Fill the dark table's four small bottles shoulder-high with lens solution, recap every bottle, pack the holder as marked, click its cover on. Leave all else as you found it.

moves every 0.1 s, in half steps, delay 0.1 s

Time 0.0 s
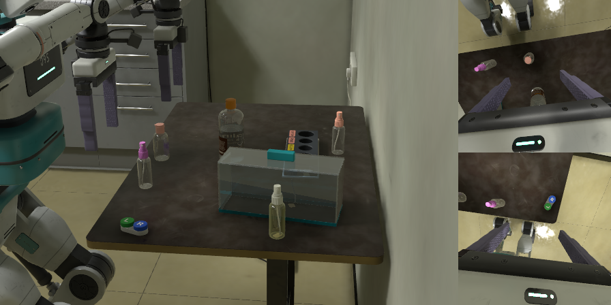C523 R432625574500600500486500401128e400570507 L462627657500600500514500599128e436570727

hold
R500496500 L500496500
R500482500e500482500 L500482500e500482500
R500466500e500464500 L500466500e500464500
R500454500e500456500 L500454500e500456500
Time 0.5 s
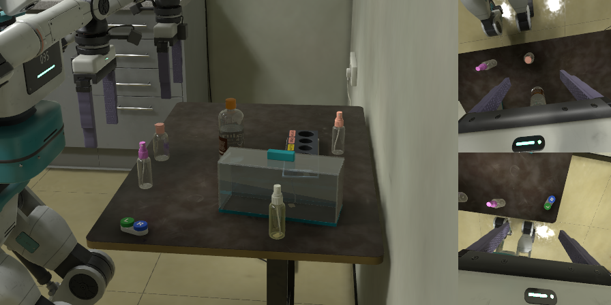C523 R432621574500600500486500401128e400566507 L462623657500600500514500599128e436567727

R500448500e499454502 L500448500e499456497
R500452500e499458502 L500452500e498458499
R500462500e500462500 L500462500e500462500
R500466500e501464498 L500466500e502462501
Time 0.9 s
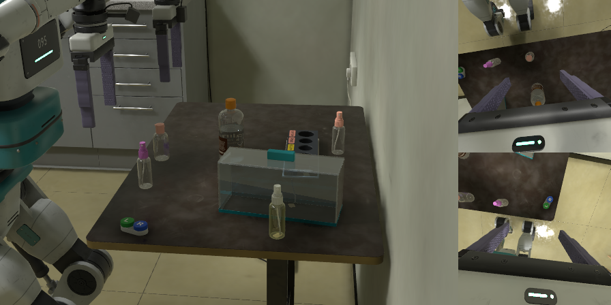C523 R432611574500600500486500401128e400556507 L462613657500600500514500599128e436557726

R500460500e500460500 L500460500e500458500
R500460500e500460500 L500462500e500460500
R500472500e501464498 L500472500e502466501
Le502482501
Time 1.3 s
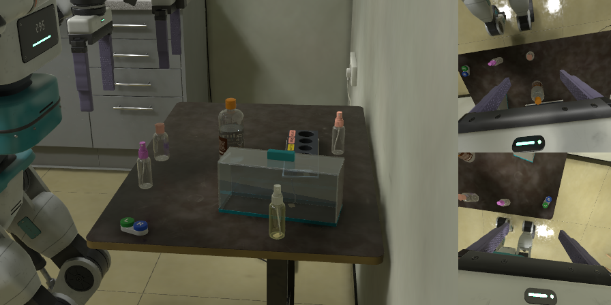C523 R432603574500600500486500401128e400548507 L462605657500600500514500599128e436549726

hold
hold
hold
hold
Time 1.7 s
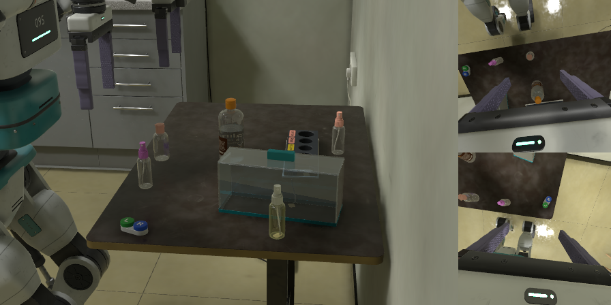C523 R432603574500600500486500401128e400548507 L462605657500600500514500599128e436548727

B500500501
B500500509
B500500524
R501500503 L501500503 B500500540
L499500504 B500500553
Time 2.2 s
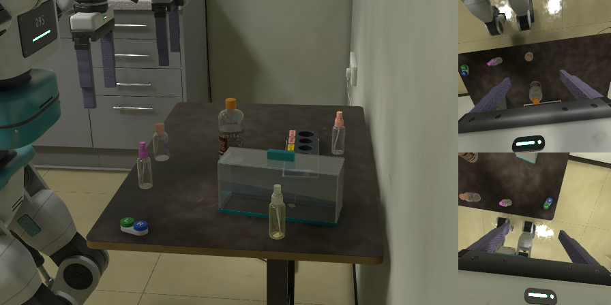C523 R435603577500600500491500400128e408548510 L461605662500600500509500600128e429548732

B500500562
B500500568
B500500570
B500500569
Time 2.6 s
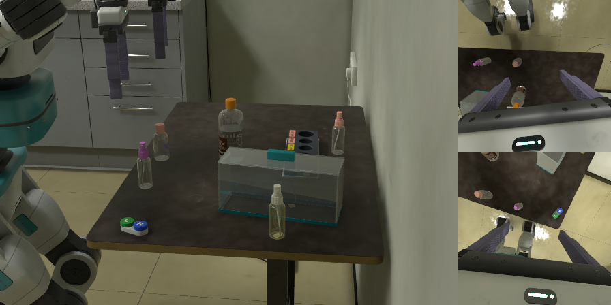C523 R443603594500600500510500400128e431548523 L452605682500600500490500599128e407549744

B500500563
B500500553
B500500541
B500500526
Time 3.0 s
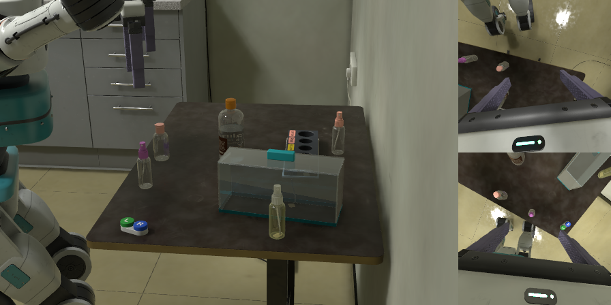C523 R447603610500600500528500404128e447548537 L441605698500600500472500596128e387549751

L501500498 B501500512
R499500497 B506500512
B516500526
R502500504 B526501543
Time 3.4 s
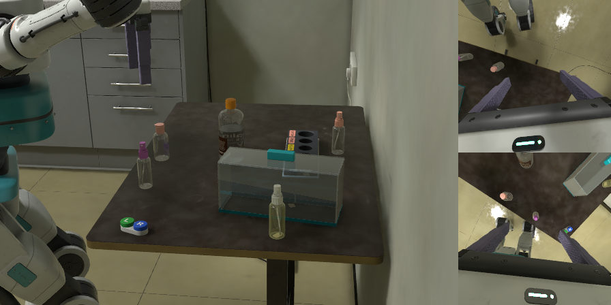C523 R450603615500600500533500406128e455548543 L438605702500600500467500594128e383549754

B534502556
L501502503 B536502561
L499500502 B535502559
B529501549
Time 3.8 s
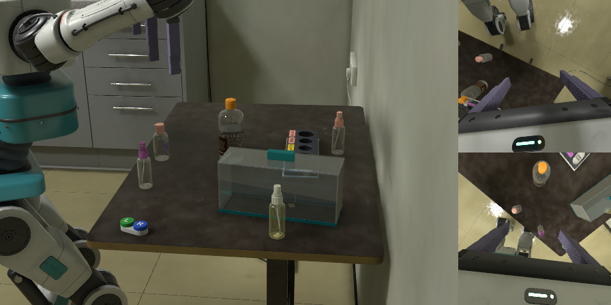C523 R464603637500600500548500412128e482548567 L438605721500600500452500588128e374549762

B520501534
L499498497 B508500515
R499498494 L501498496
hold
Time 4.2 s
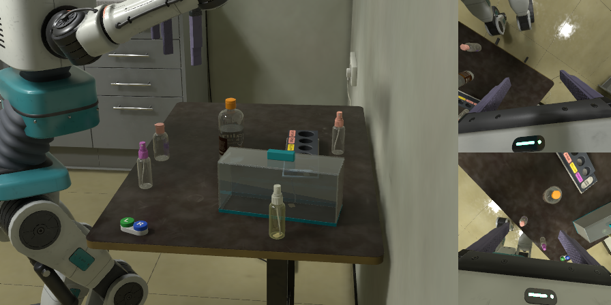C523 R470603649500600499555500417128e490548577 L437605731500600500444500583128e371549765

hold
hold
R499500502
hold
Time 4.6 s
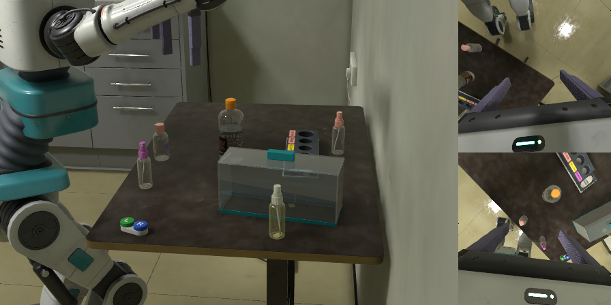C523 R469603648500600500555500417128e490548576 L437605730500600500445500583128e371549765

hold
hold
L501502498
L507506493496498499500
L514514483492496497500
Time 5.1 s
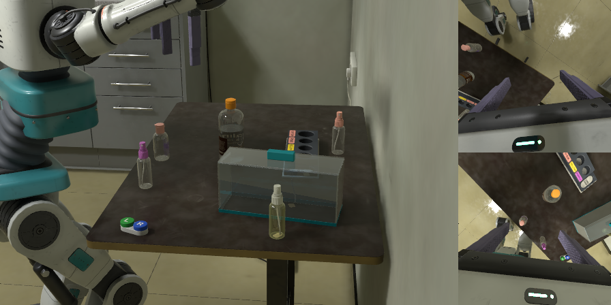C523 R469603648500600500555500417128e490548576 L438606729500600499444501583128e372549765

L522522474489496498500e517522504
L529530464485494497500e524530504
L537536453481490496500e525536505
L541540443477488494500e528544505
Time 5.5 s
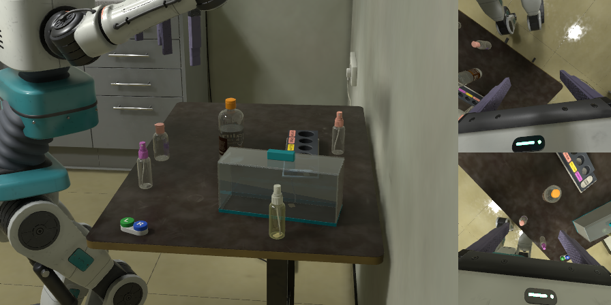C523 R469603648500600500555500417128e490548576 L444612721503599488440511579128e377555765

L544544436472486495500e528552505
L548546426467482495500e529562503
L551546418463478497500e532570500
L550544413460476499500e528576498
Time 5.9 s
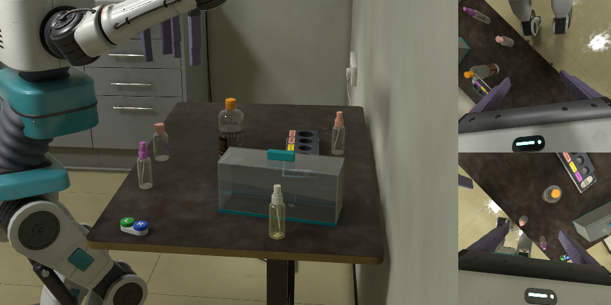C523 R469603648500600500555500417128e490548576 L454622706508594466431530566128e384568766

Re501500498 L550542408457474499500e525586495
L549536407456472501500e521590490
L550530408452468503500e515594486
L550526413449466507500e508598481
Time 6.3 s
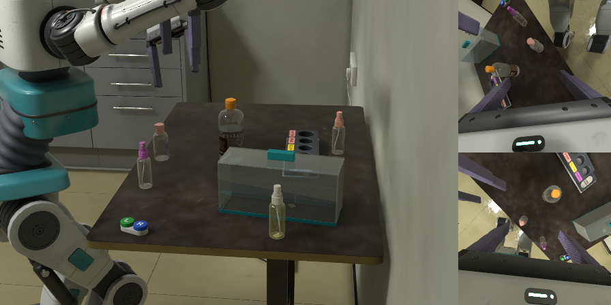C523 R469603648500600500555500417128e490548576 L465630686517578439419546536128e389587763

L549522422449464511500e501598477
L547518431449464514500e495596472
L546514440449462514500e488594468
L543512452451462515500e482588466
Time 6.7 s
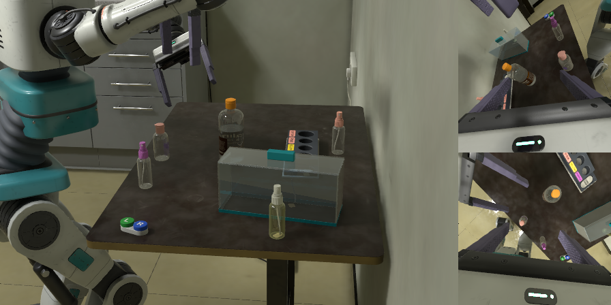C523 R469603648500600500555500417128e490548576 L475634670529553421410543495128e389607757

L539512464454464517500e479582464
L537514474457466517500e477574463
L534516482460468516500e476566464
L530516491465472515500e475556466
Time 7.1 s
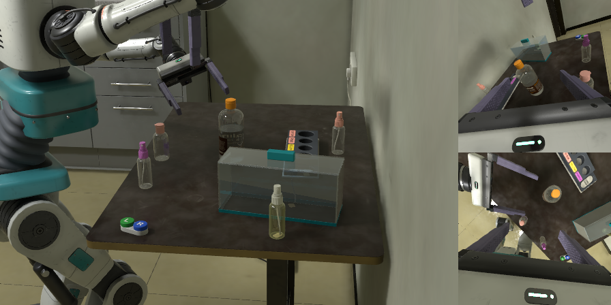C523 R469603648500600500555500417128e490548576 L483637664545531416411523460128e384624749

L527516496470474516500e477548467
L520516499474478514500e479540471
L515516503479482510500e480532476
L512512503485486507500e485522483
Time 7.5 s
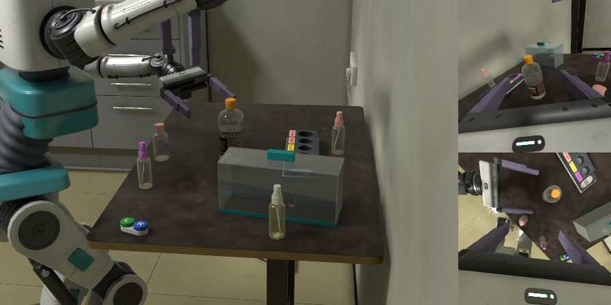C523 R469603648500600500555500417128e490548576 L488641663556519420418504443128e379633743

L506508502491492506500
L502504501496496502500
L502500501
hold
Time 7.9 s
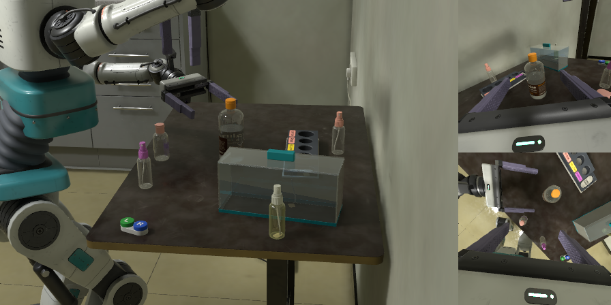C523 R469603648500600500555500417128e490548576 L489642664559517421420500440128e378634742

hold
R519512501500508500460 L506518492500500500460
R539526503500520500460 L510534485
R558538503500534500460 L512538482
R569544506500546500460 L510530485
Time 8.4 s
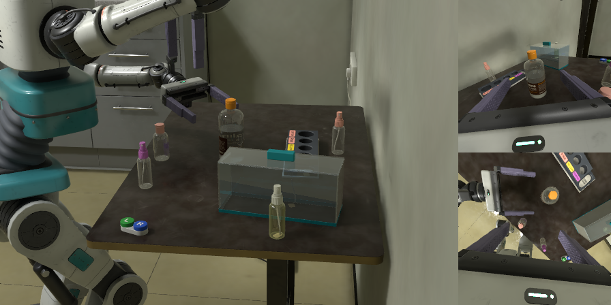C523 R475607648500600500546500411109e491551575 L490647662559517421420500440113e379637738

R573548506500554500460 L506518492
R573548506501556498468e503516495
R565542504501548498500
R555534504501536498500
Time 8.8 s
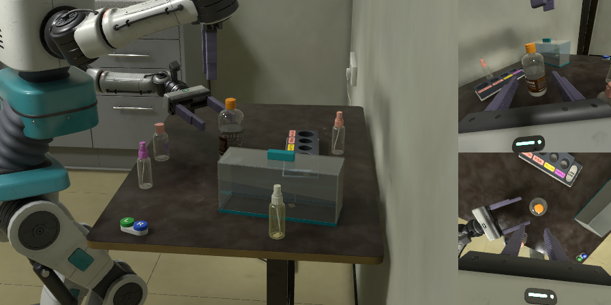C523 R491617649500600500509500400048e492555574 L491650660559517421420500440088e380638736

R544528503500524500500
R532522503500516500500
R518512502501508498500
hold
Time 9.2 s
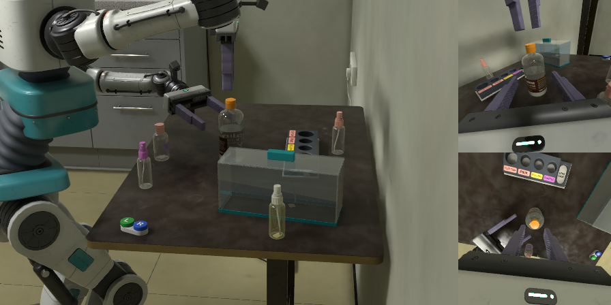C523 R499623650499600500491500400048e493558575 L491650660559517421420500440088e380638736

hold
hold
hold
R500522500498500499500 L510504485
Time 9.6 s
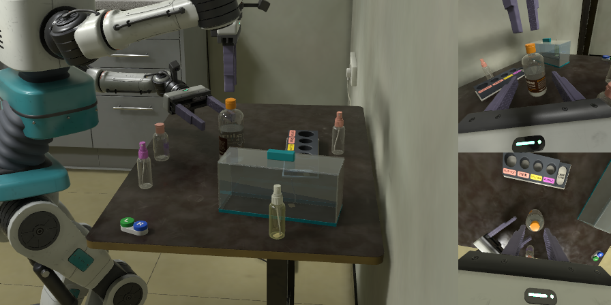C523 R499623650500600500491500400048e493558575 L491650660559517421420500440088e380638736

R500544500 L523510470
R501548498 L534512458
R500536500 L538512451
R500520500 L536510452500500500500
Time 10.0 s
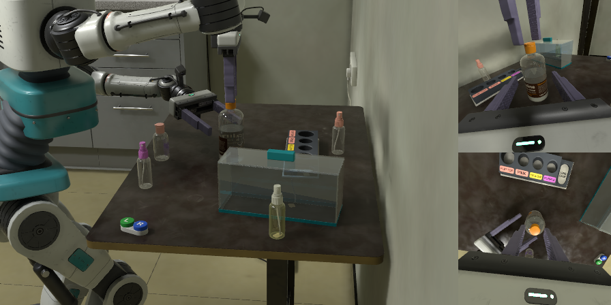C523 R499632650500600499491499400048e494561575 L498652652559517421420500440088e387638729

L531510458
R500500500 L525508466
L520506475
L512504486
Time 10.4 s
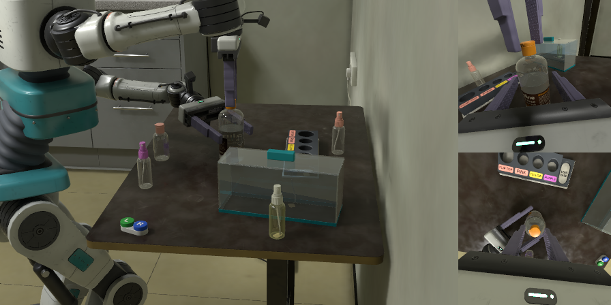C523 R500633650500600500491500400048e494561575 L504654644559517421420500440088e393638723

hold
hold
R500500500500500500472 L499500502500500500469
L500500500
hold
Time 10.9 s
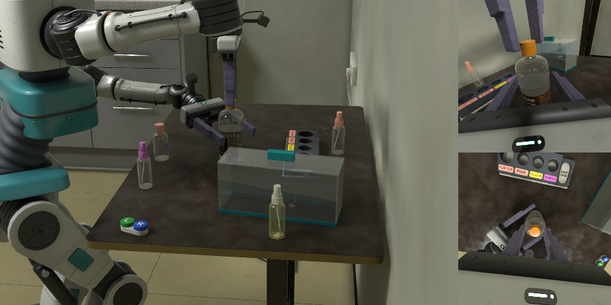C523 R500633650500600500491500400048e494561575 L504654644559517421420500440088e394638722

hold
hold
hold
hold
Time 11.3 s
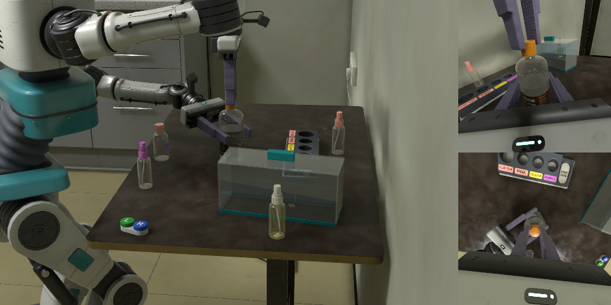C523 R500633650500600499491499400027e494561575 L504654643559517421420500440062e394638722

hold
R500498500516500499490 L500500500500500500494
R500496500531500497500
R500496500538500497500
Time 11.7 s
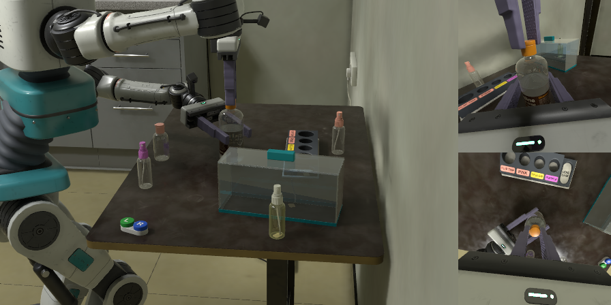C523 R500632650501599510491510401027e492563568 L504654643559517421420500440062e394638722

R501496498538500497500
R500496500537500499500 L498500499499500502500
R500496500536500498523
R500498500521500497500
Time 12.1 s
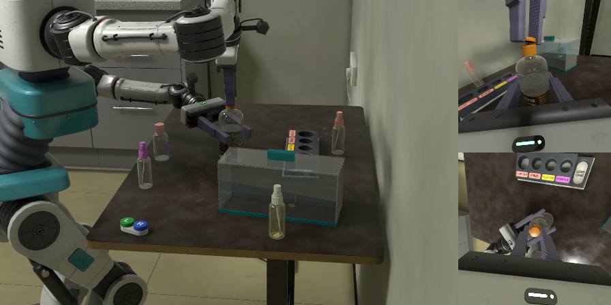C523 R500631650504593538492538408028e484570550 L504654643559518421420500440061e394638722

hold
hold
hold
hold
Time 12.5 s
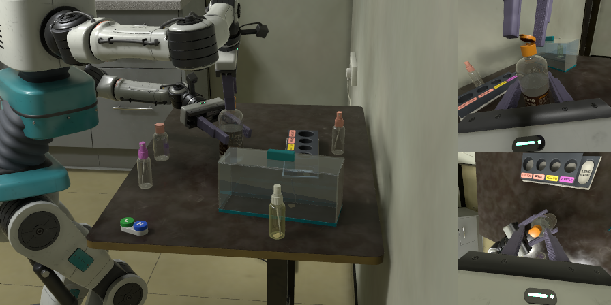C523 R500631650504592540492540409050e483571549 L504654643559517421420500440061e394638722

R498500499497500501500
R499500497486500503500e515478525
R501500496472500502500
R501498496463500501500
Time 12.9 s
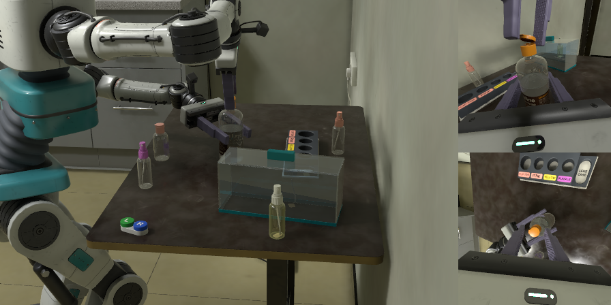C523 R500631649503595530492530405050e486567554 L504654643559517421420500440061e394638722

R499500494459500503500
R500498493462500503500
R498496492467500502500
R497494486480500501500
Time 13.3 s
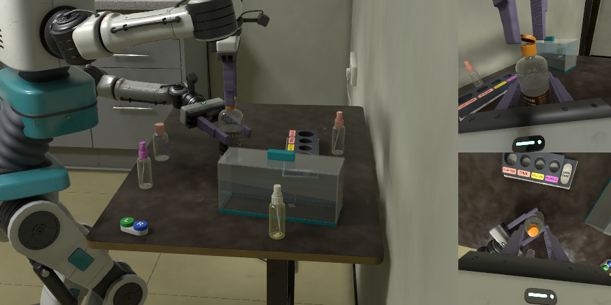C523 R499631648501600503491503400050e493561571 L504654643559517421420500440061e394638722

R498492482
R499490477
R499488477
R498492474
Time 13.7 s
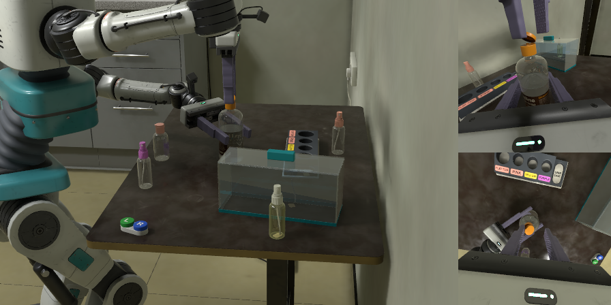C523 R499628644501600500491500400050e492560569 L504654643559518421420500440061e394638722

R498496474
R499498477
R499500477
R499504477
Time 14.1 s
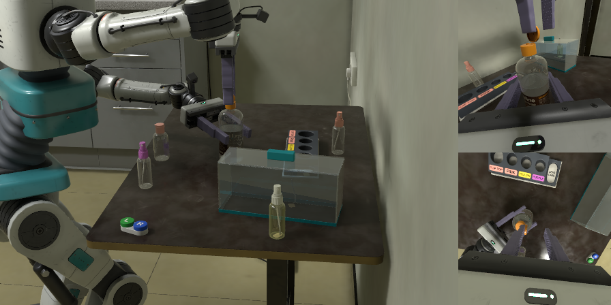C523 R499628638501600500492500400050e490561564 L504654643559517421420500440061e394638722

R499504480
R500492490
R499478502
R500472507
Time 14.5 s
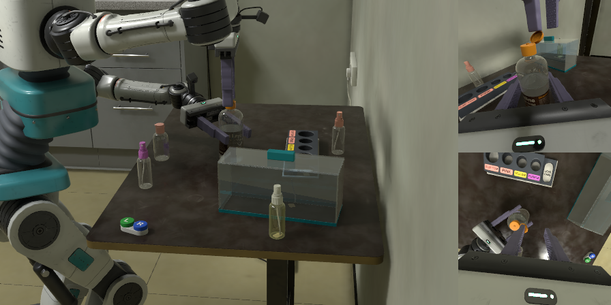C523 R498626636501600500491500400050e489562561 L504654643559517421420500440061e394638722

R500474507
R501484506
hold
R500500500
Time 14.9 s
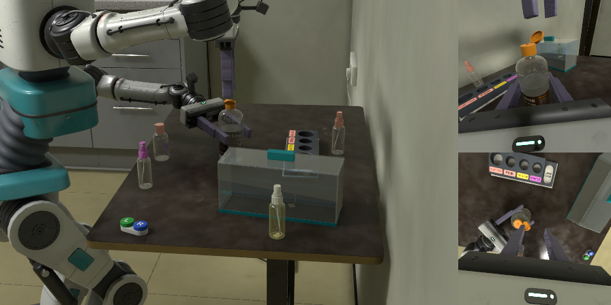C523 R498622637501600500491500400050e489560563 L504654643559517421420500440061e394638722

hold
L500500500500500500527
hold
hold
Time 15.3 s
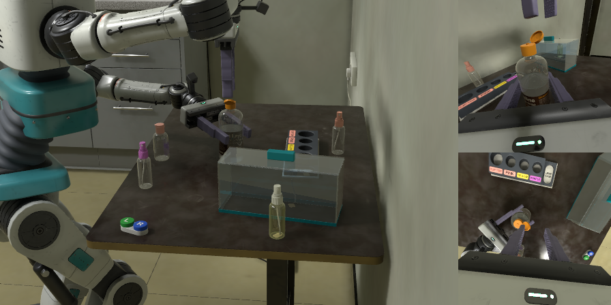C523 R498623637501600500491500400050e489560563 L504654643559517421420500440061e394638722

hold
hold
L500500500
R497498501500502500489 L498500503
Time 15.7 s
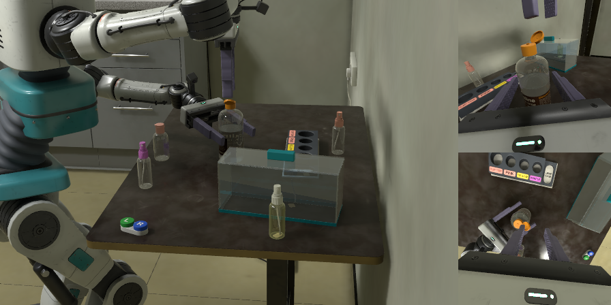C523 R498623637501600500491500400050e489560563 L504654643559517421420500440088e394638722

R485490504 L485496521
R470484511500506500500 L469490542502500501500
R459492518500522500500 L454476560503500502500
R452508518499542502500e503484517 L449460567503500502500
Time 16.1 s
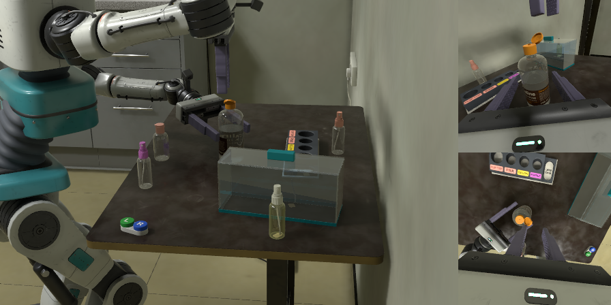C523 R493621639501600500484500401039e490559564 L498651651559519422420500440088e388637731

R449518518499560502500 L462434552503500502500
R445522520500572500500 L480412533505502503500
R445524520502582501500 L511416527505502503500
R446524519502588501500e504486527 L538436536504502505500
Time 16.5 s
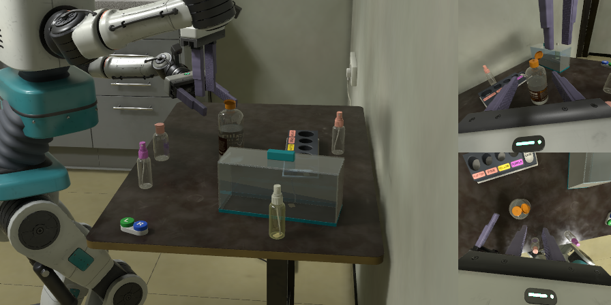C523 R481625643500600499437500423039e491556569 L494635661559523422420500440088e386627744

R448524520502592501500e502482528 L566474552504500505500
R448522520500592500500e505484532 L582510564507500505500
R449522518500592500500e505484535 L581540563507500505500
R449522518502592501500e503482538 L569562555507500505500
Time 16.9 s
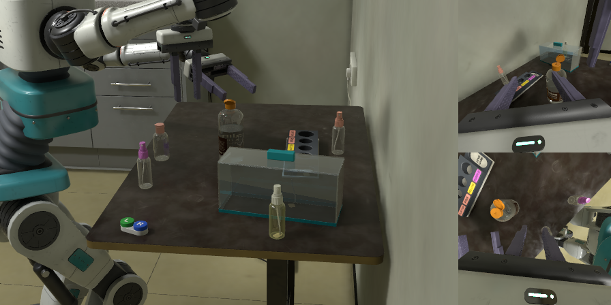C523 R470630648500600499402500480039e492552577 L510635673557528423420499440088e398622741

R448524520502590501500e502482543 L542586534505498503500
R445526520502588501500e501486552 L519602515505498503500
R448530520502580501500e500488553 L505600506505498503500
R453534516502570501500 L503584502506498502500
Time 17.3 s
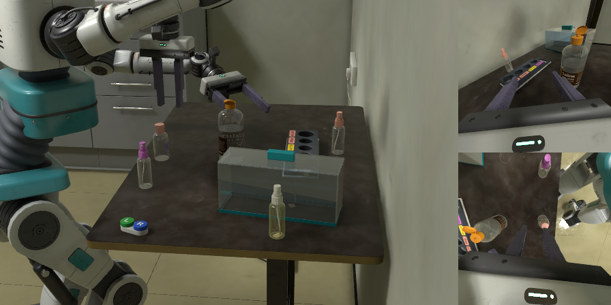C523 R458636652500600500410500543039e492548588 L516655678556532424420499440088e403625732

R468534512500552500500 L500566500
R481532506499536502500 L500548500
R491520503501520503500 L500528500
hold
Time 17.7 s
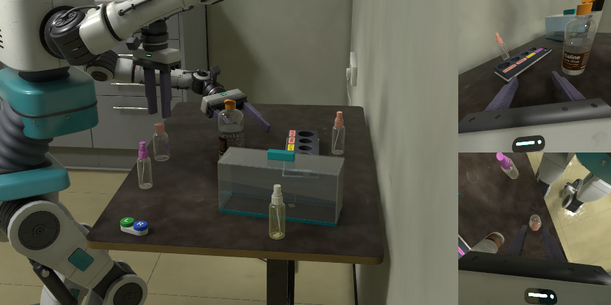C523 R453642654499600500426500567039e493549595 L516666678556534424420500440088e404627727

hold
hold
R500516500501510498500
R500532500499520497500
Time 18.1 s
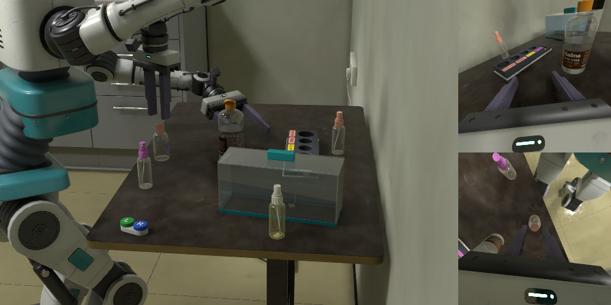C523 R453644654500600500428499569039e493550595 L516666678556534425420500440088e404627727

R500540500498520499500
R500538500500516500500
R500532500
R499524497e502506508
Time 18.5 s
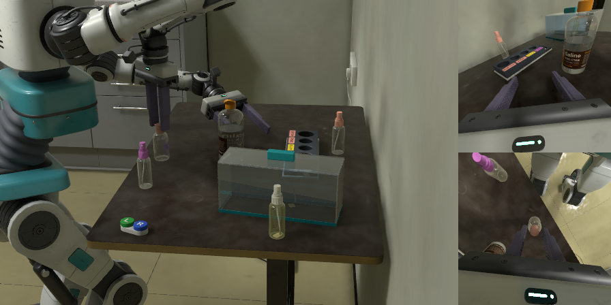C523 R453652654500600500437500577039e494554599 L516666678556534425420500440088e404627727

R500514500
hold
R500500500500502500500
R500500500500502500461
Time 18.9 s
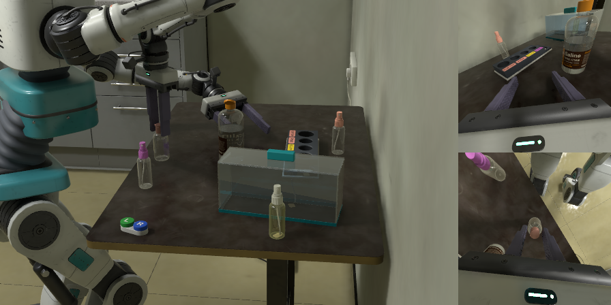C523 R453654653500600500437500578039e494554600 L516666678556534425420500440088e404627727

hold
hold
hold
hold
hold
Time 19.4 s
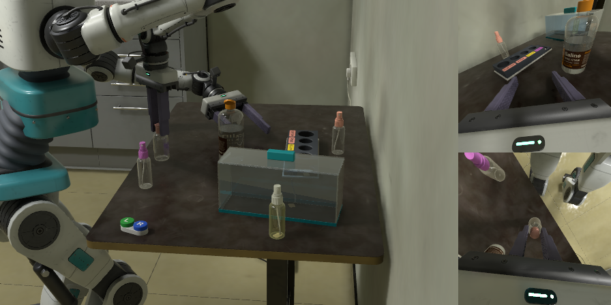C523 R453654654500600500437500578022e494554600 L516666678556534425420500440088e404627727

hold
hold
R500476500500504500500
R502450501500512500500 L501500503502500501500
R516432509500528500500
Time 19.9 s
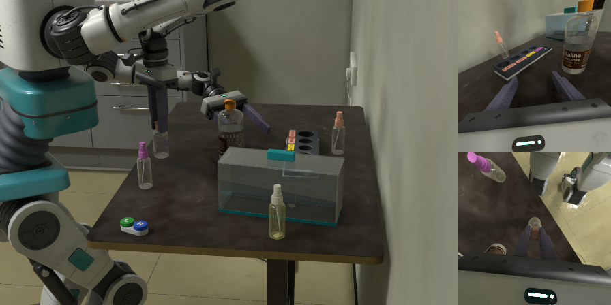C523 R453648654500600500440500580022e493551598 L516666678556534425420500440088e404626727

R533428515500544500500
R561444532500560500500
R583464545500572500500e493486495
R598480552500582500500e495490511 L500500500
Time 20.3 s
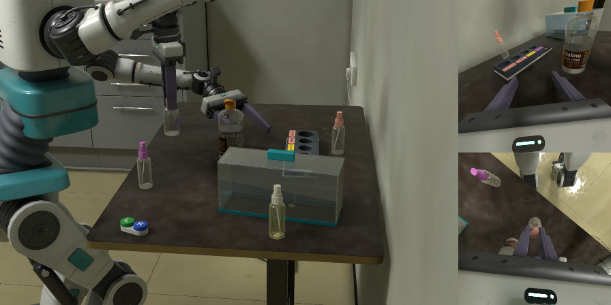C523 R465636660500600500480500598022e492546593 L516666678556535425420500440088e404626728

R602488553498588499500
R600490552498592499500
R599490551501592498500
R600490552502592497500
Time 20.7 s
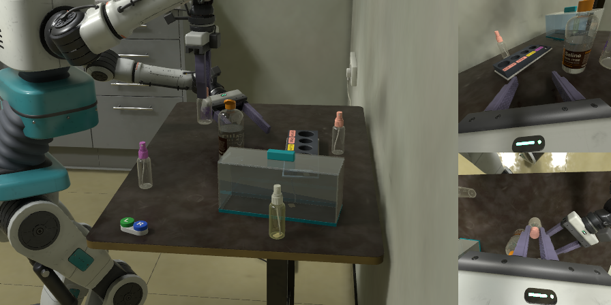C523 R487634671499600499546501589022e491546599 L516666678556535425420500440088e404626728

R600492552499590497500
R593504549499582497500
R582520544501572498500
R559546531501560498500
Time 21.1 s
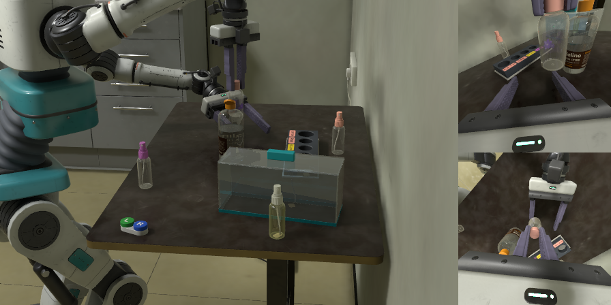C523 R507634682499600499589501545022e491550611 L516666678556535425420500440088e404626728

R534568518501550498500
R514574507501538498500
R503564502501526498500e503520514
R500550500501514498500
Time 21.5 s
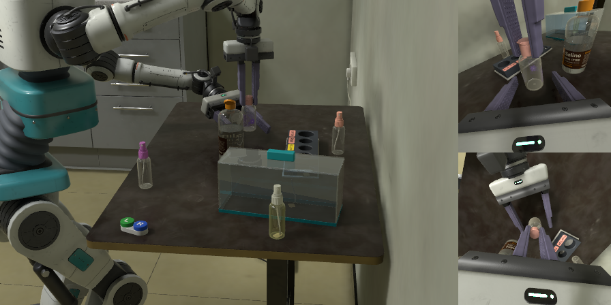C523 R512649684500600500599501516022e492557616 L516666678556535425420500440088e404626728

R498536499 L500500500500500500460
R498520499 L500502500500500500460
L500500500500500500460
hold
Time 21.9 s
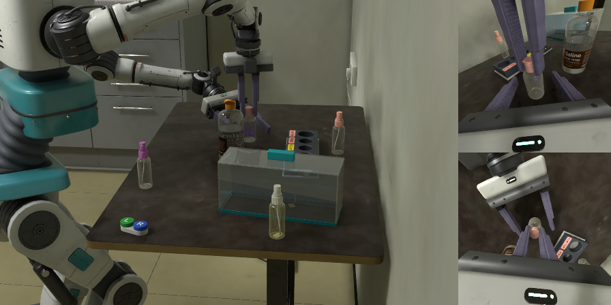C523 R511654684500600500599500514022e492558617 L516666678556535425420500440078e404626728

L500500500500500500460
L500500500500500500477
hold
L500500500
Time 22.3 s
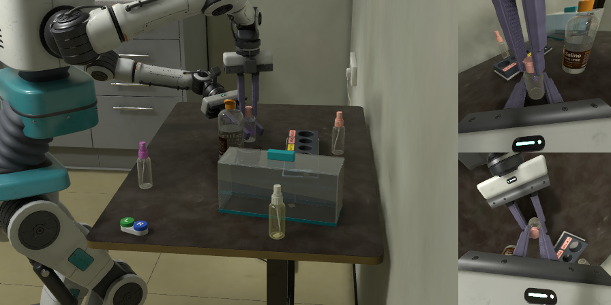C523 R511654684500600500599500514022e492558617 L516666678556535425420500440038e404626728

hold
L500500500500500500493
L500500500500500500504
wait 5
R500500500500452500500
R500500500500404500500
R500500500500384500500
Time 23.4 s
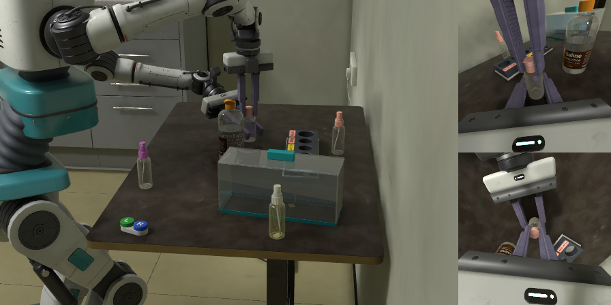C523 R511654684500600500589500546022e493560616 L516666678557535426421500439037e404626728

R500500500500382500500
R502500501501384498500
R502500501501384498500
R502500501500384500500
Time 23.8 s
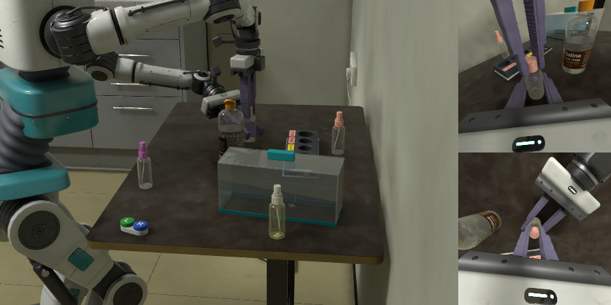C523 R511653684500600500521500598022e494563614 L516666678556535425420500440037e404626728

R502500501500384500500
R500500500502384501500e502504494
R500500500503384499500
R500500500501384498500
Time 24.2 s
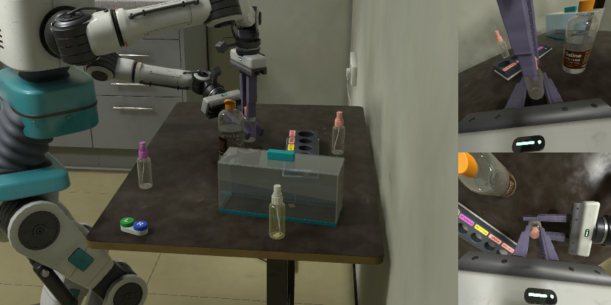C523 R511653684500600500439500579022e495565613 L516666678556535425420500440037e404626728

R502500501500384500500
R502500501500386500500
R500500500500386500500
R500500500502384501500
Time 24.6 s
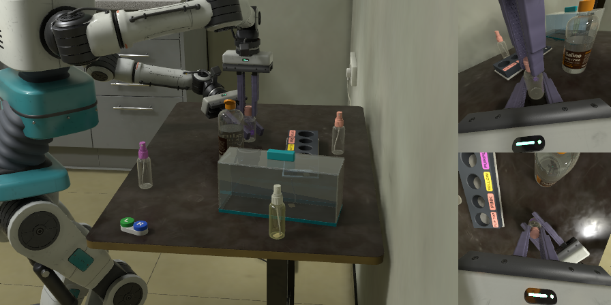C523 R511653684501600500400501505022e495568612 L516666678556535425420500440037e404626728

R500500500500384500500
R500500500500384500500e501506498
R499500502500384500500
R500500500500384500500
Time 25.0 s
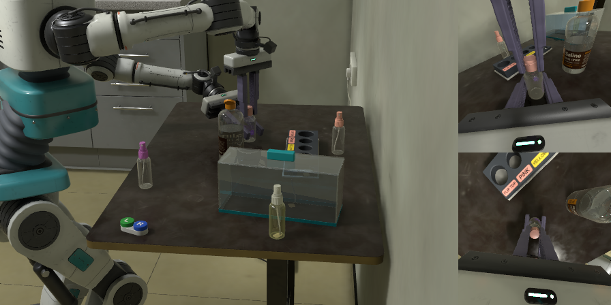C523 R511653684500600500432501427022e496569612 L516666678556535425420500440037e404626728

R500500500500384500500
R500500500500384500500
R500500500500384500500e501502503
R500500500500384500500
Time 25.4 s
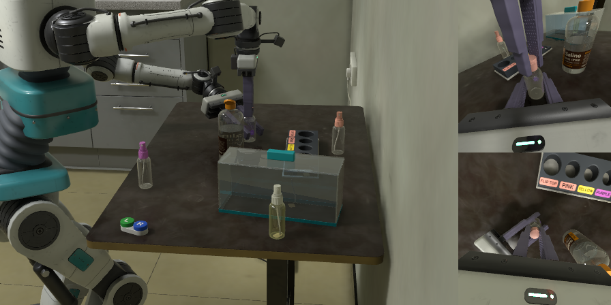C523 R511653684500600501512501401022e496571611 L516666678556535425420500440037e404626728

R500500500500384500500
R500500500498384499500
R500500500498392499516
R500500500500432500500
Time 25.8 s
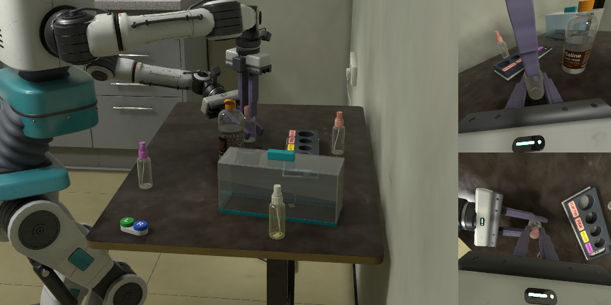C523 R511653684500600500583500443022e496573611 L516666678556535425420500440037e404626727

hold
hold
hold
hold
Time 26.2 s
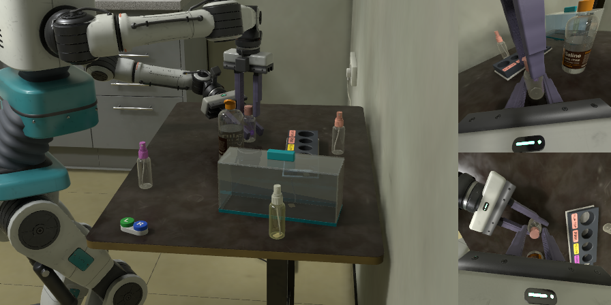C523 R511653684500600500588500452038e496573611 L516666678556535425420500440037e404626727

R500500500500506500500
R500500500500544500500
R500500500500586500500
R500500500500604500500e499490502
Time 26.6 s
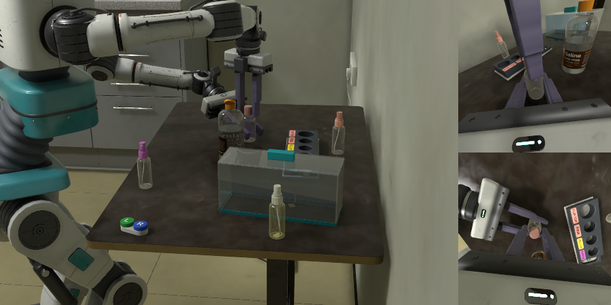C523 R511653684500600500568500427038e496573611 L516666678556535425420500440037e404626728

R500500500500608500500
R500498500500608500500
R499500502500608500500
R500500500500608500500
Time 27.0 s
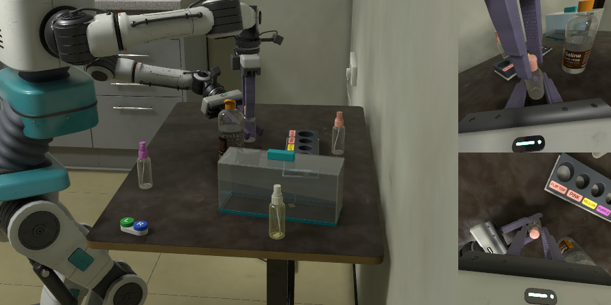C523 R511653684500600500494500400038e496571612 L516666678556535425420500440037e404626728

R500500500500608500500e498486503
R500500500502608501500
R500500500502608501500
R500500500500608500500
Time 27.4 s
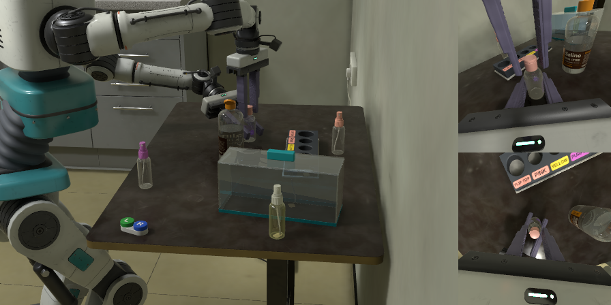C523 R511653684500600501423500436038e496569612 L516666678556535425420500440037e404626728

R502500501500608500500
R500500500500608500500
R500500500500610500500
R499500502500608500500e497486505
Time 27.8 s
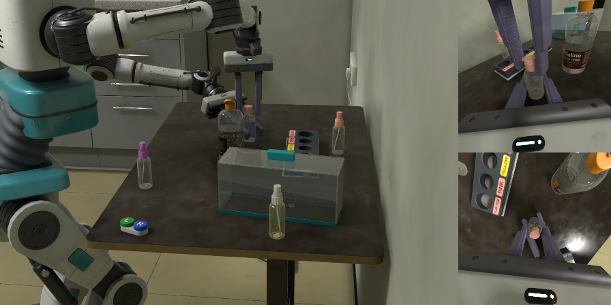C523 R512653684500600500401500512038e495568612 L516666678556535425420500440037e404626728

R500500500500608500500
R501500498500608500500
R500500500500608500500
R500500500500608500500
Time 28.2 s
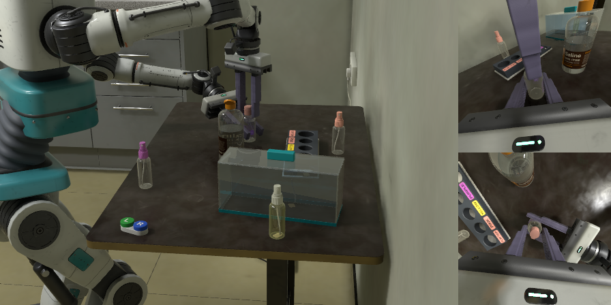C523 R511653684500600500440500580038e495565613 L516666678556535425420500440037e404626728

R500500500500602500462
R500500500500564500500
hold
hold
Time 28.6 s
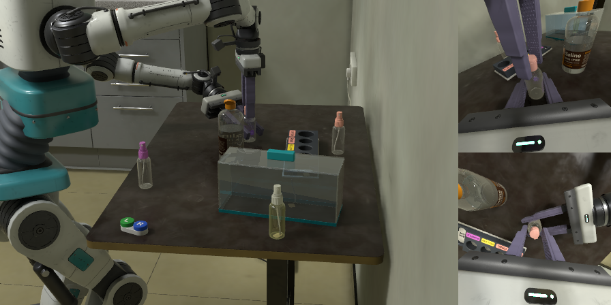C523 R512653684500600500485500599023e495565614 L516666678556535425420500440037e404626728

R500500500500500500500
hold
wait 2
R500500500500454500500e500500500
R500500500500408500500
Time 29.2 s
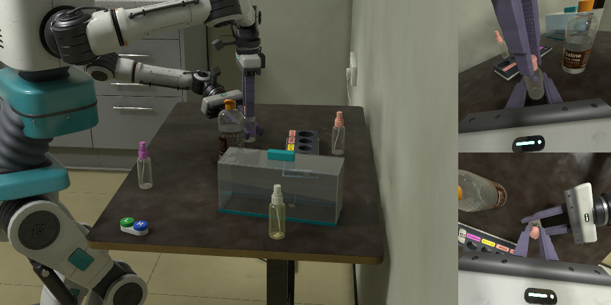C523 R512653684500600500481500598022e494565614 L516666678556535425420500440037e404626728

R500500500500392500500
R500500500500390500500
R500500500500390500500
R500500500500390500500
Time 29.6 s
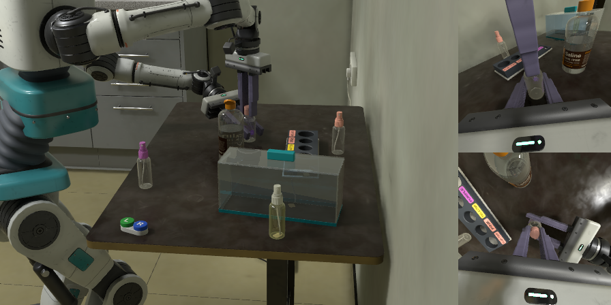C523 R511653684500600500416500554022e495567613 L516666678556535425420500440037e404626728

R500500500500390500500e501504498
R500500500500390500500
R500500500500390500500
R500500500500390500500
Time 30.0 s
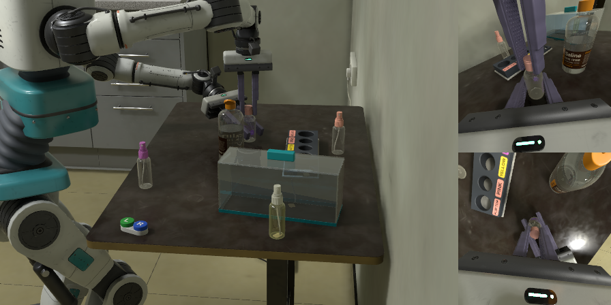C523 R511653684500600500403500475022e495568612 L516666678556535425420500440037e404626728

R500500500500390500500
R500500500500390500500
R500500500500390500500
R503500499500390500500e500502500
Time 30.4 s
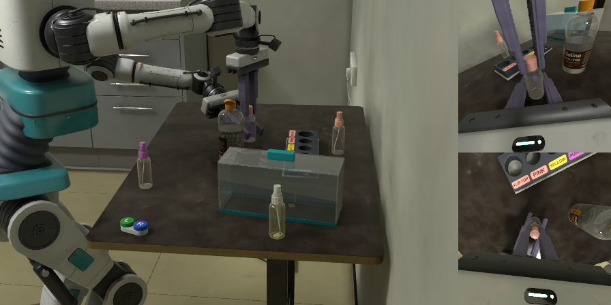C523 R511653684500600500453500412022e496571612 L516666678556535425420500440037e404626728

R502500501500390500500
R502500501500392500500
R500500500500392500500
R500500500500390500500
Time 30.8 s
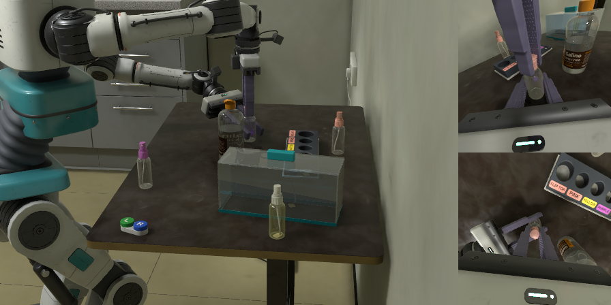C523 R511653684500600500532500405022e496572612 L516666678556535425420499440037e404626728

R500500500500390500500
R502498501500398500500
R500494500500436500500
R500490500500476500500
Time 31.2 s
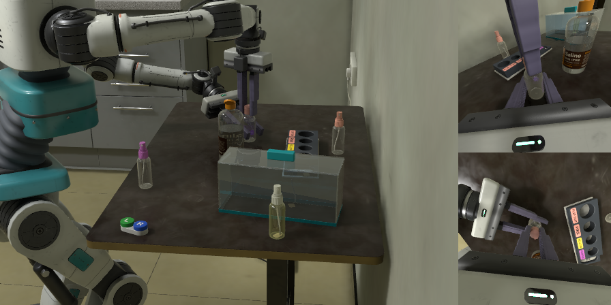C523 R511652684500600500589500454022e496573611 L516666678556535425420500440037e404626728

R500492500
hold
hold
R502474497500502500500e499480494 L500500500500500500540
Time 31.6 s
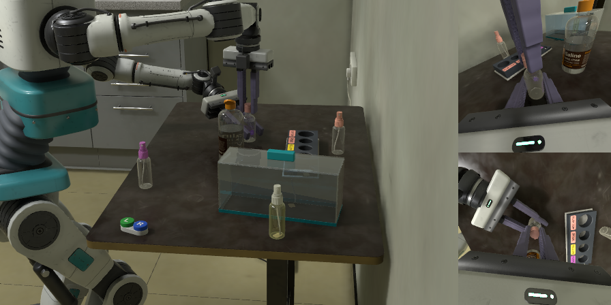C523 R511651684500600500591500458022e496572611 L516666678556535425420500440037e404626728

R508454488500506500500 L500500500500500500540
R523468467500512500500 L499500502500500500540
R537500446500518500500 L502500501500500500540
R550524427500526500500 L502500501500500500532
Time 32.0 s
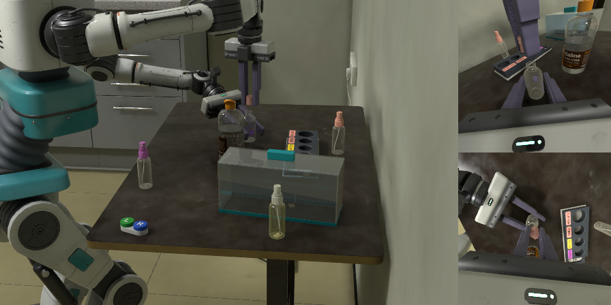C523 R515645679500600500588500452022e497569605 L516666678556535425420500440068e404626728

R553538420500530500500
R552542424500528500500 L500500500
R547538431500526500500 L497500501
R541532441500522500500 L487492515
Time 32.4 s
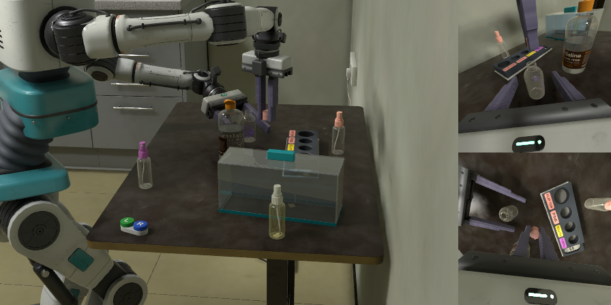C523 R526653662500600500576500435022e498573592 L516666678556535425420500440089e404626728

R534528450500516500500 L474484535498500499500
R527520460500510500500 L462470552497500498500
R520516470498506499500 L456456557495500497500
R511508483e499496494 L464436546493500495500
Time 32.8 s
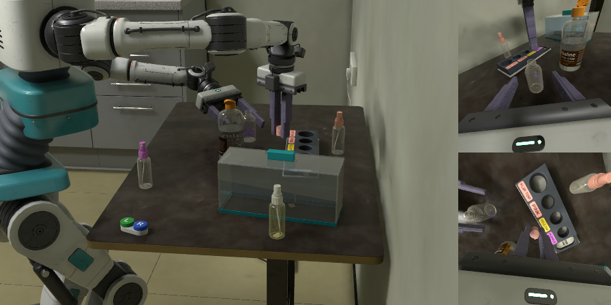C523 R533658652499600500568501427022e498576587 L510661687557533425420500440089e395627737

R503502495500502500500 L476424525493500495500
L481424489493502495500
R500502500 L478438458493502495500
L469460428492500494500
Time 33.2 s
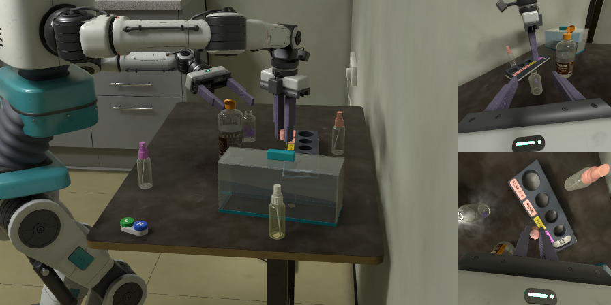C523 R534659651500600500567500426022e498575587 L504645689558528423420500440089e389625743

L461480408492500494500
L459492404492500494500
L462500414493500495500
L470518434493500495500
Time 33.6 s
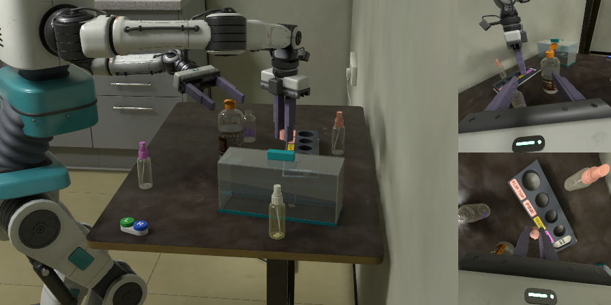C523 R534659651500600500567500426022e498575587 L496641670559521422420500439089e383631742

L479534452
L488542472497502498500
L495536487
L498522496
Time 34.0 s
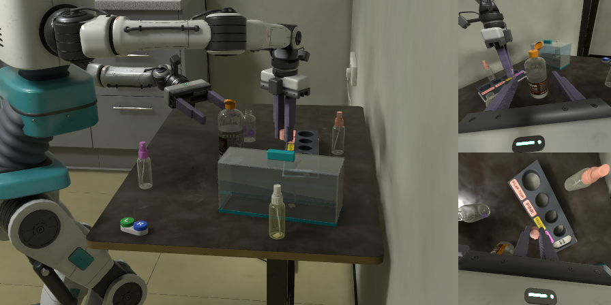C523 R534659651500600500567500426022e498575587 L492648661559518421420499440089e380637736

hold
hold
hold
L510504485
L521508469
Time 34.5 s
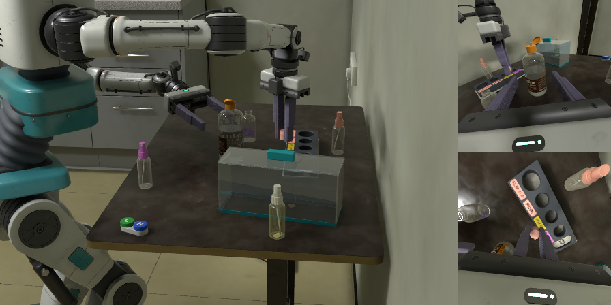C523 R534659651500600500567500426022e498575587 L492650660559518421420499440089e381637735

L533510455
L537512450501500498500
L536510452
L533510459
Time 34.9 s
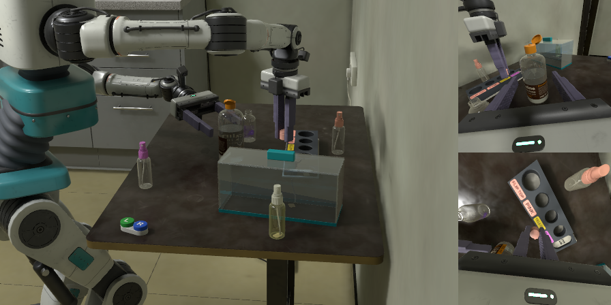C523 R534659651500600500567500426022e498575587 L499652650559517421420500440089e389638727

L527508468
L520506475
L510504485
hold
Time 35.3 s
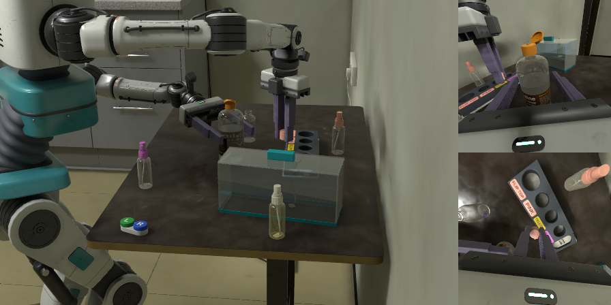C523 R534659651500600500567500426022e498575587 L504654643559517421420500440089e394637722

L500500500
L500500500500500500460
L500500500500500500460
L500500500500500500460
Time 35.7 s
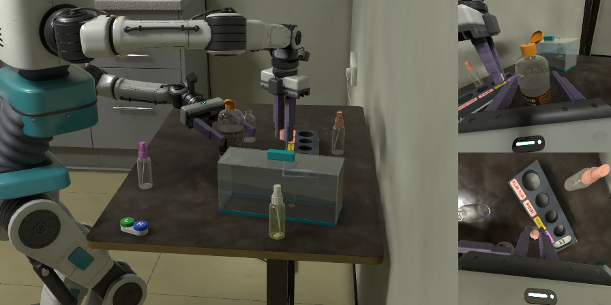C523 R534659651500600500567500426022e498575587 L504654643559518421420500440078e394637722

L500500500500500500460
L500500500500500500490
L500500500500500500490
L500500500500500500490
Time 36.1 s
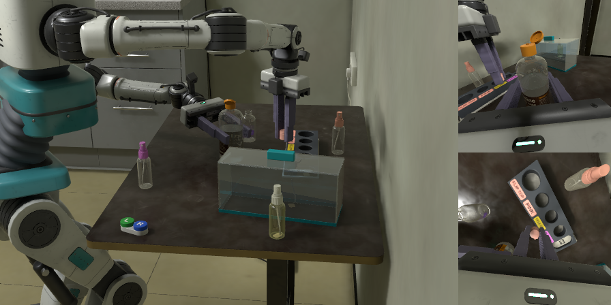C523 R534659651500600500567500426022e498575587 L504654643559518421420500440060e394637722

L500500500500500500490
hold
hold
hold
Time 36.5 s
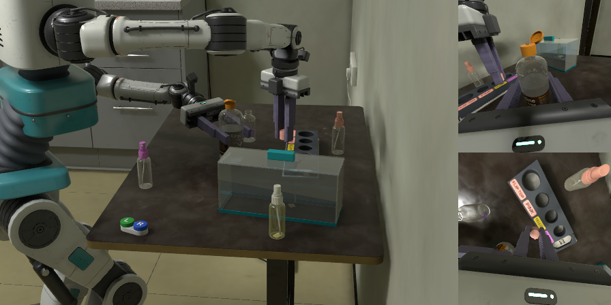C523 R534659651500600500567500426022e498575587 L504654643559518421420500440060e394637722

hold
L496484509497500505500
L492468519489500512500
L488460528479498524500
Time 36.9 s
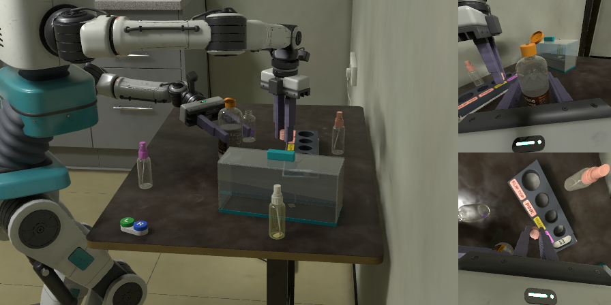C523 R534659651500600500567500426022e498575587 L503651645558518421420494440060e393636725

L484464535466498540500
L480470544453500558500
L475472551445502569500
L473474557444502575500
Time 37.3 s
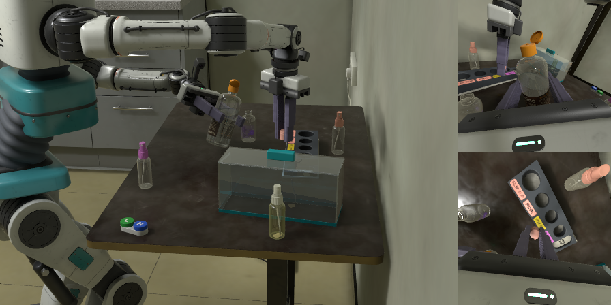C523 R534659651500600500567500426022e498575587 L499644654552514416433445450060e391633732

L472472556441502579500
L479468534439500582500
L488466507437500585504
L498456496433500587500
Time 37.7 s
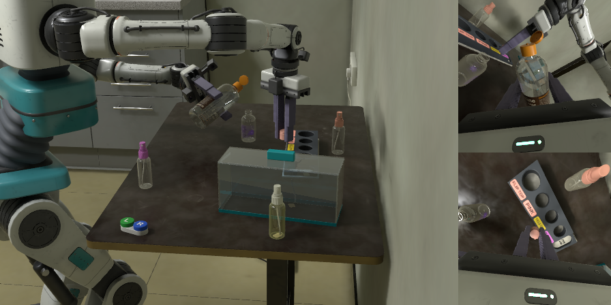C523 R534659651500600500567500426022e498575587 L494638662546504411482402487060e390630737

L505444503433500587508
L515438513435500589500
L529438522436500587500
L543454532435500584500
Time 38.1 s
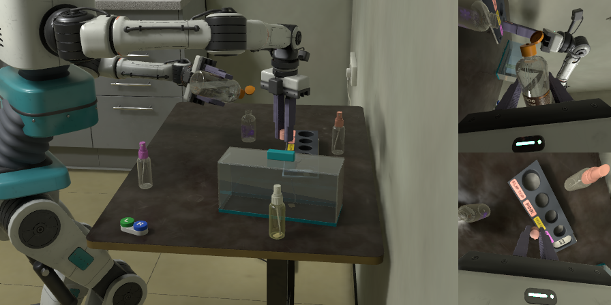C523 R534659651500600500567500426022e498575587 L498625664548490413546418534062e392626740

L554476542436500582500
L560498546445500574500
L560512543454500560500
L550518537463500547500
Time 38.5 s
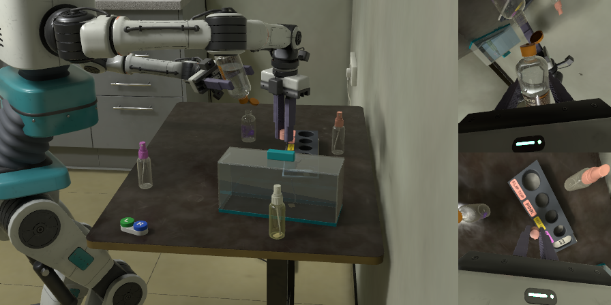C523 R534659651500600500567500426022e498575587 L510624674555483418577474558062e399623737

L535518526474500535500
L519510515486498520500
hold
hold
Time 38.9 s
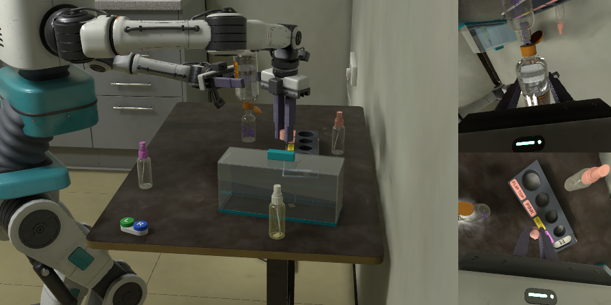C523 R534659651500600500567500426022e498575587 L515626678559482421580495560062e402622735

hold
hold
hold
hold
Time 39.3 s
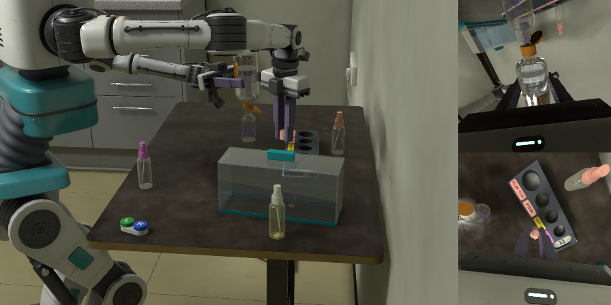C523 R534659651500600500567500426022e498575587 L515626678559482421580495560062e402622735

hold
hold
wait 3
L500498500500500500490
hold
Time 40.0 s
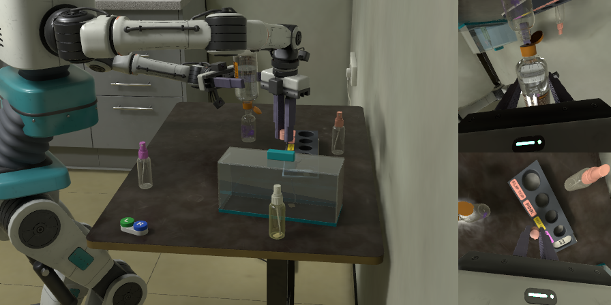C523 R534659651500600500567500426022e498575587 L515626678559482421580495560062e402622735

hold
hold
L500498500500500500490
L500498500500500500490
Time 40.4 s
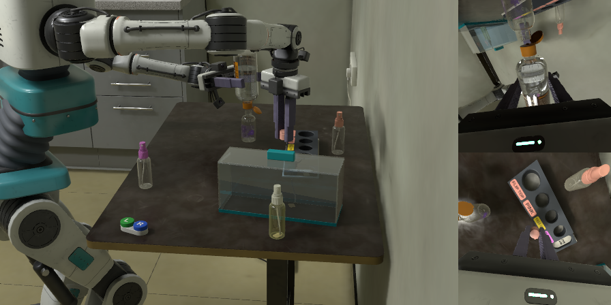C523 R534659651500600500567500426022e498575587 L515626678559483421580495560060e402622735

L500498500500500500490
hold
hold
hold
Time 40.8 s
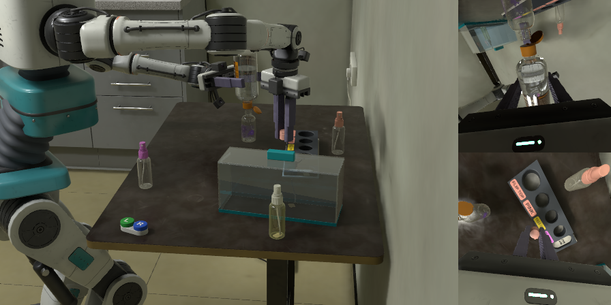C523 R534659651500600500567500426022e498575587 L515626678559483421580495560060e402622735

hold
hold
hold
hold
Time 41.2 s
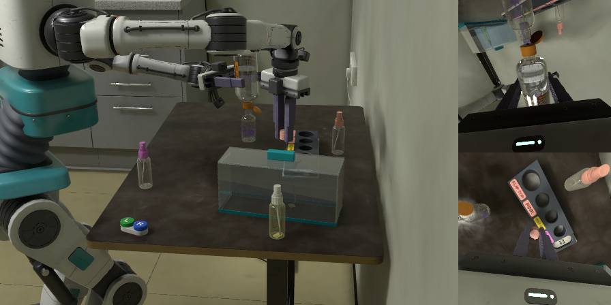C523 R534659651500600500567500426022e498575587 L515626678559483421580495560060e402622735

hold
hold
hold
hold
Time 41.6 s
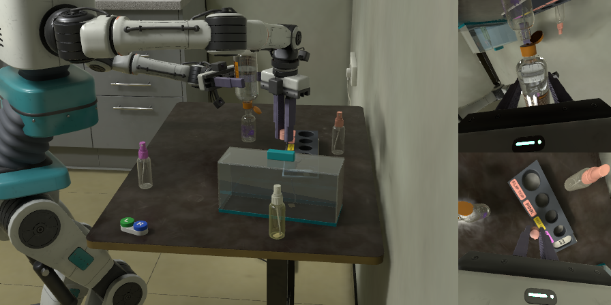C523 R534659651500600500567500426022e498575587 L515626678559483421580495560060e402622735

hold
hold
hold
hold
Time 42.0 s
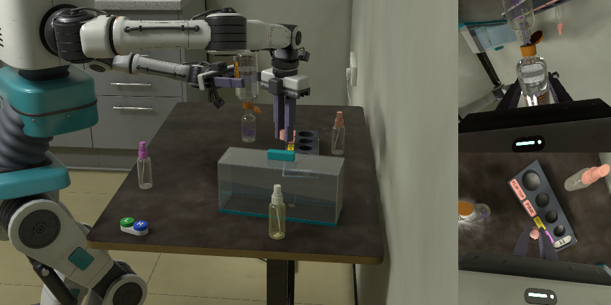C523 R534659651500600500567500426022e498575587 L515626678559483421580495560060e402622735

hold
hold
hold
hold
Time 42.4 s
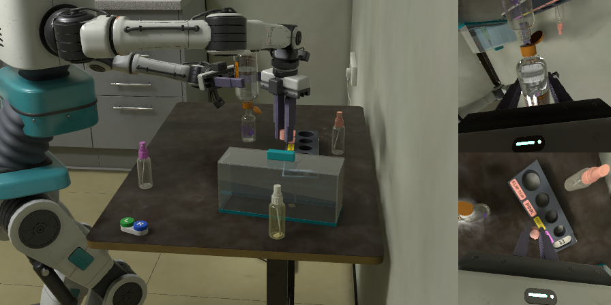C523 R534659651500600500567500426022e498575587 L515626678559483421580495560060e402622735

hold
hold
hold
hold
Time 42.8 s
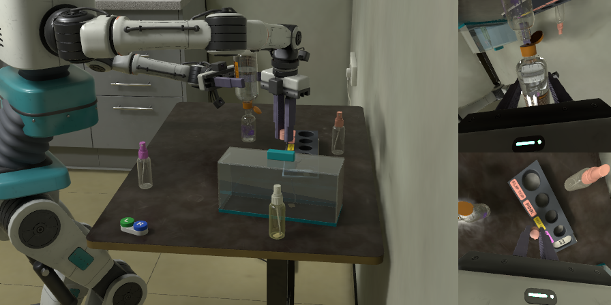C523 R534659651500600500567500426022e498575587 L515626678559483421580495560060e402622735

hold
hold
hold
hold
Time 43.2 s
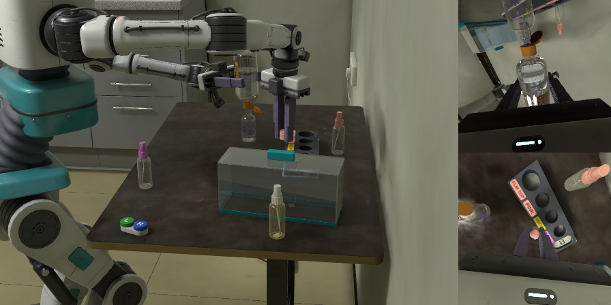C523 R534659651500600500567500426022e498575587 L515626678559483421580495560060e402622735

hold
hold
hold
hold
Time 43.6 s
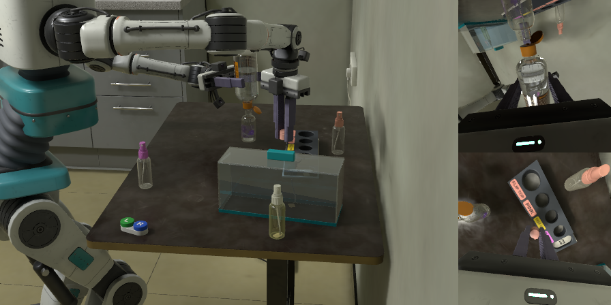C523 R534659651500600500567500426022e498575587 L515626678559483421580495560060e402622735

hold
hold
hold
hold
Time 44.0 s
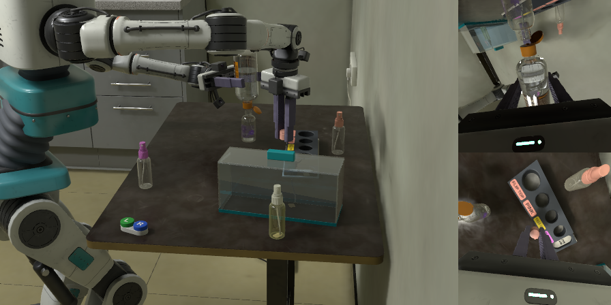C523 R534659651500600500567500426022e498575587 L515626678559483421580495560060e402622735

hold
hold
hold
hold
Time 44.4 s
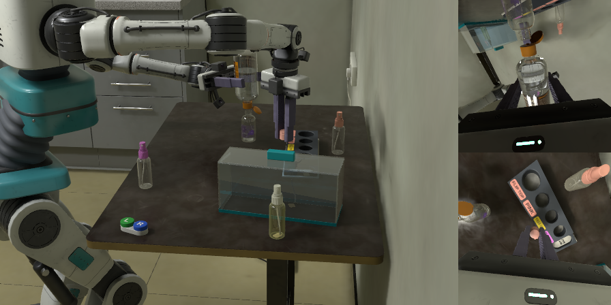C523 R534659651500600500567500426022e498575587 L515626678559483421580495560060e402622735

hold
hold
hold
hold
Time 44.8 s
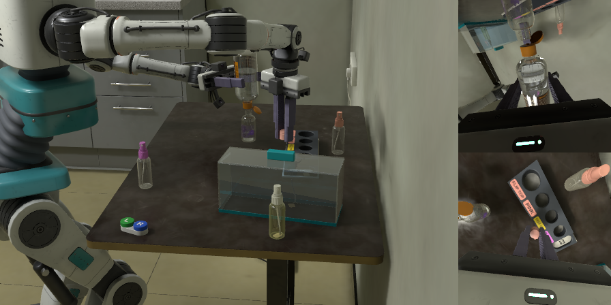C523 R534659651500600500567500426022e498575587 L515626678559483421580495560060e402622735

hold
hold
hold
hold
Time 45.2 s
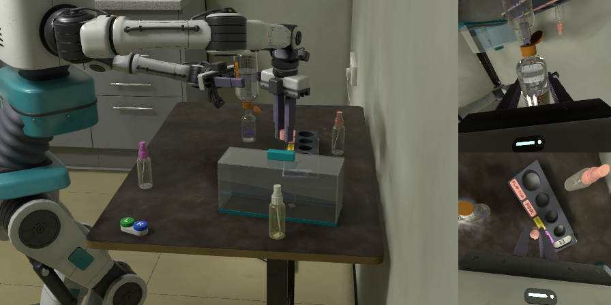C523 R534659651500600500567500426022e498575587 L515626678559483421580495560060e402622735

hold
hold
hold
hold
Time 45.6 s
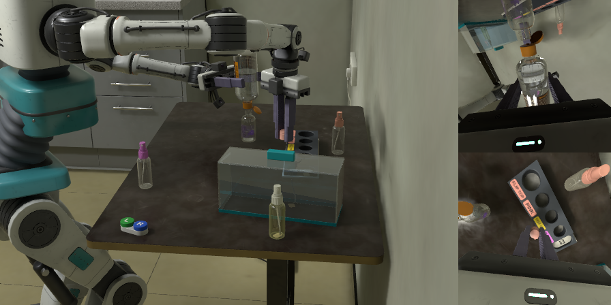C523 R534659651500600500567500426022e498575587 L515626678559483421580495560060e402622735

hold
hold
hold
L499500497500500500504
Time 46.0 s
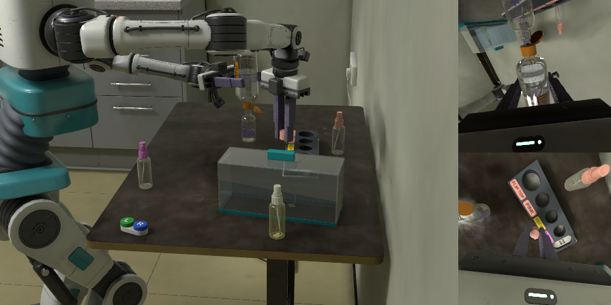C523 R534659651500600500567500426022e498575587 L515626678559483421580495560060e402622735

hold
hold
L500498500
L500498500500500500508
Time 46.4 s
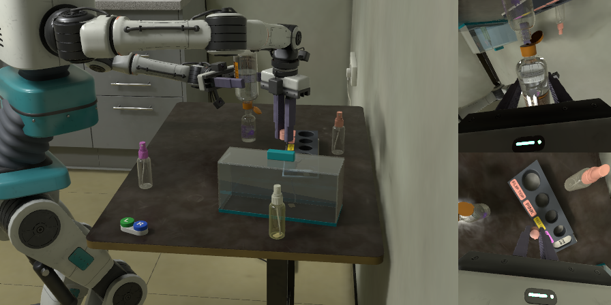C523 R534659651500600500567500426022e498575587 L515626677559483421580495560060e402622735

hold
hold
hold
L499498502500500500490
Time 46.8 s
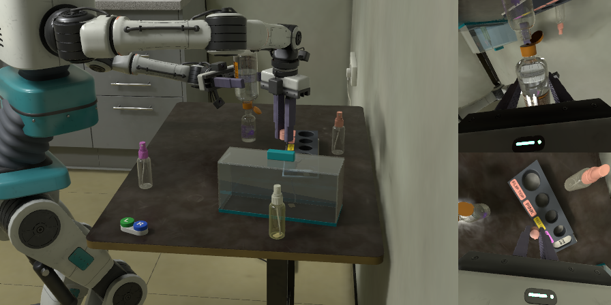C523 R534659651500600500567500426022e498575587 L515626677559483421580495560062e402622735

hold
hold
hold
L501500498500500500490
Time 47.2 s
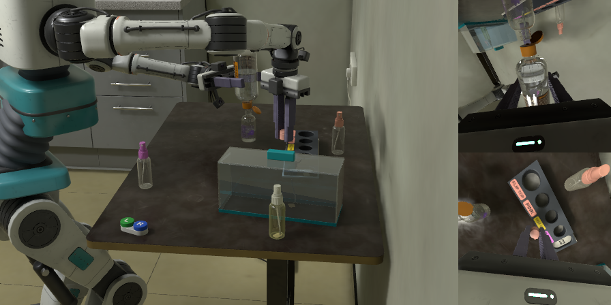C523 R534659651500600500567500426022e498575587 L515626678559483421580495560060e402622736

L501500498500500500490
L500498500500500500490
hold
hold
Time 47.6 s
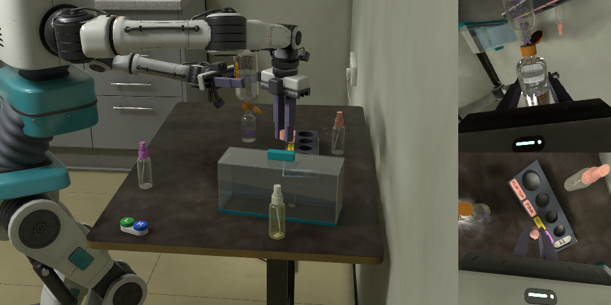C523 R534659651500600500567500426022e498575587 L515626678559483421580495560060e402622736

hold
hold
hold
hold
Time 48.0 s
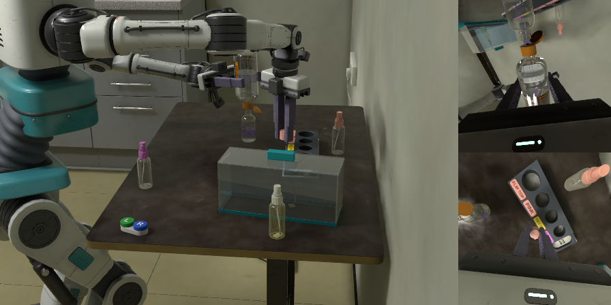C523 R534659651500600500567500426022e498575587 L515626678559483421580495560060e402622736

hold
hold
hold
hold
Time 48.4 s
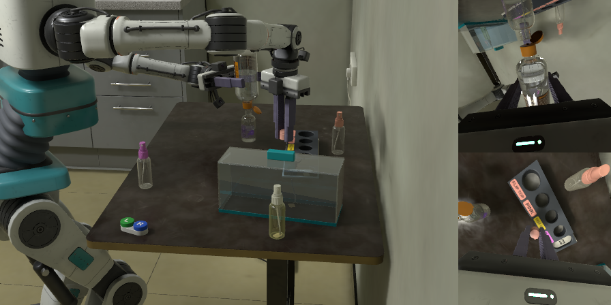C523 R534659651500600500567500426022e498575587 L515626678559483421580495560060e402622736

hold
hold
hold
hold
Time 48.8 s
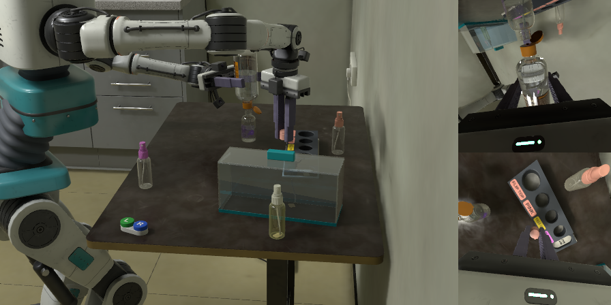C523 R534659651500600500567500426022e498575587 L515626678559483421580495560060e402622736

hold
hold
hold
hold
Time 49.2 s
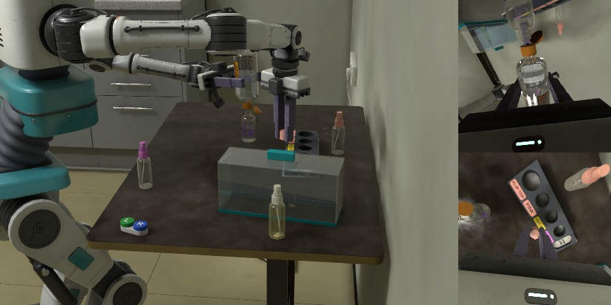C523 R534659651500600500567500426022e498575587 L515626678559483421580495560060e402622736

hold
hold
hold
hold
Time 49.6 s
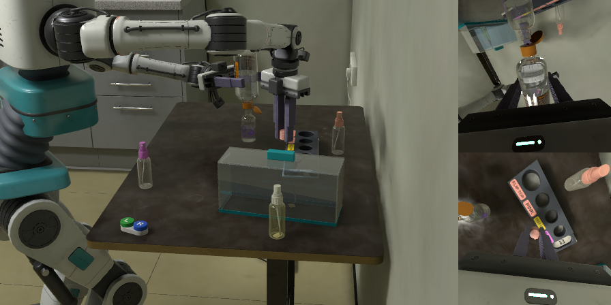C523 R534659651500600500567500426022e498575587 L515626678559483421580495560060e402622736

hold
hold
hold
hold
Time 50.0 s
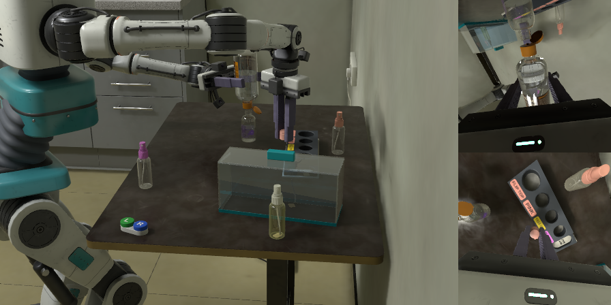C523 R534659651500600500567500426022e498575587 L515626678559483421580495560060e402622736

hold
hold
hold
hold
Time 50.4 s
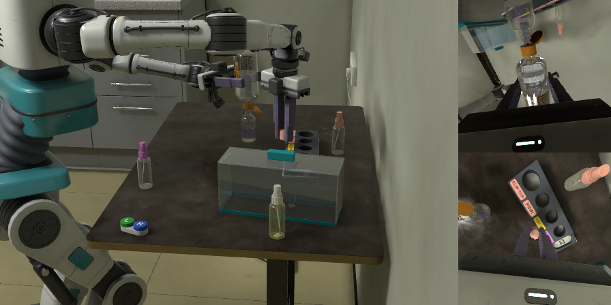C523 R534659651500600500567500426022e498575587 L515626678559483421580495560060e402622736

hold
hold
hold
hold
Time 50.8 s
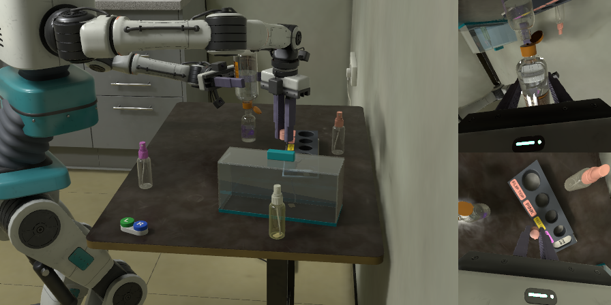C523 R534659651500600500567500426022e498575587 L515626678559483421580495560060e402622736

hold
hold
hold
hold
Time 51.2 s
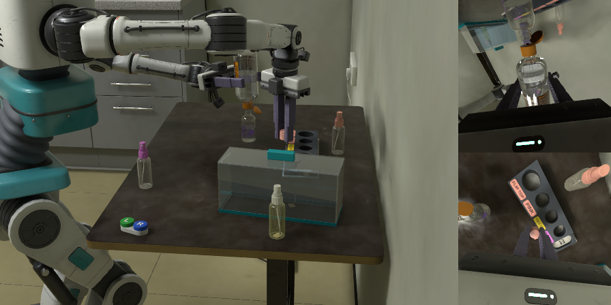C523 R534659651500600500567500426022e498575587 L515626678559483421580495560060e402622736

hold
L500500500500500500504
hold
hold
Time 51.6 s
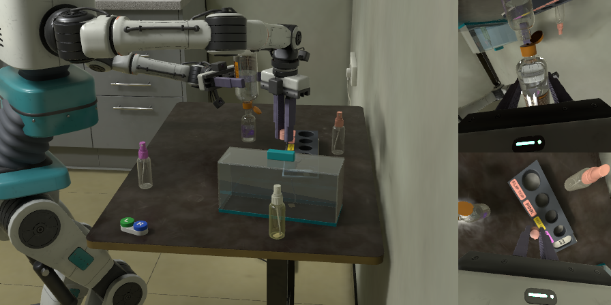C523 R534659651500600500567500426022e498575587 L515626678559483421580495560060e402622736

hold
hold
hold
hold
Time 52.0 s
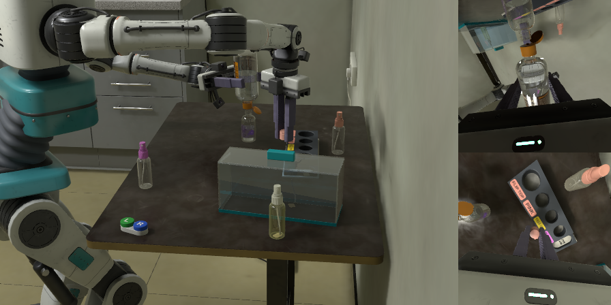C523 R534659651500600500567500426022e498575587 L515626678559483421580495560061e402622736

hold
L500498500500502500507
hold
hold
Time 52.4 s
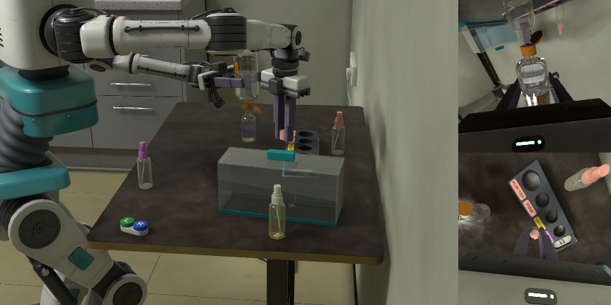C523 R534659651500600500567500426022e498575587 L515626678558483420580495560062e403621735

hold
hold
hold
hold
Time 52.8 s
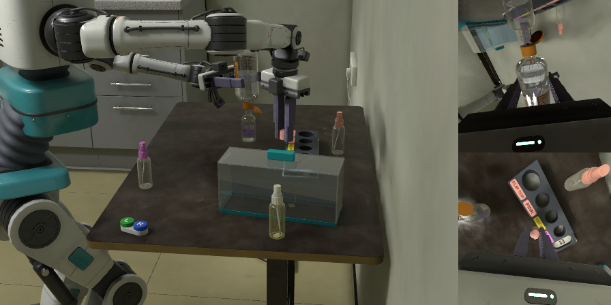C523 R534659651500600500567500426022e498575587 L515626678558483420580495560062e403621735

hold
hold
hold
hold
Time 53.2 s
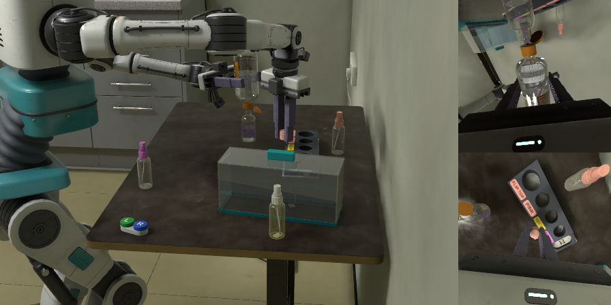C523 R534659651500600500567500426022e498575587 L515626678558483420580495560062e403621735

hold
hold
hold
hold
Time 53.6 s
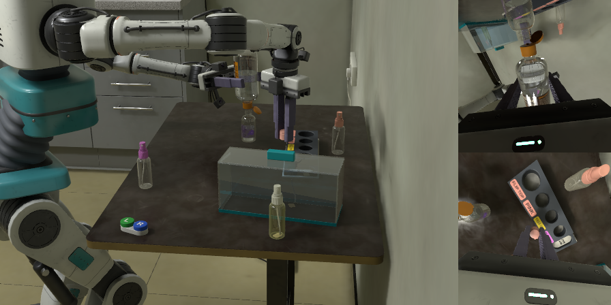C523 R534659651500600500567500426022e498575587 L515626678558483420580495560062e403621735

hold
L498498499500500500490
hold
L500500500
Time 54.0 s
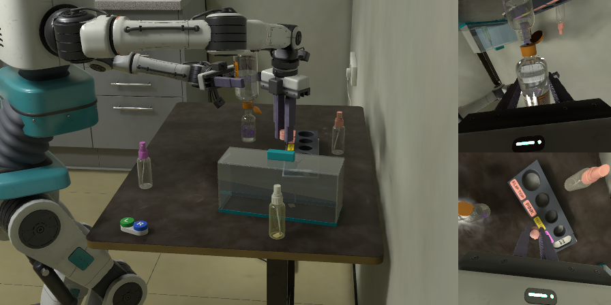C523 R534659651500600500567500426022e498575587 L515626678558483420580495560062e402621736

hold
hold
hold
hold
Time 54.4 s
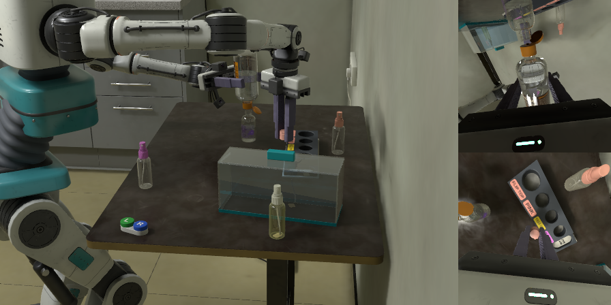C523 R534659651500600500567500426022e498575587 L515626678558483420580495560060e403621735

hold
hold
hold
hold
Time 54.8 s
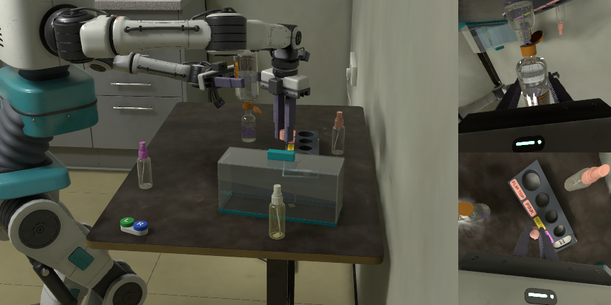C523 R534659651500600500567500426022e498575587 L515626678558483420580495560060e403621735

hold
hold
hold
hold
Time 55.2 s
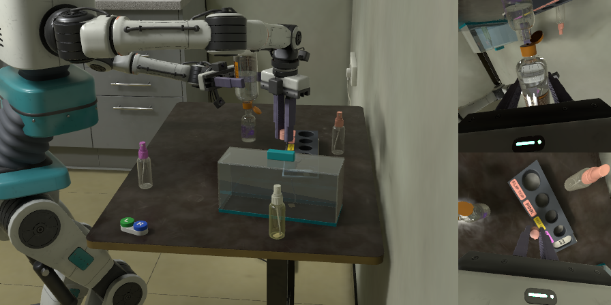C523 R534659651500600500567500426022e498575587 L515626678558483420580495560060e403621735

hold
hold
hold
hold
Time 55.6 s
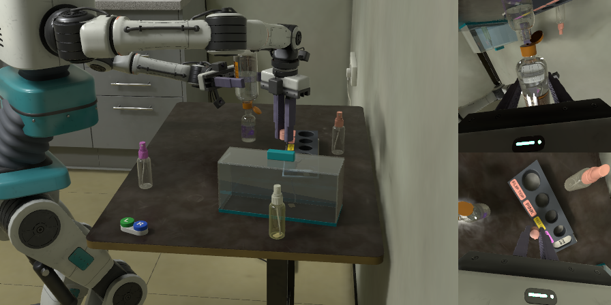C523 R534659651500600500567500426022e498575587 L515626678558483420580495560060e403621735

hold
hold
hold
hold
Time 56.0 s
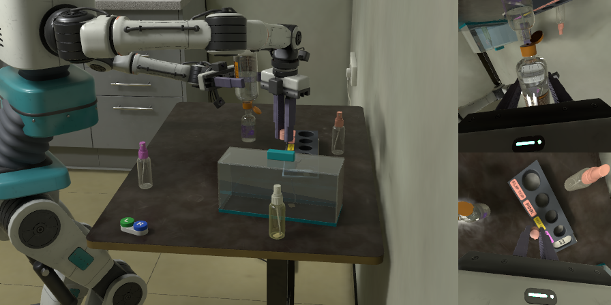C523 R534659651500600500567500426022e498575587 L515626678558483420580495560060e403621735

hold
hold
hold
hold
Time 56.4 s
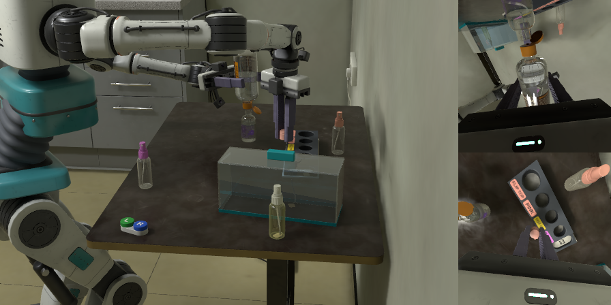C523 R534659651500600500567500426022e498575587 L515626678558483420580495560060e403621735

hold
hold
hold
L500498500500500500504
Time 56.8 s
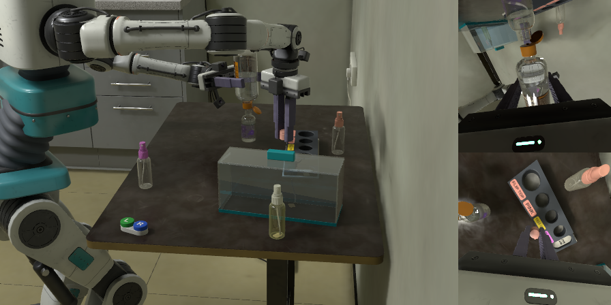C523 R534659651500600500567500426022e498575587 L515626678558483420580495560060e403621735

hold
hold
hold
hold
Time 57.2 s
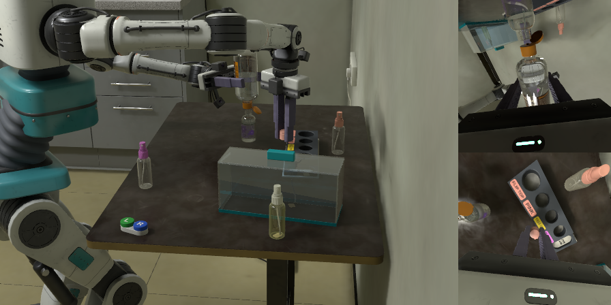C523 R534659651500600500567500426022e498575587 L515626678558483420580495560060e403621735

hold
hold
hold
hold
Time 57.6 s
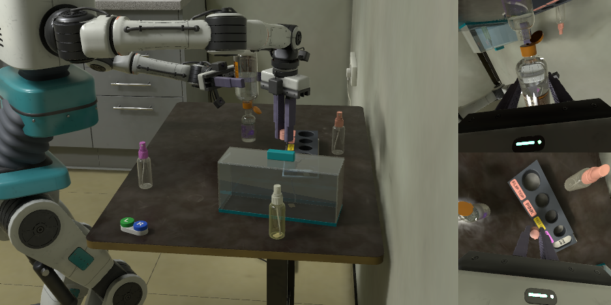C523 R534659651500600500567500426022e498575587 L515626678558483420580495560061e403621735

hold
L483490486512500482507
L464480471526500465500
L448478459538500448500
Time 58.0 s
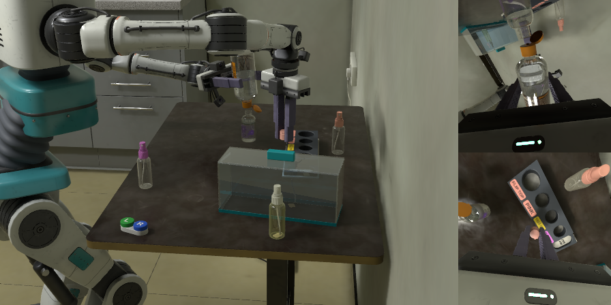C523 R534659651499600500567500426022e498575587 L511624674556483419578479559061e400622737

L438484455546500440500
L440498457551500433500
L448512462553500430500
L460532470554502428500
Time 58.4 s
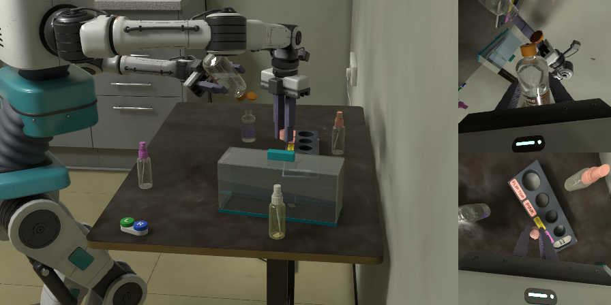C523 R534659651500600500567500426022e498575587 L499624665549489414554426540062e393626740

L470546477554502428500
L480554484554502428500
L488554489554500428500
L497544498553500430500
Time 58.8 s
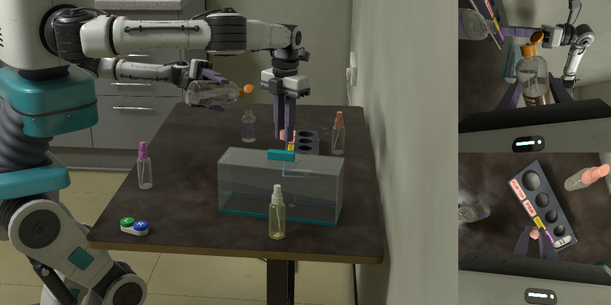C523 R534659651500600500567500426022e498575587 L494635662545499411504400503062e390630738

L503534499553500430500
L509526497553500430500
L513522487552500431500
L521522469550498430500
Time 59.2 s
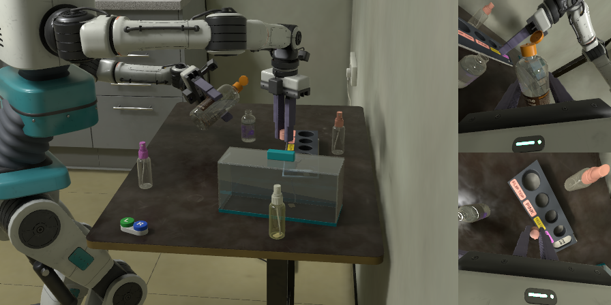C523 R534659651500600500567500426022e498575587 L496642661548510413454418465062e390631736

L527522450551498428500
L524522446550498430500
L523522453551498433500
L519526458546500444500
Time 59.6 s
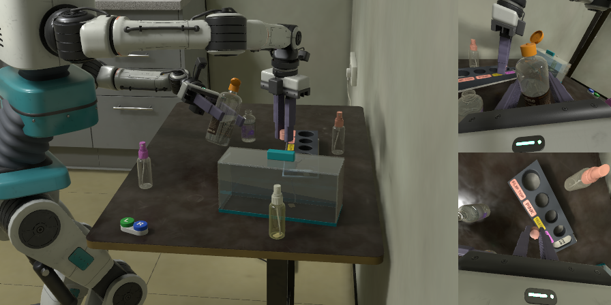C523 R534659651500600500567500426022e498575587 L501647650556515419424471442062e392635729

L518526464537502457500
L511530473522500474500
L506530485511500488527
L503518492
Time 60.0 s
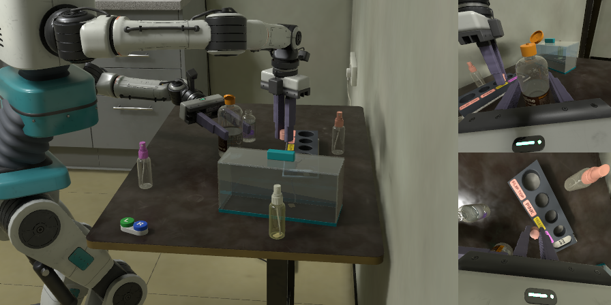C523 R534659651500600500567500426022e498575587 L504653644559517421420500440062e393637722

hold
hold
hold
hold
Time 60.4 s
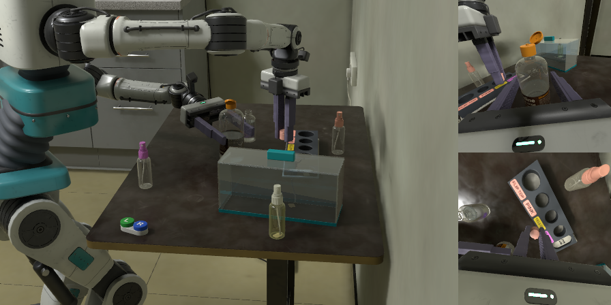C523 R534659651500600500567500426022e498575587 L504654644559517421420500440089e393637722

L498500503
L485498519
L471494538502500501500
L459486557503500502500
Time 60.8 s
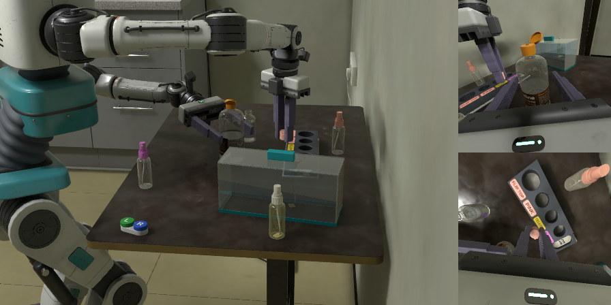C523 R534659651500600500567500426022e498575587 L501653648559518422420500440089e390637726

L452476564505500503500
L460458558505500503500
L481444550505502503500
L507456561507502505500
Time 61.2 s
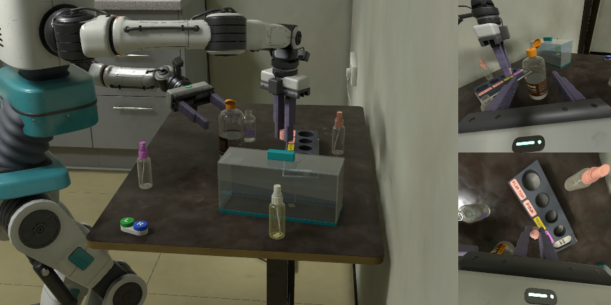C523 R534659651500600500567500426022e498575587 L493645660559523422420500440089e384632740

L528478580507500505500
L540496598505500506500
L543508604505500506500
L538524594507500505500
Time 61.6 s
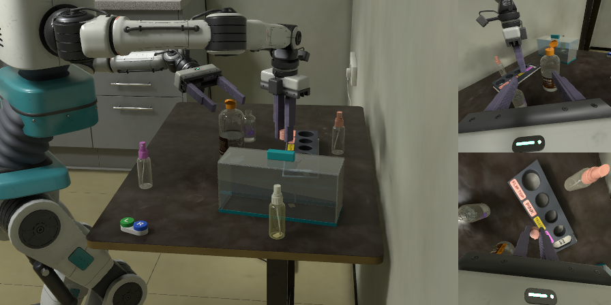C523 R534659651500600500567500426022e498575587 L501643680558529424420500440089e388625744

L530540576507500505500
L521556548505500503500
L510564524503500502500
L504558508503498502500
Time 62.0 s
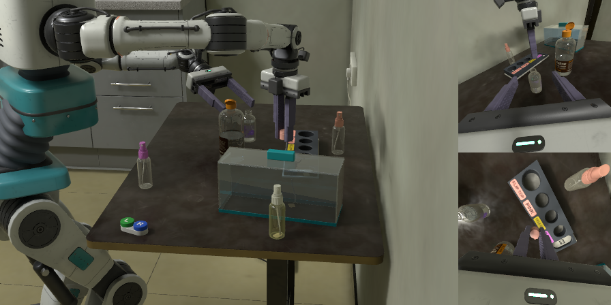C523 R534659651500600500567500426022e498575587 L505654692556533424420500440089e393625741

L502542501
L500524500
hold
L500500500
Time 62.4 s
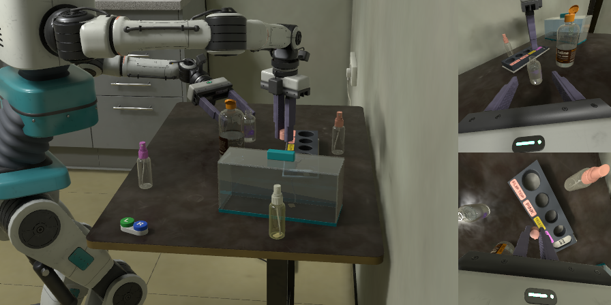C523 R534659651500600500567500426022e498575587 L505660692557534425420500440089e393626740

hold
L500496500
L500476500
L499450497498500499500
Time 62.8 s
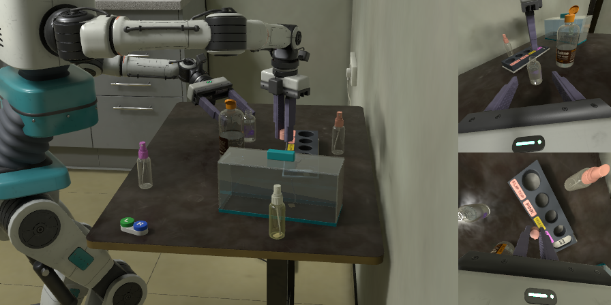C523 R534659651500600500567500426022e498575587 L505658692557534425420500440089e392626740

L494432484496500495500
L484426463493500493500
L472444435490500493500
L462466411490502493500
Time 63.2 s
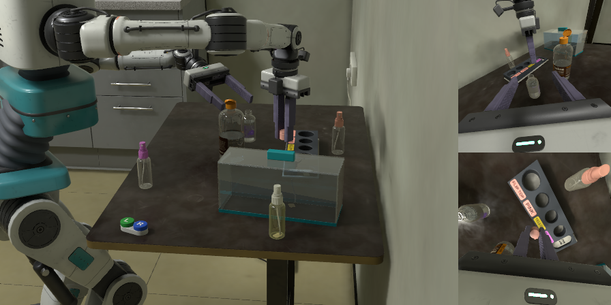C523 R534659651500600500567500426022e498575587 L502644684558528424421500439089e388625744

L457486403490502493500
L458496406490500493500
L464516425492500494500
L476532447493500495500
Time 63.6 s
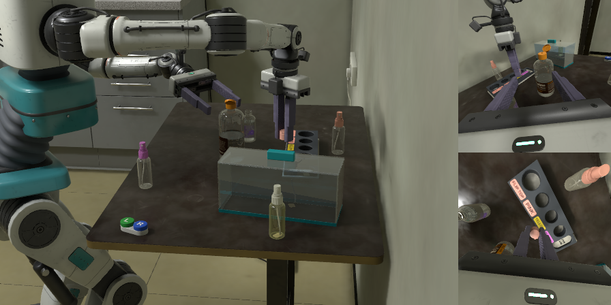C523 R534659651500600500567500426022e498575587 L493643665559521422421500439089e382632741

L485540468495502497500
L494536484
L499524494498500499500
hold
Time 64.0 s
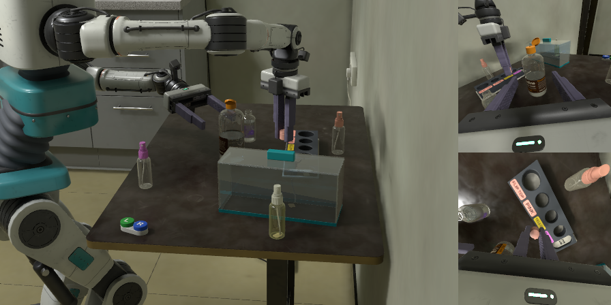C523 R534659651500600500567500426022e498575587 L491650660559518421420500440089e380637736

hold
hold
hold
L512502486
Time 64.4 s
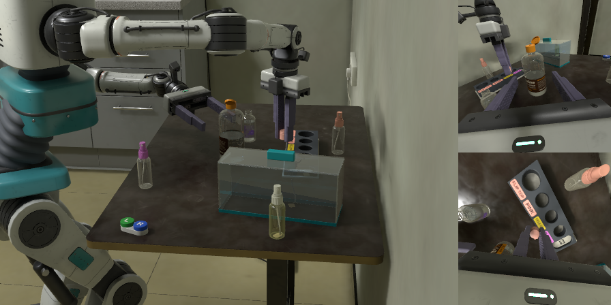C523 R534659651500600500567500426022e498575587 L492650660559517422420500440089e380637736

L525506471
L534510458
L536512452
L534510453
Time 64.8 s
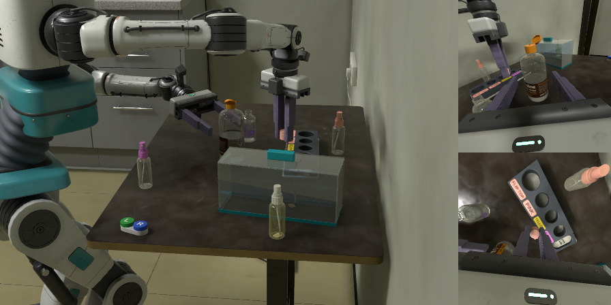C523 R534659651500600500567500426022e498575587 L498652652559517421420500440089e387638729

L533508459
L527508468
L520506475
L509504487
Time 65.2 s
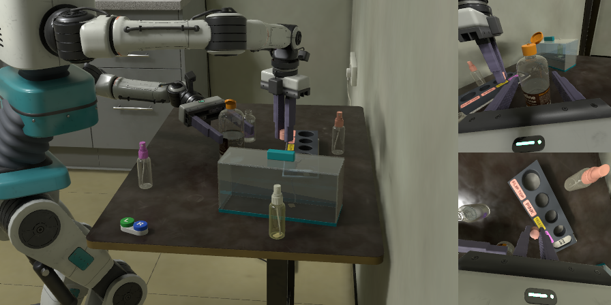C523 R534659651500600500567500426022e498575587 L504654644559517421420500440089e393637722

hold
L500502500
L500500500500502500460
L500500500500502500460
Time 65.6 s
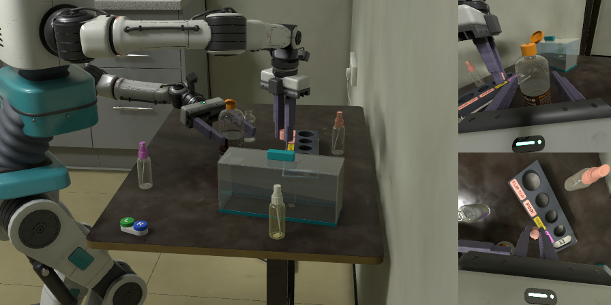C523 R534659651500600500567500426022e498575587 L504654644559517421420500440089e394637722

L500500500500500500460
L500500500500500500460
L500500500500500500490
L500500500500500500490
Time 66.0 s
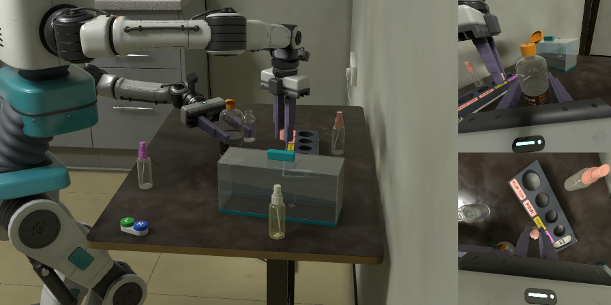C523 R534659651500600500567500426022e498575587 L504654644559517421420500440060e394637722

L500500500500500500490
L500500500499500502490
hold
hold
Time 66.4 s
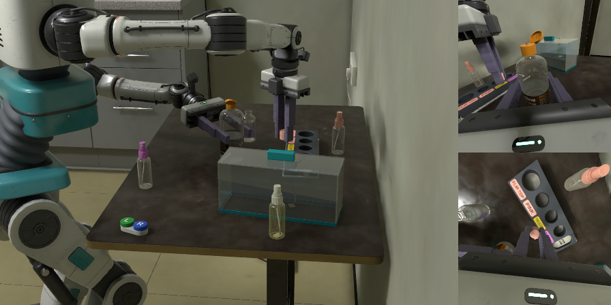C523 R534659651500600500567500426022e498575587 L504654644559517421420500440060e394637722

hold
hold
L495484507497500505500
L491468516490500510500
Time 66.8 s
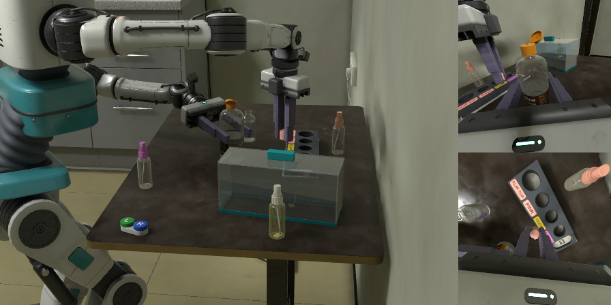C523 R534659651500600500567500426022e498575587 L504653644559518421420498440060e394637723

L488460528479498524500
L484466538465498541500
L478472546453500558500
L475474551445502569500
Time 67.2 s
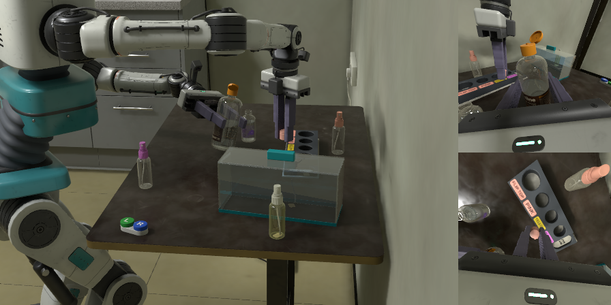C523 R534659651500600500567500426022e498575587 L500646652554515417427461445060e392634730

L472472556444502575500
L470470555441502579500
L477468533439502582500
L489468509436500587504
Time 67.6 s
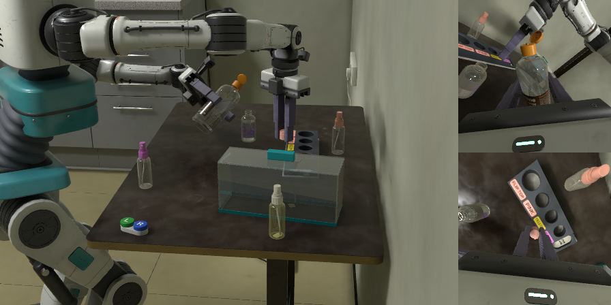C523 R534659651500600500567500426022e498575587 L494640663546507412467409476060e390630737

L498456499435500589500
L503444502434500586509
L515438510434500586500
L530440520435500589500
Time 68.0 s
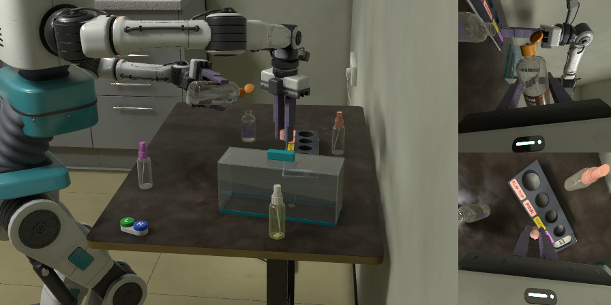C523 R534659651500600500567500426022e498575587 L495629663546493412531408524060e391628739

L545454533436500587500
L554476542437500581506
L560498546444500571500
L559512545454500560500
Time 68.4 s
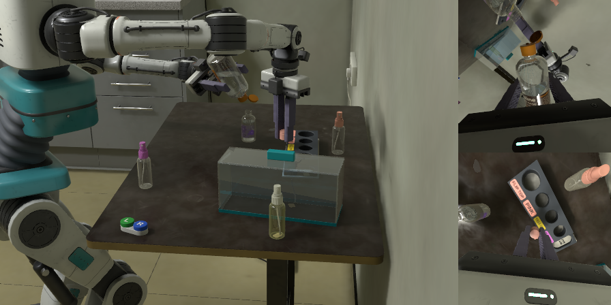C523 R534659651500600500567500426022e498575587 L507623672553483417574461555062e397624739

L550518537464498548500
L535518526474498535500
L518510512486500520500
L507504505
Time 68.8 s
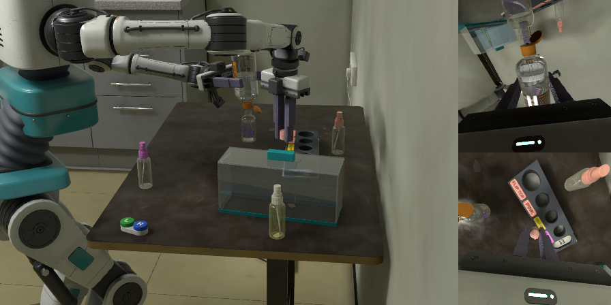C523 R534659651500600500567500426022e498575587 L515626678558482421580494560062e402622736

hold
hold
hold
hold
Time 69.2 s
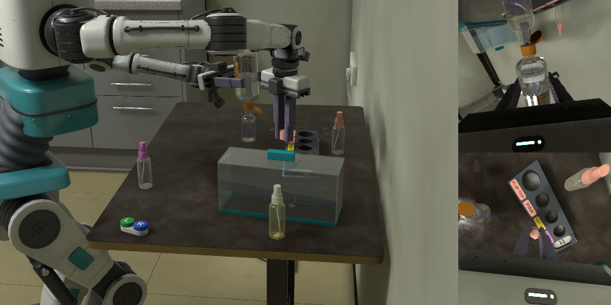C523 R534659651500600500567500426022e498575587 L515626678558483421580494560062e402621736

L498498499500500500490
hold
L500500500
hold
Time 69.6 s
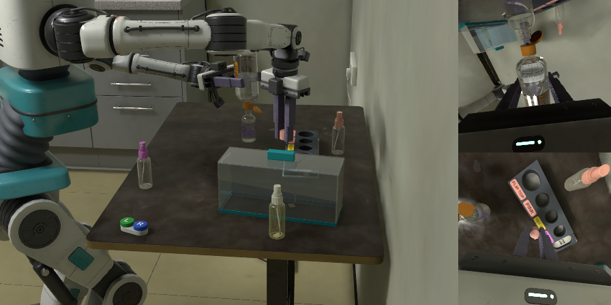C523 R534659651500600500567500426022e498575587 L515626678558483421580494560060e402621736

hold
hold
hold
hold
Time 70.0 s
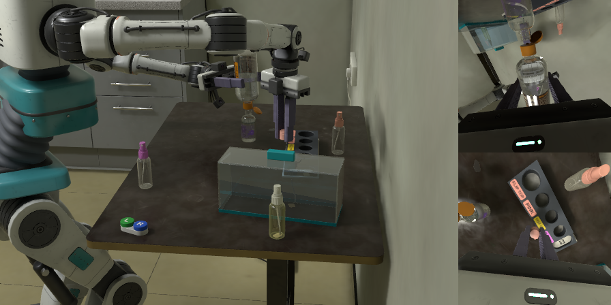C523 R534659651500600500567500426022e498575587 L515626678558483421580494560060e402621736

hold
hold
hold
hold
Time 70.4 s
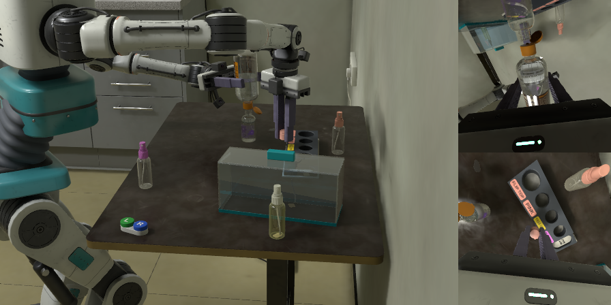C523 R534659651500600500567500426022e498575587 L515626678558483421580494560060e402621736

hold
hold
L500498500500500500504
hold
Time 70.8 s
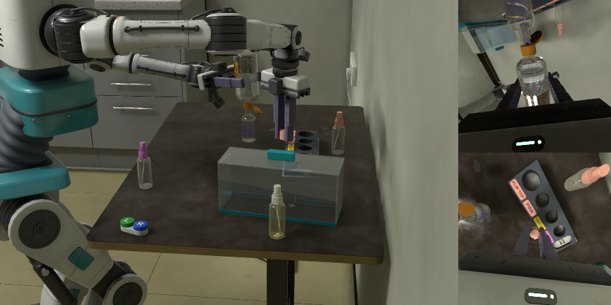C523 R534659651500600500567500426022e498575587 L515626678558483421580494560060e402621736

hold
hold
hold
hold
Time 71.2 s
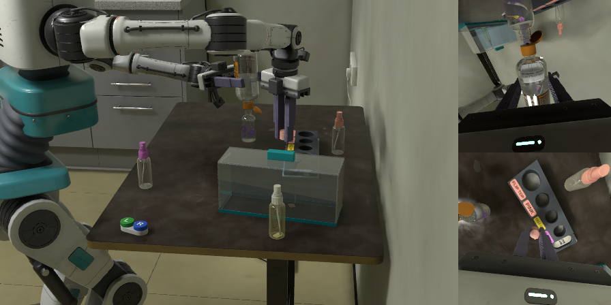C523 R534659651500600500567500426022e498575587 L515626678558483421580494560060e402621736

hold
hold
hold
hold
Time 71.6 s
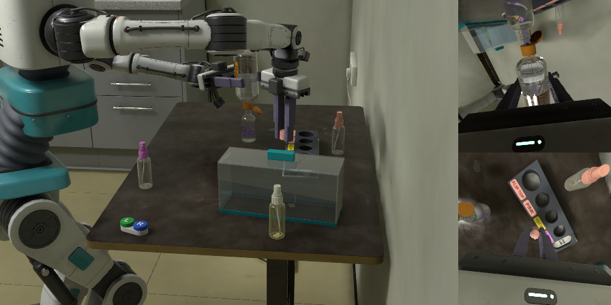C523 R534659651500600500567500426022e498575587 L515626678558483421580494560060e402621736

hold
hold
L482490488511500483507
L463480472526500465500
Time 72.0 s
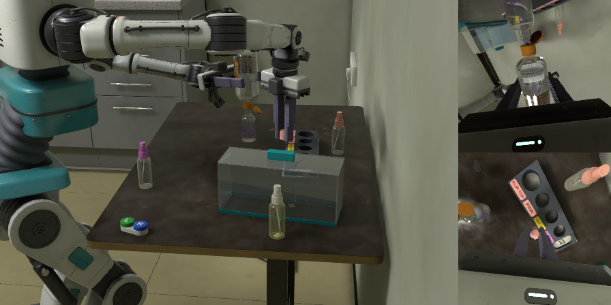C523 R534659651499600500567500426022e498575587 L513626677558483420579489560060e401622736

L447478461537500450500
L437482454545500438500
L438498455551500433500
L448512462553502430500
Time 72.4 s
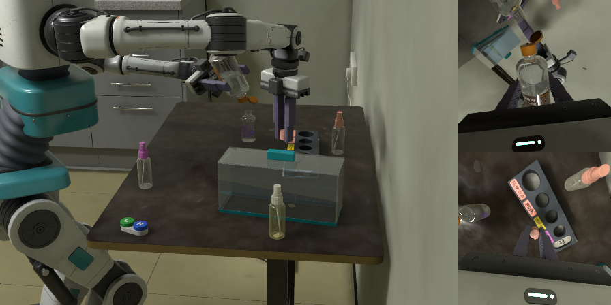C523 R534659651499600500567500426022e498575587 L501623668551486415563439548061e393625741

L460532470554502428500
L470546477554500428500
L480554484554500428500
L488554489554500428500
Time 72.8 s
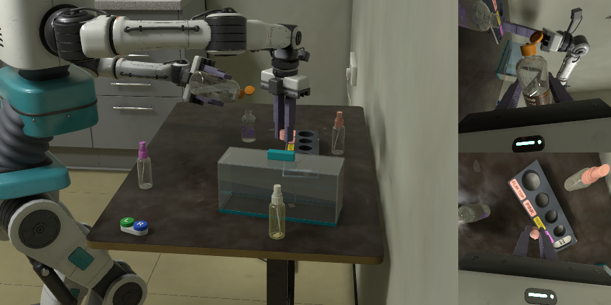C523 R534659651500600500567500426022e498575587 L494632663546496411518403514062e390629739

L497546498554500428500
L502536501555500431500
L509526497553500430500
L516522487552500431500
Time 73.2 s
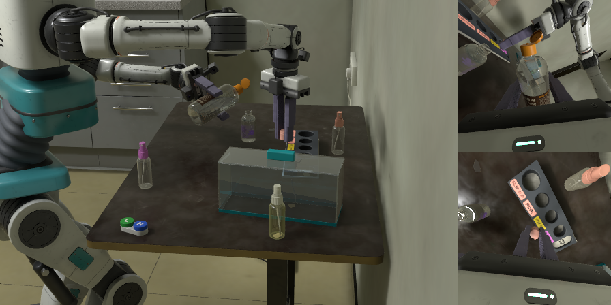C523 R534659651500600500567500426022e498575587 L494640662546507412465410474062e390631737

L523522467550498430500
L525522449551498428500
L526522445552498431500
L524522451550498435500
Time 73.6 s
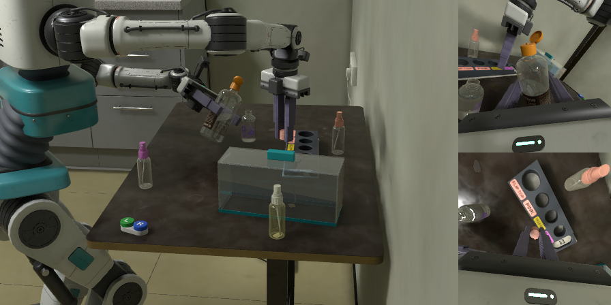C523 R534659651500600500567500426022e498575587 L500646653554515417428456446062e392634731

L519524458544500443500
L518526464538502456500
L514530473522502474500
L509530484510500490527
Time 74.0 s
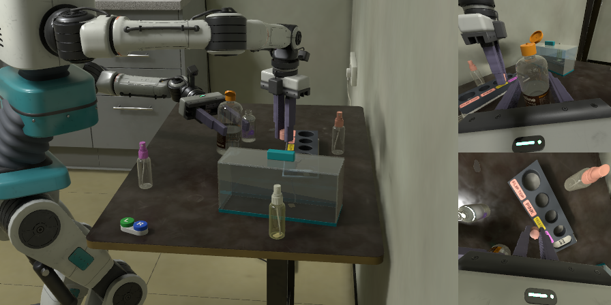C523 R534659651500600500567500426022e498575587 L504652645558517421420498440062e393637723

L502518494
hold
L500500500500500500500
hold
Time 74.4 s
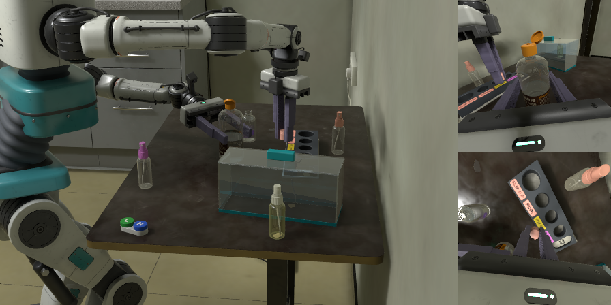C523 R534659651500600500567500426022e498575587 L504654644559517421420500440088e393637722

hold
L498500503
L485498519502500501500
L471492538
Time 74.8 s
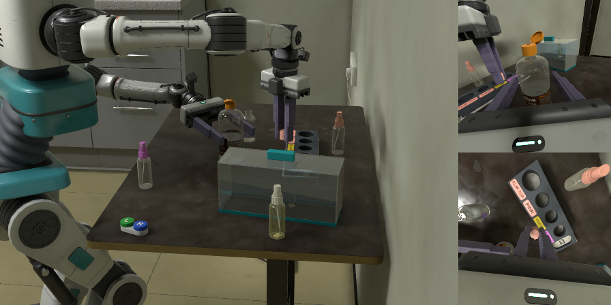C523 R534659651500600500567500426022e498575587 L503654645559518421420500440089e392637724

L458486558503500502500
L450476565505500503500
L460458558505500503500
L482444548504502505500
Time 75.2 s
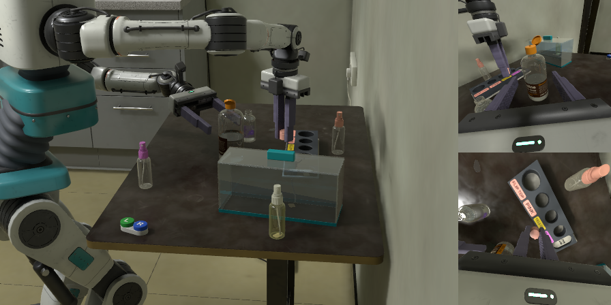C523 R534659651500600500567500426022e498575587 L494648658559522422420500439089e384634738

L507456561504502505500
L528478580507500505500
L538496596507500505500
L543508604508500506500
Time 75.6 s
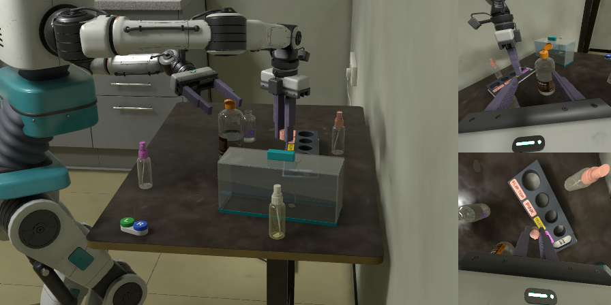C523 R534659651500600500567500426022e498575587 L498642675558527423420500440089e386627744

L538526596507500505500
L532540577507500505500
L519556547505500503500
L510562524503500502500
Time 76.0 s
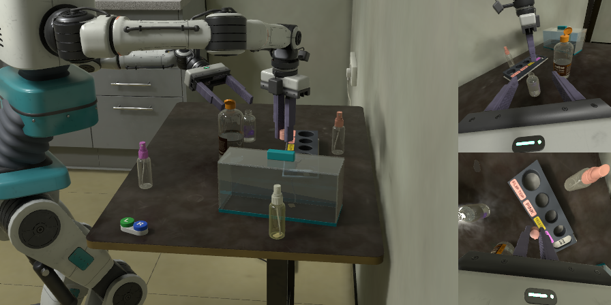C523 R534659651500600500567500426022e498575587 L505650691556533424420500440089e392624743

L503558507503498502500
L502542501
L500526500
hold
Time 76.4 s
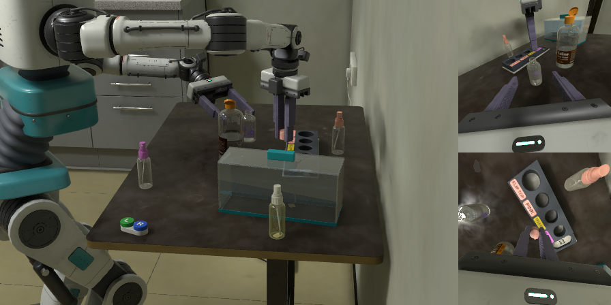C523 R534659651500600500567500426022e498575587 L505660692557534425420500440089e393626740

hold
hold
R486490520500494500500 L512506482
R471480543500488500500 L528514463
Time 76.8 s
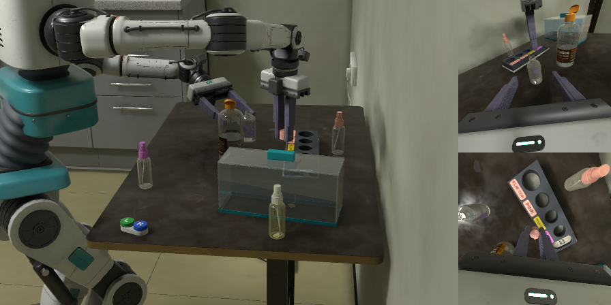C523 R532658652499600500568501427022e498575588 L506660691557534425420500440089e394626739

R458470566498480499500 L536518452
R449464579500472500500 L537522453
R442462584500466500500 L532520457
R444464583500466500500 L524514468502500501500
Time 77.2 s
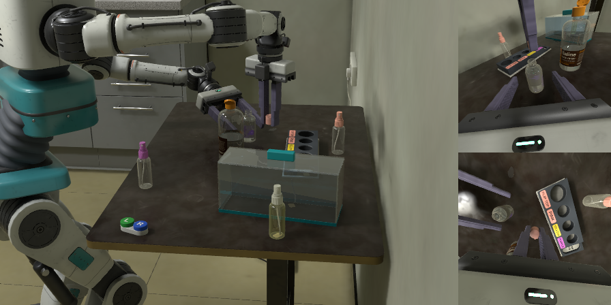C523 R522651668500600500582500442022e498572598 L514665681556534425420500440089e402626730

R449466574500472500500 L514508483
R457472563502478501500e491482549 L505504496500500500460
R467478548502484501500 L500502500500500500460
R476484535501490498500 L499500502500500500460
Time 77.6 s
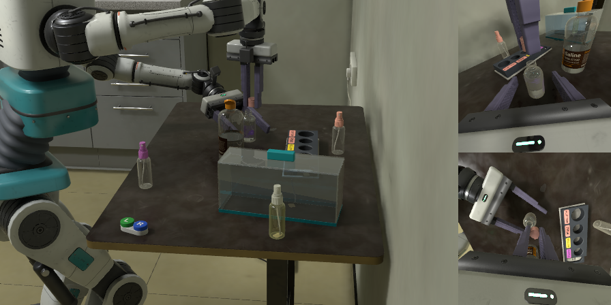C523 R513645682500600500590500457022e496568610 L515666679556534425420500440080e404626728

R488492518 L500498500500500500460
R497498505 L500500500500500500475
hold
R500500500
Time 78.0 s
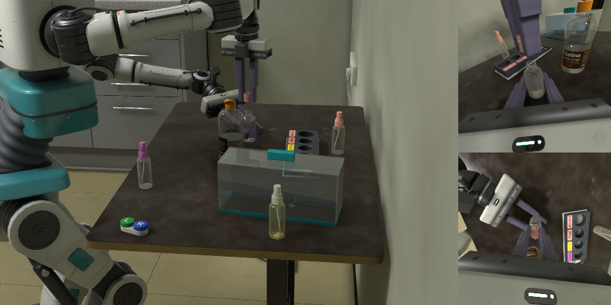C523 R511644685501600500591499459022e496568611 L515666679556534425420500440038e404626728

hold
hold
L500500500500500500493
L500500500500500500504
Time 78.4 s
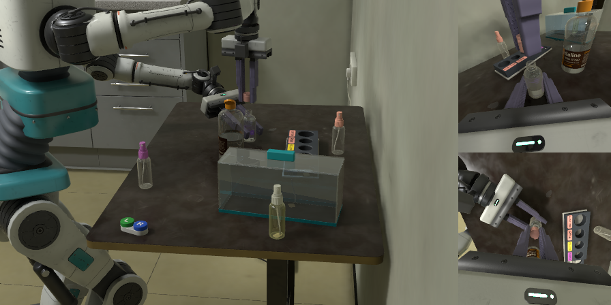C523 R511644685501600500591500459022e496568611 L515666679556534425420500440037e404626728

hold
hold
R503512495
R504522491
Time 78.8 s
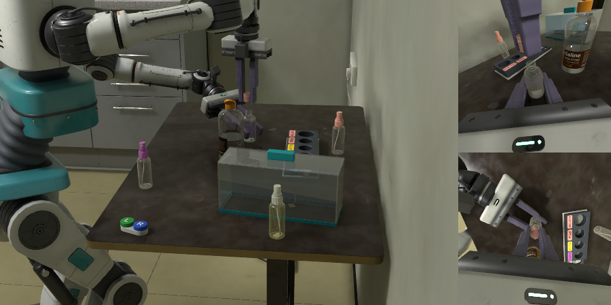C523 R511644684501600500591499459022e496568611 L515666679556534425420500440037e404626728

R503532492
R502534497
R501530498
R500524500
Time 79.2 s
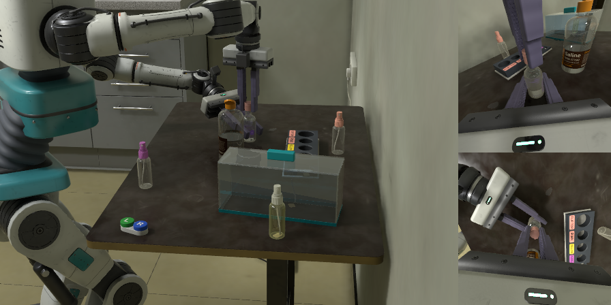C523 R512650683501600500591500459022e496571610 L515666679556534425420500440037e404626728

hold
R500520500
hold
hold
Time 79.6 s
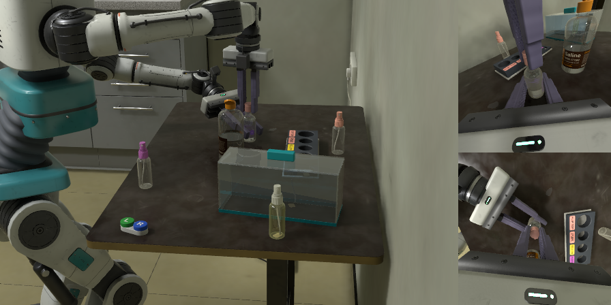C523 R512652683500600500591500459022e496572611 L515665678556534425420500440038e404626728

R500486500
R501468498
R500454500
R498450503
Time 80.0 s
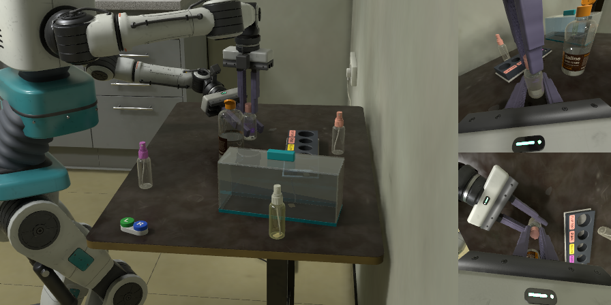C523 R512649683501600500591499459022e496571610 L516662678556533424420500441037e404626728

R497456505
hold
hold
hold
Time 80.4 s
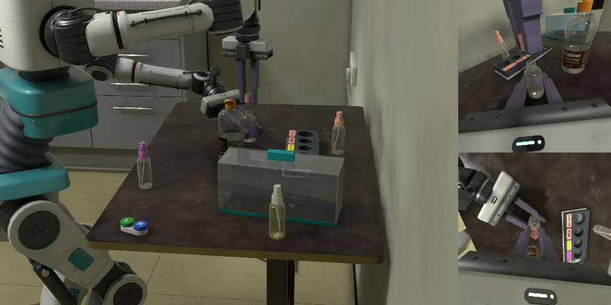C523 R512644683501600500591500459022e496568610 L515666679556534425420500440037e404626728

R500512500
R500524500
R500532500
R500532500
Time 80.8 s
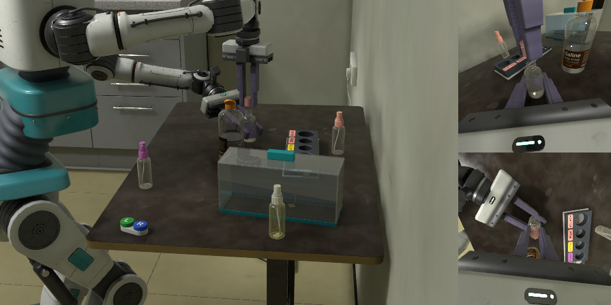C523 R511648683500600500591500459022e496570610 L515666679556534425420500440037e404626728

R500528500
R500522500
R500512500
hold
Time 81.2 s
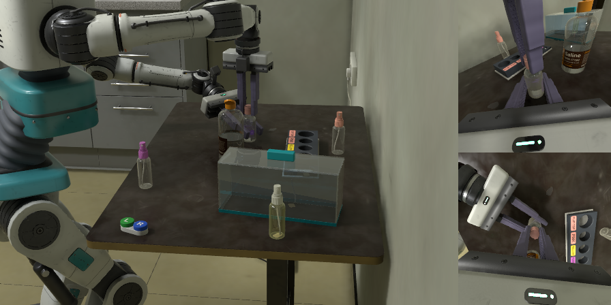C523 R511653684500600501591500459022e496573610 L515666679556534425420500440038e404626728

hold
R501504498
hold
hold
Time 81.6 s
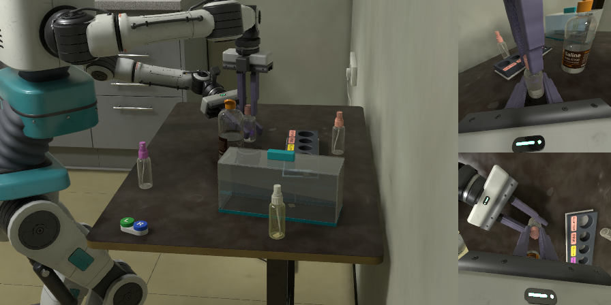C523 R511653684500600501591500459022e496573610 L515666679556534425420500440037e404626728

R501504498500548500500
R501504498500598500500e499494504
R501504498497616501500
R501504498497618501500
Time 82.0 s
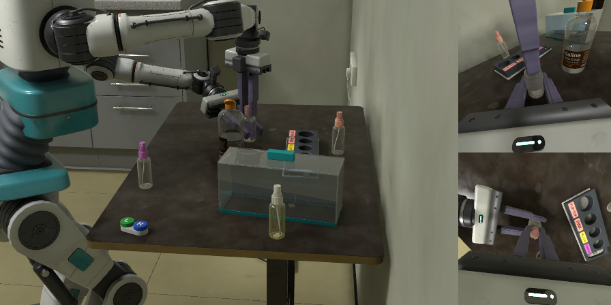C523 R511653684500600500555500417022e496572611 L515666679556534425420500440037e404626728

R501504498500620500500
R499504497500620500500e499488502
R501504498498618499500
R501504498497618501500
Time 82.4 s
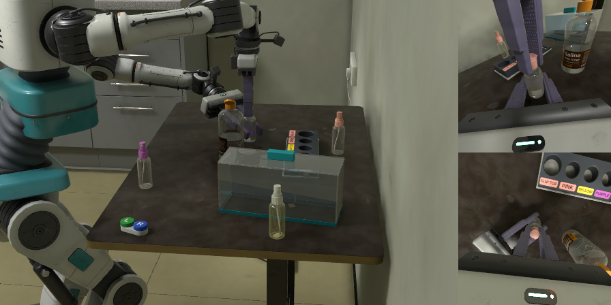C523 R511653684500600500471500404022e496570612 L515666679556534425420500440037e404626728

R501504498499618502500
R501504496500618500500
R499504497498618499500
R499504497497620501500
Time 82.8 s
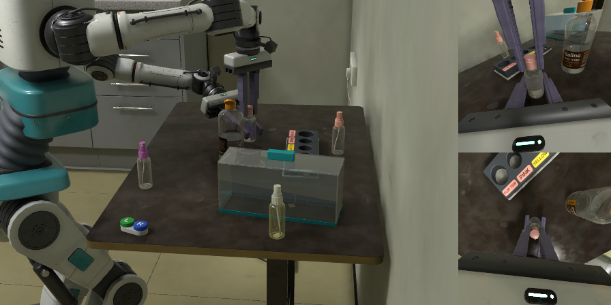C523 R511653684500600500408500461022e496569612 L515666678556534425420500440037e404626728

R499504497499620502500e498488503
R499504497499618502500
R499504497497618501500
R498504499497618501500
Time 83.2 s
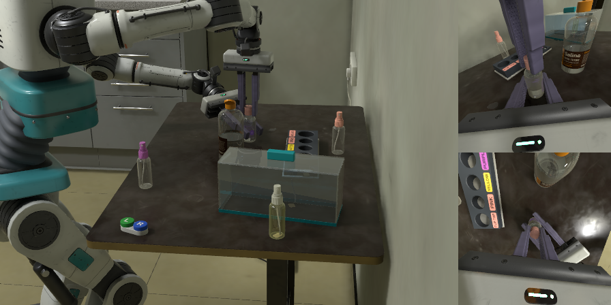C523 R512653684500600501412500547022e495567612 L515666678556534425420499440037e404626728

R498504499499618502500
R498504499500618500500
R498504499499618502500e495484507
R498504499499618502500
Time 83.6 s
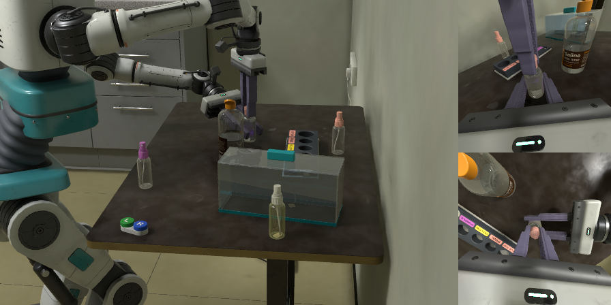C523 R512653684500600501480499598022e495564613 L515666679556534425420500440037e404626728

R498504499499618502500
R498504499500618500500
R498504499500616500500
R498504499499616502500
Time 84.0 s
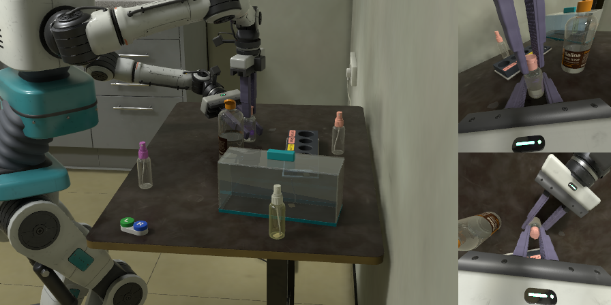C523 R512653683501600501563499578022e494562614 L515666679556534425420500440037e404626728

R498504499499618502500
R500504500499610502516
R500504500499570502500
L500500500
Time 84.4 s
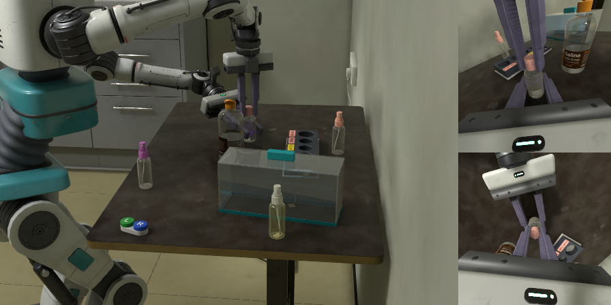C523 R512653683500600501599500516022e493560615 L515666679556534425420499440037e404626728

R498504499498504499500
hold
R500498500
R500498500500492500500
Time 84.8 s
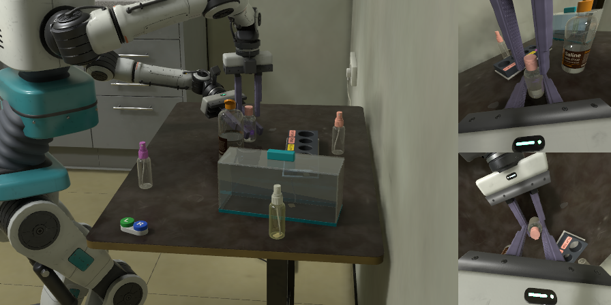C523 R511654683500600500599500515038e493560615 L515666679556534425420500440037e404626728

R500498500502454501500e501500498
R500500500500414500500
R500500500500396500500
R500500500500392500500
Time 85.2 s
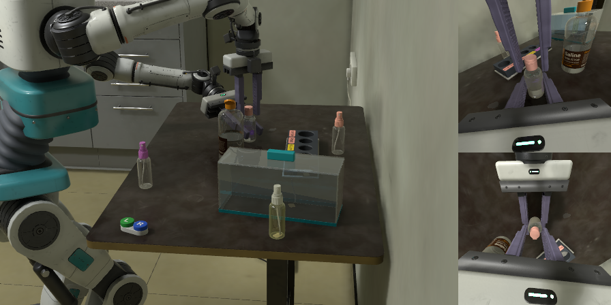C523 R511654683500600500578500563038e494561615 L515666679556534425420500440037e404626728

R500500500500392500500
R500500500500392500500
R500500500500392500500
R500500500500392500500
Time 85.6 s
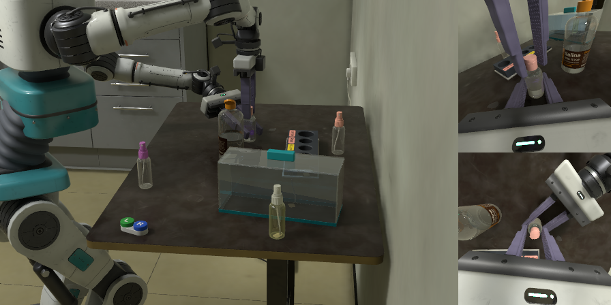C523 R511654683500600500508500600038e495564613 L515666679556534425420500440037e404626728

R500500500500390500500
R500500500502390501500e501502498
R500500500500392500500
R502498501501392498500
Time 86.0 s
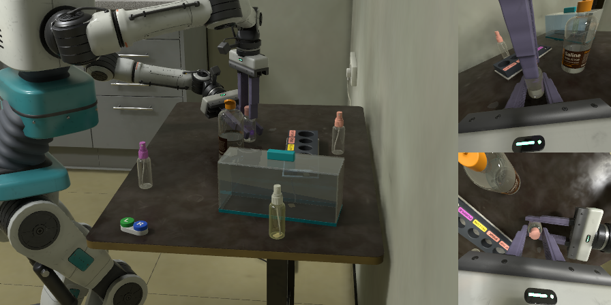C523 R511653683500600500432500574038e495566613 L515666679556534425420500440037e404626728

R500500500500392500500
R501500498500392500500
R500500500500392500500
R498500499500390500500
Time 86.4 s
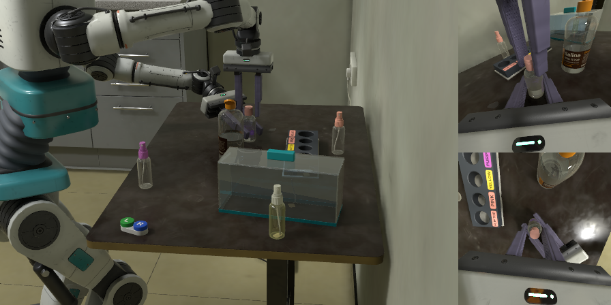C523 R512653683500600500400500502038e495568612 L515666679556534425420500440037e404626728

R500500500500390500500
R500500500500392500500
R500500500500392500500
R500500500500398500462
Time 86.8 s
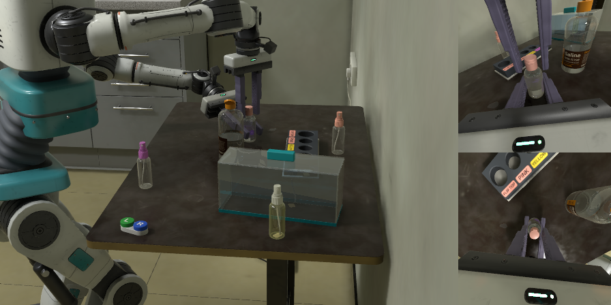C523 R511653683500600500431500428038e496570611 L515666679556534425420500440037e404626728

R500500500500436500500
hold
hold
hold
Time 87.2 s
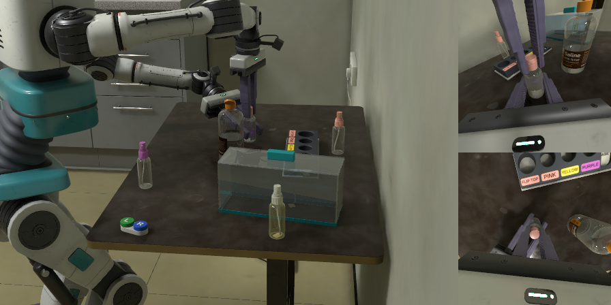C523 R512653683500600500454500411022e496571611 L515666679556534425420500440037e404626728

hold
hold
hold
hold
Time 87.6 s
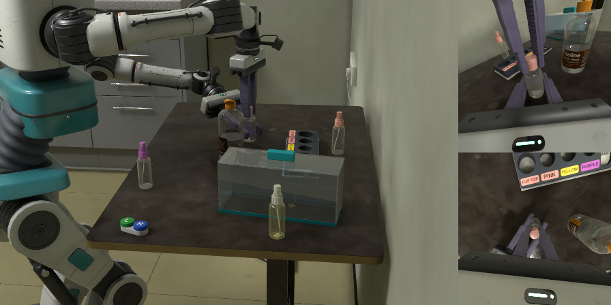C523 R512653683500600500453500412022e496571611 L515666679556534425420500440037e404626728

R500500500499544502500e498492503
R500502500499590502500
R500502500500608500500
R498502499500608500500
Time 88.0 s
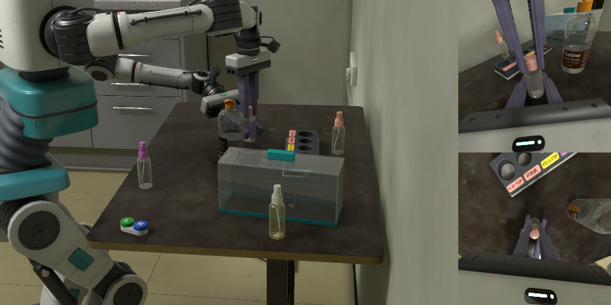C523 R511653683500600500415500447022e496570612 L515666679556534425420500440037e404626728

R498502499500608500500
R500502500500608500500e498488506
R500502500499610502500
R500502500500610500500
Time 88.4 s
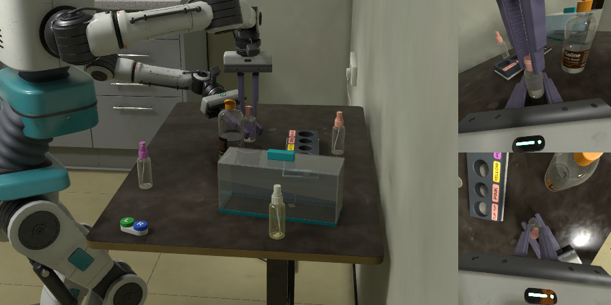C523 R511653683499600500403499526022e495568612 L515666679556534425420500440037e404626728

R501502498498608499500
R501502498498608499500
R501502498498610499500
R501502498500608500500e497484505
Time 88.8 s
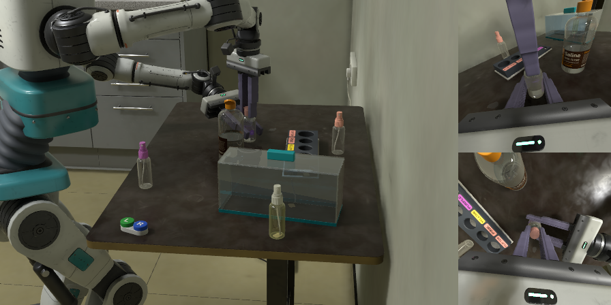C523 R511654683500600501453499588022e495566612 L515666679556534425420500440037e404626728

R501502498498608499500
R501502498497610501500
R501502498497610501500
R501500498498608499500
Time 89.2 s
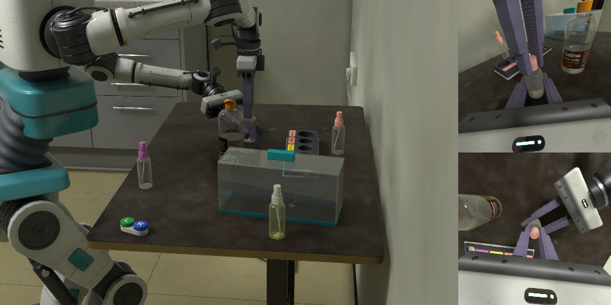C523 R511654683500600501532499595022e494563613 L515666678556534425420499440037e404626728

R501500498498608499500
R501500498497608501500
R501502498499610502500
R501500498499604502500e492480512
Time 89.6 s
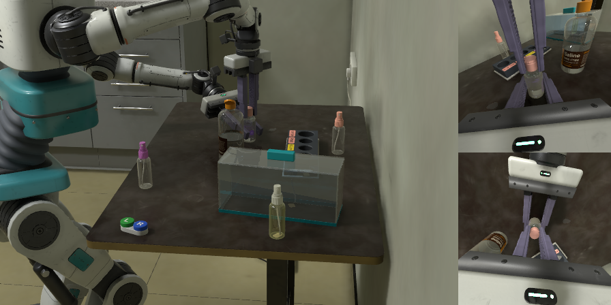C523 R511654684500600501590499543022e494561614 L515666678555534424419499441037e405626728

R501500498497566501500
R502500501498530499500
hold
hold
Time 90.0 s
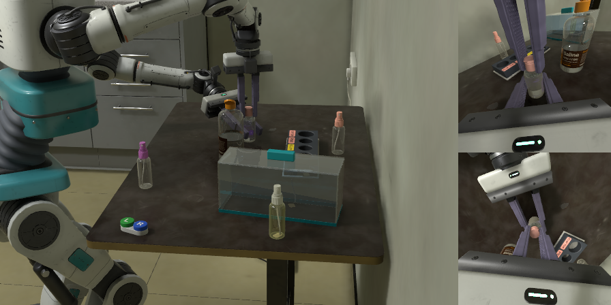C523 R511654683500600500599500517022e493559616 L515666679554535423418500442037e405626728

hold
hold
hold
hold
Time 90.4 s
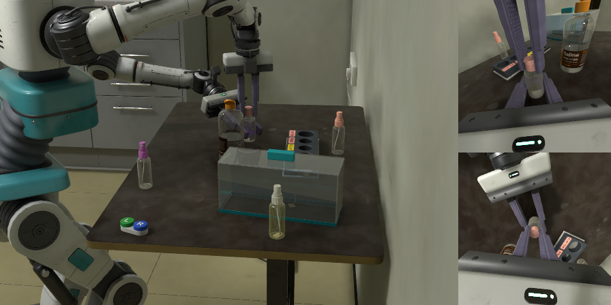C523 R511654683500600500599500517022e493559616 L515665679554534423418500442037e405626728

hold
hold
L502500501500494500540
L502500501500494500540
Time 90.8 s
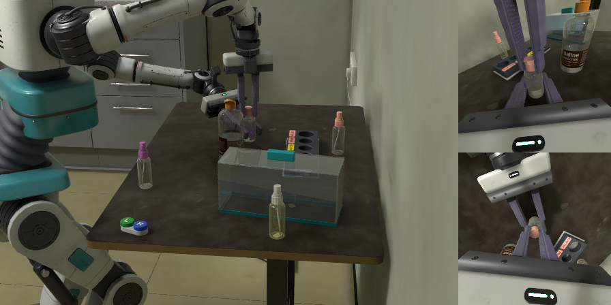C523 R511654683500600500599500517022e493559616 L515665679554534424419500442037e405626728

R502502501 L504500501500494500540
L502504501502496501538
hold
hold
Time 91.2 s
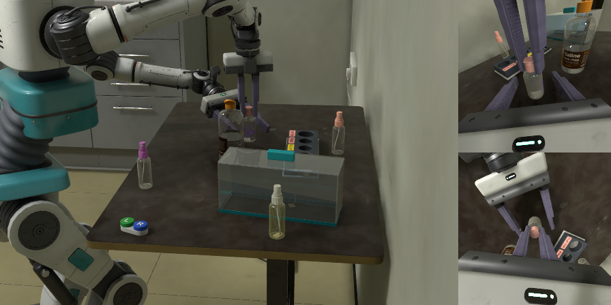C523 R512654683500600500599500514022e493559616 L515665679556535425420500440088e404626728

hold
hold
hold
R499502497 L501500498
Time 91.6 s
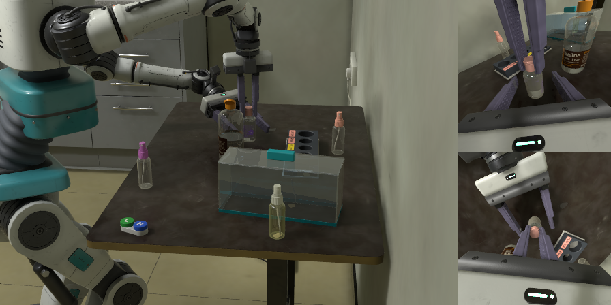C523 R511654683500600500599500514022e493559616 L515666679556535425420500440088e404626728

R500502493 L502500494 B500500503
R501502488500502500500 L500500490498502499500 B502500507
R499502487 L497500486 B503500512
R499502484499502502500 L499500484500502500500 B504500515
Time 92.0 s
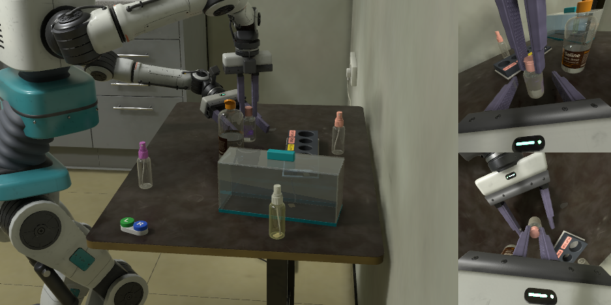C523 R511654684501600500599499515022e494558617 L515666680557534425421500439088e403627728

R497500479500504500500 L499500477500504500500 B504500518
R499500473502506501500 L500500471500506500500 B505500520
R503500468502506501500 L501500467500506500500 B505500521
R505500465500506500500 L502498462500506500500 B505500520
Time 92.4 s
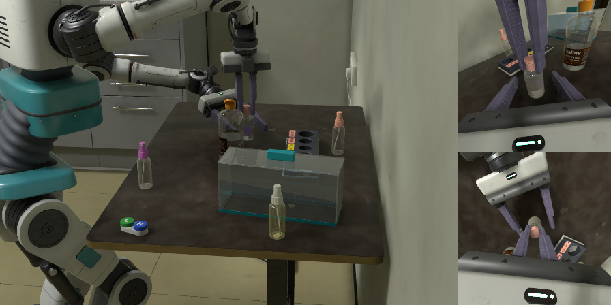C523 R510654687500600500598500517022e498557619 L514665683559534427422500437088e401626729

R503500463500506500500 L503500461500508500500 B505500519
R503500463500508500500 L504500462500508500500 B504500517
R506502466500508500500 L505500465500506500500 B503500514
R507502468500506500500 L504500469500506500500 B503500510
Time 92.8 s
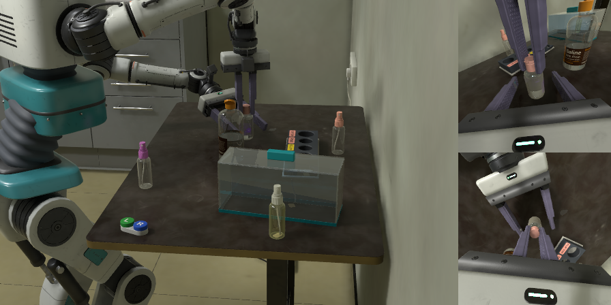C523 R510654688501600500598499517022e502555619 L514665683559534427422500437088e401626727

R506502473500504500500 L505500475502506501500 B502500506
R506502480500504500500 L506500480
R505502482 L504500483500502500500
R505502486499502502500 L503500488500502500500
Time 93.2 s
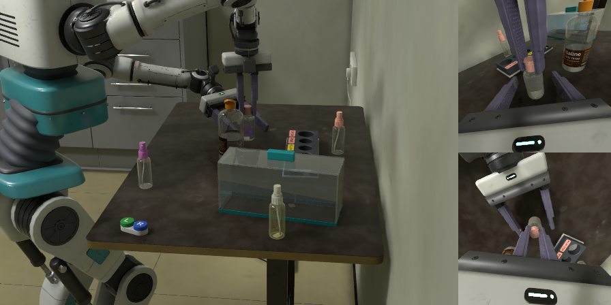C523 R511654685501600501599499516022e503554616 L515665680557535425421500439088e404624725

R504502491499502502500 L505500493500502500500
R502502497
hold
hold
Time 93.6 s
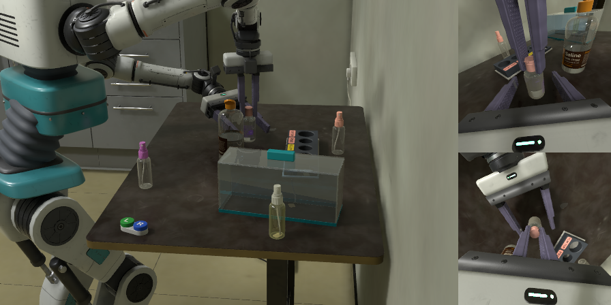C523 R511654683500600501599500515022e503554615 L515665679556535425420500440088e405624724

R500500500
hold
hold
hold
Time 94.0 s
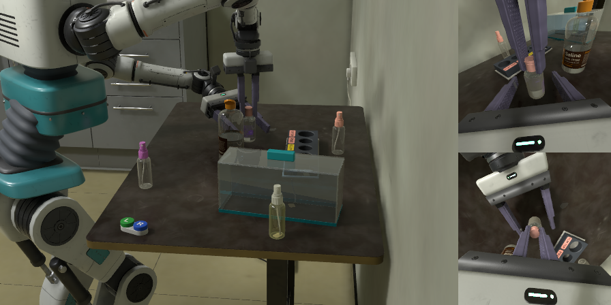C523 R511654683500600500599500515022e503554615 L515665679556535425420500440088e405624724

hold
R500476500
R503452499
R518434498
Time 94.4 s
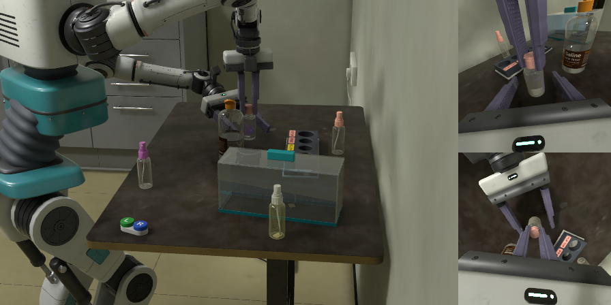C523 R512649683500600500599500515022e503552614 L515665679556535425420500440088e405624724

R536434493
R567456487
R592486483
R601506480
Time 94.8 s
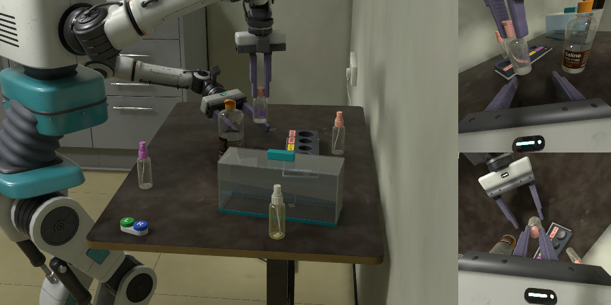C523 R525639681499600500599501515022e503552611 L515665679556535425420500440088e405624724

R600512481
R590512482e508536513
R576510484e507534515
R560508487e505526518
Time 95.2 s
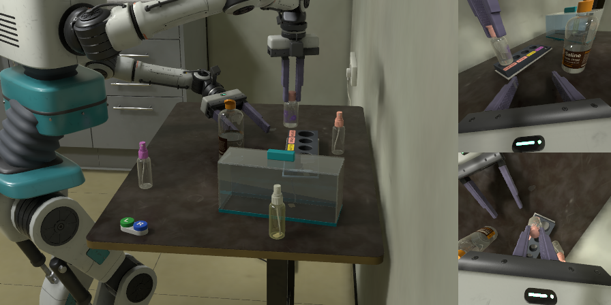C523 R545642676499600500599501515022e505560614 L515666679556535425420500440088e405624724

R544506492e504520519
R525504495
R510500500
hold
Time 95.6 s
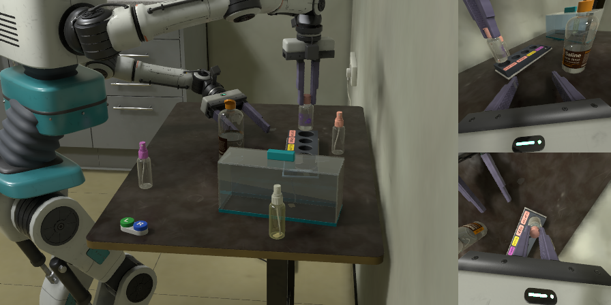C523 R551643675500600500599500515022e505562617 L515666679556535425420500440088e405624724

hold
hold
hold
hold
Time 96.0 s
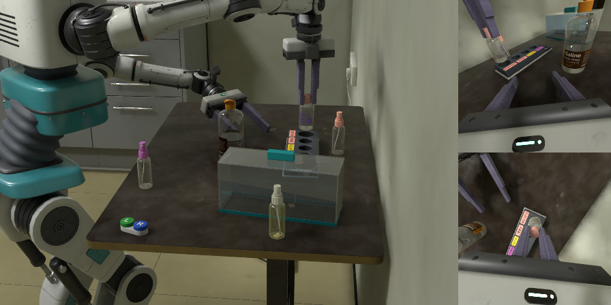C523 R551643675500600500599500515022e505562617 L515665679556535425420500440088e405624724

hold
hold
hold
hold
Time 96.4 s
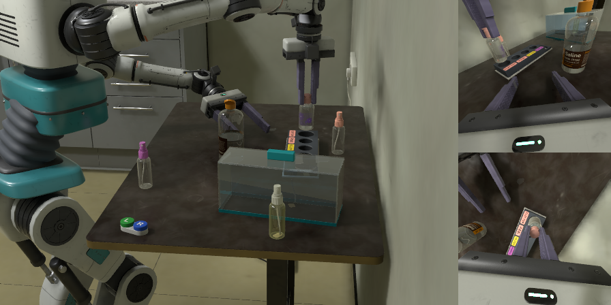C523 R551643675500600500599500515022e505562617 L515665679556535425420500440088e405624724

hold
hold
hold
hold
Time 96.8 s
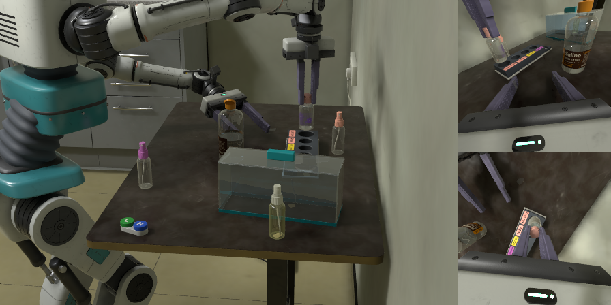C523 R551643675500600500599500515022e505562617 L515665679556535425420500440088e405624724

hold
hold
R497512498
R496526495
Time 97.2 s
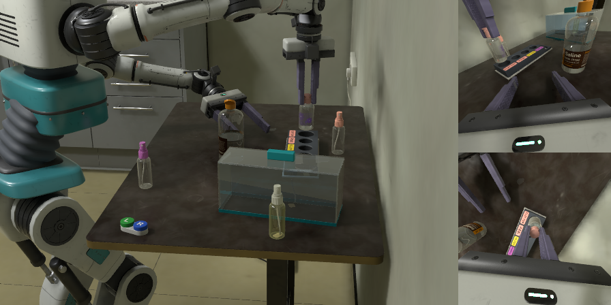C523 R551644675500600500599500515022e505563616 L515665679556535425420500440088e405624724

R498534496
R501534498
R500530500
R499530502
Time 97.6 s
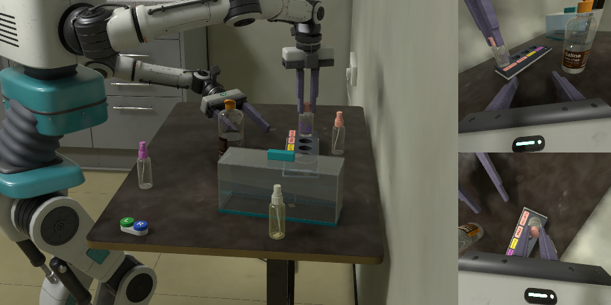C523 R550651675500600500599500515022e506566616 L515666679556535425420500440088e405624724

R500514500
hold
hold
hold
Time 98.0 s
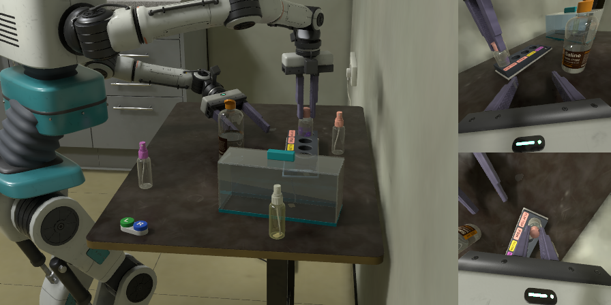C523 R550652675500600500599500515022e506567617 L515665679556535425420500440088e405624724

hold
hold
hold
hold
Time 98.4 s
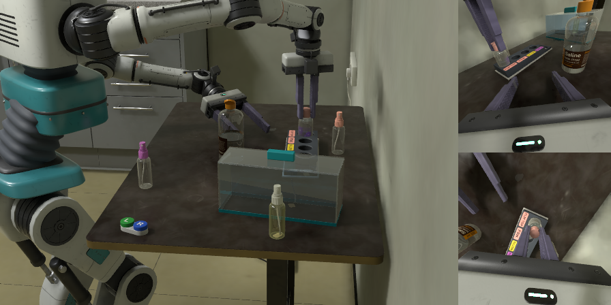C523 R550652675500600500599500515022e506567617 L515665679556535425420500440088e405624724

hold
hold
hold
hold
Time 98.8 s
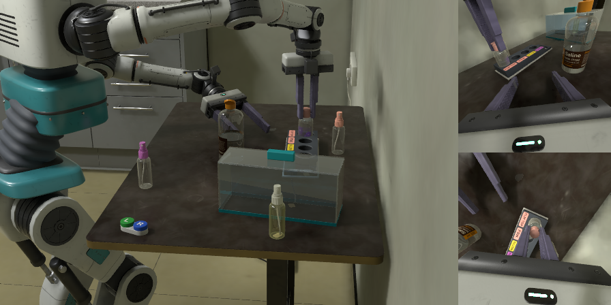C523 R550652675500600500599500515022e506567617 L515665679556535425420500440088e405624724

hold
hold
hold
hold
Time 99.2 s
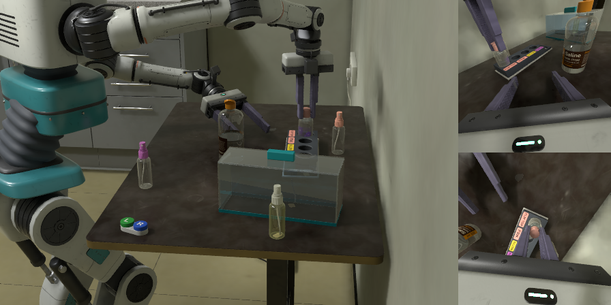C523 R550652675500600500599500515022e506567617 L515665679556535425420500440088e405624724

hold
hold
hold
hold
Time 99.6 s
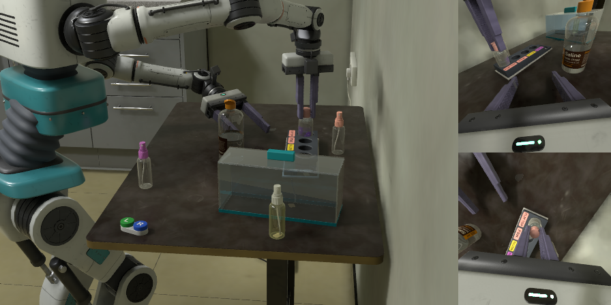C523 R550652675500600500599500515022e506567617 L515665679556535425420500440088e405624724

hold
hold
hold
hold
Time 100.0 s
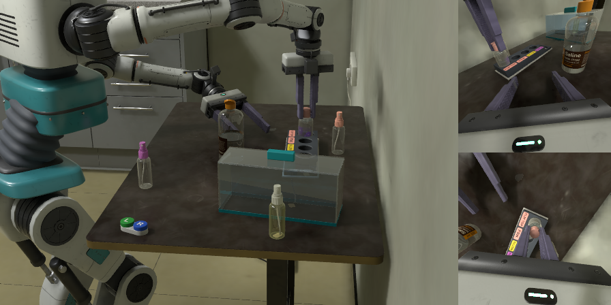C523 R550652675500600500599500515022e506567617 L515665679556535425420500440088e405624724

hold
hold
hold
hold
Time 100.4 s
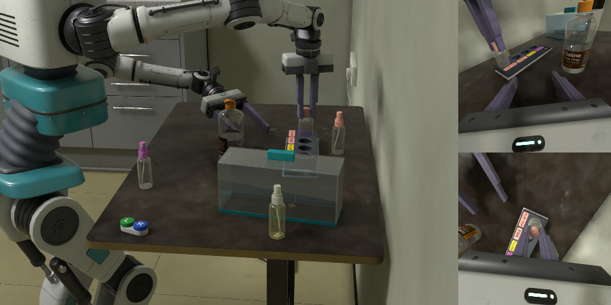C523 R550652675500600500599500515022e506567617 L515665679556535425420500440088e405624724

hold
hold
hold
hold
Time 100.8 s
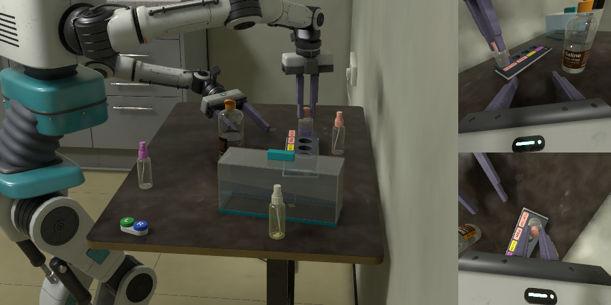C523 R550652675500600500599500515022e506567617 L515665679556535425420500440088e405624724

hold
hold
hold
hold
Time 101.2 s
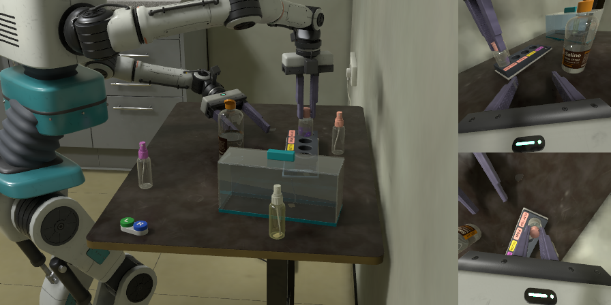C523 R550652675500600500599500515022e506567617 L515665679556535425420500440088e405624724

hold
hold
hold
hold
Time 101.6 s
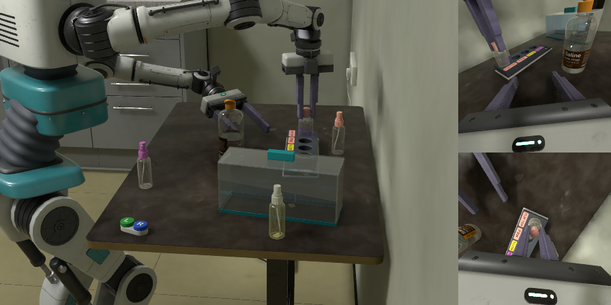C523 R550652675500600500599500515022e506567617 L515665679556535425420500440088e405624724

hold
hold
hold
hold
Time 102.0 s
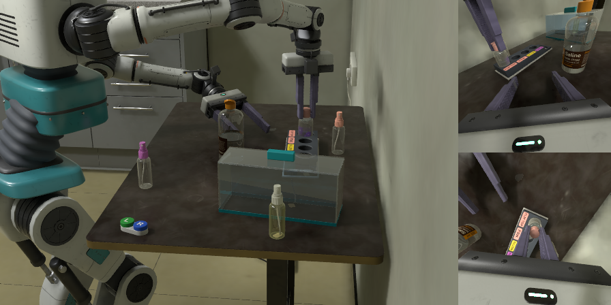C523 R550652675500600500599500515022e506567617 L515665679556535425420500440088e405624724

hold
hold
hold
hold
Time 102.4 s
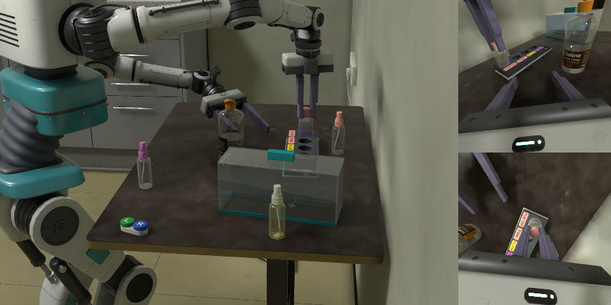C523 R550652675500600500599500515022e506567617 L515665679556535425420500440088e405624724

hold
hold
hold
hold
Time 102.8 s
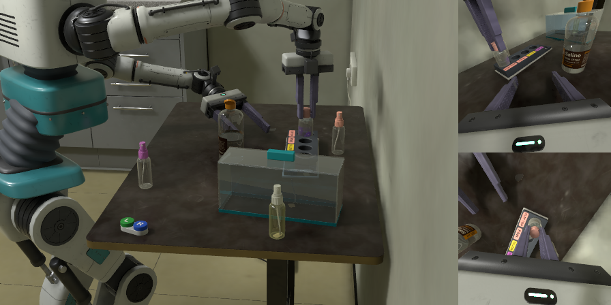C523 R550652675500600500599500515022e506567617 L515665679556535425420500440088e405624724

hold
hold
hold
hold
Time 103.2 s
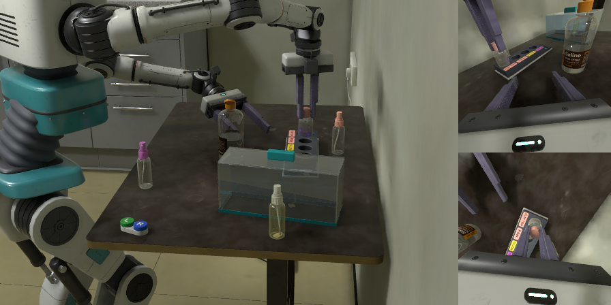C523 R550652675500600500599500515022e506567617 L515665679556535425420500440088e405624724

hold
hold
hold
hold
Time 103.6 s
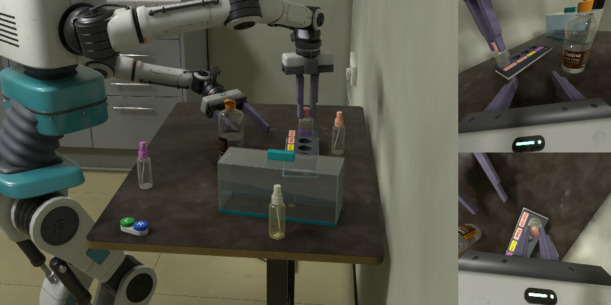C523 R550652675500600500599500515022e506567617 L515665679556535425420500440088e405624724

hold
hold
hold
hold
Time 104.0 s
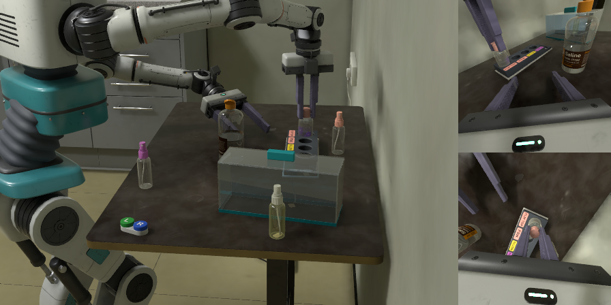C523 R550652675500600500599500515022e506567617 L515665679556535425420500440088e405624724

hold
hold
hold
hold
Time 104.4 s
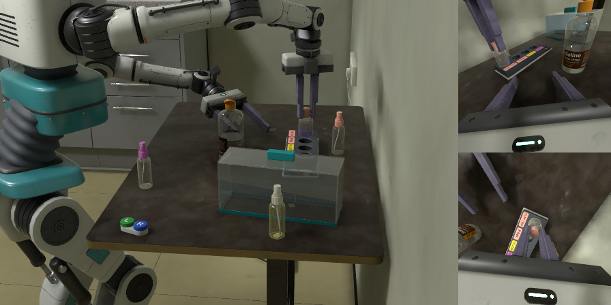C523 R550652675500600500599500515022e506567617 L515665679556535425420500440088e405624724

hold
hold
hold
hold
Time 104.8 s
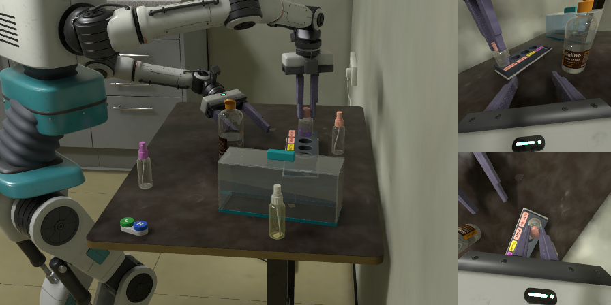C523 R550652675500600500599500515022e506567617 L515665679556535425420500440088e405624724

hold
hold
hold
hold
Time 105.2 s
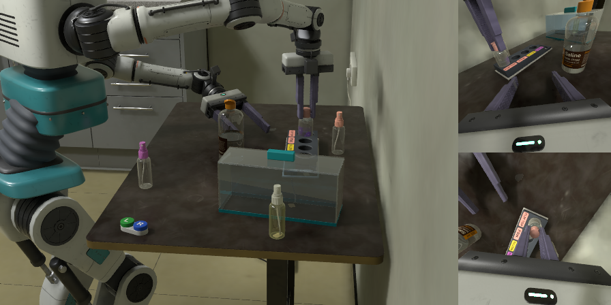C523 R550652675500600500599500515022e506567617 L515665679556535425420500440088e405624724

hold
hold
hold
hold
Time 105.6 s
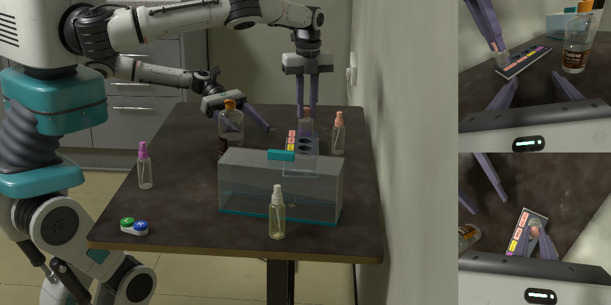C523 R550652675500600500599500515022e506567617 L515665679556535425420500440088e405624724

hold
hold
hold
hold
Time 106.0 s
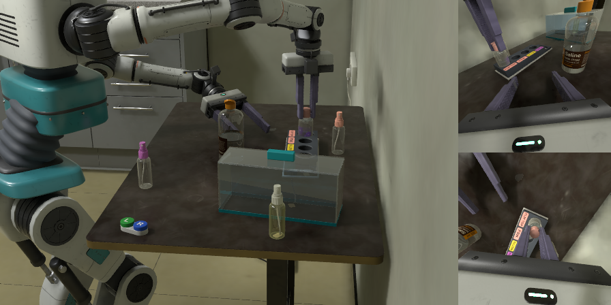C523 R550652675500600500599500515022e506567617 L515665679556535425420500440088e405624724

hold
hold
hold
hold
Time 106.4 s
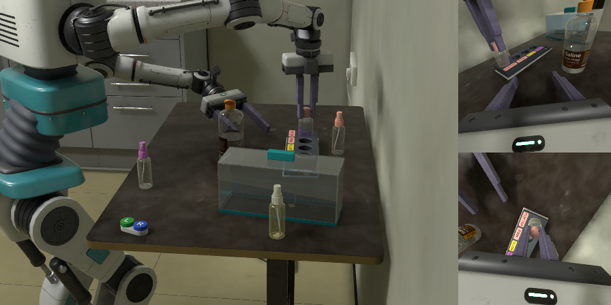C523 R550652675500600500599500515022e506567617 L515665679556535425420500440088e405624724

hold
hold
hold
hold
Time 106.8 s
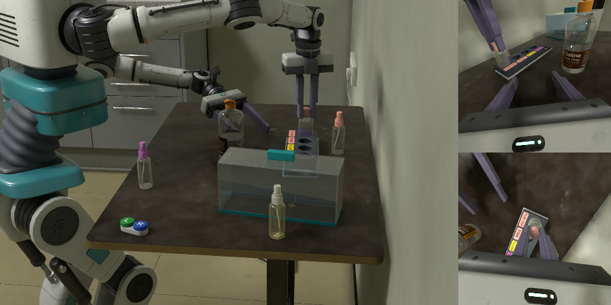C523 R550652675500600500599500515022e506567617 L515665679556535425420500440088e405624724

hold
hold
hold
hold
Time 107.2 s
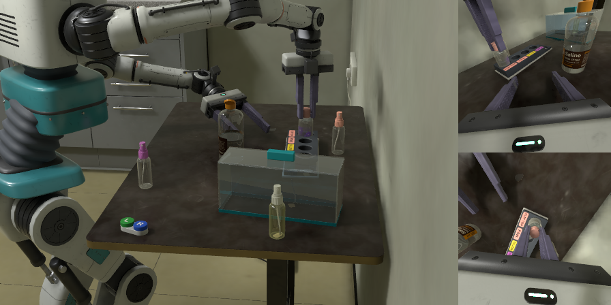C523 R550652675500600500599500515022e506567617 L515665679556535425420500440088e405624724

hold
hold
hold
hold
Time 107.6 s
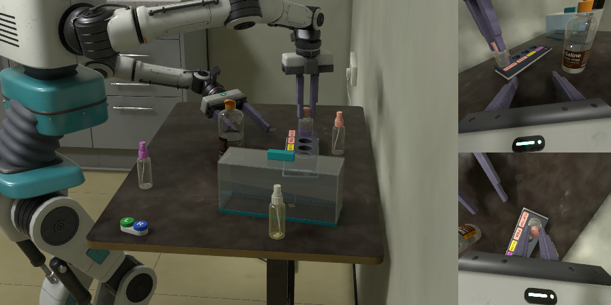C523 R550652675500600500599500515022e506567617 L515665679556535425420500440088e405624724

hold
hold
hold
hold
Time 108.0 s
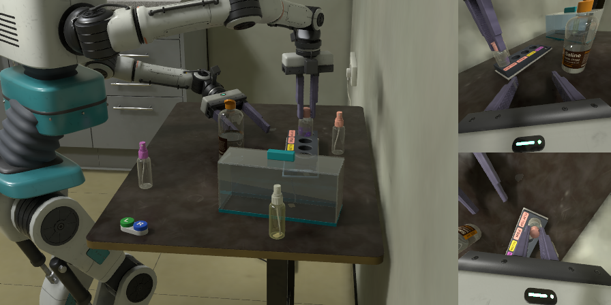C523 R550652675500600500599500515022e506567617 L515665679556535425420500440088e405624724

hold
hold
hold
hold
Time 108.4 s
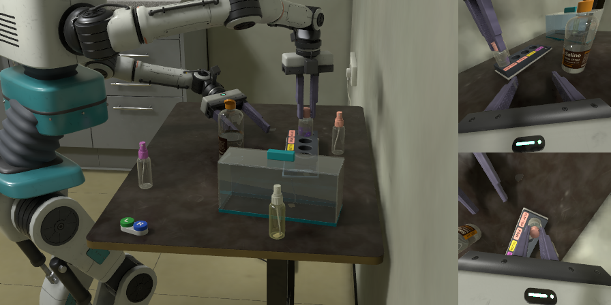C523 R550652675500600500599500515022e506567617 L515665679556535425420500440088e405624724

hold
hold
hold
hold
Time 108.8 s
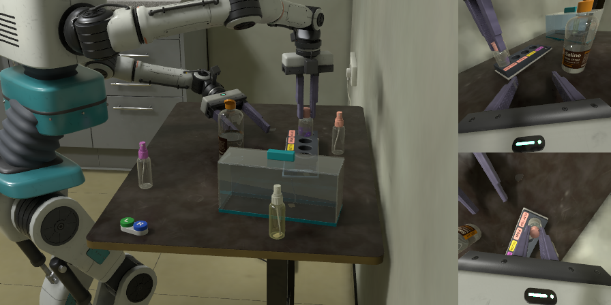C523 R550652675500600500599500515022e506567617 L515665679556535425420500440088e405624724

hold
hold
hold
hold
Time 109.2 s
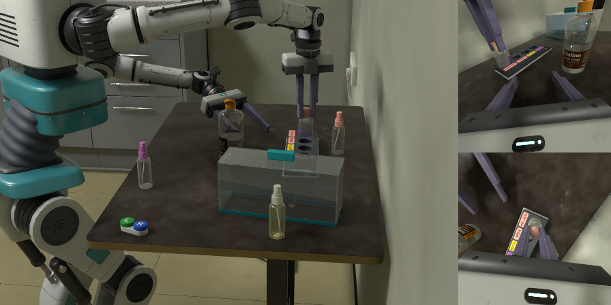C523 R550652675500600500599500515022e506567617 L515665679556535425420500440088e405624724

hold
hold
hold
hold
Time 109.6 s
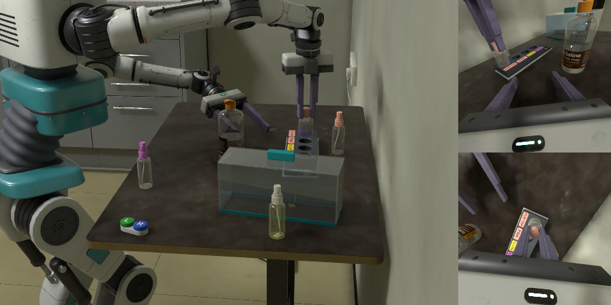C523 R550652675500600500599500515022e506567617 L515665679556535425420500440088e405624724

hold
hold
hold
hold
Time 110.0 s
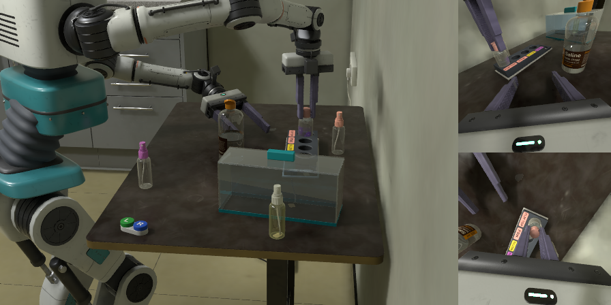C523 R550652675500600500599500515022e506567617 L515665679556535425420500440088e405624724

hold
hold
hold
hold
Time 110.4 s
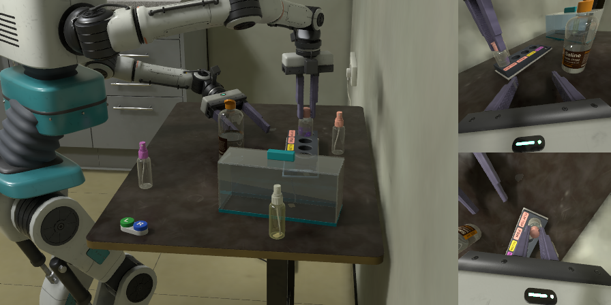C523 R550652675500600500599500515022e506567617 L515665679556535425420500440088e405624724

hold
hold
hold
hold
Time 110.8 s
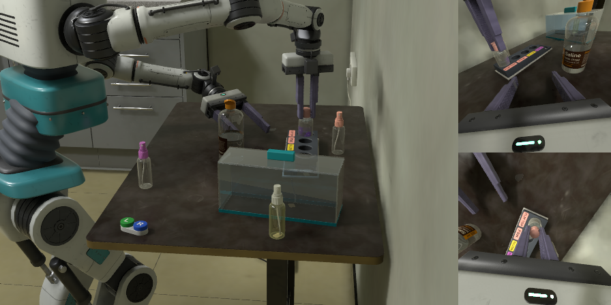C523 R550652675500600500599500515022e506567617 L515665679556535425420500440088e405624724

hold
hold
hold
hold
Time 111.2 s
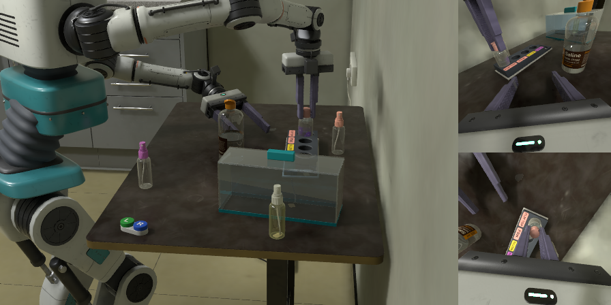C523 R550652675500600500599500515022e506567617 L515665679556535425420500440088e405624724

hold
hold
hold
hold
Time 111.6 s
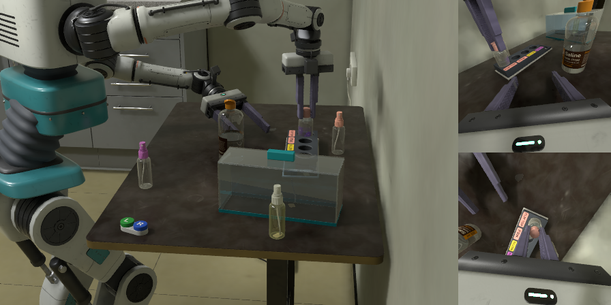C523 R550652675500600500599500515022e506567617 L515665679556535425420500440088e405624724

hold
hold
hold
hold
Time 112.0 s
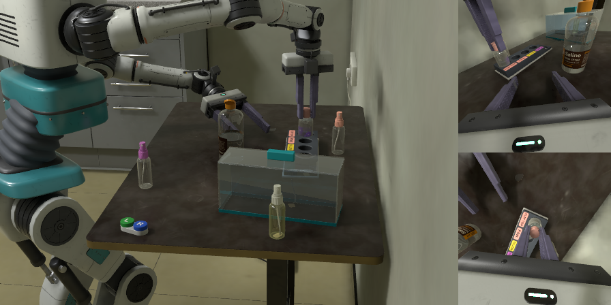C523 R550652675500600500599500515022e506567617 L515665679556535425420500440088e405624724

hold
hold
hold
hold
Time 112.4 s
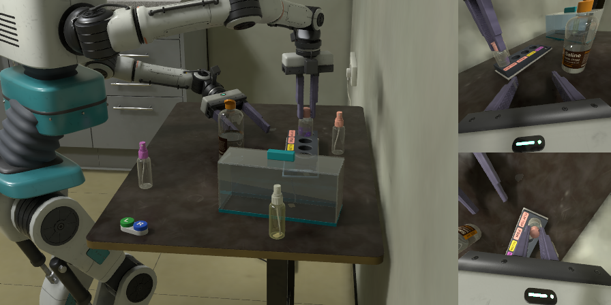C523 R550652675500600500599500515022e506567617 L515665679556535425420500440088e405624724

hold
hold
hold
hold
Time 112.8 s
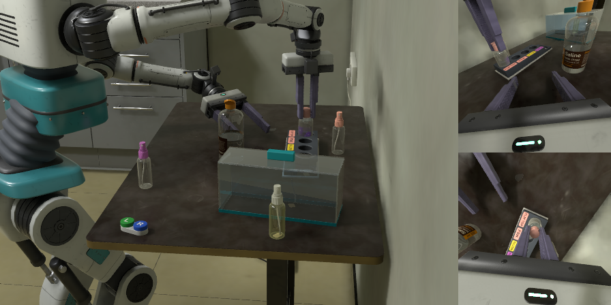C523 R550652675500600500599500515022e506567617 L515665679556535425420500440088e405624724

hold
hold
hold
hold
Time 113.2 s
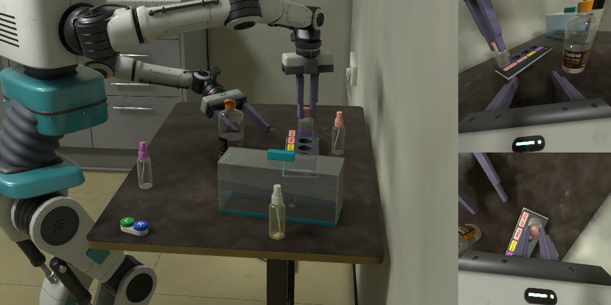C523 R550652675500600500599500515022e506567617 L515665679556535425420500440088e405624724

hold
hold
hold
hold
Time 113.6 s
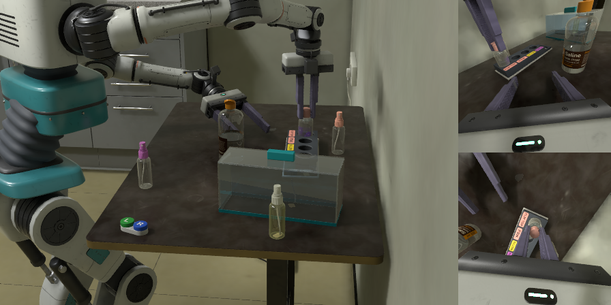C523 R550652675500600500599500515022e506567617 L515665679556535425420500440088e405624724

hold
hold
hold
hold
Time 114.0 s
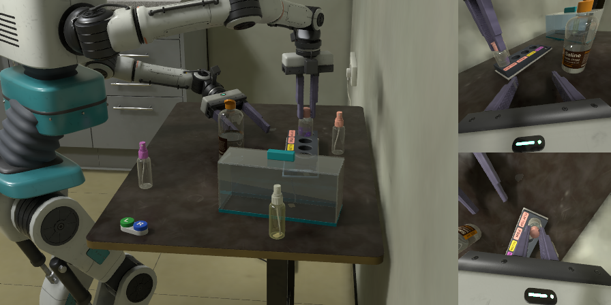C523 R550652675500600500599500515022e506567617 L515665679556535425420500440088e405624724

hold
hold
hold
hold
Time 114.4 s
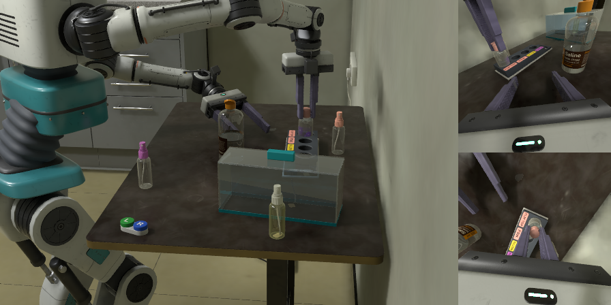C523 R550652675500600500599500515022e506567617 L515665679556535425420500440088e405624724

hold
hold
hold
hold
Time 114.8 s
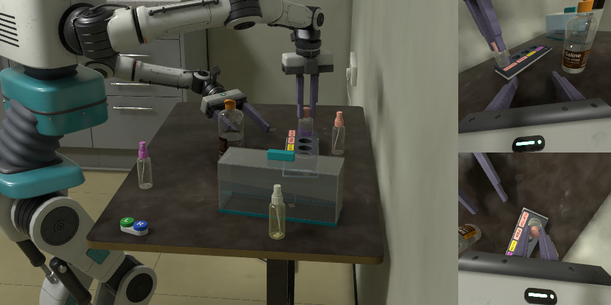C523 R550652675500600500599500515022e506567617 L515665679556535425420500440088e405624724

hold
hold
hold
hold
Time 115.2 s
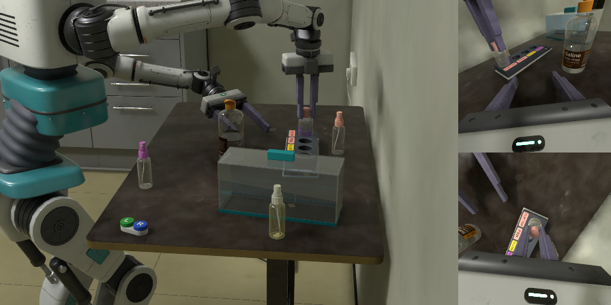C523 R550652675500600500599500515022e506567617 L515665679556535425420500440088e405624724

hold
hold
hold
hold
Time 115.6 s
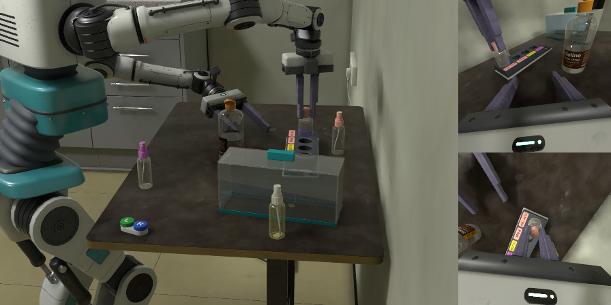C523 R550652675500600500599500515022e506567617 L515665679556535425420500440088e405624724

hold
hold
hold
hold
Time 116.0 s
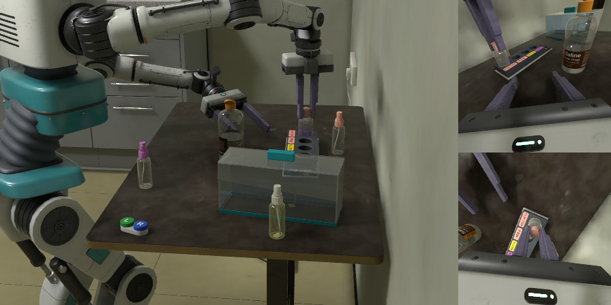C523 R550652675500600500599500515022e506567617 L515665679556535425420500440088e405624724

hold
hold
hold
hold
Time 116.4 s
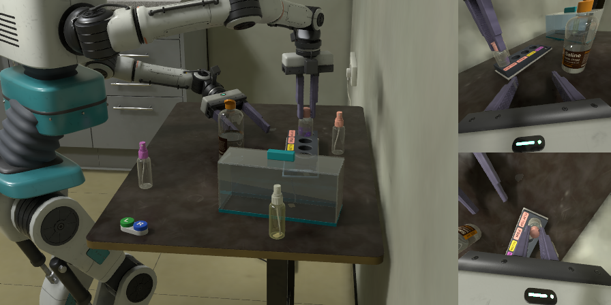C523 R550652675500600500599500515022e506567617 L515665679556535425420500440088e405624724

hold
hold
hold
hold
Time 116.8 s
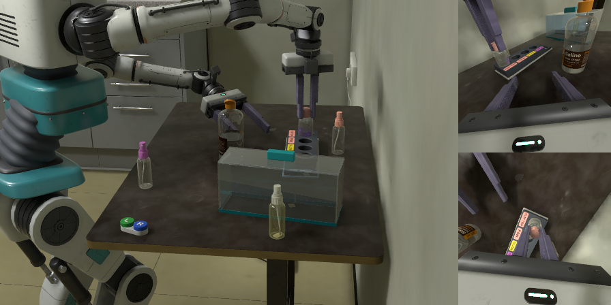C523 R550652675500600500599500515022e506567617 L515665679556535425420500440088e405624724

hold
hold
hold
hold
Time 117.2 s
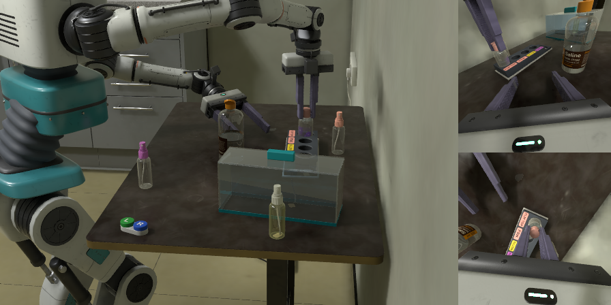C523 R550652675500600500599500515022e506567617 L515665679556535425420500440088e405624724

hold
hold
hold
hold
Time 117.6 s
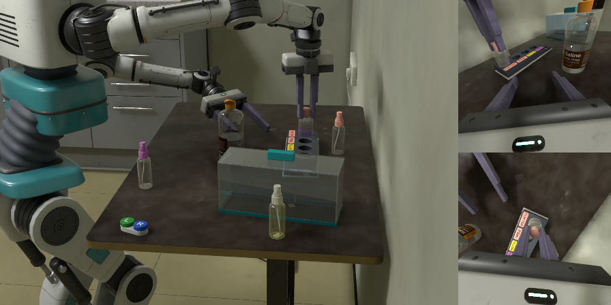C523 R550652675500600500599500515022e506567617 L515665679556535425420500440088e405624724

hold
hold
hold
hold
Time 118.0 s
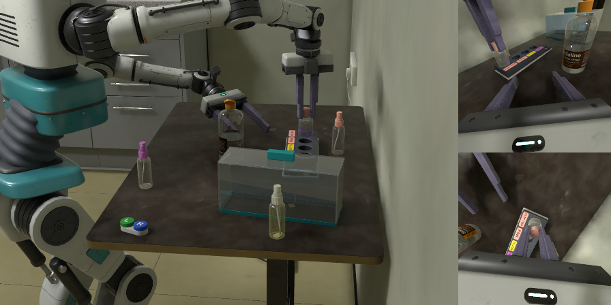C523 R550652675500600500599500515022e506567617 L515665679556535425420500440088e405624724

hold
hold
hold
hold
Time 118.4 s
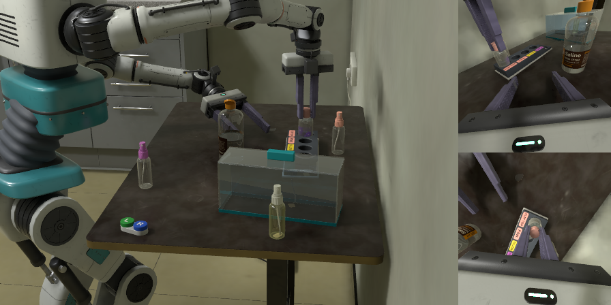C523 R550652675500600500599500515022e506567617 L515665679556535425420500440088e405624724

hold
hold
hold
hold
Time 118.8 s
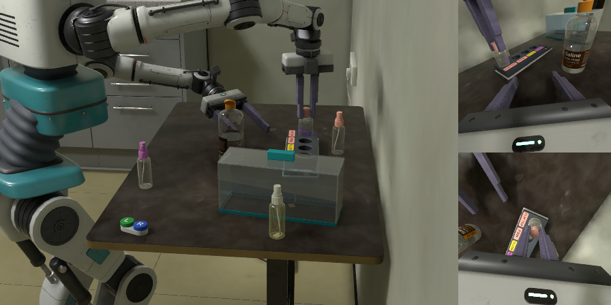C523 R550652675500600500599500515022e506567617 L515665679556535425420500440088e405624724

hold
hold
hold
hold
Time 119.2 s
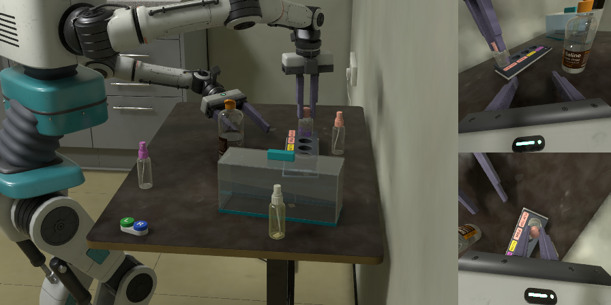C523 R550652675500600500599500515022e506567617 L515665679556535425420500440088e405624724

hold
hold
hold
hold
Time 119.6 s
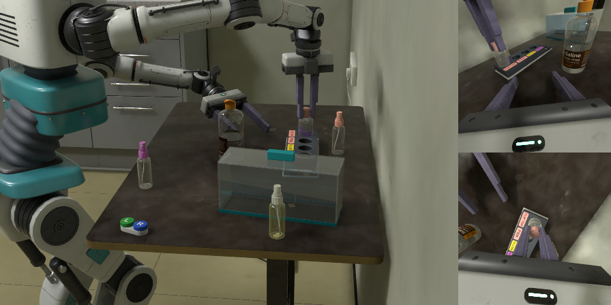C523 R550652675500600500599500515022e506567617 L515665679556535425420500440088e405624724

R500502500500500500518 L503500495
R500498500 L505502489
R500478500 L504500491499500497500
R503454499
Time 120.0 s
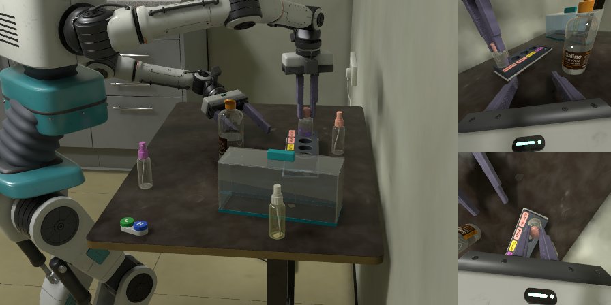C523 R550651674500600500599500515031e506566616 L516666677556534425420500440088e405624723

R511434491500498500500 L500500500500500500500
R526432476500496500500
R546452461500494500500
R561478450500492500500
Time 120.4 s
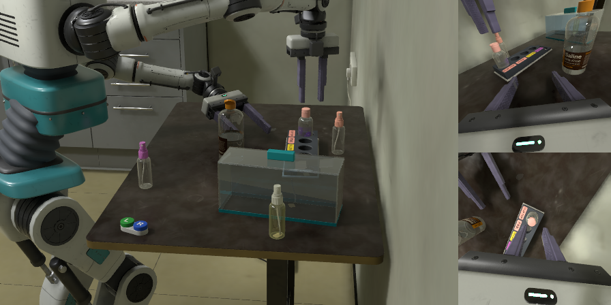C523 R556638670500600501598500517040e505562615 L516666677556534425420500440088e406623722

R562498448497492501500
R553502454498494499500
R541504465
R534502472500498500500
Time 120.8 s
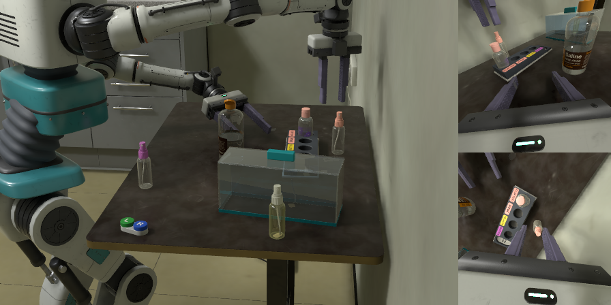C523 R568638660500600500598500522040e506566617 L516666677556534425420500440088e406623723

R519502486
hold
hold
hold
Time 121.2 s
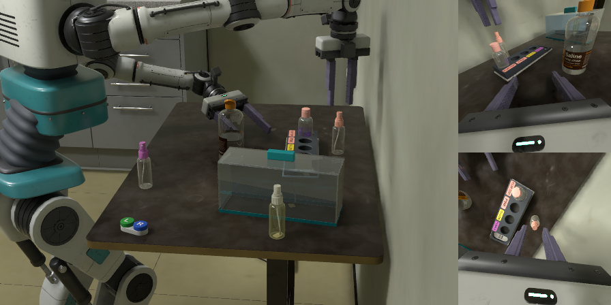C523 R570638658500600500597500523040e505568620 L516666677556534425420500440088e406623723

hold
R501522498
R501544498
R500556500
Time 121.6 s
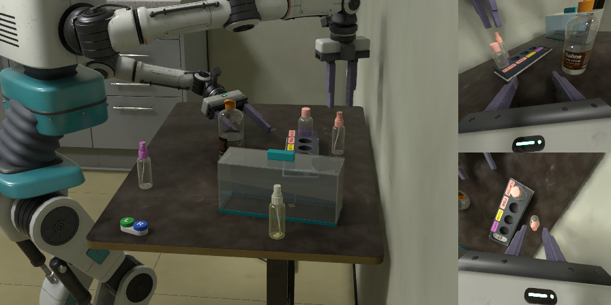C523 R570642658500600500597500522040e506570619 L516666677556534425420500440088e406623722

R502554501
R502546501
R500532500
R500516500
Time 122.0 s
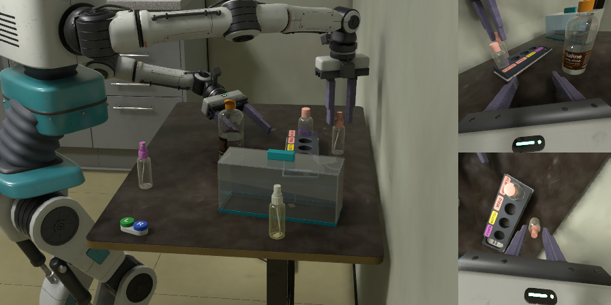C523 R570652658500600500597500522040e506575620 L516666677556534425420500440088e406623722

R500506500
hold
R500500500498500499460
hold
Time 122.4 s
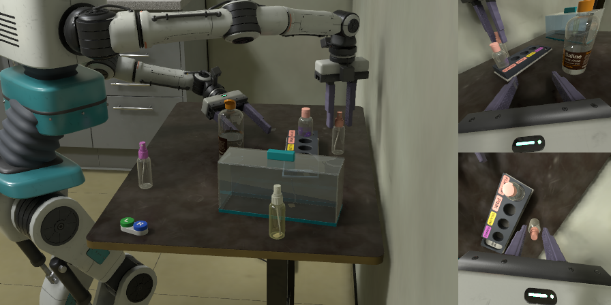C523 R570653658500600500597500522040e506575620 L516666677556534425420500440088e406623722

R500498500500500500500
R500500500
hold
hold
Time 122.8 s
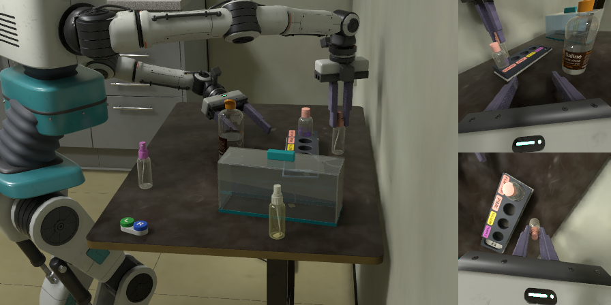C523 R570653658500600500597500522022e506575620 L516666677556534425420500440088e406623722

hold
hold
R500476500
R500446500 L501500503
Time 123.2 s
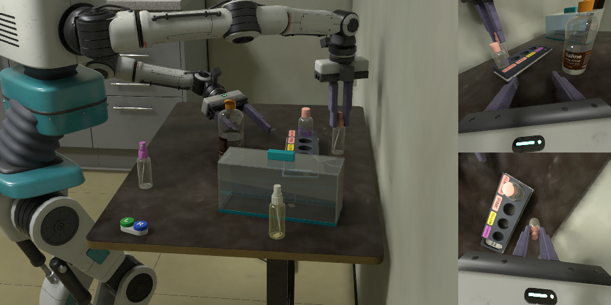C523 R570651658500600500597500523022e506574620 L516666677556534425420500440088e406623722

R500416500
R497400501500498500500
R484400506
R467412513
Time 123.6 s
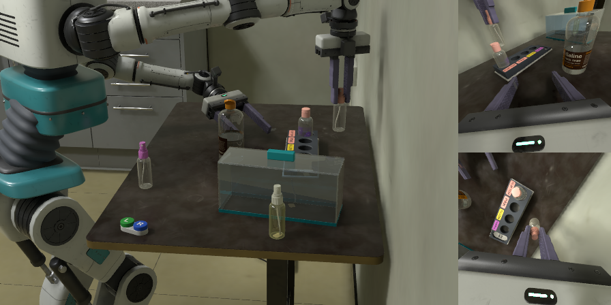C523 R569631659500600500597500523022e505564618 L516666678556534425420500440088e406623723

R443442524e494442459
R420472535500498500500
R402492540
R391498546501498503500
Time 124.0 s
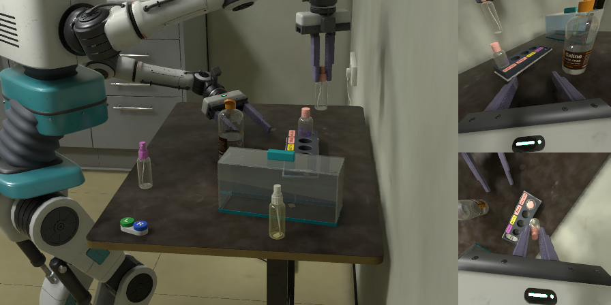C523 R553623665502600499597499524022e504553608 L516666678556534425420500440088e406623723

R383500551501496503500
R382500552
R385502552501498503500
R387506551501498503500
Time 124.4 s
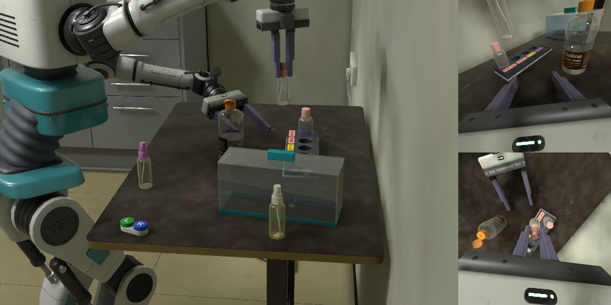C523 R528623676501600499597499526022e502548606 L516666678556534425420500440088e406623723

R403526543
R427550532502498501500
R458576519e505516521
R483592508501498503500
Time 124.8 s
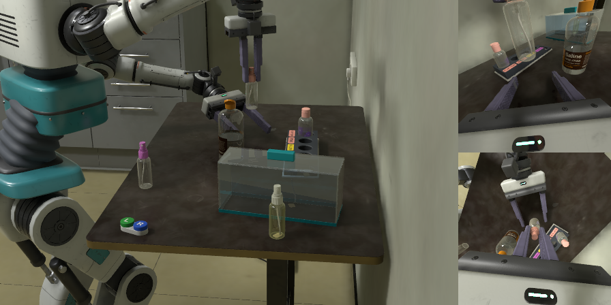C523 R512633683501600500596499527022e502549611 L516666678556534425420500440088e406623723

R496588502
R500576500500498500500
R501558498
R501542498 L500500500500500500460
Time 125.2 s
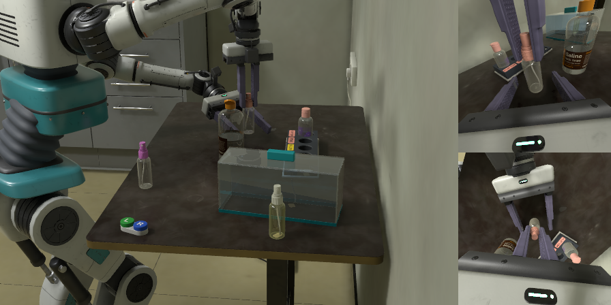C523 R511650684500600499596500528022e504556614 L516666678556534425420500440088e406623722

R500524500 L500500500500500500460
L500500500500500500460
R500502500 L500500500500500500460
L500500500500500500470
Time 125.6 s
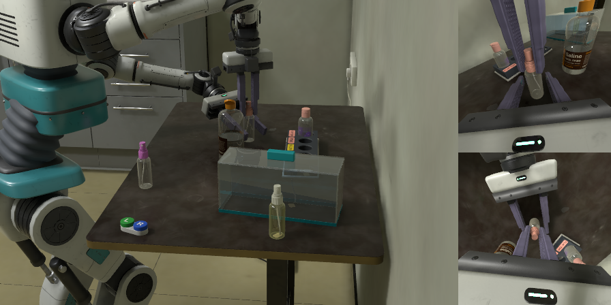C523 R511653684501600499596500528022e504557615 L516666678556534425420500440048e406623722

hold
hold
hold
hold
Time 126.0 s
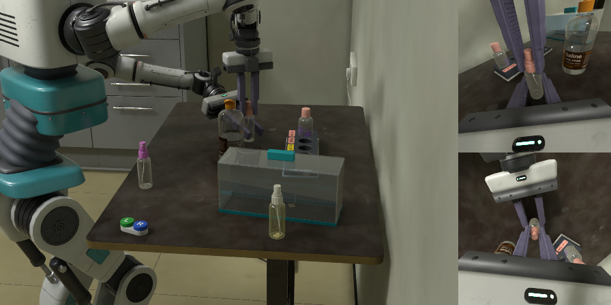C523 R512653684501600500596499528022e504557615 L516666677556534425420500440031e406623722

hold
hold
L500500500500500500493
L500500500500500500504
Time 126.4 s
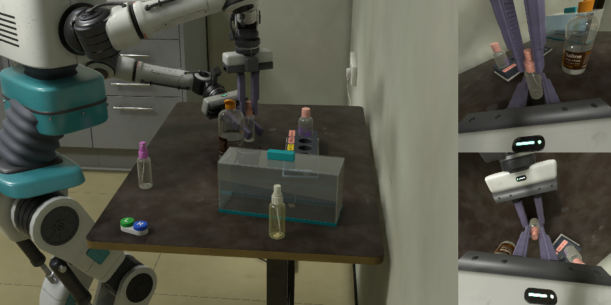C523 R512653684501600500596499528022e504557614 L516666677556534425420500440031e406623722

hold
hold
hold
hold
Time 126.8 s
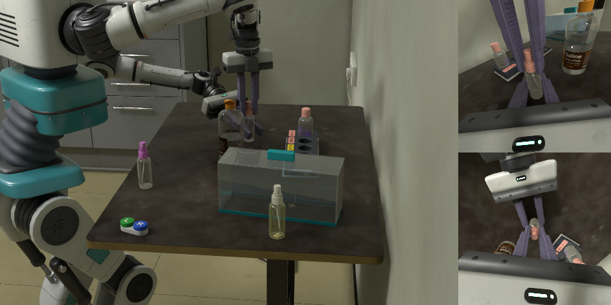C523 R512653684501600500596499528022e504557614 L516666677556534425420500440030e406623722

hold
hold
R500502500500452500500
R500502500500404500500
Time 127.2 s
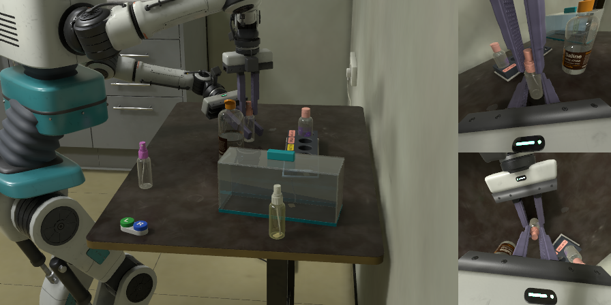C523 R512653684501600500591499541022e505558614 L516666678557534425420500439030e405624723

R500502500500382500500
R500500500500380500500e503510495
R500502500500382500500
R500502500500382500500
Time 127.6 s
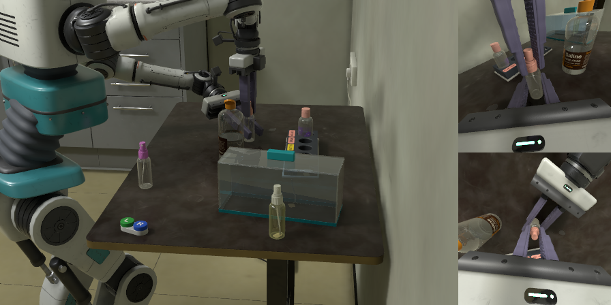C523 R511653684501600501527499596022e505560613 L516666677556534425420500440031e406623722

R500502500500384500500
R500502500500384500500
R500502500500384500500e501506498
R500502500500382500500
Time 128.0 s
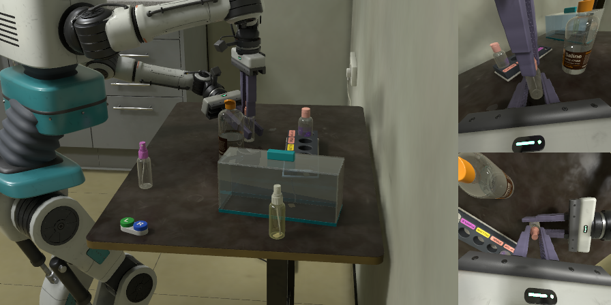C523 R511653684500600501444499583022e506563612 L516666677557534425420500440031e406623723

R500502500500382500500
R500502500501384498500
R500502500501384498500
R500502500500382500500e500502500
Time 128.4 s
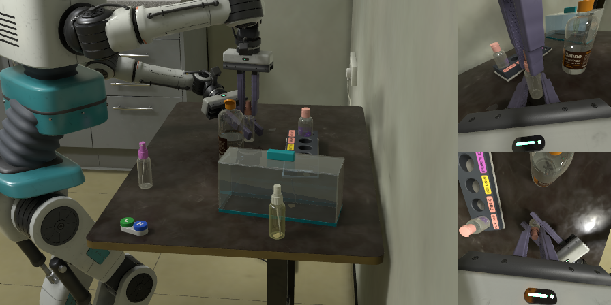C523 R511652684499600501400499510022e507565611 L516666677557534425420501440031e405623723

R500502500500382500500
R500502500501384498500
R500502500501384498500
R500502500500384500500
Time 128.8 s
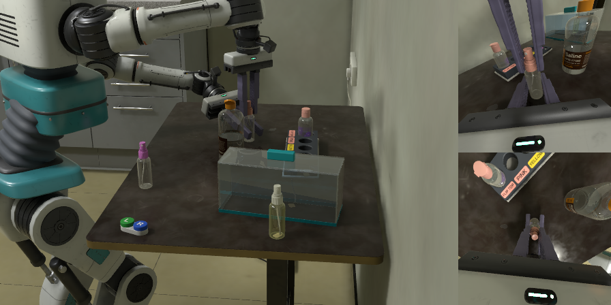C523 R511652684499600500429500430022e507567611 L516666677557534425420501440031e405624723

R500502500500384500500
R500502500500382500500e500502500
R500502500500382500500
R500502500500384500500
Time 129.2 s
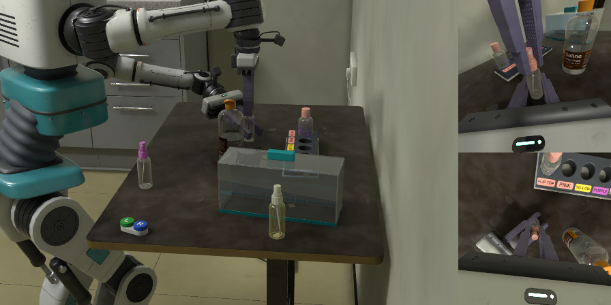C523 R511652684500600499509499400022e507568611 L516666677557534425420500440031e405624723

R500502500502384501500
R500502500502382501500e501504498
R500502500500382500500
R500502500500392500516
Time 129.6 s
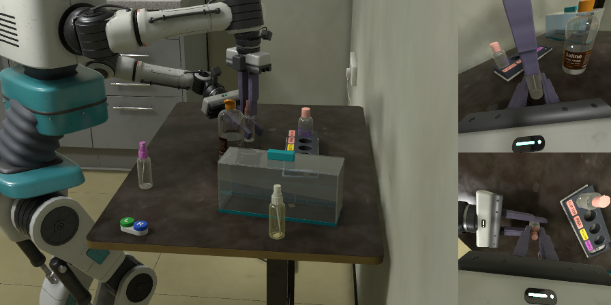C523 R512652684500600499582499443022e507569611 L516666677556535425420500440031e406623723

R500502500500432500500
hold
R500502500500496500500
R499500502500508500500
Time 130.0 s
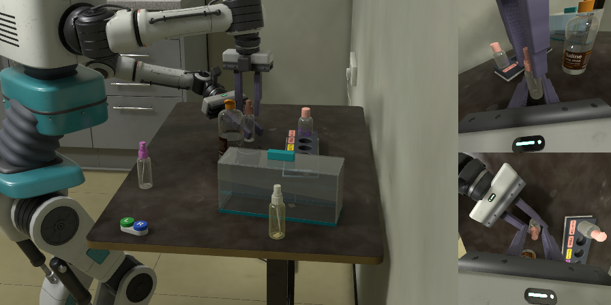C523 R512653683500600499595499470038e507570611 L516666678556534425420500440031e406623723

R499498502500546500500
R500498500500586500500e499492502 L500502500
R500500500500604500500
R500500500500608500500
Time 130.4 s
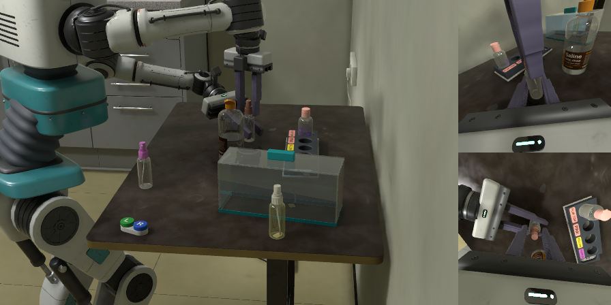C523 R511652684500600499567499426038e507569611 L516666677556534425420500440031e406623722

R500500500500610500500
R500500500500610500500e499492502
R500500500500608500500
R500500500500608500500
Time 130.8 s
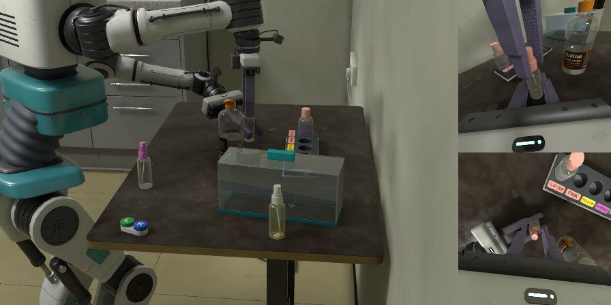C523 R511652684500600499491499400038e507568611 L516666677556534425420500440031e406623722

R500500500500608500500
R502500501500608500500e498490499
R502500501500608500500
R500500500500610500500
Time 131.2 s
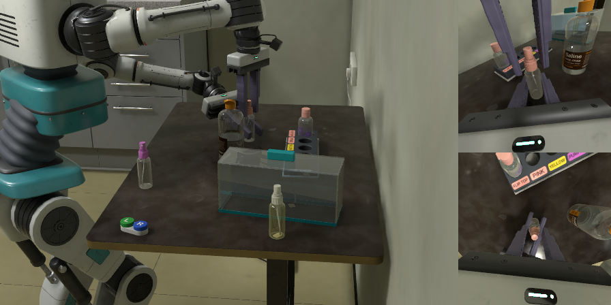C523 R511652684499600500422499438038e507566611 L516666677556534425420500440031e406623723

R500500500501610498500
R500500500501608498500e498488499
R500500500500608500500
R500500500500608500500
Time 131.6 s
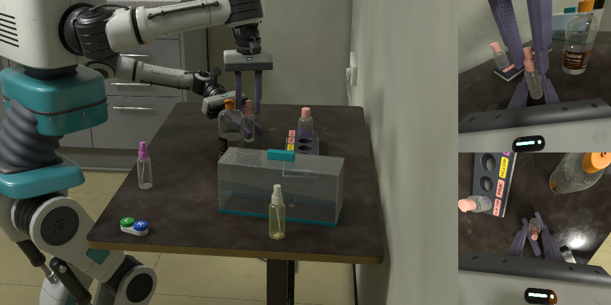C523 R511652684500600500401500515038e506565611 L516666677556534425420500440031e406623722

R500500500500608500500
R500500500500608500500e498488503
R502500501500610500500
R502500501500602500462
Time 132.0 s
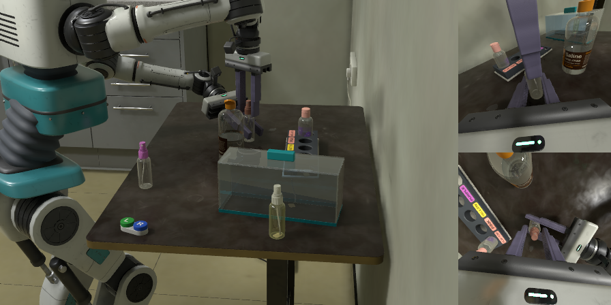C523 R512652684500600501443500582038e506563612 L516666677556534425420500440031e406623722

R500502500500564500500
hold
hold
hold
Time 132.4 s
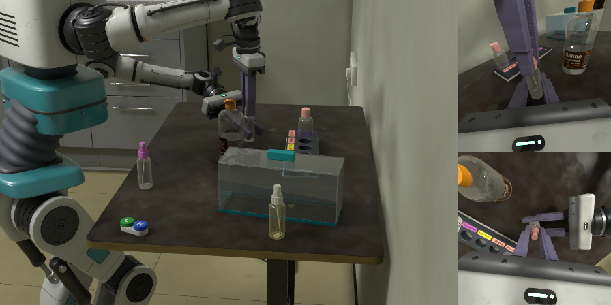C523 R512652684500600500468500595022e506562612 L516666677556534425420500440031e406623722

hold
R500500500500454500500
R500500500500410500500
R500500500500394500500e501504496
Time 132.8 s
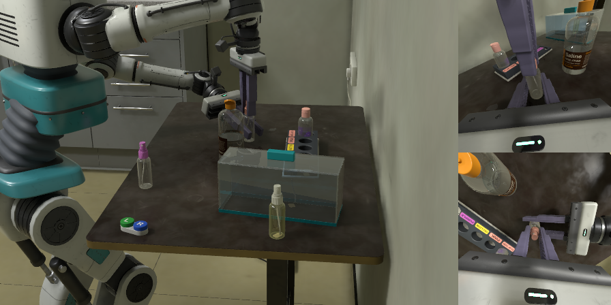C523 R512652684500600500439500579022e506563612 L516666678557534425420500440031e406623722

R500500500500392500500
R500500500500390500500
R500500500500392500500
R500500500500392500500
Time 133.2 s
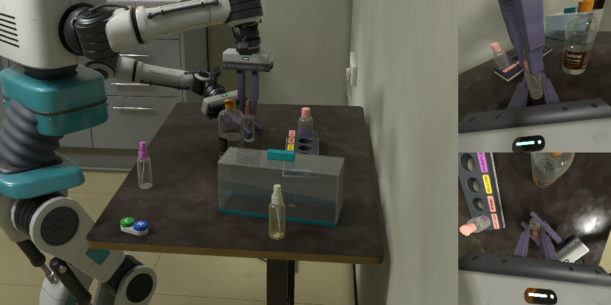C523 R511652684500600500401500511022e506565611 L516666678557534425420500440031e406624723

R500500500500390500500e500502500
R500500500500390500500
R500500500500392500500
R500500500500392500500
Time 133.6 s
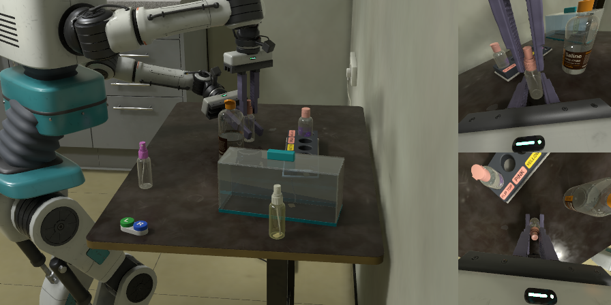C523 R511652684499600500424500435022e507566611 L516666678557534425420500440031e406624723

R500500500500392500500
R500500500500392500500e500500500
R500500500500390500500
R500500500500390500500
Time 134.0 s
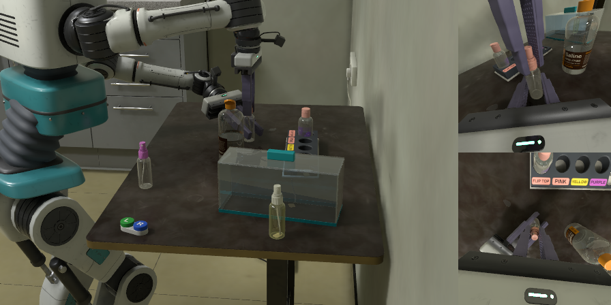C523 R511652684499600499496499400022e507567611 L516666677557534425420500440031e406623723

R500500500500392500500
R500500500500392500500
R500500500500390500500e500500500
R500500500500390500500
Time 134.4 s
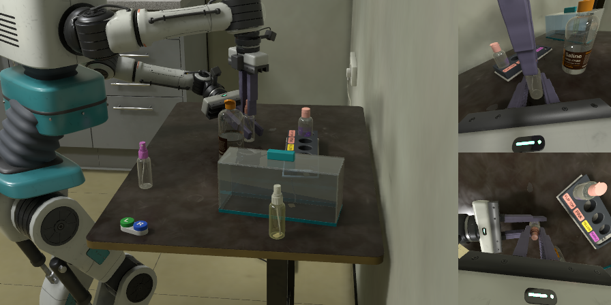C523 R511652684500600499570499429022e507569611 L516666677556534425420500440031e406623723

R500498500500400500500
R500494500500438500500
R500490500500476500500
R500492500
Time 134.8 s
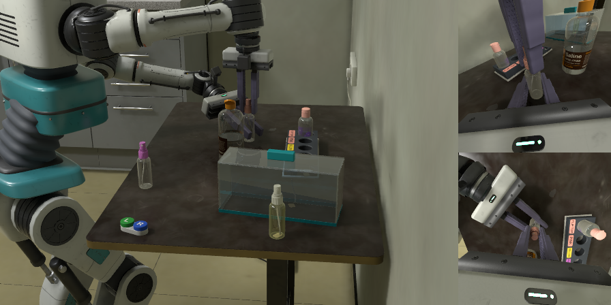C523 R511651684500600499595500470022e507569610 L516666678556534425420500440031e406623722

hold
hold
R502474501
R502444501 L500500500500500500540
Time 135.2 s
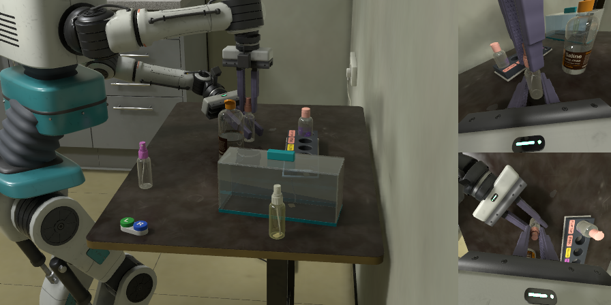C523 R512648684500600499595499470022e507568610 L516666678556534425420500440031e406623723

R500420500 L500500500500500500540
R499410497500502500500 L500500500500500500540
R505414486500504500500e493460485 L500500500500500500540
R512432472500508500500 L501498498500500500523
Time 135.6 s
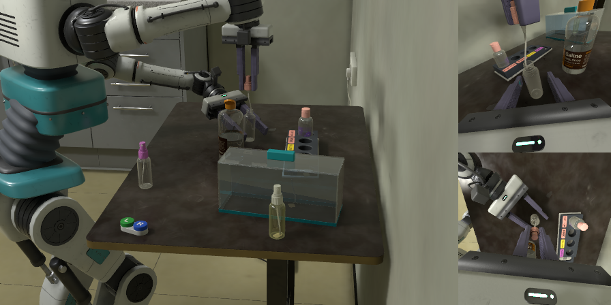C523 R512630682501600500595499469022e506560608 L516666678556534425420500440071e406623723

R523474448500516500500
R531512427500522500500
R537536411499526502500 L500500500
R538542405499530502500 L498500503
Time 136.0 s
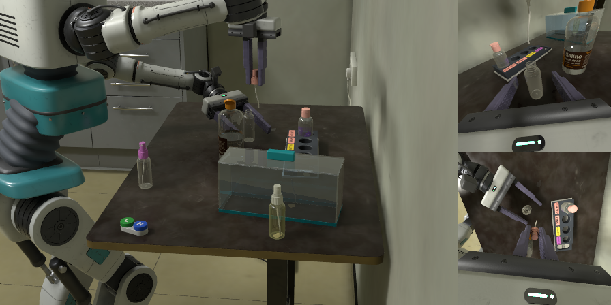C523 R518630668500600500589500455022e506562594 L516665677556534425420500440088e406623723

R538542409500528500500 L488494518498500499500
R534538419500524500500e485518429 L474482535
R529530430500520500500 L461468551497500498500
R525524442498516499500 L454456556495500497500
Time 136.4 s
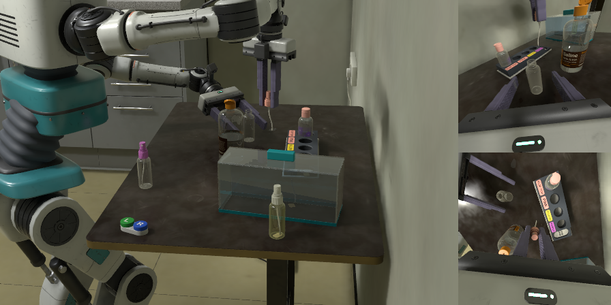C523 R525638650500600501579501439022e503567578 L511662684557533425420500440088e399626730

R520522453498510499500 L464438546493500495500
R514516466500506500500 L477424523493500495500
R508508481 L481424489493500495500
L478436458493502495500
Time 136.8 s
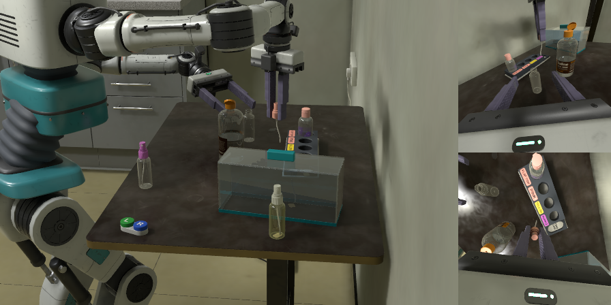C523 R528641642500600500576500434022e501569572 L505647689558528424421500439088e390626740

R500500500498500499500 L469460428492502494500
L461480408492500494500
L458494406493500493500
L462502414492500494500
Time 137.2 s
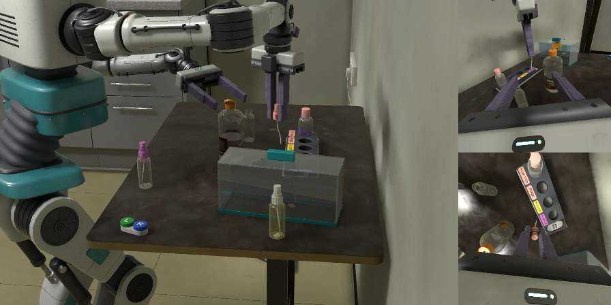C523 R528641642500600500575500434022e501569572 L497641672559522422420500439088e384631739

L471518432495500497500
L479532452497502498500
L488540472497502498500
L493538488
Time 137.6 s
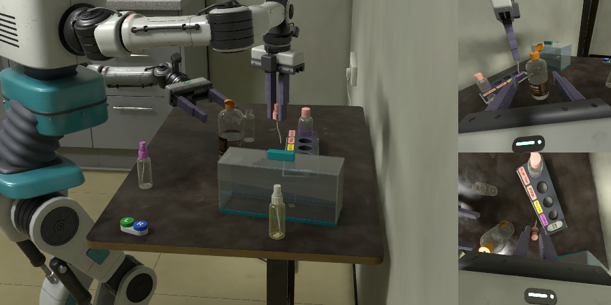C523 R528641642500600500576500434022e501569572 L492647660559518422420500440088e380637734

L498522496
hold
hold
L510504485
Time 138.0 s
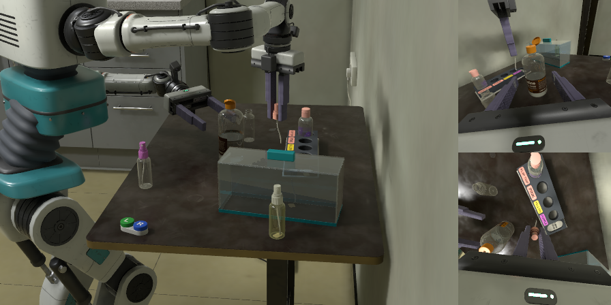C523 R528641642500600500576500434022e501569572 L492650660559517421420500440088e379638732

L521508469
L532510457
L537512453
L536512454
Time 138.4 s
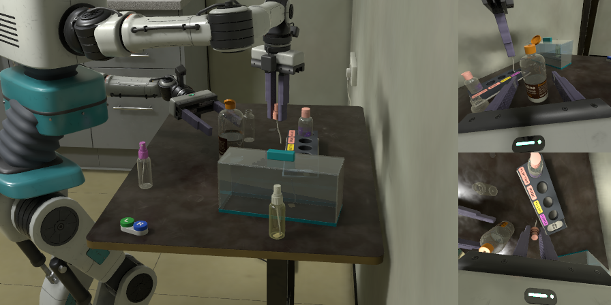C523 R528641642500600500576499434022e501569572 L498652651559517421420500440088e386638726

L531510458
L525508466
L520506475
L512502486
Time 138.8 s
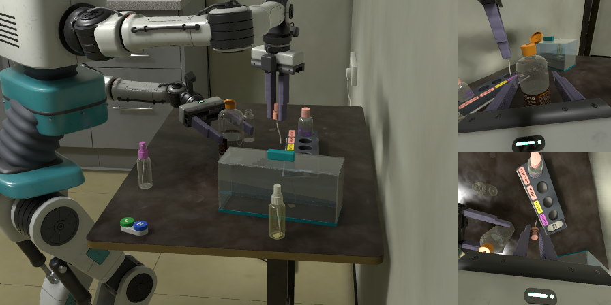C523 R528641642500600500576500434022e501569572 L504654644559517421420500440088e392638719

hold
hold
L499500502500500500460
L500500500500500500460
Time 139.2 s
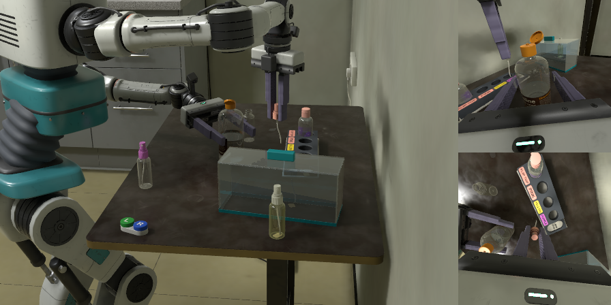C523 R528641642500600500576500434022e501569572 L504654643559517421420500440088e393637719

L500500500500500500460
hold
L500500500500500500460
L500500500500500500490
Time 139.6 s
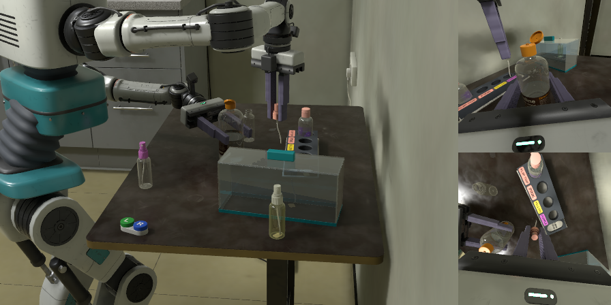C523 R528641642500600500576500434022e501569572 L504654643559517421420500440060e393637719

L500500500500500500490
L500500500500500500490
L500500500500500500490
hold
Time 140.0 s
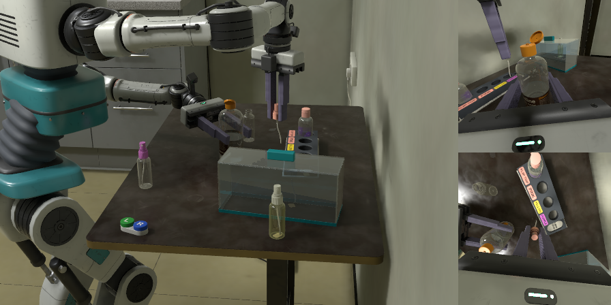C523 R528641642500600500576500434022e501569572 L504654643559517421420500440060e393637719

hold
hold
hold
L497484508497500505500
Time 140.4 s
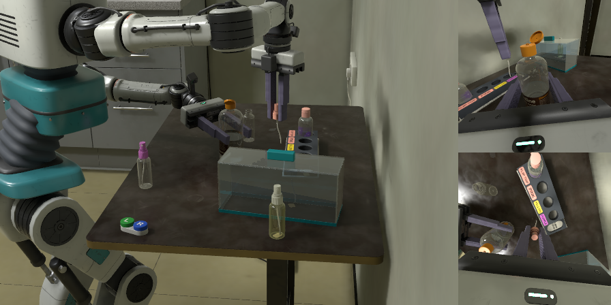C523 R528641642500600500576500434022e501569572 L504654643559517421420500440060e393637719

L493468517489500512500
L489460527479500524500
L484466535466500540500
L481470542454500556500
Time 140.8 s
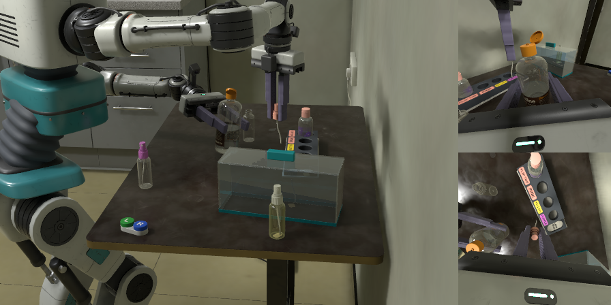C523 R528641642500600500576500434022e501569572 L502647648556516419423476442060e392635725

L476474549445500569500
L473472554443502577500
L473470554440502580500
L480468533439502582500
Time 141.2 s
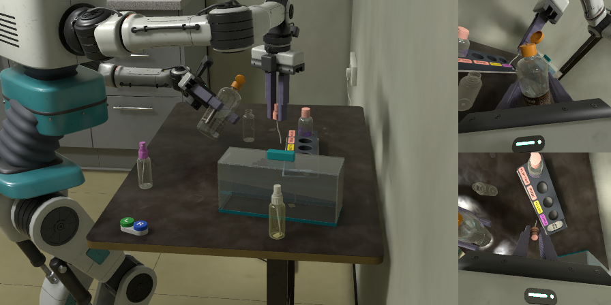C523 R528641642500600500576500434022e501569572 L496641660548509413453418466060e390632733

L490468508437500585504
L498454496435500589500
L503444502435500589508
L515438513434500586500
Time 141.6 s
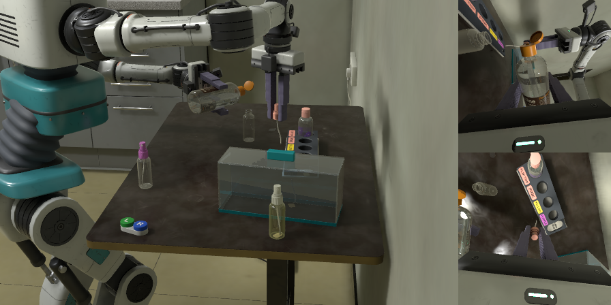C523 R528641642500600500576500434022e501569572 L495632661546497411516402512061e391629735

L529438522434500586500
L543456532434500586500
L555476540438500584500
L562498545445500574500
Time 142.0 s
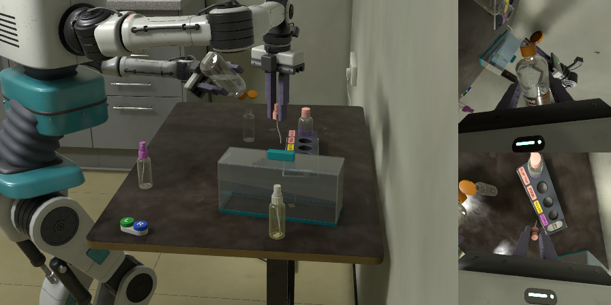C523 R528641642500600500576500434022e501569572 L504622668552485416568447551062e395625736

L560510543454500560500
L550518537464500548500
L535518526474498535500
R500498500 L519512515486498520500
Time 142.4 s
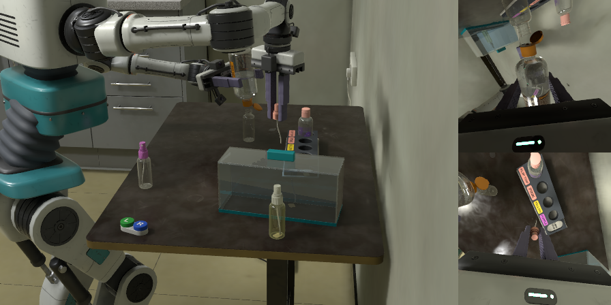C523 R528641642500600500576500434022e501569572 L515625676558482420580491560062e403621731

hold
hold
hold
hold
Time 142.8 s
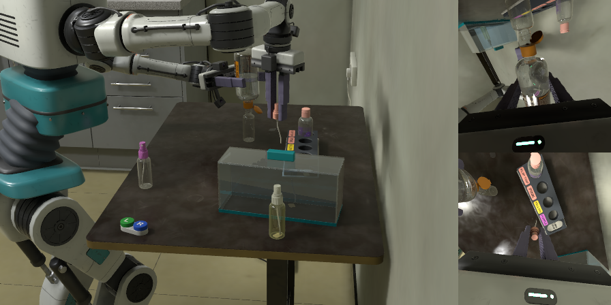C523 R528641642500600500576500434022e501569572 L516626676559483421580495560062e403621731

hold
hold
hold
hold
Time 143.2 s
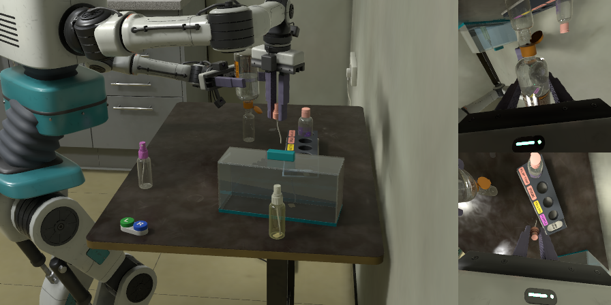C523 R528641642500600500576500434022e501569572 L516626676559483421580495560062e403621731

hold
hold
L500498500500500500490
hold
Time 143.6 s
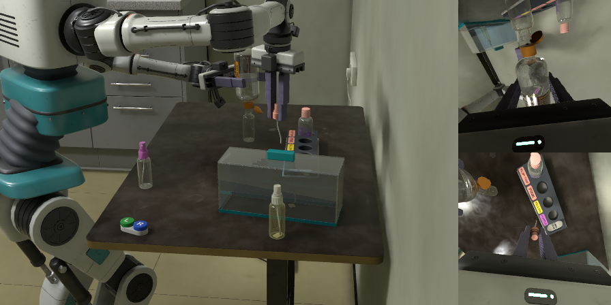C523 R528641642500600500576500434022e501569572 L516626676559483421580495560062e403621731

hold
L500500500498500499490
L500500500498500499490
L501500498500500500490
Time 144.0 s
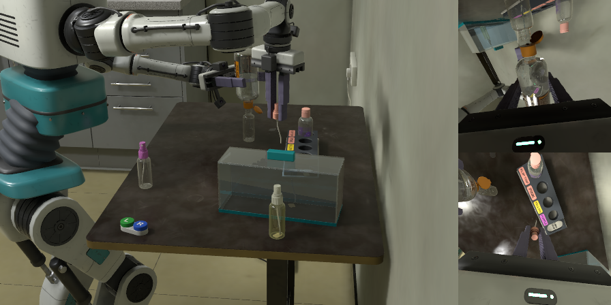C523 R528641642500600500576500434022e501569572 L516626677559482421580495560060e403621731

hold
L498498499
hold
hold
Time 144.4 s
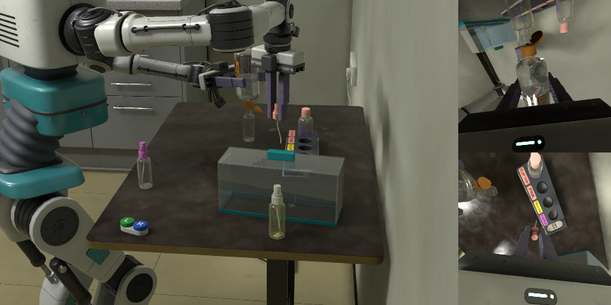C523 R528641642500600500576500434022e501569572 L516626676559483421580495560060e403621731

hold
hold
hold
hold
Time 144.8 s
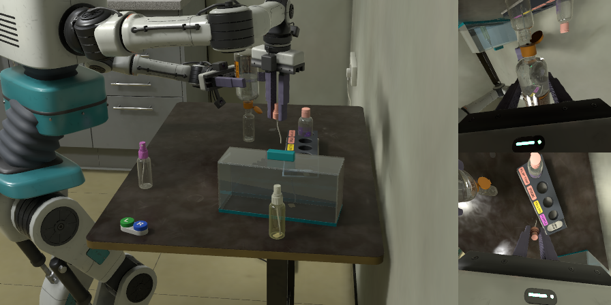C523 R528641642500600500576500434022e501569572 L516626676559483421580495560060e403621731

hold
hold
hold
hold
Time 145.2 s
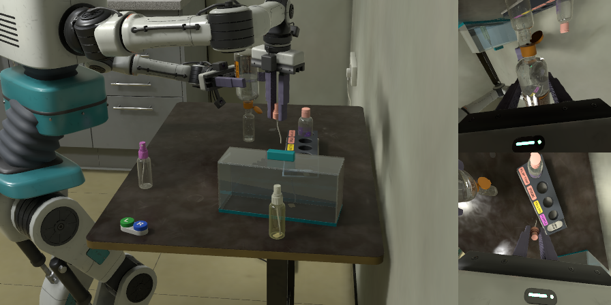C523 R528641642500600500576500434022e501569572 L516626676559483421580495560060e403621731

hold
hold
hold
hold
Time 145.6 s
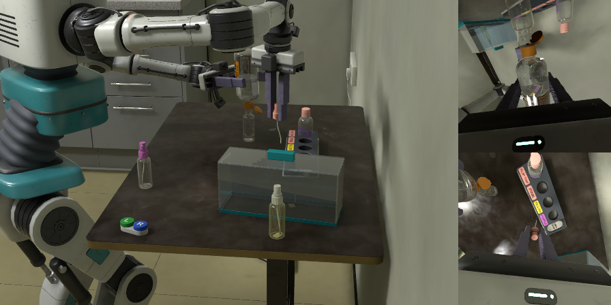C523 R528641642500600500576500434022e501569572 L516626676559483421580495560060e403621731

hold
hold
hold
hold
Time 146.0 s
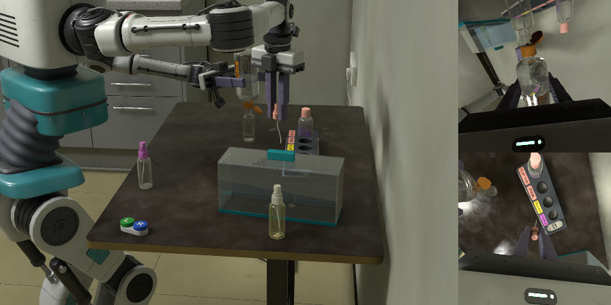C523 R528641642500600500576500434022e501569572 L516626676559483421580495560060e403621731

hold
hold
hold
hold
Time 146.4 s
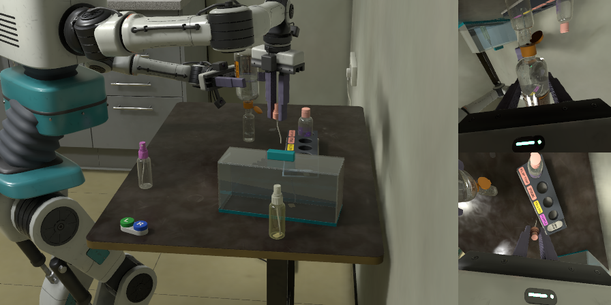C523 R528641642500600500576500434022e501569572 L516626676559483421580495560060e403621731

hold
hold
hold
hold
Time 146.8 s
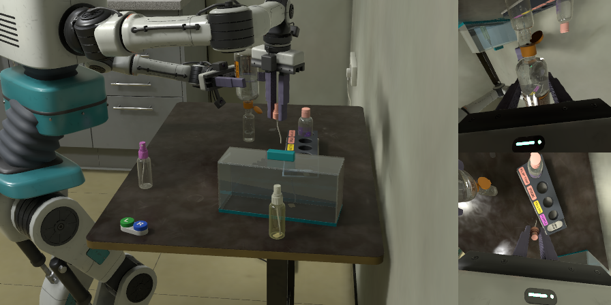C523 R528641642500600500576500434022e501569572 L516626676559483421580495560060e403621731

hold
hold
hold
hold
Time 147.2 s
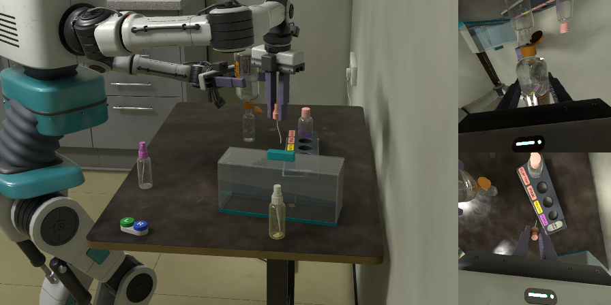C523 R528641642500600500576500434022e501569572 L516626676559483421580495560060e403621731

hold
hold
hold
hold
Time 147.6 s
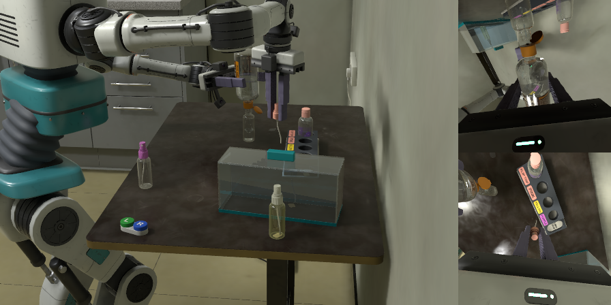C523 R528641642500600500576500434022e501569572 L516626676559483421580495560060e403621731

hold
hold
hold
hold
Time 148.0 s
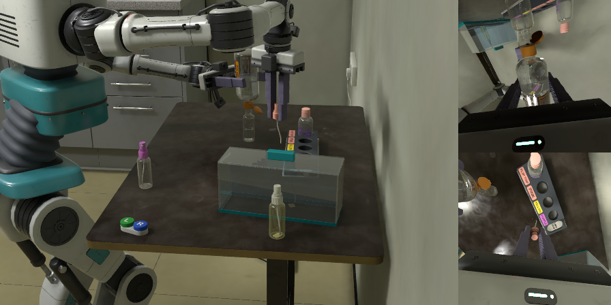C523 R528641642500600500576500434022e501569572 L516626676559483421580495560060e403621731

L500500500500500500504
hold
hold
L500498500
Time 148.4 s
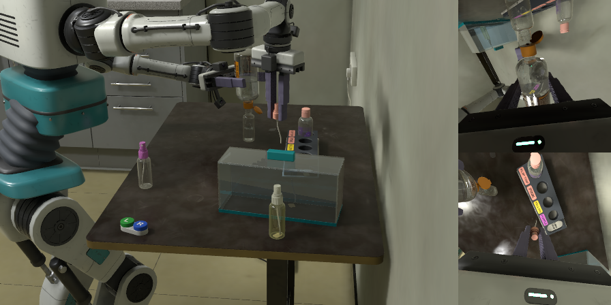C523 R528641642500600500576500434022e501569572 L516626676559483421580495560060e403621731

L500498500500500500508
hold
hold
L500500500500500500506
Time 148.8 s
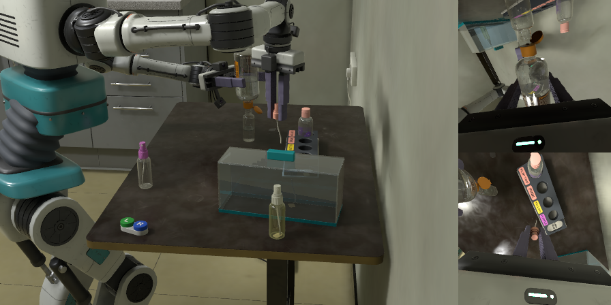C523 R528641642500600500576500434022e501569572 L516626676559483421580495560062e403621731

hold
hold
hold
hold
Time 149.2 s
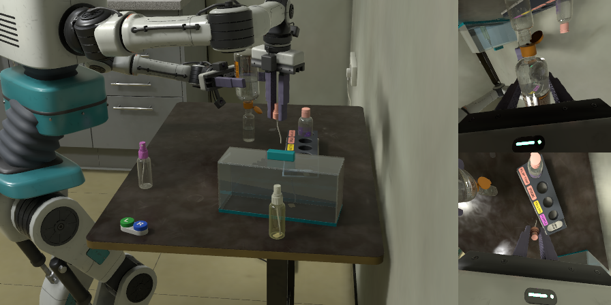C523 R528641642500600500576500434022e501569572 L516626676559483421580495560062e403621731

hold
hold
hold
hold
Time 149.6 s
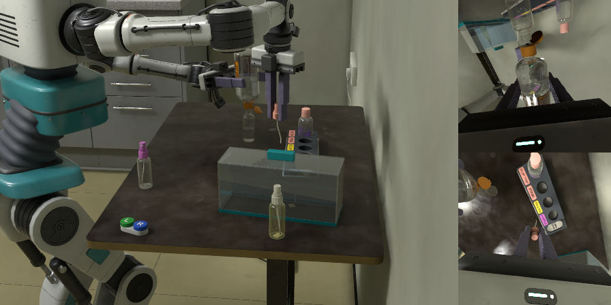C523 R528641642500600500576500434022e501569572 L516626676559483421580495560062e403621731

hold
hold
hold
hold
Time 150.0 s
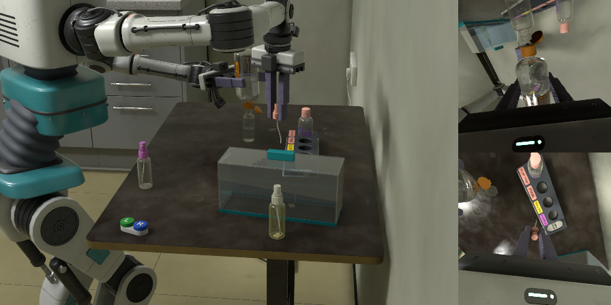C523 R528641642500600500576500434022e501569572 L516626676559483421580495560062e403621731

hold
hold
hold
hold
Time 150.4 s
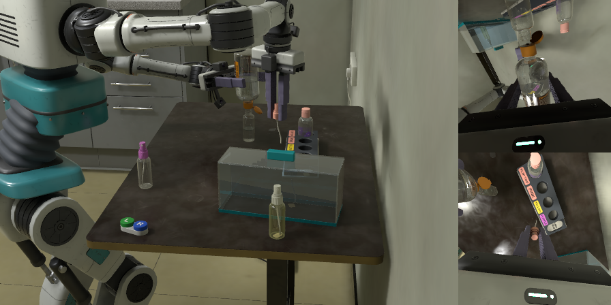C523 R528641642500600500576500434022e501569572 L516626676559483421580495560062e403621731

hold
hold
hold
hold
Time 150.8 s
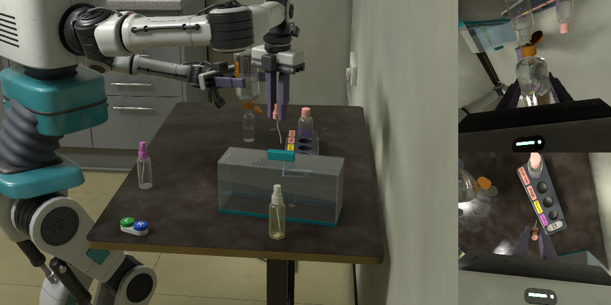C523 R528641642500600500576500434022e501569572 L516626676559483421580495560062e403621731

hold
hold
hold
hold
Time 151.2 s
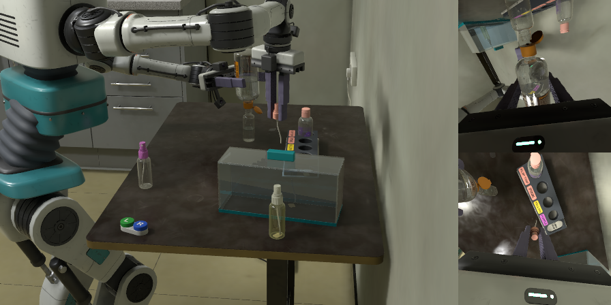C523 R528641642500600500576500434022e501569572 L516626676559483421580495560062e403621731

hold
hold
hold
L500498500500500500490
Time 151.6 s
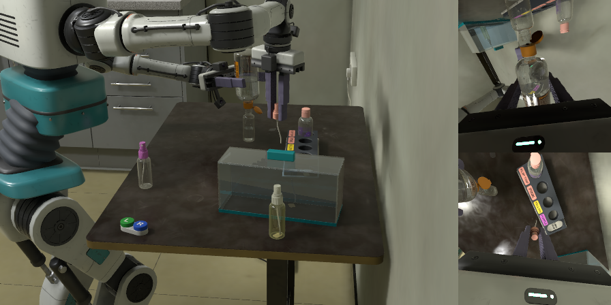C523 R528641642500600500576500434022e501569572 L516626676559483421580495560062e403621731

hold
hold
hold
L500500500500500500490
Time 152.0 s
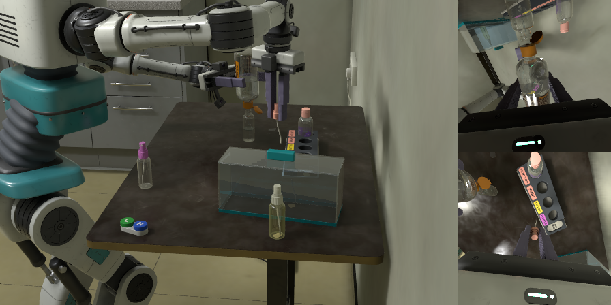C523 R528641642500600500576500434022e501569572 L516626676559483421580495560060e403621731

L500500500500500500490
L500498500500500500490
hold
hold
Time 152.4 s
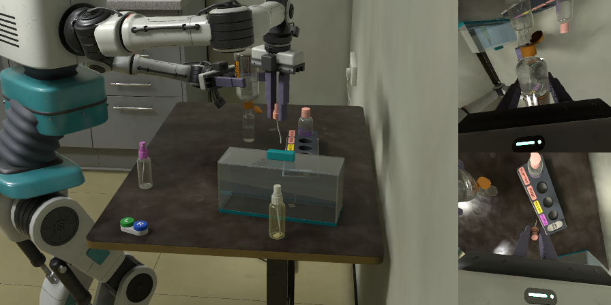C523 R528641642500600500576500434022e501569572 L516626677559483421580495560060e403621731

L500500500
hold
hold
hold
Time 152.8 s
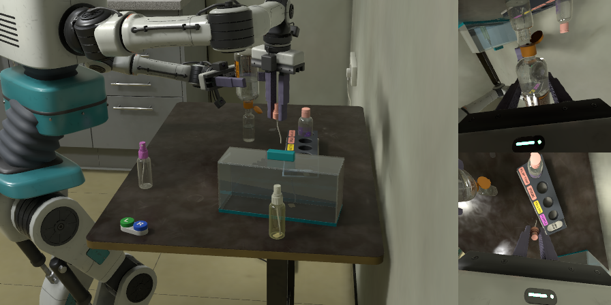C523 R528641642500600500576500434022e501569572 L516626677559483421580495560060e403621731

hold
hold
hold
hold
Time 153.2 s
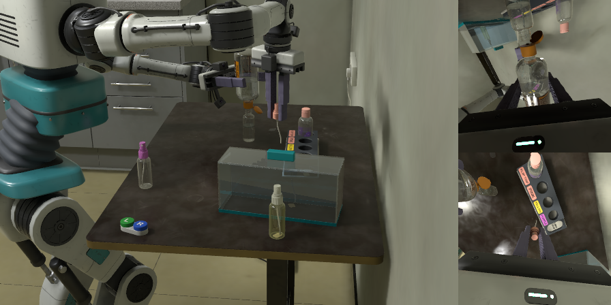C523 R528641642500600500576500434022e501569572 L516626677559483421580495560060e403621731

hold
hold
hold
hold
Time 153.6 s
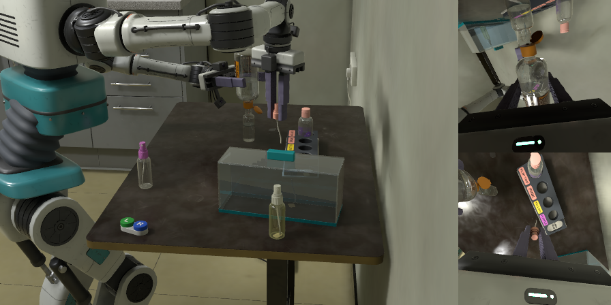C523 R528641642500600500576500434022e501569572 L516626677559483421580495560060e403621731

hold
hold
hold
hold
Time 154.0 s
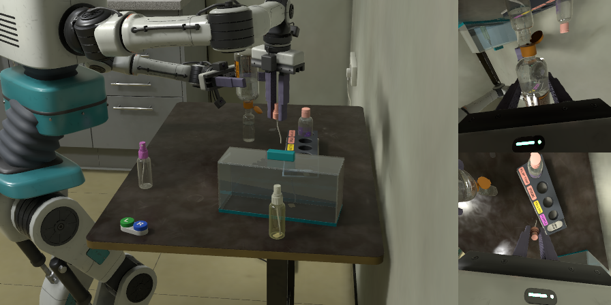C523 R528641642500600500576500434022e501569572 L516626677559483421580495560060e403621731

hold
hold
hold
hold
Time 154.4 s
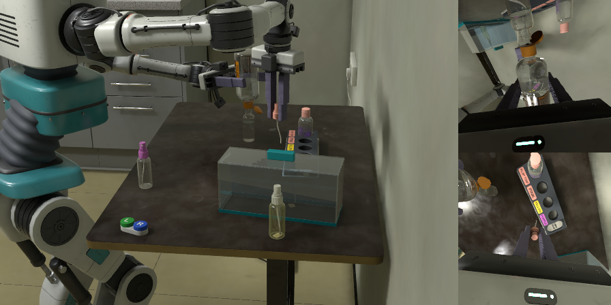C523 R528641642500600500576500434022e501569572 L516626677559483421580495560060e403621731

hold
hold
hold
hold
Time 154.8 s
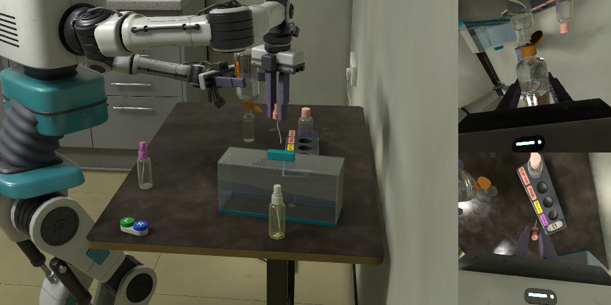C523 R528641642500600500576500434022e501569572 L516626677559483421580495560060e403621731

hold
hold
hold
hold
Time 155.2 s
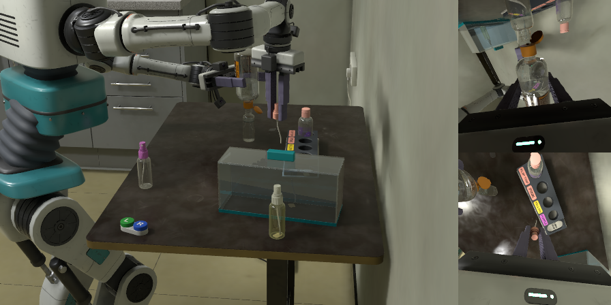C523 R528641642500600500576500434022e501569572 L516626677559483421580495560060e403621731

hold
hold
hold
hold
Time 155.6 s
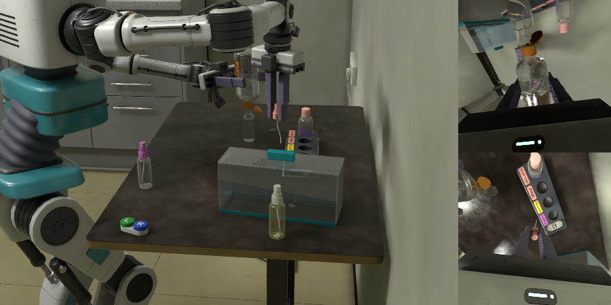C523 R528641642500600500576500434022e501569572 L516626677559483421580495560060e403621731

hold
L500500500500500500504
hold
hold
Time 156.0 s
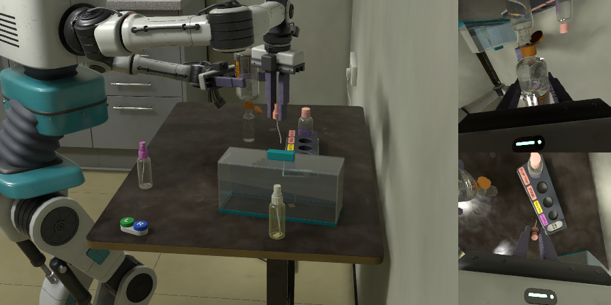C523 R528641642500600500576500434022e501569572 L516626677559483421580495560060e403621731

hold
hold
hold
hold
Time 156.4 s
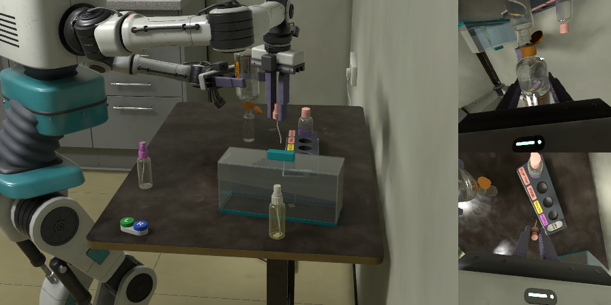C523 R528641642500600500576500434022e501569572 L516626677559483421580495560060e403621731

hold
hold
hold
hold
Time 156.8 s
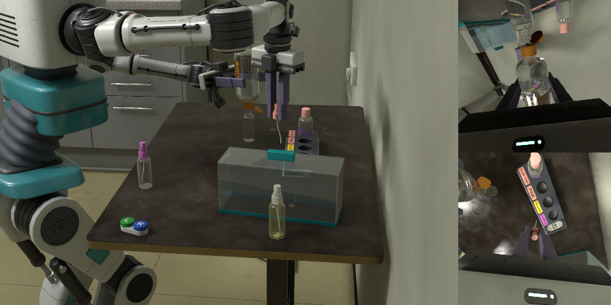C523 R528641642500600500576500434022e501569572 L516626677559483421580495560060e403621731

L483488486512500482507
L464478471526500465500
L448478459538500451500
L438484455546500440500
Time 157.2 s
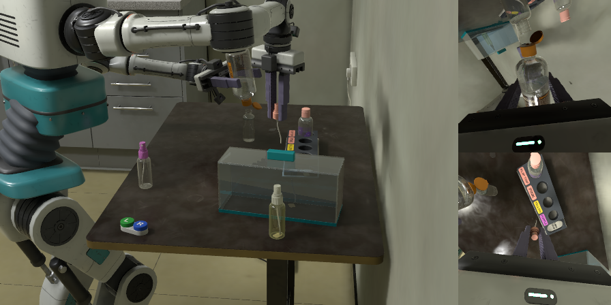C523 R528641642500600500576500434022e501569572 L509623671555484418575467557061e398623735

L440498457552502431500
L448512462553502430500
L461532468554502428500
L471546478554500428500
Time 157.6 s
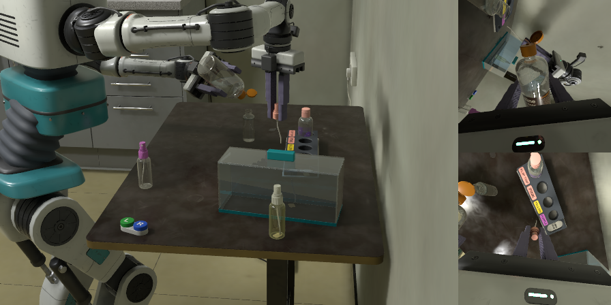C523 R528641642500600500576500434022e501569572 L498625663548491413543416532061e392627736

L481554485554500428500
L487554491554500428500
L495544497553500430500
L501534498553500430500
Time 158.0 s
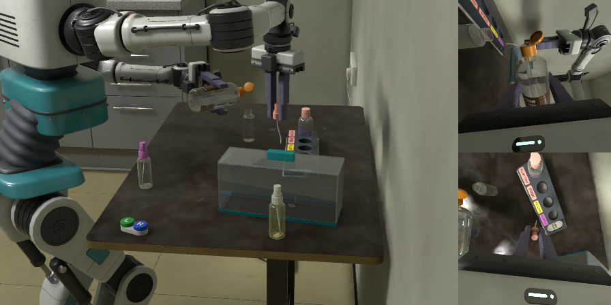C523 R528641642500600500576500434022e501569572 L495637661546502411491401494061e390631734

L509528494555500431500
L515524489553500430500
L520522470551498428500
L526524452550498430500
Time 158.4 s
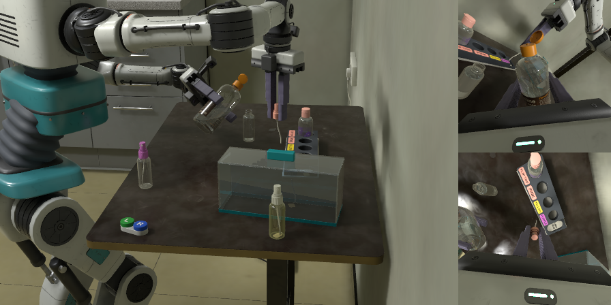C523 R528641642500600500576500434022e501569572 L498642658550511414443429458061e391632731

L524524446552498431500
L523524453551498433500
L518526459546500444500
L516528465537502457500
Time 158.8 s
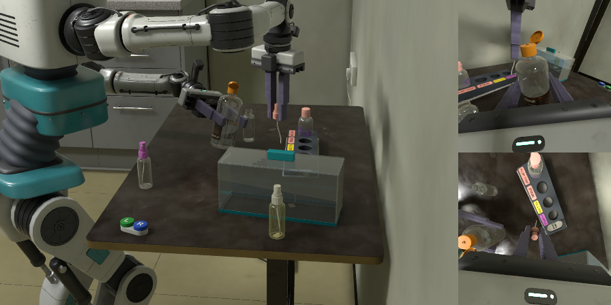C523 R528641642500600500576500434022e501569572 L503648647558516420422483440061e392636723

L511530476522502474500
L506530485511500488527
L502520494
L501506498
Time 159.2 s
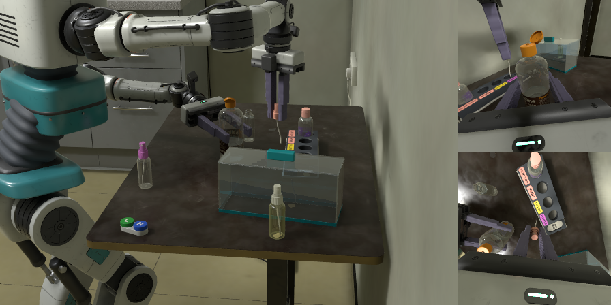C523 R528641642500600500576500434022e501569572 L504654643559517421420500440068e393637718

hold
hold
hold
L498500503
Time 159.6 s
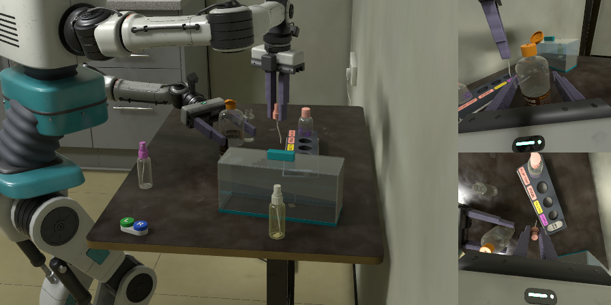C523 R528641642500600500576500434022e501569572 L505654643559517421420500440088e393637718

L485496519
L472492537502500501500
L457486556503500502500
L450476565505500503500
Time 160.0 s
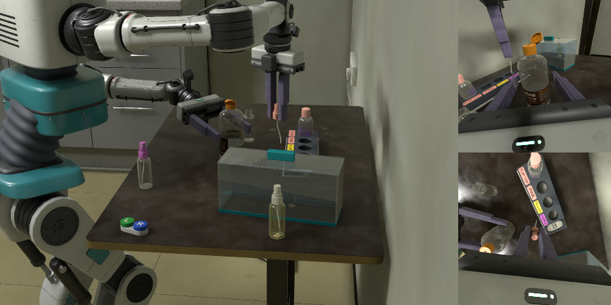C523 R528641642500600500576500434022e501569572 L499652651559519422420500440088e387637726

L460460558505502503500
L480446547505502503500
L507456558505500503500
L526478579507500505500
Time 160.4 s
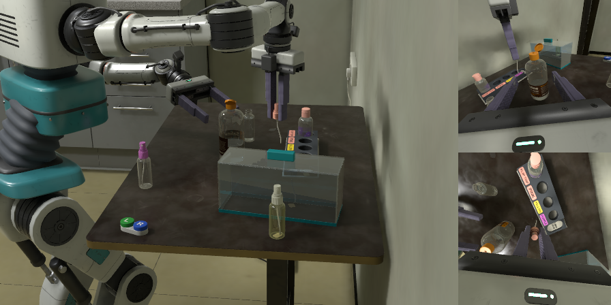C523 R528641642500600500575500434022e501569572 L494643663559524423420500439088e384631739

L541496596507502507500
L545506604507502507500
L541524593507500505500
L531542575505498503500
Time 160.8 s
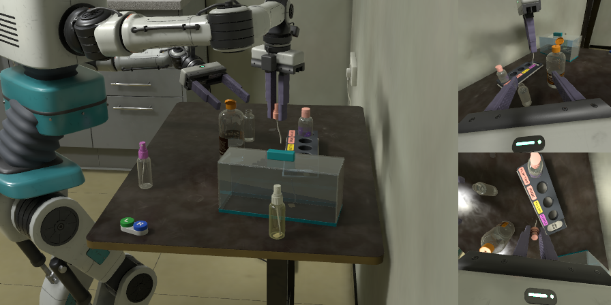C523 R528641642500600500576500434022e501569572 L503644684557531424420500440088e390624741

L521556548505498503500
L510564521
L503558507503500502500
L501544503
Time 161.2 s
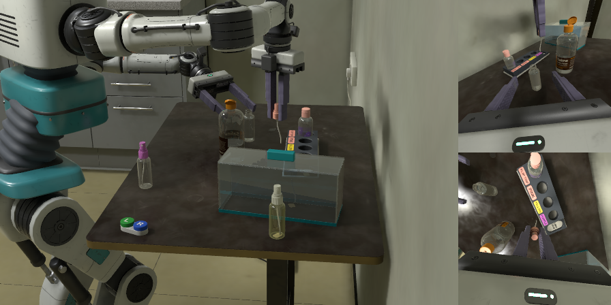C523 R528641642500600500576500434022e501569572 L506657691556533424420500440088e394625737

L502524501
hold
hold
hold
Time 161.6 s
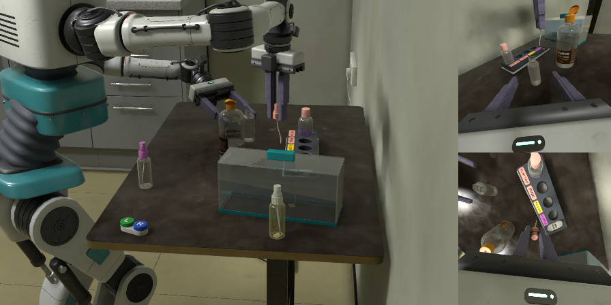C523 R528641642500600500576500434022e501569572 L506660691556534425420500440088e394626736

hold
hold
hold
hold
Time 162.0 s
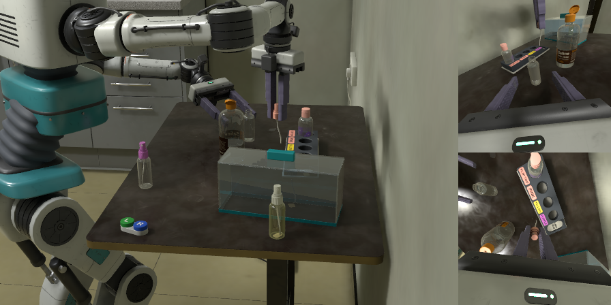C523 R528641642500600500576500434022e501569572 L506660691556534425420500440088e394626736

hold
hold
hold
hold
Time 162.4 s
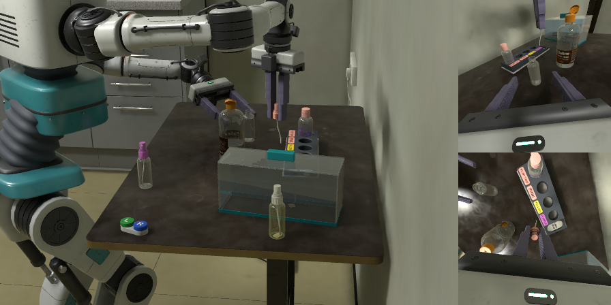C523 R528641642500600500576500434022e501569572 L506660691556534425420500440088e394626736

hold
hold
hold
hold
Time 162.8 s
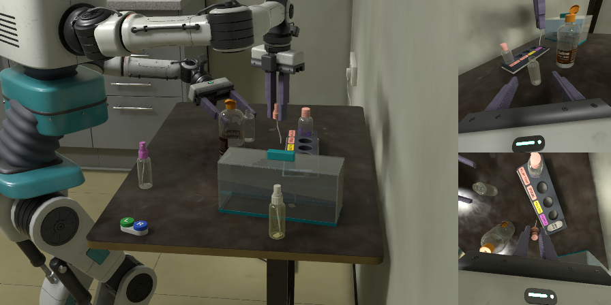C523 R528641642500600500576500434022e501569572 L506660691556534425420500440088e394626736

hold
hold
hold
hold
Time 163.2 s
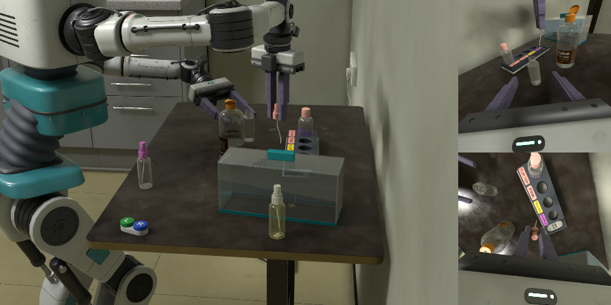C523 R528641642500600500576500434022e501569572 L506660691556534425420500440088e394626736

hold
hold
hold
hold
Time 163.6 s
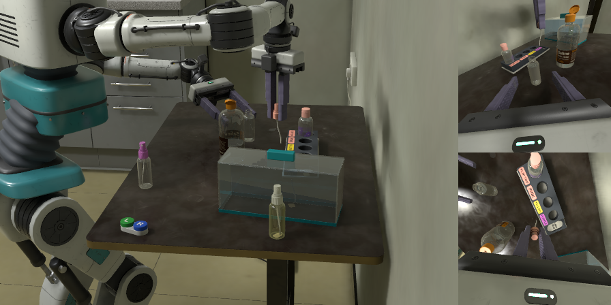C523 R528641642500600500576500434022e501569572 L506660691556534425420500440088e394626736

hold
hold
hold
hold
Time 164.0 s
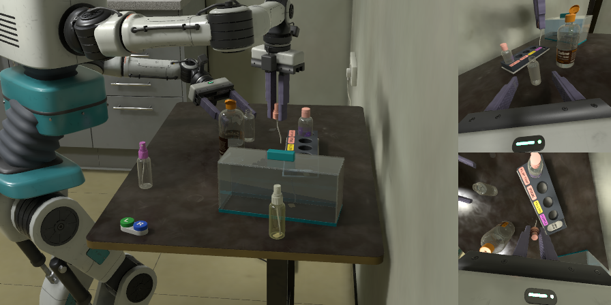C523 R528641642500600500576500434022e501569572 L506660691556534425420500440088e394626736

hold
hold
hold
hold
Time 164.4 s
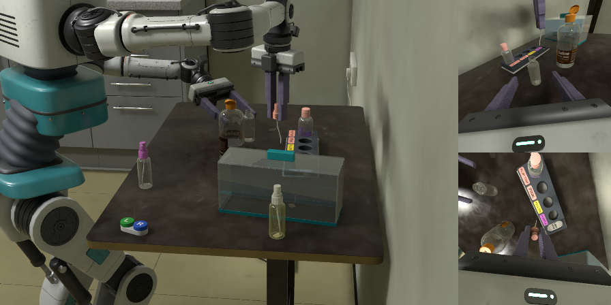C523 R528641642500600500576500434022e501569572 L506660691556534425420500440088e394626736

hold
hold
hold
hold
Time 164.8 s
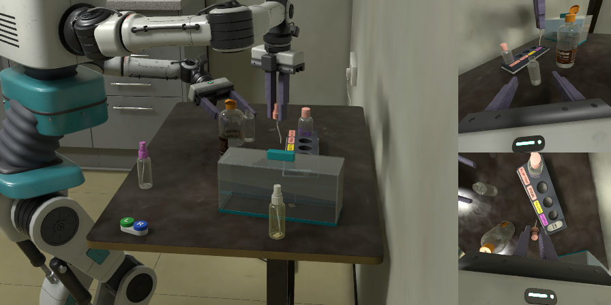C523 R528641642500600500576500434022e501569572 L506660691556534425420500440088e394626736

hold
hold
hold
hold
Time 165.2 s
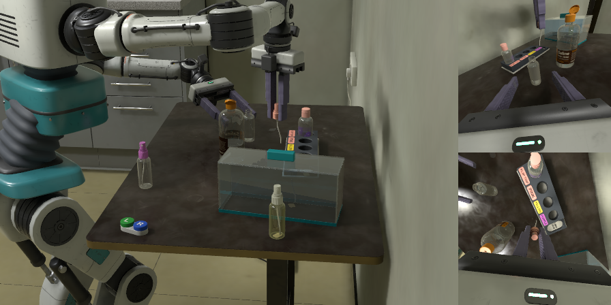C523 R528641642500600500576500434022e501569572 L506660691556534425420500440088e394626736

hold
hold
hold
hold
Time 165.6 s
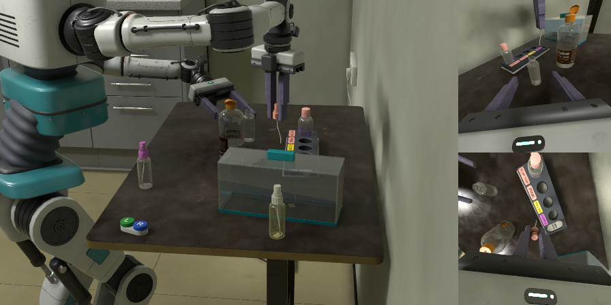C523 R528641642500600500576500434022e501569572 L506660691556534425420500440088e394626736

R498500503 L502500497
R492492519500496500500 L512508482
R485484540500492500500 L525516466
R475476561500486500500 L535520456
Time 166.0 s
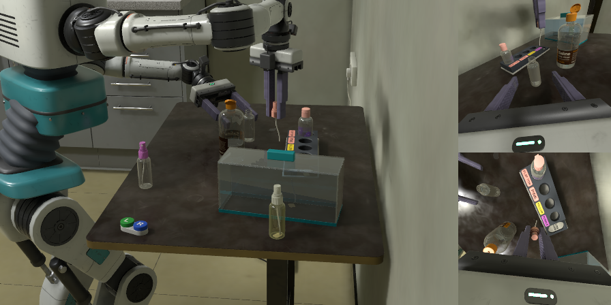C523 R527639646500600500577500437022e502568576 L509661687556534425420500440088e397625733

R470470576502480501500 L537520453503498499500
R463464589502474501500e515470573 L531518458
R460462594500470500500 L524516468
R463462589500470500500 L514508483500500500500
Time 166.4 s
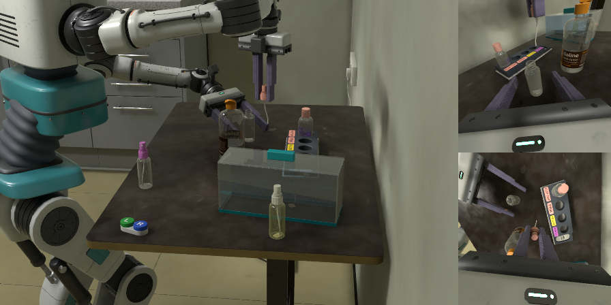C523 R519632665500600500588500452022e505562591 L516665678557534425420500440088e405624724

R466468581502474501500 L503502495500500500460
R471476570502480501500 L500500500500500500460
R474488560500484500500 L499502502500500500460
R482504544500490500500 L500500500500500500460
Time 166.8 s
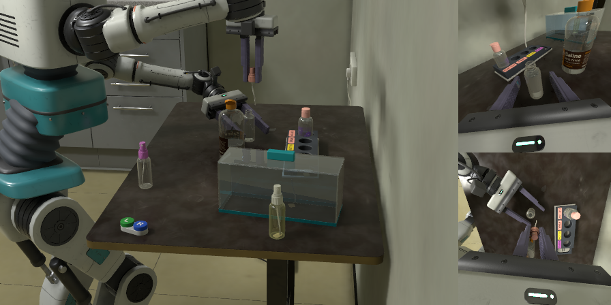C523 R513627680500600500594500467022e506560606 L516666677557534425420500440054e405624723

R489516527502494501500 L500500500500500500472
R497514512
hold
hold
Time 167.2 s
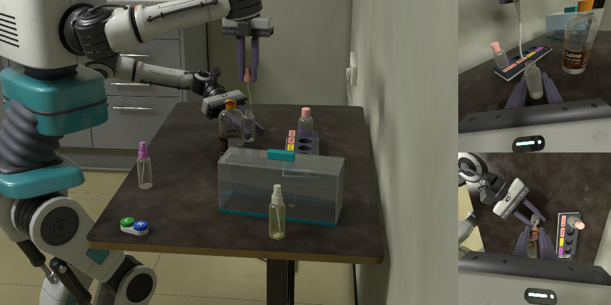C523 R511629684499600500595501470022e506561609 L516666677557534425420500440031e405624723

hold
hold
L500500500500500500493
L500500500500500500504
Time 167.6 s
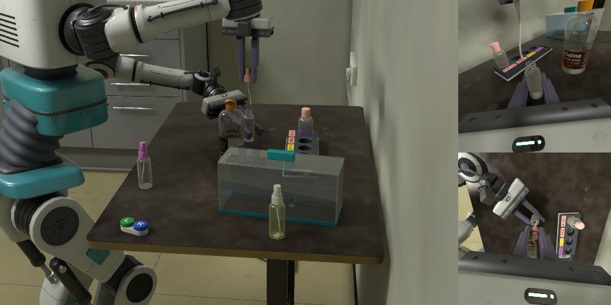C523 R511629684499600500595501470022e506561609 L516666677557534425420500440031e405624723

hold
hold
hold
hold
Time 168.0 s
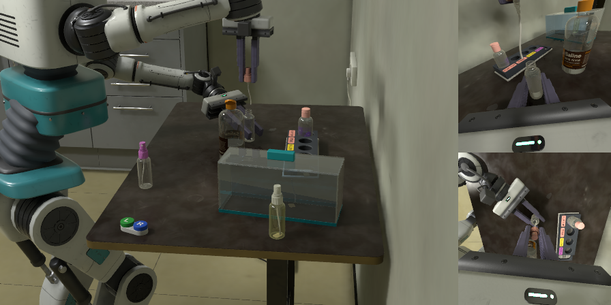C523 R511629684499600500595501470022e506561609 L516666677557534425420500440031e405624723

hold
hold
hold
hold
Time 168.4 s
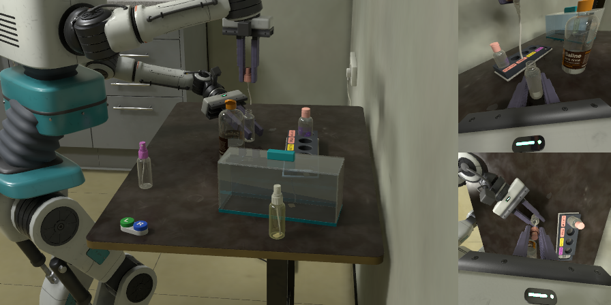C523 R511629684499600500595501470022e506561609 L516666677557534425420500440031e405624723

hold
hold
hold
hold
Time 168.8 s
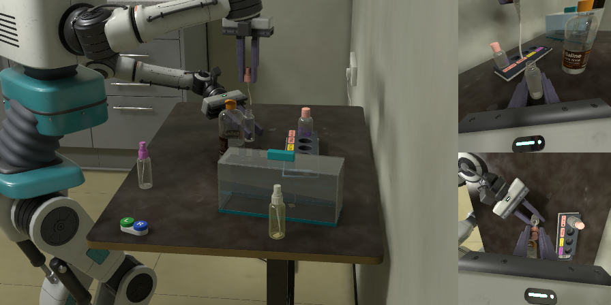C523 R511629684499600500595501470022e506561609 L516666677557534425420500440031e405624723

hold
hold
hold
hold
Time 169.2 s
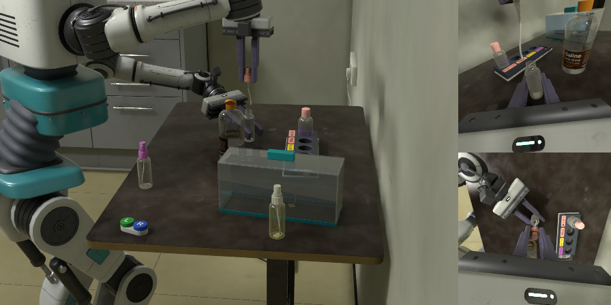C523 R511629684499600500595501470022e506561609 L516666677557534425420500440031e405624723

hold
hold
hold
hold
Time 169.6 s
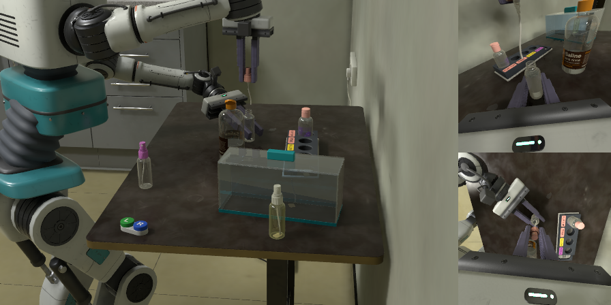C523 R511629684499600500595501470022e506561609 L516666677557534425420500440031e405624723

hold
R494508491
R488518482
R491528484
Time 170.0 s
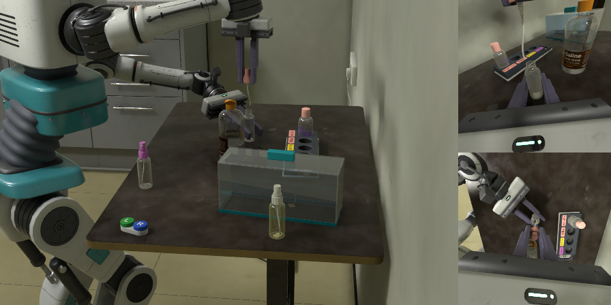C523 R510631682499600500595501470022e506561607 L516666677557534425420500440031e405624723

R496538495e501504498
R503542502e501506506
R505540506e503516507
R506540509
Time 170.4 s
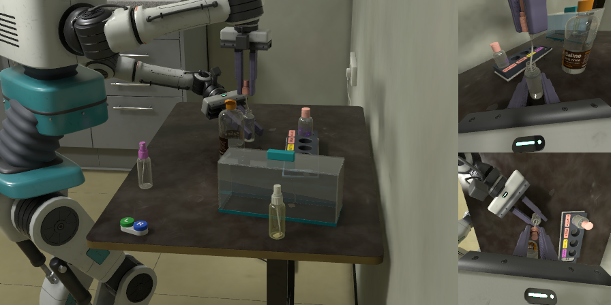C523 R510639682499600500595501470022e506564607 L516666677557534425420500440031e405624723

R506540509
R505540506
R503540502
R500536500
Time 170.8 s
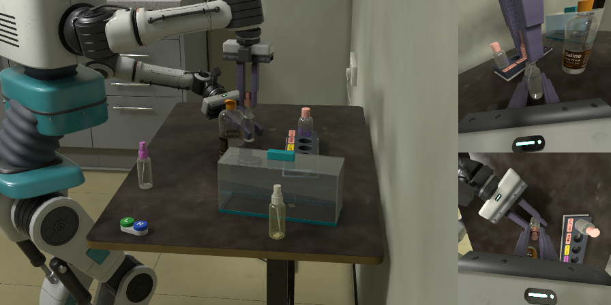C523 R511648683499600500595501470022e507568609 L516666677557534425420500440031e405624723

R500528500501500498500
R500516500
hold
hold
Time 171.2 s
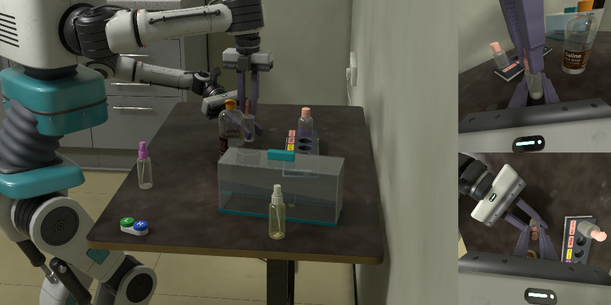C523 R511652683500600501595500470022e507569609 L516666677557534425420500440031e405624723

hold
hold
hold
R500502500499548502500
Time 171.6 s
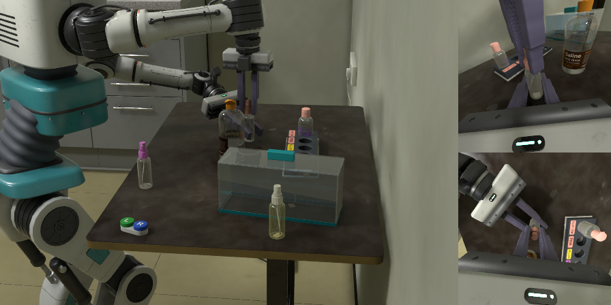C523 R511652683500600501595500470022e507569609 L516666677557534425420500440031e405624723

R500502500499596502500
R500502500500616500500e499492502
R500502500500618500500
R500502500500618500500
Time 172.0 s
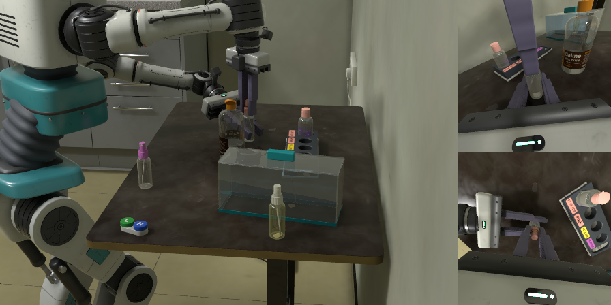C523 R511652683500600501546501411022e507568610 L516666677557534425420500440031e405624723

R500502500500616500500e499492502
R500502500500616500500
R500502500500618500500
R501502498500618500500
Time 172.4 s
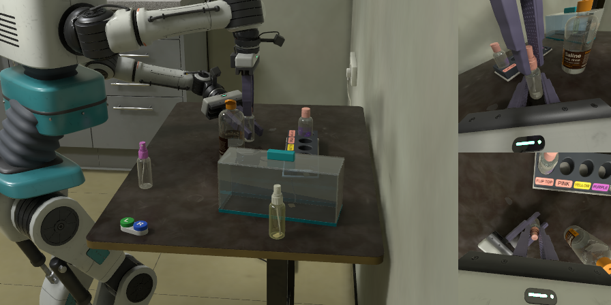C523 R511652684500600501461501408022e507567610 L516666677557534425420501440031e405624723

R501502498500616500500e498490506
R501502498497616501500
R500502500497616501500
R500502500498616499500
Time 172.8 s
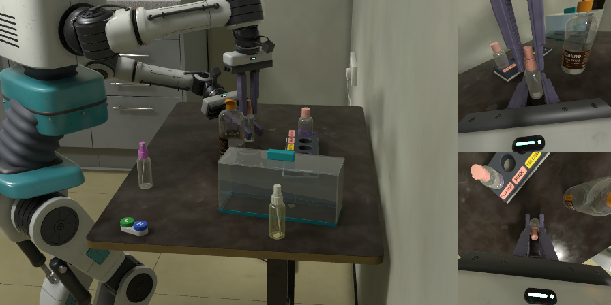C523 R511652684500600501404500471022e507566610 L516666677557534425420500440031e405624723

R501502498498616499500e497486508
R501502498497618501500
R501502498497618501500
R500502500498616499500
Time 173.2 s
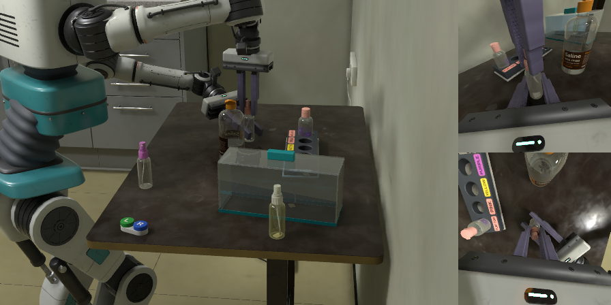C523 R511652684500600501416500555022e506564611 L516666677556534425420500440031e406623723

R498502499498616499500
R498502499499616502500e497488508
R500502500499616502500
R500502500499618502500
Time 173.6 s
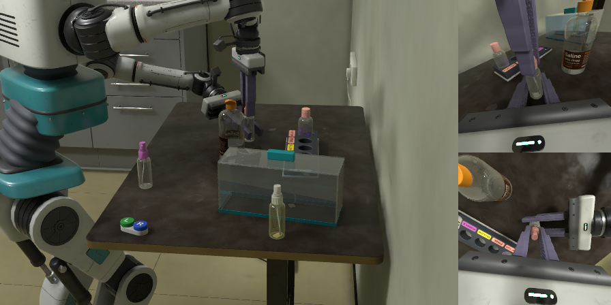C523 R511652683500600501488499599022e506562612 L516666677556534425420500440031e406623723

R498502499499618502500
R498502499499616502500
R500502500499616502500e495484511
R500502500499616502500
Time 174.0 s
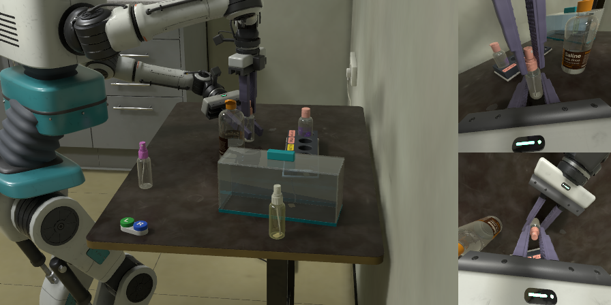C523 R511653683500600501569499573022e505559613 L516666677556534425420500440031e405623723

R500502500499608502516
R500502500499568502500
R500502500499526502500
hold
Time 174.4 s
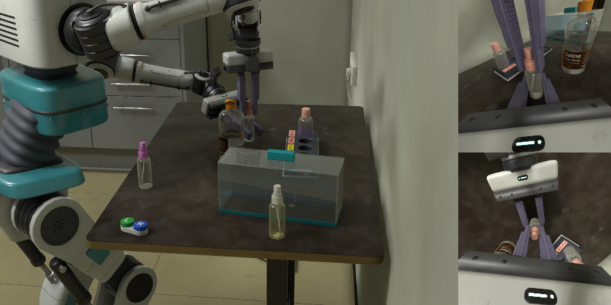C523 R511653683500600500596500528026e505558613 L516666677556534425420500440031e406623723

hold
hold
R499498502500490500500
R500500500500450500500
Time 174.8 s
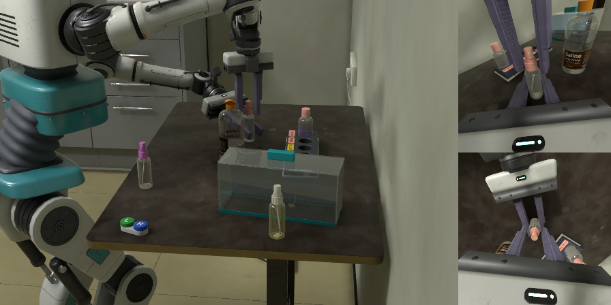C523 R511653683500600500595500531038e505558614 L516666677557534425420501440031e405623723

R500500500500408500500
R501500498500388500500
R500500500500382500500e502508497
R500500500500382500500
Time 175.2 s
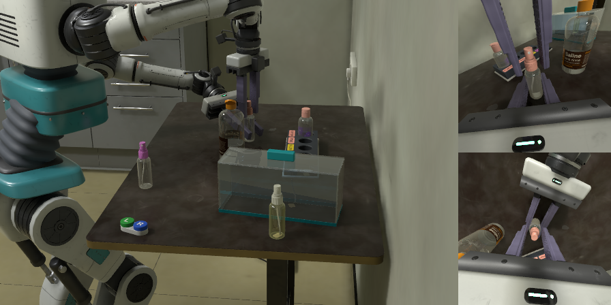C523 R511653683500600500547501588038e505561613 L516666677557534425420500440031e405623723

R500500500500382500500
R500500500500382500500
R500500500501382498500
R500500500500382500500e501504496
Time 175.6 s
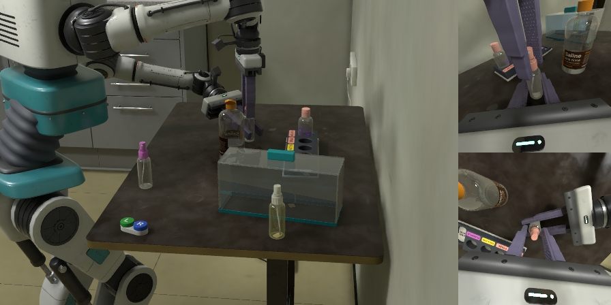C523 R511653683500600500461501592038e506563612 L516666677557534425420500440031e405623723

R500500500500382500500
R502498501500384500500
R500500500500384500500
R500500500500382500500e502506494
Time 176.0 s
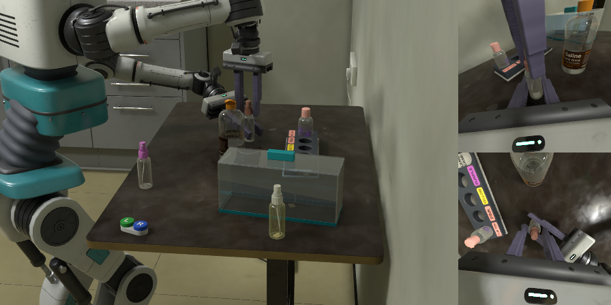C523 R511653683501600500404501529038e506565611 L516666677557534425420500440031e405624723

R500500500500382500500
R500500500500382500500
R500500500500382500500
R500500500500382500500e501502496
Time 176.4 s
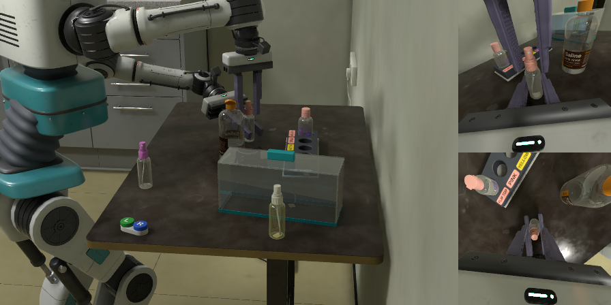C523 R511653684501600500417501444038e507567610 L516666677557534425420500440031e405623723

R500500500500384500500
R500500500500384500500
R500500500500390500462
R500500500500430500500
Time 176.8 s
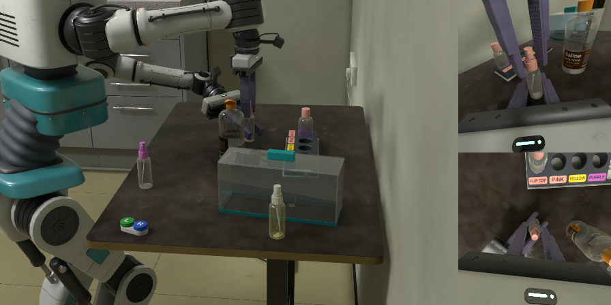C523 R511653683500600501488501401038e507568610 L516666677557534425420500440031e405623723

hold
hold
hold
hold
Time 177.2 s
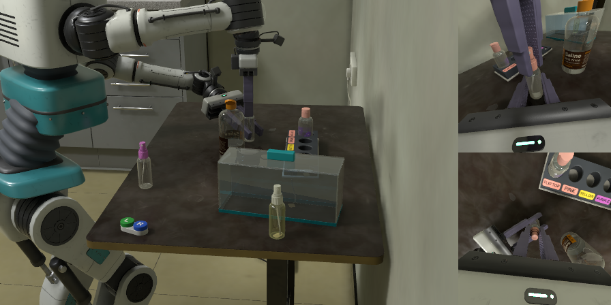C523 R511653683500600501499501400022e507568610 L516666677557534425420500440031e406623723

hold
hold
hold
hold
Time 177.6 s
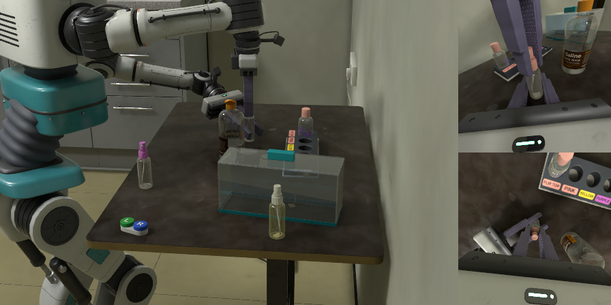C523 R511653683500600501499501400022e507568610 L516666677557534425420500440031e406623723

R500500500500548500500e498490506
R500500500500596500500
R500500500500616500500
R500500500500618500500
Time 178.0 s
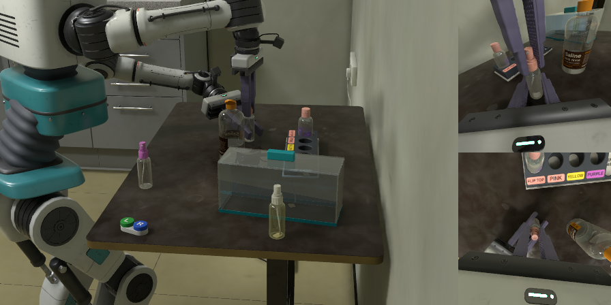C523 R511653683500600501445501417022e507567610 L516666677557534425420501440031e405624723

R500500500500616500500
R500500500500616500500e498488506
R500500500498618499500
R500500500498618499500
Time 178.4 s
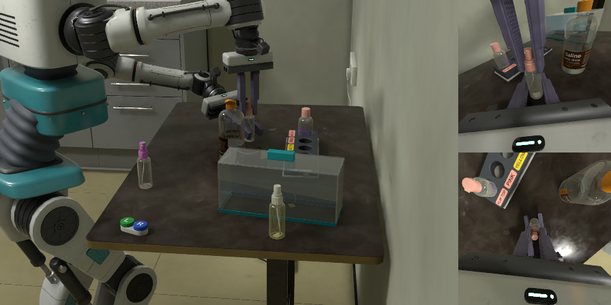C523 R511653684500600501401500489022e507565611 L516665677557534425420501440031e405623723

R501500498500618500500
R501500498500618500500e498490503
R501500498497616501500
R500500500497616501500
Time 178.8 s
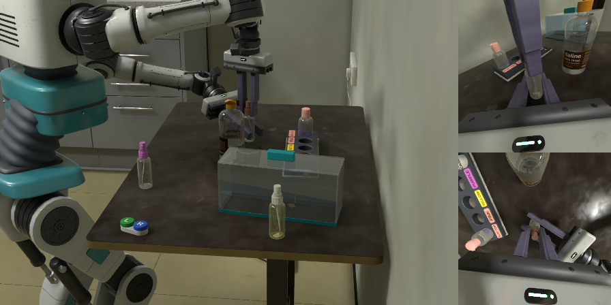C523 R511653683500600501428499570022e506564611 L516666677557534425420500440031e405624723

R500500500498618499500
R498500499497618501500e496484509
R498500499497616501500
R500500500497618501500
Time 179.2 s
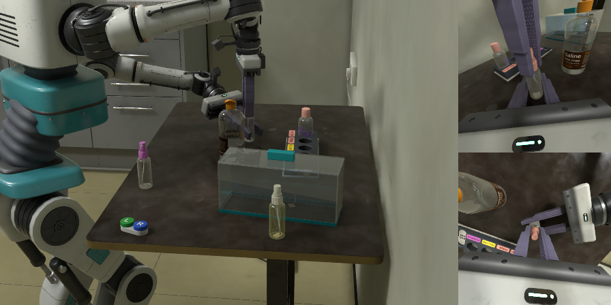C523 R511653684500600501508499600022e506561612 L516666677557534425420500440031e406623723

R500500500497618501500
R501500498497618501500
R501500498499618502500e495484507
R503500499499614502500
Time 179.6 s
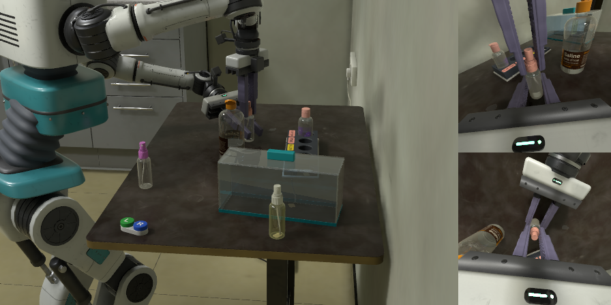C523 R511653683499600500580500560023e505559613 L515666677554534423418500442031e407622722

R504500501498576499500
R502500501498532499500 L505500503
hold
hold
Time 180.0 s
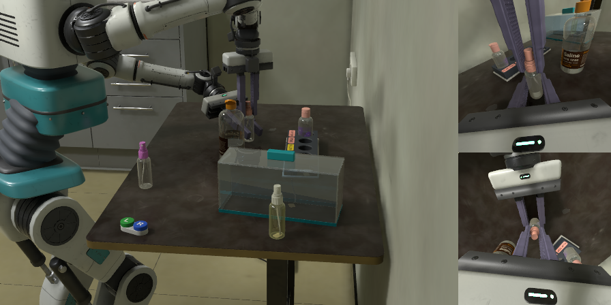C523 R511653683500600500595500532022e505558614 L516666678555534424419500442031e406623722

hold
hold
hold
hold
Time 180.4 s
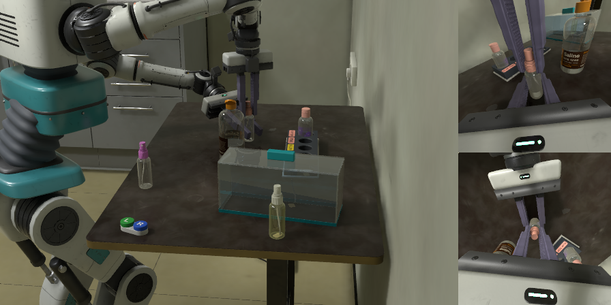C523 R511653683500600500595500532022e505558614 L516666678555534424419500441031e406623722

hold
hold
hold
L504500501501494498540
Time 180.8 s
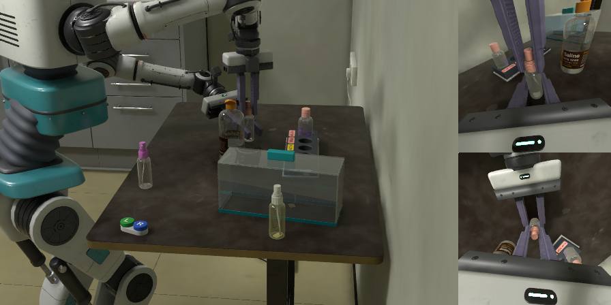C523 R511653683500600500595500532022e505558614 L516665678555534424419500441031e406623722

L504500501501494498540
L504500501502496501540
L503502499502496501540
L502502501501498498527
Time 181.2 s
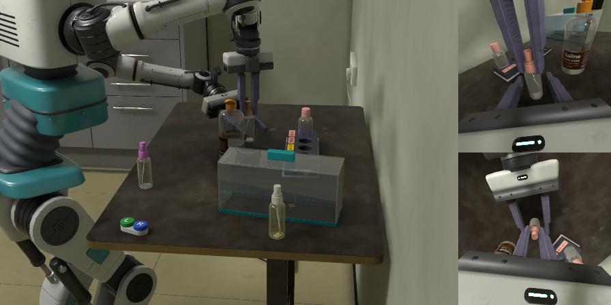C523 R511653684500600500595500530022e505558614 L516665677556534425420500440071e406623723

R498500499
L502500501500498500500
hold
R503492499
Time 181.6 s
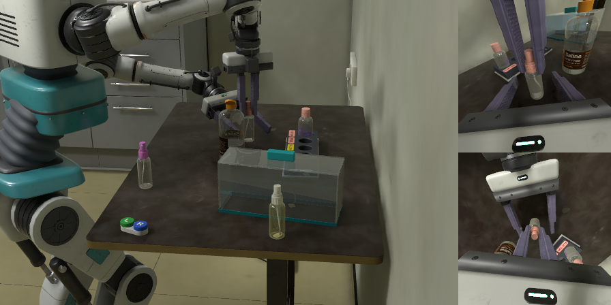C523 R511653683500600500595500530022e505558614 L516665678557534425420500439088e405623723

R504470498
R516450491
R535438480 L498500499
R557436469
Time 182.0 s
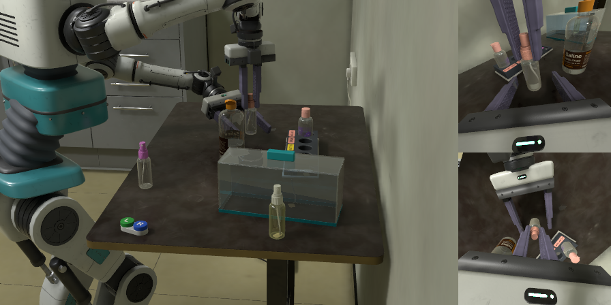C523 R515644681500600500595500530022e504555610 L516665678557534425420500439088e405624723

R578444457
R589454447
R595456446
R591462448499500497500
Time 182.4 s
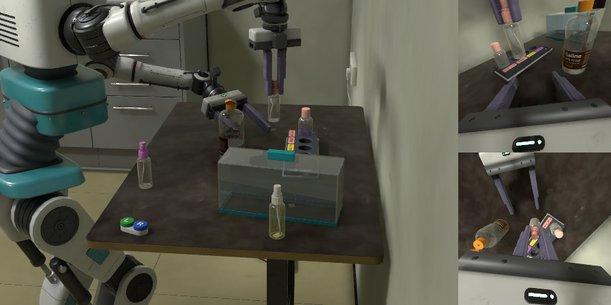C523 R534633671499600500595501530022e504554603 L516666677557534425420500439088e405624723

R582480454
R566506463
R543536476
R522554489e503518499
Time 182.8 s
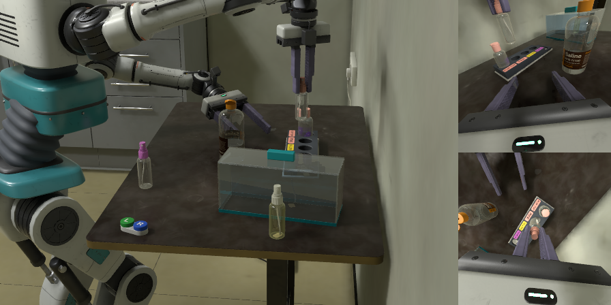C523 R548633663500600500595500530022e505557601 L516666677557534425420500439088e405624723

R508552496e503514502
R500538500
R499518502
hold
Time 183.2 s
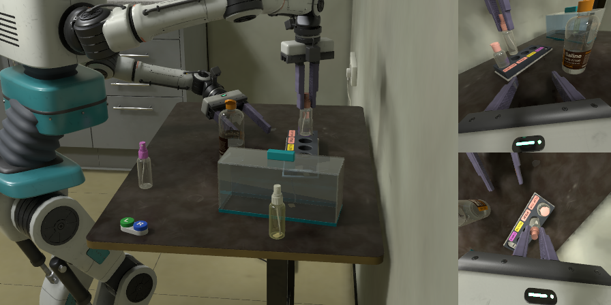C523 R549642662500600500595500530022e506560602 L516666678557534425420500439088e405623723

R500500500
hold
hold
hold
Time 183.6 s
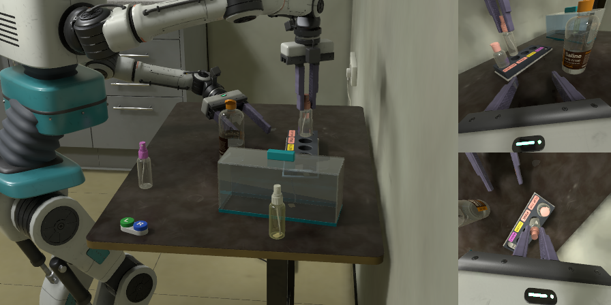C523 R549642662500600500595500530022e506560602 L516666678557534425420500439088e405624723

hold
hold
hold
hold
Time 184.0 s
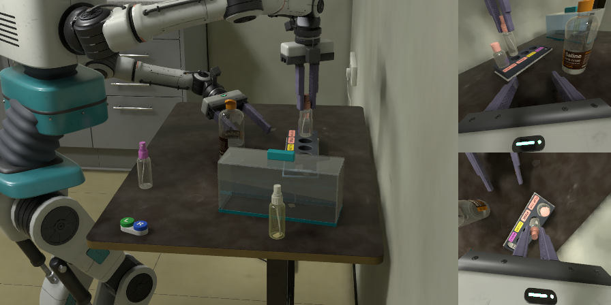C523 R549642662500600500595500530022e506560602 L516666677557534425420500439088e405624723

hold
hold
hold
hold
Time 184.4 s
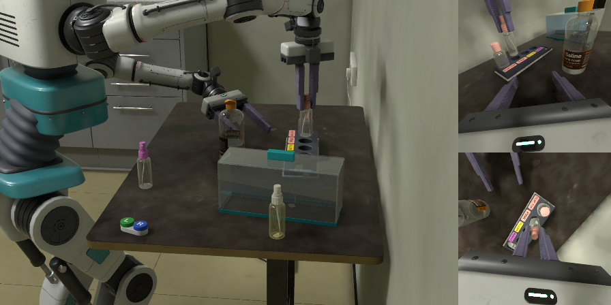C523 R549642662500600500595500530022e506560602 L516666677557534425420500439088e405624723

hold
R499512502
R497526501
R498534499
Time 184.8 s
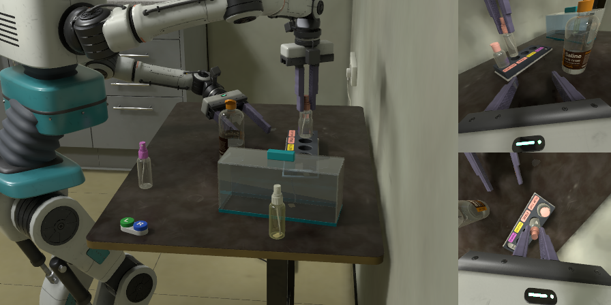C523 R549645662500600499595500530022e506561602 L516666677557534425420500439088e405624723

R500534500
R500530500
R500524500
R500514500
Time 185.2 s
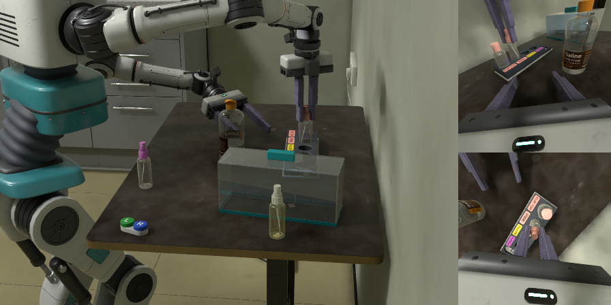C523 R549651662500600500595500530022e507564603 L516666678557534425420500439088e405624723

hold
R500500500
hold
hold
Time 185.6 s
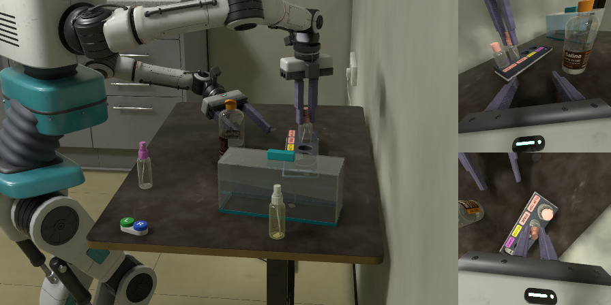C523 R549652662501600500595500530022e507564603 L516666678557534425420500439088e405624723

hold
hold
hold
hold
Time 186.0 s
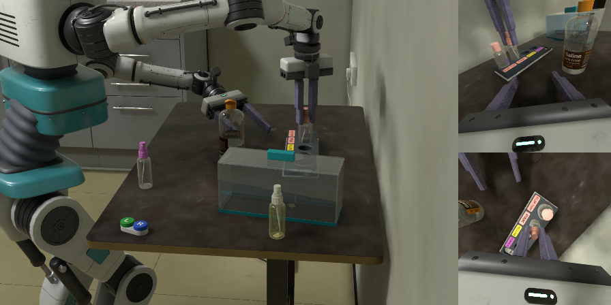C523 R549652662501600500595500530022e507564603 L516666678557534425420500439088e405624723

R500500500500500500518
hold
hold
hold
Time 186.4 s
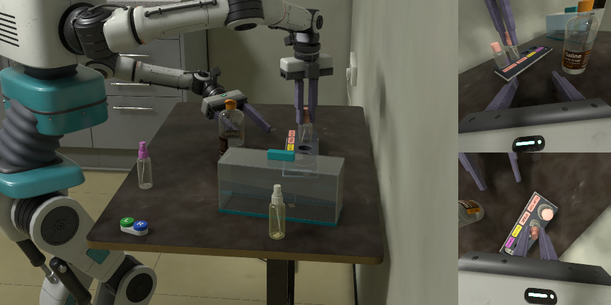C523 R549652662501600500595500530022e507564603 L516666677557534425420500439088e405624723

hold
hold
R500498500
R500478500
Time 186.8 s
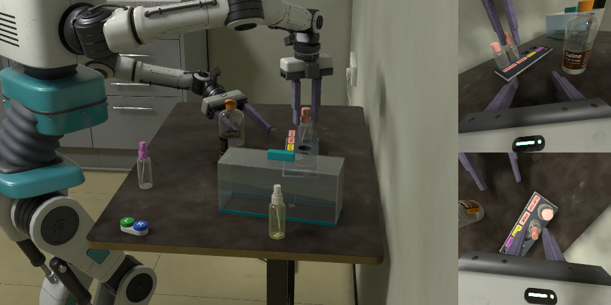C523 R549652662501600500595500530040e507564603 L516666677557534425420500439088e405624723

R499452497500502500500
R497432483500504500500
R490426464500506500500
R483444433500510500500
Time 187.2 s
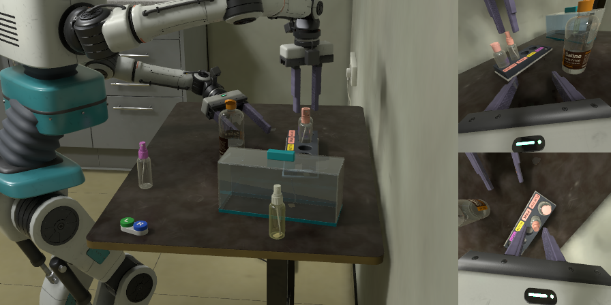C523 R548639658501600500596499527040e505559597 L516666678557534425420500439088e405624723

R478468405500514500500e482504395
R476484387502516501500
R473490380501518503500
R471492379499520502500
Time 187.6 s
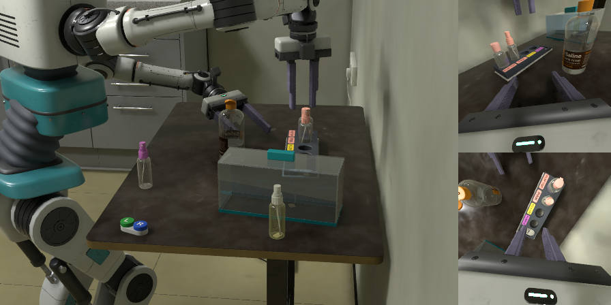C523 R542634635501600501599499516040e499562572 L516666677557534425420500439088e405624723

R471492379499520502500
R473492377499522502500
R473492377499522502500
R473492377497522501500
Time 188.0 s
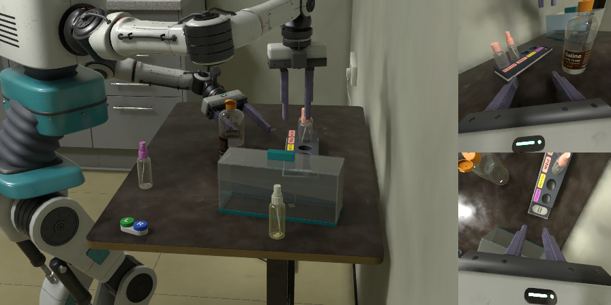C523 R536632609501600502600499500040e487574551 L516666677557534425420500439088e405624723

R473492377496522502500
R473494377498522503500
R473494377499522502500e436550459
R473492377499520502500e432524458
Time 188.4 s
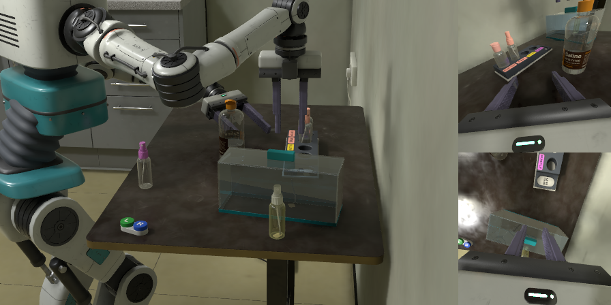C523 R530630583501600502599499483040e473588540 L516666678557534425420500439088e405624723

R473492377497518501500e431500460
R474494383496516502500e433488464
R477496392497514501500e443476470
R484514414499510502500e445470474
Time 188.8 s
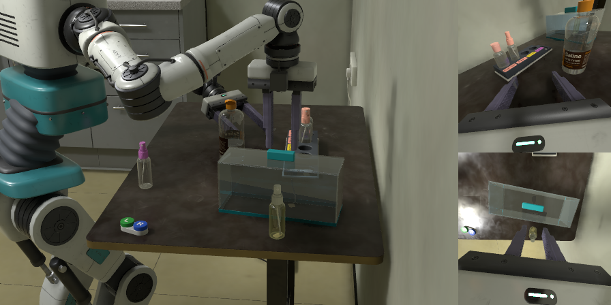C523 R524629558501600501596500471040e458587532 L516666677557534425420500439088e405624723

R487530438499508502500e455472481
R492540463497506501500e467474487
R495540482498504499500e477476491
R499524494
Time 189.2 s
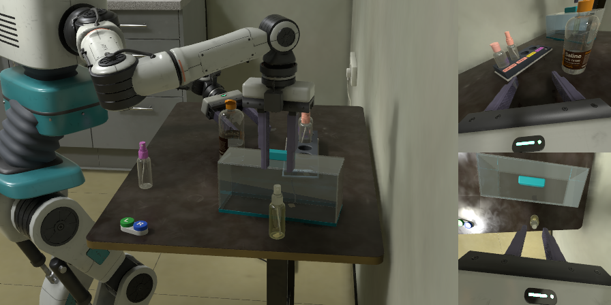C523 R522636549500600500594500467040e450581529 L516666678557534425420500439088e405624723

hold
hold
R500500500
hold
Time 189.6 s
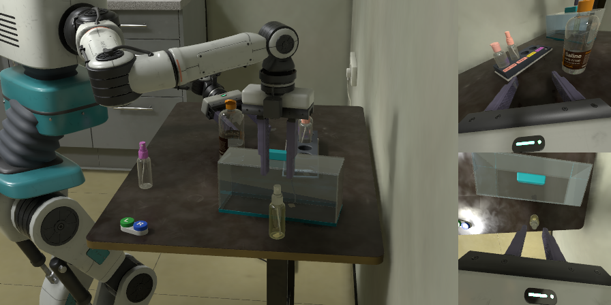C523 R522637548500600500594500467040e450581529 L516666678557534425420500439088e405624723

hold
hold
hold
hold
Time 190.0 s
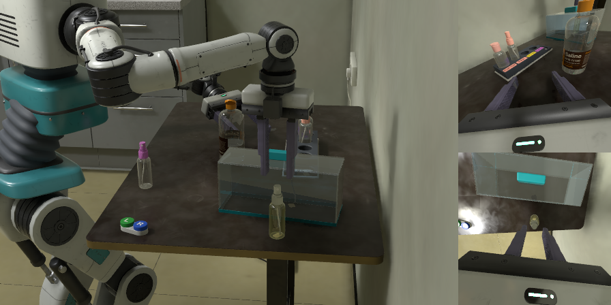C523 R522637548501600500594500467040e450581529 L516666677557534425420500439088e405624723

hold
hold
R501524503
R501546503
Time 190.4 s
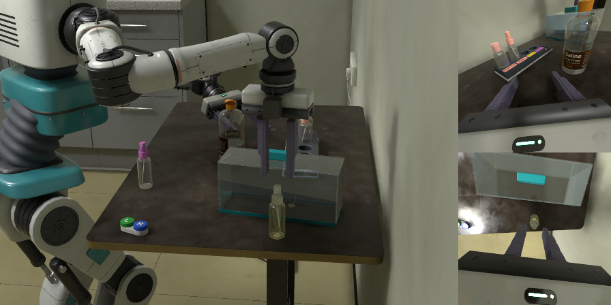C523 R522639549501600500594500467040e450581529 L516666677557534425420500439088e405624723

R500556500
R500556500
R500546500e502510501
R500532500
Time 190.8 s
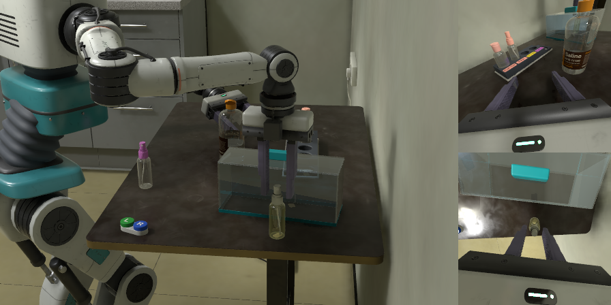C523 R522651549500600500594500467040e450581529 L516666677557534425420500439088e405624723

R502516501
R500506500
hold
R500500500500500500460
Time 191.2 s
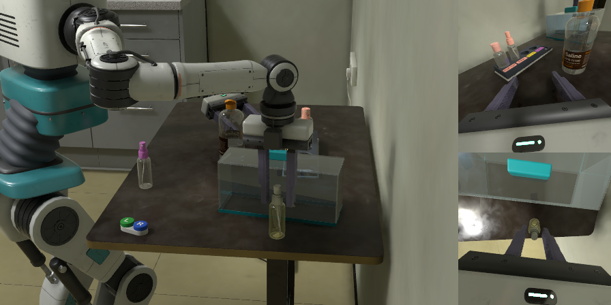C523 R522653549500600500594500467040e450582529 L516666678557534425420500439088e405624723

hold
hold
hold
hold
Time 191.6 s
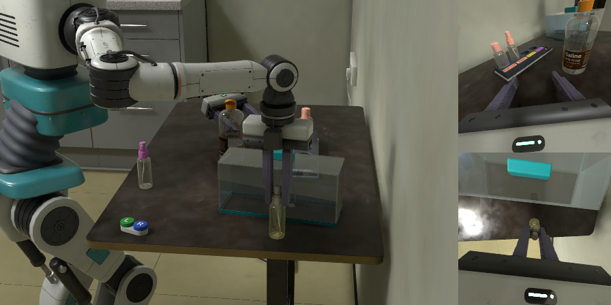C523 R522653549500600500594500467022e450582529 L516666678557534425420500439088e405624723

hold
hold
hold
hold
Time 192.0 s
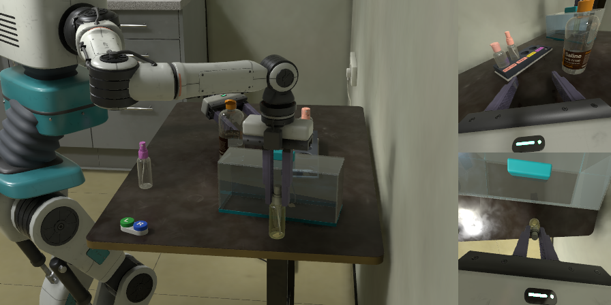C523 R522653549500600500594500467022e450582529 L516666678557534425420500439088e405624723

hold
hold
R500474500
R500444500 L500500500500502500500
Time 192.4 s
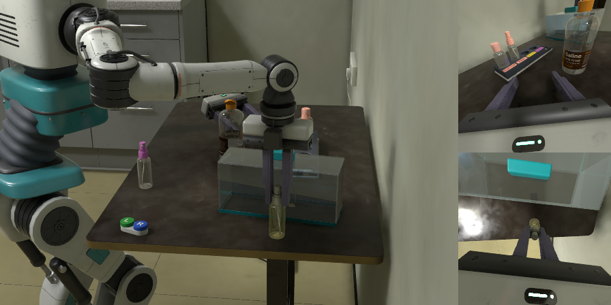C523 R523651549501600500594499467022e450582529 L516666677557534425420500439088e405624723

R497416501500496500500e504492501 L500500500
R500398500500494500500e511490502
R499386504499492502500e515466503 Le501500498
R498388513499492502500e515440506
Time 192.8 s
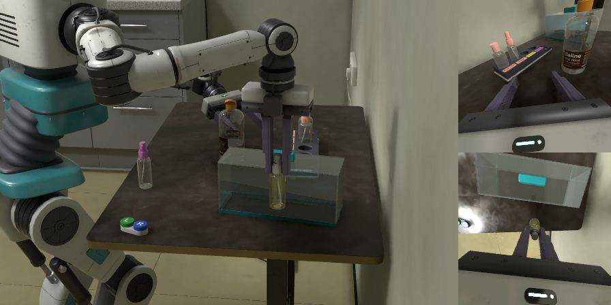C523 R522630549501600500596499471022e451578529 L516665677556534425420500440088e406623723

R496410541499490502500e514436507
R495440572500490500500e519446511
R492472601502490501500e531472514
R491492620502488501500e548498518
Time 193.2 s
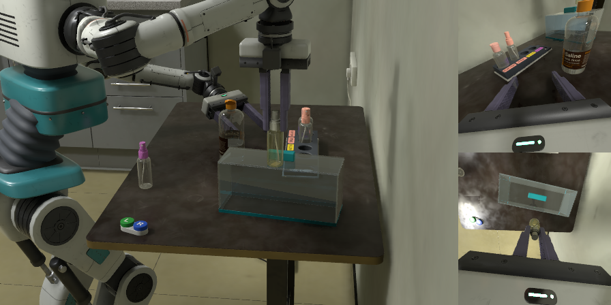C523 R521615563501600500597499478022e456567531 L516666677556534425420500440088e406623723

R491500627502486501500
R490500629502486501500
R487502629502486501500
R490502629502486501500
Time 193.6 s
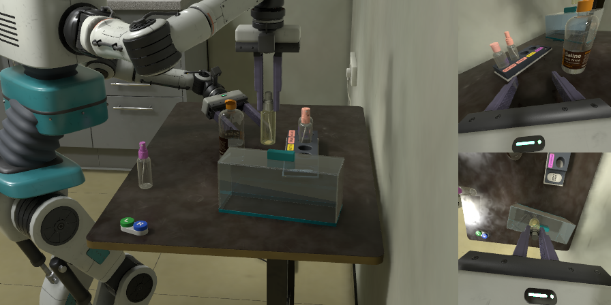C523 R519615591500600500599500488022e471570538 L516666677556534425420500440088e406623723

R490500629500486500500
R490500629500486500500
R490500629502486501500
R488500627502486501500e580530603
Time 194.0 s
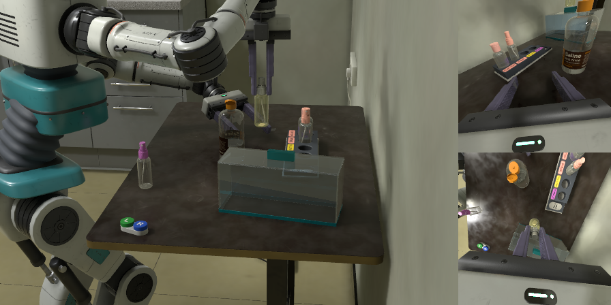C523 R517615619500600500600500499022e491578556 L516666677556534425420500440088e406623723

R488500627502486501500e567508604
R490500629501484498500e554486602
R490500629501484498500e540468600 Le501500498
R489502630503486499500e530452601
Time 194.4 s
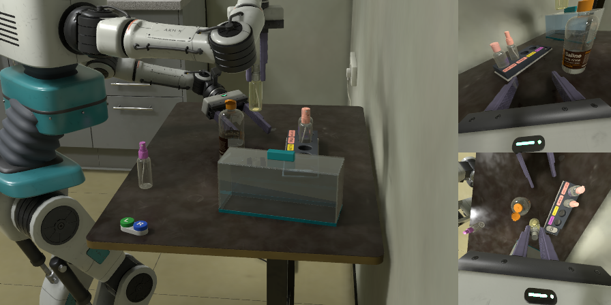C523 R514615647500600499600500510022e504576579 L516665678556534425420500440088e406623722

R490500629503488499500e520442598
R489500626503488499500e510440602
R491512615503488499500e505468595
R493532599503490499500e502496586
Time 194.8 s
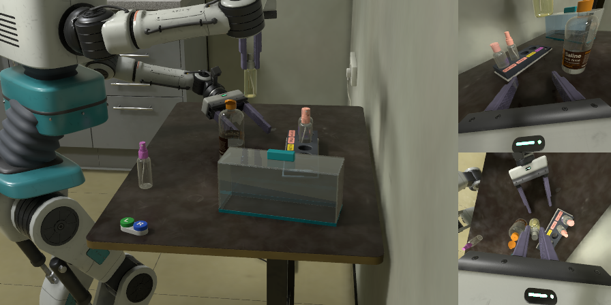C523 R512616674500600499598500519022e507565602 L516666678556534425420500440088e406623722

R495566567502490501500e502520554
R498594535502492501500
R500606514503492499500
R501604503503492499500
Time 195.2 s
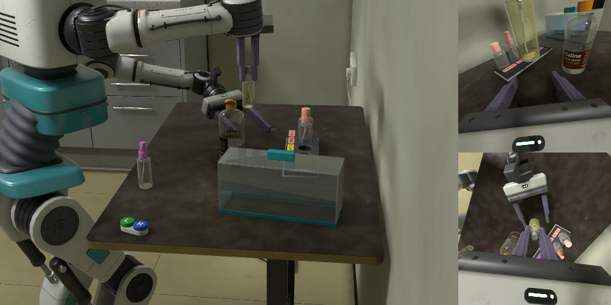C523 R511634684500600499597500525022e507572610 L516666677556534425420500440088e406623722

R501590498
R500572500502496501500
R500554500
R500538500 L500500500500500500460
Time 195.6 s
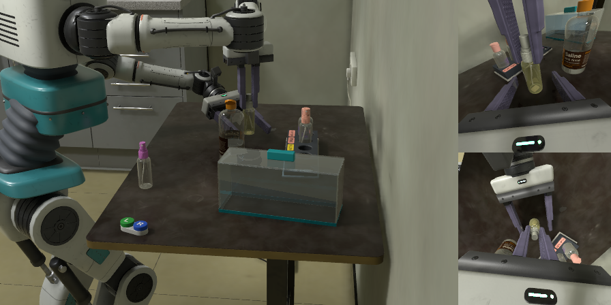C523 R512650684500600500596500528022e508579609 L516666677556534425420500440088e406623722

R498520499 L500500500500500500460
L500500500500500500460
R500500500
L500500500500500500460
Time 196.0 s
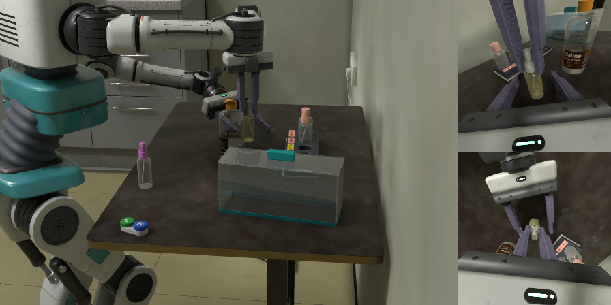C523 R511653684500600500596500528022e508580609 L516666677556534425420500440062e406623722

L500500500500500500464
hold
hold
hold
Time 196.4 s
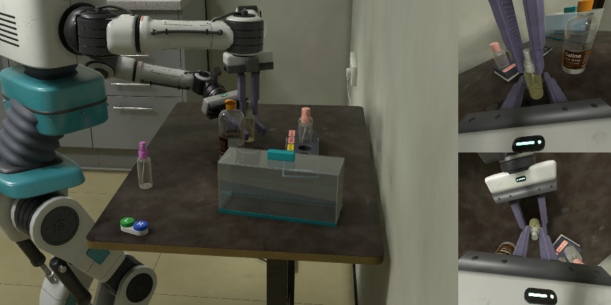C523 R511653684500600500596500528022e508580609 L516666677556534425420500440033e406623722

hold
hold
hold
L500500500500500500492
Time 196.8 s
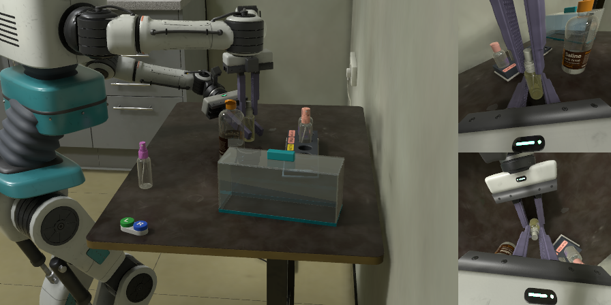C523 R511653684500600500596500528022e508580609 L516666677556534425420500440031e406623722

hold
L500500500500500500504
hold
hold
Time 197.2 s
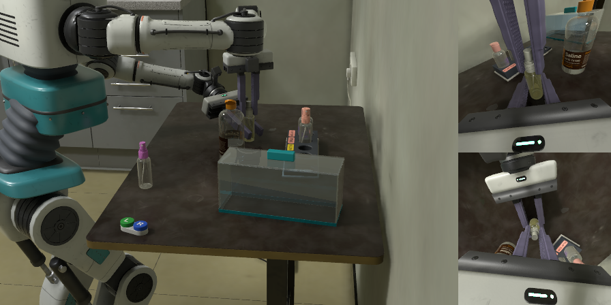C523 R511653684500600500596500528022e508580609 L516666677556534425420500440031e406623722

hold
hold
R500500500500492500500
R500500500500452500500
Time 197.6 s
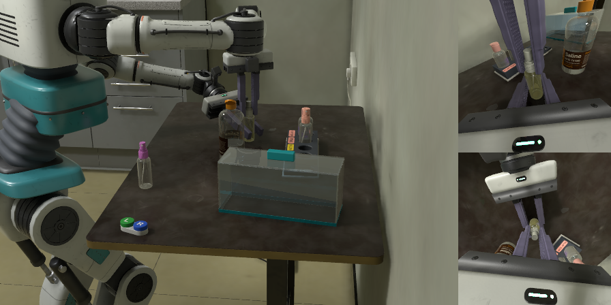C523 R512653684500600500595500530022e508580609 L516666678557534425420500440031e406623722

R498500499500406500500
R498500499498382499500
R500498500498378499500 L498500499
R500498500498380499500
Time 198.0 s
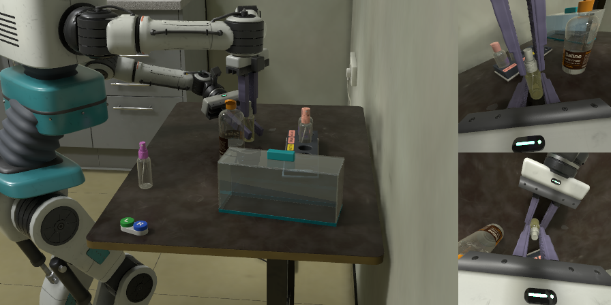C523 R511653684500600500547500588022e508581609 L516666677556534425420500440031e406623722

R501500498498384499500
R500500500498384499500
R502500501498382499500
R502500501499382497500
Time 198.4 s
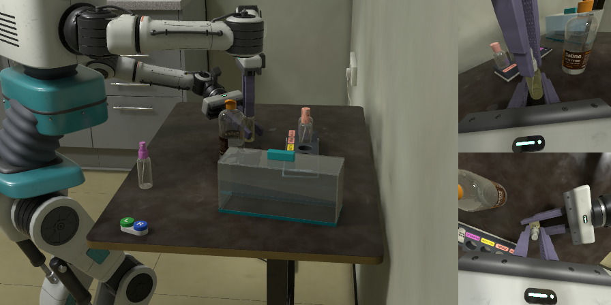C523 R511653684499600500462500592022e507581609 L516666678557533425420500440031e406623722

R500500500499384497500 L500500500502500501500
R501500498499382497500
R502500501499382497500
R502500501499382497500
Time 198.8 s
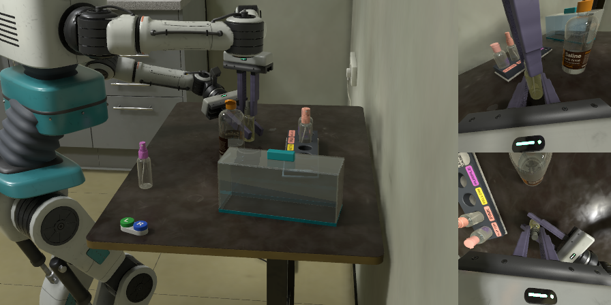C523 R511653684500600500404500529022e507581609 L516666678557534425420501440031e406624722

R502500501499382497500e501492503
R502500501499382497500
R502500501501382498500
R500500500500382500500
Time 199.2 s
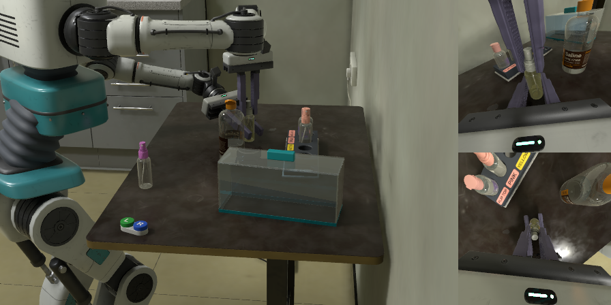C523 R511653684500600500417500445022e508580609 L516666678557534425420501440031e405624723

R500500500500384500500
R500500500501384498500
R500500500501382498500
R500500500500382500500e500496500
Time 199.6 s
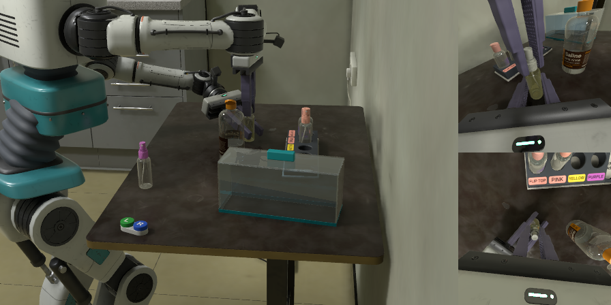C523 R512652684500600499489499401022e508580609 L516666677557534425420501440031e405624723

R499500502500382500500 L500500500
R499500502500382500500
R500500500500382500500
R500500500500382500500
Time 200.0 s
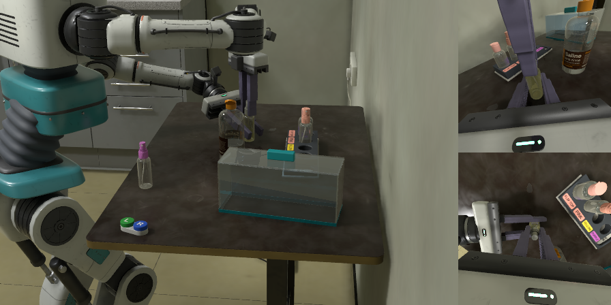C523 R512652684501600499570499429022e508580609 L516666678556534425420500440031e406623722

R500500500502390501516
R500500500501432503500e501494496
R500500500500476500500
hold
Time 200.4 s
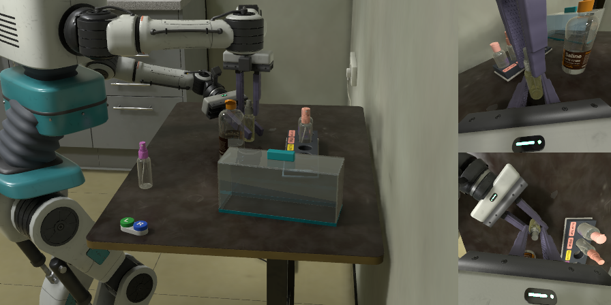C523 R511652684500600500597500474038e508579609 L516666677556534425420500440031e406624723

R500500500500508500500
R500500500500546500500
R500500500500586500500
R500500500500604500500
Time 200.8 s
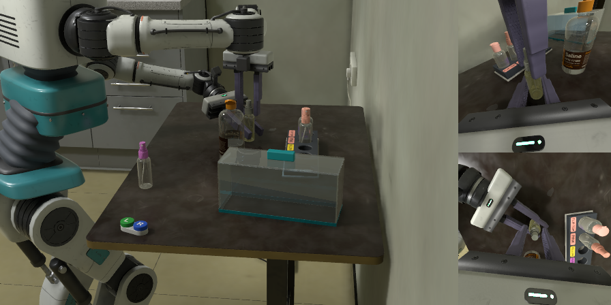C523 R511652684500600500583500444038e508579609 L516666677556534425420500440031e406624723

R500500500500606500500
R500500500500608500500
R500500500500608500500
R500500500500608500500e500496500
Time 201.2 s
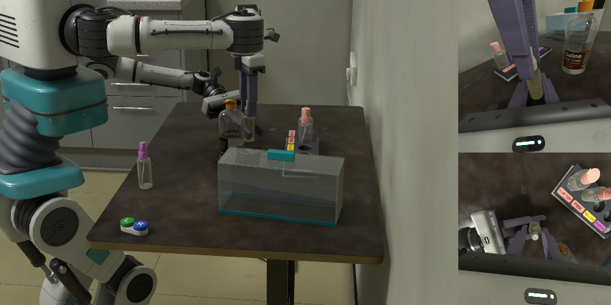C523 R511652684500600500517500401038e508580609 L516666677556534425420500440031e406624723

R500500500502608501500
R500500500502608501500
R500500500500608500500
R500500500500608500500
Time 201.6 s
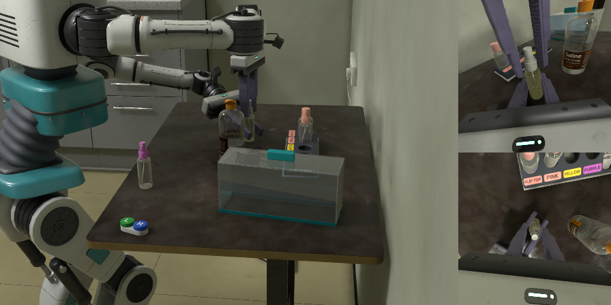C523 R512652684500600500440500420038e508580609 L516666677556534425420500440031e406624723

R500500500500606500500
R501500498500606500500e500498500
R500500500500608500500
R499500502500608500500
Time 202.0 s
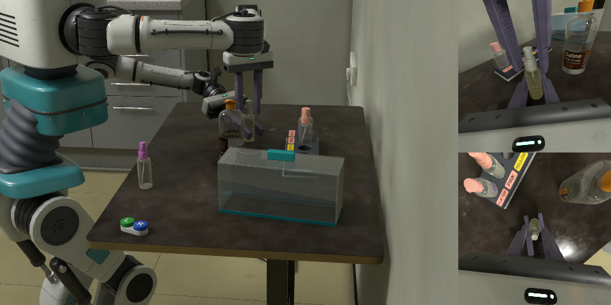C523 R512652684500600500401500488038e508580609 L516666678556534425420500440031e406623722

R500500500500608500500
R500500500500608500500
R500500500500608500500e500498500
R500500500500608500500
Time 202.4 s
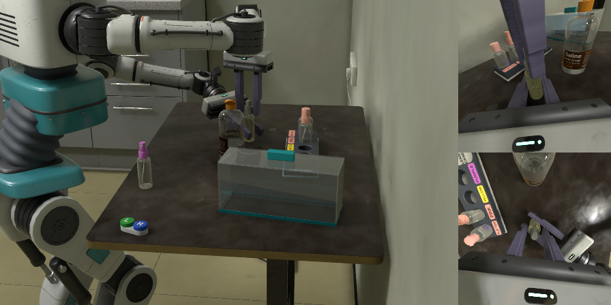C523 R511652684500600500423500564038e507581609 L516666678556534425420500440031e406623722

R500500500500600500462
R500500500500562500500
R500500500501522498500
hold
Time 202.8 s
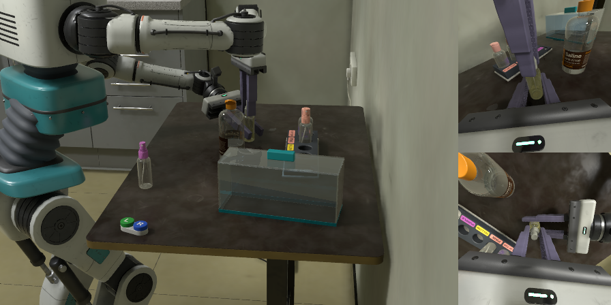C523 R511652684500600500461500592022e507581609 L516666678556534425420500440031e406623722

R500500500500500500500
hold
hold
hold
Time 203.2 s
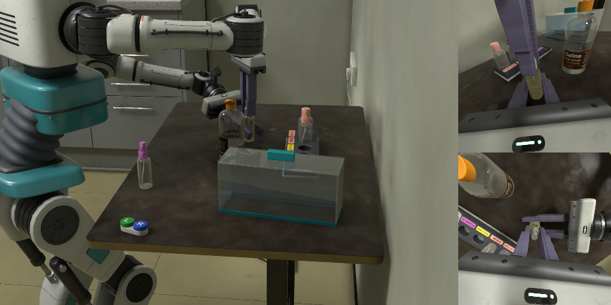C523 R511652684500600500461500592022e507581609 L516666678556534425420500440031e406623722

hold
R500500500500454500500
R500500500500410500500
R500500500500394500500
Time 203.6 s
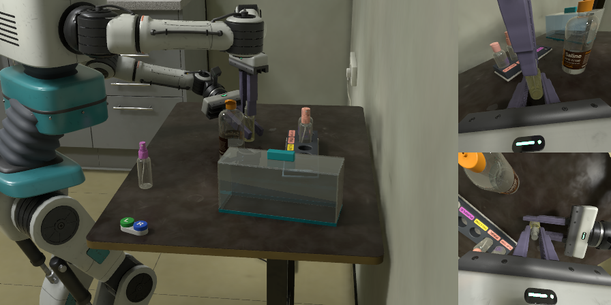C523 R511652684500600500434500575022e507581609 L516666677556534425420500440031e406623722

R500500500500394500500e501492503
R500500500500392500500
R500500500500392500500
R500500500500392500500
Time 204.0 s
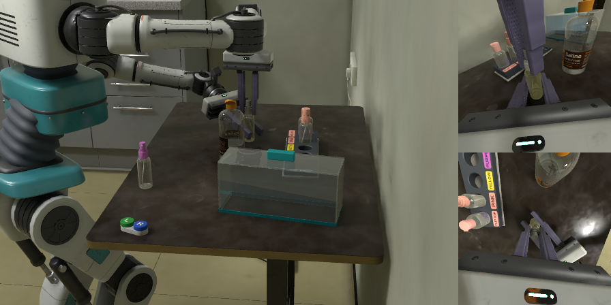C523 R511652684500600500400500504022e508580609 L516666678557534425420500440031e406623722

R500500500500392500500
R500500500500392500500
R500500500500394500500
R500500500500394500500
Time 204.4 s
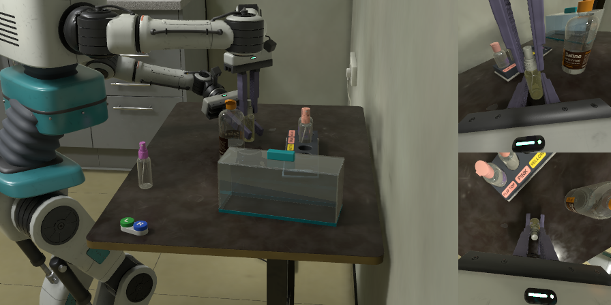C523 R511652684500600500428500431022e508580609 L516666678557534425420500440031e406623722

R500500500500392500500
R500500500500392500500e501492503
R500500500501392498500
R500500500501392498500
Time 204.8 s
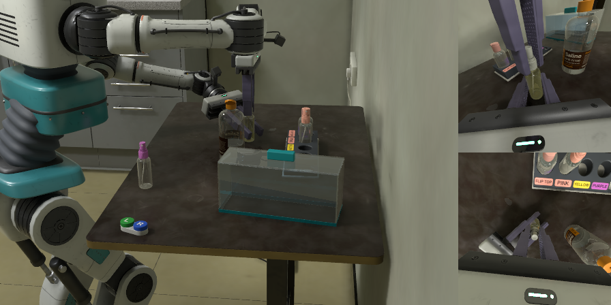C523 R511652684500600500501500400022e508579609 L516666677556534425420500440031e406623722

R500500500500392500500
R500500500498392499500
R500500500501392498500
R500500500500392500500
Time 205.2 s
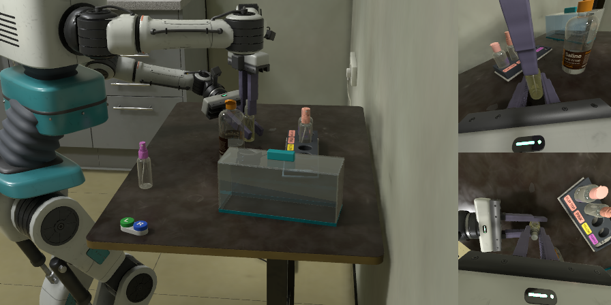C523 R511652684500600500573500431022e508580609 L516666678557534425420500440031e406624722

R500500500500400500500
R501494503501438498500
R500490500501478498500
R500492500500496500500
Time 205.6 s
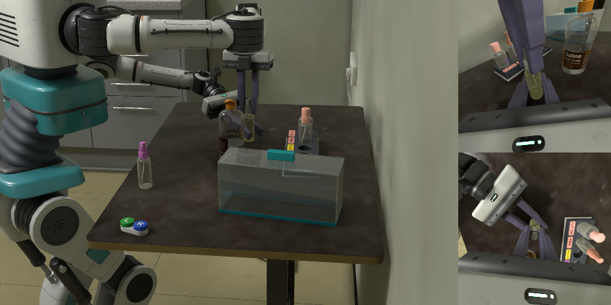C523 R511651684500600500596500473022e508579609 L516666677556534425420500440031e406623722

hold
hold
hold
hold
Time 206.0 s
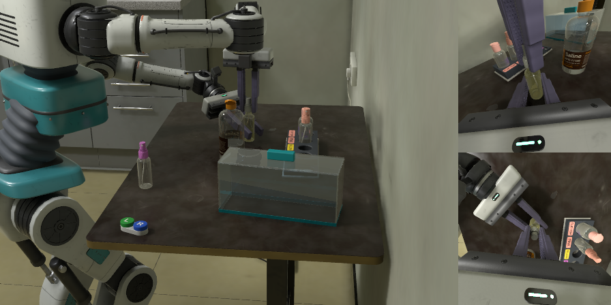C523 R511650684500600500596500473022e508579609 L516666677556534425420500440031e406623722

hold
hold
hold
hold
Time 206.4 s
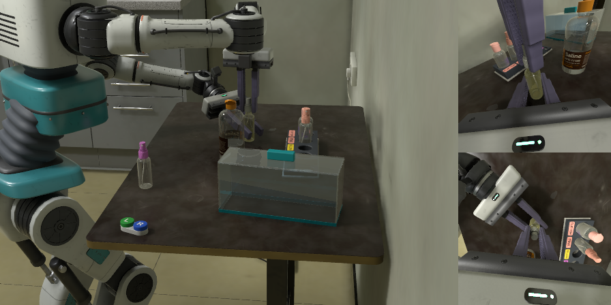C523 R511650684500600500596500473022e508579609 L516666677556534425420500440031e406623722

R500472500
R500444500 L500500500500500500540
R500420500e499458502 L500500500500500500540
R499410497 L500500500500500500540
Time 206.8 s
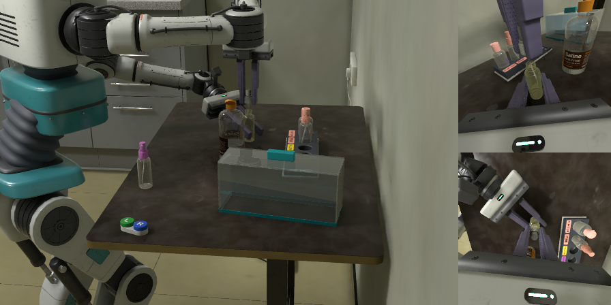C523 R511640684500600500596500473022e508574609 L516666677556534425420500440035e406624722

R505412486500504500500 L500500500500500500540
R512432472500510500500 L500500500500500500532
R522474450499516502500
R531512427499522502500
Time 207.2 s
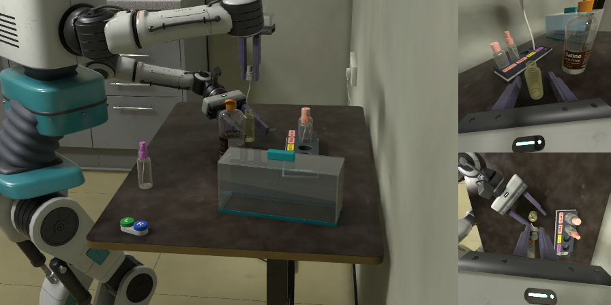C523 R514626678500600500594500467022e507569603 L516666677556534425420500440089e406624722

R538536409498528499500
R539542403498532499500 L498498503
R535540410500532500500 L486492517
R534536419500528500500 L475484534498500499500
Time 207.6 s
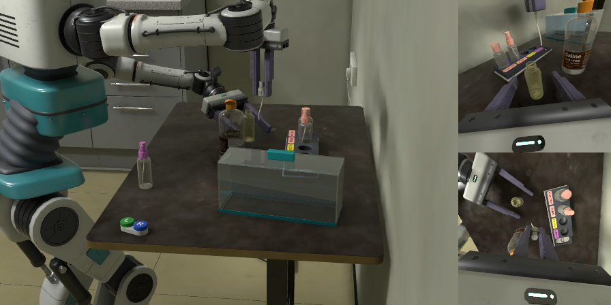C523 R522634658500600500584500446022e505573585 L515665679556534425420500440089e404624724

R529532430499520502500 L462470549495500497500
R523526441498516499500 L456454557495500497500
R520520453498512499500 L463436547495500497500
R514514466 L476424525493502495500
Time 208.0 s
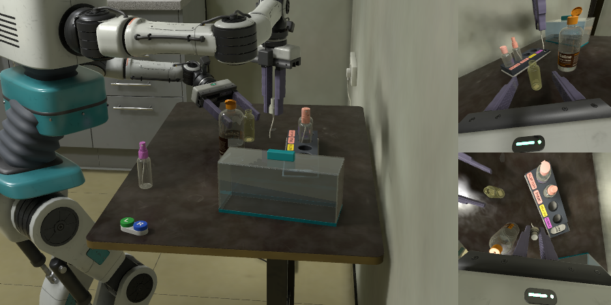C523 R527640645500600500577500436022e502576574 L507655690558531424420500439089e394626736

R508508481500502500500 L481426489492502494500
L478438458493500493500
R500500500 L468460427495500494500
L461478408492500494500
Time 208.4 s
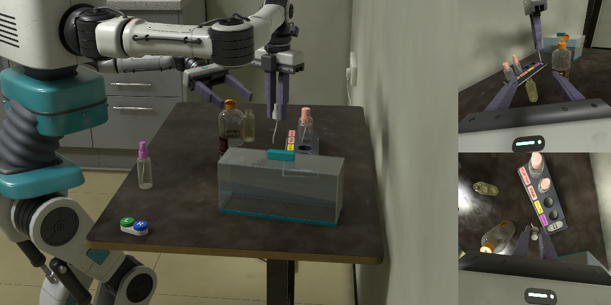C523 R528641642500600500576500435022e501576572 L502642682559525423420501440089e387628740

L461492405492502494500
L462502414493502495500
L470518434495500497500
L478534451495500497500
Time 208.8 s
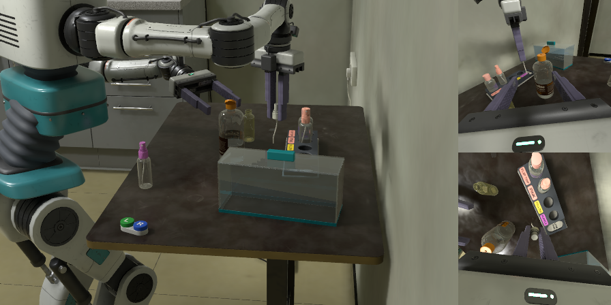C523 R528641642500600500576500435022e501576572 L494643664559519422420500440089e381634737

L488540472
L495538487
L499522497
hold
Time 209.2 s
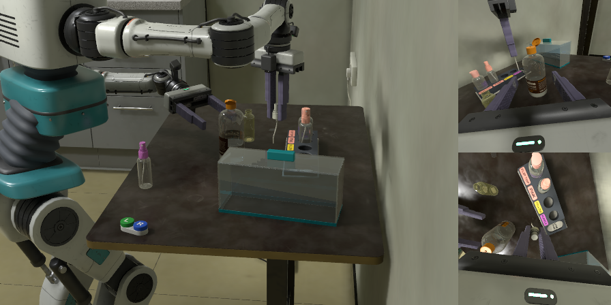C523 R528641642500600500576500435022e501576572 L492650660559517421420500440089e379638732

hold
hold
hold
hold
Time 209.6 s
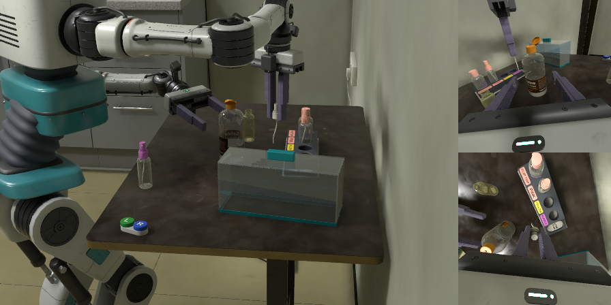C523 R528641642500600500576500435022e501576572 L492650660559518421420500440089e380638732

hold
hold
hold
hold
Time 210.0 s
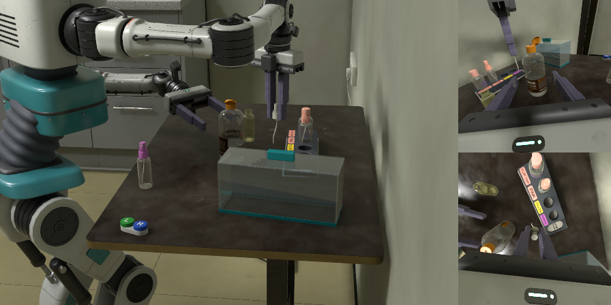C523 R528641642500600500576500435022e501576572 L492650660559518421420500440089e380638732

hold
hold
hold
hold
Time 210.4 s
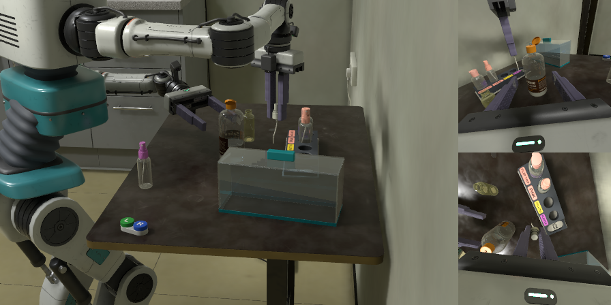C523 R528641642500600500576500435022e501576572 L492650660559518421420500440089e380638733

hold
hold
hold
hold
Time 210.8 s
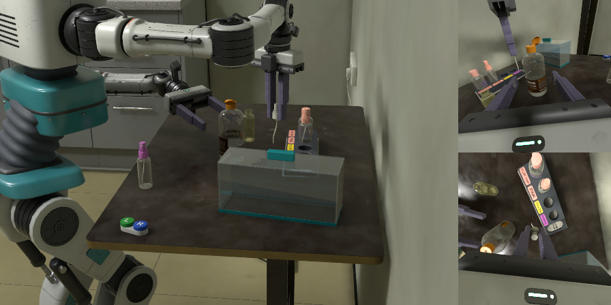C523 R528641642500600500576500435022e501576572 L492650660559518421420500440089e380638733

hold
hold
hold
hold
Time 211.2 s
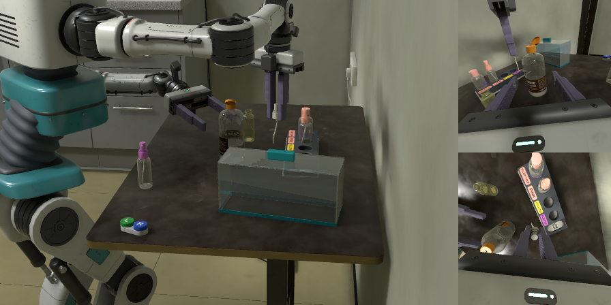C523 R528641642500600500576500435022e501576572 L492650660559518421420500440089e380638732

hold
hold
hold
hold
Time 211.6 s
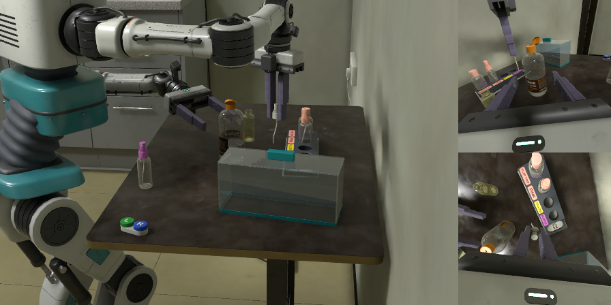C523 R528641642500600500576500435022e501576572 L492650660559518421420500440089e380638732

hold
hold
hold
hold
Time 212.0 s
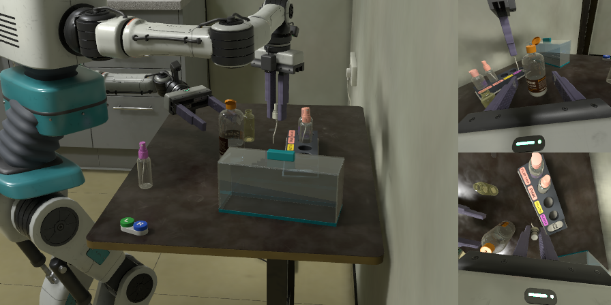C523 R528641642500600500576500435022e501576572 L492650660559518421420500440089e380638732

hold
hold
hold
hold
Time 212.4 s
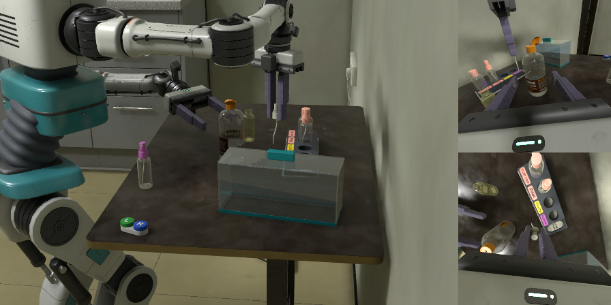C523 R528641642500600500576500435022e501576572 L492650660559518421420500440089e380638732

hold
hold
hold
hold
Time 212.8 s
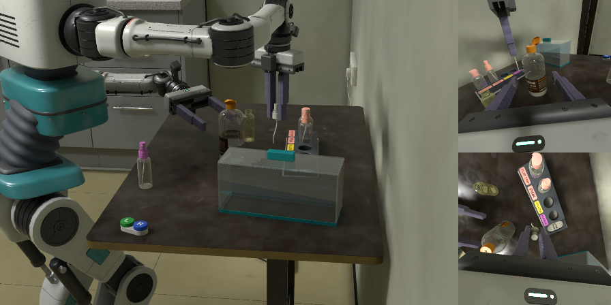C523 R528641642500600500576500435022e501576572 L492650660559518421420500440089e380638732

hold
hold
hold
hold
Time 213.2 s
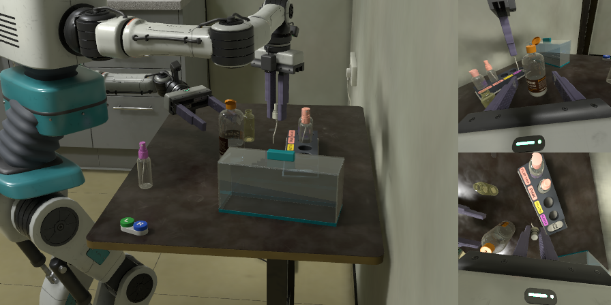C523 R528641642500600500576500435022e501576572 L492650660559518421420500440089e380638732

hold
L510504485
L521508469
L532510454
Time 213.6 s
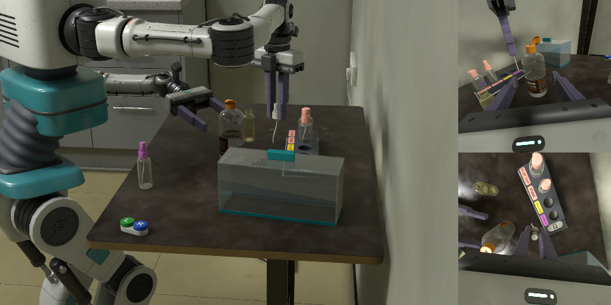C523 R528641642500600500576500435022e501576572 L494651657559518421420500440089e382638730

L537510450498500499500
L537510453
L533510459
L525508466
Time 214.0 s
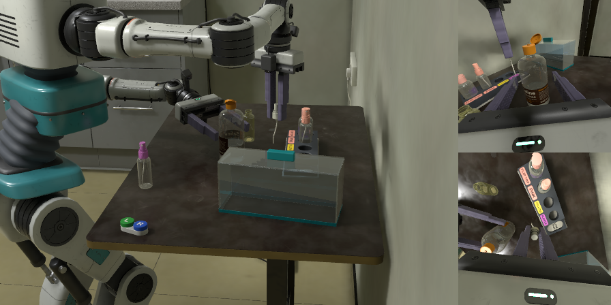C523 R528641642500600500576500435022e501576572 L502653646559516421420500440089e390638721

L520506475
L510502485
L503500495
hold
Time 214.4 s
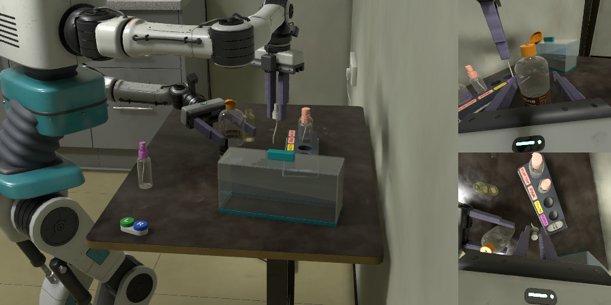C523 R528641642500600500576500435022e501576572 L504654643559517421420500440089e393638718

L500500500500500500460
L500500500500500500460
L500500500500500500460
L500500500500500500460
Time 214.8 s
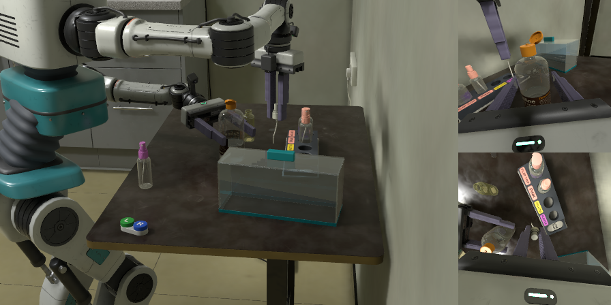C523 R528641642500600500576500435022e501576572 L505654643559517421420500440064e393638718

L500500500500500500460
L500502500500500500490
L500502500500500500490
L500502500500500500490
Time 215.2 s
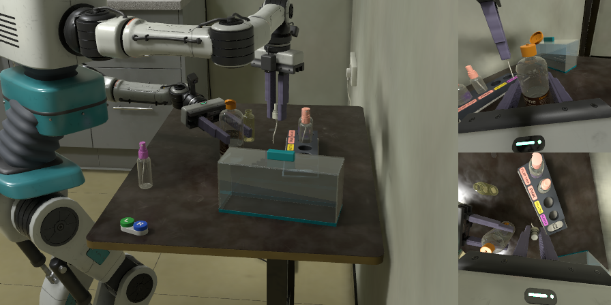C523 R528641642500600500576500435022e501576572 L505654643559517421420500440059e393638718

hold
hold
hold
hold
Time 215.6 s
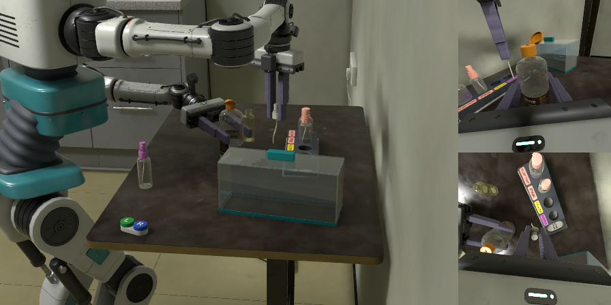C523 R528641642500600500576500435022e501576572 L505654643559517421420500440059e393638718

hold
hold
hold
hold
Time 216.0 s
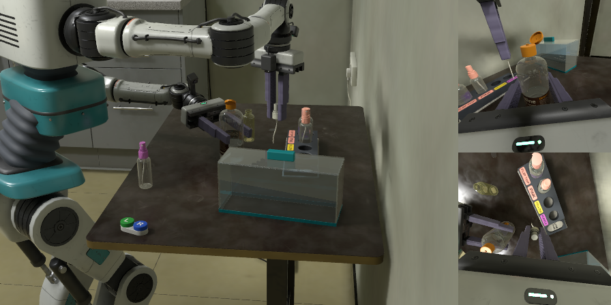C523 R528641642500600500576500435022e501576572 L505654643559517421420500440059e393638718

hold
hold
hold
hold
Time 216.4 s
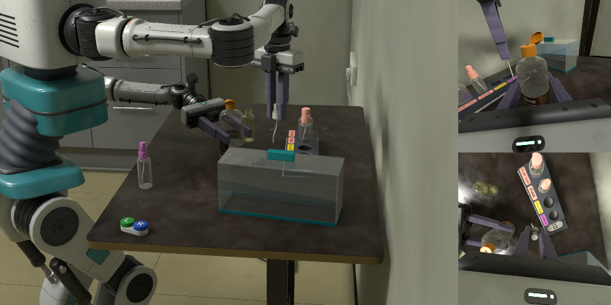C523 R528641642500600500576500435022e501576572 L505654643559516421420500440059e393638718

hold
hold
hold
hold
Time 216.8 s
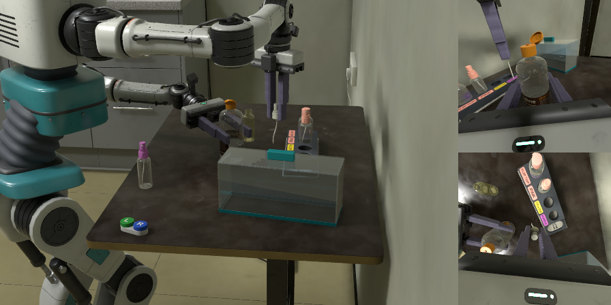C523 R528641642500600500576500435022e501576572 L505654643559517421420500440059e393638718

hold
hold
hold
hold
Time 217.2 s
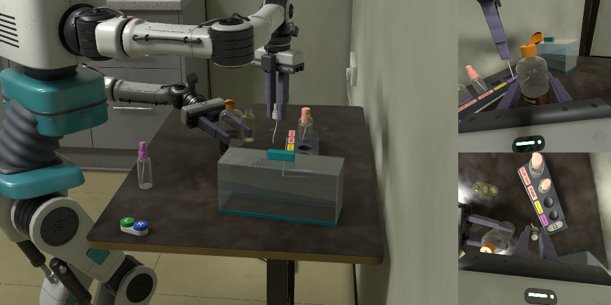C523 R528641642500600500576500435022e501576572 L505654643559516421420500440059e393638718

hold
hold
hold
hold
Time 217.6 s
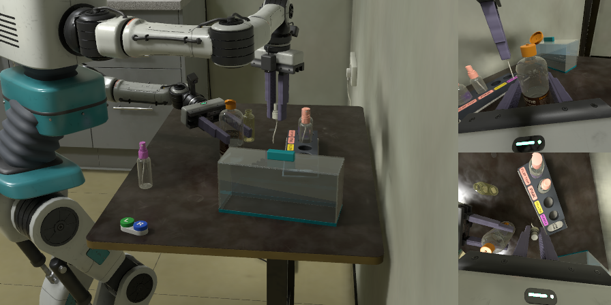C523 R528641642500600500576500435022e501576572 L505654643559517421420500440059e393638718

hold
hold
hold
hold
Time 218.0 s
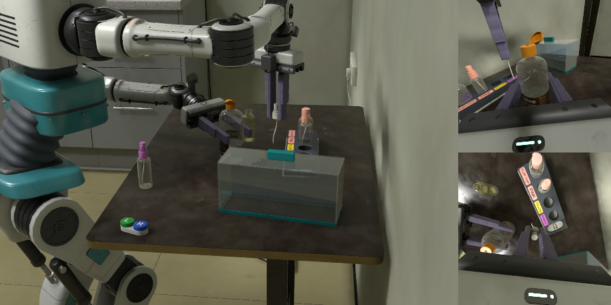C523 R528641642500600500576500435022e501576572 L505654643559516421420500440059e393638718

hold
hold
hold
hold
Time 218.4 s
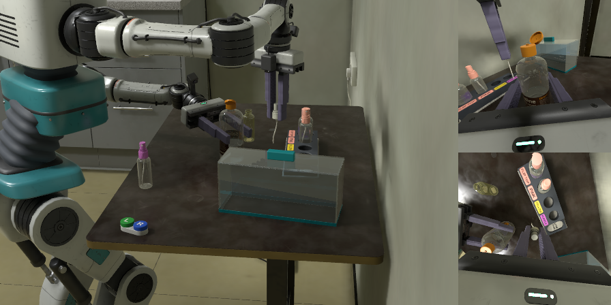C523 R528641642500600500576500435022e501576572 L505654643559517421420500440059e393638718

hold
L497484508497500505500
L493468517491498513500
L488460528478498526500
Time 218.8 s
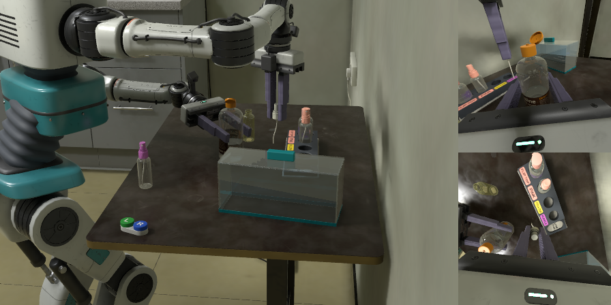C523 R528641642500600500576500435022e501576572 L504651645559517421420494440059e393637721

L484466535466500540500
L480468544453500555500
L476472549445500569500
L472472556444502575500
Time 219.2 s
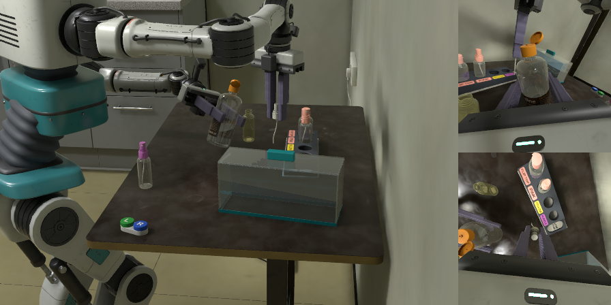C523 R528641642500600500576500435022e501576572 L499644654553513416433445449059e391634729

L472470556441504579500
L480468533438502584500
L488466507436500587504
L498458496436500587500
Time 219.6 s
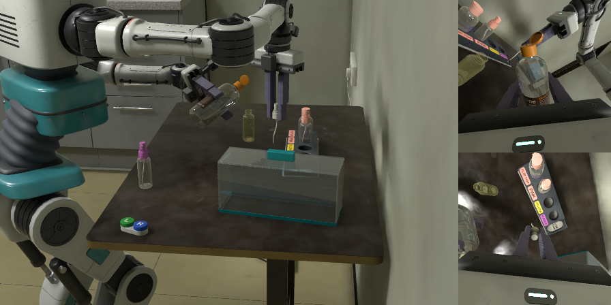C523 R528641642500600500576500435022e501576572 L495637661546504411483402487059e390631734

L505446503434500586509
L517438511433500587500
L529438522433500587500
L543454532434500586500
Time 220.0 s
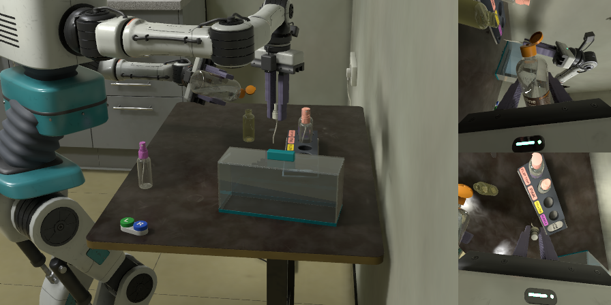C523 R528641642500600500576500435022e501576572 L498625664548490413546418535059e392627736

L554478542439500582500
L560498546446500572500
L560510543454500560506
L548518536464500548500
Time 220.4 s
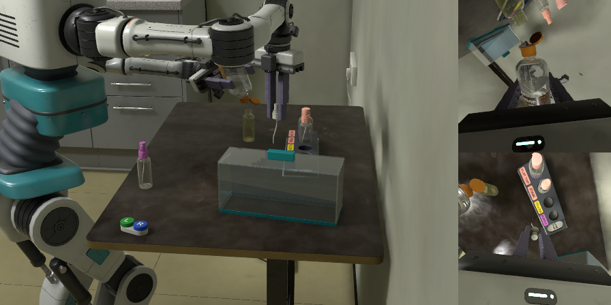C523 R528641642500600500576500435022e501576572 L511623673555483418577474558062e399623734

L535520526474498535500
L519512515486498520500
L507504505
hold
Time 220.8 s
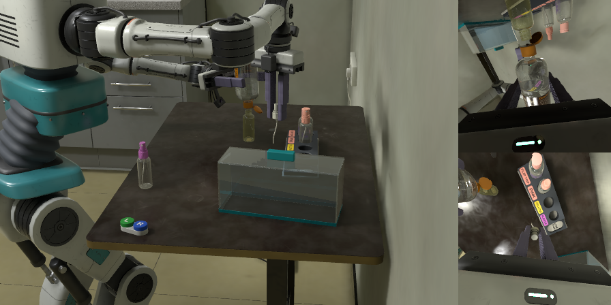C523 R528641642500600500576500435022e501576572 L516626677559483421580495560061e402621731

hold
hold
hold
hold
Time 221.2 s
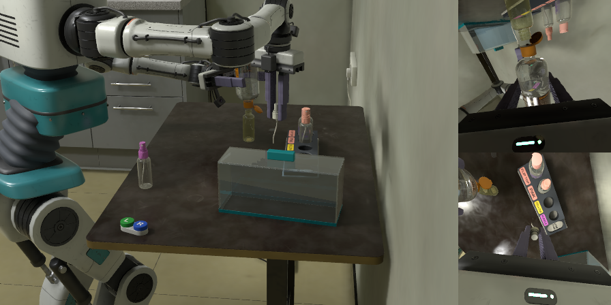C523 R528641642500600500576500435022e501576572 L516626677559484421580494560061e402621732

hold
hold
hold
hold
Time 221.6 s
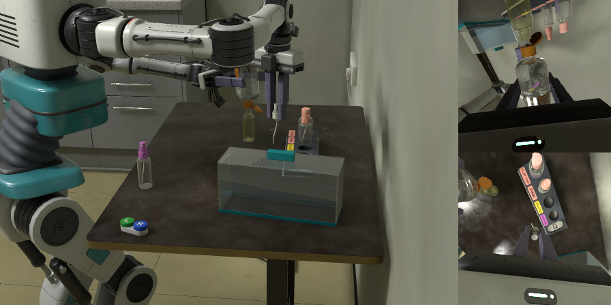C523 R528641642500600500576500435022e501576572 L516626677559484421580494560061e402621732

hold
hold
hold
hold
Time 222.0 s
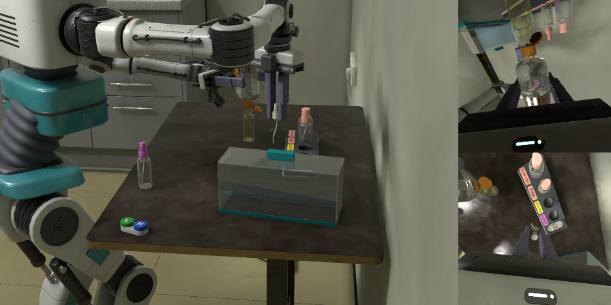C523 R528641642500600500576500435022e501576572 L516626677559484421580494560061e402621732

hold
hold
hold
hold
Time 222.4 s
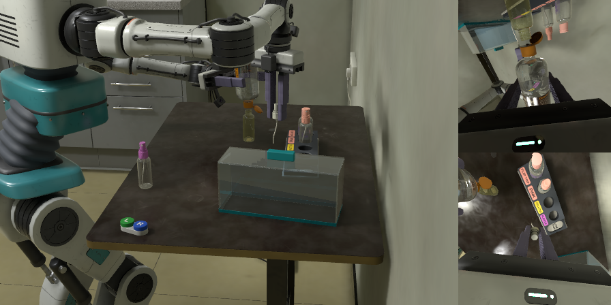C523 R528641642500600500576500435022e501576572 L516626677559484421580494560061e402621732

hold
hold
hold
hold
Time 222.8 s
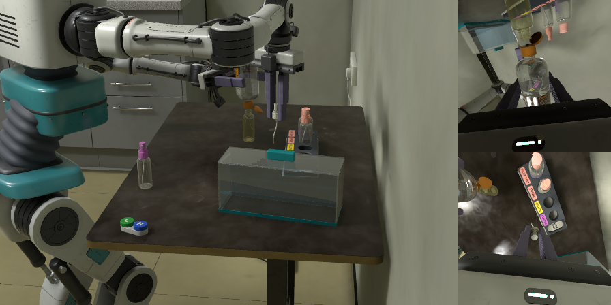C523 R528641642500600500576500435022e501576572 L516626677559484421580494560061e402621732

hold
hold
hold
hold
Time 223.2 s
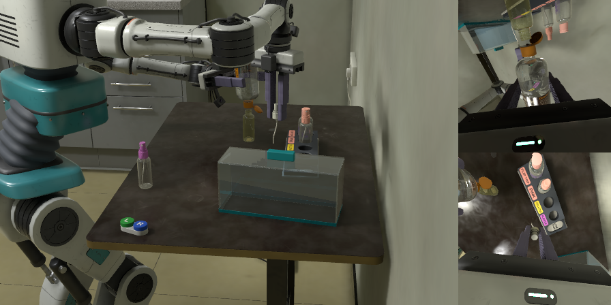C523 R528641642500600500576500435022e501576572 L516626677559484421580494560061e402621732

hold
hold
hold
hold
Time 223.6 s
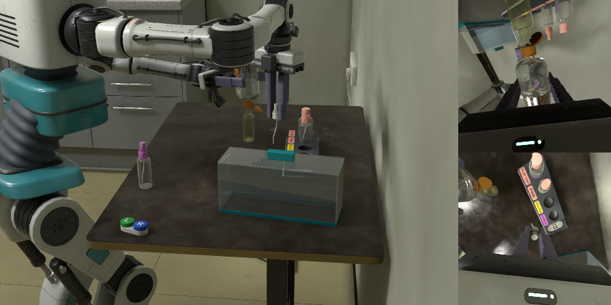C523 R528641642500600500576500435022e501576572 L516626677559484421580494560061e402621732

hold
hold
hold
hold
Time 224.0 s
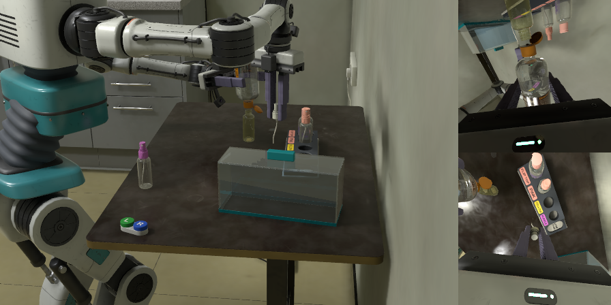C523 R528641642500600500576500435022e501576572 L516626677559484421580494560061e402621732

hold
L500500500498500499490
hold
hold
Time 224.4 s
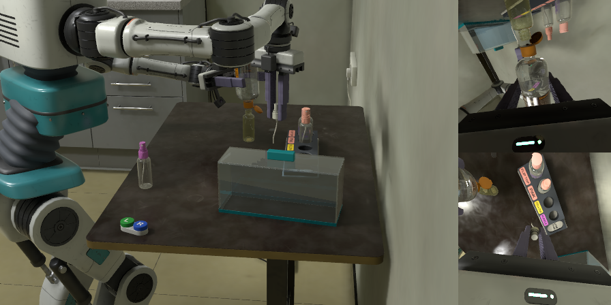C523 R528641642500600500576500435022e501576572 L516626677559483421580494560061e403621731

hold
hold
L500498500500500500490
L500498500500500500490
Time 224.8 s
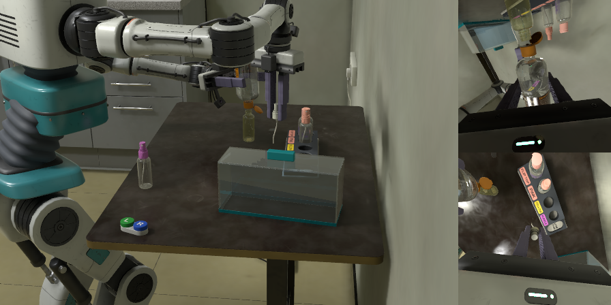C523 R528641642500600500576500435022e501576572 L516626677559483421580494560060e403621731

L500500500500500500490
hold
hold
hold
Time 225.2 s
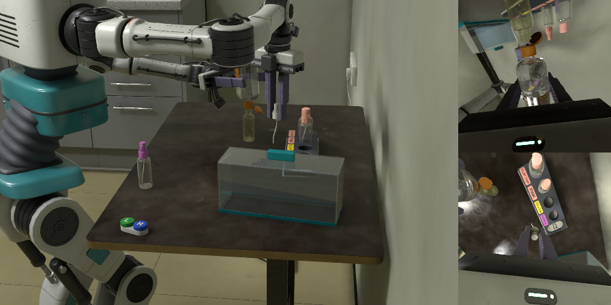C523 R528641642500600500576500435022e501576572 L516626677559483421580494560059e403621731

hold
hold
hold
hold
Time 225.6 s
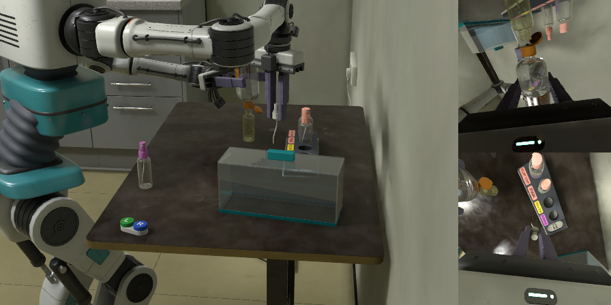C523 R528641642500600500576500435022e501576572 L516626677559483421580494560059e403621731

hold
hold
hold
hold
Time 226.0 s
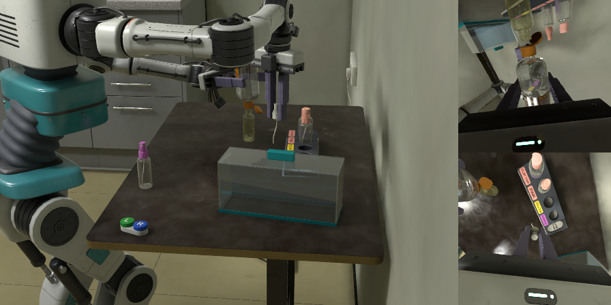C523 R528641642500600500576500435022e501576572 L516626677559483421580494560059e403621731

hold
hold
hold
hold
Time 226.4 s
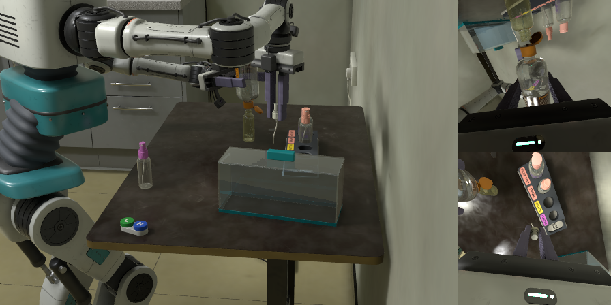C523 R528641642500600500576500435022e501576572 L516626677559483421580494560059e403621731

hold
hold
hold
hold
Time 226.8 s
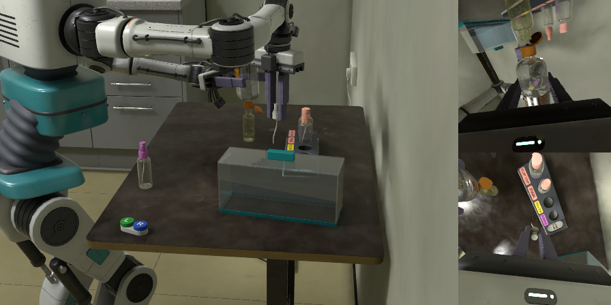C523 R528641642500600500576500435022e501576572 L516626677559483421580494560059e403621731

hold
hold
hold
hold
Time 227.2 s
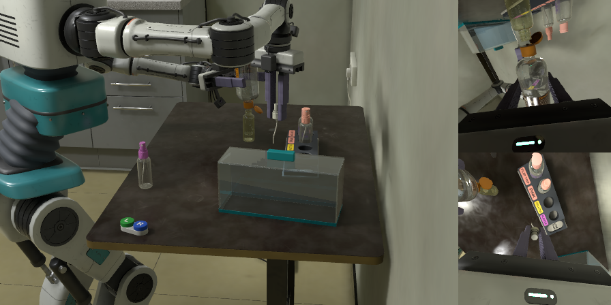C523 R528641642500600500576500435022e501576572 L516626677559483421580494560059e403621731

hold
hold
hold
hold
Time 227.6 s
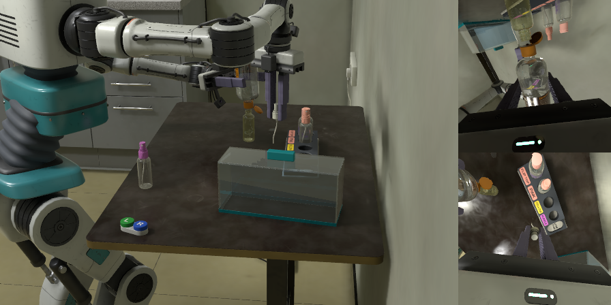C523 R528641642500600500576500435022e501576572 L516626677559483421580494560059e403621731

hold
hold
hold
hold
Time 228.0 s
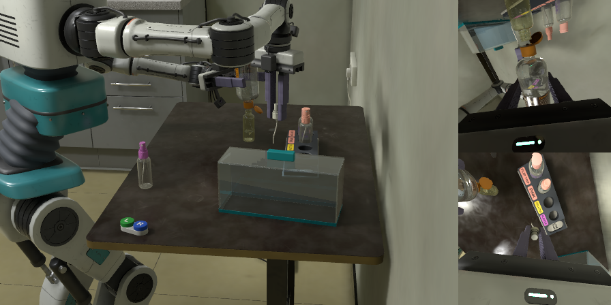C523 R528641642500600500576500435022e501576572 L516626677559483421580494560059e403621731

hold
hold
hold
hold
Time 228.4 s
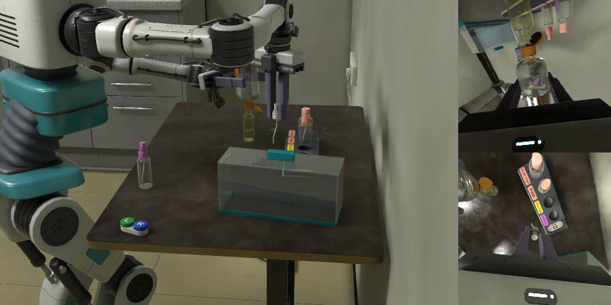C523 R528641642500600500576500435022e501576572 L516626677559483421580494560059e403621731

hold
hold
hold
hold
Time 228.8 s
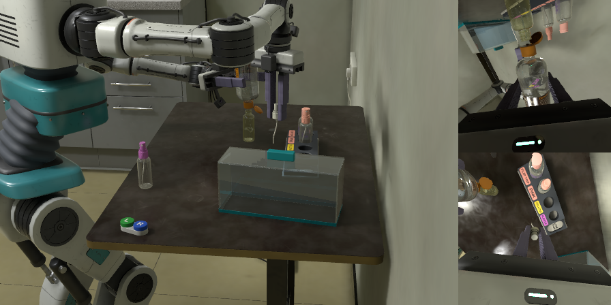C523 R528641642500600500576500435022e501576572 L516626677559483421580494560059e403621731

hold
hold
hold
hold
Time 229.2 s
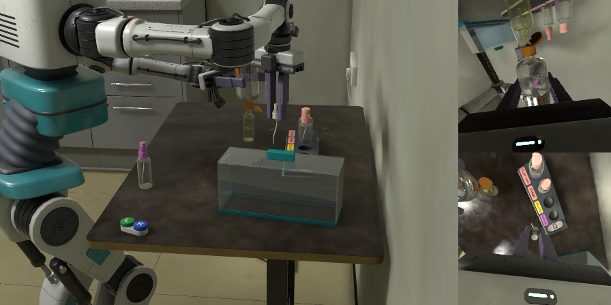C523 R528641642500600500576500435022e501576572 L516626677559483421580494560059e403621731

hold
L500498500500500500504
hold
hold
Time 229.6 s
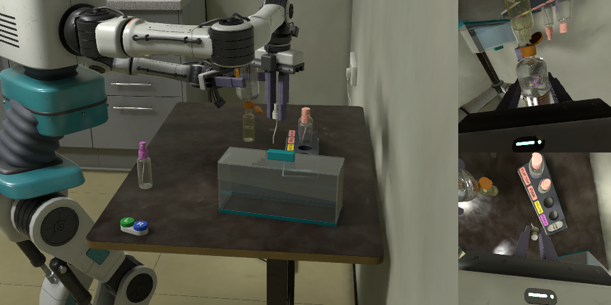C523 R528641642500600500576500435022e501576572 L516626677559483421580495560059e403621731

hold
L500500500500500500508
hold
hold
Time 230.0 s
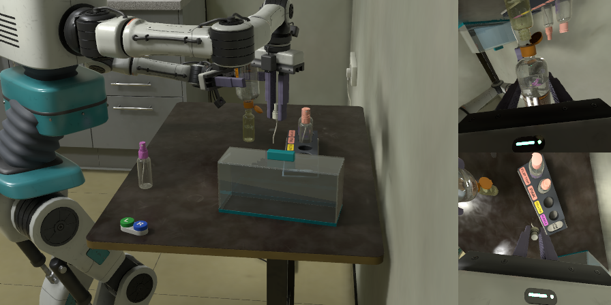C523 R528641642500600500576500435022e501576572 L516626677559483421580495560061e403621731

hold
hold
hold
hold
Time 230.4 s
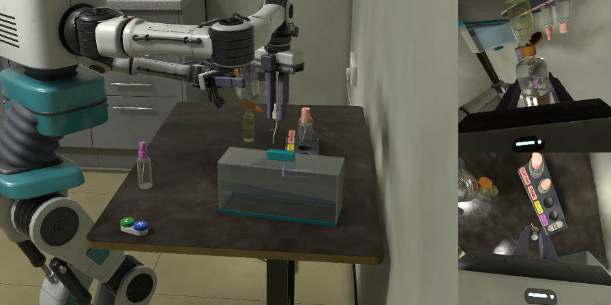C523 R528641642500600500576500435022e501576572 L516626677559483421580495560061e403621731

hold
hold
hold
hold
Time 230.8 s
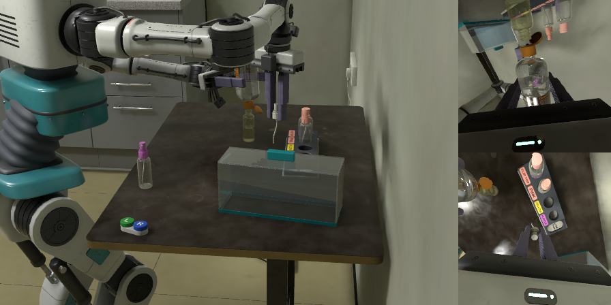C523 R528641642500600500576500435022e501576572 L516626677559483421580495560061e403621731

hold
hold
hold
hold
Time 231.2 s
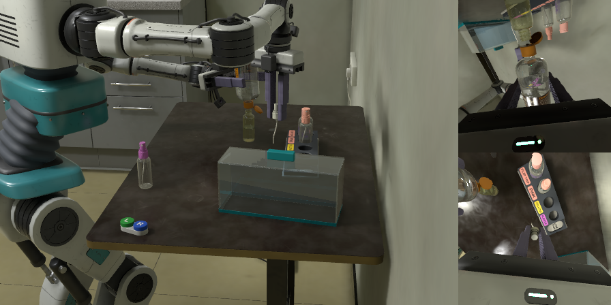C523 R528641642500600500576500435022e501576572 L516626677559483421580495560061e403621731

hold
hold
hold
hold
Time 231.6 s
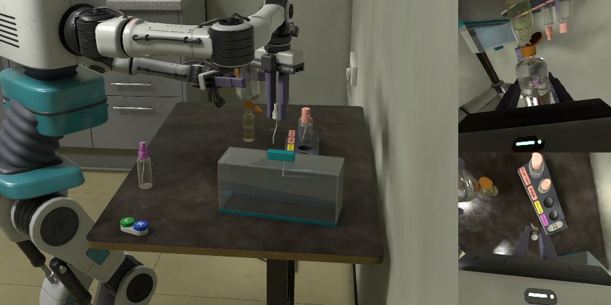C523 R528641642500600500576500435022e501576572 L516626677559483421580495560061e403621731

L500500500500500500490
hold
hold
hold
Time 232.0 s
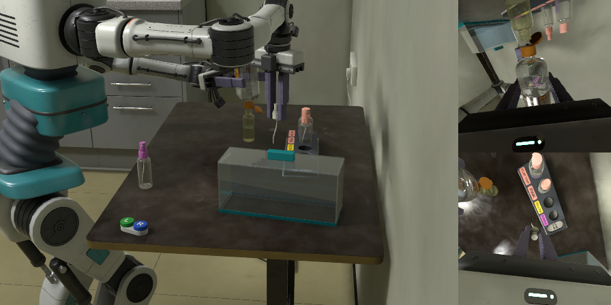C523 R528641642500600500576500435022e501576572 L516626677559483421580495560061e403621731

hold
L500498500500500500490
L500498500500500500490
L500500500500500500490
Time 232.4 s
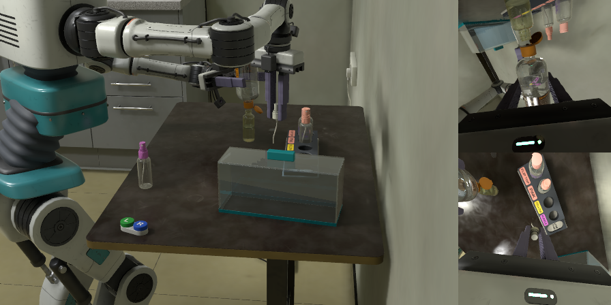C523 R528641642500600500576500435022e501576572 L516626677559483421580495560059e403621731

hold
hold
hold
hold
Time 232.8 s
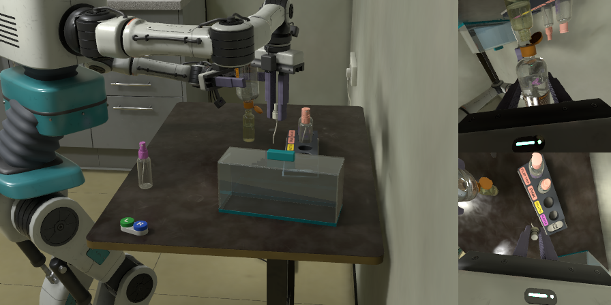C523 R528641642500600500576500435022e501576572 L516626677559483421580495560059e403621731

hold
hold
hold
hold
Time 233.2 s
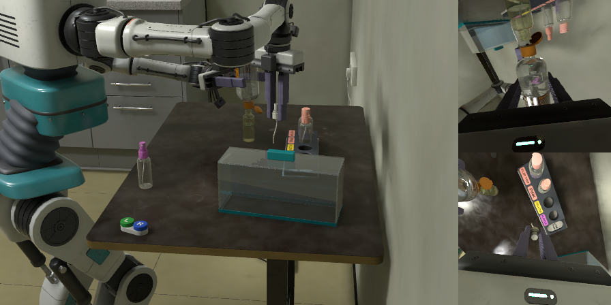C523 R528641642500600500576500435022e501576572 L516626677559483421580495560059e403621731

hold
hold
hold
hold
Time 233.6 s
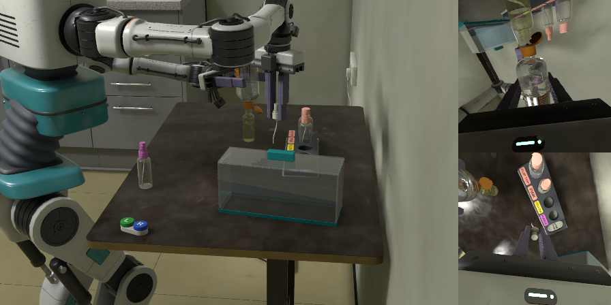C523 R528641642500600500576500435022e501576572 L516626677559483421580495560059e403621731

hold
hold
hold
hold
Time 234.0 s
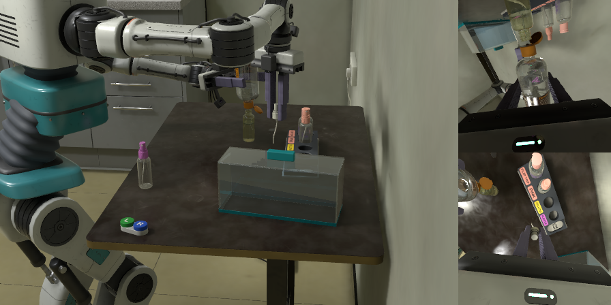C523 R528641642500600500576500435022e501576572 L516626677559483421580495560059e403621731

hold
hold
hold
hold
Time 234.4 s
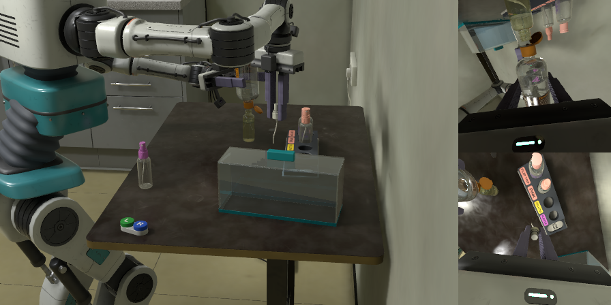C523 R528641642500600500576500435022e501576572 L516626677559483421580495560059e403621731

hold
hold
hold
hold
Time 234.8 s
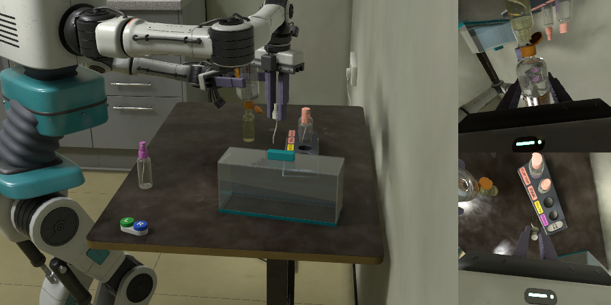C523 R528641642500600500576500435022e501576572 L516626677559483421580495560059e403621731

hold
hold
hold
hold
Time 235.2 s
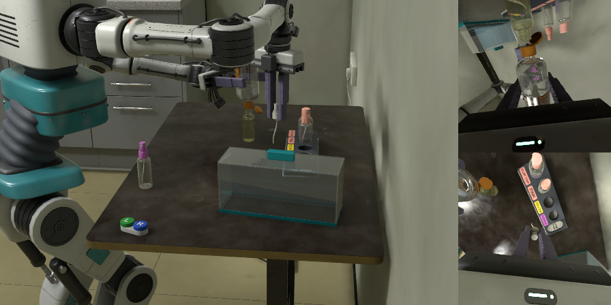C523 R528641642500600500576500435022e501576572 L516626677559483421580495560059e403621731

L500498500500500500504
hold
hold
hold
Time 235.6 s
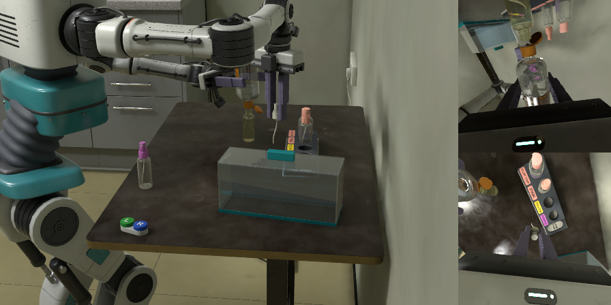C523 R528641642500600500576500435022e501576572 L516626677559483421580495560060e403621731

hold
hold
hold
L500500500500500500504
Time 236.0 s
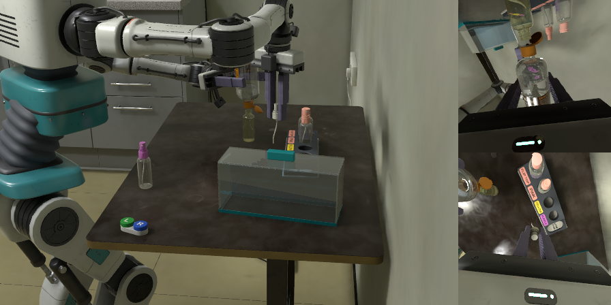C523 R528641642500600500576500435022e501576572 L516626677559483421580495560060e403621731

hold
hold
L497498498502500497508
L483488486513500485500
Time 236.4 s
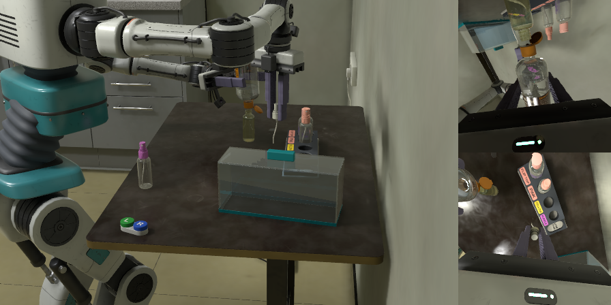C523 R528641642500600500576500435022e501576572 L515626676559483421580493560061e402621731

L466480475527500468500
L448480462538500451506
L437484454545502438500
L438498455551502433500
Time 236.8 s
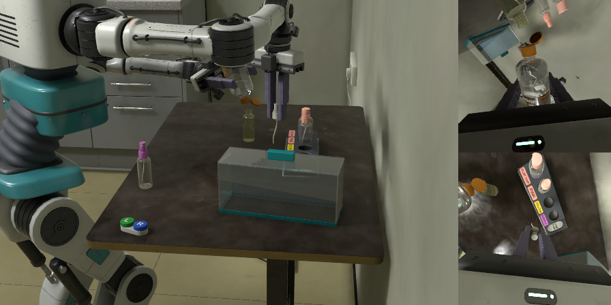C523 R528641642500600500576500435022e501576572 L505622669553485417570452553062e395625736

L450512463553500430500
L460532470554502428500
L469546479554502428500
L480554486554500428500
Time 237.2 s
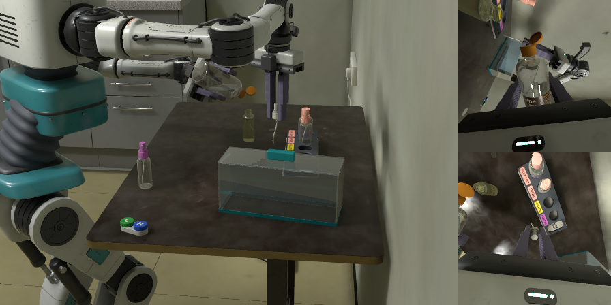C523 R528641642500600500576500435022e501576572 L496628662547494412531408523061e391629736

L488554492554500428500
L495546497554500428500
L501534498555500431500
L508526496555500431500
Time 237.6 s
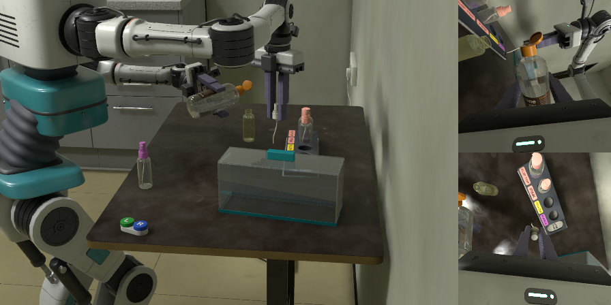C523 R528641642500600500576500435022e501576572 L495638661546505411478404483061e389631734

L515524489552500431500
L521524469550498430500
L527524450551498428500
L526524445551498428500
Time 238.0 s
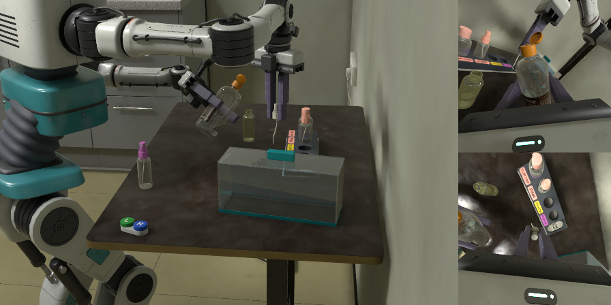C523 R528641642500600500576500435022e501576572 L499644655552513416435442451061e391634729

L524524451551500433500
L519528458546500444500
L516530465537500457500
L511532473522500474500
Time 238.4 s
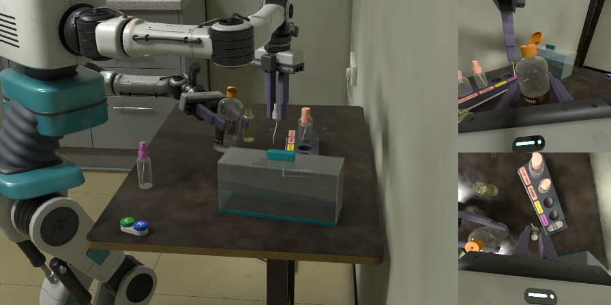C523 R528641642500600500576500435022e501576572 L503650645559516421420493440061e392637721

L507530483511500488527
L503520492
hold
hold
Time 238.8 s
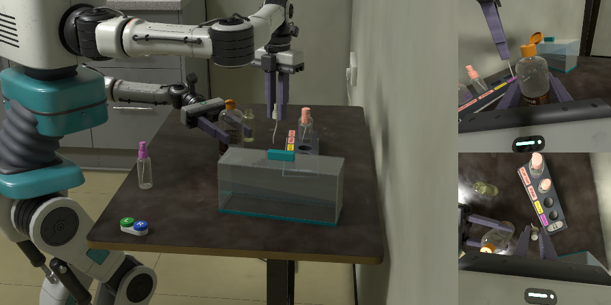C523 R528641642500600500576500435022e501576572 L504654643559517421420500440061e393638718

hold
hold
hold
hold
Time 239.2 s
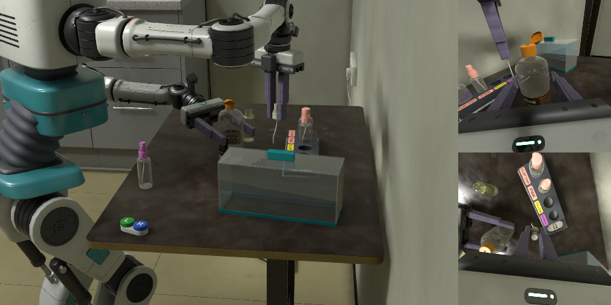C523 R528641642500600500576500435022e501576572 L504654643559517421420500440088e393638718

L498498503
L486496520
L471492538502500501500
L459486557503500502500
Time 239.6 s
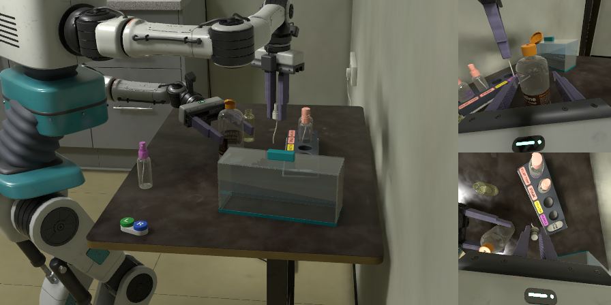C523 R528641642500600500576500435022e501576572 L501653647559518422420500440088e389638723

L453476565505502503500
L462458559505502503500
L479444549505500503500
L505456557505500503500
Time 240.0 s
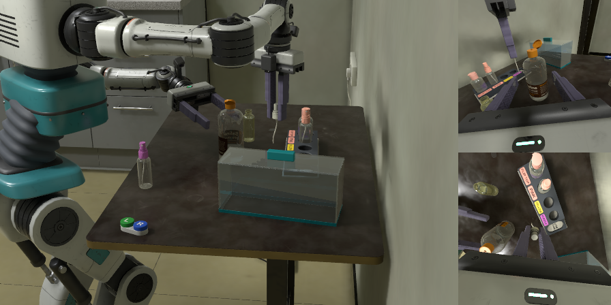C523 R528641642500600500576500435022e501576572 L494645660559522422420500439088e383633737

L527478577505502506500
L540496598505502506500
L544508603508500506500
L541526593507500505500
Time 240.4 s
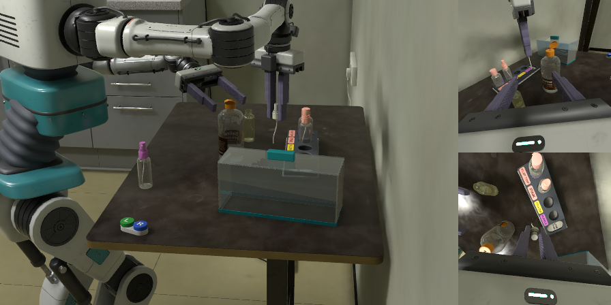C523 R528641642500600500576500435022e501576572 L501643679557529423420500440088e388626741

L533540576507500505500
L521556548
L510562524503498502500
L504558508503498502500
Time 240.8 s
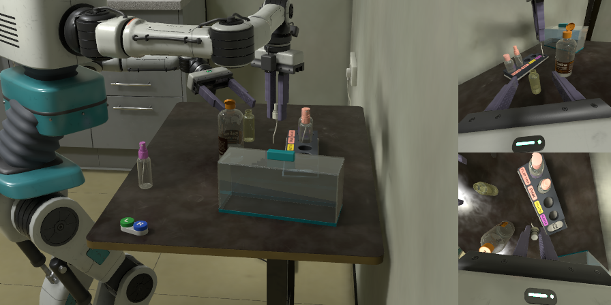C523 R528641642500600500576500435022e501576572 L506654691556532424420499440088e393625738

L502544501
L500524500
L500508500
hold
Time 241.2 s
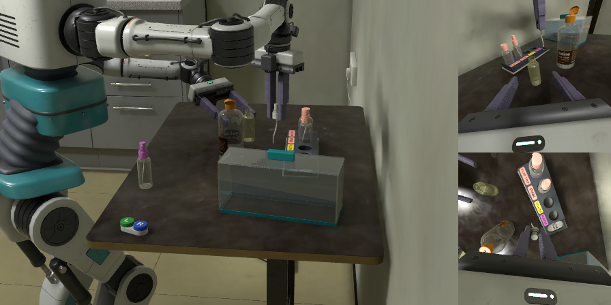C523 R528641642500600500576500435022e501576572 L506659691557533425420500440088e394626736

hold
hold
hold
hold
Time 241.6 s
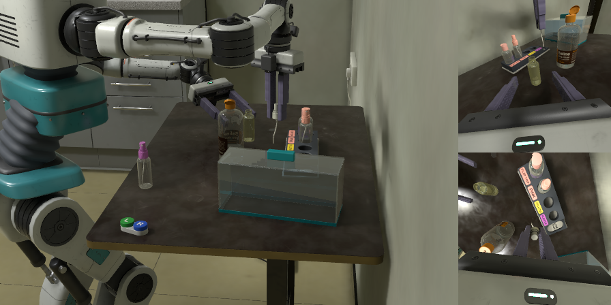C523 R528641642500600500576500435022e501576572 L506660691557533425420500440088e394626736

hold
hold
hold
hold
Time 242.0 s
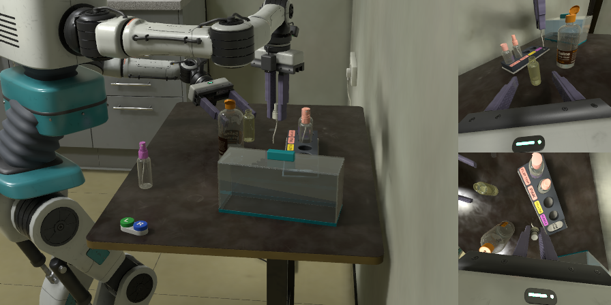C523 R528641642500600500576500435022e501576572 L506660691557533425420500440088e394626736

hold
hold
hold
hold
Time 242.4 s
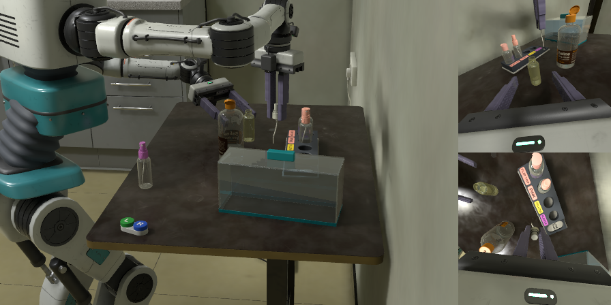C523 R528641642500600500576500435022e501576572 L506660691557533425420500440088e394626736

hold
hold
hold
hold
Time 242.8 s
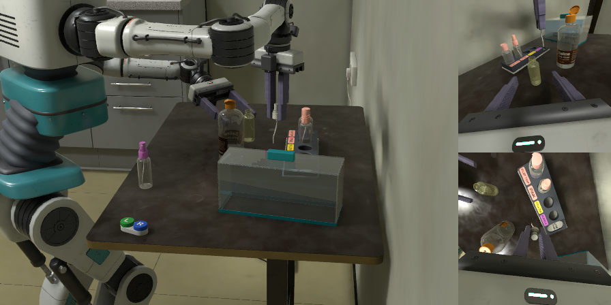C523 R528641642500600500576500435022e501576572 L506660691557533425420500440088e394626736

hold
hold
hold
hold
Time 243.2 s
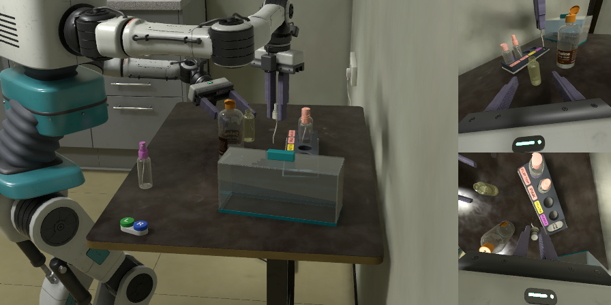C523 R528641642500600500576500435022e501576572 L506660691557533425420500440088e394626736

hold
hold
hold
hold
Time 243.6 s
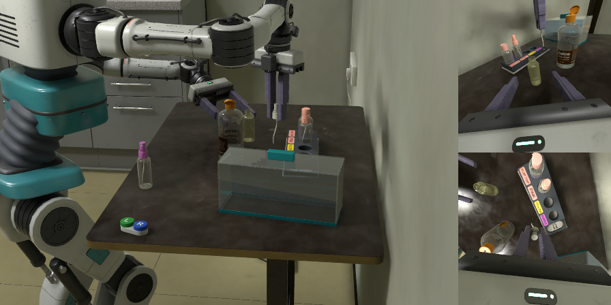C523 R528641642500600500576500435022e501576572 L506660691557533425420500440088e394626736

hold
hold
hold
hold
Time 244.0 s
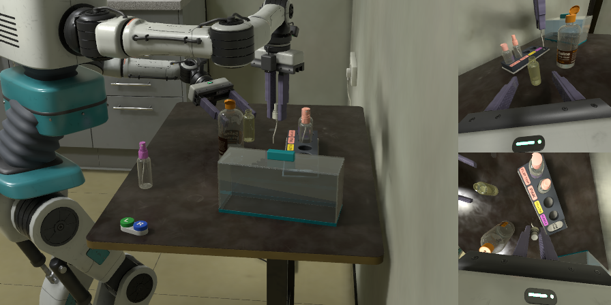C523 R528641642500600500576500435022e501576572 L506660691557533425420500440088e394626736

hold
hold
hold
hold
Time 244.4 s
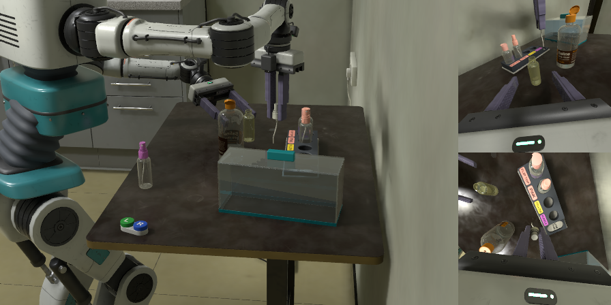C523 R528641642500600500576500435022e501576572 L506660691557533425420500440088e394626736

hold
hold
hold
hold
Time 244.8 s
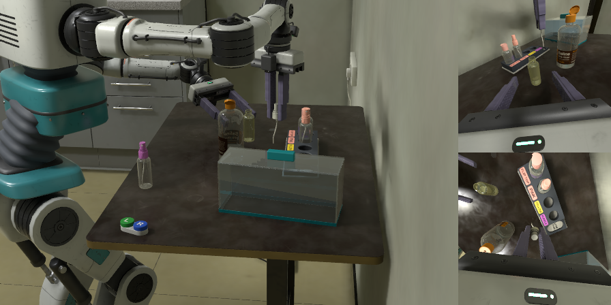C523 R528641642500600500576500435022e501576572 L506660691557533425420500440088e394626736

hold
hold
hold
hold
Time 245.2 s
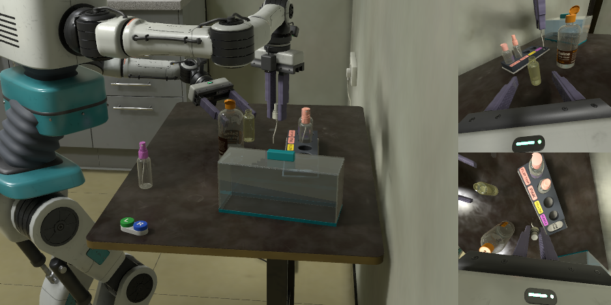C523 R528641642500600500576500435022e501576572 L506660691557533425420500440088e394626736

hold
hold
hold
R492492519500498500500e505490513 L514508483
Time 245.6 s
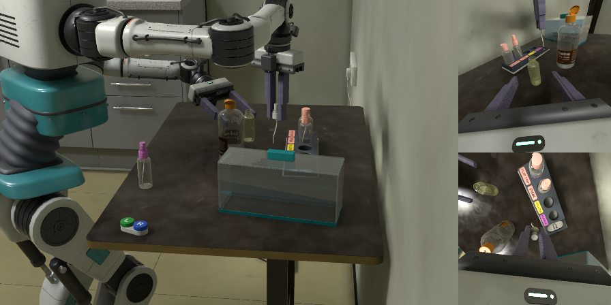C523 R528641642500600500576500435022e501576572 L506660691557533425420500440088e394626736

R485482540500492500500 L526516465502500501500
R475474561500486500500 L534520453
R470470576500480500500 L537522453
R463464589500474500500 L533518459
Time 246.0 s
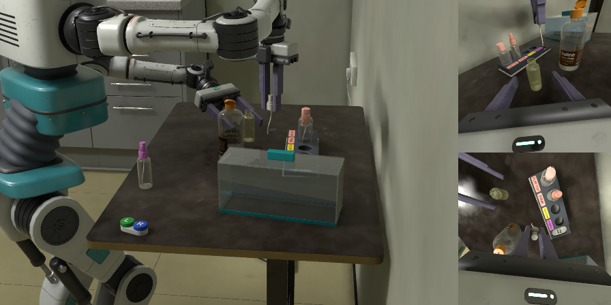C523 R523636654500600500582500443022e505574582 L513664682556534425420500440088e402625727

R460462594500470500500 L525514471
R463462589502472501500 L513508485
R466468581502474501500e505478571 L505504493503500499460
R471476570500480500500 L500502500502500501460
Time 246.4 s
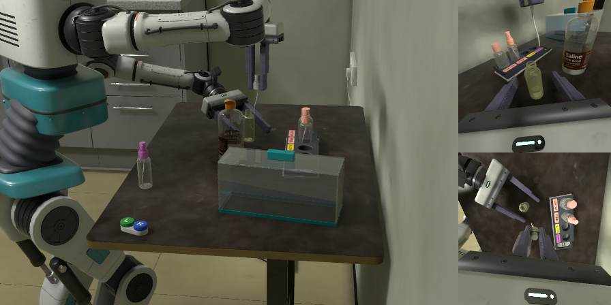C523 R516628674500600500592500461022e507570600 L516666678556535425420500440088e406623723

R477486559500486500500 L499500502500500500460
R483504542502490501500 L501500503500500500460
R489518527503492499500 L500500500500500500461
R495514511
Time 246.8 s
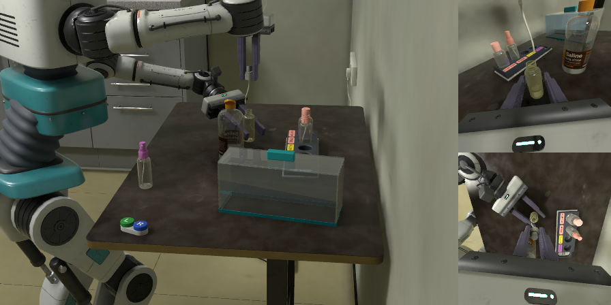C523 R512628683500600500595500470022e507569609 L516665678556535425420500440048e406623723

R498506503
hold
hold
hold
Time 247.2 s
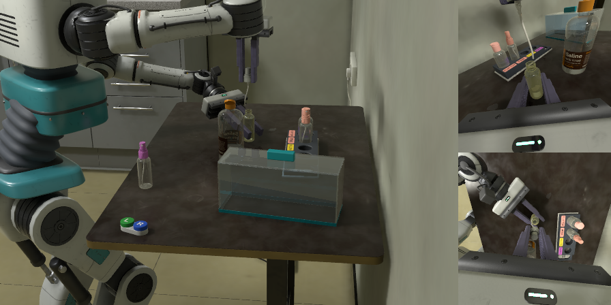C523 R511629684500600500595500470022e507570609 L516666678556535425420500440031e406623723

hold
L500500500500500500492
hold
L500500500500500500504
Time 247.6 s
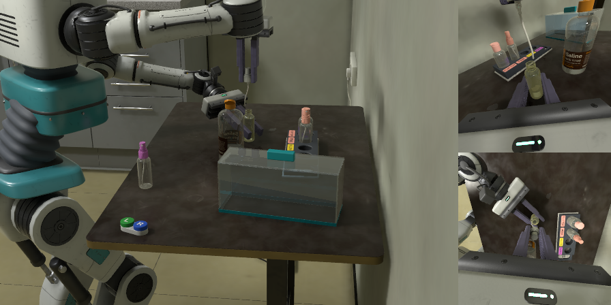C523 R511629684500600500595500470022e507570609 L516666678556535425420500440031e406623723

hold
hold
hold
hold
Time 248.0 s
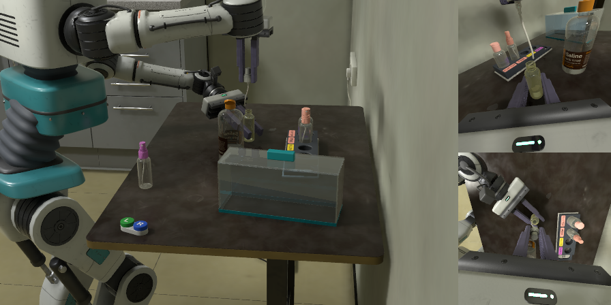C523 R511629684500600500595500470022e507570609 L516666678556535425420500440031e406623723

hold
hold
hold
hold
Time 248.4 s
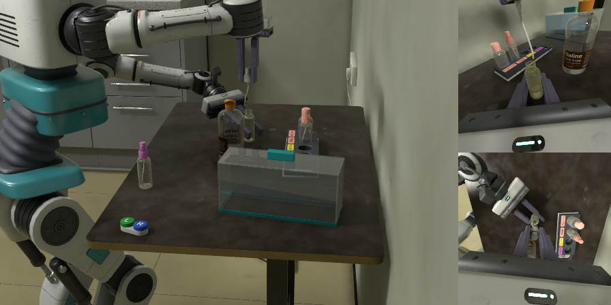C523 R511629684500600500595500470022e507570609 L516666678556535425420500440031e406623723

hold
hold
hold
hold
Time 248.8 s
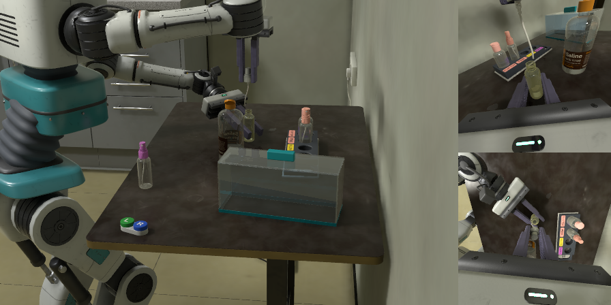C523 R511629684500600500595500470022e507570609 L516666678556535425420500440031e406623723

hold
hold
hold
R511508498
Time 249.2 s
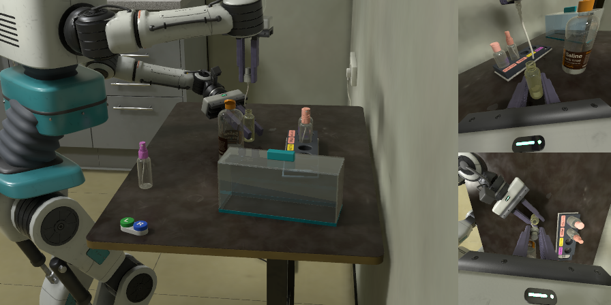C523 R511629684500600500595500470022e507570609 L516666678556535425420500440031e406623723

R518516495
R515528496
R506538499
R497542501
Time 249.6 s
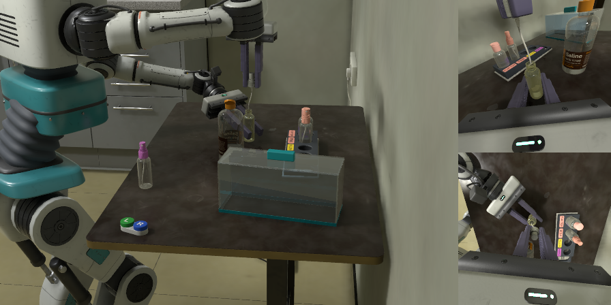C523 R514635683500600500595500470022e507572608 L516666678556535425420500440031e406623723

R492542502
R489540502
R488540504
R492540502
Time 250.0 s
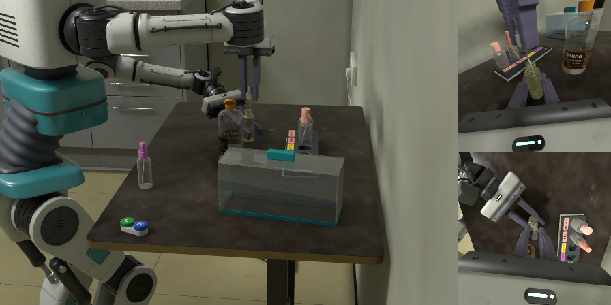C523 R512644684500600500595500470022e508576608 L516666678556535425420500440031e406623723

R497540501
R500534500
R500528500
R500516500
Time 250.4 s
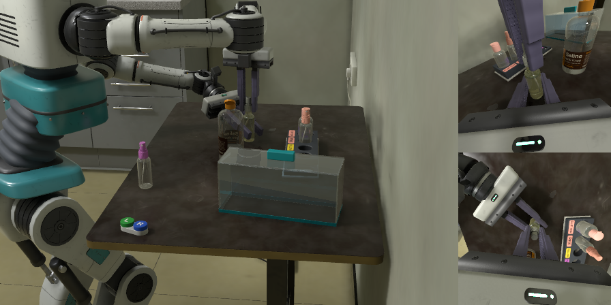C523 R512651684500600500595500470022e508579609 L516666678556535425420500440031e406623723

hold
R500502500500500500500
hold
hold
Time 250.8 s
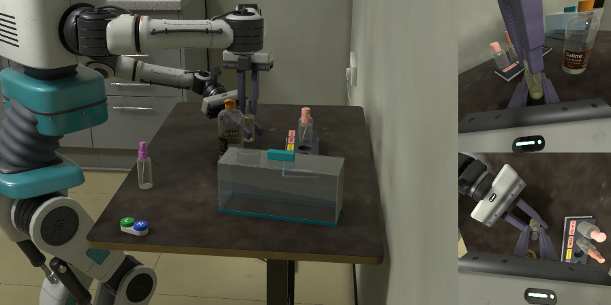C523 R511652684500600500595500470022e508580609 L516666678556535425420501440031e406623723

hold
hold
R500502500500508500500
R500502500500548500500
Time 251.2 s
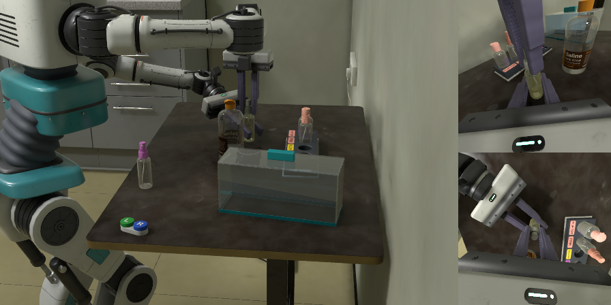C523 R511652684500600500595500468022e508580609 L516666678556535425420501440031e406623723

R500502500500592500500
R500502500500614500500e501496503
R500502500500618500500
R500502500500618500500
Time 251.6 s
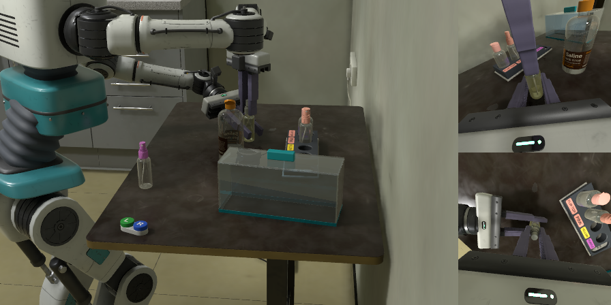C523 R511652684500600500546500411022e508579609 L516666678556535425420500440031e406623723

R500502500500616500500
R500502500500616500500
R500502500500616500500
R500502500500616500500
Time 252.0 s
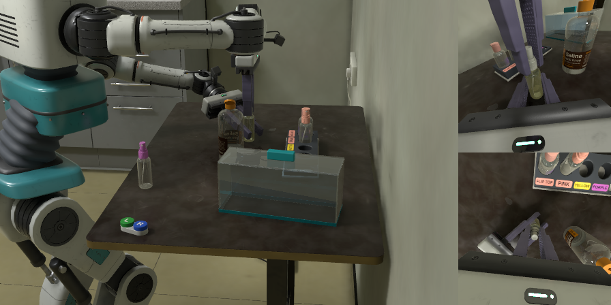C523 R511652684500600500461500408022e508580609 L516666678556534425420500440031e406623723

R500502500500618500500e500498500
R500502500500618500500
R500502500500616500500
R500502500500616500500
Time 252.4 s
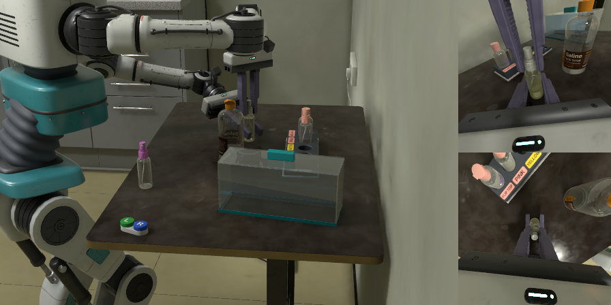C523 R511652684500600500404500471022e508580609 L516666678556535425420500440031e406623723

R500502500500616500500
R500502500500616500500e501496503
R500502500500616500500
R500502500500616500500
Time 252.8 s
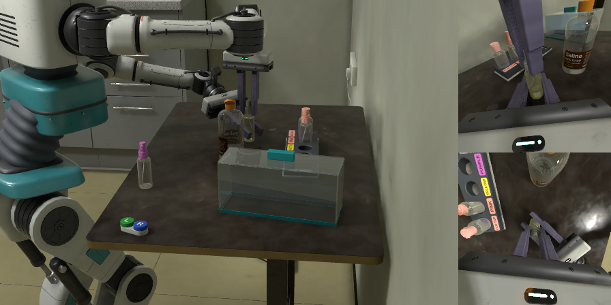C523 R511652684500600500416500554022e508580609 L516666678556535425420500440031e406623723

R500502500500618500500
R500502500500618500500
R500502500500616500500
R500502500500616500500
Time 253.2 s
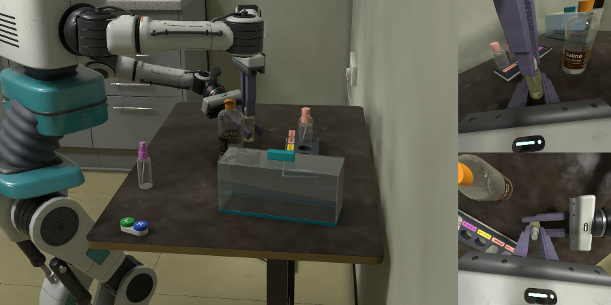C523 R511652684500600500488500599022e508581609 L516666678556535425420500440031e406623723

R500502500500616500500e500496500
R502502501500616500500
R502502501500616500500
R500502500500618500500
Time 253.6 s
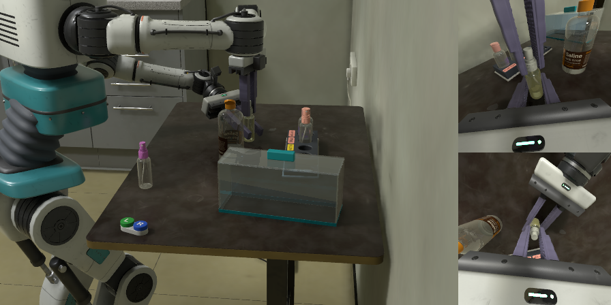C523 R511653684500600500568500573022e507581609 L516666678556535425420500440031e406623723

R500502500500610500516
R500500500500568500500
R500500500500524500500
hold
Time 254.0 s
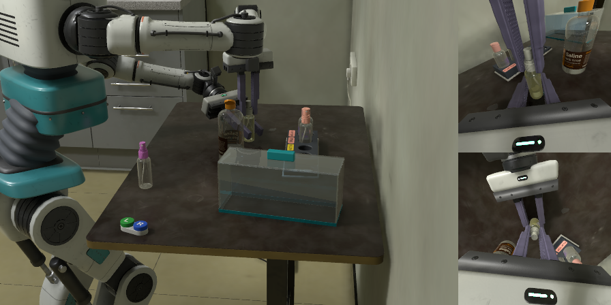C523 R511653684500600500596500529038e507582609 L516666678556535425420500440031e406623723

R502500501500492500500
R502500501500450500500
R500500500500406500500
R500500500500386500500
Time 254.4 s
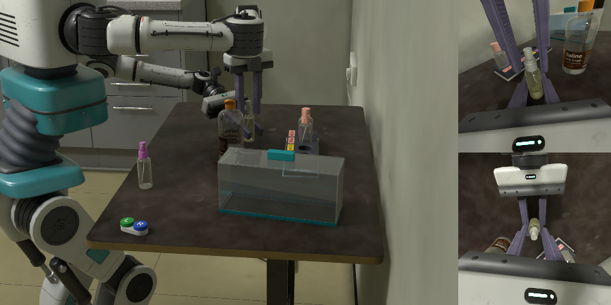C523 R512653684500600500580500561038e507582609 L516666678556535425420500440031e406623723

R500500500500384500500e501492496
R500498500500382500500
R500498500500382500500
R499500502502382501500
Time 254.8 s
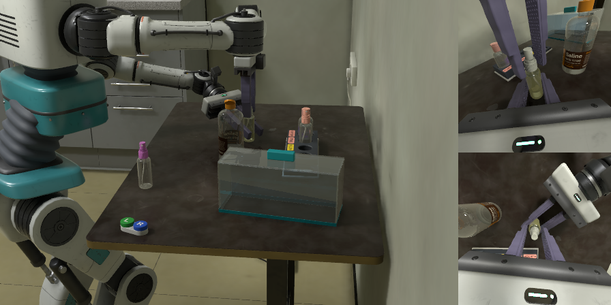C523 R512652684500600500504500600038e508581609 L516666678556535425420500440031e406623723

R500500500502382501500
R500500500500382500500
R500500500501382498500
R500500500500382500500e500494500
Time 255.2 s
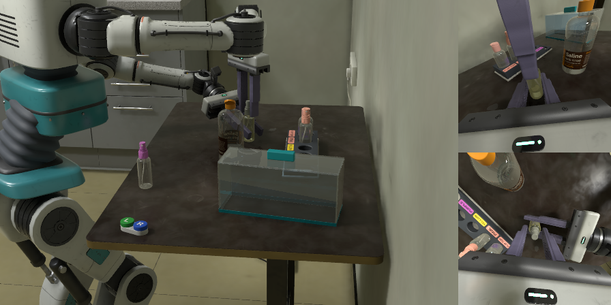C523 R511653684500600500425500566038e508581609 L516666678556535425420500440031e406623723

R500500500500384500500
R499500502500384500500
R498500499500382500500
R500500500500382500500
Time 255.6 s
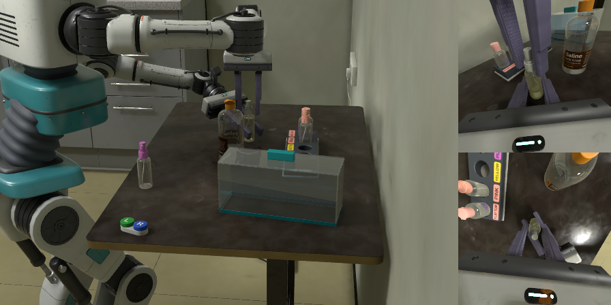C523 R511652684500600500401500484038e508580609 L516666678556535425420500440031e406623723

R501500498500382500500
R500500500500382500500
R500500500500382500500e501492503
R500500500500382500500
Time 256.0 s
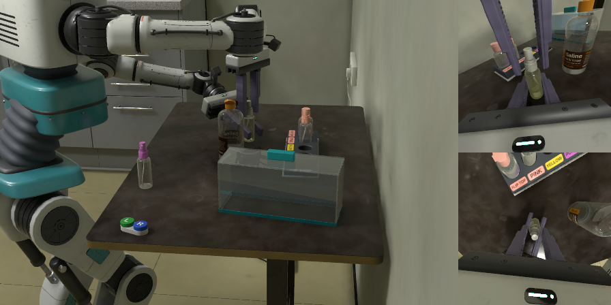C523 R511653684500600500450500414038e508580609 L516666678556535425420500440031e406623723

R500498500500392500462
R500500500500432500500
hold
R500500500500496500500
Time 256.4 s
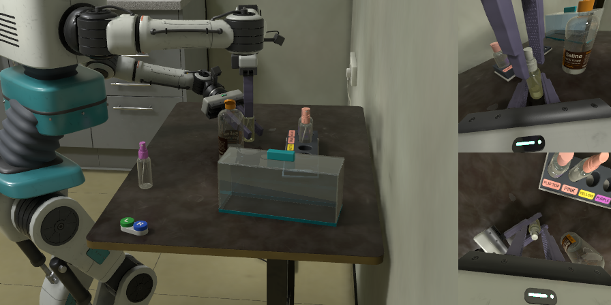C523 R512653684500600500499500400038e508580609 L516666678556535425420500440031e406623723

hold
hold
hold
hold
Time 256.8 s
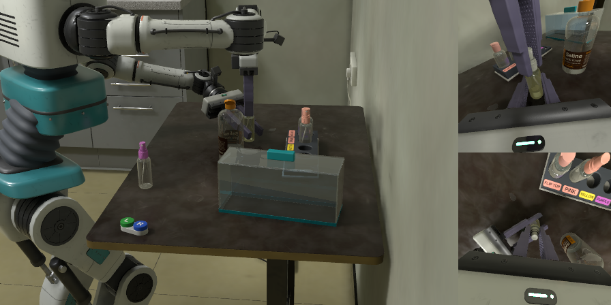C523 R512652684500600500500500400022e508580609 L516666678556535425420500440031e406623723

hold
R500500500500508500500
R500500500500550500500
R500500500500592500500
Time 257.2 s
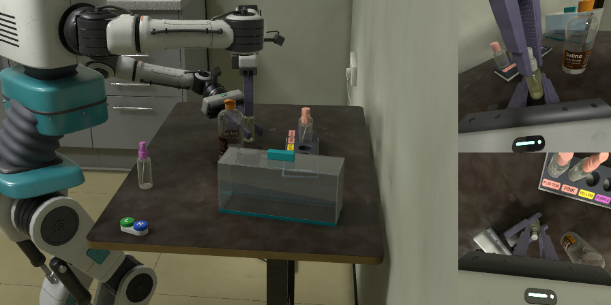C523 R511653684500600500484500401022e508580609 L516666678556535425420500440031e406623723

R500500500500612500500
R500500500500616500500
R500500500500618500500e500498500
R500500500500618500500
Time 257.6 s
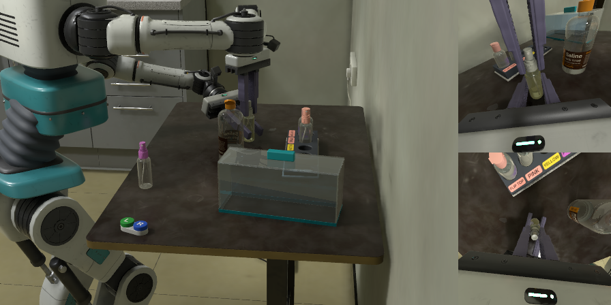C523 R511653684500600500415500447022e508580609 L516666678556535425420500440031e406623723

R500500500500618500500
R500500500500618500500
R500500500500618500500
R500500500500616500500e501496496
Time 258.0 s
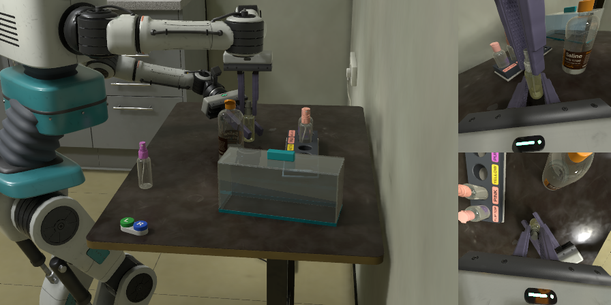C523 R511653684500600500405500533022e507581609 L516666678556535425420500440031e406623723

R502500501501616498500
R502500501500618500500
R502500501500618500500
R500500500501618498500
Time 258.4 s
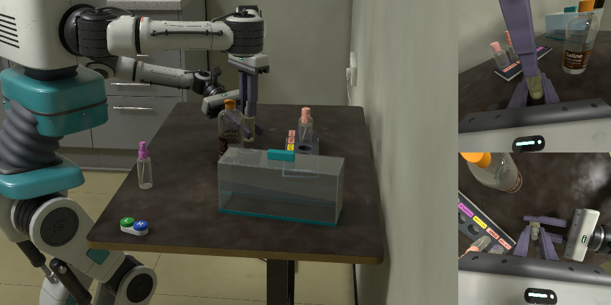C523 R511653684500600500465500594022e508581609 L516666678556535425420500440031e406624723

R500500500501618498500
R500500500500618500500e500496500
R502500501500616500500
R502500501500618500500
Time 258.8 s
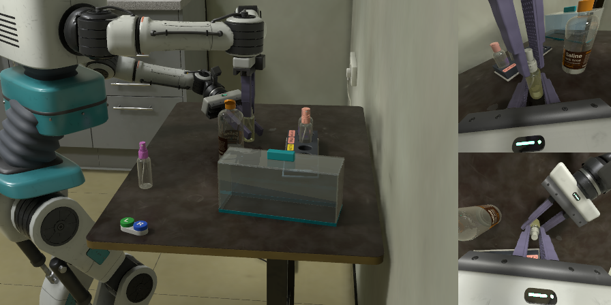C523 R511653684500600500548500587022e508581609 L516665678556535424419500441031e406623723

R503500499500620500500
R503500499501614498500
R502500501501574498500
R503500499500530500500
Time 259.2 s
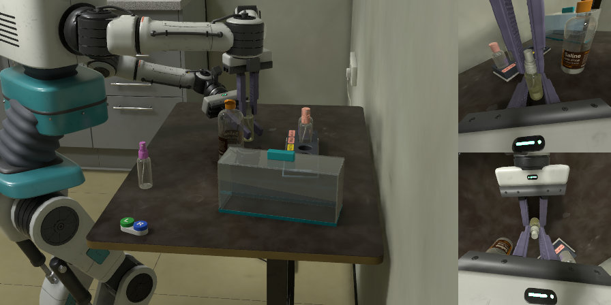C523 R511653684500600500594500534022e507582609 L516666677555535424419500442031e407622722

hold
hold
R506500499
hold
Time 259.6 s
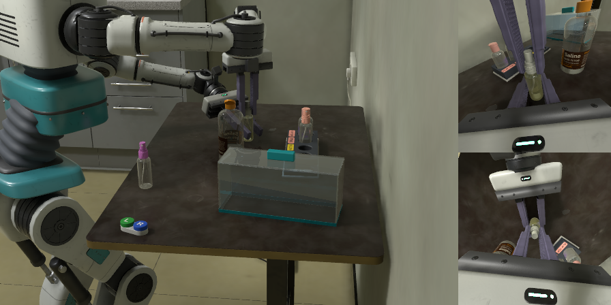C523 R511653684499600500595500532022e507582609 L516665677554535424419500442031e407622722

hold
hold
hold
hold
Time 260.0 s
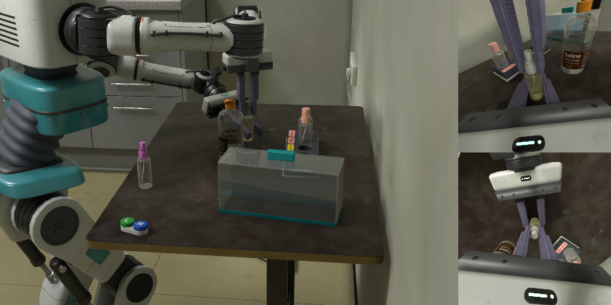C523 R511653684499600500595500532022e507582609 L516666677554535424419500442031e407622722

L503500502501494498540
L503500502501494498540
L503500502499494497540
R503500499498504499500 L503502502499496497540
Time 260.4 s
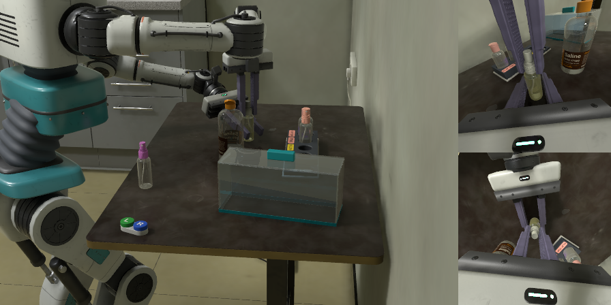C523 R512653684500600500595500530022e507582608 L516665677556535424419500441059e406623723

L502502501500498500530
L502500501
hold
hold
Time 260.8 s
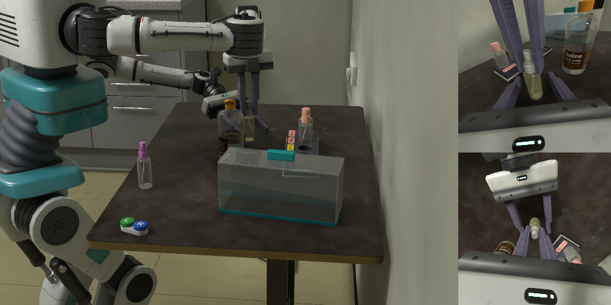C523 R512653684500600500595500530022e507582609 L516666678556535425420500440071e406623723

hold
hold
R500492500
R504472498
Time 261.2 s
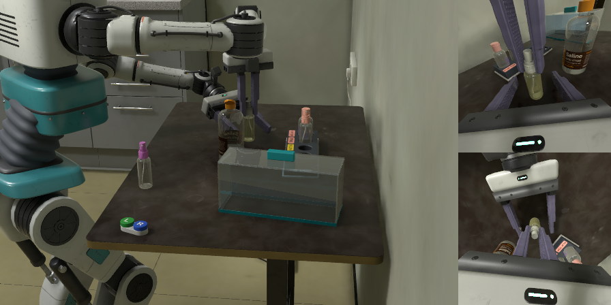C523 R511652684500600500595500530022e507581609 L516666678556535425420500440089e406623723

R511448491
R527432475
R543424459
R561428442
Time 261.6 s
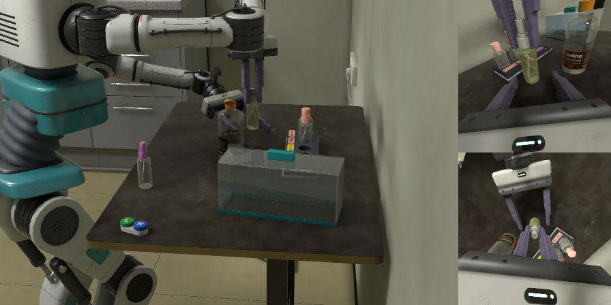C523 R517639679500600500595500530022e508576604 L516666678556534425420500440089e406623723

R571432432
R575434430
R573436432e494470462
R572438430
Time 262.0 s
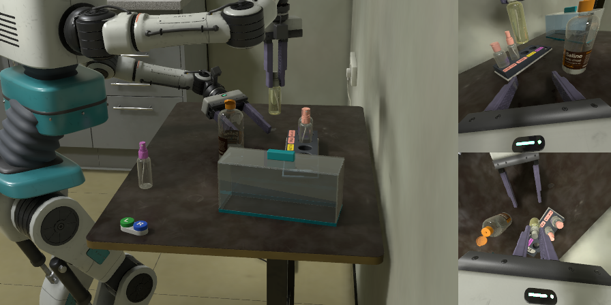C523 R533624664500600500595500530022e507570594 L516666678556534425420500440089e406623723

R570448434
R561476442
R549514453
R528554473
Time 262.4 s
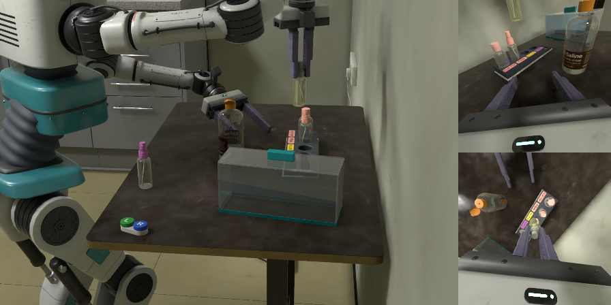C523 R546619651500600500595500530022e506569590 L516666678556535425420500440089e406623723

R511580491
R503584499
R500574500
R500558500
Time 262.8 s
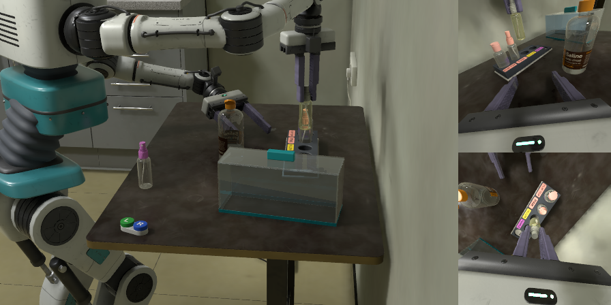C523 R547636650500600500595500530022e506575587 L516666678556535425420500440089e406623723

R499542502
R499520502
hold
R500498500
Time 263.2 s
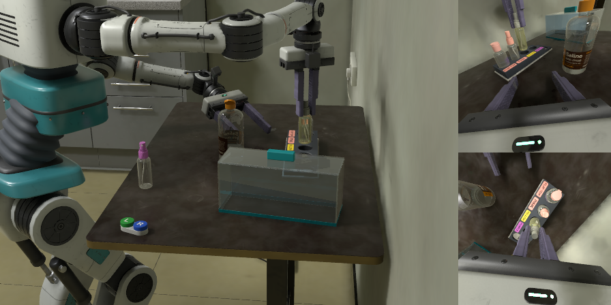C523 R547642650500600500595500530022e506577587 L516666678556535425420500440089e406623723

hold
hold
hold
hold
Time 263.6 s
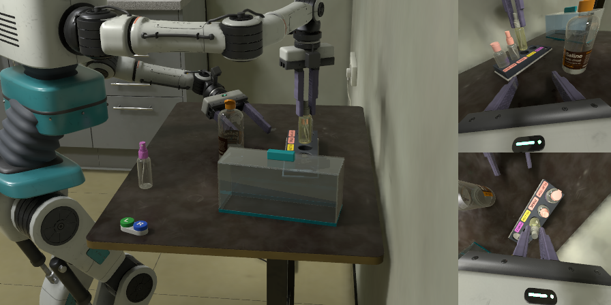C523 R547642650500600500595500530022e506577587 L516666678556535425420500440089e406623723

R500500500
hold
hold
hold
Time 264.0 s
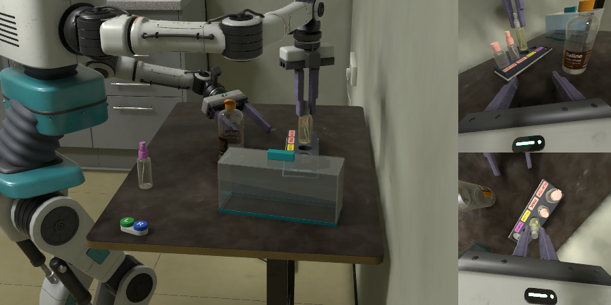C523 R547642650500600500595500530022e506577587 L516666678556535425420500440089e406623723

hold
hold
hold
R501512498
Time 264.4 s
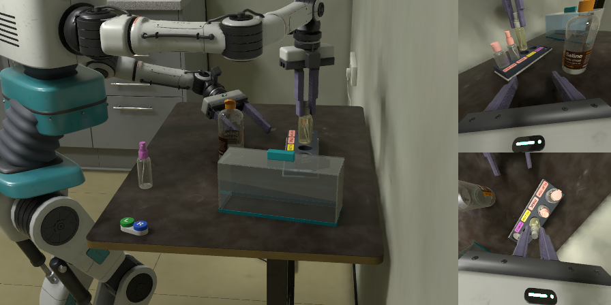C523 R547642650500600500595500530022e506577587 L516666678556535425420500440089e406623723

R501526498
R499534497
R499534497
R500530500
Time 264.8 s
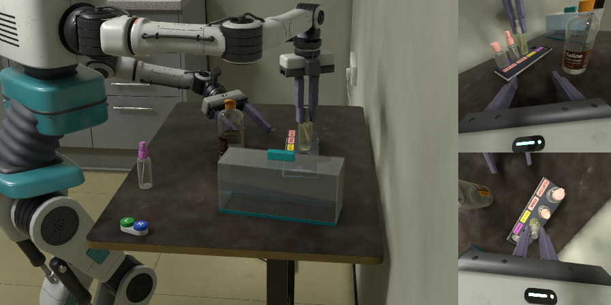C523 R547648649500600500595500530022e506579587 L516666678556535425420500440089e406623723

R500526500
R500516500
hold
hold
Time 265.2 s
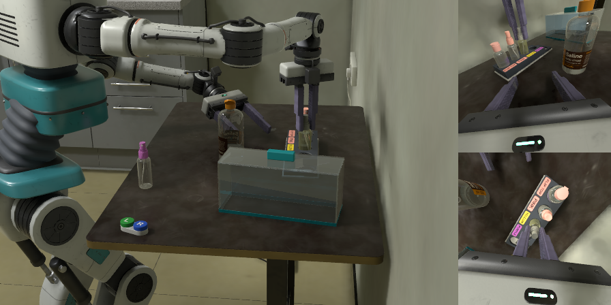C523 R547652649500600500595500530022e506581587 L516666678556535425420500440089e406623723

hold
hold
hold
hold
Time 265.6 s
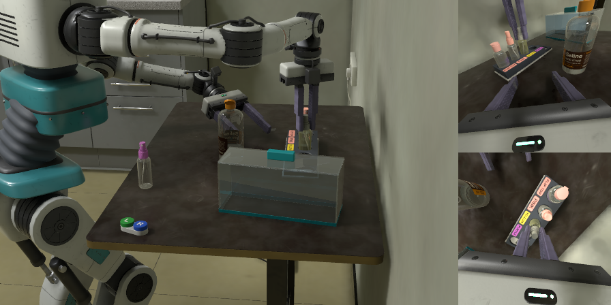C523 R547652649500600500595500530022e506581587 L516666678556535425420500440089e406623723

hold
R500502500500500500518
hold
hold
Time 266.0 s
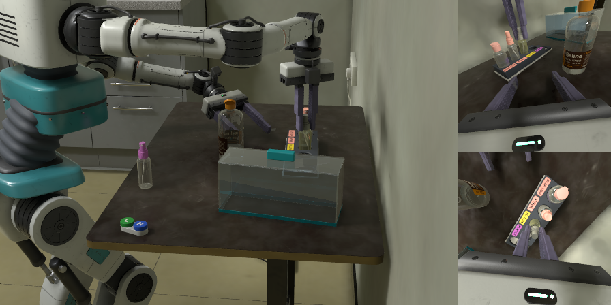C523 R547652649500600500595500530022e506581587 L516666678556535425420500440089e406623723

hold
hold
hold
R500484500
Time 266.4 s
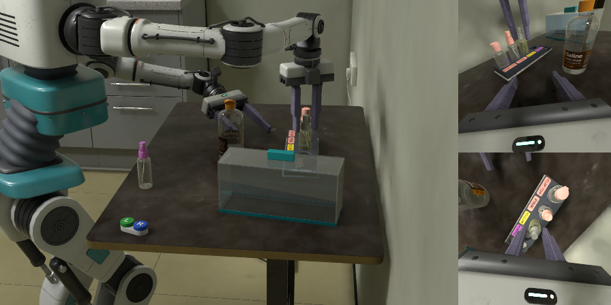C523 R547652649500600500595500530040e506581587 L516666678556535425420500440089e406623723

R500460500
R488438497
R469428489
R443442478500498500500
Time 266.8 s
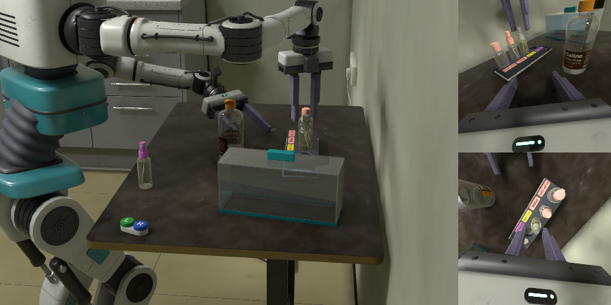C523 R544640648500600500595500530040e505577584 L516666678556534425420500440089e406623723

R412472466e477486434
R391494457499498502500
R381502455499498502500
R381506455499498502500
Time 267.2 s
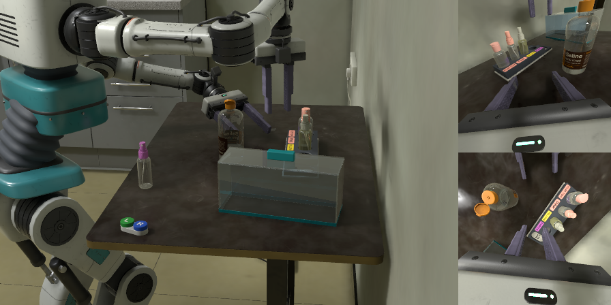C523 R522637640501600500595499532040e499576569 L516666678556534425420500440089e406623723

R387506457501498503500
R399506460501498503500
R412506466
R429506473498498503500
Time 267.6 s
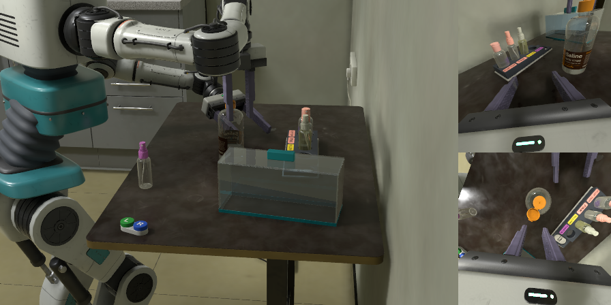C523 R500638631502600500594498533040e492576557 L516666678556534425420500440089e406623723

R446504480
R465502488
R485502494
hold
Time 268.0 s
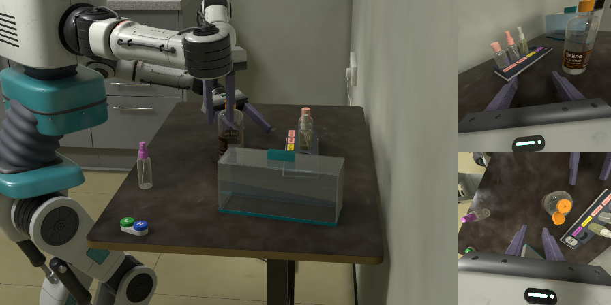C523 R492638628501600499594499534040e490577554 L516666678556534425420500440089e406623723

hold
hold
hold
R501500503 L501500503
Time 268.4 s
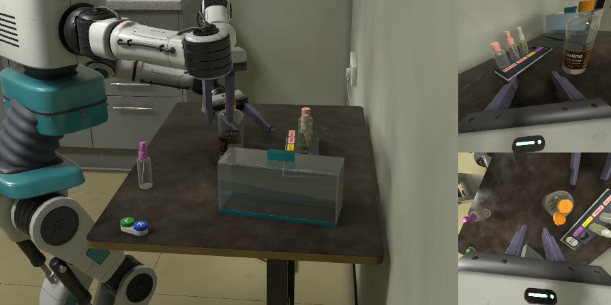C523 R492638628500600499594500534040e490577554 L516666678556535425420500440089e406623723

R502500504 L501500506 B499500498
R503500507 L503500507500498500500 B498500496
R504500508500498500500 L503498507 B497500493
R505500511 L502500511500498500500 B497500491
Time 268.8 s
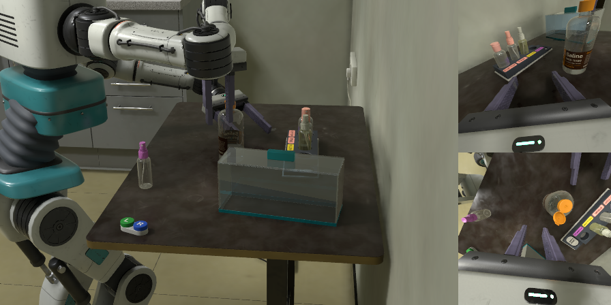C523 R492638628500600499594500533040e489577554 L516666677556535425420500440089e406623722

R507500515500498500500 L505500518 B496500490
R509500518501496498500 L504500522500496500500 B495500488
R511500522501496498500 L504500527500496500500 B494500486
R511500527502496501500 L503500531500496500500 B493500485
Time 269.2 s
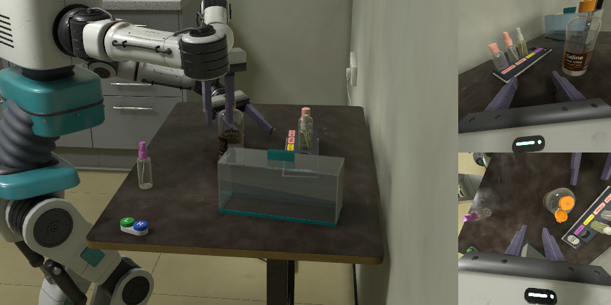C523 R492638626501600499595499532040e488577552 L517666675555535424419500441089e408622721

R513500531502494501500 L503498534500494500500 B493500483
R515500535500494500500e521492534 L503500538500494500500 B493500482
R516500537500494500500 L503500541500494500500 B492500480
R516498540500492500500 L506500545500492500500 B491500479
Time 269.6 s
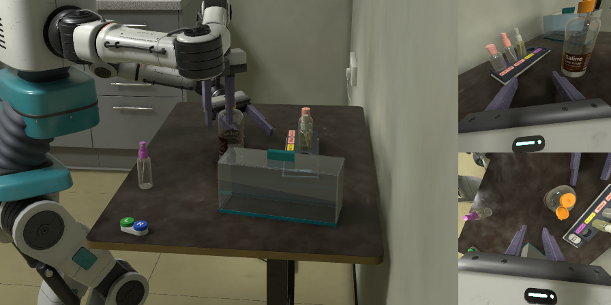C523 R492638626500600500595500531040e485576551 L517666674554534423418500442089e409622720

R516500540500492500500 L504500547500492500500 B491501478
R518500544501492498500 L504500551500492500500 B491501478
R519500547501492498500 L505502557500492500500 B490500477
R520500545500492500500 L504500554500490500500 B490500476
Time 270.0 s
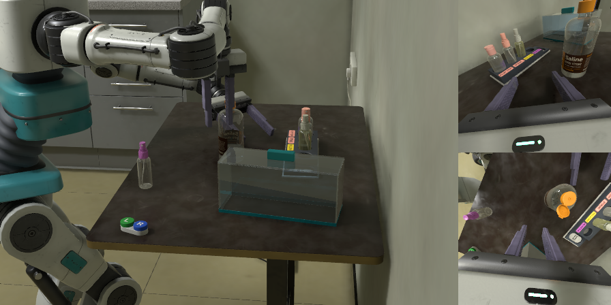C523 R492638625500600500595500530040e482576550 L518666673554534423418500443089e410621719

R520500545500490500500 L505500552500490500500 B490500476
R519500550501490498500 L505500557500490500500 B490500476
R519500550501490498500 L504500558500490500500 B490500477
R519500550500492500500 L502500557500490500500 B491500477
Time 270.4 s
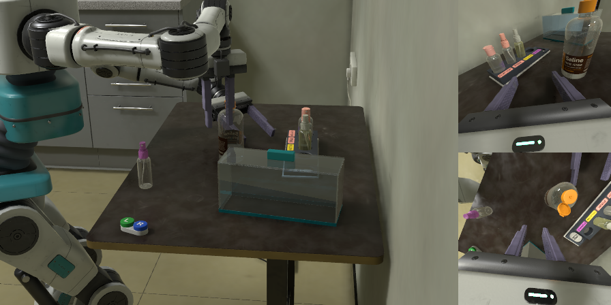C523 R492638624500600500595500530040e478576550 L518666672554535423418500443089e410621719

R519500550500492500500 L502500557500492500500 B491500477
R519500550501490498500 L503500556500492500500 B491500477
R517500546501490498500 L503500556500490500500 B491501478
R514500546500492500500 L502500554500490500500 B491501480
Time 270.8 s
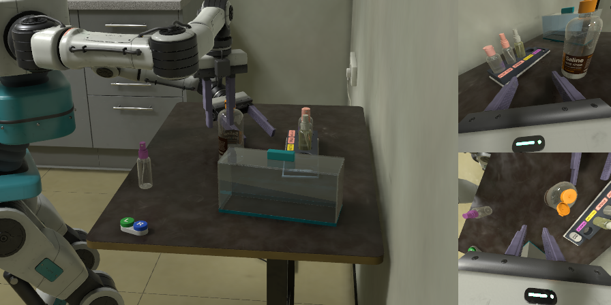C523 R492638624500600500595500530040e473576552 L518666672554535423418500443089e410621719

R514500546500492500500 L500500553500492500500 B492500481
R515500542501492498500 L500500546500492500500 B493500482
R516500537501492498500 L502502543500492500500 B493500483
R514500536500492500500 L499502543500492500500 B493500485
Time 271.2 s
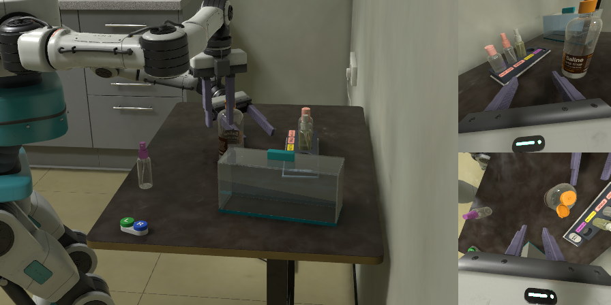C523 R492638625500600500595500531040e469576554 L518666673554535424418500442089e409622720

R511500534500494500500 L499500540500494500500 B494500487
R509500530500494500500 L500500536500494500500 B496500489
R508500527501494498500 L500500532500494500500 B497500491
R507500524501496498500 L498500528500496500500 B497500492
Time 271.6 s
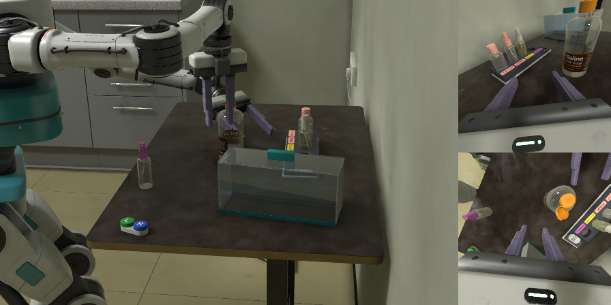C523 R493638626500600499595500532040e466575556 L517666675555535424419500441089e408622721

R504500519500496500500 L497498522501496498500 B497500494
R501500516 L497500515 B498500496
R502500511500498500500 L497502515500498500500
R502500508 L497500512
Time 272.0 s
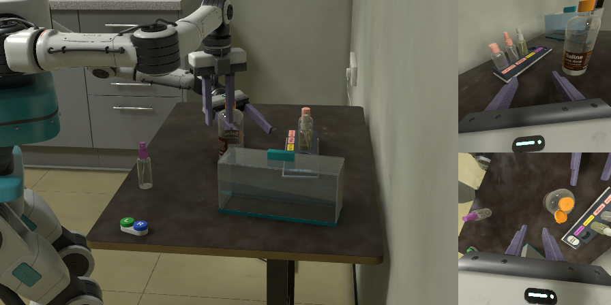C523 R492638628500600499594500533040e465575558 L517666677556535425420501440089e406623723

R502500508501498498500 L496500509500498500500
hold
R499500502
hold
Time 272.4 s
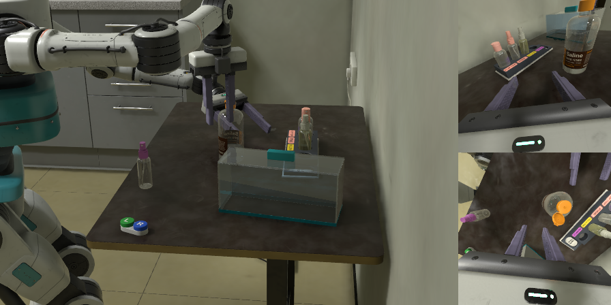C523 R493638629501600500594499534040e466575559 L516666678557535425420501440089e405623724

hold
R500500500 L500500500
hold
hold
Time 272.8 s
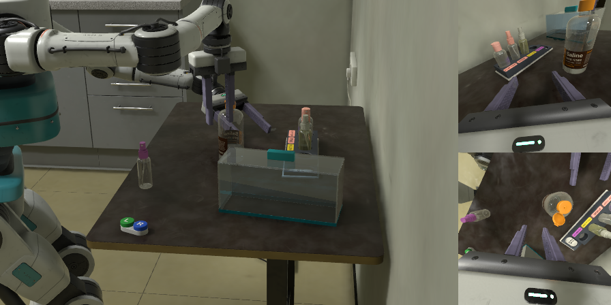C523 R492638629501600500594499534040e466575559 L516666678557535425420501440089e405623724

hold
hold
R480500491
R456498482
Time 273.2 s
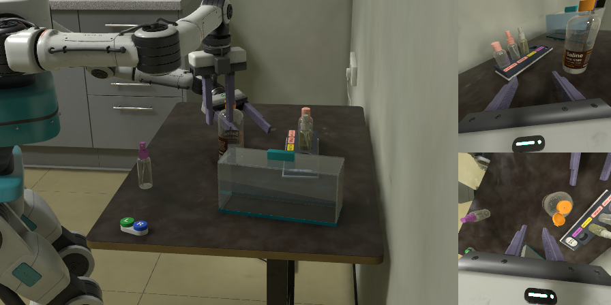C523 R491638628501600500594499534040e465576558 L516666678557535425420501440089e405623724

R436498473500496500500
R420498467500492500500
R408500464499488502500
R401498461499486502500
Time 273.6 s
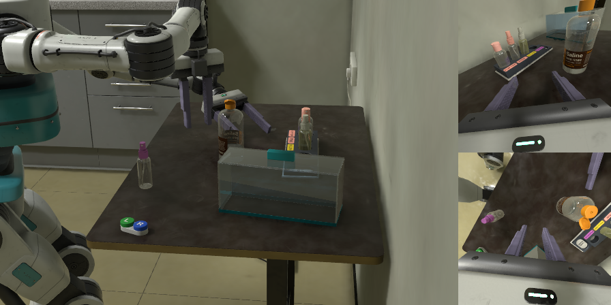C523 R474638622501600500592499539040e462576548 L516666678557535425420501440089e405623724

R404498463501488503500
R413498467501488503500
R425500471498490503500
R438500474498492503500
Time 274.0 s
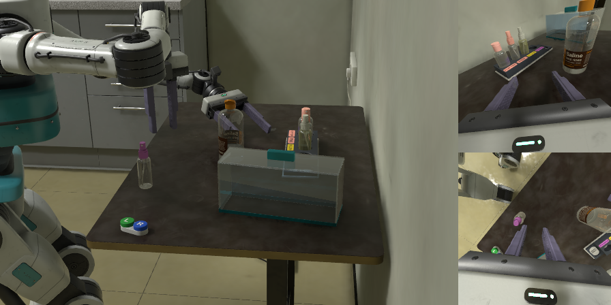C523 R456638615501600500588499547040e459576540 L516666678557535425420501440089e405623724

R450500481e492492487
R463500487501498503500
R481498492
hold
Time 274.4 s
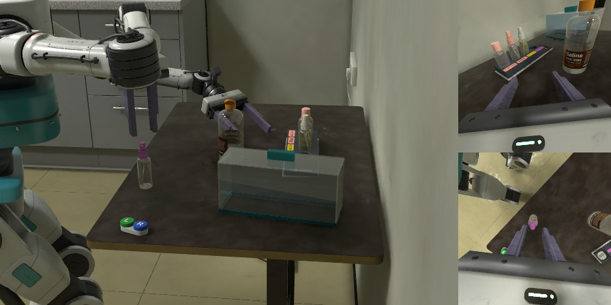C523 R448637611500600500587500549040e457575537 L516666678557535425420501440089e405624724

R498500499
hold
hold
hold
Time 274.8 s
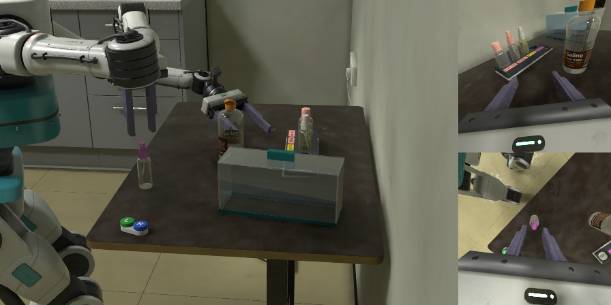C523 R447637611500600500587500549040e457575537 L516666678557535425420501440089e405624724

hold
hold
hold
hold
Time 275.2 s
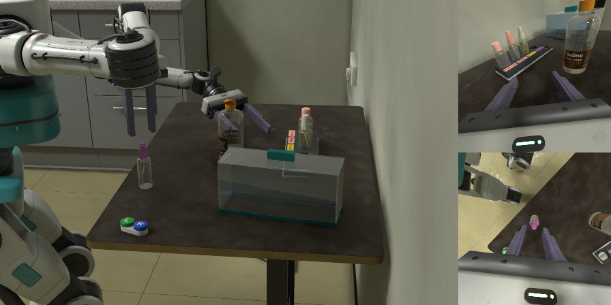C523 R447637611500600500587500549040e457575537 L516666678557535425420501440089e405624724

hold
R500522500
R498546499
R498556499
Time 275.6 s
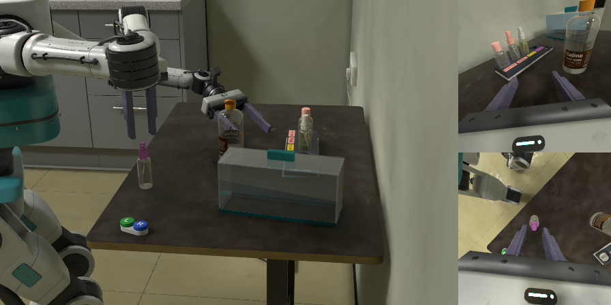C523 R447642611500600500587500549040e457578537 L516666678557535425420501440089e405624724

R500556500
R500546500
R500532500
R500516500
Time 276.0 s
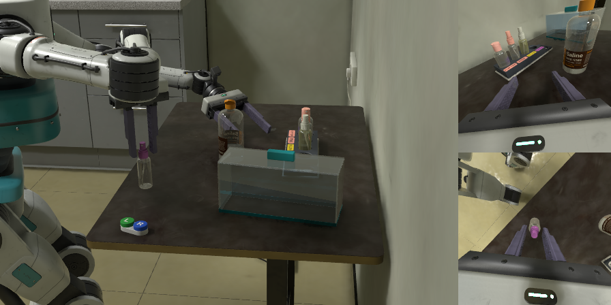C523 R447652611500600500587500549040e457583537 L516666678557535425420501440089e405624724

R499506502
hold
R500500500500498500460
hold
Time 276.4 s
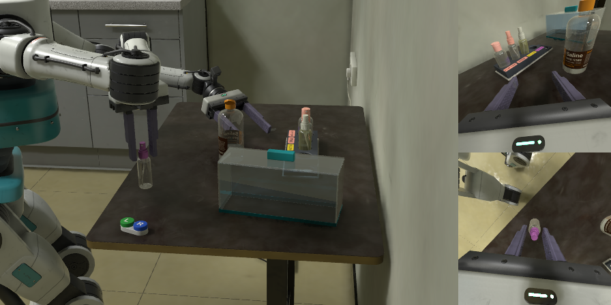C523 R447653611500600500587500549040e457583537 L516666678557535425420501440089e405624724

hold
hold
hold
hold
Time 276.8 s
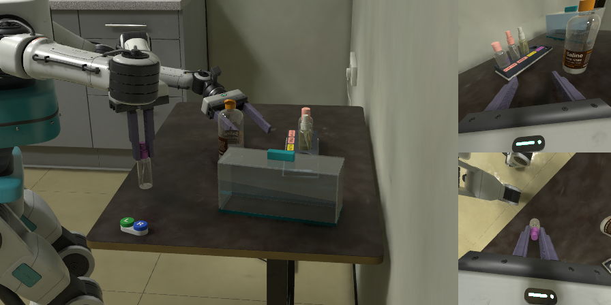C523 R447653611500600500587500550022e457583537 L516666678557535425420501440089e405624724

hold
hold
hold
hold
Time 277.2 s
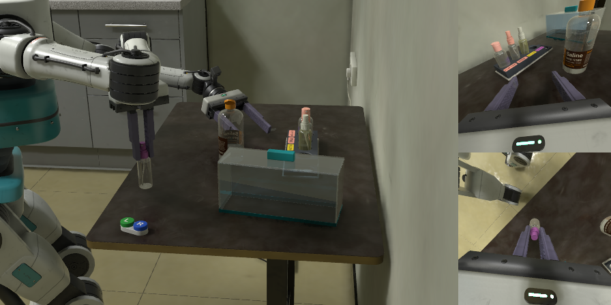C523 R447653611500600500587500550022e457583537 L516666678557535425420501440089e405624724

hold
hold
hold
R500474500
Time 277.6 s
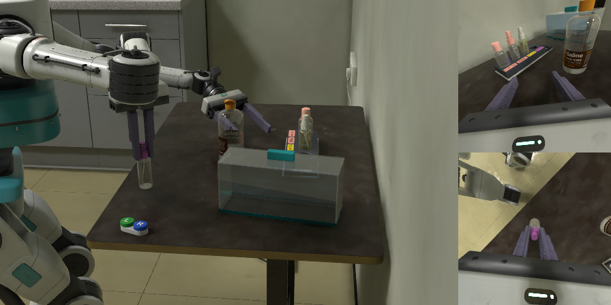C523 R447653611500600500587500550022e457583537 L516666678557535425420501440089e405624724

R502446501
R502420504
R509406511e508450517
R529412532
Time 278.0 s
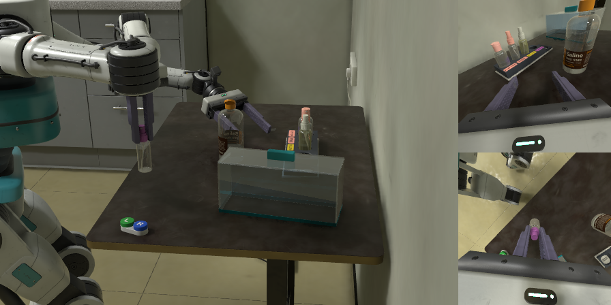C523 R448637612500600500587500549022e458575538 L516666678557535425420501440089e405623724

R549428555
R566448577
R577462589
R581468594
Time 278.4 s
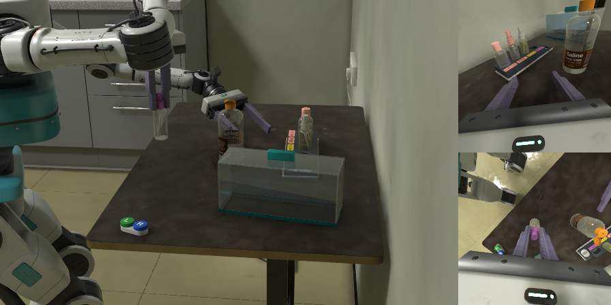C523 R461624628499600499587502550022e464569554 L516666678557535425420501440089e405623724

R582468592
R582468592
R584470594
R583470591
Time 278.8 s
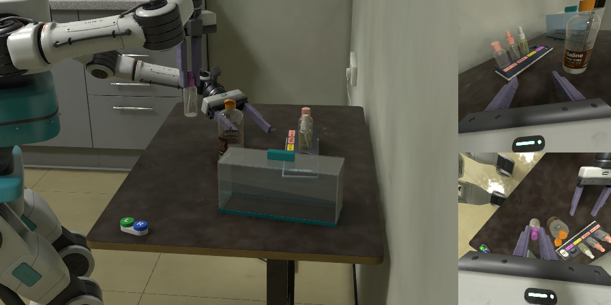C523 R479617648498600499587502550022e466565576 L516666678557535425420501440089e405623724

R580470589
R569476576502502494500
R558484564
R555492554501500496500
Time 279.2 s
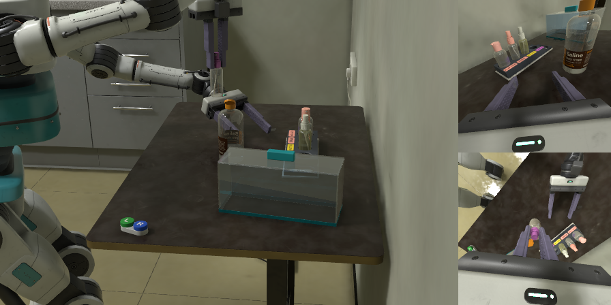C523 R493612664499600500587501549022e462561599 L516666678557535425420501440089e405623724

R549518548
R541548543
R526570525
R513576509
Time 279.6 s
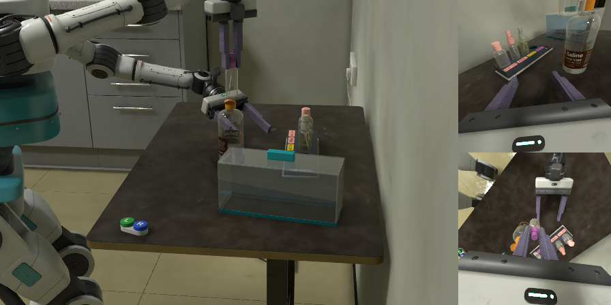C523 R501620673499600500587501549022e454565616 L516666678557535425420501440089e405623724

R506566499
R501550498
R500528500
hold
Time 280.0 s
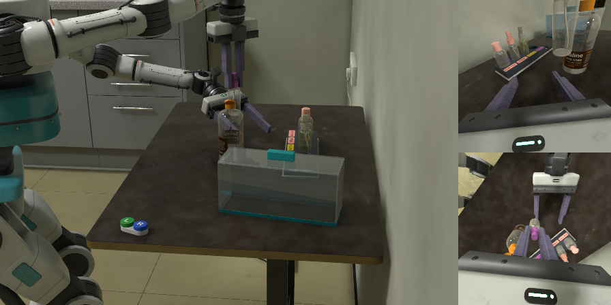C523 R502631673500600500587500549022e457570613 L516666678557535425420501440089e405623724

hold
hold
hold
R501500496 L499500497 B501500501
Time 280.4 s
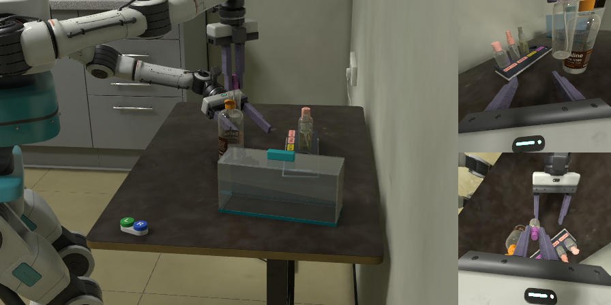C523 R502631673500600500587500549022e457570613 L516666678557535425420501440089e405623724

R497500493 L497500493 B502500503
R495500489500502500500 L495500489500502500500 B504500506
R492500487 L492500487 B506500510
R490500483500502500500 L491500482500502500500 B507500513
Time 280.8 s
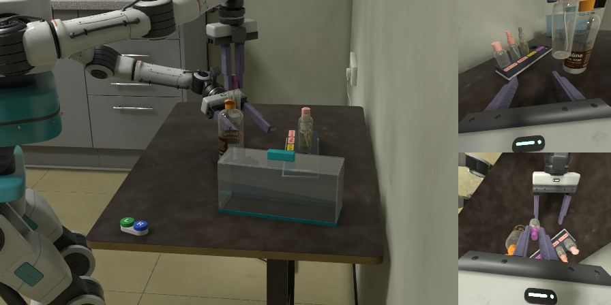C523 R501631674501600500587499550022e461570611 L516665679557535426421501439089e404624726

R489502478499504502500 L490502476500504500500 B509500516
R487500469501506503500 L487500467500506500500 B511500518
R488500465501506503500 L488500460500506500500 B512500520
R487500459500506500500 L489500456500506500500 B512500521
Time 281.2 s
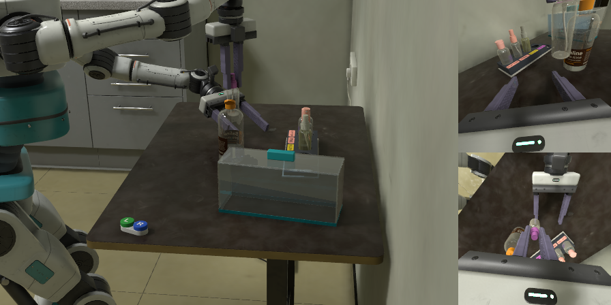C523 R501631677500600500586500551022e471571608 L515666682559535427422501437089e402626729

R486500457500506500500 L489500452500508500500 B512501522
R488500453499508502500 L489500449500508500500 B513501522
R489500452499508502500 L492500448499508502500 B513500521
R492500451499508502500 L492502448499508502500 B512500520
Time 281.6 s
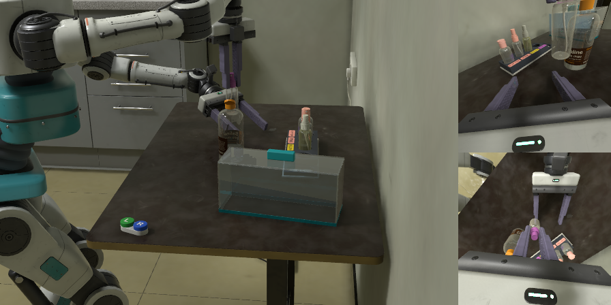C523 R500631678501600500585500552022e482571605 L514666683559535428423500437089e401627732

R494500452500508500500 L495498448500508500500 B511500519
R493500457500508500500 L494498452500508500500 B510500518
R495500461499508502500 L497500459500508500500 B509500515
R498500464499506502500 L500500461500508500500 B507500512
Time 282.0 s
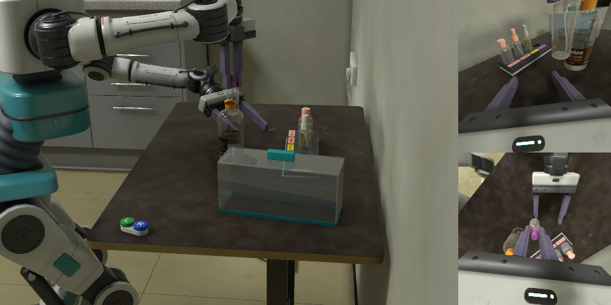C523 R501631677500600500586500552022e490571603 L515666683559535427422500437089e401627732

R499500470500506500500 L501500467500506500500 B505500509
R500500476 L501500474500504500500 B503500506
R502500482500504500500 L504500481
R505500486 L505500486500504500500
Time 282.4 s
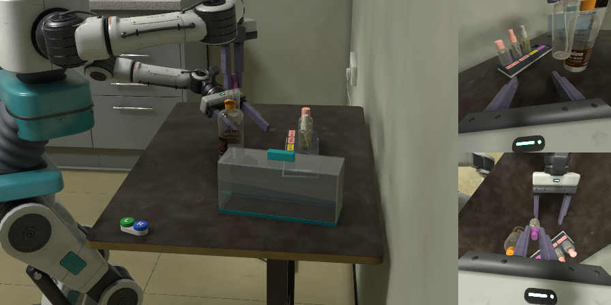C523 R501631675501600500586499550022e493571600 L516666680558535426421500438089e403627731

R502500489499502502500 L503500488
R502500494 L503498492
hold
hold
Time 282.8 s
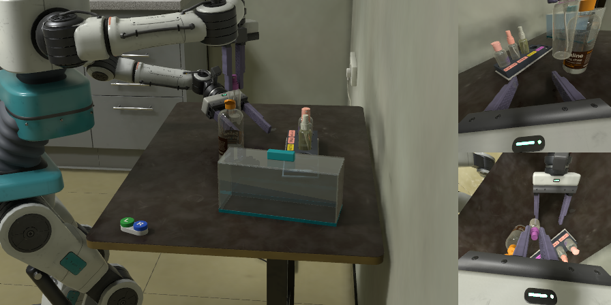C523 R502631673500600500587500549022e493572599 L516666678557535426420500439089e404627730

R500500500501500498500
hold
hold
hold
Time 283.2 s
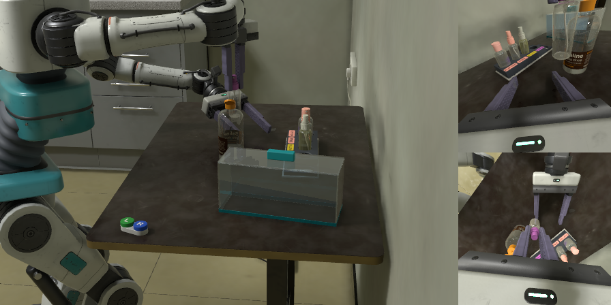C523 R502631673500600500587499549022e493572599 L516666678557535426420500439089e404627730

R500500500
hold
hold
hold
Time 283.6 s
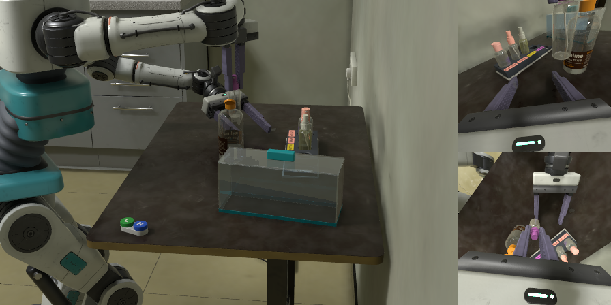C523 R502631673500600500587499549022e493572599 L516666678557535426420500439089e404627730

hold
R509500511500504500500 L499500497
R519502522500510500500 L498500492498500499500
R527524531500524500500
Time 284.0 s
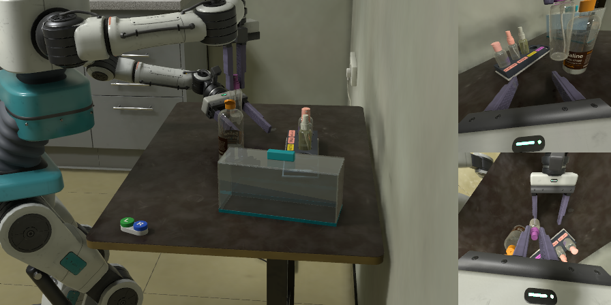C523 R504631675500600500589500546022e493571601 L516666678557535425420500439089e404627730

R531548533500540500500
R529562532500546500500
R524564529501546498500
R516560518501536498500
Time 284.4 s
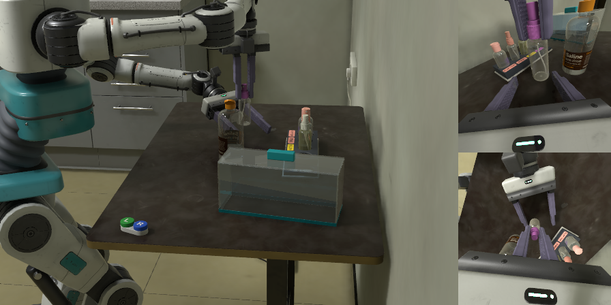C523 R510643682500600500599500516022e491577610 L516666677557534425420500439089e404627730

R509552511501522498500
R505540506500510500500
R502530504500504500500 L500500500500502500460
R500516500 L500500500500502500460
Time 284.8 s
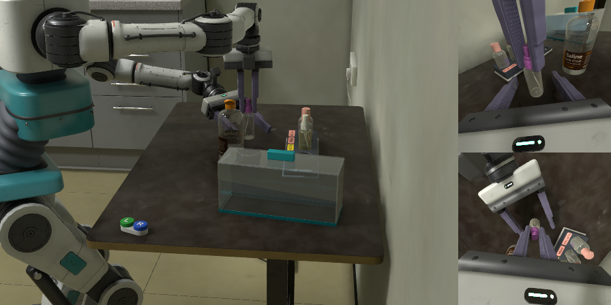C523 R511652684500600500600500505022e490582612 L516666677557534425420500440089e404627729

L500500500500500500460
L500500500500500500460
L500500500500500500474
hold
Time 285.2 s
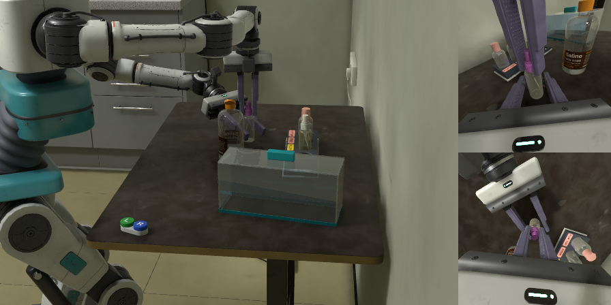C523 R511653684500600500600500505022e490582611 L516666677556534425420500440049e405627729

hold
hold
hold
hold
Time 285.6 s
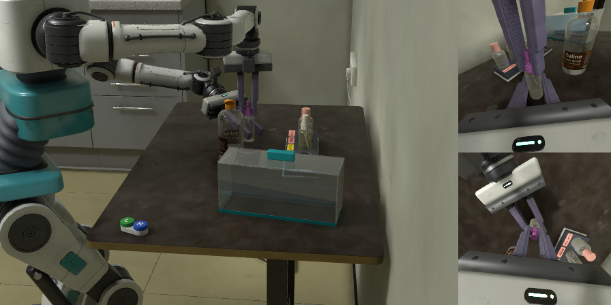C523 R511653684500600500600500505022e490582611 L516665677556534425420500440031e405627729

L499502502500500500493
hold
R500500500
hold
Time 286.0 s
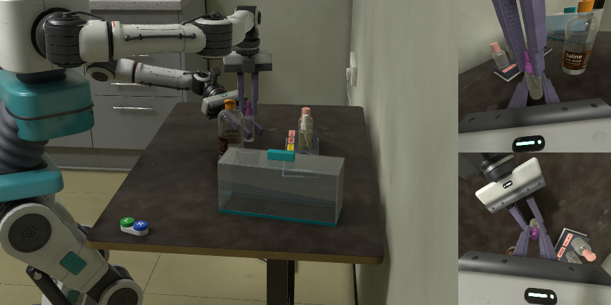C523 R511653684500600500600500505022e490582611 L516665677556534425420500440031e404627729

hold
hold
hold
hold
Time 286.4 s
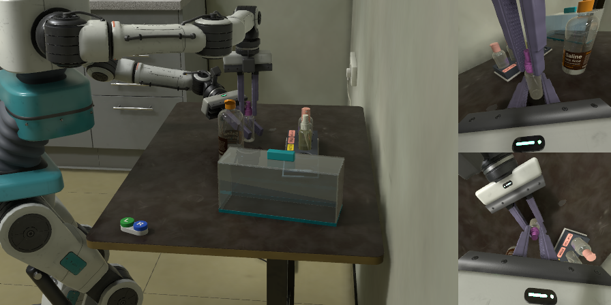C523 R511653684500600500600500505022e490582611 L516665677556534425420500440031e404627729

hold
hold
hold
hold
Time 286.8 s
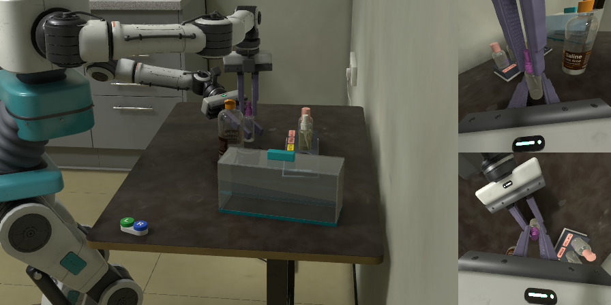C523 R511653684500600500600500505022e490582611 L516665677556534425420500440031e404627729

R500500500500450500500
R500500500500402500500
R500500500500380500500
R500500500500378500500
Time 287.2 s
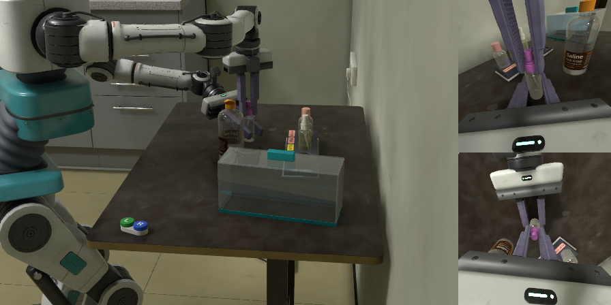C523 R511653684500600500581500559022e490582611 L516665677557534425421500439031e404627730

R500500500500382500500
R500500500500382500500
R500500500500382500500
R502500501500382500500
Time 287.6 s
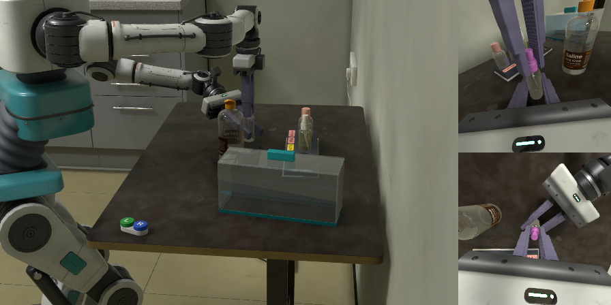C523 R511653684500600500506500600022e490582612 L516666677557534425420500440031e404627729

R502500501500382500500
R500500500502384501500
R500500500502384501500
R500500500500382500500
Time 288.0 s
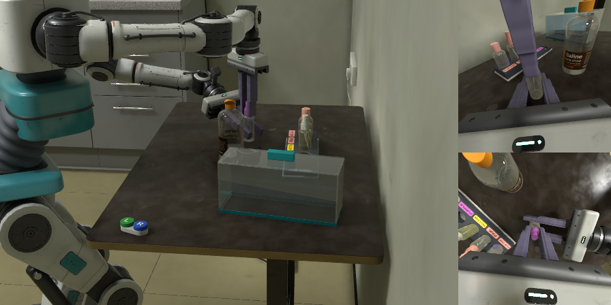C523 R511653684500600500427500568022e490581612 L516666677557535425420500440031e404627729

R499500502500382500500
R500500500502382501500
R500500500502382501500
R500500500501382503500
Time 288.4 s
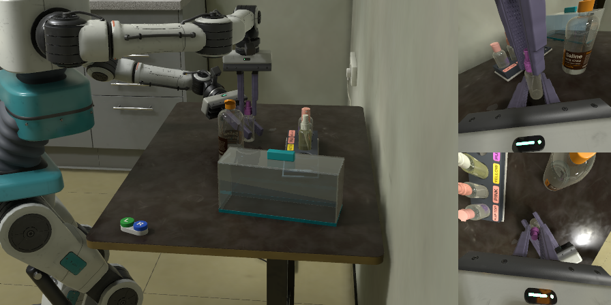C523 R511653684500600500401500486022e491581611 L516666677556535425420500440031e404627730

R499500502501382503500
R499500502502382501500
R499500502502382501500
R500500500501382503500 L501500498
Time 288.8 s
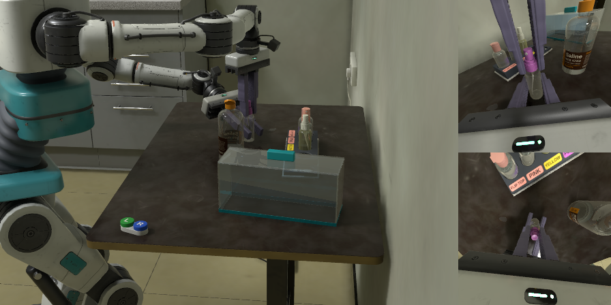C523 R511652684500600500448500415022e491581611 L516666678556535425420500440031e404627730

R500500500499382502500
R498500499500382500500
R498500499502382501500
R498500499501382503500
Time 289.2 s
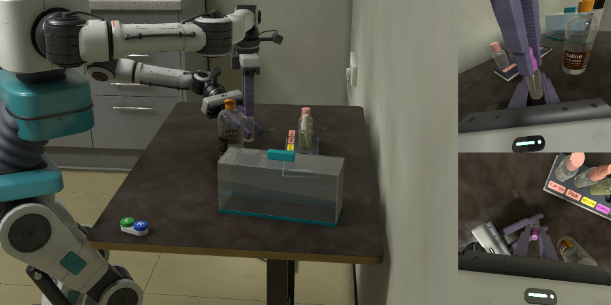C523 R511652684500600501533500406022e491581611 L516666677556535425420500440031e404627729

R500500500499382502500
R499500502498390499516
R500500500500432500500
R498500499500476500500
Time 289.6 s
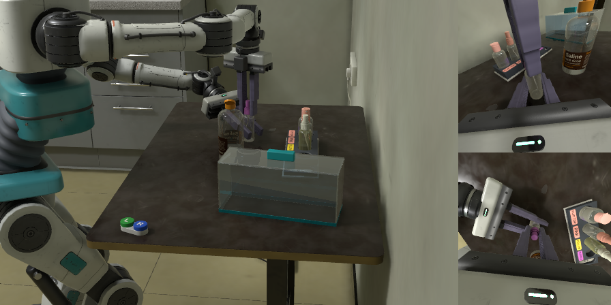C523 R511652684500600500588500452033e490581612 L516665677557534425420500440031e404627729

R500500500500496500500
R500500500500508500500
R500500500500546500500
R500500500500584500500
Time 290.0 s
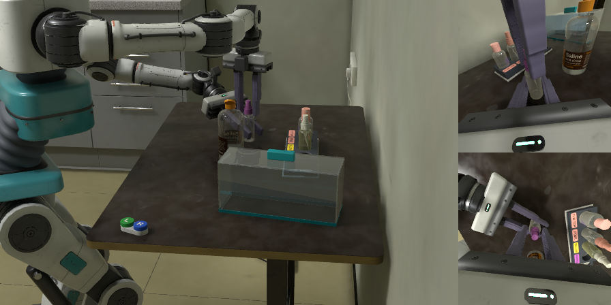C523 R511652684500600500581500441038e491581611 L516665677556534425420500440031e405627729

R500500500500604500500
R500500500500608500500
R500502500500608500500
R500502500502606501500
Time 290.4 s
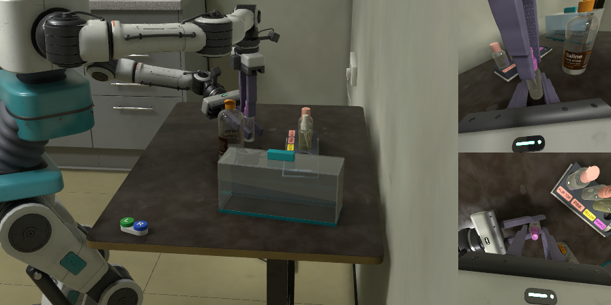C523 R511652684500600500515500401038e490581612 L516665677556534425420500440031e405627729

R500500500502606501500e502494501
R500500500500608500500
R502500501500608500500
R501500498500606500500
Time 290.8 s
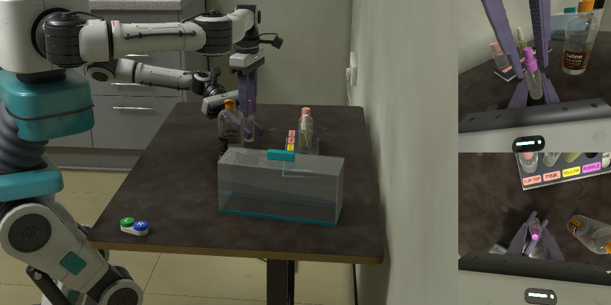C523 R511652684500600500439500421038e490581612 L516665677556534425420500440031e405627729

R500500500500606500500
R500500500500608500500
R500500500500608500500
R500500500500608500500
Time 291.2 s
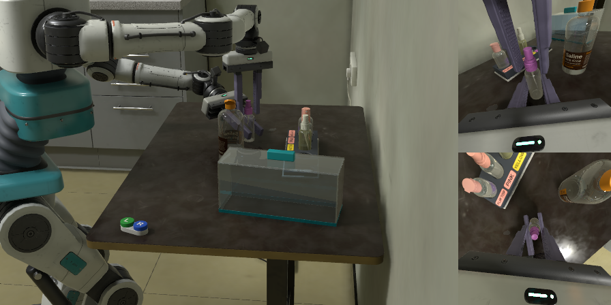C523 R511652684500600500401500489038e490581612 L516665677556534425420500440031e405627729

R500500500500608500500
R500500500500606500500
R500500500500606500500
R500500500500608500500
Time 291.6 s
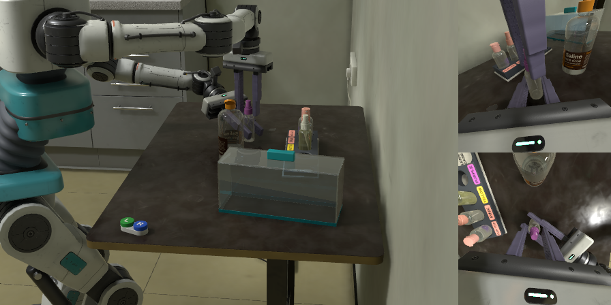C523 R511652684500600500423500564038e490581612 L516665677556534425420500440031e405627729

R500500500500608500500
R500500500500600500462
R500500500500562500500
R500500500500522500500
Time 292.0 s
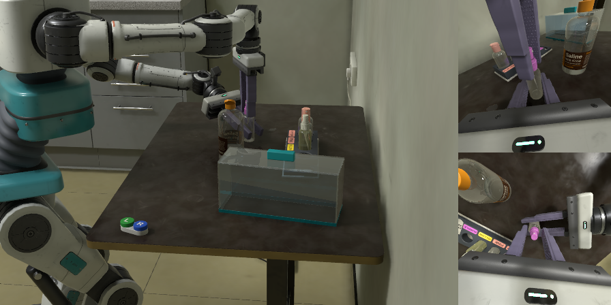C523 R511652684500600500479500598038e490581612 L516665677556534425420500440031e405627729

hold
hold
hold
hold
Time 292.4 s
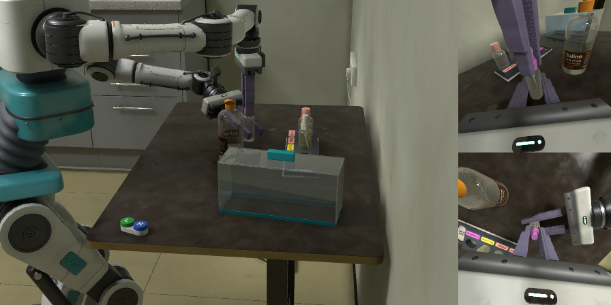C523 R511652684500600500481500598022e490581612 L516665677557534425420500440031e404627729

hold
hold
R500500500500492500500
R500500500500456500500
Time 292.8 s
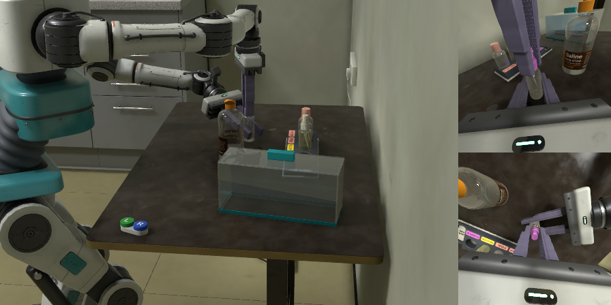C523 R511652684500600500479500598022e490581612 L516665677557534425420500440031e404627729

R500500500500416500500
R500500500500396500500
R500500500500392500500
R500500500500392500500
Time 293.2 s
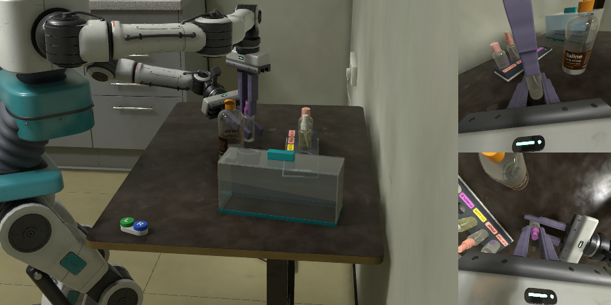C523 R511652684500600500420500560022e490581612 L516665677557534425420500440031e404627729

R499500502502394501500
R499500502502394501500
R499500502502392501500
R499500502502392501500
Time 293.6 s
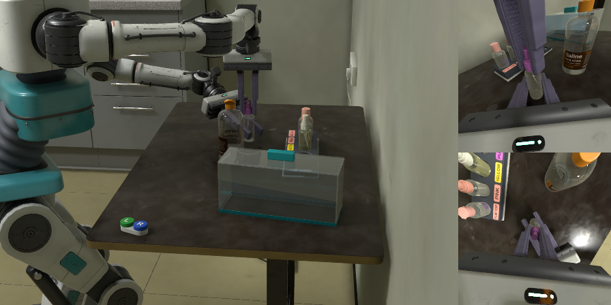C523 R511652684500600499401500484022e490581612 L516666677557534425420500440031e404627729

R499500502502392501500
R499500502502392501500
R499500502502392501500
R499500502502392501500
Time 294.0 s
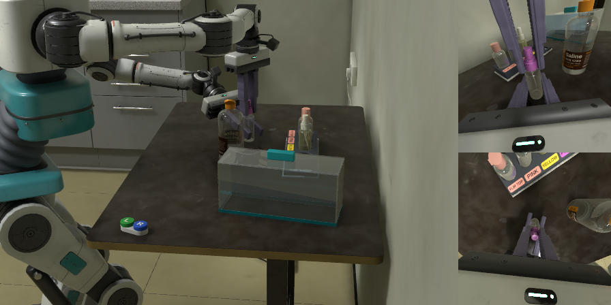C523 R511652684501600500443500418022e490581612 L516666677556535425420500440031e404627730

R499500502501394503500
R499500502501394503500
R499500502502392501500
R498500499502392501500
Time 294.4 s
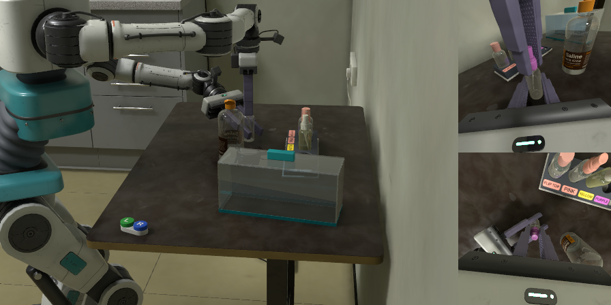C523 R511652684501600500520500402022e491581612 L516666677556535425420500440031e405627730

R498500499499392502500
R500500500499392502500
R500500500499400502500
R500494500499438502500
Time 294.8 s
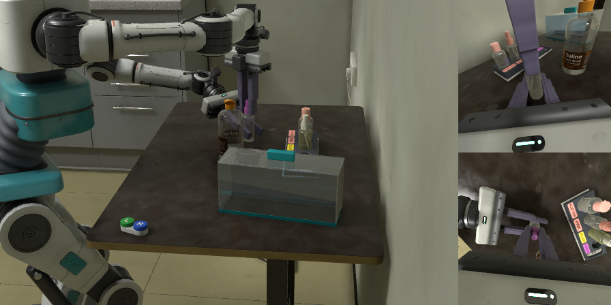C523 R511652684500600500583500445022e490581612 L516665677556534425420500440031e405627729

R500490500500478500500
R500492500
hold
hold
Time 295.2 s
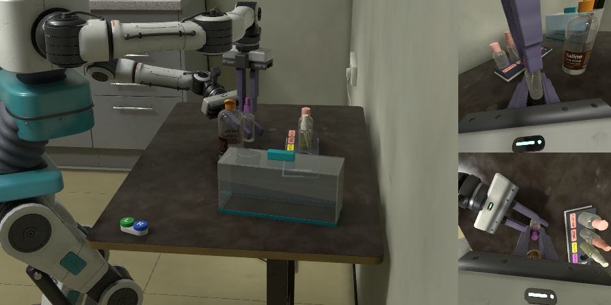C523 R511650684500600500588500453022e491580612 L516665677557534425420500440031e405627729

hold
hold
hold
R500500500
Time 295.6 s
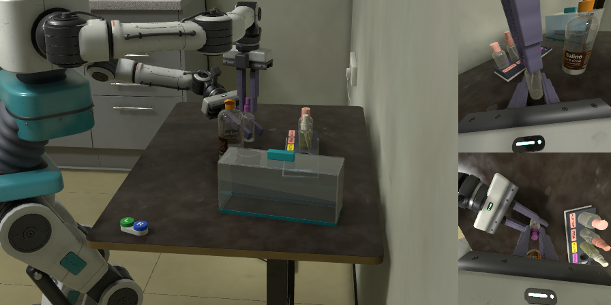C523 R511650684500600500588500453022e491580612 L516665677556534425420500440031e405627729

hold
R500494500
R500472500
R500444500 L500502500500500500540
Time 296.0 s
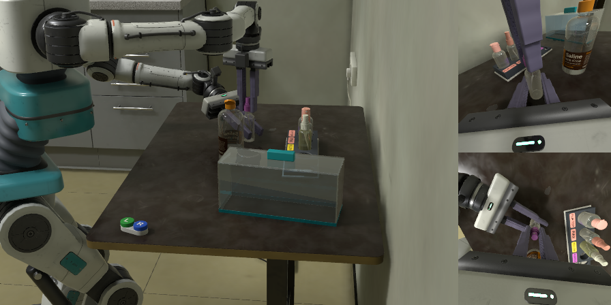C523 R511648684500600500588500453022e491579611 L516665677556534425420500440031e405627729

R500420500 L500502500500500500540
R499408497 L500502500500500500540
R506414487500504500500 L500502500500500500540
R513436470499508502500 L500502500500500500540
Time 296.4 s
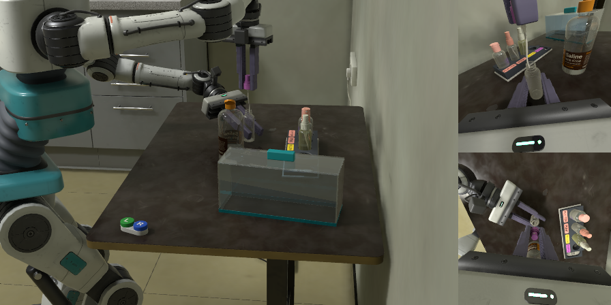C523 R512630683500600500588500452022e490570611 L516666677556534425420500440048e405627729

R523478445499512502500 L500498500500500500540
R530516424500518500500 L500498500
R536538408500522500500
R539542403499524502500e508512411 L498498503
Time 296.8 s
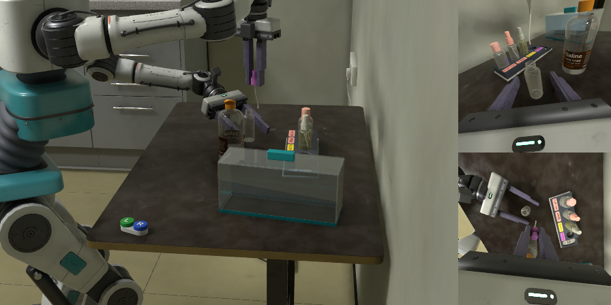C523 R518630667500600500581500441022e493571596 L516666677556534425420500440088e404627729

R538540409500524500500e503512417 L485490519498500499500
R533534420500522500500 L472482537
R526530430500516500500 L462468552497500498500
R523526441498512499500 L457456556495500497500
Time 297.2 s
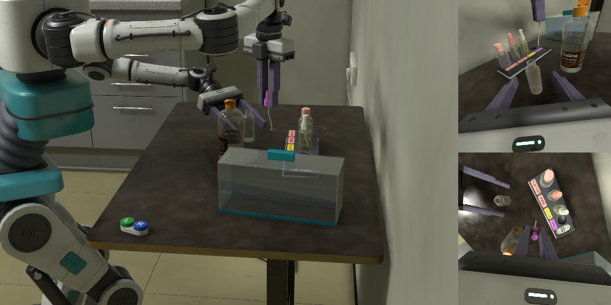C523 R525638649500600501571500429022e493574581 L511662684557533425420500440088e398627736

R519520455498508499500 L465434544493500495500
R513514467499504502500 L476422520493500495500
R508508481 L480426486493502495500
L477440455493502495500
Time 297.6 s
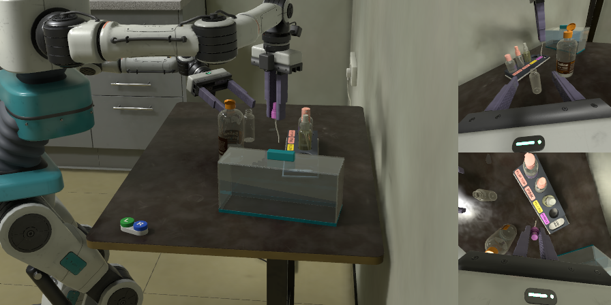C523 R528641642499600500568500427022e493575576 L505647689558528423420500440088e391625744

L469462425492500494500
L459480407492500494500
L458494406492500494500
L463504416493500495500
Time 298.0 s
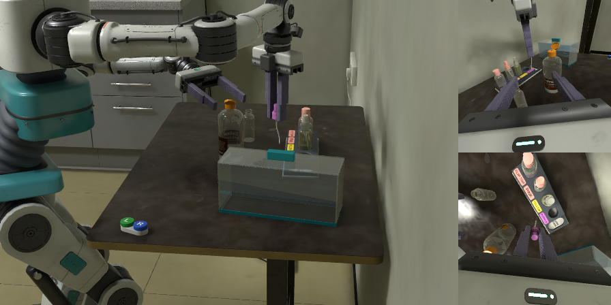C523 R528641642500600500568500427022e493575576 L497641671559521422420500439088e385629744

L470522434495502497500
L479534452495502497500
L489538473
L497536491
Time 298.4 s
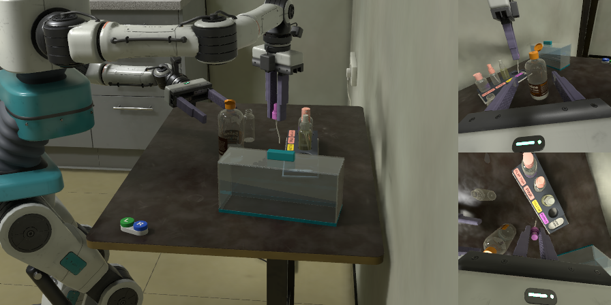C523 R528641642500600500568500427022e493575576 L492647660559518421420500440088e381635739

L499520497
hold
hold
hold
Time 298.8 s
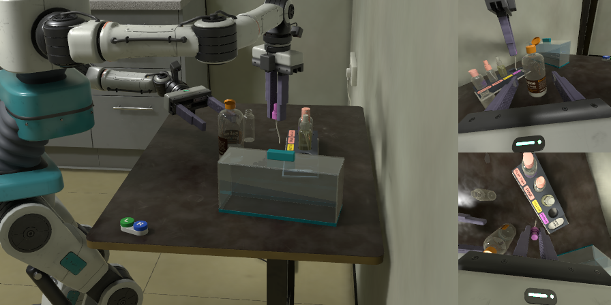C523 R528641642500600500568500427022e493575576 L492650660559518421420500440088e381636738

hold
hold
hold
hold
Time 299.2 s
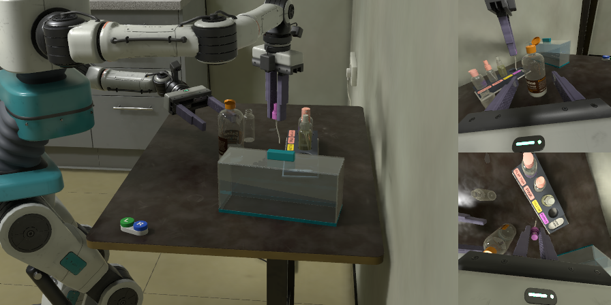C523 R528641642500600500568500427022e493575576 L492650660559518421420500440088e381636738

hold
hold
hold
hold
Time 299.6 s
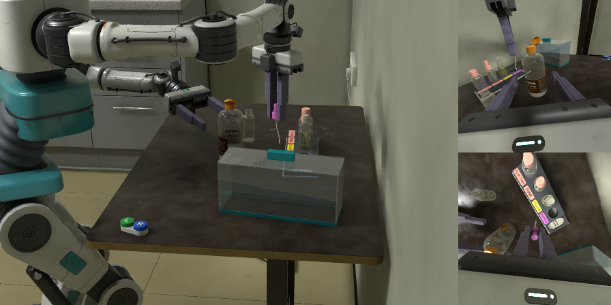C523 R528641642500600500568500427022e493575576 L492650660559518421420500440088e381636738

hold
hold
hold
hold
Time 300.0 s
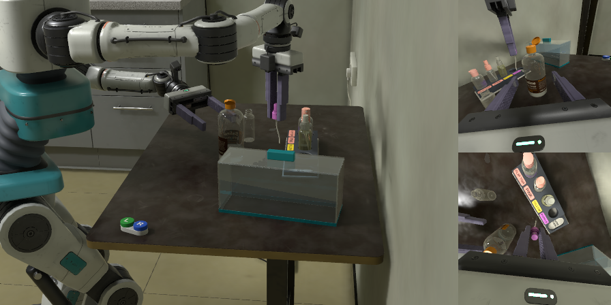C523 R528641642500600500568500427022e493575576 L492650660559518421420500440088e381636738

hold
hold
hold
hold
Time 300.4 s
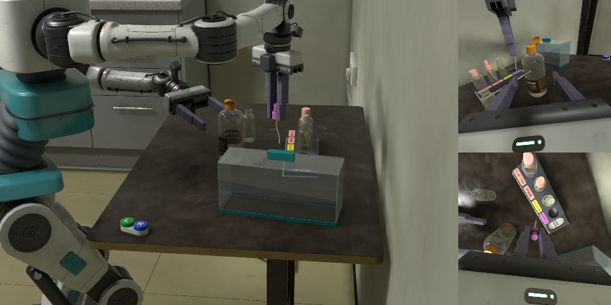C523 R528641642500600500568500427022e493575576 L492650660559518421420500440088e381636738

hold
hold
hold
hold
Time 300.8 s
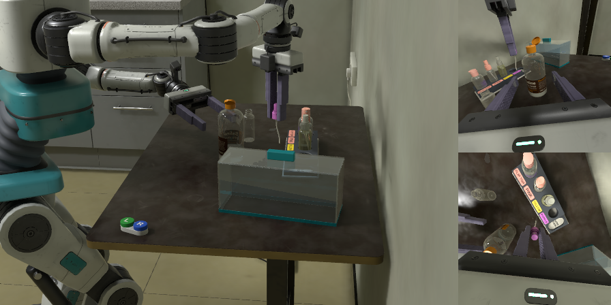C523 R528641642500600500568500427022e493575576 L492650660559518421420500440088e381636738

hold
hold
hold
hold
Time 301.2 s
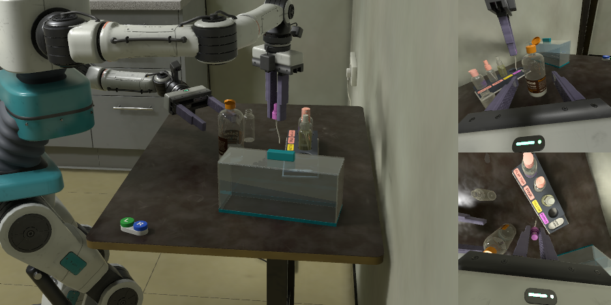C523 R528641642500600500568500427022e493575576 L492650660559518421420500440088e381636738

hold
hold
hold
hold
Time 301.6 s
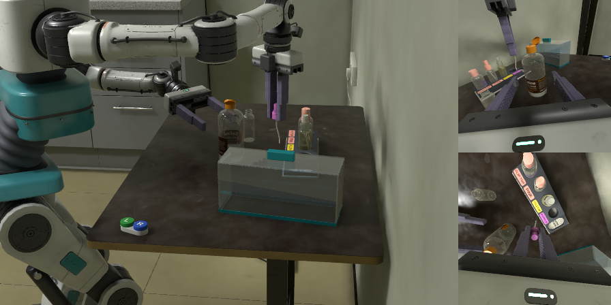C523 R528641642500600500568500427022e493575576 L492650660559518421420500440088e381636738

hold
hold
hold
hold
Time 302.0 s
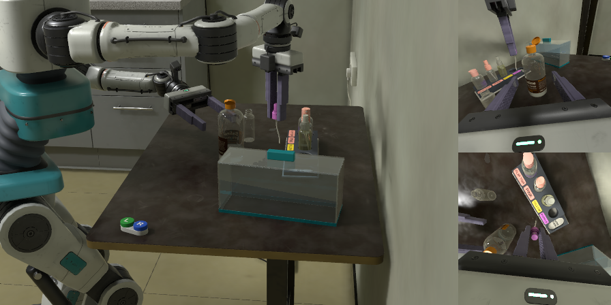C523 R528641642500600500568500427022e493575576 L492650660559518421420500440088e381636738

hold
hold
hold
hold
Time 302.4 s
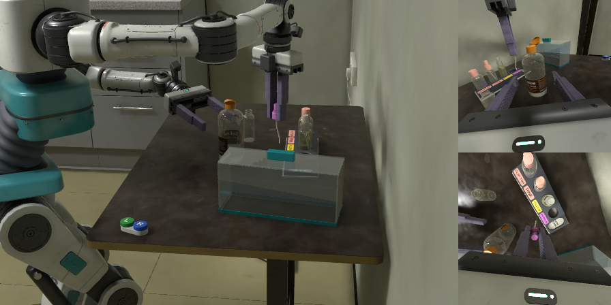C523 R528641642500600500568500427022e493575576 L492650660559518421420500440088e381636738

hold
hold
L510504485
L521508469
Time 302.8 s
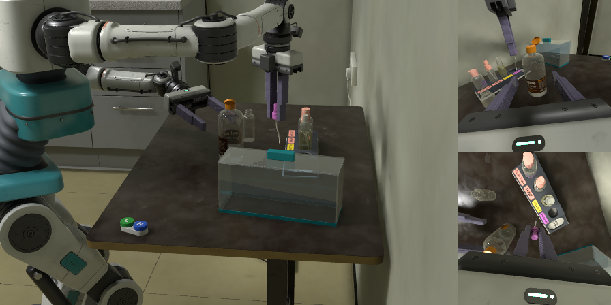C523 R528641642500600500568500427022e493575576 L493650659559518421420500440088e382636737

L532510457
L536512454
L534510453499498497500
L531508458
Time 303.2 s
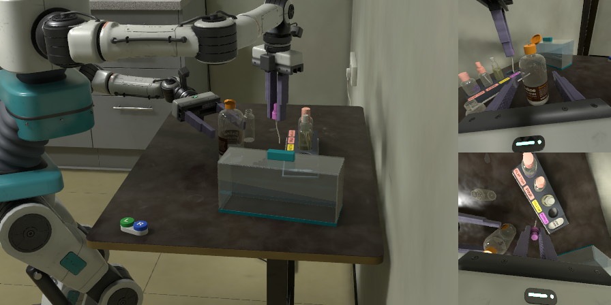C523 R528641642500600500568500427022e493575576 L500652649559517421420500440088e390638729

L525508466
L520506477
L511504488
hold
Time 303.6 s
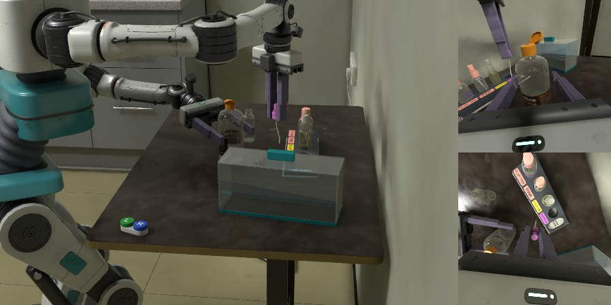C523 R528641642500600500568500427022e493575576 L504654643560517422420501440088e394638724

L500500500
L500500500500500500460
L500500500500500500460
L500500500500500500460
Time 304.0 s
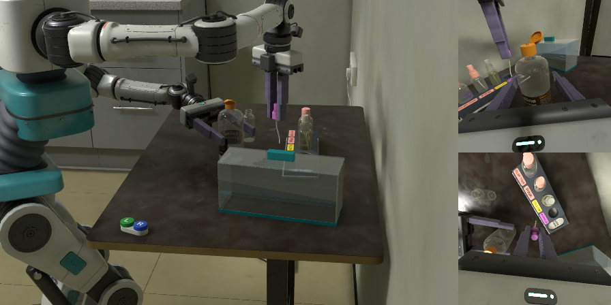C523 R528641642500600500568500427022e493575576 L504654643560517422420501439088e394638724

hold
L500500500500500500460
L500502500500500500490
L500502500500500500490
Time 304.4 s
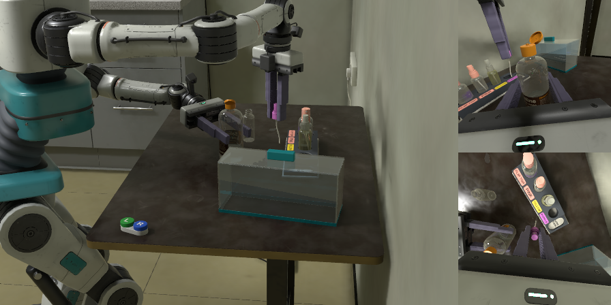C523 R528641642500600500568500427022e493575576 L504654643560516422420501439059e394638724

L500502500502500501490
hold
hold
hold
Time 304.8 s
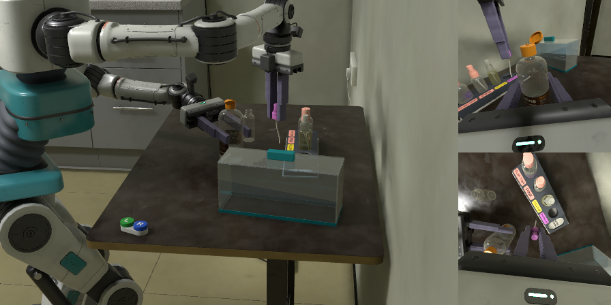C523 R528641642500600500568500427022e493575576 L504654643560517422420501439059e394638724

hold
hold
hold
hold
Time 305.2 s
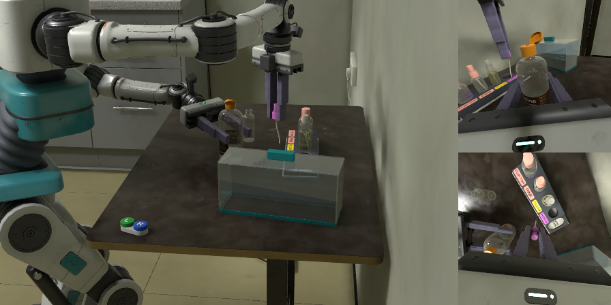C523 R528641642500600500568500427022e493575576 L504654643560517422420501439059e394638724

hold
hold
hold
hold
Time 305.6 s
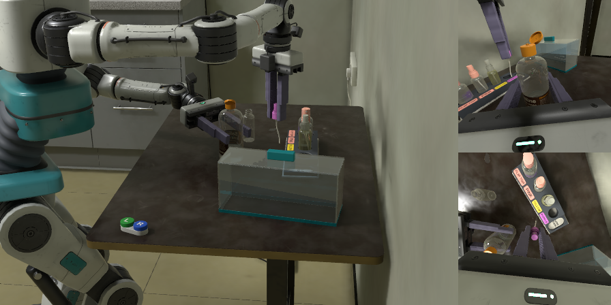C523 R528641642500600500568500427022e493575576 L504654643560517422420501439059e394638724

hold
hold
hold
hold
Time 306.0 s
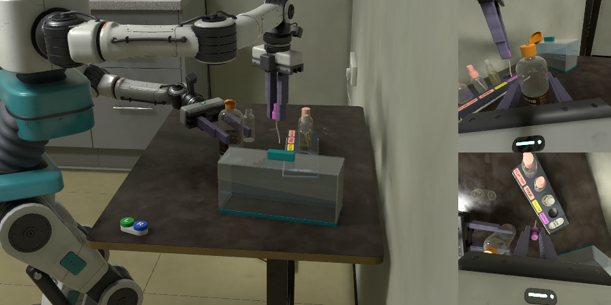C523 R528641642500600500568500427022e493575576 L504654643560517422420501439059e394638724

hold
hold
hold
hold
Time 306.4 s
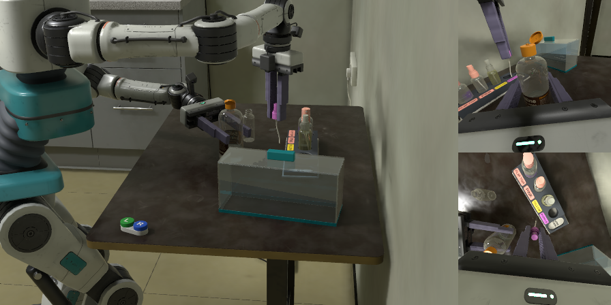C523 R528641642500600500568500427022e493575576 L504654643560517422420501439059e394638724

hold
hold
hold
hold
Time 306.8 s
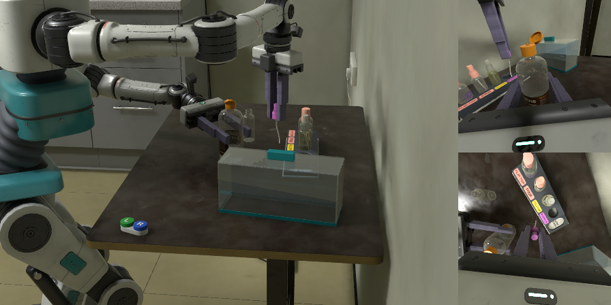C523 R528641642500600500568500427022e493575576 L504654643560517422420501439059e394638724

hold
hold
hold
hold
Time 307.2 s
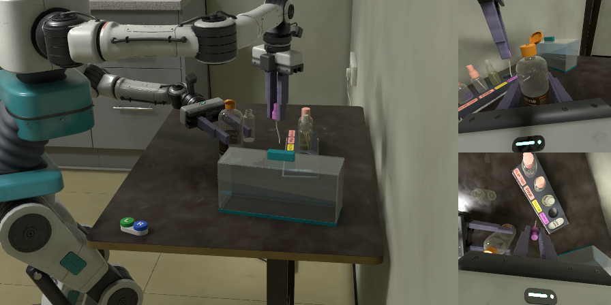C523 R528641642500600500568500427022e493575576 L504654643560517422420501439059e394638724

hold
hold
hold
hold
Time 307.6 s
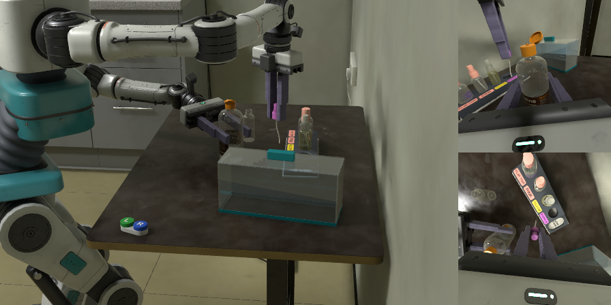C523 R528641642500600500568500427022e493575576 L504654643560517422420501439059e394638724

hold
hold
L497484508497500505500
L493468517489500512500
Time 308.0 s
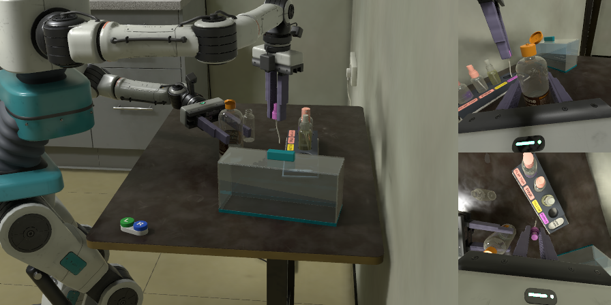C523 R528641642500600500568500427022e493575576 L504653644560517422420499439059e394637725

L489460527478500526500
L485466533466500540500
L479470541454500556500
L477472547445500569500
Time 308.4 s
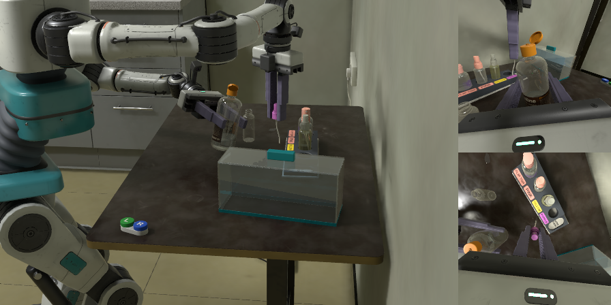C523 R528641642500600500568500427022e493575576 L500646651555515418427461444059e393634733

L473470554441502576500
L471470553441502579500
L479470531439502582500
L490468508436502587500
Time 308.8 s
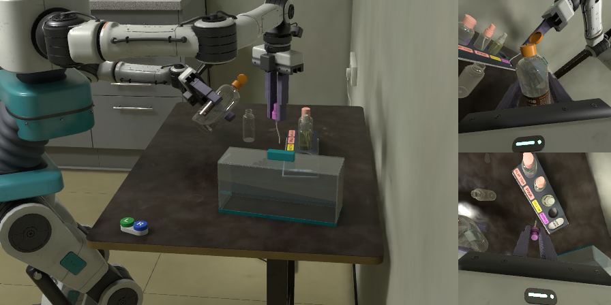C523 R528641642500600500568500427022e493575576 L495639661547507412467409475059e390630739

L499456497433500587500
L506444502436500587504
L515438510436500587500
L529438522434500586509
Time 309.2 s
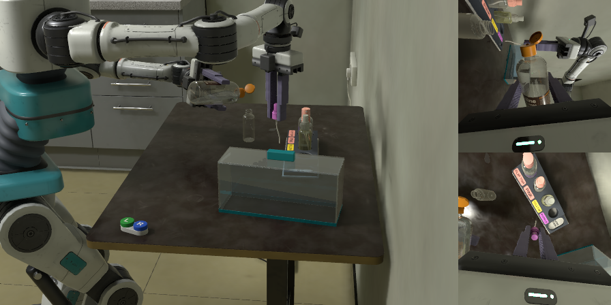C523 R528641642500600500568500427022e493575576 L496628662547494412532408523059e393627742

L542456534434500586500
L556478543436500582500
L560498546446500572506
L560512543454500560500
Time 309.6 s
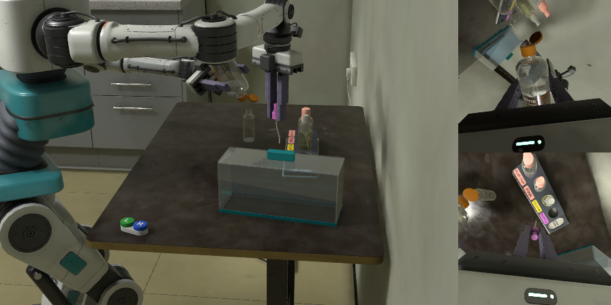C523 R528641642500600500568500427022e493575576 L507622670553484417574461555061e398623741

L548518536464498548500
L535518526474498535500
L520512514486500520500
hold
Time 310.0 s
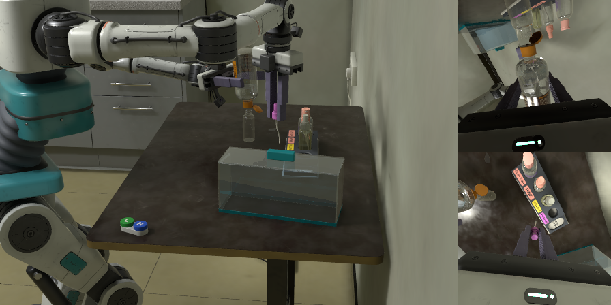C523 R528641642500600500568500427022e493575576 L515626676558483420580494560061e403621738

hold
hold
hold
hold
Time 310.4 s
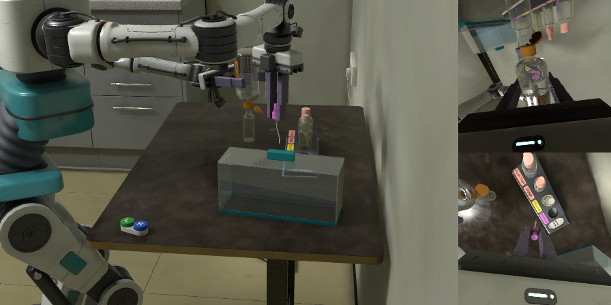C523 R528641642500600500568500427022e493575576 L515626676558483420580494560061e403621738

hold
hold
hold
hold
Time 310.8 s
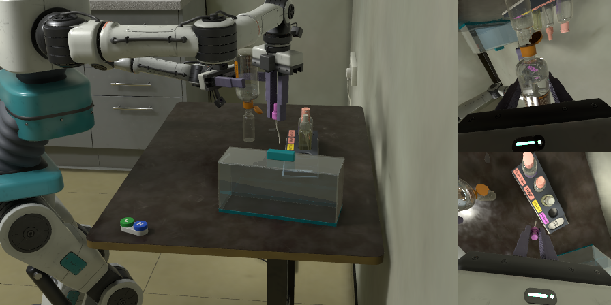C523 R528641642500600500568500427022e493575576 L515626676558483420580494560061e403621738

hold
hold
hold
hold
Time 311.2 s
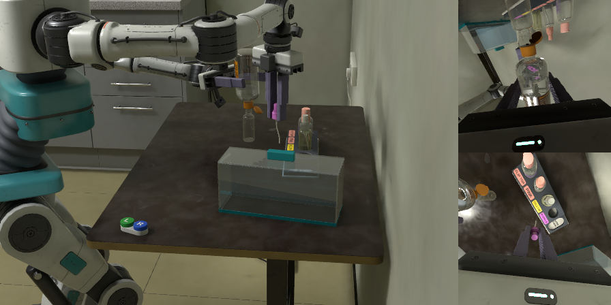C523 R528641642500600500568500427022e493575576 L515626676558483420580494560061e403621738

hold
hold
hold
hold
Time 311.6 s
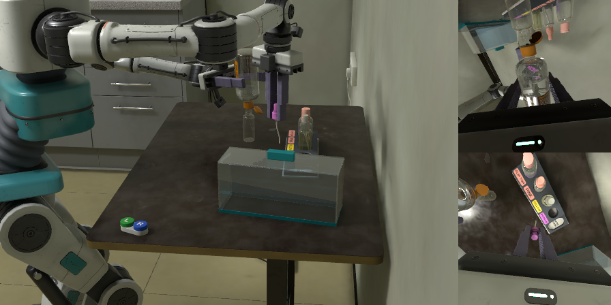C523 R528641642500600500568500427022e493575576 L515626676558483420580494560061e403621738

hold
hold
hold
hold
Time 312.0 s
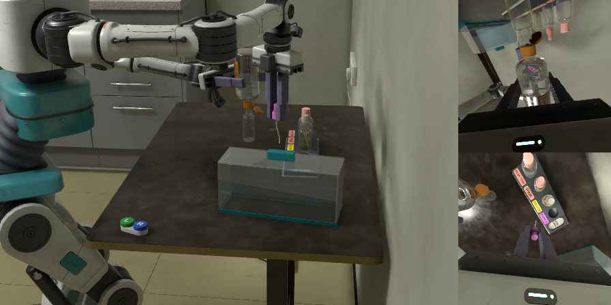C523 R528641642500600500568500427022e493575576 L515626676558483420580494560061e403621738

hold
hold
hold
hold
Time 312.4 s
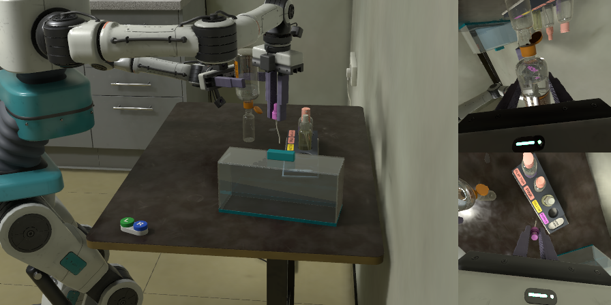C523 R528641642500600500568500427022e493575576 L515626676558483420580494560061e403621738

hold
hold
hold
hold
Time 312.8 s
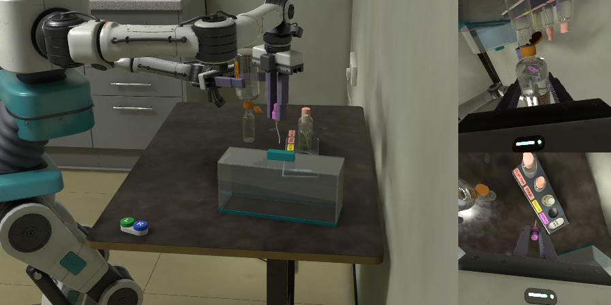C523 R528641642500600500568500427022e493575576 L515626676558483420580494560061e403621738

hold
hold
hold
hold
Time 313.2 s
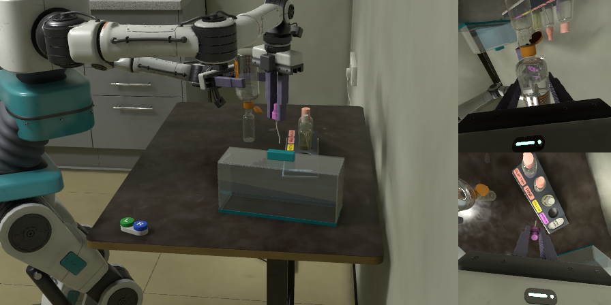C523 R528641642500600500568500427022e493575576 L515626676558483420580494560061e403621738

hold
L500500500500500500490
hold
hold
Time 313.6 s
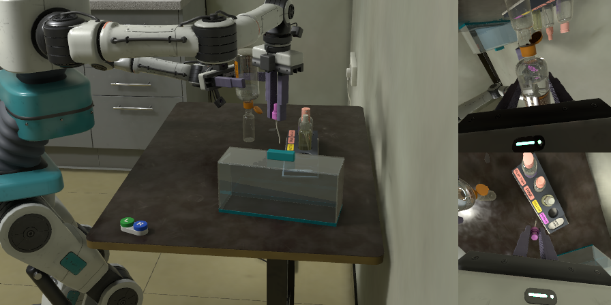C523 R528641642500600500568500427022e493575576 L515626676558483420580494560061e403621738

hold
L500498500500500500490
L500498500500500500490
L499500502500500500490
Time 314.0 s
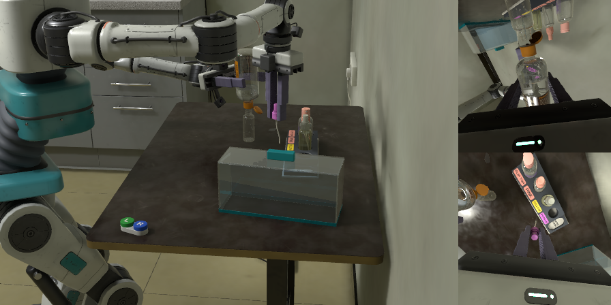C523 R528641642500600500568500427022e493575576 L515626676558483420580494560059e403621738

hold
L500500500
hold
hold
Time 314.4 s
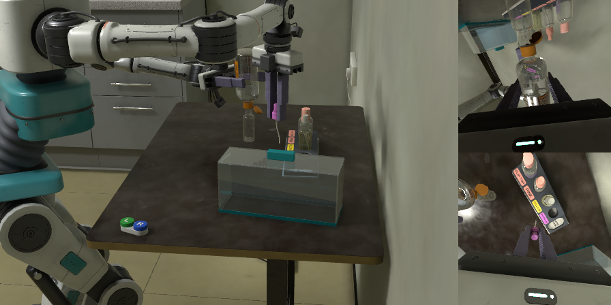C523 R528641642500600500568500427022e493575576 L515626676558483420580494560059e403621738

hold
hold
hold
hold
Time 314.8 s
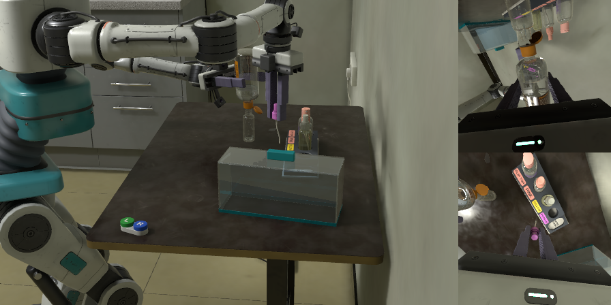C523 R528641642500600500568500427022e493575576 L515626676558483420580494560059e403621738

hold
hold
hold
hold
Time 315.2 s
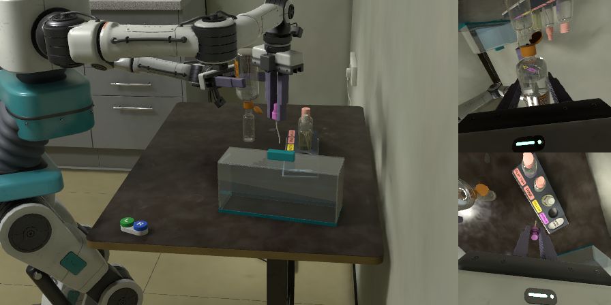C523 R528641642500600500568500427022e493575576 L515626676558483420580494560059e403621738

hold
hold
hold
hold
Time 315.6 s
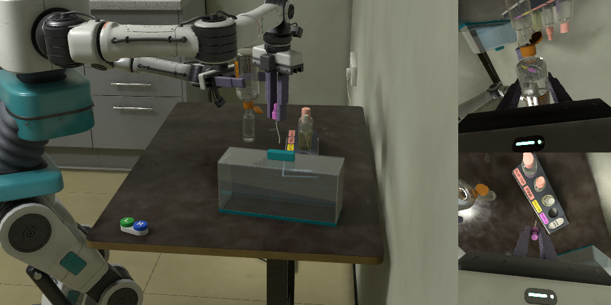C523 R528641642500600500568500427022e493575576 L515626676558483420580494560059e403621738

hold
hold
hold
hold
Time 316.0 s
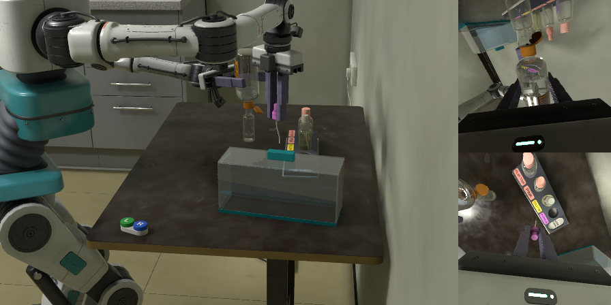C523 R528641642500600500568500427022e493575576 L515626676558483420580494560059e403621738

hold
hold
hold
hold
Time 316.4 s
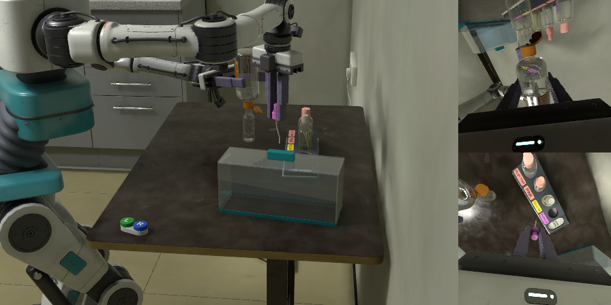C523 R528641642500600500568500427022e493575576 L515626676558483420580494560059e403621738

hold
hold
hold
hold
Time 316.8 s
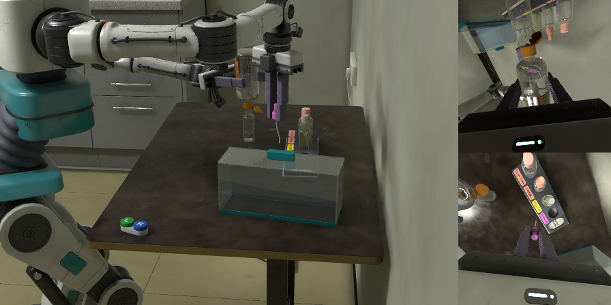C523 R528641642500600500568500427022e493575576 L515626676558483420580494560059e403621738

hold
hold
hold
hold
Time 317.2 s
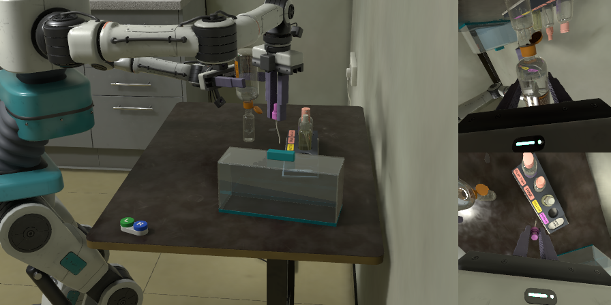C523 R528641642500600500568500427022e493575576 L515626676558483420580494560059e403621738

hold
hold
hold
hold
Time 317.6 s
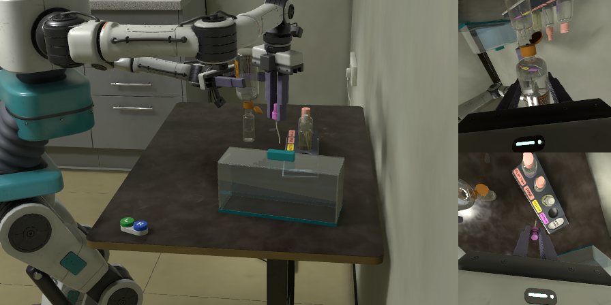C523 R528641642500600500568500427022e493575576 L515626676558483420580494560059e403621738

hold
hold
hold
hold
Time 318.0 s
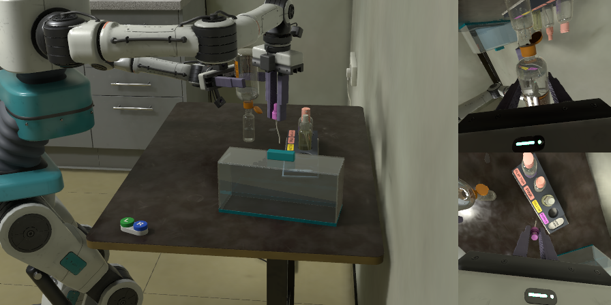C523 R528641642500600500568500427022e493575576 L515626676558483420580494560059e403621738

hold
hold
hold
L500500500500500500505
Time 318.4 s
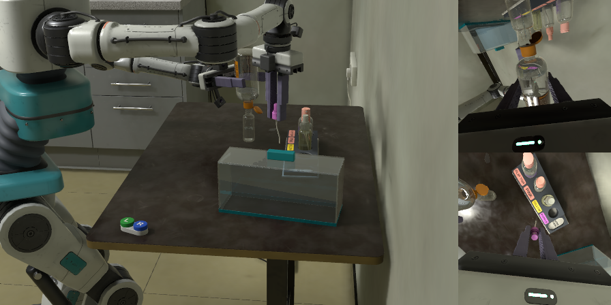C523 R528641642500600500568500427022e493575576 L515626676558483420580494560059e403621738

hold
hold
hold
L500498500500500500509
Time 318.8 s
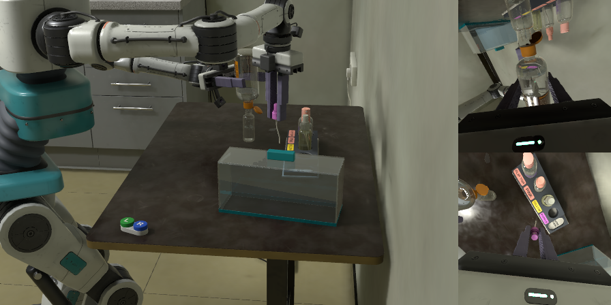C523 R528641642500600500568500427022e493575576 L515626676558483420580494560060e403621738

hold
hold
L500500500
L500500500500500500506
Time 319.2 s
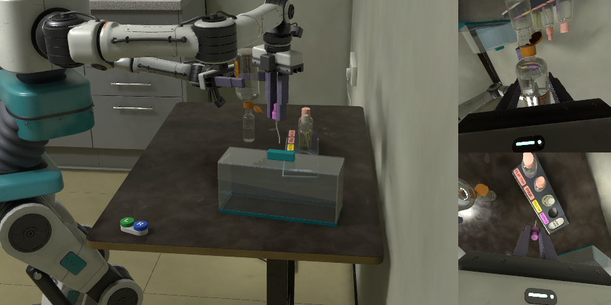C523 R528641642500600500568500427022e493575576 L515626676558483420580494560061e403621738

hold
hold
hold
hold
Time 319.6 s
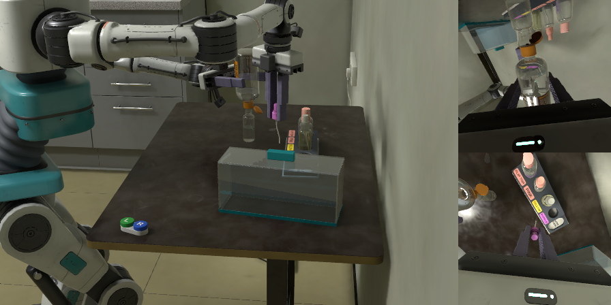C523 R528641642500600500568500427022e493575576 L515626676558483420580494560061e403621738

hold
hold
hold
hold
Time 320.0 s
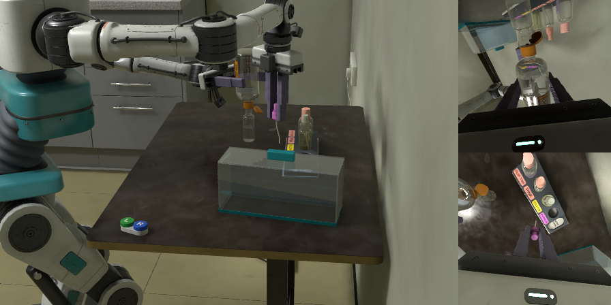C523 R528641642500600500568500427022e493575576 L515626676558483420580494560061e403621738

hold
hold
hold
hold
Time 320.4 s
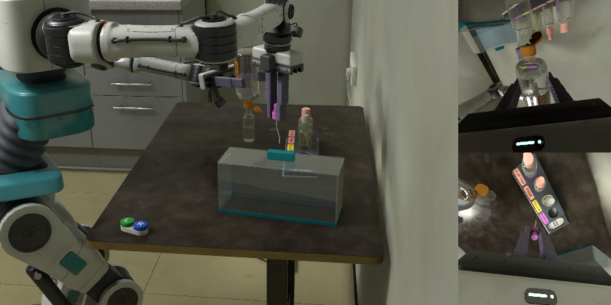C523 R528641642500600500568500427022e493575576 L515626676558483420580494560061e403621738

hold
hold
hold
hold
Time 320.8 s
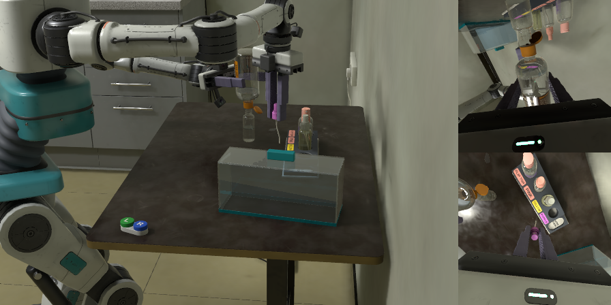C523 R528641642500600500568500427022e493575576 L515626676558483420580494560061e403621738

hold
hold
hold
hold
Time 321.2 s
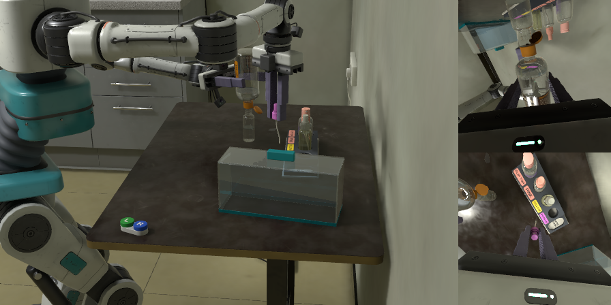C523 R528641642500600500568500427022e493575576 L515626676558483420580494560061e403621738

hold
hold
hold
hold
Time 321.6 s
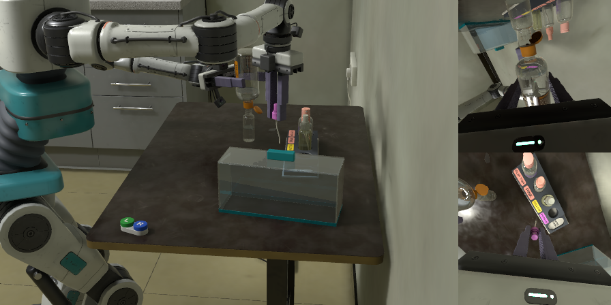C523 R528641642500600500568500427022e493575576 L515626676558483420580494560061e403621738

hold
L500500500500500500490
hold
hold
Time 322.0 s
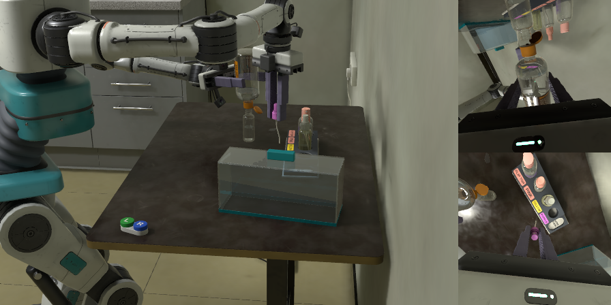C523 R528641642500600500568500427022e493575576 L515626676558483420580494560061e403621738

hold
hold
L500500500500500500490
L500498500500500500490
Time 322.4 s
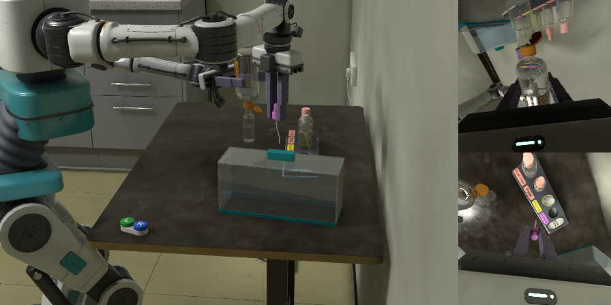C523 R528641642500600500568500427022e493575576 L515626676558483420580494560059e403621738

L500498500500500500490
hold
L500500500
hold
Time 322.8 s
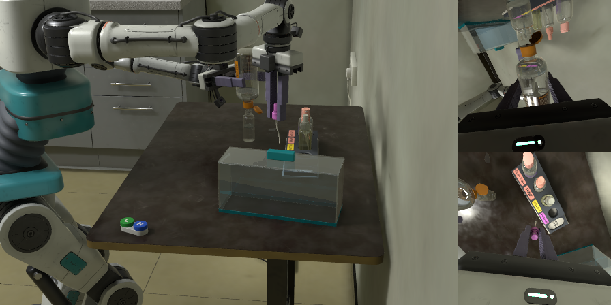C523 R528641642500600500568500427022e493575576 L515626676558483420580494560059e403621738

hold
hold
hold
hold
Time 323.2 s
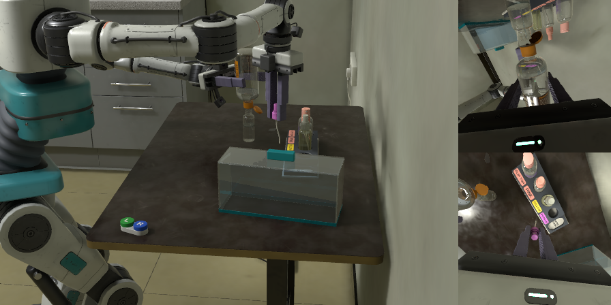C523 R528641642500600500568500427022e493575576 L515626676558483420580494560059e403621738

hold
hold
hold
hold
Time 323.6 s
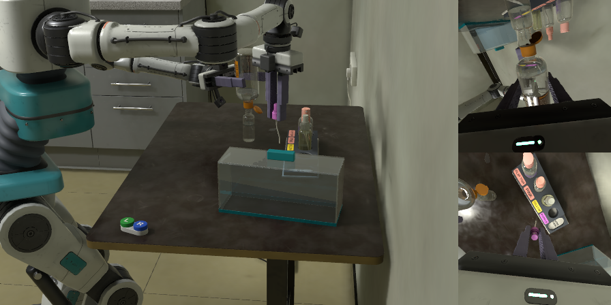C523 R528641642500600500568500427022e493575576 L515626676558483420580494560059e403621738

hold
hold
hold
hold
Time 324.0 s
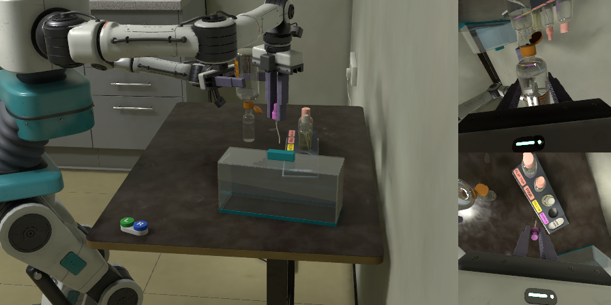C523 R528641642500600500568500427022e493575576 L515626676558483420580494560059e403621738

hold
hold
hold
hold
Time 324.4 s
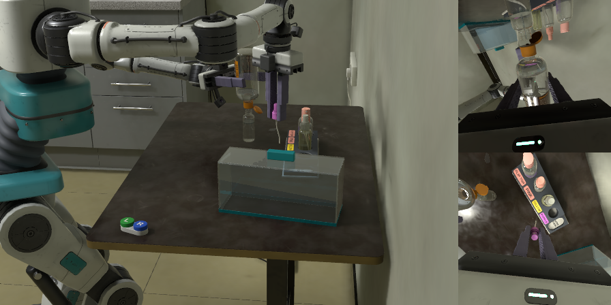C523 R528641642500600500568500427022e493575576 L515626676558483420580494560059e403621738

hold
hold
hold
hold
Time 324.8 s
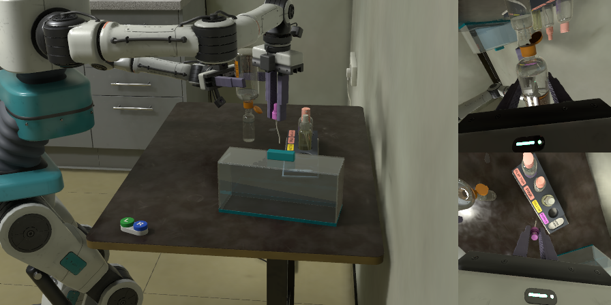C523 R528641642500600500568500427022e493575576 L515626676558483420580494560059e403621738

hold
hold
hold
hold
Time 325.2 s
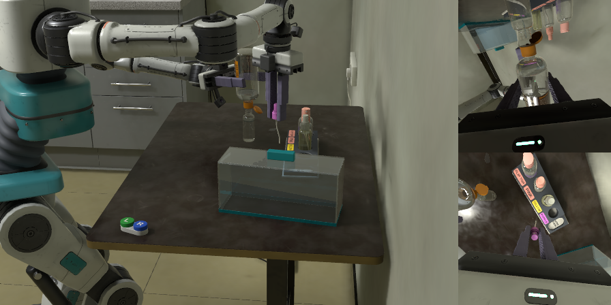C523 R528641642500600500568500427022e493575576 L515626676558483420580494560059e403621738

hold
hold
hold
hold
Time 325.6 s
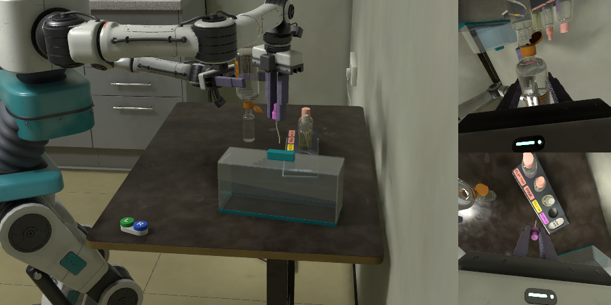C523 R528641642500600500568500427022e493575576 L515626676558483420580494560059e403621738

hold
hold
hold
L500500500500500500505
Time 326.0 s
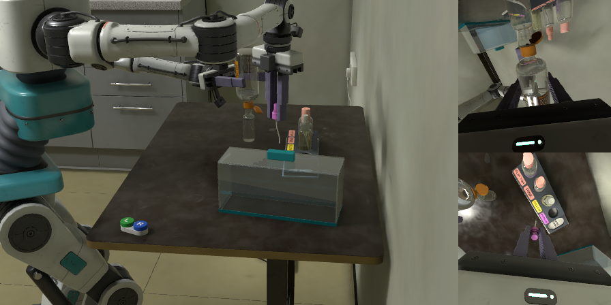C523 R528641642500600500568500427022e493575576 L515626676558483420580494560059e403621738

hold
hold
hold
hold
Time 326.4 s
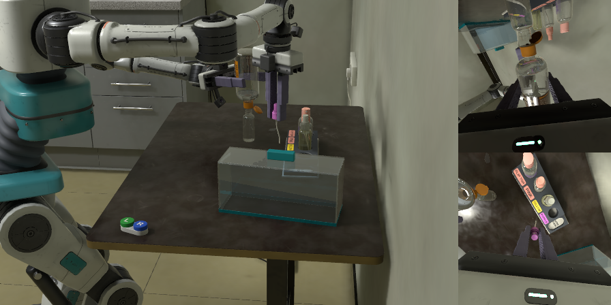C523 R528641642500600500568500427022e493575576 L515626676558483420580494560060e403621738

hold
hold
hold
hold
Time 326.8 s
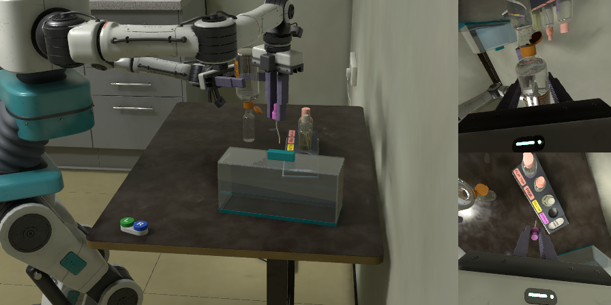C523 R528641642500600500568500427022e493575576 L515626676558483420580494560060e403621738

hold
L482490488511500483508
L463480472526500465500
L448478462538500448500
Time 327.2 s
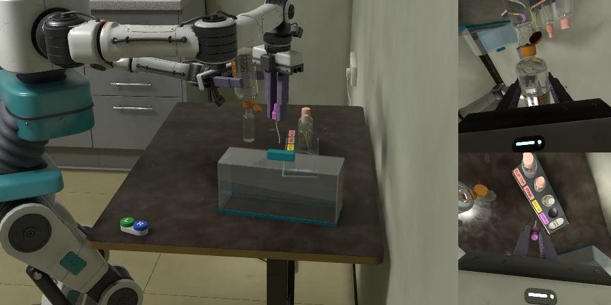C523 R528641642500600500568500427022e493575576 L512624673556484419578479558060e401622740

L438484455546500440500
L440498457551500433500
L448514462553500430500
L462532471554502428500
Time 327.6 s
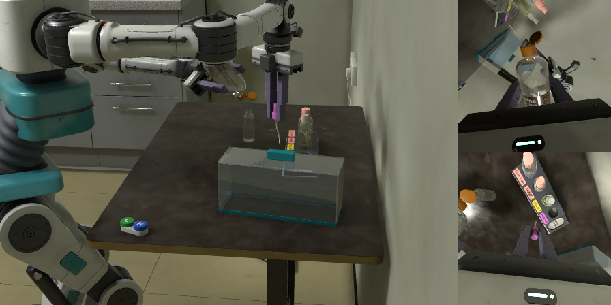C523 R528641642500600500568500427022e493575576 L499623664550489414554426540061e394625743

L471546478554502428500
L481554485553500430500
L488556492553500430500
L494546498554500428500
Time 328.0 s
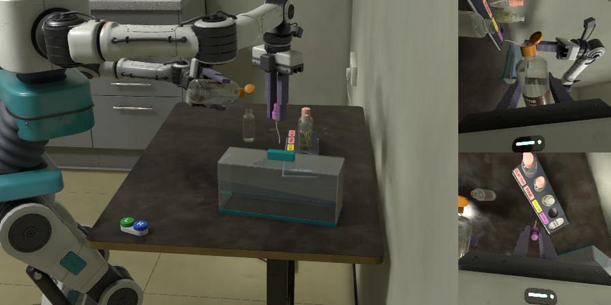C523 R528641642500600500568500427022e493575576 L495634661546499411505400503061e391629740

L500534500556500429500
L509526494555500431500
L515524489552500431500
L521524469550498430500
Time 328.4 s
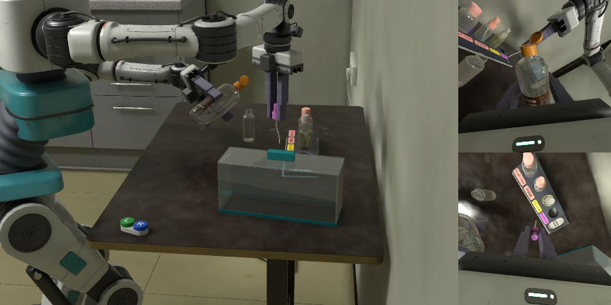C523 R528641642500600500568500427022e493575576 L496641660548510413454418465061e391631738

L526524452551498428500
L526524445551498428500
L524526451551498433500
L521528459546500444500
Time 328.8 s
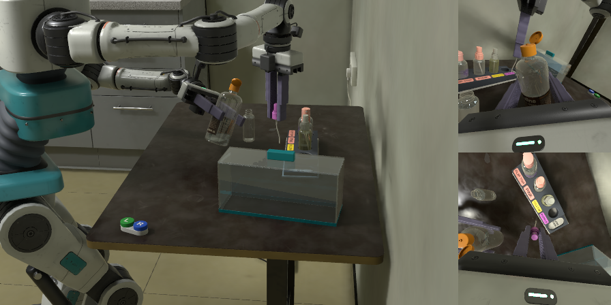C523 R528641642500600500568500427022e493575576 L502647649556515419424471442061e393635730

L518528466537500457500
L512532475522500474500
L506530485511500488527
L503520495
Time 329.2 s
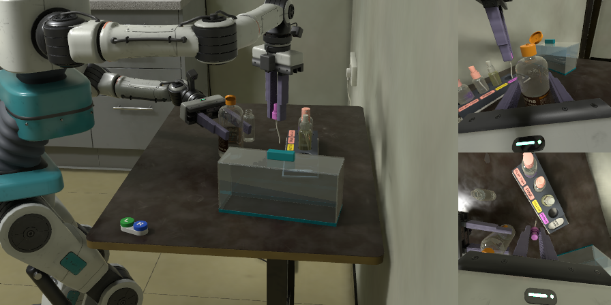C523 R528641642500600500568500427022e493575576 L504653643560517422420500439061e394638724

hold
hold
hold
hold
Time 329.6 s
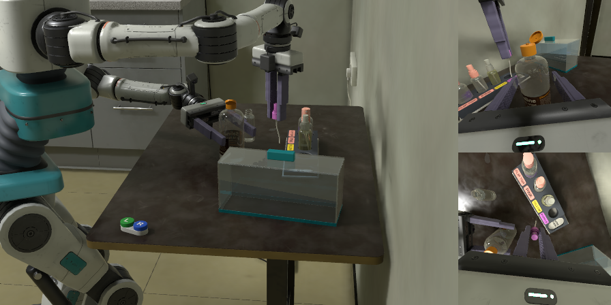C523 R528641642500600500568500427022e493575576 L505654643560517422420500439088e394638724

L498498503
L486496517
L472492537502500501500
L457486556503500502500
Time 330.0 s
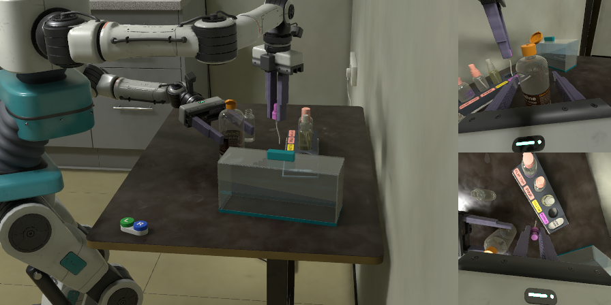C523 R528641642500600500568500427022e493575576 L501653647560518422421500439088e391638728

L450476565505502503500
L460458558505502503500
L480444547505500503500
L507456558507500505500
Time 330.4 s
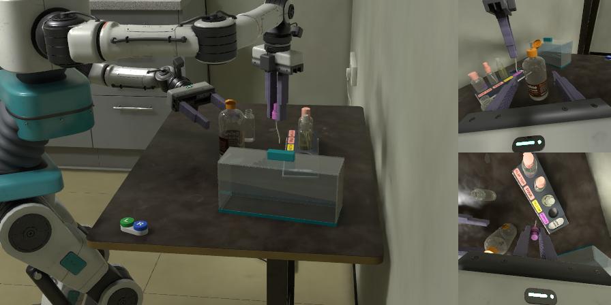C523 R528641642500600500568500427022e493575576 L494645660559522423421501439088e385631742

L527478577505502506500
L539494595505502506500
L544506603507500505500
L541524593507500505500
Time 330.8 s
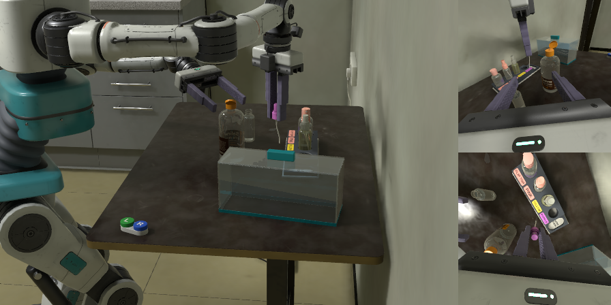C523 R528641642500600500568500427022e493575576 L501643679558529424420500440088e388625746

L531542575507500505500
L521556548
L509564523503498502500
L503558507503498502500
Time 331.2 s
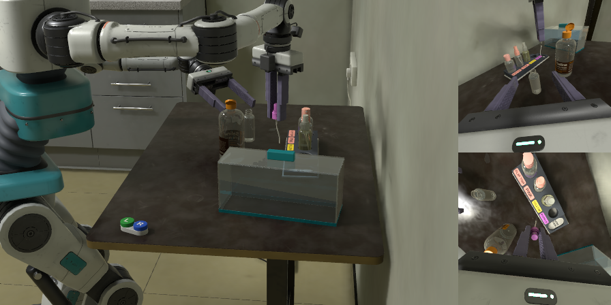C523 R528641642500600500568500427022e493575576 L506654691557532424420500440088e392626743

L502544501
L502524501502500501500
L500508500502500501500
hold
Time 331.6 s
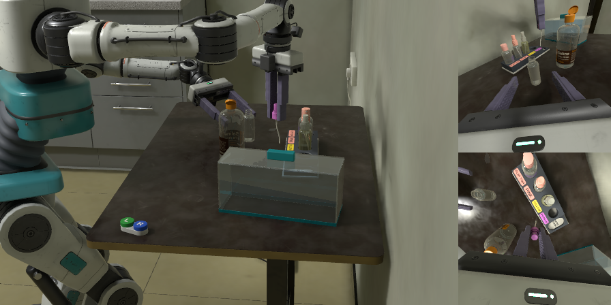C523 R528641642500600500568500427022e493575576 L506660691557533425420500440088e393627741

hold
hold
hold
hold
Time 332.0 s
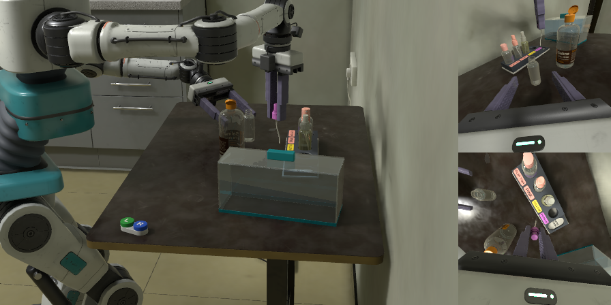C523 R528641642500600500568500427022e493575576 L506660691557534425420500440088e393627741

hold
hold
hold
hold
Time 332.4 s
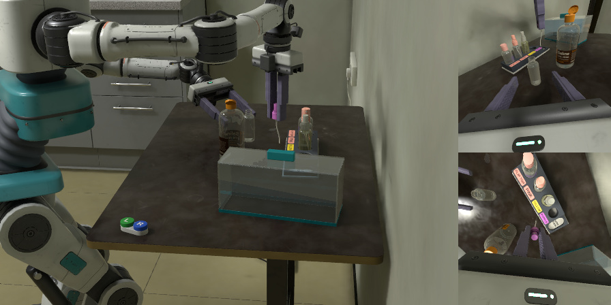C523 R528641642500600500568500427022e493575576 L506659691557534425420500440088e393627741

hold
hold
hold
hold
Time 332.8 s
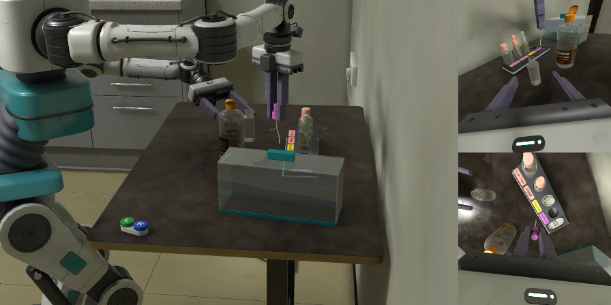C523 R528641642500600500568500427022e493575576 L506659691557534425420500440088e393627741

hold
hold
hold
hold
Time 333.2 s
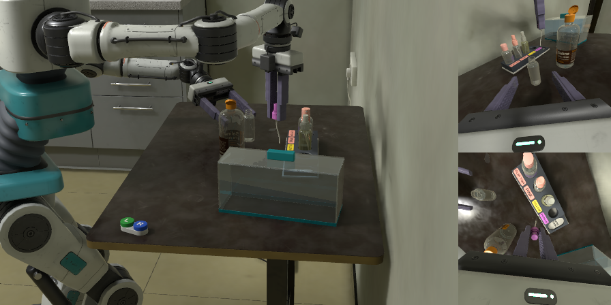C523 R528641642500600500568500427022e493575576 L506659691557534425420500440088e393627741

hold
hold
hold
hold
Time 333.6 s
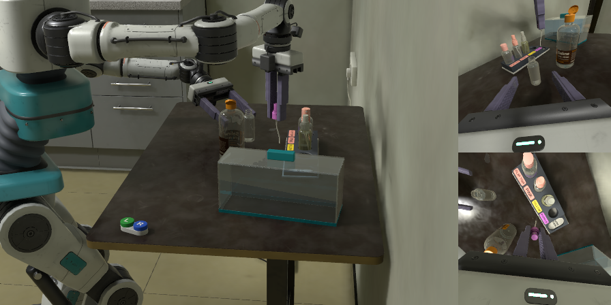C523 R528641642500600500568500427022e493575576 L506659691557534425420500440088e393627741

hold
hold
hold
hold
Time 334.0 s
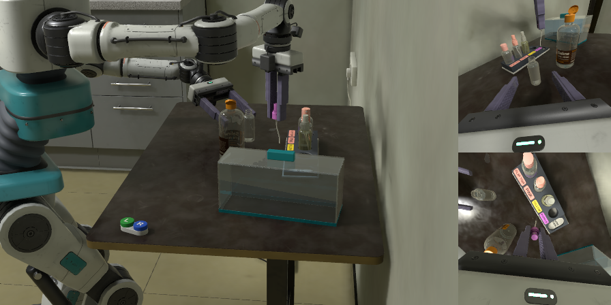C523 R528641642500600500568500427022e493575576 L506659691557534425420500440088e393627741

hold
hold
hold
hold
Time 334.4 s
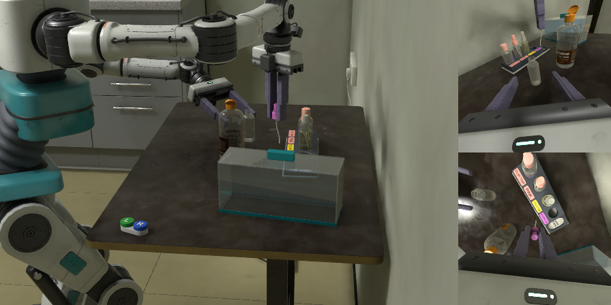C523 R528641642500600500568500427022e493575576 L506659691557534425420500440088e393627741

hold
hold
hold
hold
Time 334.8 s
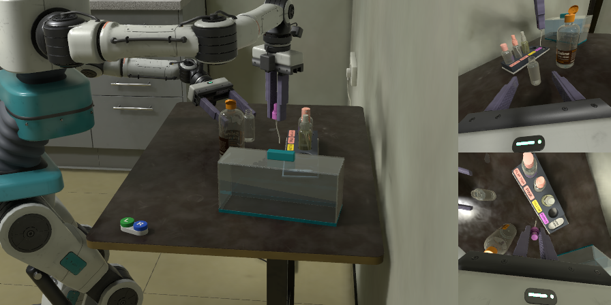C523 R528641642500600500568500427022e493575576 L506659691557534425420500440088e393627741

hold
hold
hold
hold
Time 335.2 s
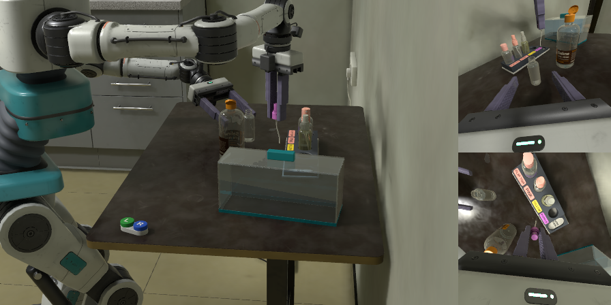C523 R528641642500600500568500427022e493575576 L506659691557534425420500440088e393627741

hold
hold
hold
R492492519500498500500 L514508483
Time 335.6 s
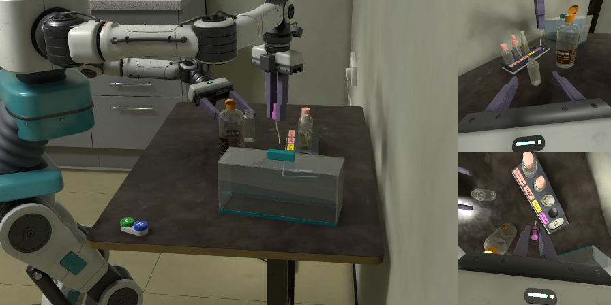C523 R528641642500600500568500427022e493575576 L506659691557534425420500440088e393627741

R483484542500496500500 L529516464
R474476562498490499500 L537522453
R470470576501484498500 L536522454
R466462588501480498500 L531518458
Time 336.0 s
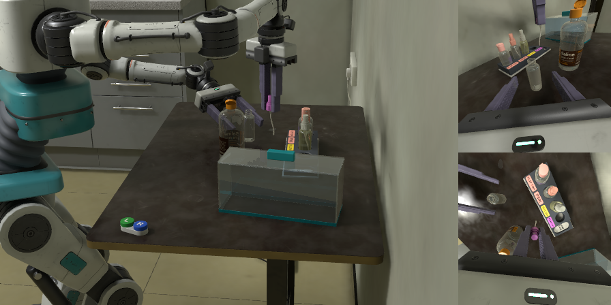C523 R523636654500600500573500432022e494573585 L513664682557534425420500440088e401628733

R463460593500478500500 L524514468
R462464591500480500500 L513508485
R466468581501482498500 L505504496502500501460
R471476570503484499500 L502500501502500501460
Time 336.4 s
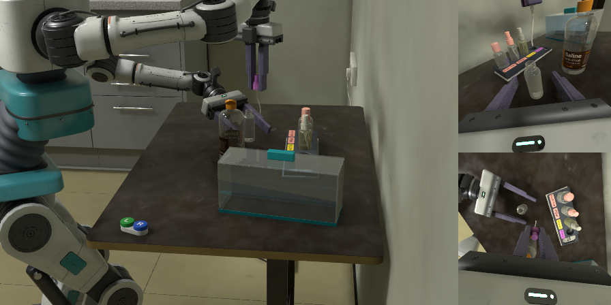C523 R515628673501600500583499444022e492569602 L516666677557534425420500440088e405627729

R477486559502488501500 L500500500499500502460
R485504543500494500500
R491516528500496500500
R495516511 L500500500500500500460
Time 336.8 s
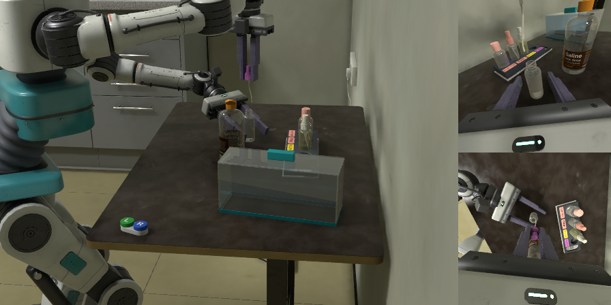C523 R512628683500600500586500449022e490569612 L516666678556534425420500440048e405627729

R498506503 L500500500500500500478
hold
hold
hold
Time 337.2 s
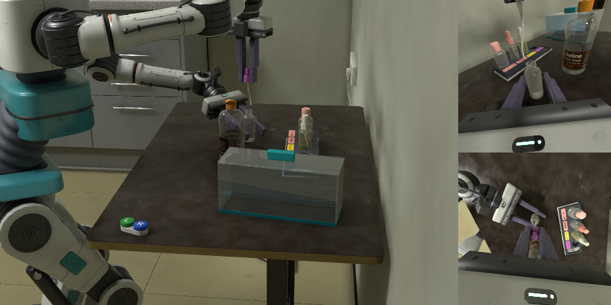C523 R511629684500600500586500449022e490570612 L516666677556534425420500440032e405627729

hold
hold
L500500500500500500492
hold
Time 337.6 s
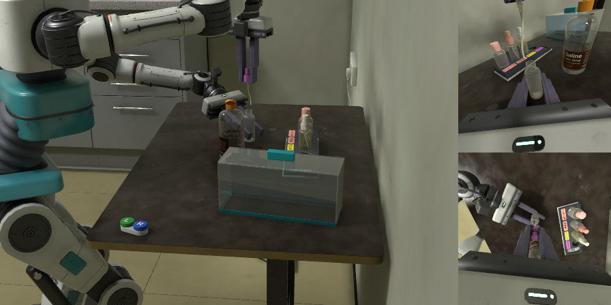C523 R511629684500600500586500449022e490570612 L516666677556534425420500440031e405627729

hold
L500500500500500500504
hold
hold
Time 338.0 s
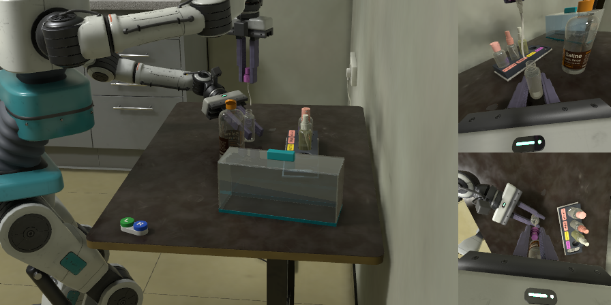C523 R511629684500600500586500449022e490570612 L516666677556534425420500440031e405627729

hold
hold
hold
hold
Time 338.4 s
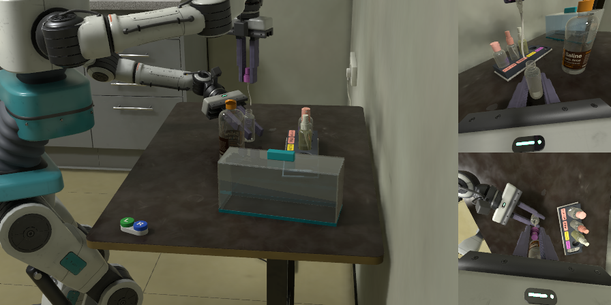C523 R511629684500600500586500449022e490570612 L516666677556534425420500440031e405627729

hold
hold
hold
hold
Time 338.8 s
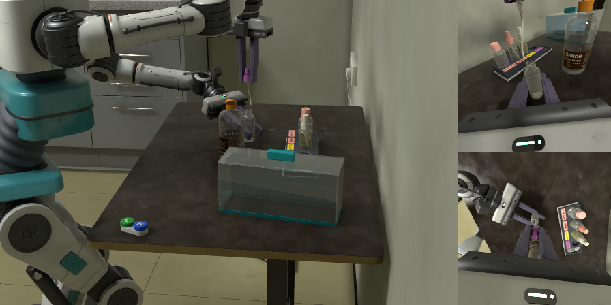C523 R511629684500600500586500449022e490570612 L516666677556534425420500440031e405627729

hold
hold
hold
hold
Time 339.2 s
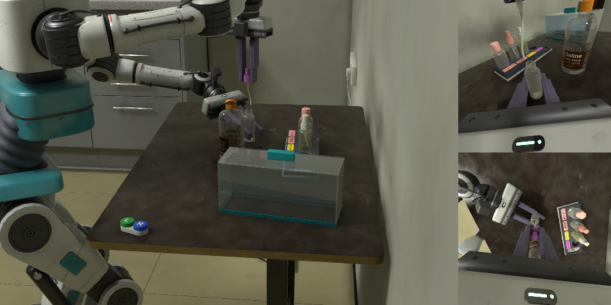C523 R511629684500600500586500449022e490570612 L516666677556534425420500440031e405627729

hold
R495514494
R491528489
R494540491
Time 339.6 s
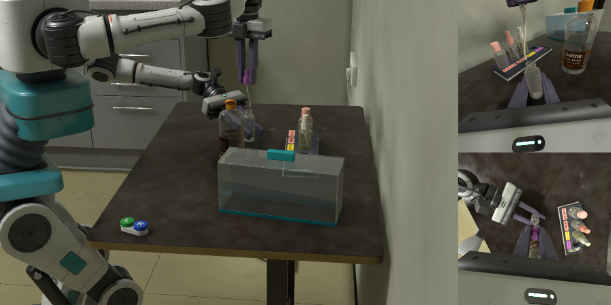C523 R510632683500600500586500449022e491571610 L516666677556534425420500440031e405627729

R501544498
R504548505
R507548507
R507548507
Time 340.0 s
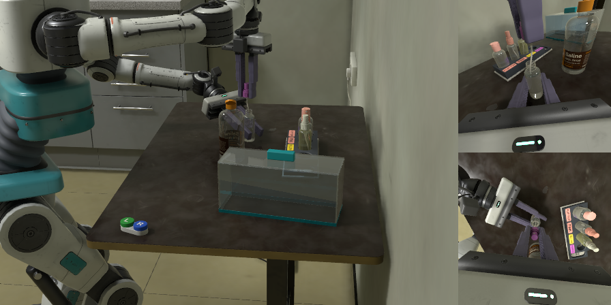C523 R511642683500600500586500449022e491576611 L516666677556534425420500440031e405627729

R507546505
R502542501
R500534500
R500520500
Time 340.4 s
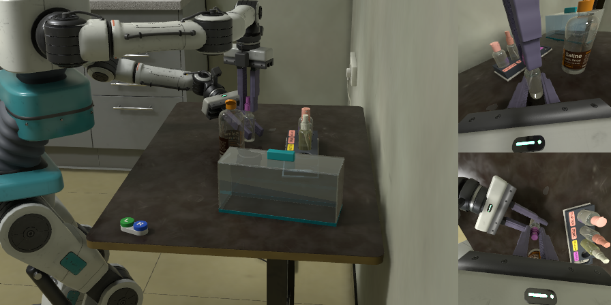C523 R512651684500600500586500449022e490581612 L516666677556534425420500440031e405627729

hold
R500502500500500500500
hold
hold
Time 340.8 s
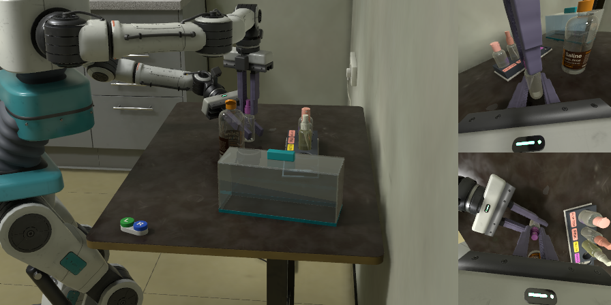C523 R512652684500600500586500449022e491581611 L516666677556534425420500440031e405627729

hold
hold
hold
R500504500500548500500
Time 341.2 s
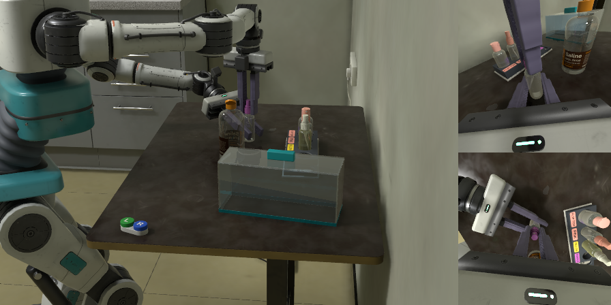C523 R512652684500600500586500449022e491581611 L516666677556534425420500440031e405627729

R500504500500596500500
R500504500500616500500
R500504500500618500500
R500504500500618500500e499496504
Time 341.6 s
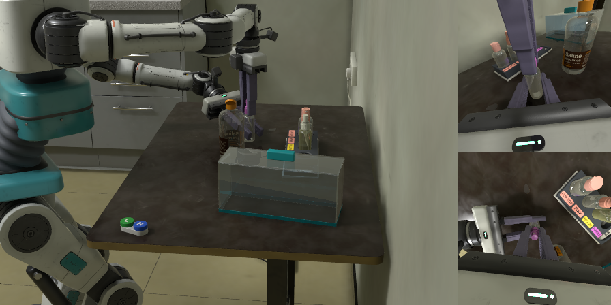C523 R512652684501600500525500403022e490581612 L516666677556534425420500440031e405627729

R500504500500618500500
R500504500502618501500
R500504500502618501500
R500504500500618500500
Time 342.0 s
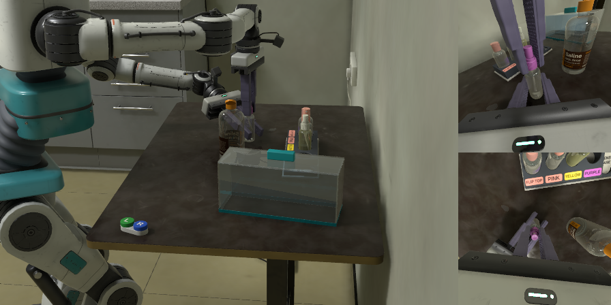C523 R512652684500600500442500419022e490581612 L516666677556534425420500440031e405626728

R499504502500618500500
R499504502502618501500
R500504500502616501500
R500504500500616500500
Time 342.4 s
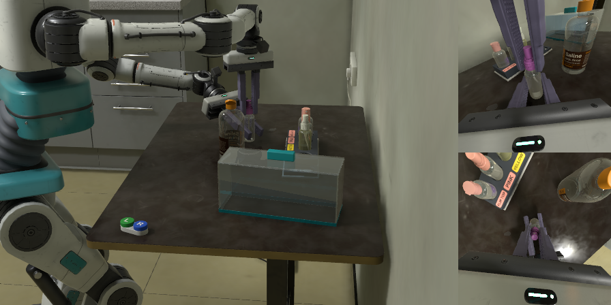C523 R512652684500600499400500492022e490581612 L516666677556534425420500440031e405626728

R499504502500618500500
R499504502501618498500
R500504500501618498500
R502504501502618501500
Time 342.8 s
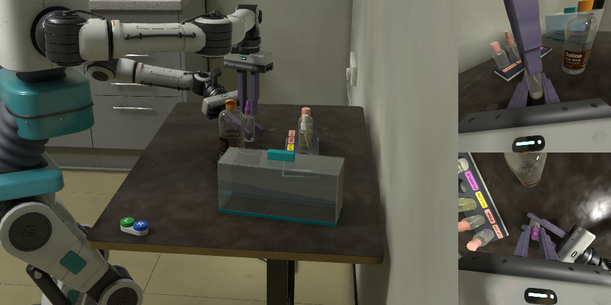C523 R511652684500600500430500572022e490582612 L516666678556534425420500440031e405627728

R502504501502618501500e502494497
R502502501501618498500
R502504501501618498500
R502502501500618500500
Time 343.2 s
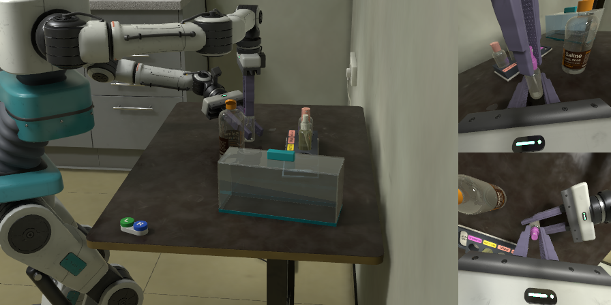C523 R511652684500600500510500599022e491581611 L516666678556534425420500440031e405628729

R502502501500618500500
R502502501500616500500
R500502500501616498500
R500502500500618500500
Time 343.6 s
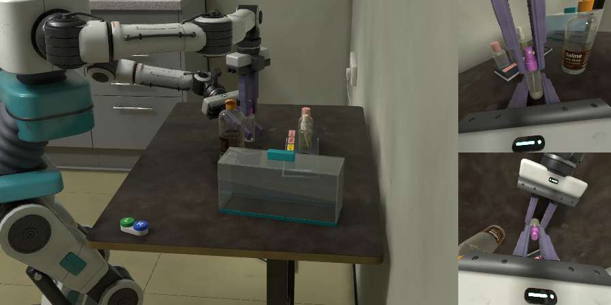C523 R511652684500600501583500556022e491581611 L516666677556534425420500440031e405628729

R502502501500608500516
R502502501500568500500
hold
R500502500500504500500
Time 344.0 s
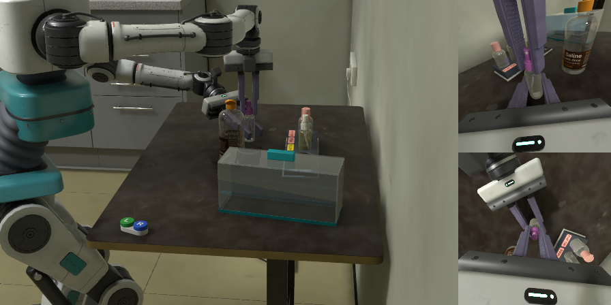C523 R512653684500600501600500506022e491581611 L516666677556534425420500440031e405628729

hold
hold
R500500500500490500500
R500500500500450500500
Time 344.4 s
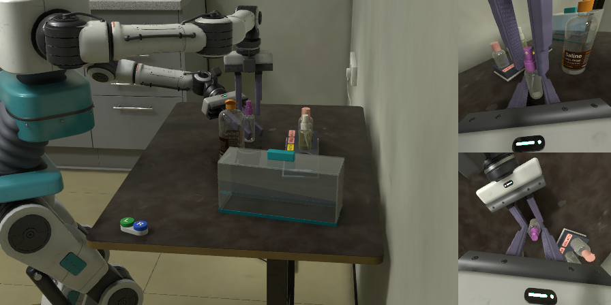C523 R512653684500600500600500509038e491581611 L516666677556534425420500440031e405628729

R500500500500408500500
R500498500500388500500
R500498500500382500500
R500498500501382498500
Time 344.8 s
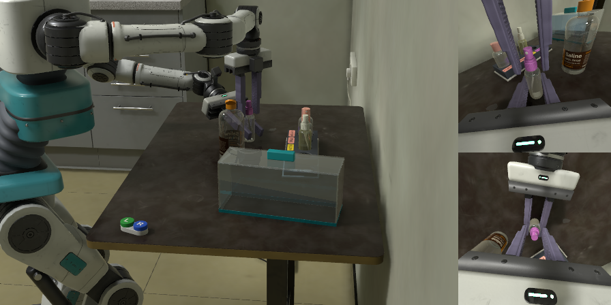C523 R512653684500600500565500576038e491581612 L516666677556534425420500440031e405628729

R500500500501382498500
R502500501500382500500
R500500500500382500500
R500500500500382500500
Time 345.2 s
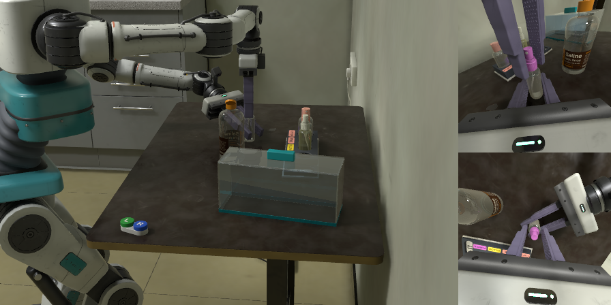C523 R512653684500600500483500598038e490581612 L516666677556534425420500440031e405628729

R500500500500382500500
R500500500500384500500
R500500500500384500500
R500500500500382500500
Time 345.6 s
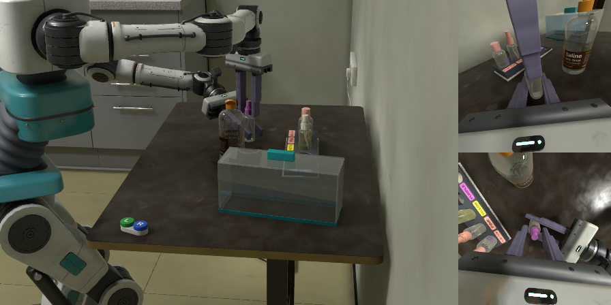C523 R512653684499600500413500549038e490581612 L516666677556534425420500440031e405628729

R500500500500382500500
R500500500500382500500
R500500500500382500500
R500500500500382500500
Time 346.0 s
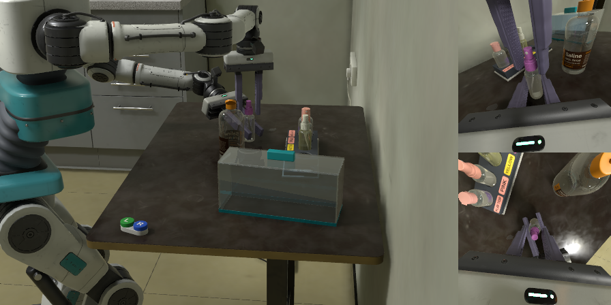C523 R512653684500600499407500464038e490581612 L516666677556534425420500440031e405628729

R500500500500382500500
R500500500500382500500
R500498500500392500462
R500498500500432500500
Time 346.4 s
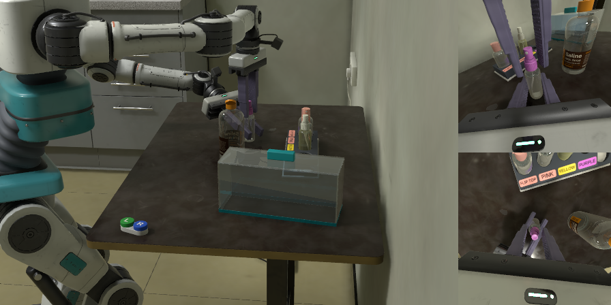C523 R512653684500600500467500406038e490581612 L516666677556534425420500440031e405628729

R500500500
R500502500500496500500
hold
hold
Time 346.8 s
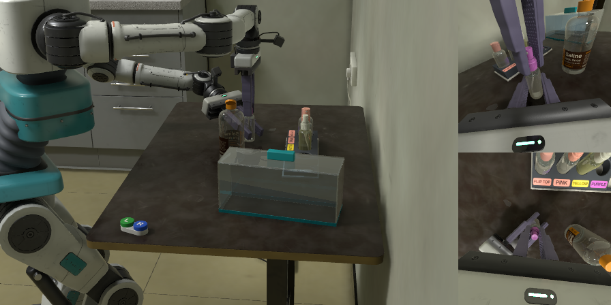C523 R512652684501600500477500403022e490581612 L516666678556534425420500440031e405628729

hold
hold
hold
hold
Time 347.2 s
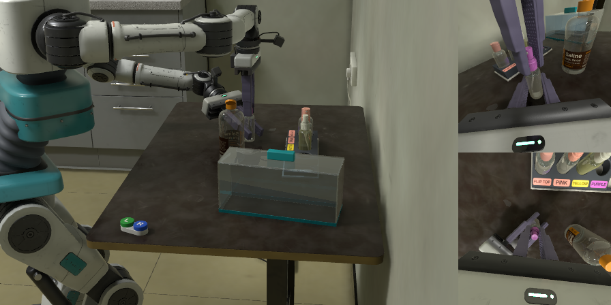C523 R512652684501600500477500403022e490581612 L516666677556534425420500440031e405628729

R500502500500550500500
R500502500500598500500
R500502500500616500500
R500502500502616501500
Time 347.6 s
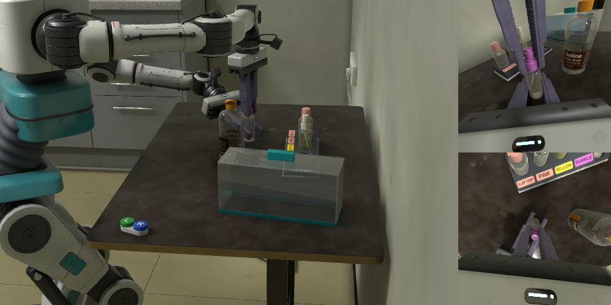C523 R512653684500600499428500431022e490581612 L516666677556534425420500440031e405628729

R500502500502616501500
R500502500500618500500
R500502500500618500500
R500502500500618500500
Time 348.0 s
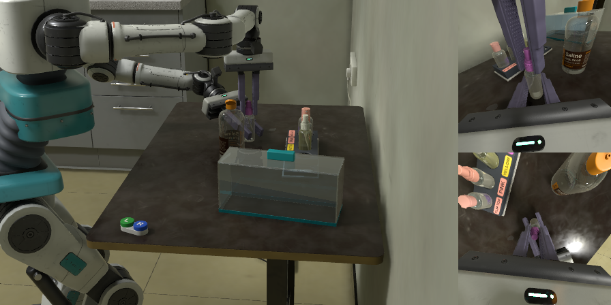C523 R512653684500600499401500512022e490582612 L516666677556534425420500440031e405628729

R500502500502616501500e502494501
R500502500500616500500
R500502500500618500500
R500502500500618500500
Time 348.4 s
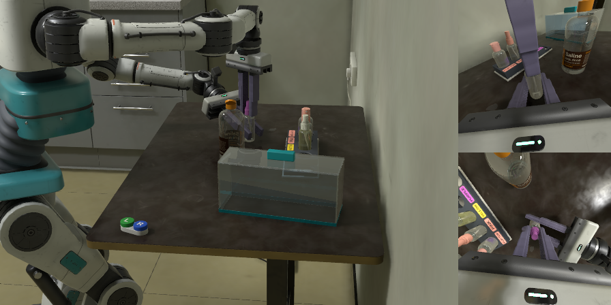C523 R512653684499600500446500584022e490581612 L516666677556534425420500440031e405627729

R500502500500618500500
R500502500501618498500
R500502500501616498500
R502502501500616500500
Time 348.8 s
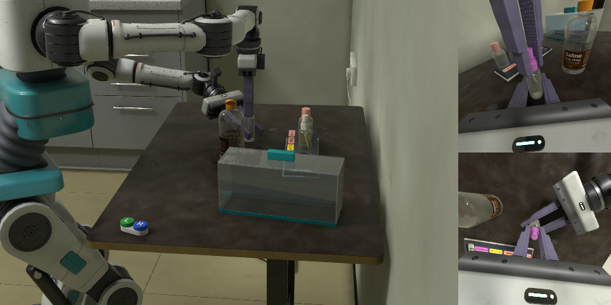C523 R511653684500600500530500595022e491581611 L516666677556534425420500440031e405627729

R502502501500618500500
R502502501500618500500
R502502501500620500500
R503502499501614498500
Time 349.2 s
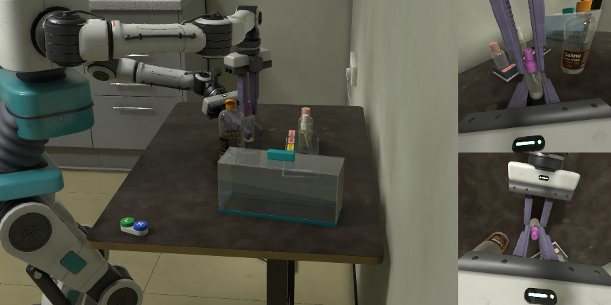C523 R511653684500600500591500540023e490582612 L516666677554534423418499442031e406626728

R503502499501576498500
hold
R504500501500510500500
hold
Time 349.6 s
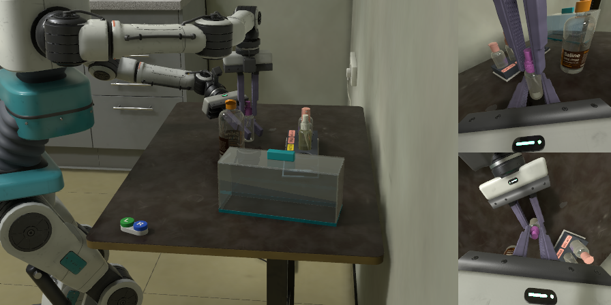C523 R511653684500600500599500511022e490582611 L516666677554534423418499442031e406626728

hold
hold
hold
hold
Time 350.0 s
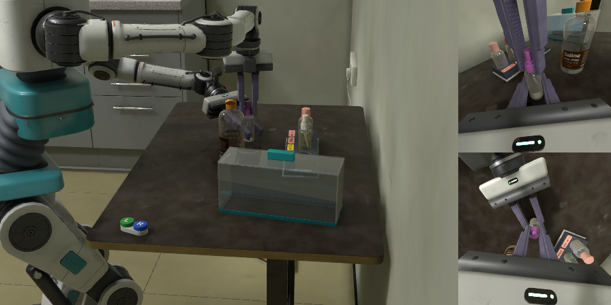C523 R511653684500600500599500511022e490582611 L516666677554534423418499442031e406626728

hold
hold
hold
hold
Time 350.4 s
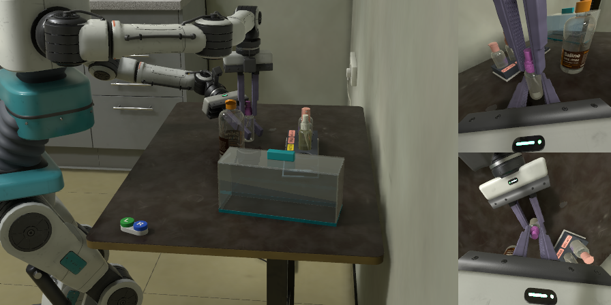C523 R511653684500600500599500511022e490582611 L516666677554534423418499442031e406626728

L504500501501492498540
L503500502501492498540
L502500501501494498540
L503500499501494498540
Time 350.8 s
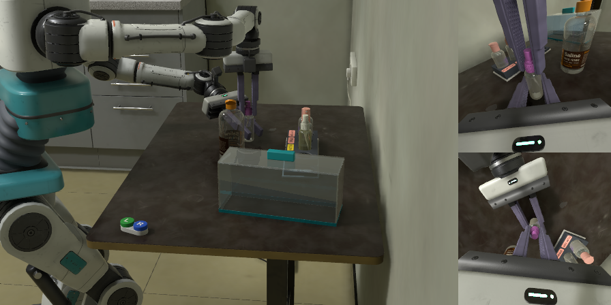C523 R511653684500600500599500511022e490582611 L516666677555534423419499442033e406626728

L504500501501494498540
L501502503500496500534
hold
L502502501
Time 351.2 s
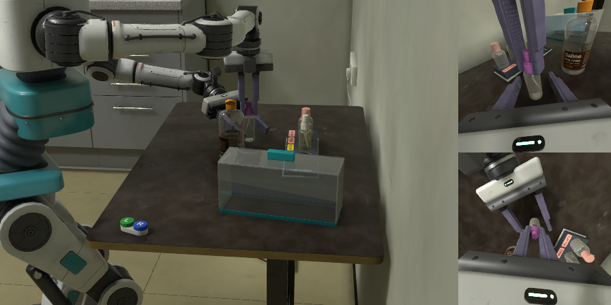C523 R512653684500600500600500508022e490582611 L516665677556534425420500440071e405627729

L502502501
hold
R501492498
R503468495
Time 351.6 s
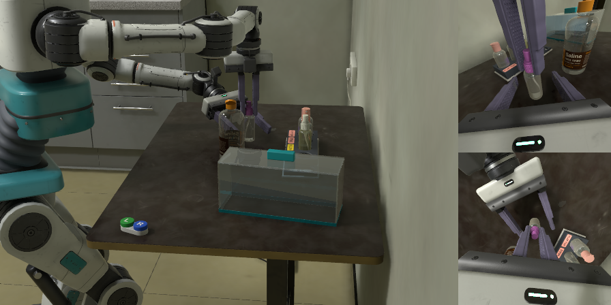C523 R512653684500600500600500508022e491582611 L516666677557534425420500440088e405627729

R513442485
R528428463
R543426440
R557430420
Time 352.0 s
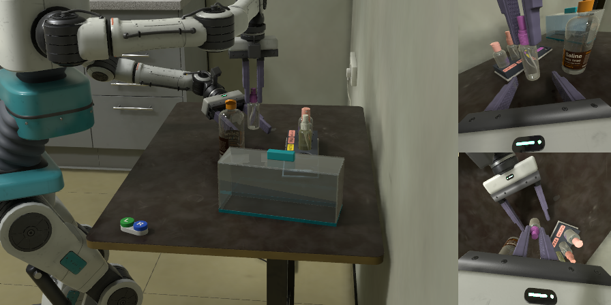C523 R517638676500600501600500508022e492575605 L516666678557534425420500440088e405627729

R564436413
R567438410
R568438408
R568438408
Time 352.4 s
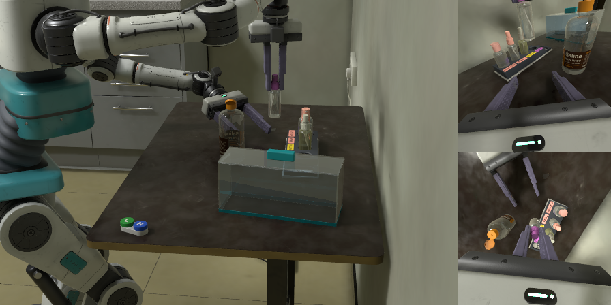C523 R532624656500600501600500508022e493569592 L516666677557534425420500440088e405627729

R564448413
R559470421
R547506438
R528552463
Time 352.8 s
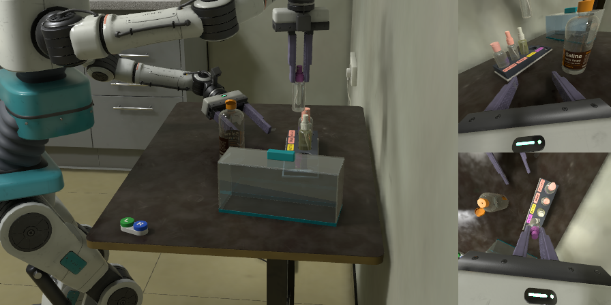C523 R544618639500600501600500508022e493566586 L516666677557534425420500440088e405627729

R511582483
R502588497
R500578500
R500564500
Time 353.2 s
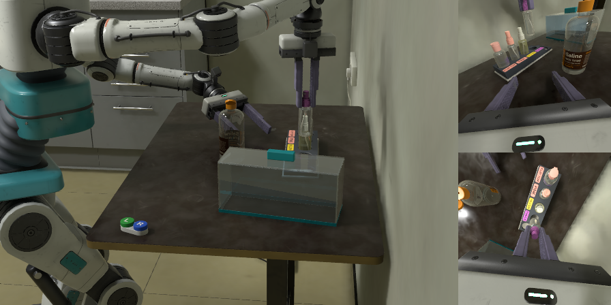C523 R546636637500600500600500508022e494574583 L516666677557534425420500440088e405627729

R500544500
R500520500
hold
hold
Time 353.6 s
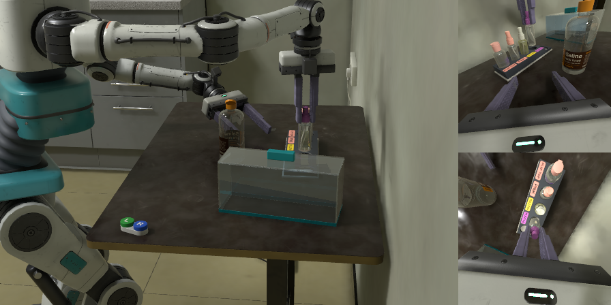C523 R546642637500600500600500508022e494577583 L516666677557534425420500440088e405627729

hold
hold
hold
hold
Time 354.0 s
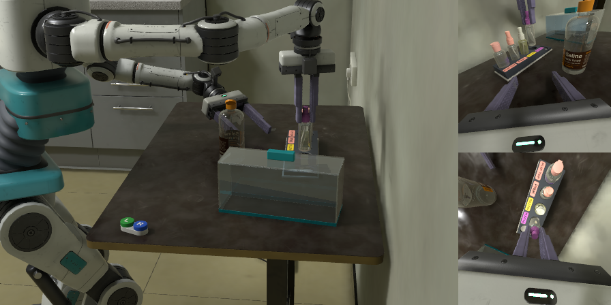C523 R546642637500600500600500508022e494577583 L516666678557534425420500440088e405627729

hold
hold
hold
hold
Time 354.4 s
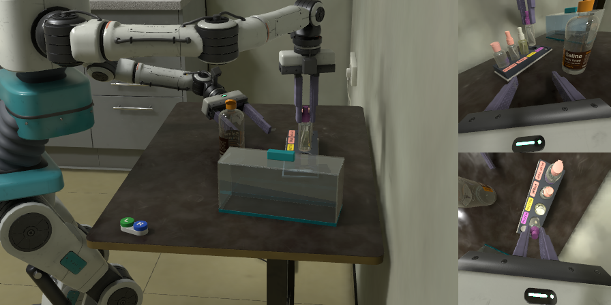C523 R546642637500600500600500508022e494577583 L516666677557534425420500440088e405627729

hold
hold
hold
hold
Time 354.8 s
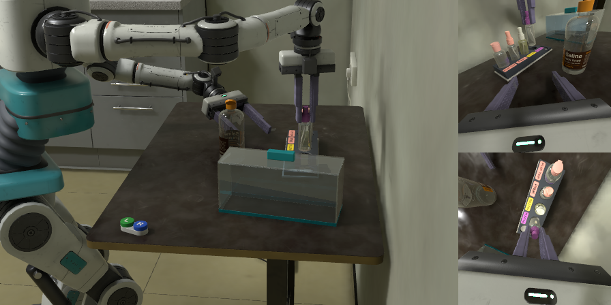C523 R546642637500600500600500508022e494577583 L516666677557534425420500440088e405627729

R500514500
R500528500
R498534499
R498532499
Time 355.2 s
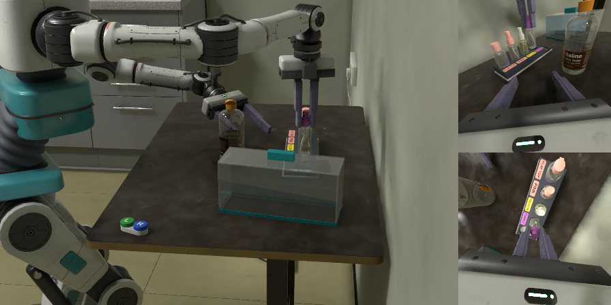C523 R545647637500600500600500508022e494579583 L516666677557534425420500440088e405627729

R500530500
R500526500
R500516500
hold
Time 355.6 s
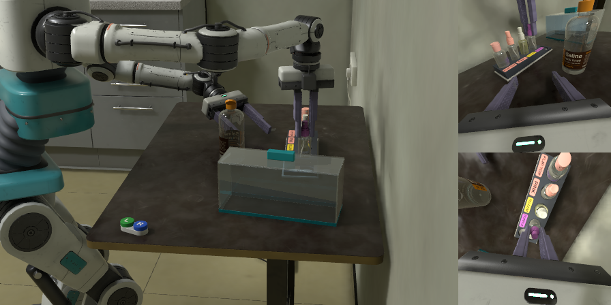C523 R545652637500600500600500508022e493581583 L516666677557534425420500440088e405627729

hold
hold
hold
hold
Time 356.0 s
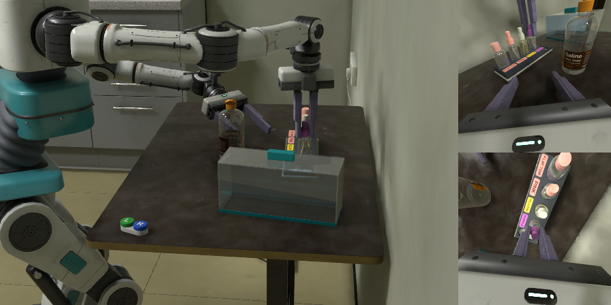C523 R545652637500600501600500508022e493582582 L516666677557534425420500440088e405627729

hold
hold
hold
R500502500498500499518
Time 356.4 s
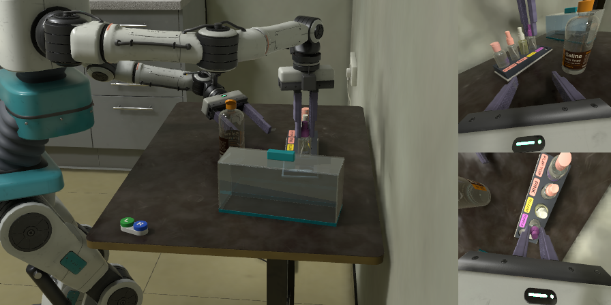C523 R545652637500600501600500508022e493582582 L516666677557534425420500440088e405627729

hold
R500502500500500500500
hold
hold
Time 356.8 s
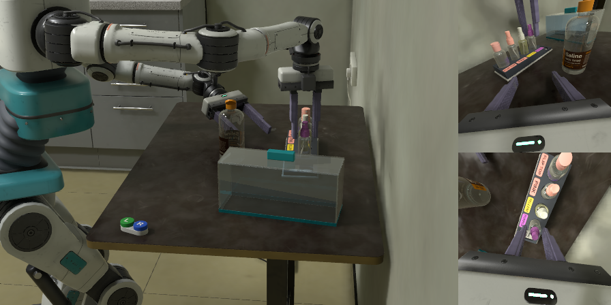C523 R545652637500600500600500508040e493582582 L516666677557534425420500440088e405627729

hold
R502490501 L500490500
R500466500 L500466500
R493440500500494500460 L500436500498500499500
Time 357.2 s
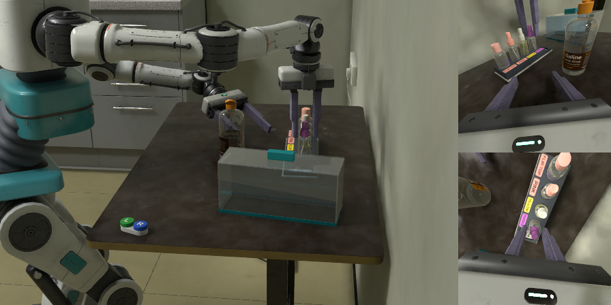C523 R545649637500600500600500508040e493580582 L516663677557534425420500440088e404626730

R481424499500478500500 L500410500496500495500
R461422497500458500500 L493398495495500494500
R435432496500438500500e491466453 L480398486492500494500
R412444493500422500500 L460416470492502494500
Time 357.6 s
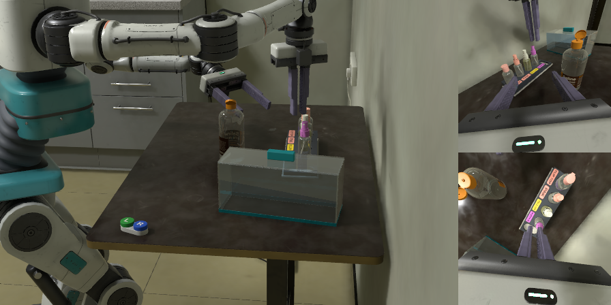C523 R537633637501600501593499537000e493573576 L515642676558529424420500439088e401622738

R399452492499410502500 L435448450492502494500
R395456494499406502500 L416480438492500494500
R395460494499408502500 L412508437490500493500
R402464494499418502500 L427528448492502494500
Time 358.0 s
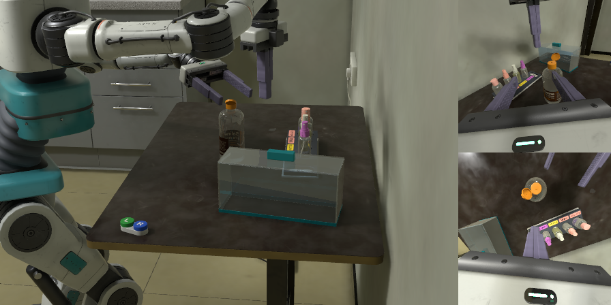C523 R515623635501600501549499587000e490570565 L498636665559522423421500439088e389627744

R414472495499436502500 L455550467493502495500
R428486495499454502500 L478562483
R448506498499468502500 L493556493497500498500
R470516499501480503500 L499540497
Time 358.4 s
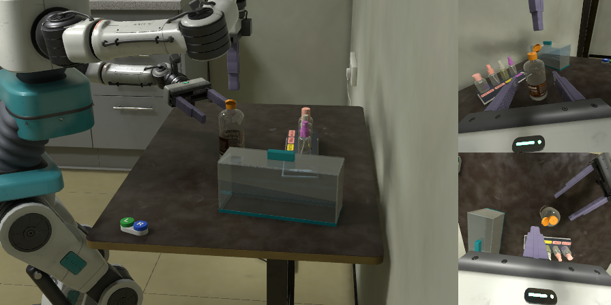C523 R499620634502600500513499599000e488570562 L492647660560518422420500439088e381635739

R487512501 L500520500
L500506500
R499500502499500502500
hold
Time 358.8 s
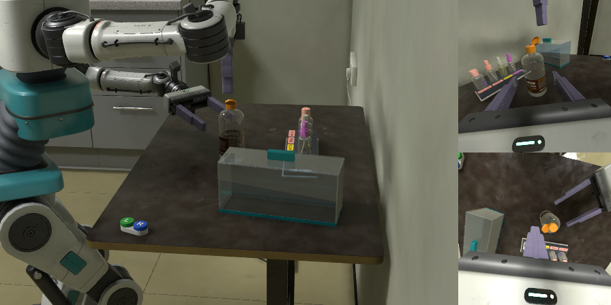C523 R498621634500600501509499600000e488570561 L492650660560518422420500439088e381636738

hold
hold
hold
hold
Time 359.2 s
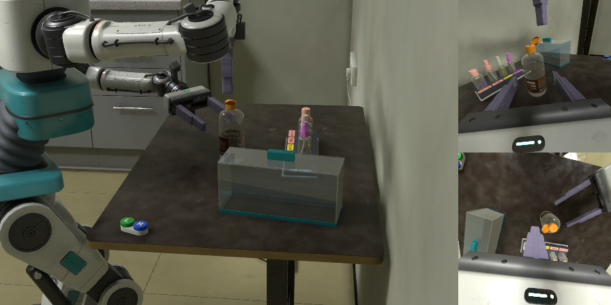C523 R498621634500600500509500600000e488570561 L492650660560518422420500440088e381636738

hold
hold
hold
hold
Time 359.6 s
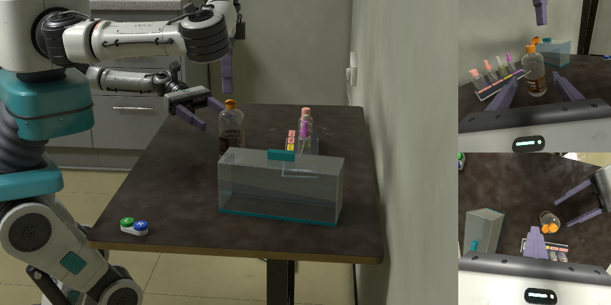C523 R498621634500600500509500600000e488570561 L492650660560518422420500440088e381636738

hold
hold
hold
hold
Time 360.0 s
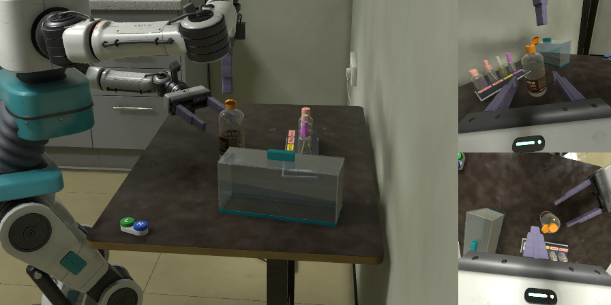C523 R498621634500600500509500600000e488570561 L492650660560518422420500440088e381636738

hold
hold
hold
hold
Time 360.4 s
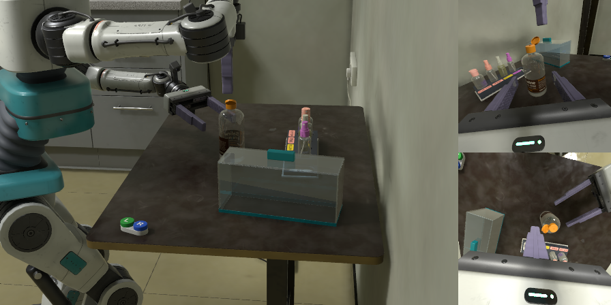C523 R498621634500600500509500600000e488570561 L492650660560518422420500439088e381636738

hold
hold
R508520496500488500500 L512502486
R515542493500480500500 L523506470
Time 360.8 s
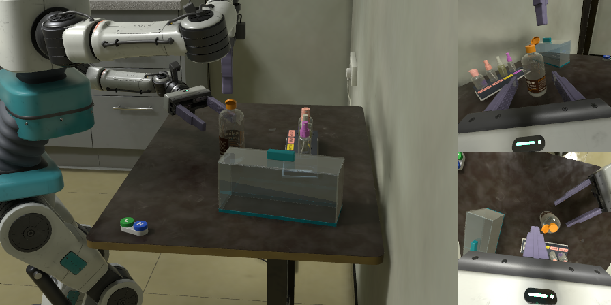C523 R498623634500600500505500600000e488571561 L493650659560518422420500440088e382636737

R511548495500486500500 L535510456
R503540499500494500500 L538512451
R500522500 L534510453
L531508458501500498500
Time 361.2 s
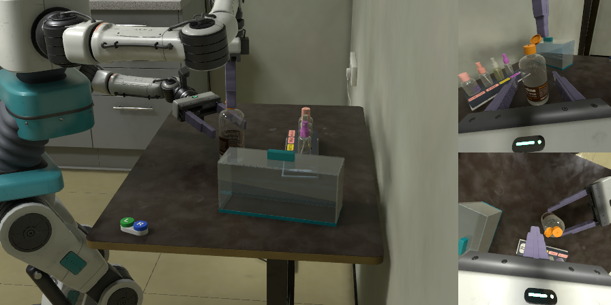C523 R500631634500600500499500600000e488574560 L500652649559518421420500440088e390637729

R500500500 L525508466
L520508475500500500500
L512504486
hold
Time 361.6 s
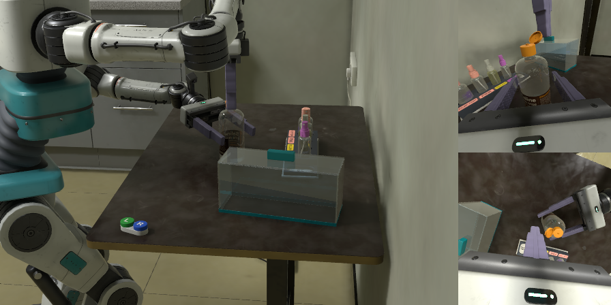C523 R500631634500600500499500600000e488574560 L505654643559517421420501440088e395638724

hold
hold
hold
L500500500500500500469
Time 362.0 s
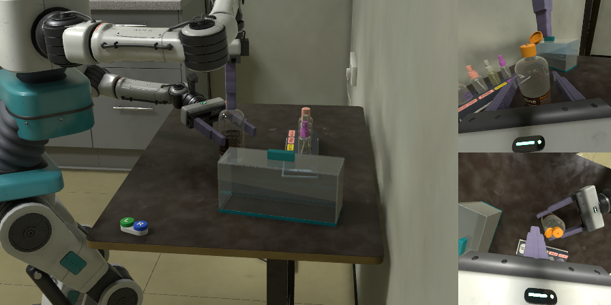C523 R500631634500600500499500600000e488574560 L505654643559517421420501440088e395637724

hold
hold
hold
hold
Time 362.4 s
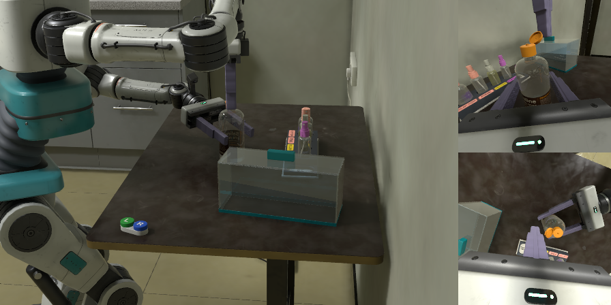C523 R500631634500600500499500600000e488574560 L505654643559517421420501440062e395637724

hold
R501500503
R499496512
R500492522 L500500500500500500495
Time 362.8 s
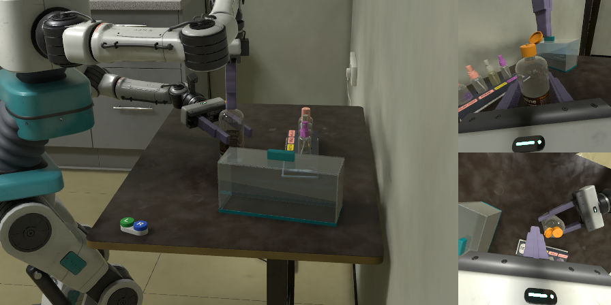C523 R500631635500600500499500600000e489574561 L505654643559517421420501440061e395637724

R501488527
R500488529e508486527
R500490529
R499494530
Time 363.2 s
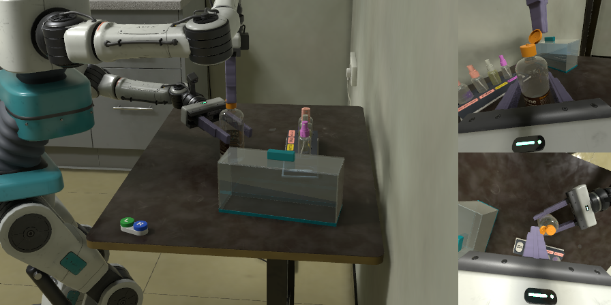C523 R500628640500600500499500600000e490572566 L505653643560516421420500440061e395638724

R497500532
R500502529
R500506529
R501510527
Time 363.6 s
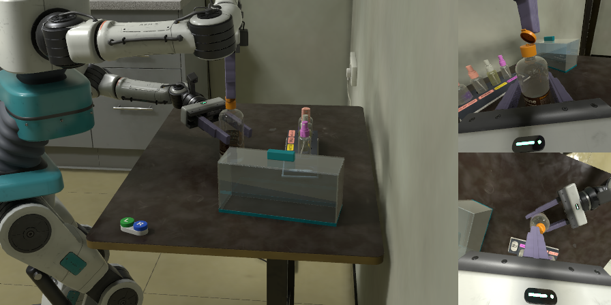C523 R499628647500600500499500600000e492572573 L505654643559517421420501440061e395638724

R499518519
R499524509
R499528504
R499536502
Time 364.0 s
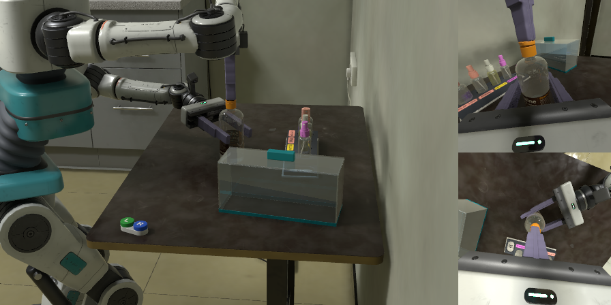C523 R499630650501600501499499600000e492573575 L505654643559517421420500440061e395638724

R500538500
R500532500
R500516500
R500496500
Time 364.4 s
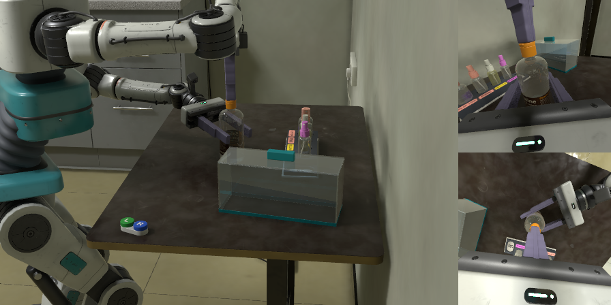C523 R500631650501600500499500600000e492573575 L505654643559517421420500440061e395638724

R500476500
R500460500
R500468500
R500488500
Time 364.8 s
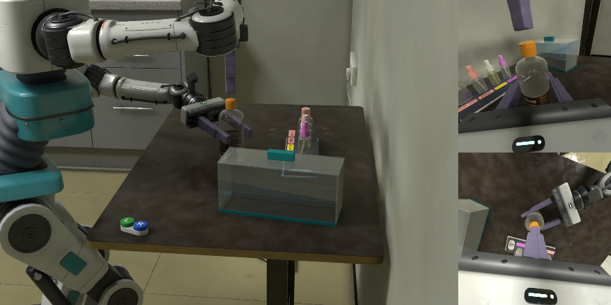C523 R499625650500600500499500600000e492571576 L505654643559517421420501440060e395638724

hold
hold
hold
hold
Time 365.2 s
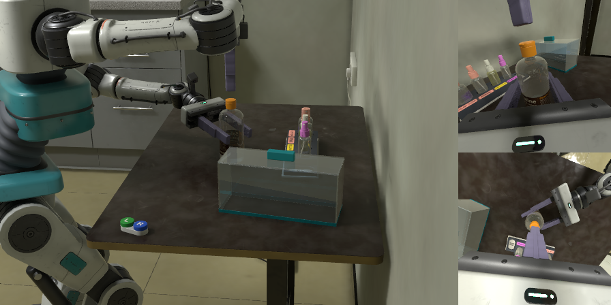C523 R499625650500600500499500600000e492570576 L505654643559517421420501440060e395638724

hold
hold
hold
hold
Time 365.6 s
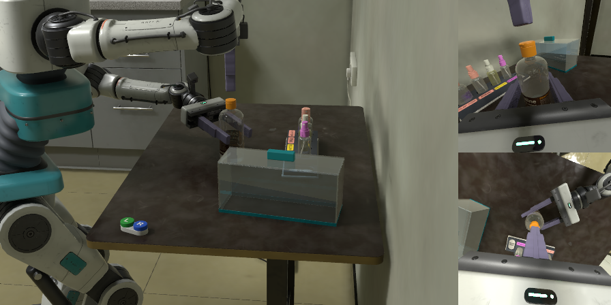C523 R499625650500600500499500600000e492570576 L505654643559517421420501440060e395638724

hold
hold
hold
hold
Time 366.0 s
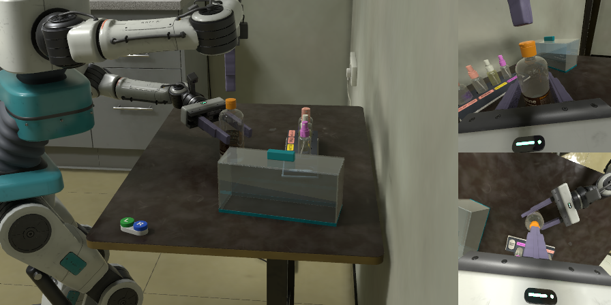C523 R499625650500600500499500600000e492570576 L505654643559517421420500440060e395638724

hold
hold
hold
hold
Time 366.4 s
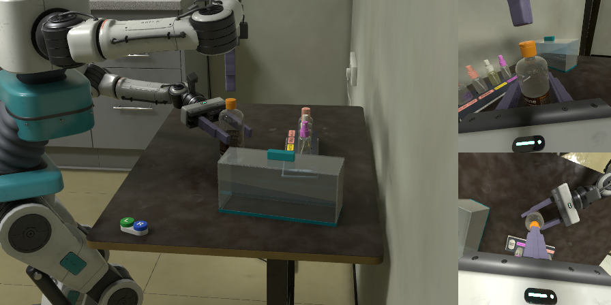C523 R499625650500600500499500600000e492570576 L505654643559517421420501440060e395638724

hold
hold
hold
hold
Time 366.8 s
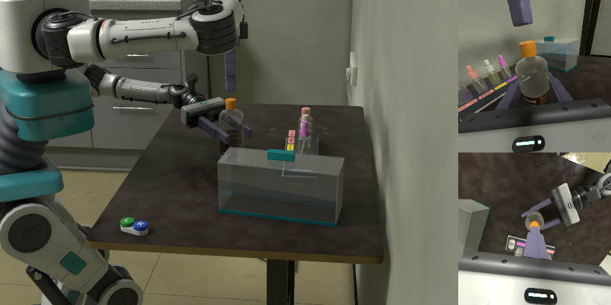C523 R499625650500600500499500600000e492570576 L505654643559517421420501440060e395638724

hold
hold
hold
hold
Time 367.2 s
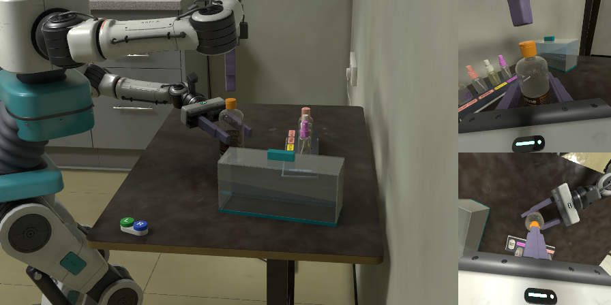C523 R499625650500600500499500600000e492570576 L505654643559517421420501440060e395638724

hold
hold
hold
hold
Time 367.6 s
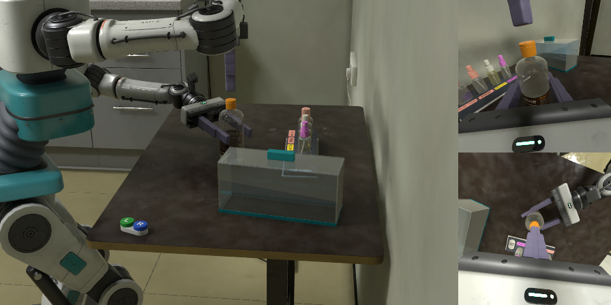C523 R499625650500600500499500600000e492570576 L505654643559517421420501440060e395638724

hold
hold
hold
hold
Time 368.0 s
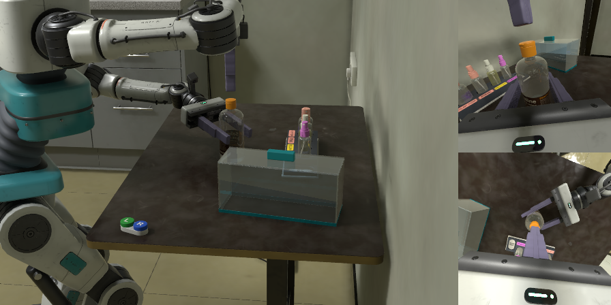C523 R499625650500600500499500600000e492570576 L505654643559517421420501440060e395638724

hold
hold
hold
hold
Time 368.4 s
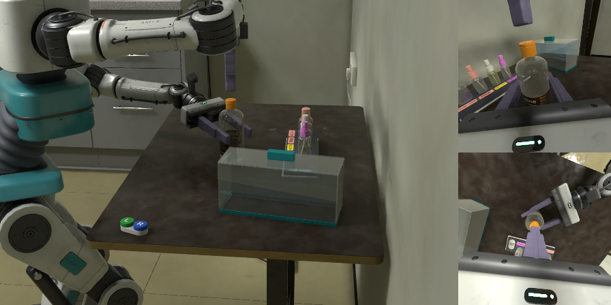C523 R499625650500600500499500600000e492570576 L505654643559517421420501440060e395638724

hold
L500500500500500500528
hold
hold
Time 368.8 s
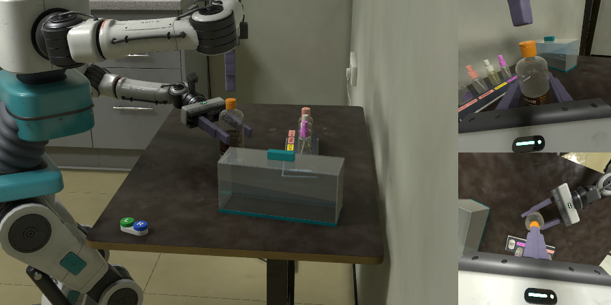C523 R499625650500600500499500600000e492570576 L505654643559518421420501440060e395638724

hold
hold
hold
hold
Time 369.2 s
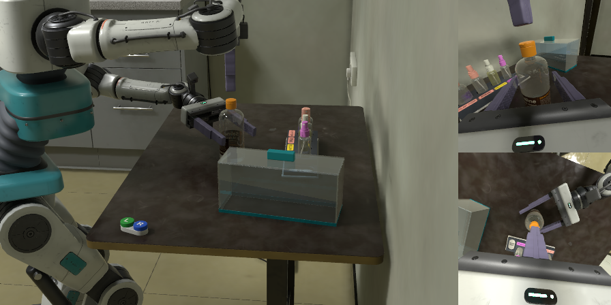C523 R499625650500600500499500600000e492570576 L505654643559517421420501440088e395638724

hold
hold
hold
hold
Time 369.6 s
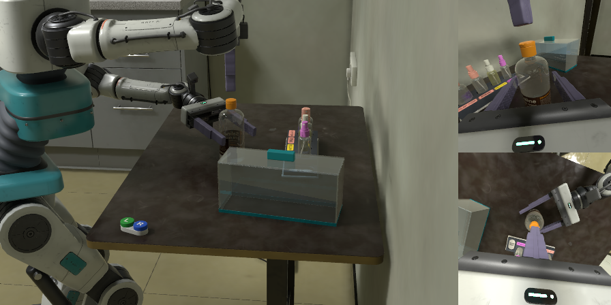C523 R499625650500600500499500600000e492570576 L505654643559517421420501440088e395638724

hold
L498500503
L485496519
L471492538
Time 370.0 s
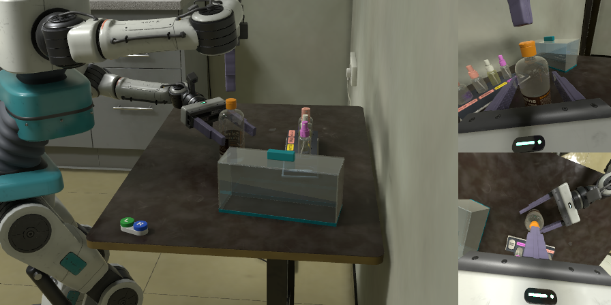C523 R500625650500600500499500600000e492570576 L503653645559518421420501440088e394638726

L455486559
L444480571
L442470574
L447462570
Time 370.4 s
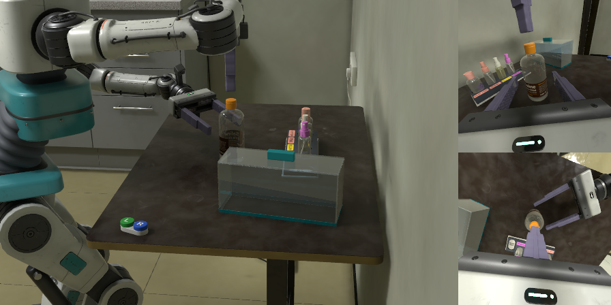C523 R499625650500600500499500600000e492570576 L492649659560518422420501439088e382636738

L454462560
L462464549
L471468538
L478476529
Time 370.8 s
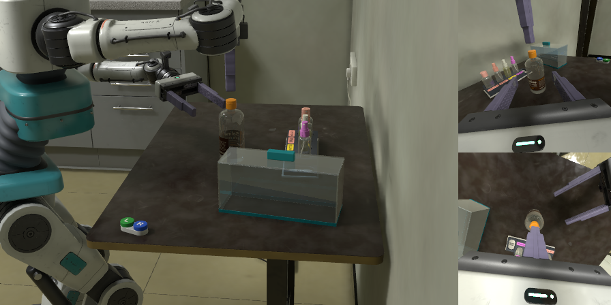C523 R499625650500600500499500600000e492570576 L484641670559518422420501440088e372632747

L489488517
hold
hold
hold
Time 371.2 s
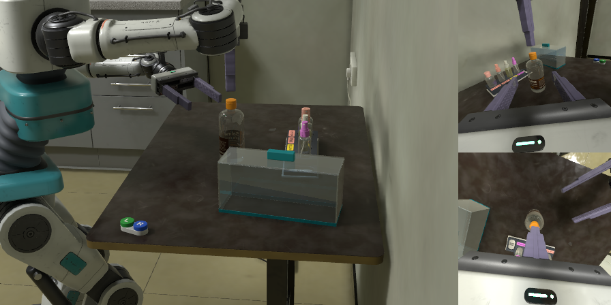C523 R500625650500600500499500600000e492570576 L482640673559518421420501440088e371631748

hold
hold
R501500503 L502500501
R503500507 L504500505 B498500497
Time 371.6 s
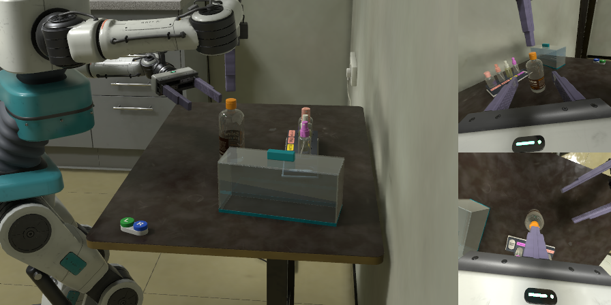C523 R500625650500600500499500600000e492570576 L482640673559517421420500440088e371631748

R508500510500498500500 L506498509 B495500494
R511500512 L508498513500498500500 B493500491
R515500517500498500500 L512500518 B491500488
R517500524500496500500 L516500523500496500500 B490500486
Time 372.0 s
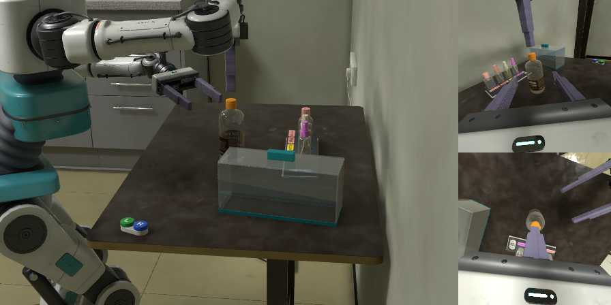C523 R500625648500600500500500600000e489570575 L483640671558517420419500441088e372631747

R519500530500496500500 L516500526500496500500 B488500484
R521500536500494500500 L516500533500494500500 B486500482
R523500540501494498500 L517500536500494500500 B485500481
R522500542501494498500 L519502540500492500500 B485501480
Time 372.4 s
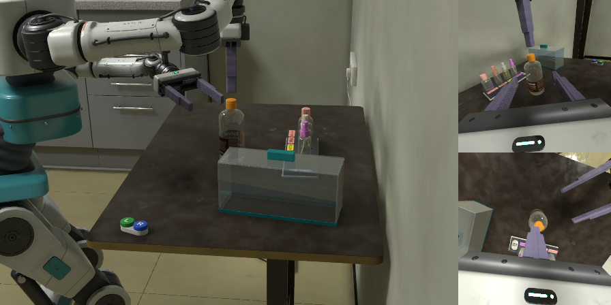C523 R500625646500600500501500600000e482570574 L483640669557517419418500443088e373630745

R523500545500494500500 L519502542500492500500 B485501479
R523500547500492500500 L518500544500492500500 B485500479
R523500547501492498500 L517498543500492500500 B485500480
R523500547501492498500 L515500542500492500500 B485500481
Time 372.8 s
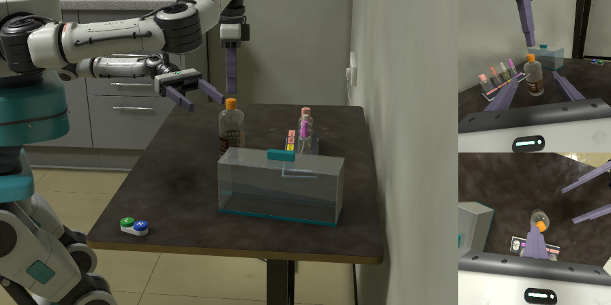C523 R500625645500600500502500600000e473569576 L484640668556517419418500443088e373630742

R519500547501492498500 L512500542500492500500 B486500482
R517500543501492498500 L510502538500492500500 B488500484
R516500540500494500500 L510502536500494500500 B490500486
R513500538498494499500 L506500533500494500500 B492500489
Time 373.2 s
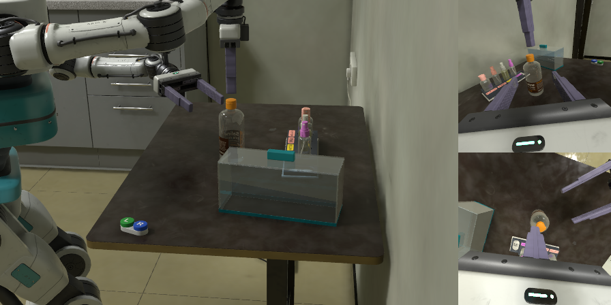C523 R500625645499600500501500600000e465569580 L483640669557517419418500443088e372629741

R507500532 L504500529500494500500 B494500492
R503500524501496498500 L501498523 B496501495
R502500518 L499500516500496500500
R500500514500496500500 L497500512e489492509
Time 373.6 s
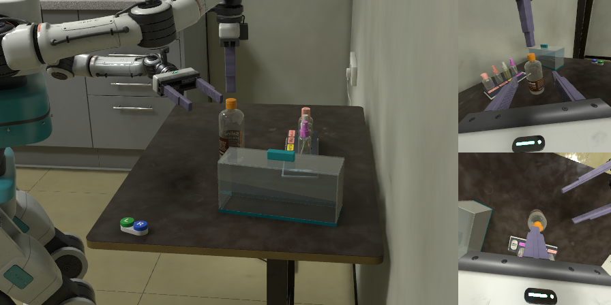C523 R500625648500600500500500600000e461569584 L483640671558517420419500441088e370628742

R498500511 L497502508500498500500
hold
hold
hold
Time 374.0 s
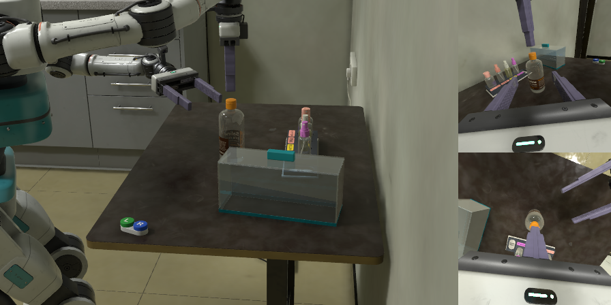C523 R499625650500600500499500600000e461568586 L482640672559517421420500440088e369628743

hold
hold
hold
hold
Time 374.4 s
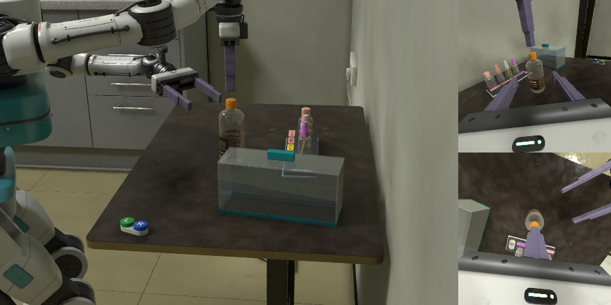C523 R499625649500600500499500600000e461568586 L482640672559517421420500440088e369628743

hold
R490490483500496500540
R479484464500490500540
R465498437500484500540
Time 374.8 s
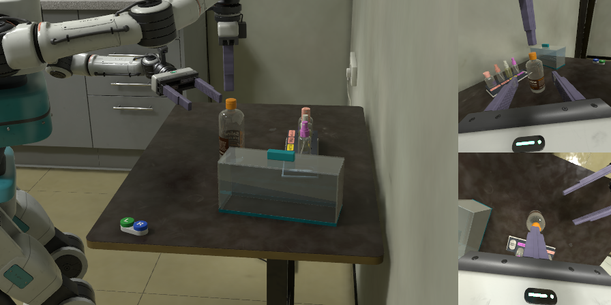C523 R497623646500600500495500600000e462568580 L482640672559517421420500440088e370628743

R454522415500478500540
R446538402499472502540
R442544397499466502540
R441546394499462502540
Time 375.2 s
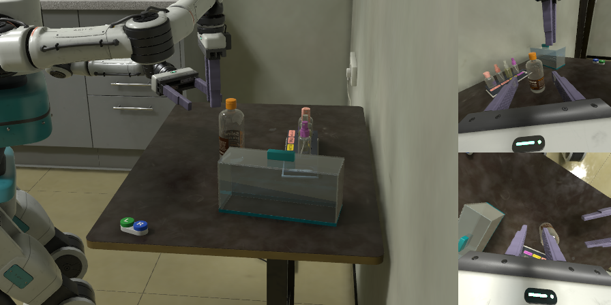C523 R486629626501600500475500597059e461572556 L482640672559517421420500440088e370628743

R441546394501460503525
R440544393501458503500
R440544393499456502500
R440546393498456503500
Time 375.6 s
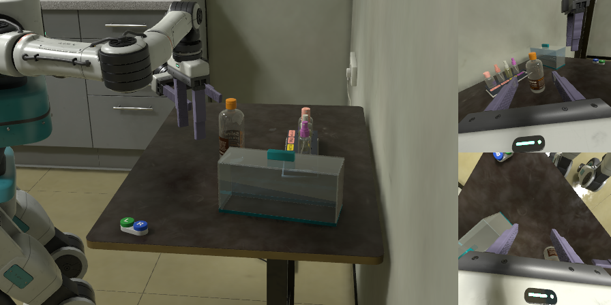C523 R473639603501600501447500584084e451578531 L482640672559517421420500440088e370628743

R441546394498458503500
R441544394499460502500
R442544397500462500500
R444542401499466502500
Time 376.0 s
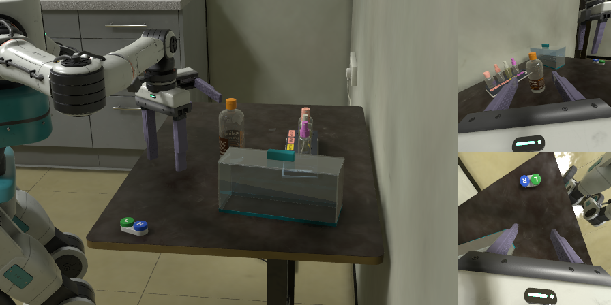C523 R460649580501600501423500564084e431580510 L482640672559517421420500440088e370628743

R448538409499472502500
R457532422499478502500
R463526434499484502500
R472520449500490500500
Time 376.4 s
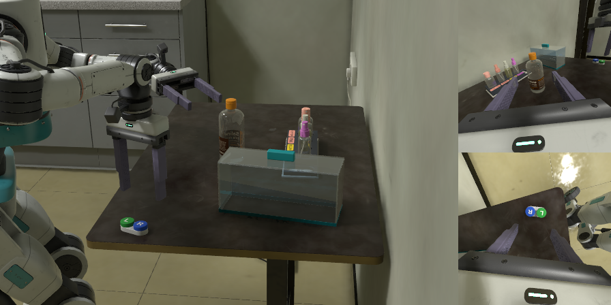C523 R450656563500600500413500550084e411577499 L482640672559517421420500440088e369628743

R479516464500492500500
R490508479
hold
R500500500
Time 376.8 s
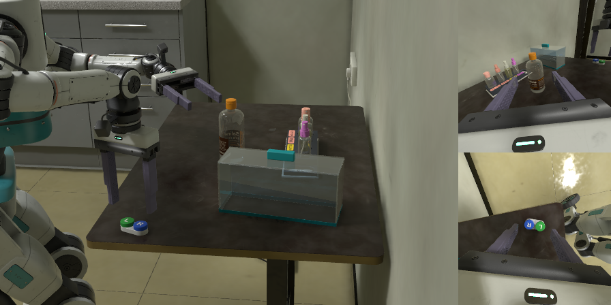C523 R447658558500600501412500547084e404576497 L482640672559517421420500440088e369628743

hold
hold
hold
hold
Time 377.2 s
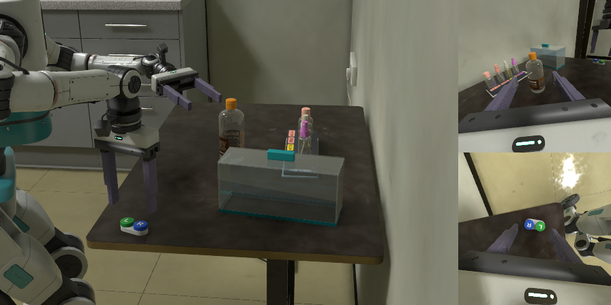C523 R447658558500600500412500547084e404576498 L482640672559517421420500440088e369628743

hold
hold
R498518499500502500500
R498534499
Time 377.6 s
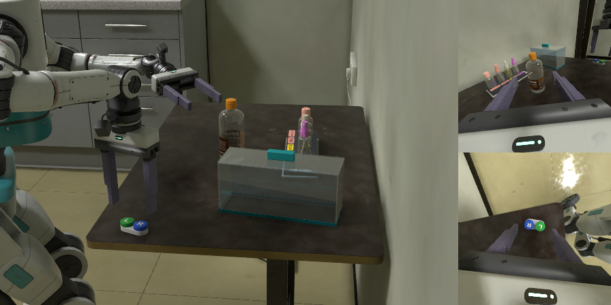C523 R447660558500600500412500547084e405576498 L482640672559517421420500440088e369628743

R500540500498502499500
R500540500
R500534500
R500524500
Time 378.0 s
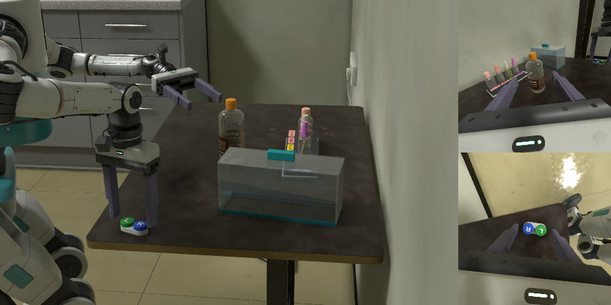C523 R447668558500600500412501548084e407577498 L482640672559517421420500440088e369628743

R500512500
hold
hold
R500500500500500500460
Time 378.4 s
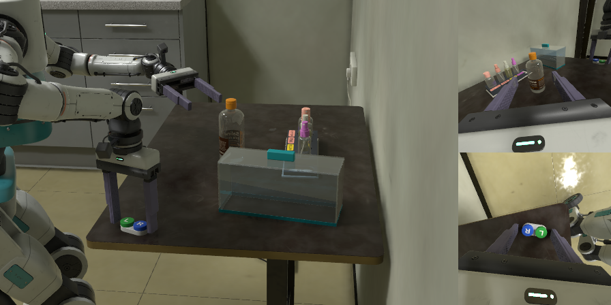C523 R447670558500600500412501548084e408577499 L482640672559517421420500440088e369628743

R500500500500500500460
R500500500500500500460
hold
R501500498499500502460
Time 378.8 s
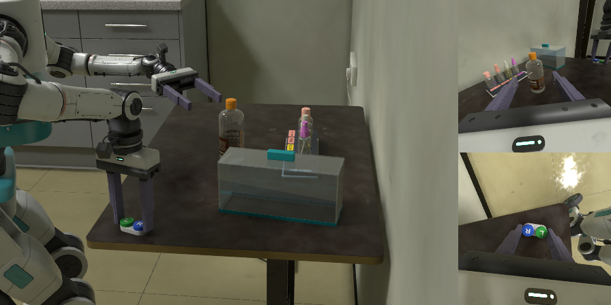C523 R447670558500600500412501548062e408577499 L482640672559517421420500440088e369628743

R501500498500500500490
R500500500500500500490
R497500501500500500490
hold
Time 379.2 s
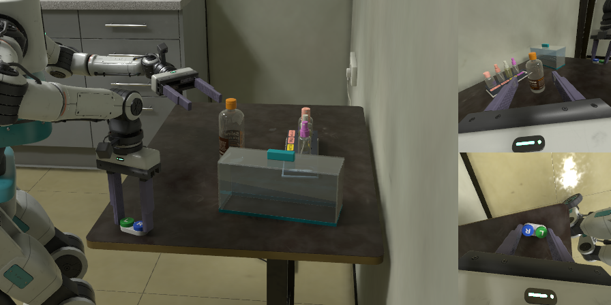C523 R447670557500600499412500548062e408577499 L482640672559517421420500440088e369628743

hold
hold
hold
hold
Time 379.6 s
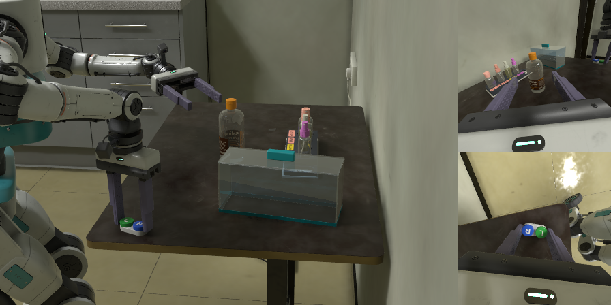C523 R447670557500600499412500548062e408577499 L482640672559517421420500440088e369628743

R500496500
R500474500
R500446500
R500418500
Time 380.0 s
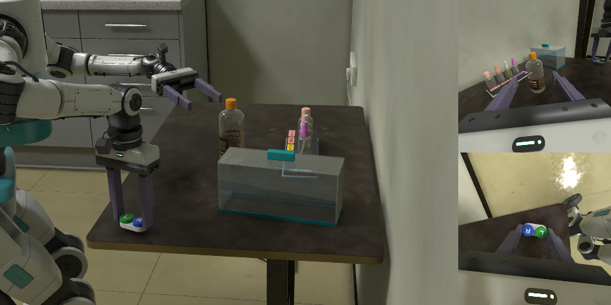C523 R447664557500600500412501548062e406576498 L482640672559517421420500440088e370628743

R503398502e485498494
R517396511e511506502
R533408523
R560436543
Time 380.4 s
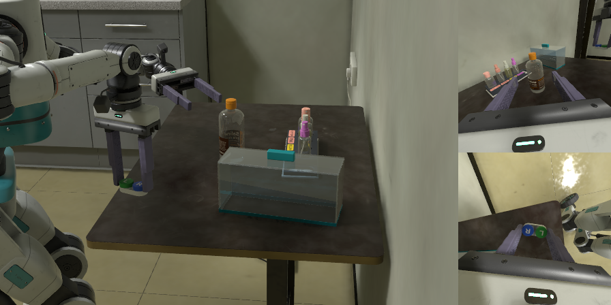C523 R451642560501600500412501548062e407576498 L482640672559517421420500440088e369628743

R585462563
R600478573
R603484576e610498570 Le501500498
R603484576e598494577
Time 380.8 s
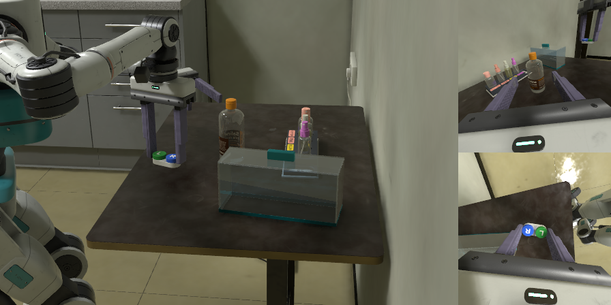C523 R471636574499600499412499548062e432578511 L482640672559517421420500440088e370628743

R605484577e588496584
R605486577e579494590
R606486575
R606486575
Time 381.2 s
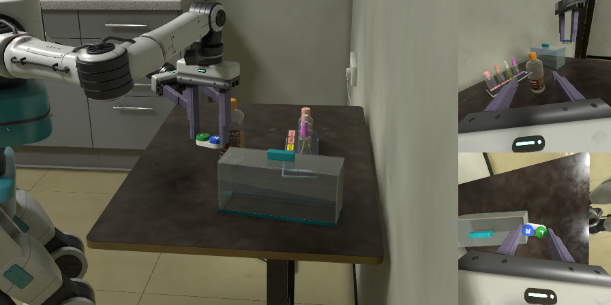C523 R493632591499600499412499548062e451576531 L482640672559517421420500440088e369628743

R606486575
R601488572
R591492565
R576510552
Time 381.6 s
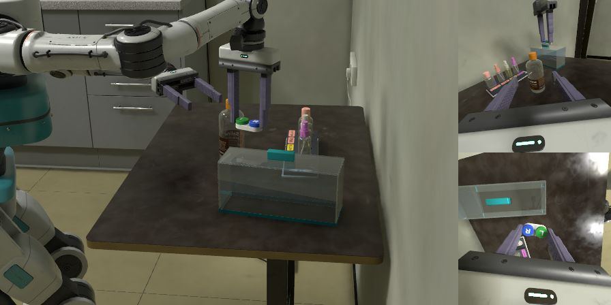C523 R514630606499600499412499548062e461574556 L482640672559517421420500440088e369628743

R559530538
R539542522
R519542508
R507526500
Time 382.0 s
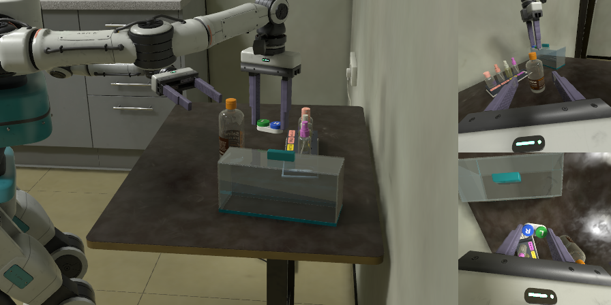C523 R523637612500600499412500548062e463576568 L482640672559517421420500440088e369628743

R503510499
hold
hold
hold
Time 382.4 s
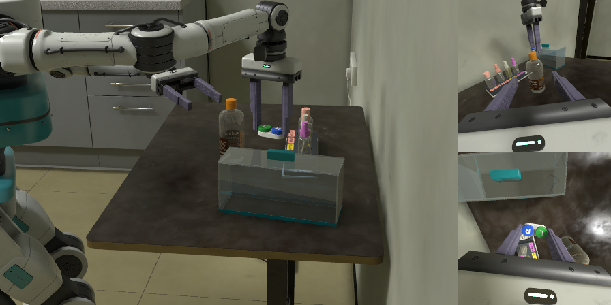C523 R523638612500600499412501548062e463577567 L482640672559517421420500440088e369628743

hold
R496500495500502500500 L498500496 B501500502
R492500490 L496500492500502500500 B503500505
R489500488 L492500490 B506500508
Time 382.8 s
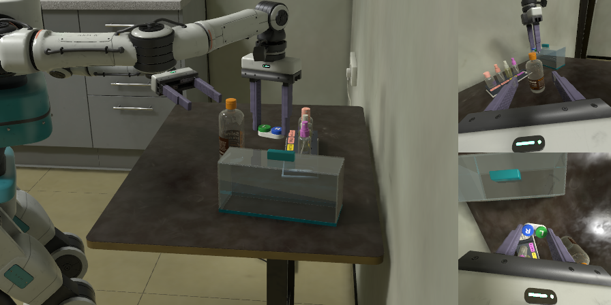C523 R523638612501600499412501548062e463577566 L482640672559517421420500440088e369628743

R485500483501502503500 L489500485500502500500 B508500511
R481500475501504503500 L486502481500502500500 B509500514
R477500470500504500500 L485500475500504500500 B511500517
R474500463500504500500 L484500470500506500500 B512500519
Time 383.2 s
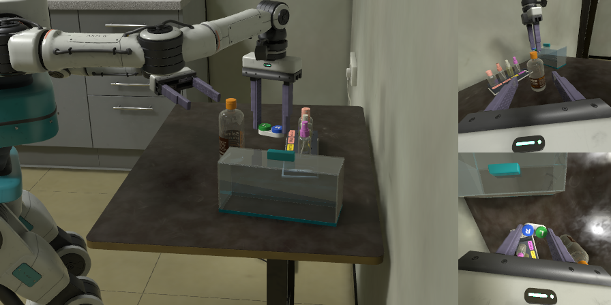C523 R523638615500600500412500547062e469577564 L481640675561517422421500438088e367628745

R472500456499506502500 L485500465500506500500 B513500521
R469500450499508502500 L484500460500508500500 B514501522
R468498447500508500500 L484498455500508500500 B515501522
R470500445502508501500 L487500455500508500500 B514500522
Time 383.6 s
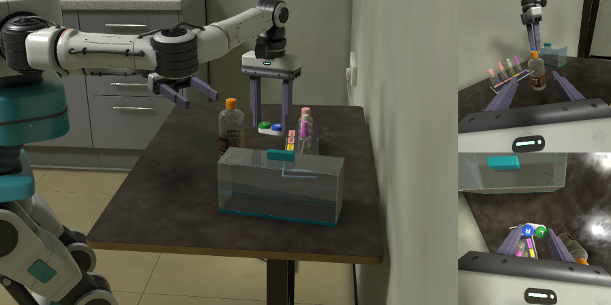C523 R523638617501600499411501545062e476578560 L480640676562517423422500437088e366629747

R472500442501508503500 L488500453500508500500 B514500521
R472500442499508502500 L488500453500508500500 B513500520
R474500446500508500500 L491500460500508500500 B512500519
R476500450500506500500 L492500463500508500500 B510500517
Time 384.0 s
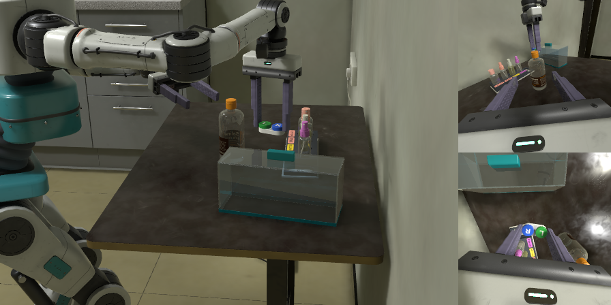C523 R523638617500600500411500545062e481579556 L481640676562517424422500437088e366630747

R480500455499506502500 L493500464500508500500 B509500514
R483500462499506502500 L497500469500506500500 B507500510
R488500468500506500500 L500500476500506500500 B505500507
R494500474500504500500 L501498481 B503500504
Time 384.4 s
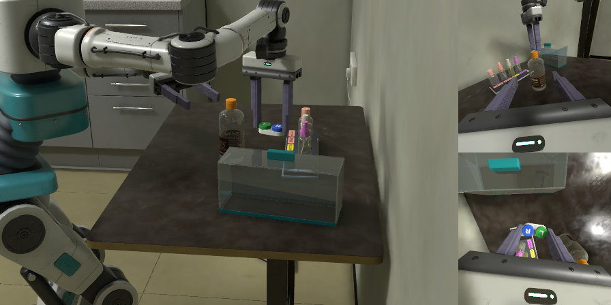C523 R523638615500600499411500546062e483579552 L481640675561517422421500438088e368631747

R495500482500504500500 L502498487500504500500
R496500488 L504500491
R500500490500502500500 L502500494500502500500
R500500493 L501500496
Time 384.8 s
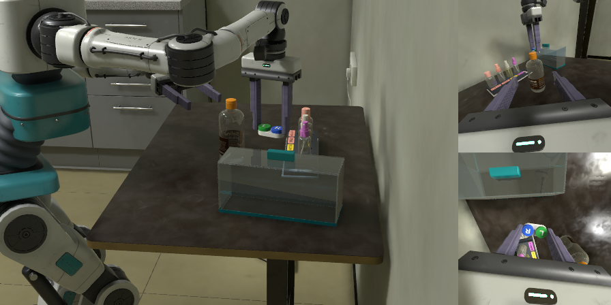C523 R523638612500600500412500548062e482579550 L482640673559517421420500440088e370631747

hold
hold
hold
hold
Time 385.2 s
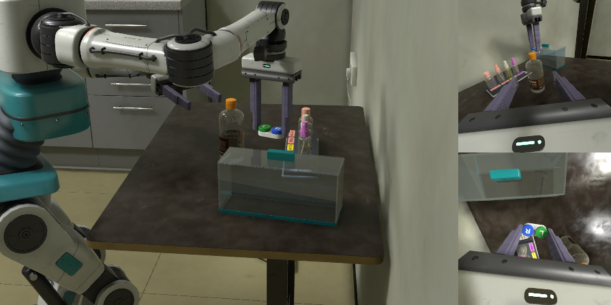C523 R523638612500600499412500548062e481579550 L482640672559517421420500440088e370631747

hold
hold
hold
R515518510500496500500
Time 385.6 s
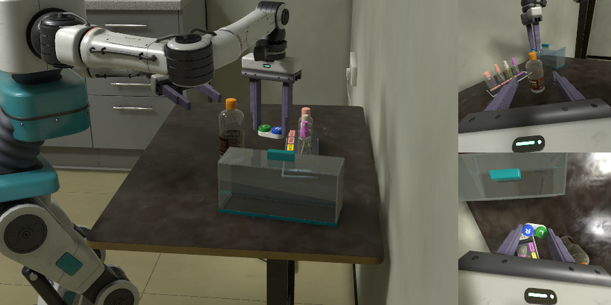C523 R523638612500600499412500548062e481579550 L482640672559517421420500440088e370631747

R533536523500490500500
R548554533500478500500
R555562540501466498500
R555562540501462498500
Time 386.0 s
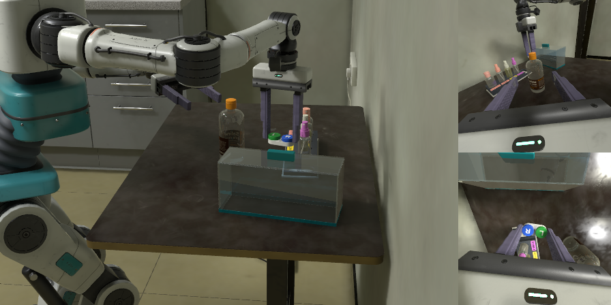C523 R532649619499600500406499534062e486583560 L482640672559517421420500440088e370631747

R551554535501464498500
R543544529501472498500
R531534521501482498500
R517518511
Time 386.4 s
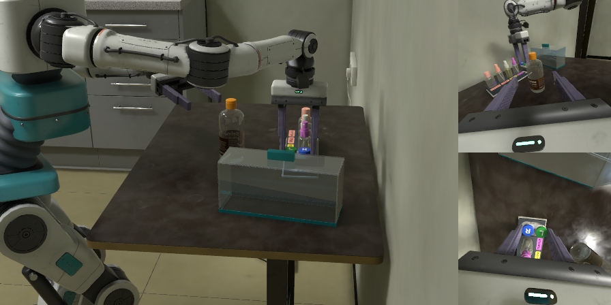C523 R541659625499600500401499513062e489587571 L482640672559517421420500440088e370631747

R507506505
hold
hold
hold
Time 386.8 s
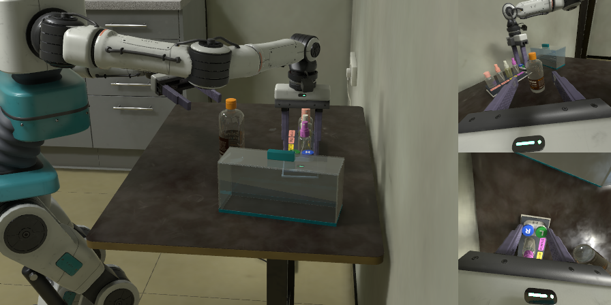C523 R542660626500600500401500513062e489587572 L482640672559517421420500440088e370631747

hold
hold
hold
hold
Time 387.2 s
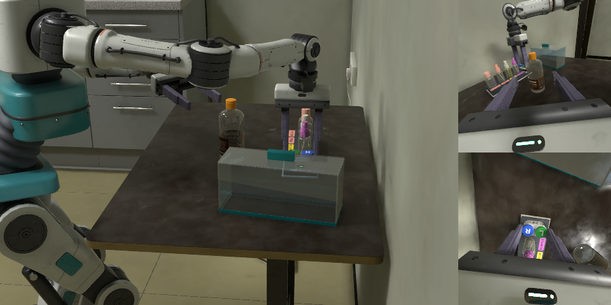C523 R542660625500600500401500513062e489587572 L482640672559517421420500440088e370631747

hold
hold
hold
hold
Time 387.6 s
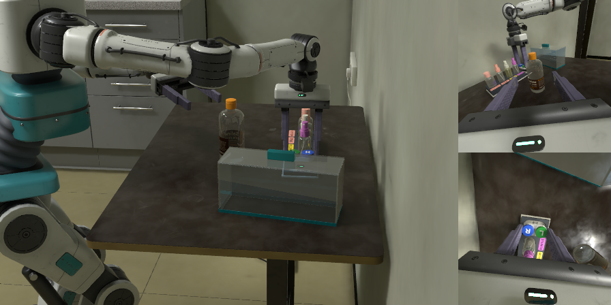C523 R542660625500600500401500513062e489587572 L482640672559517421420500440088e370631747

hold
hold
hold
hold
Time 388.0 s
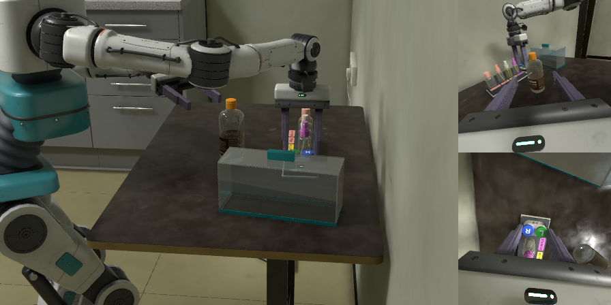C523 R542660625500600500401500513062e489587572 L482640672559517421420500440088e370631747

hold
hold
hold
hold
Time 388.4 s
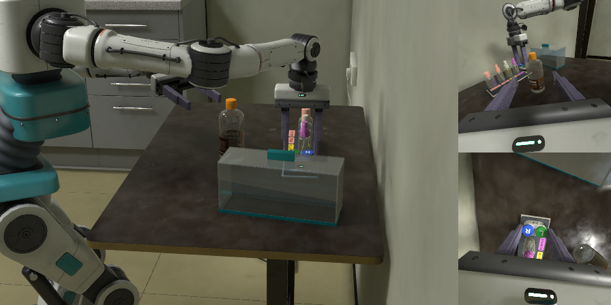C523 R542660625500600500401500513062e489587572 L482640672559517421420500440088e370631747

hold
hold
hold
hold
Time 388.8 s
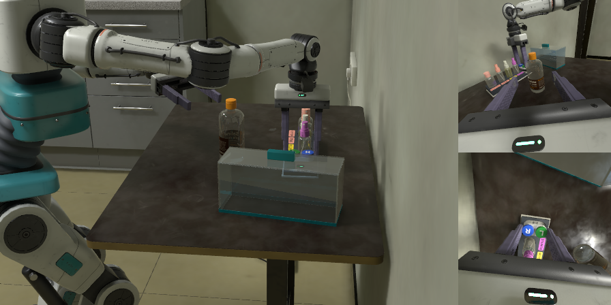C523 R542660625500600500401500513062e489587572 L482640672559517421420500440088e370631747

hold
hold
hold
hold
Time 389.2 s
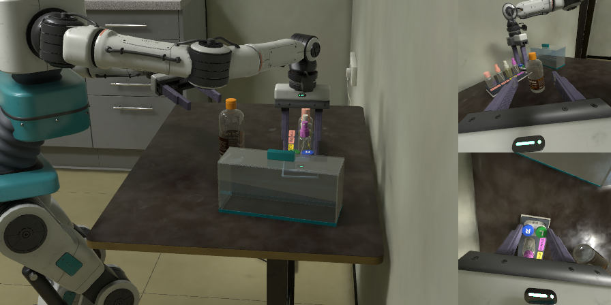C523 R542660625500600500401500513062e489587572 L482640672559517421420500440088e370631747

hold
hold
hold
hold
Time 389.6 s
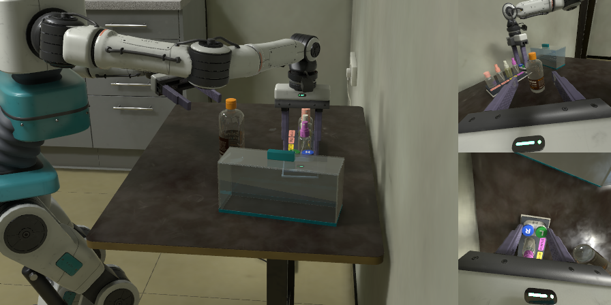C523 R542660625500600500401500513062e489587572 L482640672559517421420500440088e370631747

hold
hold
hold
hold
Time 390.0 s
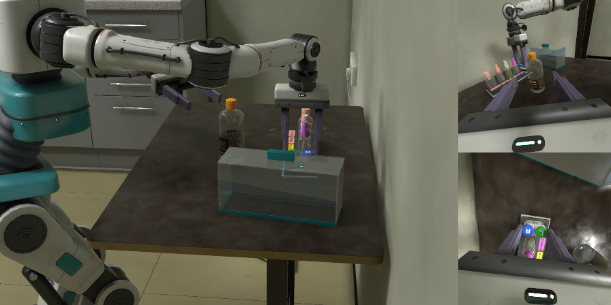C523 R542660625500600500401500513062e489587572 L482640672559517421420500440088e370631747

hold
hold
hold
hold
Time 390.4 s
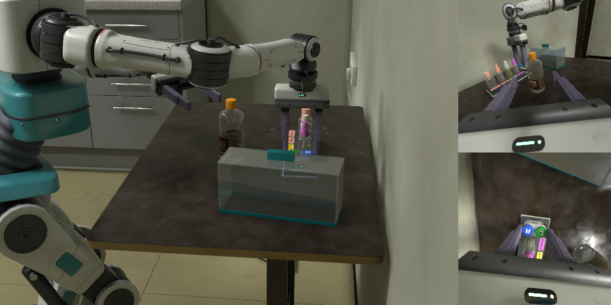C523 R542660625500600500401500513062e489587572 L482640672559517421420500440088e370631747

hold
hold
hold
hold
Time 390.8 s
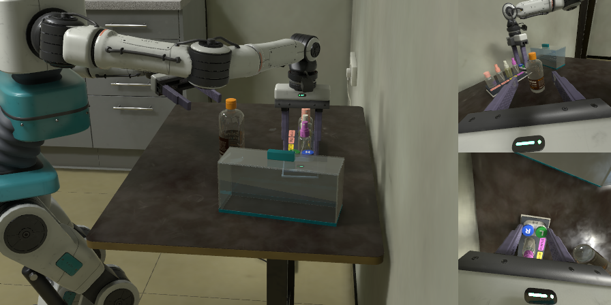C523 R542660625500600500401500513062e489587572 L482640672559517421420500440088e370631747

hold
hold
hold
hold
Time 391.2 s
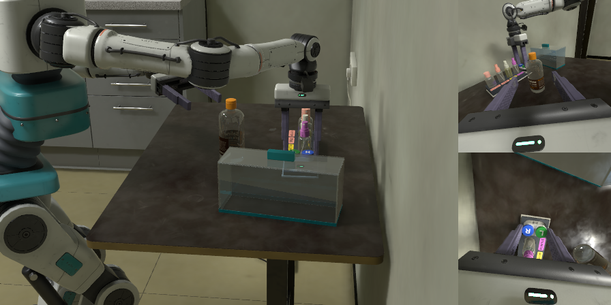C523 R542660625500600500401500513062e489587572 L482640672559517421420500440088e370631747

hold
R500510500500498500500
R500522500
R500530500
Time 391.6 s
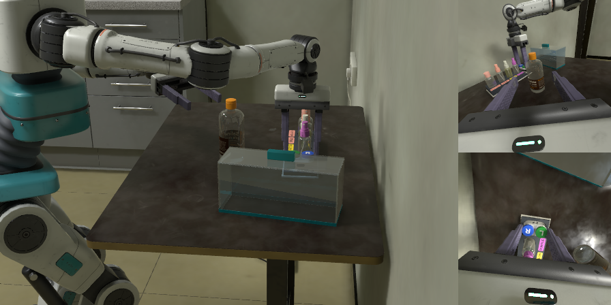C523 R542662625500600500401500512062e489588572 L482640672559517421420500440088e370631747

R500530500
R500526500
R500522500
R500514500
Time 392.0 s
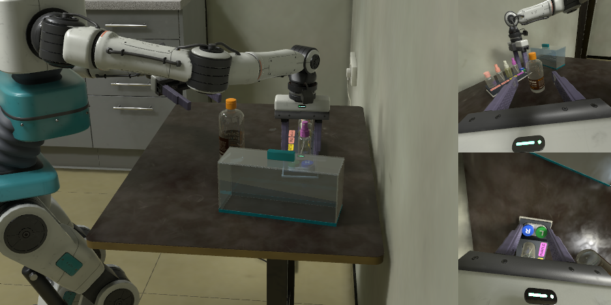C523 R542668625500600500401500512062e489590573 L482640672559517421420500440088e370631747

hold
hold
hold
hold
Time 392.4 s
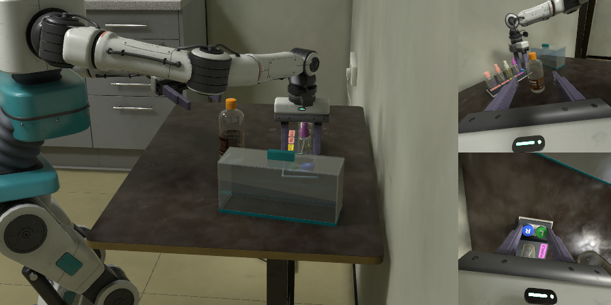C523 R542668626500600500401500512062e489590573 L482640672559517421420500440088e370631747

hold
hold
hold
R500500500500500500514
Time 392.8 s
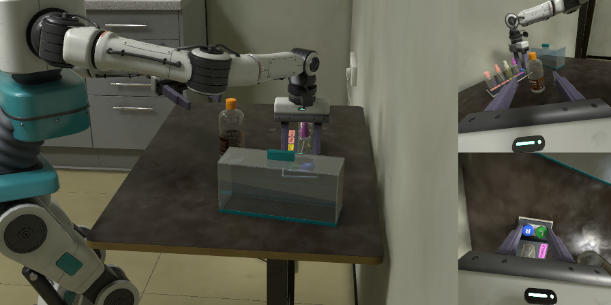C523 R542668626500600500401500512062e489590573 L482640672559517421420500440088e370631747

hold
hold
hold
hold
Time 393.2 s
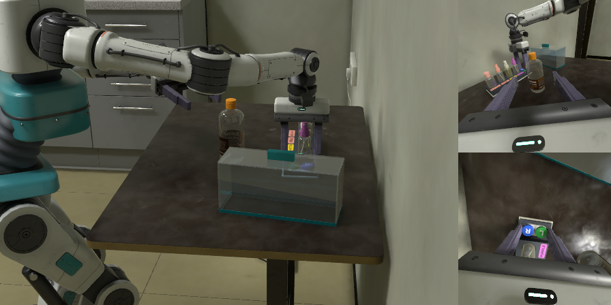C523 R542668625500600500401500512076e489590573 L482640672559517421420500440088e370631747

R500500500
R500492500
R500468500
R499440494500496500464
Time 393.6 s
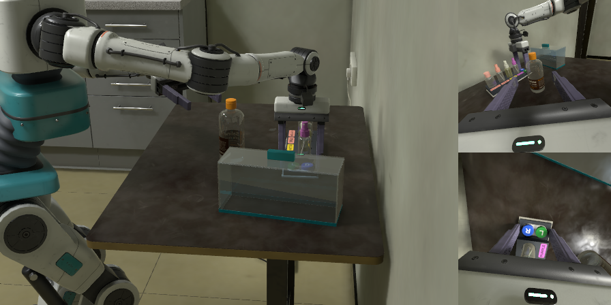C523 R542665625500600500401500512076e489589572 L482640672559517421420500440088e370631747

R494420481500480500500
R488414460500462500500
R480424433500440500500
R472434413500422500500
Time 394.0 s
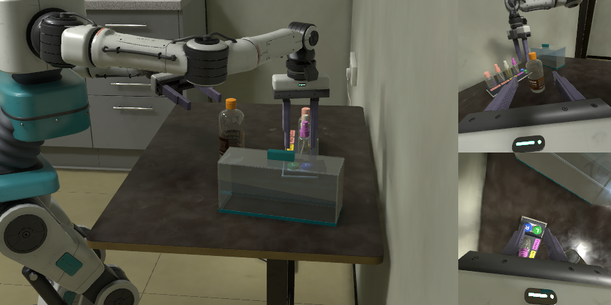C523 R539648617501600500401501484040e487582562 L482640673559517421420500440088e370631747

R467440400499410502500
R467442395499404502500
R466446397499408502500
R469450404499418502500
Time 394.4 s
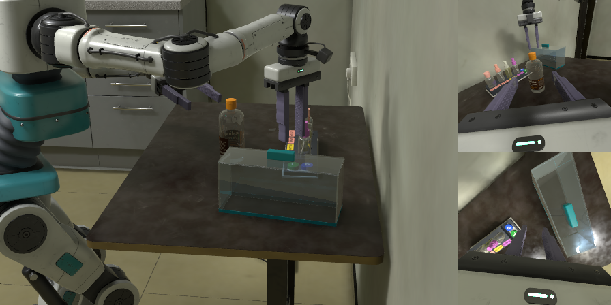C523 R532635595501600501434501425040e477578543 L482640672559517421420500440088e370631747

R474460414499434502500
R478472429499450502500
R483496450499468502500
R490512469499480502500
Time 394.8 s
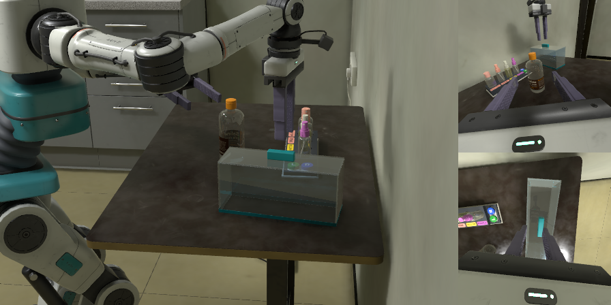C523 R527629579500600501467501406040e469577533 L482640672559517421420500440088e370631747

R496512485
hold
hold
hold
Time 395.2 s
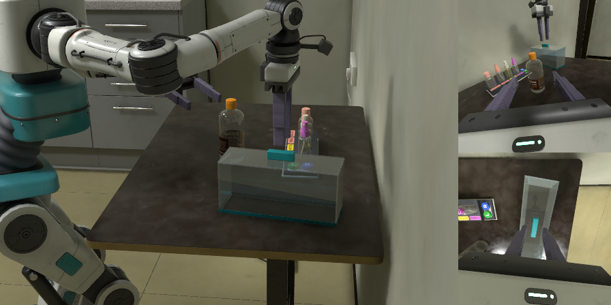C523 R527631578500600500471500404040e468577532 L482640672559517421420500440088e370631747

hold
hold
hold
hold
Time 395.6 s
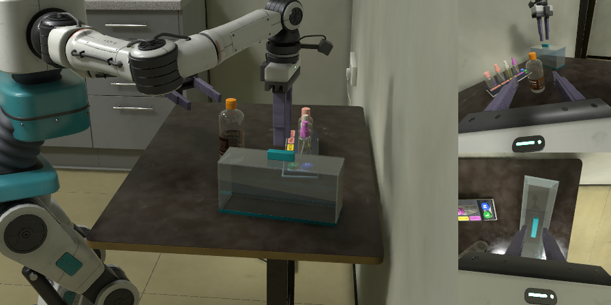C523 R527631578500600500471500404040e468577532 L482640672559517421420500440088e370631747

R500516500
R500532500
R498538499498500499500
R498536499
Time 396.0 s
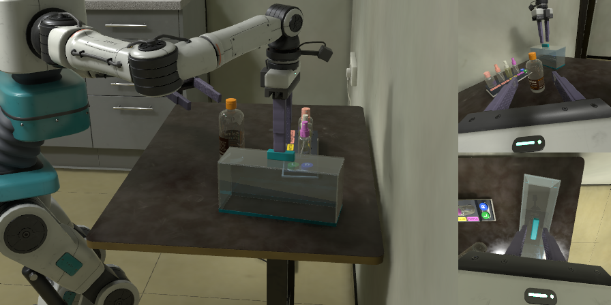C523 R526636578500600500471500404040e467578532 L482640672559517421420500440088e370631747

R500528500
R500522500
R500512500
hold
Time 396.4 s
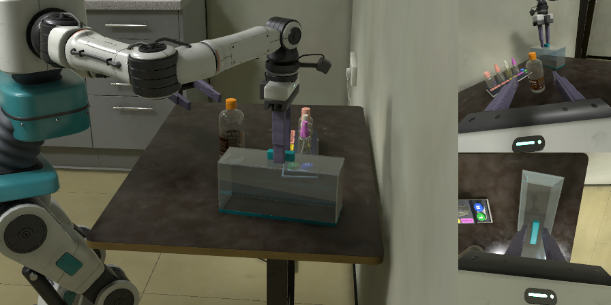C523 R526641578500600499471500404040e467579532 L482640672559517421420500440088e370631747

hold
R500500500500502500460
hold
hold
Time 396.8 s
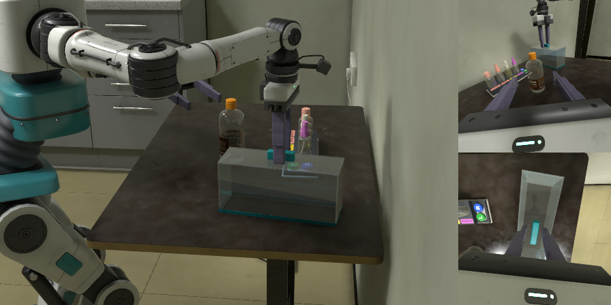C523 R526641578500600499470500405025e467579532 L482640672559517421420500440088e370631747

hold
hold
hold
hold
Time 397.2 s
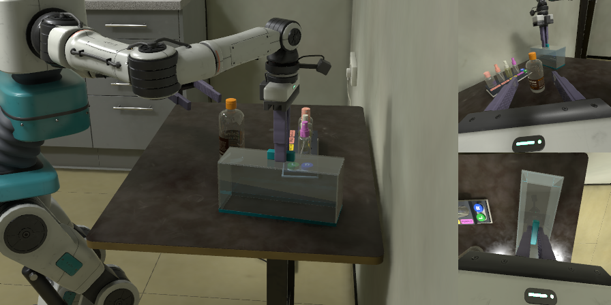C523 R526641578500600499470500405015e467579532 L482640672559517421420500440088e370631747

hold
hold
hold
R500474500500502500500
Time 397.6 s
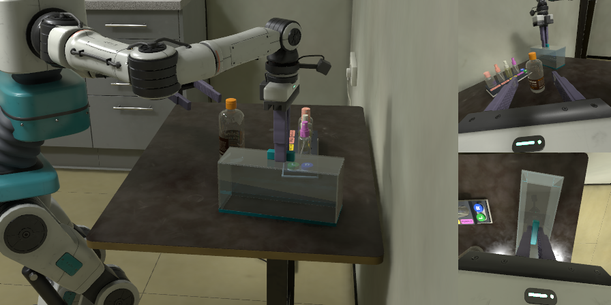C523 R526641578500600500470500405015e467579532 L482640672559517421420500440088e370631747

R499442502500508500500
R502412508500520500500
R505400518500530500500e521478522 Le500500500
R513410548500540500500e538472543
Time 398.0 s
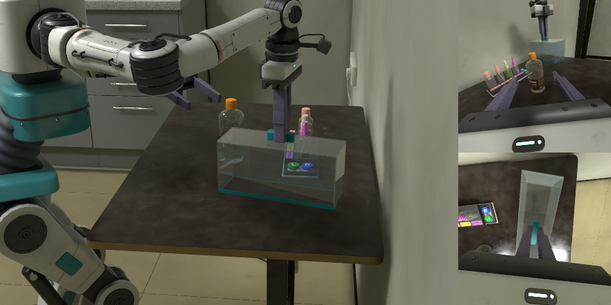C523 R527625579500600500457500410015e470576534 L482640672559517421420500440088e370631747

R520428581500548500500
R527448606500554500500
R531460618501558498500
R529466621501562498500e549462599
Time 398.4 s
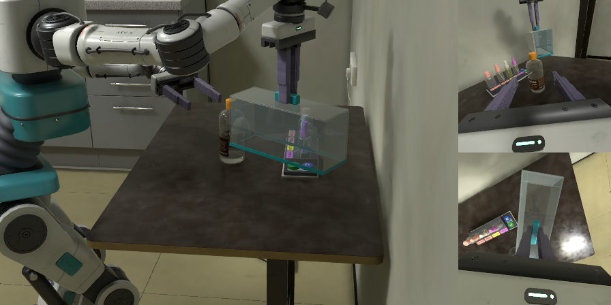C523 R532612600499600499425499434015e482570551 L482640672559517421420500440088e370631747

R529466621501564498500e536448600
R531462621499564497500e528450611
R531464621501562498500e522462624
R531468618501556498500
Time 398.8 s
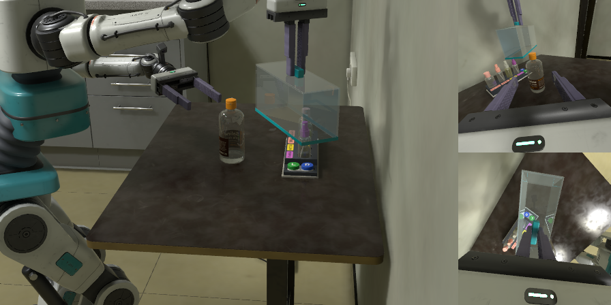C523 R539605627499600499403499476015e489560577 L482640672559517421420500440088e370631747

R528472611501548498500
R524488596499538497500
R522510578499530497500
R513532548501520498500
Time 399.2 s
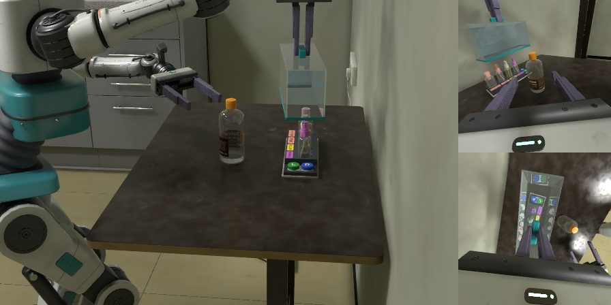C523 R544602648499600499400499507015e487556605 L482640673559517421420500440088e370631747

R507542522500512500500
R505528503500506500500
hold
hold
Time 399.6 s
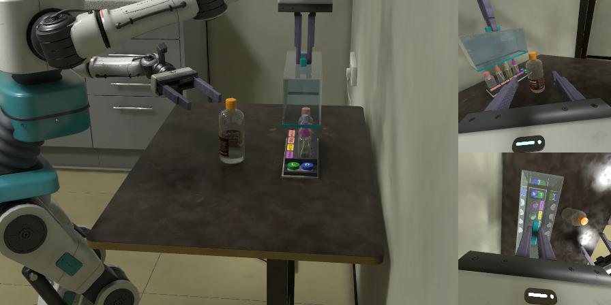C523 R545608651499600499401500513015e487559608 L482640672559517421420500440088e370631747

hold
hold
hold
hold
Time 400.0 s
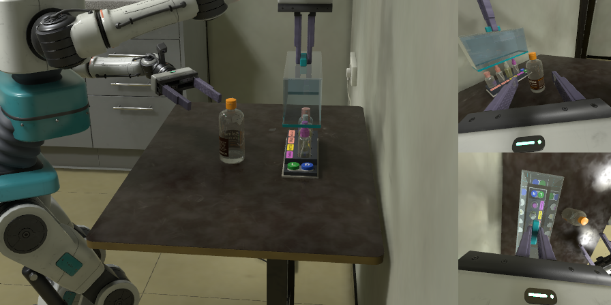C523 R545608651500600499401500512015e487559608 L482640672559517421420500440088e370631747

hold
hold
hold
hold
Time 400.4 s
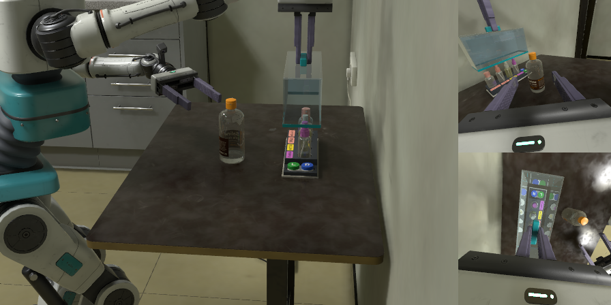C523 R545608651500600499401500512015e487559608 L482640672559517421420500440088e370631747

hold
hold
hold
hold
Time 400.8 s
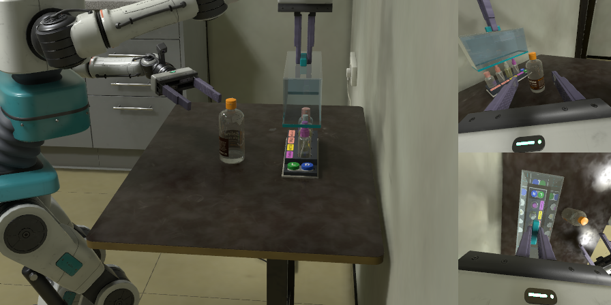C523 R545608651500600499401500512015e487559608 L482640672559517421420500440088e370631747

hold
hold
hold
hold
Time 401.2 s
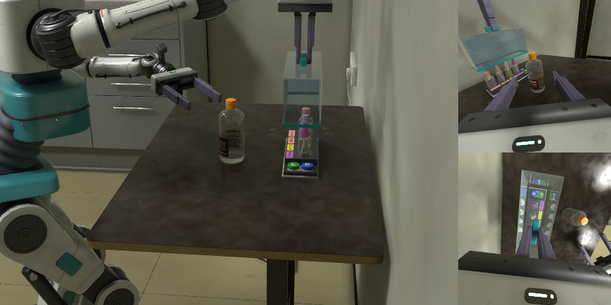C523 R545608651499600499401500512015e487559608 L482640672559517421420500440088e370631747

hold
hold
hold
hold
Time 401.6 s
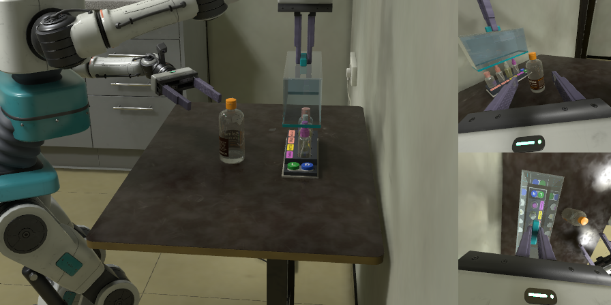C523 R545608651499600499401500512015e487559608 L482640672559517421420500440088e370631747

hold
hold
hold
hold
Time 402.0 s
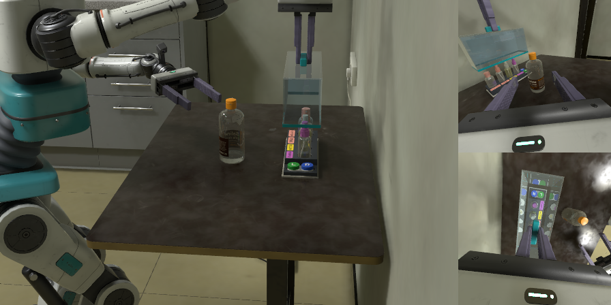C523 R545608651499600499401500512015e487559608 L482640672559517421420500440088e370631747

hold
hold
hold
hold
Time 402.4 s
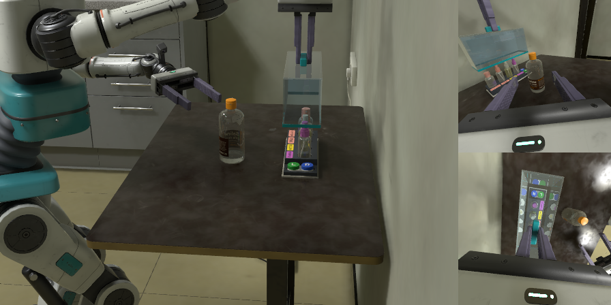C523 R545608651499600499401500512015e487559608 L482640672559517421420500440088e370631747

hold
hold
hold
hold
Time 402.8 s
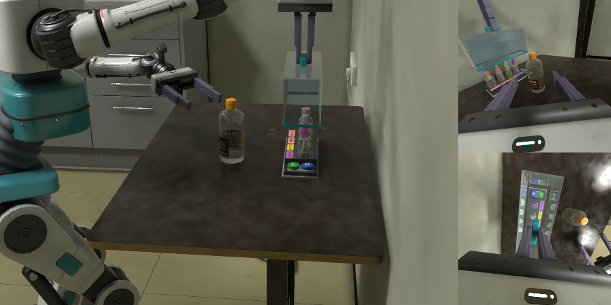C523 R545608651499600499401500512015e487559608 L482640672559517421420500440088e370631747

hold
hold
hold
hold
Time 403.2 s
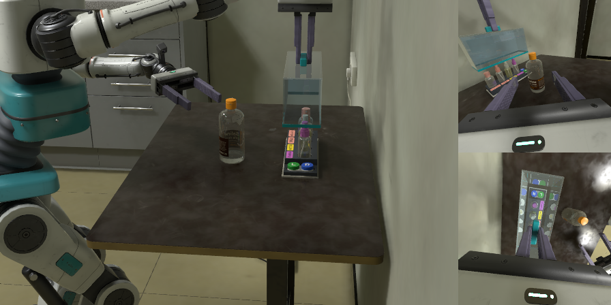C523 R545608651499600499401500512015e487559608 L482640672559517421420500440088e370631747

hold
hold
hold
hold
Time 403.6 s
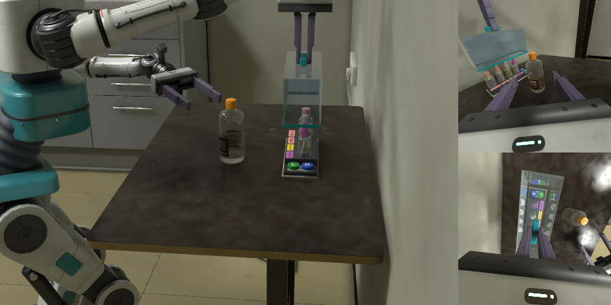C523 R545608651499600499401500512015e487559608 L482640672559517421420500440088e370631747

hold
hold
hold
hold
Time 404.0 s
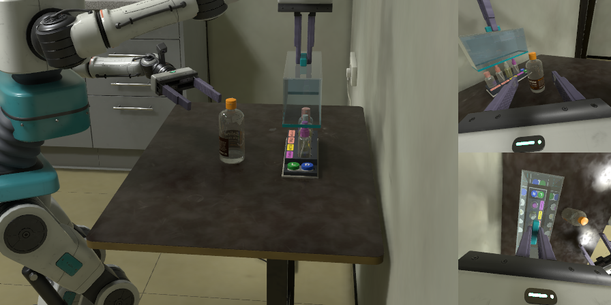C523 R545608651499600499401500512015e487559608 L482640672559517421420500440088e370631747

hold
hold
hold
hold
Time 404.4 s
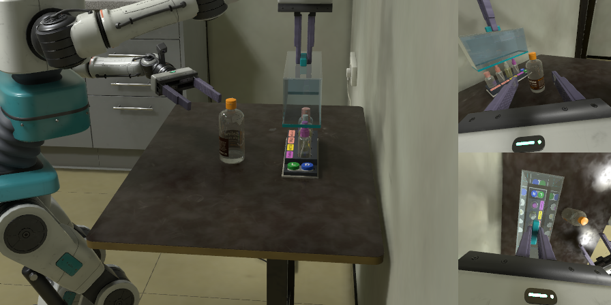C523 R545608651499600499401500512015e487559608 L482640672559517421420500440088e370631747

hold
hold
hold
hold
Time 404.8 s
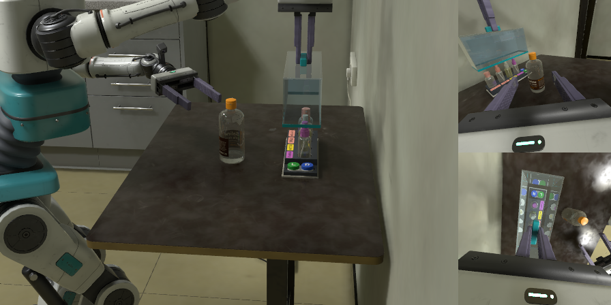C523 R545608651499600499401500512015e487559608 L482640672559517421420500440088e370631747

hold
hold
hold
hold
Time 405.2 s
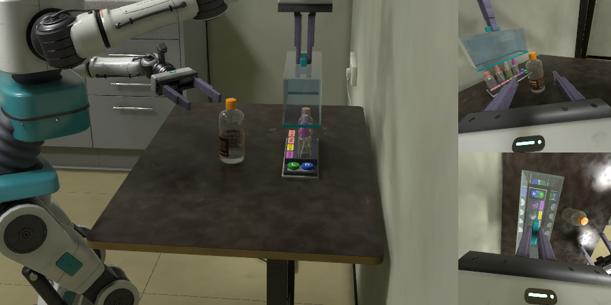C523 R545608651499600499401500512015e487559608 L482640672559517421420500440088e370631747

hold
hold
hold
hold
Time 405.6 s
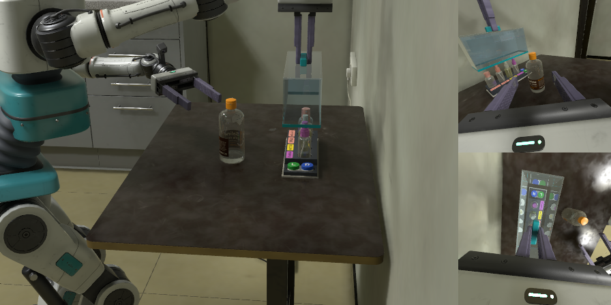C523 R545608651499600499401500512015e487559608 L482640672559517421420500440088e370631747

hold
hold
hold
hold
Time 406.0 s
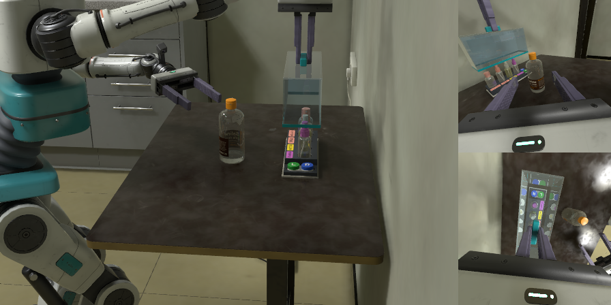C523 R545608651499600499401500512015e487559608 L482640672559517421420500440088e370631747

hold
hold
hold
hold
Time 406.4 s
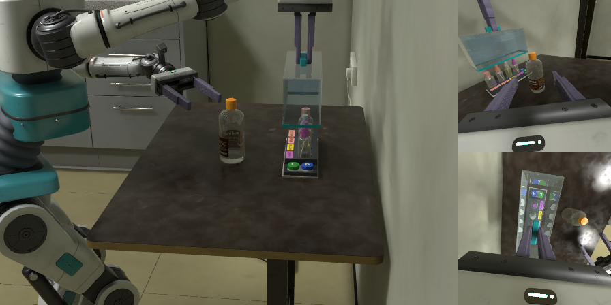C523 R545608651499600499401500512015e487559608 L482640672559517421420500440088e370631747

hold
hold
hold
hold
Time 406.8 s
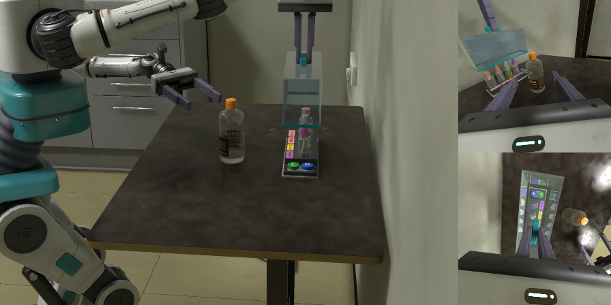C523 R545608651499600499401500512015e487559608 L482640672559517421420500440088e370631747

hold
hold
hold
hold
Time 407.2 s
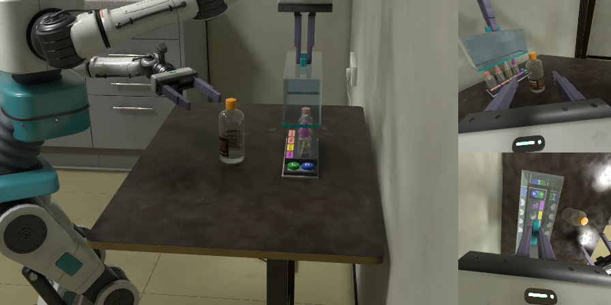C523 R545608651499600499401500512015e487559608 L482640672559517421420500440088e370631747

hold
hold
hold
hold
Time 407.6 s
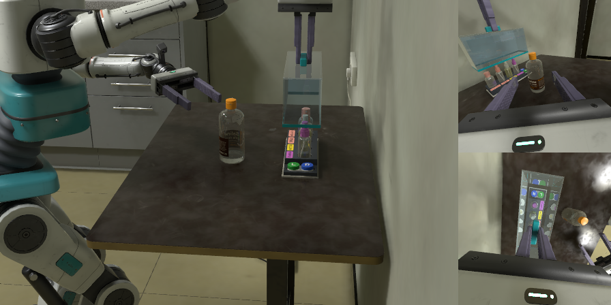C523 R545608651499600499401500512015e487559608 L482640672559517421420500440088e370631747

hold
hold
hold
hold
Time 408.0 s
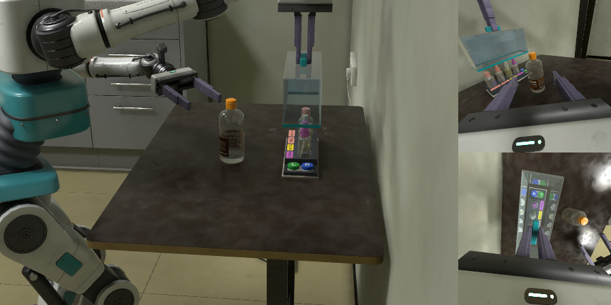C523 R545608651499600499401500512015e487559608 L482640672559517421420500440088e370631747

hold
hold
hold
hold
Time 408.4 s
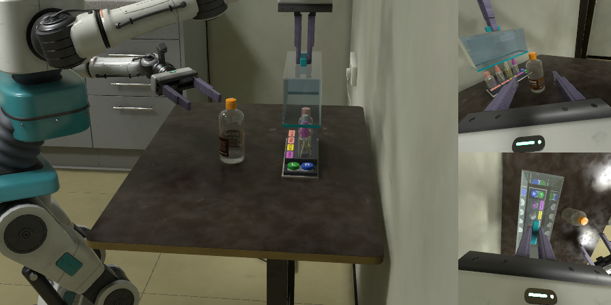C523 R545608651499600499401500512015e487559608 L482640672559517421420500440088e370631747

hold
hold
hold
hold
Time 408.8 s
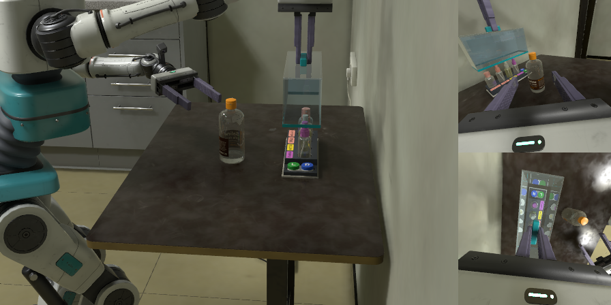C523 R545608651499600499401500512015e487559608 L482640672559517421420500440088e370631747

hold
hold
hold
hold
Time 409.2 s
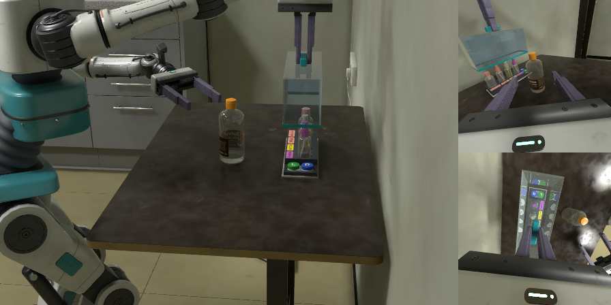C523 R545608651499600499401500512015e487559608 L482640672559517421420500440088e370631747

hold
hold
hold
hold
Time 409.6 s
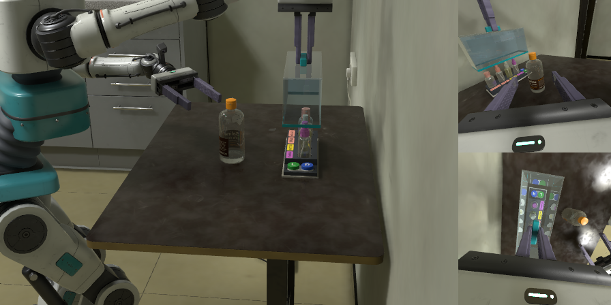C523 R545608651499600499401500512015e487559608 L482640672559517421420500440088e370631747

hold
hold
hold
hold
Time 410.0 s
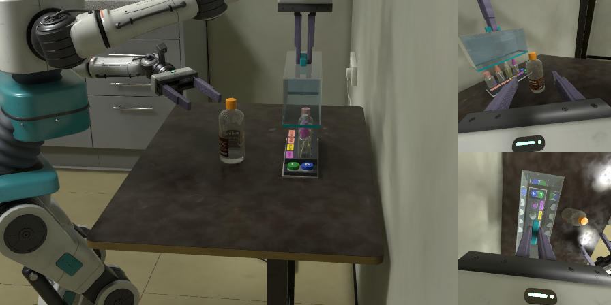C523 R545608651499600499401500512015e487559608 L482640672559517421420500440088e370631747

hold
hold
hold
hold
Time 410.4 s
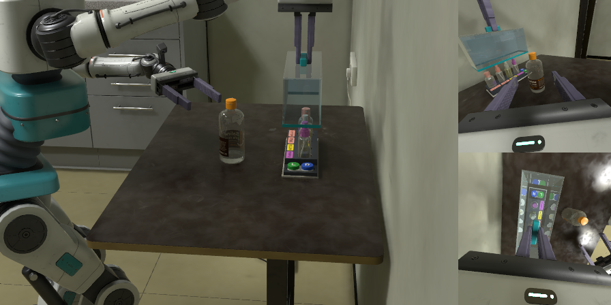C523 R545608651499600499401500512015e487559608 L482640672559517421420500440088e370631747

hold
hold
hold
hold
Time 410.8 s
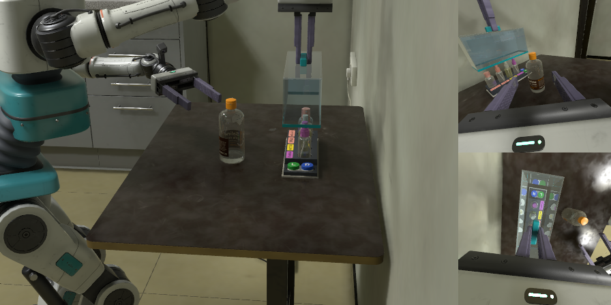C523 R545608651499600499401500512015e487559608 L482640672559517421420500440088e370631747

hold
hold
hold
hold
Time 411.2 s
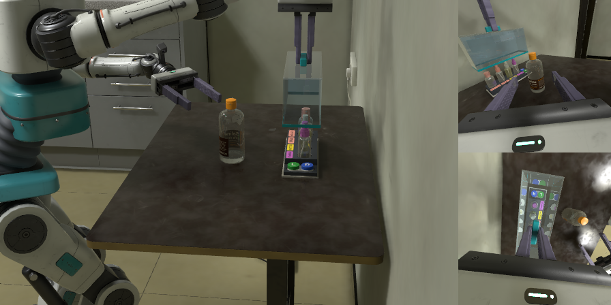C523 R545608651499600499401500512015e487559608 L482640672559517421420500440088e370631747

hold
hold
hold
R498520499
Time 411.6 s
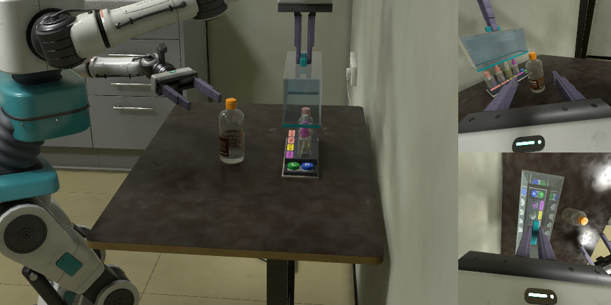C523 R545608651499600499401500512015e487559608 L482640672559517421420500440088e370631747

R499540497
R501556496
R500560500
R498560499
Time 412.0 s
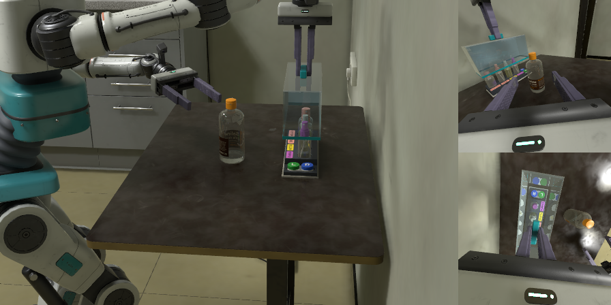C523 R545619650500600499401500512015e489565602 L482640672559517421420500440088e370631747

R498556499
R500548500
R500540500
R500532500
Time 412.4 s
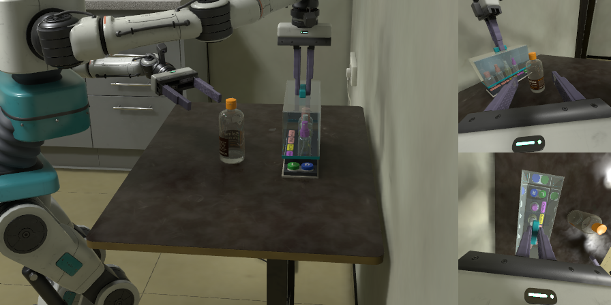C523 R545630650500600499401500512015e490571600 L482640672559517421420500440088e370631747

R498528499
R500524500
R500524500
R500524500
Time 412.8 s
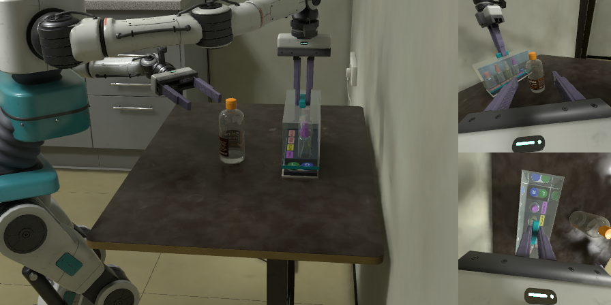C523 R545636650499600500401500512015e491574599 L482640672559517421420500440088e370631747

R500522500
R500512500
hold
hold
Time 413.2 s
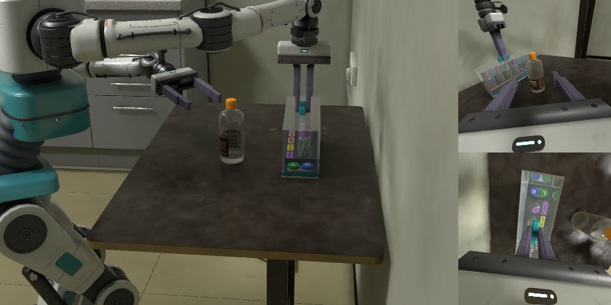C523 R545640650499600500401500512015e491575599 L482640672559517421420500440088e370631747

hold
hold
hold
hold
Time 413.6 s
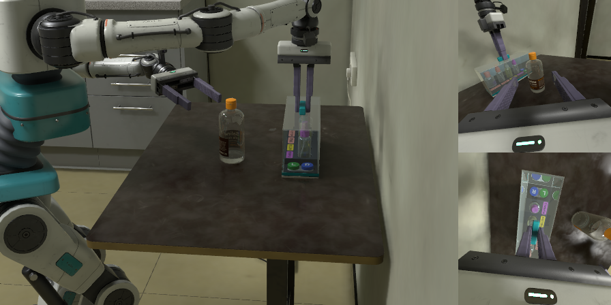C523 R545639650499600500401500512015e491575599 L482640672559517421420500440088e370631747

hold
hold
R498500499
R498506499
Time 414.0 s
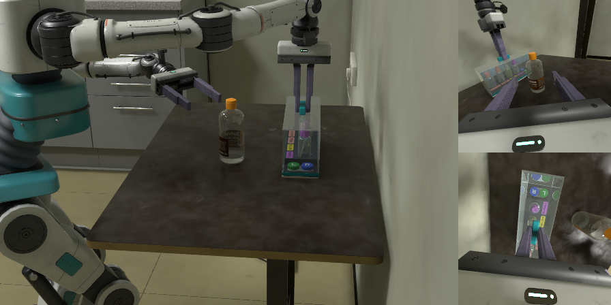C523 R545639650500600500401500512015e491575599 L482640672559517421420500440088e370631747

R500514500
R500520500
R500526500
R500534500
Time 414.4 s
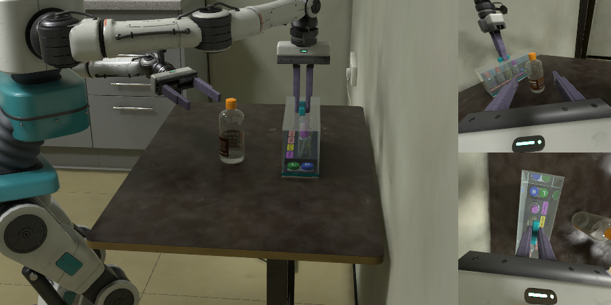C523 R545640650500600499401500512015e491575599 L482640672559517421420501440088e370631747

R501538498
hold
hold
R501526498
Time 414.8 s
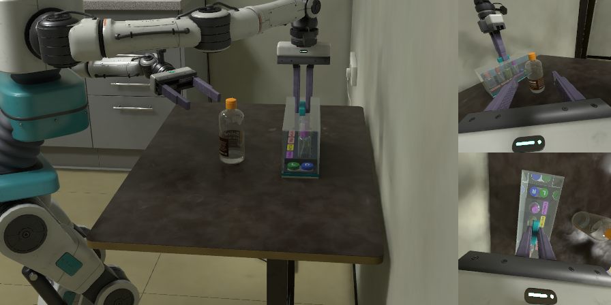C523 R545640650500600499401500512015e491576600 L481640672559517421420501440088e370631747

R501514498
R499500497
R499490497
R500488500
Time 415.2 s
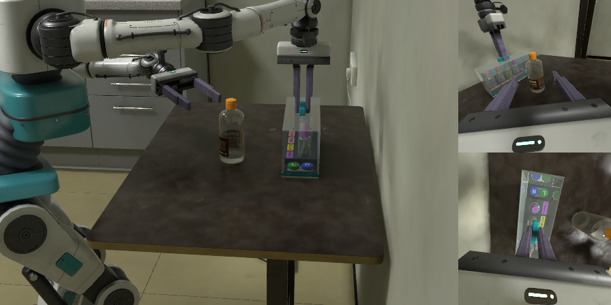C523 R545640650500600499401500512015e491575599 L482640673559517421420500440088e370631747

R500488500
hold
hold
hold
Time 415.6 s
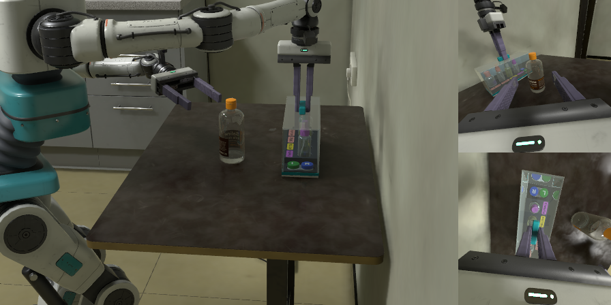C523 R545639650499600499401499512015e491575599 L482640672559517421420500440088e370631747

hold
hold
hold
hold
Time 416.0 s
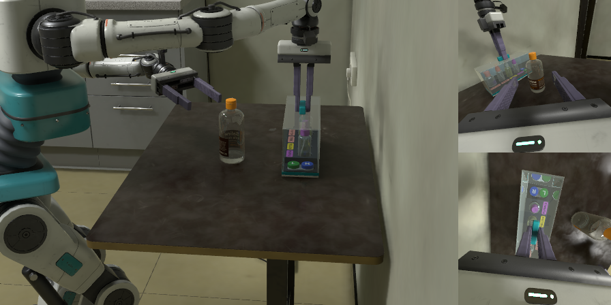C523 R545639650499600499401499512015e491575599 L482640672559517421420500440088e370631747

hold
hold
hold
hold
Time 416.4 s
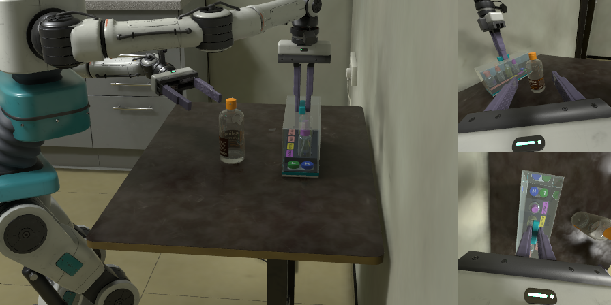C523 R545639650499600499401499512015e491575599 L482640672559517421420500440088e370631747

hold
hold
hold
hold
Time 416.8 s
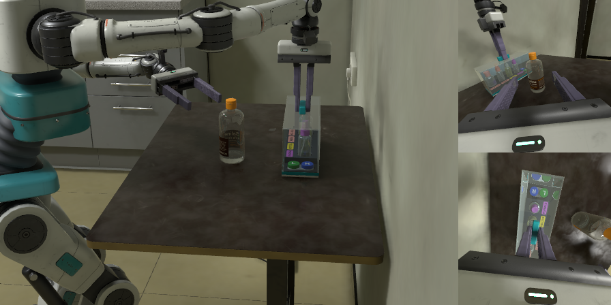C523 R545639650499600499401499512015e491575599 L482640672559517421420500440088e370631747

hold
hold
hold
hold
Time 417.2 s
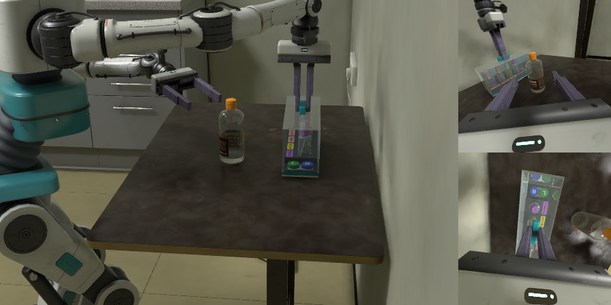C523 R545639650499600499401499512015e491575599 L482640672559517421420500440088e370631747

hold
hold
hold
hold
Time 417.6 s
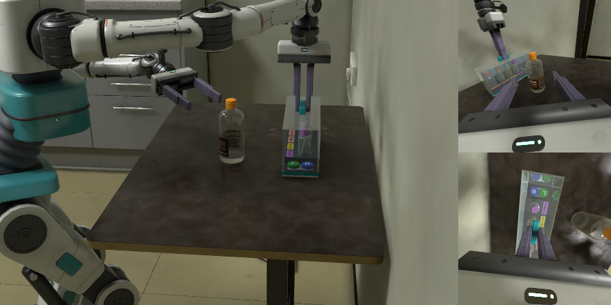C523 R545639650499600499401499512015e491575599 L482640672559517421420500440088e370631747

hold
hold
hold
hold
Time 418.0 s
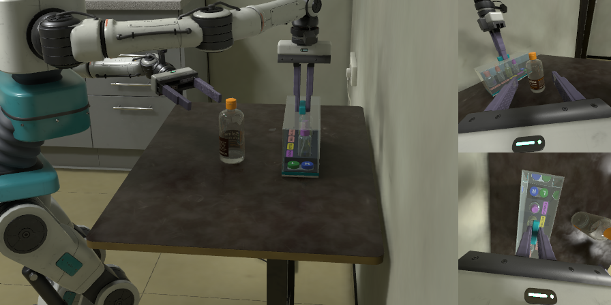C523 R545639650499600499401499512015e491575599 L482640672559517421420500440088e370631747

hold
hold
hold
hold
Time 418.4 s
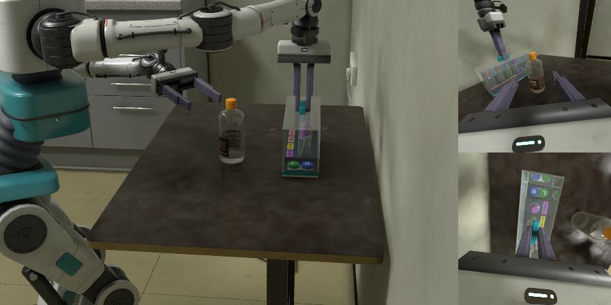C523 R545639650499600499401499512015e491575599 L482640672559517421420500440088e370631747

hold
hold
hold
hold
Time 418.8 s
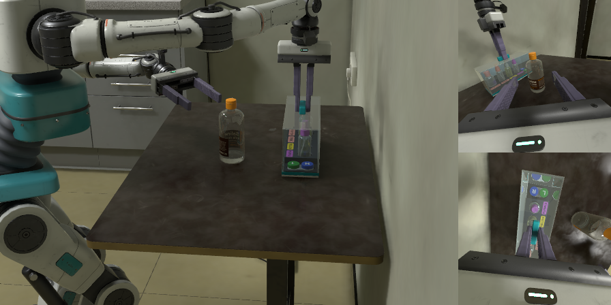C523 R545639650499600499401499512015e491575599 L482640672559517421420500440088e370631747

hold
hold
hold
hold
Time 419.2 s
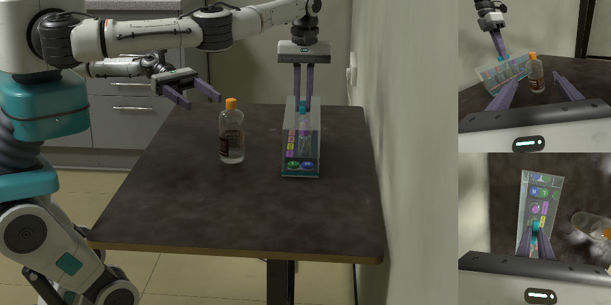C523 R545639650499600499401499512015e491575599 L482640672559517421420500440088e370631747

hold
hold
hold
hold
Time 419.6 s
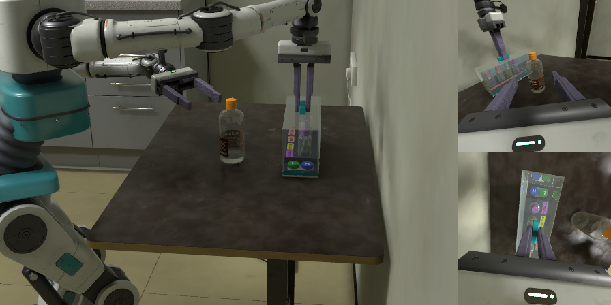C523 R545639650499600499401499512015e491575599 L482640672559517421420500440088e370631747

hold
hold
hold
hold
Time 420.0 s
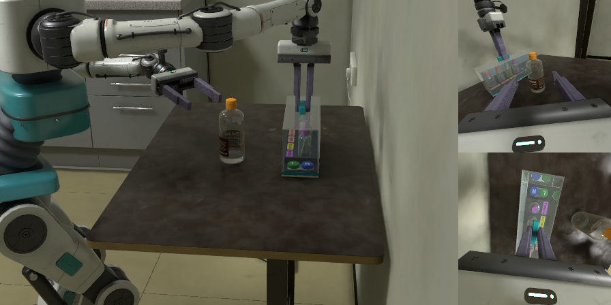C523 R545639650499600499401499512015e491575599 L482640672559517421420500440088e370631747

hold
hold
R500500500
R500506500501500498535
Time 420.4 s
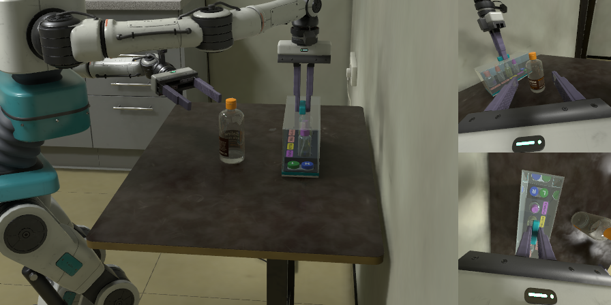C523 R545639650499600499401499512015e491575599 L482640672559517421420500440088e370631747

hold
hold
R500500500
hold
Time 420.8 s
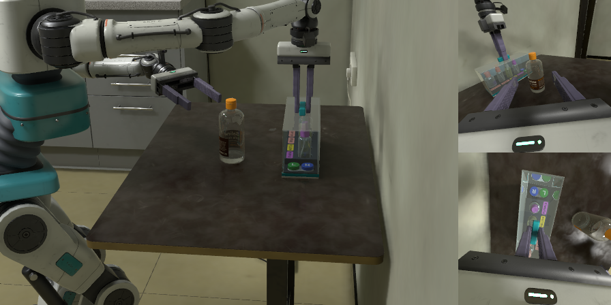C523 R545640650500600500401500512039e491575599 L482640672559517421420500440088e370631747

hold
R500498500
R500480500
R498460499
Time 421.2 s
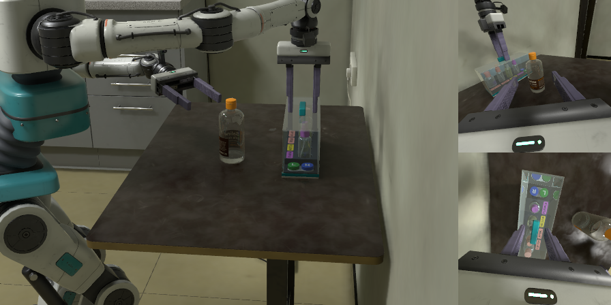C523 R545638650500600500401500512050e491575598 L482640672559517421420500440088e370631747

R489440495
R477430491
R458438483
R444454479
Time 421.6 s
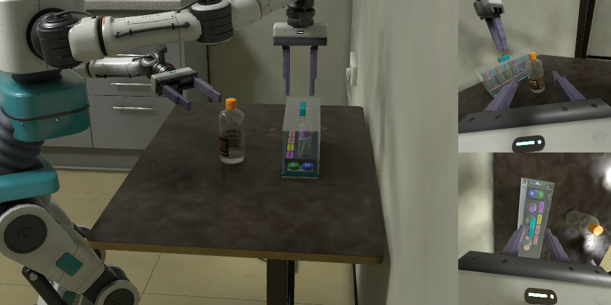C523 R540625648501600500401501512050e491569592 L482640672559517421420500440088e370631747

R444468476
R447480478
R455486481
R466490486
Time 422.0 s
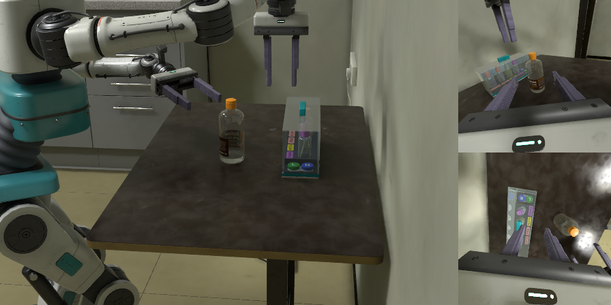C523 R529619644501600500401501512050e491567581 L482640672559517421420500440088e370631747

R483494493
R494498498
hold
hold
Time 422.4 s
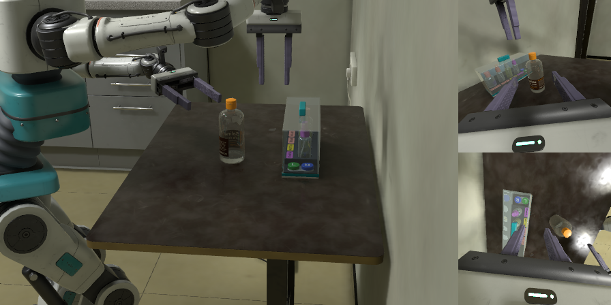C523 R526619643500600500401500512050e490567579 L482640672559517421420500440088e370631747

hold
hold
hold
hold
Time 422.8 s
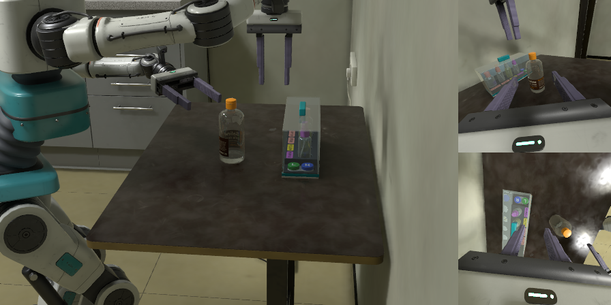C523 R526619643500600500401500512050e490567579 L482640672559517421420500440088e370631747

hold
hold
hold
hold
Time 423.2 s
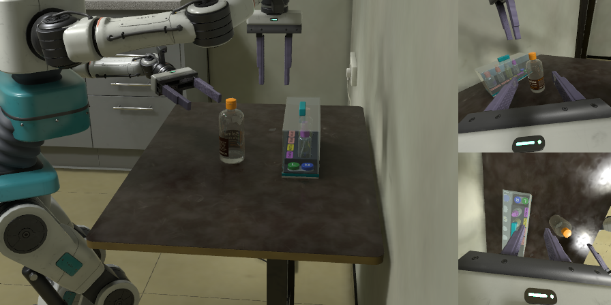C523 R526619643500600500401500512050e490567579 L482640672559517421420500440088e370631747

hold
hold
hold
hold
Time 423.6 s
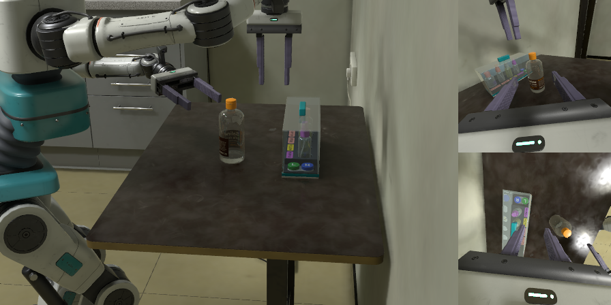C523 R526619643500600500401500512050e490567579 L482640672559517421420500440088e370631747

hold
hold
hold
hold
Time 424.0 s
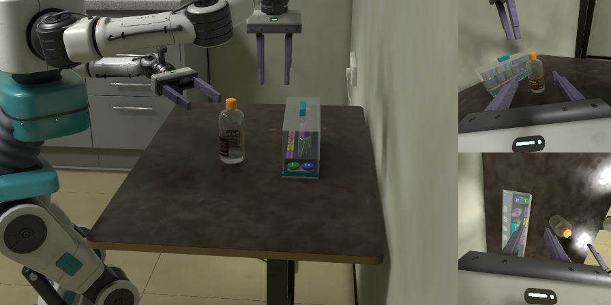C523 R526619643500600500401500512050e490567579 L482640672559517421420500440088e370631747

hold
hold
hold
hold
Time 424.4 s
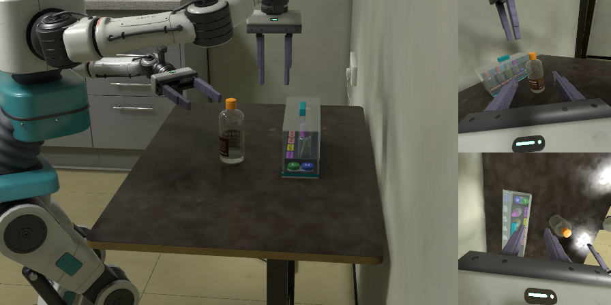C523 R526619643500600500401500512050e490567579 L482640672559517421420500440088e370631747

hold
hold
hold
hold
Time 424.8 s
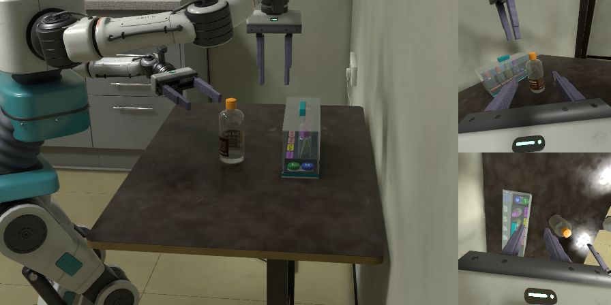C523 R526619643500600500401500512050e490567579 L482640672559517421420500440088e370631747

done
